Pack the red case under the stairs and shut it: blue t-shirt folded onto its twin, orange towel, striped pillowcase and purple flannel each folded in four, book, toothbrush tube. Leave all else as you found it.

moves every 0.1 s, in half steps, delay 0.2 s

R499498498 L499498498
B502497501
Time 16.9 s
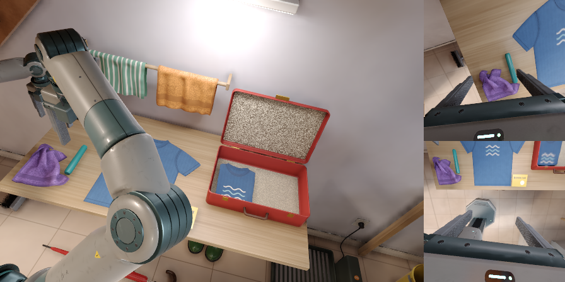C545 R441632362500600499595500467128e490592298 L361710466500600500594500467128e288655424

B506489504
B513477509
R508502498 B519466513
B525457517
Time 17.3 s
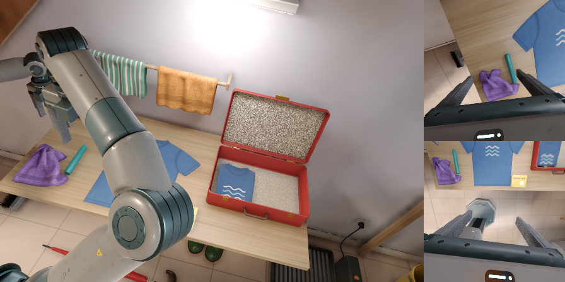C545 R443631363500600499595499468128e491592299 L362710467500600500595500468128e289655424

B529450519
B532445521
B533444522
B533444523
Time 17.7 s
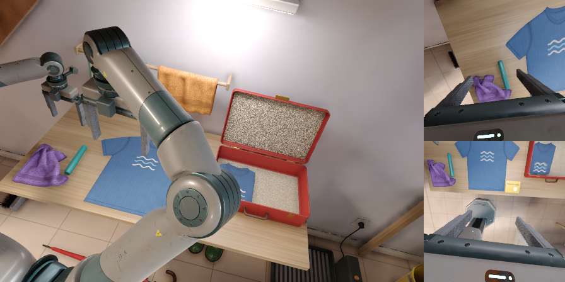C545 R461632372500600499596500473128e510592308 L375710471500600500596500472128e302655425

B531446522
B528451519
B524458516
B519467513
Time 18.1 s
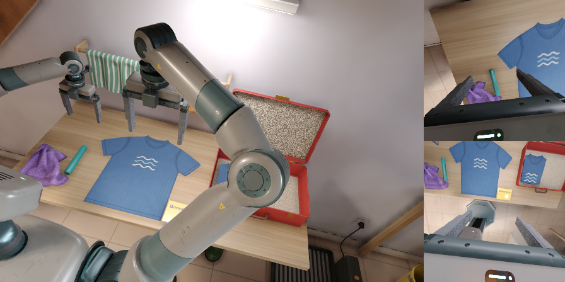C545 R482632383500600499598500479128e535592323 L389710477500600500598500479128e320655426

B513477509
B507489504
hold
hold
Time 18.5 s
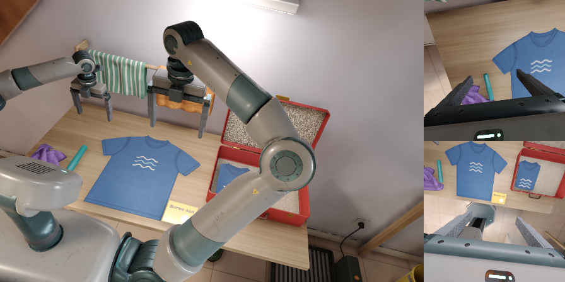C545 R494632390500600499598500483128e550592333 L398710480500600500598500482128e330655427

hold
hold
hold
hold
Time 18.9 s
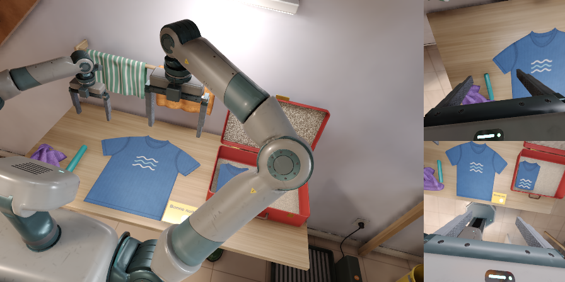C545 R492631390500600500598500483128e550592334 L397710480500600500598500482128e331655427

hold
hold
hold
R498500499
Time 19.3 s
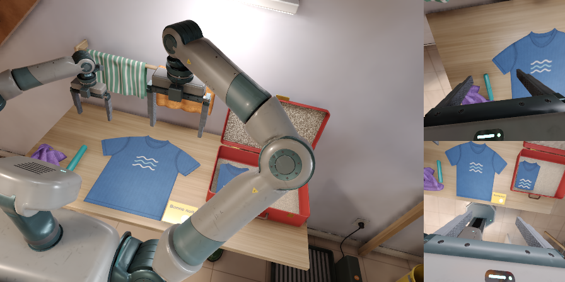C545 R493632390500600499598500483128e551592334 L397710480500600500598500482128e331655428

R494504500499502502500
R486510502497502505500
R476516505497504509500
R468522505495506512500
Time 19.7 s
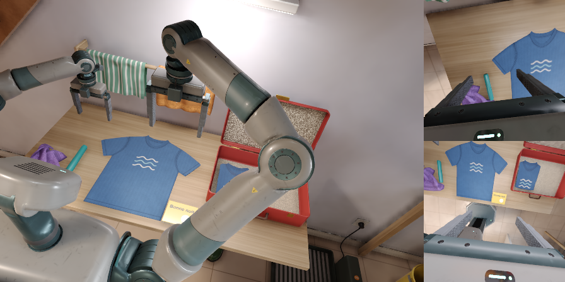C545 R492632390499600499598500482128e550592334 L397710480500600500598500482128e331655428

R459526508494510516500
R450530509491512519500
R442534509490514522500
R434538509487516525500
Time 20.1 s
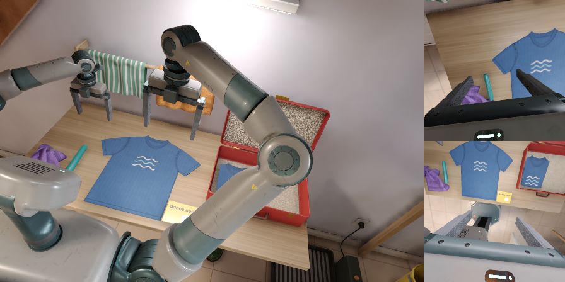C545 R487636391492600496597507478128e551593337 L397710480500600500598500482128e331655428

R426542510485520527500e501516539
R417544508482522530500e502520543
R411544508478526532500e501522546
R404544508473530535500e503528551
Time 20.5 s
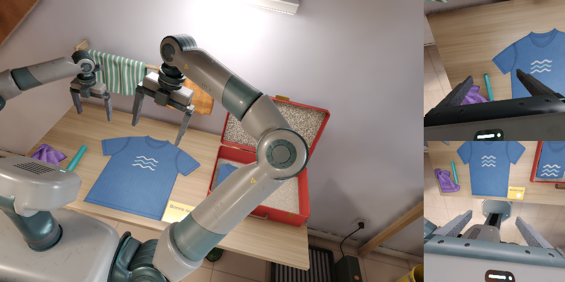C545 R476642393479597490593517468128e551595342 L397710480500600500598500482128e331655428

R400542507469536536500e504534555
R396540508463540538500e507538558
R392536509459544537500
R391534512453548539500
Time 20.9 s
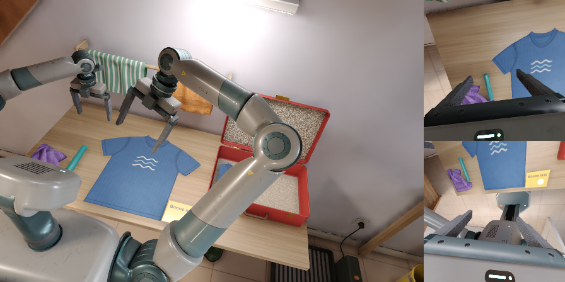C545 R461650395459589481582527450128e551599349 L397710480500600500598500482128e331655428

R390530516447552539500
R392528522442556536500
R395528527435560534500
R400528534429564534500
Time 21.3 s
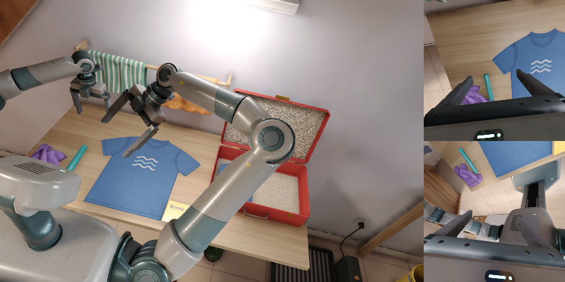C545 R443655397436572474559525423128e552605359 L397710480500600500598500482128e331655428

R406532543424566531500
R415538552416570527500e508580569
R425548562411572524500
R435562568406574520500
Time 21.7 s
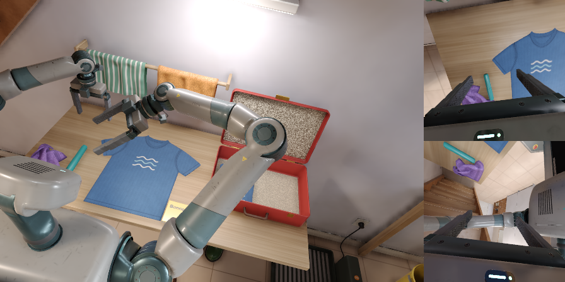C545 R426660403416549476526496403128e552614369 L397710480500600500598500482128e331655428

R446574570403574517500
R457584571401574511500
R466590567400574509500
R472590560401574504500
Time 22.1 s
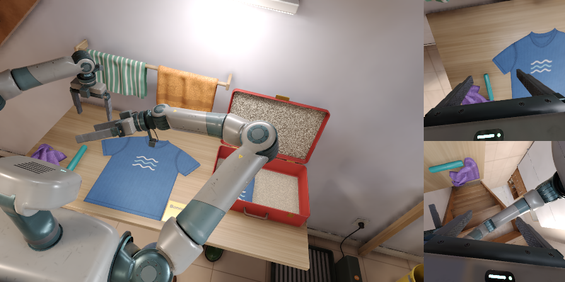C545 R416670414405531492490447416128e552626379 L397710480500600500598500482128e331655428

R479584554405574503500
R487578546410574500500e484548536
R494576535414574499500e481538533
R504576526416574500500e478530530
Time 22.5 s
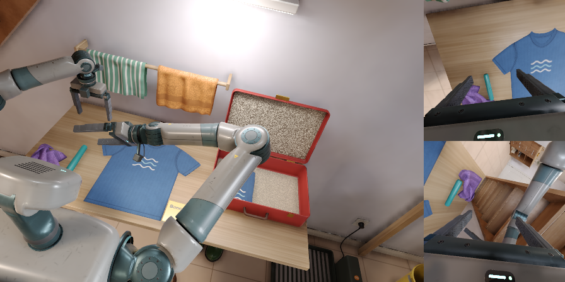C545 R411684424406530515467412466128e551637387 L397710480500600500598500482128e331655428

R514580519420574499500
R526584509422574498500
R537588499426576497500
R547592488428578496500
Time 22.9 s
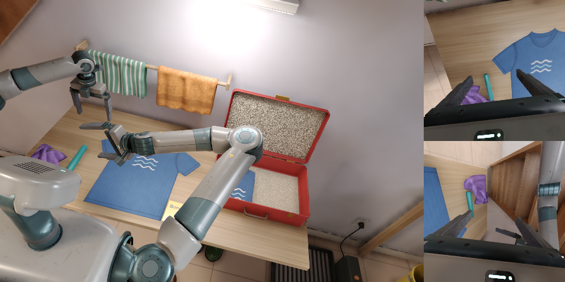C545 R411697429417543534463410524128e548643392 L397710480500600500598500482128e331655428

R556590479430580496500e470526526
R560584472430582496500
R562572469433582499500
R557560466436580502500
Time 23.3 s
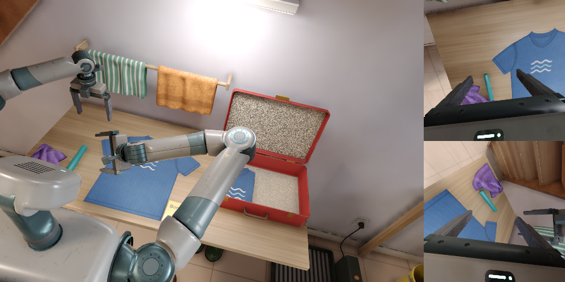C545 R418712427435562545483431570128e544648396 L397710480500600500598500482128e331655428

R550548466439580506500
R543536468442578509500
R536528466445578510500e479502513
R531524466448576509500
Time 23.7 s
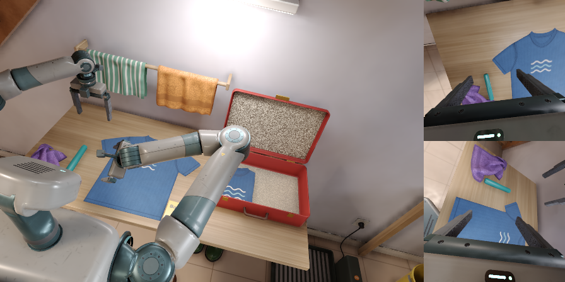C545 R427722423455578544521461590128e540650399 L397710480500600500598500482128e331655428

R528518462452574508500
R527516458454572505500
R527512457457570504500
R527510457461566503500
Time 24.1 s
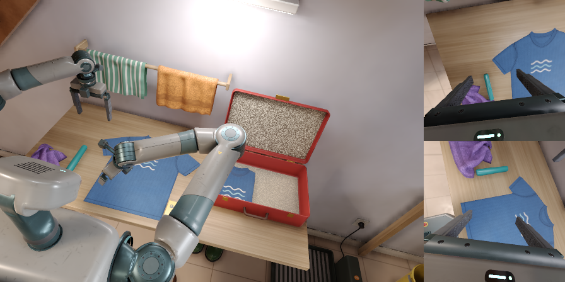C545 R432726417468588536560489580128e537651401 L397710480500600500598500482128e331655428

R527508457465564500500 L501498498
R525504457466560500500e485506506
R522502456468558497500e488508508
R522500456472554496500e490510507
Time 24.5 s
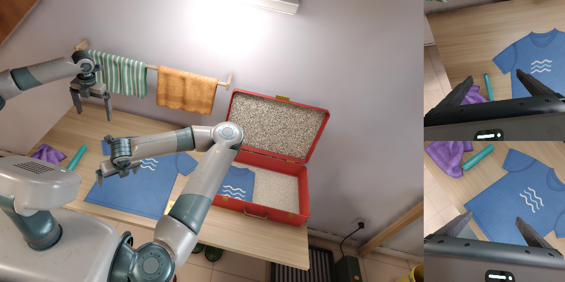C545 R437728411479594526585505553128e534651402 L397710480500600500598500482128e331655428

R521498458475552495500e490506507
R522496460477548494500e489506505
R520496461479544494500e489506505
R516494464481538493500e491506505
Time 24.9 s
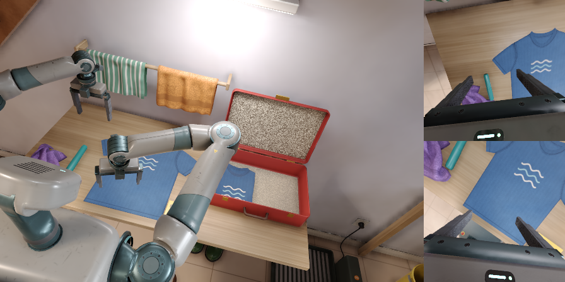C545 R440728404488598516597509523128e532651403 L397710480500600500598500482128e331655428

R515494466483534493500e491504505
R514494471485532492500e491504505
R513494473488528493500e495504504
R512494476490524495500e497506503
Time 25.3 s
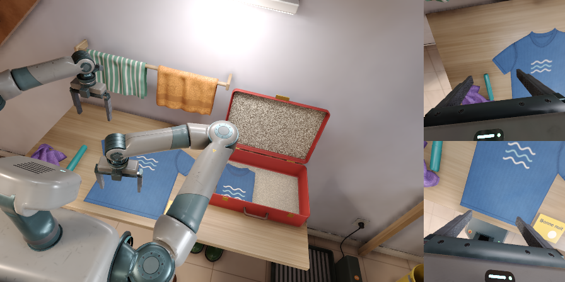C545 R443728399494600507600506500128e530651404 L397710480500600500598500482128e331655428

R510494478492520494500e497504503
R509494483494516495500e499506502
R506496486494512495500
R505496490497508497500
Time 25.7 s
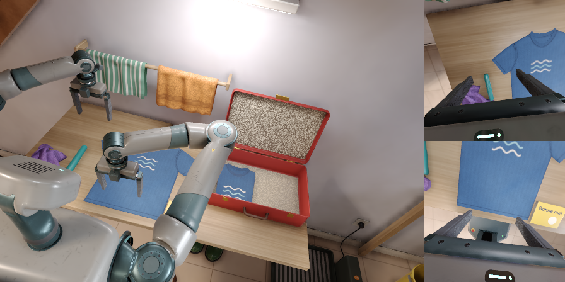C545 R445727395498600502599502486128e529651405 L397710480500600500598500482128e331655428

R502498493498504499500
hold
hold
R501498498
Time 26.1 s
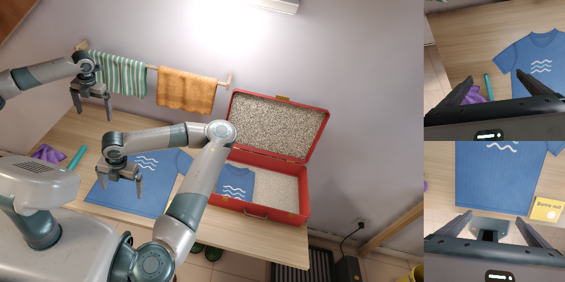C545 R445726394500600500598500482128e529651405 L397710480500600500598500482128e331655428

hold
R503498497
R503496495
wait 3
R494506500500500500460 L515510502500500500460
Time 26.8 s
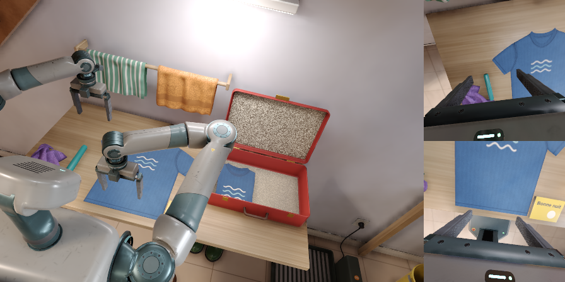C545 R445726393500600500598500482128e529651405 L397710480500600500598500482128e331655428

R488514502500500500460 L529522508500500500460
R476524503500500500460 L550542514500500500460
R470532505500500500460 L564554518500500500460
R464536505500500500468 L575562519500500500465
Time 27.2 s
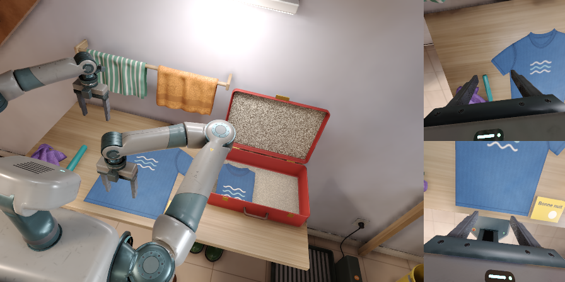C545 R444727394500600500598500482084e528652405 L400712481500600500598500482088e333655428

R462536505 L577564521
R462538505 L580564522502500499500
R460538506 L580566522
R460538506 L580566522
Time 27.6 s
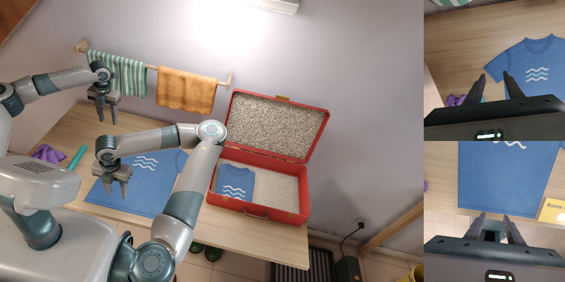C545 R438733395501600499598499482052e522656408 L411722485500600499598500482052e343660432

R460538506 L578566523e586538516
R462538505 L578564523e589536513
R462538505 L578564523502502499500e593538510
R462536507 L578564523e596542507
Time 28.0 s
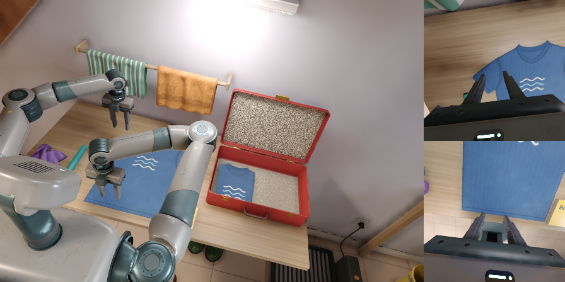C545 R432740396501600499598499482052e515660411 L424734489500600499598500482052e355666436

R462536505 L575564521e597544502
R466530506 L566554518e587538499
R474524504 L550542514e570528498
L529522508
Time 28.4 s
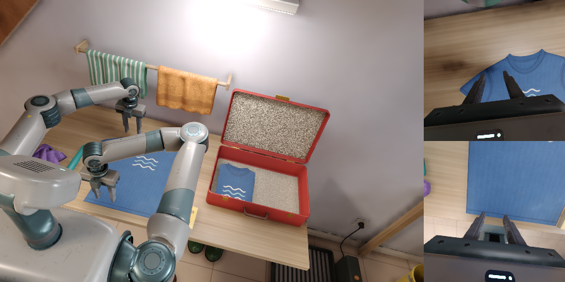C545 R426746397501600499598499482052e508665413 L436744493500600499598500481052e370672437

R494506500
L506502498
hold
hold
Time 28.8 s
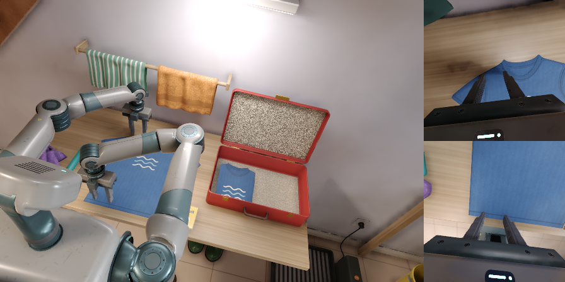C545 R423749398500600500598500482052e505667414 L441748495500600500598500481052e378675437

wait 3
L501494496
L500494494
hold
hold
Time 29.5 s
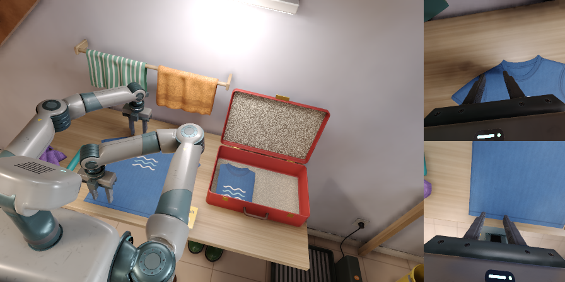C545 R423749398500600500598500482052e505667414 L441749495500600500598500481052e378675437

hold
R499506498 L500506494
R498514499 L500514492
R496524499 L500524487
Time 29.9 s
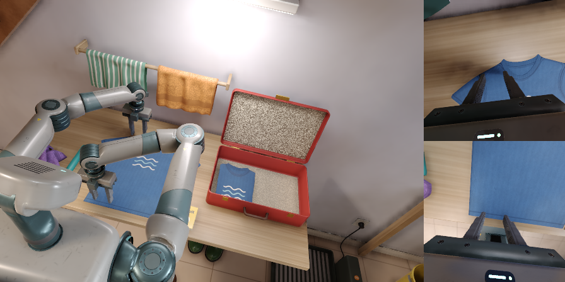C545 R423749398500600500598500482052e505667414 L441748495500600500598500481052e378675437

R496528499 L500528485
R496528501 L498526488
R499524498 L500522492
R499520498 L500518494
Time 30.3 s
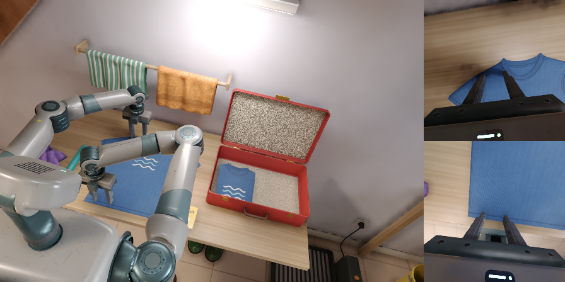C545 R422753398500600500598500482052e504670414 L441752493500600500598500481052e377677437

R501514498 L501516496
R500510500 L499510496
L499506496
hold
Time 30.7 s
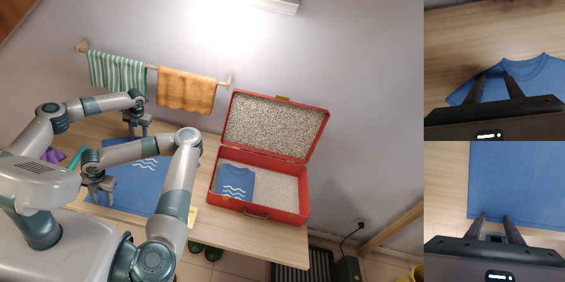C545 R422756398500600500598500482052e503672415 L441755492500600500598500481052e376679437

L499504498
hold
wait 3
R501506498500500500497 L499504498500500500497
hold
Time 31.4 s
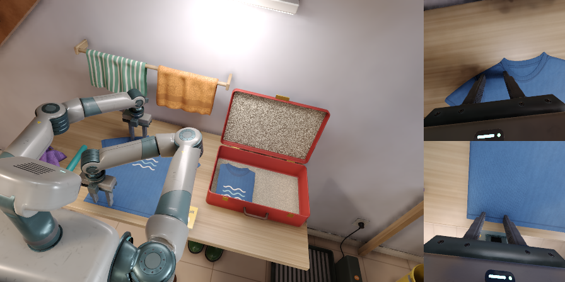C545 R422756398500600500598500482052e504673415 L441756492500600500598500481052e376680437

R501506498500500500497 L499504498500500500497
hold
R502506499502502499497 L499504496500500500497
hold
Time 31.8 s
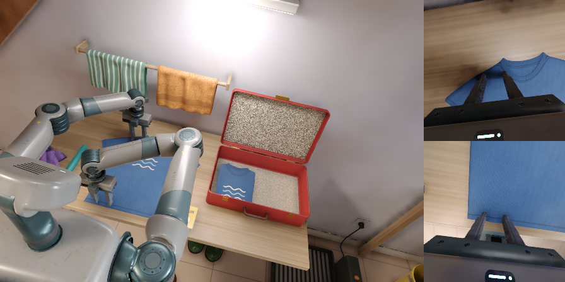C545 R422756398500600500598500482047e504673415 L441756492500600500598500481047e376680437

R502506499500500500497 L499504496500500500497
hold
R501506498500500500497 L499504498500500500497
hold
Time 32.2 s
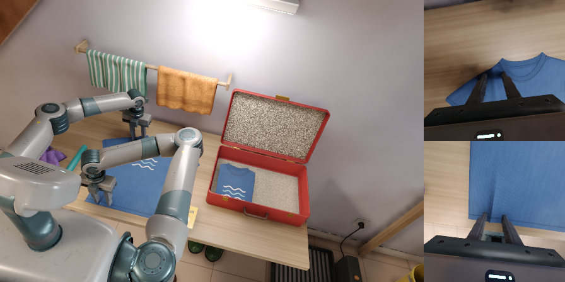C545 R422756398500600500598500481043e504673415 L441756492501600500598499481042e376680437

R499506498500500500497 L499504498500500500497
hold
R501506498500500500497 L499504498500500500497
R501506498
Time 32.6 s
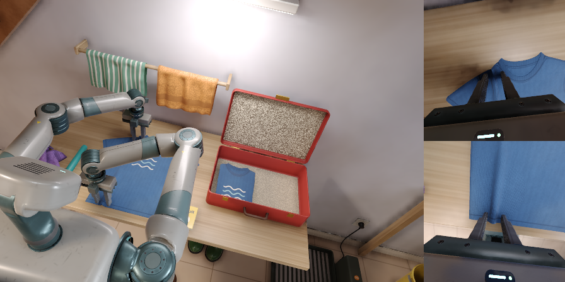C545 R422756398500600500598500481038e504673415 L441756492501600500598499481037e376680437

R501506498500500500497 L499504498501500502497
hold
R501506498500500500497 L499504498500500500497
hold
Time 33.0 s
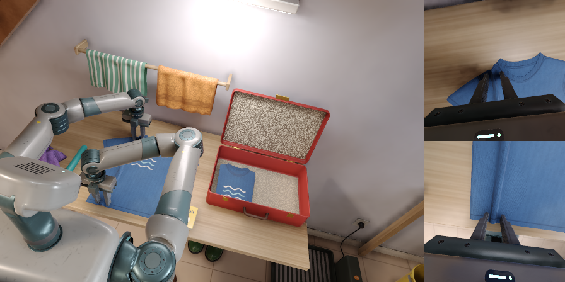C545 R422756398500600500598500481034e504673415 L441756492501600500598499481032e376680437

R501506498500500500497 L498504499500500500497
hold
R501506498500500500497 L498504499500500500497
hold
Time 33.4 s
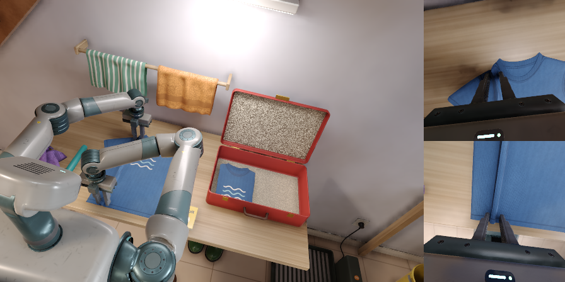C545 R422756398500600500598500481029e504673415 L441756492501600500598499481027e376680437

R499506498500500500497 L499504498500500500497
hold
R501506498500500500497 L499504498501500502497
hold
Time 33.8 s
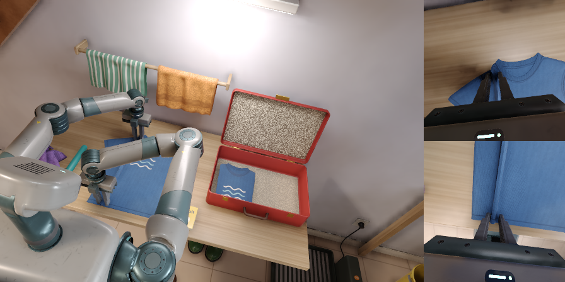C545 R422756398500600500598500481024e504673415 L441756492501600500598499481022e376680437

R502506499500500500497 L498504499500500500497
hold
R499506498500500500497 L498504499500498500497
hold
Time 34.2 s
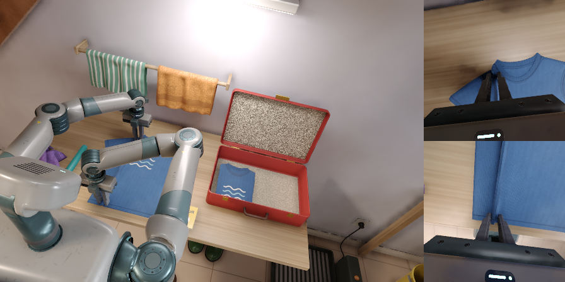C545 R422756398500600500598500481020e504673415 L441756492500600500598500481017e376680437

R501506498500500500497 L499504498501500502497
hold
R501506498500500500497 L499504498500500500497
hold
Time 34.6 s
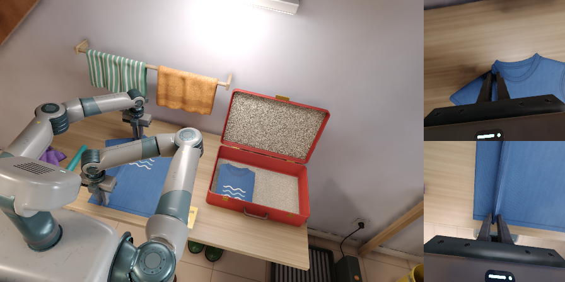C545 R422756398500600500598500482016e504673415 L441756492500600500598500481012e376680437

R501506498500500500497 L498504499500500500497
hold
R501506498499500498497
hold
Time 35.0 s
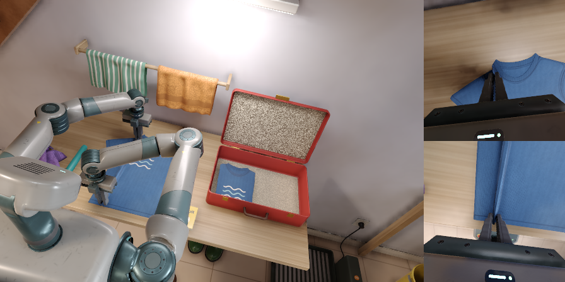C545 R422756398500600500598500482012e504673415 L441755492501600500598500481006e376680437

R499506498500500500497 L499504498500500500497
hold
hold
hold
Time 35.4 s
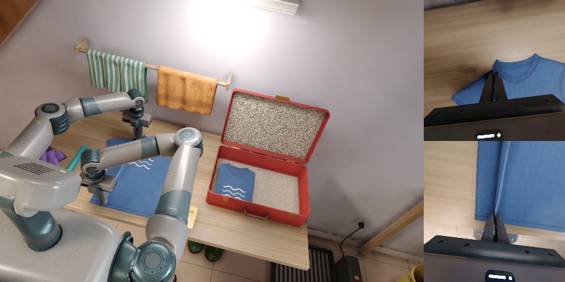C545 R422756398500600500598500482005e504673415 L441755492501600500598500481004e376680437

L499502498
R499504498 L499502498498500501506
hold
R499502498 L499500498500500500506
hold
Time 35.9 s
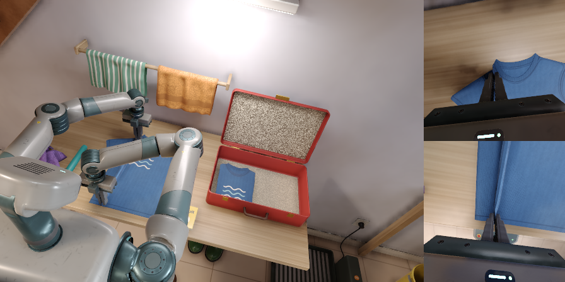C545 R422756398500600500598500482005e504673415 L441755492501600500598499481005e376680437

R499502498500500500497
hold
hold
R501502498500500500506
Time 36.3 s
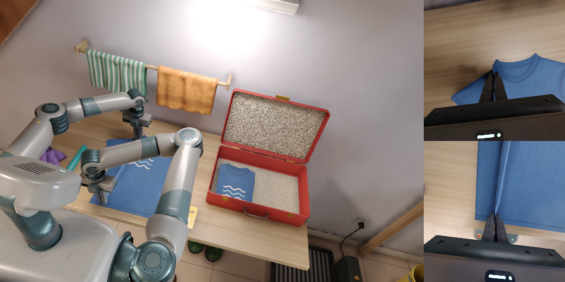C545 R422756398500600500598500482004e504673415 L441755492501600500598499481005e376680437

hold
R501502498500500500506
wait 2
R503490497500500500490 L499488498500500500490
R505476496 L504474499
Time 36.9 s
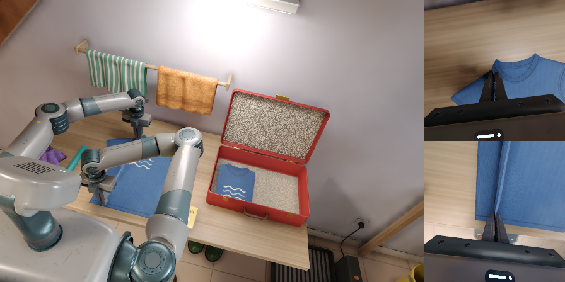C545 R422756398500600500598500482004e504673415 L441755492501600500598499481005e376680437

R509456495 L508454498499500498500
R511440495 L513438496
R517432493 L517430495499500496500
R519430492 L519428494498500494500e514462498
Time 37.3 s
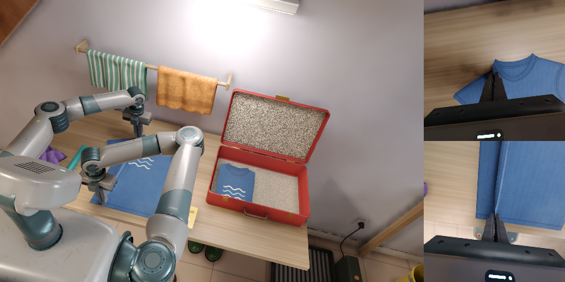C545 R423752398500600500598500482004e505671414 L442751493501600500598499481004e376678437

R525430493e526448488 L523430493498500492500
R527432492 L527430492500500492500
R531434491 L531432491499500490500
R534438490 L534436490499500490500
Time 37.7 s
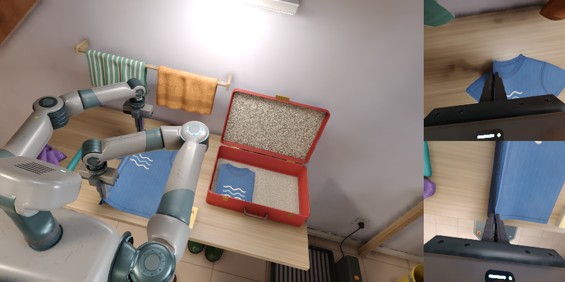C545 R426740397500600500598500482004e508663413 L445740492504600499598496481004e377672437

R541440490 L539438490497500489500
R545442489 L545442489497500489500
R548444488 L548442488498498486500
R550446487 L550446487498498486500
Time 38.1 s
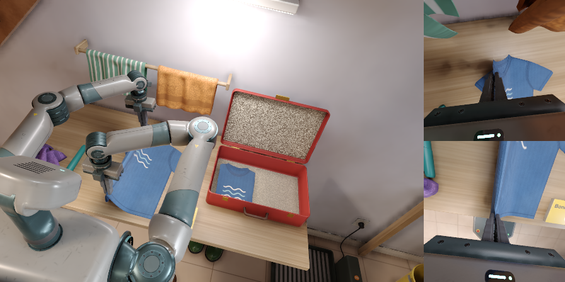C545 R432730396500600500598500482004e514655411 L451730491510599498598490481004e379667437

R552450486 L554448486497500484500
R555454488 L556454485497500484500
R559460487 L559460487497500482500
R561464486 L559464487497500482500
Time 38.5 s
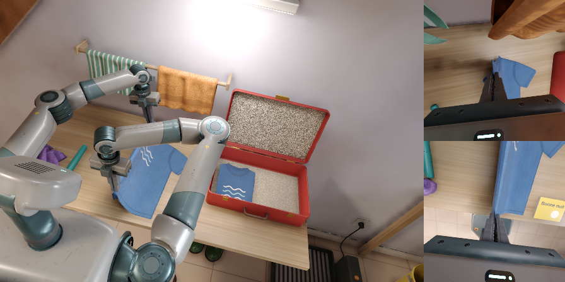C545 R440722394499600500598501482004e523650407 L459721489518598496597482482004e382664436

R562468484 L562466486496500480500
R562470484 L562470486497500482500
R554476486 L554476486497500484500
R543482489 L542482487498500488500e526498496
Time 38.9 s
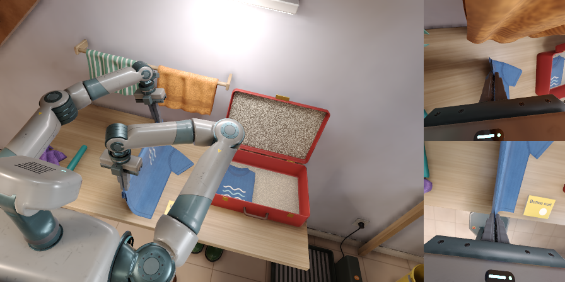C545 R450716393499600500598501482004e533646402 L469716487527596495594472482004e386664435

R527490492 L525488493500500492500
hold
L501496498
hold
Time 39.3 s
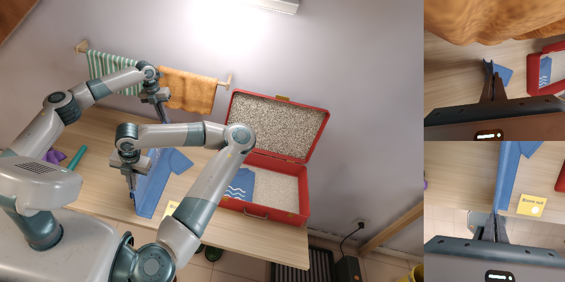C545 R457714391499600500598501482004e541645397 L476713486533594494592466482004e390663435

hold
hold
hold
R496500499
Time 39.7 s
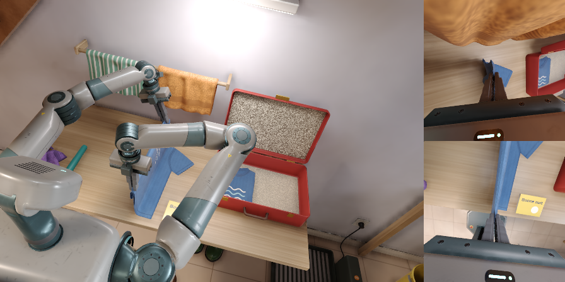C545 R457713391500600500598500482004e542645396 L476713486534594494592466482004e389663435

hold
hold
hold
hold
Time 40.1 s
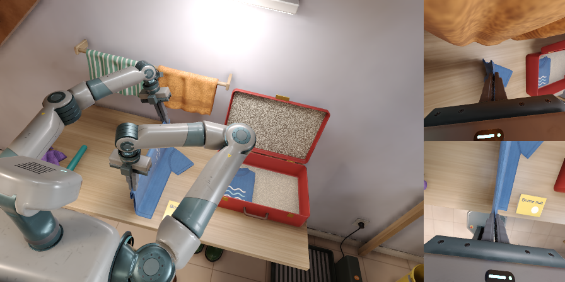C545 R457714391500600500598500482004e541645397 L476713486534594494592466482004e389663435

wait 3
R487502500499500498500 L487504500
R477508501499500496500 L475510501499500498500
R462518505500500492500 L462518505499500496500
R452524508499500490500 L452524508
R447530510499500490500 L446528508499500496500
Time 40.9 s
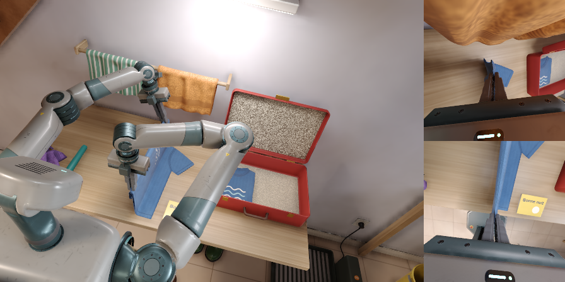C545 R455714391501600499598499482004e539645398 L474714486534594494592466482004e388664435

R446532508500500492500 L446530508499500496500
R446536508500500494500 L446534508499500496500
R448538507498500494500 L448538507499500496500
R448540509 L450540507
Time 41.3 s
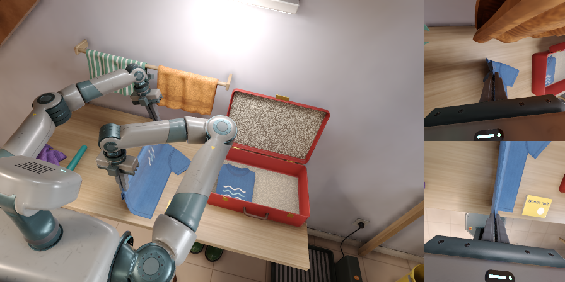C545 R447719393507600499598493482004e528646404 L466719488536593493591463483004e379668437

R450540509499500496500 L450542507e459528502
R452542508501500496500 L452542508499500498500e459528502
R454544505500500494500 L454542507e460524499
R454544505 L454544507499500496500
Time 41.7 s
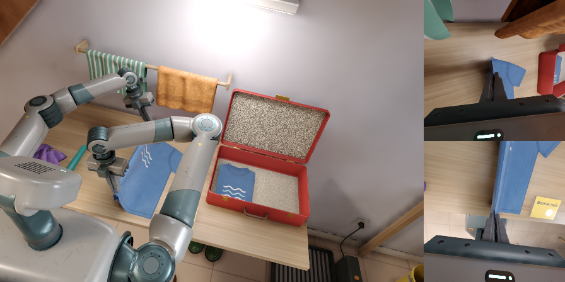C545 R439726395509600498598490481004e516649409 L458726490537593493591462483004e371673437

R456548507500500494500 L456546505
R458546506 L456546507
R458548506501500496500 L458546506501500498500
R458546506499500496500 L458548506
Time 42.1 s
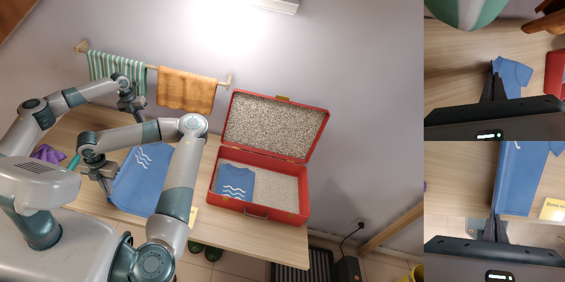C545 R431734396513599497597487481004e506654412 L450733491539592492590460483004e363677437

R458548506498500494500 L458546506501500498500
R458548506498500494500 L457548504499500498500
R458548506500500494500 L458548506
R460548506 L460548506499500498500
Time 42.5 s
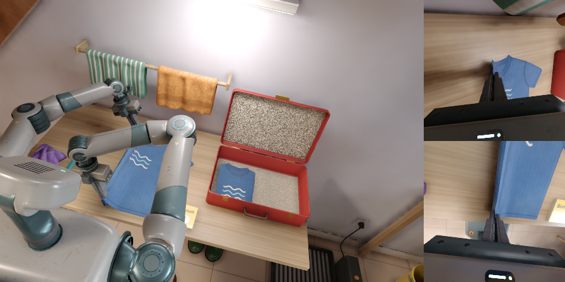C545 R424742398516599497597484481004e496659414 L443742492540591493590460483004e357682436

R460546506501500496500 L460546506
R468540505499500496500 L468538505499500498500
R476530503 L474530504499500498500
R485516500
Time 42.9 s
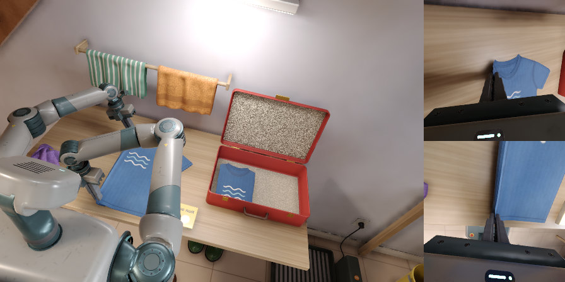C545 R417750399519598496596480481004e487664415 L436750494541591492589459483004e353687435

L493506498
hold
hold
hold
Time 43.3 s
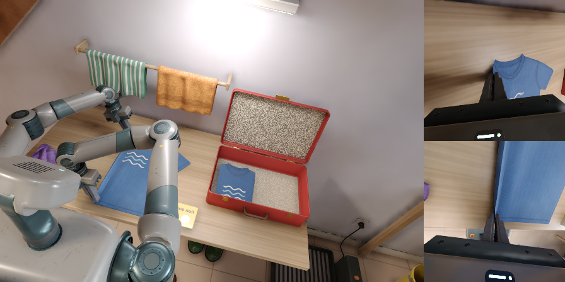C545 R415753399520598496596480482004e483667415 L434753494541591492589458483004e350690434

hold
hold
L503498497
R504500499 L506498498
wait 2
R501498498
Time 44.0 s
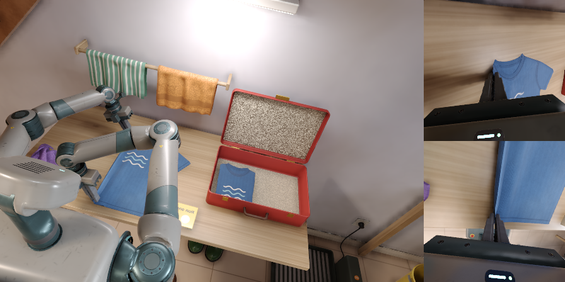C545 R415753399520598496596480482004e483667415 L434753494541591492589458483004e350690434

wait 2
R499498498502500499526 L499496498500500500524
R498498499 L498496499
R496498499 L493496498
R492496500 L491494498
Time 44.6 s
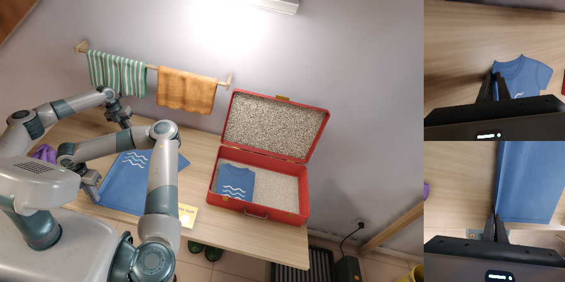C545 R415753399520598496596480481017e483667415 L434753494541591492589458483028e351690434

R488496502 L487494500
R482496501 L484494501e493494498
R476496503 L478494502
R470494503 L471492502
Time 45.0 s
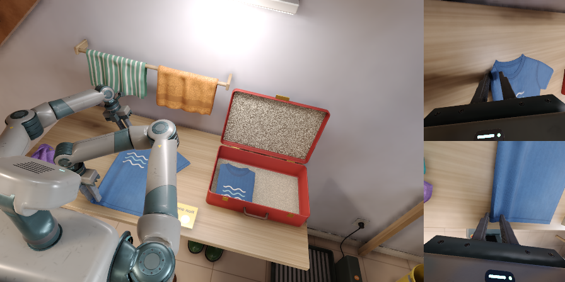C545 R413753400520598496596479481030e481667415 L432752494542591492589458483028e350690434

R470492505 L471490502
R476488503 L471486502501500502500
R486478502500500506500 L473478500502500506500
R494464502501500510500 L472468496503500511500
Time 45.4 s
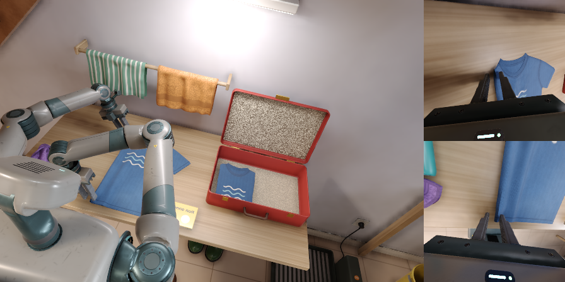C545 R408752400520598496596479481030e477667415 L428751495541591492589458483028e347688434

R501450502502500514500 L471456492504500513500
R505442503504500513500 L473450487505500515500
R506444505503500511500 L478452482503500516500
R510452505503500510500e535472498 L484456480503500516500
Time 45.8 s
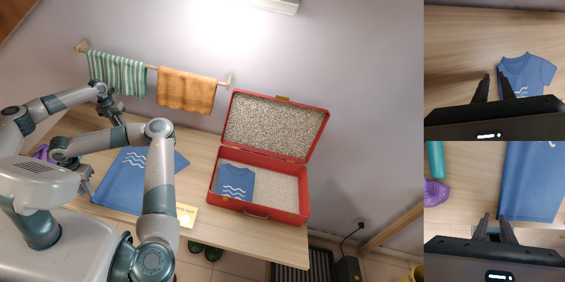C545 R407747401515599497597484481030e479665415 L423747495536593493591463482028e344685434

R515460508500500508500e535478498 L487462477502500514500
R524466510 L491466476502500512500
R531468512501500504500 L492468473502500512500
R538470514501500504500 L493468471502500512500
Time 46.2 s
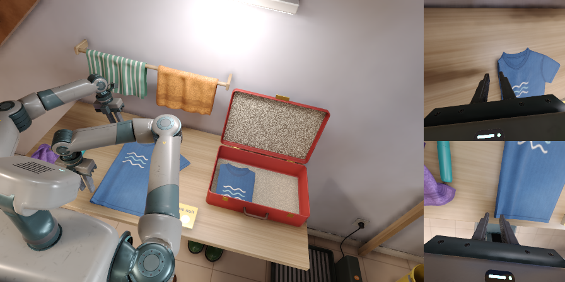C545 R409739402510599498598490481030e484660415 L420740492529596495594471482028e342679433

R546472515501500504500 L493468469502500512500e498472499
R555472517501500504500 L492470467502500512500e493472496
R563474521501500504500 L494470466503500511500
R570474523 L493472462503500510500
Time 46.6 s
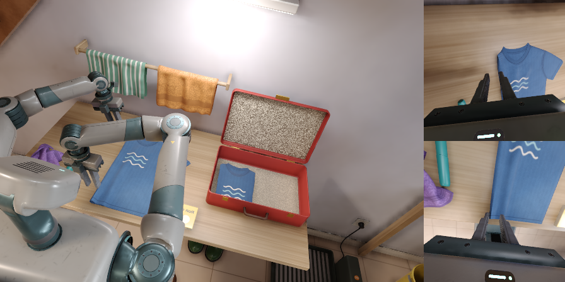C545 R415734405508600499598492481030e492657414 L419735488522597496596477482028e341675433

R576476525501500504500 L492474461501500510500
R583476525 L490474459501500510500
R590480528501500504500 L491476457502500512500
R597480532 L493476454502500512500
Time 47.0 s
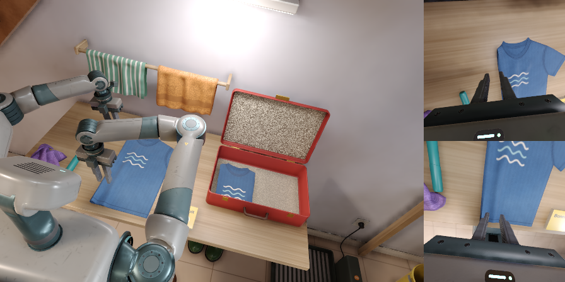C545 R426730409505600499598495481030e505656413 L417731482517599497597483482028e339671432

R604482534501500504500 L492480452502500512500
R608484534 L491482450502500512500
R615486537 L491484448502500512500
R622488537501500502500e610508450 L493486448501500510500
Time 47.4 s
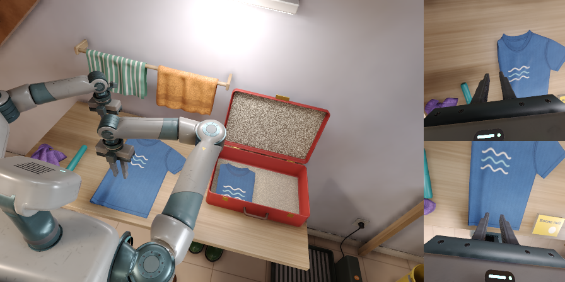C545 R441727415503600500598497481030e521656409 L416728475510599498598490482028e337668432

R627490539501500504500e612506442 L492488446501500510500
R629494541 L492490444501500510500
R613496535501500502500 L494494452501500510500
R590496528 L495494462e499486498
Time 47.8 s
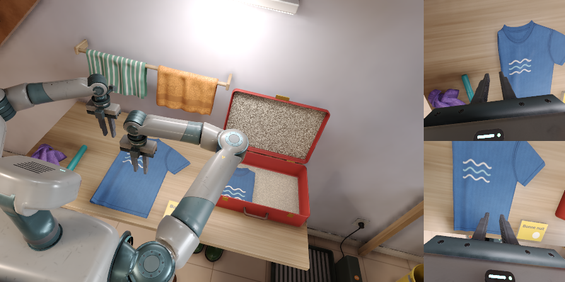C545 R460726422501600500598499481030e539657401 L415726467504600500598496482028e335665431

R555498515500500500500 L495496476e502490499
hold
L498500492
hold
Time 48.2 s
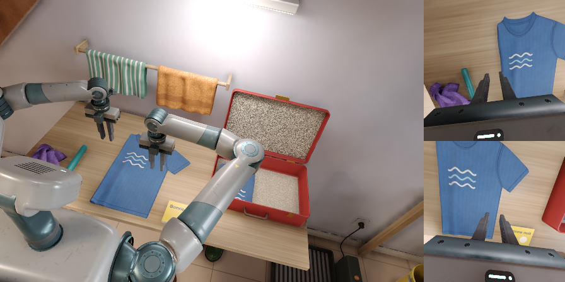C545 R474726426500600500598500481030e552658393 L414725461500600500598500482028e334663430

hold
hold
R499500519500500500522 L510500476501500502524
R500504542 L519504451
R500508569 L532508419
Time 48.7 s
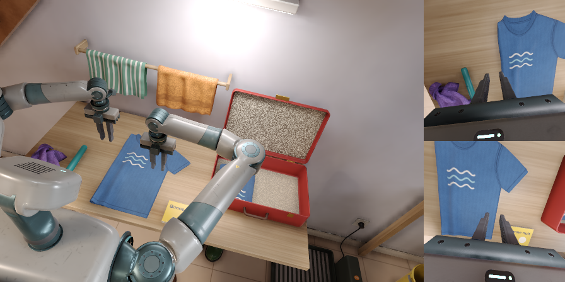C545 R475726427500600500598500481030e553658393 L414725461501600500598499482028e334663430

R499512588 L541512398
R500516598 L545516386
R501518600 L547520384
R499520596 L548522388
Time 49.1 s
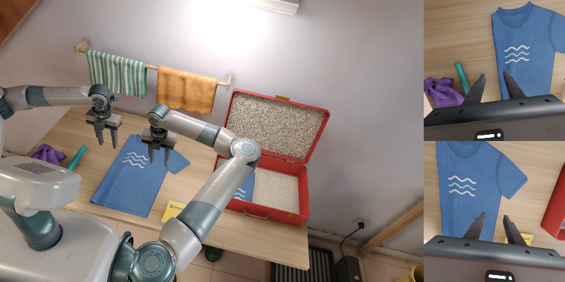C545 R475727436500600499598500481052e549660395 L418727451500600500598500482052e336663431

R498522592e451516531 L549522391e542504515
R499524586 L546522396
R497524582 L546524401
R498524576 L547526405
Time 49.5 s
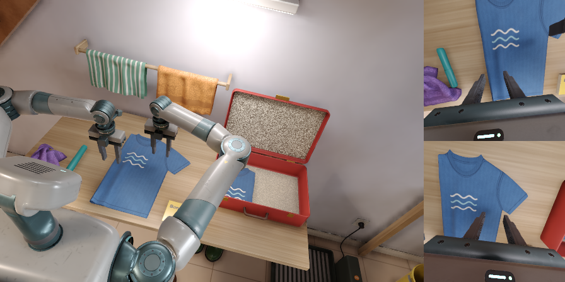C545 R474730452500600499598500481052e542663401 L426730433500600501598501482052e341664433

R496526572 L546526411
R497526566 L546526415
R495528560 L547528419
R496530556 L548530423
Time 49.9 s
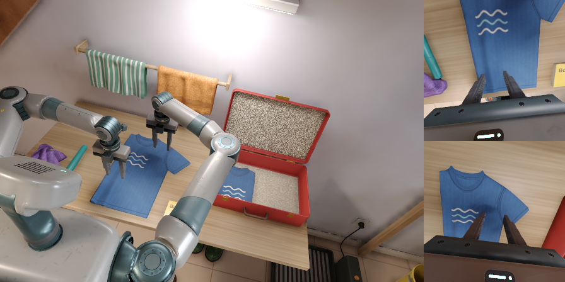C545 R474734465500600499598500481052e534666405 L434735418499600501598501482052e351665435

R495532554 L550534424
R495536552 L554536428
R495538547 L554540430
R494540542 L550540435
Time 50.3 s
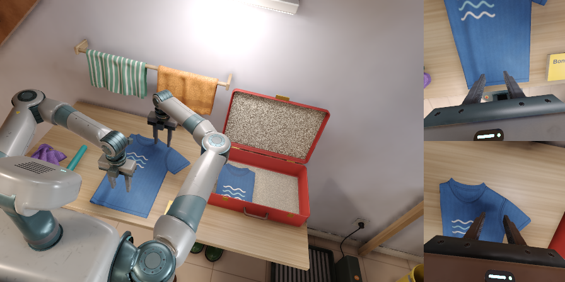C545 R473740475500600499598500481052e526670409 L442740405499600500598501482052e364667437

R494540535e453526516 L544540443
R495538525e464520511 L532536459
R496534516 L519534473
R500530506 L509530487499500498500
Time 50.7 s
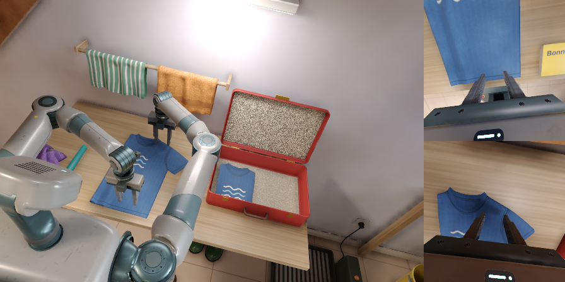C545 R472746482500600499598500481052e519674411 L450746395499600500598501482052e378672437

R498528501 L504528493
R499526498 L501526498
R499522498 L499524498
R499516498 L500518500
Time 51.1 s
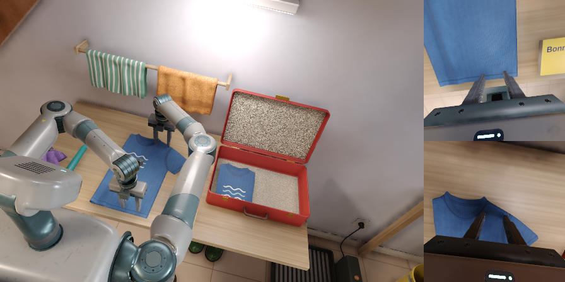C545 R472752485500600500598500481052e516677412 L453752392500600500598500482052e382676437

R499510498 L499514498
R499506498
hold
hold
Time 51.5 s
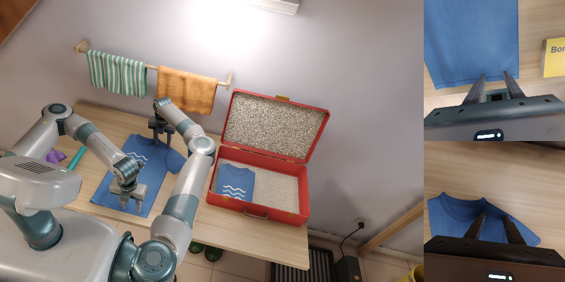C545 R472755485500600500598500481052e516679412 L453755392500600500598500482052e382679437

R498500499500500500497 L498502499500500500497
hold
R497500497500500500497 L496502499500500500497
R495500497 L496502499
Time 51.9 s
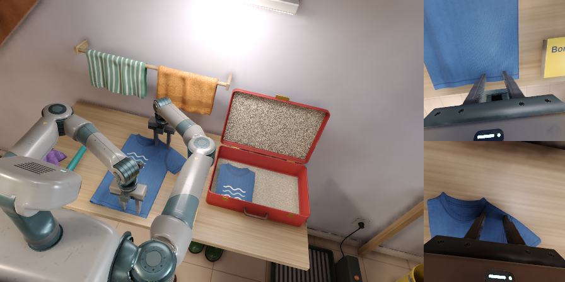C545 R472756485500600500598500481049e516679412 L453755392500600500598500482050e382679437

R495500497500500500497 L496502499500500500497
L494502500
R496500499500500500497 L494502500500500500497
R496500499
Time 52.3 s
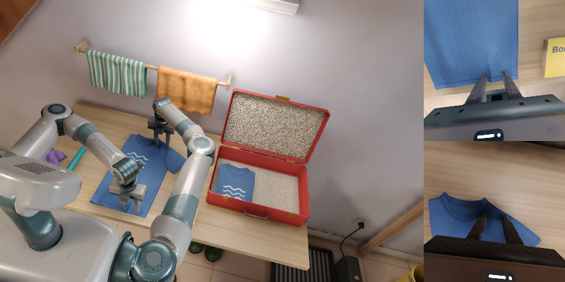C545 R471756485500600500598500481043e516679412 L452755392500600500598500482044e381679437

R496500499500500500497 L496502499500500500497
L496502499
R495500497500500500497 L496502499500500500497
L496502499
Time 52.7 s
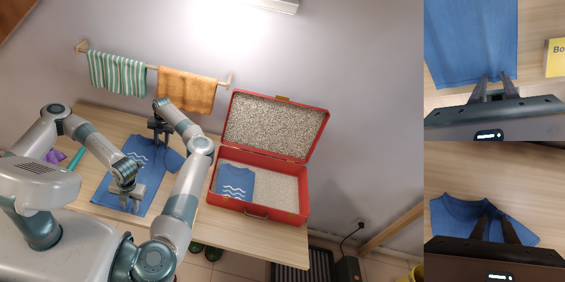C545 R471756485500600500598500481038e515679412 L452755392500600500598500482038e380679437

R495500497500500500497 L496502499500500500497
R496500499 L493502498
R496500499500500500497 L493502498500500500497
hold
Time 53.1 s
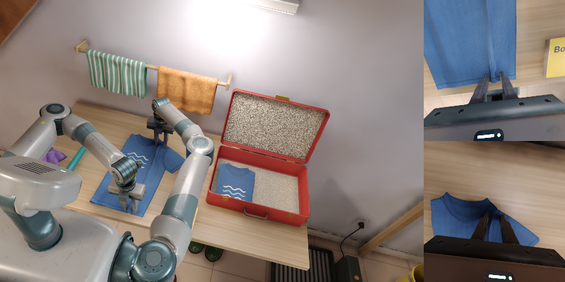C545 R470756485500600500598500481032e515679412 L451755392500600500598500482032e380679437

R496500499500500500497 L496502499500500500497
L496502499
R496500499500500500497 L496502499500500500497
L494502500
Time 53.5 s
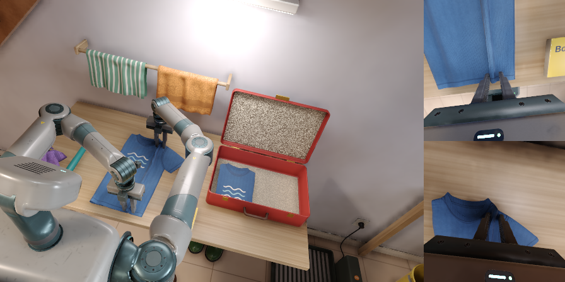C545 R469756485500600500598500481026e514679413 L450755392500600500598500482027e379679437

R495500497500500500497 L494502500500500500497
hold
R496500499500500500497 L496502499501502502497
R496500499 L496502499
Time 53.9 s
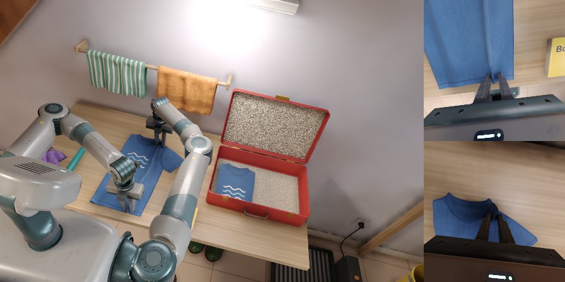C545 R469756485500600500598500481020e513679413 L450755392501600500598499482021e378679437

R496500499500500500497 L496502499500500500497
L494502500500500500500
R496500499502500499497 L494502500500500500497
Le494492502
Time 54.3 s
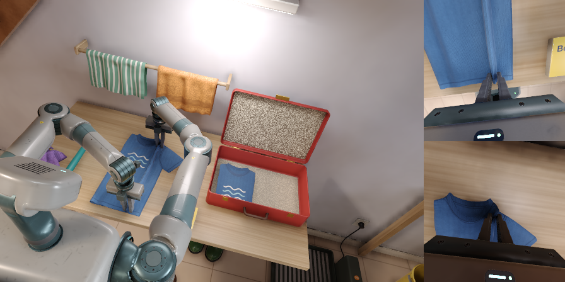C545 R468756485500600500598500481014e513679413 L449755392500600500598500481016e378679437

R496500499500500500497 L496502499500500500497
R495500497500500500500 L495502497
R495500497500500500497 L493502498500500500497
R495500497
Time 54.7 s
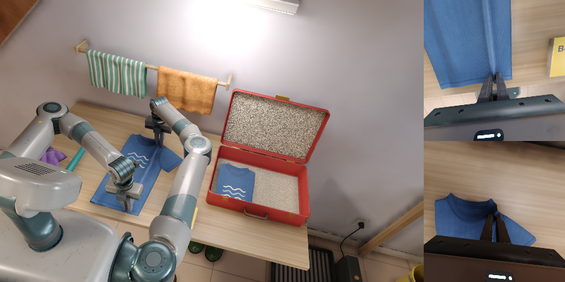C545 R468756485500600500598500481008e513680413 L449755393500600500598500481011e378678437

R496500499 L494502500501500502497
R496500499
R494500500 L494502500
hold
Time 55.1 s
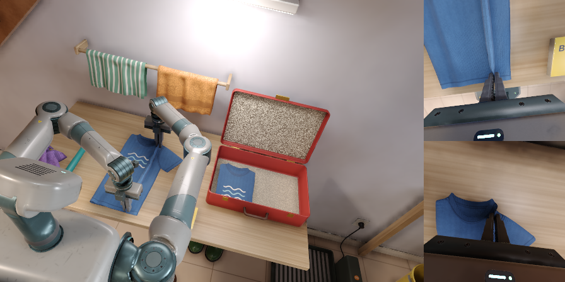C545 R467756485500600500598500481005e512680413 L448755393500600500598500481004e377678437

hold
L496502499500500500506
hold
L498502499500500500506
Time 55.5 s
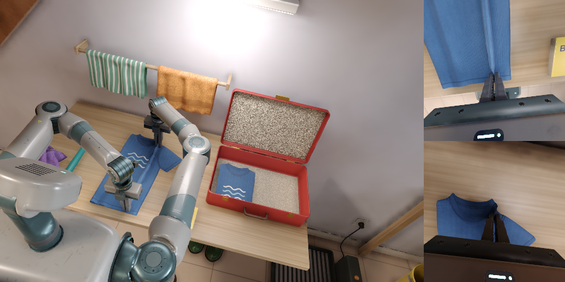C545 R467756486500600500598500481005e512680413 L448755393500600500598500482004e377678437

hold
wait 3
R496488499500500500490 L495488497500500500490
R492472500501500502500 L491474498
R486452502501500504500 L485454500
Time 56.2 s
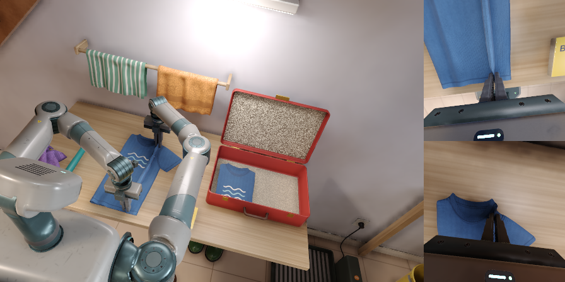C545 R467756486500600500598500481005e512680413 L448755393500600500598500482005e376678437

R480436504502500506500 L479438500
R476428503502500508500 L473430502
R470426505503500510500 L470428503
R466430504503500510500 L466430504
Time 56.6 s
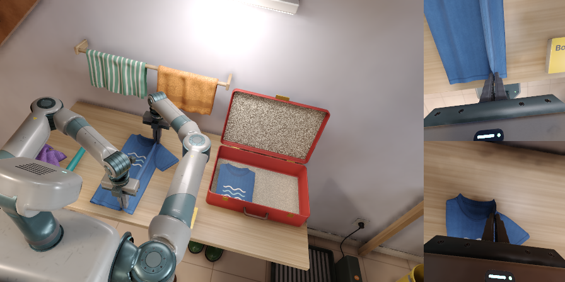C545 R464748486498600500598502481004e511677413 L445748393501600500598499482004e374674437

R462430505502500512500 L462432505
R457434504502500512500 L458434506
R454438507502500514500e475476501 L454438507501500502500
R450440509505500515500e476476503 L450440509
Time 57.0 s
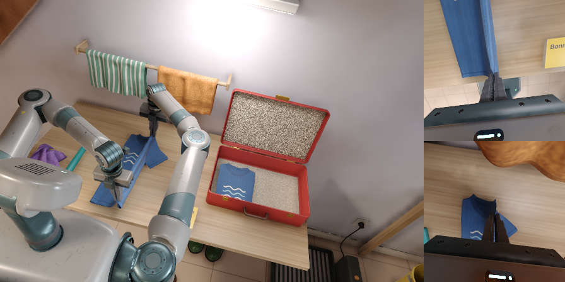C545 R459737487492600501598508481004e510672413 L440737394501600500598499482004e368665437

R446442508505500517500e475478506 L446444508
R444446508503500518500 L442448509
R440450509503500518500 L440452509
R438454510504500520500 L438456510
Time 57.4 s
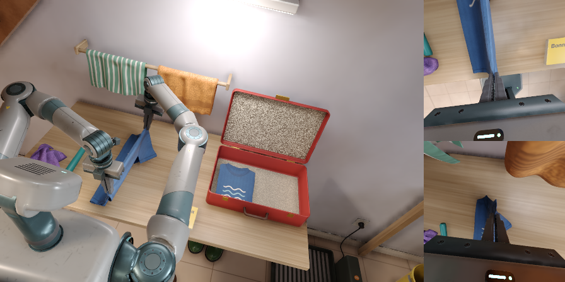C545 R451728489483599503597517482004e507668414 L432728396500600500598500482004e358658435

R436458511506500519500 L436458511
R434462511506500521500 L434462511
R434466511506500521500 L434466509
R444472508503500518500 L444474508
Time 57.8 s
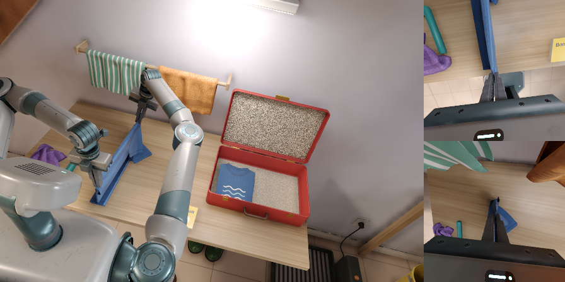C545 R441721491473596505595527482004e503666414 L421721398501600500598499481004e346654432

R456480505502500514500 L456480507
R473486502 L473488502
R489492499502500506500
L498496499
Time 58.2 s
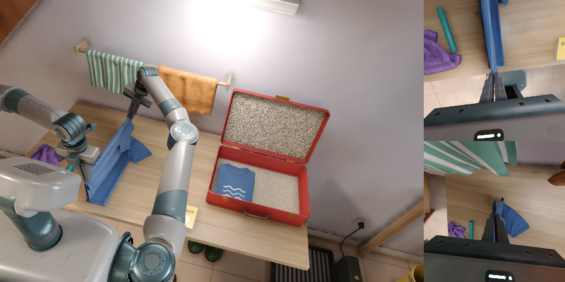C545 R431717493465593506592536483004e498666415 L412717399500600500598500481004e334653428

R501498498
R501498498
hold
hold
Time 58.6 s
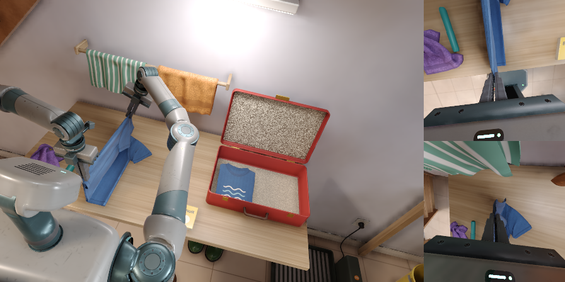C545 R431716493463593507591538483004e498667415 L411716399500600500598500481004e332652427

hold
hold
hold
hold
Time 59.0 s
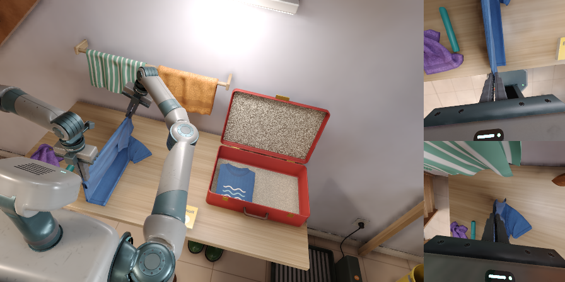C545 R430716493463593507591538483004e498667415 L411716399500600500598500481004e332652427

hold
hold
hold
hold
hold
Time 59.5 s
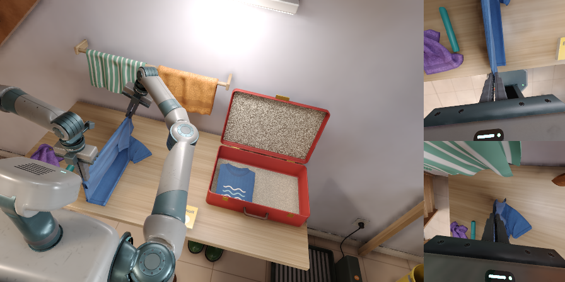C545 R431716493463593507591538483004e498667415 L411716399500600500598500481004e332652427

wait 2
R511504495 L511504495501500502500
R521510492 L521510494501500504500
R536520489501500502500e539512497 L536520489502500508500
R547526488 L547526488503500510500
R552530486 L552530486503500510500
R554534486501500502500 L555534488502500508500
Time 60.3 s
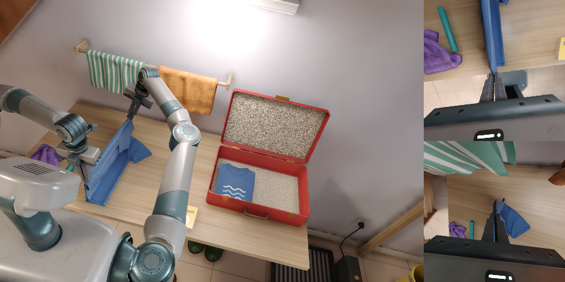C545 R433718492463593507591538483004e501668415 L414718399498600500598502482004e337652429

R552536486501500502500 L553536488502500506500
R552536486 L552538486502500506500
R550538487501500502500 L550538487502500506500
R550538487 L550538487502500506500
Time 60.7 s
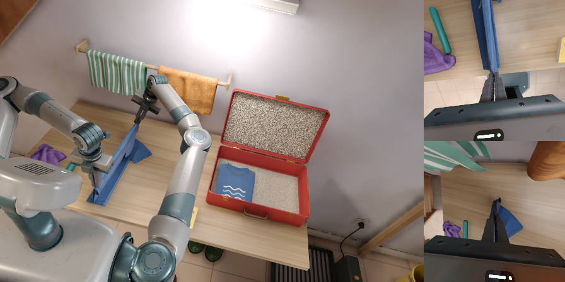C545 R441723491462592507591539483004e511671413 L422723397493600502598507482004e351653433

R550540487499500502500 L548540488502500506500
R548542488 L548542488
R547544488501500502500 L547544488501500504500
R545544489501500502500 L545544489501500504500
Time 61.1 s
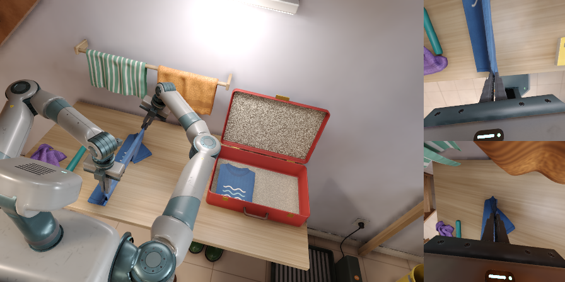C545 R450730489461592507590540483004e520676411 L430730396490599502598511482004e364657435

R542546487e533528486 L545546489502500506500
R543546489501500502500 L543548489502500506500
R541548490 L541548490502500506500
R539550490501500502500 L537550491502500506500
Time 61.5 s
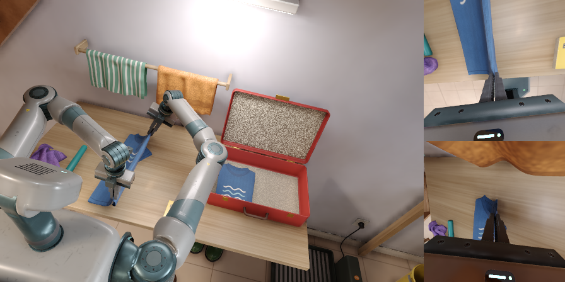C545 R457737488460591507590541483004e526681409 L438737394487599503597514482004e375661436

R534552490501500502500 L534552490502500506500
R533550490 L533552492502500508500
R527544492 L527544492
R519532494 L519534494501502504500
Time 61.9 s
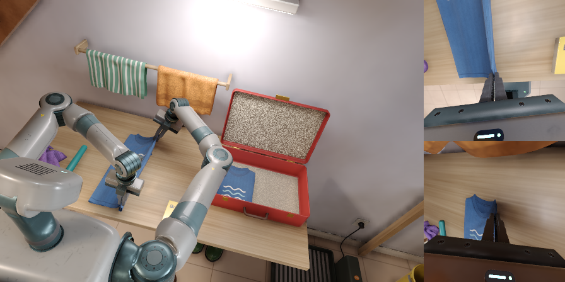C545 R464746486459591507589541483004e532686406 L444746393483598503597517482004e386667436

R511520495 L510520497
R503508497 L503510497
L499502498500500500500
hold
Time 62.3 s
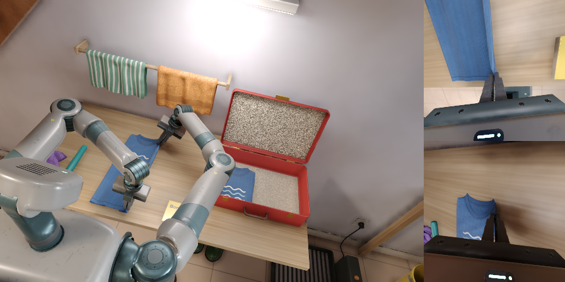C545 R468752486459591508589542483004e534690404 L448752392480598504596520482004e392671435

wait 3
R496496499 L498498499
L496498499
hold
hold
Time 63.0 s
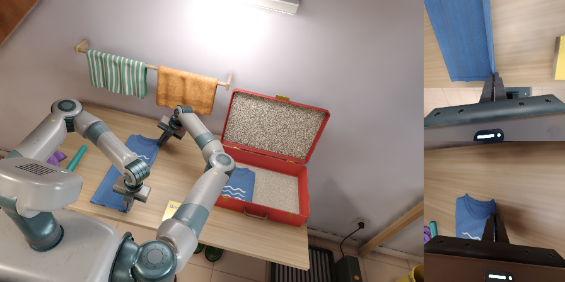C545 R468753486459591508589542483004e534690404 L448753392480598504596520481004e392671435

R499498498501500502500
hold
hold
hold
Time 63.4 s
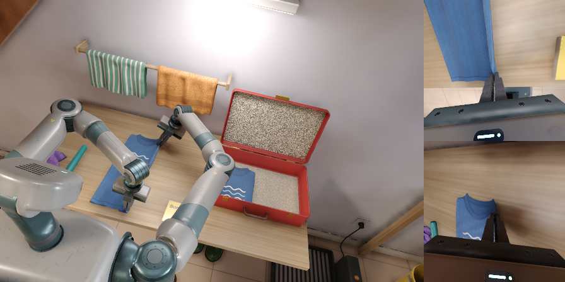C545 R468752486459591508589542483004e534690404 L448752393480598504596520481004e392671435

R499498498500500500524 L499500498500500500526
R501498498 L501500498
R505496496 L505498496
R509494495 L510496497
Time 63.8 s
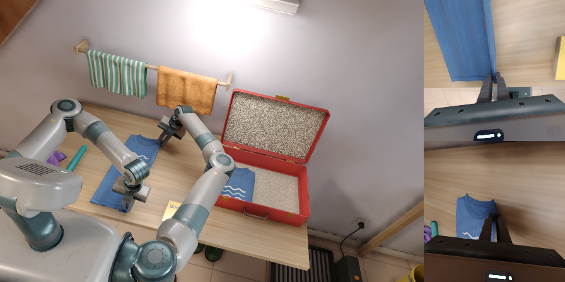C545 R468753486458590508589543483026e535691404 L448753392480598504596520481027e392671435

R513494494 L515496495
R517492493 L521496494
R523492493 L527496492
R529492491 L531494491
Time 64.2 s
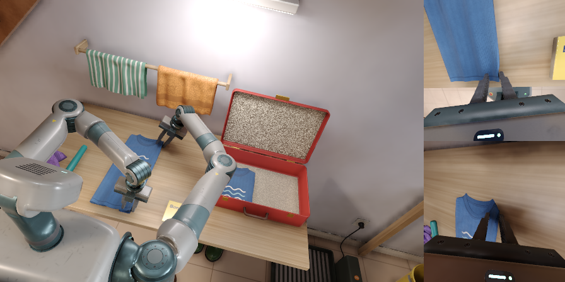C545 R469752485458590508589543483028e536690404 L450752392480598504596520482030e393671435

R531490491499500498500e516490491 L527490492
R529486491499500496500 L521486494499500498500
R526476490500500492500 L512474498500500494500
R525464486498500486500 L507460502498500488500
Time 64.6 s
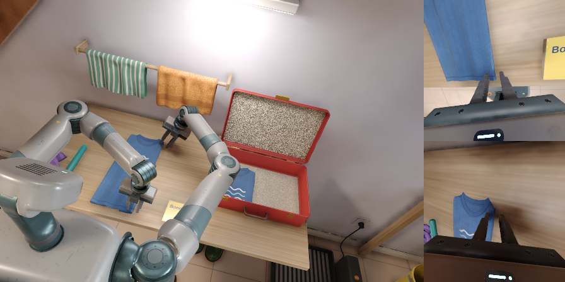C545 R474751484458591508589542483028e539690402 L455751391480598504596521481030e398671434

R521454481497500484500 L501446504498500486500
R517450478497498482500 L497442505497502484500
R510454476499492484500 L494446508497508489500
R503460474499484484500 L489456512497516490500
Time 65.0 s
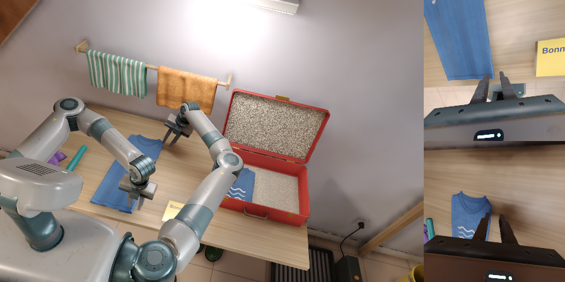C545 R478746482465593507592536483028e541685402 L456745392485599503597515481030e396668434

R500466473500476485500 L484466517496524495500
R498468471502470487500 L480470523496530495500
R497470470502468487500 L472474531497532497500
R496472466503466489500 L465474538499534496500
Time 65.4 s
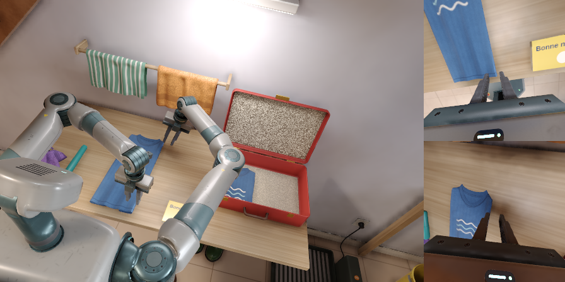C545 R479740479472596504596528491028e541679402 L455738394491600502596509472030e389665435

R495472464502466487500 L459476544499534496500
R495474462503466489500 L454476547499534496500
R494476460502466487500e498476501 L447478553498532499500
R495476456503468489500e502472499 L442478559498532499500
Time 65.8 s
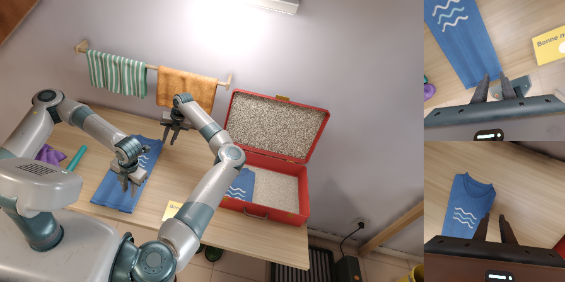C545 R479735473479598501597521510028e541676402 L450734400494600502589507454030e380663436

R495476454502468487500e503476497 L436480565497532497500
R494478452501468489500e503480497 L431482569499534496500
R493480448500466487500 L424484575499534496500
R492482446500466487500 L420486580499534498500
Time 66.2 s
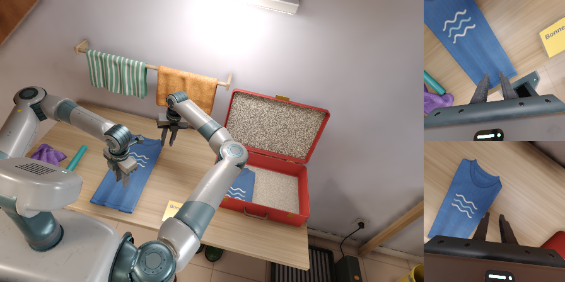C545 R478732467485599500595514528028e542671401 L440731410496600502579504439030e365663436

R494484443502468487500 L415488586499532498500e387508479
R491488442503468489500 L410488591499532498500e390508474
R492488440503468489500 L405490595499532496500e388512469
R491492440503468489500 L404492598499532496500e396514466
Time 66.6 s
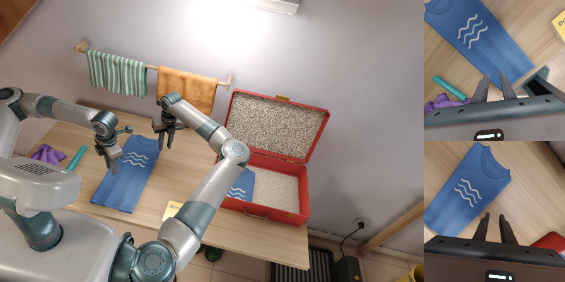C545 R477729458492600499589507545028e544668400 L427729423498600501566502425030e347665434

R493494448501472489500 L414496584499528498500
R494496458500478492500 L434498566499522498500
R498498471 L460498539500514500500
hold
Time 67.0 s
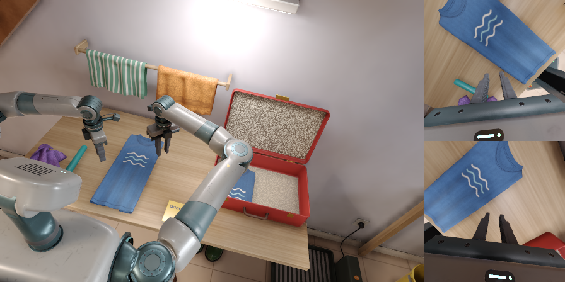C545 R476728449499600500580501560028e545666399 L412728438500600500553500415030e329667429

R502498493500498500500
hold
hold
R499498498
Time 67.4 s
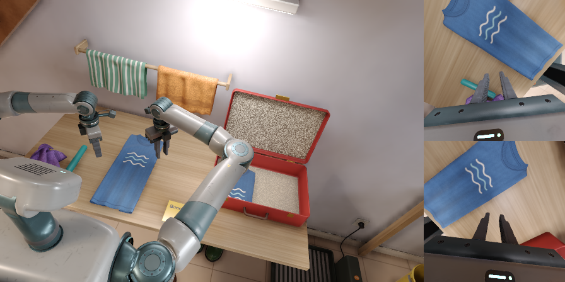C545 R476728447500600500577500563028e546666399 L408728442500600500549500413030e325667427

hold
hold
L503498497
hold
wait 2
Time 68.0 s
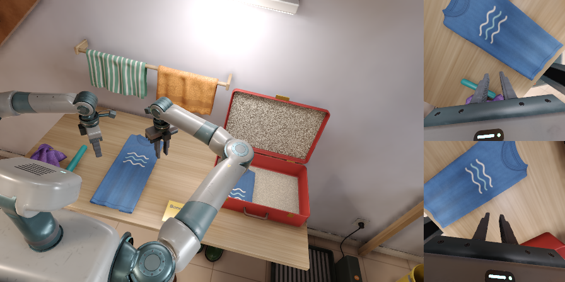C545 R476728447500600500577500563028e546666398 L409728442500600500549500413030e325667427

hold
R490506495500492500532 L509506502500508500530
R478516490500484500500 L518516505500516500500
R464528484500472500500 L530530510500528500500
R457536482500464500500 L539538513500536500500
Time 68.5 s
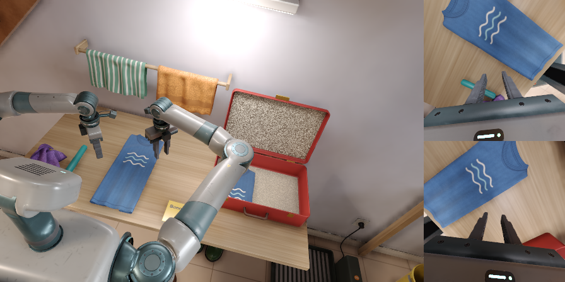C545 R475728447500600500576500565054e546666399 L409729442500600500547500412058e326667427

R454542478500458500500 L544540514502542499500
R454542480500456500500 L544540514502544499500
R457542482500456500500 L539540513502544499500
R459540483500456500500 L535540513500544500500
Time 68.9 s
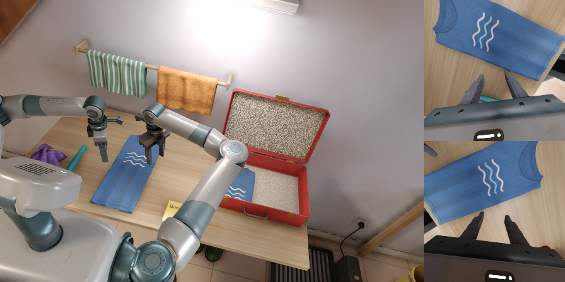C545 R468735444500600500562500579060e542669401 L415735445500600500529500404060e331671430

R466538485500454500500 L530540510500544500500
R473536487500454500500 L525538507500546500500
R480536489500456500500e486522508 L518536505502544499500
R485534492501458502500e492516507 L513534502502542499500
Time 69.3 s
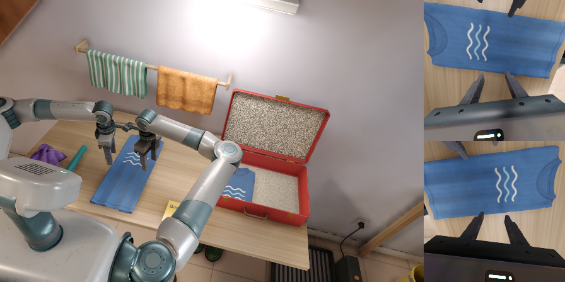C545 R462741442500600500540500592060e538674403 L421741447500600499504499400060e337675432

R490534495501470502500e495518504 L508532500502530499500e509516502
R495534497 L504532499
R499532498 L504532499
R499530498 L501532498
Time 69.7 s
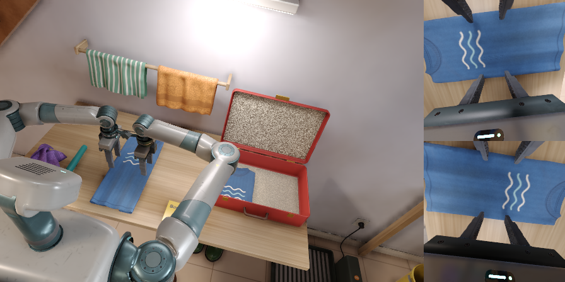C545 R460747440500600500520500598060e537676404 L423747447500600500483500402060e339679433

R499528498 L502528499
R499526498 L501526498
R499522498 L501522498
R501516498 L499516498
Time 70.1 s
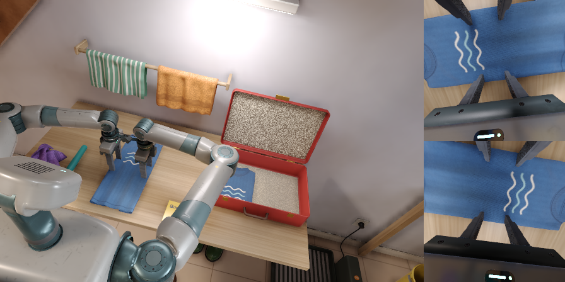C545 R459753441500600500518500598060e537680404 L423753448500600500481500402060e340681433

L499508498
hold
R499502498
hold
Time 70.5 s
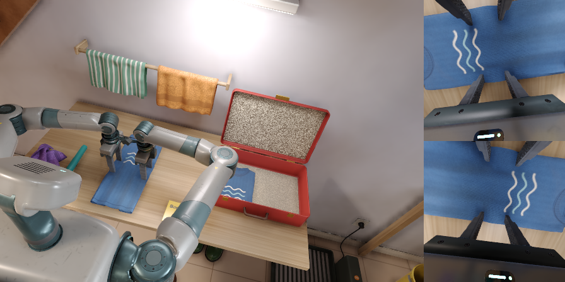C545 R460755440500600500518500598060e536682404 L424755447500600500481500402060e340683433

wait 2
R499502498500500500497 L499502498500500500497
hold
R499502498500500500497 L499502498500500500497
R500502500500500500497
L499502498500500500497
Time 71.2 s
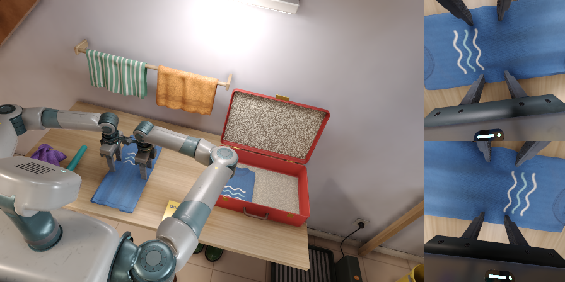C545 R459755440500600500518500598057e536682404 L424755448500600500481500402058e340683432

R501502498500500500497
L499502498500500500497
R501502498500500500497
L499502498500500500497
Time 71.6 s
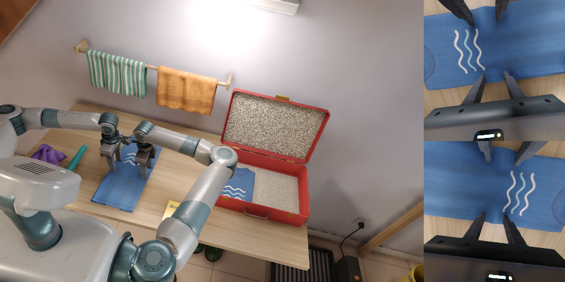C545 R459755441500600500518500598052e536682404 L424755448500600500481500402053e340683432

R499502498500500500497
L499502498500500500497
R499502498500500500497
L499502498501500502497
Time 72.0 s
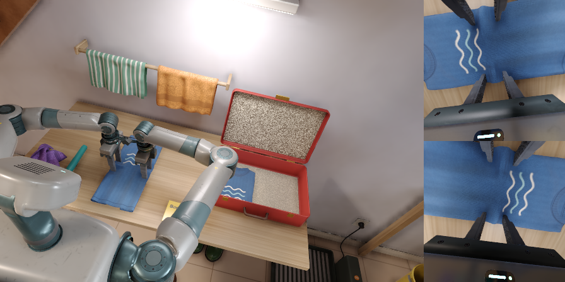C545 R460755441500600500518500598047e536682404 L424755448501600500481500402048e340683432

R501502498500500500497
L499502498500500500497
R501502498500500500497
L499502498500500500497
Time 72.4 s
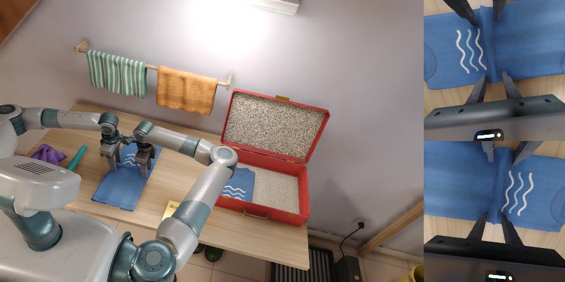C545 R459755441500600500518500598042e536682404 L424755448500600500481501402043e340683433

R499502498500500500497
L499502498501500502497
R499502498500500500497
L499502498498498501497
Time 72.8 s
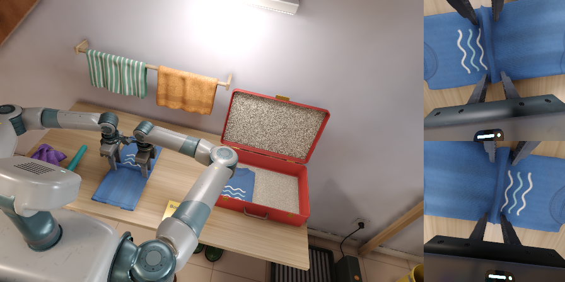C545 R459755441500600500518500598037e536682404 L424755448501600500481501402037e340683432

R499502498500500500497
L499502496500500500497
R501502498500500500497
L499502496500500500497
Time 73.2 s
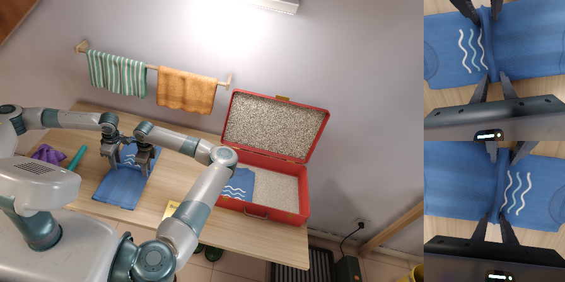C545 R459755441500600500518500598031e536682404 L424755448500600500481500402032e340683433

R501502498500500500497
L499502498500500500497
R499502498500500500497
L499502498500500500497
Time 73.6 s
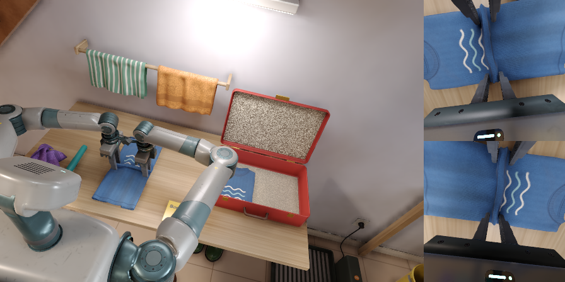C545 R459755441500600500518500598027e536682404 L424755447501600500481500402027e340683432

R499502498500500500497
L499502498500500500497
R502502499500500500497
L499502498501500502497
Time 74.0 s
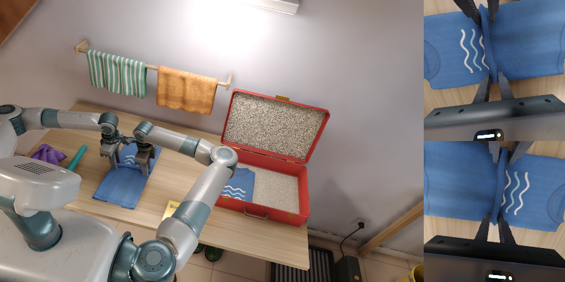C545 R459755441500600500518500598022e536682404 L424755448501600500481500402023e340683432

R501502498500500500497
L499502498501500502497
R499502498500500500497
L499502498500500500497
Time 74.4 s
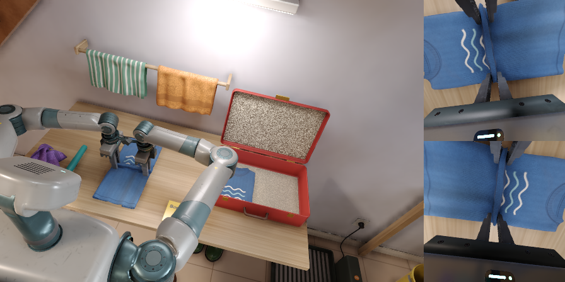C545 R459755441500600500518500598017e536682404 L424755448500600500481501402018e340683433

R499502498500500500497
L499502498498500501497
R501502498500500500497
L499502496500500500497
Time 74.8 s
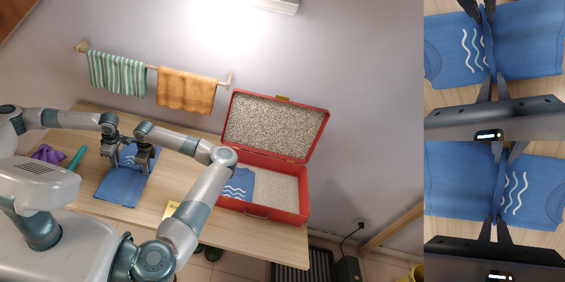C545 R459755441500600500518500598013e536682404 L424755448500600501481501402014e340683433

R501502498500500500497
hold
hold
L499502498498500501497
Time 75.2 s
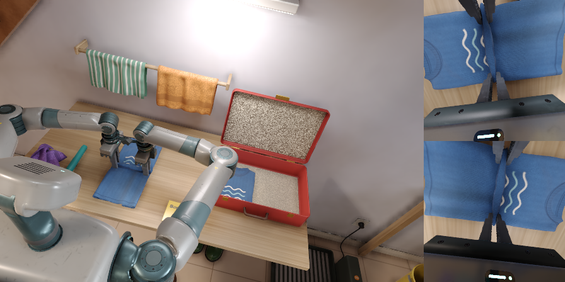C545 R459755441500600500518500598011e536682404 L424755448500600500481501402011e340683432

R499502498500500500497 L499502498498500501506
hold
hold
hold
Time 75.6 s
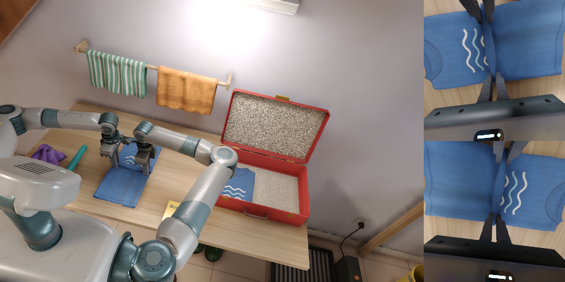C545 R459755441500600500518500598010e536682404 L424755448501600500481500402010e340683432

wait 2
R501492498500500500495 L499492498500498500490
R501480498500500500495 L499480498
R501462498500500500495 L498462499
R501446498 L498448499
R501436498 L499436496
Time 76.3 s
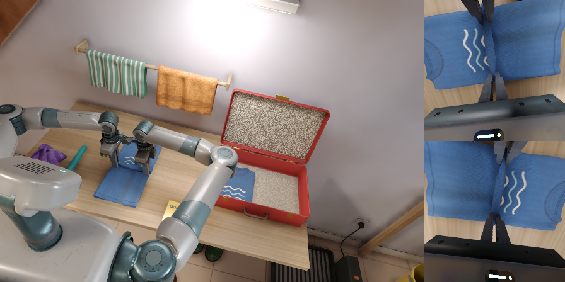C545 R460754441500600500518500598007e536681404 L424754448501600500481500402007e340683432

R499432498 L499432496
R499430498 L499428498
R499428498e498476501 L499428498e504456501
R499426498e498452499 L499426498
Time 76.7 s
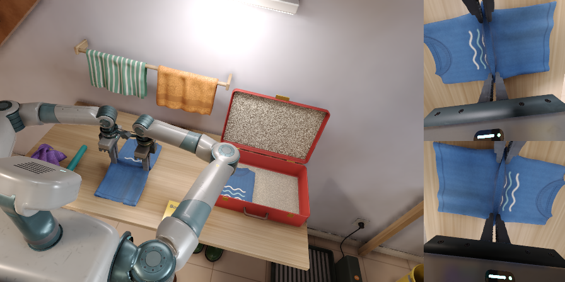C545 R460745440500600500518500598007e537676404 L423745447501600500482500402007e339678433

R501424498e494450500 L499424498
R501420498 L499420498
R501420498 L499418498
R501418498 L499418498
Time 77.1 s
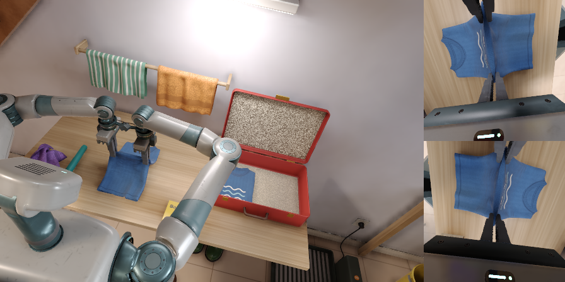C545 R460734441500600500518500598007e536669404 L423734448501600500482500402007e339671432

R501416498 L501418498501502502500
R501414498 L501416498
R499414498 L499414498
R499414498 L499412498
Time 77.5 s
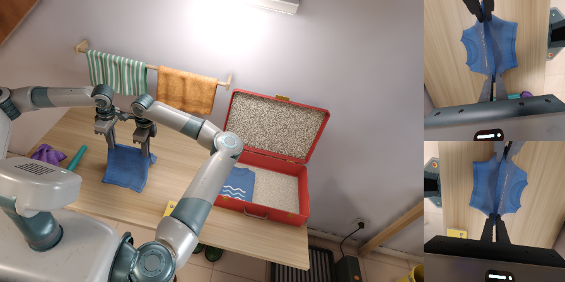C545 R460721441500600500518500598007e536662403 L423721448501600500482500402007e340664432

R499412498e486448496 L499412498e510446491
R500408500e486446494 L500410500e511428486
R501406504e484430488 L501406504e511420482
R502402508e480422483 L502402508e514428483
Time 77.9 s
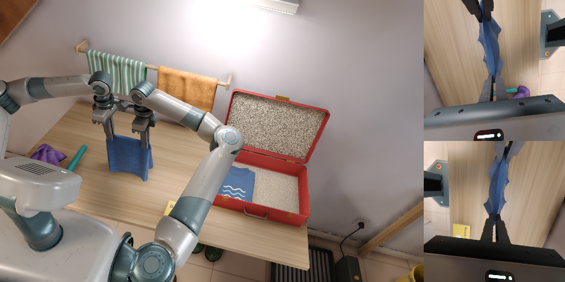C545 R460707441500600500518500598007e534654403 L423707448500600500481500402007e341656431

R503400510e478420482 L503398510e517426480
R503396511e475414478 L503396511e520422477
R504398513e471420479 L504398513e523414472
R503410511e471434481 L503410511e521422471
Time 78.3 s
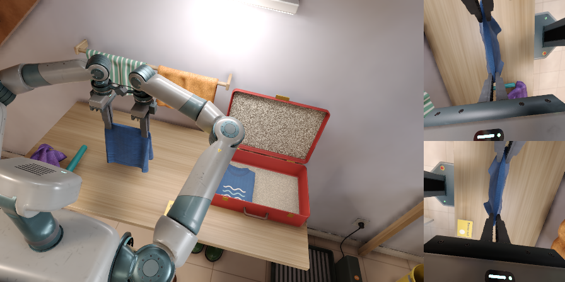C545 R460691442500600500518500598007e532642400 L423692449500600500481500402007e343643428

R502430508e476450484 L503430510e518442476
R503458503e484468490 L502456506
R502480501
hold
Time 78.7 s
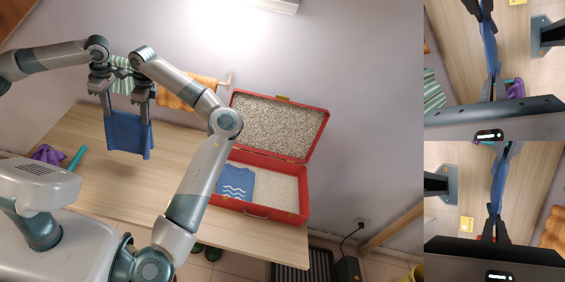C545 R460677444500600500518500598007e528630396 L424677451500600500481500402007e346630424

hold
hold
hold
hold
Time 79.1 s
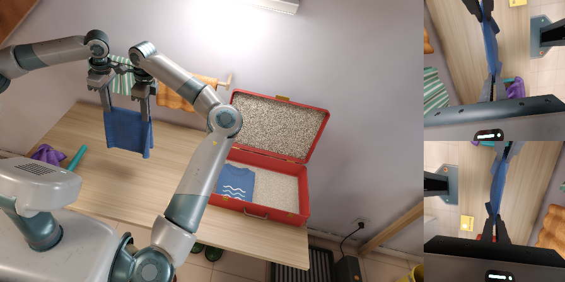C545 R461674445500600500518500598007e527627395 L424674452500600500481500402007e347628423

hold
R501498498
hold
hold
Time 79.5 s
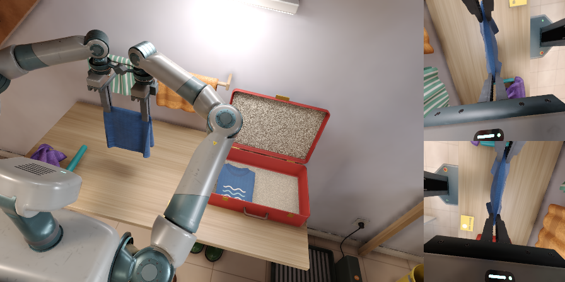C545 R461674445500600500518500598007e527627395 L424674452500600500481500402007e347628423

R501498498
hold
hold
hold
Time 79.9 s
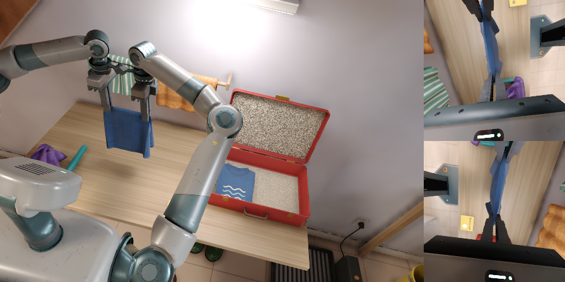C545 R461674445500600500518500598007e527627395 L424674452500600500481500402007e347628423

hold
B500496500
B500488500
B500479500
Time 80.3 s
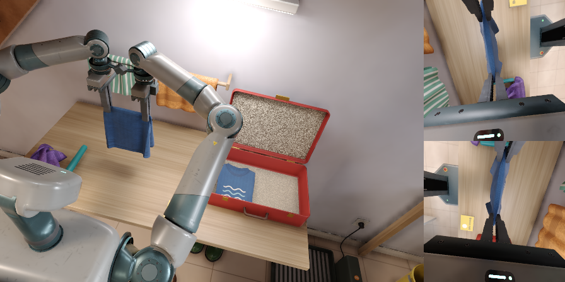C545 R461674445500600500518500598007e527627395 L424674452500600500481500402007e347628423

R509498495 B500470500
B500461499
B500452499
B500446500
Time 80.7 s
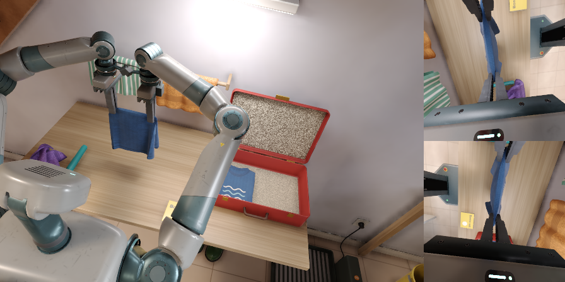C545 R468674443500600500518500598007e535627394 L431674451500600500481500402007e355628421

B500441500
B500436499
B499432499
B499429500
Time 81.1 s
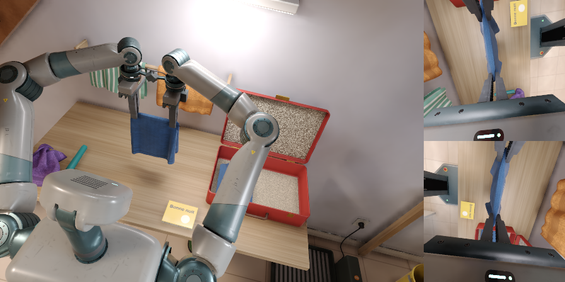C545 R490674439500600500518500598007e557627390 L453674446500600500481500402007e376628418

L503498495 B500428499
B500428499
B500430499
B500432500
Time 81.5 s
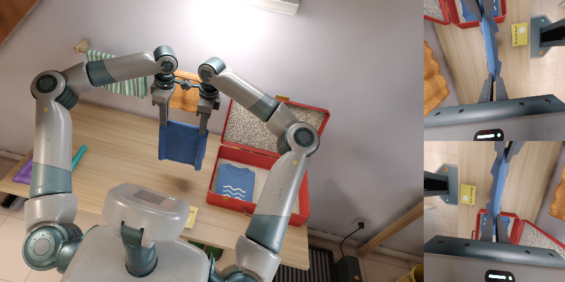C545 R519674433500600500519500598007e586627384 L482674441500600500481500402007e405628412

B500435500
B500440499
B500446499
B500453499
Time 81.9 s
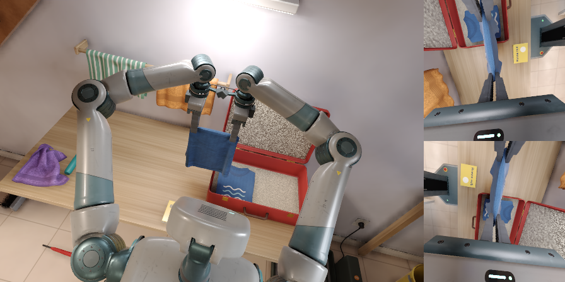C545 R548674428500600500519500598007e614627379 L511674435500600500481500402007e434628407

B500461500
B500470500
B500478500
B499487500
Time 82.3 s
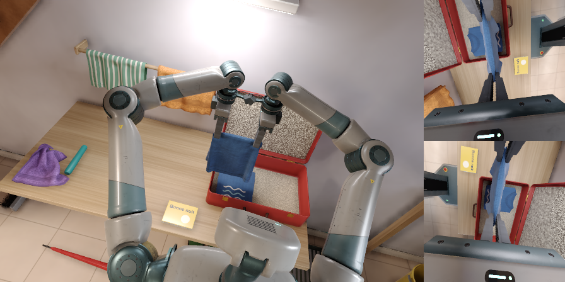C545 R569674424500600500519500598007e635627375 L532674432499600500480500402007e454628403

hold
hold
hold
hold
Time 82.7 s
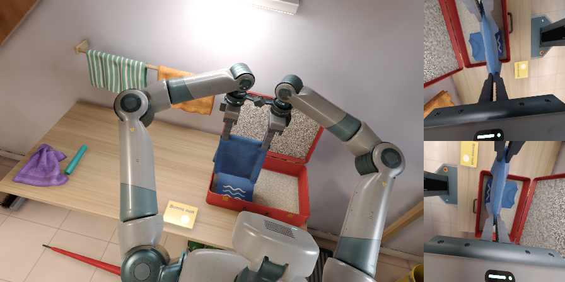C545 R575674423500600500519500598007e641627373 L538674430500600500480500402007e460628402

hold
hold
hold
hold
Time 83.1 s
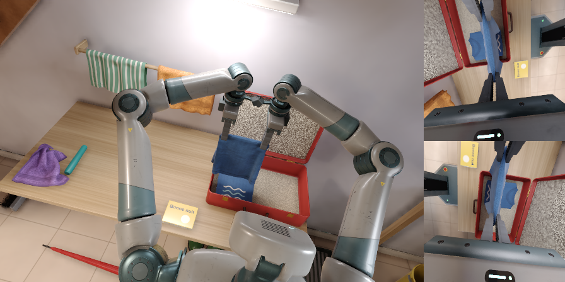C545 R574674423500600500519500598007e640627373 L537674430500600500480500402007e460628402

hold
hold
hold
hold
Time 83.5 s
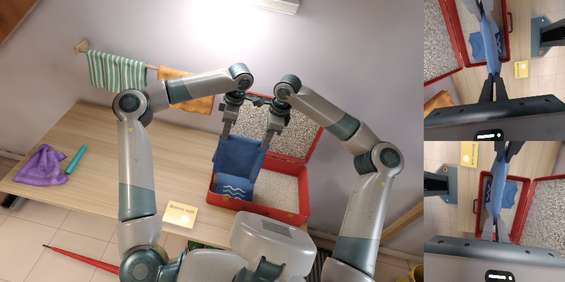C545 R574674423500600500519500598007e641627373 L537674430500600500480500402007e460628402

hold
hold
hold
hold
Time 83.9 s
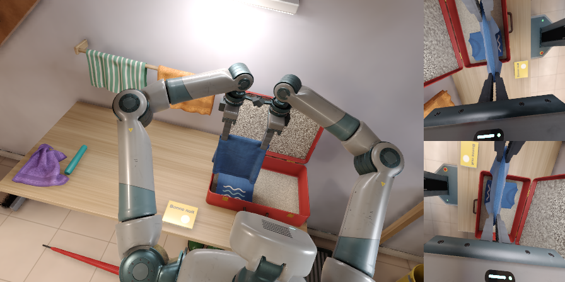C545 R574674423500600500519500598007e641627373 L537674430500600500480500402007e460628402

hold
hold
R511500515502500499500 L511500515502500499500
R521502535506500498500 L521502535506500498500
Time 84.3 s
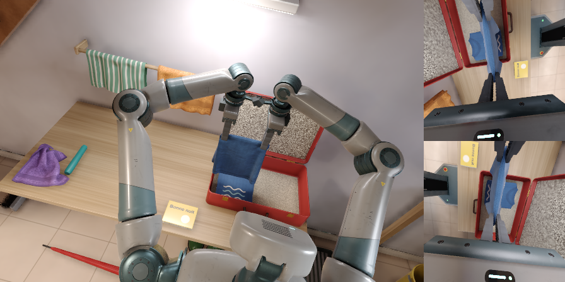C545 R574674423500600500519500598007e641627373 L537674430500600500480500402007e460628402

R536506562510500497500 L536506562510500499500
R545512580512500498500 L545510578514500498500
R547516584514500498500 L547516586516500497500e557512516
R544522583516500497500 L544520583516500497500e550516514
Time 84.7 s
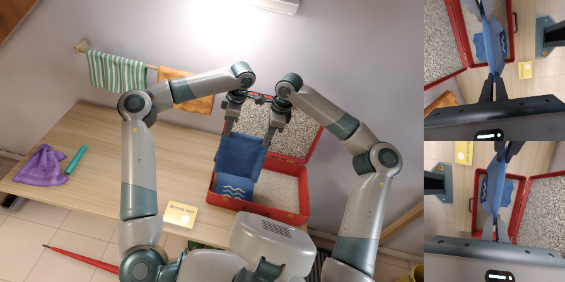C545 R578675430501600503519497598007e640628374 L541675437501600503480503402007e463629403

R535524573515500495500 L534524575516500497500e541516512
R526528565515500495500 L524528566516500497500
R518536559511500496500e491522513 L518536559513500496500
R514544554512500498500 L513544555511500496500
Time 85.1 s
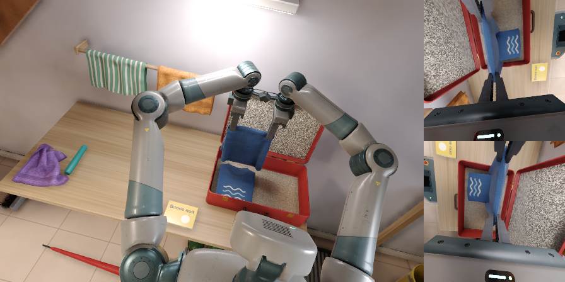C545 R584679443502599511519489598007e640632376 L548679450502599510481510402007e472631405

R511554549510500499500 L511554549510500497500
R511560543510500499500 L509560543508500498500
R508562533508500498500 L508564533508500498500
R505560524508500498500 L506562525508500498500
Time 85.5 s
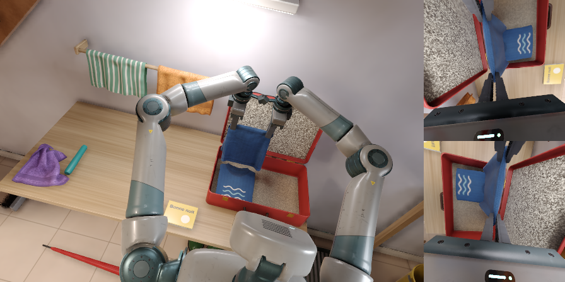C545 R587686452503599516519483597007e640635378 L550686460503599516481517403007e474635408

R502558512 L502558512e495530510
R501552504 L499552504
R501548496 L499548496
R500546492e509522503 L500546492502500501500
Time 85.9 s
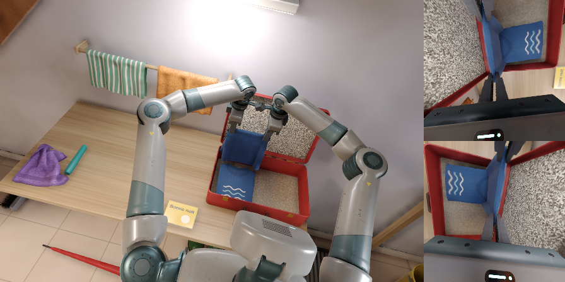C545 R587697457504598520519480596007e641641380 L551697464504598519481520404007e474641410

R498542488 L498542488
R497540484 L497538482
R495534476 L494534475
R494534466 L492532467
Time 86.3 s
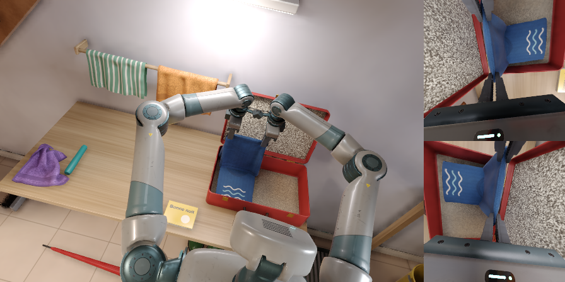C545 R587704456504598520519480596007e643645380 L551704463504598521481521404007e472644411

R492532459 L492530459
R490530453 L490530453
R491530450 L491530450
R491532450 L489532451
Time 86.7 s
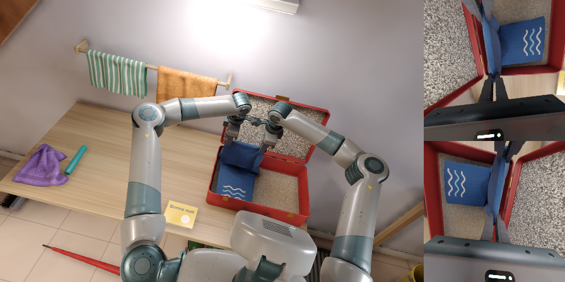C545 R586710451504598520519479596007e646647380 L550710458504598521481521404007e469647411

R490534453 L492534452e481512500
R490536455e517512495 L490536455e481512500
R490536455 L490538455e484514501
R490536455 L490538455e486518502
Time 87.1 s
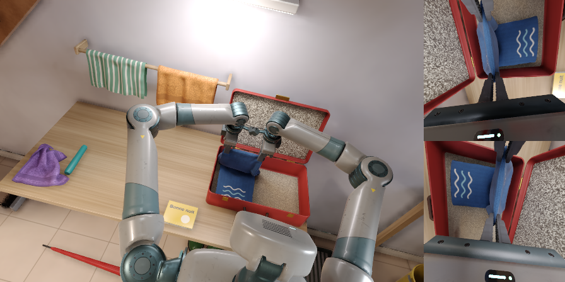C545 R585716443504598520519479596007e650649378 L548716450504598521481521404007e465649411

R490538455 L492538454e486520502
R492538454 L492538454e488518502
R492540454 L490538455
R490540455 L490538455
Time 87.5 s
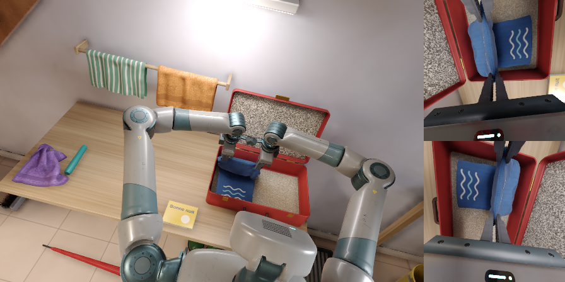C545 R583722436504598520519479596007e652651377 L547722443504598521481521404007e462651411

R490540455 L490540453498500499500
R490540455 L492540452
R492540454 L490542455
R492540452498500501500 L490540455498500501500
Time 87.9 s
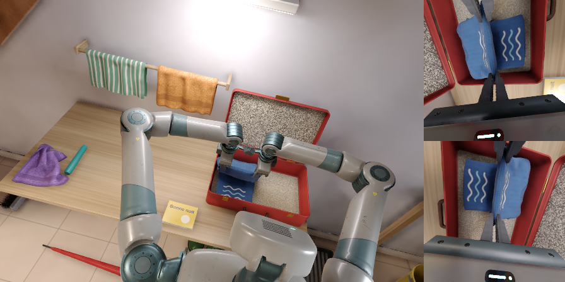C545 R582729429504598520519479596007e654654377 L545729436504598520481521404007e459653411

R492542454 L490540455
R491540457 L491540457
R492538459498500501500 L492540459498500501500
R490536461e501520504 L492536461
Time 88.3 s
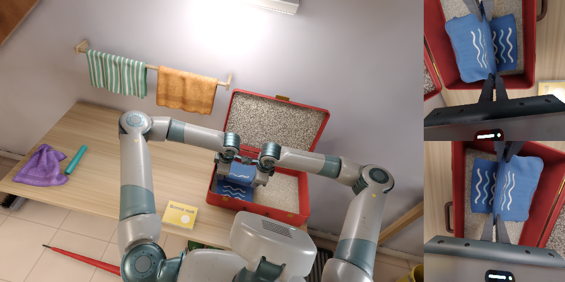C545 R581736422504598520519480596007e656657377 L544736429504598519481520404007e457657411

R491534463496500501500e502514501 L493534462498500501500
R494532466e501516502 L494532466498500501500e503514503
R495532470 L494532468498500501500
R496528472498500501500 L496528472
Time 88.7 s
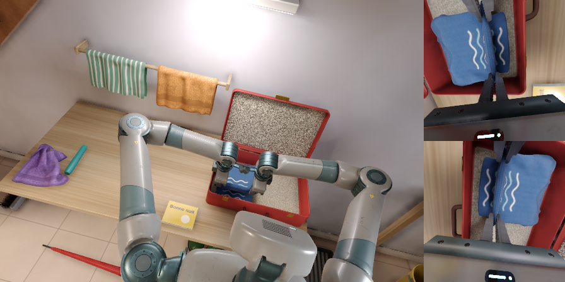C545 R579742416504598518519481596007e656660377 L543742423504598519481519404007e457660412

R495524476 L495524476498500501500
R497516482 L497516482498500501500
R496510489 L496510489
hold
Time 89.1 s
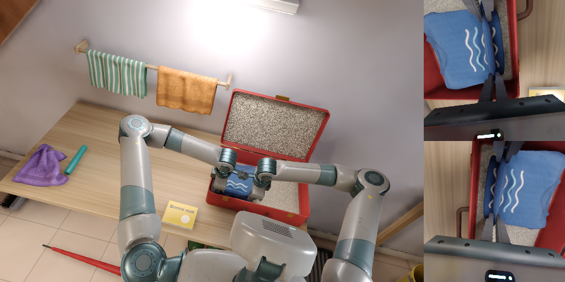C545 R579747412503598517519482597007e657663377 L542746419504598518481518403007e457662412

hold
hold
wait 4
R501498496496500501520 L499502496496500501520
R501496496 L499498496
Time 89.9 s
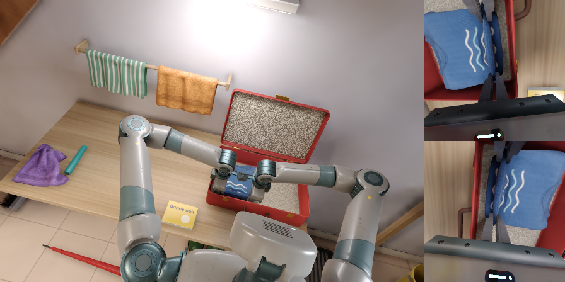C545 R579747411503598518519482596007e656664378 L542747419504598518481518404008e457663412

R499488498494500502500 L499492496494500502500
R499482498494500502500 L501482496494500502500
R498476494492500502500 L500476494492500500500
R498472492492500500500 L499472490490500501500
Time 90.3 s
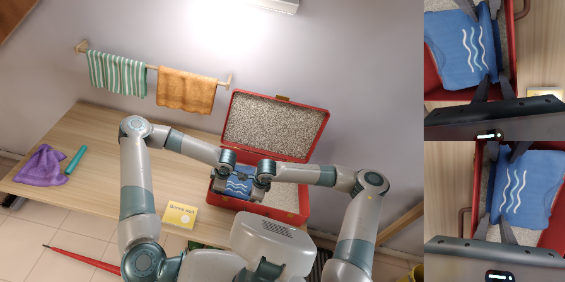C545 R579747411503599516519484597027e657664377 L542747418503599516481517403028e457663412

R498468488490500501500 L496468489490500501500
R498464486490500501500 L496462487490500503500
R498456486490500503500 L496454489490500503500
R498446488490500503500 L499446490490500503500
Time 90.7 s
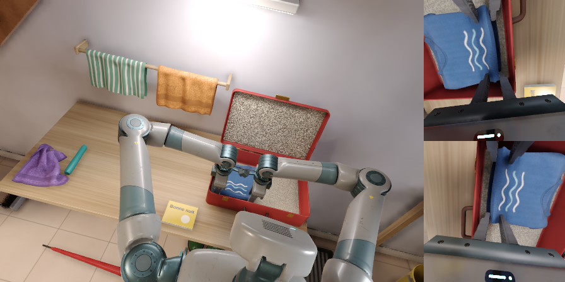C545 R578743410502599511519489597027e657662377 L542743417503599511481511402028e456661412

R500438492490500503500 L500438492490500503500
R499432496492500500500 L500432494492500502500
R501428502494500500500e494460494 L501426502494500502500e504460493
R500422508496500499500e492456494 L502424508494500502500e503458491
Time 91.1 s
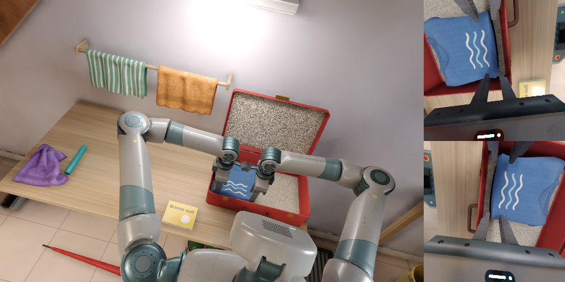C545 R578735408501600506519494598027e657658376 L541735416501600506481506402028e456657411

R503416518496500501500e490458495 L504418520
R504412528496500501500e488458495 L506412527496500501500
R509408537496500501500 L509406537
R509406543496500501500 L509406543496500501500
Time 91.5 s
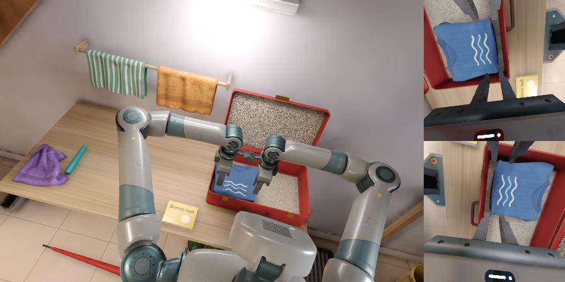C545 R578723410501600503519497598027e656651375 L541723417500600502481502402028e457650409

R510416539 L508416539
R507434531 L506434532
R504460520 L504458520
hold
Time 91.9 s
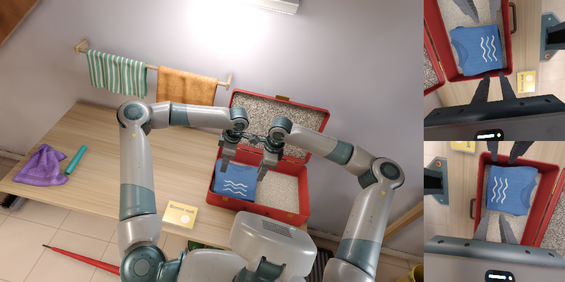C545 R580709416500600500519500598027e654645374 L543709424500600500481500402028e459644408

R501492502
hold
hold
hold
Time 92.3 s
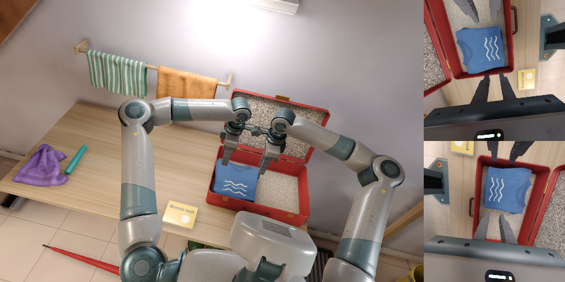C545 R580704419500600500519500598027e652643374 L543704426500600500481500402028e461642408

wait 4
L499500498 B500503500
B500510500
B500521500
B500532500
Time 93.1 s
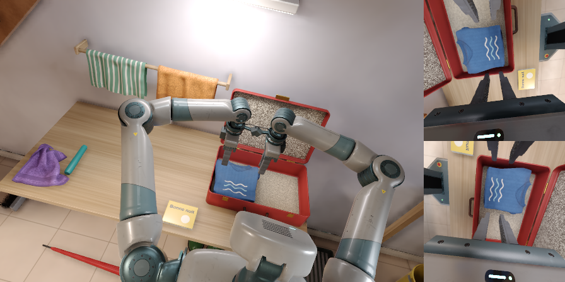C545 R580704419500600500519500598027e652643374 L543704427500600500481500402028e460642408

L490498501499500498500 B500543500
B500552501
B500559501
B500564501
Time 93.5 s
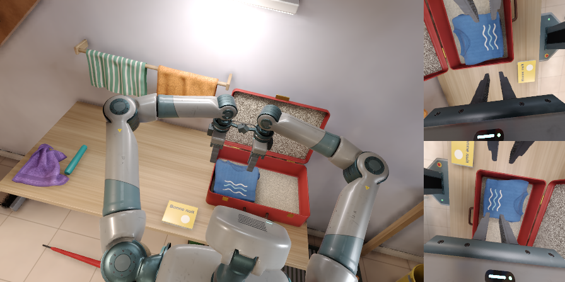C545 R565704422499600500519500598027e640643377 L528704429500600500481500402028e448642410

B500567500
B500569501
B500568501
B500566501
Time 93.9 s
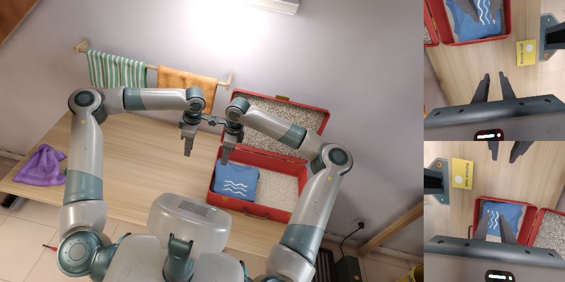C545 R538704427500600500519500598027e614643382 L501704435500600500481500402028e422642415

B501562501
B501556501
B500548500
B500539500
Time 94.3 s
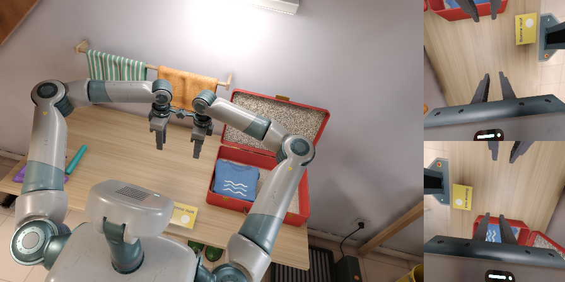C545 R510704433500600500519500598027e586643387 L473704440500600500481500402028e394642420

B500529500
B500518501
hold
hold
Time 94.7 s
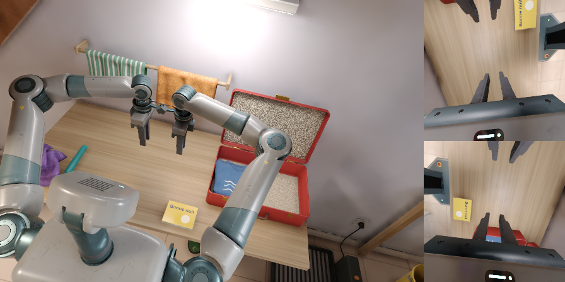C545 R495704435500600500519500598027e570643391 L458704443500600500481500402028e377642423

hold
hold
hold
hold
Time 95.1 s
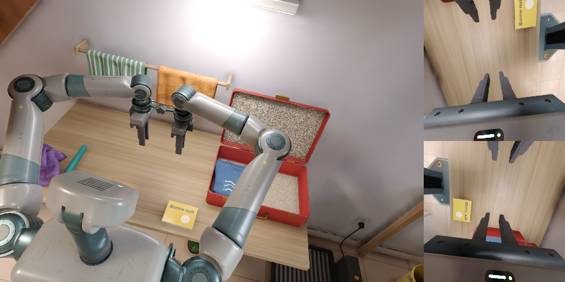C545 R496704435500600500519500598027e568643391 L459704443500600500482500402028e375642423

hold
hold
R504496499500500500528 L502494499500500500528
R512480505504500499500 L504480507504500499500
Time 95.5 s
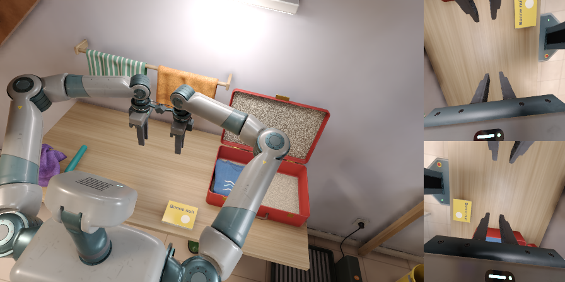C545 R495704436500600500518500598027e568643391 L458704443500600500482500402028e375642423

R525458513510500497500 L506458519510500497500
R541430525518500497500 L510430533518500497500
R553410536522502496500 L514410546522500496500
R559398545524502495500 L518400553524500497500e520450484
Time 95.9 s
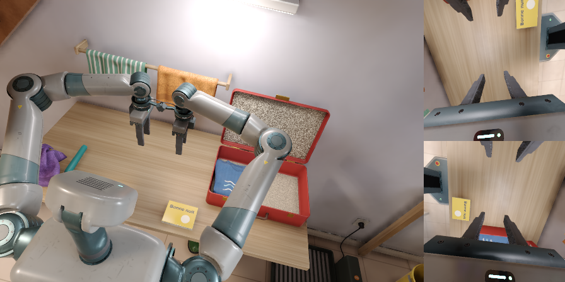C545 R497700437501600503518497598055e568641390 L458700445501600503482503402056e375641423

R559396551525502494500 L518398561525502494500e522450483
R556400556525500494500 L518400566526502496500
R553402559527500494500e505460474 L516402568527502494500
R550404562527500494500e500462479 L515404571527500494500
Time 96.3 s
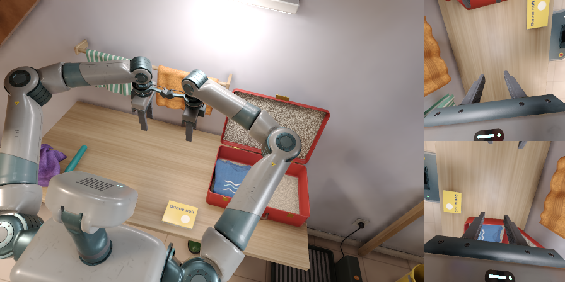C545 R506685445503599516519484597055e572635385 L461685454503599516481516403056e378633420

R544406564527502494500e493464483 L513406571527500494500
R539408568525502494500e485470492 L513406573525500494500
R536408571524502495500e477472499 L511408578524500497500
R534406578522500496500e468472505 L508406583522500496500
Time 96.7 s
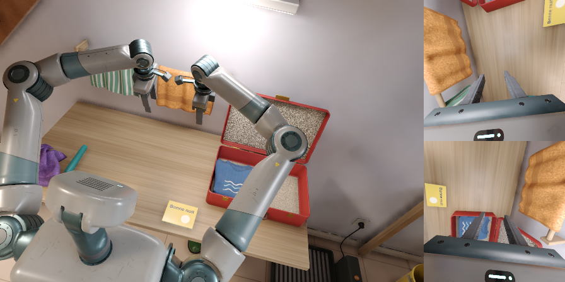C545 R514669455506595530519469593055e572628381 L463669465506595530482530407056e381626418

R533408582522500496500 L505408586522500496500
R529418583519500494500 L503418589522500496500
R527432584519500494500 L505432588522500496500
R524454580517500495500 L507454586518500497500
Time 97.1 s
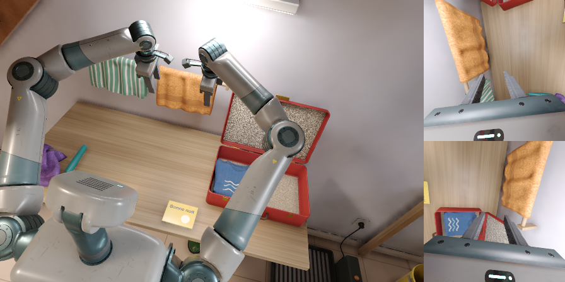C545 R520655468508591541518458589055e568624381 L465655479508591540482541411056e387622416

R521474577 L509476581
R518490574 L512492576
R515498571 L513500571e565514508
R514504569 L514504569504500499500e569516507
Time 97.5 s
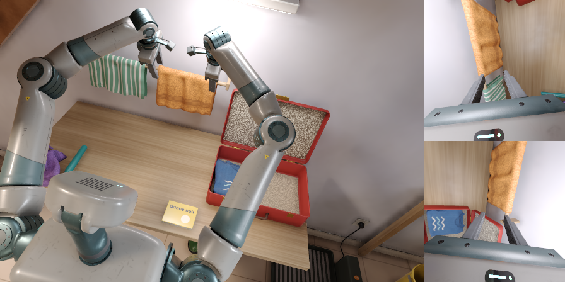C545 R523648482509587548517451586055e562622384 L466648493510587548483549414056e394621416

R513508563 L513506565e573518505
R512510553 L512508553e566520505
R508508539 L508508539e554518505
R505506524 L504506522
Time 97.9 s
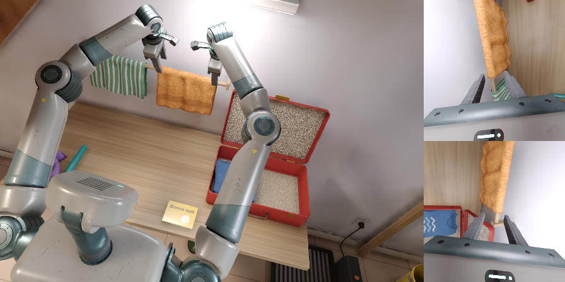C545 R526649493509587548517451586055e553624389 L468649505510587548483549415056e404623417

hold
hold
R499498496502500499500
R499498496
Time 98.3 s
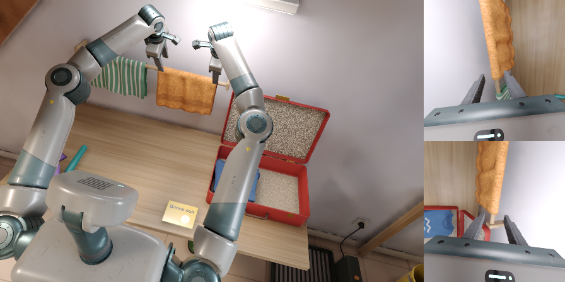C545 R527650498510587548517451585055e549626392 L469650509510587549483550415056e409624418

hold
hold
hold
hold
R497496497 L498496494
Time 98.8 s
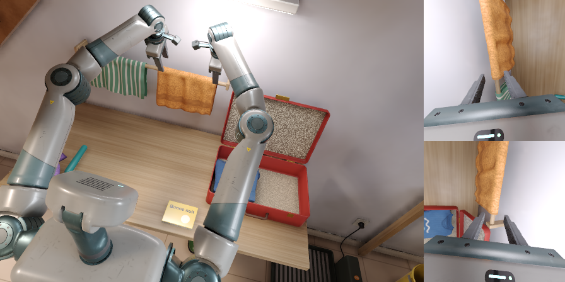C545 R527650498510587549517450585055e549626392 L469650509510587549483550415056e409625418

hold
hold
R497498497
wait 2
R496506499 L494506502
R491512505 L491512505
R488522510 L488522510
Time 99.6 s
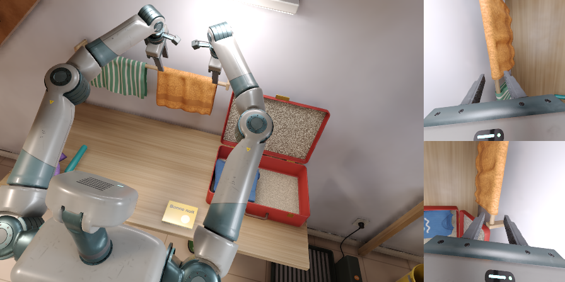C545 R526650498510587549517450585055e549626392 L469650509510587549483550415056e409624418

R486528515 L488530514
R490532516 L490534516
R494534516e488518514 L494534516
R500534515 L498532515
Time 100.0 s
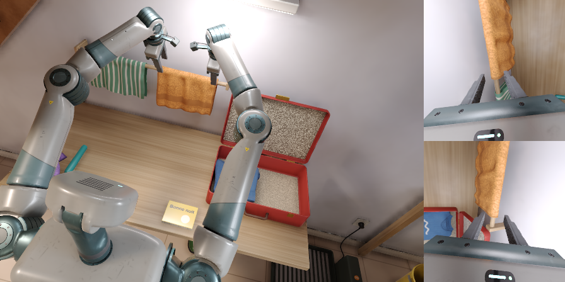C545 R525653499510587549517450585055e548627393 L468653511510587549483550415056e408626419

R502532514 L500532515
R502530514 L502530514
R502530514 L504530513
R503524511 L503526511
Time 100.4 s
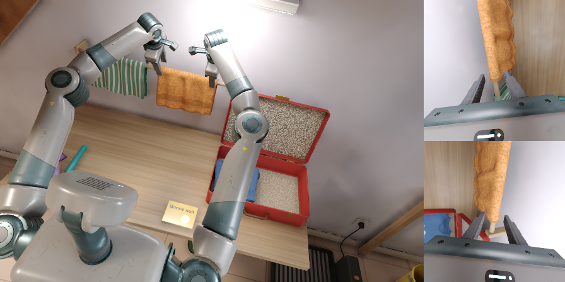C545 R524659502510587549517450585055e547630395 L467658514510587549483550415056e407630421

R503518510 L502520508
hold
R500502500 L498502501
hold
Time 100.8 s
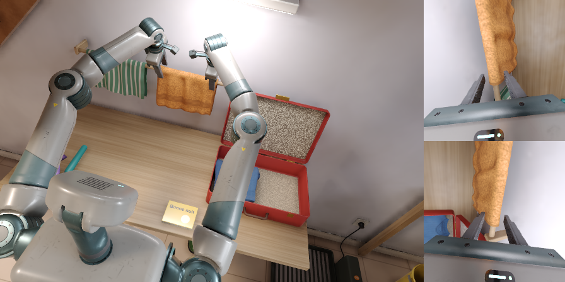C545 R525663505510587549517450585055e547632396 L468663516510587549483550415056e408632422

hold
hold
R499500498500500500495 L499498496500500500495
hold
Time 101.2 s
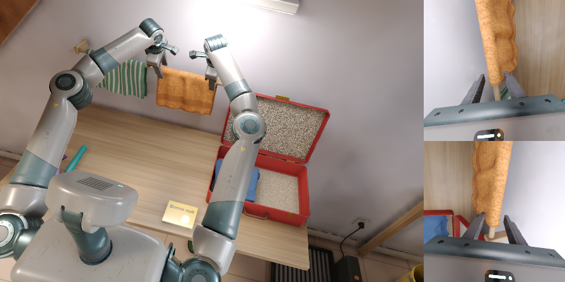C545 R525664505510587549517450585055e547633396 L468664517510587549483550415056e408633422

R499498496500500500495 L499498496500500500495
hold
R499498496500500500495 L499498496500500500495
hold
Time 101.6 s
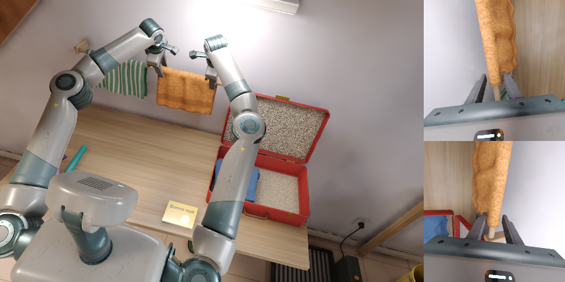C545 R525664506510587549517450585045e546633396 L468664517510587549483550415046e409633422

R499498496500500500495 L499498496500500500495
R499498496
R499498496500500500495 L499498496500500500495
hold
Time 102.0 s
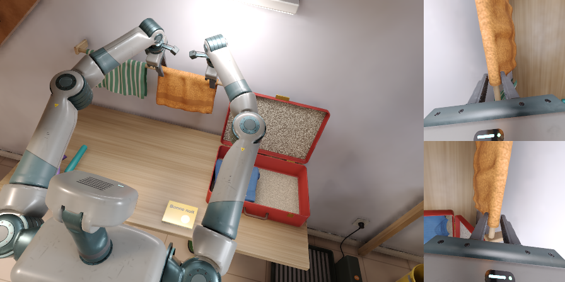C545 R525664506510587549517450585035e546633396 L468664517510587549483550415036e409633422

R499498496500500500495 L499498496500500500495
hold
R501496498502500499495 L499498496500500500495
hold
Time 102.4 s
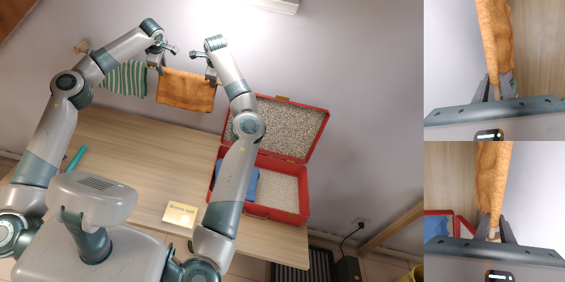C545 R525664505510587549517450585026e546633396 L468664517510587549483550415027e409633422

R499496498502500499495 L499498498502500499495
hold
L499498498502500499495
hold
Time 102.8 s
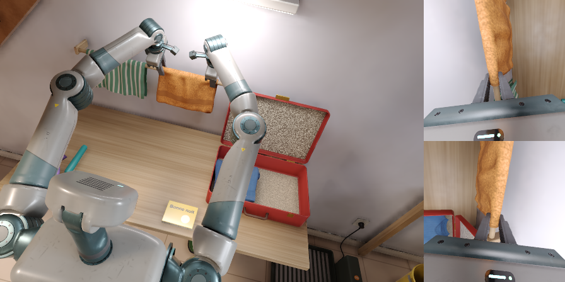C545 R525664505510587549517450585023e547633396 L468664517510587549483550415023e409633422

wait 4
L499496496
R501494496
R501492496 L499494496
R500490494 L498490494
R500488492 L498488492
R500484492 L497486490
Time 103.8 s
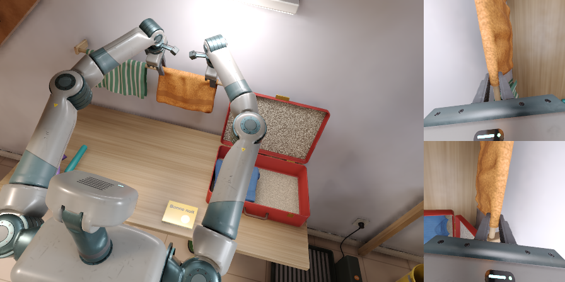C545 R525664505510587549517450585023e547633396 L468664517510587549483550415023e408633422

R499482490 L497482489
R497480489 L498480488
R497480489 L498480488
R497480489 L498478486
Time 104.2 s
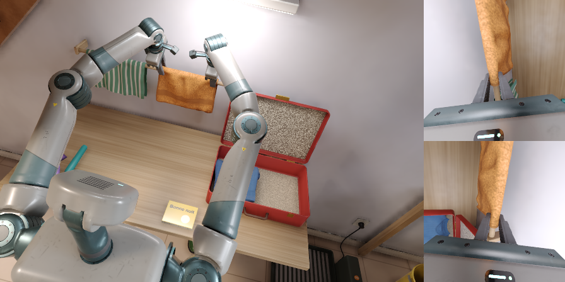C545 R525663505510587549517450585023e547632396 L468663516510587549483550415023e408632422

R497480489 L498478486
R498478488 L498478486
R498478488502500499505 L497482489
R499486490500500500505 L498490492500500500495
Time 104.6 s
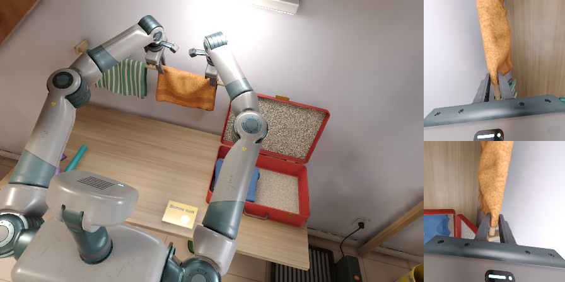C545 R525660503510587549517450585022e547631395 L468660515510587549483550415021e407631421

R497490490498500501505 L498490492
R497484489500500500505 L497484489500500500496
R497478484500500500505 L495478483
R497474482500500500505 L494474481500500500497
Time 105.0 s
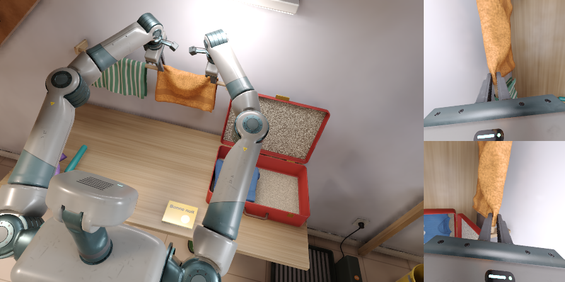C545 R524658502510587549517450585011e547630395 L467658514510587549483550415011e407630421

R499474482500500500505 L495474483
R497478484500500500505 L495478485500500500497
R498484488 L497482489
R500488492500500500505
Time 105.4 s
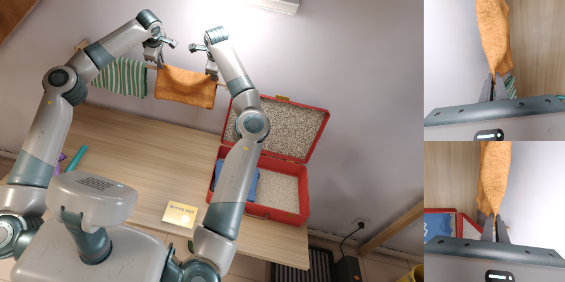C545 R524654500510587549517450585006e547628394 L467654511510586549483550415006e406628420

hold
R499496496
hold
hold
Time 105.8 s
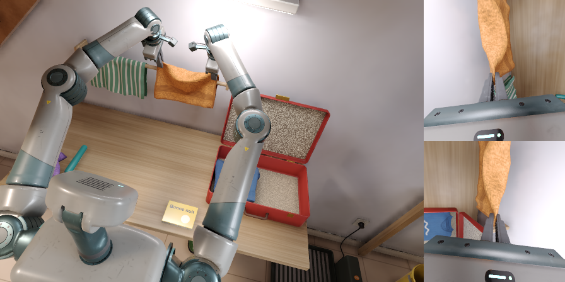C545 R524652499510587549517450585006e548627393 L466652511510586549483550415006e406627419

R499498496
hold
hold
hold
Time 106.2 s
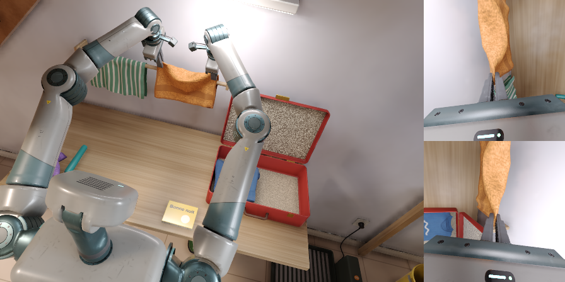C545 R524653499510587549517450585006e548627393 L466652511510586549483550415006e406627419

R500486494502500499490 L498486494
R499474490 L495474491
R500456485504500499500e489478493 L494456485504500501500e511478486
R500444479504500501500 L492444481
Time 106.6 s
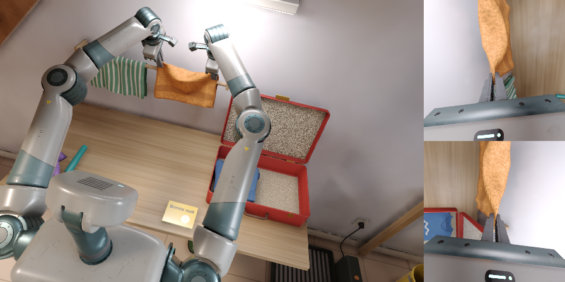C545 R524652499510586549517450585005e548627393 L466652511510586549483550415006e406627419

R499438475506500500500 L491438478506500498500
R498436473506500498500 L490438474506500498500
R498440473506500498500 L490440474506500498500
R496440472506500498500 L490440474506500498500
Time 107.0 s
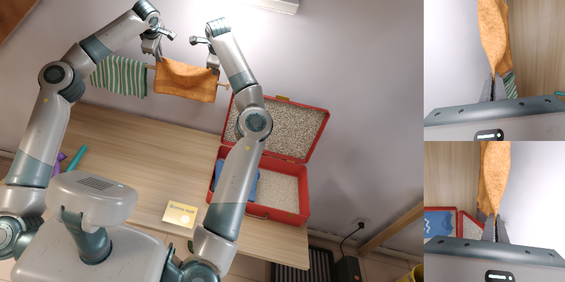C545 R524643496510585551517448584005e547623391 L465643508510585551483552416006e406622417

R495438468508500498500 L491438469508500498500
R494436464508500498500 L492436465508500498500
R492436461508500498500 L490436461508500500500
R492436459508500500500e505468475 L490436459508500500500e485468477
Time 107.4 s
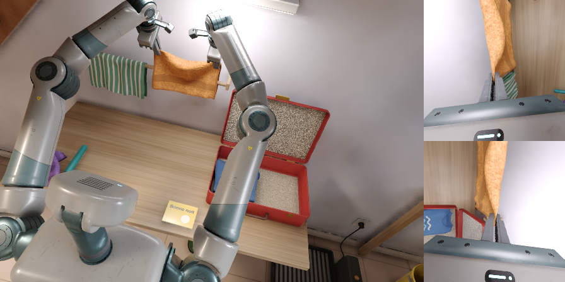C545 R524634492511583554516445582005e548618387 L464634504511583554484555418006e404618414

R493442456508500500500 L491442457508500498500
R493448454508500500500 L490448453508500498500
R489460449506500498500 L487460450506500498500
R488472447506500498500 L488472447506500498500
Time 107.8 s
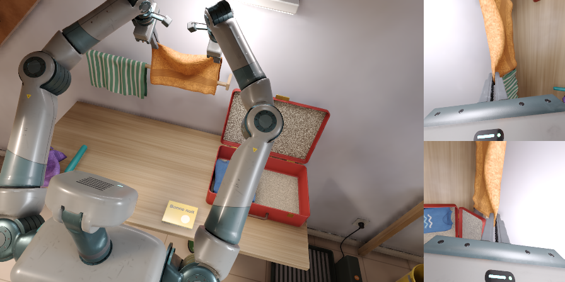C545 R523624486511581558516441579005e550613383 L463624498512581558484559421006e400612410

R487486441502500499500 L485486444502500499500
R486496433498500501500 L486496439498500501500
R486502431 L486502433496500501500
R486506433494500502500e527494479 L488506433494500502500e466492489
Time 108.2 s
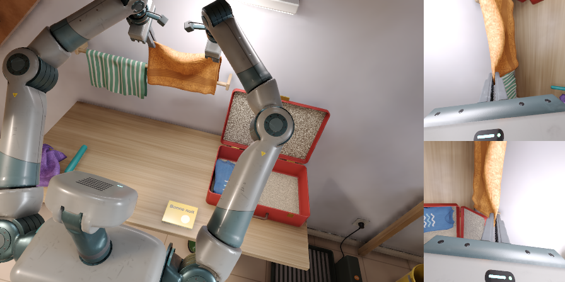C545 R521620478512579560516439577005e555610378 L461620490512579560484561422006e393609408

R488514445490496503500e519498486 L484514434490496501500e472492490
R487524456486492502500 L484524438486492502500
R488542466482488503500 L482542441482488501500
R488562472480486502500 L483562444480486504500
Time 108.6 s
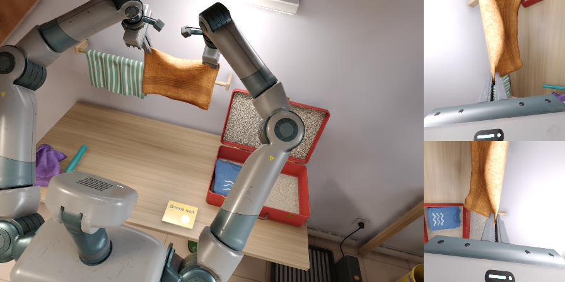C545 R519622468511581557515442580005e560609374 L459621479511581557485558420006e386608406

R487582479480484502500 L484582446478486502500
R486594481480484502500 L483594449480486504500
R487588485482488503500 L483586457482488503500e478526517
R490572488486490502500 L486570467486490502500
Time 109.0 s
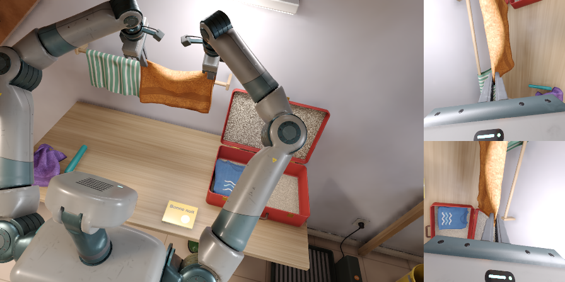C545 R517632464506587549510451586005e563612375 L456632471506587549490549414006e383609406

R493542492 L492542479
R496520495
L498506494
R499500498498500501500
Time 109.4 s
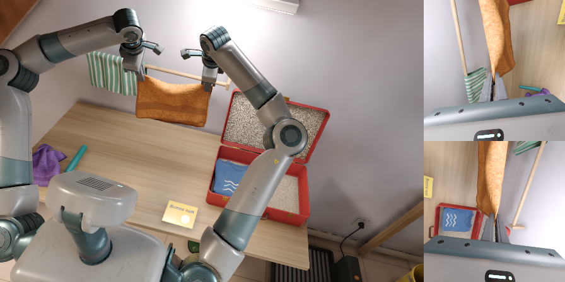C545 R516643462503590543505457590005e567618378 L454643466502590543494543410006e379613408

L499500496498500501500
L499498498
hold
hold
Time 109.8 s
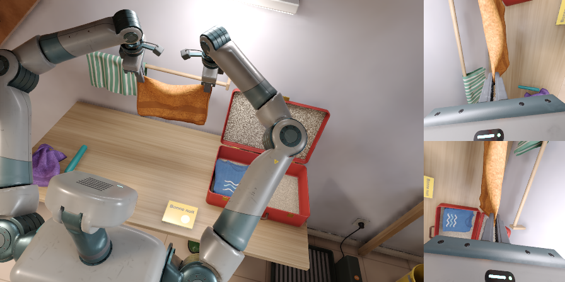C545 R516644462502591542505458590005e567619378 L454644466502591542494542410006e378613408

hold
hold
hold
hold
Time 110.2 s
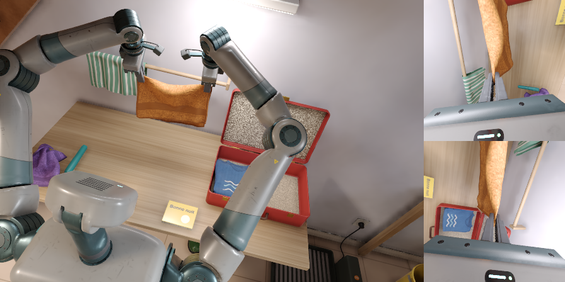C545 R516644462502591542506458591005e567619378 L454644466502591542494542409006e379613409

hold
R499498496
R497500497 L499500496500498500500
R489508505500494500500 L488508493500494500500
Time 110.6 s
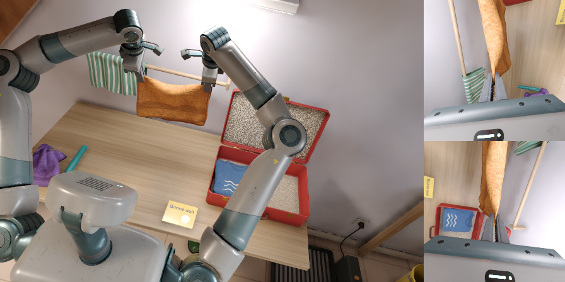C545 R516644462502591542506458590005e567619378 L454644466502591542494542409006e379613409

R476522518498488501500e484510517 L476522490499488498500
R460540533498482499500 L459540487498482499500
R447554545498476499500 L445554485496476499500
R436562550498472499500 L437562483496472499500
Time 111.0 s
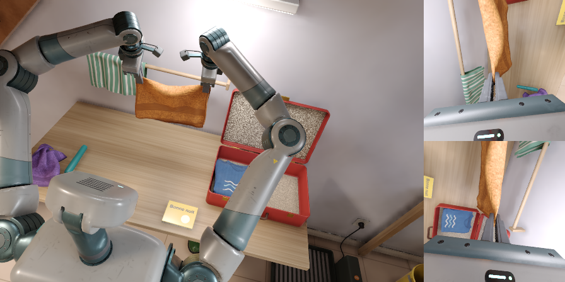C545 R514646464501591542502458591005e567620379 L453646465501591542498542409006e377613409

R434566551496470499500 L434566482496470499500e452522502
R433566547496468499500 L438568481496470499500
R434566545496468499500 L440566480494468500500
R435566540498468501500 L442566480494470500500
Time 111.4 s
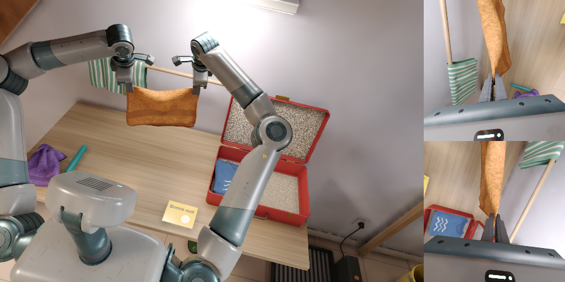C545 R504656472495592539488461591005e561624386 L443656463495591540512540409006e370617409

R434568538498470501500 L444566481494470500500
R434568536498472501500 L445568483496472499500
R429568536498476499500e443540540 L445568483496476499500
R425566535498478499500e434538538 L443568484498478499500
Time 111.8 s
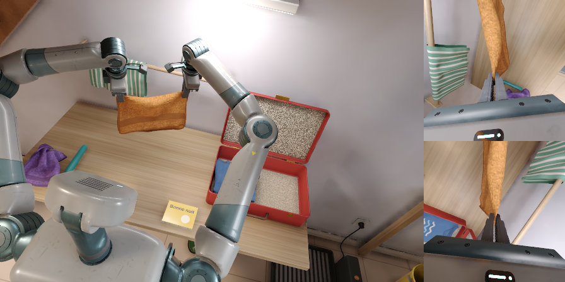C545 R493667479489593536473463589005e554632393 L433667460489593536527538411006e362621409

R421566536499480498500e428538538 L443566484498478499500
R420566534499480498500e427544536 L443566484498478499500
R426568531499480498500e429546534 L450566486498480499500
R437568525498478501500e440546528 L458566485498480501500
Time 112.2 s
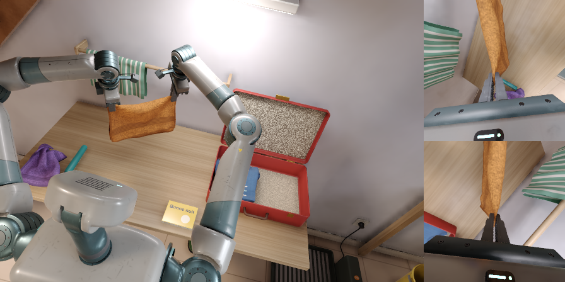C545 R480678485485593533461464585005e544638399 L424678458485593533539536415006e355626409

R449568519498480501500 L464568486498480501500
R466566512500482500500 L477566486498482501500e485528506
R482566503500486500500 L485566486498486499500e492526509
R493566496 L496566487
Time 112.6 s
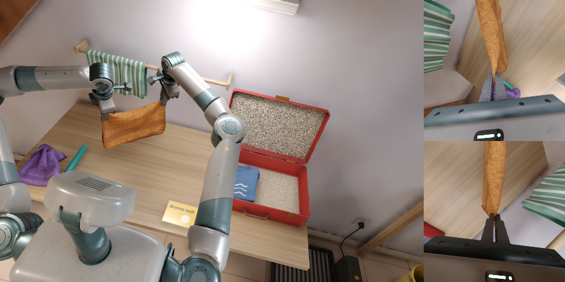C545 R470690490482594529452466581005e534644404 L417690456482594530548535420006e349632408

R502566491 L503566489
R507564489 L507564488
R509560487 L509560489
R513554481 L511554482
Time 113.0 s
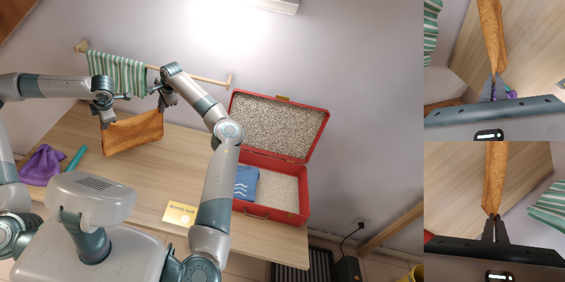C545 R468701490481594529448466578005e535651406 L416701454481594529552534422006e347636410

R515548475 L516548476
R521542467 L521542467
R526540461 L525538463
R529538456 L527538458
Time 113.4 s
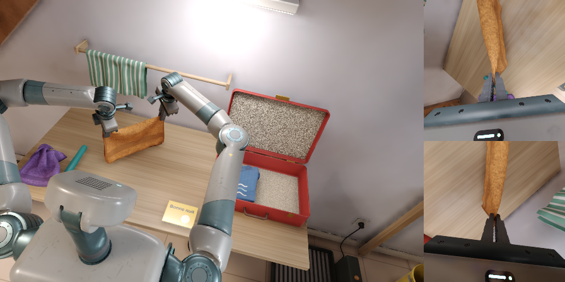C545 R470710487481594529448465578005e540656406 L417710452481594529552534422006e348641412

R528538454e550516487 L529538456
R529538456 L530538453
R528538454 L528538454e532506517
R530538453500498500500 L530538453
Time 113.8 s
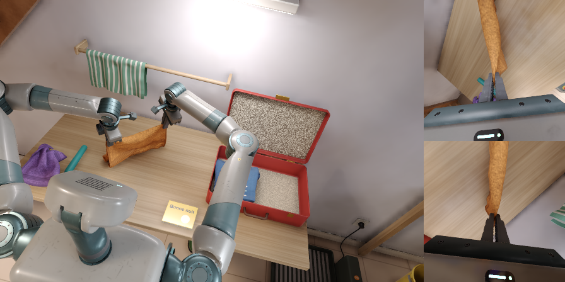C545 R474717481481594529448465578005e549660404 L422717446481594529552534422006e350643414

R530538453 L530538453
R530538453 L530536453501498502500
R529538452501500502500 L530538453
R529538452 L529538452
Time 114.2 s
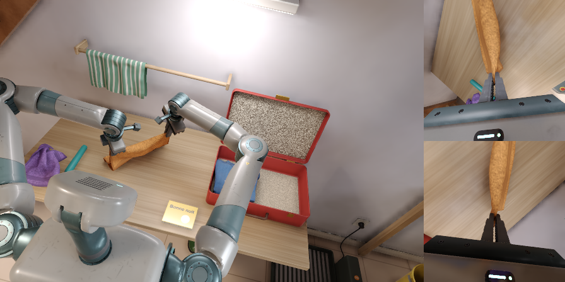C545 R479723474481594529448465578005e558662401 L426723439481594529552534422006e355644417

R530540453 L529540452
R528540454 L528540454502500499500
R529542456502498499500 L529542456
R527544457 L527544457
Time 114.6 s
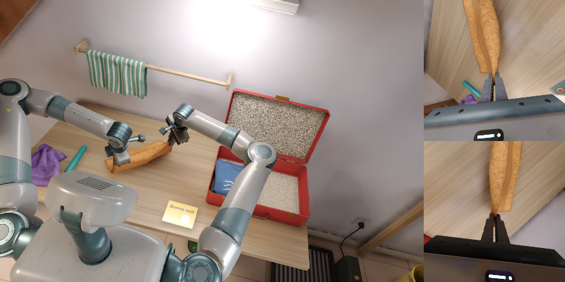C545 R484730467480593530449464578005e566666398 L431730431480594529552535422006e362646421

R525546457e539526478 L527546458501500502500
R525546459501500502500e535526479 L525546459
R525546459e537522476 L525546459502500501500
R525546459501500502500 L525544459
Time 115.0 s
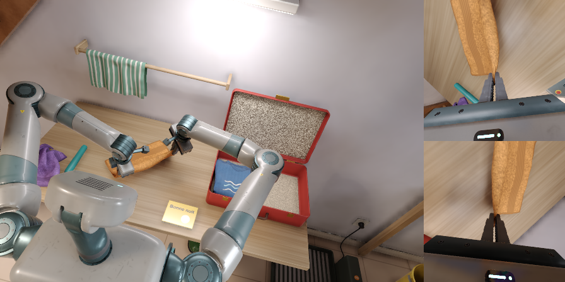C545 R488737460480593530448464577005e573670394 L436737425480593530552536423006e370650424

R525542459 L525542459e555528517
R523538460 L523538460
R523534460 L523536460
R523534460 L523534460
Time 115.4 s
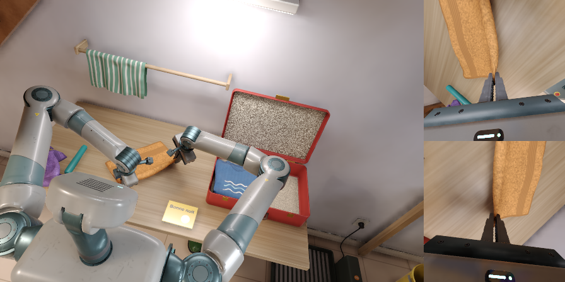C545 R492745454479593531449463577005e579673390 L440745419479593531551538423006e379655427

R522532462 L522532462
R519524467 L519524467
R515516475 L515518475
R510510484 L509510483
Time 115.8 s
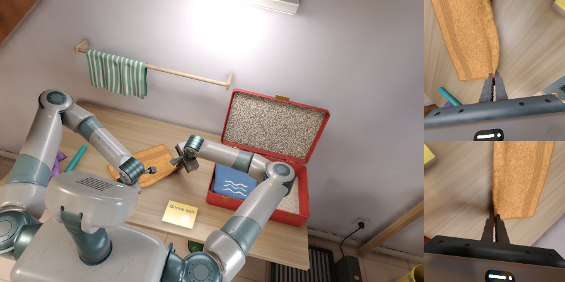C545 R496751448479593531449463577005e584676387 L444750413479593531551538423006e387659430

R503504491
hold
hold
hold
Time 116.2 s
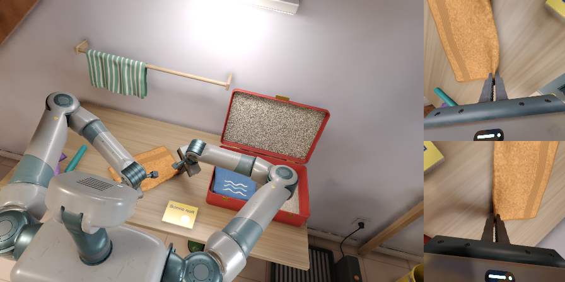C545 R498753445479593531449463577005e586678385 L445752410479593531551537423006e392661430

hold
R499498498502500499500
L500500500
hold
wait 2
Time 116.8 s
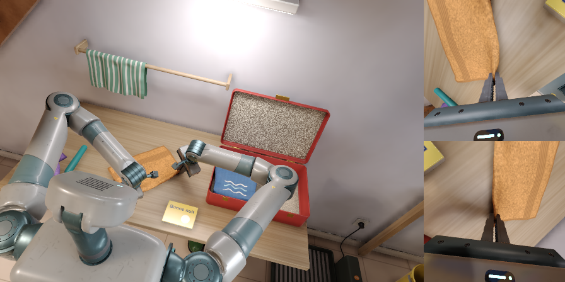C545 R498752445479593531449462577005e586678385 L446752410479593531551537423006e392661430

R499498498500500500524 L501498498500500500524
R501498496 L503498495
R503496491 L503498491
R507494488 L507496488
R509492483 L509494483
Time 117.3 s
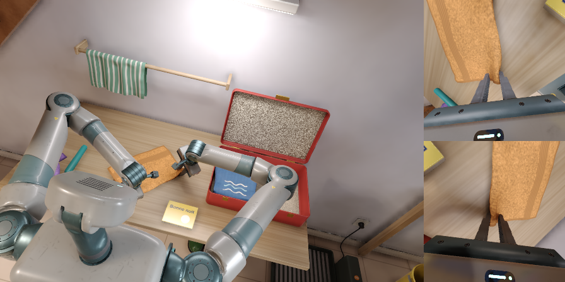C545 R498753445479593531449462577029e587678384 L446752410479593531551537423030e392661430

R512492478 L512492478
R515490473 L515490473
R518488470 L516488470
R515480473497500497500 L517480472498500499500
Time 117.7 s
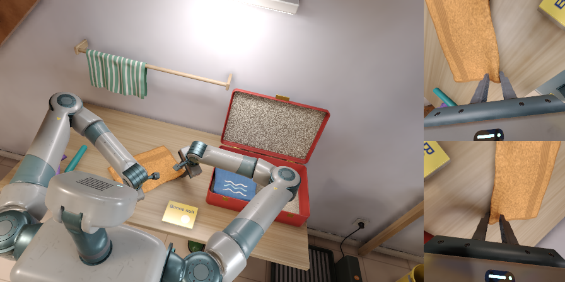C545 R500752443479593531449462577029e588677383 L447752408479593531552537423030e395661431

R514472477493500496500 L512472478493500496500
R507456483487500491500 L509456483487500491500
R506444486484500490500 L504444486484502490500
R503440489483508491500 L503440491484508490500
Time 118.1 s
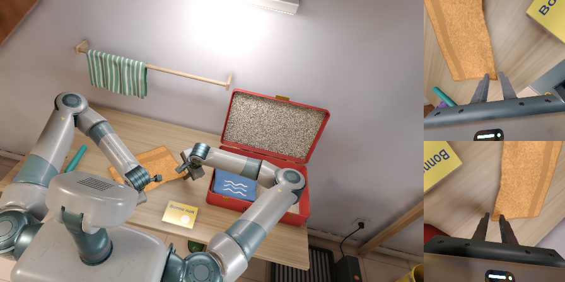C545 R503749439480593530449464578029e591675380 L450749404480593530552536422030e399660430

R501444489483516493500 L501446496485516492500
R500450492486526496500 L499452504486524496500
R496456493487532498500 L496458514487532498500
R494458493489536497500 L491460526487536498500
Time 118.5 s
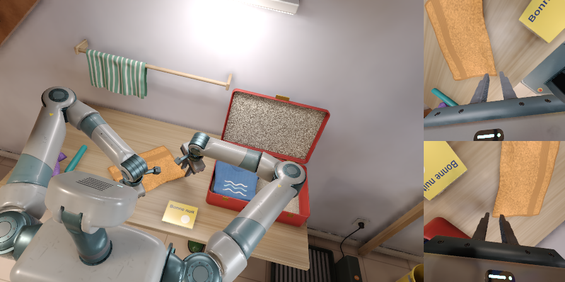C545 R504741437486596522450473582029e588668382 L451741402486596523550527418030e391654429

R492460494489536497500 L486460536489536497500
R488462495489536497500 L483462547489538497500
R484464496489538497500e468468520 L477464555489538497500
R482466497487538498500e465466521 L474466566489538499500
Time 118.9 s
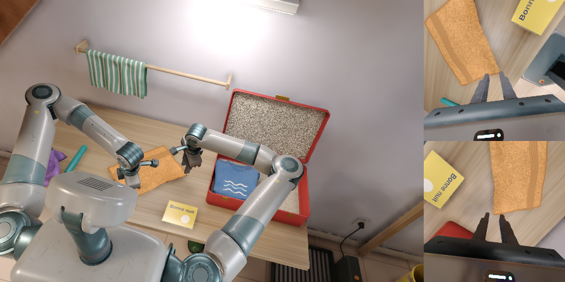C545 R503734436491598518466480592029e585663385 L450734406491598517535519408030e380652427

R480468496487538498500e465470521 L470468576489538499500
R478470496489538499500 L465470586489538499500
R476472497489538499500 L463472592489538499500
R472476498489538499500 L459476602489538499500e438514481
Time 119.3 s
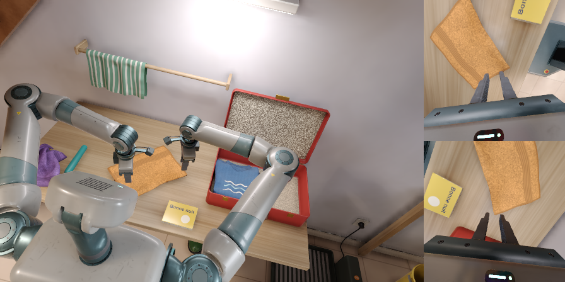C545 R501728436495599512486487598029e579658388 L446729416495599512514513402030e367652424

R468478499489538497500 L455480609489538499500e454516485
R466484500489538497500 L452484619489538497500e461518487
R466486500489536497500 L449488622491538498500
R470490498489532499500 L455492607493532498500
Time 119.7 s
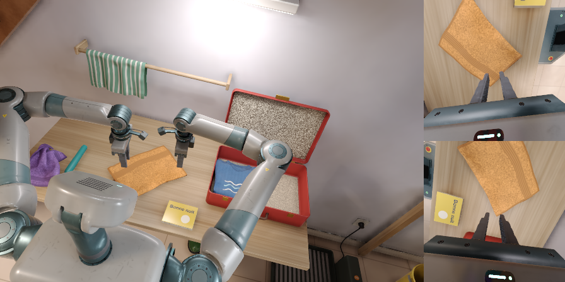C545 R496725436498600507507494600029e573654392 L440725432498600506493506400030e357654421

R477494499494524500500 L463494586496524499500
R487496498496514501500 L478496552498516499500
L490496524500508500500
R499498496500502500500
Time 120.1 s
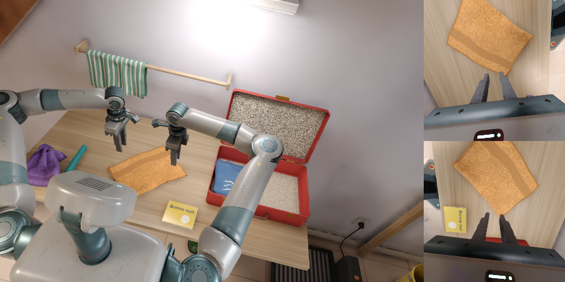C545 R491723436500600501525499597029e566653395 L432723450500600500475500403030e353657419

hold
L502498499
hold
hold
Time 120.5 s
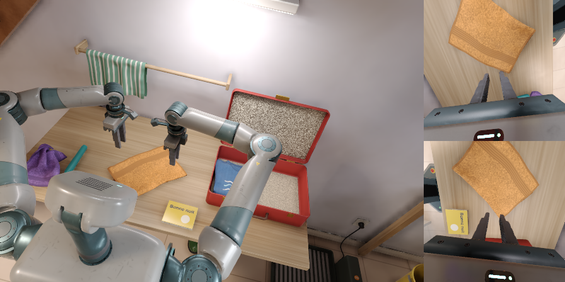C545 R490723436500600500528500596029e566653395 L430723453500600500472500404030e352658419

L501498498
R504498499 L503498497
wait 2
R502500499
hold
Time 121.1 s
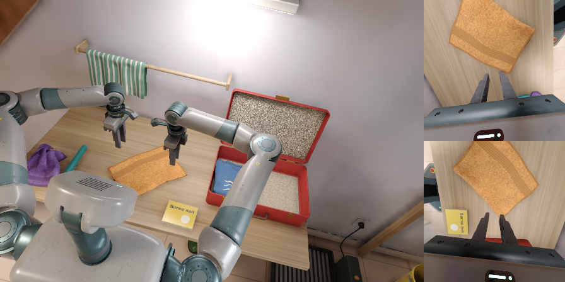C545 R491723436500600500528500596029e566653395 L431723453500600500472500404030e353658420

hold
hold
R489510491500508500534 L511508503500508500534
R475522485500516500500 L523522508500516500500
R456538478500528500500 L537538512500528500500
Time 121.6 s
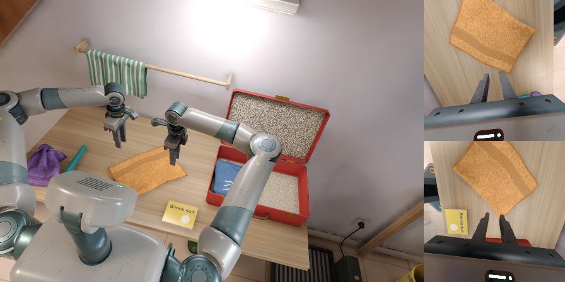C545 R491723436500600500528500596031e566653395 L431723454500600500472500404030e353658420

R446550472500536500500 L547550517500536500500
R441556470500542500500e459520525 L551556516500542500500
R441556470501544502500e459518523 L551556518502544499500
R446554472501544502500 L546554515502544499500
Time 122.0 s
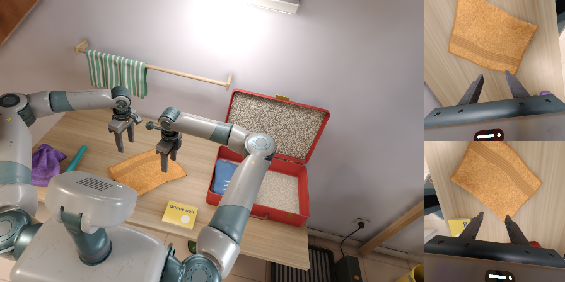C545 R484730433500600500543500590063e562655398 L437730456500600499457499410064e357661422

R453552474501544502500 L541552513502544499500e545528518
R460548478500544500500 L534548511502544499500
R470546484500542500500 L526546509502542499500
R480542487500538500500 L518542505502538499500
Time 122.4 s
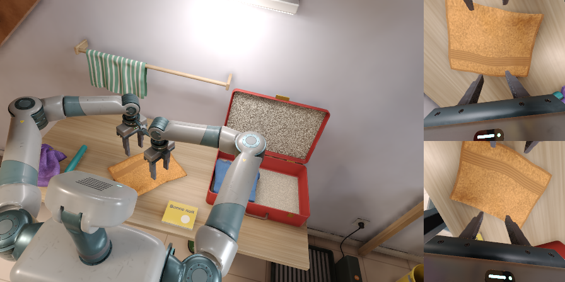C545 R475739429500600500564500577063e555657401 L444739459500600500436500423064e365666426

R487540491501532502500 L511540501500532500500
R494536495501522502500 L506536498500520500500
R499534496 L504534499
R501532498 L502532499
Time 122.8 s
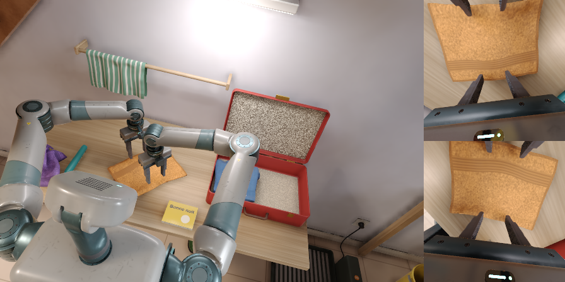C545 R472746427500600500578500562063e552661403 L447746460500600500422500438064e368670427

R499530498 L501530498
R499528498 L501526498
R499526498 L501524498
R501520498 L499520498
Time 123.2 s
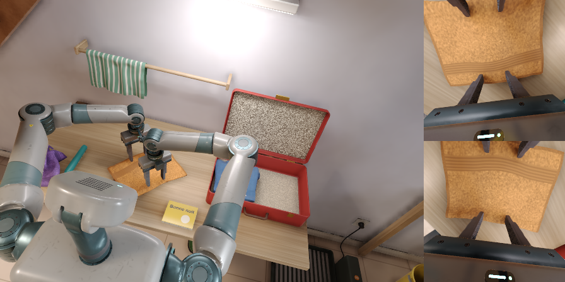C545 R472751427500600500580500559063e552665404 L447751460500600500420500440064e369674427

R502514499 L499514498
hold
hold
hold
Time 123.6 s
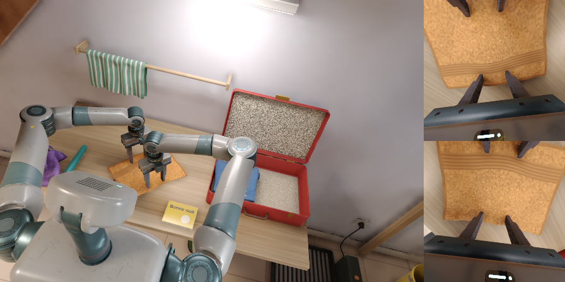C545 R471754427500600500580500559063e551667404 L447754460500600500420500440064e369676428

R501504498500500500497 L499504498500502500497
hold
R501504498500500500497 L501502498500500500497
hold
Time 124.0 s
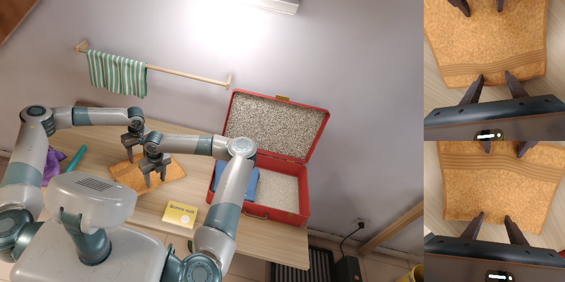C545 R471754427500600500580500559060e551667404 L447755460500600500420500440061e369676428

R502504499500500500497 L501502498500500500497
hold
R502504499500500500497 L499502498500500500497
hold
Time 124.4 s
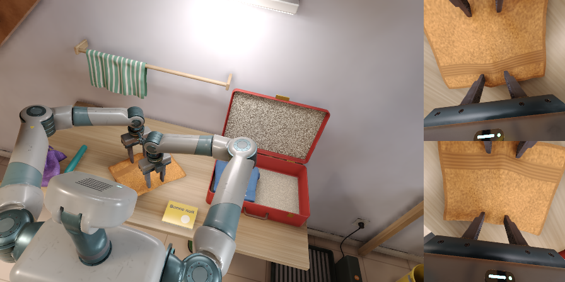C545 R471755427499600500580500559056e551668404 L447755460500600500420500440056e369676428

R501504498500500500497 L499502498500500500497
hold
R501504498499500498497 L499502498500500500497
hold
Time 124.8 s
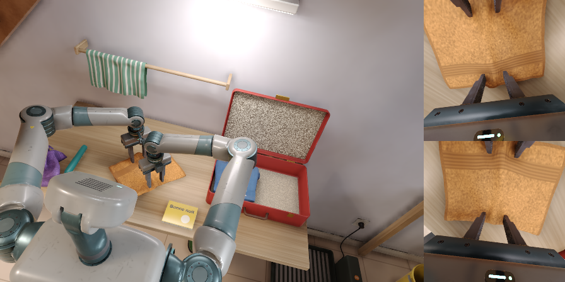C545 R471755427499600500580501559051e551668404 L447755460500600500420500440051e369676428

R501504498500500500497 L501502498501500502497
hold
R501504498500500500497 L501502498500500500497
L501502498500500500500
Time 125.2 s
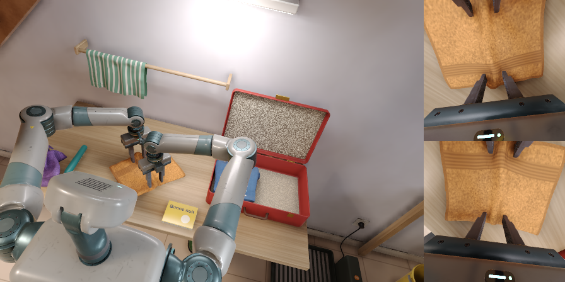C545 R471755427500600500580500559047e551667404 L447755460500600500420500440046e369676428

R501504498500498500497 L499502498500500500497
hold
R502504499500500500497 L499502498500500500497
hold
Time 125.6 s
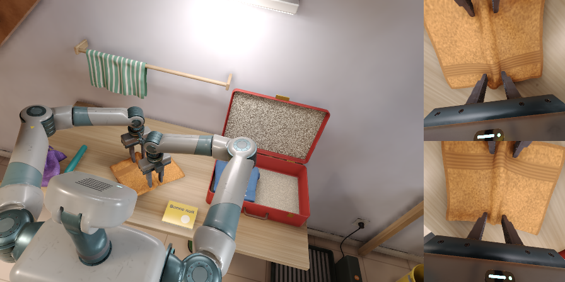C545 R471755427500600500580500560042e551668404 L447755460500600500420500440041e369676428

R501504498499500498497 L499502498500500500497
hold
R501504498500500500497 L501502498500500500497
hold
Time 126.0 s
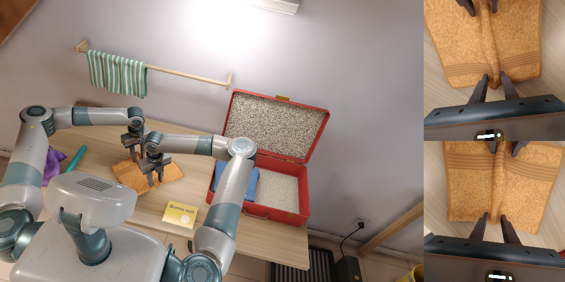C545 R471755427500600500580500560037e551668404 L447755460500600500420500440036e369676428

R501504498500500500497 L501502498500500500497
hold
R501504498500500500497 L499502498500500500497
hold
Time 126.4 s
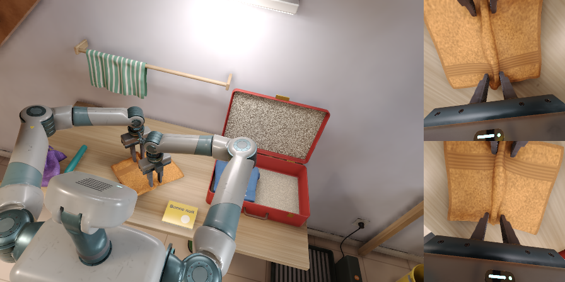C545 R471755427500600500580500560033e551668404 L447755460500600500420500440031e369676428

R502504499500500500497 L501502498500500500497
hold
R501504498500500500497 L501504498501500502497
hold
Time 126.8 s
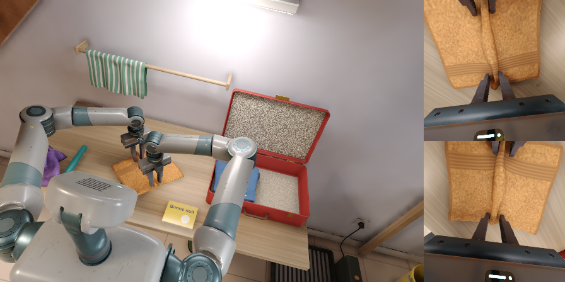C545 R471755427500600500580500559029e551668404 L447755460500600500420500440027e369676428

R501504498500500500497 L499502498500500500497
hold
R501504498500500500497 L499502498500500500497
hold
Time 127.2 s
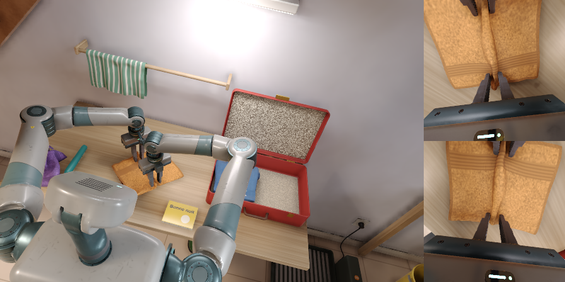C545 R471754427499600500580500559027e551668404 L447754460500600500420500440023e369676428

R501504498500500500497 L501504498500500500497
hold
R501504498500500500497 L501502498500500500497
hold
R501504498500500500497 L501502498500500500497
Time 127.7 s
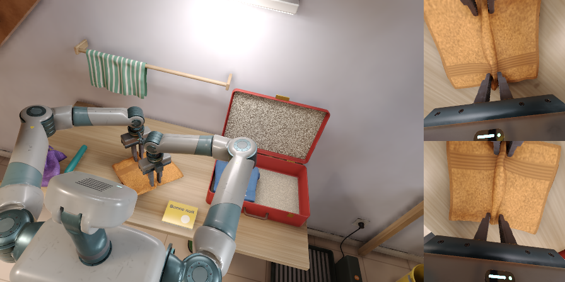C545 R471754427499600500580500559024e551668404 L447755460500600500420500440018e369676428

hold
R501504498499498498497 L501504498500500500497
hold
R501504498500500500497 L502504499500500500497
R501504498500500500500 Le502498501
R501504498500500500497 L501504498500500500497
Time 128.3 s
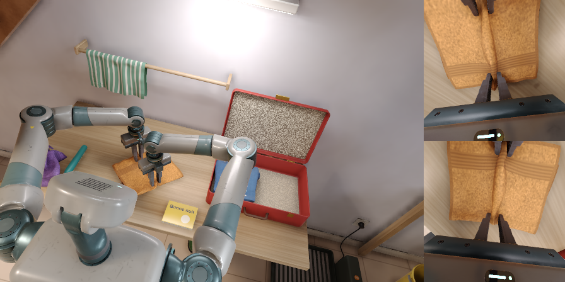C545 R471754427500600500580500560022e551667404 L447755460500600500420500440016e369676428

hold
R501504498500500500497 L501504498502500499497
R501504498
R501504498500500500497
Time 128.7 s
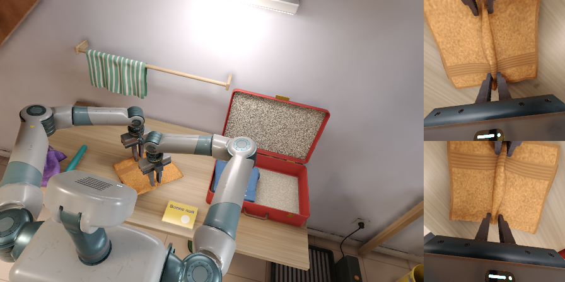C545 R471754427500600500580500560021e551667404 L447755460500600500420500440015e369675428

R501504498500500500490 L501502498500500500492
R501504498500500500490 L501502498500500500492
R501504498500500500492 L501502498500500500495
R501504498498500501492 L501502498500500500495
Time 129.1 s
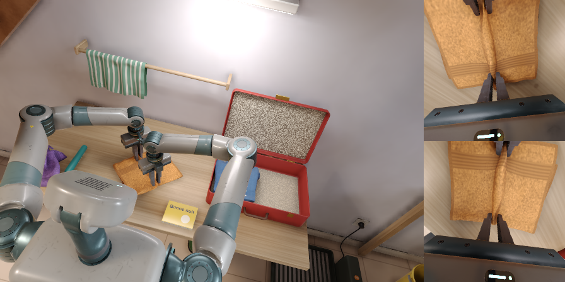C545 R471754427500600501580500559016e551667404 L447754460500600500420500440010e369675428

R501504498498500501493 L499500498
R501504498498500501493
R501506498500500500494
R501506496500500500494
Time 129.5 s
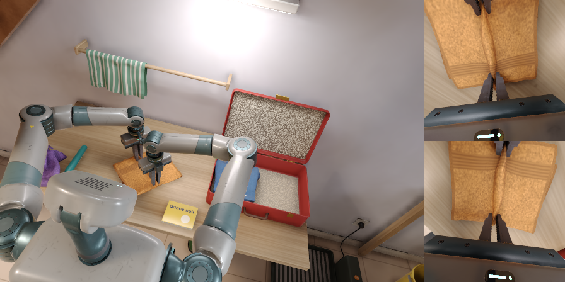C545 R472754427500600500580500559011e551667404 L447754460500600500420501440009e369675428

R501506496500500500494
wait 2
R501496498 L499490498
R501484496 L499478498
R501466496 L499462498
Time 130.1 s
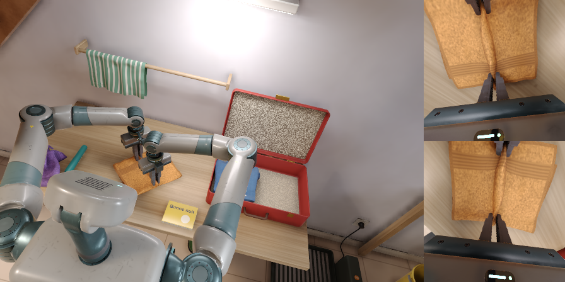C545 R472754427500600500580500559010e551667404 L447754460501600500420501440009e369675428

R501450496e501468496 L499446498
R501438496 L499436498
R501432496 L499432498
R501432498 L500432500
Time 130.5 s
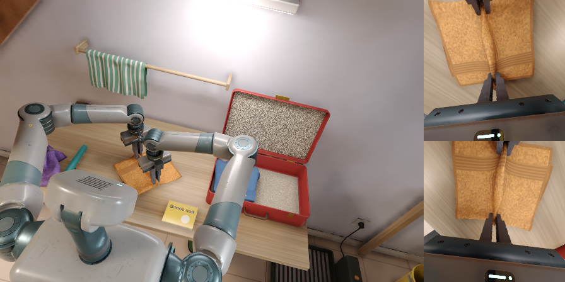C545 R472750427500600500580500559009e552664404 L447750460500600500420501440009e368673427

R501432498 L500432500e508464500
R501432498 L500432500e510460499
R501430498 L501428498
R503428497 L501428498
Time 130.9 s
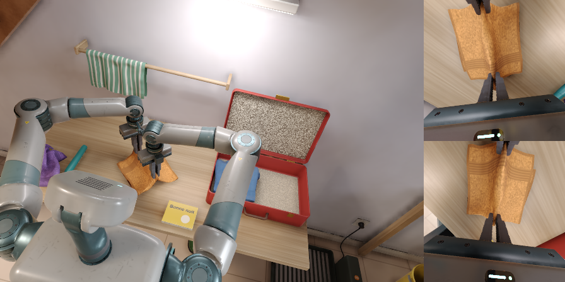C545 R471739427500600500580500559009e552657403 L447739460500600500420501440009e368668427

R503426497500498500500 L501426498501498502500
R508424498500492500500e503460489 L501424496501492502500
R513422500500482500500e506458486 L502422493500482500500
R524418503500474500500 L505418488500476500500
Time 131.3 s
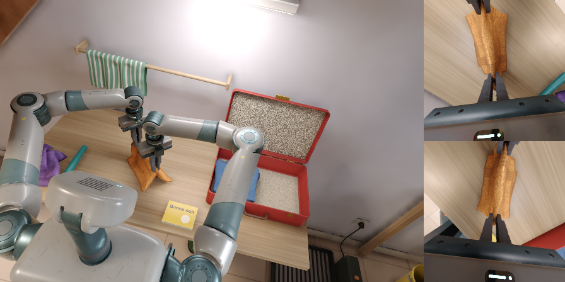C545 R472728427500600500580500560009e552651401 L447728460500600500420500440009e368661426

R533416507500470500500 L509416483500470500500
R547416511500470500500 L513414480500468500500
R556420513499468498500 L515418475500468500500e519448492
R561426515499468498500 L519424473498466501500
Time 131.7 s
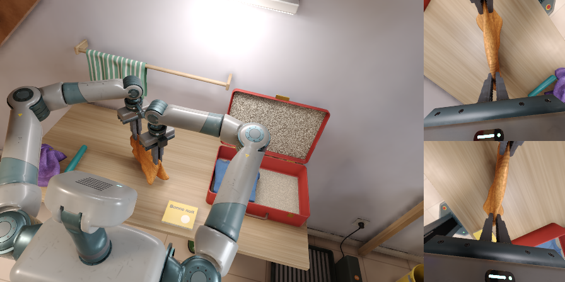C545 R474715428500600501573500569009e555644398 L447715459500600500427500432009e369654425

R565432514499466498500 L523430472500466500500
R569438513500464500500 L533438471500464500500
R576442511500462500500 L545442468501462502500
R586446510499460498500 L559446466499462502500
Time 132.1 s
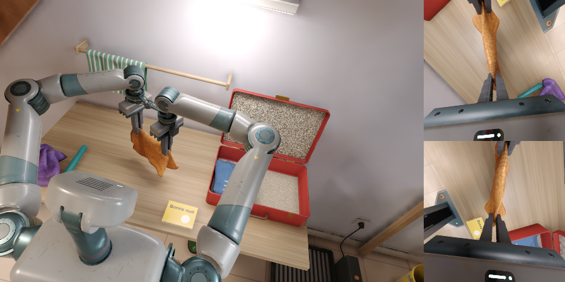C545 R484703430500600500559500580009e561641394 L450703455500600500441500419009e372646424

R595450509499460498500e551496468 L570450462500462500500
R603454511499462498500e554498465 L580454460500462500500
R603458511499462498500e552502466 L586458458500462500500
R592466508499468498500e547506469 L576466461500468500500
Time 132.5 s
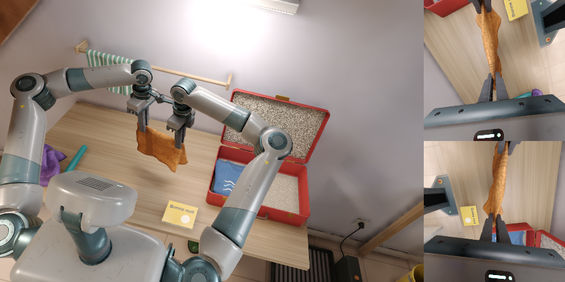C545 R497694433500600500541500591009e569640389 L459694450500600500459500409009e379640423

R575476505499474498500 L562476469500474500500
R545486503 L538486480
R521494500
hold
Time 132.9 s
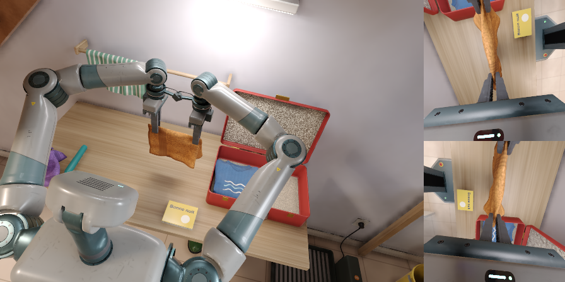C545 R512688435499600500523500597009e577640384 L472688444499600500477500403009e390634423

hold
hold
hold
R499498498
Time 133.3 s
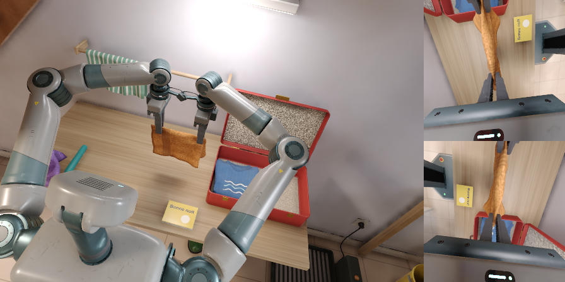C545 R515688435500600500520500598009e579640383 L474687443500600500480500402009e393633422

hold
hold
hold
hold
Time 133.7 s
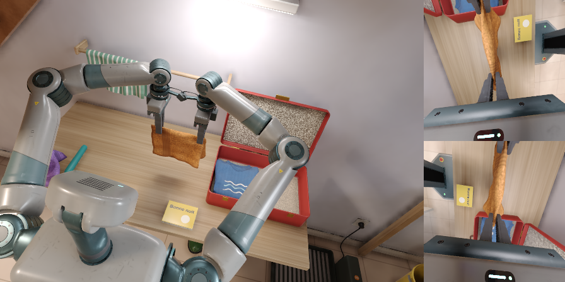C545 R515688435500600500520500598009e579640383 L474687443500600500480500402009e393633422

B500495500
L498498499500498500500 B500487500
L501498498 B500477501
B500468501
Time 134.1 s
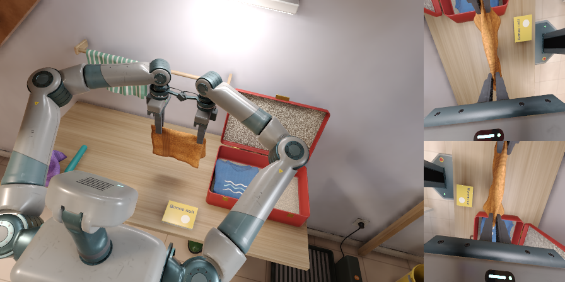C545 R515687435500600500520500598009e579640383 L474687443500600500480500402009e393633422

B499459500
B499451500
B499444500
B500439501
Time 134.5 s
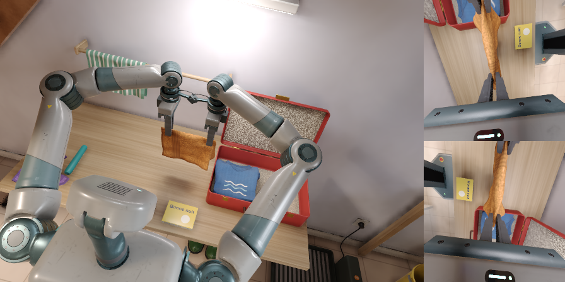C545 R527688433500600500520500598009e591640380 L486687441500600500480500402009e405633420

B499434501
B499431501
B499429500
B499428500
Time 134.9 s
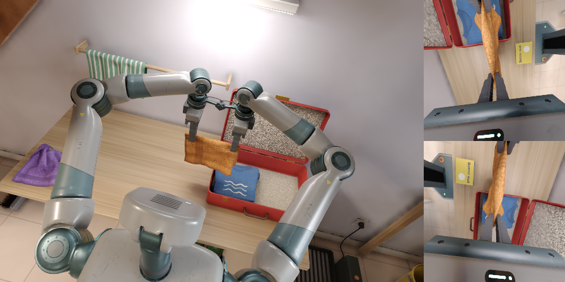C545 R552688428500600500520500598009e616640376 L511687436500600500481500402009e430633415

B499428500
B499431501
B500434501
B500438501
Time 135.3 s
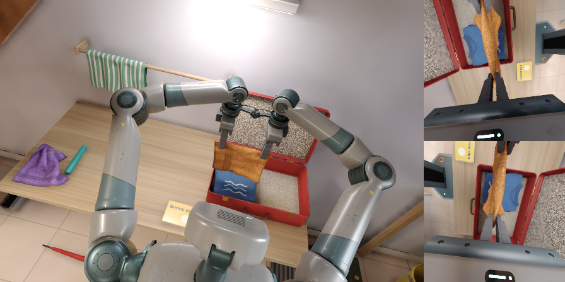C545 R581688422500600500520500598009e645640370 L541687431500600500481500402009e459633409

B500444500
B499451500
B499458500
B499466501
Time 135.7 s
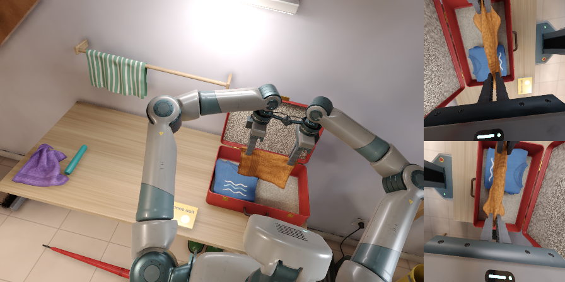C545 R607688418500600500520500598009e671640366 L567687426500600500481500402009e485633404

B500475500
B500485500
hold
hold
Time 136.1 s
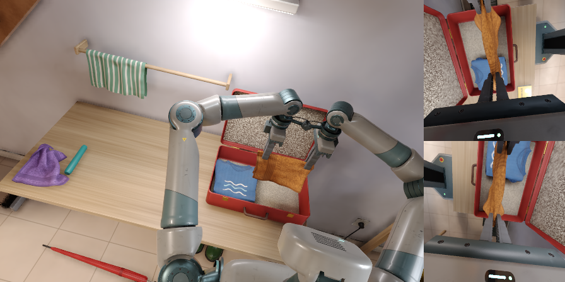C545 R622688415500600500519500598009e686640363 L581687423500600500481500402009e499633401

hold
hold
hold
hold
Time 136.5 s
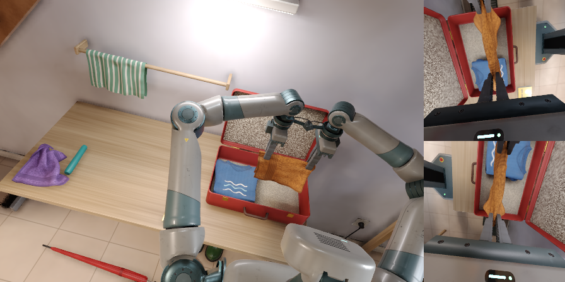C545 R622687415500600500519500598009e687640363 L582687423500600500481500402009e500633401

hold
hold
R498498499500500500500
hold
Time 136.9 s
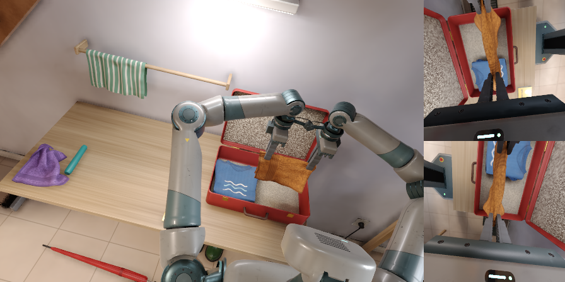C545 R623688415500600500520500598009e687640363 L582687423500600500481500402009e501633401

hold
L499498498
hold
hold
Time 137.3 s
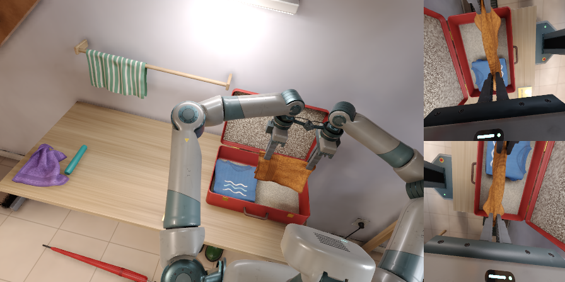C545 R623688415500600500520500598009e687640363 L582687423500600500481500402009e501633401

hold
hold
hold
hold
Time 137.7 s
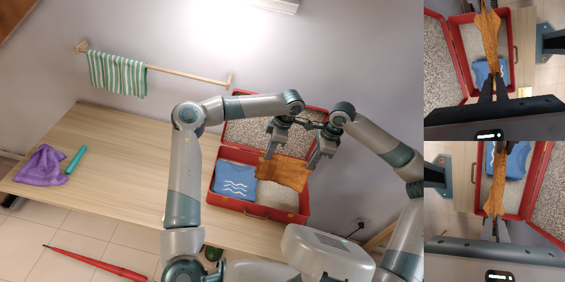C545 R623688415500600500520500598009e687640363 L582687423500600500481500402009e501633401

hold
hold
hold
hold
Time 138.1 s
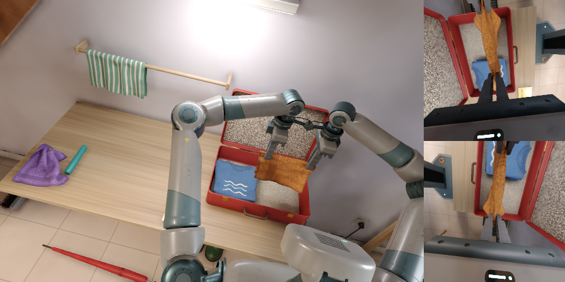C545 R623688415500600500520500598009e687640363 L582687423500600500481500402009e501633401

hold
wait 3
R503498503498492499500 L502498491498492499500
R509498510496484499500e489494505 L506498484496484499500
R516500518491474498500e481486507 L512500476491474498500
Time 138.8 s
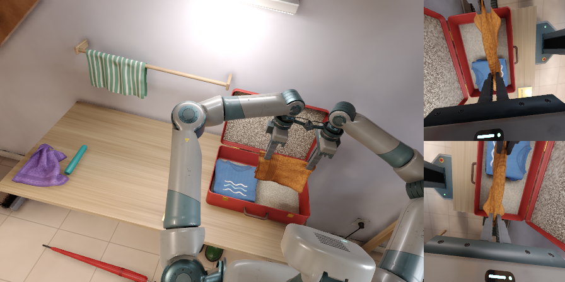C545 R623688415500600500520500598009e687640363 L582687423500600500481500402009e501633401

R522500525489466497500e475476507 L516500470489466497500
R523500529487460498500e468478513 L522500467487462498500
R523500529486458496500e464486519 L523502464485460498500
R521502529486458496500e462490521 L525504466485458498500
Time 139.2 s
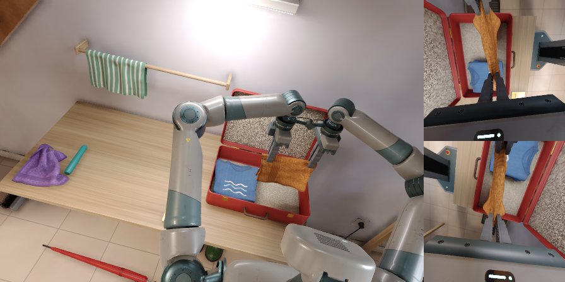C545 R626688418501600495506505600009e685638363 L584688419501600495495495400008e502633401

R520504527486458496500e458488521 L526506467484458496500
R519504528487458498500e456482519 L528506467486458496500
R516506527489458497500e454482520 L528506469486458496500
R515506525488458495500e450482521 L528506469487458498500
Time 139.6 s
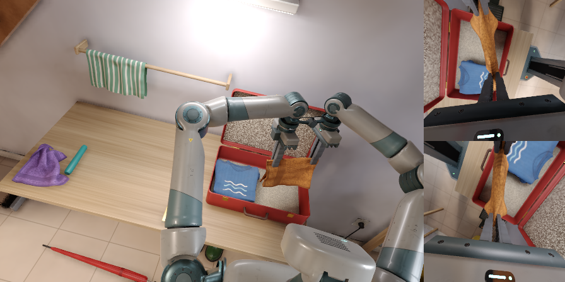C545 R629689423505599487482514597009e680636366 L589689414505599488518487403008e504633401

R515508523488458495500e448484521 L529506471485458498500
R512506521486458496500e446486522 L531508472485458498500
R512506519486458496500e446488522 L534508473484460496500
R509508518488458493500e445496526 L536510473485460492500
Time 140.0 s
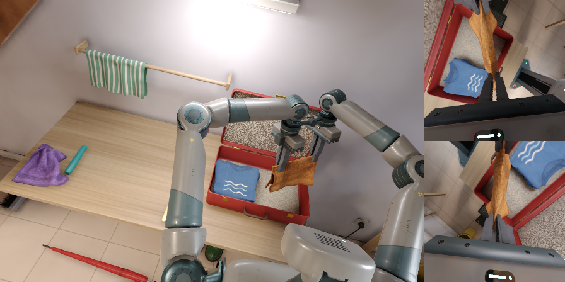C545 R632690428510598482461521590009e673632368 L594690410510598482540480411008e505633401

R509510518488458489500e441496526 L540510474486460489500
R506512519489458484500e434496525 L543512475488460487500
R504514520489458482500e434500525 L547514476487460485500
R502516520489460482500e439510526 L552518477489460484500
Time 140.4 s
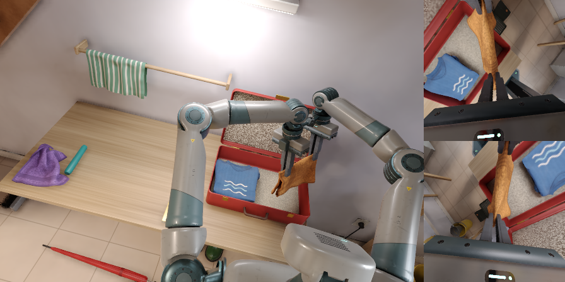C545 R633692431518596478442529576009e665630371 L600692406518596478558471424008e505634402

R499518519489460484500e444518529 L554520478489460482500
R497520520489460484500e450522527 L554522478489460482500
R497524518489460484500e451524527 L555522480489460482500
R497526518489460484500e455524524 L553524481489460482500
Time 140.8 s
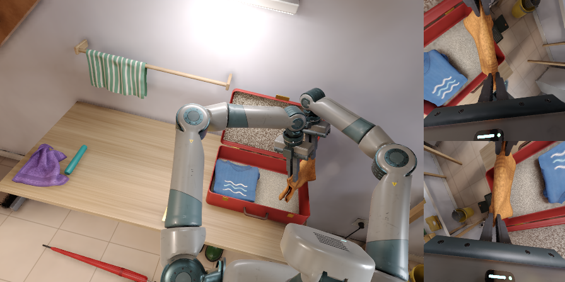C545 R634695435532592478430539560009e655630375 L609695403531592478570462440008e504636403

R496528516489460484500e459524522 L549526482489460484500
R498528513489460484500e464522519 L546528485489460482500
R497530511489460484500e469520515 L542530486489460482500
R500532508489462484500e475520514 L536532489489464484500
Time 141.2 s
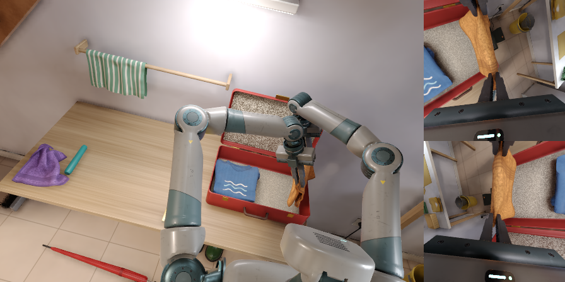C545 R633699438545587481423549541009e649633378 L617700400544588481578452460008e503638403

R502534506490468486500e479520512 L529534492490470486500
R504538501492476488500 L525538493492478488500
R506544498494486487500 L521544492494486487500
R508550498497492488500 L517550493497492488500
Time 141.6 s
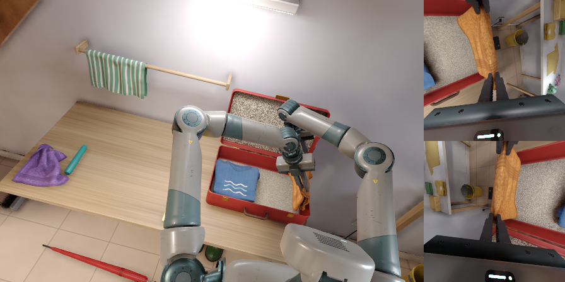C545 R633705440555582486421557522009e645635380 L623705399555582486579443478008e502639404

R508554498499494488500 L513552494497494488500
R508548498 L509548495497496490500
R505536496500496492500 L505538496498498492500
R503520497 L503522495e497516505
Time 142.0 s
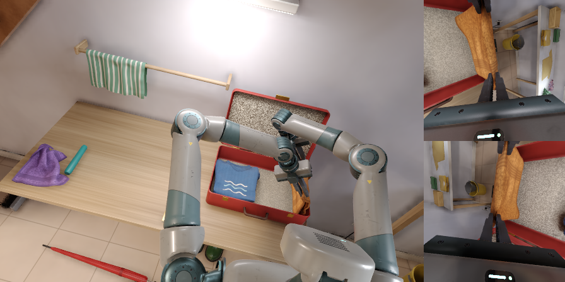C545 R634713440561578487424563517009e643640382 L626713399561578487577438484008e502644405

Le499508502
R501502498
hold
hold
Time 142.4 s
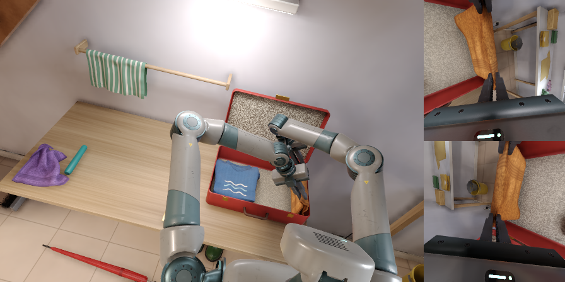C545 R635717440563576487425565516009e643642383 L626717398563577487575436484008e501647406

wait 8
R508502500 L508502498
R517508501 L516508499
R526516503 L525518501
R528524502 L528524502
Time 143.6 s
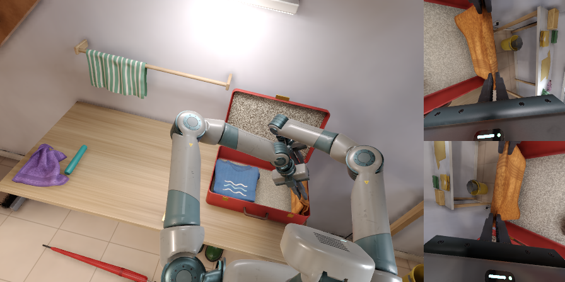C545 R635718439563576487425564516009e643642383 L627717398563577487575436484008e502646406

R523528502e506518505 L521528502
R513530500 L513530500
R499528502 L498530501
R486528502 L488530501
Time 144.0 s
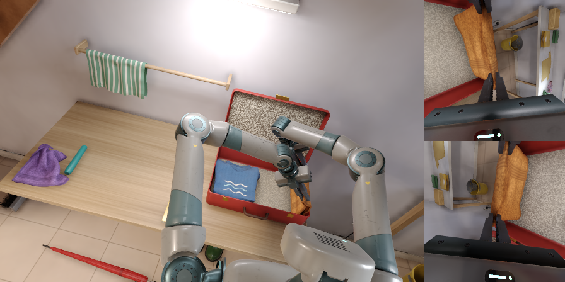C545 R639721440563577487425564516009e646644383 L631721399563577487575436484008e506649407

R476524505 L476524503
R468518505 L468520503
R460514507 L458514506
R452510508 L452512508
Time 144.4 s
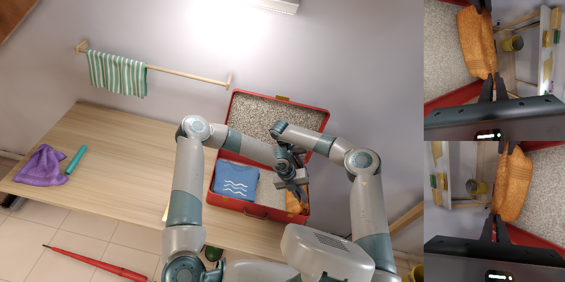C545 R638726441563576487425564516009e644647384 L630726400563577487575436484008e505652408

R450510508 L450512508500498500500e454510499
R450512508501498502500 L452512506
R455516509 L454514505501500502500
R455516509501500504500e457524508 L454516507501500504500
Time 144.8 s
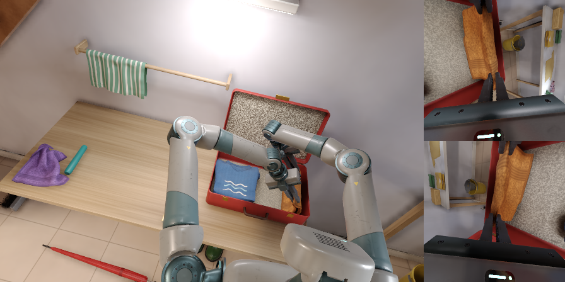C545 R631728442563576487425564516009e638651386 L623729401563577487575436484008e498654408

R457518508501500504500e457524508 L454518507502500506500
R457518508502500506500e459522508 L456518507500500506500
R458522506502498508500 L458522506500500508500
R460526507503498510500 L458526506500500508500
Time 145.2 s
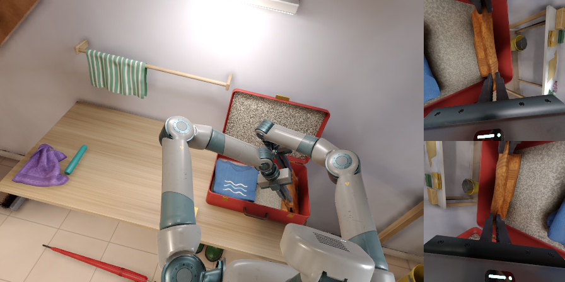C545 R623731444562578487424563516009e632654387 L615731403562578488576437484008e492654407

R462530507503498510500 L460532505503500510500
R464534506503500512500 L462534505503500512500
R464536506503500512500 L466536504501500512500
R468536505503500512500 L470536503501500512500
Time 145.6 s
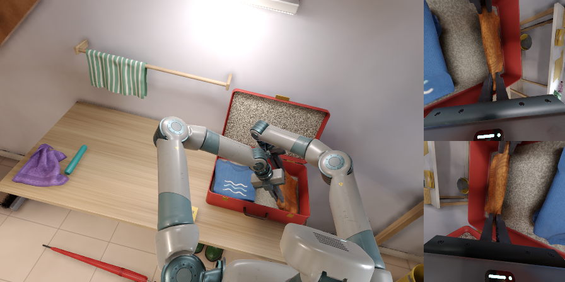C545 R617735445558580488421560516009e628657388 L608735404558580488579440484008e488655407

R472536504503498512500 L471538502501500512500
R476536503501498512500 L474538503503500512500e509500502
R478538504501498512500 L478538502503500512500e513500502
R480536504503500512500 L480536502503500512500
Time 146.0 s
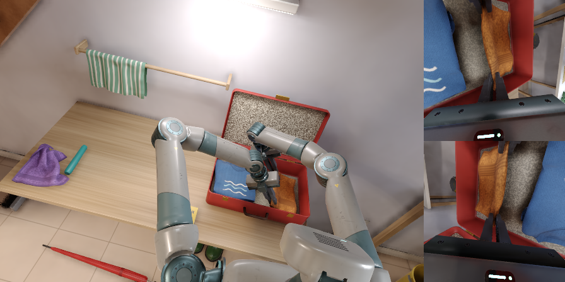C545 R611741446554584489418555517009e626661389 L603741405553584489582445483008e487656407

R486532502503500510500 L485530500501500512500
R490524501502500508500 L489524499
R496514499 L495514497
hold
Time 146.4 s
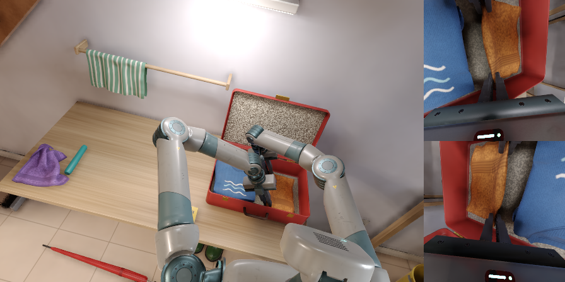C545 R607748447548587490415549517008e626665389 L599748406548587490585451482008e488656407

L499502496501500502500
hold
hold
hold
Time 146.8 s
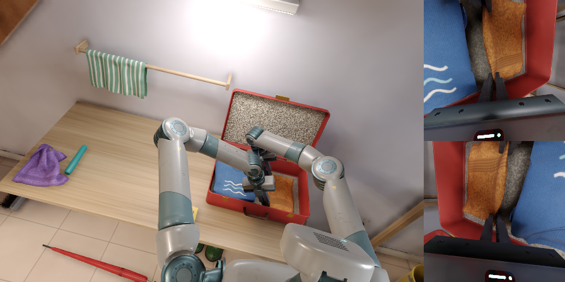C545 R606750447547588490414548517008e626666389 L598750406547588490586452482008e489656407

R499496498501500502521 L499496498500500500522
R498492499 L499492496
R494486500 L495486497501500502500
R490480501501500502500 L492480500
R484474501501500504500e487490498 L486474502501500504500
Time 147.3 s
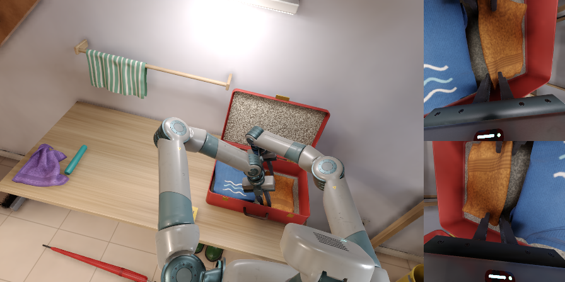C545 R606749447547588490414548518030e626666389 L598750406547588490586452482030e489656407

R480468502502500506500e487486498 L480468504502500506500
R482462501502500508500e493480498 L480462502502500508500
R484454501503502510500e503476495 L479454500503502510500
R489444499504504513500e515468496 L483444499504504513500
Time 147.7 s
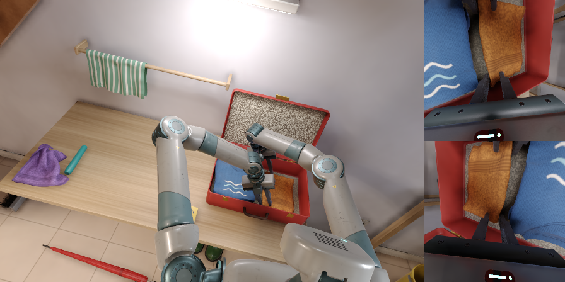C545 R604746448545589490413546518029e625664389 L596746407545589491587454482030e487654406

R492434500504506515500 L482434497503506516500
R495430497505510517500 L484428496505510517500
R496428495507516517500 L482428495504516515500
R506430492506528515500 L479430498506528515500
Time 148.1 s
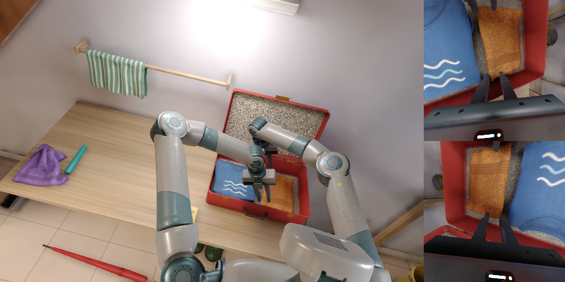C545 R602738448539592491411540520029e627658388 L592738407539592492589460480030e487647404

R513430488508536512500 L475432501506536513500e504472491
R522432483507542510500 L471434502508542512500
R529434479507544510500e546460485 L470434503507544510500
R536434475507546510500 L466434504507546510500
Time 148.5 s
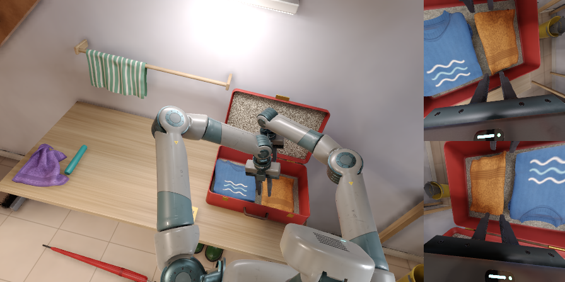C545 R602727448530595491411531533029e633651387 L589727407530595490589468467030e487640402

R540436472507546510500 L462436507507546510500
R541438469507546510500 L460438507507546510500
R543440469507544510500 L460440507507544510500
R541444467507544510500 L460446507508544512500
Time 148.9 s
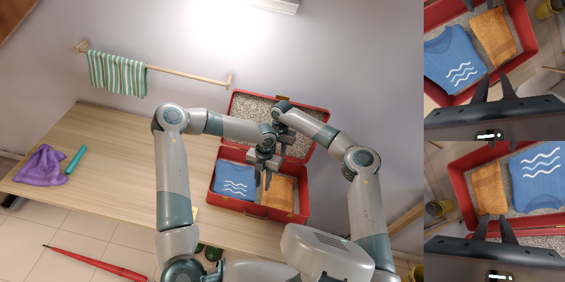C545 R607716445522597488420525555029e643644384 L583716408522597488580475445030e487636401

R537448469507544510500e562470470 L461450509508544512500
R528454469507546510500e554470470 L464456511509546510500e504482493
R523458471507546508500 L464458513509546508500
R516462470508546506500 L465460514510546505500
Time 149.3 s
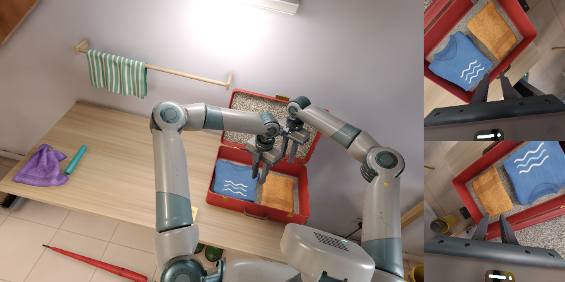C545 R613707440513598488436517574029e655638379 L577707409513598487564482426030e486633399

R513464467507546504500 L466464518509546504500
R512466463509546502500 L469466523509546504500
R512466461509546502500e538468466 L470468527509546502500
R510468455509546502500e537466464 L472468533509546502500
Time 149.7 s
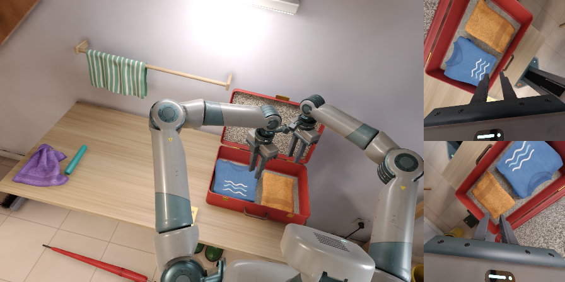C545 R617701436506599490457512589029e663633373 L571701412506599490543488411030e485631398

R509470454507546502500e535466463 L471470536509546502500
R506472450507546502500 L472472539509546502500
R502474449507546502500 L472476541509546502500
R501478446509546502500 L474480545509546502500
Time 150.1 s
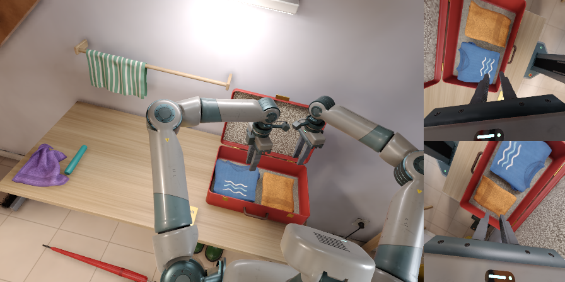C545 R619696429503600494481507598029e670627367 L566696417503600493519493402030e483631397

R499480446509544502500 L474482545509544502500e499506502
R499486452507538502500 L478486540507538502500
R498490463504528501500 L484488530507528502500
R498494478502518501500 L490494517
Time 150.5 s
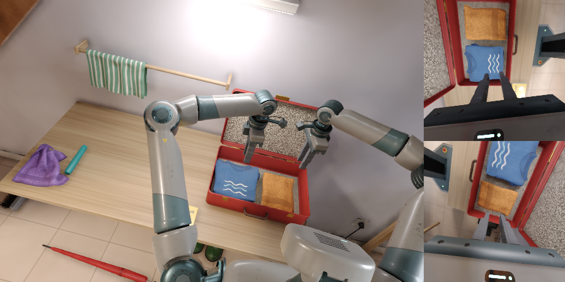C545 R619692421501600498507502600029e676621359 L562693424501600497493497400030e481632398

L496496509502508501500
L497498503
hold
hold
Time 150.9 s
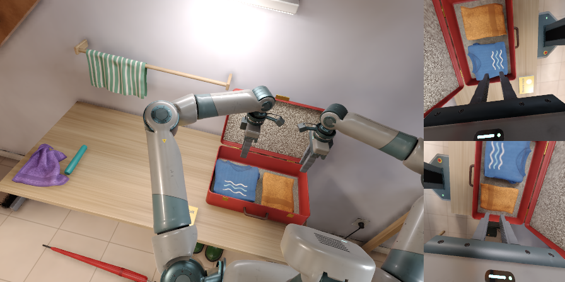C545 R619691417500600500520499598029e679619356 L560691429500600500481500402030e481633397

hold
hold
hold
L499498496
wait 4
E507496
E527486
E558470
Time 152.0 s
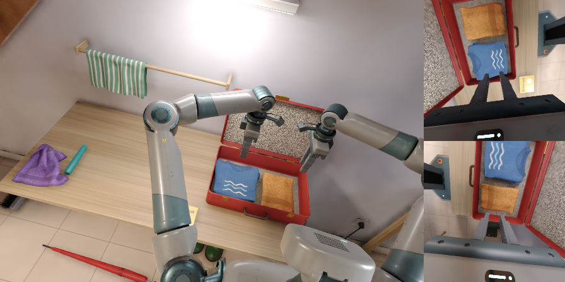C545 R619691417500600500520500598029e679619356 L560691429500600500480500402030e481632397

E592452
E622437
E642426
E650422
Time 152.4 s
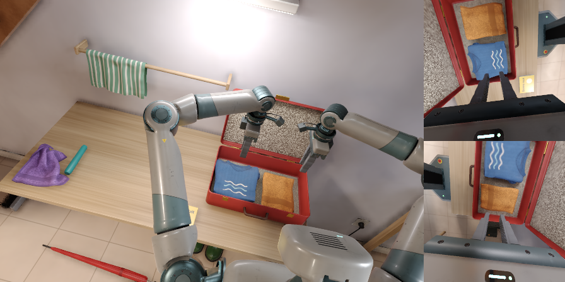C545 R619691417500600500520500598029e679619356 L560691429500600500480500402030e481632397

E646423
E631432
E605445
E570464
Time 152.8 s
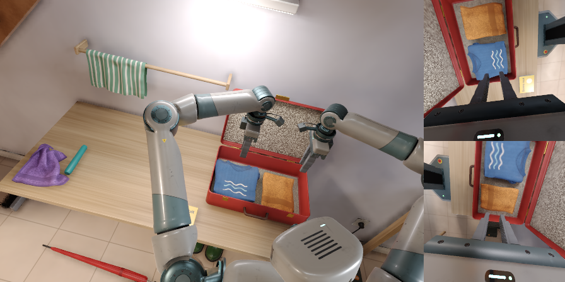C545 R619691417500600500520500598029e679619356 L560691429500600500480500402030e481632397

R500498497
hold
hold
hold
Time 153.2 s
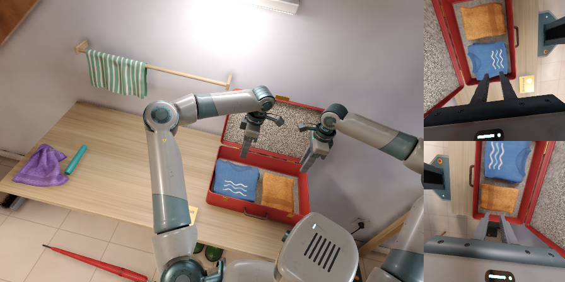C545 R619691417500600500520500598029e679619356 L560691429500600500480500402030e481632397

hold
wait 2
E491505
E469518
E436536
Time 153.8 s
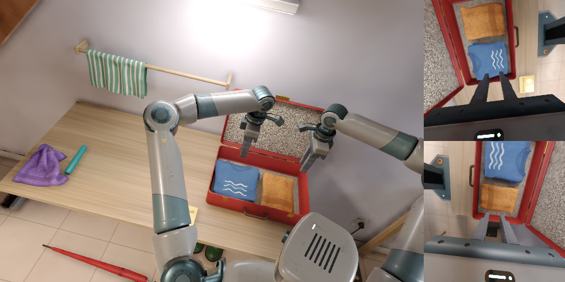C545 R619691417500600500520500598029e679619356 L560691429500600500480500402030e481633397

E402555
E374571
E358580
E354582
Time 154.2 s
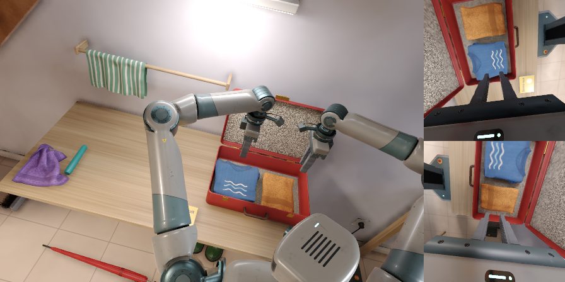C545 R619691417500600500520500598029e679619356 L560691429500600500480500402030e481633397

E364576
E387564
E421545
hold
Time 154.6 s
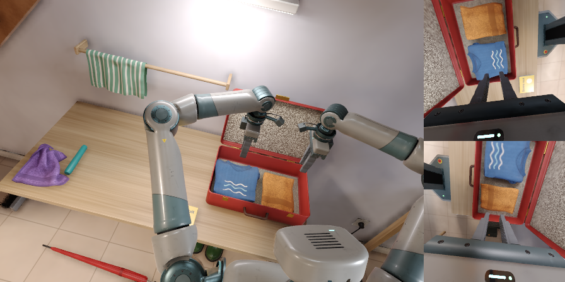C545 R619691417500600500520500598029e679619356 L560691429500600500480500402030e481632397

hold
hold
hold
hold
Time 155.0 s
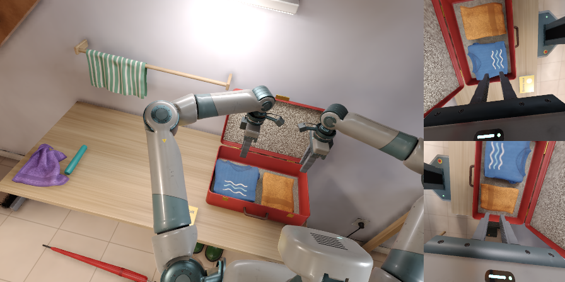C545 R619691417500600500520500598029e679619356 L560691429500600500480500402030e481632397

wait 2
B500501500
B500506500
B500512500
B500520499
B500527499
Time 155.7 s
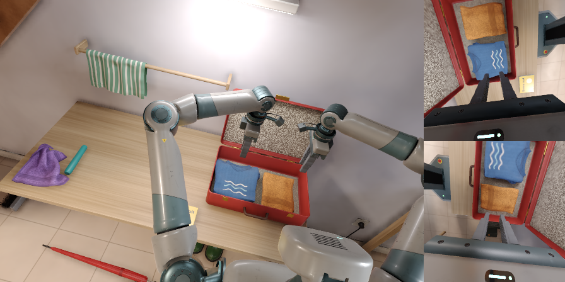C545 R618691417500600500520500598029e678619356 L559691429500600500480500402030e480632398

B501534499
B501540500
B500546500
B500551499
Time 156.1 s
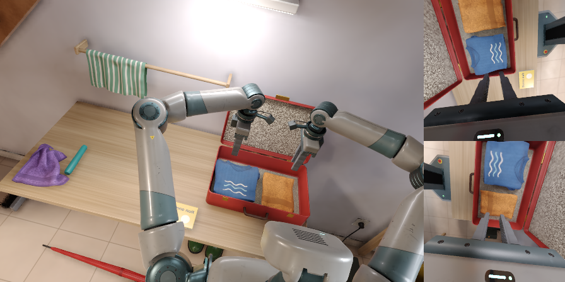C545 R608691418500600500520500598029e668619358 L549691431500600500480500402030e470633400

B501556499
B501561499
B500565499
B500568499
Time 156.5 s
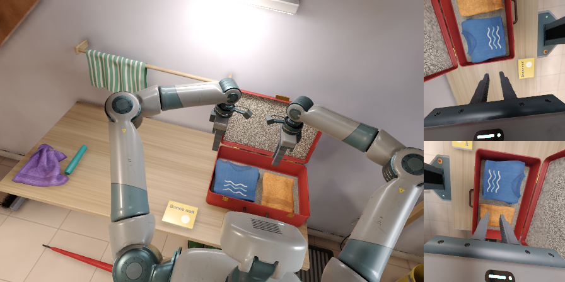C545 R588691422500600500521500598029e648619361 L529691434500600500480500402030e450632404

B501571499
B501573499
B501575499
B501575499
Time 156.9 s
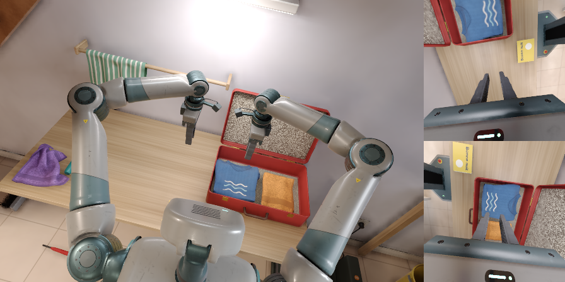C545 R560691427500600500521500598029e620619366 L501691440500600500479500402030e422632409

B501575499
B501574499
B501573499
B501571499
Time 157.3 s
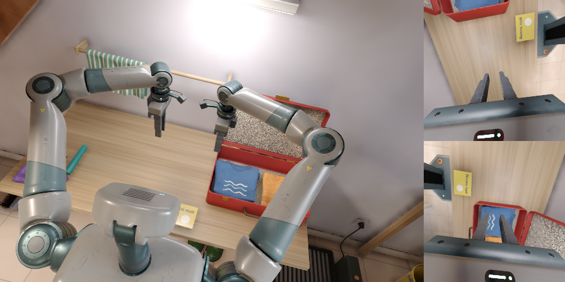C545 R529691433500600500521500598029e589619372 L471691446500600500479500402030e392633416

B500569499
B500565499
B501561499
B501556499
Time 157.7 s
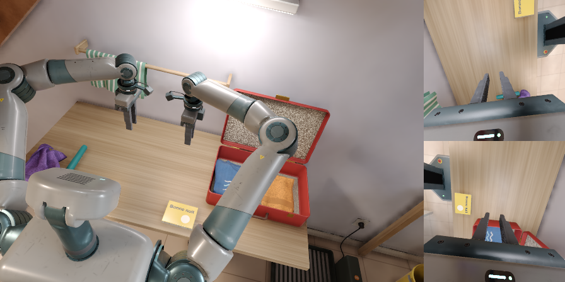C545 R500691439500600500521500598029e560619377 L441691452500600500479500402030e362632422

B501552499
B500546499
B500540499
B500534499
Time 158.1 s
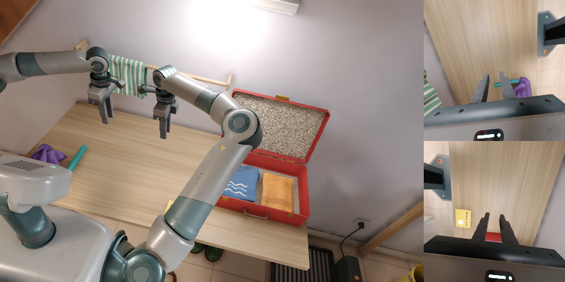C545 R477691444500600500522500598029e536619382 L418691457500600500478500402030e339633427

B500527500
B500520500
B500513500
B501507500
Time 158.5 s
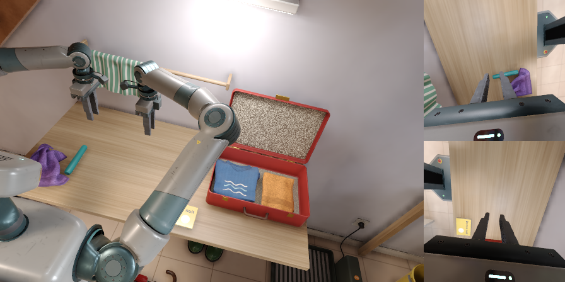C545 R462691446500600500522500598029e522619384 L403691459500600500478500402030e325632430

hold
hold
hold
hold
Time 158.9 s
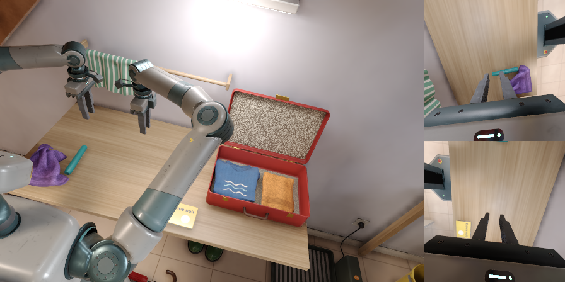C545 R459691447500600500522500598029e518619386 L400691460500600500478500402030e321632431

hold
hold
hold
hold
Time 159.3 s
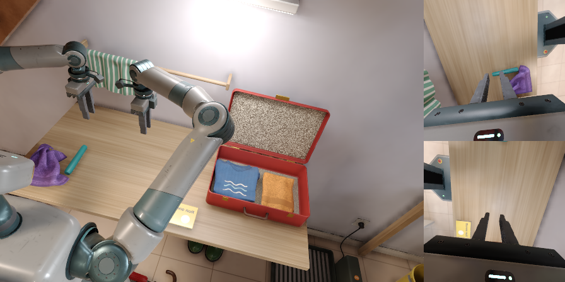C545 R459691447500600500522500598029e518619385 L400691460500600500478500402030e321632431

R504486518504500499520 L503486516504500499520
R508470539508500498500 L508472537510500498500
R514452567516500497500 L514452567516500497500
R518440586520498496500e466488515 L519438586520500496500
R520432596522498496500 L521430596522498496500
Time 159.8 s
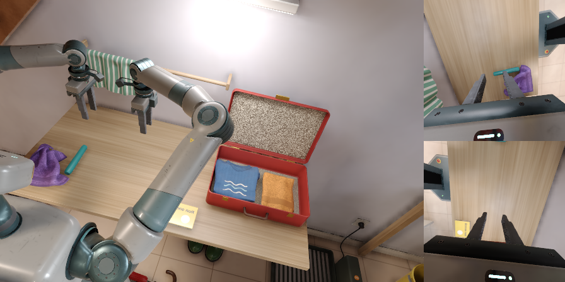C545 R460690450500600502522498598050e518619386 L401690463500600501478501402050e322632431

R520426600523498493500 L520428596524498495500e544474495
R520426596525500493500 L519426594525498495500
R517426593525500493500 L516426591527500494500
R512426587525500495500 L512426587527500494500
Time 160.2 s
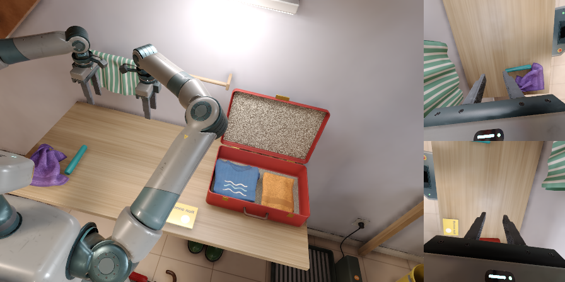C545 R462680465502599512521488597049e512617388 L404680477502599512479512403050e328629430

R505424587525500495500e451490518 L505424587527500494500
R491422586525500495500e439486521 L493420585527500494500
R479418586527500492500 L481418586527500492500
R464422583527500492500 L468422582527500492500
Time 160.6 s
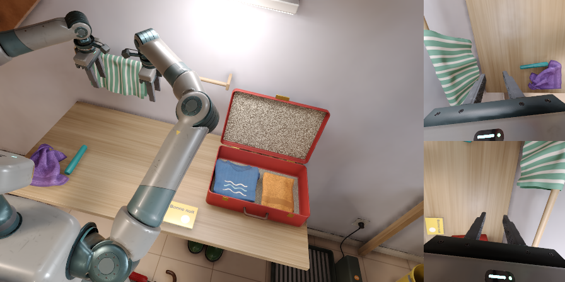C545 R464668480505597525520474594049e506615390 L406668492505597526480526406050e334625429

R455430581527500492500 L459430582525500495500
R454446577524500495500 L456446576524500495500e497494496
R456462572520500496500 L459462572518500496500
R459476568514500497500 L460476565514500497500
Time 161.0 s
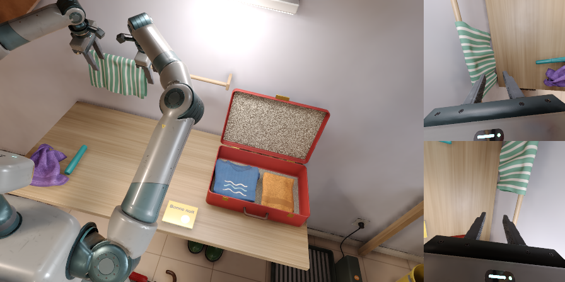C545 R460656494508592539519460590049e494612394 L402656506509592539481540410050e334622428

R459484561510500498500 L461484561510500498500
R459488557508500498500 L458490555
R457492552 L459490551506498499500
R463494540 L465492540
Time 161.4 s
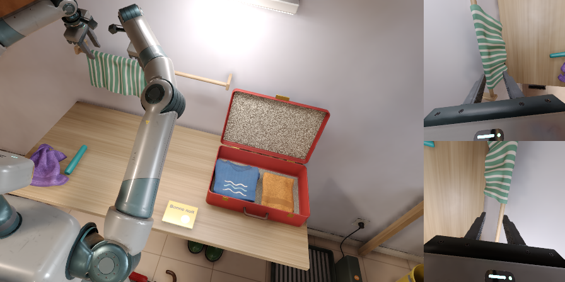C545 R453651506510588546518453586049e480615400 L395651518510588546482547414050e334623428

R473496528504500499500 L473494530504500501500
R486498513 L483496516
hold
R502498498
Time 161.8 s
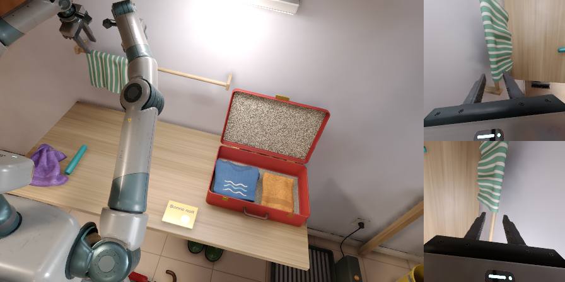C545 R446650513510587548518451585049e465621405 L389650525511587548482549415050e335624429

hold
hold
hold
R498506498 L498506498
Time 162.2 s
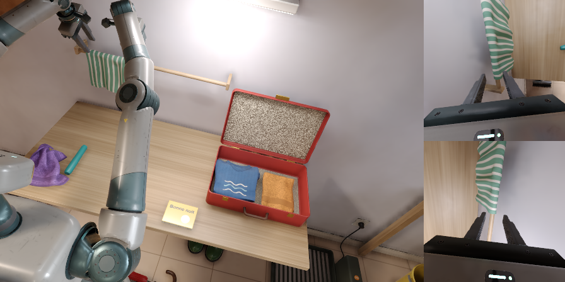C545 R446650515510587549518450585049e463622405 L388650526510587549482550415050e335625429

R492512502 L494512501
R485522505 L487522505
R483530508 L486526509
R488532511 L488530511
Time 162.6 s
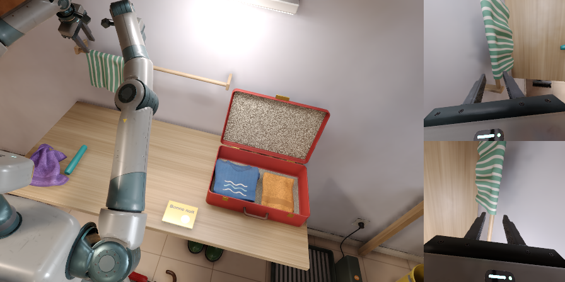C545 R445650515510587549518450585049e462622406 L387651527510587549482550415050e335625429

R494534509 L496532509e498516509
R500534510 L500532510
R504534511 L504532511
R507532513 L505532513
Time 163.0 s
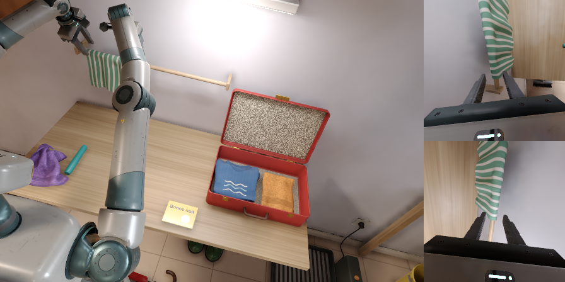C545 R442655517510587549518450585049e460626407 L385655529510587549482550415050e332628430

R507532513 L505530515
R506526511 L505524513
R506518507 L504518511
R504510501 L505510505
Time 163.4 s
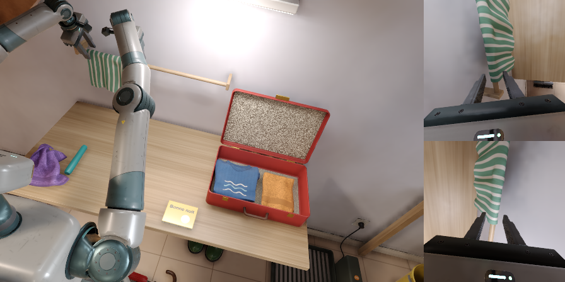C545 R443661520510587549518450585049e459629409 L385661531510587549482550415050e333630432

hold
hold
hold
hold
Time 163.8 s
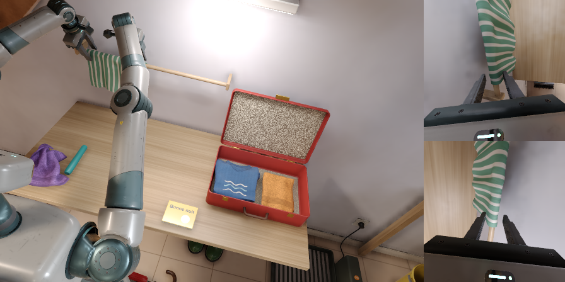C545 R443664522510587549518450585049e457632411 L386664533510587549482550415050e334632433

hold
hold
L503496495
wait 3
R502500491500500500495 L501498496500500500495
hold
R502500491500500500495
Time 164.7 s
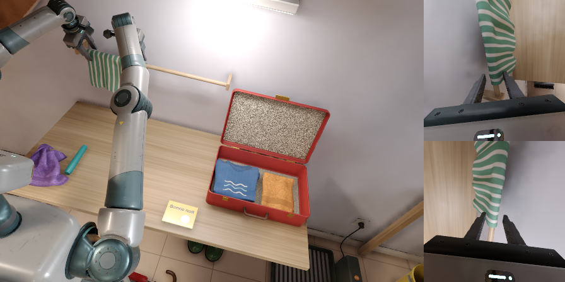C545 R443664522510587549518450585049e457632411 L386664533510587549482550415050e334632433

L501498496500500500495
R503500493502500500495
L501498496500500500495
R503500493500500500495
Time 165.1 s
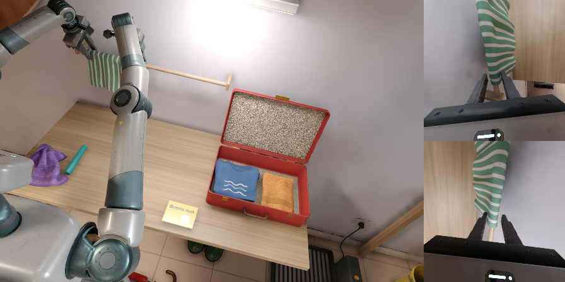C545 R443664522510587548518450585035e457632411 L386664533510587549482550415040e334632433

L503498495502500500495
R500500492500500500495
L502498498500500500495
R505498493502500500495 L501496496500500500500
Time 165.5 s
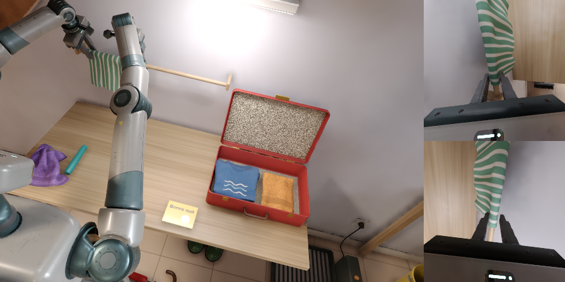C545 R443664522510587548518450585025e457632411 L386664533510587549482550415030e334632433

L503496495500500500495
R505498495500500500495
L500498498500500500495
hold
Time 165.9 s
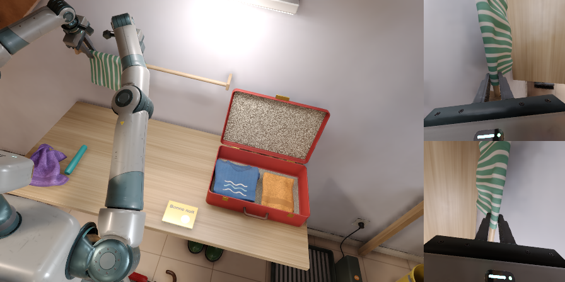C545 R443664522511587549518450585021e458631410 L386664533510587549482550415022e333632433

hold
R505496495502500502495
hold
hold
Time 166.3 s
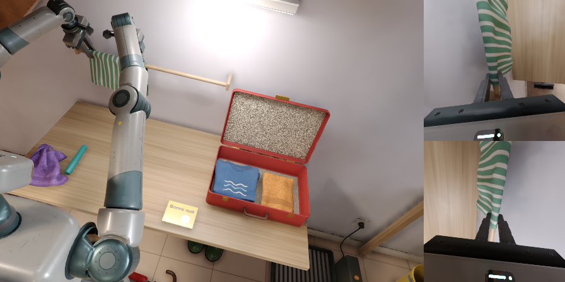C545 R443664522511587548518451585020e456632411 L386664533511587549482550415022e334632433

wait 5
R505494495 L501496496
R505492493 L501494494
R505490493 L501492494
R504488491 L502490491
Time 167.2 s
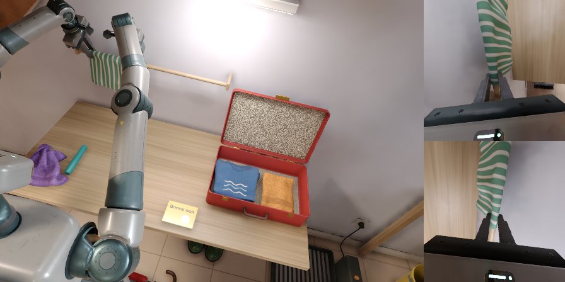C545 R443664522510587548518451585020e458632411 L386664533510587549482550415022e334632433

R504484489 L502486489
R503482487 L502484489
R503478487 L500482488
R503478485 L500480488502500500505
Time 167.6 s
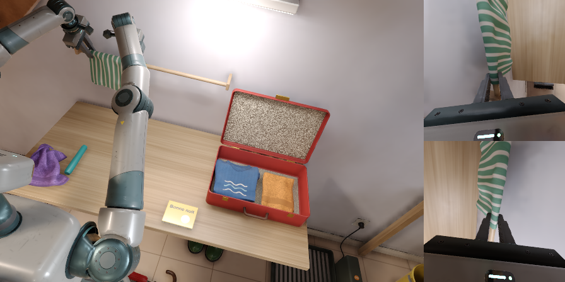C545 R443664522510587548518451585020e458631410 L386663533510587549482550415021e333631432

R502478487 L500480488
R501478485 L500478488
R501478485 L500478488
R501476485 L500478488500500502505
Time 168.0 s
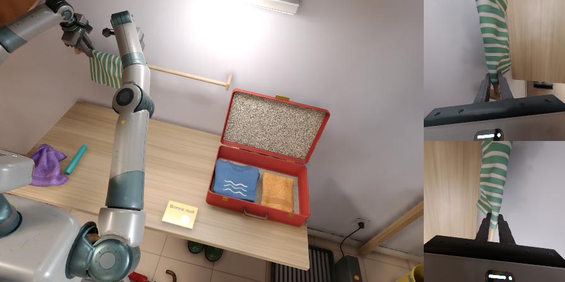C545 R443662520510587548518451585020e459630410 L386661532511587549482550415021e332630432

R503480487502500500495 L500484488500500502505
R502486487502500500495 L502486489500500500505
R501484485 L500482488500500500505
R502478481500500500497e496490491 L499478484
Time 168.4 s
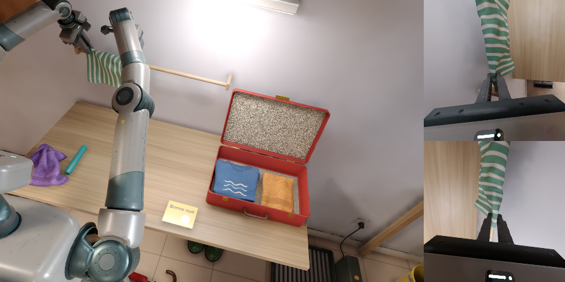C545 R442658519510587549518450585014e459628409 L385658530510586549482550415014e332629431

R502476479500500500500 L498476482
R502474479500500500497 L496478482
R500478482 L497480486
R501484485 L498484488
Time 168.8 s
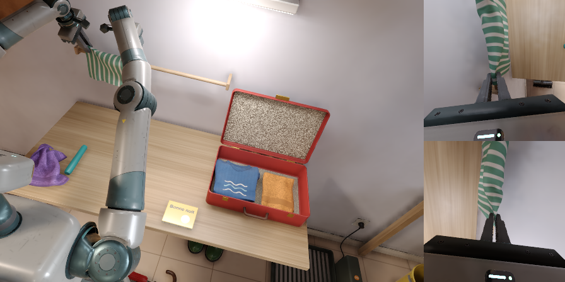C545 R442656517510587549518450585007e461625407 L385655529510586549482550415014e331627430

L500488492
R502494491 L501492494
hold
hold
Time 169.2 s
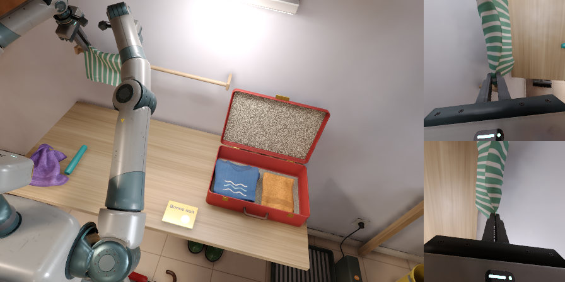C545 R442653516511587549518450585003e461623406 L384653527510587549482550415014e331626430

hold
hold
hold
R504500491
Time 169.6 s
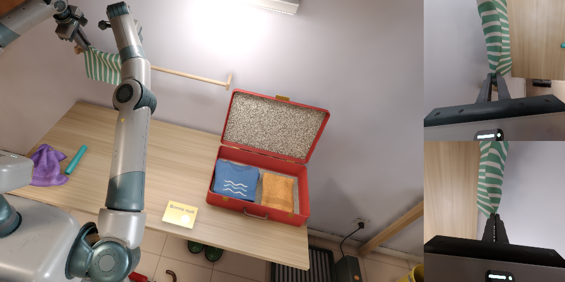C545 R442652516510587549518450585003e461623406 L384652527510587549482550415014e331626429

R504500489
hold
hold
hold
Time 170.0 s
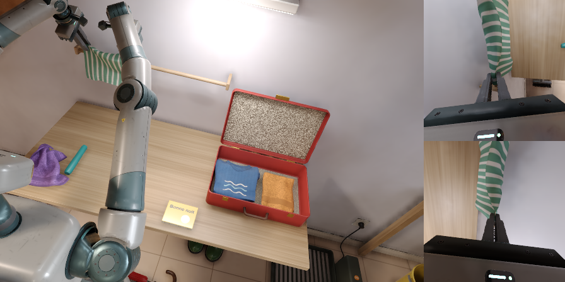C545 R442653515511587549518450585003e462622406 L384652527510587549482550415014e331626429

hold
hold
hold
hold
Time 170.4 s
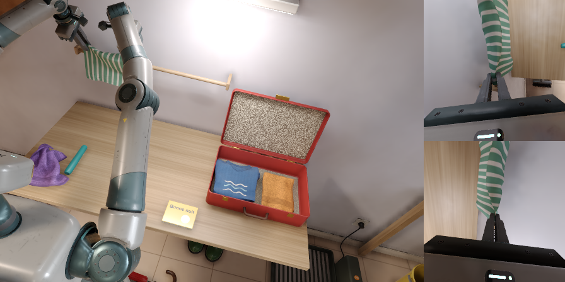C545 R442653515510587549518450585003e463622406 L384652527510587549482550415014e331626429

hold
hold
hold
hold
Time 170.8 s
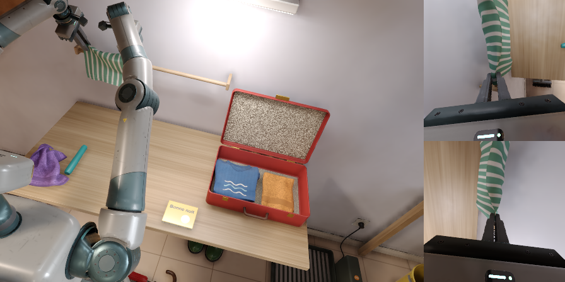C545 R442653515510587549518450585003e463622406 L384652527510587549482550415014e331626429

hold
hold
R507488493500500500490 L505488495500500500490
R514476489 L511476492
R521460483502500500500 L520460486502500500500e531480494
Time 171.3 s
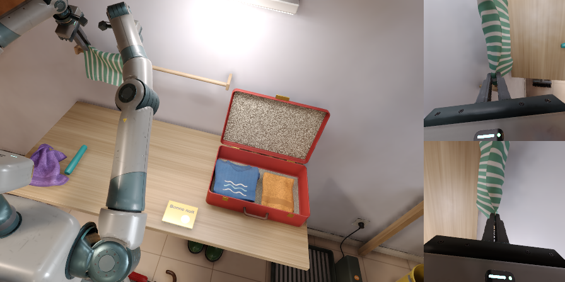C545 R442653515510587549518450585003e463622406 L384652527510587549482550415014e331626429

R528450478 L525450481
R533446473 L528444478
R535444470502500500500 L532444475502500500500
R537448470 L533444473
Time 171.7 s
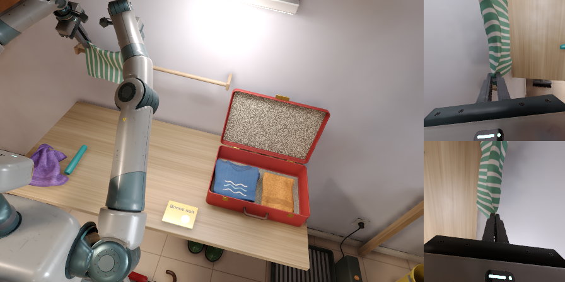C545 R445648514511586549518450585003e463620404 L386648526510586549482550416013e334623428

R538450468502500500500 L535448472502500500500
R540448465 L537448470502500500500
R543446463504500499500 L540446465504500499500
R545444460e539468472 L543444463
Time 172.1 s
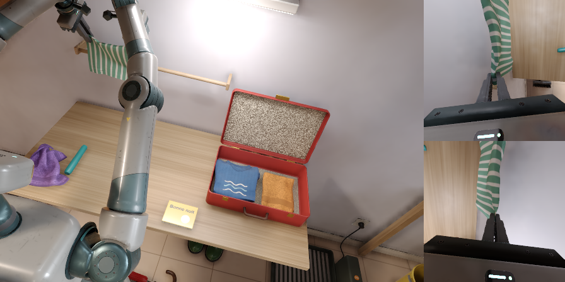C545 R450639510511586550518449584003e467616401 L391639522511586550482551416013e339619426

R547444458e542468467 L545444458504500499500
R548448456502500502500e544468467 L546446456
R548454454502500502500e550472465 L546452454504500499500
R547464450504500499500e560476463 L545464452
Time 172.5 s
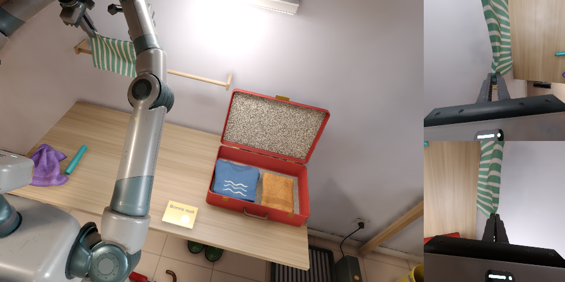C545 R457631504511585551517447583003e475609396 L398631517511585551483553417013e344614424

R545474448e563478461 L543472448
R541484443500500500500 L540484445
R538492437496500501500 L537492441498500500500e503484487
R534500428494500501500 L535500434496500501500
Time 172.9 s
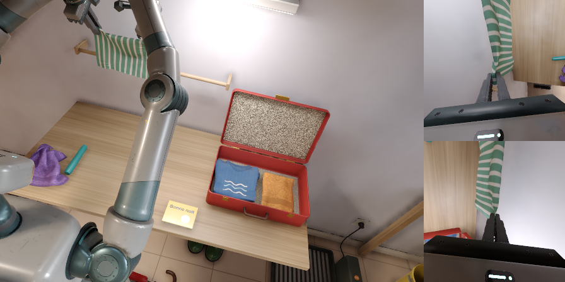C545 R465624497511584553517446582003e485604389 L405624510511584553483554418013e348610420

R533504424494500501500 L535504430494500501500
R532506424494500501500 L530506427492500502500
R526508429492500502500 L526508425492500502500
R521514441492496502500 L519514431492496502500
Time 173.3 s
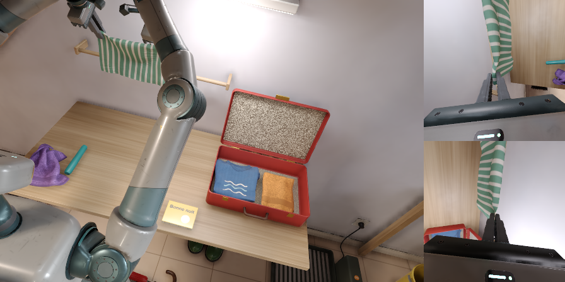C545 R471624487511585551517447583003e497601381 L412624501511585552483553417013e346607418

R515526452490492502500e541506479 L513526434490492502500
R513544463490488502500 L508544439490488500500e488500500
R510562467488486502500 L506562440488488500500e483506506
R509582472488486502500 L503582442488486500500e476514511
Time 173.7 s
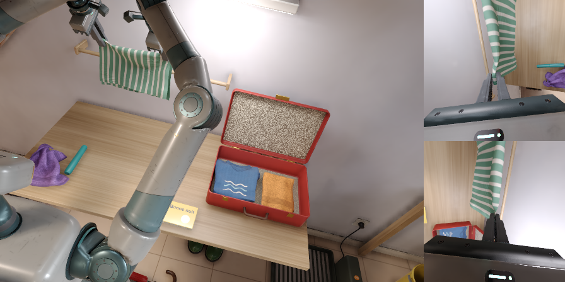C545 R475626477510587548517451585003e507600375 L416626489509587549484550415013e345606417

R505594476488486502500 L501594445488486502500
R503588483490488502500 L499588453488488502500
R500570488492490502500 L497572464490490502500
R498542492 L495544476
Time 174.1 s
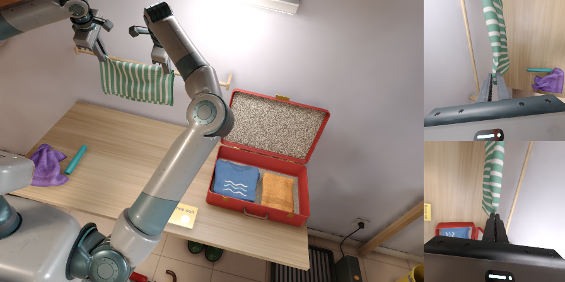C545 R477638473505590544510456589003e515604373 L417638480505590544490544411013e341607418

hold
hold
hold
hold
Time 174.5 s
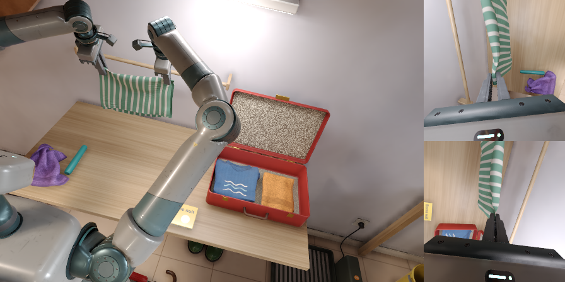C545 R477647472503591541507459591003e520608374 L417647476502591541494541409013e338610420

hold
hold
hold
R496498501 L496498499
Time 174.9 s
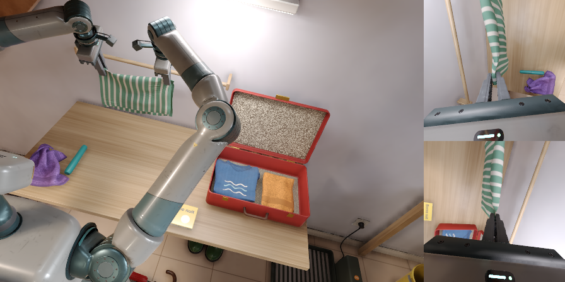C545 R477647471503591541507459591003e520608374 L416648476502591540494540409013e338610420

R494498501
hold
hold
L498498498
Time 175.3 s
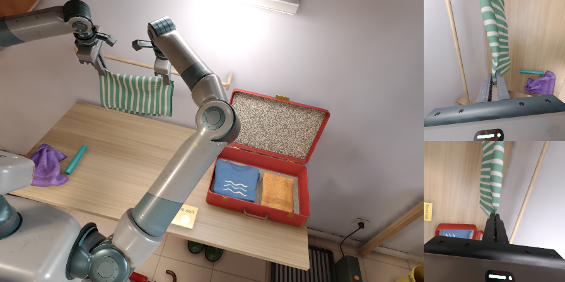C545 R477647472503591541507459591003e519608375 L416647476502591540494540409013e338610420

hold
hold
hold
hold
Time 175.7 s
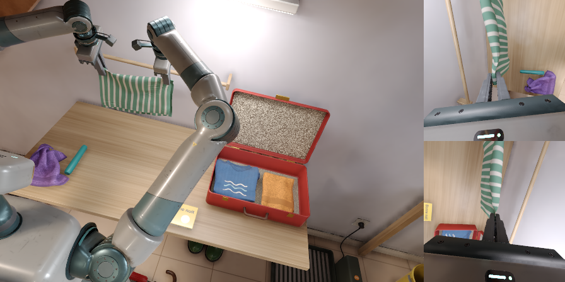C545 R477648472503591541507459591003e519608375 L416648476502591540494540409013e338610420

hold
hold
hold
R497514507500492498500 L498514488500492500500
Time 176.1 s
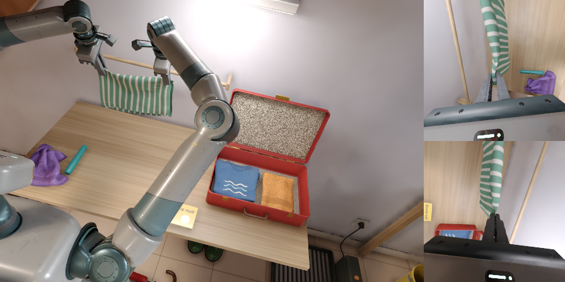C545 R477648472503591541507459591003e519608375 L416648476502591540494540409013e338610420

R495532517498484498500e504522520 L496534478500484498500
R492560530498472498500e509538533 L493558467498474498500
R488576541496464501500e510550541 L492576459496466499500
R482586544496460501500e510560547 L488586453496462499500
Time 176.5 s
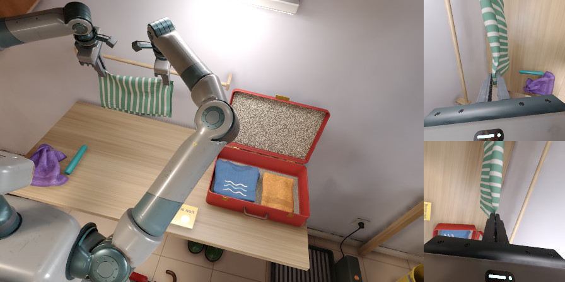C545 R476649473502591540504460591003e519609376 L416649475501591541497541409013e338610420

R478588543496458501500e506562548 L488588453496458501500e508510509
R473586536498460500500 L487586456496460501500e510512508
R468582533498462500500 L486582460496462499500e511514512
R459580531498468498500 L479582466496468499500e501520516
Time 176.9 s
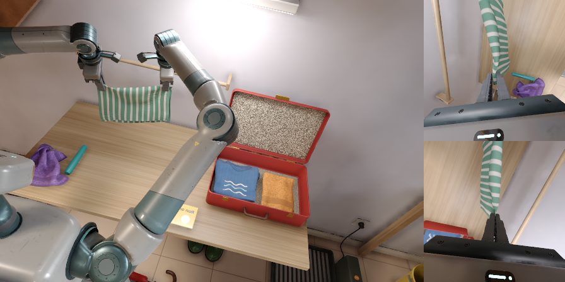C545 R474663480494593537485462591003e521617382 L415663469494592539515539409013e337612421

R450580533498472498500 L472580471496472499500e491524518
R439580533498476498500 L465580477496476499500e483528518
R433576532498478498500 L459576480496478499500
R434572528498478498500 L458574482496478499500
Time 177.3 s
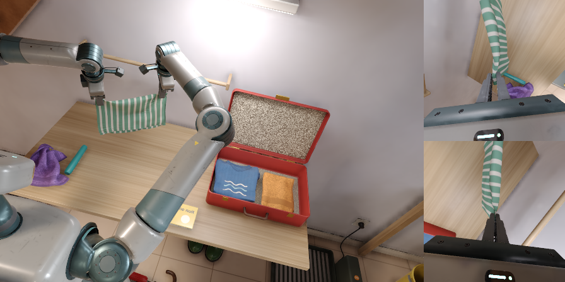C545 R469676486487593534467464587003e520625389 L412676463487593535533538413013e337614423

R440570525500478498500 L460572484498478498500
R452568516500478500500 L467570486498480498500
R469568510500482500500 L477566486498482498500
R484564503500486500500e496538519 L489564486e501528516
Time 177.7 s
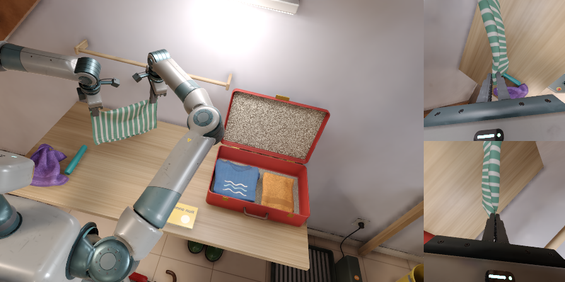C545 R458689491484594531456465583003e514633397 L406689460483593531544535418013e333618425

R493562497e500532512 L496562489498492500500e508526517
R500560492e507526507 L502560489
R504556489 L504556491
R505554487 L506554489
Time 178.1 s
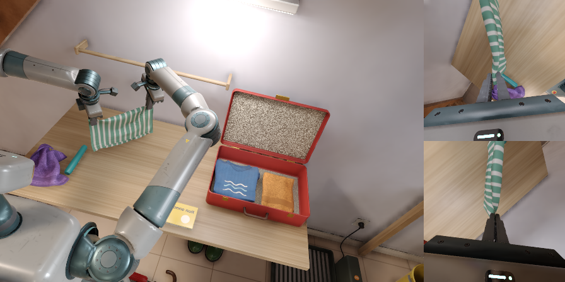C545 R454700492481594529449466579003e513639401 L403700459481594529551534421013e332622428

R509550484 L507550486
R512546479 L511546482
R515540474 L515542474
R518538468 L518538468
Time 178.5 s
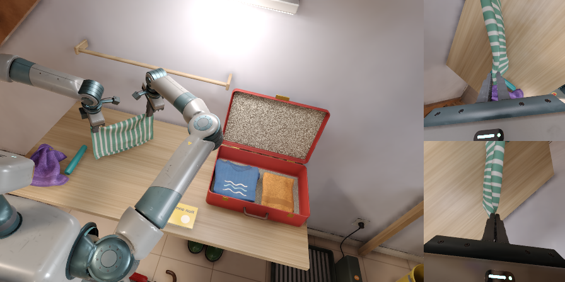C545 R455709491481594529449466579003e516642400 L404709457481594529551534421013e334626430

R521536463 L521536463
R522536459 L523536461
R524536458498500500500e533512481 L524536458
R524536458 L526536458
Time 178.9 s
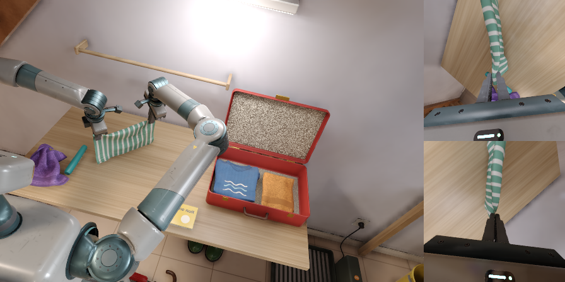C545 R458716486481594529449465578003e521645398 L407716453481594529551534421013e338629432

R524534458 L524536458
R524534456500500500500 L524536456e542508504
R526534456 L524534456502500500500e544510503
R525534454 L526534456
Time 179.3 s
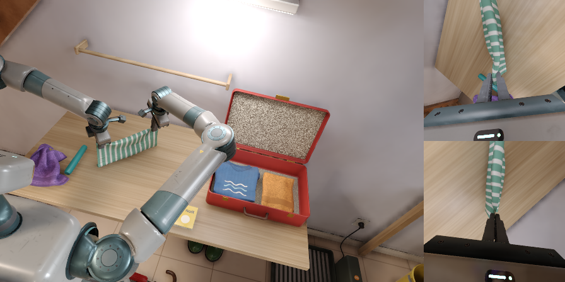C545 R462722480481594529449466579003e527647394 L411722447481594529551535421013e344631433

R525534454502500502500 L528534456
R526536456 L526536456
R524536456 L524536456
R524538458e531516473 L524538456500500502500
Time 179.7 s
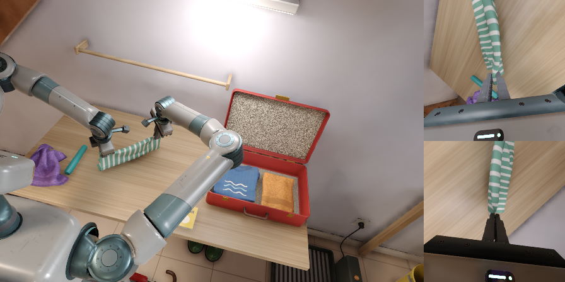C545 R467728473481594529449465579003e534649390 L415728440481594530551535422013e351633434

R522540459 L522538459
R522540459 L523540461502500502500
R523542461502500502500 L523542461
R523542461 L521544461
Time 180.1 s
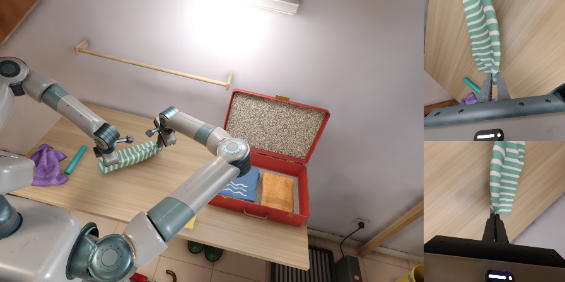C545 R471735467480593530449464578003e540652385 L420735433480593530551536422013e359636434

R521542461 L521542461
R521538461 L521540461502502500500
R521536461 L521538461
R521534461 L523536461
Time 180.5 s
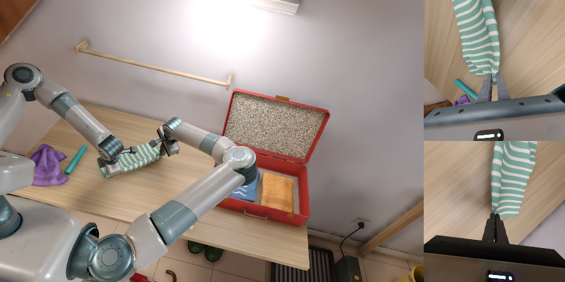C545 R475742461480593531450463578003e545655380 L424742427480593531551537422013e367640435

R521532461e520516478 L523534463500500500500
R521530461e523514473 L523530463
R521528463e520514476 L519528463
R516522468e518514478 L516522468
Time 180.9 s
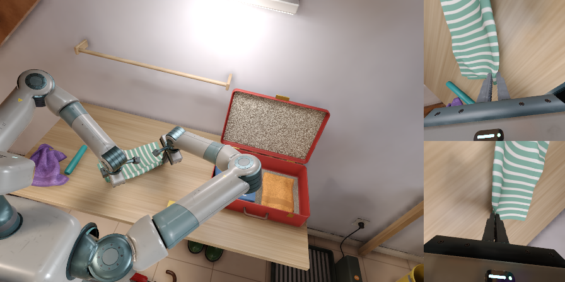C545 R479748454480593531450463578003e549659376 L427748421480593532550538422013e375645434

R512516477e515514483 L511516475
R507508484e508508490 L507508484
Re500504500
hold
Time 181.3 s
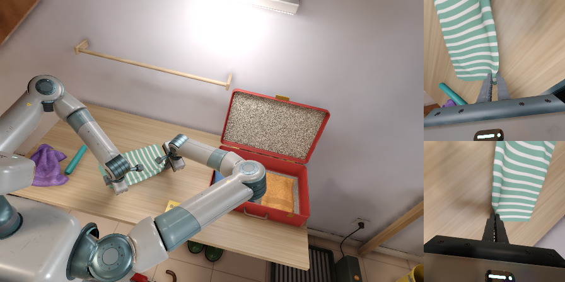C545 R482752450480593531450462578003e552661372 L431752416479593531550538422013e381648433

hold
hold
R499502496500500500525 L500498498500500500519
R501502494 L501496496
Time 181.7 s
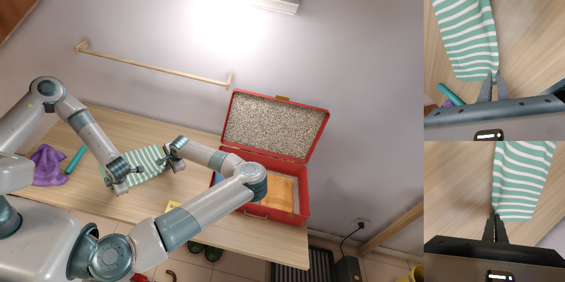C545 R482752449479593532450462578003e553661371 L431753415480593531550537422013e382649433

R502500491 L503496493
R504494489 L504494489
R509492482 L507494482e515494493
R512492477 L510492478
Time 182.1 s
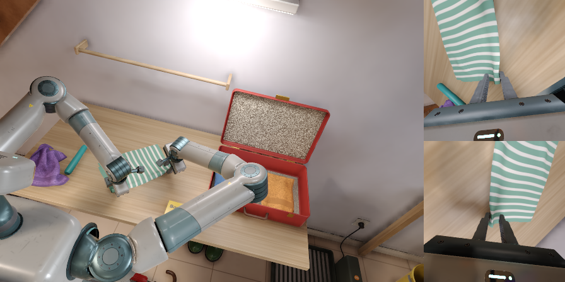C545 R483753448479593532450462578028e553661370 L432753415479593531550537422032e383648433

R515492472 L514492471
R516490470 L518490470
R515484472495500497500 L517484472497500496500
R512474477493500495500 L514476477493500495500
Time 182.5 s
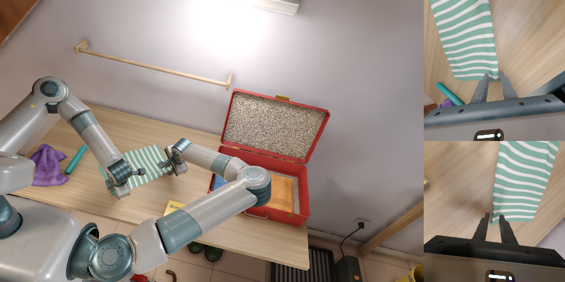C545 R485752445479593532450462578028e555661367 L434752411479593531550537422032e386647431

R509456482488500492500 L507458482488500492500
R505442487484500491500 L503444485486500491500
R504438489484506491500 L504440491484506491500
R502444489484514491500e479454518 L501444496484514493500
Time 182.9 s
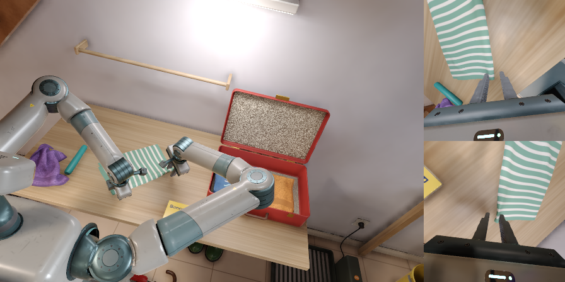C545 R488747441482594528449467579028e557659364 L436747408482594528551533421032e386646431

R498450490485524495500e476456521 L499452504485524495500
R496454493487532497500 L495456513487532497500
R493458493487536497500 L489458525487536498500
R491460494487538497500 L484460534489538498500
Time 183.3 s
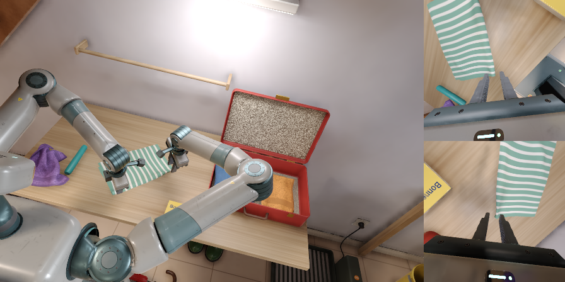C545 R488739440488597521455476586028e554652366 L437739408488597520545524414032e378642433

R489460496487538498500 L481460547489538498500
R487462497487538498500 L477462556489538498500
R483464497489538498500 L472466565487538498500
R481466498489538498500 L470468573487538498500
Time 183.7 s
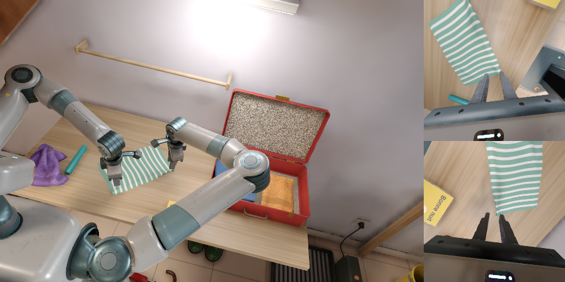C545 R487732439493598516473483595028e550646369 L435732413493598516526517405032e367641435

R477468497489538498500 L464470583489538498500e413516514
R475472497487538498500 L461472592489538498500e416518511
R473474499487538498500 L457474601489538498500e418520508
R471478500487538498500 L453478610489538498500e424528507
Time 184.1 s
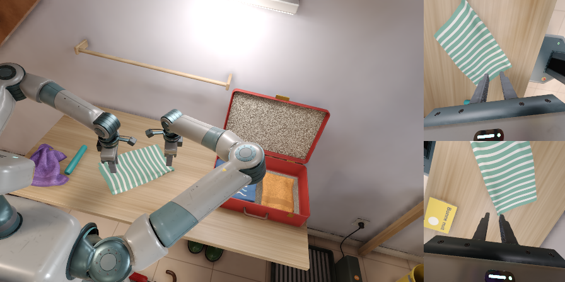C545 R484727439496599511494489599028e546642372 L430727426496599510506510401032e353643438

R469482500489538498500e458474535 L449482619489538498500e430532506
R465486501489536498500 L447486623489538498500e440534506
R469488500491532498500 L452490608491532498500
R476492501491524498500 L460494586494524499500
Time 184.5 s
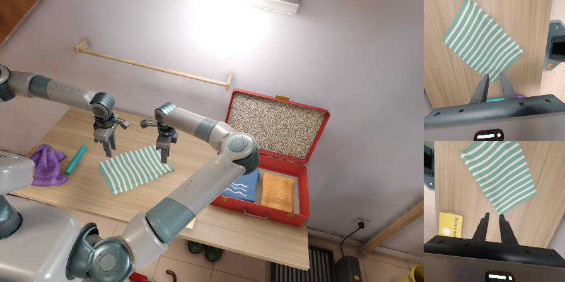C545 R480724439499600504516496599028e540637377 L422724444499600504484503401032e340647439

R485496499496516499500 L476498552
L487498525500508500500
hold
R498498498500500500500
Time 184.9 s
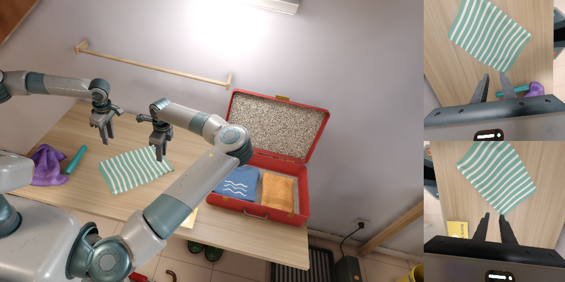C545 R476723439500600500529500596028e535634381 L416723457500600499472499404032e333651439

L500498498
hold
hold
hold
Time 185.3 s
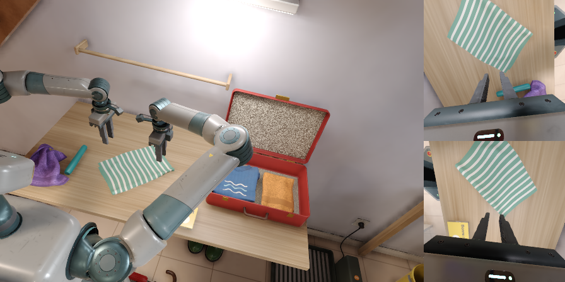C545 R476723439500600500529500596028e535634381 L416723458500600500471500404032e333651439

L502498498
hold
hold
hold
hold
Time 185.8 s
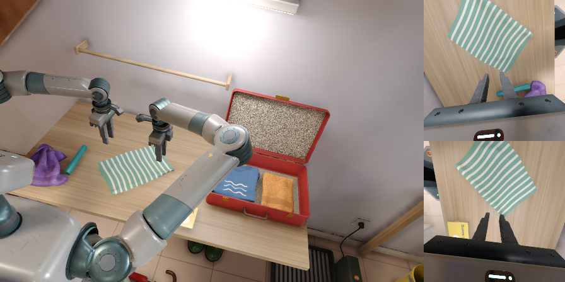C545 R476723439500600500529500596028e535634382 L416723458500600500471500404032e333651439

R488508492500508500529 L511508502500508500526
R475522487500516500500 L526522505500516500500
R457538480500528500500 L545538509500528500500
R446550476500538500500 L557550511500538500500
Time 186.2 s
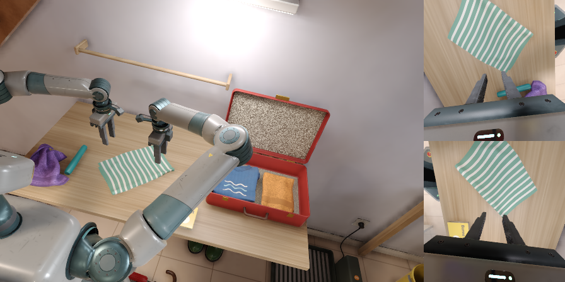C545 R475724439500600500531500595057e535634382 L417724458500600500469500405056e334651440

R442554475500544500500e464506536 L562554512502544500500
R441556473500546500500e462504536 L560556512502546500500e567540507
R446552474500546500500 L555554511502546500500e562538506
R451550477500546500500 L551550510502546500500e554538503
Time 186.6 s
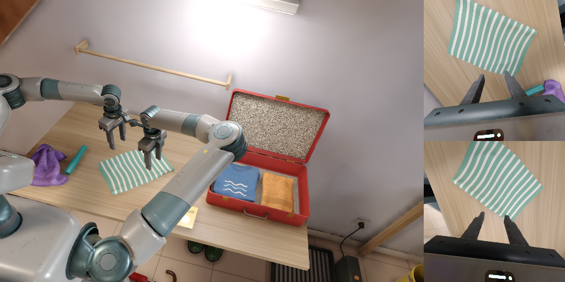C545 R467732436500600500550500587057e531635386 L426732460500600500450499413058e342657441

R460548482502546502500 L542548508502546498500e546536503
R466548484500546502500 L532548506500546498500
R475544489500542500500 L522544506500542500500
R484540491500538500500 L515542503500538500500
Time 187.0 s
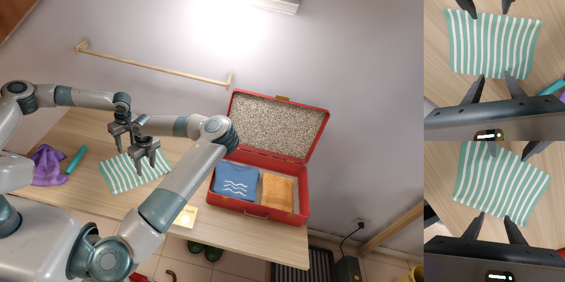C545 R460740432500600500571500571057e525635391 L434740462500600500429500429058e352663442

R491538496500526500500 L508538500502526500500
R495536497 L502536498
R498534498 L500534498
R500532498e506534511 L498530498
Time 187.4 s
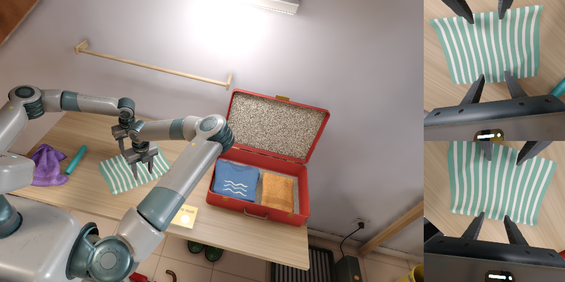C545 R457747431500600500583500556057e522638394 L437748463499600500417499445058e355668442

R500530498e510542510 L498528498
R500526498e512544510 L498526498
R500522498 L500522498
R498514498 L500516498
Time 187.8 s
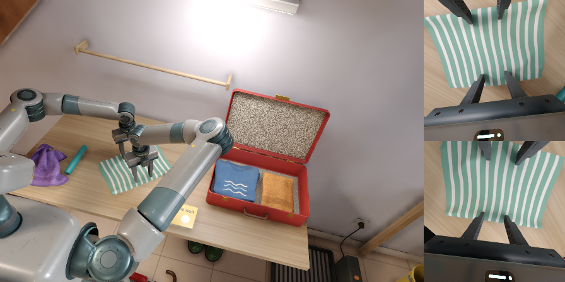C545 R457753431500600499584500555057e522642396 L437753463500600500416500445058e355671443

hold
R498502498 L498502498
hold
hold
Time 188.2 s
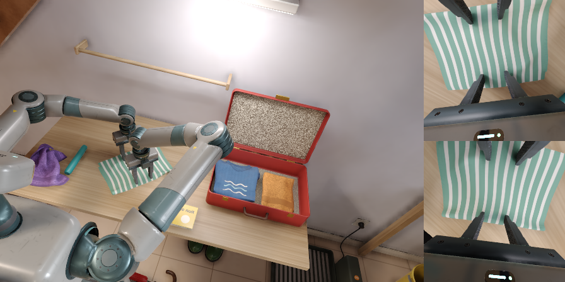C545 R457756431500600500584500555057e523646397 L437755463500600500416500445058e356673443

R500498498500500500497 L498500498500500500497
R500498498
R500498498500500500497 L498500498500500500497
L498500498500500500497
R500498498502500500497
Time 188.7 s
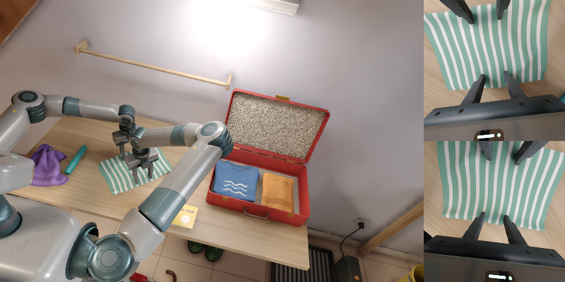C545 R457756431500600500584500555054e523646397 L437755463500600500416500445055e356673443

L498500498500500500497
R498498498500500500497
L498500498500500500497
R498500500500500500497
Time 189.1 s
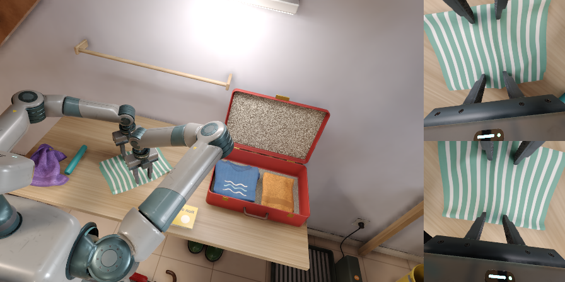C545 R457756431500600500584500555048e524646397 L437755463500600500416500445049e356673443

L500500498500500500497
R500498498500500500497
R500498498 L500500498500500500497
R500498498500500500497
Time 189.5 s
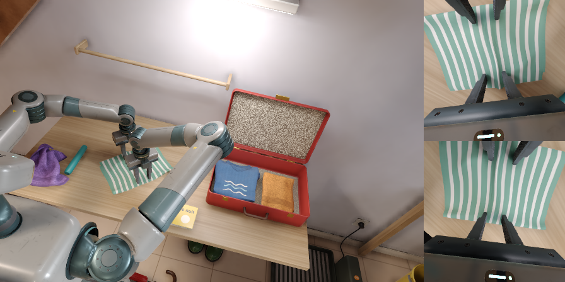C545 R457756431500600500584500555042e524647397 L437755463500600500416500445044e356673443

L498500498500500500497
R498498498500500500497
L498500498500500500497
R498498498500500500497
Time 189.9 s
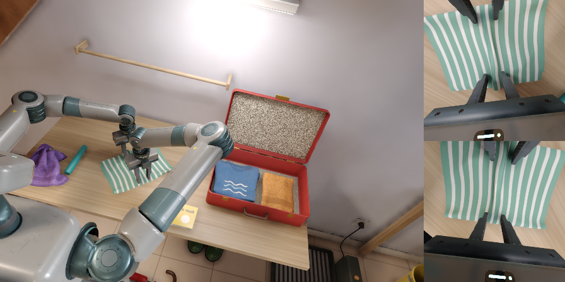C545 R457756431500600500584500555037e524647397 L437755463500600500416500445039e356673443

L498500498500500500497
R500500498500500500497
L498500498500500500497
R500500498500500500497
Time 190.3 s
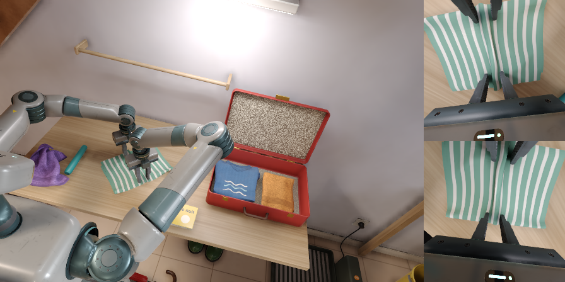C545 R457756431500600500584501555031e524647397 L437755463500600500416500445033e356673443

L500500498500500500497
R498498498502500498497
L500500498500500500497
R498498498500500500497
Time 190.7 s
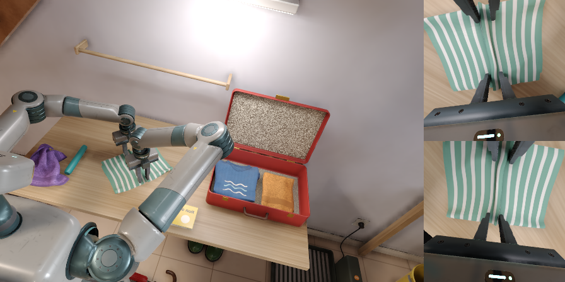C545 R457756431499600500584501555025e524647397 L437755463500600500416500445028e356673443

R500498500500500500500 L498500498500500500497
R500500500500500500497
L498500498500500500497
R500500498500500500497
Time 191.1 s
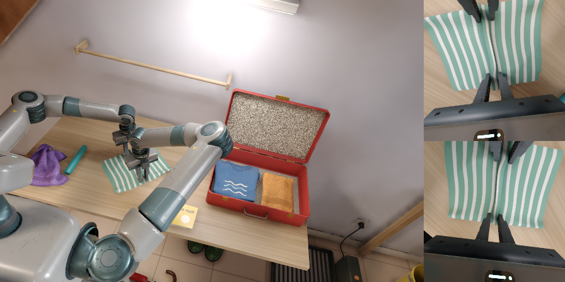C545 R457756431500600500584500555019e523646397 L437755463500600500416500445022e356673443

L498500498500500500497
R500498498500500500497
L500500498500500500497
R498498498500500500497
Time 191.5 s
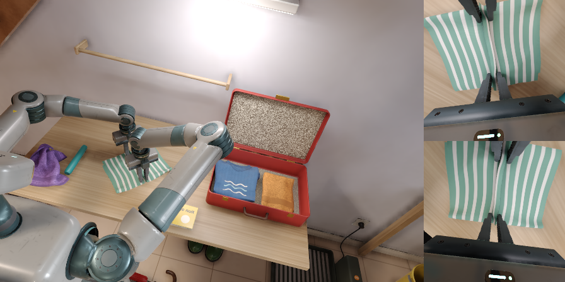C545 R457756431500600500584500555015e524647397 L437755463500600500416500445017e356673443

L500500498500500500497
R498500498500500500497
L498500498500500500497
R500500498500500500497
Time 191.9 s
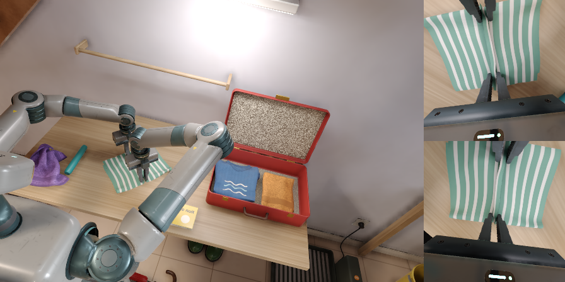C545 R457756431500600500584500555012e524647397 L437755463500600500416500445013e356673443

L498500498500500500497
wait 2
R500498498500500500494 L500500498500500500493
R500498498500500500494 L500500498500500500493
R500498498500500500494 L500500498500500500494
R500498498500500500495 L500498500500500500494
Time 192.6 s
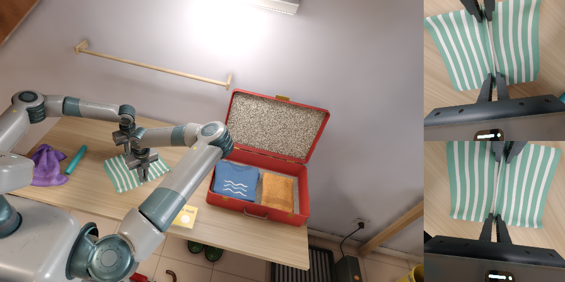C545 R457755431500600500584500555011e524647397 L437755463500600500416500446011e356673443

R500500498500500498495 L498498500500500500494
R500500498500500498495
hold
hold
hold
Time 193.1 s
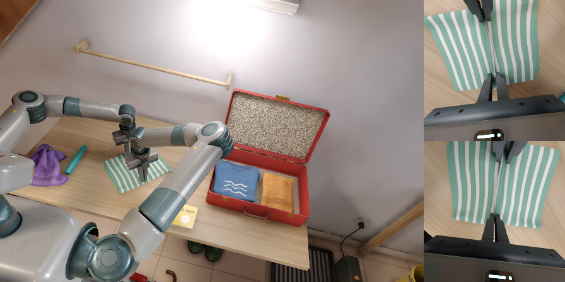C545 R457755431500600500584500555004e523646397 L437755463500600500416499446011e356673443

hold
R500490498500500500490 L500490498
R500480498 L500480498
R497464496 L500464498
R497452496 L498452498
R497442496 L498442500
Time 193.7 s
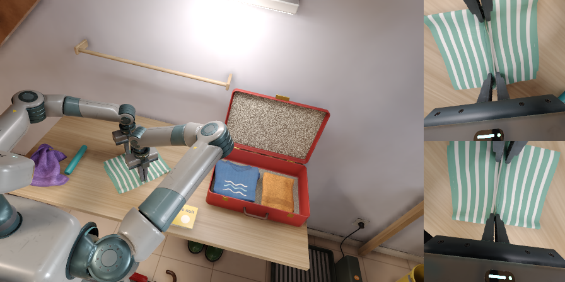C545 R457754431500600500584500555004e524646397 L437755463499600500416499446011e356673443

R500440498 L498438500e497464496
R500438498e503466483 L500438498
R500436498e501466484 L500436498
R500434498e500462482 L500434498
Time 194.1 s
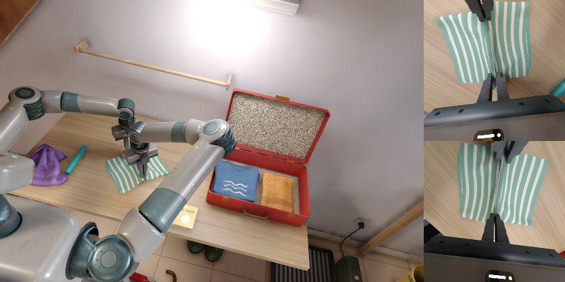C545 R457746431500600500584500555004e525642394 L437746463500600500416500446011e355668443

R500432498 L498432498
R498430498 L498430498
R500430498 L498428498
R500428498500496500500 L498428498500496500500
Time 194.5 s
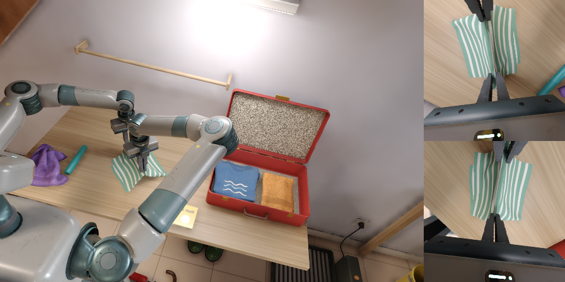C545 R457736431500600500584500555004e525635391 L437736463500600500416499446011e355662442

R502428498500490500500 L495426497502490500500
R507422503500480500500 L493422493502480500500e500456492
R513418505500472498500 L490418490500472500500e496450489
R521414512500466498500 L487414486500466500500
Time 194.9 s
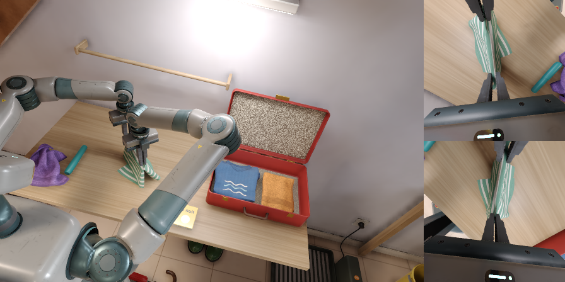C545 R458725431500600500583500556004e526630387 L437725463500600500417500444011e355656441

R526414515500464498500e508480478 L486414480500462500500
R528418519500462500500e509486482 L485418478500462500500
R529424521500462500500e509488484 L487424478500462500500
R529430523500460500500e506494491 L489432478500460500500
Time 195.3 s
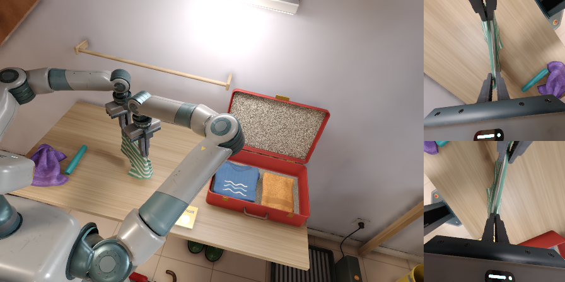C545 R460711433500600500572500570004e528627383 L435712461500600500428500430011e353647439

R527438523500458500500 L494438479500458500500
R528442525500458498500 L498442478500456500500
R528446525500458498500 L500446478500456500500
R528450527500458498500 L503450475500458500500
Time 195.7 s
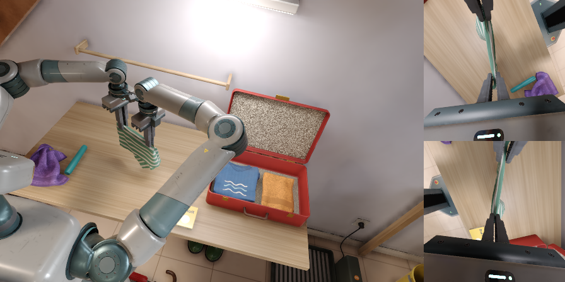C545 R465700437500600500555500584004e529625381 L434700458500600500445500416011e352639436

R526456527500458500500 L505456474500458500500
R523466524500464500500 L506464478500464500500
R518476519500472500500 L505474483500472500500e510478490
R510486510 L502484489
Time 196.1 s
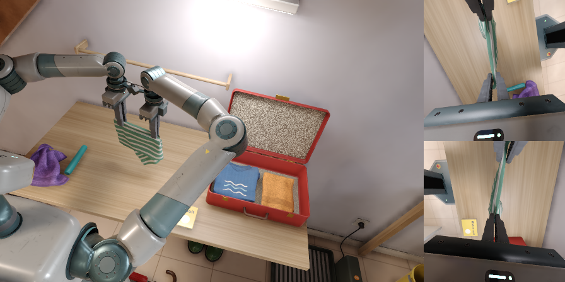C545 R470692441500600499533501594004e530625381 L435692454500600501467500406011e352634434

R503492505502492498500
hold
R498496498
hold
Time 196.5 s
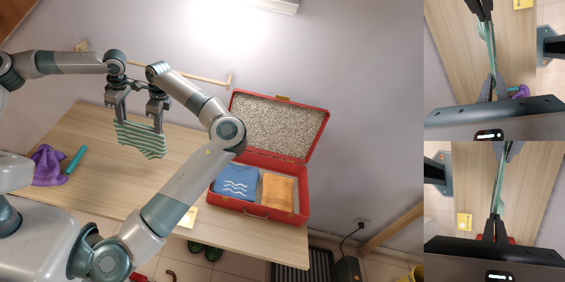C545 R472689444500600499522501598004e530626381 L436689452500600500479500402011e353630433

hold
hold
hold
L496498499
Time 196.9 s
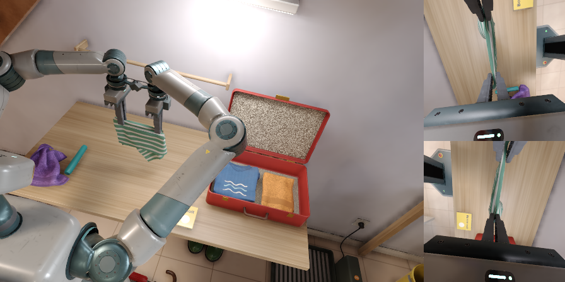C545 R472689444500600500521500598004e529626381 L436689452500600500479500402011e353630433

L494498499
hold
hold
hold
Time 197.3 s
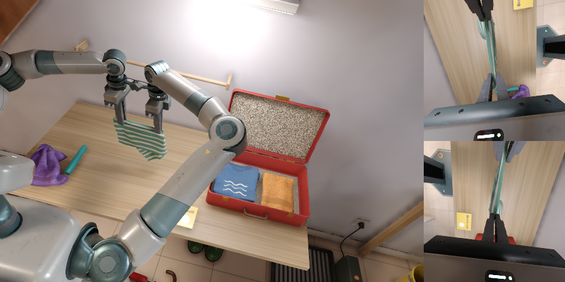C545 R472689444500600500521500598004e530626381 L435689452500600500479500402011e353630433

hold
hold
hold
L497496496
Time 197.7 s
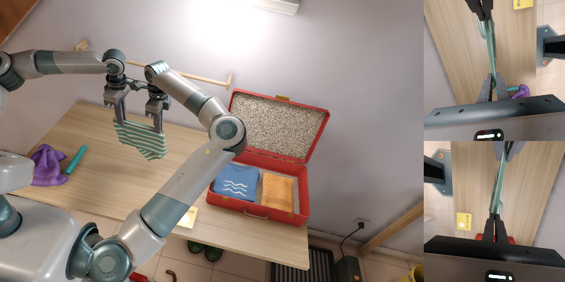C545 R472689444500600500521500598004e530626381 L435689452500600500479500402011e353630433

R498490498 L499482496502500500500
R498480498502500500500e495490497 L501464496504500499500
R496466499504498499500e493484493 L504438497508500498500
R495456497506498499500e492480491 L505420495510500498500
R495452497506500499500e491480494 L507408494512500498500
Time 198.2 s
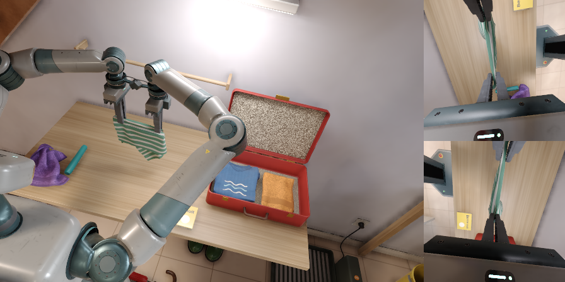C545 R472687444500600500521500598004e529625381 L436686452500600501479501402011e353629432

R494448499506500499500e490478492 L507404494512500498500
R494450499506500499500 L507402496512500498500
R494450499506500499500 L507402496512500498500
R494448499505500497500 L507402496514500497500
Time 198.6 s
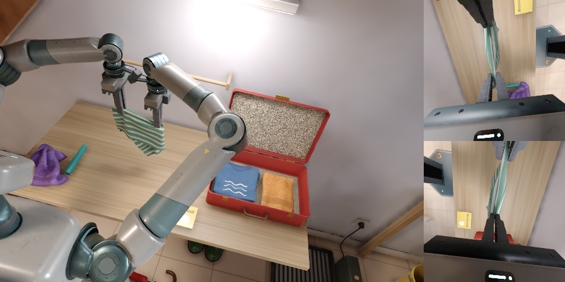C545 R472680444501600504521496598004e528622379 L437672452501600508479508403011e354622428

R496450499505500497500 L507406494514500497500e518454466
R496458499505500497500 L505420495512500498500e516460468
R496468499 L503438495
R498480498 L500460498
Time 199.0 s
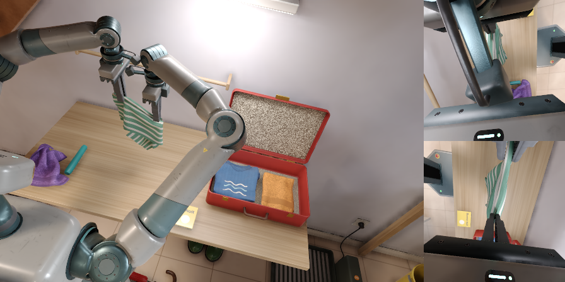C545 R471672445501600507521493598004e527618378 L439656452503599514479515403011e357614423

L498478500502500500500
hold
hold
hold
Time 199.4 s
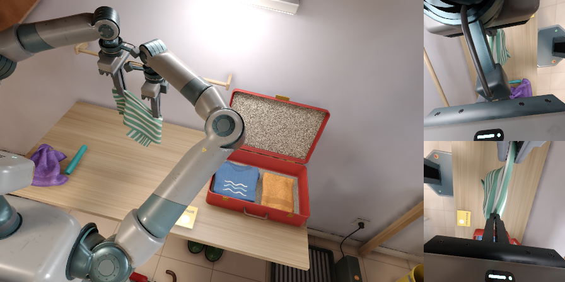C545 R471668445502600508521492597004e526616377 L439650451503599517479517404011e359610419

hold
hold
R502494498500500500540
R504486497500500500540
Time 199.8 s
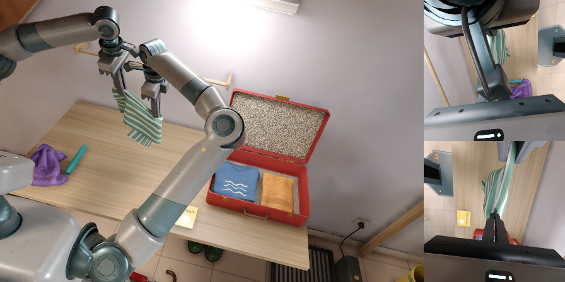C545 R471668445502600508521492597004e526616377 L440650451503599517479517404011e359610419

R505478497502500500540
R509472494502500500515 L497500496
R515476493500500500500
R522484489498500500500
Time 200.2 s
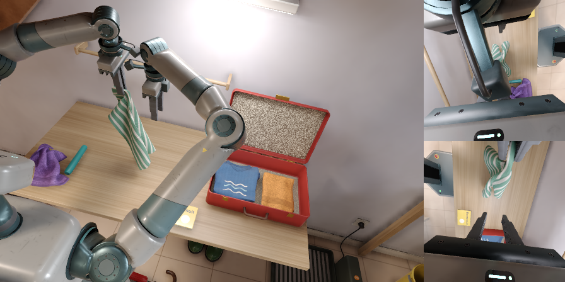C545 R471666444501600508521491597044e526616376 L439650451503599517479517404011e359610419

R534494485494500501500e514504489
R547502480494500501500
R564508473492500500500
R578516464492500500500
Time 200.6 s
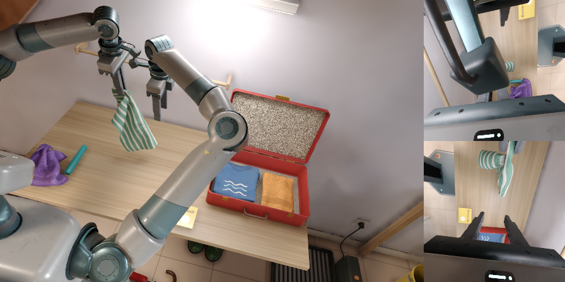C545 R476664443501600507521493598058e527616375 L439650451503599517479517404011e359610419

R594524459492500502500e559534461
R603530455492500502500e566538452
R596528458494500501500
R576524464
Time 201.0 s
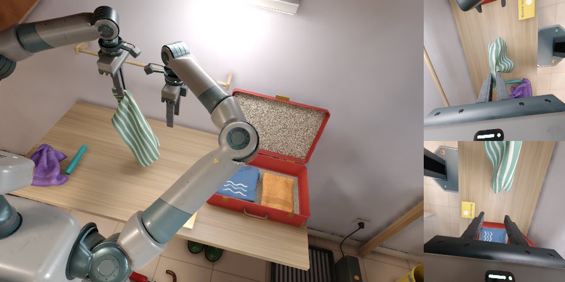C545 R489667438500600503521497598058e535619369 L439650451503599517479517404011e359610419

R544516477
R520508488498500498500
hold
R498498498
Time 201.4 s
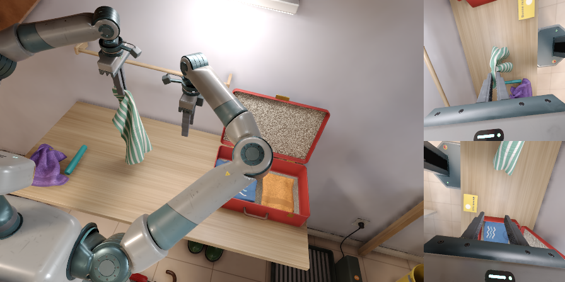C545 R501671433500600501521499598058e544624362 L439650451503599517479517404011e359610419

hold
hold
hold
hold
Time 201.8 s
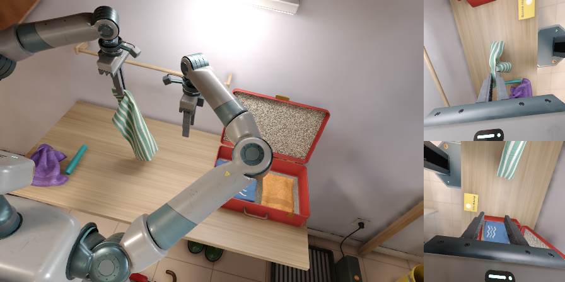C545 R502671433500600500521500598058e544625362 L439650451503599517479517404011e359610419

hold
hold
hold
hold
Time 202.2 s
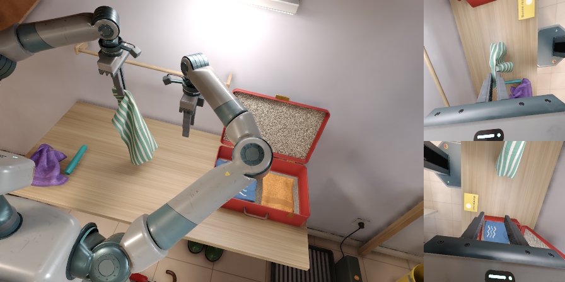C545 R502671433500600500521500598058e544625362 L439650451503599517479517404011e359610419

hold
hold
hold
hold
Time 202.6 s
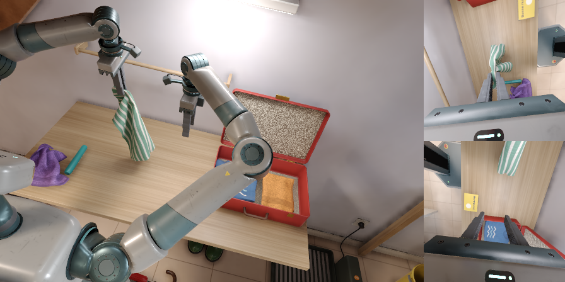C545 R502671433500600500521500598058e544625362 L439650451503599517479517404011e359610419

hold
hold
hold
hold
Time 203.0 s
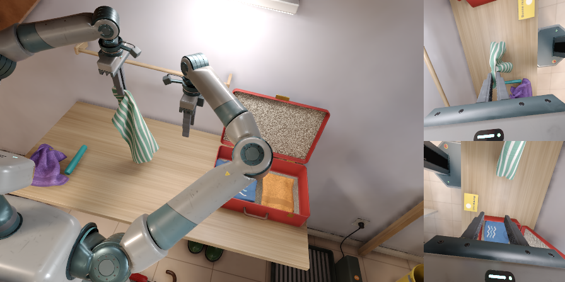C545 R502671433500600500521500598058e544625362 L439650451503599517479517404011e359610419

hold
hold
hold
hold
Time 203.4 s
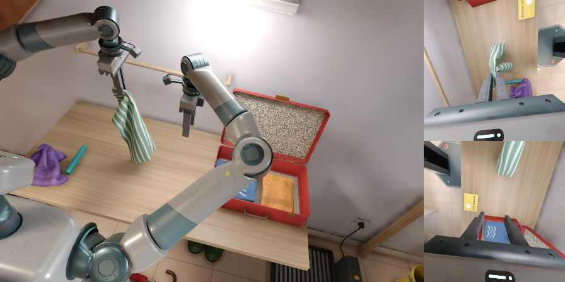C545 R502671433500600500521500598058e544625362 L439650451503599517479517404011e359610419

hold
hold
R509500492 L521498492500502500500
R523504485500502500500 L546500487498504500500
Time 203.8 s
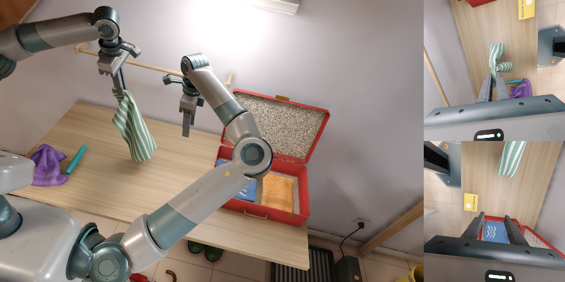C545 R502671433500600500521500598058e544625362 L439650451503599517479517404011e359610419

R540510476500504500500 L579504478496508501500
R551514471500506500500 L601508473496510501500e608514480
R555518468500506500500e529520463 L605512473496512503500e615516475
R551516471500506500500 L597514474496512503500e611520471
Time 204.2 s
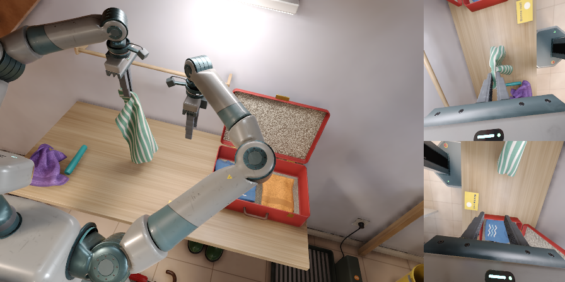C545 R506672431500600500522500598058e546626360 L447650450503599515477515404011e365611419

R541516473500506500500 L581518477496514501500e598522478
R534518477500508500500 L565522481494514501500
R523518481 L550524484494514501500
R518518486500508500500 L534528489494512501500
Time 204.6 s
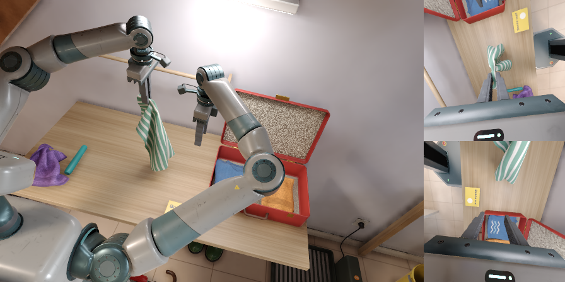C545 R515675426500600500525500597058e551629354 L463653446502599512470512406011e383613415

R508518490500508500500 L517530492492512502500
R502518491500508498500 L503536495490514502500
R499518494500508498500 L490544500488514502500
R497518495500508500500 L484550503488514502500
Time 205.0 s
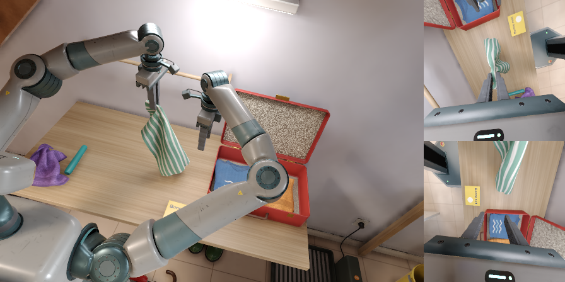C545 R518679424499600500530500596058e554632351 L469658444502600508463508408011e391617414

R497520496500506500500 L479552508490510502500
R495520495500506500500 L475552509492508502500
R495522495 L468550513e472524532
R491524496500504500500 L458548517
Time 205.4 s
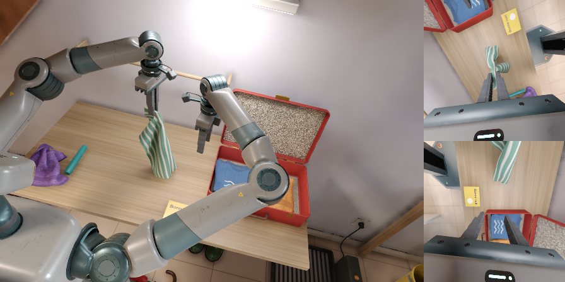C545 R518682424500600500533500594058e555634350 L467666445501600502456502410011e390623418

R489524496500504500500 L451548520
R487526497 L448548523500500500500
R487526498500504500500 L446550523
R488526500 L448550523
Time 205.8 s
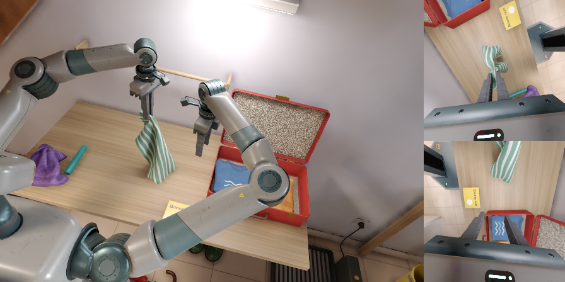C545 R517687423500600500536500593058e556635350 L461675448500600500455500411011e382626424

R488524500 L448552523
R487522498500504500500 L449552523e452526526
R487522498 L449554523
R488522500500504500500e499504506 L451554522
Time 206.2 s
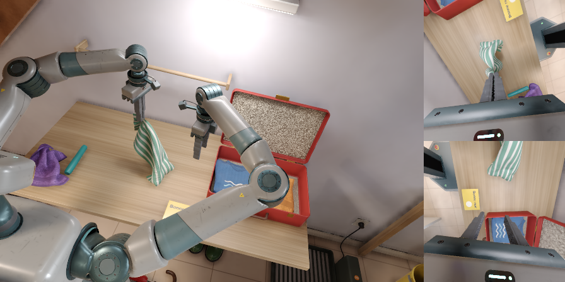C545 R515691424500600500537500593058e556637350 L453683452500600500455500411003e373630429

R488520500e497500507 L451556522
R488520500500504500500 L451558522
R486520501 L451558522
R486520501502504500500 L451558522
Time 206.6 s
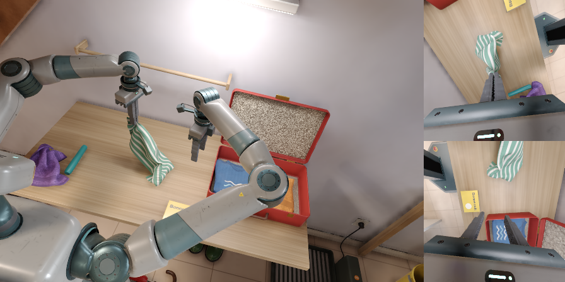C545 R514695424500600500539500592058e556638351 L446692456500600500455500411003e365634433

R486518501 L451558522
R486518501500504500500 L453558522
R486518501 L453560522e464532515
R486520501500504500500 L455560521
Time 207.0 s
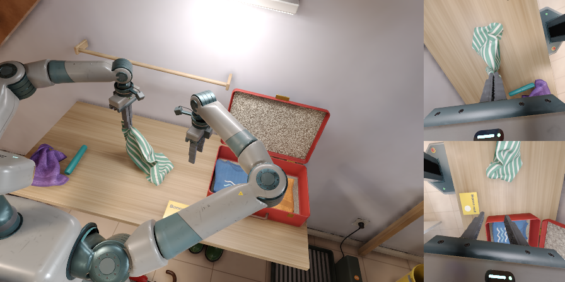C545 R512699424500600500541500591058e556638352 L438702460500600500455500411003e357640436

R486520501 L457560519
R486520501 L455562519
R486518503500502500500 L457562519
R487518505 L455564521
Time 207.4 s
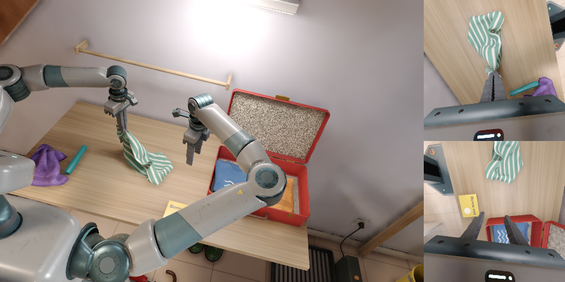C545 R510702425500600500542500591058e556639353 L431712464500600500455500411003e350645439

R487518505500502500500 L457566521
R487518505500502500500 L457566519e471538508
R487518505 L459564519
R487518505500504500500 L458562517
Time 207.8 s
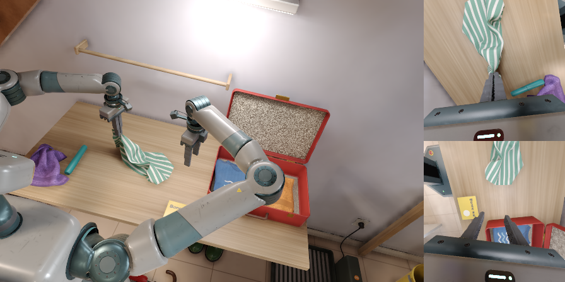C545 R508705426500600500543500590058e556640355 L424723467500600500455500411003e344652440

R488518502 L459560519
R488518502 L461558518
R488516502 L463556518
R488516502 L464554515
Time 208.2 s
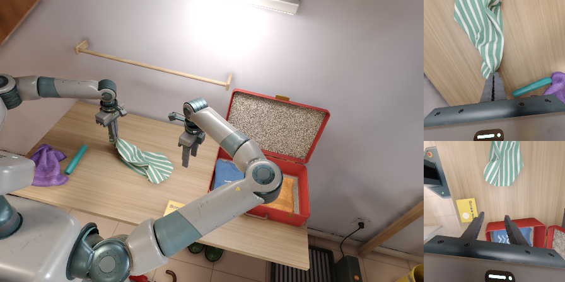C545 R506709427500600500545500589058e555641357 L418733471500600500455500411003e339658441

R488516502 L466552515e480530502
R490516502 L466550515e482528502
R490514502 L468548515e488526502
R490514502 L470546512
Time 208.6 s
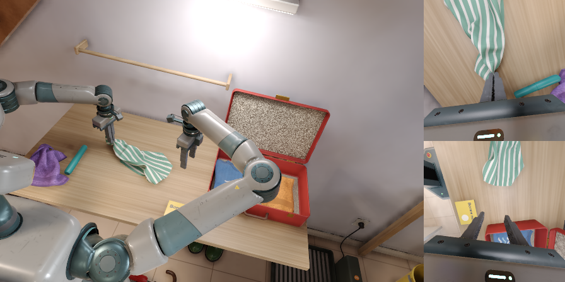C545 R505712427500600500545500589058e555642358 L413743473500600500455500411003e334663442

R490512502 L473538509
R492510502 L479528508
L487514505
L494506501
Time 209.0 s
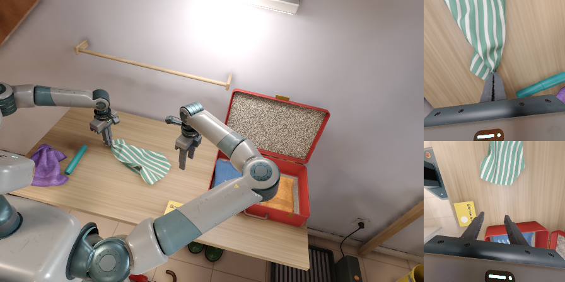C545 R503714428500600500545501589058e555643360 L408750476500600500455500411003e331667442

hold
hold
hold
hold
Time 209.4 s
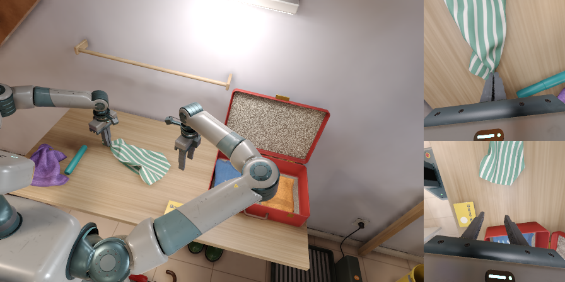C545 R503715428500600500545500589058e555643360 L407751476500600500455500411003e330668442

R486506501502504500487
R470518504502506500500e486496523
R453532508500510500500e477496539
R441544512500512500500
R434552515500514500500
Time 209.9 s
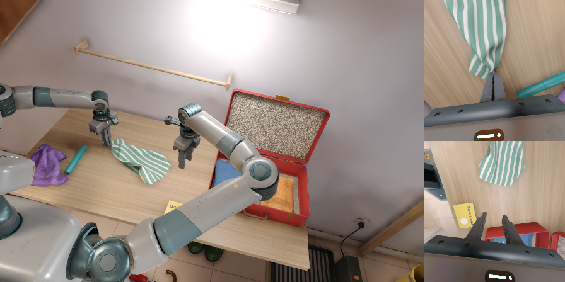C545 R502716428500600500546500589045e554643361 L407751476500600500455500411003e330668442

R432558516500514500500
R434560515500514500500
R438562515500514500500
R440564516502512500500e463520559
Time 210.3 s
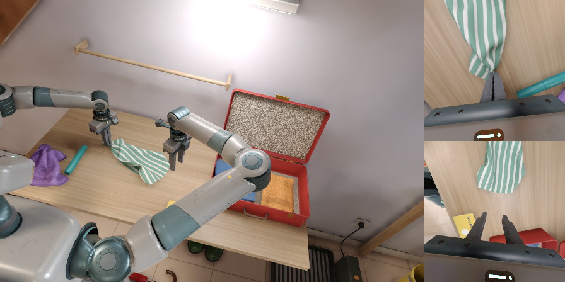C545 R492724431500600500553500585045e549644369 L407751476500600500455500411003e330668442

R444564515502512500500e463520557
R452554514502510502500
R463542510500508502500
R479526506
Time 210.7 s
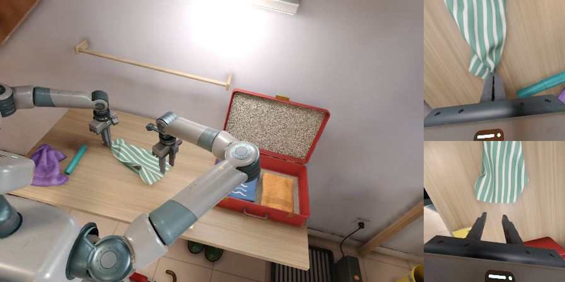C545 R482735433501600500559500581045e544646378 L407751476500600500455500411003e330668442

hold
hold
R498498498
hold
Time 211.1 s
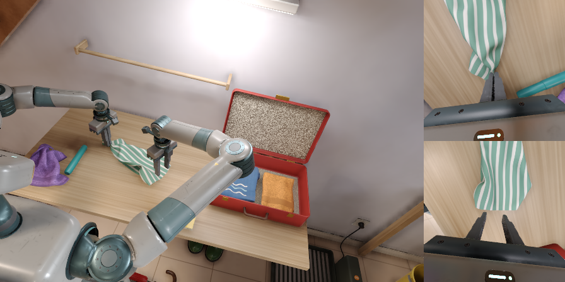C545 R478741435500600500562500579045e541649383 L407751476500600500455500411003e330668442

hold
R493508504500498500500
R487522507500496500500
R480538512500494500500
R476546513500492500500
R480546510
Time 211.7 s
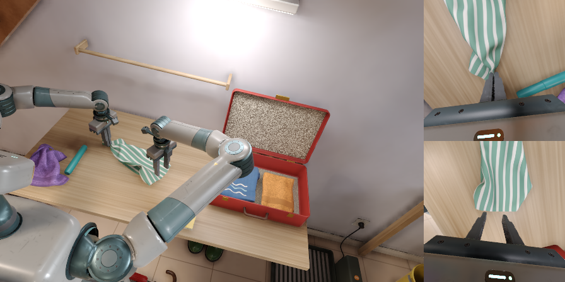C545 R477742435500600500561500579045e540650384 L407751476500600500455500411003e330668442

R487542507502494500500
R495536503
R498532500e492516512
R498528498
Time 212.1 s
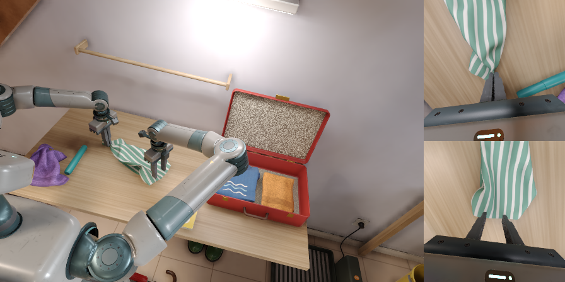C545 R474750437500600500558500581045e538654388 L407751476500600500455500411003e330668442

R498522498
R498516498
hold
R500504498
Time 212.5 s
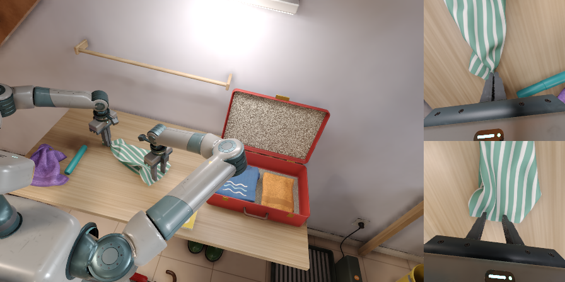C545 R474755438500600500557500582045e537656389 L407751476500600500455500411003e330668442

hold
hold
R500502498500500498497
hold
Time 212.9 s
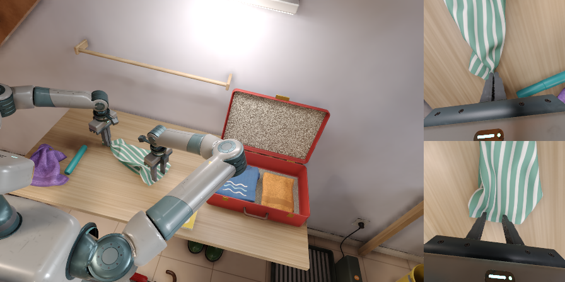C545 R474756438500600500557500582045e537657389 L407751476500600500455500411003e330668442

R500502498500500498497
hold
R500502498500500500497
hold
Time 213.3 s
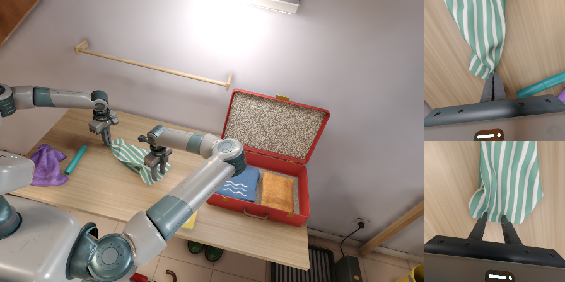C545 R473756438500600500557500582040e537657389 L407751476500600500455500411003e330668442

R500502498500500500497
hold
R502502498500500498497
hold
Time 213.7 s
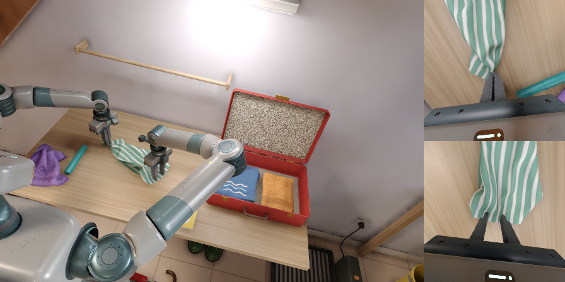C545 R473756438499600500557501582035e537657389 L407751476500600500455500411003e330668442

R502502498502500498497
R500502498
R500502498500500500497
R500502498500500500500
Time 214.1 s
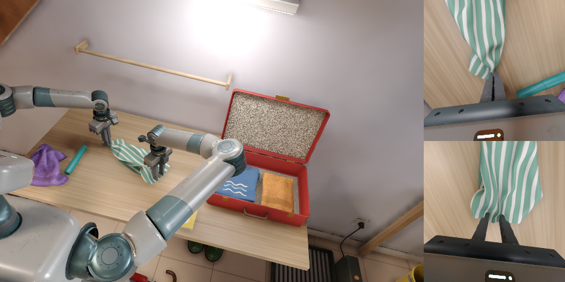C545 R474756438500600500557500582029e537657389 L407751476500600500455500411003e330668442

R500502500500500500497
hold
R500502498500500498497
hold
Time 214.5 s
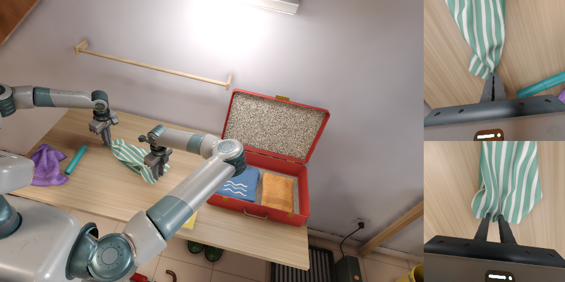C545 R473756438499600500557501582024e537657389 L407751476500600500455500411003e330668442

R500502498500500498497
hold
R502502498502500500497
hold
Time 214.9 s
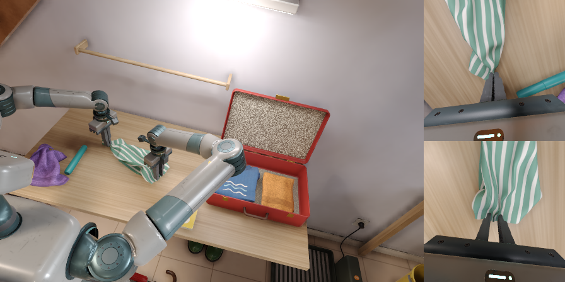C545 R473756438500600499557501582019e537657390 L407751476500600500455500411003e330668442

R502502498502500500497
hold
R500502498500500500497
hold
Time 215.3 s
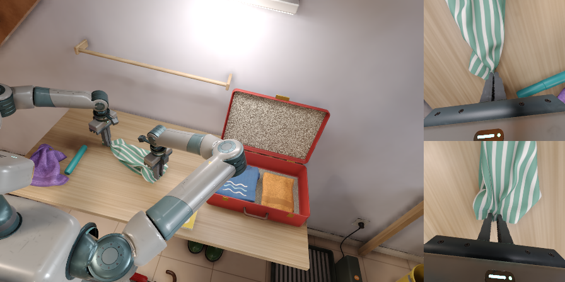C545 R474756438500600500557500582015e537657389 L407751476500600500455500411003e330668442

R500502498500500498497
hold
R500502498500500498497
hold
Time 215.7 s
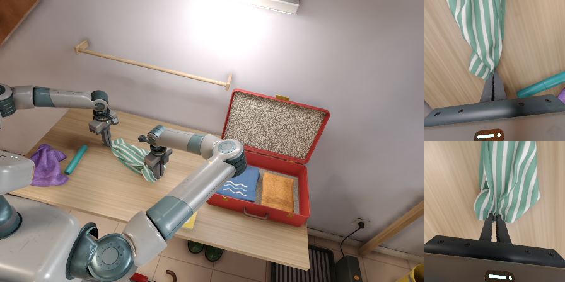C545 R473756438500600500557500582010e537657389 L407751476500600500455500411003e330668442

R502502498500500500497
hold
hold
R500502498
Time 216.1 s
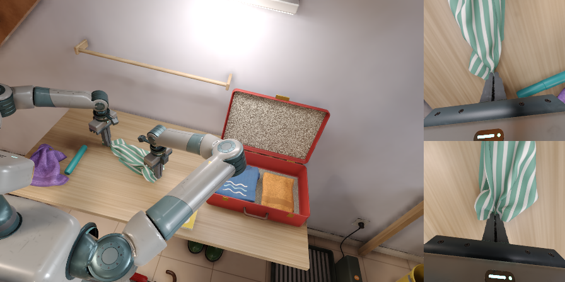C545 R474756438500600500557500582002e537657389 L407751476500600500455500411003e330668442

hold
R500502498500500498506
hold
hold
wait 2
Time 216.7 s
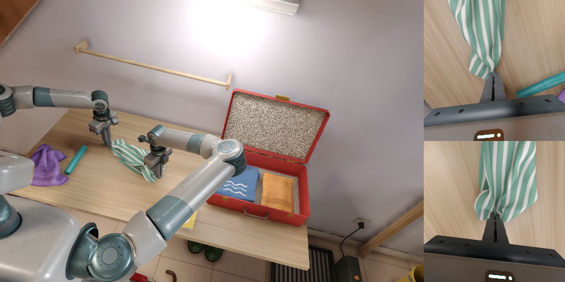C545 R473756438500600500557500582002e537657389 L407751476500600500455500411003e330668442

R502494498500500500490 L498496498
R501486496500498500500 L498490500500502500500
R501472494500494500500 L498482500500504500500
R501458494500492500500 L498474500
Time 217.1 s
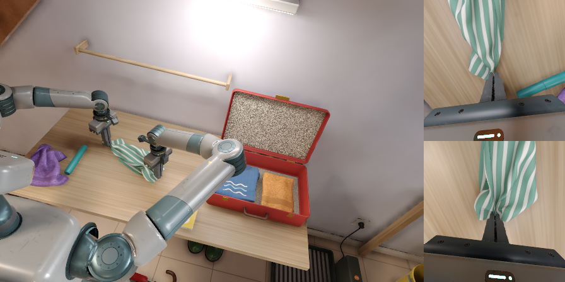C545 R474755438500600500557500582002e537657389 L407751476500600500455500411003e330668442

R501448494500492500500 L496466499500504500500
R503444495500492500500 L494462499500506500500
R504442497500492500500e500470490 L494458499
R504440497500492500500 L494454499500504500500
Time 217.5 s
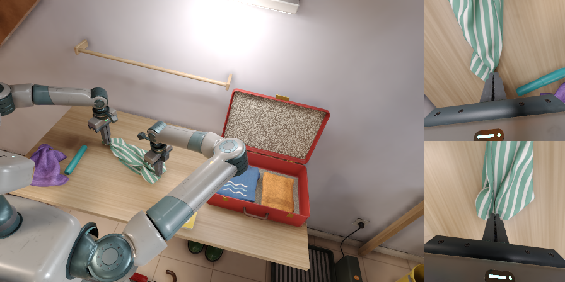C545 R474749437500600500554500584002e538654388 L407747476500600500453500412003e330667442

R504438499500490500500 L495448497500500500500
R504434499500490500500 L493442495500496500500e499468496
R507428503500490500500 L493432495500494500500e499462494
R509424504500492498500 L491426494500492500500e496458493
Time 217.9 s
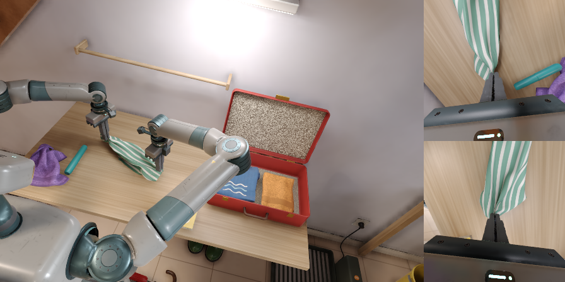C545 R475740437500600500549500587002e538649385 L406740476500600500451500413003e329664441

R510422508500492498500 L490422490500492500500
R510420510500492498500 L489418488500490500500
R510420510500490500500 L491418486500490500500
R513422512500490500500e494468491 L492418483500490502500
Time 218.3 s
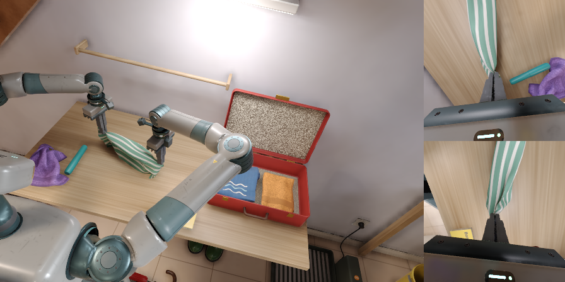C545 R476728438500600500545500589002e539644383 L405728476500600500455500411003e327657440

R513424514500486500500 L494420481500488502500
R515426515500484500500 L494424479500484500500
R514428520500480500500 L493428477500480500500
R517430523500480498500 L493430475500480500500e495460487
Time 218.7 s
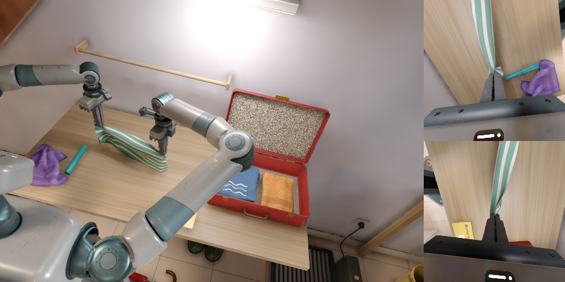C545 R478715440500600500539500592002e538639380 L404715473500600500461500408003e326650438

R518430527500478498500 L492430471500478500500e497456484
R520432529500478498500 L491434467500480500500
R517444525500482500500 L492444471500482500500
R514456520500486500500 L493456477500486500500
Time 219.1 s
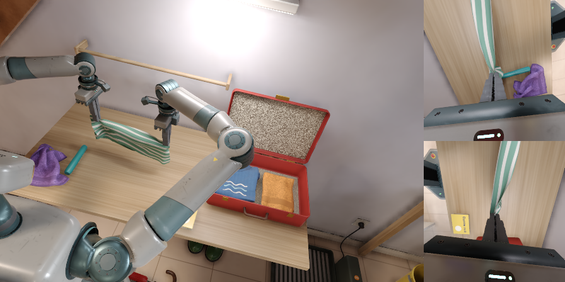C545 R481704445500600500528500596002e537635380 L403704469500600500472501404003e325643436

R509474513 L495474485
Re493492504
hold
hold
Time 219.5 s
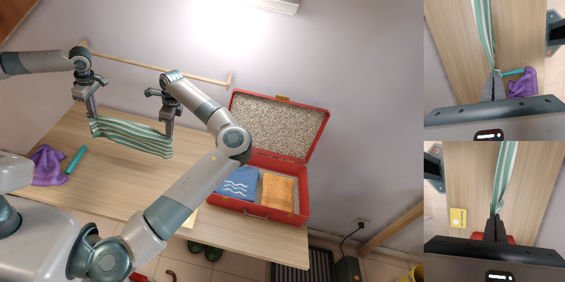C545 R483698448499600499521501598002e536634380 L402698466500600501479501402003e323638433

L498498498
hold
hold
hold
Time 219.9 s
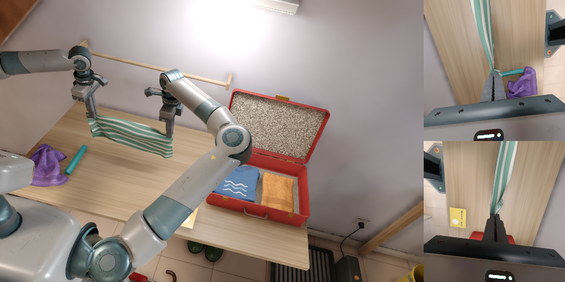C545 R483697448499600500521501598002e535633380 L402697466500600500479500402003e323638433

hold
hold
hold
hold
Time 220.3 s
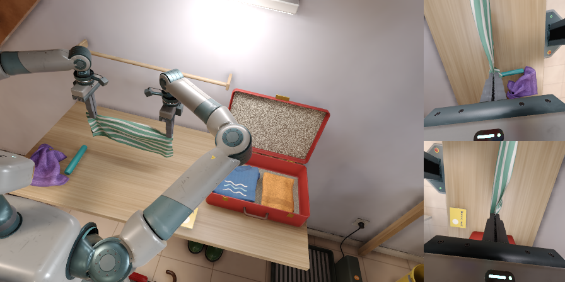C545 R483697448500600500521501598002e535633380 L402698466500600500479500402003e323638433

hold
hold
R511506512505500497500 L507506513504500499500
R522514528511500496500 L516516529510500498500
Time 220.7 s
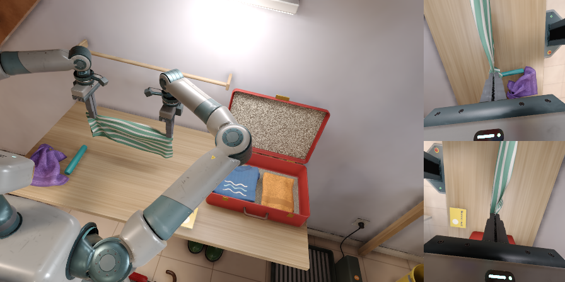C545 R483697448500600500521501598002e535633380 L402698466500600500479500402003e323638433

R536528548517500494500 L528528549518500496500
R545536560523500493500 L535536562524500495500
R547544560527500494500 L537542562527500494500e523518512
R541546553529500494500 L532546557527500494500e516518509
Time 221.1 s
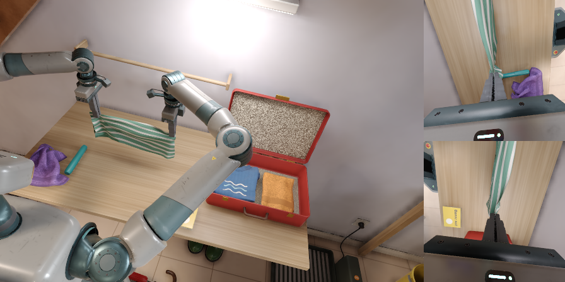C545 R487700453501600505521494598002e536634380 L405700471502600506479506402003e325639434

R530546539527498492500 L522546540527500494500
R519546525525498493500 L514546528525500495500
R509550514521500494500e518522490 L505550513522500496500
R503552505518500496500e515520493 L499552506518498496500
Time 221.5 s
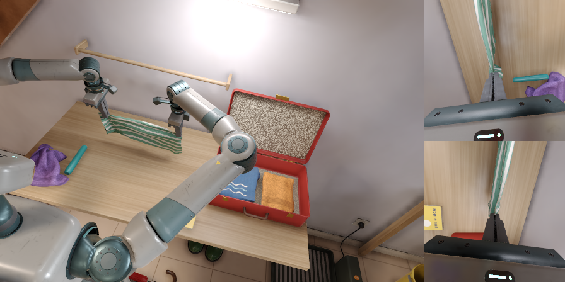C545 R493708462504598520520479596002e540639379 L410708480504598520479521404003e328642436

R502554498514500497500 L496554499514498497500
R498554492511500496500 L495554495512500498500
R498550488509500496500 L496550491510500498500
R497546484507500496500 L493546487508500498500
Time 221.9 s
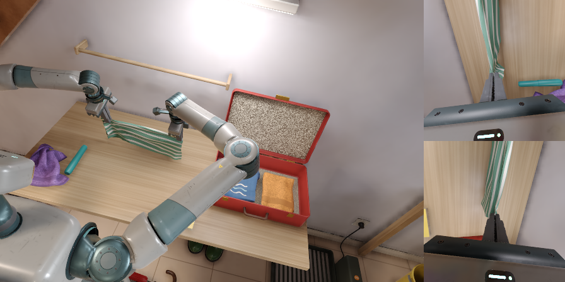C545 R494717463506595530520470593002e543642377 L411717481506595530480530407003e326645436

R496538478506500499500 L492540479506500499500
R494534471 L490534471
R492532463 L489530464504500499500
R492530459502502500500 L487530458
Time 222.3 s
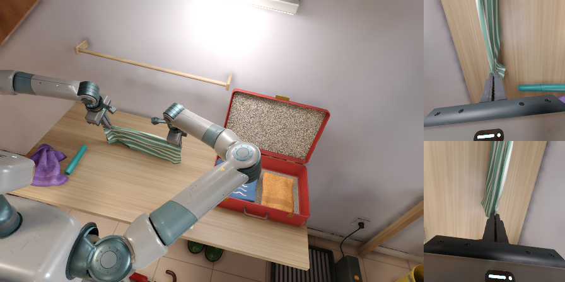C545 R493724461507594534519466592002e545646376 L411724479507594534480534408003e324649437

R491530457 L487530458e490510500
R491532457502500498500 L487532458e490508500
R491532457502500498500 L487532458502500500500
R491534457 L487534458
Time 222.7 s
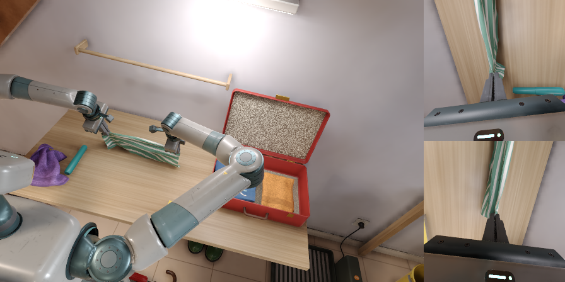C545 R492729455507594535520465591002e548649374 L409729473508593535480536409003e321651437

R491534455 L487534456
R491536455502500500500e509514492 L487534456
R491534455 L487534456
R491534455 L487534456502498500500
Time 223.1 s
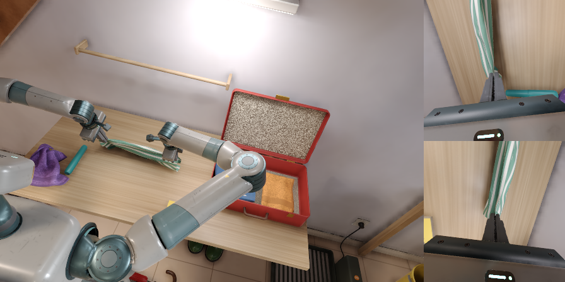C545 R491735449507593536519464591002e550651372 L408735466508593536480537409003e320653437

R491532455 L487534456
R491534455 L487534456
R491534455 L487534456
R490534453 L487534454
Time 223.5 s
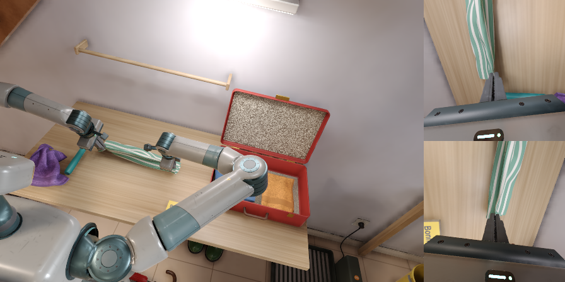C545 R489741442507593537519463591002e551654371 L406741460508593537481538409003e319656438

R490532453 L487534454
R490532453 L487532454
R490530453 L487530454
R490528453 L487528454e503514504
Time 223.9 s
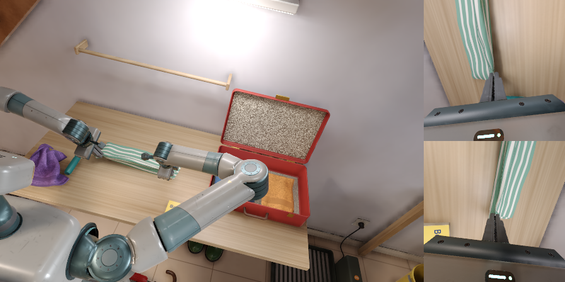C545 R488746435507593536519463591002e553657370 L405746453508593537481538409003e319660438

R490526453 L487526454
R491524455 L487522456
R492518461e498510502 L488518462
R494512471 L490512471
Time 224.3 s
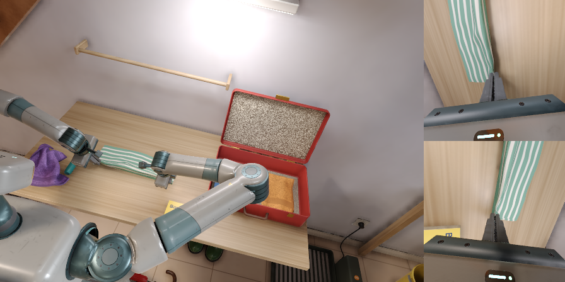C545 R486751428507593536519463591002e554660369 L404751446508593537481538409003e319662439

R496506480 L492508481
hold
hold
hold
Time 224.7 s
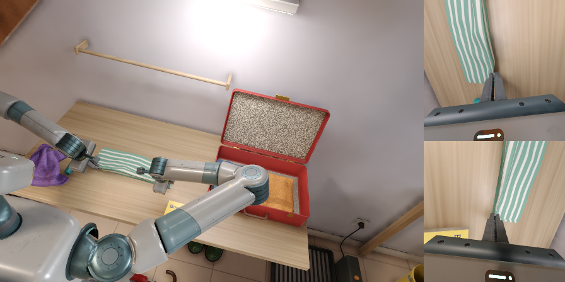C545 R485753424507593536519463591002e555662368 L403753441508592537481538409004e320664439

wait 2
R499498496502502498523 L495500495498500502522
R499498494 L494498493
R498496488 L496496489
R496492482500500500500 L496492482
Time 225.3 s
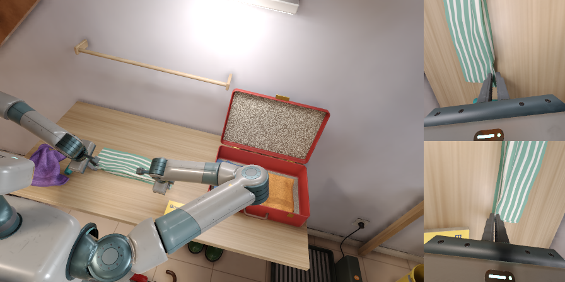C545 R485753423507593537519463591019e555662368 L402753441508593537481538409025e320664439

R492492473 L494492473
R491490465 L491490465
R491488465496500501500 L491488465498500500500
R492480469494500501500 L492480469494500501500
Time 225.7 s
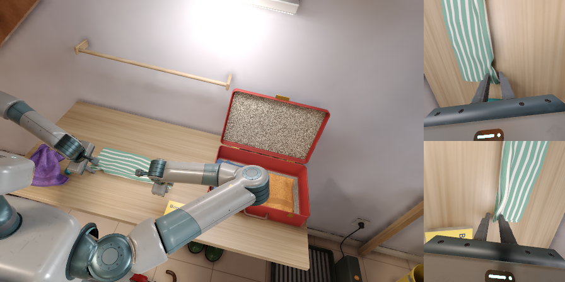C545 R485752420508593537519462591025e555662368 L402753438507593537481537409026e320664439

R493460475488500502500 L495462475488500502500
R494442481482502504500 L494442481482500504500
R495434487481508506500 L497432486480498504500
R496436493481516506500e489450498 L496434491480494502500
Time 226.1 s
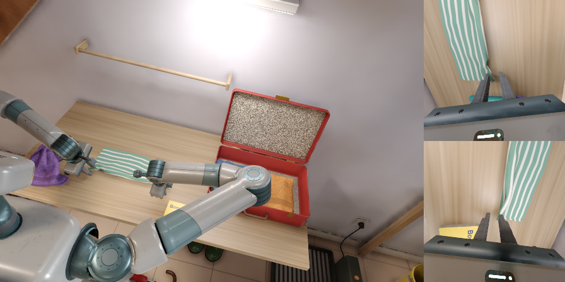C545 R484749416507594533520466592025e555660367 L401749434507594533480534408026e320662439

R495444497483526508500e488454502 L499442496482488502500
R493448506487536509500 L500448502484486501500
R492452510489542508500 L502450508486484501500
R489454517489544508500 L502452510488482500500
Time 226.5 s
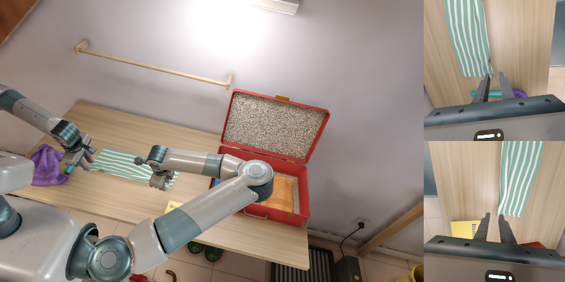C545 R483739415506597523530477593025e554652365 L400739432504597523484523404026e317654437

R488456523489544508500 L503452516488482500500
R485458528489544508500 L504456520488482500500e501476494
R482462534489542508500 L507458525486482501500
R479466539489542508500 L508460529486482501500
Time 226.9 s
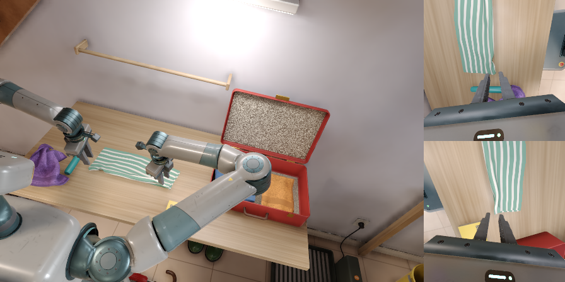C545 R482732418506599515552484584025e551647368 L401731434502599516493516402026e317650436

R479470545489542508500 L511464533488484500500
R477474549489544508500e460484545 L511470536488484500500
R475478556489544508500e459486547 L512474540488484500500
R475482558489542508500e457488548 L511478545488482500500
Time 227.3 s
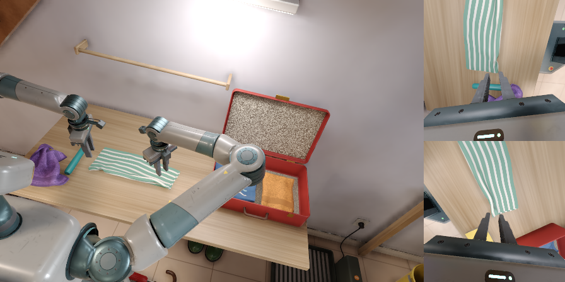C545 R479726424504600507572492569025e547644373 L403725439501600508503508400026e318647435

R476488554493536506500e462498544 L510482541490484500500
R482492542495528505500e470500535 L509488533492488500500
R489494525
R494496511
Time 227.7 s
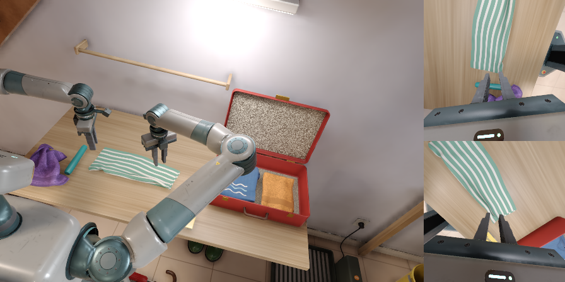C545 R475724434501600501586499552025e540641380 L404722447500600501512501401026e320647436

R498498502500502500500
L500498500
L500498500
R498498498
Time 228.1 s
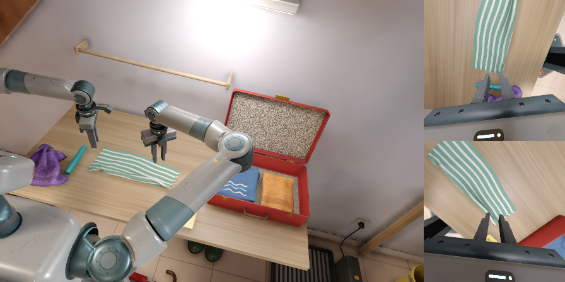C545 R474724436500600500588500547025e538641382 L405721448500600500514500401026e321647436

R490502502500504500540 L498498498
R475512507500512500500 L494494499500502500500
R454524515500524500500 L488492500500506500500
R434536526500534500500 L484488501500508500500
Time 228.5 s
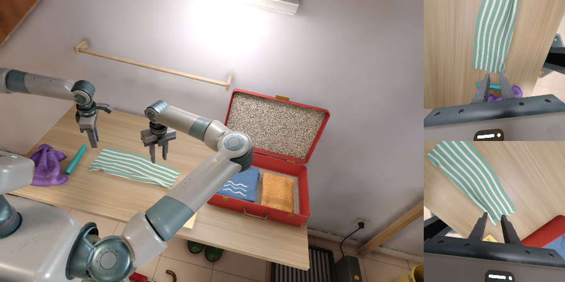C545 R474724436500600500589500546054e538641382 L405721448500600500514500401026e321647436

R420544530502540500500 L482488502500510500500
R417548531502544500500 L480488502500510500500
R422548530502544500500e431514561 L482488502500510500500
R430546526500546500500e433514554 L482486502502510500500
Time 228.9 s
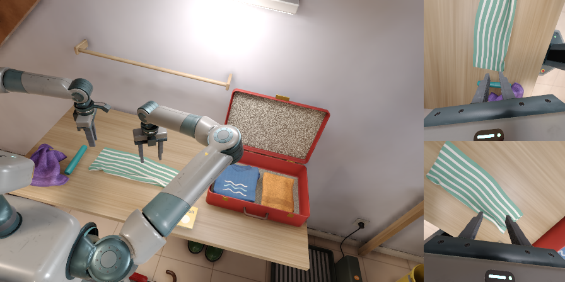C545 R463730440500600500596500529065e531643390 L403720449500600500509500400026e319647435

R437544523500546502500e440514547 L484486501502512500500
R445540519502546502500 L484488501500512500500
R456540515502546502500 L486488501500512500500
R470540512502546500500 L488488500500510500500
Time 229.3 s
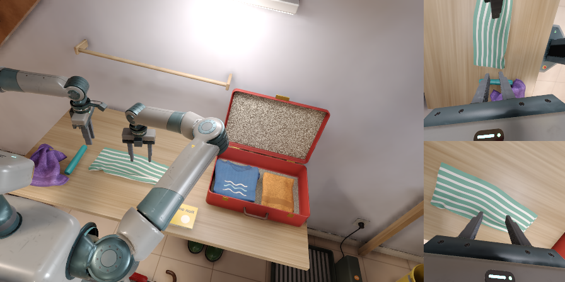C545 R452738445500600499600500504065e520645399 L400718450500600500503500400026e316646435

R479538506500538500500 L490488500500510500500
R490536502500526500500 L490490500500510500500
R496534499 L490490500500508500500
R500534498 L492490500500508500500
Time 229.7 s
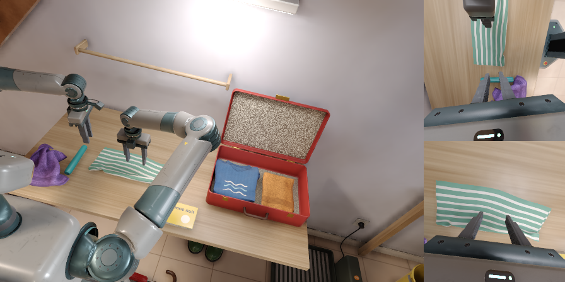C545 R447744447500600500598500480065e514647403 L398716450500600500497500400026e314646434

R500532498 L492490500500506500500
R500530500 L494490499500506500500
R500528500 L494490499500506500500
R500528498 L494492499500508500500
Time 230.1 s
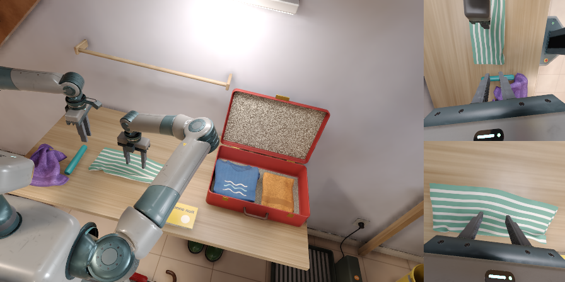C545 R446750447500600499597500476065e513651405 L396715450500600500493500400026e313646433

R502524498 L494492499
R502518498e497512505 L496494499500506500500
R502512498e498506502
hold
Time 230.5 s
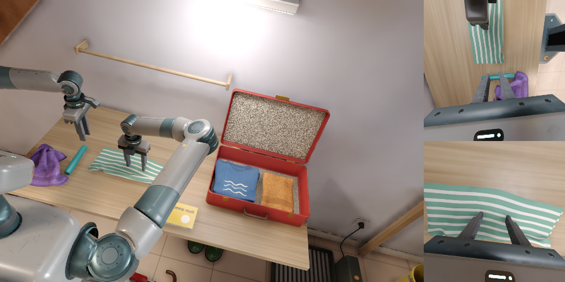C545 R446755447500600499597500476065e513654406 L395714450500600500489500401026e312646433

hold
hold
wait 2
L502498498
L504498497
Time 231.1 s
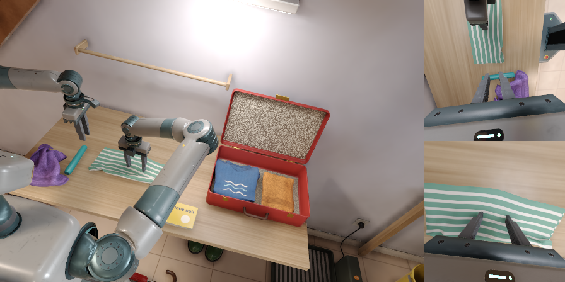C545 R446756447500600500597500476065e513654406 L395714450500600500488500401026e312646433

hold
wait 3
R500500498500500500497
hold
R500500498500500500497
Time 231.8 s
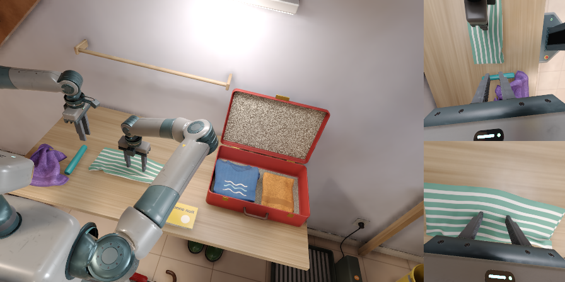C545 R446756447500600500597500476065e513654406 L395714450500600500488500401026e312646433

R502500498500500500497
hold
R502500498500500500497
hold
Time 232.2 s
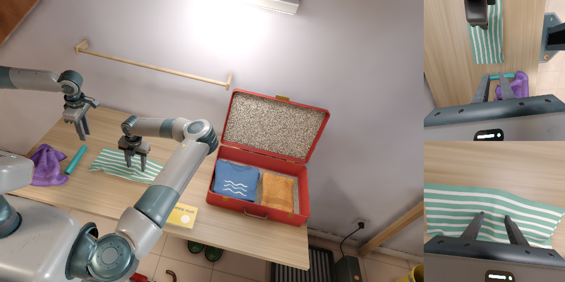C545 R446756447500600500597500476060e513654406 L395714450500600500488500401026e312646433

R500500498500500500497
hold
R500500498500500500497
hold
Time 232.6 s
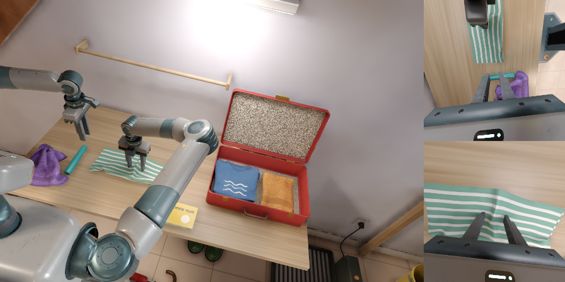C545 R446756447500600500597500476054e513654406 L395714450500600500488500401026e312646433

R502500498500500500497
hold
R502500498500500500497
hold
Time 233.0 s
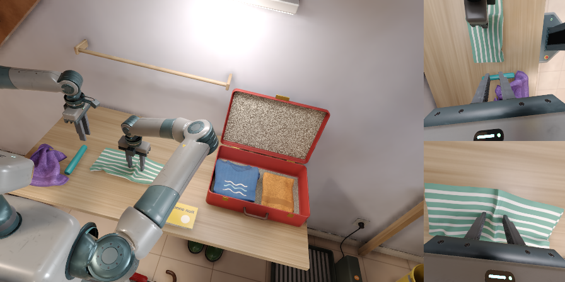C545 R446756447500600500597500476049e513654406 L395714450500600500488500401026e312646433

R500500498500500498497
hold
R500500498502500500497
hold
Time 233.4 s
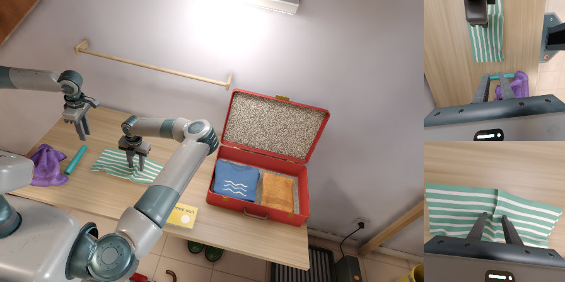C545 R446756447500600500597500476043e513654406 L395714450500600500488500401026e312646433

R502500498500500500497
hold
R500500498500500500497
hold
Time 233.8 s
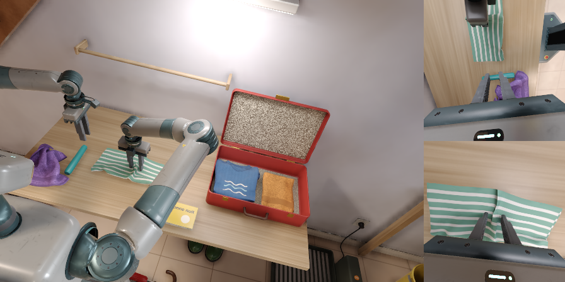C545 R446756447500600500597500476038e513654406 L395714450500600500488500401026e312646433

R502500498500500500497
hold
R502500498500500500497
hold
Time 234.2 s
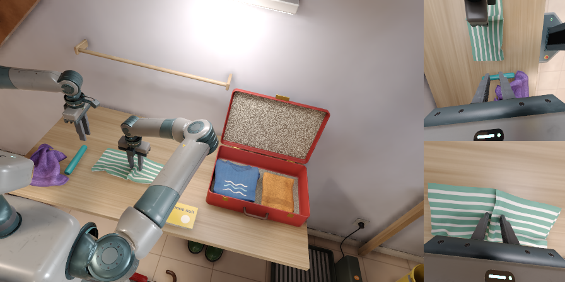C545 R446756447500600500597500476032e513654406 L395714450500600500488500401026e312646433

R500500498500500500497
hold
R500500498500500500497
hold
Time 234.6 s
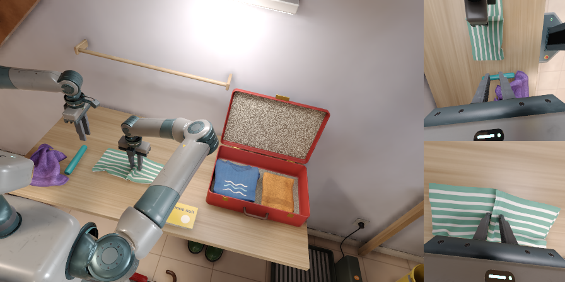C545 R446756447500600500597500476027e513654406 L395714450500600500488500401026e312646433

R502500498500500500497
hold
R502500498500500500497
hold
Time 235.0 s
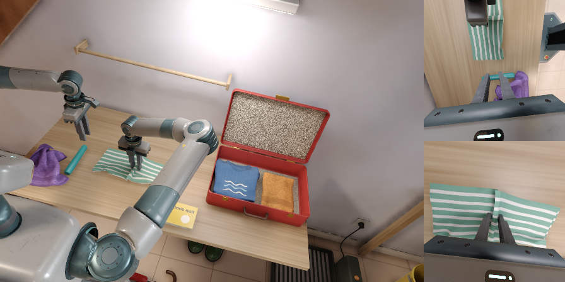C545 R446756447500600500597500476022e513654406 L395714450500600500488500401026e312646433

R500500498500500500497
hold
R500500498500500500497
hold
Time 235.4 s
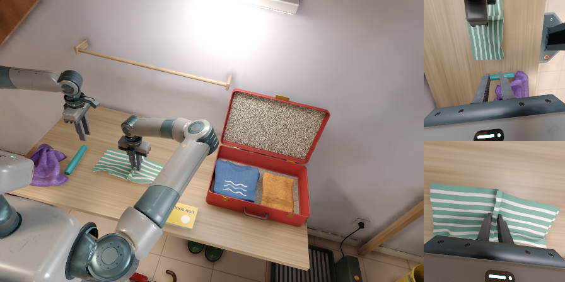C545 R446756447500600500597500476017e513654406 L395714450500600500488500401026e312646433

R502500498500500500497
hold
R502500498500500498497
hold
R502500498502500500497
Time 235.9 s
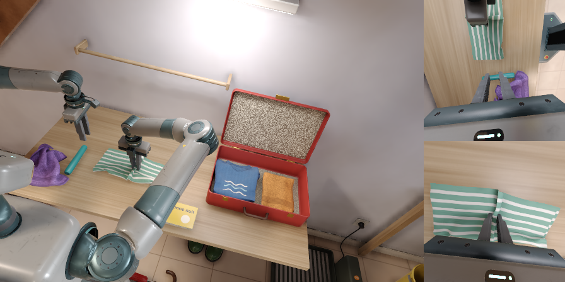C545 R446756447499600500597500476014e513654406 L395714450500600500488500401026e312646433

hold
hold
hold
hold
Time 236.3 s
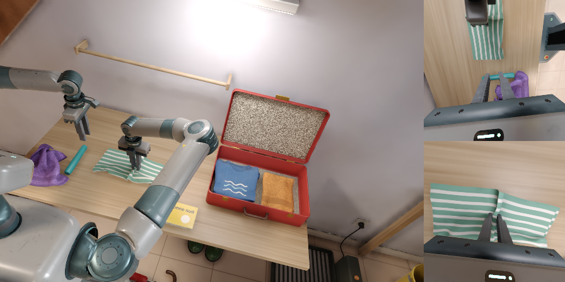C545 R446756447500600500597500476014e513654406 L395714450500600500488500401026e312646433

hold
R500500498500500498493
R500500498500500500493
R500498498500500500494
R500498498500500500494
R500498498500500500494
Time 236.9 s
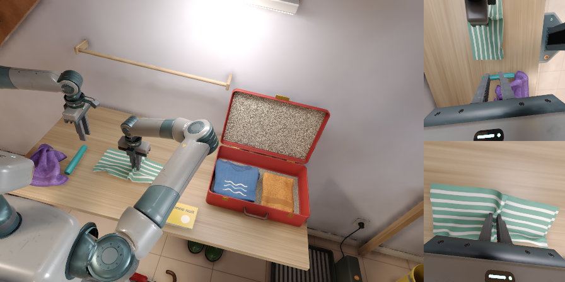C545 R446756447500600500597500476012e513654406 L395714450500600500488500401026e312646433

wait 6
R502498500
hold
hold
hold
hold
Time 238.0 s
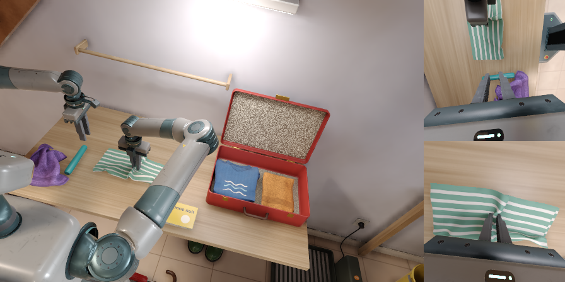C545 R446756447500600500597500476011e513654406 L395714450500600500488500401026e312646433

R502498498500500500540
R502500498500500500540
R502500498500500500540
R500500498500500500519
hold
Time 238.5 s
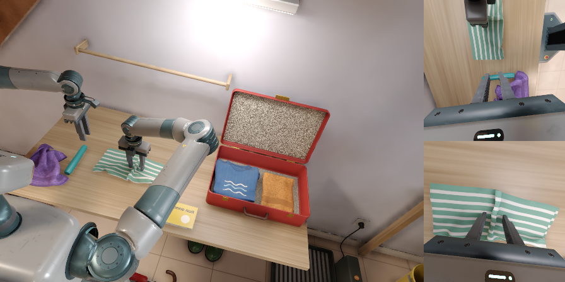C545 R447756447500600500597500476051e513654406 L395714450500600500488500401026e312646433

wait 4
R500500498
hold
hold
R500494498
R502486498
R502480498
R504480499
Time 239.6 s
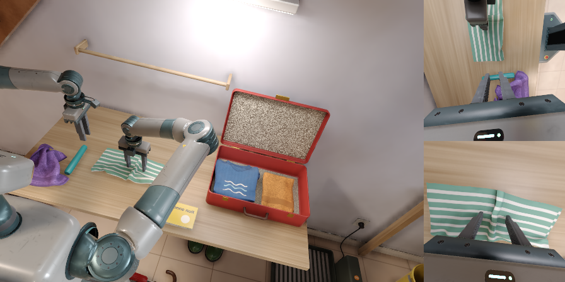C545 R447756447500600500597500476065e513654406 L396714450500600500488500401026e312646433

R509486504
R514494507
R514504507
R509512502
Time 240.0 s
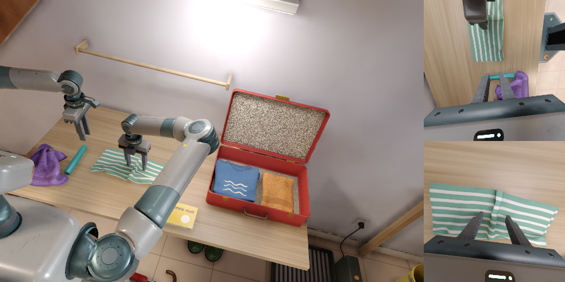C545 R447753447500600500597500476065e514653405 L395714450500600500488500401026e312646433

R502516500
R500516498
hold
hold
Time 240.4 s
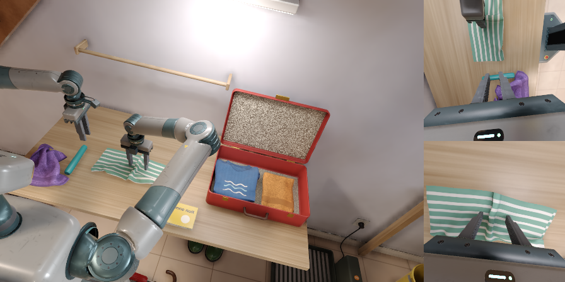C545 R449754448500600500597500476065e515654405 L396714450500600500488500401026e312646433

hold
R502502498
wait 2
R502502498500500500497
hold
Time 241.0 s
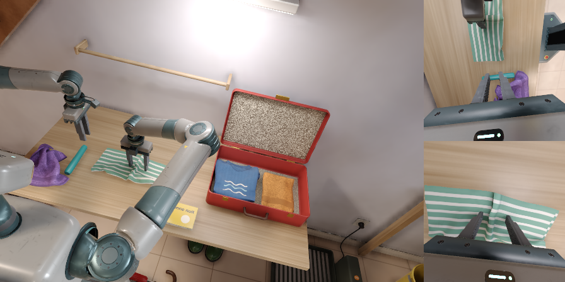C545 R449756449500600500597500476065e515655405 L395714450500600500488500401026e312646433

R500502498500500500497
Re493498504
R500502498500500498497
hold
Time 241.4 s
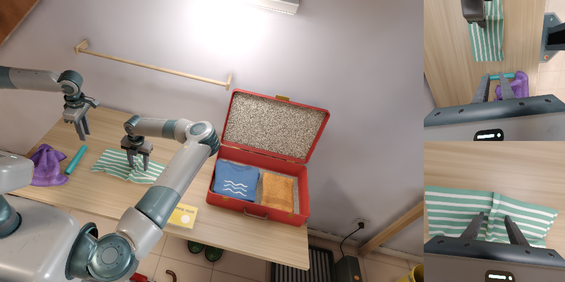C545 R449756449500600500597500476060e515655405 L395714450500600500488500401026e312646433

R502502498500500500497
hold
R502502498500502500497
hold
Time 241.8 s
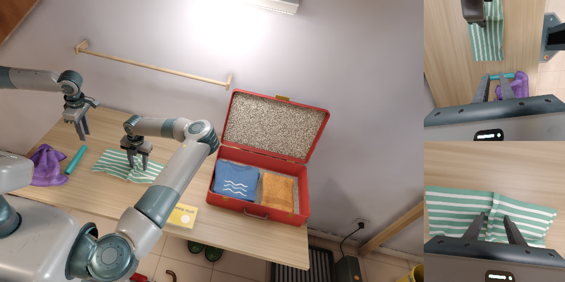C545 R448756449500600500597500476055e514654405 L395714450500600500488500401026e312646433

R500502498500500500497
hold
R502502498500500500497
hold
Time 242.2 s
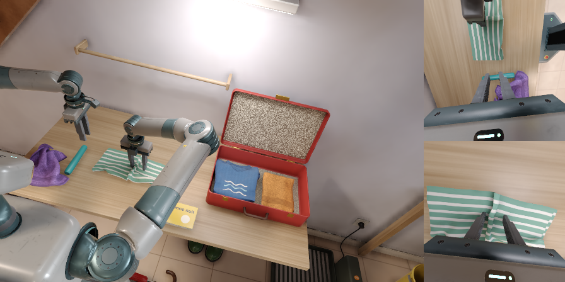C545 R449756449500600500597500476050e514654405 L395714450500600500488500401026e312646433

R502502498500500500497
hold
R502502498500500500497
hold
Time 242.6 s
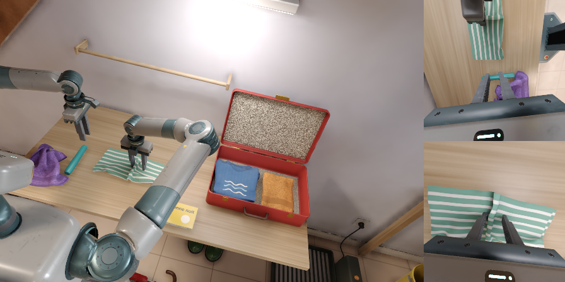C545 R449756449500600500597500476044e514654405 L395714450500600500488500401026e312646433

R500502498500500500497
hold
R500502498500500500497
hold
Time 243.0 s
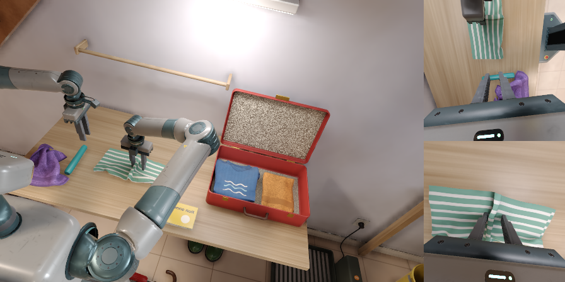C545 R449756449500600500597500476039e514654405 L395714450500600500488500401026e312646433

R499502496500500500497
hold
R502502498500500500497
hold
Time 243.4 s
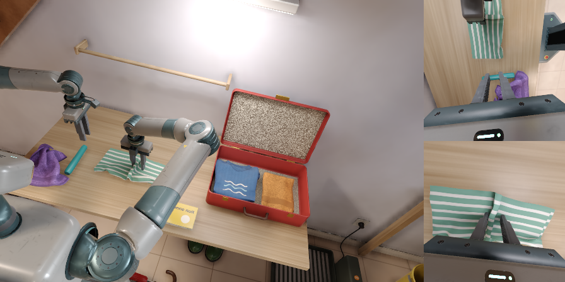C545 R449756449500600500597500476034e514654405 L395714450500600500488500401026e312646433

R502502498500500500497
hold
R500502498500500500497
hold
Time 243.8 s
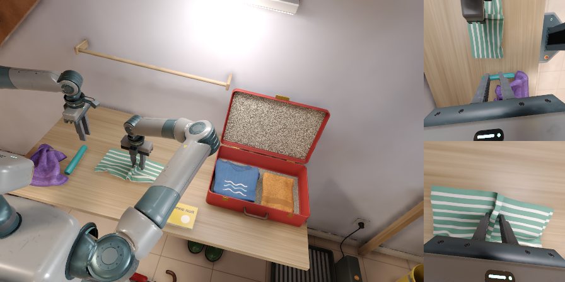C545 R449756449500600500597500476029e514654405 L395714450500600500488500401026e312646433

R500502498500500500497
hold
R500502498500500500497
hold
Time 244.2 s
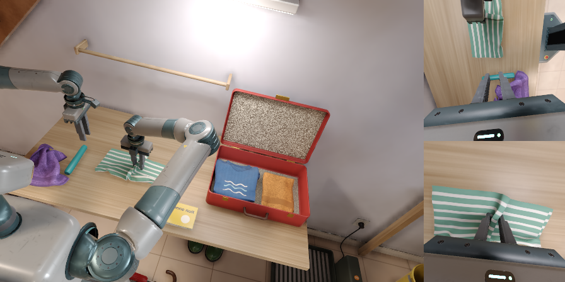C545 R449756449500600500597500476024e514654405 L395714450500600500488500401026e312646433

R500502498500500500497
hold
R502502498500500500497
hold
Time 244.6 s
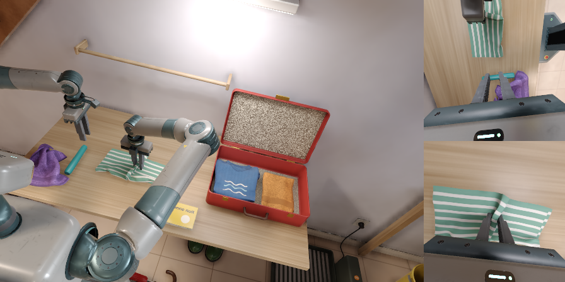C545 R449756449500600500597500476019e514654405 L395714450500600500488500401026e312646433

R502502498500500500497
hold
R499502496500500498497
hold
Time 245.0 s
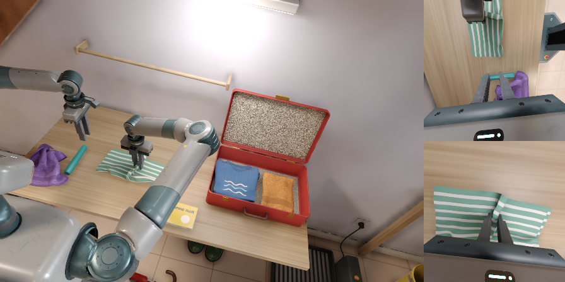C545 R449756449500600500597500476015e514654405 L395714450500600500488500401026e312646433

R500502498500500500497
R502502498
R502502498500500500497
hold
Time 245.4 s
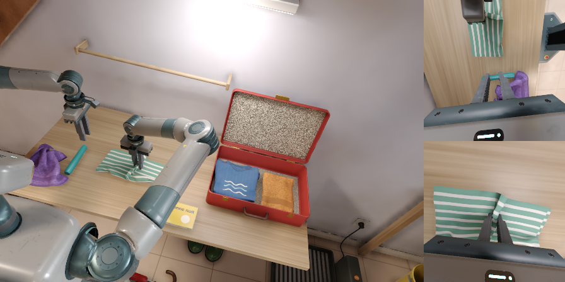C545 R449756449500600500597500476014e514654405 L395714450500600500488500401026e312646433

hold
hold
R502500498500500500493
R502500498500500500493
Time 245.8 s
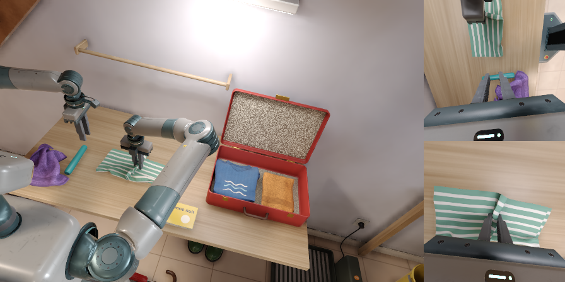C545 R449756449500600500597500476014e514654405 L395714450500600500488500401026e312646433

R502498498500500500494
R502498498500500500494
R502498498500498500494
hold
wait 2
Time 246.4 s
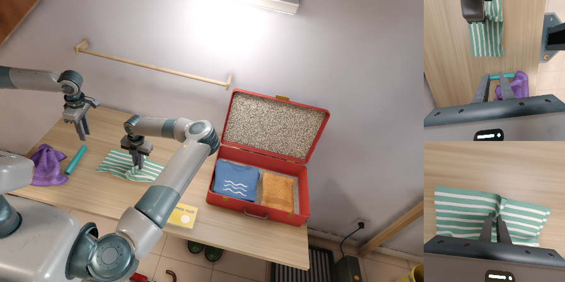C545 R449756449500600500597500476011e514654405 L395714450500600500488500401026e312646433

R500498502500500500522
R501496506
R502496510
R502496510
R502496512
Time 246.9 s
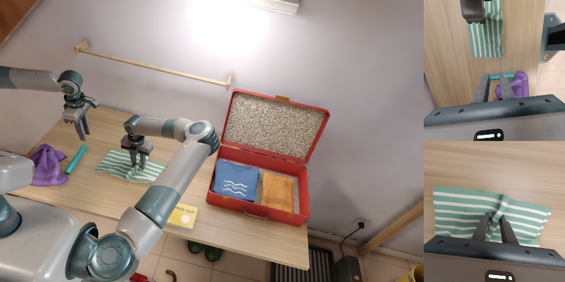C545 R449756449500600500597500476033e514654405 L395714450500600500488500401026e312646433

R502496510
hold
hold
R502498500
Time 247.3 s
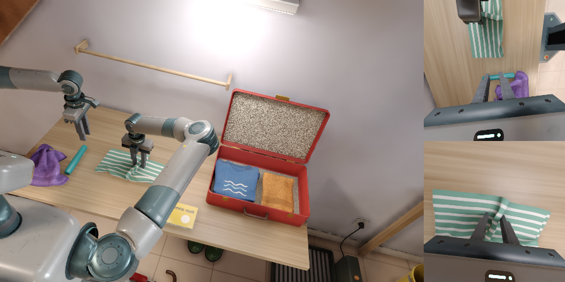C545 R449755451500600500597500476033e514655406 L395714450500600500488500401026e312646433

hold
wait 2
R500498498500500500466
hold
hold
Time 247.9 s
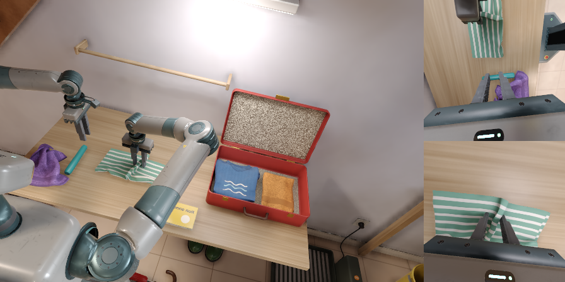C545 R449755452500600500597500476033e514655406 L395714450500600500488500401026e312646433

hold
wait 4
R500490498
R500482498
R500468498
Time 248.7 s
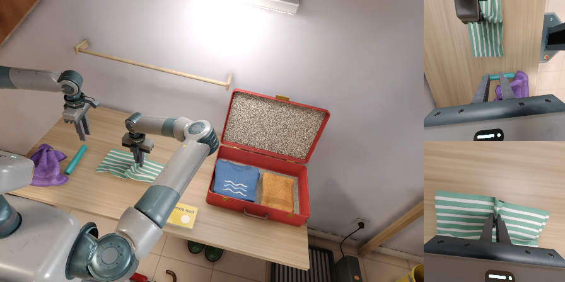C545 R449755452500600500597500476009e513655406 L395714450500600500488500401026e312646433

R502460498
R502454498500498500500
R502452498
R499452496e497474495
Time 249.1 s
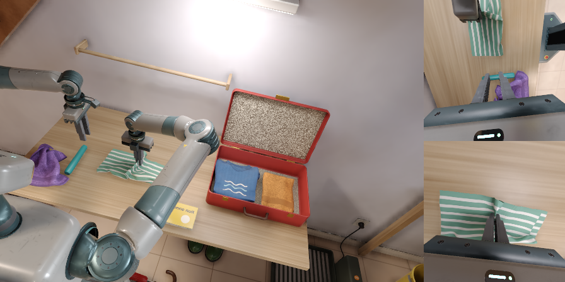C545 R449751452500600500597500476003e514653405 L395714450500600500488500401026e312646433

R499452496500498500500
R499452496
R499452496500498500500
R500454498500498500500
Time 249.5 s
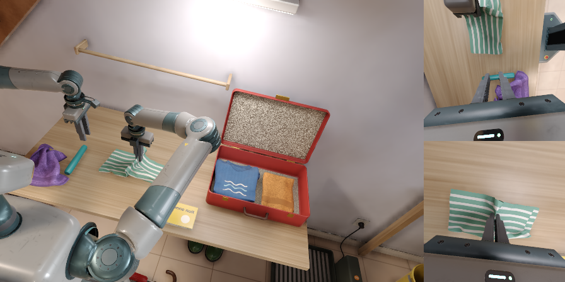C545 R449744451500600500597500477003e514648403 L396714450500600500488500401026e312646433

R500454498
R500460498500498500500
R499468496500498500500
hold
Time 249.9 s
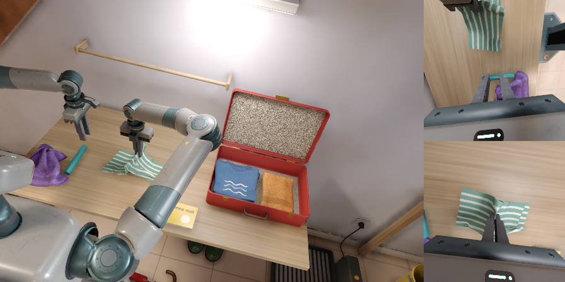C545 R449736451500600500598500478003e515644402 L396714450500600500488500401026e312646433

hold
hold
hold
R500484498
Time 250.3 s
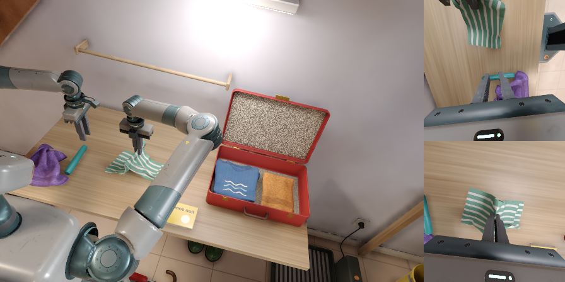C545 R449733451500600500598500479003e515643401 L395714450500600500488500401026e312646433

R500470498
R500452498e496476493
R502442498e494470491
R502436498
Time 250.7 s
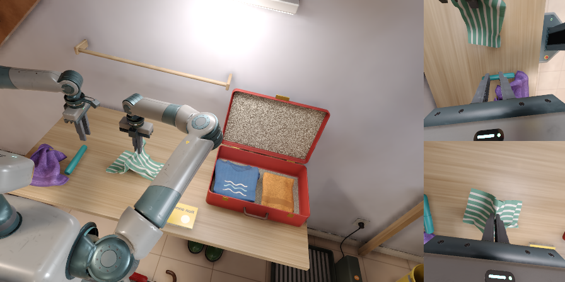C545 R449730451500600500598500479003e515642401 L396714450500600500488500401026e312646433

R502436498
R500438498
R500440498
R500442498
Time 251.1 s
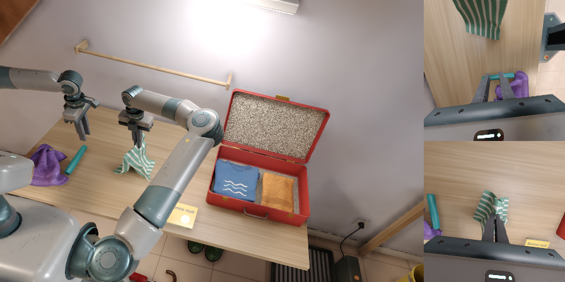C545 R449720451500600500598500479003e515637399 L395714450500600500488500401026e312646433

R500444498500498500500
R502448498500490500500
R502450498500482500500
R502454498500472500500e495486495
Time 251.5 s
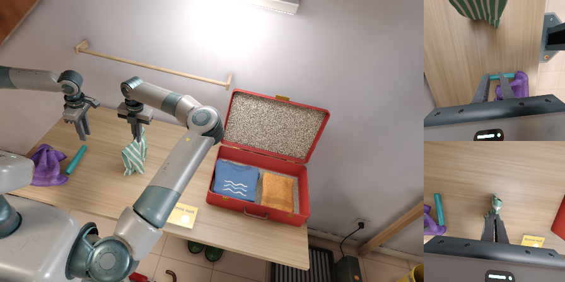C545 R449711451500600500598500480003e514633397 L395714450500600500488500401026e312646433

R502456498500464500500
R501458496500460500500
R501460496500458500500
R503462495500458498500
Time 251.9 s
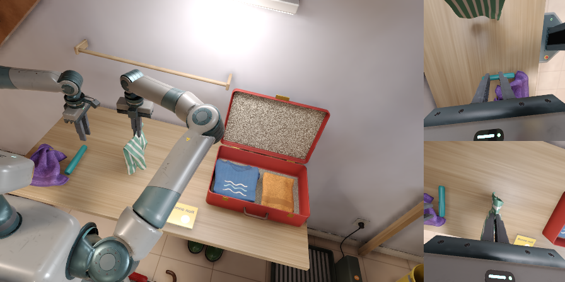C545 R449704451500600500600500495003e514630396 L395714450500600500488500401026e312646433

R503464495500458500500
R503464495500458500500
R503466495500458500500
R505468495500458500500e498498500
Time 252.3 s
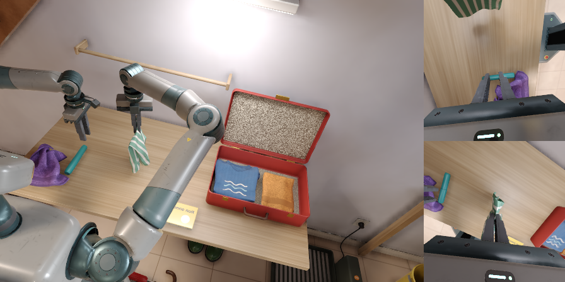C545 R450698451500600500598500519003e514629395 L395714450500600500488500401026e312646433

R503472495500458500500e498498500
R503472495500456500500e498498500
R503474495500456500500
R504474497500458500500
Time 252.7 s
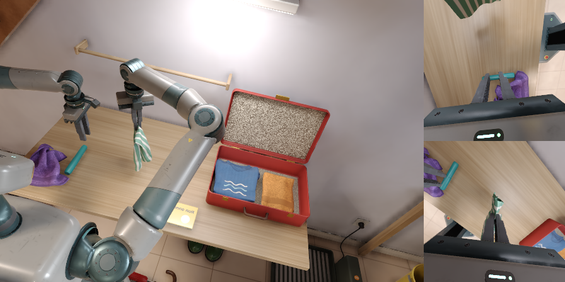C545 R450693450500600500591500542003e515629394 L396714450500600500488500401026e312646433

R504476497500458500500
R504476497500458500500
R503476495500458498500
R503476495500458498500
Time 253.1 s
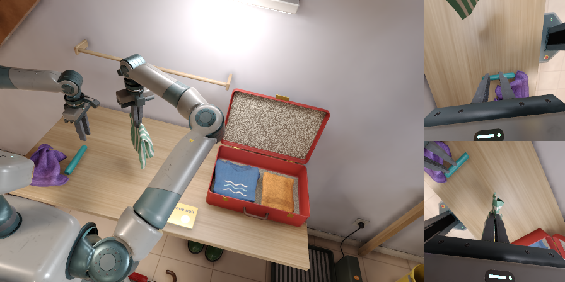C545 R451689450500600500578500562003e515629394 L396714450500600500488500401026e312646433

R503476495500458500500
R504478497500458500500e498502502
R504480497500458500500e498502502
R505482497500458500500e498502502
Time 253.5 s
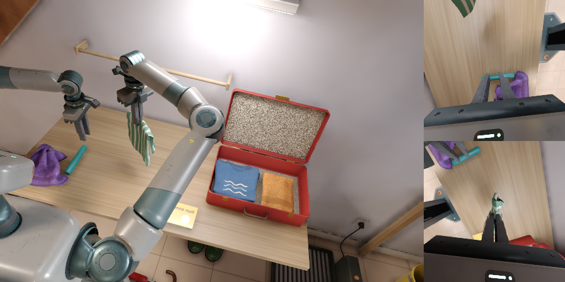C545 R451686450500600500561500579003e515629395 L395714450500600500488500401026e312646433

R503482495500458500500
R505484495500458500500
R503484495500458500500
R504488497500464500500
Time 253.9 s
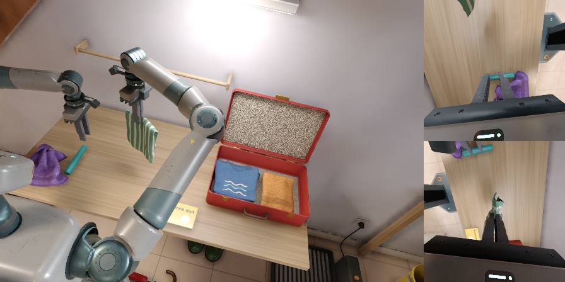C545 R452683450500600500541500591003e515629394 L395714450500600500488500401026e312646433

R504492497500472500500
hold
hold
hold
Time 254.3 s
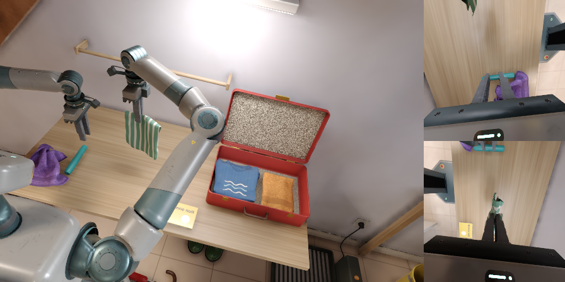C545 R453681450500600500523500597003e516630395 L396714450500600500488500401026e312646433

hold
hold
hold
hold
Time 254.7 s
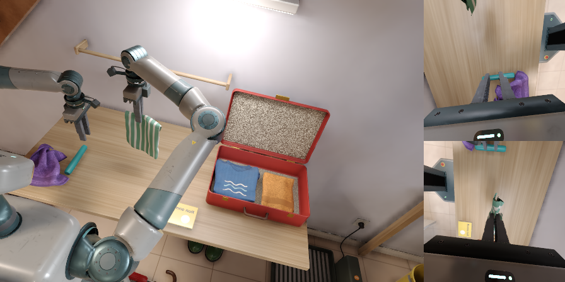C545 R453681450500600500521500598003e516630395 L396714450500600500488500401026e312646433

hold
hold
hold
hold
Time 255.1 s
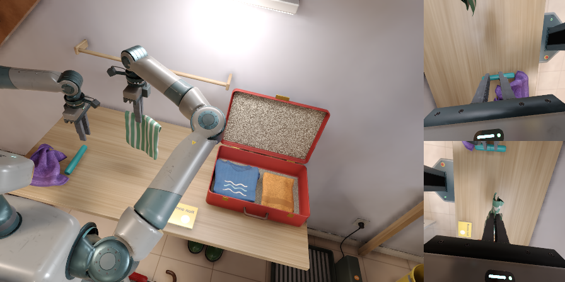C545 R453681450500600500521500598003e516630395 L396714450500600500488500401026e312646433

hold
hold
hold
hold
hold
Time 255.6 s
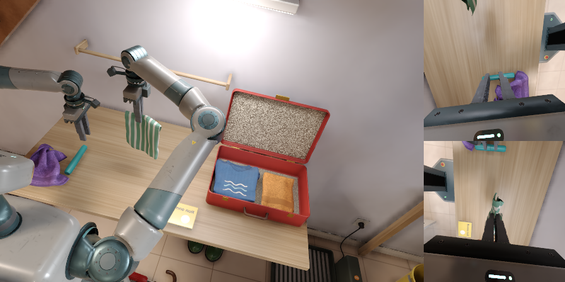C545 R453681450500600500521500598003e516630395 L396714450500600500488500401026e312646433

hold
B500498500
B500492500
B500485500
B500477501
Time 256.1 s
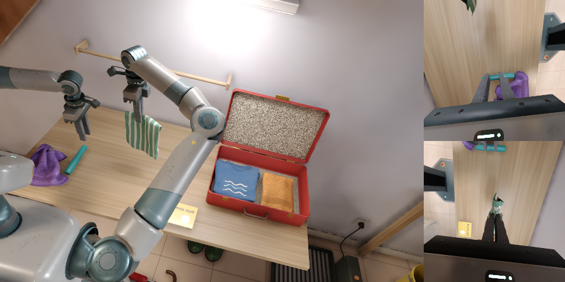C545 R453681450500600500521500598003e516630395 L396714450500600500488500401026e312646433

B499470500
B499463500
B499457500
B500451501
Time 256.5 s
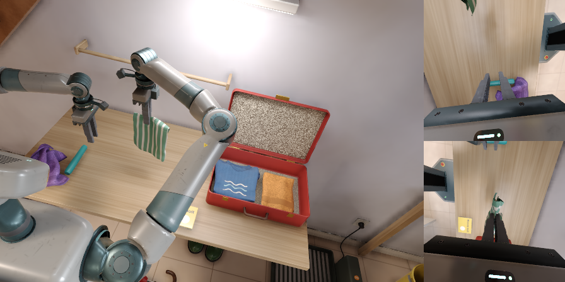C545 R463681448500600500521500598003e525630393 L406714448500600500488500401026e321646431

R502498498 B499445501
B499440501
B499436501
B499433501
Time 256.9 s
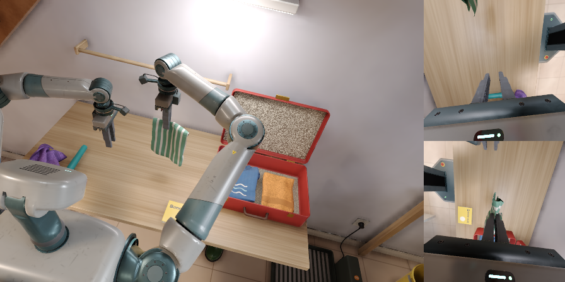C545 R484681443500600500521500598003e544630389 L426714444500600500488500401026e340646427

B499430501
B499428501
B499426501
B499425500
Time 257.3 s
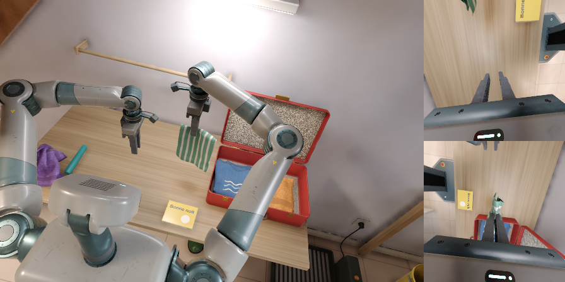C545 R511681438500600500521500598003e571630384 L454714438500600500489500401026e367646421

B499425500
B498426501
B498427501
B499429501
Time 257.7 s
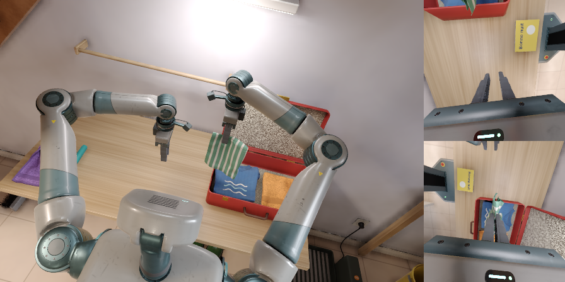C545 R542681431500600500520500598003e602630378 L485714432500600500489500401026e398646415

B499433501
B499437501
B499441500
B500445500
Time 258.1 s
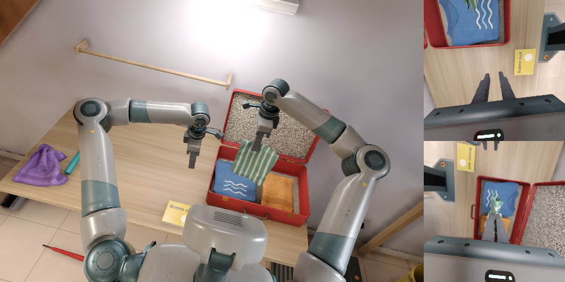C545 R571681426500600500520500598003e631630372 L514714426500600500489500401026e427646408

B499450501
B499456501
B499463500
B500470500
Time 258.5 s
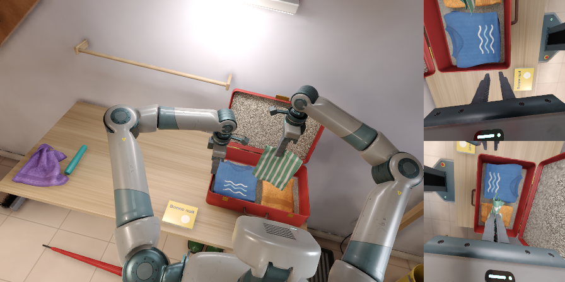C545 R593681421500600500520500598003e654630368 L535714421500600500489500401026e450646404

B500477501
B500484501
B500492500
hold
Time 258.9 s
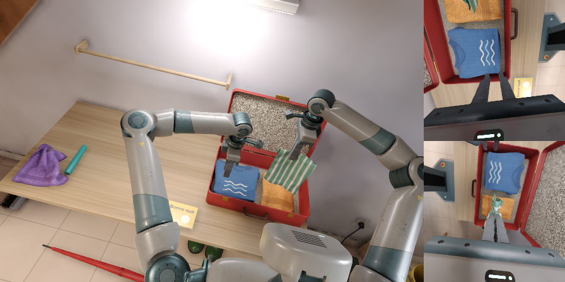C545 R604681419500600500520500598003e667630365 L547714419500600500489500401026e463646401

hold
hold
hold
hold
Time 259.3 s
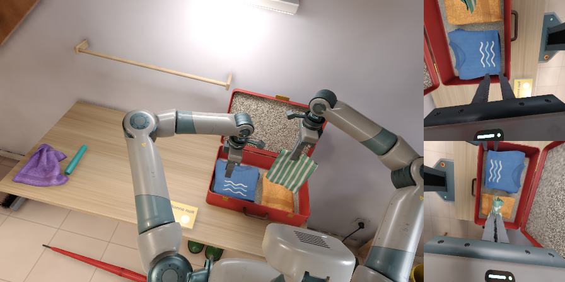C545 R605681419500600500520500598003e669630365 L548714419500600500489500401026e465646400

hold
hold
hold
hold
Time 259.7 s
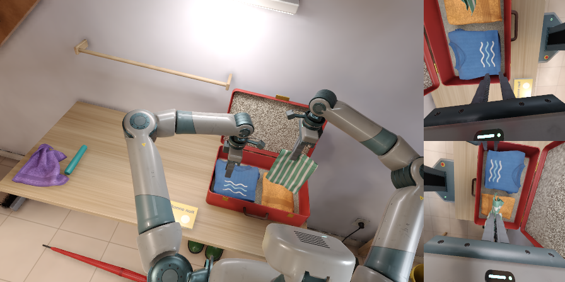C545 R605681419500600500520500598003e669630365 L548714419500600500489500401026e465646400

hold
hold
hold
R507498515504500499500
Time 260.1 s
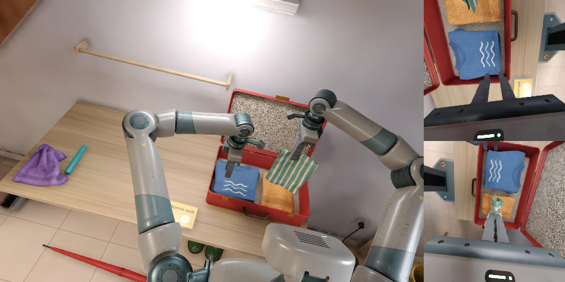C545 R605681419500600500520500598003e669630365 L548714419500600500489500401026e465646400

R517498535506500499500
R528500560510500498500
R535504575514502497500
R536506583516502497500
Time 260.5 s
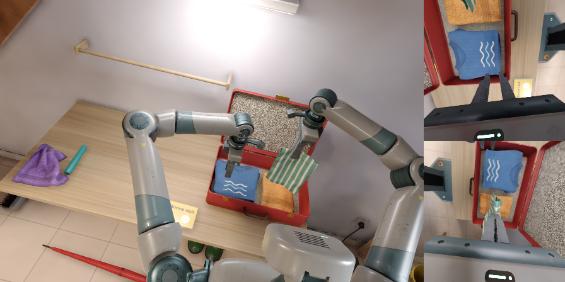C545 R606681422500600501520499598003e669631365 L548714419500600500489500401026e465646400

R531508580518502497500e488510512
R526510572517502495500
R520516565517500495500
R517526560517500495500
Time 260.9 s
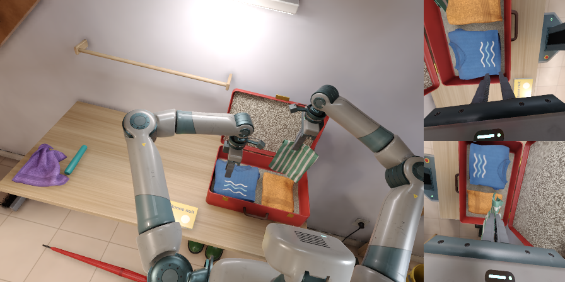C545 R612683436501600509521491597003e667633367 L548714419500600500489500401026e465646400

R515538556516500497500
R511546547516500497500
R509550537514500497500
R506550521512500498500
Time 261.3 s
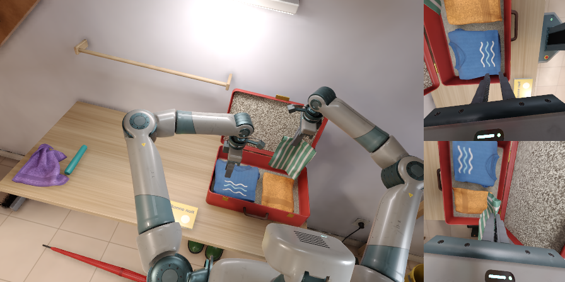C545 R614687446504598518521482596003e666635369 L548714419500600500489500401026e465646400

R504548509510500498500e513522502
R500546500508500499500
R499546494506500499500
R498544490506500499500
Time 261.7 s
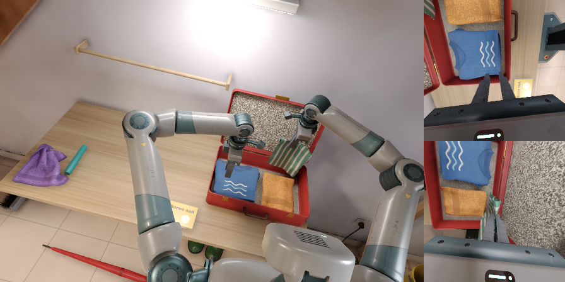C545 R615696450505597524521476595003e668640370 L548714419500600500489500401026e465646400

R498542488
R497540482504500499500
R495536474504500499500
R494536467504500499500
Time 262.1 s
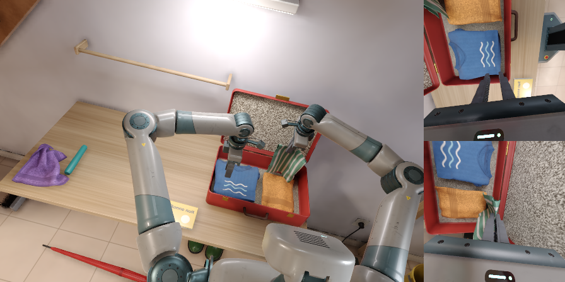C545 R615703449506596527521473594003e670643370 L548714419500600500489500401026e464646400

R491534461504500499500
R490534457504500499500
R490534457
R489534455e517512493
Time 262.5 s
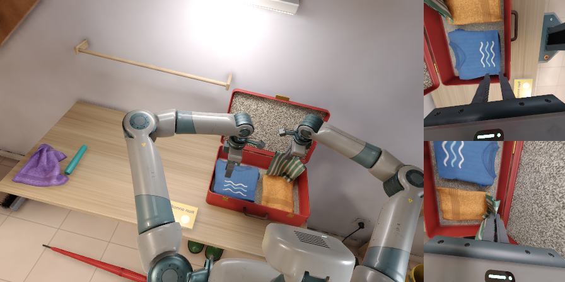C545 R614710444506595529521470593003e674645369 L548714419500600500489500401026e465646400

R489536455e515510493
R491538455
R491538455
R489538455
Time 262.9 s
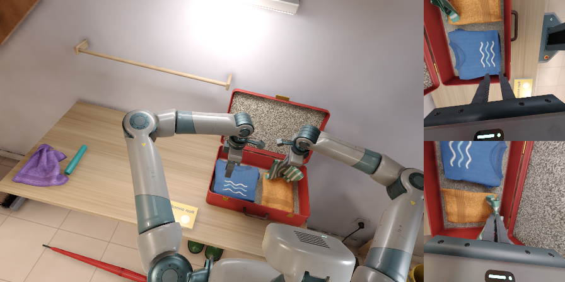C545 R612715437507595530521469593003e677647367 L548714419500600500489500401026e465646400

R489538455
R489538455
R489538455
R489540455
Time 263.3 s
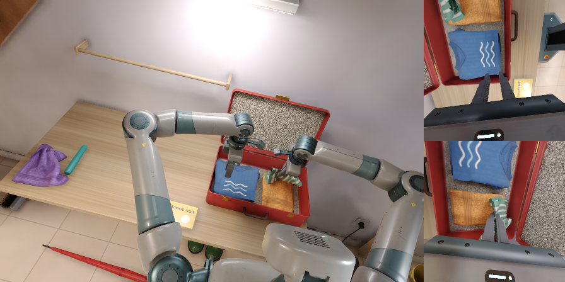C545 R611722430507595530521469593003e679649366 L548714419500600500489500401026e465646400

R489542455
R489542455
R489540455e506518501
R490540457e506516501
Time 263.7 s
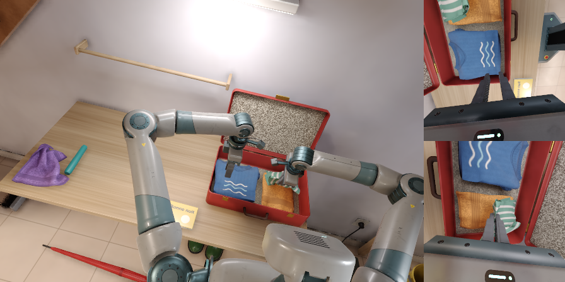C545 R609729423507595530521469593003e680652366 L548714419500600500489500401026e465646400

R490540457
R491538461
R491534461
R491530465
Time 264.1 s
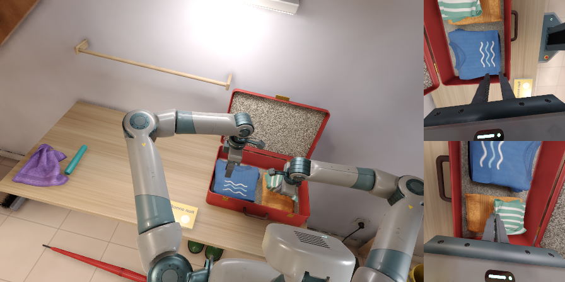C545 R608736416507595530521469593003e681655366 L548714419500600500489500401026e465646400

R493530465498498500500
R494528467
R494526469
R495520474
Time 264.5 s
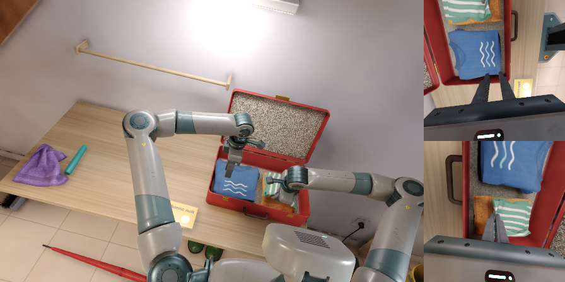C545 R607741411507595529520470593003e681658367 L548714419500600500489500401026e465646401

R496514480
R498508488
hold
hold
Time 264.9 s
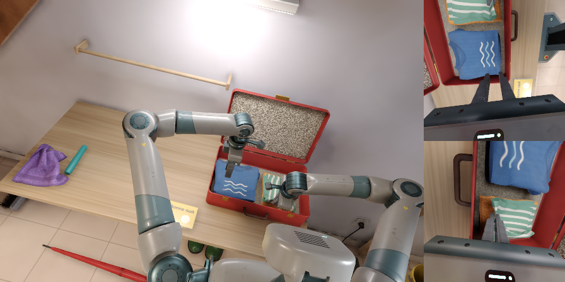C545 R606745407506595529520470593003e682660367 L548714419500600500489500401026e465646401

hold
R497496496494500503520
R497492494491500504500
R499488492485500505500
R498486490478500504500
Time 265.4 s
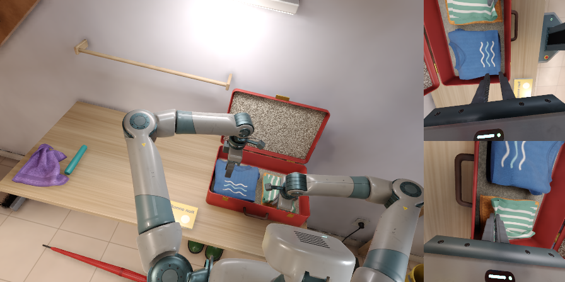C545 R606745407506596528520471594011e682661367 L548714419500600500489500401026e465646401

R497482484472502505500
R496478476469500506500
R496468478473500507500
R497458482479500506500
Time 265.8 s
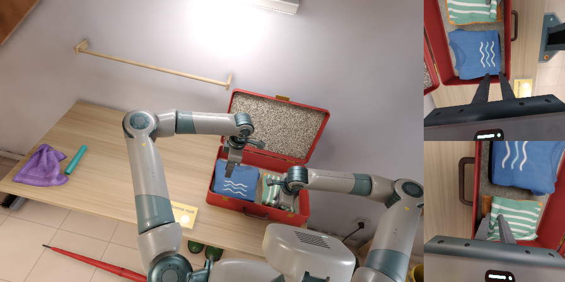C545 R605743405504598518521482596023e682660367 L548714419500600500489500401026e465646401

R498446488485500505500e495472497
R498436490486500503500
R499430496
R500426502
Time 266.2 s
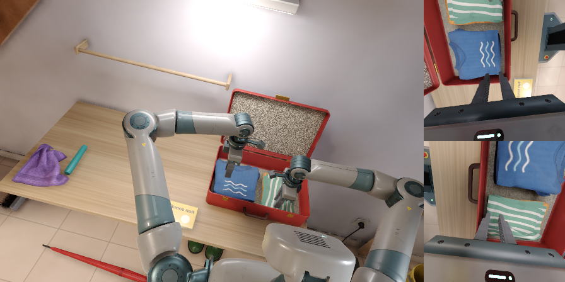C545 R605737403500600504521496598023e682657367 L548714419500600500489500401026e465646401

R502422510
R503418516
R506412523
R506408529e485456495
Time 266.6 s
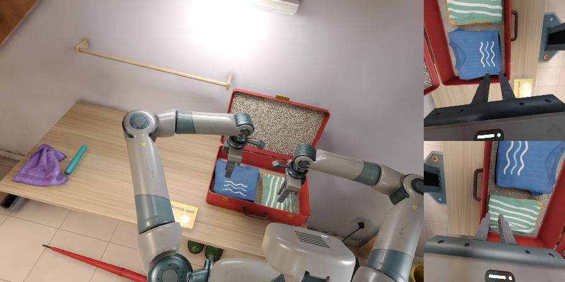C545 R605726403500600500521500598023e681651365 L548714419500600500489500401026e465646401

R509402535e483454495
R509402539e477456498
R509414535e478466502
R507432527e482472501
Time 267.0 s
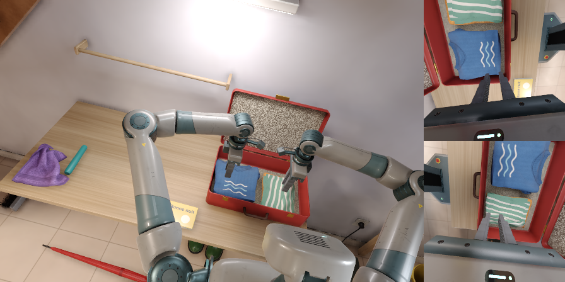C545 R606712408500600500521500598023e679644364 L548714419500600500489500401026e465646400

R505458515
R501478508500500500500
hold
hold
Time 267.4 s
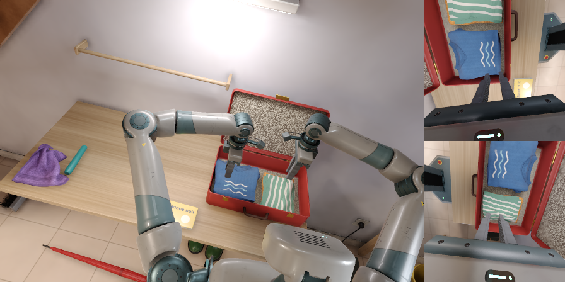C545 R607700413500600500521500598023e677638364 L548714419500600500489500401026e465646400

hold
hold
B500504500
B500511500
B500519499
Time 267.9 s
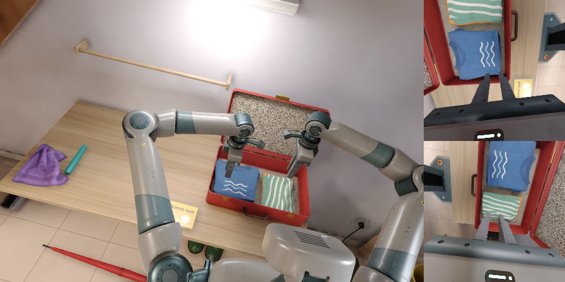C545 R607699413500600500521500598023e676638364 L548714419500600500489500401026e465646401

B500527499
B501534498
B501541498
B501548498
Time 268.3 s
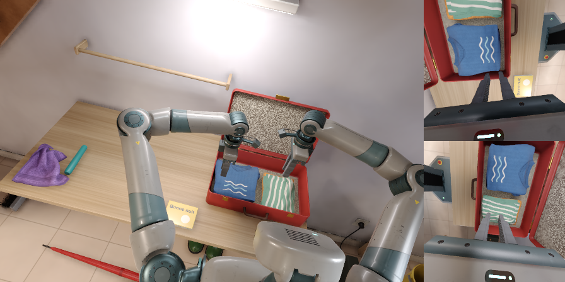C545 R601699414499600500521500598023e670638365 L542714420500600500489500401026e458646402

B500554498
B500559497
B500563497
B501567497
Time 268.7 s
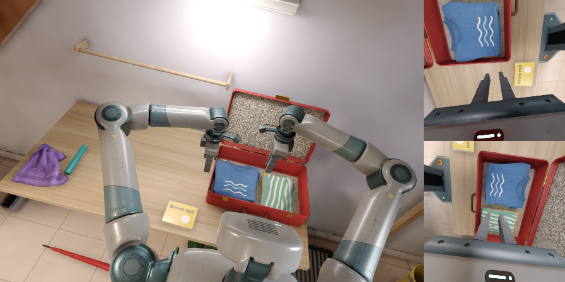C545 R583699418499600500522500598023e651638368 L523714424500600500489500401026e440646406

B501570497
B501572497
B501573497
B501574497
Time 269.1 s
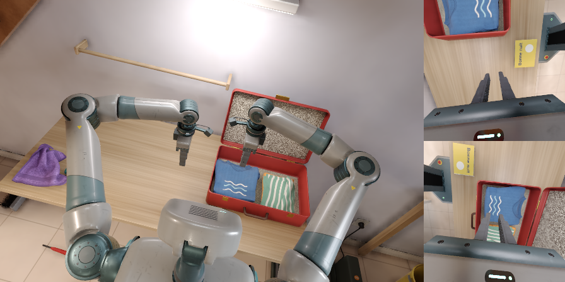C545 R556699423500600500523500597023e625638372 L497714430500600500488500401026e413646413

B501574497
B501573497
B501570497
B501567497
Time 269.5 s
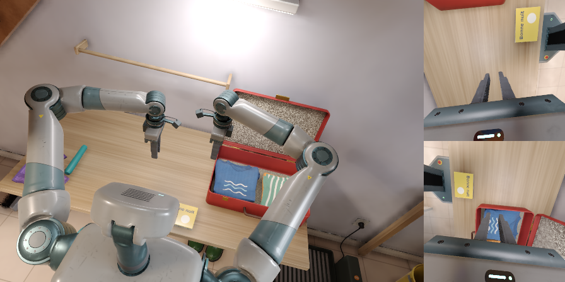C545 R527699429500600500524500597023e595638378 L468714436500600500487500401026e384646420

B501564497
B500560498
B500554498
B500548498
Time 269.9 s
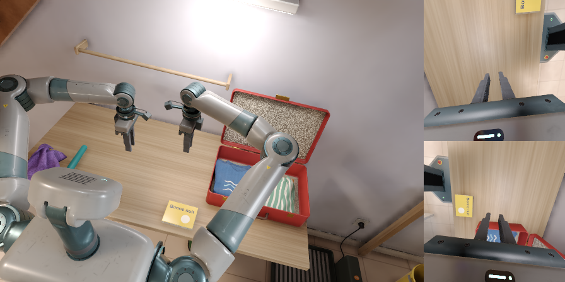C545 R500699435500600500525500597023e568638383 L441714442500600500486500401026e357646427

B501542498
B501535498
B501528499
B500520499
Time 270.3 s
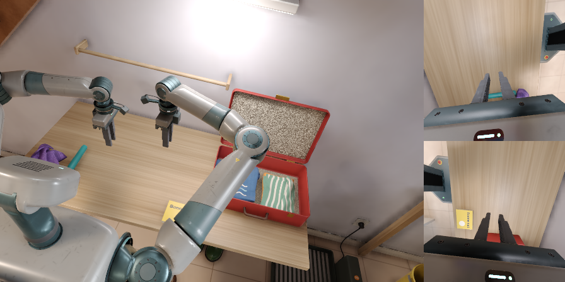C545 R480699439500600500525500597023e548638387 L421714447500600500485500401026e338646432

B500512500
hold
hold
hold
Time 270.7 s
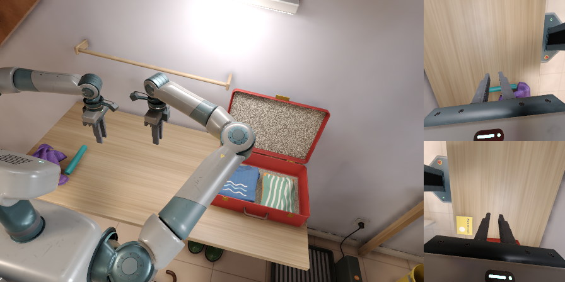C545 R472699441500600500525500597023e539638388 L412714449501600500485500401026e329646434

hold
hold
hold
hold
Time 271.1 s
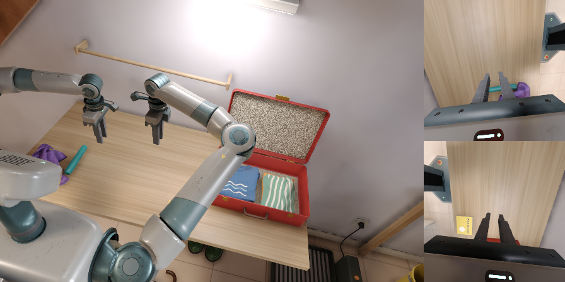C545 R472699441500600500525500597023e539638389 L413714449500600500485500401026e329646434

hold
R500500498 L500500498
R500508498e499514502 L500508498e502512501
R500524498e499528502 L500524498e502528501
R500542498e499546502 L500542498e502546501
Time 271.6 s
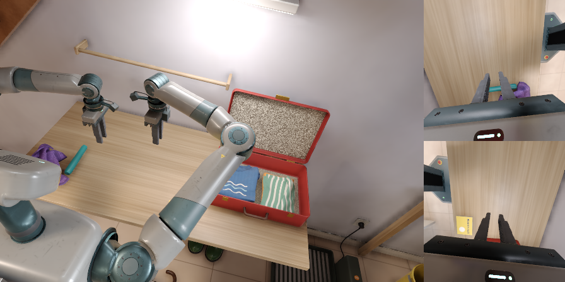C545 R472699441500600500525500597023e539638389 L413714449500600500485500401026e329646434

R501558498e499560504 L500558498e503560503
R500564498e501566504 L500564498e503566503
R500564498e501566504 L500564498e503566503
R500558498e499562504 L500558498e503562503
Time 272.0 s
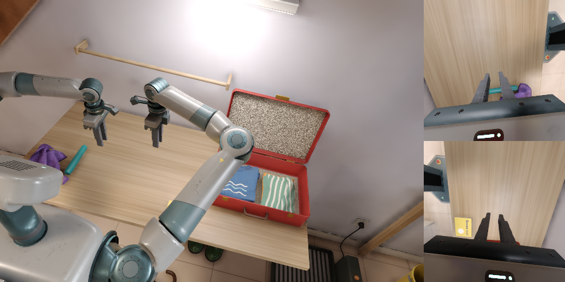C545 R472705441500600500525500597023e539644389 L413720449500600500485500401026e329652434

R500552498e499556502 L500552498e502556501
R500550498e499556502 L500550498e502556501
R500548498e499554502 L500550498e502554501
R500540498e496550501 L500540498e504550501
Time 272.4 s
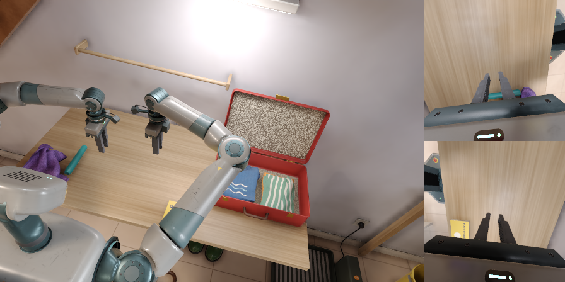C545 R472715441500600500525500597023e539654389 L413730449500600500485500401026e329661435

R500524498e496536501 L500526498e504536499
hold
hold
hold
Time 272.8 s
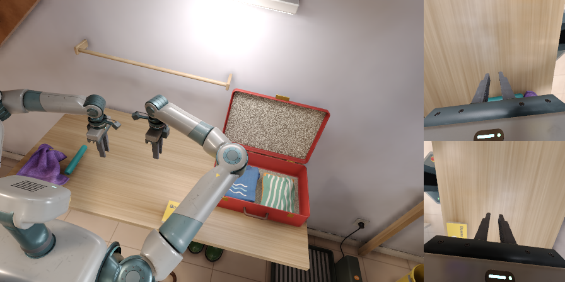C545 R472722441500600500525500597023e539661389 L413737449500600500485500401026e329669434

hold
hold
R483502496500494500510 L482494494500500500520
R461502493500488500500 L462490486
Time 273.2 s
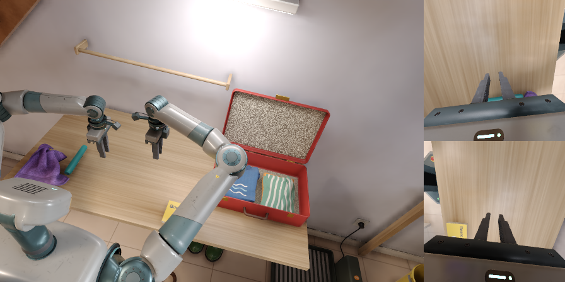C545 R472722441500600500525500597023e539662389 L413737449500600500485500401026e329670434

R433502487500480500500 L433484479
R412502486500474500500 L413482471
R400504484500468500500e436496542 L401482470500498500500
R395506483500468500500 L398484468
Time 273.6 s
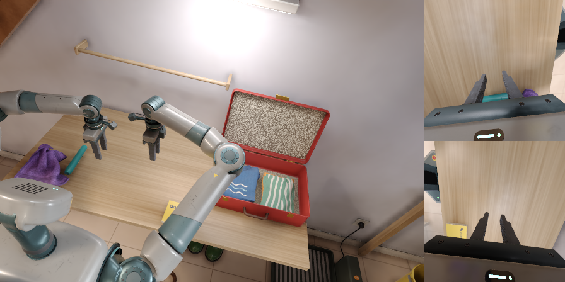C545 R467723440500600500520500598033e536662391 L408736448500600500485500401046e324670433

R397508483500468500500 L401486470
R397510481500468500500 L404488469e412506451
R399512481500466500500 L406490469
R399512481500466500500 L408492468
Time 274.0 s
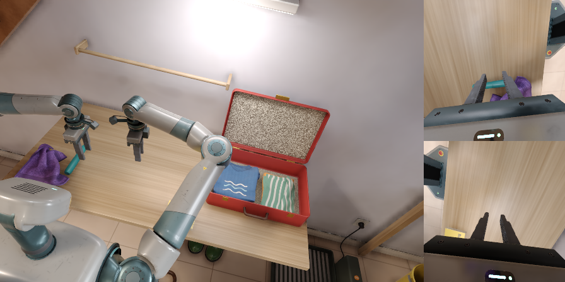C545 R451724438500600500503500600033e526661397 L392734443501600500486500401046e308671426

R399512481500466502500e422506535 L411494470
R399514481500468502500 L413496471500498502500
R401514480500468502500 L415498471
R400514478500466500500 L417498472
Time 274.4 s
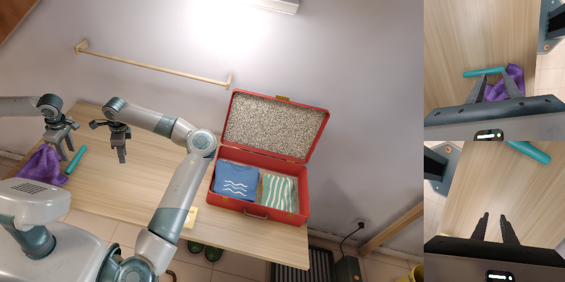C545 R434726435501600500484500599033e513662403 L377733438501600500486500401046e295673417

R402516478500464500500 L417500472
R402518478500464500500e413514524 L420504474
R402520478500464502500e413516522 L422510473
R402522478500462502500e412516519 L426514472
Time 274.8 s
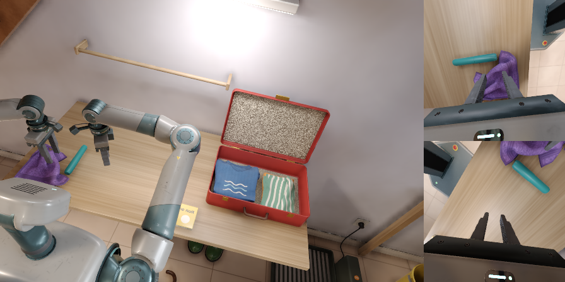C545 R418728432501600500465501594033e499663408 L363733434500600500487500401046e283677407

R402526476500462502500 L428518472
R402528478500462502500 L428520474
R404528477500464500500 L429524476
R404530477502464500500 L431526475
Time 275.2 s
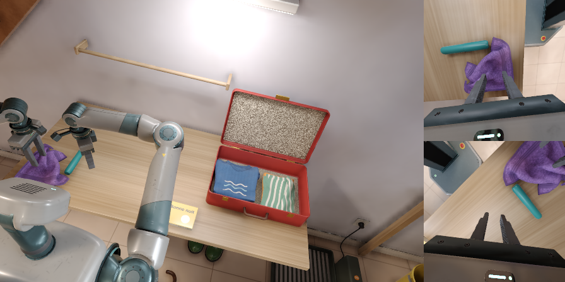C545 R402732428500600499447501585033e485665411 L350735430500600500487500401046e273682397

R404532475502464500500 L434530474
R408532474500464502500e410524501 L437530476
R421526477500468502500e421520498 L448528479
R441520483500476502500 L461522484
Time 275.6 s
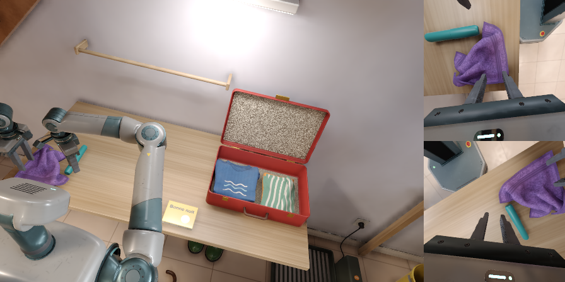C545 R386737425501600500430501572033e470670413 L339740426500600500487500401046e266689386

R464512488 L479512489
hold
hold
hold
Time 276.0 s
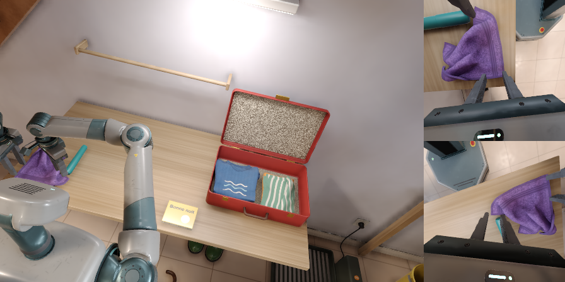C545 R375741422501600500420501560033e459672412 L331744423500600500487500401046e262693378

R501498498500498500500
hold
R500506498 L501504498
R499522496 L500514498
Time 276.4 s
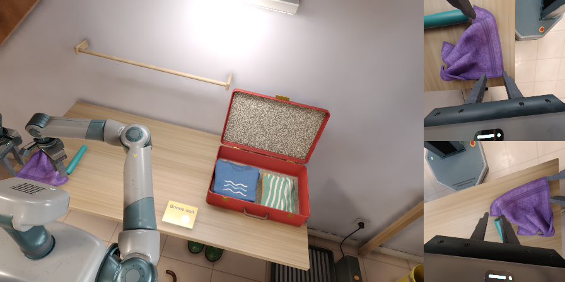C545 R374742421500600500420500560033e459672412 L331744423500600500487500401046e261693378

R497540497 L500528498
R495554495 L500540498
R495556495 L500544498
R497550495 L501540498
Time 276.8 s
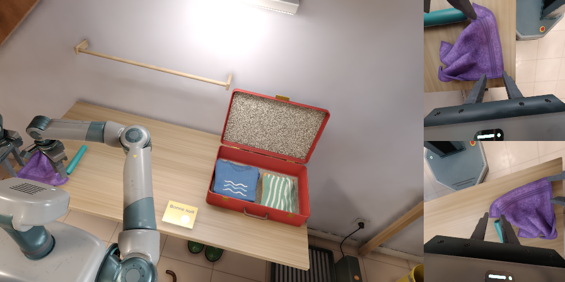C545 R374746421500600500420500559033e458674412 L331747423500600500487500401046e261694377

R499540496 L501534496
R501530496 L501526498
R501522498 L501520498
R501514498 L501512498
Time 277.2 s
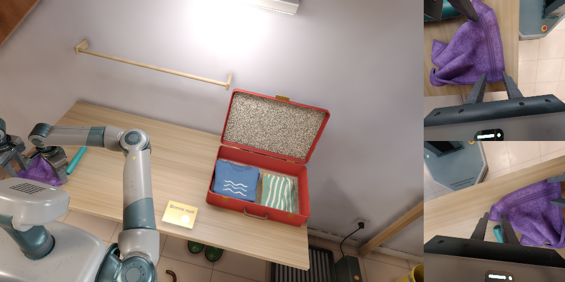C545 R373754421500600500420501559033e457680413 L331754423500600500487500401046e261695376

R501514498 L501508498
hold
hold
R501512498500500498497 L501506498498500499497
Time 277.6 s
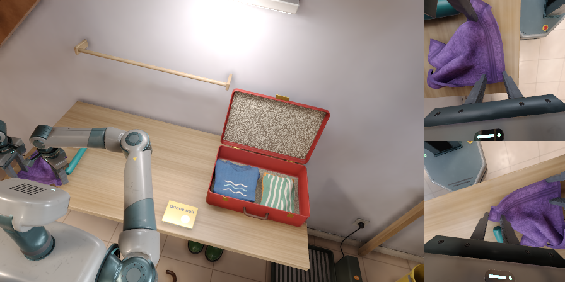C545 R373755421499600500420499560033e458681414 L331755423500600501487501401046e260696376

hold
R503512497499500496497 L500506498500500500497
L500506498500500500500
R505512495497500497497 L500504498500500500497
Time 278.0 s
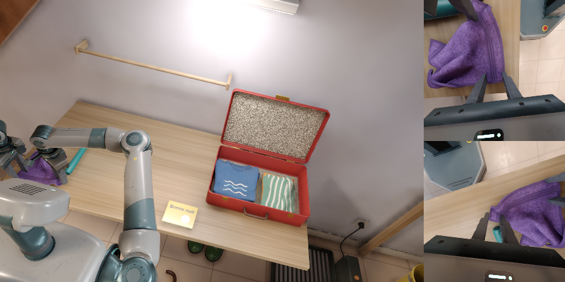C545 R372755421498600501420498560029e458681414 L331755423500600500487500401043e260696376

hold
R505512495497500497497 L500506498498500500497
hold
R505512495499498494497 L501506498498500500497
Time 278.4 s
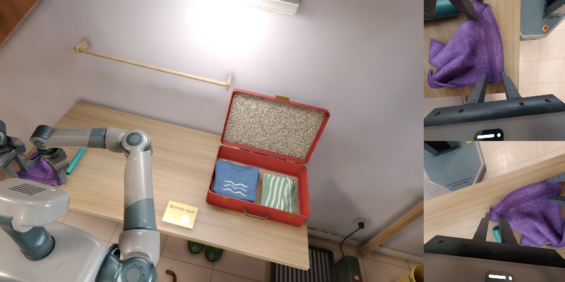C545 R372755421498600501420498560025e458681414 L331755423500600500487501401038e260696376

hold
R507512494497498495497 L501506498500500500497
hold
R507512494497500497497 L501506498500500500497
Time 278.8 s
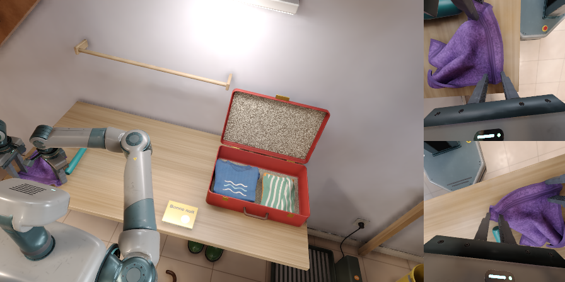C545 R372755421498600501420498560022e458681414 L331755423500600500487500401034e260696376

hold
R505512495499500496497 L500506498498500500497
hold
R505512497499500494497 L500506498498500500497
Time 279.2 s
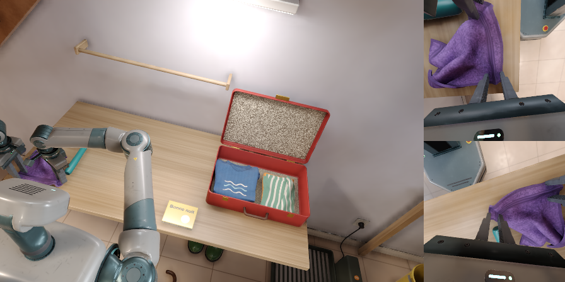C545 R372755421498600501420498560019e458681414 L331755423501600501487501401030e260696376

hold
R505512497497498495497 L501506496500500500497
R507512496497498497500
R507512494497498497497 L501506496500500502497
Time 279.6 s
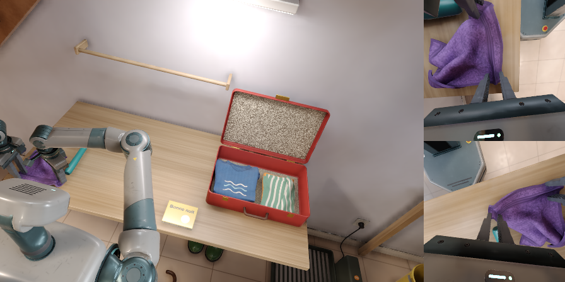C545 R372755421498600501420498560015e458681414 L331755423501600500487500401025e260696376

R507512494499500496500e496502499
R505512495499500496497e489500498 L501506498498500500497
hold
R505512495499500496497 L500506498498500500497
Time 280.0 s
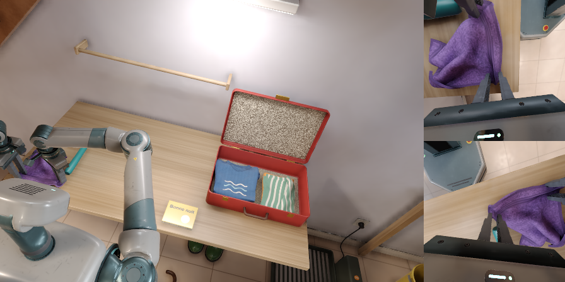C545 R372755421498600501420498560012e458681414 L331755423500600501487501401021e260696376

hold
R507512494497500497497 L500506498500500500497
hold
R505512497497498497497 L501506498500500500497
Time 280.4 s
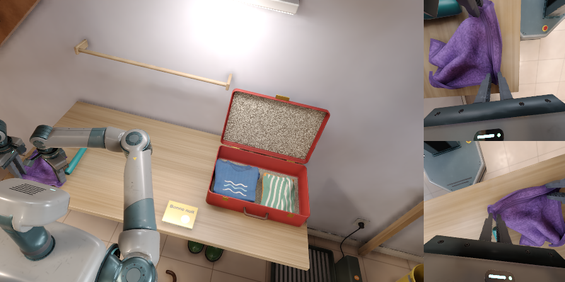C545 R372755421498600501420498560007e458680414 L331755423500600500487500401017e261696376

R505512497
L501506498498500500497
R505512497499500496500
L500506498498500500497
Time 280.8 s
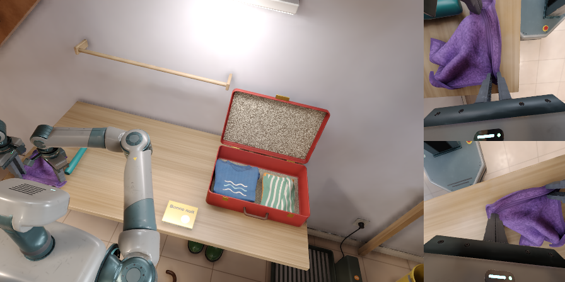C545 R372755421498600500420498560000e458680414 L331755423500600501487501401014e260696376

hold
L499506496500500500497
hold
hold
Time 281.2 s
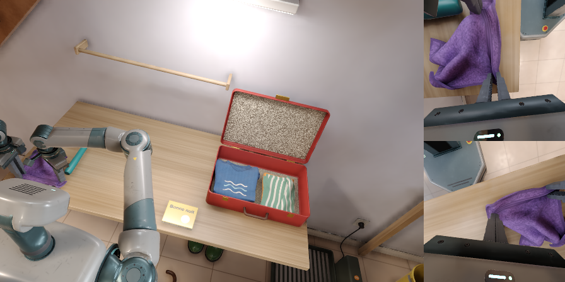C545 R372755421498600500420498560000e458680414 L331755423500600500487500401012e261696376

L501506498498500500497
hold
hold
hold
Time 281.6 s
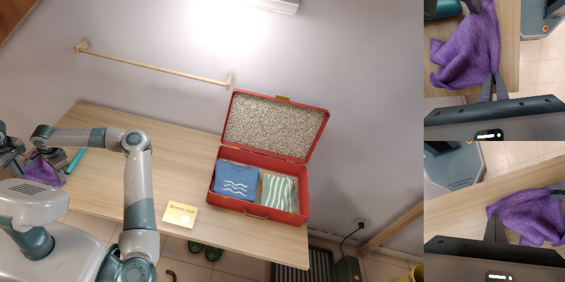C545 R372755421498600500420498560000e458680414 L331755423501600500487500401010e260696376

L501506498500502500497
L500506498500502500506
L500506498500500500506
L500506498500500500506
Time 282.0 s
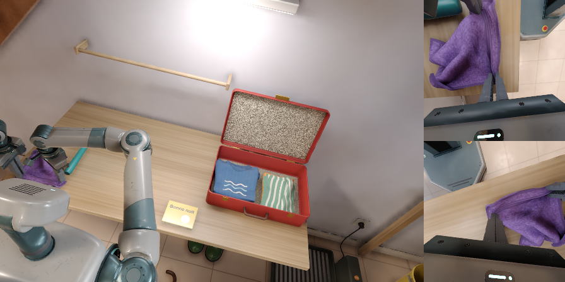C545 R372755421498600500420498560000e458680414 L331755423500600500487500401007e260696376

hold
hold
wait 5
R505506497499500496536 L501504498499500502490
R505500497
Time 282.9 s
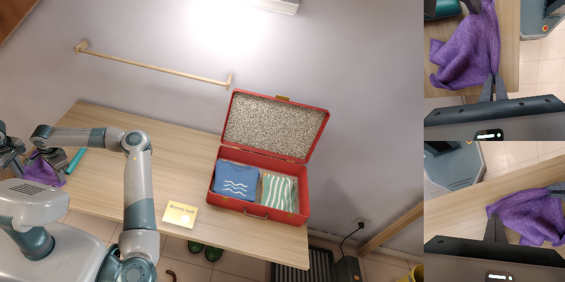C545 R372755421498600500420498560000e458680414 L331755423501600500487500401007e260696376

R503490497 L501502498
R501482498 L500498498500500500500
R501472498 L500496498
R501464498500502498500 L498494499
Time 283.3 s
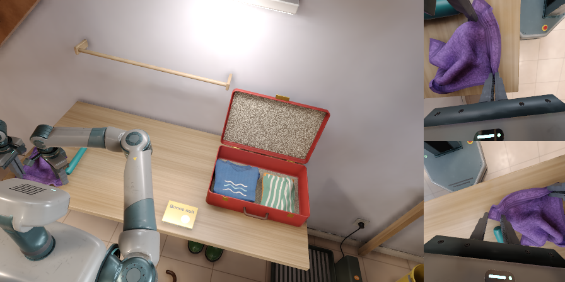C545 R373754421499600500420499560035e458680414 L331755423500600500487500401005e261696376

R503458497500506500500 L491490498
R505458497500508500500 L484488500
R507462496500510500500 L475488500
R507468496502510500500 L471490499
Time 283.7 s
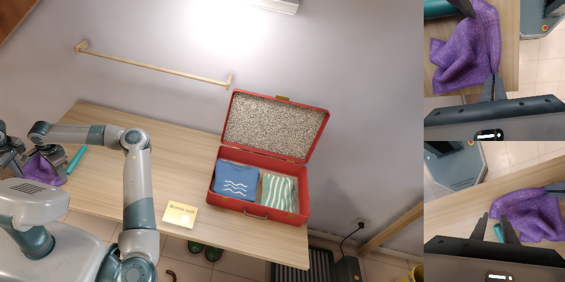C545 R373750421500600500420500561036e458677413 L330755423500600500487500401005e260696376

R507476496500510500500 L469494499
R505482497500510500500 L469496499
R505488497 L473498500
L479498499
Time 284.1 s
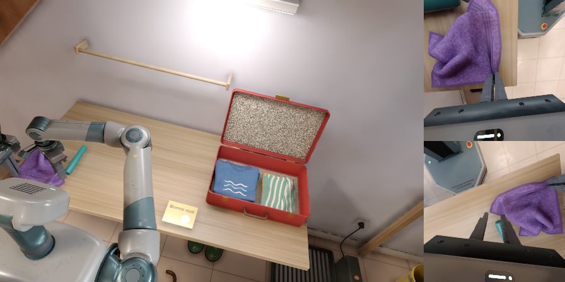C545 R374744420500600500424500565036e459674412 L325753423500600500487500401005e259697372

R503496497500502500500
L495498497
hold
hold
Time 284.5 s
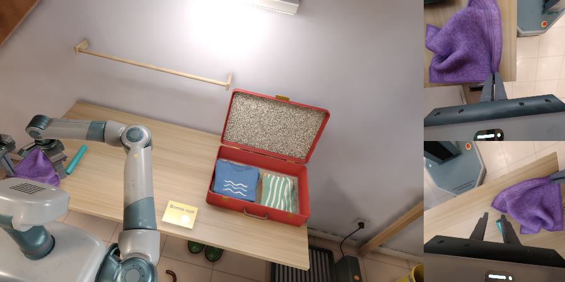C545 R374743420500600500426500567036e459673412 L322753423500600500487500401005e258698369

hold
hold
R501500498
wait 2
R497500495500508500493e489492496
R489500490500516500500e485492495
R482500486502528500500
R476504483502536500500
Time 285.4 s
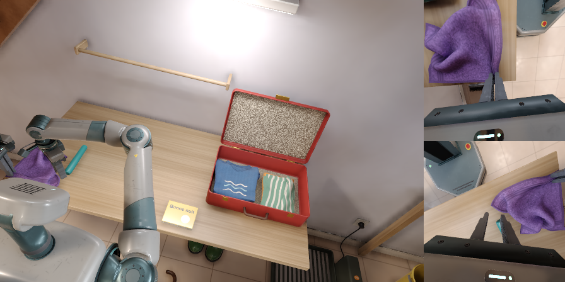C545 R374743420500600499427500568028e459673412 L321753423500600500487500401005e258698369

R475508481500540500500
R476512483500542502500
R480514486500542502500
R485516487500542500500
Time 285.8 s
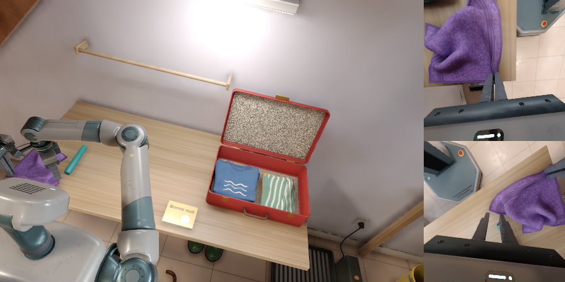C545 R371744418501600500440500580029e455672411 L321753423500600500487500401005e258698369

R489518488500540500500
R492520492500536500500e485504497
R494528493500528502500e489504498
R497534495500518500500e490512500
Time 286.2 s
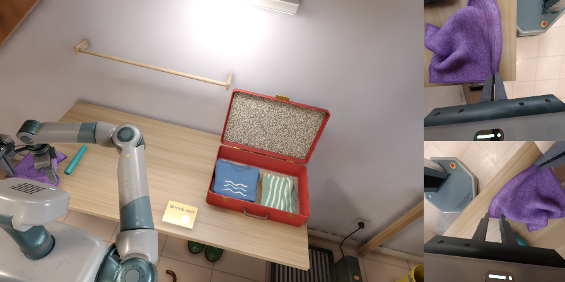C545 R368747416500600500460500592029e452672411 L321753423500600500487500401005e258698369

R499534496500510500500
R500532498
R501526498
R501522498
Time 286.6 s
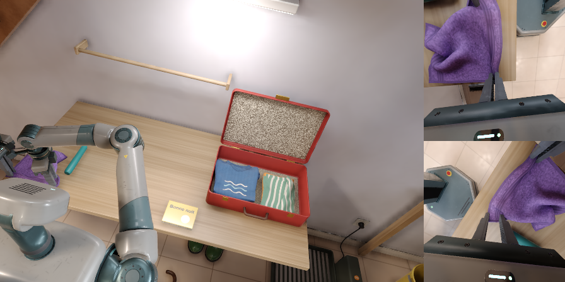C545 R367752416500600500472501596029e451673411 L321753423500600500487500401005e258698369

R501514498
R501510498
R501510498500500500500
hold
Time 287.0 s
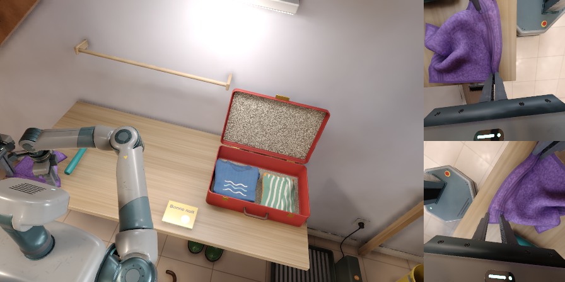C545 R367755416500600500473500596029e451675411 L321753423500600500487500401005e258698369

hold
hold
R501508498498500499497
hold
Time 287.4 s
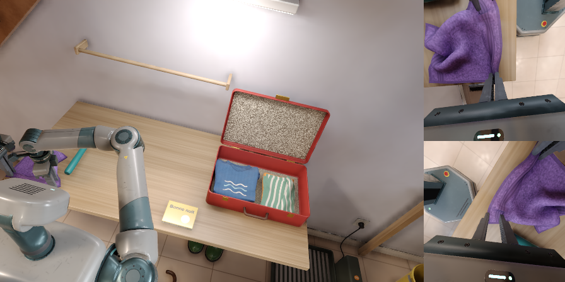C545 R367755416499600501474499596029e451675411 L321753423500600500487500401005e258698369

R503508495498500499497
hold
R503508495498498499497
hold
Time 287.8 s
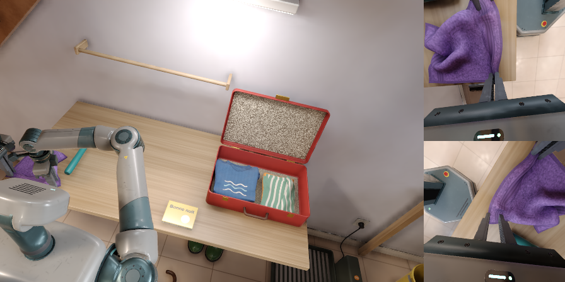C545 R367755416499600501474499597024e451675411 L321753423500600500487500401005e258698369

R503508495498500499497
hold
R503508493498500499497
hold
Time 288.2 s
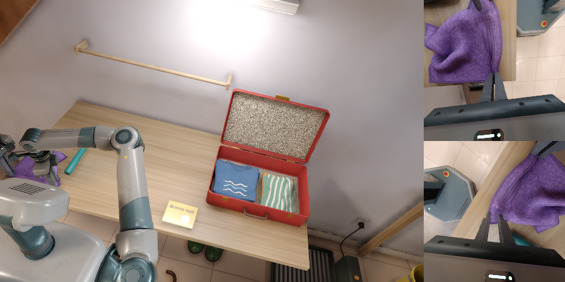C545 R367755416499600501474499596021e451675411 L321753423500600500487500401005e258698369

R503508493498498499497
hold
R503508495498500499497
hold
R503508495498500499497
hold
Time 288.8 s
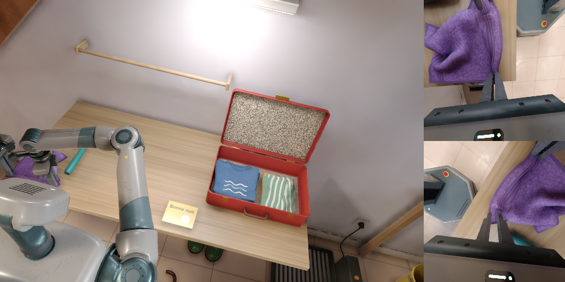C545 R367755416499600501474499596017e451675411 L321753423500600500487500401005e258698369

R503508495498498499497
hold
R503508495498500499497
hold
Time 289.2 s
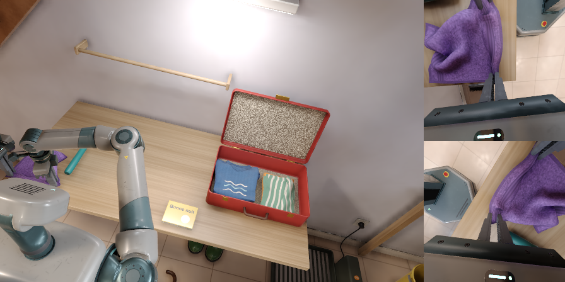C545 R366755416499600501474499596014e452675411 L321753423500600500487500401005e258698369

R503508495498500499497
R503508495500498498493
R503508495499498496494
hold
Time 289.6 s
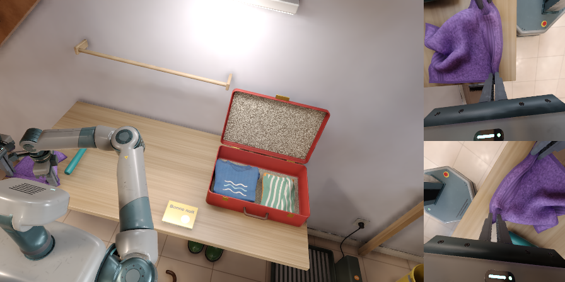C545 R366755416499600501474499597005e452675411 L321753423500600500487500401005e258698369

R503508493498500499500
hold
R503506493498500499490
hold
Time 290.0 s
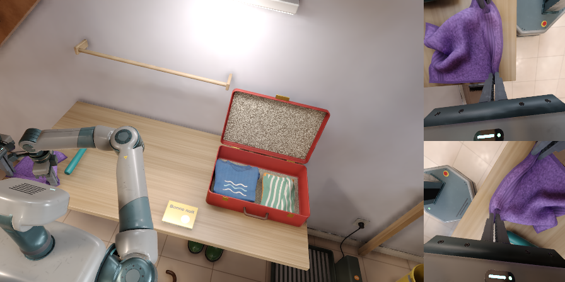C545 R366755416500600501474499596005e451675411 L321753423500600500487500401005e258698369

hold
R503508495
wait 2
R503498495498506499500 L500492500500502500500
R503486493498514499500 L499484502500504500500
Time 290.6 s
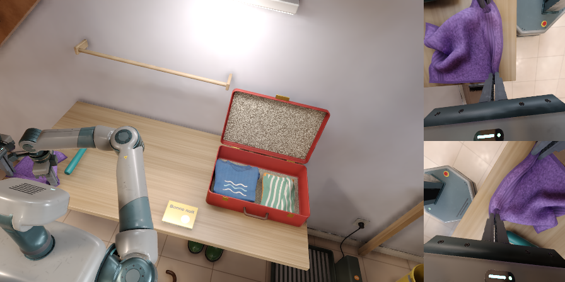C545 R366755416500600501474499596003e451675411 L321753423500600500487500401005e258698369

R504468493500526500500 L497470505500508500500
R505450495502534500500 L497458507502510500500
R505432497504540501500e501448485 L499444506504510499500
R508424498508542500500 L502434508508508498500
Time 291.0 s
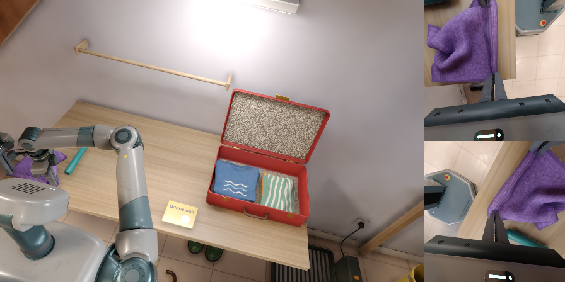C545 R367753415500600500482500598003e451674411 L321751424500600500484500401005e258698369

R508418498510544500500 L504426507510506498500
R512414497512542499500 L506418507512506497500
R514412497514536499500 L508414506514504499500
R518410498516528498500 L511412504516504498500
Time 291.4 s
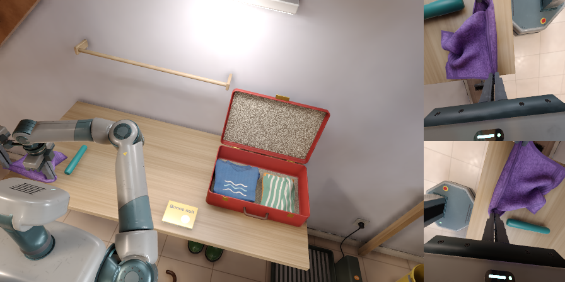C545 R368741415501600504506496600003e452665408 L321740425501600504480504402005e258696370

R523408495520518497500e506424466 L516408500519502495500
R531406493521510495500e511420460 L523406495521500495500
R537406489523504495500 L533406492523500495500e506474507
R545408490523502495500 L541410490523500495500e507470513
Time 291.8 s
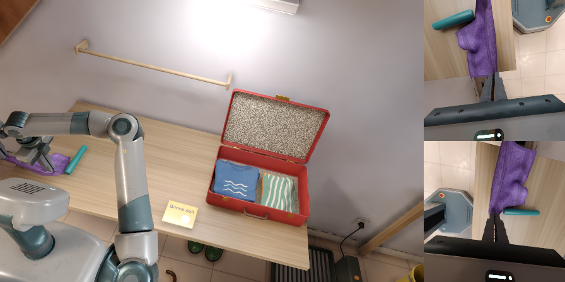C545 R370726415503599513521486597003e453654404 L323726426503599513478514403005e259694371

R553414490521500495500 L549414491521500495500e513460522
R563418487517500494500 L557420489518500496500e519452530
R573424485515500494500 L569424486516500496500
R582428483513500495500 L580428483514500497500
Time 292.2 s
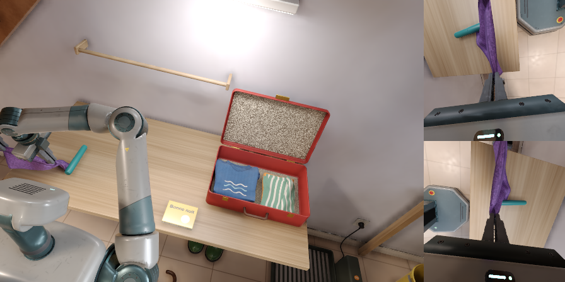C545 R378712414505596526521474594003e458640397 L329712425506596526479526406004e260689373

R590434483513500495500 L588434481514500497500
R596440482511500495500 L594440482512502497500
R601448483509500496500 L597448483510502498500
R603454484 L600454487
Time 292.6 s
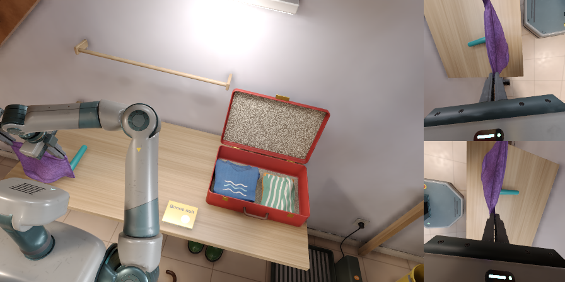C545 R390701412507594533520466592003e469632392 L342700423507594533480534408004e265679381

R607460491e603484476 L605458492e569418560
R612464496 L610462497e578416560
R617468499 L615466500e584418560
R619472501 L615472502e592424561
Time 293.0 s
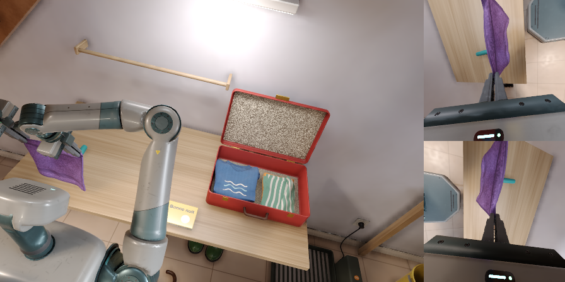C545 R407693410508593536520463591003e484627389 L358693421508593536479537409004e274666391

R617478499 L615480502e594430558
R615486498498502499500 L613486500498500500500e597436555
R612492494494502499500 L612492496496500499500e601444552
R611496492492502500500 L610496495492500500500e602450548
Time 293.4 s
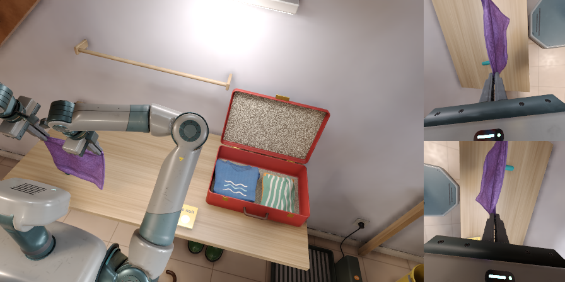C545 R426689411508593536520463591003e503627384 L376689422508593536479537409004e289652401

R609498491490500502500 L609500493490500502500
R608500489490500502500 L607500491488500503500
R608500489488500503500 L606500489490500502500
R604500488488500501500 L604500490490500502500
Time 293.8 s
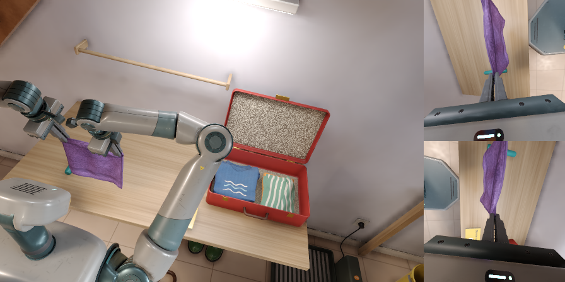C545 R443688411507594532520467592003e520632380 L394688422507595532479533408004e305643409

R588498490490502500500 L588500492492500502500
R566498491 L566500493492500502500
R539500493496502499500 L538500495
R517498494498500499500
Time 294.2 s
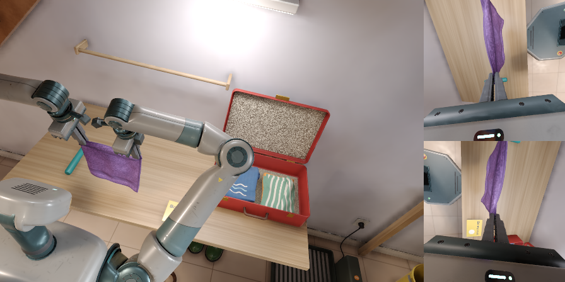C545 R459689409506596526521473594003e536638375 L410688420505596527479527406004e322637415

hold
hold
hold
L500498498
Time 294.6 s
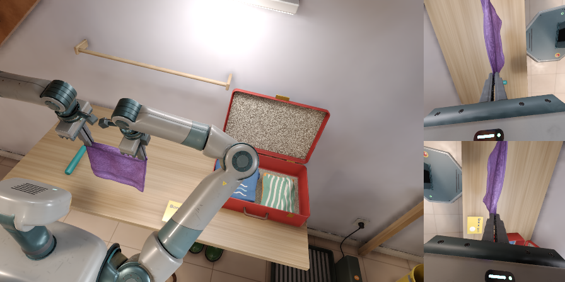C545 R463689409506597525521474594003e539640374 L414688420505597525479526406004e327637416

Le497498497
hold
hold
hold
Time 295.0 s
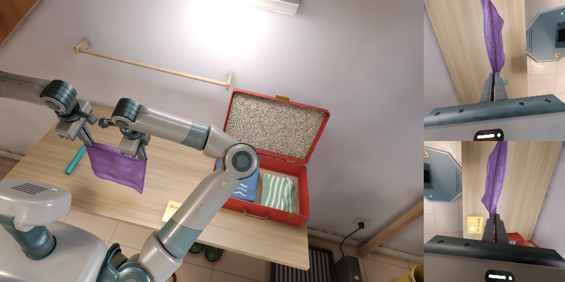C545 R463689409506597525521474594003e539640374 L414688420506597525479526406004e327637416

L500498498500500500500
R501500498 L500500498
R500508498498500500500 L500512498498500500500
R500518498494500501500 L500528498494500501500
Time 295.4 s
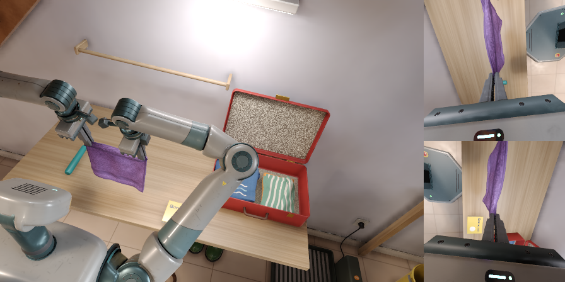C545 R463689409506597525521474594003e539640374 L414688420506597525479526406004e327636416

R500530498490500502500 L500548498490500502500
R500540500486500503500 L500562500486500503500
R500544502484500504500e508530519 L500566502484500504500
R501544504484500504500 L501564504484500504500
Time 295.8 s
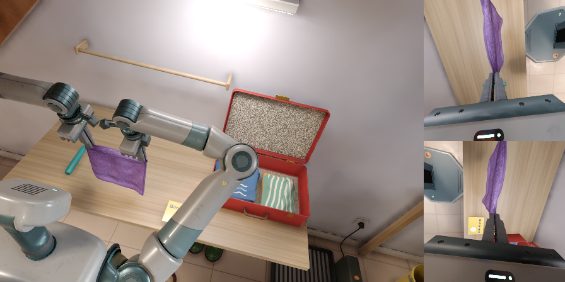C545 R463692409506597522521477595003e540642375 L414693420505597522479523405004e327638417

R503540512484500504500 L503554512484500504500
R505538521484500504500 L505546521486500503500
R508536535486500503500 L508538535486500503500e512534526
R510536545488500503500 L510536545486500503500
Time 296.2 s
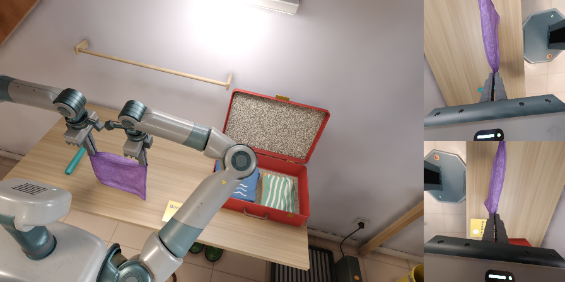C545 R463699410504599513522486597003e541647378 L414704421503599513478514403004e328645422

R512536551490500502500 L512534551488500503500
R514536550490500502500 L512536551490500502500
R514538550492500502500 L512538551
R512538551494500501500 L512540551494500501500
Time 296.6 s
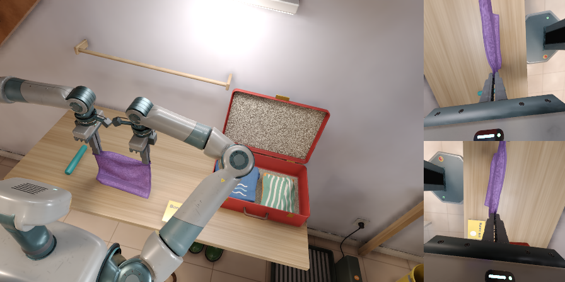C545 R465705418502600506522494597003e541653382 L416710429502600506478506403004e330650426

R512540551496500501500 L512540551
R512540551496500501500 L512540551496500501500
R512540551496500501500e494530520 L511540549496500501500
R511540549496500501500 L511540549497500503500e521530518
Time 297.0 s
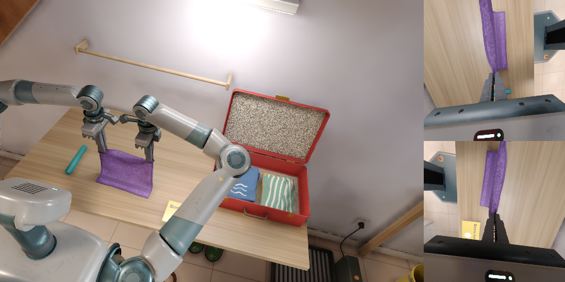C545 R467712426501600502522498598003e540659386 L418716437501600502478502402004e333656430

R511540547 L511540547e520528516
R512542544 L511540547e518526514
R512542544 L510542545500500500500e516530515
R512540544 L510542545e516530515
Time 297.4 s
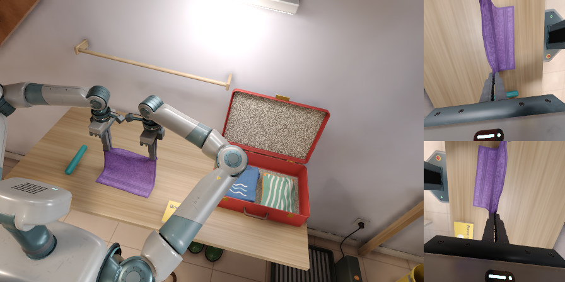C545 R468718435500600500522500598003e539663389 L420723446500600500478500402004e335661433

R510540543 L510542543
R510540541 L508540541
R508534533 L506534536
R506528527 L506526525
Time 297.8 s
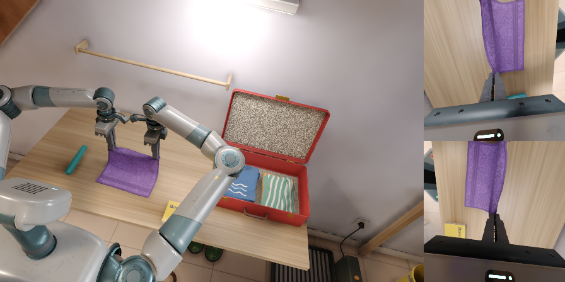C545 R470725442500600500522500598003e538668392 L421730453500600500478500402004e338665435

R504516516 L504516516
hold
hold
hold
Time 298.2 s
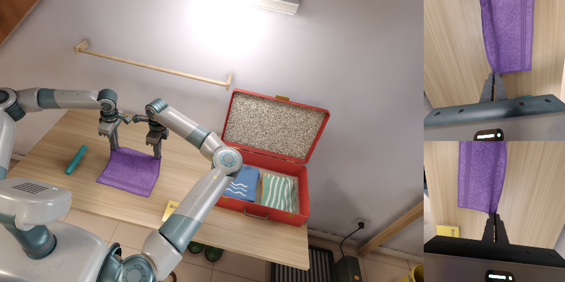C545 R471730447500600500522500598003e537672394 L422735458500600500478500402004e340669437

R497500488502500500500 L496500491502500500500
R493504479506500499500 L493504481506500499500
R488506466512500497500 L487508470512500497500
R485508454516500496500 L485510462516500496500
R484512448518500496500 L482512459518500496500
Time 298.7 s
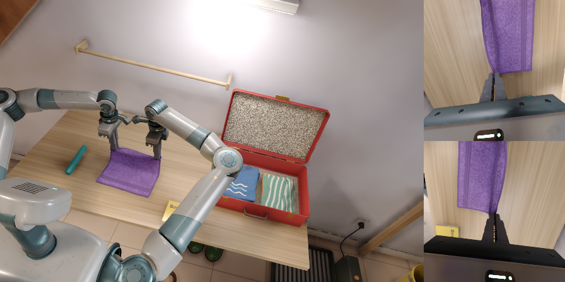C545 R471731446500600501522499598003e538672394 L422735457500600501478501402004e339669437

R483514446518500496500 L484514459518500496500
R483516446518500496500e515494484 L486514458518500496500e475492491
R484516448518500496500e513492487 L488514460518500496500
R486516448516500496500 L489514462516500496500
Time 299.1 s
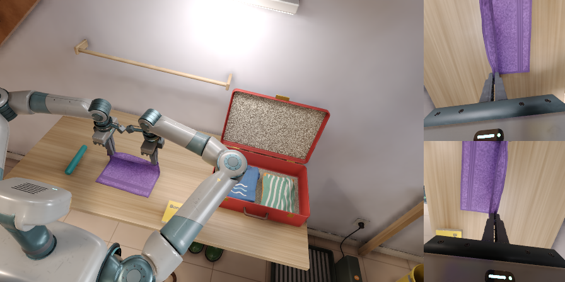C545 R469733438503599511522489597003e541671391 L420737451503599511478511403004e333669435

R486518450516500496500 L489516463516500496500
R487524452514500497500 L490520465514500497500
R490530455512500497500 L490522465514500497500
R490534457510500498500 L490526467512500497500
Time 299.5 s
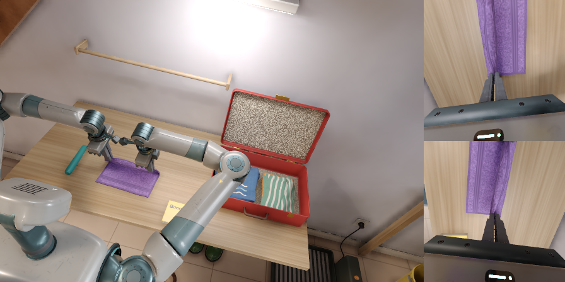C545 R466736430505598520521479595003e543670389 L418740445505598520479521404004e330667434

R491536461510500498500 L491526471512500497500
R490536465510500498500 L492526475510500498500
R493534469510500498500 L493524477508500498500
R494534473 L495524481506500499500
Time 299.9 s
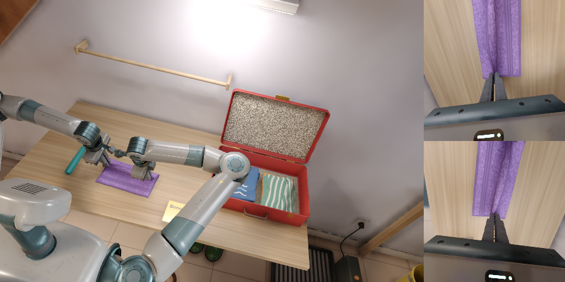C545 R465741424506596527521472594003e543671389 L417744440507596527479528406004e329668434

R495534477506500499500 L496522482506500501500
R495534481 L496522484
R496532482504500499500 L497520486504500501500
R499524486 L498518490504500499500
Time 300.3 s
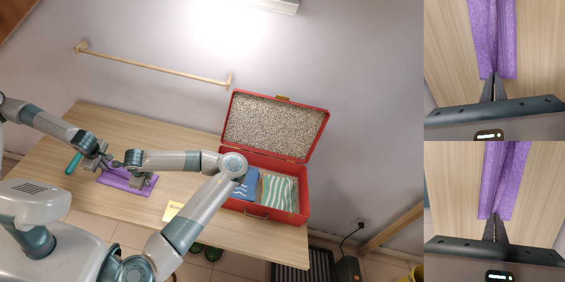C545 R463747419507595531521468592003e542674391 L416748437507595531480532407004e329670435

R500518490 L499512494
R501512494501500498500
hold
L500502498
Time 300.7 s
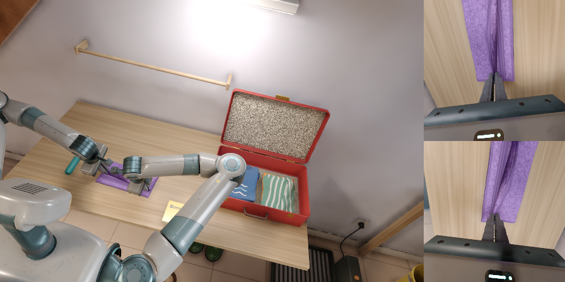C545 R463751417507594533521466592003e542677392 L415751435508594533480534408004e330672435

hold
hold
R502500500494500501500 L500498498494500501500
R501496498486500503500 L500494498486500503500
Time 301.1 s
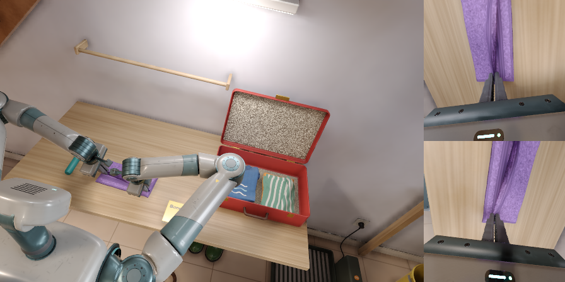C545 R463752417508594533520466592003e541677393 L415752435508594533480534408004e330672435

R501492498477500505500e512496489 L500490498477500505500
R501490496469500507500 L500488498469500507500
R499490496465500508500 L500486498465500508500
R499492496463500509500 L499488496463500509500
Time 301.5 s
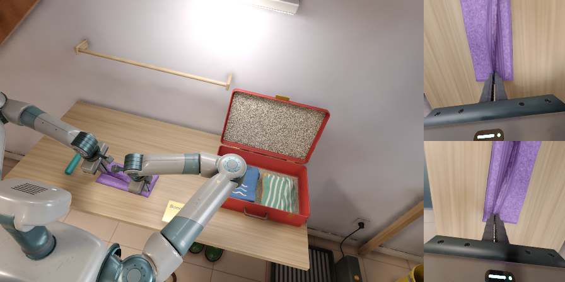C545 R463751417506596526521473594003e542677392 L415751435506597525479526406004e330672435

R499496496461500509500 L499492494463500509500e509504504
R499498496461500509500 L499496494463500509500e514510507
R499500494463500509500 L499498494463500509500
R499502494463500509500 L499500494463500509500
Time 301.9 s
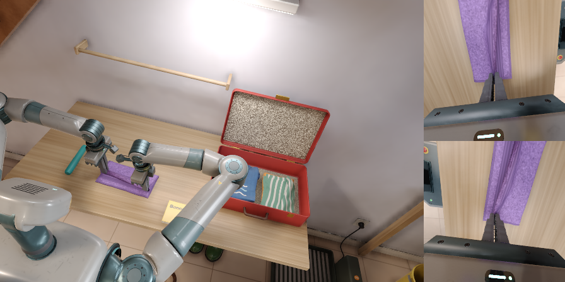C545 R463751416501600505522495598003e544678391 L415750434502600505478505403004e330673435

R499504496467500508500 L499504496467500508500
R501506498471500507500 L497508497471500509500
R501508498479500505500 L500510498479500507500
R501510498484500502500 L500508500484500504500
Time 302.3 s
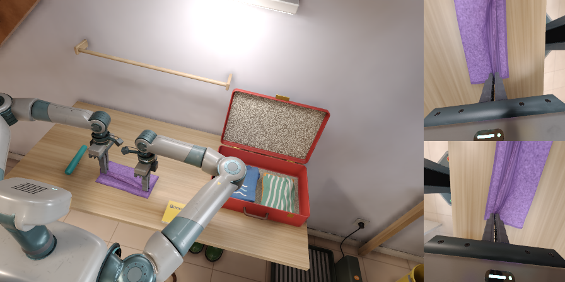C545 R463751416497599485521515596003e543682392 L415750434497599485478485404004e332676437

L500506500
hold
hold
R501504498500500500500
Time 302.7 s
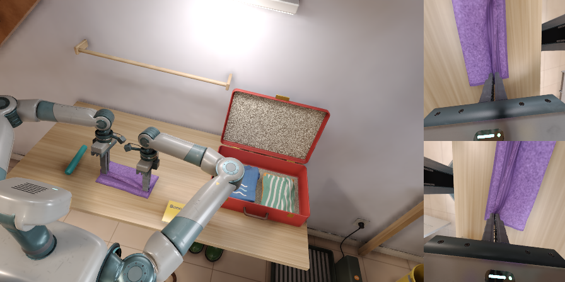C545 R463752416495597476521524595003e542685394 L415751434495597476479476405004e334679438

hold
hold
R500504498500500500540 L500498498500500502540
R500504498500500500540
R501504498500500500539
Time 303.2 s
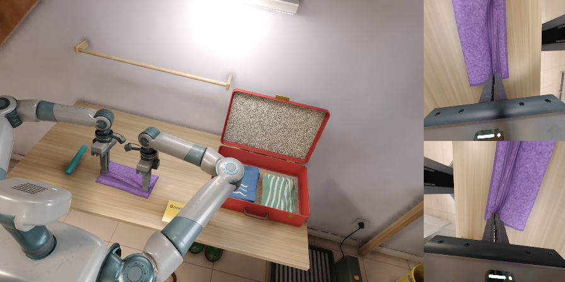C545 R463752416495597476521525595003e542685394 L415752434495597476479476405004e334679438

L500498498
hold
R500500498
hold
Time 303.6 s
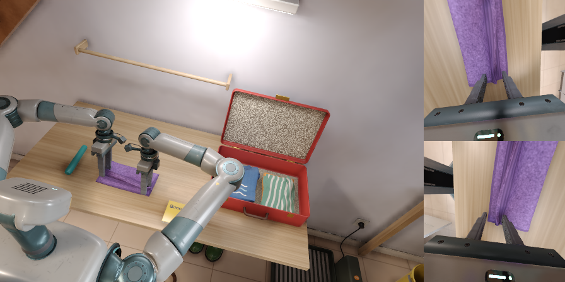C545 R463752416495597476521525595044e542685394 L415751434495597476479476405044e335679438

R500498498 L499498496
R499498496502500500500 L499496494
R498496492504500499500 L498496490504500499500
R498494490508500498500 L497492488506500499500
R497490486510500498500 L496490484510500498500
R497478488514500497500 L496478484512500497500
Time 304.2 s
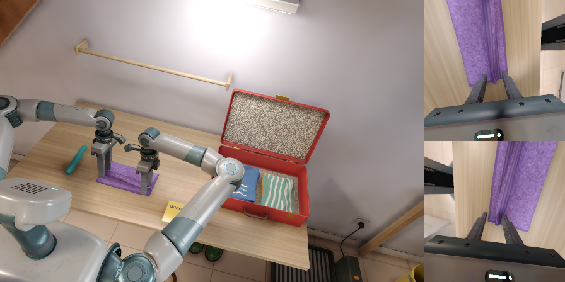C545 R463752416495597477521524595045e542685394 L415751434495597477479476405044e335679438

R499462488516500496500 L496464484516500496500
R500446492518500496500e505450485 L495450487518500496500
R502438491518500496500e502446483 L492442485519500495500
R502434491518500496500e506446480 L491438486519500495500
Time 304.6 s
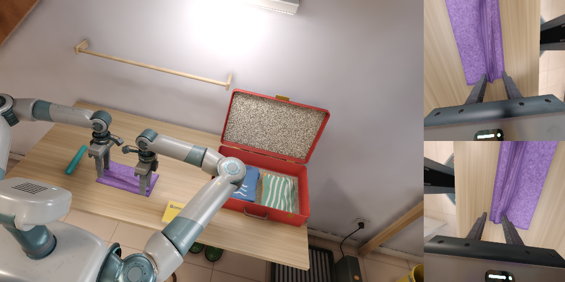C545 R462750414496598483521517596044e543682392 L414749432496598483479482404044e333676437

R504434493518500496500 L489436486518500496500
R506440492518500496500 L489442488516500496500e483456479
R507450494514500497500 L491450490514500497500
R505466495510500498500 L492466492510500498500
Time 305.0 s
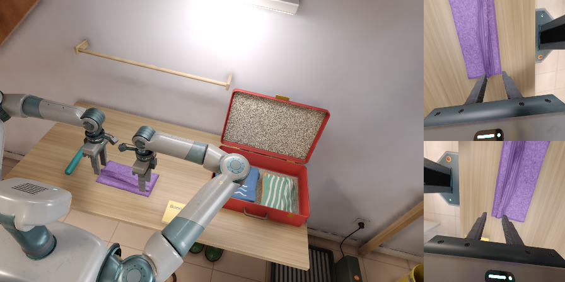C545 R463740413498600493521507597044e544673389 L413739430498600494479493403044e329669434

hold
L497492497
hold
hold
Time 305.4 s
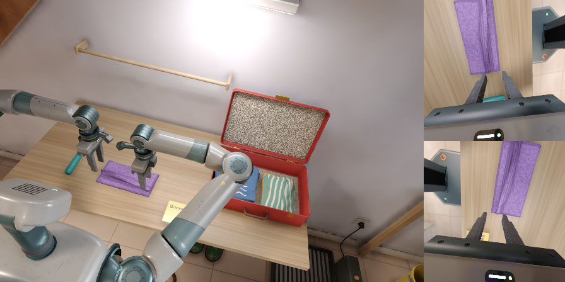C545 R464733412500600500522500598044e545668387 L412733428500600500478500402044e327663431

hold
R500498498
hold
R498498500
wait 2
R500498498
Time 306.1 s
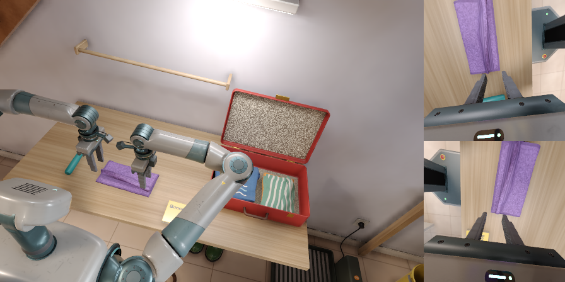C545 R464733413500600500522500598044e545668387 L412733428500600500478500402044e327663431

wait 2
R497510505498500500507 L507510504498500500506
R495524514 L515524513
R493542524496500501500 L523542521496500501500
R491554531494500501500 L527554527494500501500
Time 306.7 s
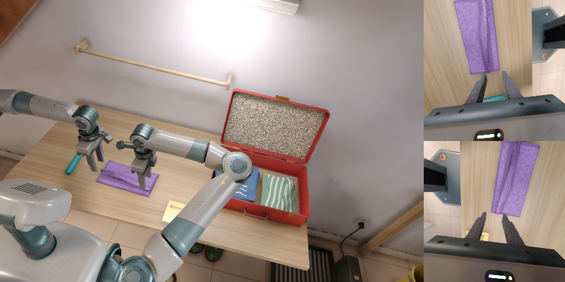C545 R464733413500600500522500598052e544668387 L412733428500600500478500402044e327663431

R490560529494500501500 L526558525492500502500
R489560523494500501500 L523560521494500501500
R492558518494500501500 L516558515494500501500
R493554514 L512554509e518532514
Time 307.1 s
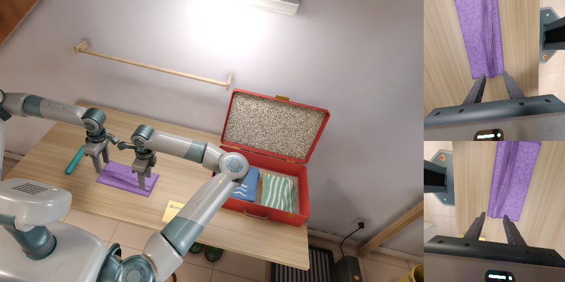C545 R462741417499600496522504598051e542674391 L416741432499600496478496402050e332669435

R496548509 L508548506e509526510
R497540503498500500500 L505538503
R498526500 L500528500
R498516499 L500516498500500500500
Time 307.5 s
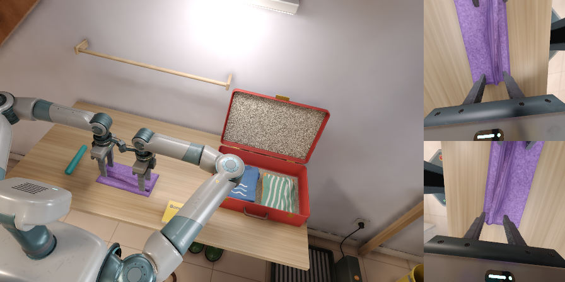C545 R461750420499600493522507597051e541680394 L418750435498600494478493403050e335674437

R500508498 L500508498
hold
hold
hold
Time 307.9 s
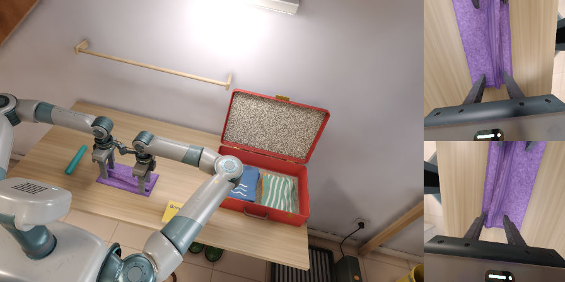C545 R461754420499600493522507597051e541683394 L418754435498600494478493403050e335676438

R500500498500500500497 L500500498500500500497
hold
R500500498500500500497 L500500498498500500497
hold
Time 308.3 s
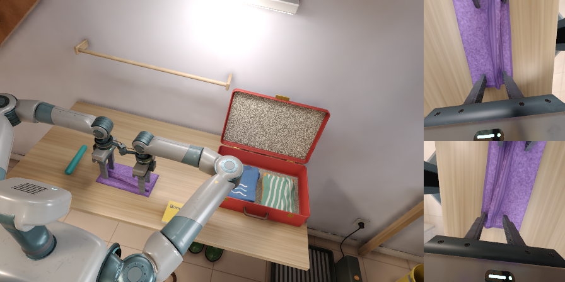C545 R461754421499600493522507597049e541683394 L418754435498600494478494403047e335676438

R500500498500500500497 L500500498498500500497
hold
R499500496498500500497 L499500496500500500497
hold
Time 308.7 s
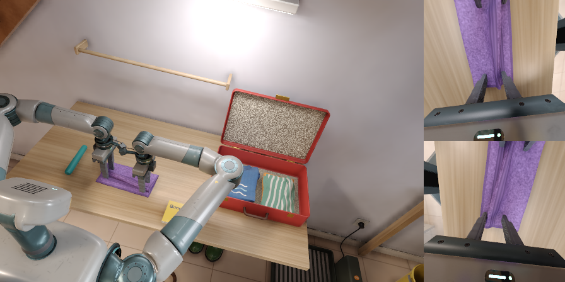C545 R461754421499600494522506597043e541683394 L418754435498600493478493403042e335676438

R499500496498500500497 L499500496500500500497
hold
R500500498500500500497 L500500498500500500497
hold
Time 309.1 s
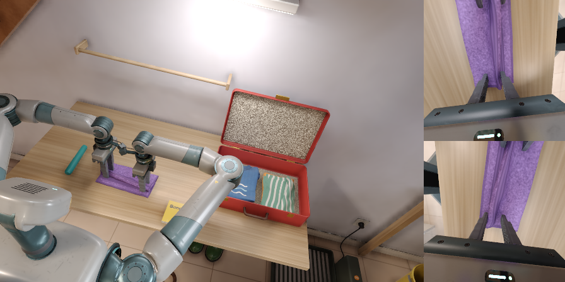C545 R461754421499600493522507597038e541683394 L418754435498600494478493403036e335676438

R500500498500500500497 L500500498500500500497
hold
R501500498500500500497 L500500498498500500497
hold
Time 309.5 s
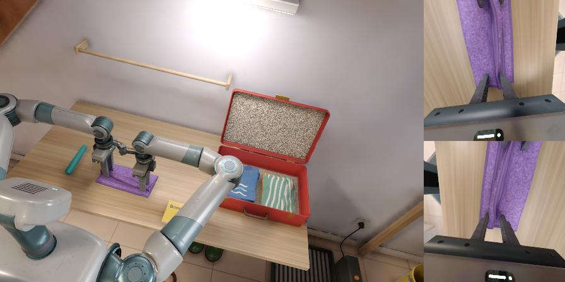C545 R461754421499600493522507597032e541683394 L418754435498600494478494403031e335676438

R499500496500500500497 L500500498500500500497
hold
R500500498500500500497 L499500496500500500497
R500500498
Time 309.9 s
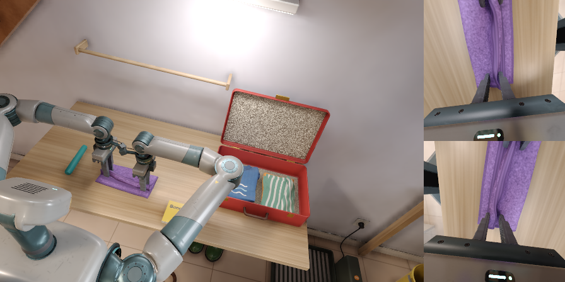C545 R461754421499600494522507597026e541683394 L418754435498600493478493403025e335676438

R500500498500500500497 L500500498500500500497
hold
R500500498498500500497 L500500498500500500497
hold
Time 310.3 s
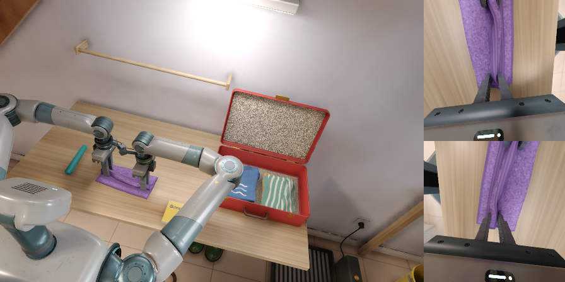C545 R461754421499600494522506597021e541683394 L418754435498600494478493403020e335676438

R500500498500500500497 L500500498500500500497
R500500498500500500500
R500500498500500500497 L500500498500500500497
hold
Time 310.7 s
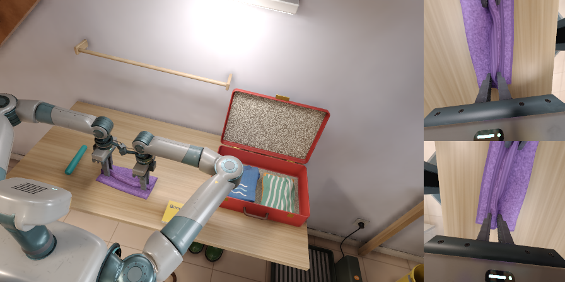C545 R461754421498600493522507597016e541683394 L418754435498600494478493403016e335676438

R500500498500500500497 L500500498500500500497
hold
R500500498500500500497 L500500498500500500497
hold
L500500498500500500497
R500500498500500500497
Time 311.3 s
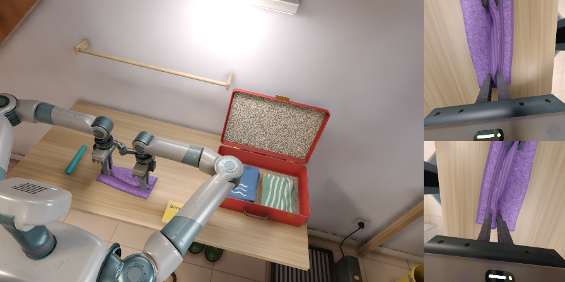C545 R461754421498600493522507597015e541683394 L418754435498600493478493403014e335676438

L500500500500500500497
hold
R500498498
R500494498498500500500 L500494498498500500497
R500488498 L500488498
R499478496496500501500 L499478496496500501500
R499470496494500501497 L499470496494500501497
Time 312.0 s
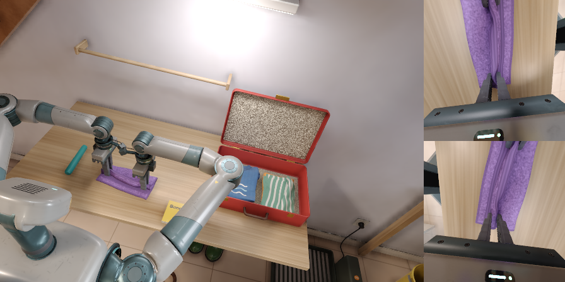C545 R461754421498600493522507597014e541683394 L418754435498600493478493403013e335676438

R499462496490500502500e496480499 L499462496490500502500
R499462494486500503500 L499460496488500503500
R499466496486500503497 L499464496488500503497
R499472496490500502500 L499472496490500502500
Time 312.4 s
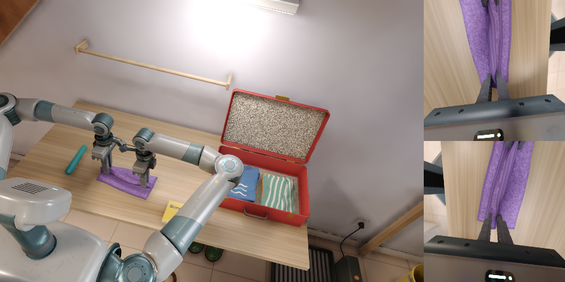C545 R461750420498599490522510597014e541681394 L418750435497599490478489403013e335675438

R500482498494500501500 L501482496492500502500
R499490496
hold
L500498498500500500497
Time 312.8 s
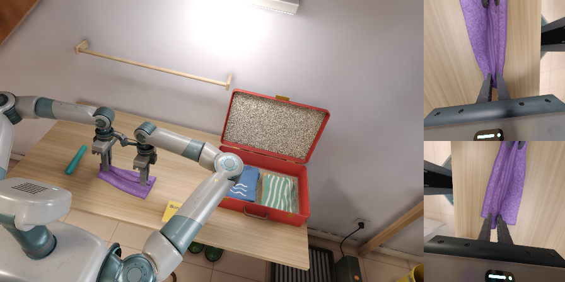C545 R461745420496599484521517596014e540679394 L418745434496599484479483404013e336674437

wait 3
R500500498500500500540 L500500498500500500540
R500500498500500500540 L500500498500500500540
R500498498500500500540 L500500498500500500540
R500498498500500500526 L500498498500500500531
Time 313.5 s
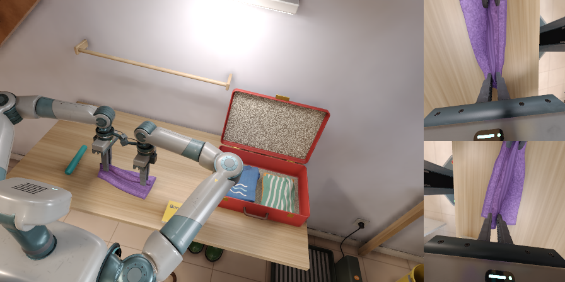C545 R461745420496598483521517596018e540679394 L418745434496598483479482404014e336674437

hold
hold
hold
hold
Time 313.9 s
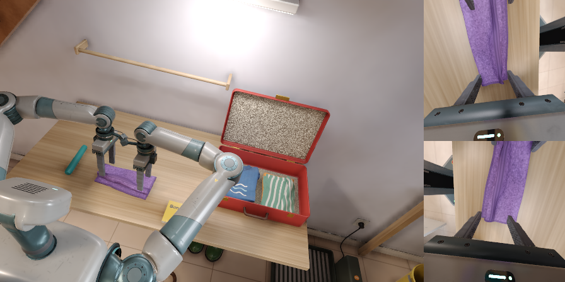C545 R461745420496598483521517596075e540679394 L418745434496598483479482404075e336674438

R499498496 L499498496
R501496494 L499496494502500500500
R500492492502500500500 L498492492
R499482488504500499500 L495482489504500499500
R501472485506500499500 L492474485506500499500
R502464483510500498500 L488464482510500498500e483470488
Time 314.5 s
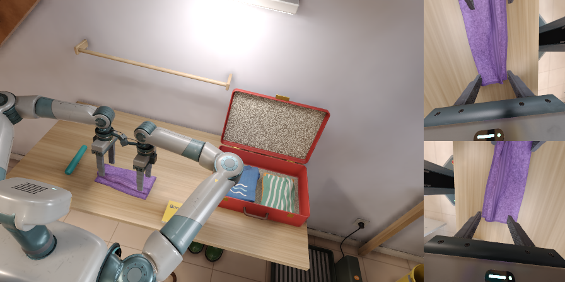C545 R461744419496599483521517596075e540679394 L418744434496599483479483404075e336674437

R506456482514500497500 L486458483514500497500
R510450481518500496500 L482448484518500496500
R514446480519500495500 L480446484519500495500
R515450484518500496500 L478448487518500496500
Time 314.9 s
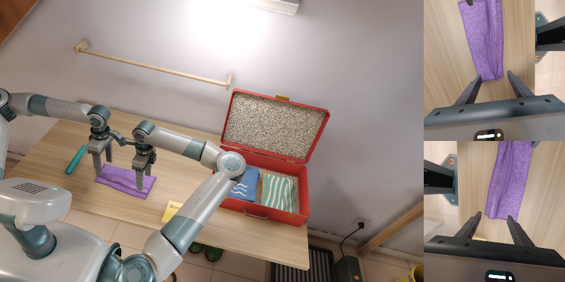C545 R461739417497599489522511597075e541675392 L416739431498599489478489403075e334669436

R513458487516500496500 L481458490516500496500
R508472492 L488474494
L495486497
hold
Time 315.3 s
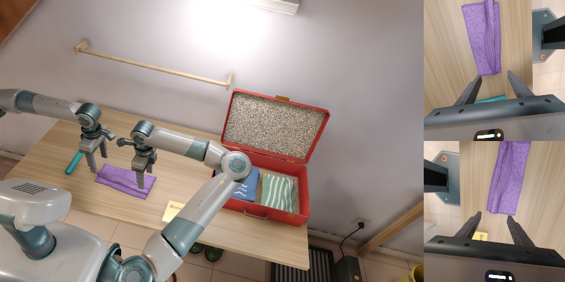C545 R463731414500600499522501598075e544669388 L413731429500600499478499402075e329663432

hold
hold
R497508515500500500460 L504508507500500500460
R498518533500500500460 L510518518500500500460
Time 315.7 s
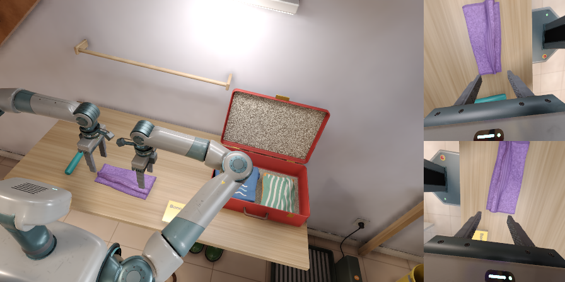C545 R464730414500600500522500598075e544667387 L413730429500600500478500402075e328662431

R496534554500500500460 L518534533500500500468
R497544566500500500487e480530527 L522544540
R497550564 L524550540e524528517
R497552558 L520552534
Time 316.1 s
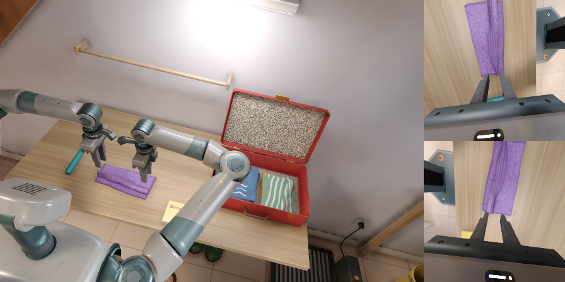C545 R463734420500600500522500598030e543670389 L415734433500600500478500402030e329664432

R496554544 L517554527
R494556534 L513556520
R493556524 L509556514
R495552515 L508552508
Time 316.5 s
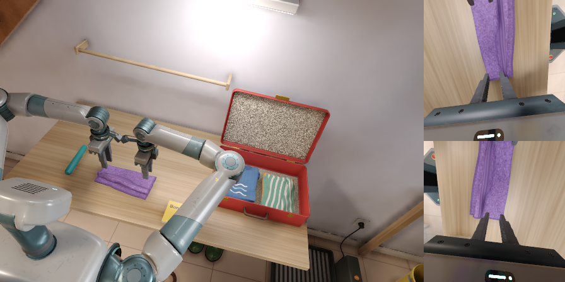C545 R463743429500600499522501598030e540675393 L418742439500600500478500402030e333669435

R496544509 L505546505
R499536502 L502538501
R498530500 L500530498
R500524498 L500522498
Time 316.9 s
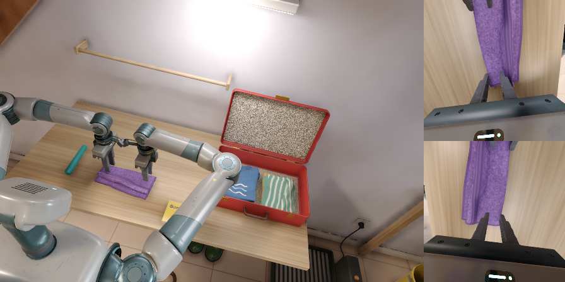C545 R462751432500600500522500598030e539680396 L419751440500600500478500402030e335674437

R500516498 L500514498
R500508498 L500510498
hold
hold
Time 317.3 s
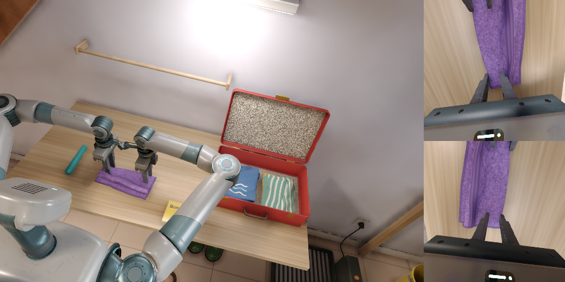C545 R462755432500600500522500598030e539683396 L419754440500600500478500402030e335677438

hold
R500504498500500500497 L500506500500500500497
hold
R500504498500500500497 L500506500500500500497
R500504500
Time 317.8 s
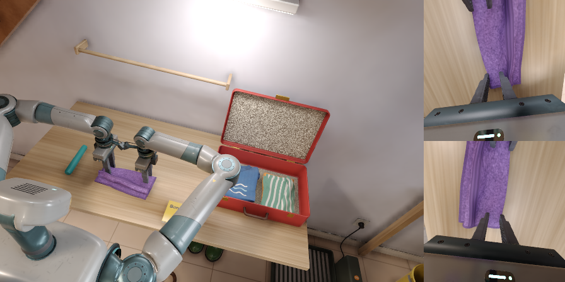C545 R462755432500600500522500598028e539683396 L419754440500600500478500402027e335677438

R500504500500500500497 L500504500502500500497
hold
R500504500502500500497 L500504500502500500497
hold
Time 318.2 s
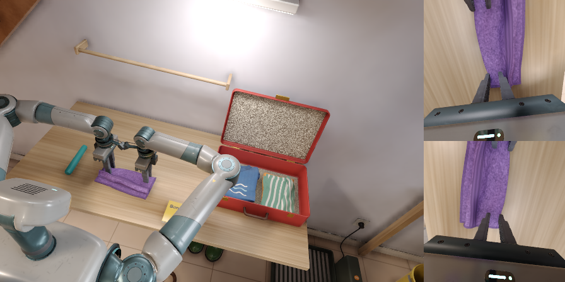C545 R462755432500600499522501598024e539683396 L419755440500600499478499402024e335677438

R500504500502500500497 L500504500500500500497
hold
R502504500500500500497 L500504500500500500497
hold
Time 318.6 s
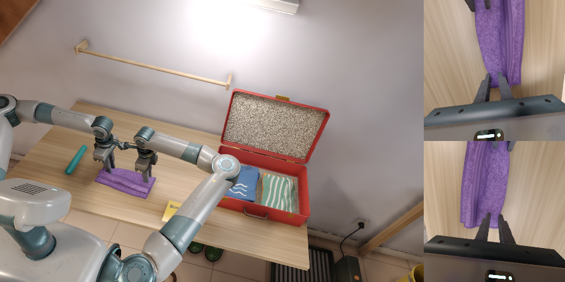C545 R462755432500600500522500598021e539683396 L419755440500600500478500402021e335677438

R502504500500500500497 L498504500502500500497
hold
R500504500502500500497 L498504500502500500497
hold
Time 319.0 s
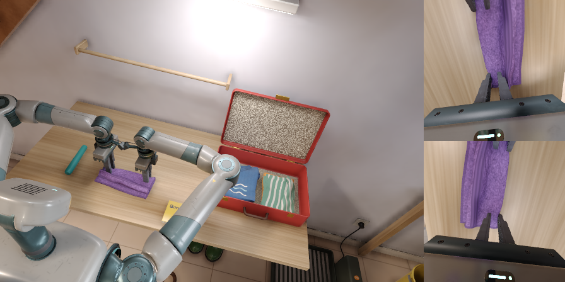C545 R462755432500600500522501598019e539683396 L419755440500600499478499402018e335677438

R502504500501500498497 L498504500500500502497
hold
R502504500500500500497 L498504500500500502497
hold
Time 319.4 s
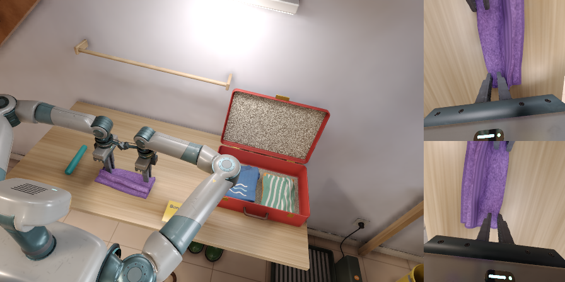C545 R462755432500600500522500598017e539683396 L419755440500600500478500402016e335677438

R502504500500500500497 L500504498502498500497
hold
R500504500500500498497 L498504500500500500497
L498504500500500500500
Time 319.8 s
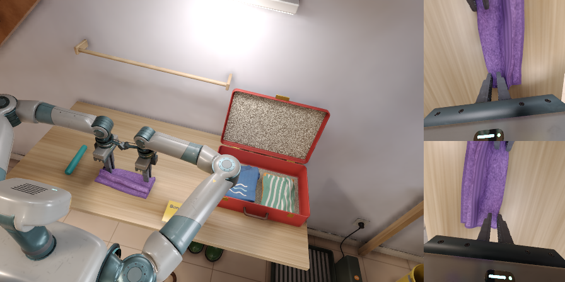C545 R462755432499600500521500598015e539683396 L419755440500600500478500402014e335677438

R502504500500500500497 L498506500500500500497
hold
R502504500502500500497 L498504500500500500497
hold
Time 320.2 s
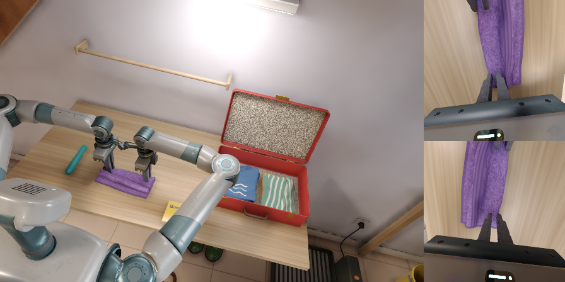C545 R462755432500600499521501598014e538683396 L419755440500600500478500402012e335677438

R502504500501500498497
R502504500500500500490 L498504499502500501494
L498504499502500501494
L500504498
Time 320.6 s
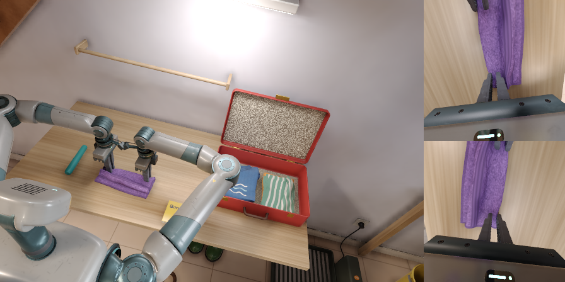C545 R462755432500600500521500598013e539683396 L419755440500600499478499402012e335677438

hold
hold
R500502498 L498502499500500500490
R500500498501500498500 L498500499
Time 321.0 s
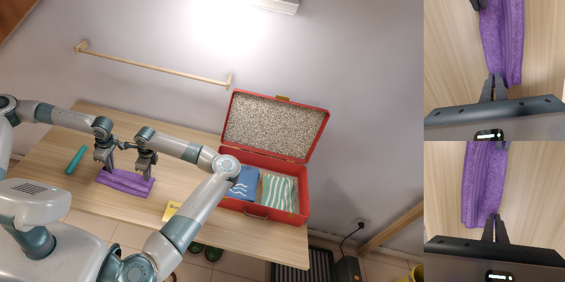C545 R462755432499600500521500598005e539683396 L419755440500600500478500402006e335677438

R500490498 L498490499502500500500e501490498
R501478498503500497500 L498476499504500499500
R501464498506500499500e501472494 L500462500506500499500
R501450498510500498500 L500450500508500498500
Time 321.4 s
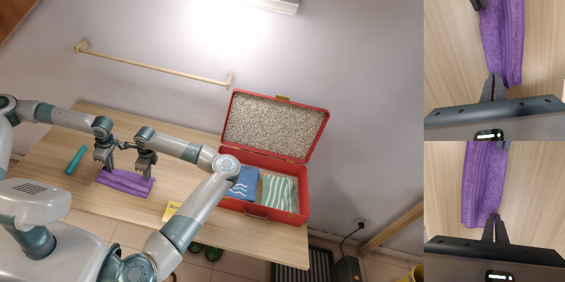C545 R462754432500600500521500598005e539683396 L419754440500600500478500402004e335677438

R502438501512500497500 L501438504510500498500
R503430505514500497500 L502430510514500497500
R505424511514500497500 L504424516516500498500
R506420515514500497500 L505422519516500498500
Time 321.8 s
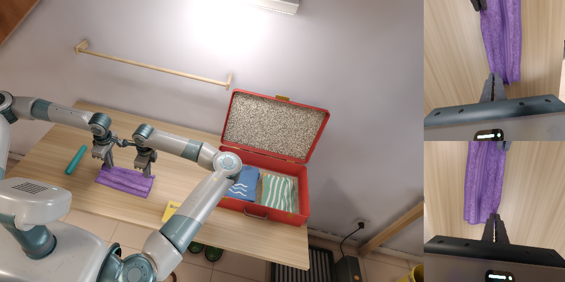C545 R462748432501600505521495598004e539678395 L419747441501600504478504403004e334672436

R507422521516500496500 L505422523516500498500e502452483
R508424525515500494500 L506424527516500496500
R509426531517500494500 L508426533518500496500
R510428535518500496500e491460490 L509428539518500496500
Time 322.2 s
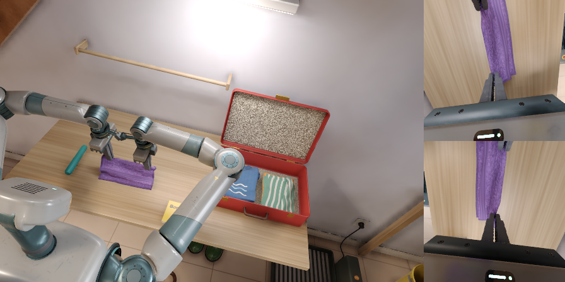C545 R463735435502599513521487597004e539671393 L420735444503599513478513403004e333665434

R510438535516500496500e493464489 L509440537516500496500
R509452529514502497500 L509452531514500497500
R507470519 L505470521
R504484509 L503482512
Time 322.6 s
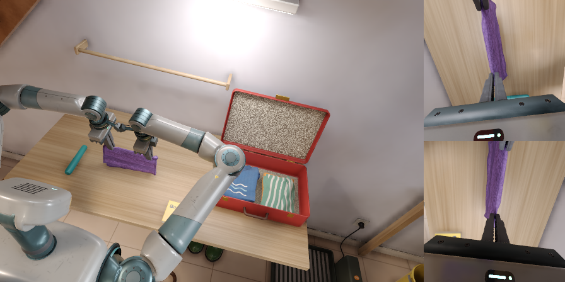C545 R464724440505598521521478595004e538664391 L422724450505598521478522405004e333659431

hold
hold
hold
hold
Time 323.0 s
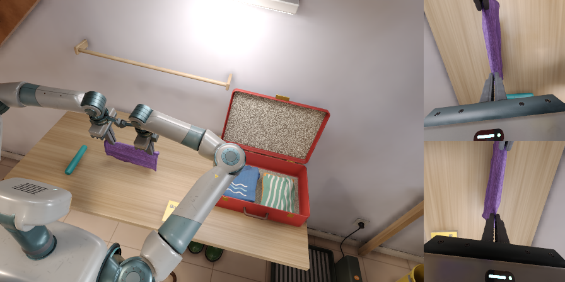C545 R465720443506597525521474594004e537662390 L422720453506597525479526406004e333657431

hold
hold
hold
hold
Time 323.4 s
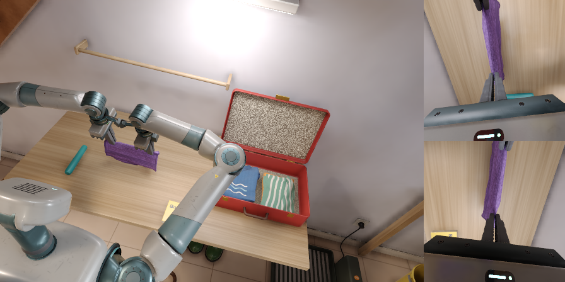C545 R465720443506597525521474594004e537662390 L423720453506597525479526406004e333657431

hold
hold
hold
hold
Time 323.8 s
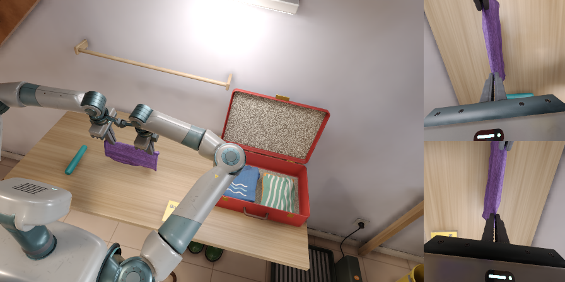C545 R465720443506597525521474594004e537662390 L423720453506597525479526406004e333657431

R500508498 L500508498
R500518498 L499518496
R499530496 L499532494
R498538490 L496538491
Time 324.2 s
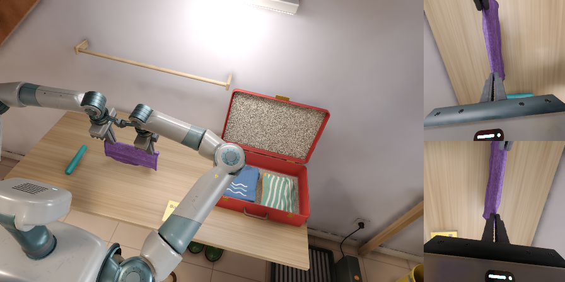C545 R465720443506597525521474594004e537662390 L423720453506597525479526406004e333657431

R497542478 L493542479
R494542464 L490542465
R491540453 L489540453
R490538447 L488538447e499508502
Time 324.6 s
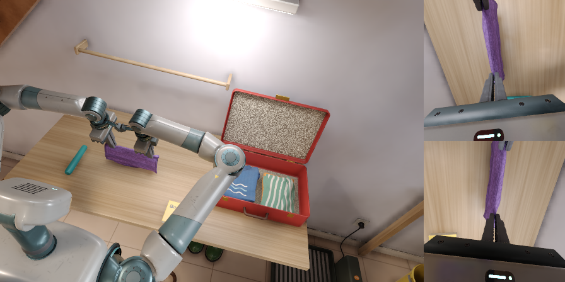C545 R464726442506597525521474594004e538665391 L422726452506597525479526406004e333660432

R487538445 L487536445499500502500
R487538444498500500500 L487536444
R486536442 L486536442
R488536441496500501500 L486536442498498500500
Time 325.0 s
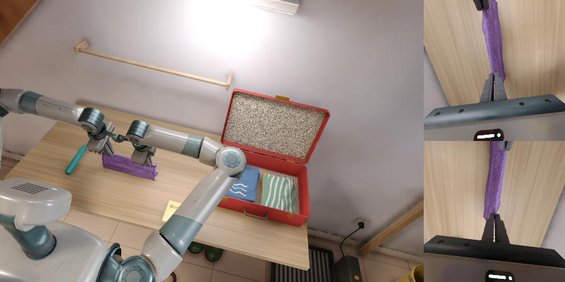C545 R463733435506597525521474594004e540667391 L421733444506597525479526406004e332662432

R489534443 L487536444496500501500
R487534445496500501500e499510504 L487536445
R488534447496500501500 L486534448496500501500
R488534449496500499500 L486532450496500501500
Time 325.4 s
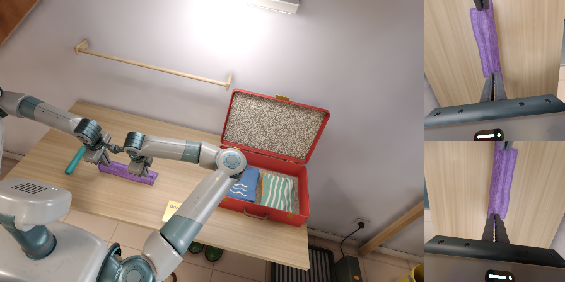C545 R461739425505597524521475594004e540670391 L419739435506597524479525405004e332663433

R489532451494500501500 L489532451496500501500
R489530453 L489532453496500501500
R492528457496500501500 L490530457497500503500e512512507
R493528461 L490528459e512510507
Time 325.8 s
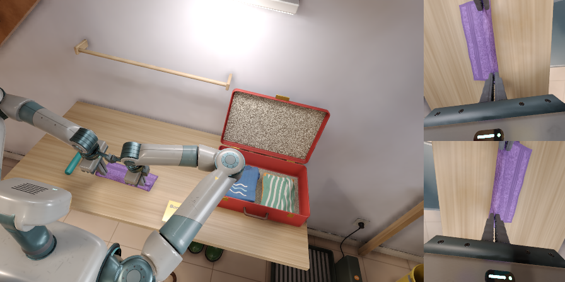C545 R459745417505597522521477595004e539671392 L417744427506597522479523405004e332666434

R494526464 L492526465e512510507
R493526469 L492524467e510508506
R494520475 L494520475
R495514481 L495514481
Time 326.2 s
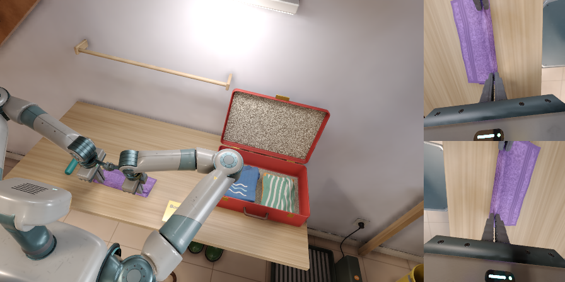C545 R458750411504598521522479595004e538674394 L415750420505598521478521405004e334667435

hold
hold
hold
L498500499
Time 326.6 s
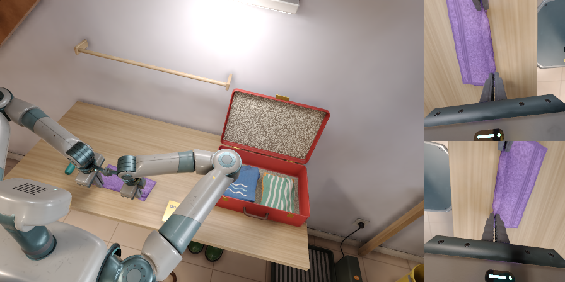C545 R457752408504598521522479595004e538675395 L415752417505598521478521405004e336668436

hold
R501502498
R501502498498500499540 L500500498498500500540
R501502498496500499540 L500500498498500500540
R500502498494500501540 L500500498496500501540
R500498498494500501530 L500498498494500501526
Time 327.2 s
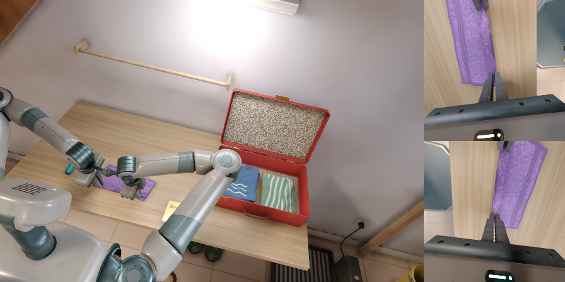C545 R457752408504598521522479595009e538675395 L414752417505598520478521405021e335668436

R500496498492500502500 L500496498492500502500
R500496498492500502500 L500496498492500502500
R500498500488500503500 L500496500488500503500
R500498500481500505500 L500498500481500505500
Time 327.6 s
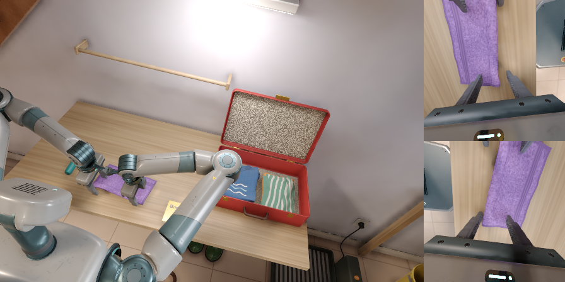C545 R457753407504598517522482596069e538676395 L414753417504598517478518404070e335669436

R500498500473500506500 L502496501473500506500
R500498500467500508500 L502496501467500508500
R500498498471500507500 L502500500471500507500
R500502498 L500508498
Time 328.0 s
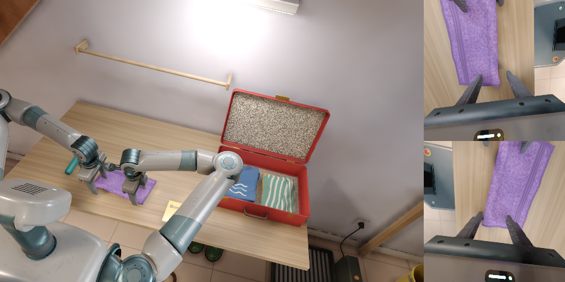C545 R457753408502600508522492597069e539677394 L414752417502600508478508403070e333670436

R499504494 L500512498
R498504492 L499512496
R497502486 L498508492
R495502479 L494506485
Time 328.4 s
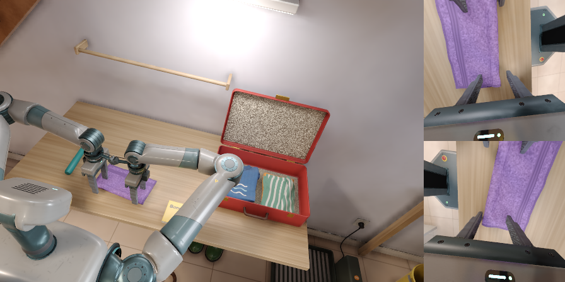C545 R457753408499600495522505597069e540680394 L415753418499600495478495403070e333674437

R494500473 L493504477
R493500469 L491502471
R492498467 L490502467
R492498465 L490502467
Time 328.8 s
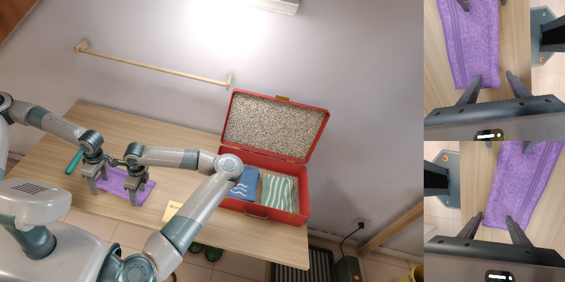C545 R456753405499600495522505597070e540680394 L414754416499600496478496403070e333674437

R492498467 L491502469
R493498469e498492500 L491502471
R494494473 L492496475
R496484476 L493486481
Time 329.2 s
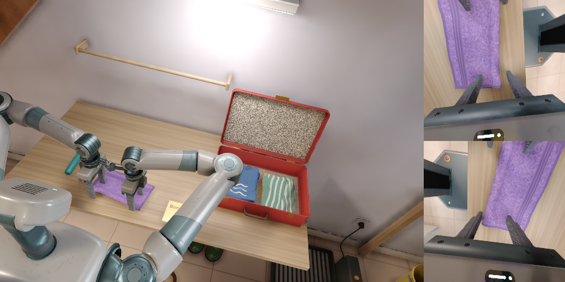C545 R455753400499600495522505597070e540680395 L413754412499600496478496403070e333674436

R498472484 L495474489e494480493
R502460491 L495460495
R506450499502500500500 L497448503502500500500
R510444508504500499500 L496440507504500499500
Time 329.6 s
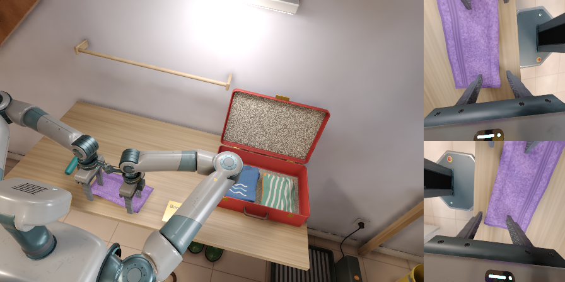C545 R454752396499600495522505597069e539677394 L412753409499600495478495403070e333672436

R517438519506500499500 L493434516506500499500
R521434530506500499500 L493428522506498499500
R524436533506500499500 L494430526506500499500
R522444532 L493440522
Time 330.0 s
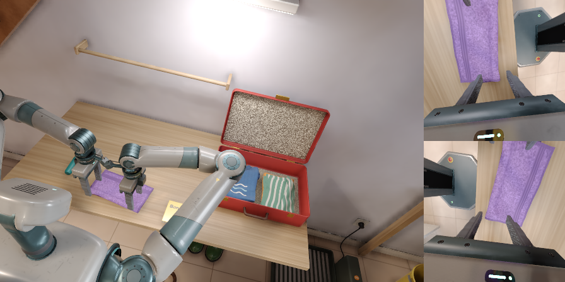C545 R456743397499600497522503598069e540672392 L411744410499600497478497403070e331666433

R518460523504500499500 L496456517
R509476512 L496474509502500500500
hold
hold
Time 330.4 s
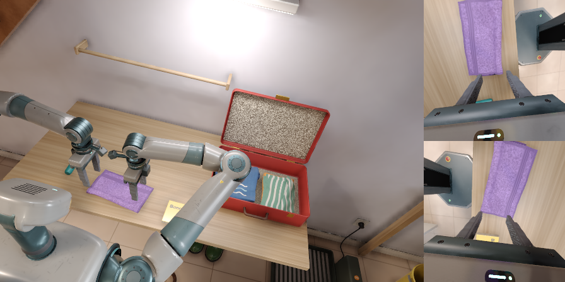C545 R459734403500600499522501598069e543668388 L410734414500600499478499402070e327662431

hold
hold
R491510488500502500460 L504510491500502500460
R482522475500506500500 L508522484500506500500
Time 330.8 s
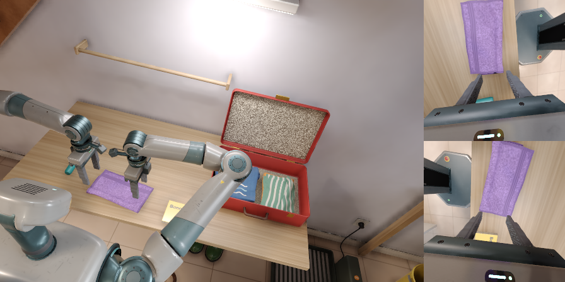C545 R460733403500600500522500598069e543667388 L410733415500600500478500402070e327661430

R470540462500510500500 L511540477500510500500e524514513
R466550459500514500500 L512550473500514500500
R469556464500514500500e473514527 L513558476500514500500
R476560475500512500500 L512560481500512500500
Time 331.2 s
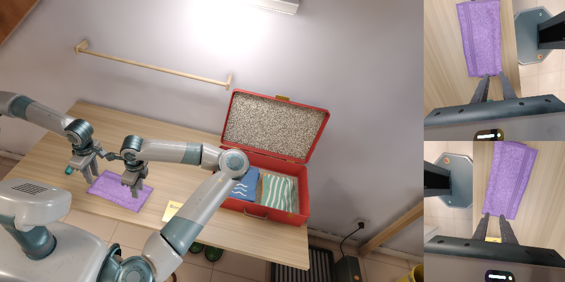C545 R457737400500600500525500597029e541668389 L411737412500600500475500403030e329662431

R485560487 L510560489500508500500
R490558494 L506558492
R493550497 L505550495
R497540497 L503542497
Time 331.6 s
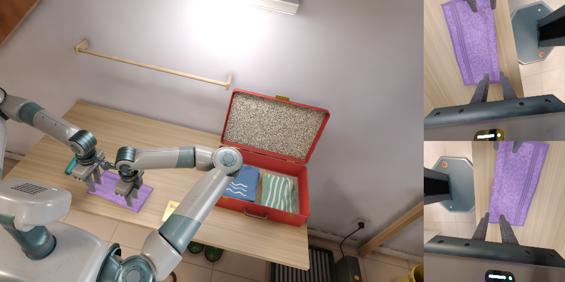C545 R453747396500600500531500595029e537670393 L413747410500600500469500405030e333667434

R497532497 L501532498
R500524498 L500524498
R500516498 L500516498
R500510500
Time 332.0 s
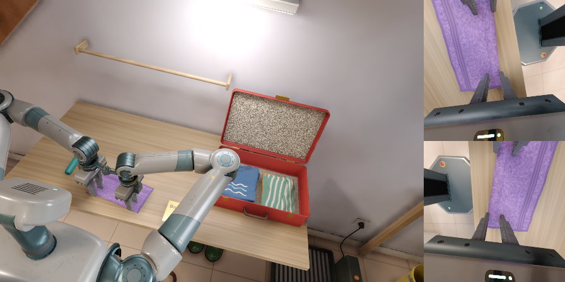C545 R453754396500600500531500595029e536675396 L414754410500600500468500405030e335672436

L500506500
hold
hold
hold
R500504498500500500497 L500504498500500500497
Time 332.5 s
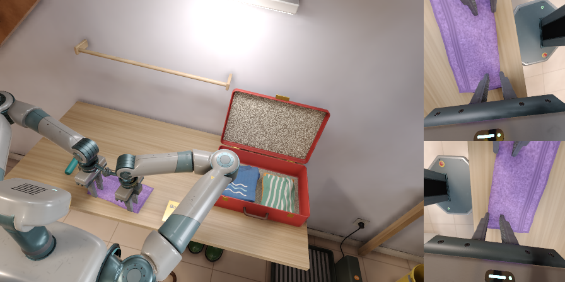C545 R453755396500600500531500595029e536677396 L414755410500600500468500405030e335673437

hold
R500504498498500500497 L500504498498500500497
hold
R500504498498500500497 L499504496498500500497
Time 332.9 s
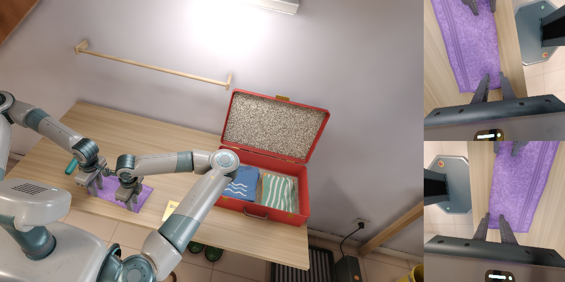C545 R453755396500600501532499595025e536677396 L414755410500600501468501405026e335673437

hold
R499504496498500500497 L497504497498500500497
hold
R499504496498500500497 L497504497498500500497
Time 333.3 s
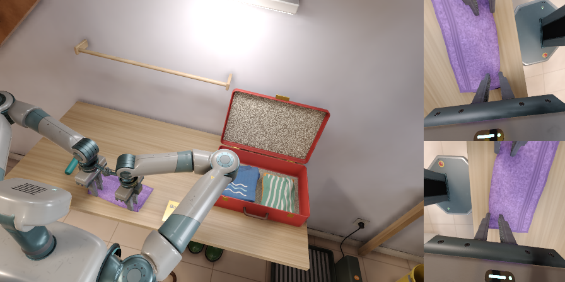C545 R453755396500600500532499595022e536677396 L414755410500600501468501405023e335673437

hold
R501504496500500500497 L499504496500500500497
hold
R501504496498500500497 L499504496498500500497
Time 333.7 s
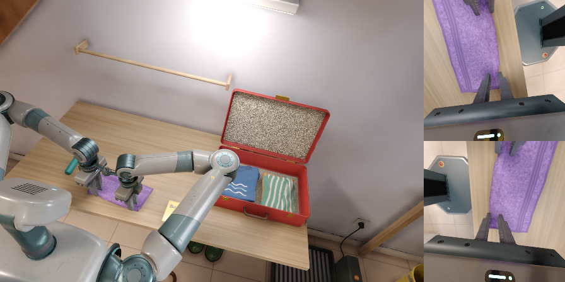C545 R453755396500600500532500595020e536677396 L414755410500600500468501405020e335673437

R499504496498500500500
R499504496498500500497 L499504496498500500497
hold
R501504496498500500497 L498504499500500502497
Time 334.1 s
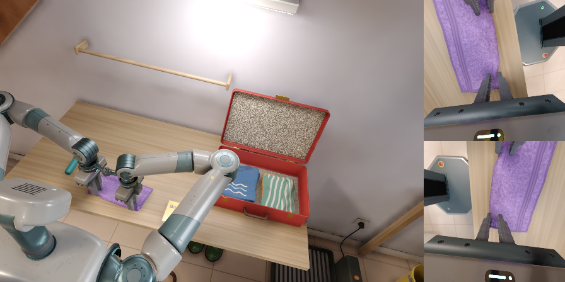C545 R453755396500600501532499595018e536677396 L414755410501600500468501405018e335673437

hold
R501504498498500500497 L500504498498500500497
hold
R500504498498500500497 L500504498498500500497
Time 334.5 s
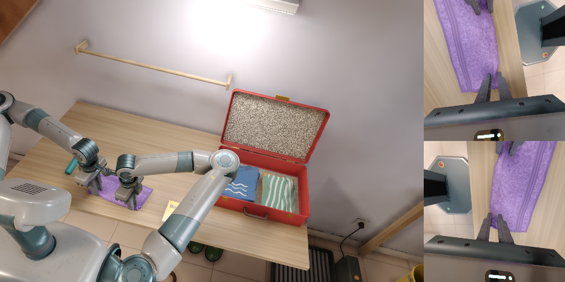C545 R453755396500600500532500595017e536677396 L414755410500600501468501405017e335673437

R501504496500500500492 L498504499500500500492
R501504496500500500492 L497504497500500500492
R501504496500500500495 L499504496500500500495
R501504496498500499495 L500504498498500500495
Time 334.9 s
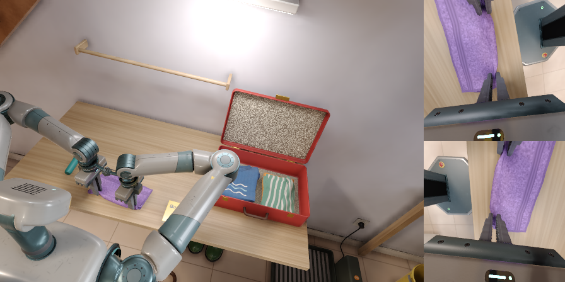C545 R453755396500600501532499595009e537677396 L414755410500600500468500405010e335673437

R501504498
R501502498 L500502500
R501498498500498500500 L500498498500498500500
R502488500 L500488498500498502490
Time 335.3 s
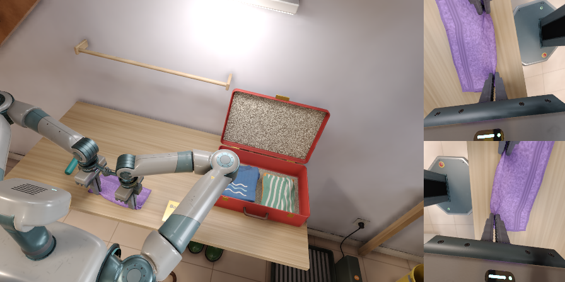C545 R453755396500600500532500595005e536677396 L414754409500600500468500405005e334673437

R502476501500498500500 L500476498
R501460504500498500500 L500460500500498500500
R501450506500498500500 L500448500502498500500e493464487
R502440508500496500500 L500440502502496500500e491458486
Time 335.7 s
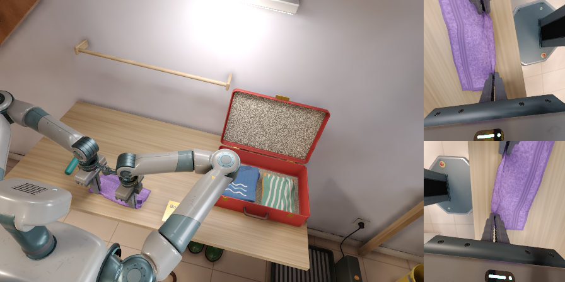C545 R453753396500600500531500595005e537676396 L414753409500600500468499405004e335672437

R505432513500494500500 L501434504500494500500
R506426517500494500500 L502426508
R507422519500494500500 L502422510500494500500
R505424519500494498500 L502422510500494500500
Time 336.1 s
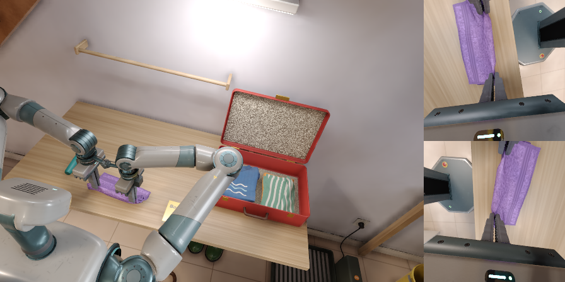C545 R453743398500600500529500596005e537671394 L414743410500600500471500404004e333666434

R506424517500492498500e500462484 L504424507500492500500
R506426517500492500500e500462482 L502426508500492500500
R506428517500492500500 L504428507500492500500
R506438515500494500500 L501438506500492502500
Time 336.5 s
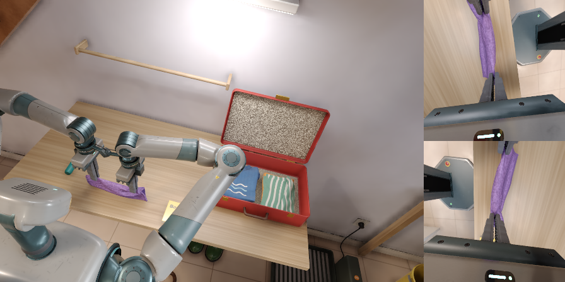C545 R454731401500600500526500597005e538664391 L414731412500600500474500403004e332660431

R505452511500494500500 L503452503
R502472508 L500472502
hold
R500494500
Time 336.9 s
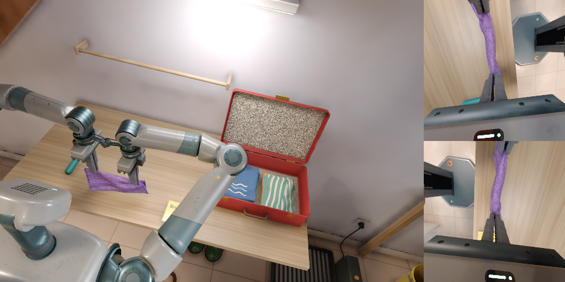C545 R455721404500600500522500598005e538659388 L415721413500600500478500403004e331654429

L500498498
hold
hold
hold
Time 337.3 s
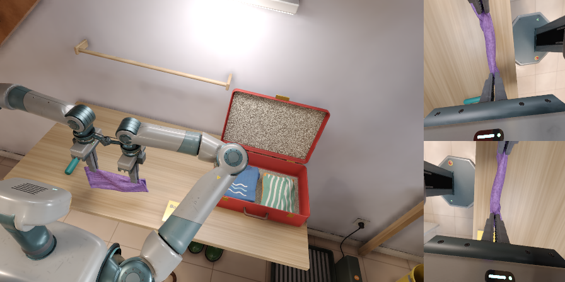C545 R455720404500600500522500598005e538659388 L415720413500600500478500402004e332653428

hold
hold
hold
hold
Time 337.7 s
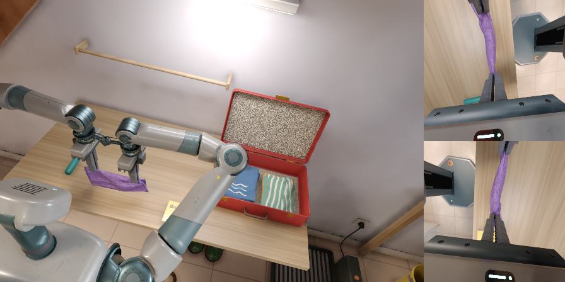C545 R455720404500600500522500598005e538659388 L415720413500600500478500402004e332653428

hold
hold
hold
R500506502 L500506502
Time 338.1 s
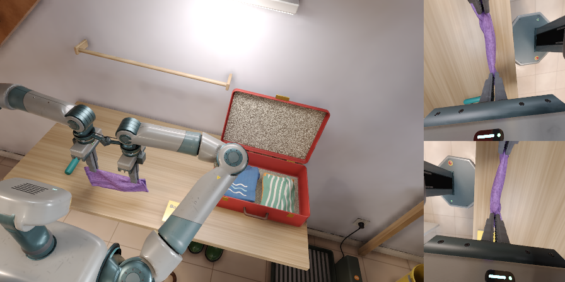C545 R455720404500600500522500598005e538659388 L415720413500600500478500402004e332653428

R502514508496500501500 L502514508496498501500
R504526518494500501500 L504524518494498501500e503522512
R506532525492500502500 L506532525492500502500e504528516
R509538531490500502500 L507536531490500502500e506534517
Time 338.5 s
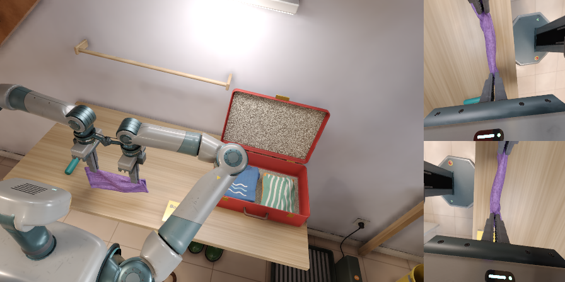C545 R455721405500600499522501598005e538659388 L415721414499600499478499402004e332654429

R508538535490500502500 L508538535490500502500e508538519
R511538538490500502500 L510538541490500502500e511540520
R510538545490500502500 L510538545490500502500e511540520
R511538547490500502500 L511538547490500502500
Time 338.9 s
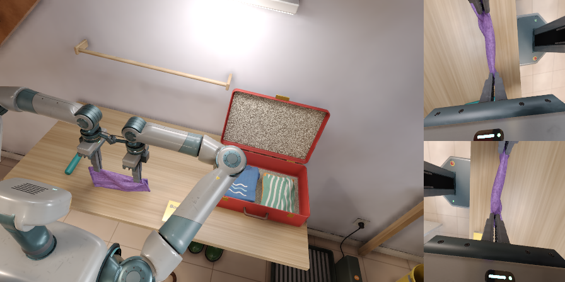C545 R456728410498600493522507597004e539665391 L416727420498600493478493403004e333659431

R511538549490500502500 L511540549490500502500
R514540550492500502500 L512540551492500502500
R514540550492500502500 L512540553492500502500
R512540551492500502500 L512538553492500502500
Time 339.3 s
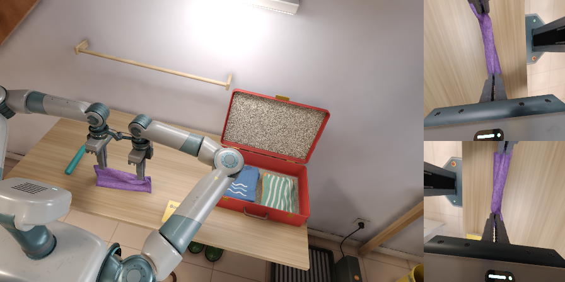C545 R458734418497599487522513597004e538672393 L418734427497599487478487403004e335665434

R512538551492500502500 L512538551492500502500
R512538551492500502500 L511538549492500502500
R511536547492500502500 L511536547492498502500
R510536545494500501500 L510536545492498502500e527530512
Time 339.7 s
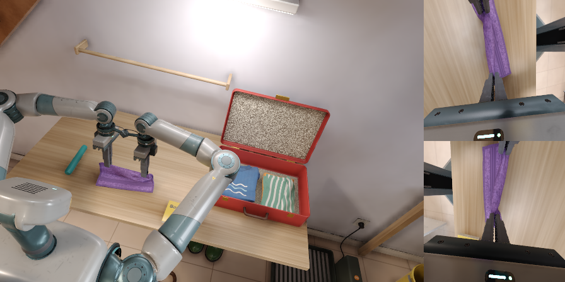C545 R460741427496598482521519596004e537678396 L420740436496598482478482404004e338672437

R510534541494500501500 L510534543494500501500
R511532538e481522517 L509532539496500501500
R511528537496500501500e483518514 L509530537498500500500
R508526535 L508526533498500500500
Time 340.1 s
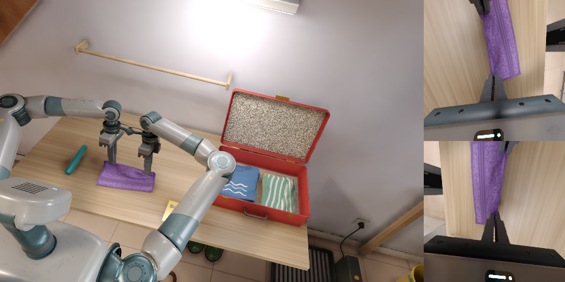C545 R462747435495597478521523595004e534683399 L421747444495597477479477405004e342677439

R507524531 L507524531
R506520525 L505518523
R504514518 L504512518
L502506508
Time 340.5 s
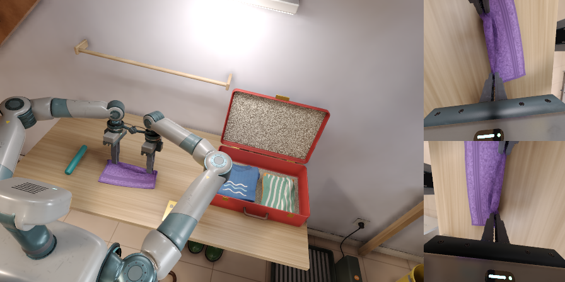C545 R463751440495597476521525595004e532686401 L423751450495597476479476405004e345680440

L501504504
R500500500
hold
hold
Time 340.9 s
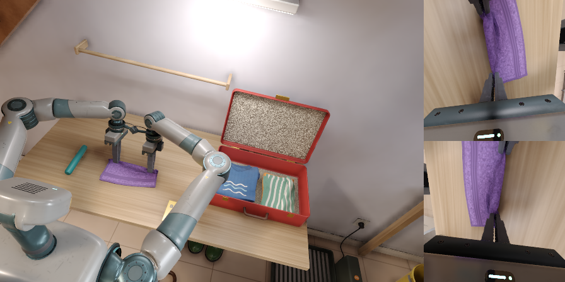C545 R463753442495597476521524595004e531687402 L423752451495597476479476405004e346681441

hold
R500498500502500500540 L500500498502500500540
R500498500504500499540 L500500498504500499540
R500498500506500499540 L500500498506500499540
R501498498506500499533 L500496498506500499531
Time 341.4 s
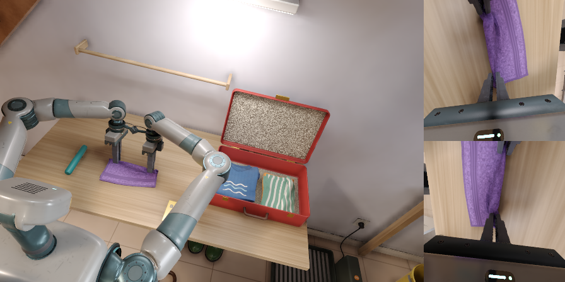C545 R464753443495597477521524595021e531687402 L423753452495597477479476405024e346682441

R501496496508500498500 L500496498508500498500
R499496496510500498500 L500496498510500498500
R500496498516500496500 L500496498516500496500
R500496498523500495500 L499496496523500495500
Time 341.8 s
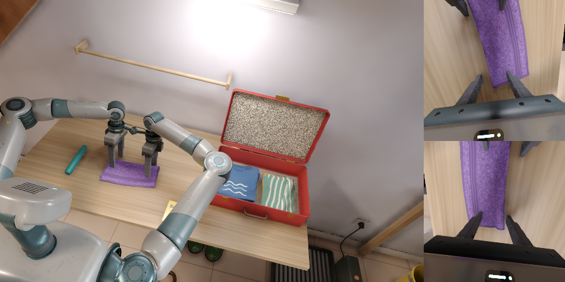C545 R464753442496598480521520596069e532687401 L423753452495598480479480404070e345681441

R499496496531500493500 L499496494531500493500
R499496496537500491500 L499496494535500492500e471478490
R500500498529500493500 L500500498529500493500
R501506504519500495500 L501504504519500495500
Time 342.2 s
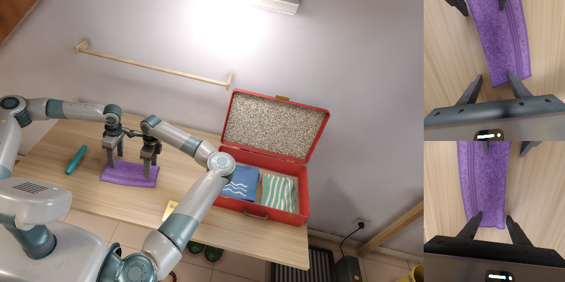C545 R464752442499600493522507597069e534685399 L423752451498600494478493403070e342679440

R502506510 L503506512
R504504516504500499500 L504504518
R505500521 L505502521502500500500
R506498525 L506498525
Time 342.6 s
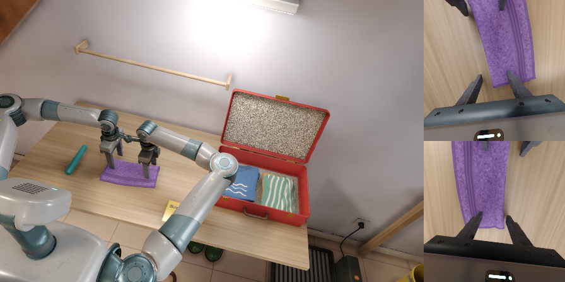C545 R464753443501600505522495597069e537683397 L423753452501600505478505403070e339677439

R507498529e489498507 L507498529
R507500531 L507498531
R507498531 L509498529
R506496527 L508496527e515500503
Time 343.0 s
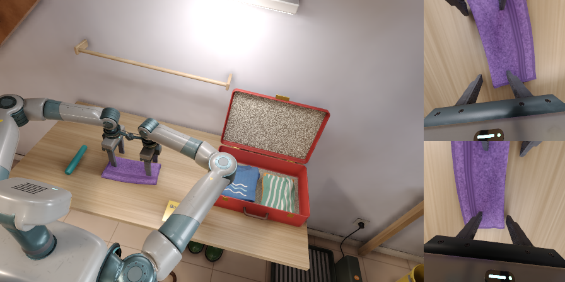C545 R465753448501600505522495597069e536684398 L424753457501600505478505403070e340677439

R505490523 L505492523
R506484517 L504484518
R505470511500500500500 L500470510
R505458503 L497458505498500500500
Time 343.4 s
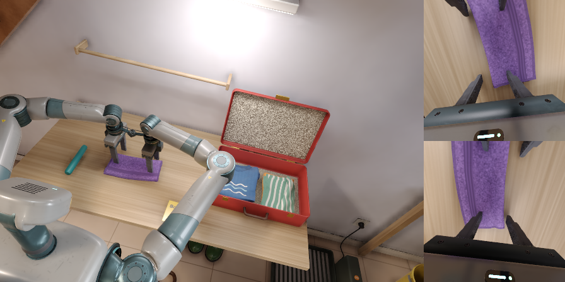C545 R466753452501600505522495597069e534683399 L425753461501600505478505403070e342677439

R505446495498500500500 L491446498
R507440486496500501500 L488440491496500501500
R509434477494500501500 L482432484494500501500
R512428471494500501500 L477428479494500501500e485466487
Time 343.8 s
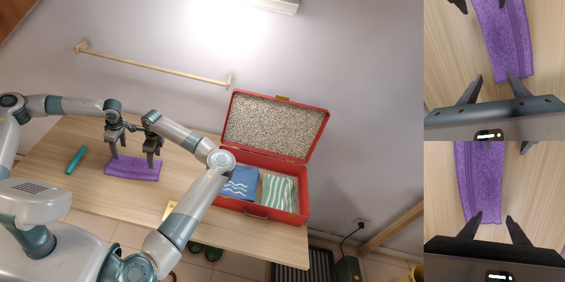C545 R467746453501600504522496597069e534680399 L425746462501600504478504403070e342675439

R511434469494500501500 L477434479494500501500e485466487
R510446471 L481446480496500501500
R506466480 L489466486
R502484489498500500500
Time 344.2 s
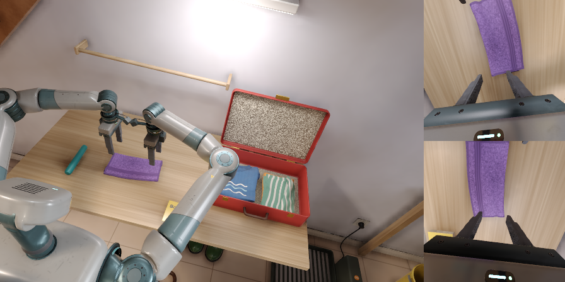C545 R469736449500600501522499598069e535675396 L421736460500600501478501402070e339669437

L497494497
hold
hold
hold
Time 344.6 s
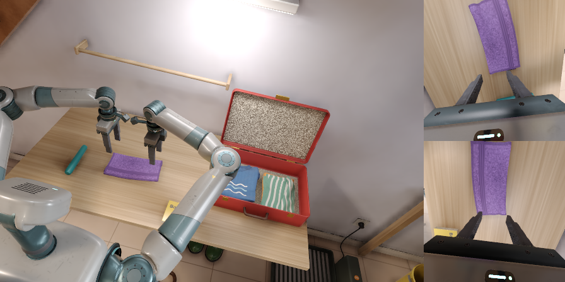C545 R469733447500600500522500598069e536673395 L420733458500600500478500402070e338667436

R498498499500508500494 L487496497500492500500
R493498497500518500500 L474494496500482500500
R487498499500530500500e489490505 L457492492500470500500
R483498496500538500500 L446490490500462500500
R479498497500544500500 L440488489500456500500
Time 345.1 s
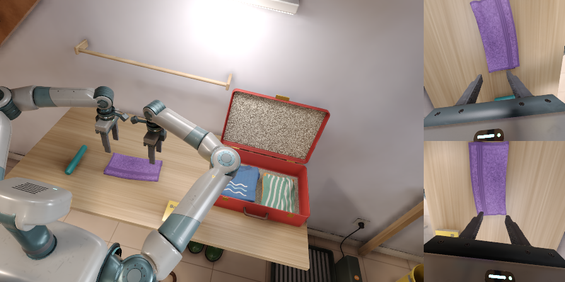C545 R469733447500600500527500596063e536673396 L418732458500600500484500401070e337667435

R479500497500546500500 L440486489500454500500
R477500497502546500500 L440488489500454500500
R477500497502546500500 L444490488500454500500e450492479
R476500495502546500500 L446492490500452500500e454492480
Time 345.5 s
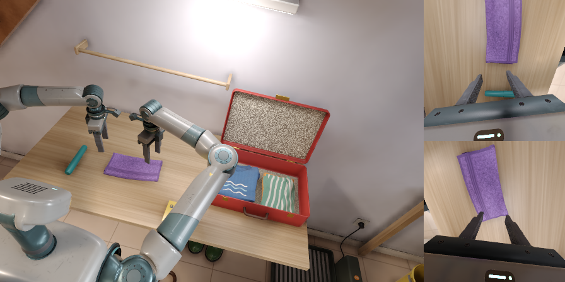C545 R465733447500600500549500587063e534671396 L409731457500600500508500400070e328666433

R474500496500548500500 L448492490500452500500e458490479
R474500496500548500500 L451494491498452500500
R472502496500548500500 L453494491498454500500
R470504497500546500500 L455496490498454500500
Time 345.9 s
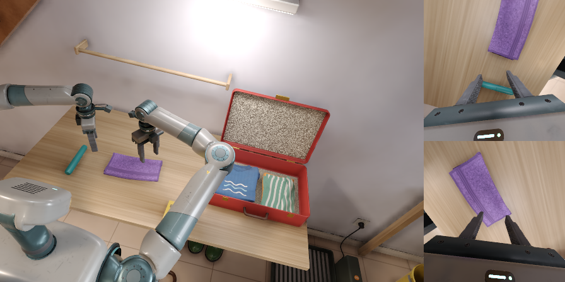C545 R461733447500600500571500571063e531670397 L400730455500600501534500406070e320664429

R468508495500546502500e476492512 L458496489500454500500
R466510496500546502500 L460496489500454500500
R466510496500548502500 L462496488500452500500
R466512496500548500500 L462496488500452500500
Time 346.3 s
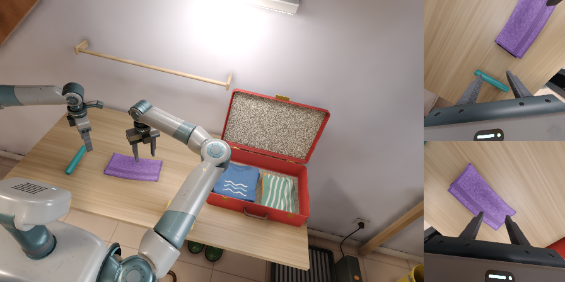C545 R456734446500600500587500550063e528668399 L393729454500600500557500418070e313664426

R466516496500546500500 L463498490500452502500
R468518495502546500500 L465498492500454502500
R470520495502546500500 L469498491500454500500e477494483
R474526496500542500500 L471500488500454500500
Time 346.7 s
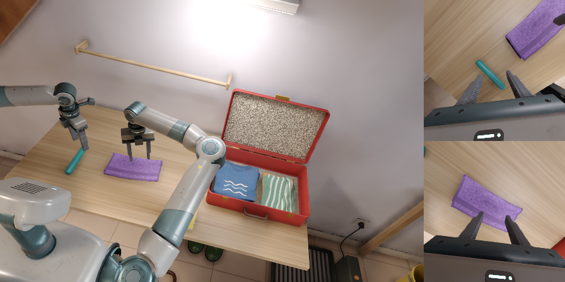C545 R451737446500600500597500525063e523667401 L386729453500600500577500436070e307664422

R477534497500538502500 L471502488500454500500
R479546497500532502500e483518514 L473506490500454500500
R483554496500528500500e487522513 L475508491500454500500
R488552494500520500500e488518511 L482510492500462500500
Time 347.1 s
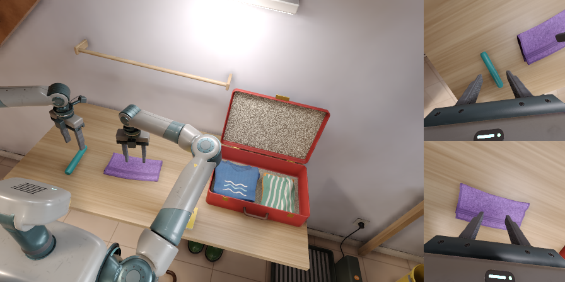C545 R446741446500600500600500502063e520668403 L381729451500600500591500458070e303663419

R495544495500514500500e494522510 L490508494500472500500
R499536496 L495506497500482500500
R501532498 L499502496498488500500
R501528498 L499502496498490500500
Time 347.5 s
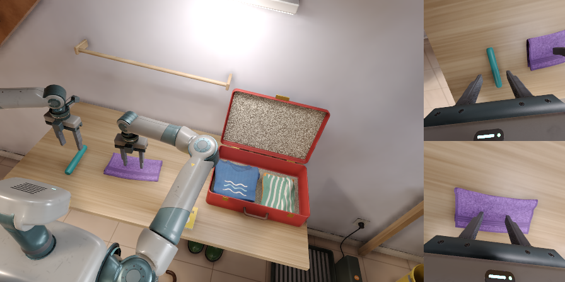C545 R444750445500600499600500490063e518670404 L378731450500600500598500478070e300663417

R500522498 L499502496500492500500
R500516498
L500498498500496500500
hold
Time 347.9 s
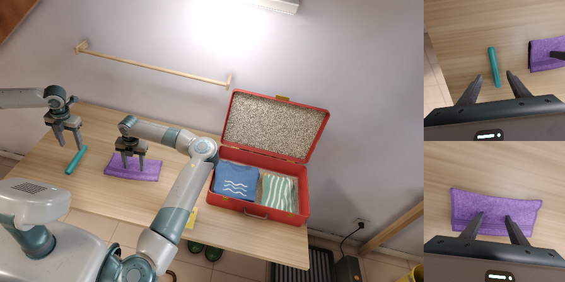C545 R444754445500600500599500489063e518673405 L378732450500600500599500484070e299664417

R501506498
hold
hold
R501506498500500500497
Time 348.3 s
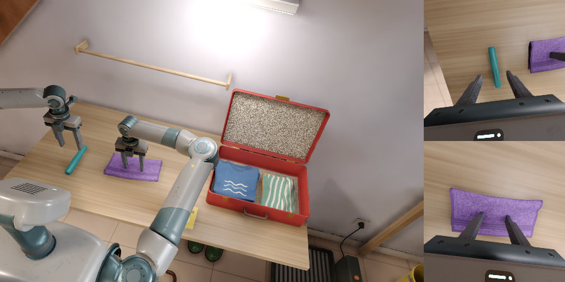C545 R444755445500600500599500489063e518674405 L378732450501600500599499485070e299664417

hold
R501506498500500500497
hold
R501506498500500500497
hold
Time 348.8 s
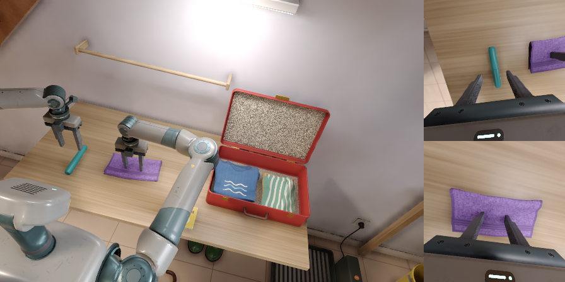C545 R444755445500600500599500489059e518674405 L378732450501600500599499485070e299664417

R503506497500500500497
hold
R503506497500500500497
hold
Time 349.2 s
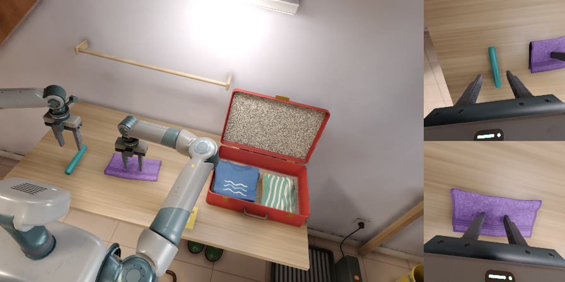C545 R444755445500600500599500489055e518674405 L378732450501600500599499485070e299664417

R501506498500500498497
hold
R501506498500500498497
hold
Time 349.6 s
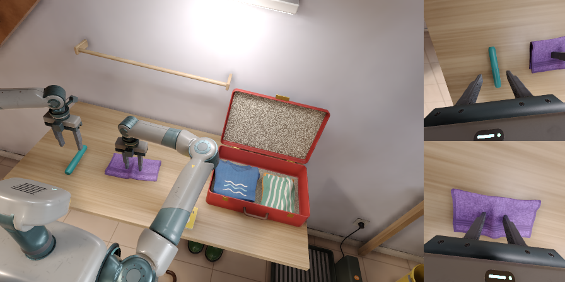C545 R444755445500600500599500489050e519674405 L378732450500600500599499485070e299664417

R503506497500500500497
hold
R503506497500500500497
hold
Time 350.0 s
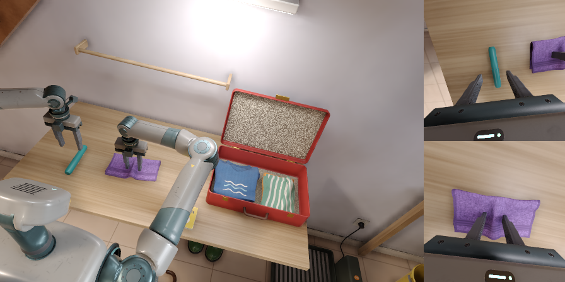C545 R444755445500600500599500489046e518674405 L378732450501600500599499485070e299664417

R503506497500500500497
hold
R504506499498500500497
hold
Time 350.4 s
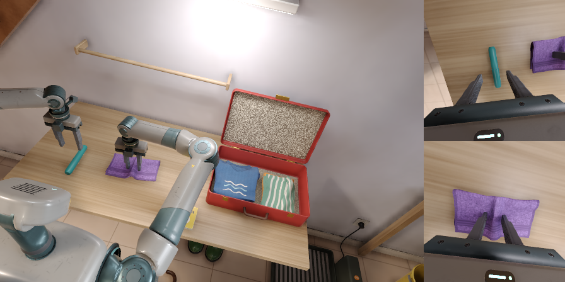C545 R444755445500600500599500489042e518674405 L378732450501600500599499485070e299664417

R501506498500500498497
hold
R501506498500500500497
R501506498500500500500
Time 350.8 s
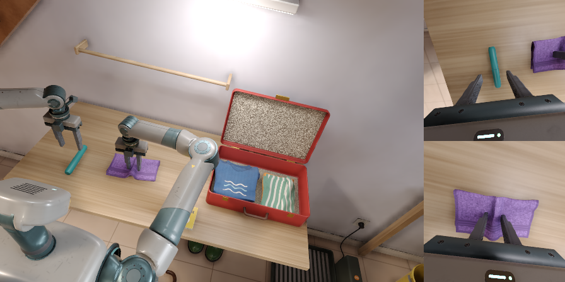C545 R444755445500600500599500489037e518674405 L378732450501600500599499485070e299664417

R503506497500500500497
hold
R503506497500500500497
hold
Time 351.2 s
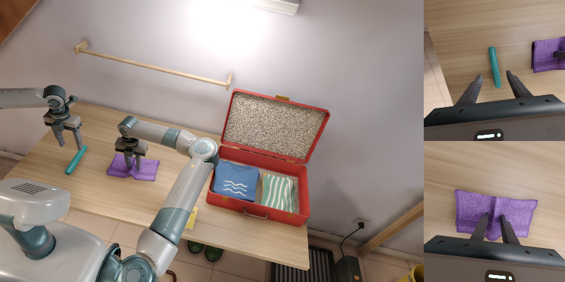C545 R444755445500600500599500489033e518674405 L378732450501600500599499485070e299664417

R503506497498500500497
hold
R501506498500500498497
hold
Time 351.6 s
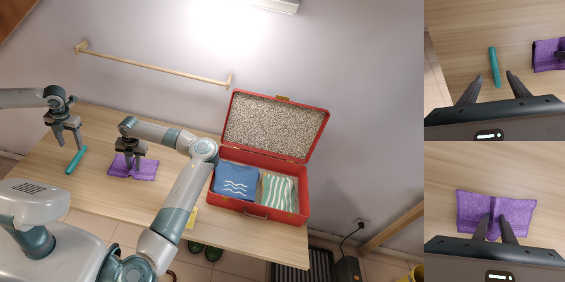C545 R444755445500600500599500489029e519674405 L378732450501600500599499485070e299664417

R501506498500500500497
hold
R503506497500500500497
hold
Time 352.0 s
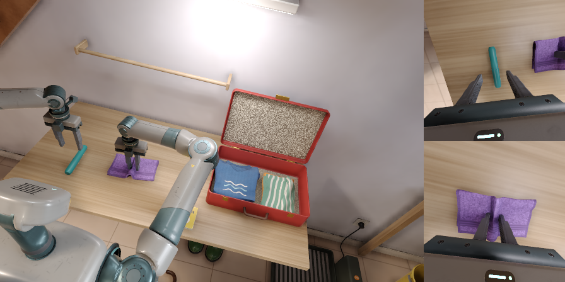C545 R444755445500600500599500489026e518674405 L378732450501600500599499485070e299664417

R503506497500500498497
hold
R504506499500500500497
hold
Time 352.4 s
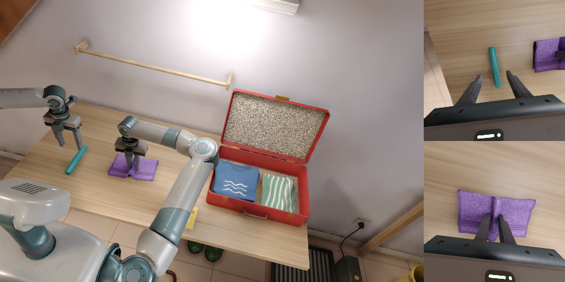C545 R444755445500600500599500489022e518674405 L378732450501600500599499485070e299664417

R503506497500500500497
hold
R501506498500500500497
hold
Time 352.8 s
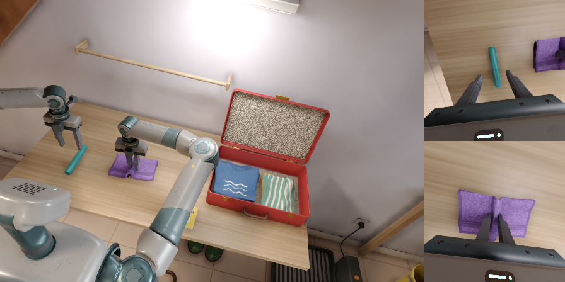C545 R444755445500600500599500489019e519674405 L378732450501600500599499485070e299664417

R501506498500500500497
hold
R503506497500500498497
hold
R503506497500500498497
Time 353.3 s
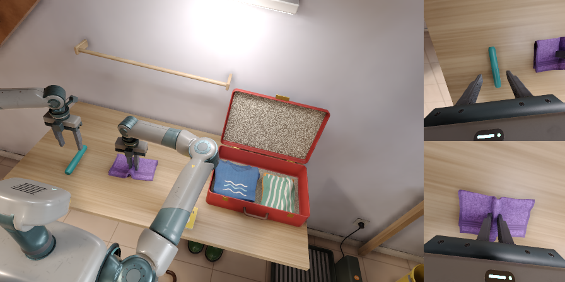C545 R444755445500600500599500489016e519674405 L378732450501600500599499485070e299664417

hold
R503506497498500500497
hold
R501506498500500500497
hold
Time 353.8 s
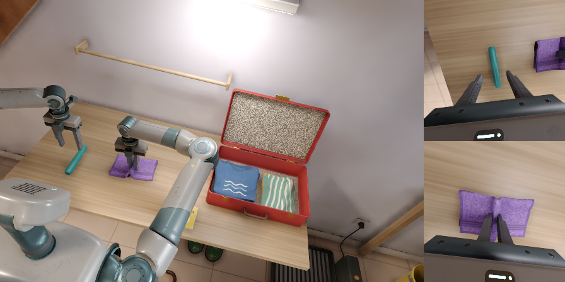C545 R444755445500600500599500489015e518674405 L378732450501600500599499485070e299664417

R501506498500500500497
R503506497500500500496
R503502497500500500505
R503498497
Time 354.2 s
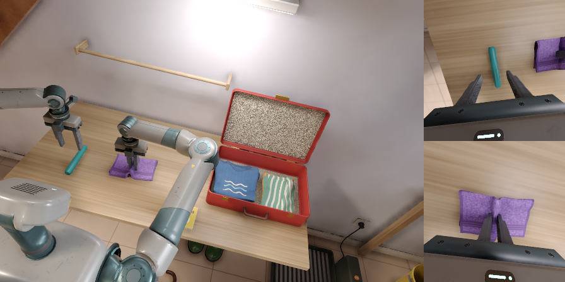C545 R444755445500600500599500489014e518674405 L378732450501600500599499485070e299664417

R504488499500500500505
R503478497
R502468500500500500505 L501498498
R501460498
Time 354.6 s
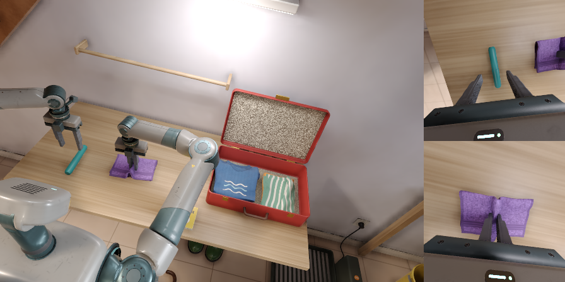C545 R444754445500600500599500489011e519674405 L378732450500600500599499485070e299664417

R501452498500498500500
R501446498e494470493
R503438497500496500500
R503432497500496500500
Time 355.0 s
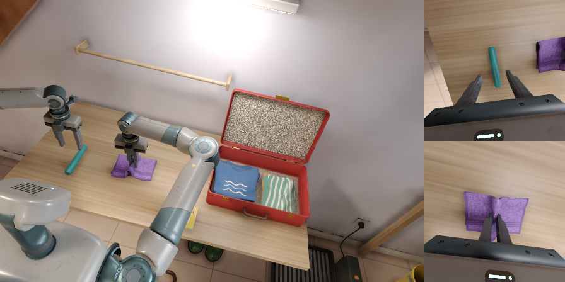C545 R444749445500600500599500489011e519671404 L378732450501600500599499485070e299664417

R505428497500494500500
R507428496500490498500
R514428497500484500500
R518428496500478500500
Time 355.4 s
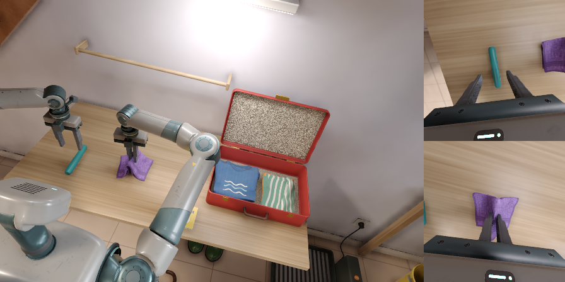C545 R444738445500600500600500491011e518665403 L378732450501600500599499485070e299664417

R526426496500476500500
R530428497500474500500e510472483
R530438497500478498500
R524450496500482500500
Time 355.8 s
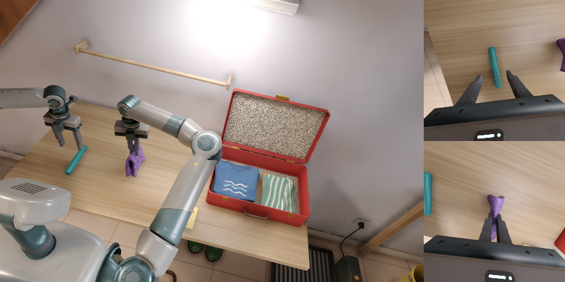C545 R447727445500600500600500502011e520661400 L378732450501600500599499485070e299664417

R516470496
hold
hold
hold
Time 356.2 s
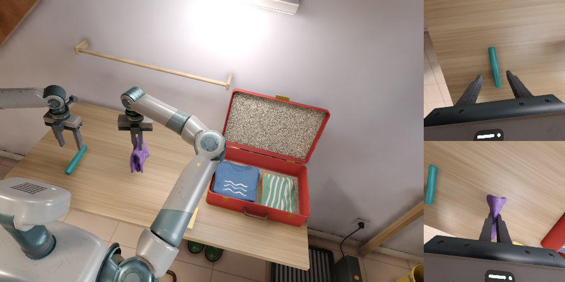C545 R451718445500600500599500512011e522657397 L378732450501600500599499485070e299664417

R501498498
hold
R503498497
hold
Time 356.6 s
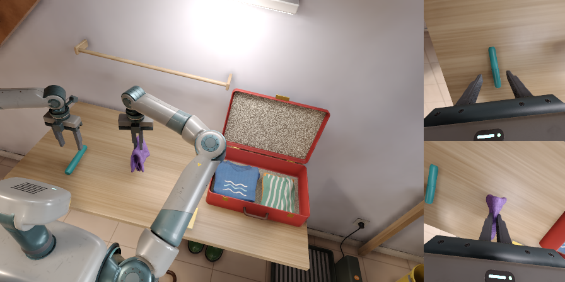C545 R451718445500600500599500513011e522657397 L378732450501600500599499485070e299664417

hold
hold
hold
hold
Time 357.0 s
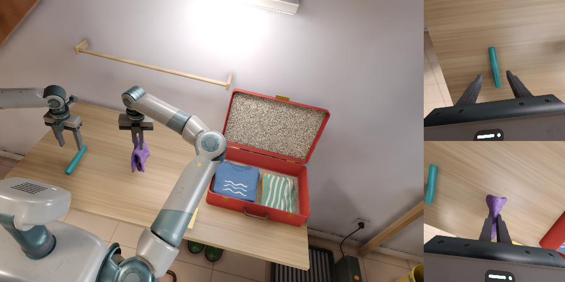C545 R451718445500600500599500513011e522657397 L378732450500600500599499485070e299664417

hold
hold
hold
hold
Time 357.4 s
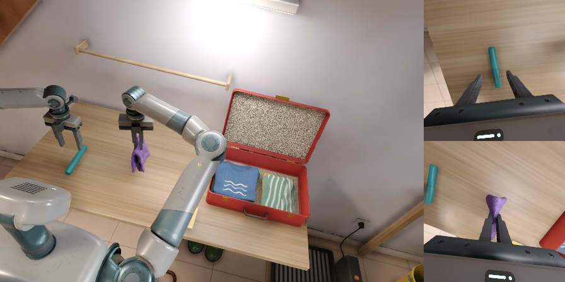C545 R451718445500600500599500513011e522657397 L378732450501600500599499485070e299664417

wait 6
R519490495500492500500
R539480493502484500500
R566466491503476497500
R584458491503470497500
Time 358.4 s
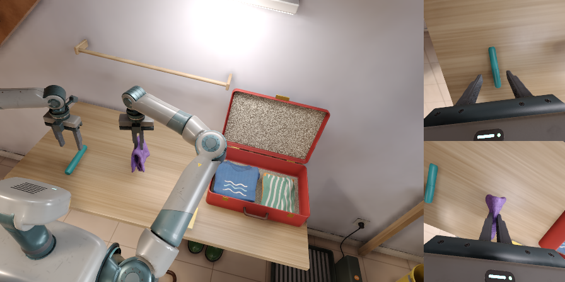C545 R452717445500600500599500514011e522657397 L378732450501600500599499485070e299664417

R596452490505466497500
R603454490505462497500e563498454
R605456492505462497500e563498452
R605460494505462497500e561502453
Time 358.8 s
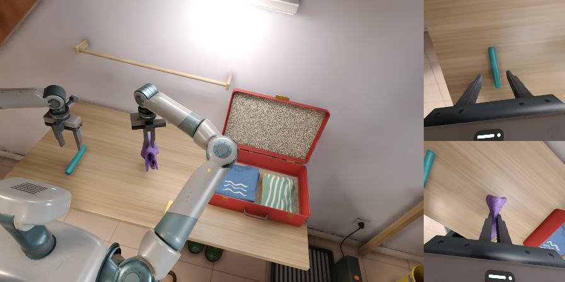C545 R466711444501600503595498530011e531656392 L378732450501600500599499485070e299664417

R607464493505462497500e559508453
R608472495505462495500e559514453
R610478495505464495500e557518454
R612484496505464495500e555520454
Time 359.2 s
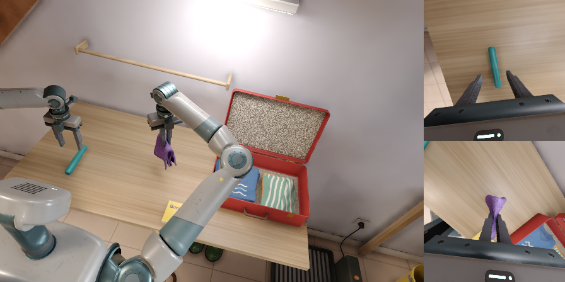C545 R483705443501600506586496550011e541656384 L378732450501600500599499485070e299664417

R615488498505466495500
R617490501506466492500
R618490503506466492500
R620490505506466492500
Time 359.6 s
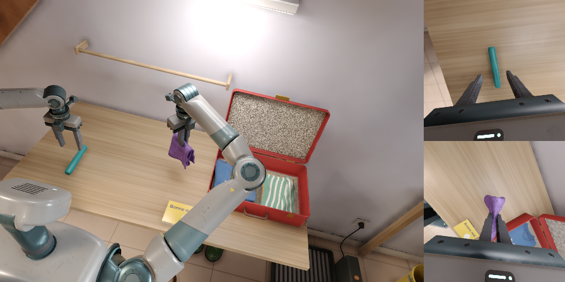C545 R501702444502600510575492566011e551659376 L378732450500600500599499485070e299664417

R621492507506466492500e541520457
R623492506506466492500e537518458
R621494507506466492500e533518464
R619494507506466492500e529520466
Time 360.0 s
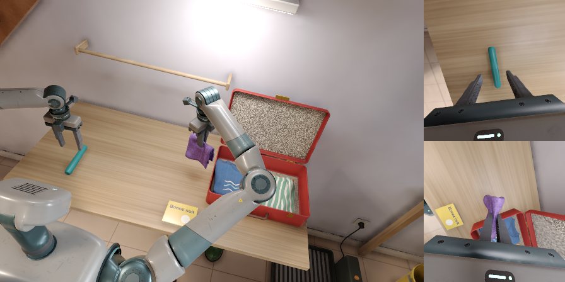C545 R520701445503599514560487579011e559663368 L378732450500600500599499485070e299664417

R615496508506466492500e526520469
R611496507506466492500e524518470
R608498506506470492500
R606502506504476493500
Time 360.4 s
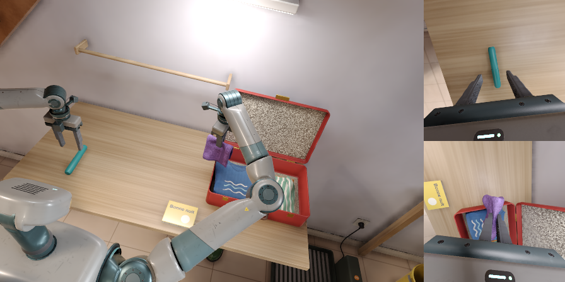C545 R539700447504598518544482588011e565666362 L378732450500600500599500485070e299664417

R608508506504480493500
R606516506504482493500
R601522503504484493500
R591528503504486493500
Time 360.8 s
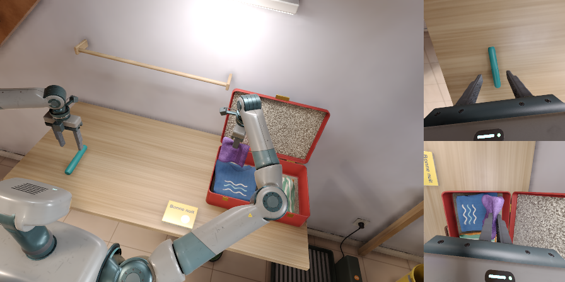C545 R557701448504598521531479593011e568669358 L378732450500600500599500485070e299664417

R572532502505486495500
R552534502505488495500e511518487
R531538501
R517542502
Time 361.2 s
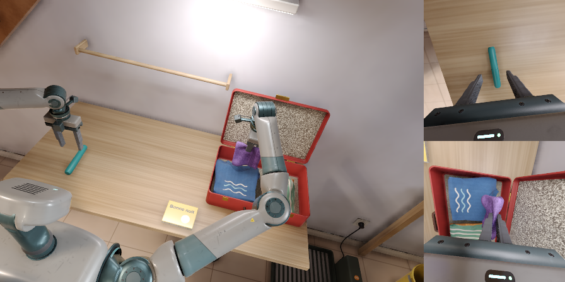C545 R572706449505597524522476594011e571673355 L378732450500600500599500485070e299664417

R508542500
R504534499502498500500
R500520498
hold
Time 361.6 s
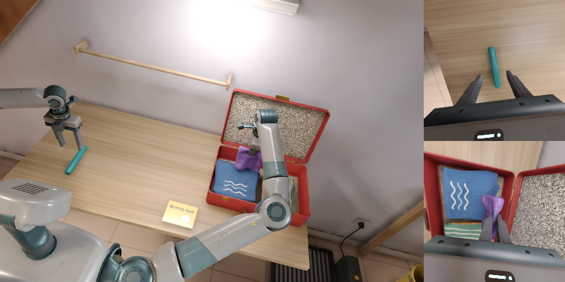C545 R575713450506597525520475595011e572676353 L378732450500600500599500485070e299664417

hold
hold
hold
hold
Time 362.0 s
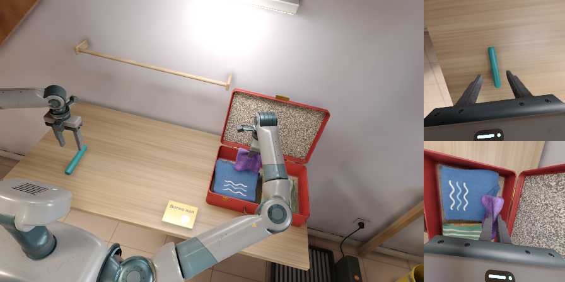C545 R575715450506597525519474595011e573678352 L378732450500600500599500485070e299664417

R498496499
R496496499
hold
hold
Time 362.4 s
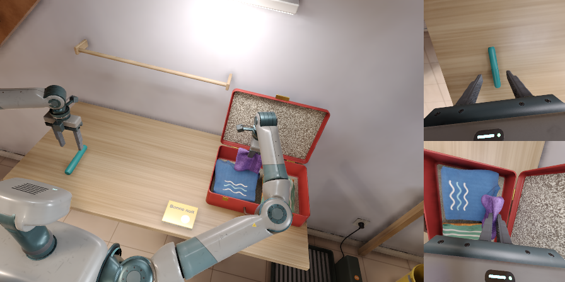C545 R575715450506597525519474595011e573678352 L378732450500600500599500485070e299664417

hold
hold
hold
hold
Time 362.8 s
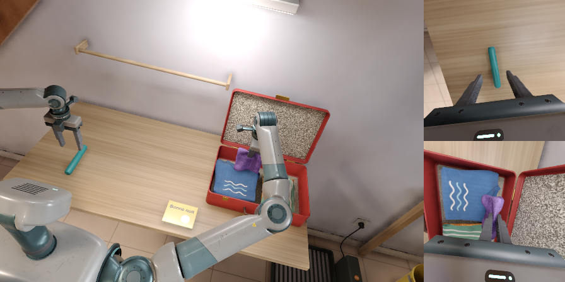C545 R575715450506597525519474595011e573678352 L378732450500600500599500485070e299664417

R499502506
R499508515
R499516521
R497524521
R494528512504500499500
R493532497508500498500
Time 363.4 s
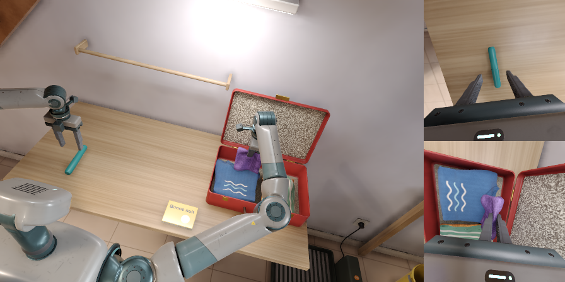C545 R575717452505597525519474595011e573678354 L378732450500600500599500485070e299664417

R492534481512500497500
R490536467516500496500
R489538462516500496500
R488536458518500496500
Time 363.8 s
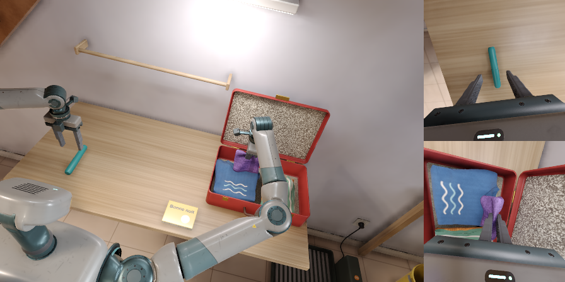C545 R574723452507595529519470593011e574681352 L378732450500600500599500485070e299664417

R486534458518498498500e526526426
R486534456518498498500
R488534456518498498500
R488532456518500496500
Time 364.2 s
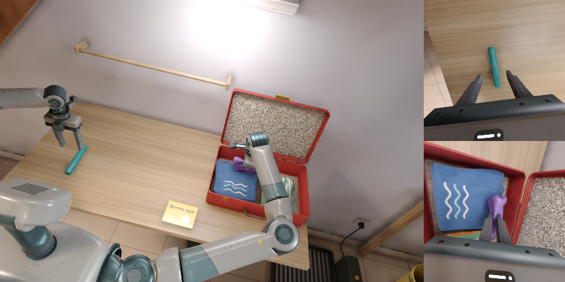C545 R572729446509592538518461590011e579687340 L378732450500600500599500485070e299664417

R488530456518500496500
R488528456518500496500
R488526456518500496500
R488524458518500496500
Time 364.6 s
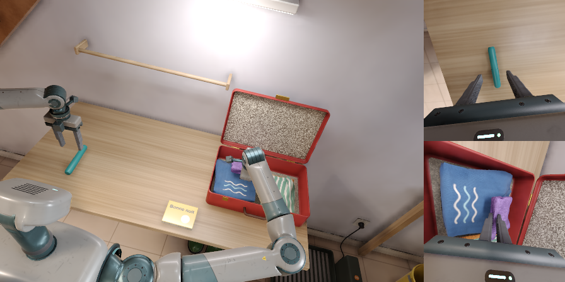C545 R571734439511587547517451586011e583691327 L378732450500600500599500485070e299664417

R489518462514498497500
R490514465510498500500
R492508473
R493504481
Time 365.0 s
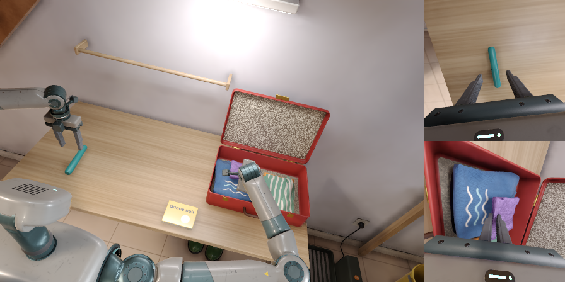C545 R569739432513583555516444581011e584695315 L378732450500600500599500485070e299664417

R495500489500500500500
hold
hold
hold
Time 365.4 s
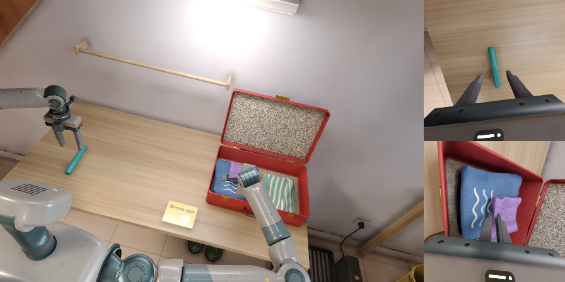C545 R568740429512582556516443580011e584696310 L378732450500600500599500485070e299664417

hold
R500498498500500500521
hold
hold
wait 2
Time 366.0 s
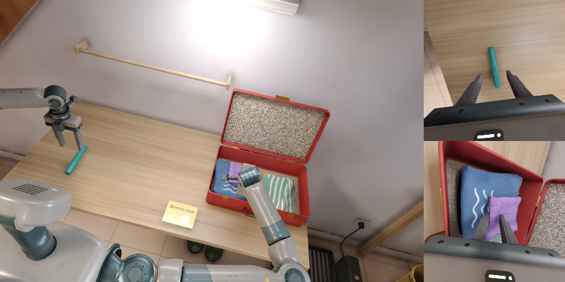C545 R568740429512582556516443580032e584696311 L378732450500600500599500485070e299664417

hold
R497498495498500499500
R495496489494500499500
R493496481488500503500
R492496473484500504500
R490496465479500505500
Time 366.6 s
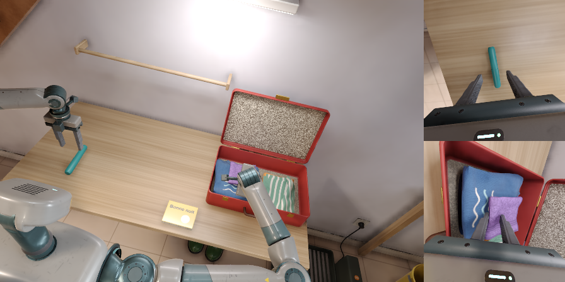C545 R568740429512583555516444581032e584696311 L378732450500600500599500485070e299664417

R488496460473500506500
R490492459467502508500
R491488463465502508500
R491478471465500508500
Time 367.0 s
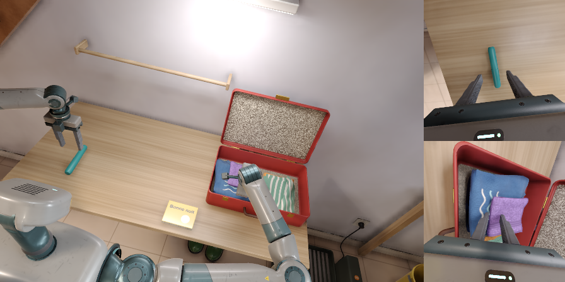C545 R567740424510588546517453587032e584695313 L378732450500600500599500485070e299664417

R493462477467500508500e493466557
R493446481471500507500e491466560
R494436483475500506500e490462554
R493430487478500503500
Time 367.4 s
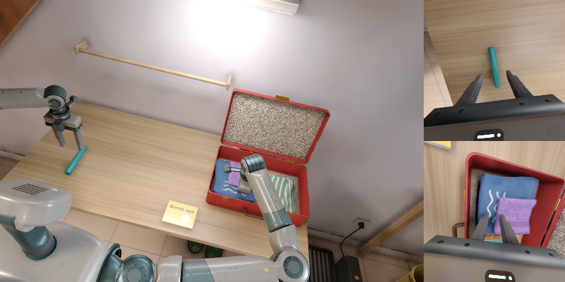C545 R566737419506596528519471594032e584692320 L378732450500600500599500485070e299664417

R491426490480500503500
R489426490484500502500
R490436492486500503500
R492452494490500502500
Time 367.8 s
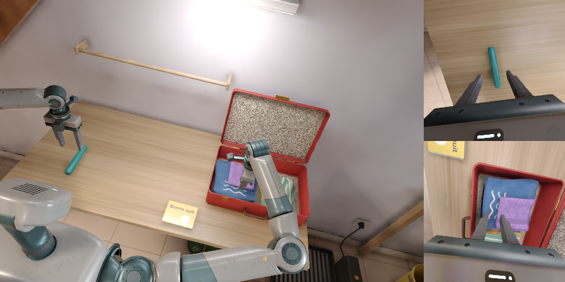C545 R565727417503599515520485597032e582686328 L378732450500600500599500485070e299664417

hold
hold
hold
hold
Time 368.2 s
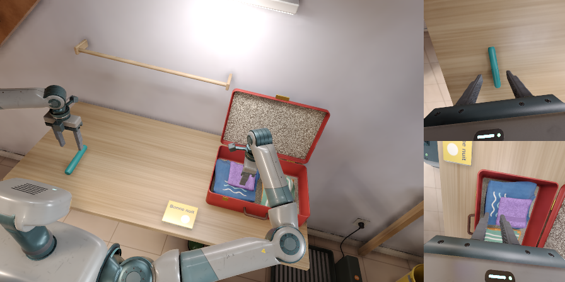C545 R564718416502600509520491598032e580682333 L378732450500600500599500485070e299664417

R502510508502500500500
R504524518504500499500
R507542529506500499500
R509554537506500499500
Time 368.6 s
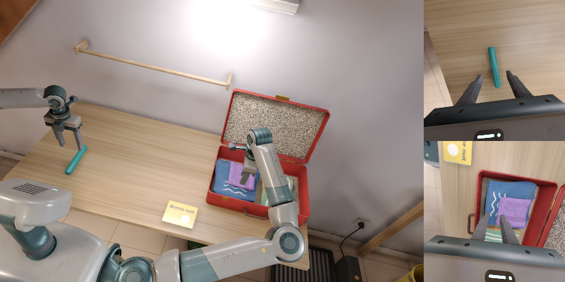C545 R564719416502600509520491598032e580682333 L378732450500600500599500485070e299664417

R508560535506500499500
R507560529506500499500
R505558521506500499500
R503554514e502514500
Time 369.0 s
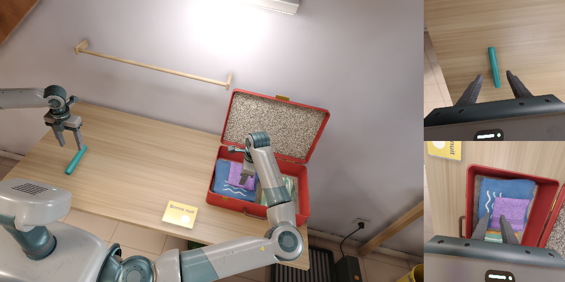C545 R566727422502599511520488597032e580685334 L378732450500600500599500485070e299664417

R502550508
R499542504
R499536502
R498530500
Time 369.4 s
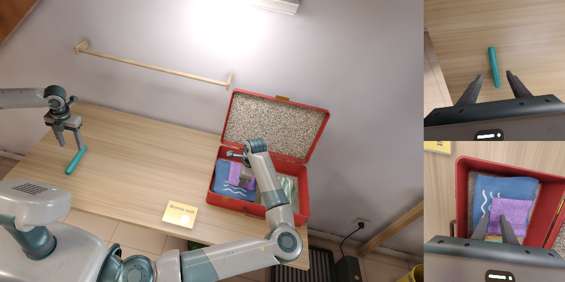C545 R566736425503599513520486597032e581688334 L378732450500600500599500485070e299664417

R498520499
R498512499
hold
hold
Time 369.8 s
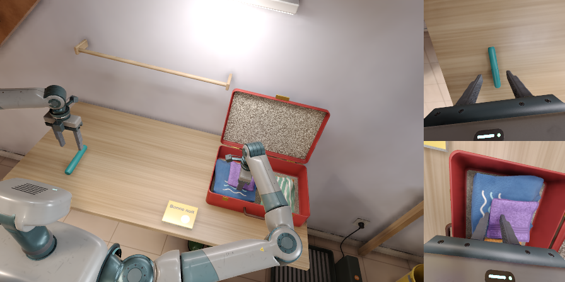C545 R566741425503599514520486597032e581690334 L378732450500600500599500485070e299664417

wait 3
R500498498500500500497
hold
R499498496500500500497
R497498497500500500497
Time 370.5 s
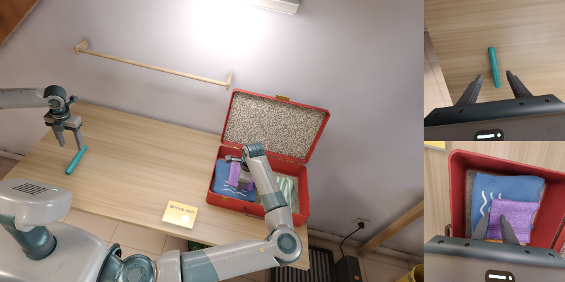C545 R566742425503599514520486597031e581690333 L378732450500600500599500485070e299664417

hold
R498498499500500500497
hold
R500498498500500500497
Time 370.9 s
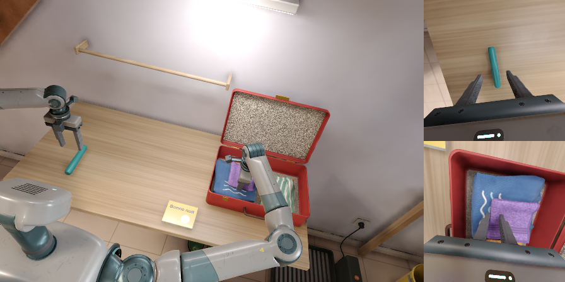C545 R566742425503599514520486597026e581690333 L378732450500600500599500485070e299664417

hold
R500496498500500498497
hold
R498498499500500500497
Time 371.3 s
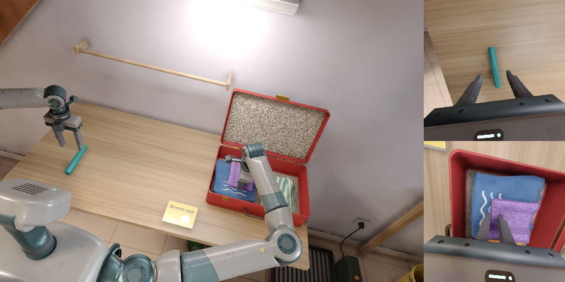C545 R566742425503599514520486597020e581690333 L378732450500600500599500485070e299664417

R498498499
R498498499500500500497
hold
R498498500500500500497
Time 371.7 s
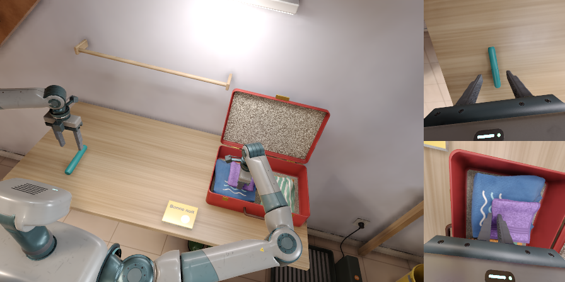C545 R566742425503599513520486597015e581690333 L378732450500600500599500485070e299664417

hold
R500498500500500500497
R500498498
hold
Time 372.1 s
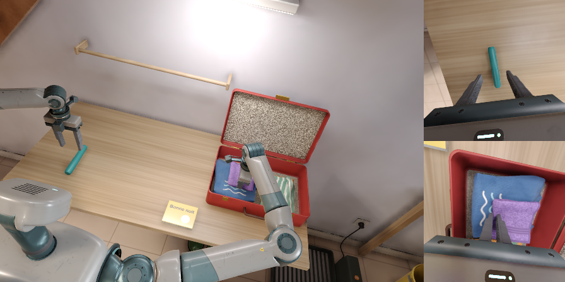C545 R566742425503599513520486597010e581690334 L378732450500600500599500485070e299664417

hold
hold
R497498497
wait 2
R499498496
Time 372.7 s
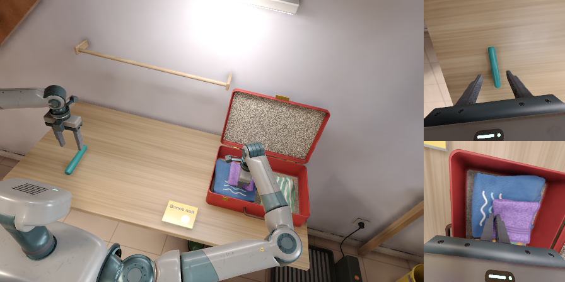C545 R566742425503599513520486597007e581690334 L378732450500600500599500485070e299664417

R499498496
hold
R497498497
R497498495
hold
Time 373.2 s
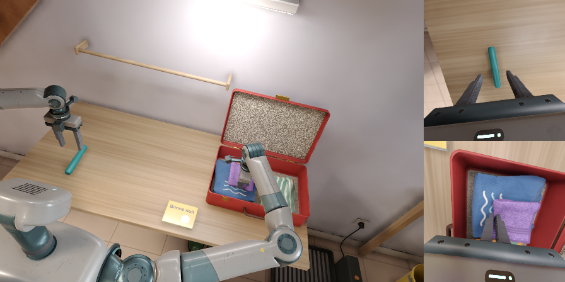C545 R566742424503599513520486597007e581690333 L378732450500600500599500485070e299664417

hold
R499498496
R499498496
R499498494
hold
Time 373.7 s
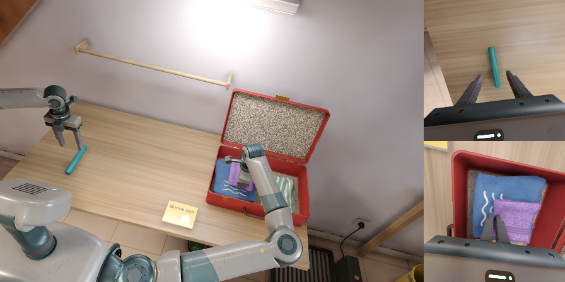C545 R566742424503599513520486597007e581690333 L378732450500600500599500485070e299664417

hold
R497498497
hold
hold
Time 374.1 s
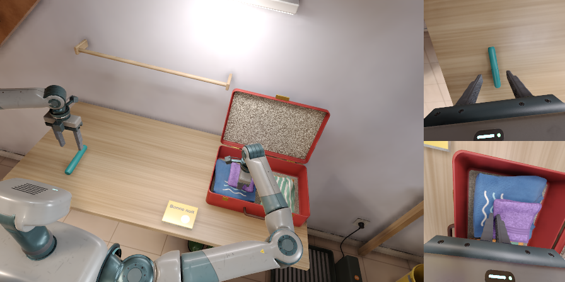C545 R566742423503599513520486597007e581690332 L378732450500600500599500485070e299664417

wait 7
R499494496
R498490492
R497486488
R495486487
R494488485502500500497
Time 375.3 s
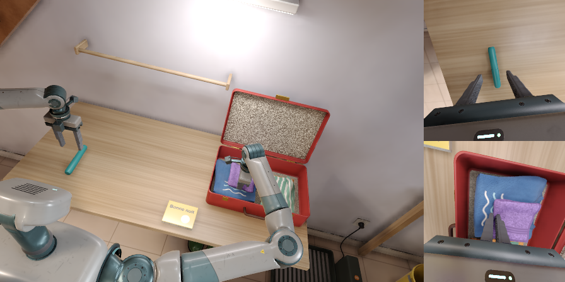C545 R566741423503599513520486597007e582690332 L378732450500600500599500485070e299664417

R494492483
R495496479504500499500
R495498477
R494498473504500499500
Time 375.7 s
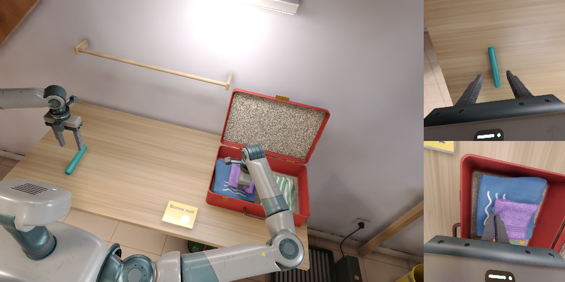C545 R565740421503599514520486597005e582690330 L378732450500600500599500485070e299664417

R492498473504500499506
R492498475
R493498479502500500506
hold
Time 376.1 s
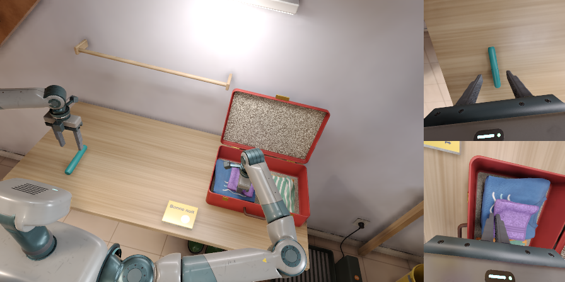C545 R564740417504599516520483597005e583691325 L378732450500600500599500485070e299664417

hold
hold
hold
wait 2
R499504496
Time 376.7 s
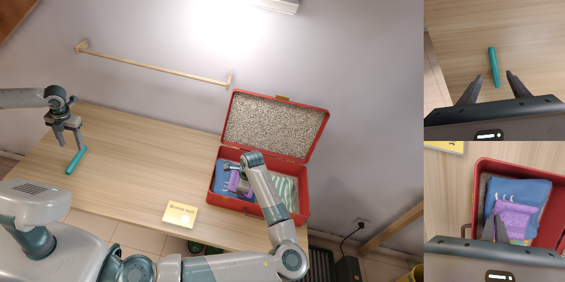C545 R564740415504598517520483597005e583692323 L378732450500600500599500485070e299664417

R499508496
hold
hold
hold
hold
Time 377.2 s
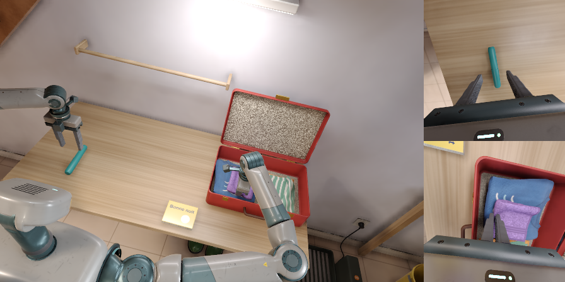C545 R564741414504598517520483597005e583692322 L378732450500600500599500485070e299664417

hold
R498498499500500500522
hold
R498498499
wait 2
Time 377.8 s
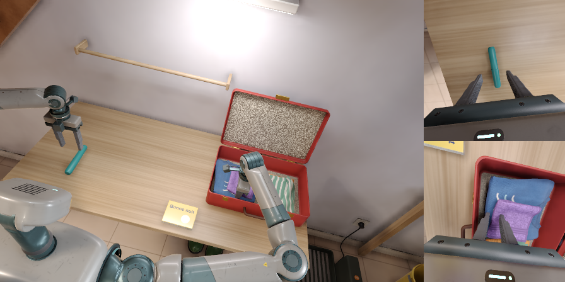C545 R564741414504599517520483597027e583692322 L378732450500600500599500485070e299664417

hold
R499496496
R499494494
R496490491498500500500
R495482489496500501500
R495474487
R493464489494500501500
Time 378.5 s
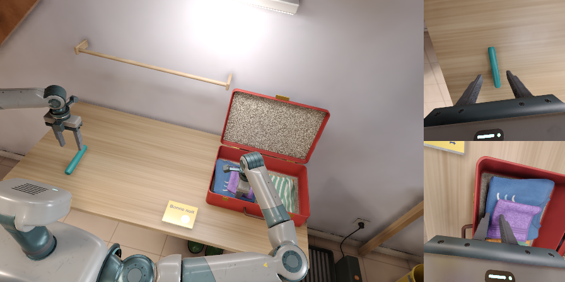C545 R564741414504599517520483597027e583692322 L378732450500600500599500485070e299664417

R493456489494500501500
R492448492494500501500
R488442493494500501500e494470520
R484438492494500501500e493470524
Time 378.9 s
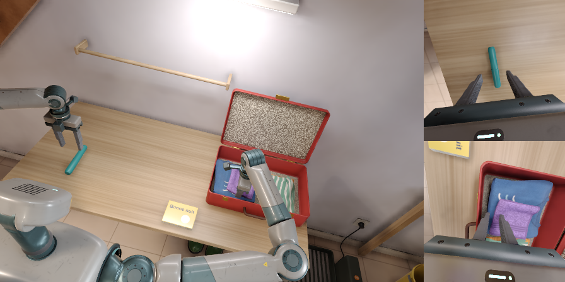C545 R563736412503599514520486597027e583691323 L378732450500600500599500485070e299664417

R482440492494500501500
R484450492494500501500
R486464495
R491478496
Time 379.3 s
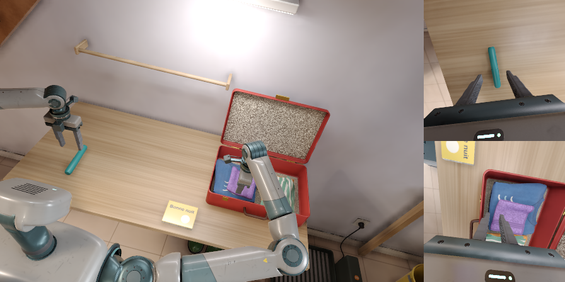C545 R561727411502599511520489597027e582686326 L378732450500600500599500485070e299664417

hold
hold
hold
hold
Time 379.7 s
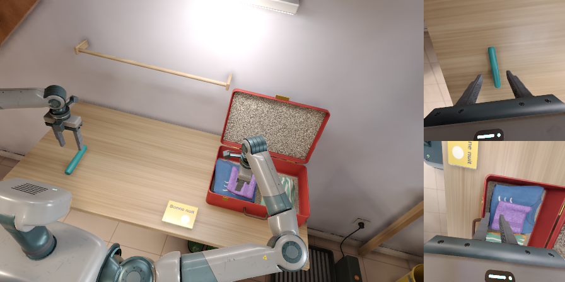C545 R560723410502600509520491598027e582685328 L378732450500600500599500485070e299664417

R479498490498500500540
R459498483498500500540
R432498471496500499540
R413498463496500499540
R402498459496500501540
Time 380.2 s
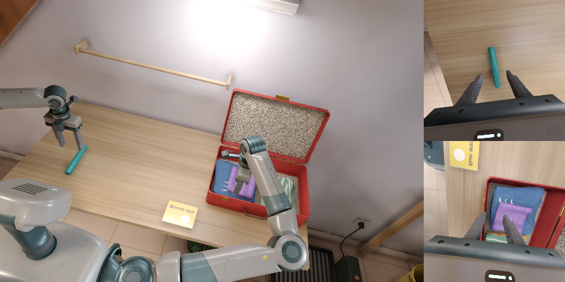C545 R557723409501600508520492598065e582685328 L378732450500600500599500485070e299664417

R398498458494500501525
R398498460e493482522
R401498462495500503500e491478525
R401502462495500503500
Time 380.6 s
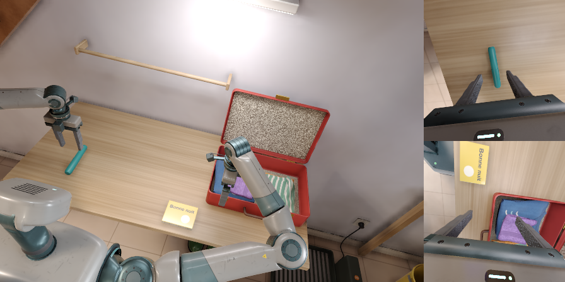C545 R543723403502600506520494598128e581684329 L378732450500600500599500485070e299664417

R401506464
R399516464495500503500
R402526466
R406538469494502501500
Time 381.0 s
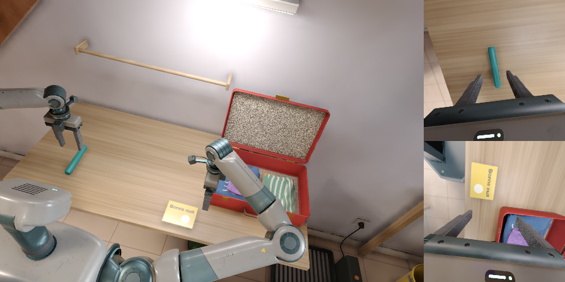C545 R527723397501600503520496598128e580680334 L378732450500600500599500485070e299664417

R416544473
R431546475
R446548480499500502500
R461552484
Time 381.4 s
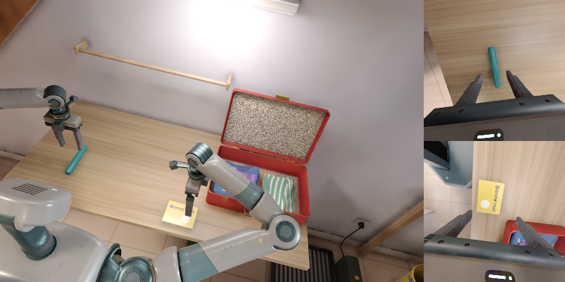C545 R512729392501600501521499598128e577679341 L378732450500600500599500485070e299664417

R473556488499500502500e498516517
R481552490
R488540494
R493524496
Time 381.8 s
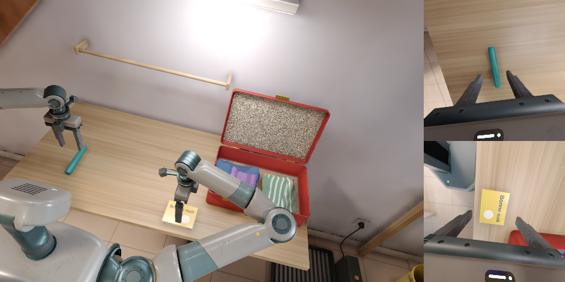C545 R505737390501600500521500598128e576681346 L378732450500600500599500485070e299664417

hold
hold
hold
R500510500
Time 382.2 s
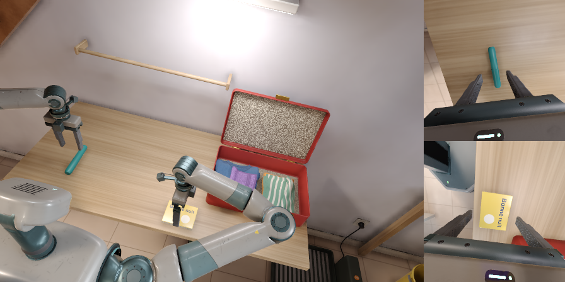C545 R503743389500600500521500598128e576682347 L378732450500600500599500485070e299664417

R500522500
R498536500
R498544500500498500500
R498544500
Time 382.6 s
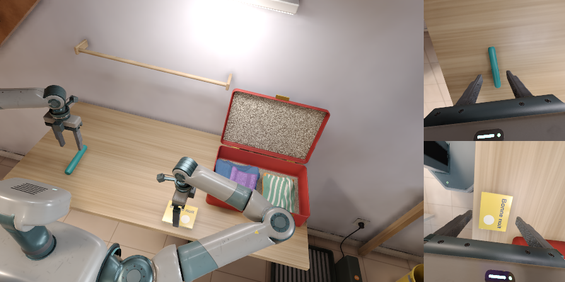C545 R503745389500600500521500598128e576683347 L378732450500600500599500485070e299664417

R498540499
R500534498
R500528498
R500520498
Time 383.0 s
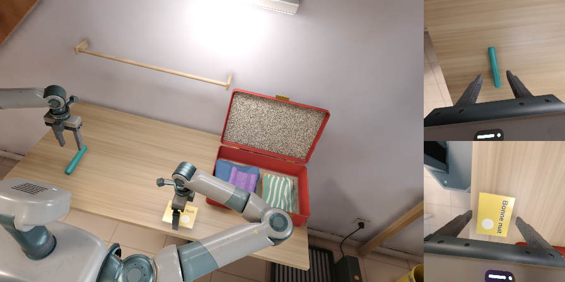C545 R503752389500600500520500598128e577687348 L378732450500600500599500485070e299664417

R500512498
R500506498
hold
hold
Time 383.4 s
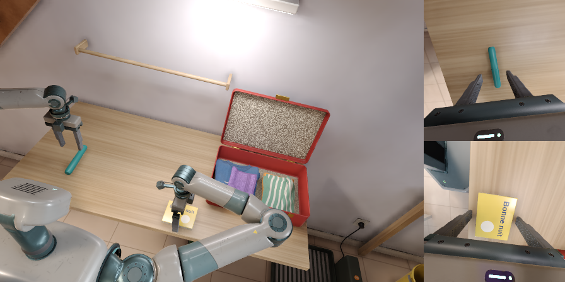C545 R503755389500600500520500598128e577689348 L378732450500600500599500485070e299664417

hold
R500498500500500500491
hold
R500498498500500500491
hold
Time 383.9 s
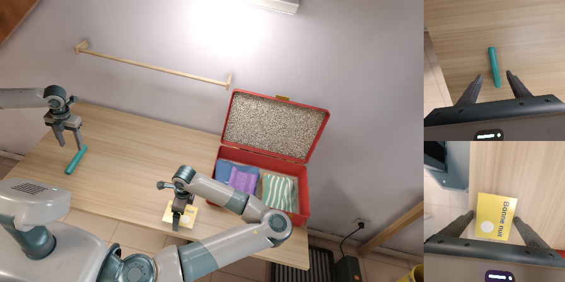C545 R503756389500600500520500598119e577689348 L378732450500600500599500485070e299664417

R500498498502500500491
hold
R500498498500500500491
hold
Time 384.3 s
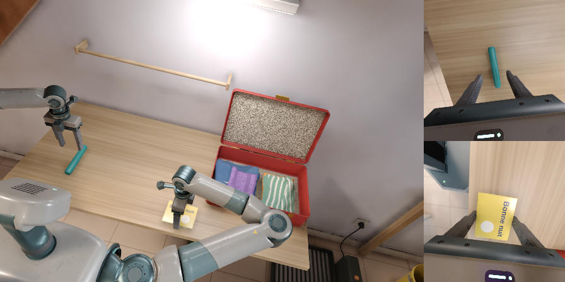C545 R503756389500600500520500598101e577689348 L378732450500600500599500485070e299664417

hold
hold
R498492499500500500491
R498486499
R498472500
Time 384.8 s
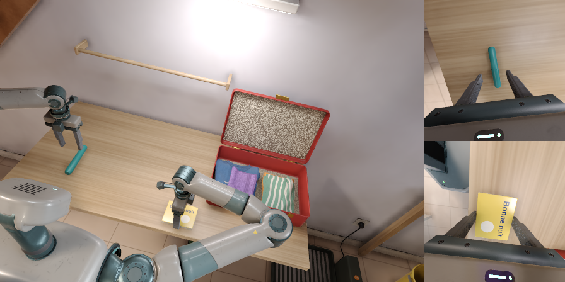C545 R503756389500600500520500598099e577689348 L378732450500600500599500485070e299664417

R500460500
R501448498
R502436500e499466494
R508424500e499460488
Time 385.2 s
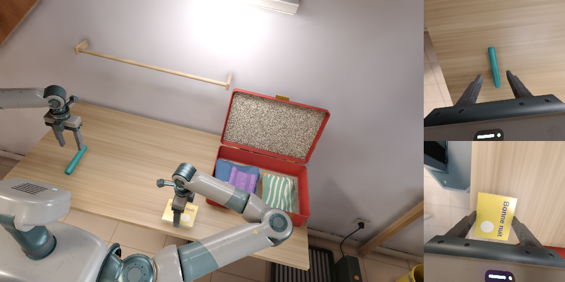C545 R503751390500600500520500598099e577688348 L378732450500600500599500485070e299664417

R515412503
R522408505
R529412508
R537426510
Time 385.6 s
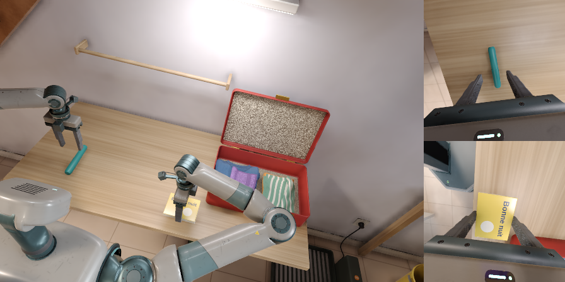C545 R504739390500600500520500598099e576682346 L378732450500600500599500485070e299664417

R546440512
R559452515
R573458522
R588464527
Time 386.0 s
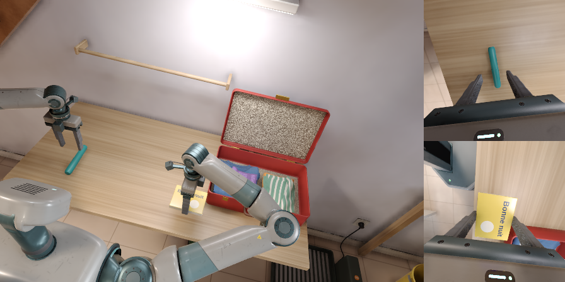C545 R511728392500600500520500598099e577678342 L378732450500600500599500485070e299664417

R602466532
R613470533e509506467
R619472536
R622476537
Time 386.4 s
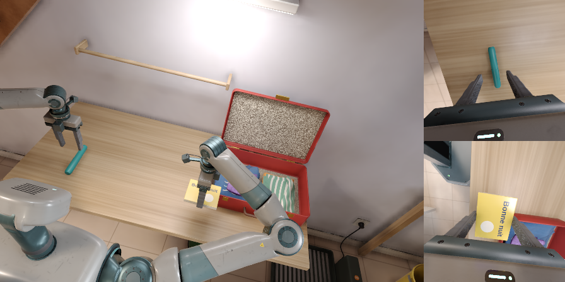C545 R525722397499600500520501598099e579680337 L378732450500600500599500485070e299664417

R624480539
R619486536
R617490534
R610494532
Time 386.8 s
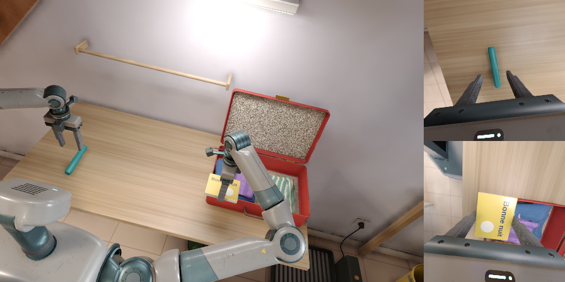C545 R545718403499600499520501598099e580681332 L378732450500600500599500485070e299664417

R607496528
R607500528e498498509
R607502528
R609502528
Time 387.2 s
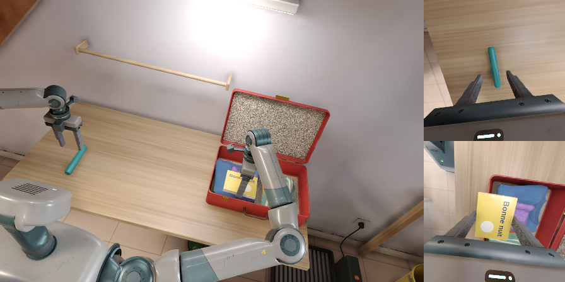C545 R563718409499600500520501598099e581683332 L378732450500600500599500485070e299664417

R609504528
R607506526
R602508525
R598510524
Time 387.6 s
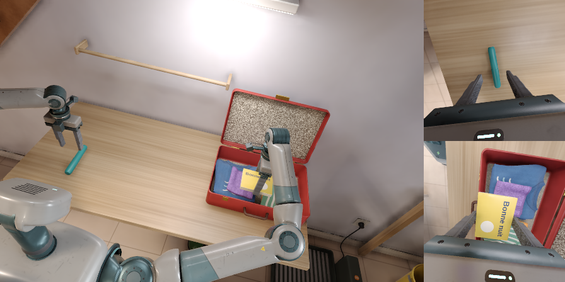C545 R581719414499600500520501598099e580682334 L378732450500600500599500485070e299664417

R594510523
R585512521e487490540
R575512522
R566516519
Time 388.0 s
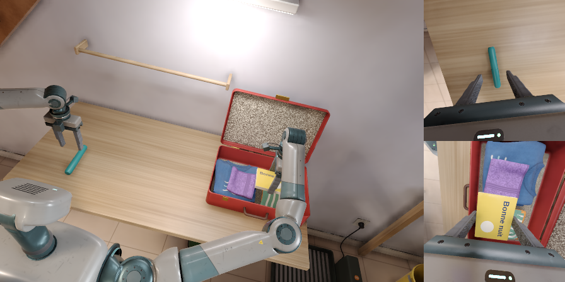C545 R597721418499600500520500598099e579682339 L378732450500600500599500485070e299664417

R556518518
R548528513
R540534513
R531534509500500498500
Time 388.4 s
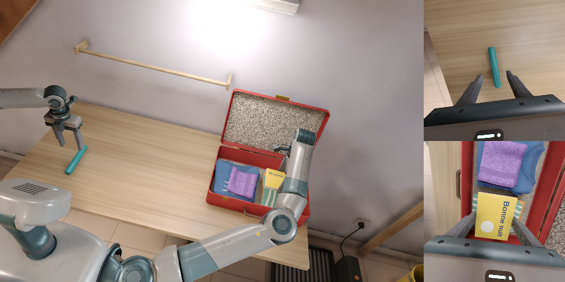C545 R608724421499600500520500598099e577681345 L378732450500600500599500485070e299664417

R520526506
R509514504
hold
hold
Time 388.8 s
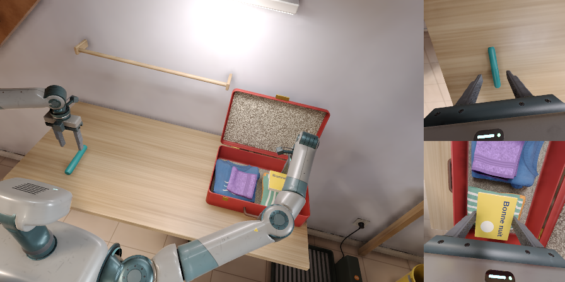C545 R613730423500600500520500598099e576683349 L378732450500600500599500485070e299664417

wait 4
R496496499
hold
hold
hold
R498506499
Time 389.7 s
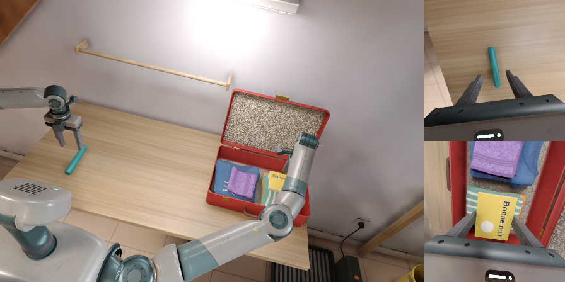C545 R613730423500600500520500598099e576683349 L378732450500600500599500485070e299664417

R500518500
R503532503
R503540505
R503542503
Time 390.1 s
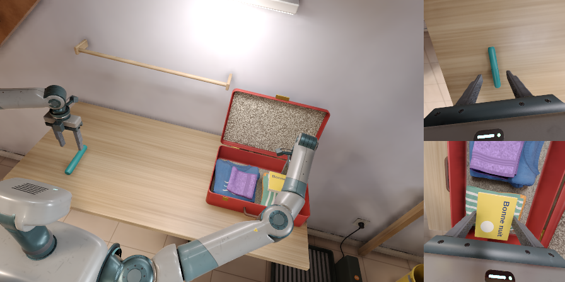C545 R613732423500600500520500598099e576684349 L378732450500600500599500485070e299664417

R500538502
R500534498
R498530499
R498526499
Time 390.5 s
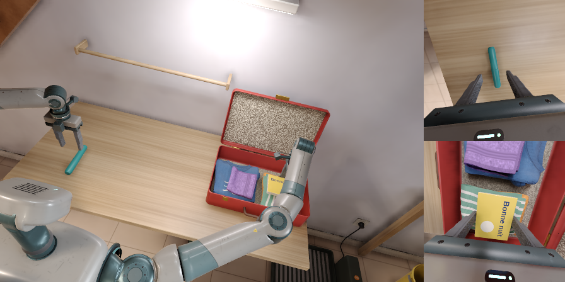C545 R614739424500600500520500598099e576687349 L378732450500600500599500485070e299664417

R498524499
R497520497
R497516497
R498510499
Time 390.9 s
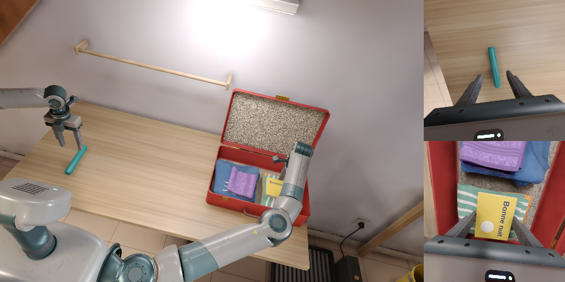C545 R614744424500600500520500598099e577690348 L378732450500600500599500485070e299664417

hold
R498500499
hold
hold
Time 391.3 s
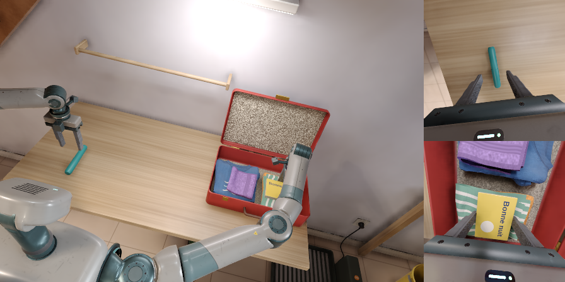C545 R614746424500600500520500598099e577691348 L378732450500600500599500485070e299664417

hold
hold
R498498499500500500516 L498500499500500500486
hold
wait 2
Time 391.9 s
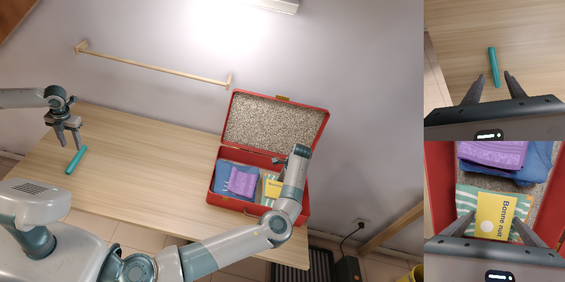C545 R614747424500600500520500598115e577691348 L378732450500600500599500485056e299664417

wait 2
L500500498
L500502498
R498492499 L500510498
R498484499 L500522498502498500500
R498472499e494482510 L499536496
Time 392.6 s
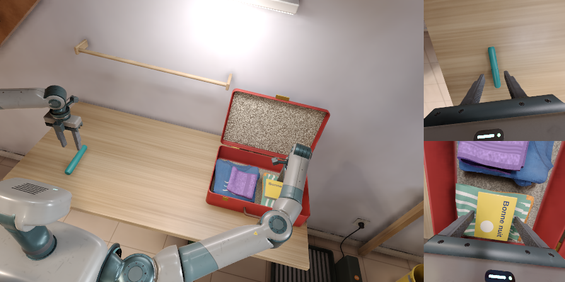C545 R614747424500600500520500598115e577691348 L378732450500600500599500485056e299664417

R498460499 L499548496
R498450499 L499554496
R498444499 L500556498e505520511
R493438497 L500554498500500500500
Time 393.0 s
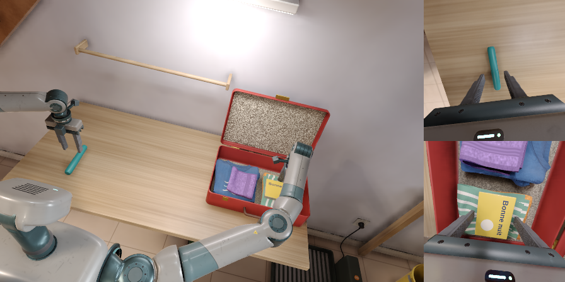C545 R614744424500600500520500598115e577689348 L378737450500600500599500486056e299666418

R491434498 L500550498
R487430499 L500546498
R485432497 L498540499
R483436496 L498534499
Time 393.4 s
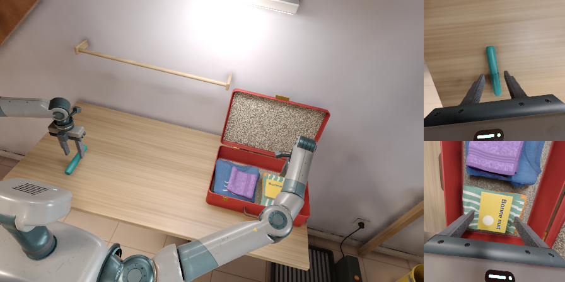C545 R614734424500600500520500598115e576685349 L379746450500600500599500486056e299669419

R478440495 L498528499
R473444492 L500522498
R467446491 L498518499
R465454490 L498514499
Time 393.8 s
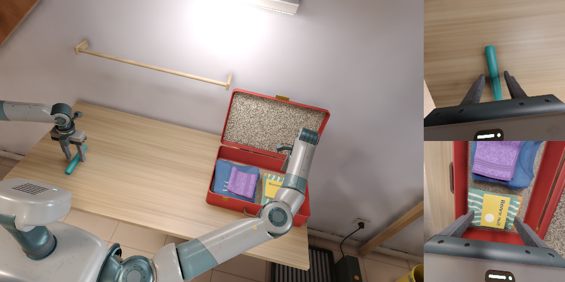C545 R611724424500600500520500598115e574680350 L379752450500600500599500486056e299673420

R469462491
R478476493
R486486495 L500500498
hold
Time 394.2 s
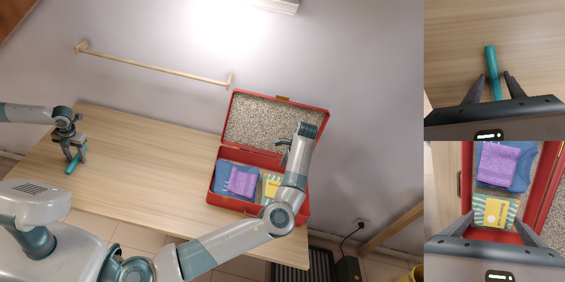C545 R606717423501600500520500598115e575678348 L378755450500600500599500486056e299674421

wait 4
L498498499
L496498499
hold
hold
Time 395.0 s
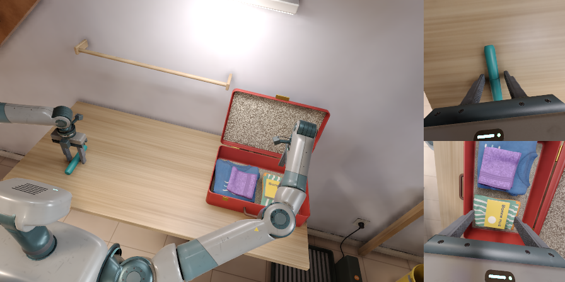C545 R605715422500600500520500598115e575678348 L379755450500600500599500486056e299674421

hold
hold
L500498500500500500495
hold
hold
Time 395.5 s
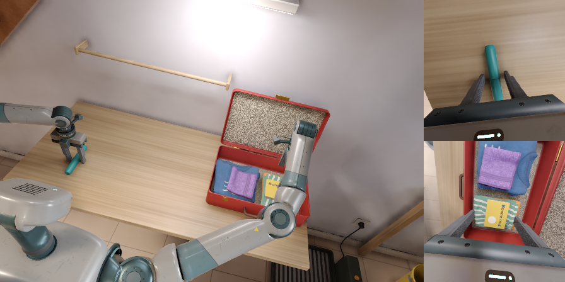C545 R605715422500600500520500598115e575678348 L378755450500600500599500486056e299674420

L498500499500500500495
R498496499
L498500499500500500495
hold
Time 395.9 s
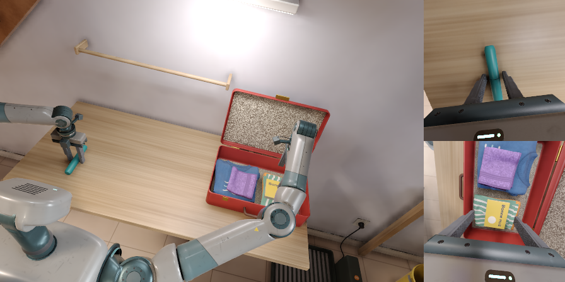C545 R605715422500600500520500598115e575678348 L378755450500600500599500486046e299674421

L500498498500500500495
hold
L498498499500500500495
L498498499
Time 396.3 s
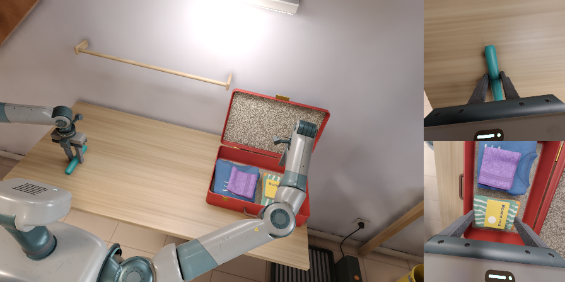C545 R605715422500600500520500598115e575677348 L378755450500600500599500486036e299674421

L498498499500500500495
hold
L500498498500500500495
hold
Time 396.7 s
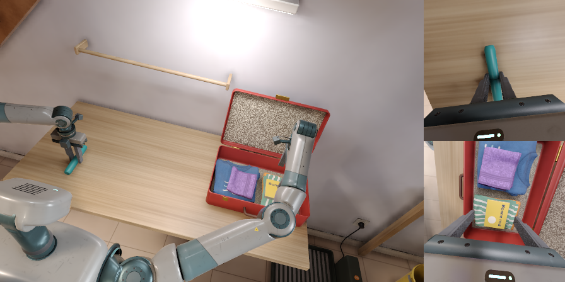C545 R605715422500600500520500598115e575677348 L378755450500600500599500486028e299674421

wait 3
R491496496502500500460 L498492499
R482494494502500500460 L498484499
R470490493504500499460 L498472499
R457486492504500499460e508498473 L498464499
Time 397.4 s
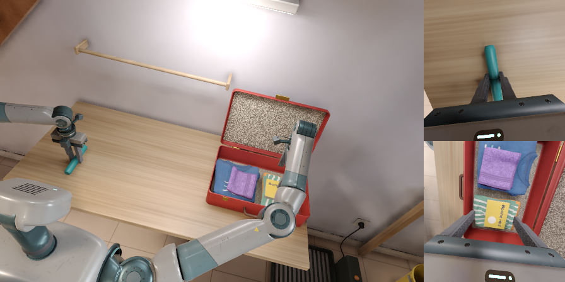C545 R605715422500600500520500598095e575678348 L378755450500600500599500486028e300674421

R446484490506500499500 L498458499502504500500
R440482489506500499500 L500456498502508500500
R427480488510500500500 L501454498502518500500
R417478489512500499500 L504450499502528500500
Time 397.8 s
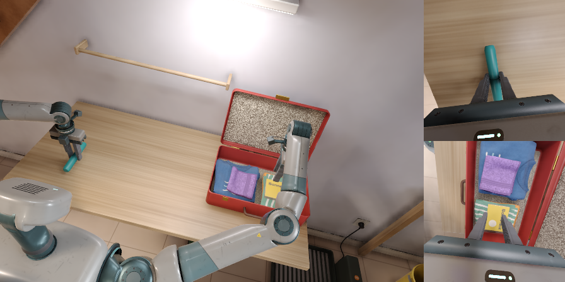C545 R598713421501600503520497598040e577678343 L378749450500600500599500485028e299672420

R403476490512500499500 L506448499504536499500e509476496
R395474490512500497500 L507448496504540501500
R389474491512500497500 L511448495504540501500
R387474490514500499500e504496481 L513450495504540501500
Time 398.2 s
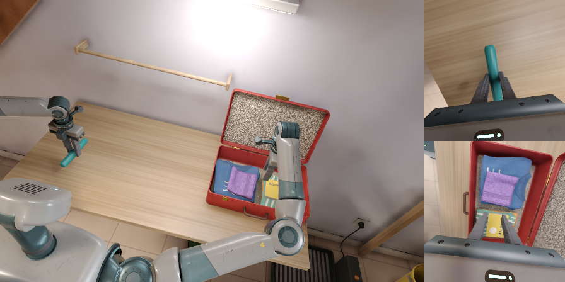C545 R585710419502600509520491598040e579679337 L379742450500600502595500470028e299669419

R391476491514500499500e502492483 L515450494504540499500
R395480492514500499500 L515454494504540499500
R406484491512500499500 L515458494504542501500
R414486493510498500500 L514464497505544503500
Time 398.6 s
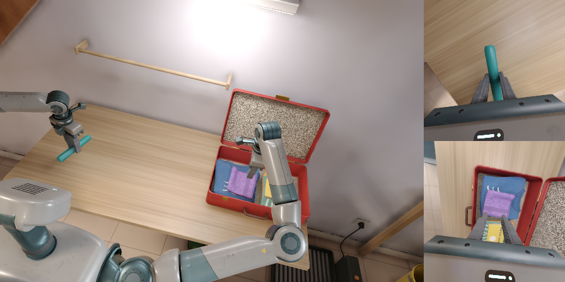C545 R567706418505599517520483596040e580679333 L382734449500600504586502449028e301665418

R422488493510498500500 L514466497505546503500
R427490495510498500500 L516468496505546503500
R429490494510500500500 L516468496507546503500
R431490494508500498500 L516468496507548504500e515484503
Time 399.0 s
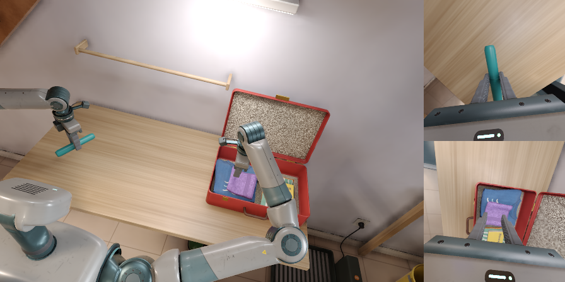C545 R554704417506597523519476595040e580678332 L384728449500600506571504429028e302663419

R433490493508500498500 L516470496507548504500e517484502
R435490495510500498500 L518472498505548505500e517486504
R437492494510500500500 L520474497505548503500e516492507
R439492496510500500500 L520474497505548503500e516492507
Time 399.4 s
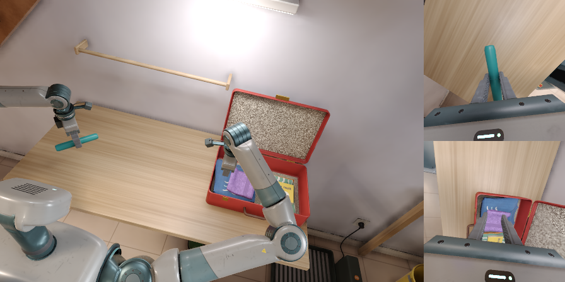C545 R543703416507596528519472594040e579677333 L387723448500600510549508413028e304661419

R443492495510500500500 L520476497507548503500
R446492496510500498500 L520476497507548504500
R450494497510498498500e493484512 L522478497507548504500
R452494499508498498500 L522480497507548504500
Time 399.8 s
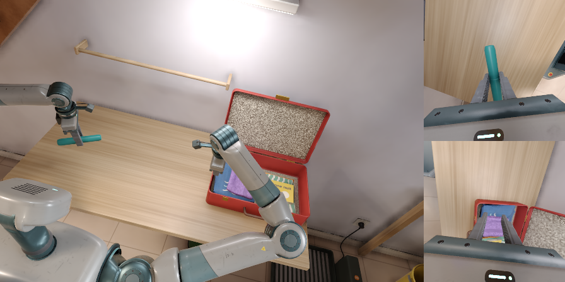C545 R533702415508594533519466592040e578675334 L390719448501599512524512404028e307659420

R458496497508500498500 L524484498505546505500
R462494497508500498500 L522486499505546503500
R470496497508500498500 L520490497505538503500
R477496499 L516492498504530501500
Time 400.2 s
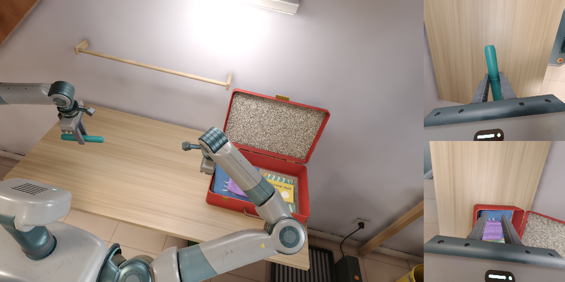C545 R526702415509592538518461590040e577673336 L394716448502599515497515401028e309658421

R485498499504500501500 L510494498504518501500
hold
L500498498500504500500
hold
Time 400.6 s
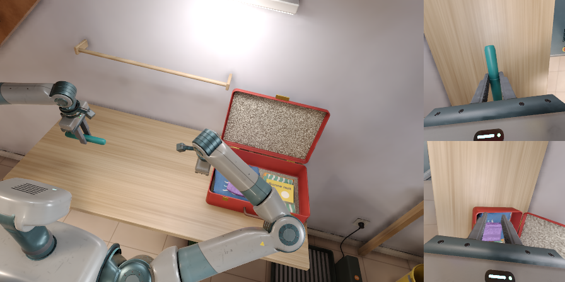C545 R523701415509591541518458589040e577672337 L397715448504598517481517403028e311658422

hold
hold
hold
hold
R501498498
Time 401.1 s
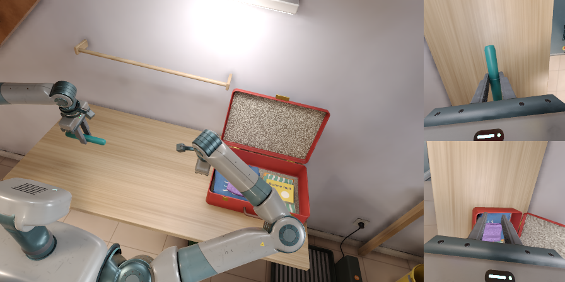C545 R523701415509591541518458589040e577672337 L397715448504599517480517404028e311658422

hold
hold
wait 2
B500498500
B500492500
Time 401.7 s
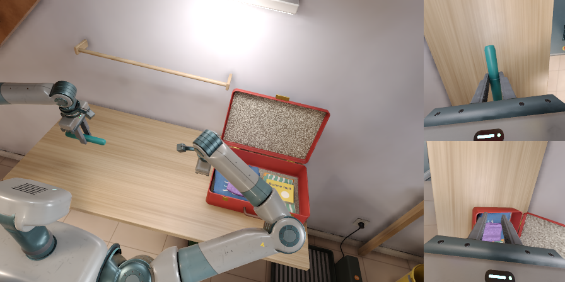C545 R523702415509591541518458589040e577672337 L397715448504599517480517404028e311659422

B500482500
B500472500
B499463500
B499456500
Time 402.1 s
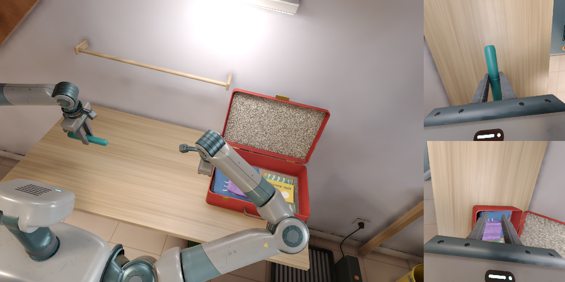C545 R527701414509591541518458589040e580672336 L401715447505599517480517403028e314659421

B499448501
B500442501
B500437500
R501500498 B499433500
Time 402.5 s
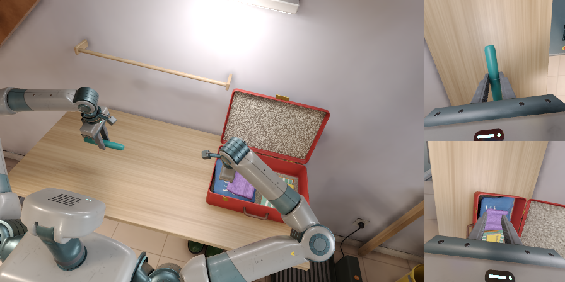C545 R546701409509591541518458589040e598672332 L420715442504599517480517403028e332658417

B499430500
B499429500
B499429500
B499429501
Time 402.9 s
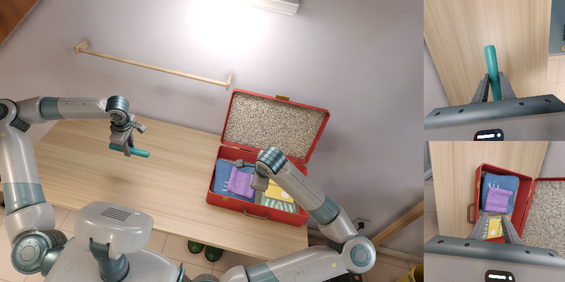C545 R574701403509591541518458589040e625672326 L448715436504599517480517403028e358659411

B499431501
B500435500
B500440500
B499446500
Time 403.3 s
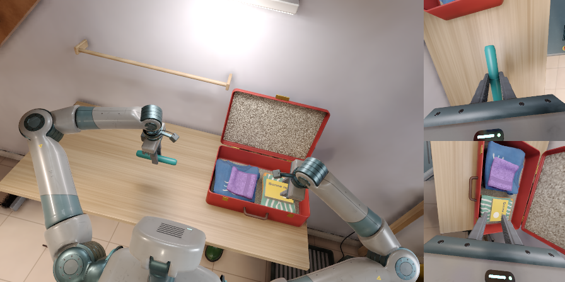C545 R603702396509591541518458589040e654672319 L477715429504599517480517403028e387658404

B499453500
B499461500
B500470500
B500479500
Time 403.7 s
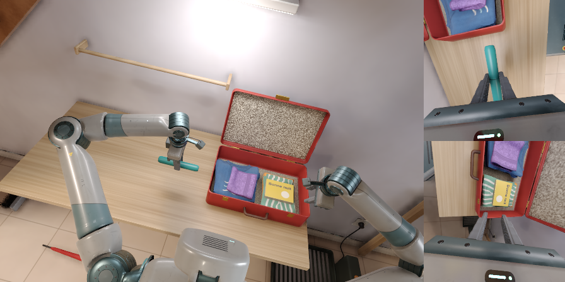C545 R624702391509591541518458589040e676672314 L498715424504599517480517403028e410659398

B500488500
hold
hold
hold
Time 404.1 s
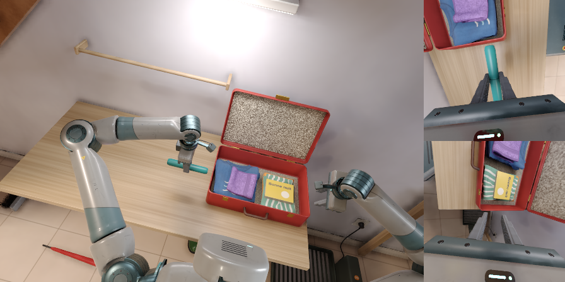C545 R632702390509591541518458589040e686672312 L506715423504599517480517403028e419659396

hold
hold
hold
hold
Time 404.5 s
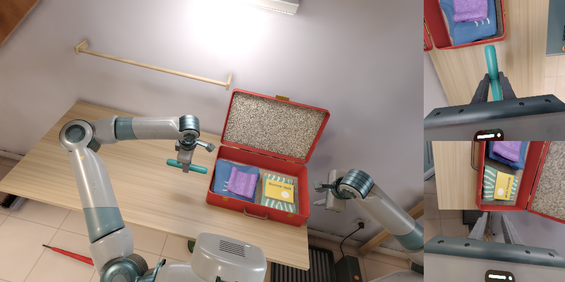C545 R631702390509591541518458589040e686672312 L505715423504599517480517403028e419659396

hold
L516498507
L539498516
L566498528
L584498536
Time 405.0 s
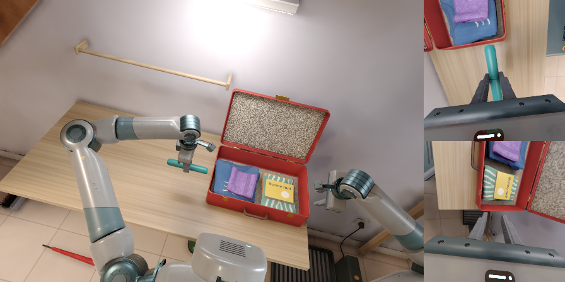C545 R631701390509591541518458589040e686672312 L506715423504599517481517403028e420658396

L595498540
L598498541e600492532
L598498541e601492528
L596498542e600494524
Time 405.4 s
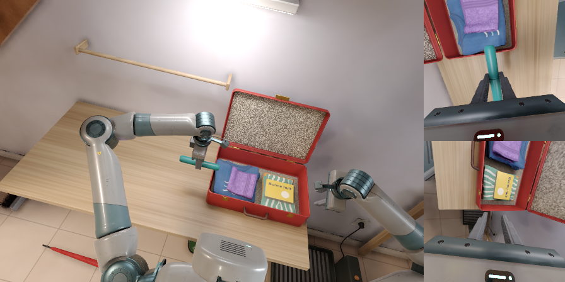C545 R631702390509591541518458589040e686672312 L520715429503599516480516403028e432657402

L594500542
L594500542
L596504542
L598510543
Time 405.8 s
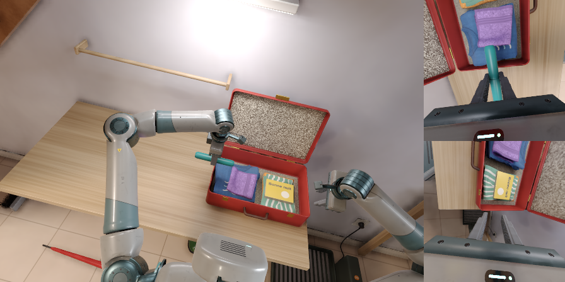C545 R631702390509591541518458589040e686672312 L536715436503599516480516403028e448656406

L598518541
L594524542e605520509
L583526538
L571530533
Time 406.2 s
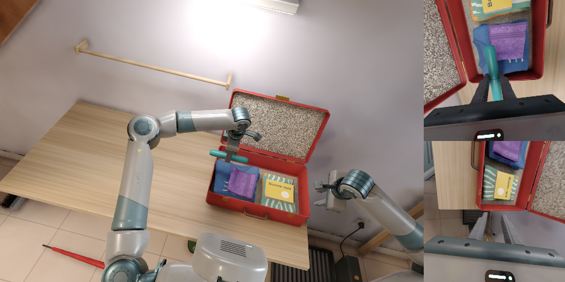C545 R632702390509591541518458589040e686672312 L552717443503599516480516403028e465658409

L553532527
L540538522
L526546517
L520550514
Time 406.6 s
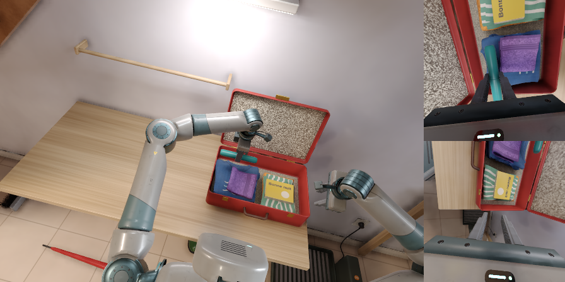C545 R632702390509591541518458589040e686672312 L563722449503599516480517403028e479661410

L510546510
L505536505
L500522502
hold
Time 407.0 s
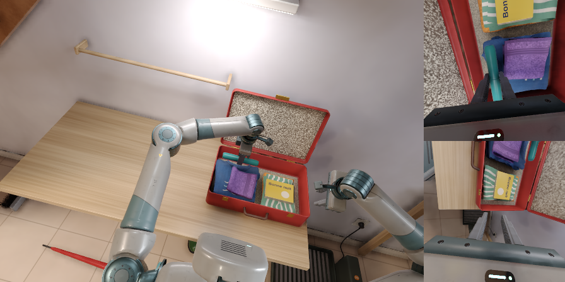C545 R632702390509591541518458589040e686672312 L567730452504599517480517403028e484667411

hold
hold
hold
L502504500498500500500
L504512501494500501500
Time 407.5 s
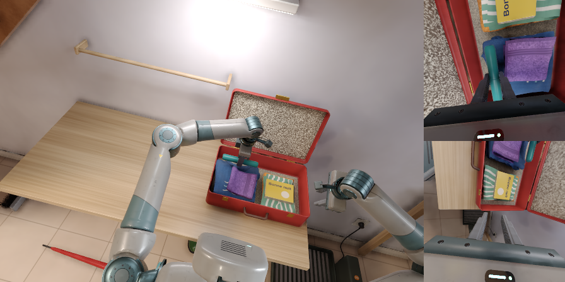C545 R632702390509591541518458589040e686672312 L567733452504599517480517403028e484669412

L509522504488500503500e535520500
L511528504486500503500
L509530504486500503500
L504530501490500502500
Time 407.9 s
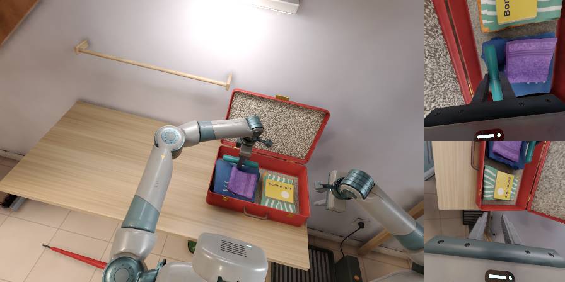C545 R631702390509591541518458589040e686672312 L568735453503599513480513403028e486670412

L500526500492500502500
L500524498
L498522498
L500520498
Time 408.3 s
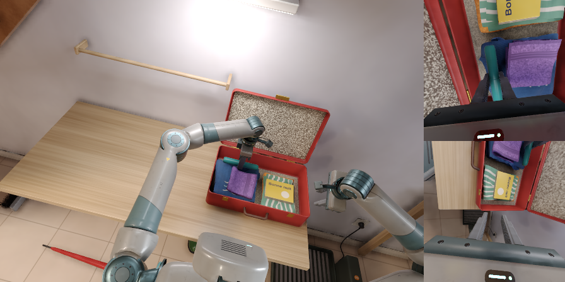C545 R632702390509591541518458589040e686672312 L569740453501600507480507402028e490674412

L498514498498500500500
L498510498
hold
hold
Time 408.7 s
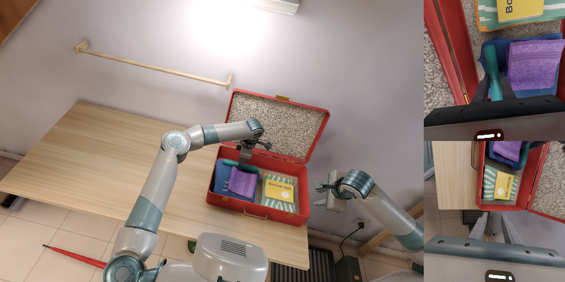C545 R631702390509591541518458589040e686672312 L569743453501600506480506402028e491676413

hold
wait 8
L497500497500500500511
hold
hold
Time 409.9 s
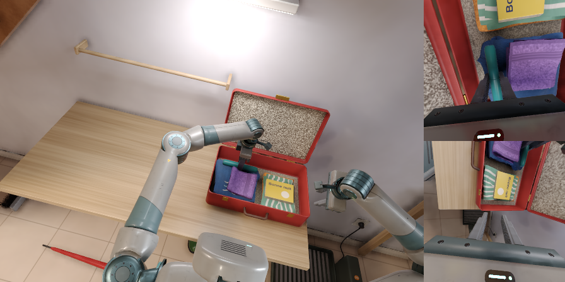C545 R632702390509591541518458589040e686672312 L569744453501600505480505402028e491677413

L498500498
hold
R498496498 L498498498
R495490505502500500500 L498488498
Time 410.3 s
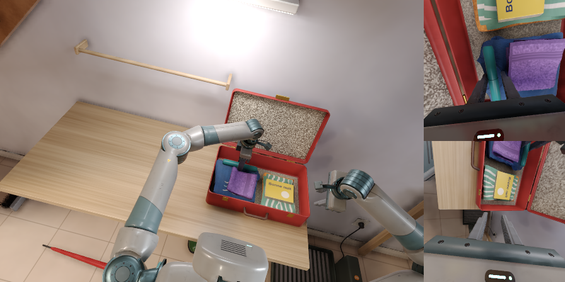C545 R632702390509591541518458589040e686672312 L569744453501600505480505402039e491677413

R494482512 L498476500
R491472523503500497500 L498462500
R488464529505500497500 L498454500502500500500
R486454536505500497500 L496448499504500499500e502470491
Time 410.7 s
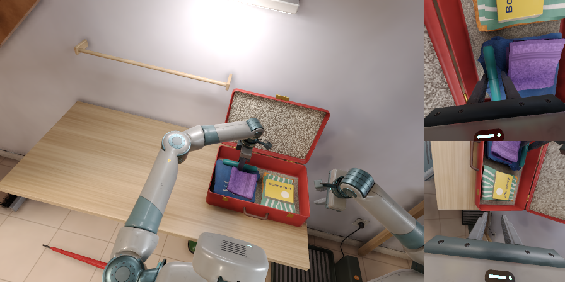C545 R631700391509590542518457589040e686672312 L569743453501600505480505402039e491677413

R482448539508500498500 L491446496e496468491
R481442543508500498500 L488446494506500499500e490466492
R478438546508500498500 L484448493
R475436553508500498500 L482448492505500497500
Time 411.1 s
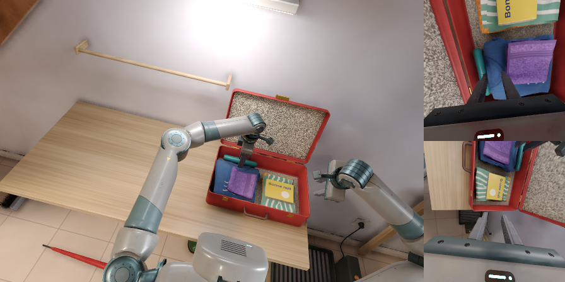C545 R629693397510589544517454587040e683668317 L569735453501600507480507402039e491672412

R474434555508500498500 L479450490505500497500
R471434560507500496500 L473450488506500499500
R468432565507500496500 L465452483506500499500
R465432570510500498500 L453452476
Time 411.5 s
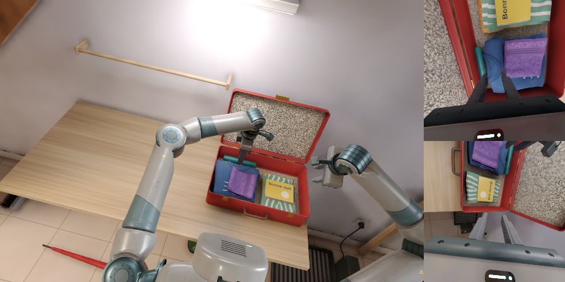C545 R626683405510587548517451586040e678662324 L566727452502599510480510402039e487667411

R462430576510500498500e447456555 L442452470504500499500e435466494
R459430581510500498500 L430454465504500499500
R456430584510500498500 L421454459504500499500
R456432586510500498500 L414460454504500499500
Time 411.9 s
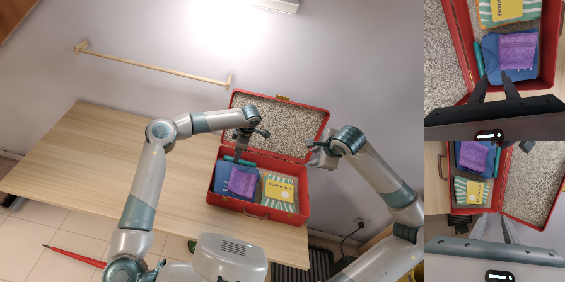C545 R620673417511585551516447583040e671656333 L559719448503599513480513403039e479662410

R457436588510500498500 L409464453504500499500
R460442585510500498500 L409474453504500499500
R462446583510500498500 L412480455e408486484
R465450580 L414486454502500500500e412488481
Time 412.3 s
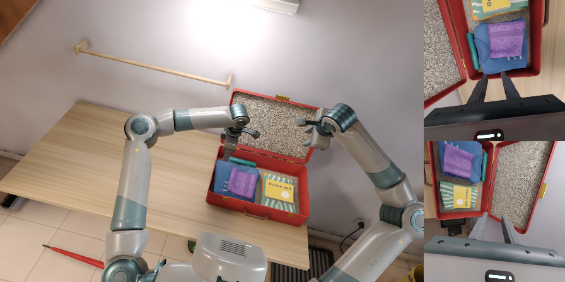C545 R613662431512583555516444581040e660649343 L546713441504599516480516403039e464657408

R467454579507500496500 L414490456
R468456577508500498500 L412492455
R470460577508500498500 L410494455
R472462574508500498500e429480541 L409494453
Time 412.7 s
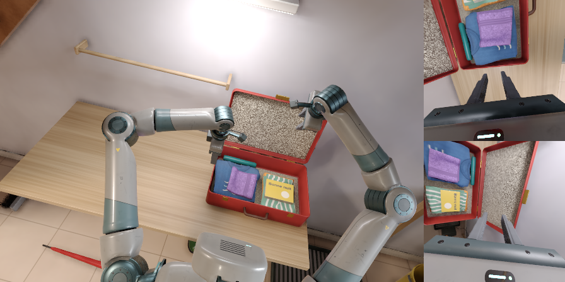C545 R608654445513581558515441579040e649644351 L532711434504598518481518404039e448654405

R474464574e427480539 L407494452
R476466573508502498500 L404496450
R477470571508502498500 L407496452
R481476560 L418498457
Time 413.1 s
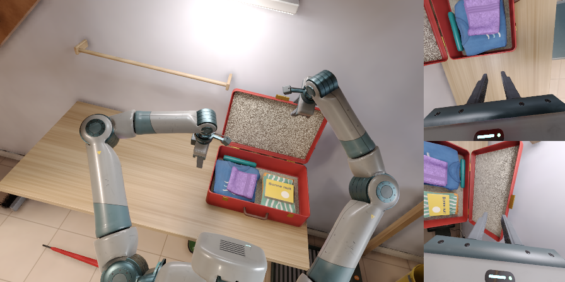C545 R603649457513579560515439578040e638641357 L517710427504598518481518404039e433655401

R488484544506500499500 L437498467
R494490526 L462498478
R500494510
hold
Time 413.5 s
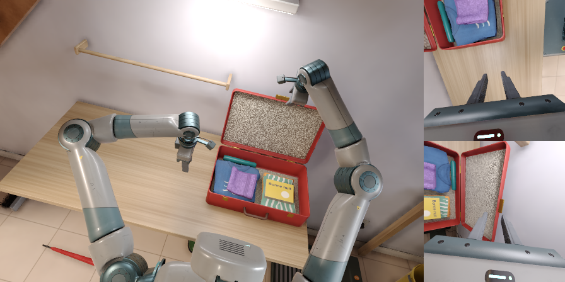C545 R600645467514577562515436576040e627639363 L504710421504598518481518404039e420657395

hold
hold
hold
hold
hold
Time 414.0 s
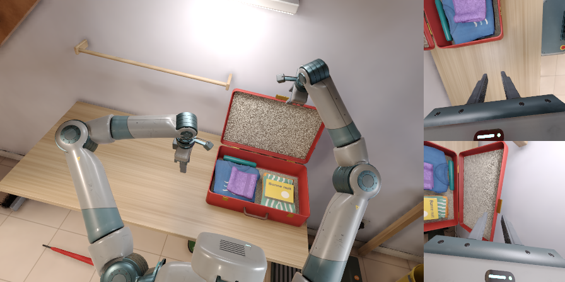C545 R600645468514577563515436575040e626639363 L503710420504598517481518403039e418657394

L503498497
R503498495
hold
hold
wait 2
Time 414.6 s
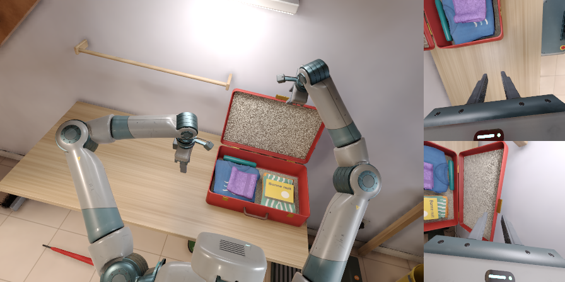C545 R600645468514576563515436575040e626639363 L503710420504598517481517403039e418657394

Le502496500
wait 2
R502500498e499498504 Le502496502
Re503496503 Le501494504
Re507492505 Le501492506
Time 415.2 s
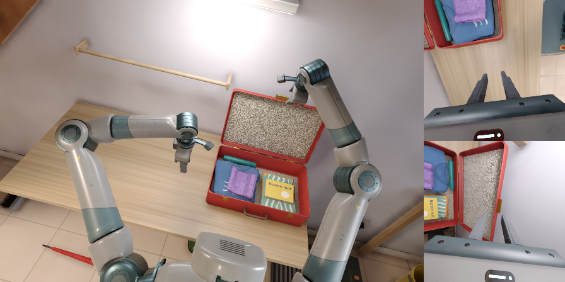C545 R600645468514576563515436575040e626639363 L503710420504598517481517403039e418656394

Re510492506 L500500498e499492506
Re512492506 Le499490506
Re512492506 Le499490506
Re513490505 Le500488508
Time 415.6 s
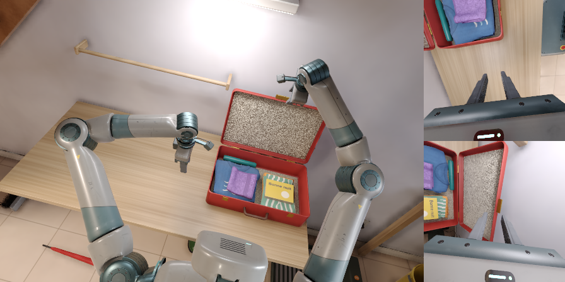C545 R600645468514576563515436575040e628638363 L503710420504598517481518403039e418655394

Re516486507 Le500486508
Re516484507 Le500484510
Re518484506 Le500482510
Re518484506 Le500482510
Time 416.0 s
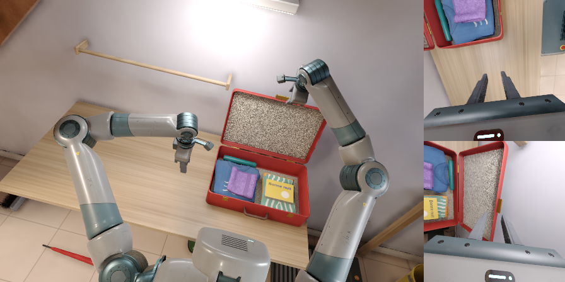C545 R600645468514576563515436575040e630636363 L503710420504598517480517403039e417653395

R500500498e518482506 Le500480510
Re518480506 Le500478510
Re520478506 Le500476510
Re520478506 Le501476512
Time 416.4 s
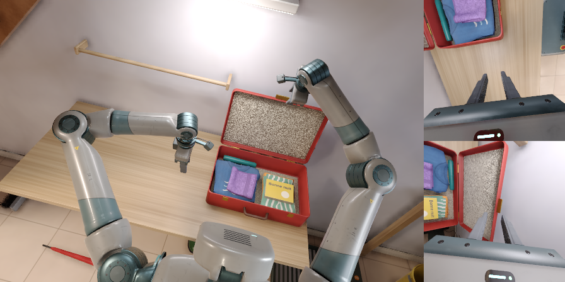C545 R600645468514576563515436575040e634632364 L503710420504598517481517403039e417650396

Re520478506 Le501476512
Re520476506 Le501476512
Re520476506 Le503474512
Re518476506 Le503474512
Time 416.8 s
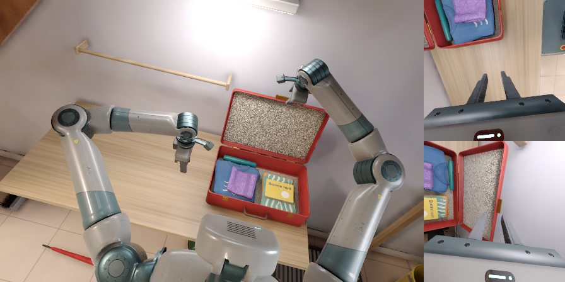C545 R600645468514576563515435575040e638628364 L503710420504598517481518403039e416645398

Re516476507 Le503476512
Re516476507 Le503476512
Re516474507 Le503476512
Re516474507 Le503474512
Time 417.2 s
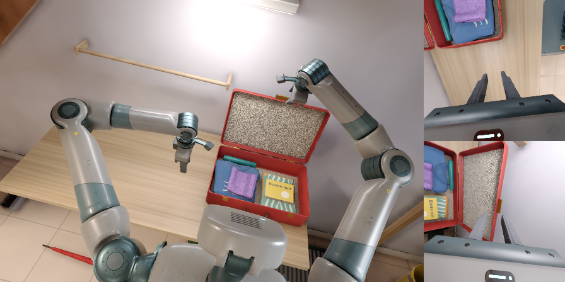C545 R600645468514576563515436575040e641624364 L503710420504598517481517403039e416641399

Re514474507 Le505474511
Re514474507 Le505474511
Re512474506 Le505476511
Re512474506 Le505476511
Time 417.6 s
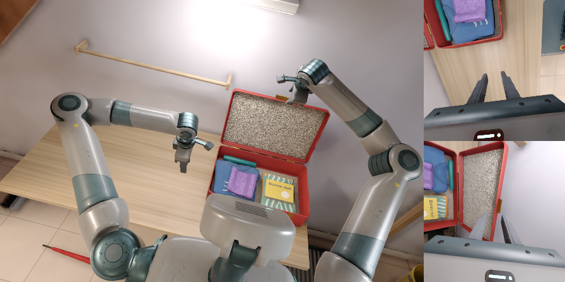C545 R600645468514576563515436575040e644619365 L503710420504598517481517403039e416636401

Re510474506 Le507476511
Re510474506 Le506476509
Re510476506 Le506478509
Re508476506 Le506478509
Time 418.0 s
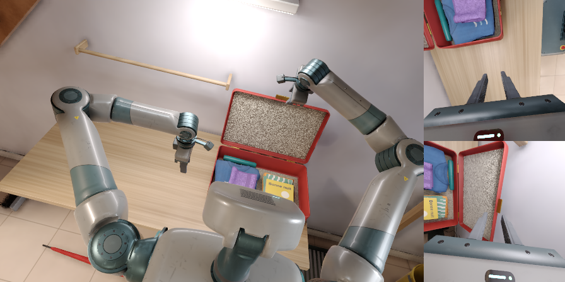C545 R600645468514576563515436575040e647614365 L503710420504598517480517403039e417632402

Re508476506 Le506480509
Re508476506 Le506478509
Re508476506 Le508478508
Re506474507 Le508478508
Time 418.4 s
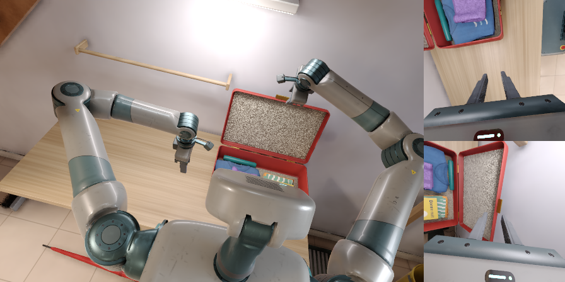C545 R600645468514577563515436575040e649610365 L503710420504598517481517403039e417628403

Re506476507 Le508478508
Re506474507 Le508478506
Re506474507 Le508476506
Re504474507 Le510476506
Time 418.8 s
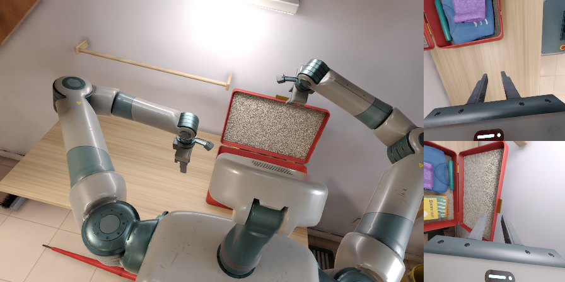C545 R600645468514576563515436575040e650605366 L503710420504598517481517403039e418624404

Re503474505 Le510478506
Re501478506 Le510480506
Re501480506 Le507482505
Re501480506 Le507482505
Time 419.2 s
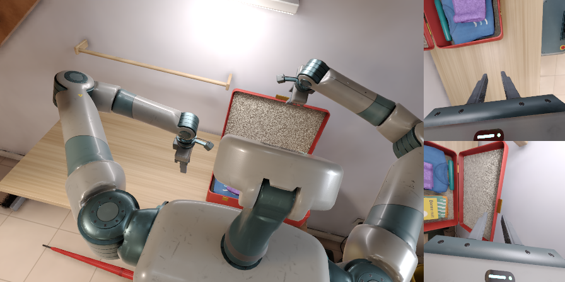C545 R600645468514577563515436575040e652601366 L503710420504598517480517403039e419620405

Re501482506 Le507484505
Re499482506 Le507486505
R499496496e499486506 Le507486503
Re499488506 Le507488503
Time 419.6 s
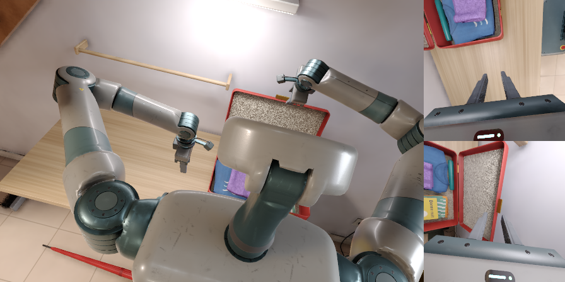C545 R600645468514577563515436575040e652597367 L503710420504598517481517403039e420617406

hold
Re497490505 L502496498e507490503
Re497490505 Le507492503
hold
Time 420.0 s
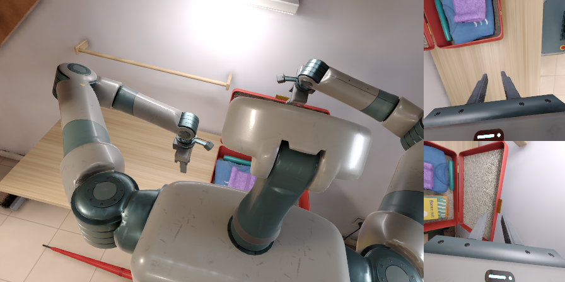C545 R600645468514577563515436575040e653594367 L503710420504598517481517403039e421615406

Re497494505 Le504494501
hold
L500496498
R500496498
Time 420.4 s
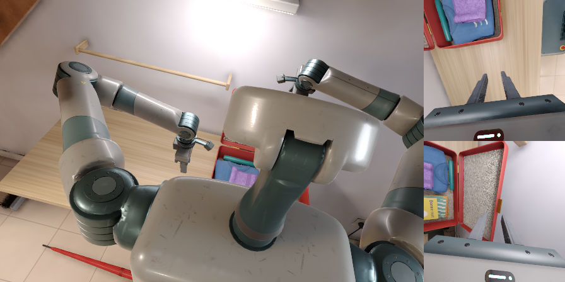C545 R600645468514577563515436575040e653593367 L503710420504598517480517403039e421614406

hold
hold
R499500506494500501494
R499506515488500503500
R500514527481500504500
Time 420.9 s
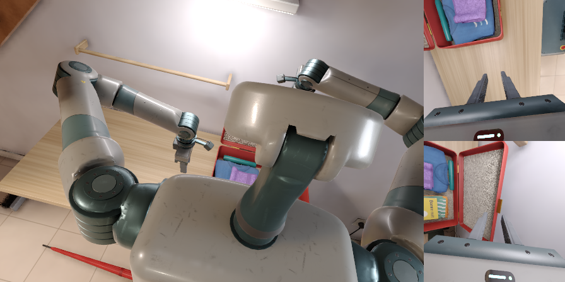C545 R600645468514577563515436575040e653592367 L503710420504598517481518403039e421613406

R500520537473498506500
R499522541469498507500
R498522544467498508500
R496520544469500507500
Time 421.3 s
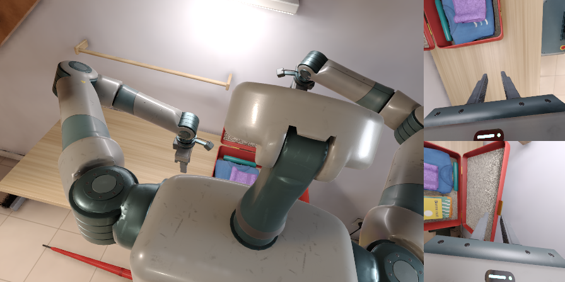C545 R600648473512584553516445582034e648592371 L503710420504598517481518403039e421613406

R497520542469500507500
R497516533475500506500
R497512523481500506500
R499506513
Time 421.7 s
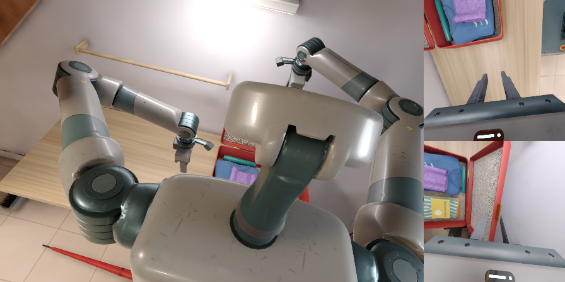C545 R599652481508593537517463591034e636593379 L503710420504598517481518403039e421613406

hold
hold
R501496496500500500500
hold
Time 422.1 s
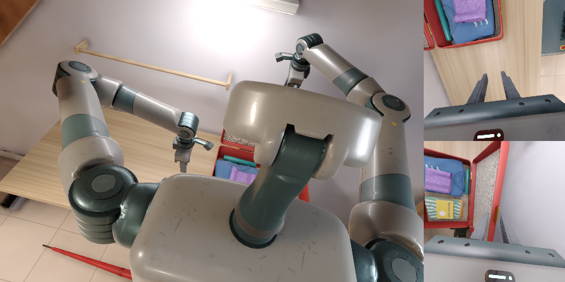C545 R599653484506595531518469593034e627595383 L503710420504598517481518403039e421613406

hold
R502498498
hold
hold
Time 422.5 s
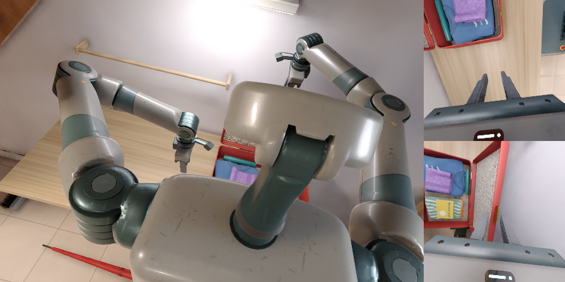C545 R599653484506595530518469593034e627594383 L503710420504598517481518403039e421613406

R502510502
R503522505
R502534510
R503540512
R504538509e478520511
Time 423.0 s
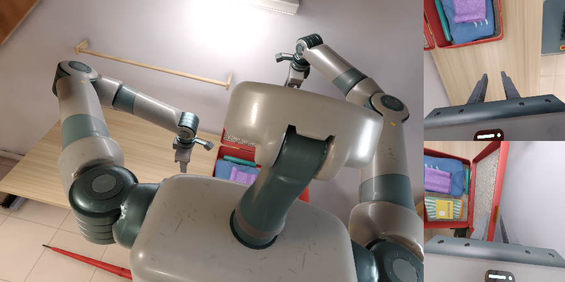C545 R599654484506595530518469593034e626595384 L503710420504598517481518403039e421613406

R503530503
R501516496498500500500
R499504488496500501500
R497496478494500501500
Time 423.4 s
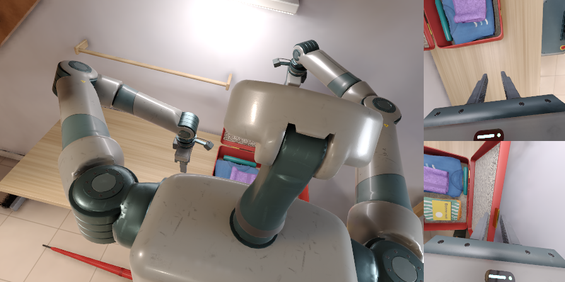C545 R600661486506595530518469593034e624598385 L503710420504598517481517403039e421613406

R495490470492500502500
R494488464490500502500
R493488459488500503500
R492488457488500503500
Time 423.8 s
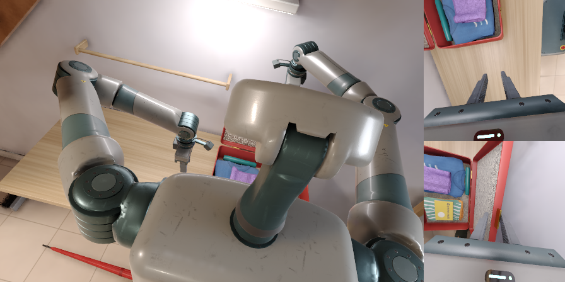C545 R599661484506596528518472594035e624598384 L503710420504598517481517403039e421613406

R492488457488500503500
R492488457490500502500
R492490455490500502500
R491490453492500502500
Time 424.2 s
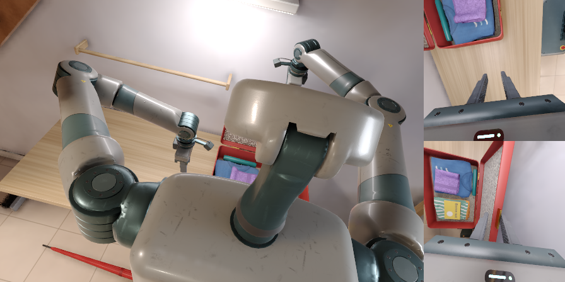C545 R598660479504598522519478596035e626597384 L503710420504598517481518403039e421613406

R493490452492500502500
R493492452
R494494454e522494489
R492496457
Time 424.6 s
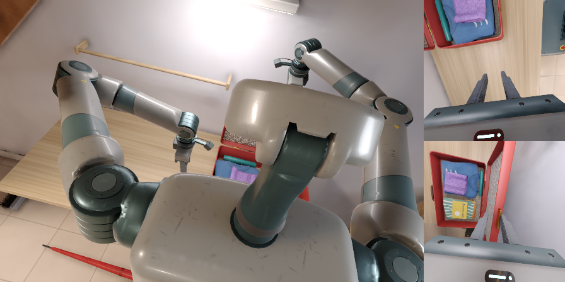C545 R597658472504598517519482597035e630596382 L503710420504598517481517403039e421613406

R493496459500500500500
R494498464
R496498472
R498498482500500500500
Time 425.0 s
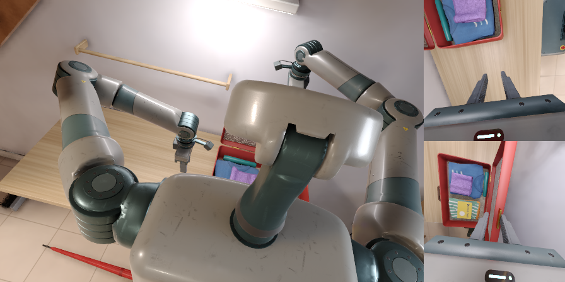C545 R596658465504599516519483597035e635595379 L503710420504598517481517403039e421613406

hold
hold
hold
R500498490
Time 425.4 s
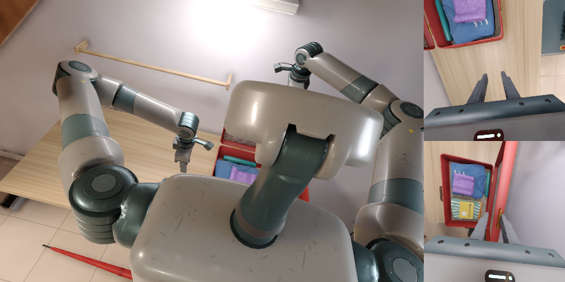C545 R595658462504599517519483597035e638595378 L503710420504598517481517403039e421613406

R498500482502500500500
R496500472504500499500
R494502464506500499500
R493504459506500499500
R494504456506500499500
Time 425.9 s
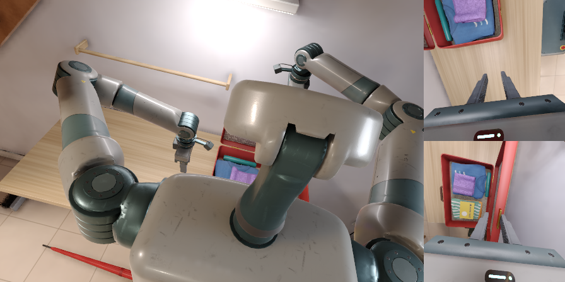C545 R595658461504598518519482597035e639595377 L503710420504598517481517403039e421613406

R494506454508500498500
R494508454508500500500
R491508453508500500500
R491510451508500500500e527502482
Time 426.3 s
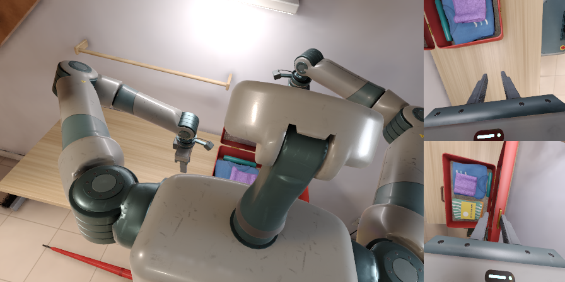C545 R593659454505598522519478596035e645595374 L503710420504598517481517403039e421613406

R491510451510500498500
R491512451512500497500
R491514451514500497500
R491514451514500497500
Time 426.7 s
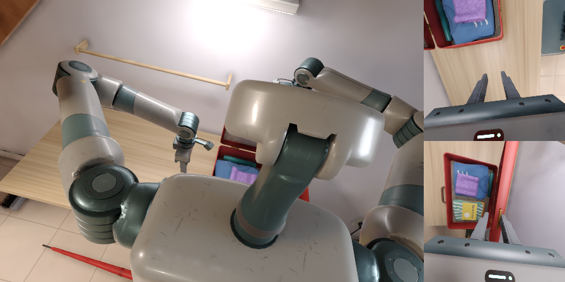C545 R592660447505596527519472594035e650596370 L503710420504598517481517403039e421613406

R491516451514498499500
R491516453514500499500
R491518453514500499500
R491520453514500497500
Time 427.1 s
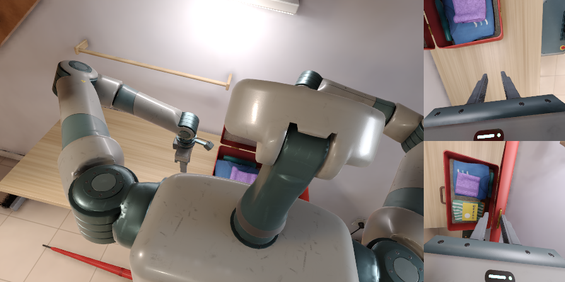C545 R591663440507593535518464592035e655597366 L503710420504598517480517403039e421613406

R491522453514500497500
R491524453512500497500
R492524455510500498500
R492522457510500498500
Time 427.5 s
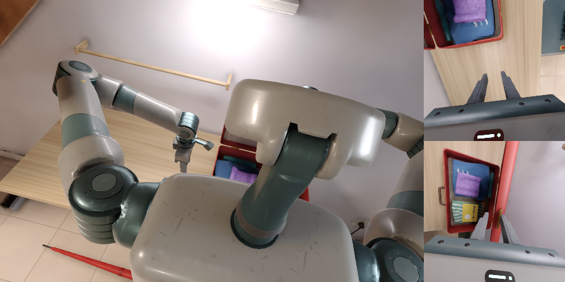C545 R589666433509590543517456588035e659600363 L503710420504598517481517403039e421613406

R491522461510500498500e503516497
R491522463508500498500
R493518469506500499500
R495514477504498499500
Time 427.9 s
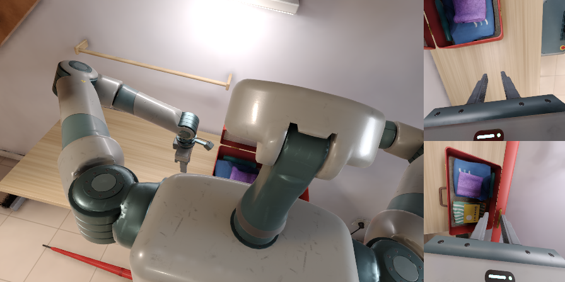C545 R588670426510587548517451585034e660603362 L503710420504598517481517403039e421613406

R496508484
hold
R499502494500500500500
R500500498
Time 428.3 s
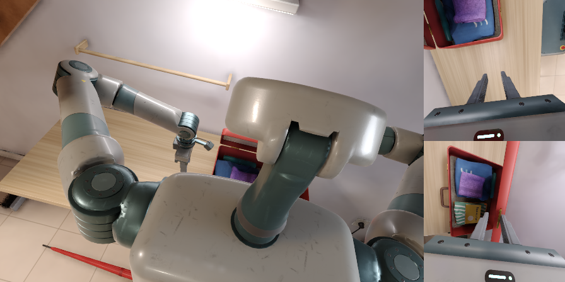C545 R587673422510585551516448584034e661605362 L503710420504598517480517403039e421613406

hold
hold
R498502492502500500480
R497508486504500499500
R497516478506500499500
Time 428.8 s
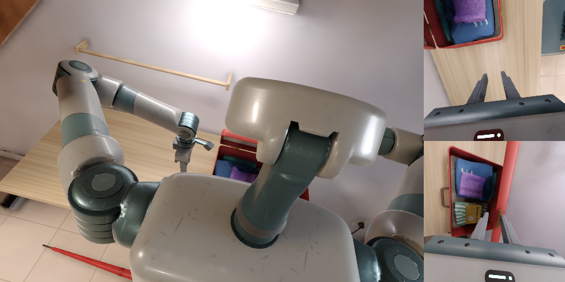C545 R587673422510585551516448584034e661605362 L503710420504598517481517403039e421613406

R495524470508500498500
R494530466510500500500
R493534463510500500500
R493536461512500499500
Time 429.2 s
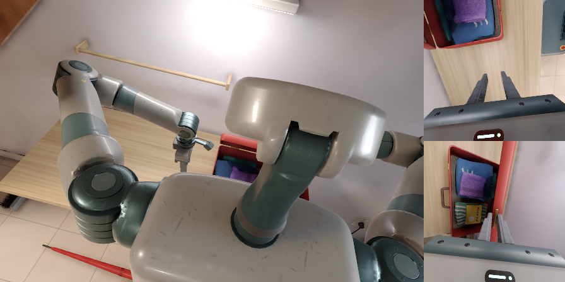C545 R587675419511584554516445582015e661607361 L503710420504598517481517403039e421613406

R493538461512500497500
R491540461512500497500
R491542461512500497500e491542504
R491542463512500497500e492546502
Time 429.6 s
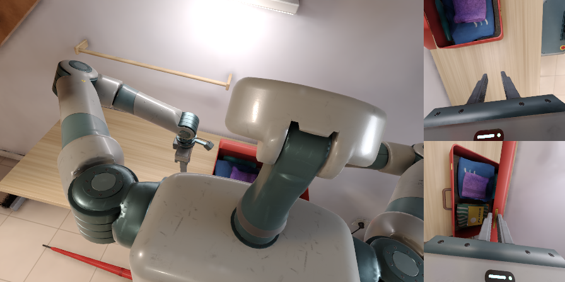C545 R586681414511580559515440578015e661614361 L503710420504598517481517403039e421613406

R494542464512500497500e490548500
R494542466512500497500
R494544466512500497500
R495546468514500497500
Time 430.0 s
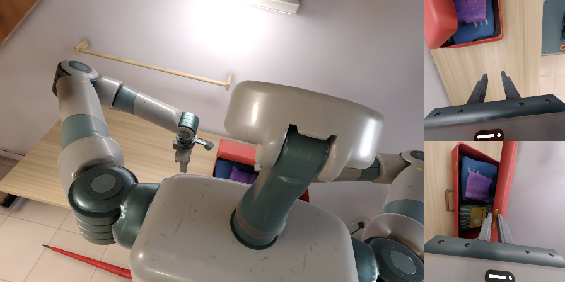C545 R585688408513576564514434574015e659622361 L503710420504598517481518403039e421613406

R493546471516500496500
R494546473518500496500
R494548473518500496500
R494548475518500496500
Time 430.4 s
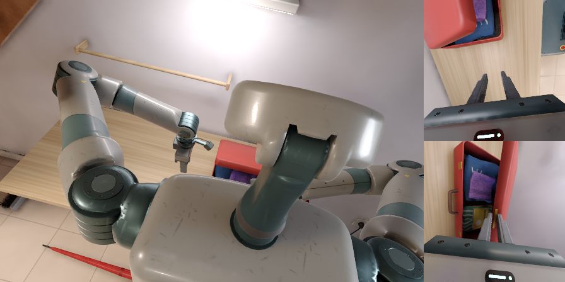C545 R584696403514570570513429569015e657631360 L503710420504598517481518403039e421613406

R496548474518500498500e485556487
R497548476518498498500
R497548478518498496500
R496550481518500496500e488566474
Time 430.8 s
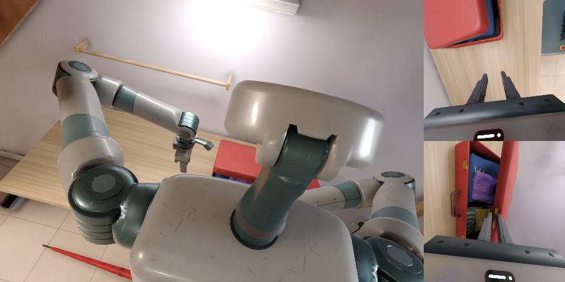C545 R583704400515563576512422561014e654642358 L503710420504598517481517403039e421613406

R496548484516500496500e493572461
R498546484516500496500e496578448
R499544486516500496500e499574443
R499542488516500496500e501570440
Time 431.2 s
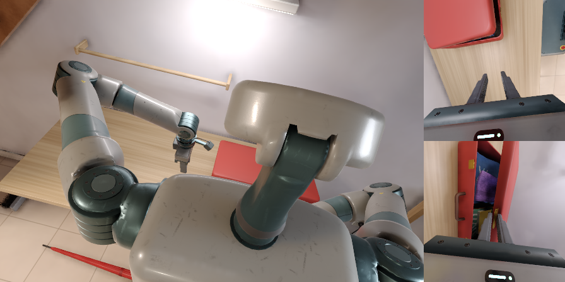C545 R582712397516554582510416553014e652653355 L503710420504598517481517403039e421613406

R500538490514500497500e501562440
R500534492514500497500e500552447
R500532492512500497500e498544455
R499530494512500499500e495538462
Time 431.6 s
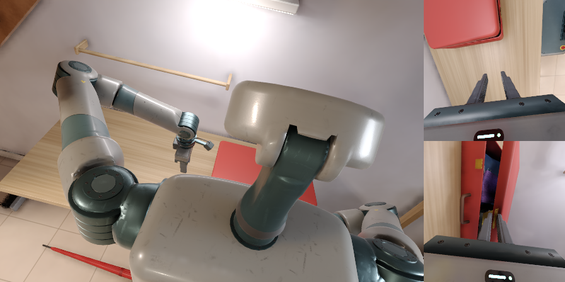C545 R582719395517547587509412546014e652665345 L503710420504598517481518403039e421613406

R499526494510500500500e496532466
R499524494510500498500
R499520496508500498500
R499518496508500498500
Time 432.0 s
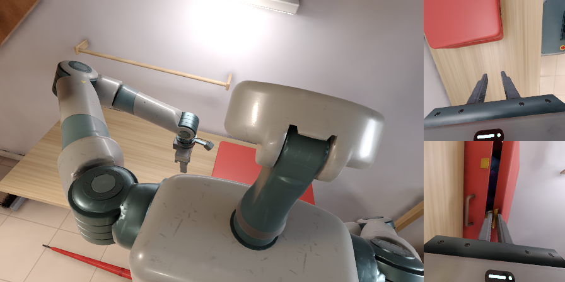C545 R582724394518541590508409540014e651672338 L503710420504598517481517403039e421613406

R499514496
R499512496504500499500
R502508498
R502506498
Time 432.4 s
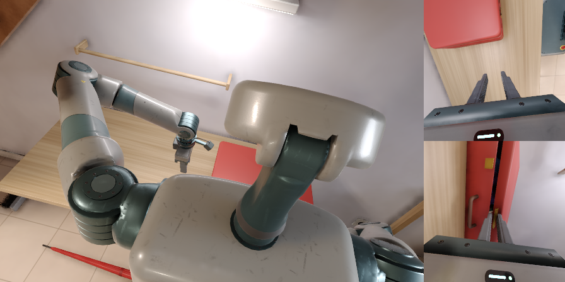C545 R582727394518537591507407536015e650675336 L503710420504598517481518403039e421613406

R501504498500500500500
hold
hold
hold
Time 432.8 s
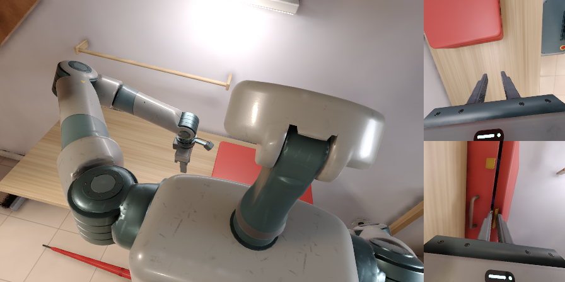C545 R582728394518535592507406534016e649675335 L503710420504598517481518403039e421613406

R500504498
R500508498
hold
R500510498500500500500
R502508498
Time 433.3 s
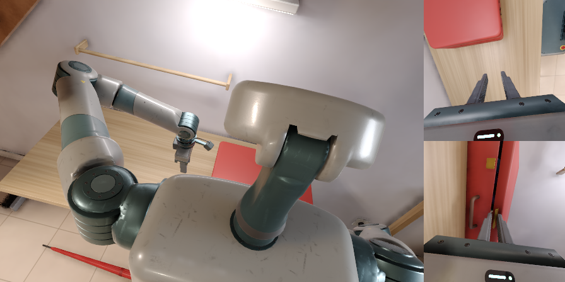C545 R582728394518535592507406534016e649676335 L503710420504598517481518403039e421613406

R501508498
R501508498
R502510498
hold
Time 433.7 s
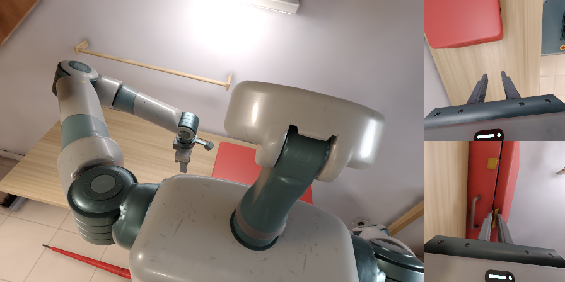C545 R582729394518534592506406533015e649676335 L503710420504598517481518403039e421613406

hold
hold
R500506498
R500508498
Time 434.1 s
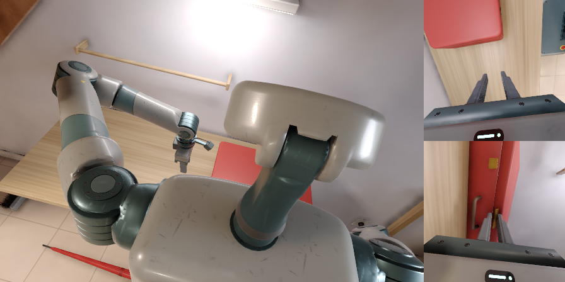C545 R582730394518534592506406533016e648676334 L503710420504598517481518403039e421613406

R500510498
R502512498498498500500
hold
hold
R501510498496500501507
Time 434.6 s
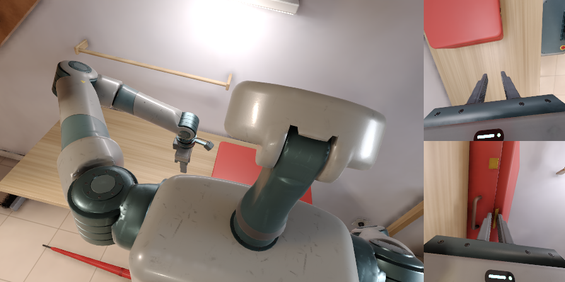C545 R582730394518533593506406532017e648677334 L503710420504598517481518404039e421613406

hold
hold
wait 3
R502506498496500499527
R500504498
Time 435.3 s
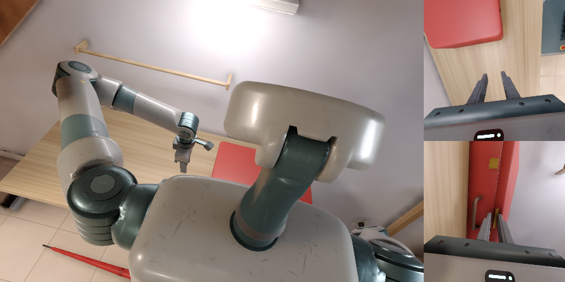C545 R582730394518532593506405531018e648677334 L503710420504598517481518403039e421613406

R500492502496500501500
R500482500e509496496
R499478494e511502485
R496482481e509510475
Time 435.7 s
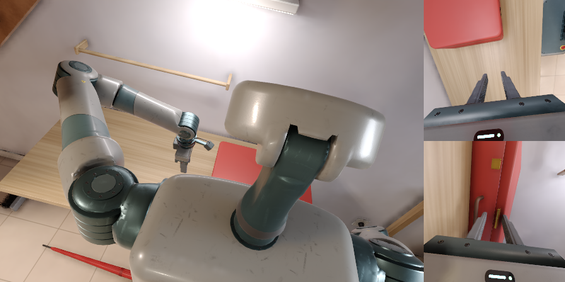C545 R582731394518534592506406533044e648677334 L503710420504598517480517403039e421613406

R491480463e503514470
R490482449e503520460
R491480445498500500500e505522452
R494476448496500501500e508518455
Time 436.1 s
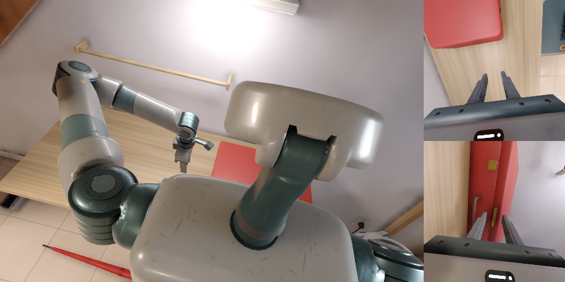C545 R581728390518535592506406534045e650678331 L503710420504598517481518403039e421613406

R496468454490500502500e513512458
R498460457486500503500e517508457
R501452461484500504500e520504452
R506444462482500504500e520502454
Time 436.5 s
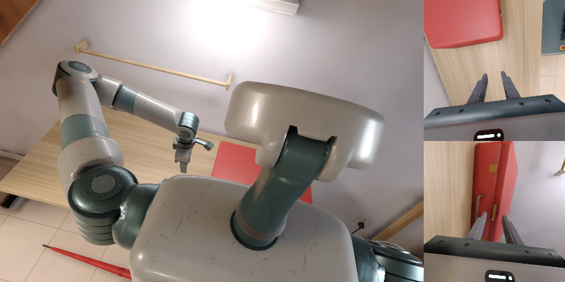C545 R580724382518538591507408537045e651681324 L503710420504598517481517403039e421613406

R508436465482500504500e518500461
R511432469484500502500e515502460
R511442475488500501500e508506461
Re503508470
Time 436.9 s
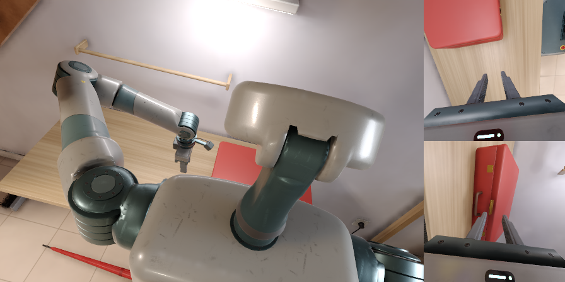C545 R581715376517548586509412547045e654682316 L503710420504598517481517403039e421613406

R505484493
R502494498
hold
hold
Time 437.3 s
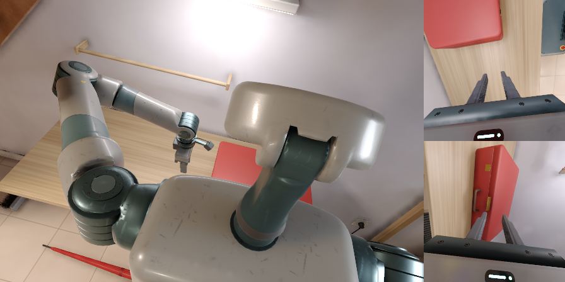C545 R582709374517552584509414551045e655683311 L503710420504598517481517403039e421613406

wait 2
R500500498500500500540 L490492494500500500540
R502500498498500500540 L484488491500500500540
R502500498498500500540 L484488491500500500540
R502498498500500500540 L490492494500500500540
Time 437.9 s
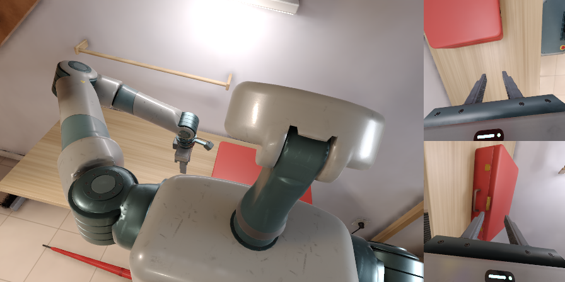C545 R582709374517551584509414551074e655683311 L503710420504598517481517403062e421613406

R500498498500500500529 L495494497500500500540
L500496498500500500513
L500498498
hold
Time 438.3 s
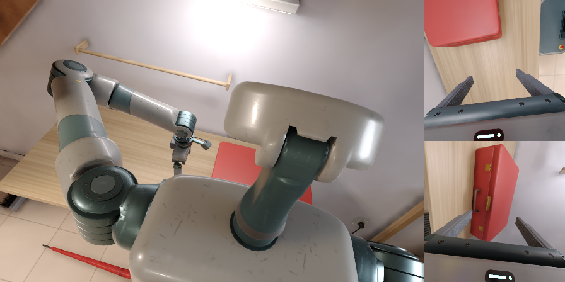C545 R582709374517552584509415551128e655683311 L501708419504598517481517403128e419612405

hold
hold
hold
hold
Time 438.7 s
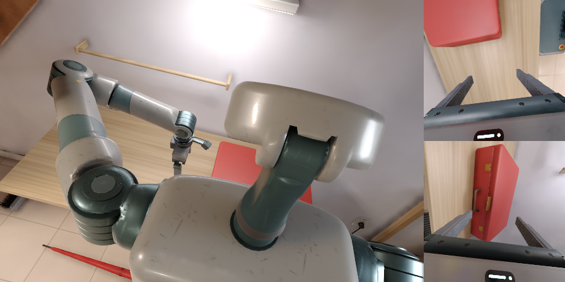C545 R582709374517552584509415551128e655683311 L501708419504598517481517403128e419612405

hold
hold
hold
hold
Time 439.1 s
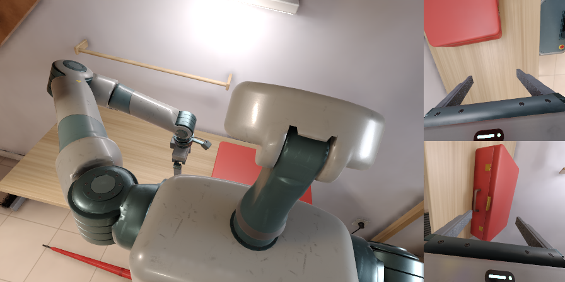C545 R582709374517552584509415551128e655683311 L501708419504598517481517403128e419612405

done
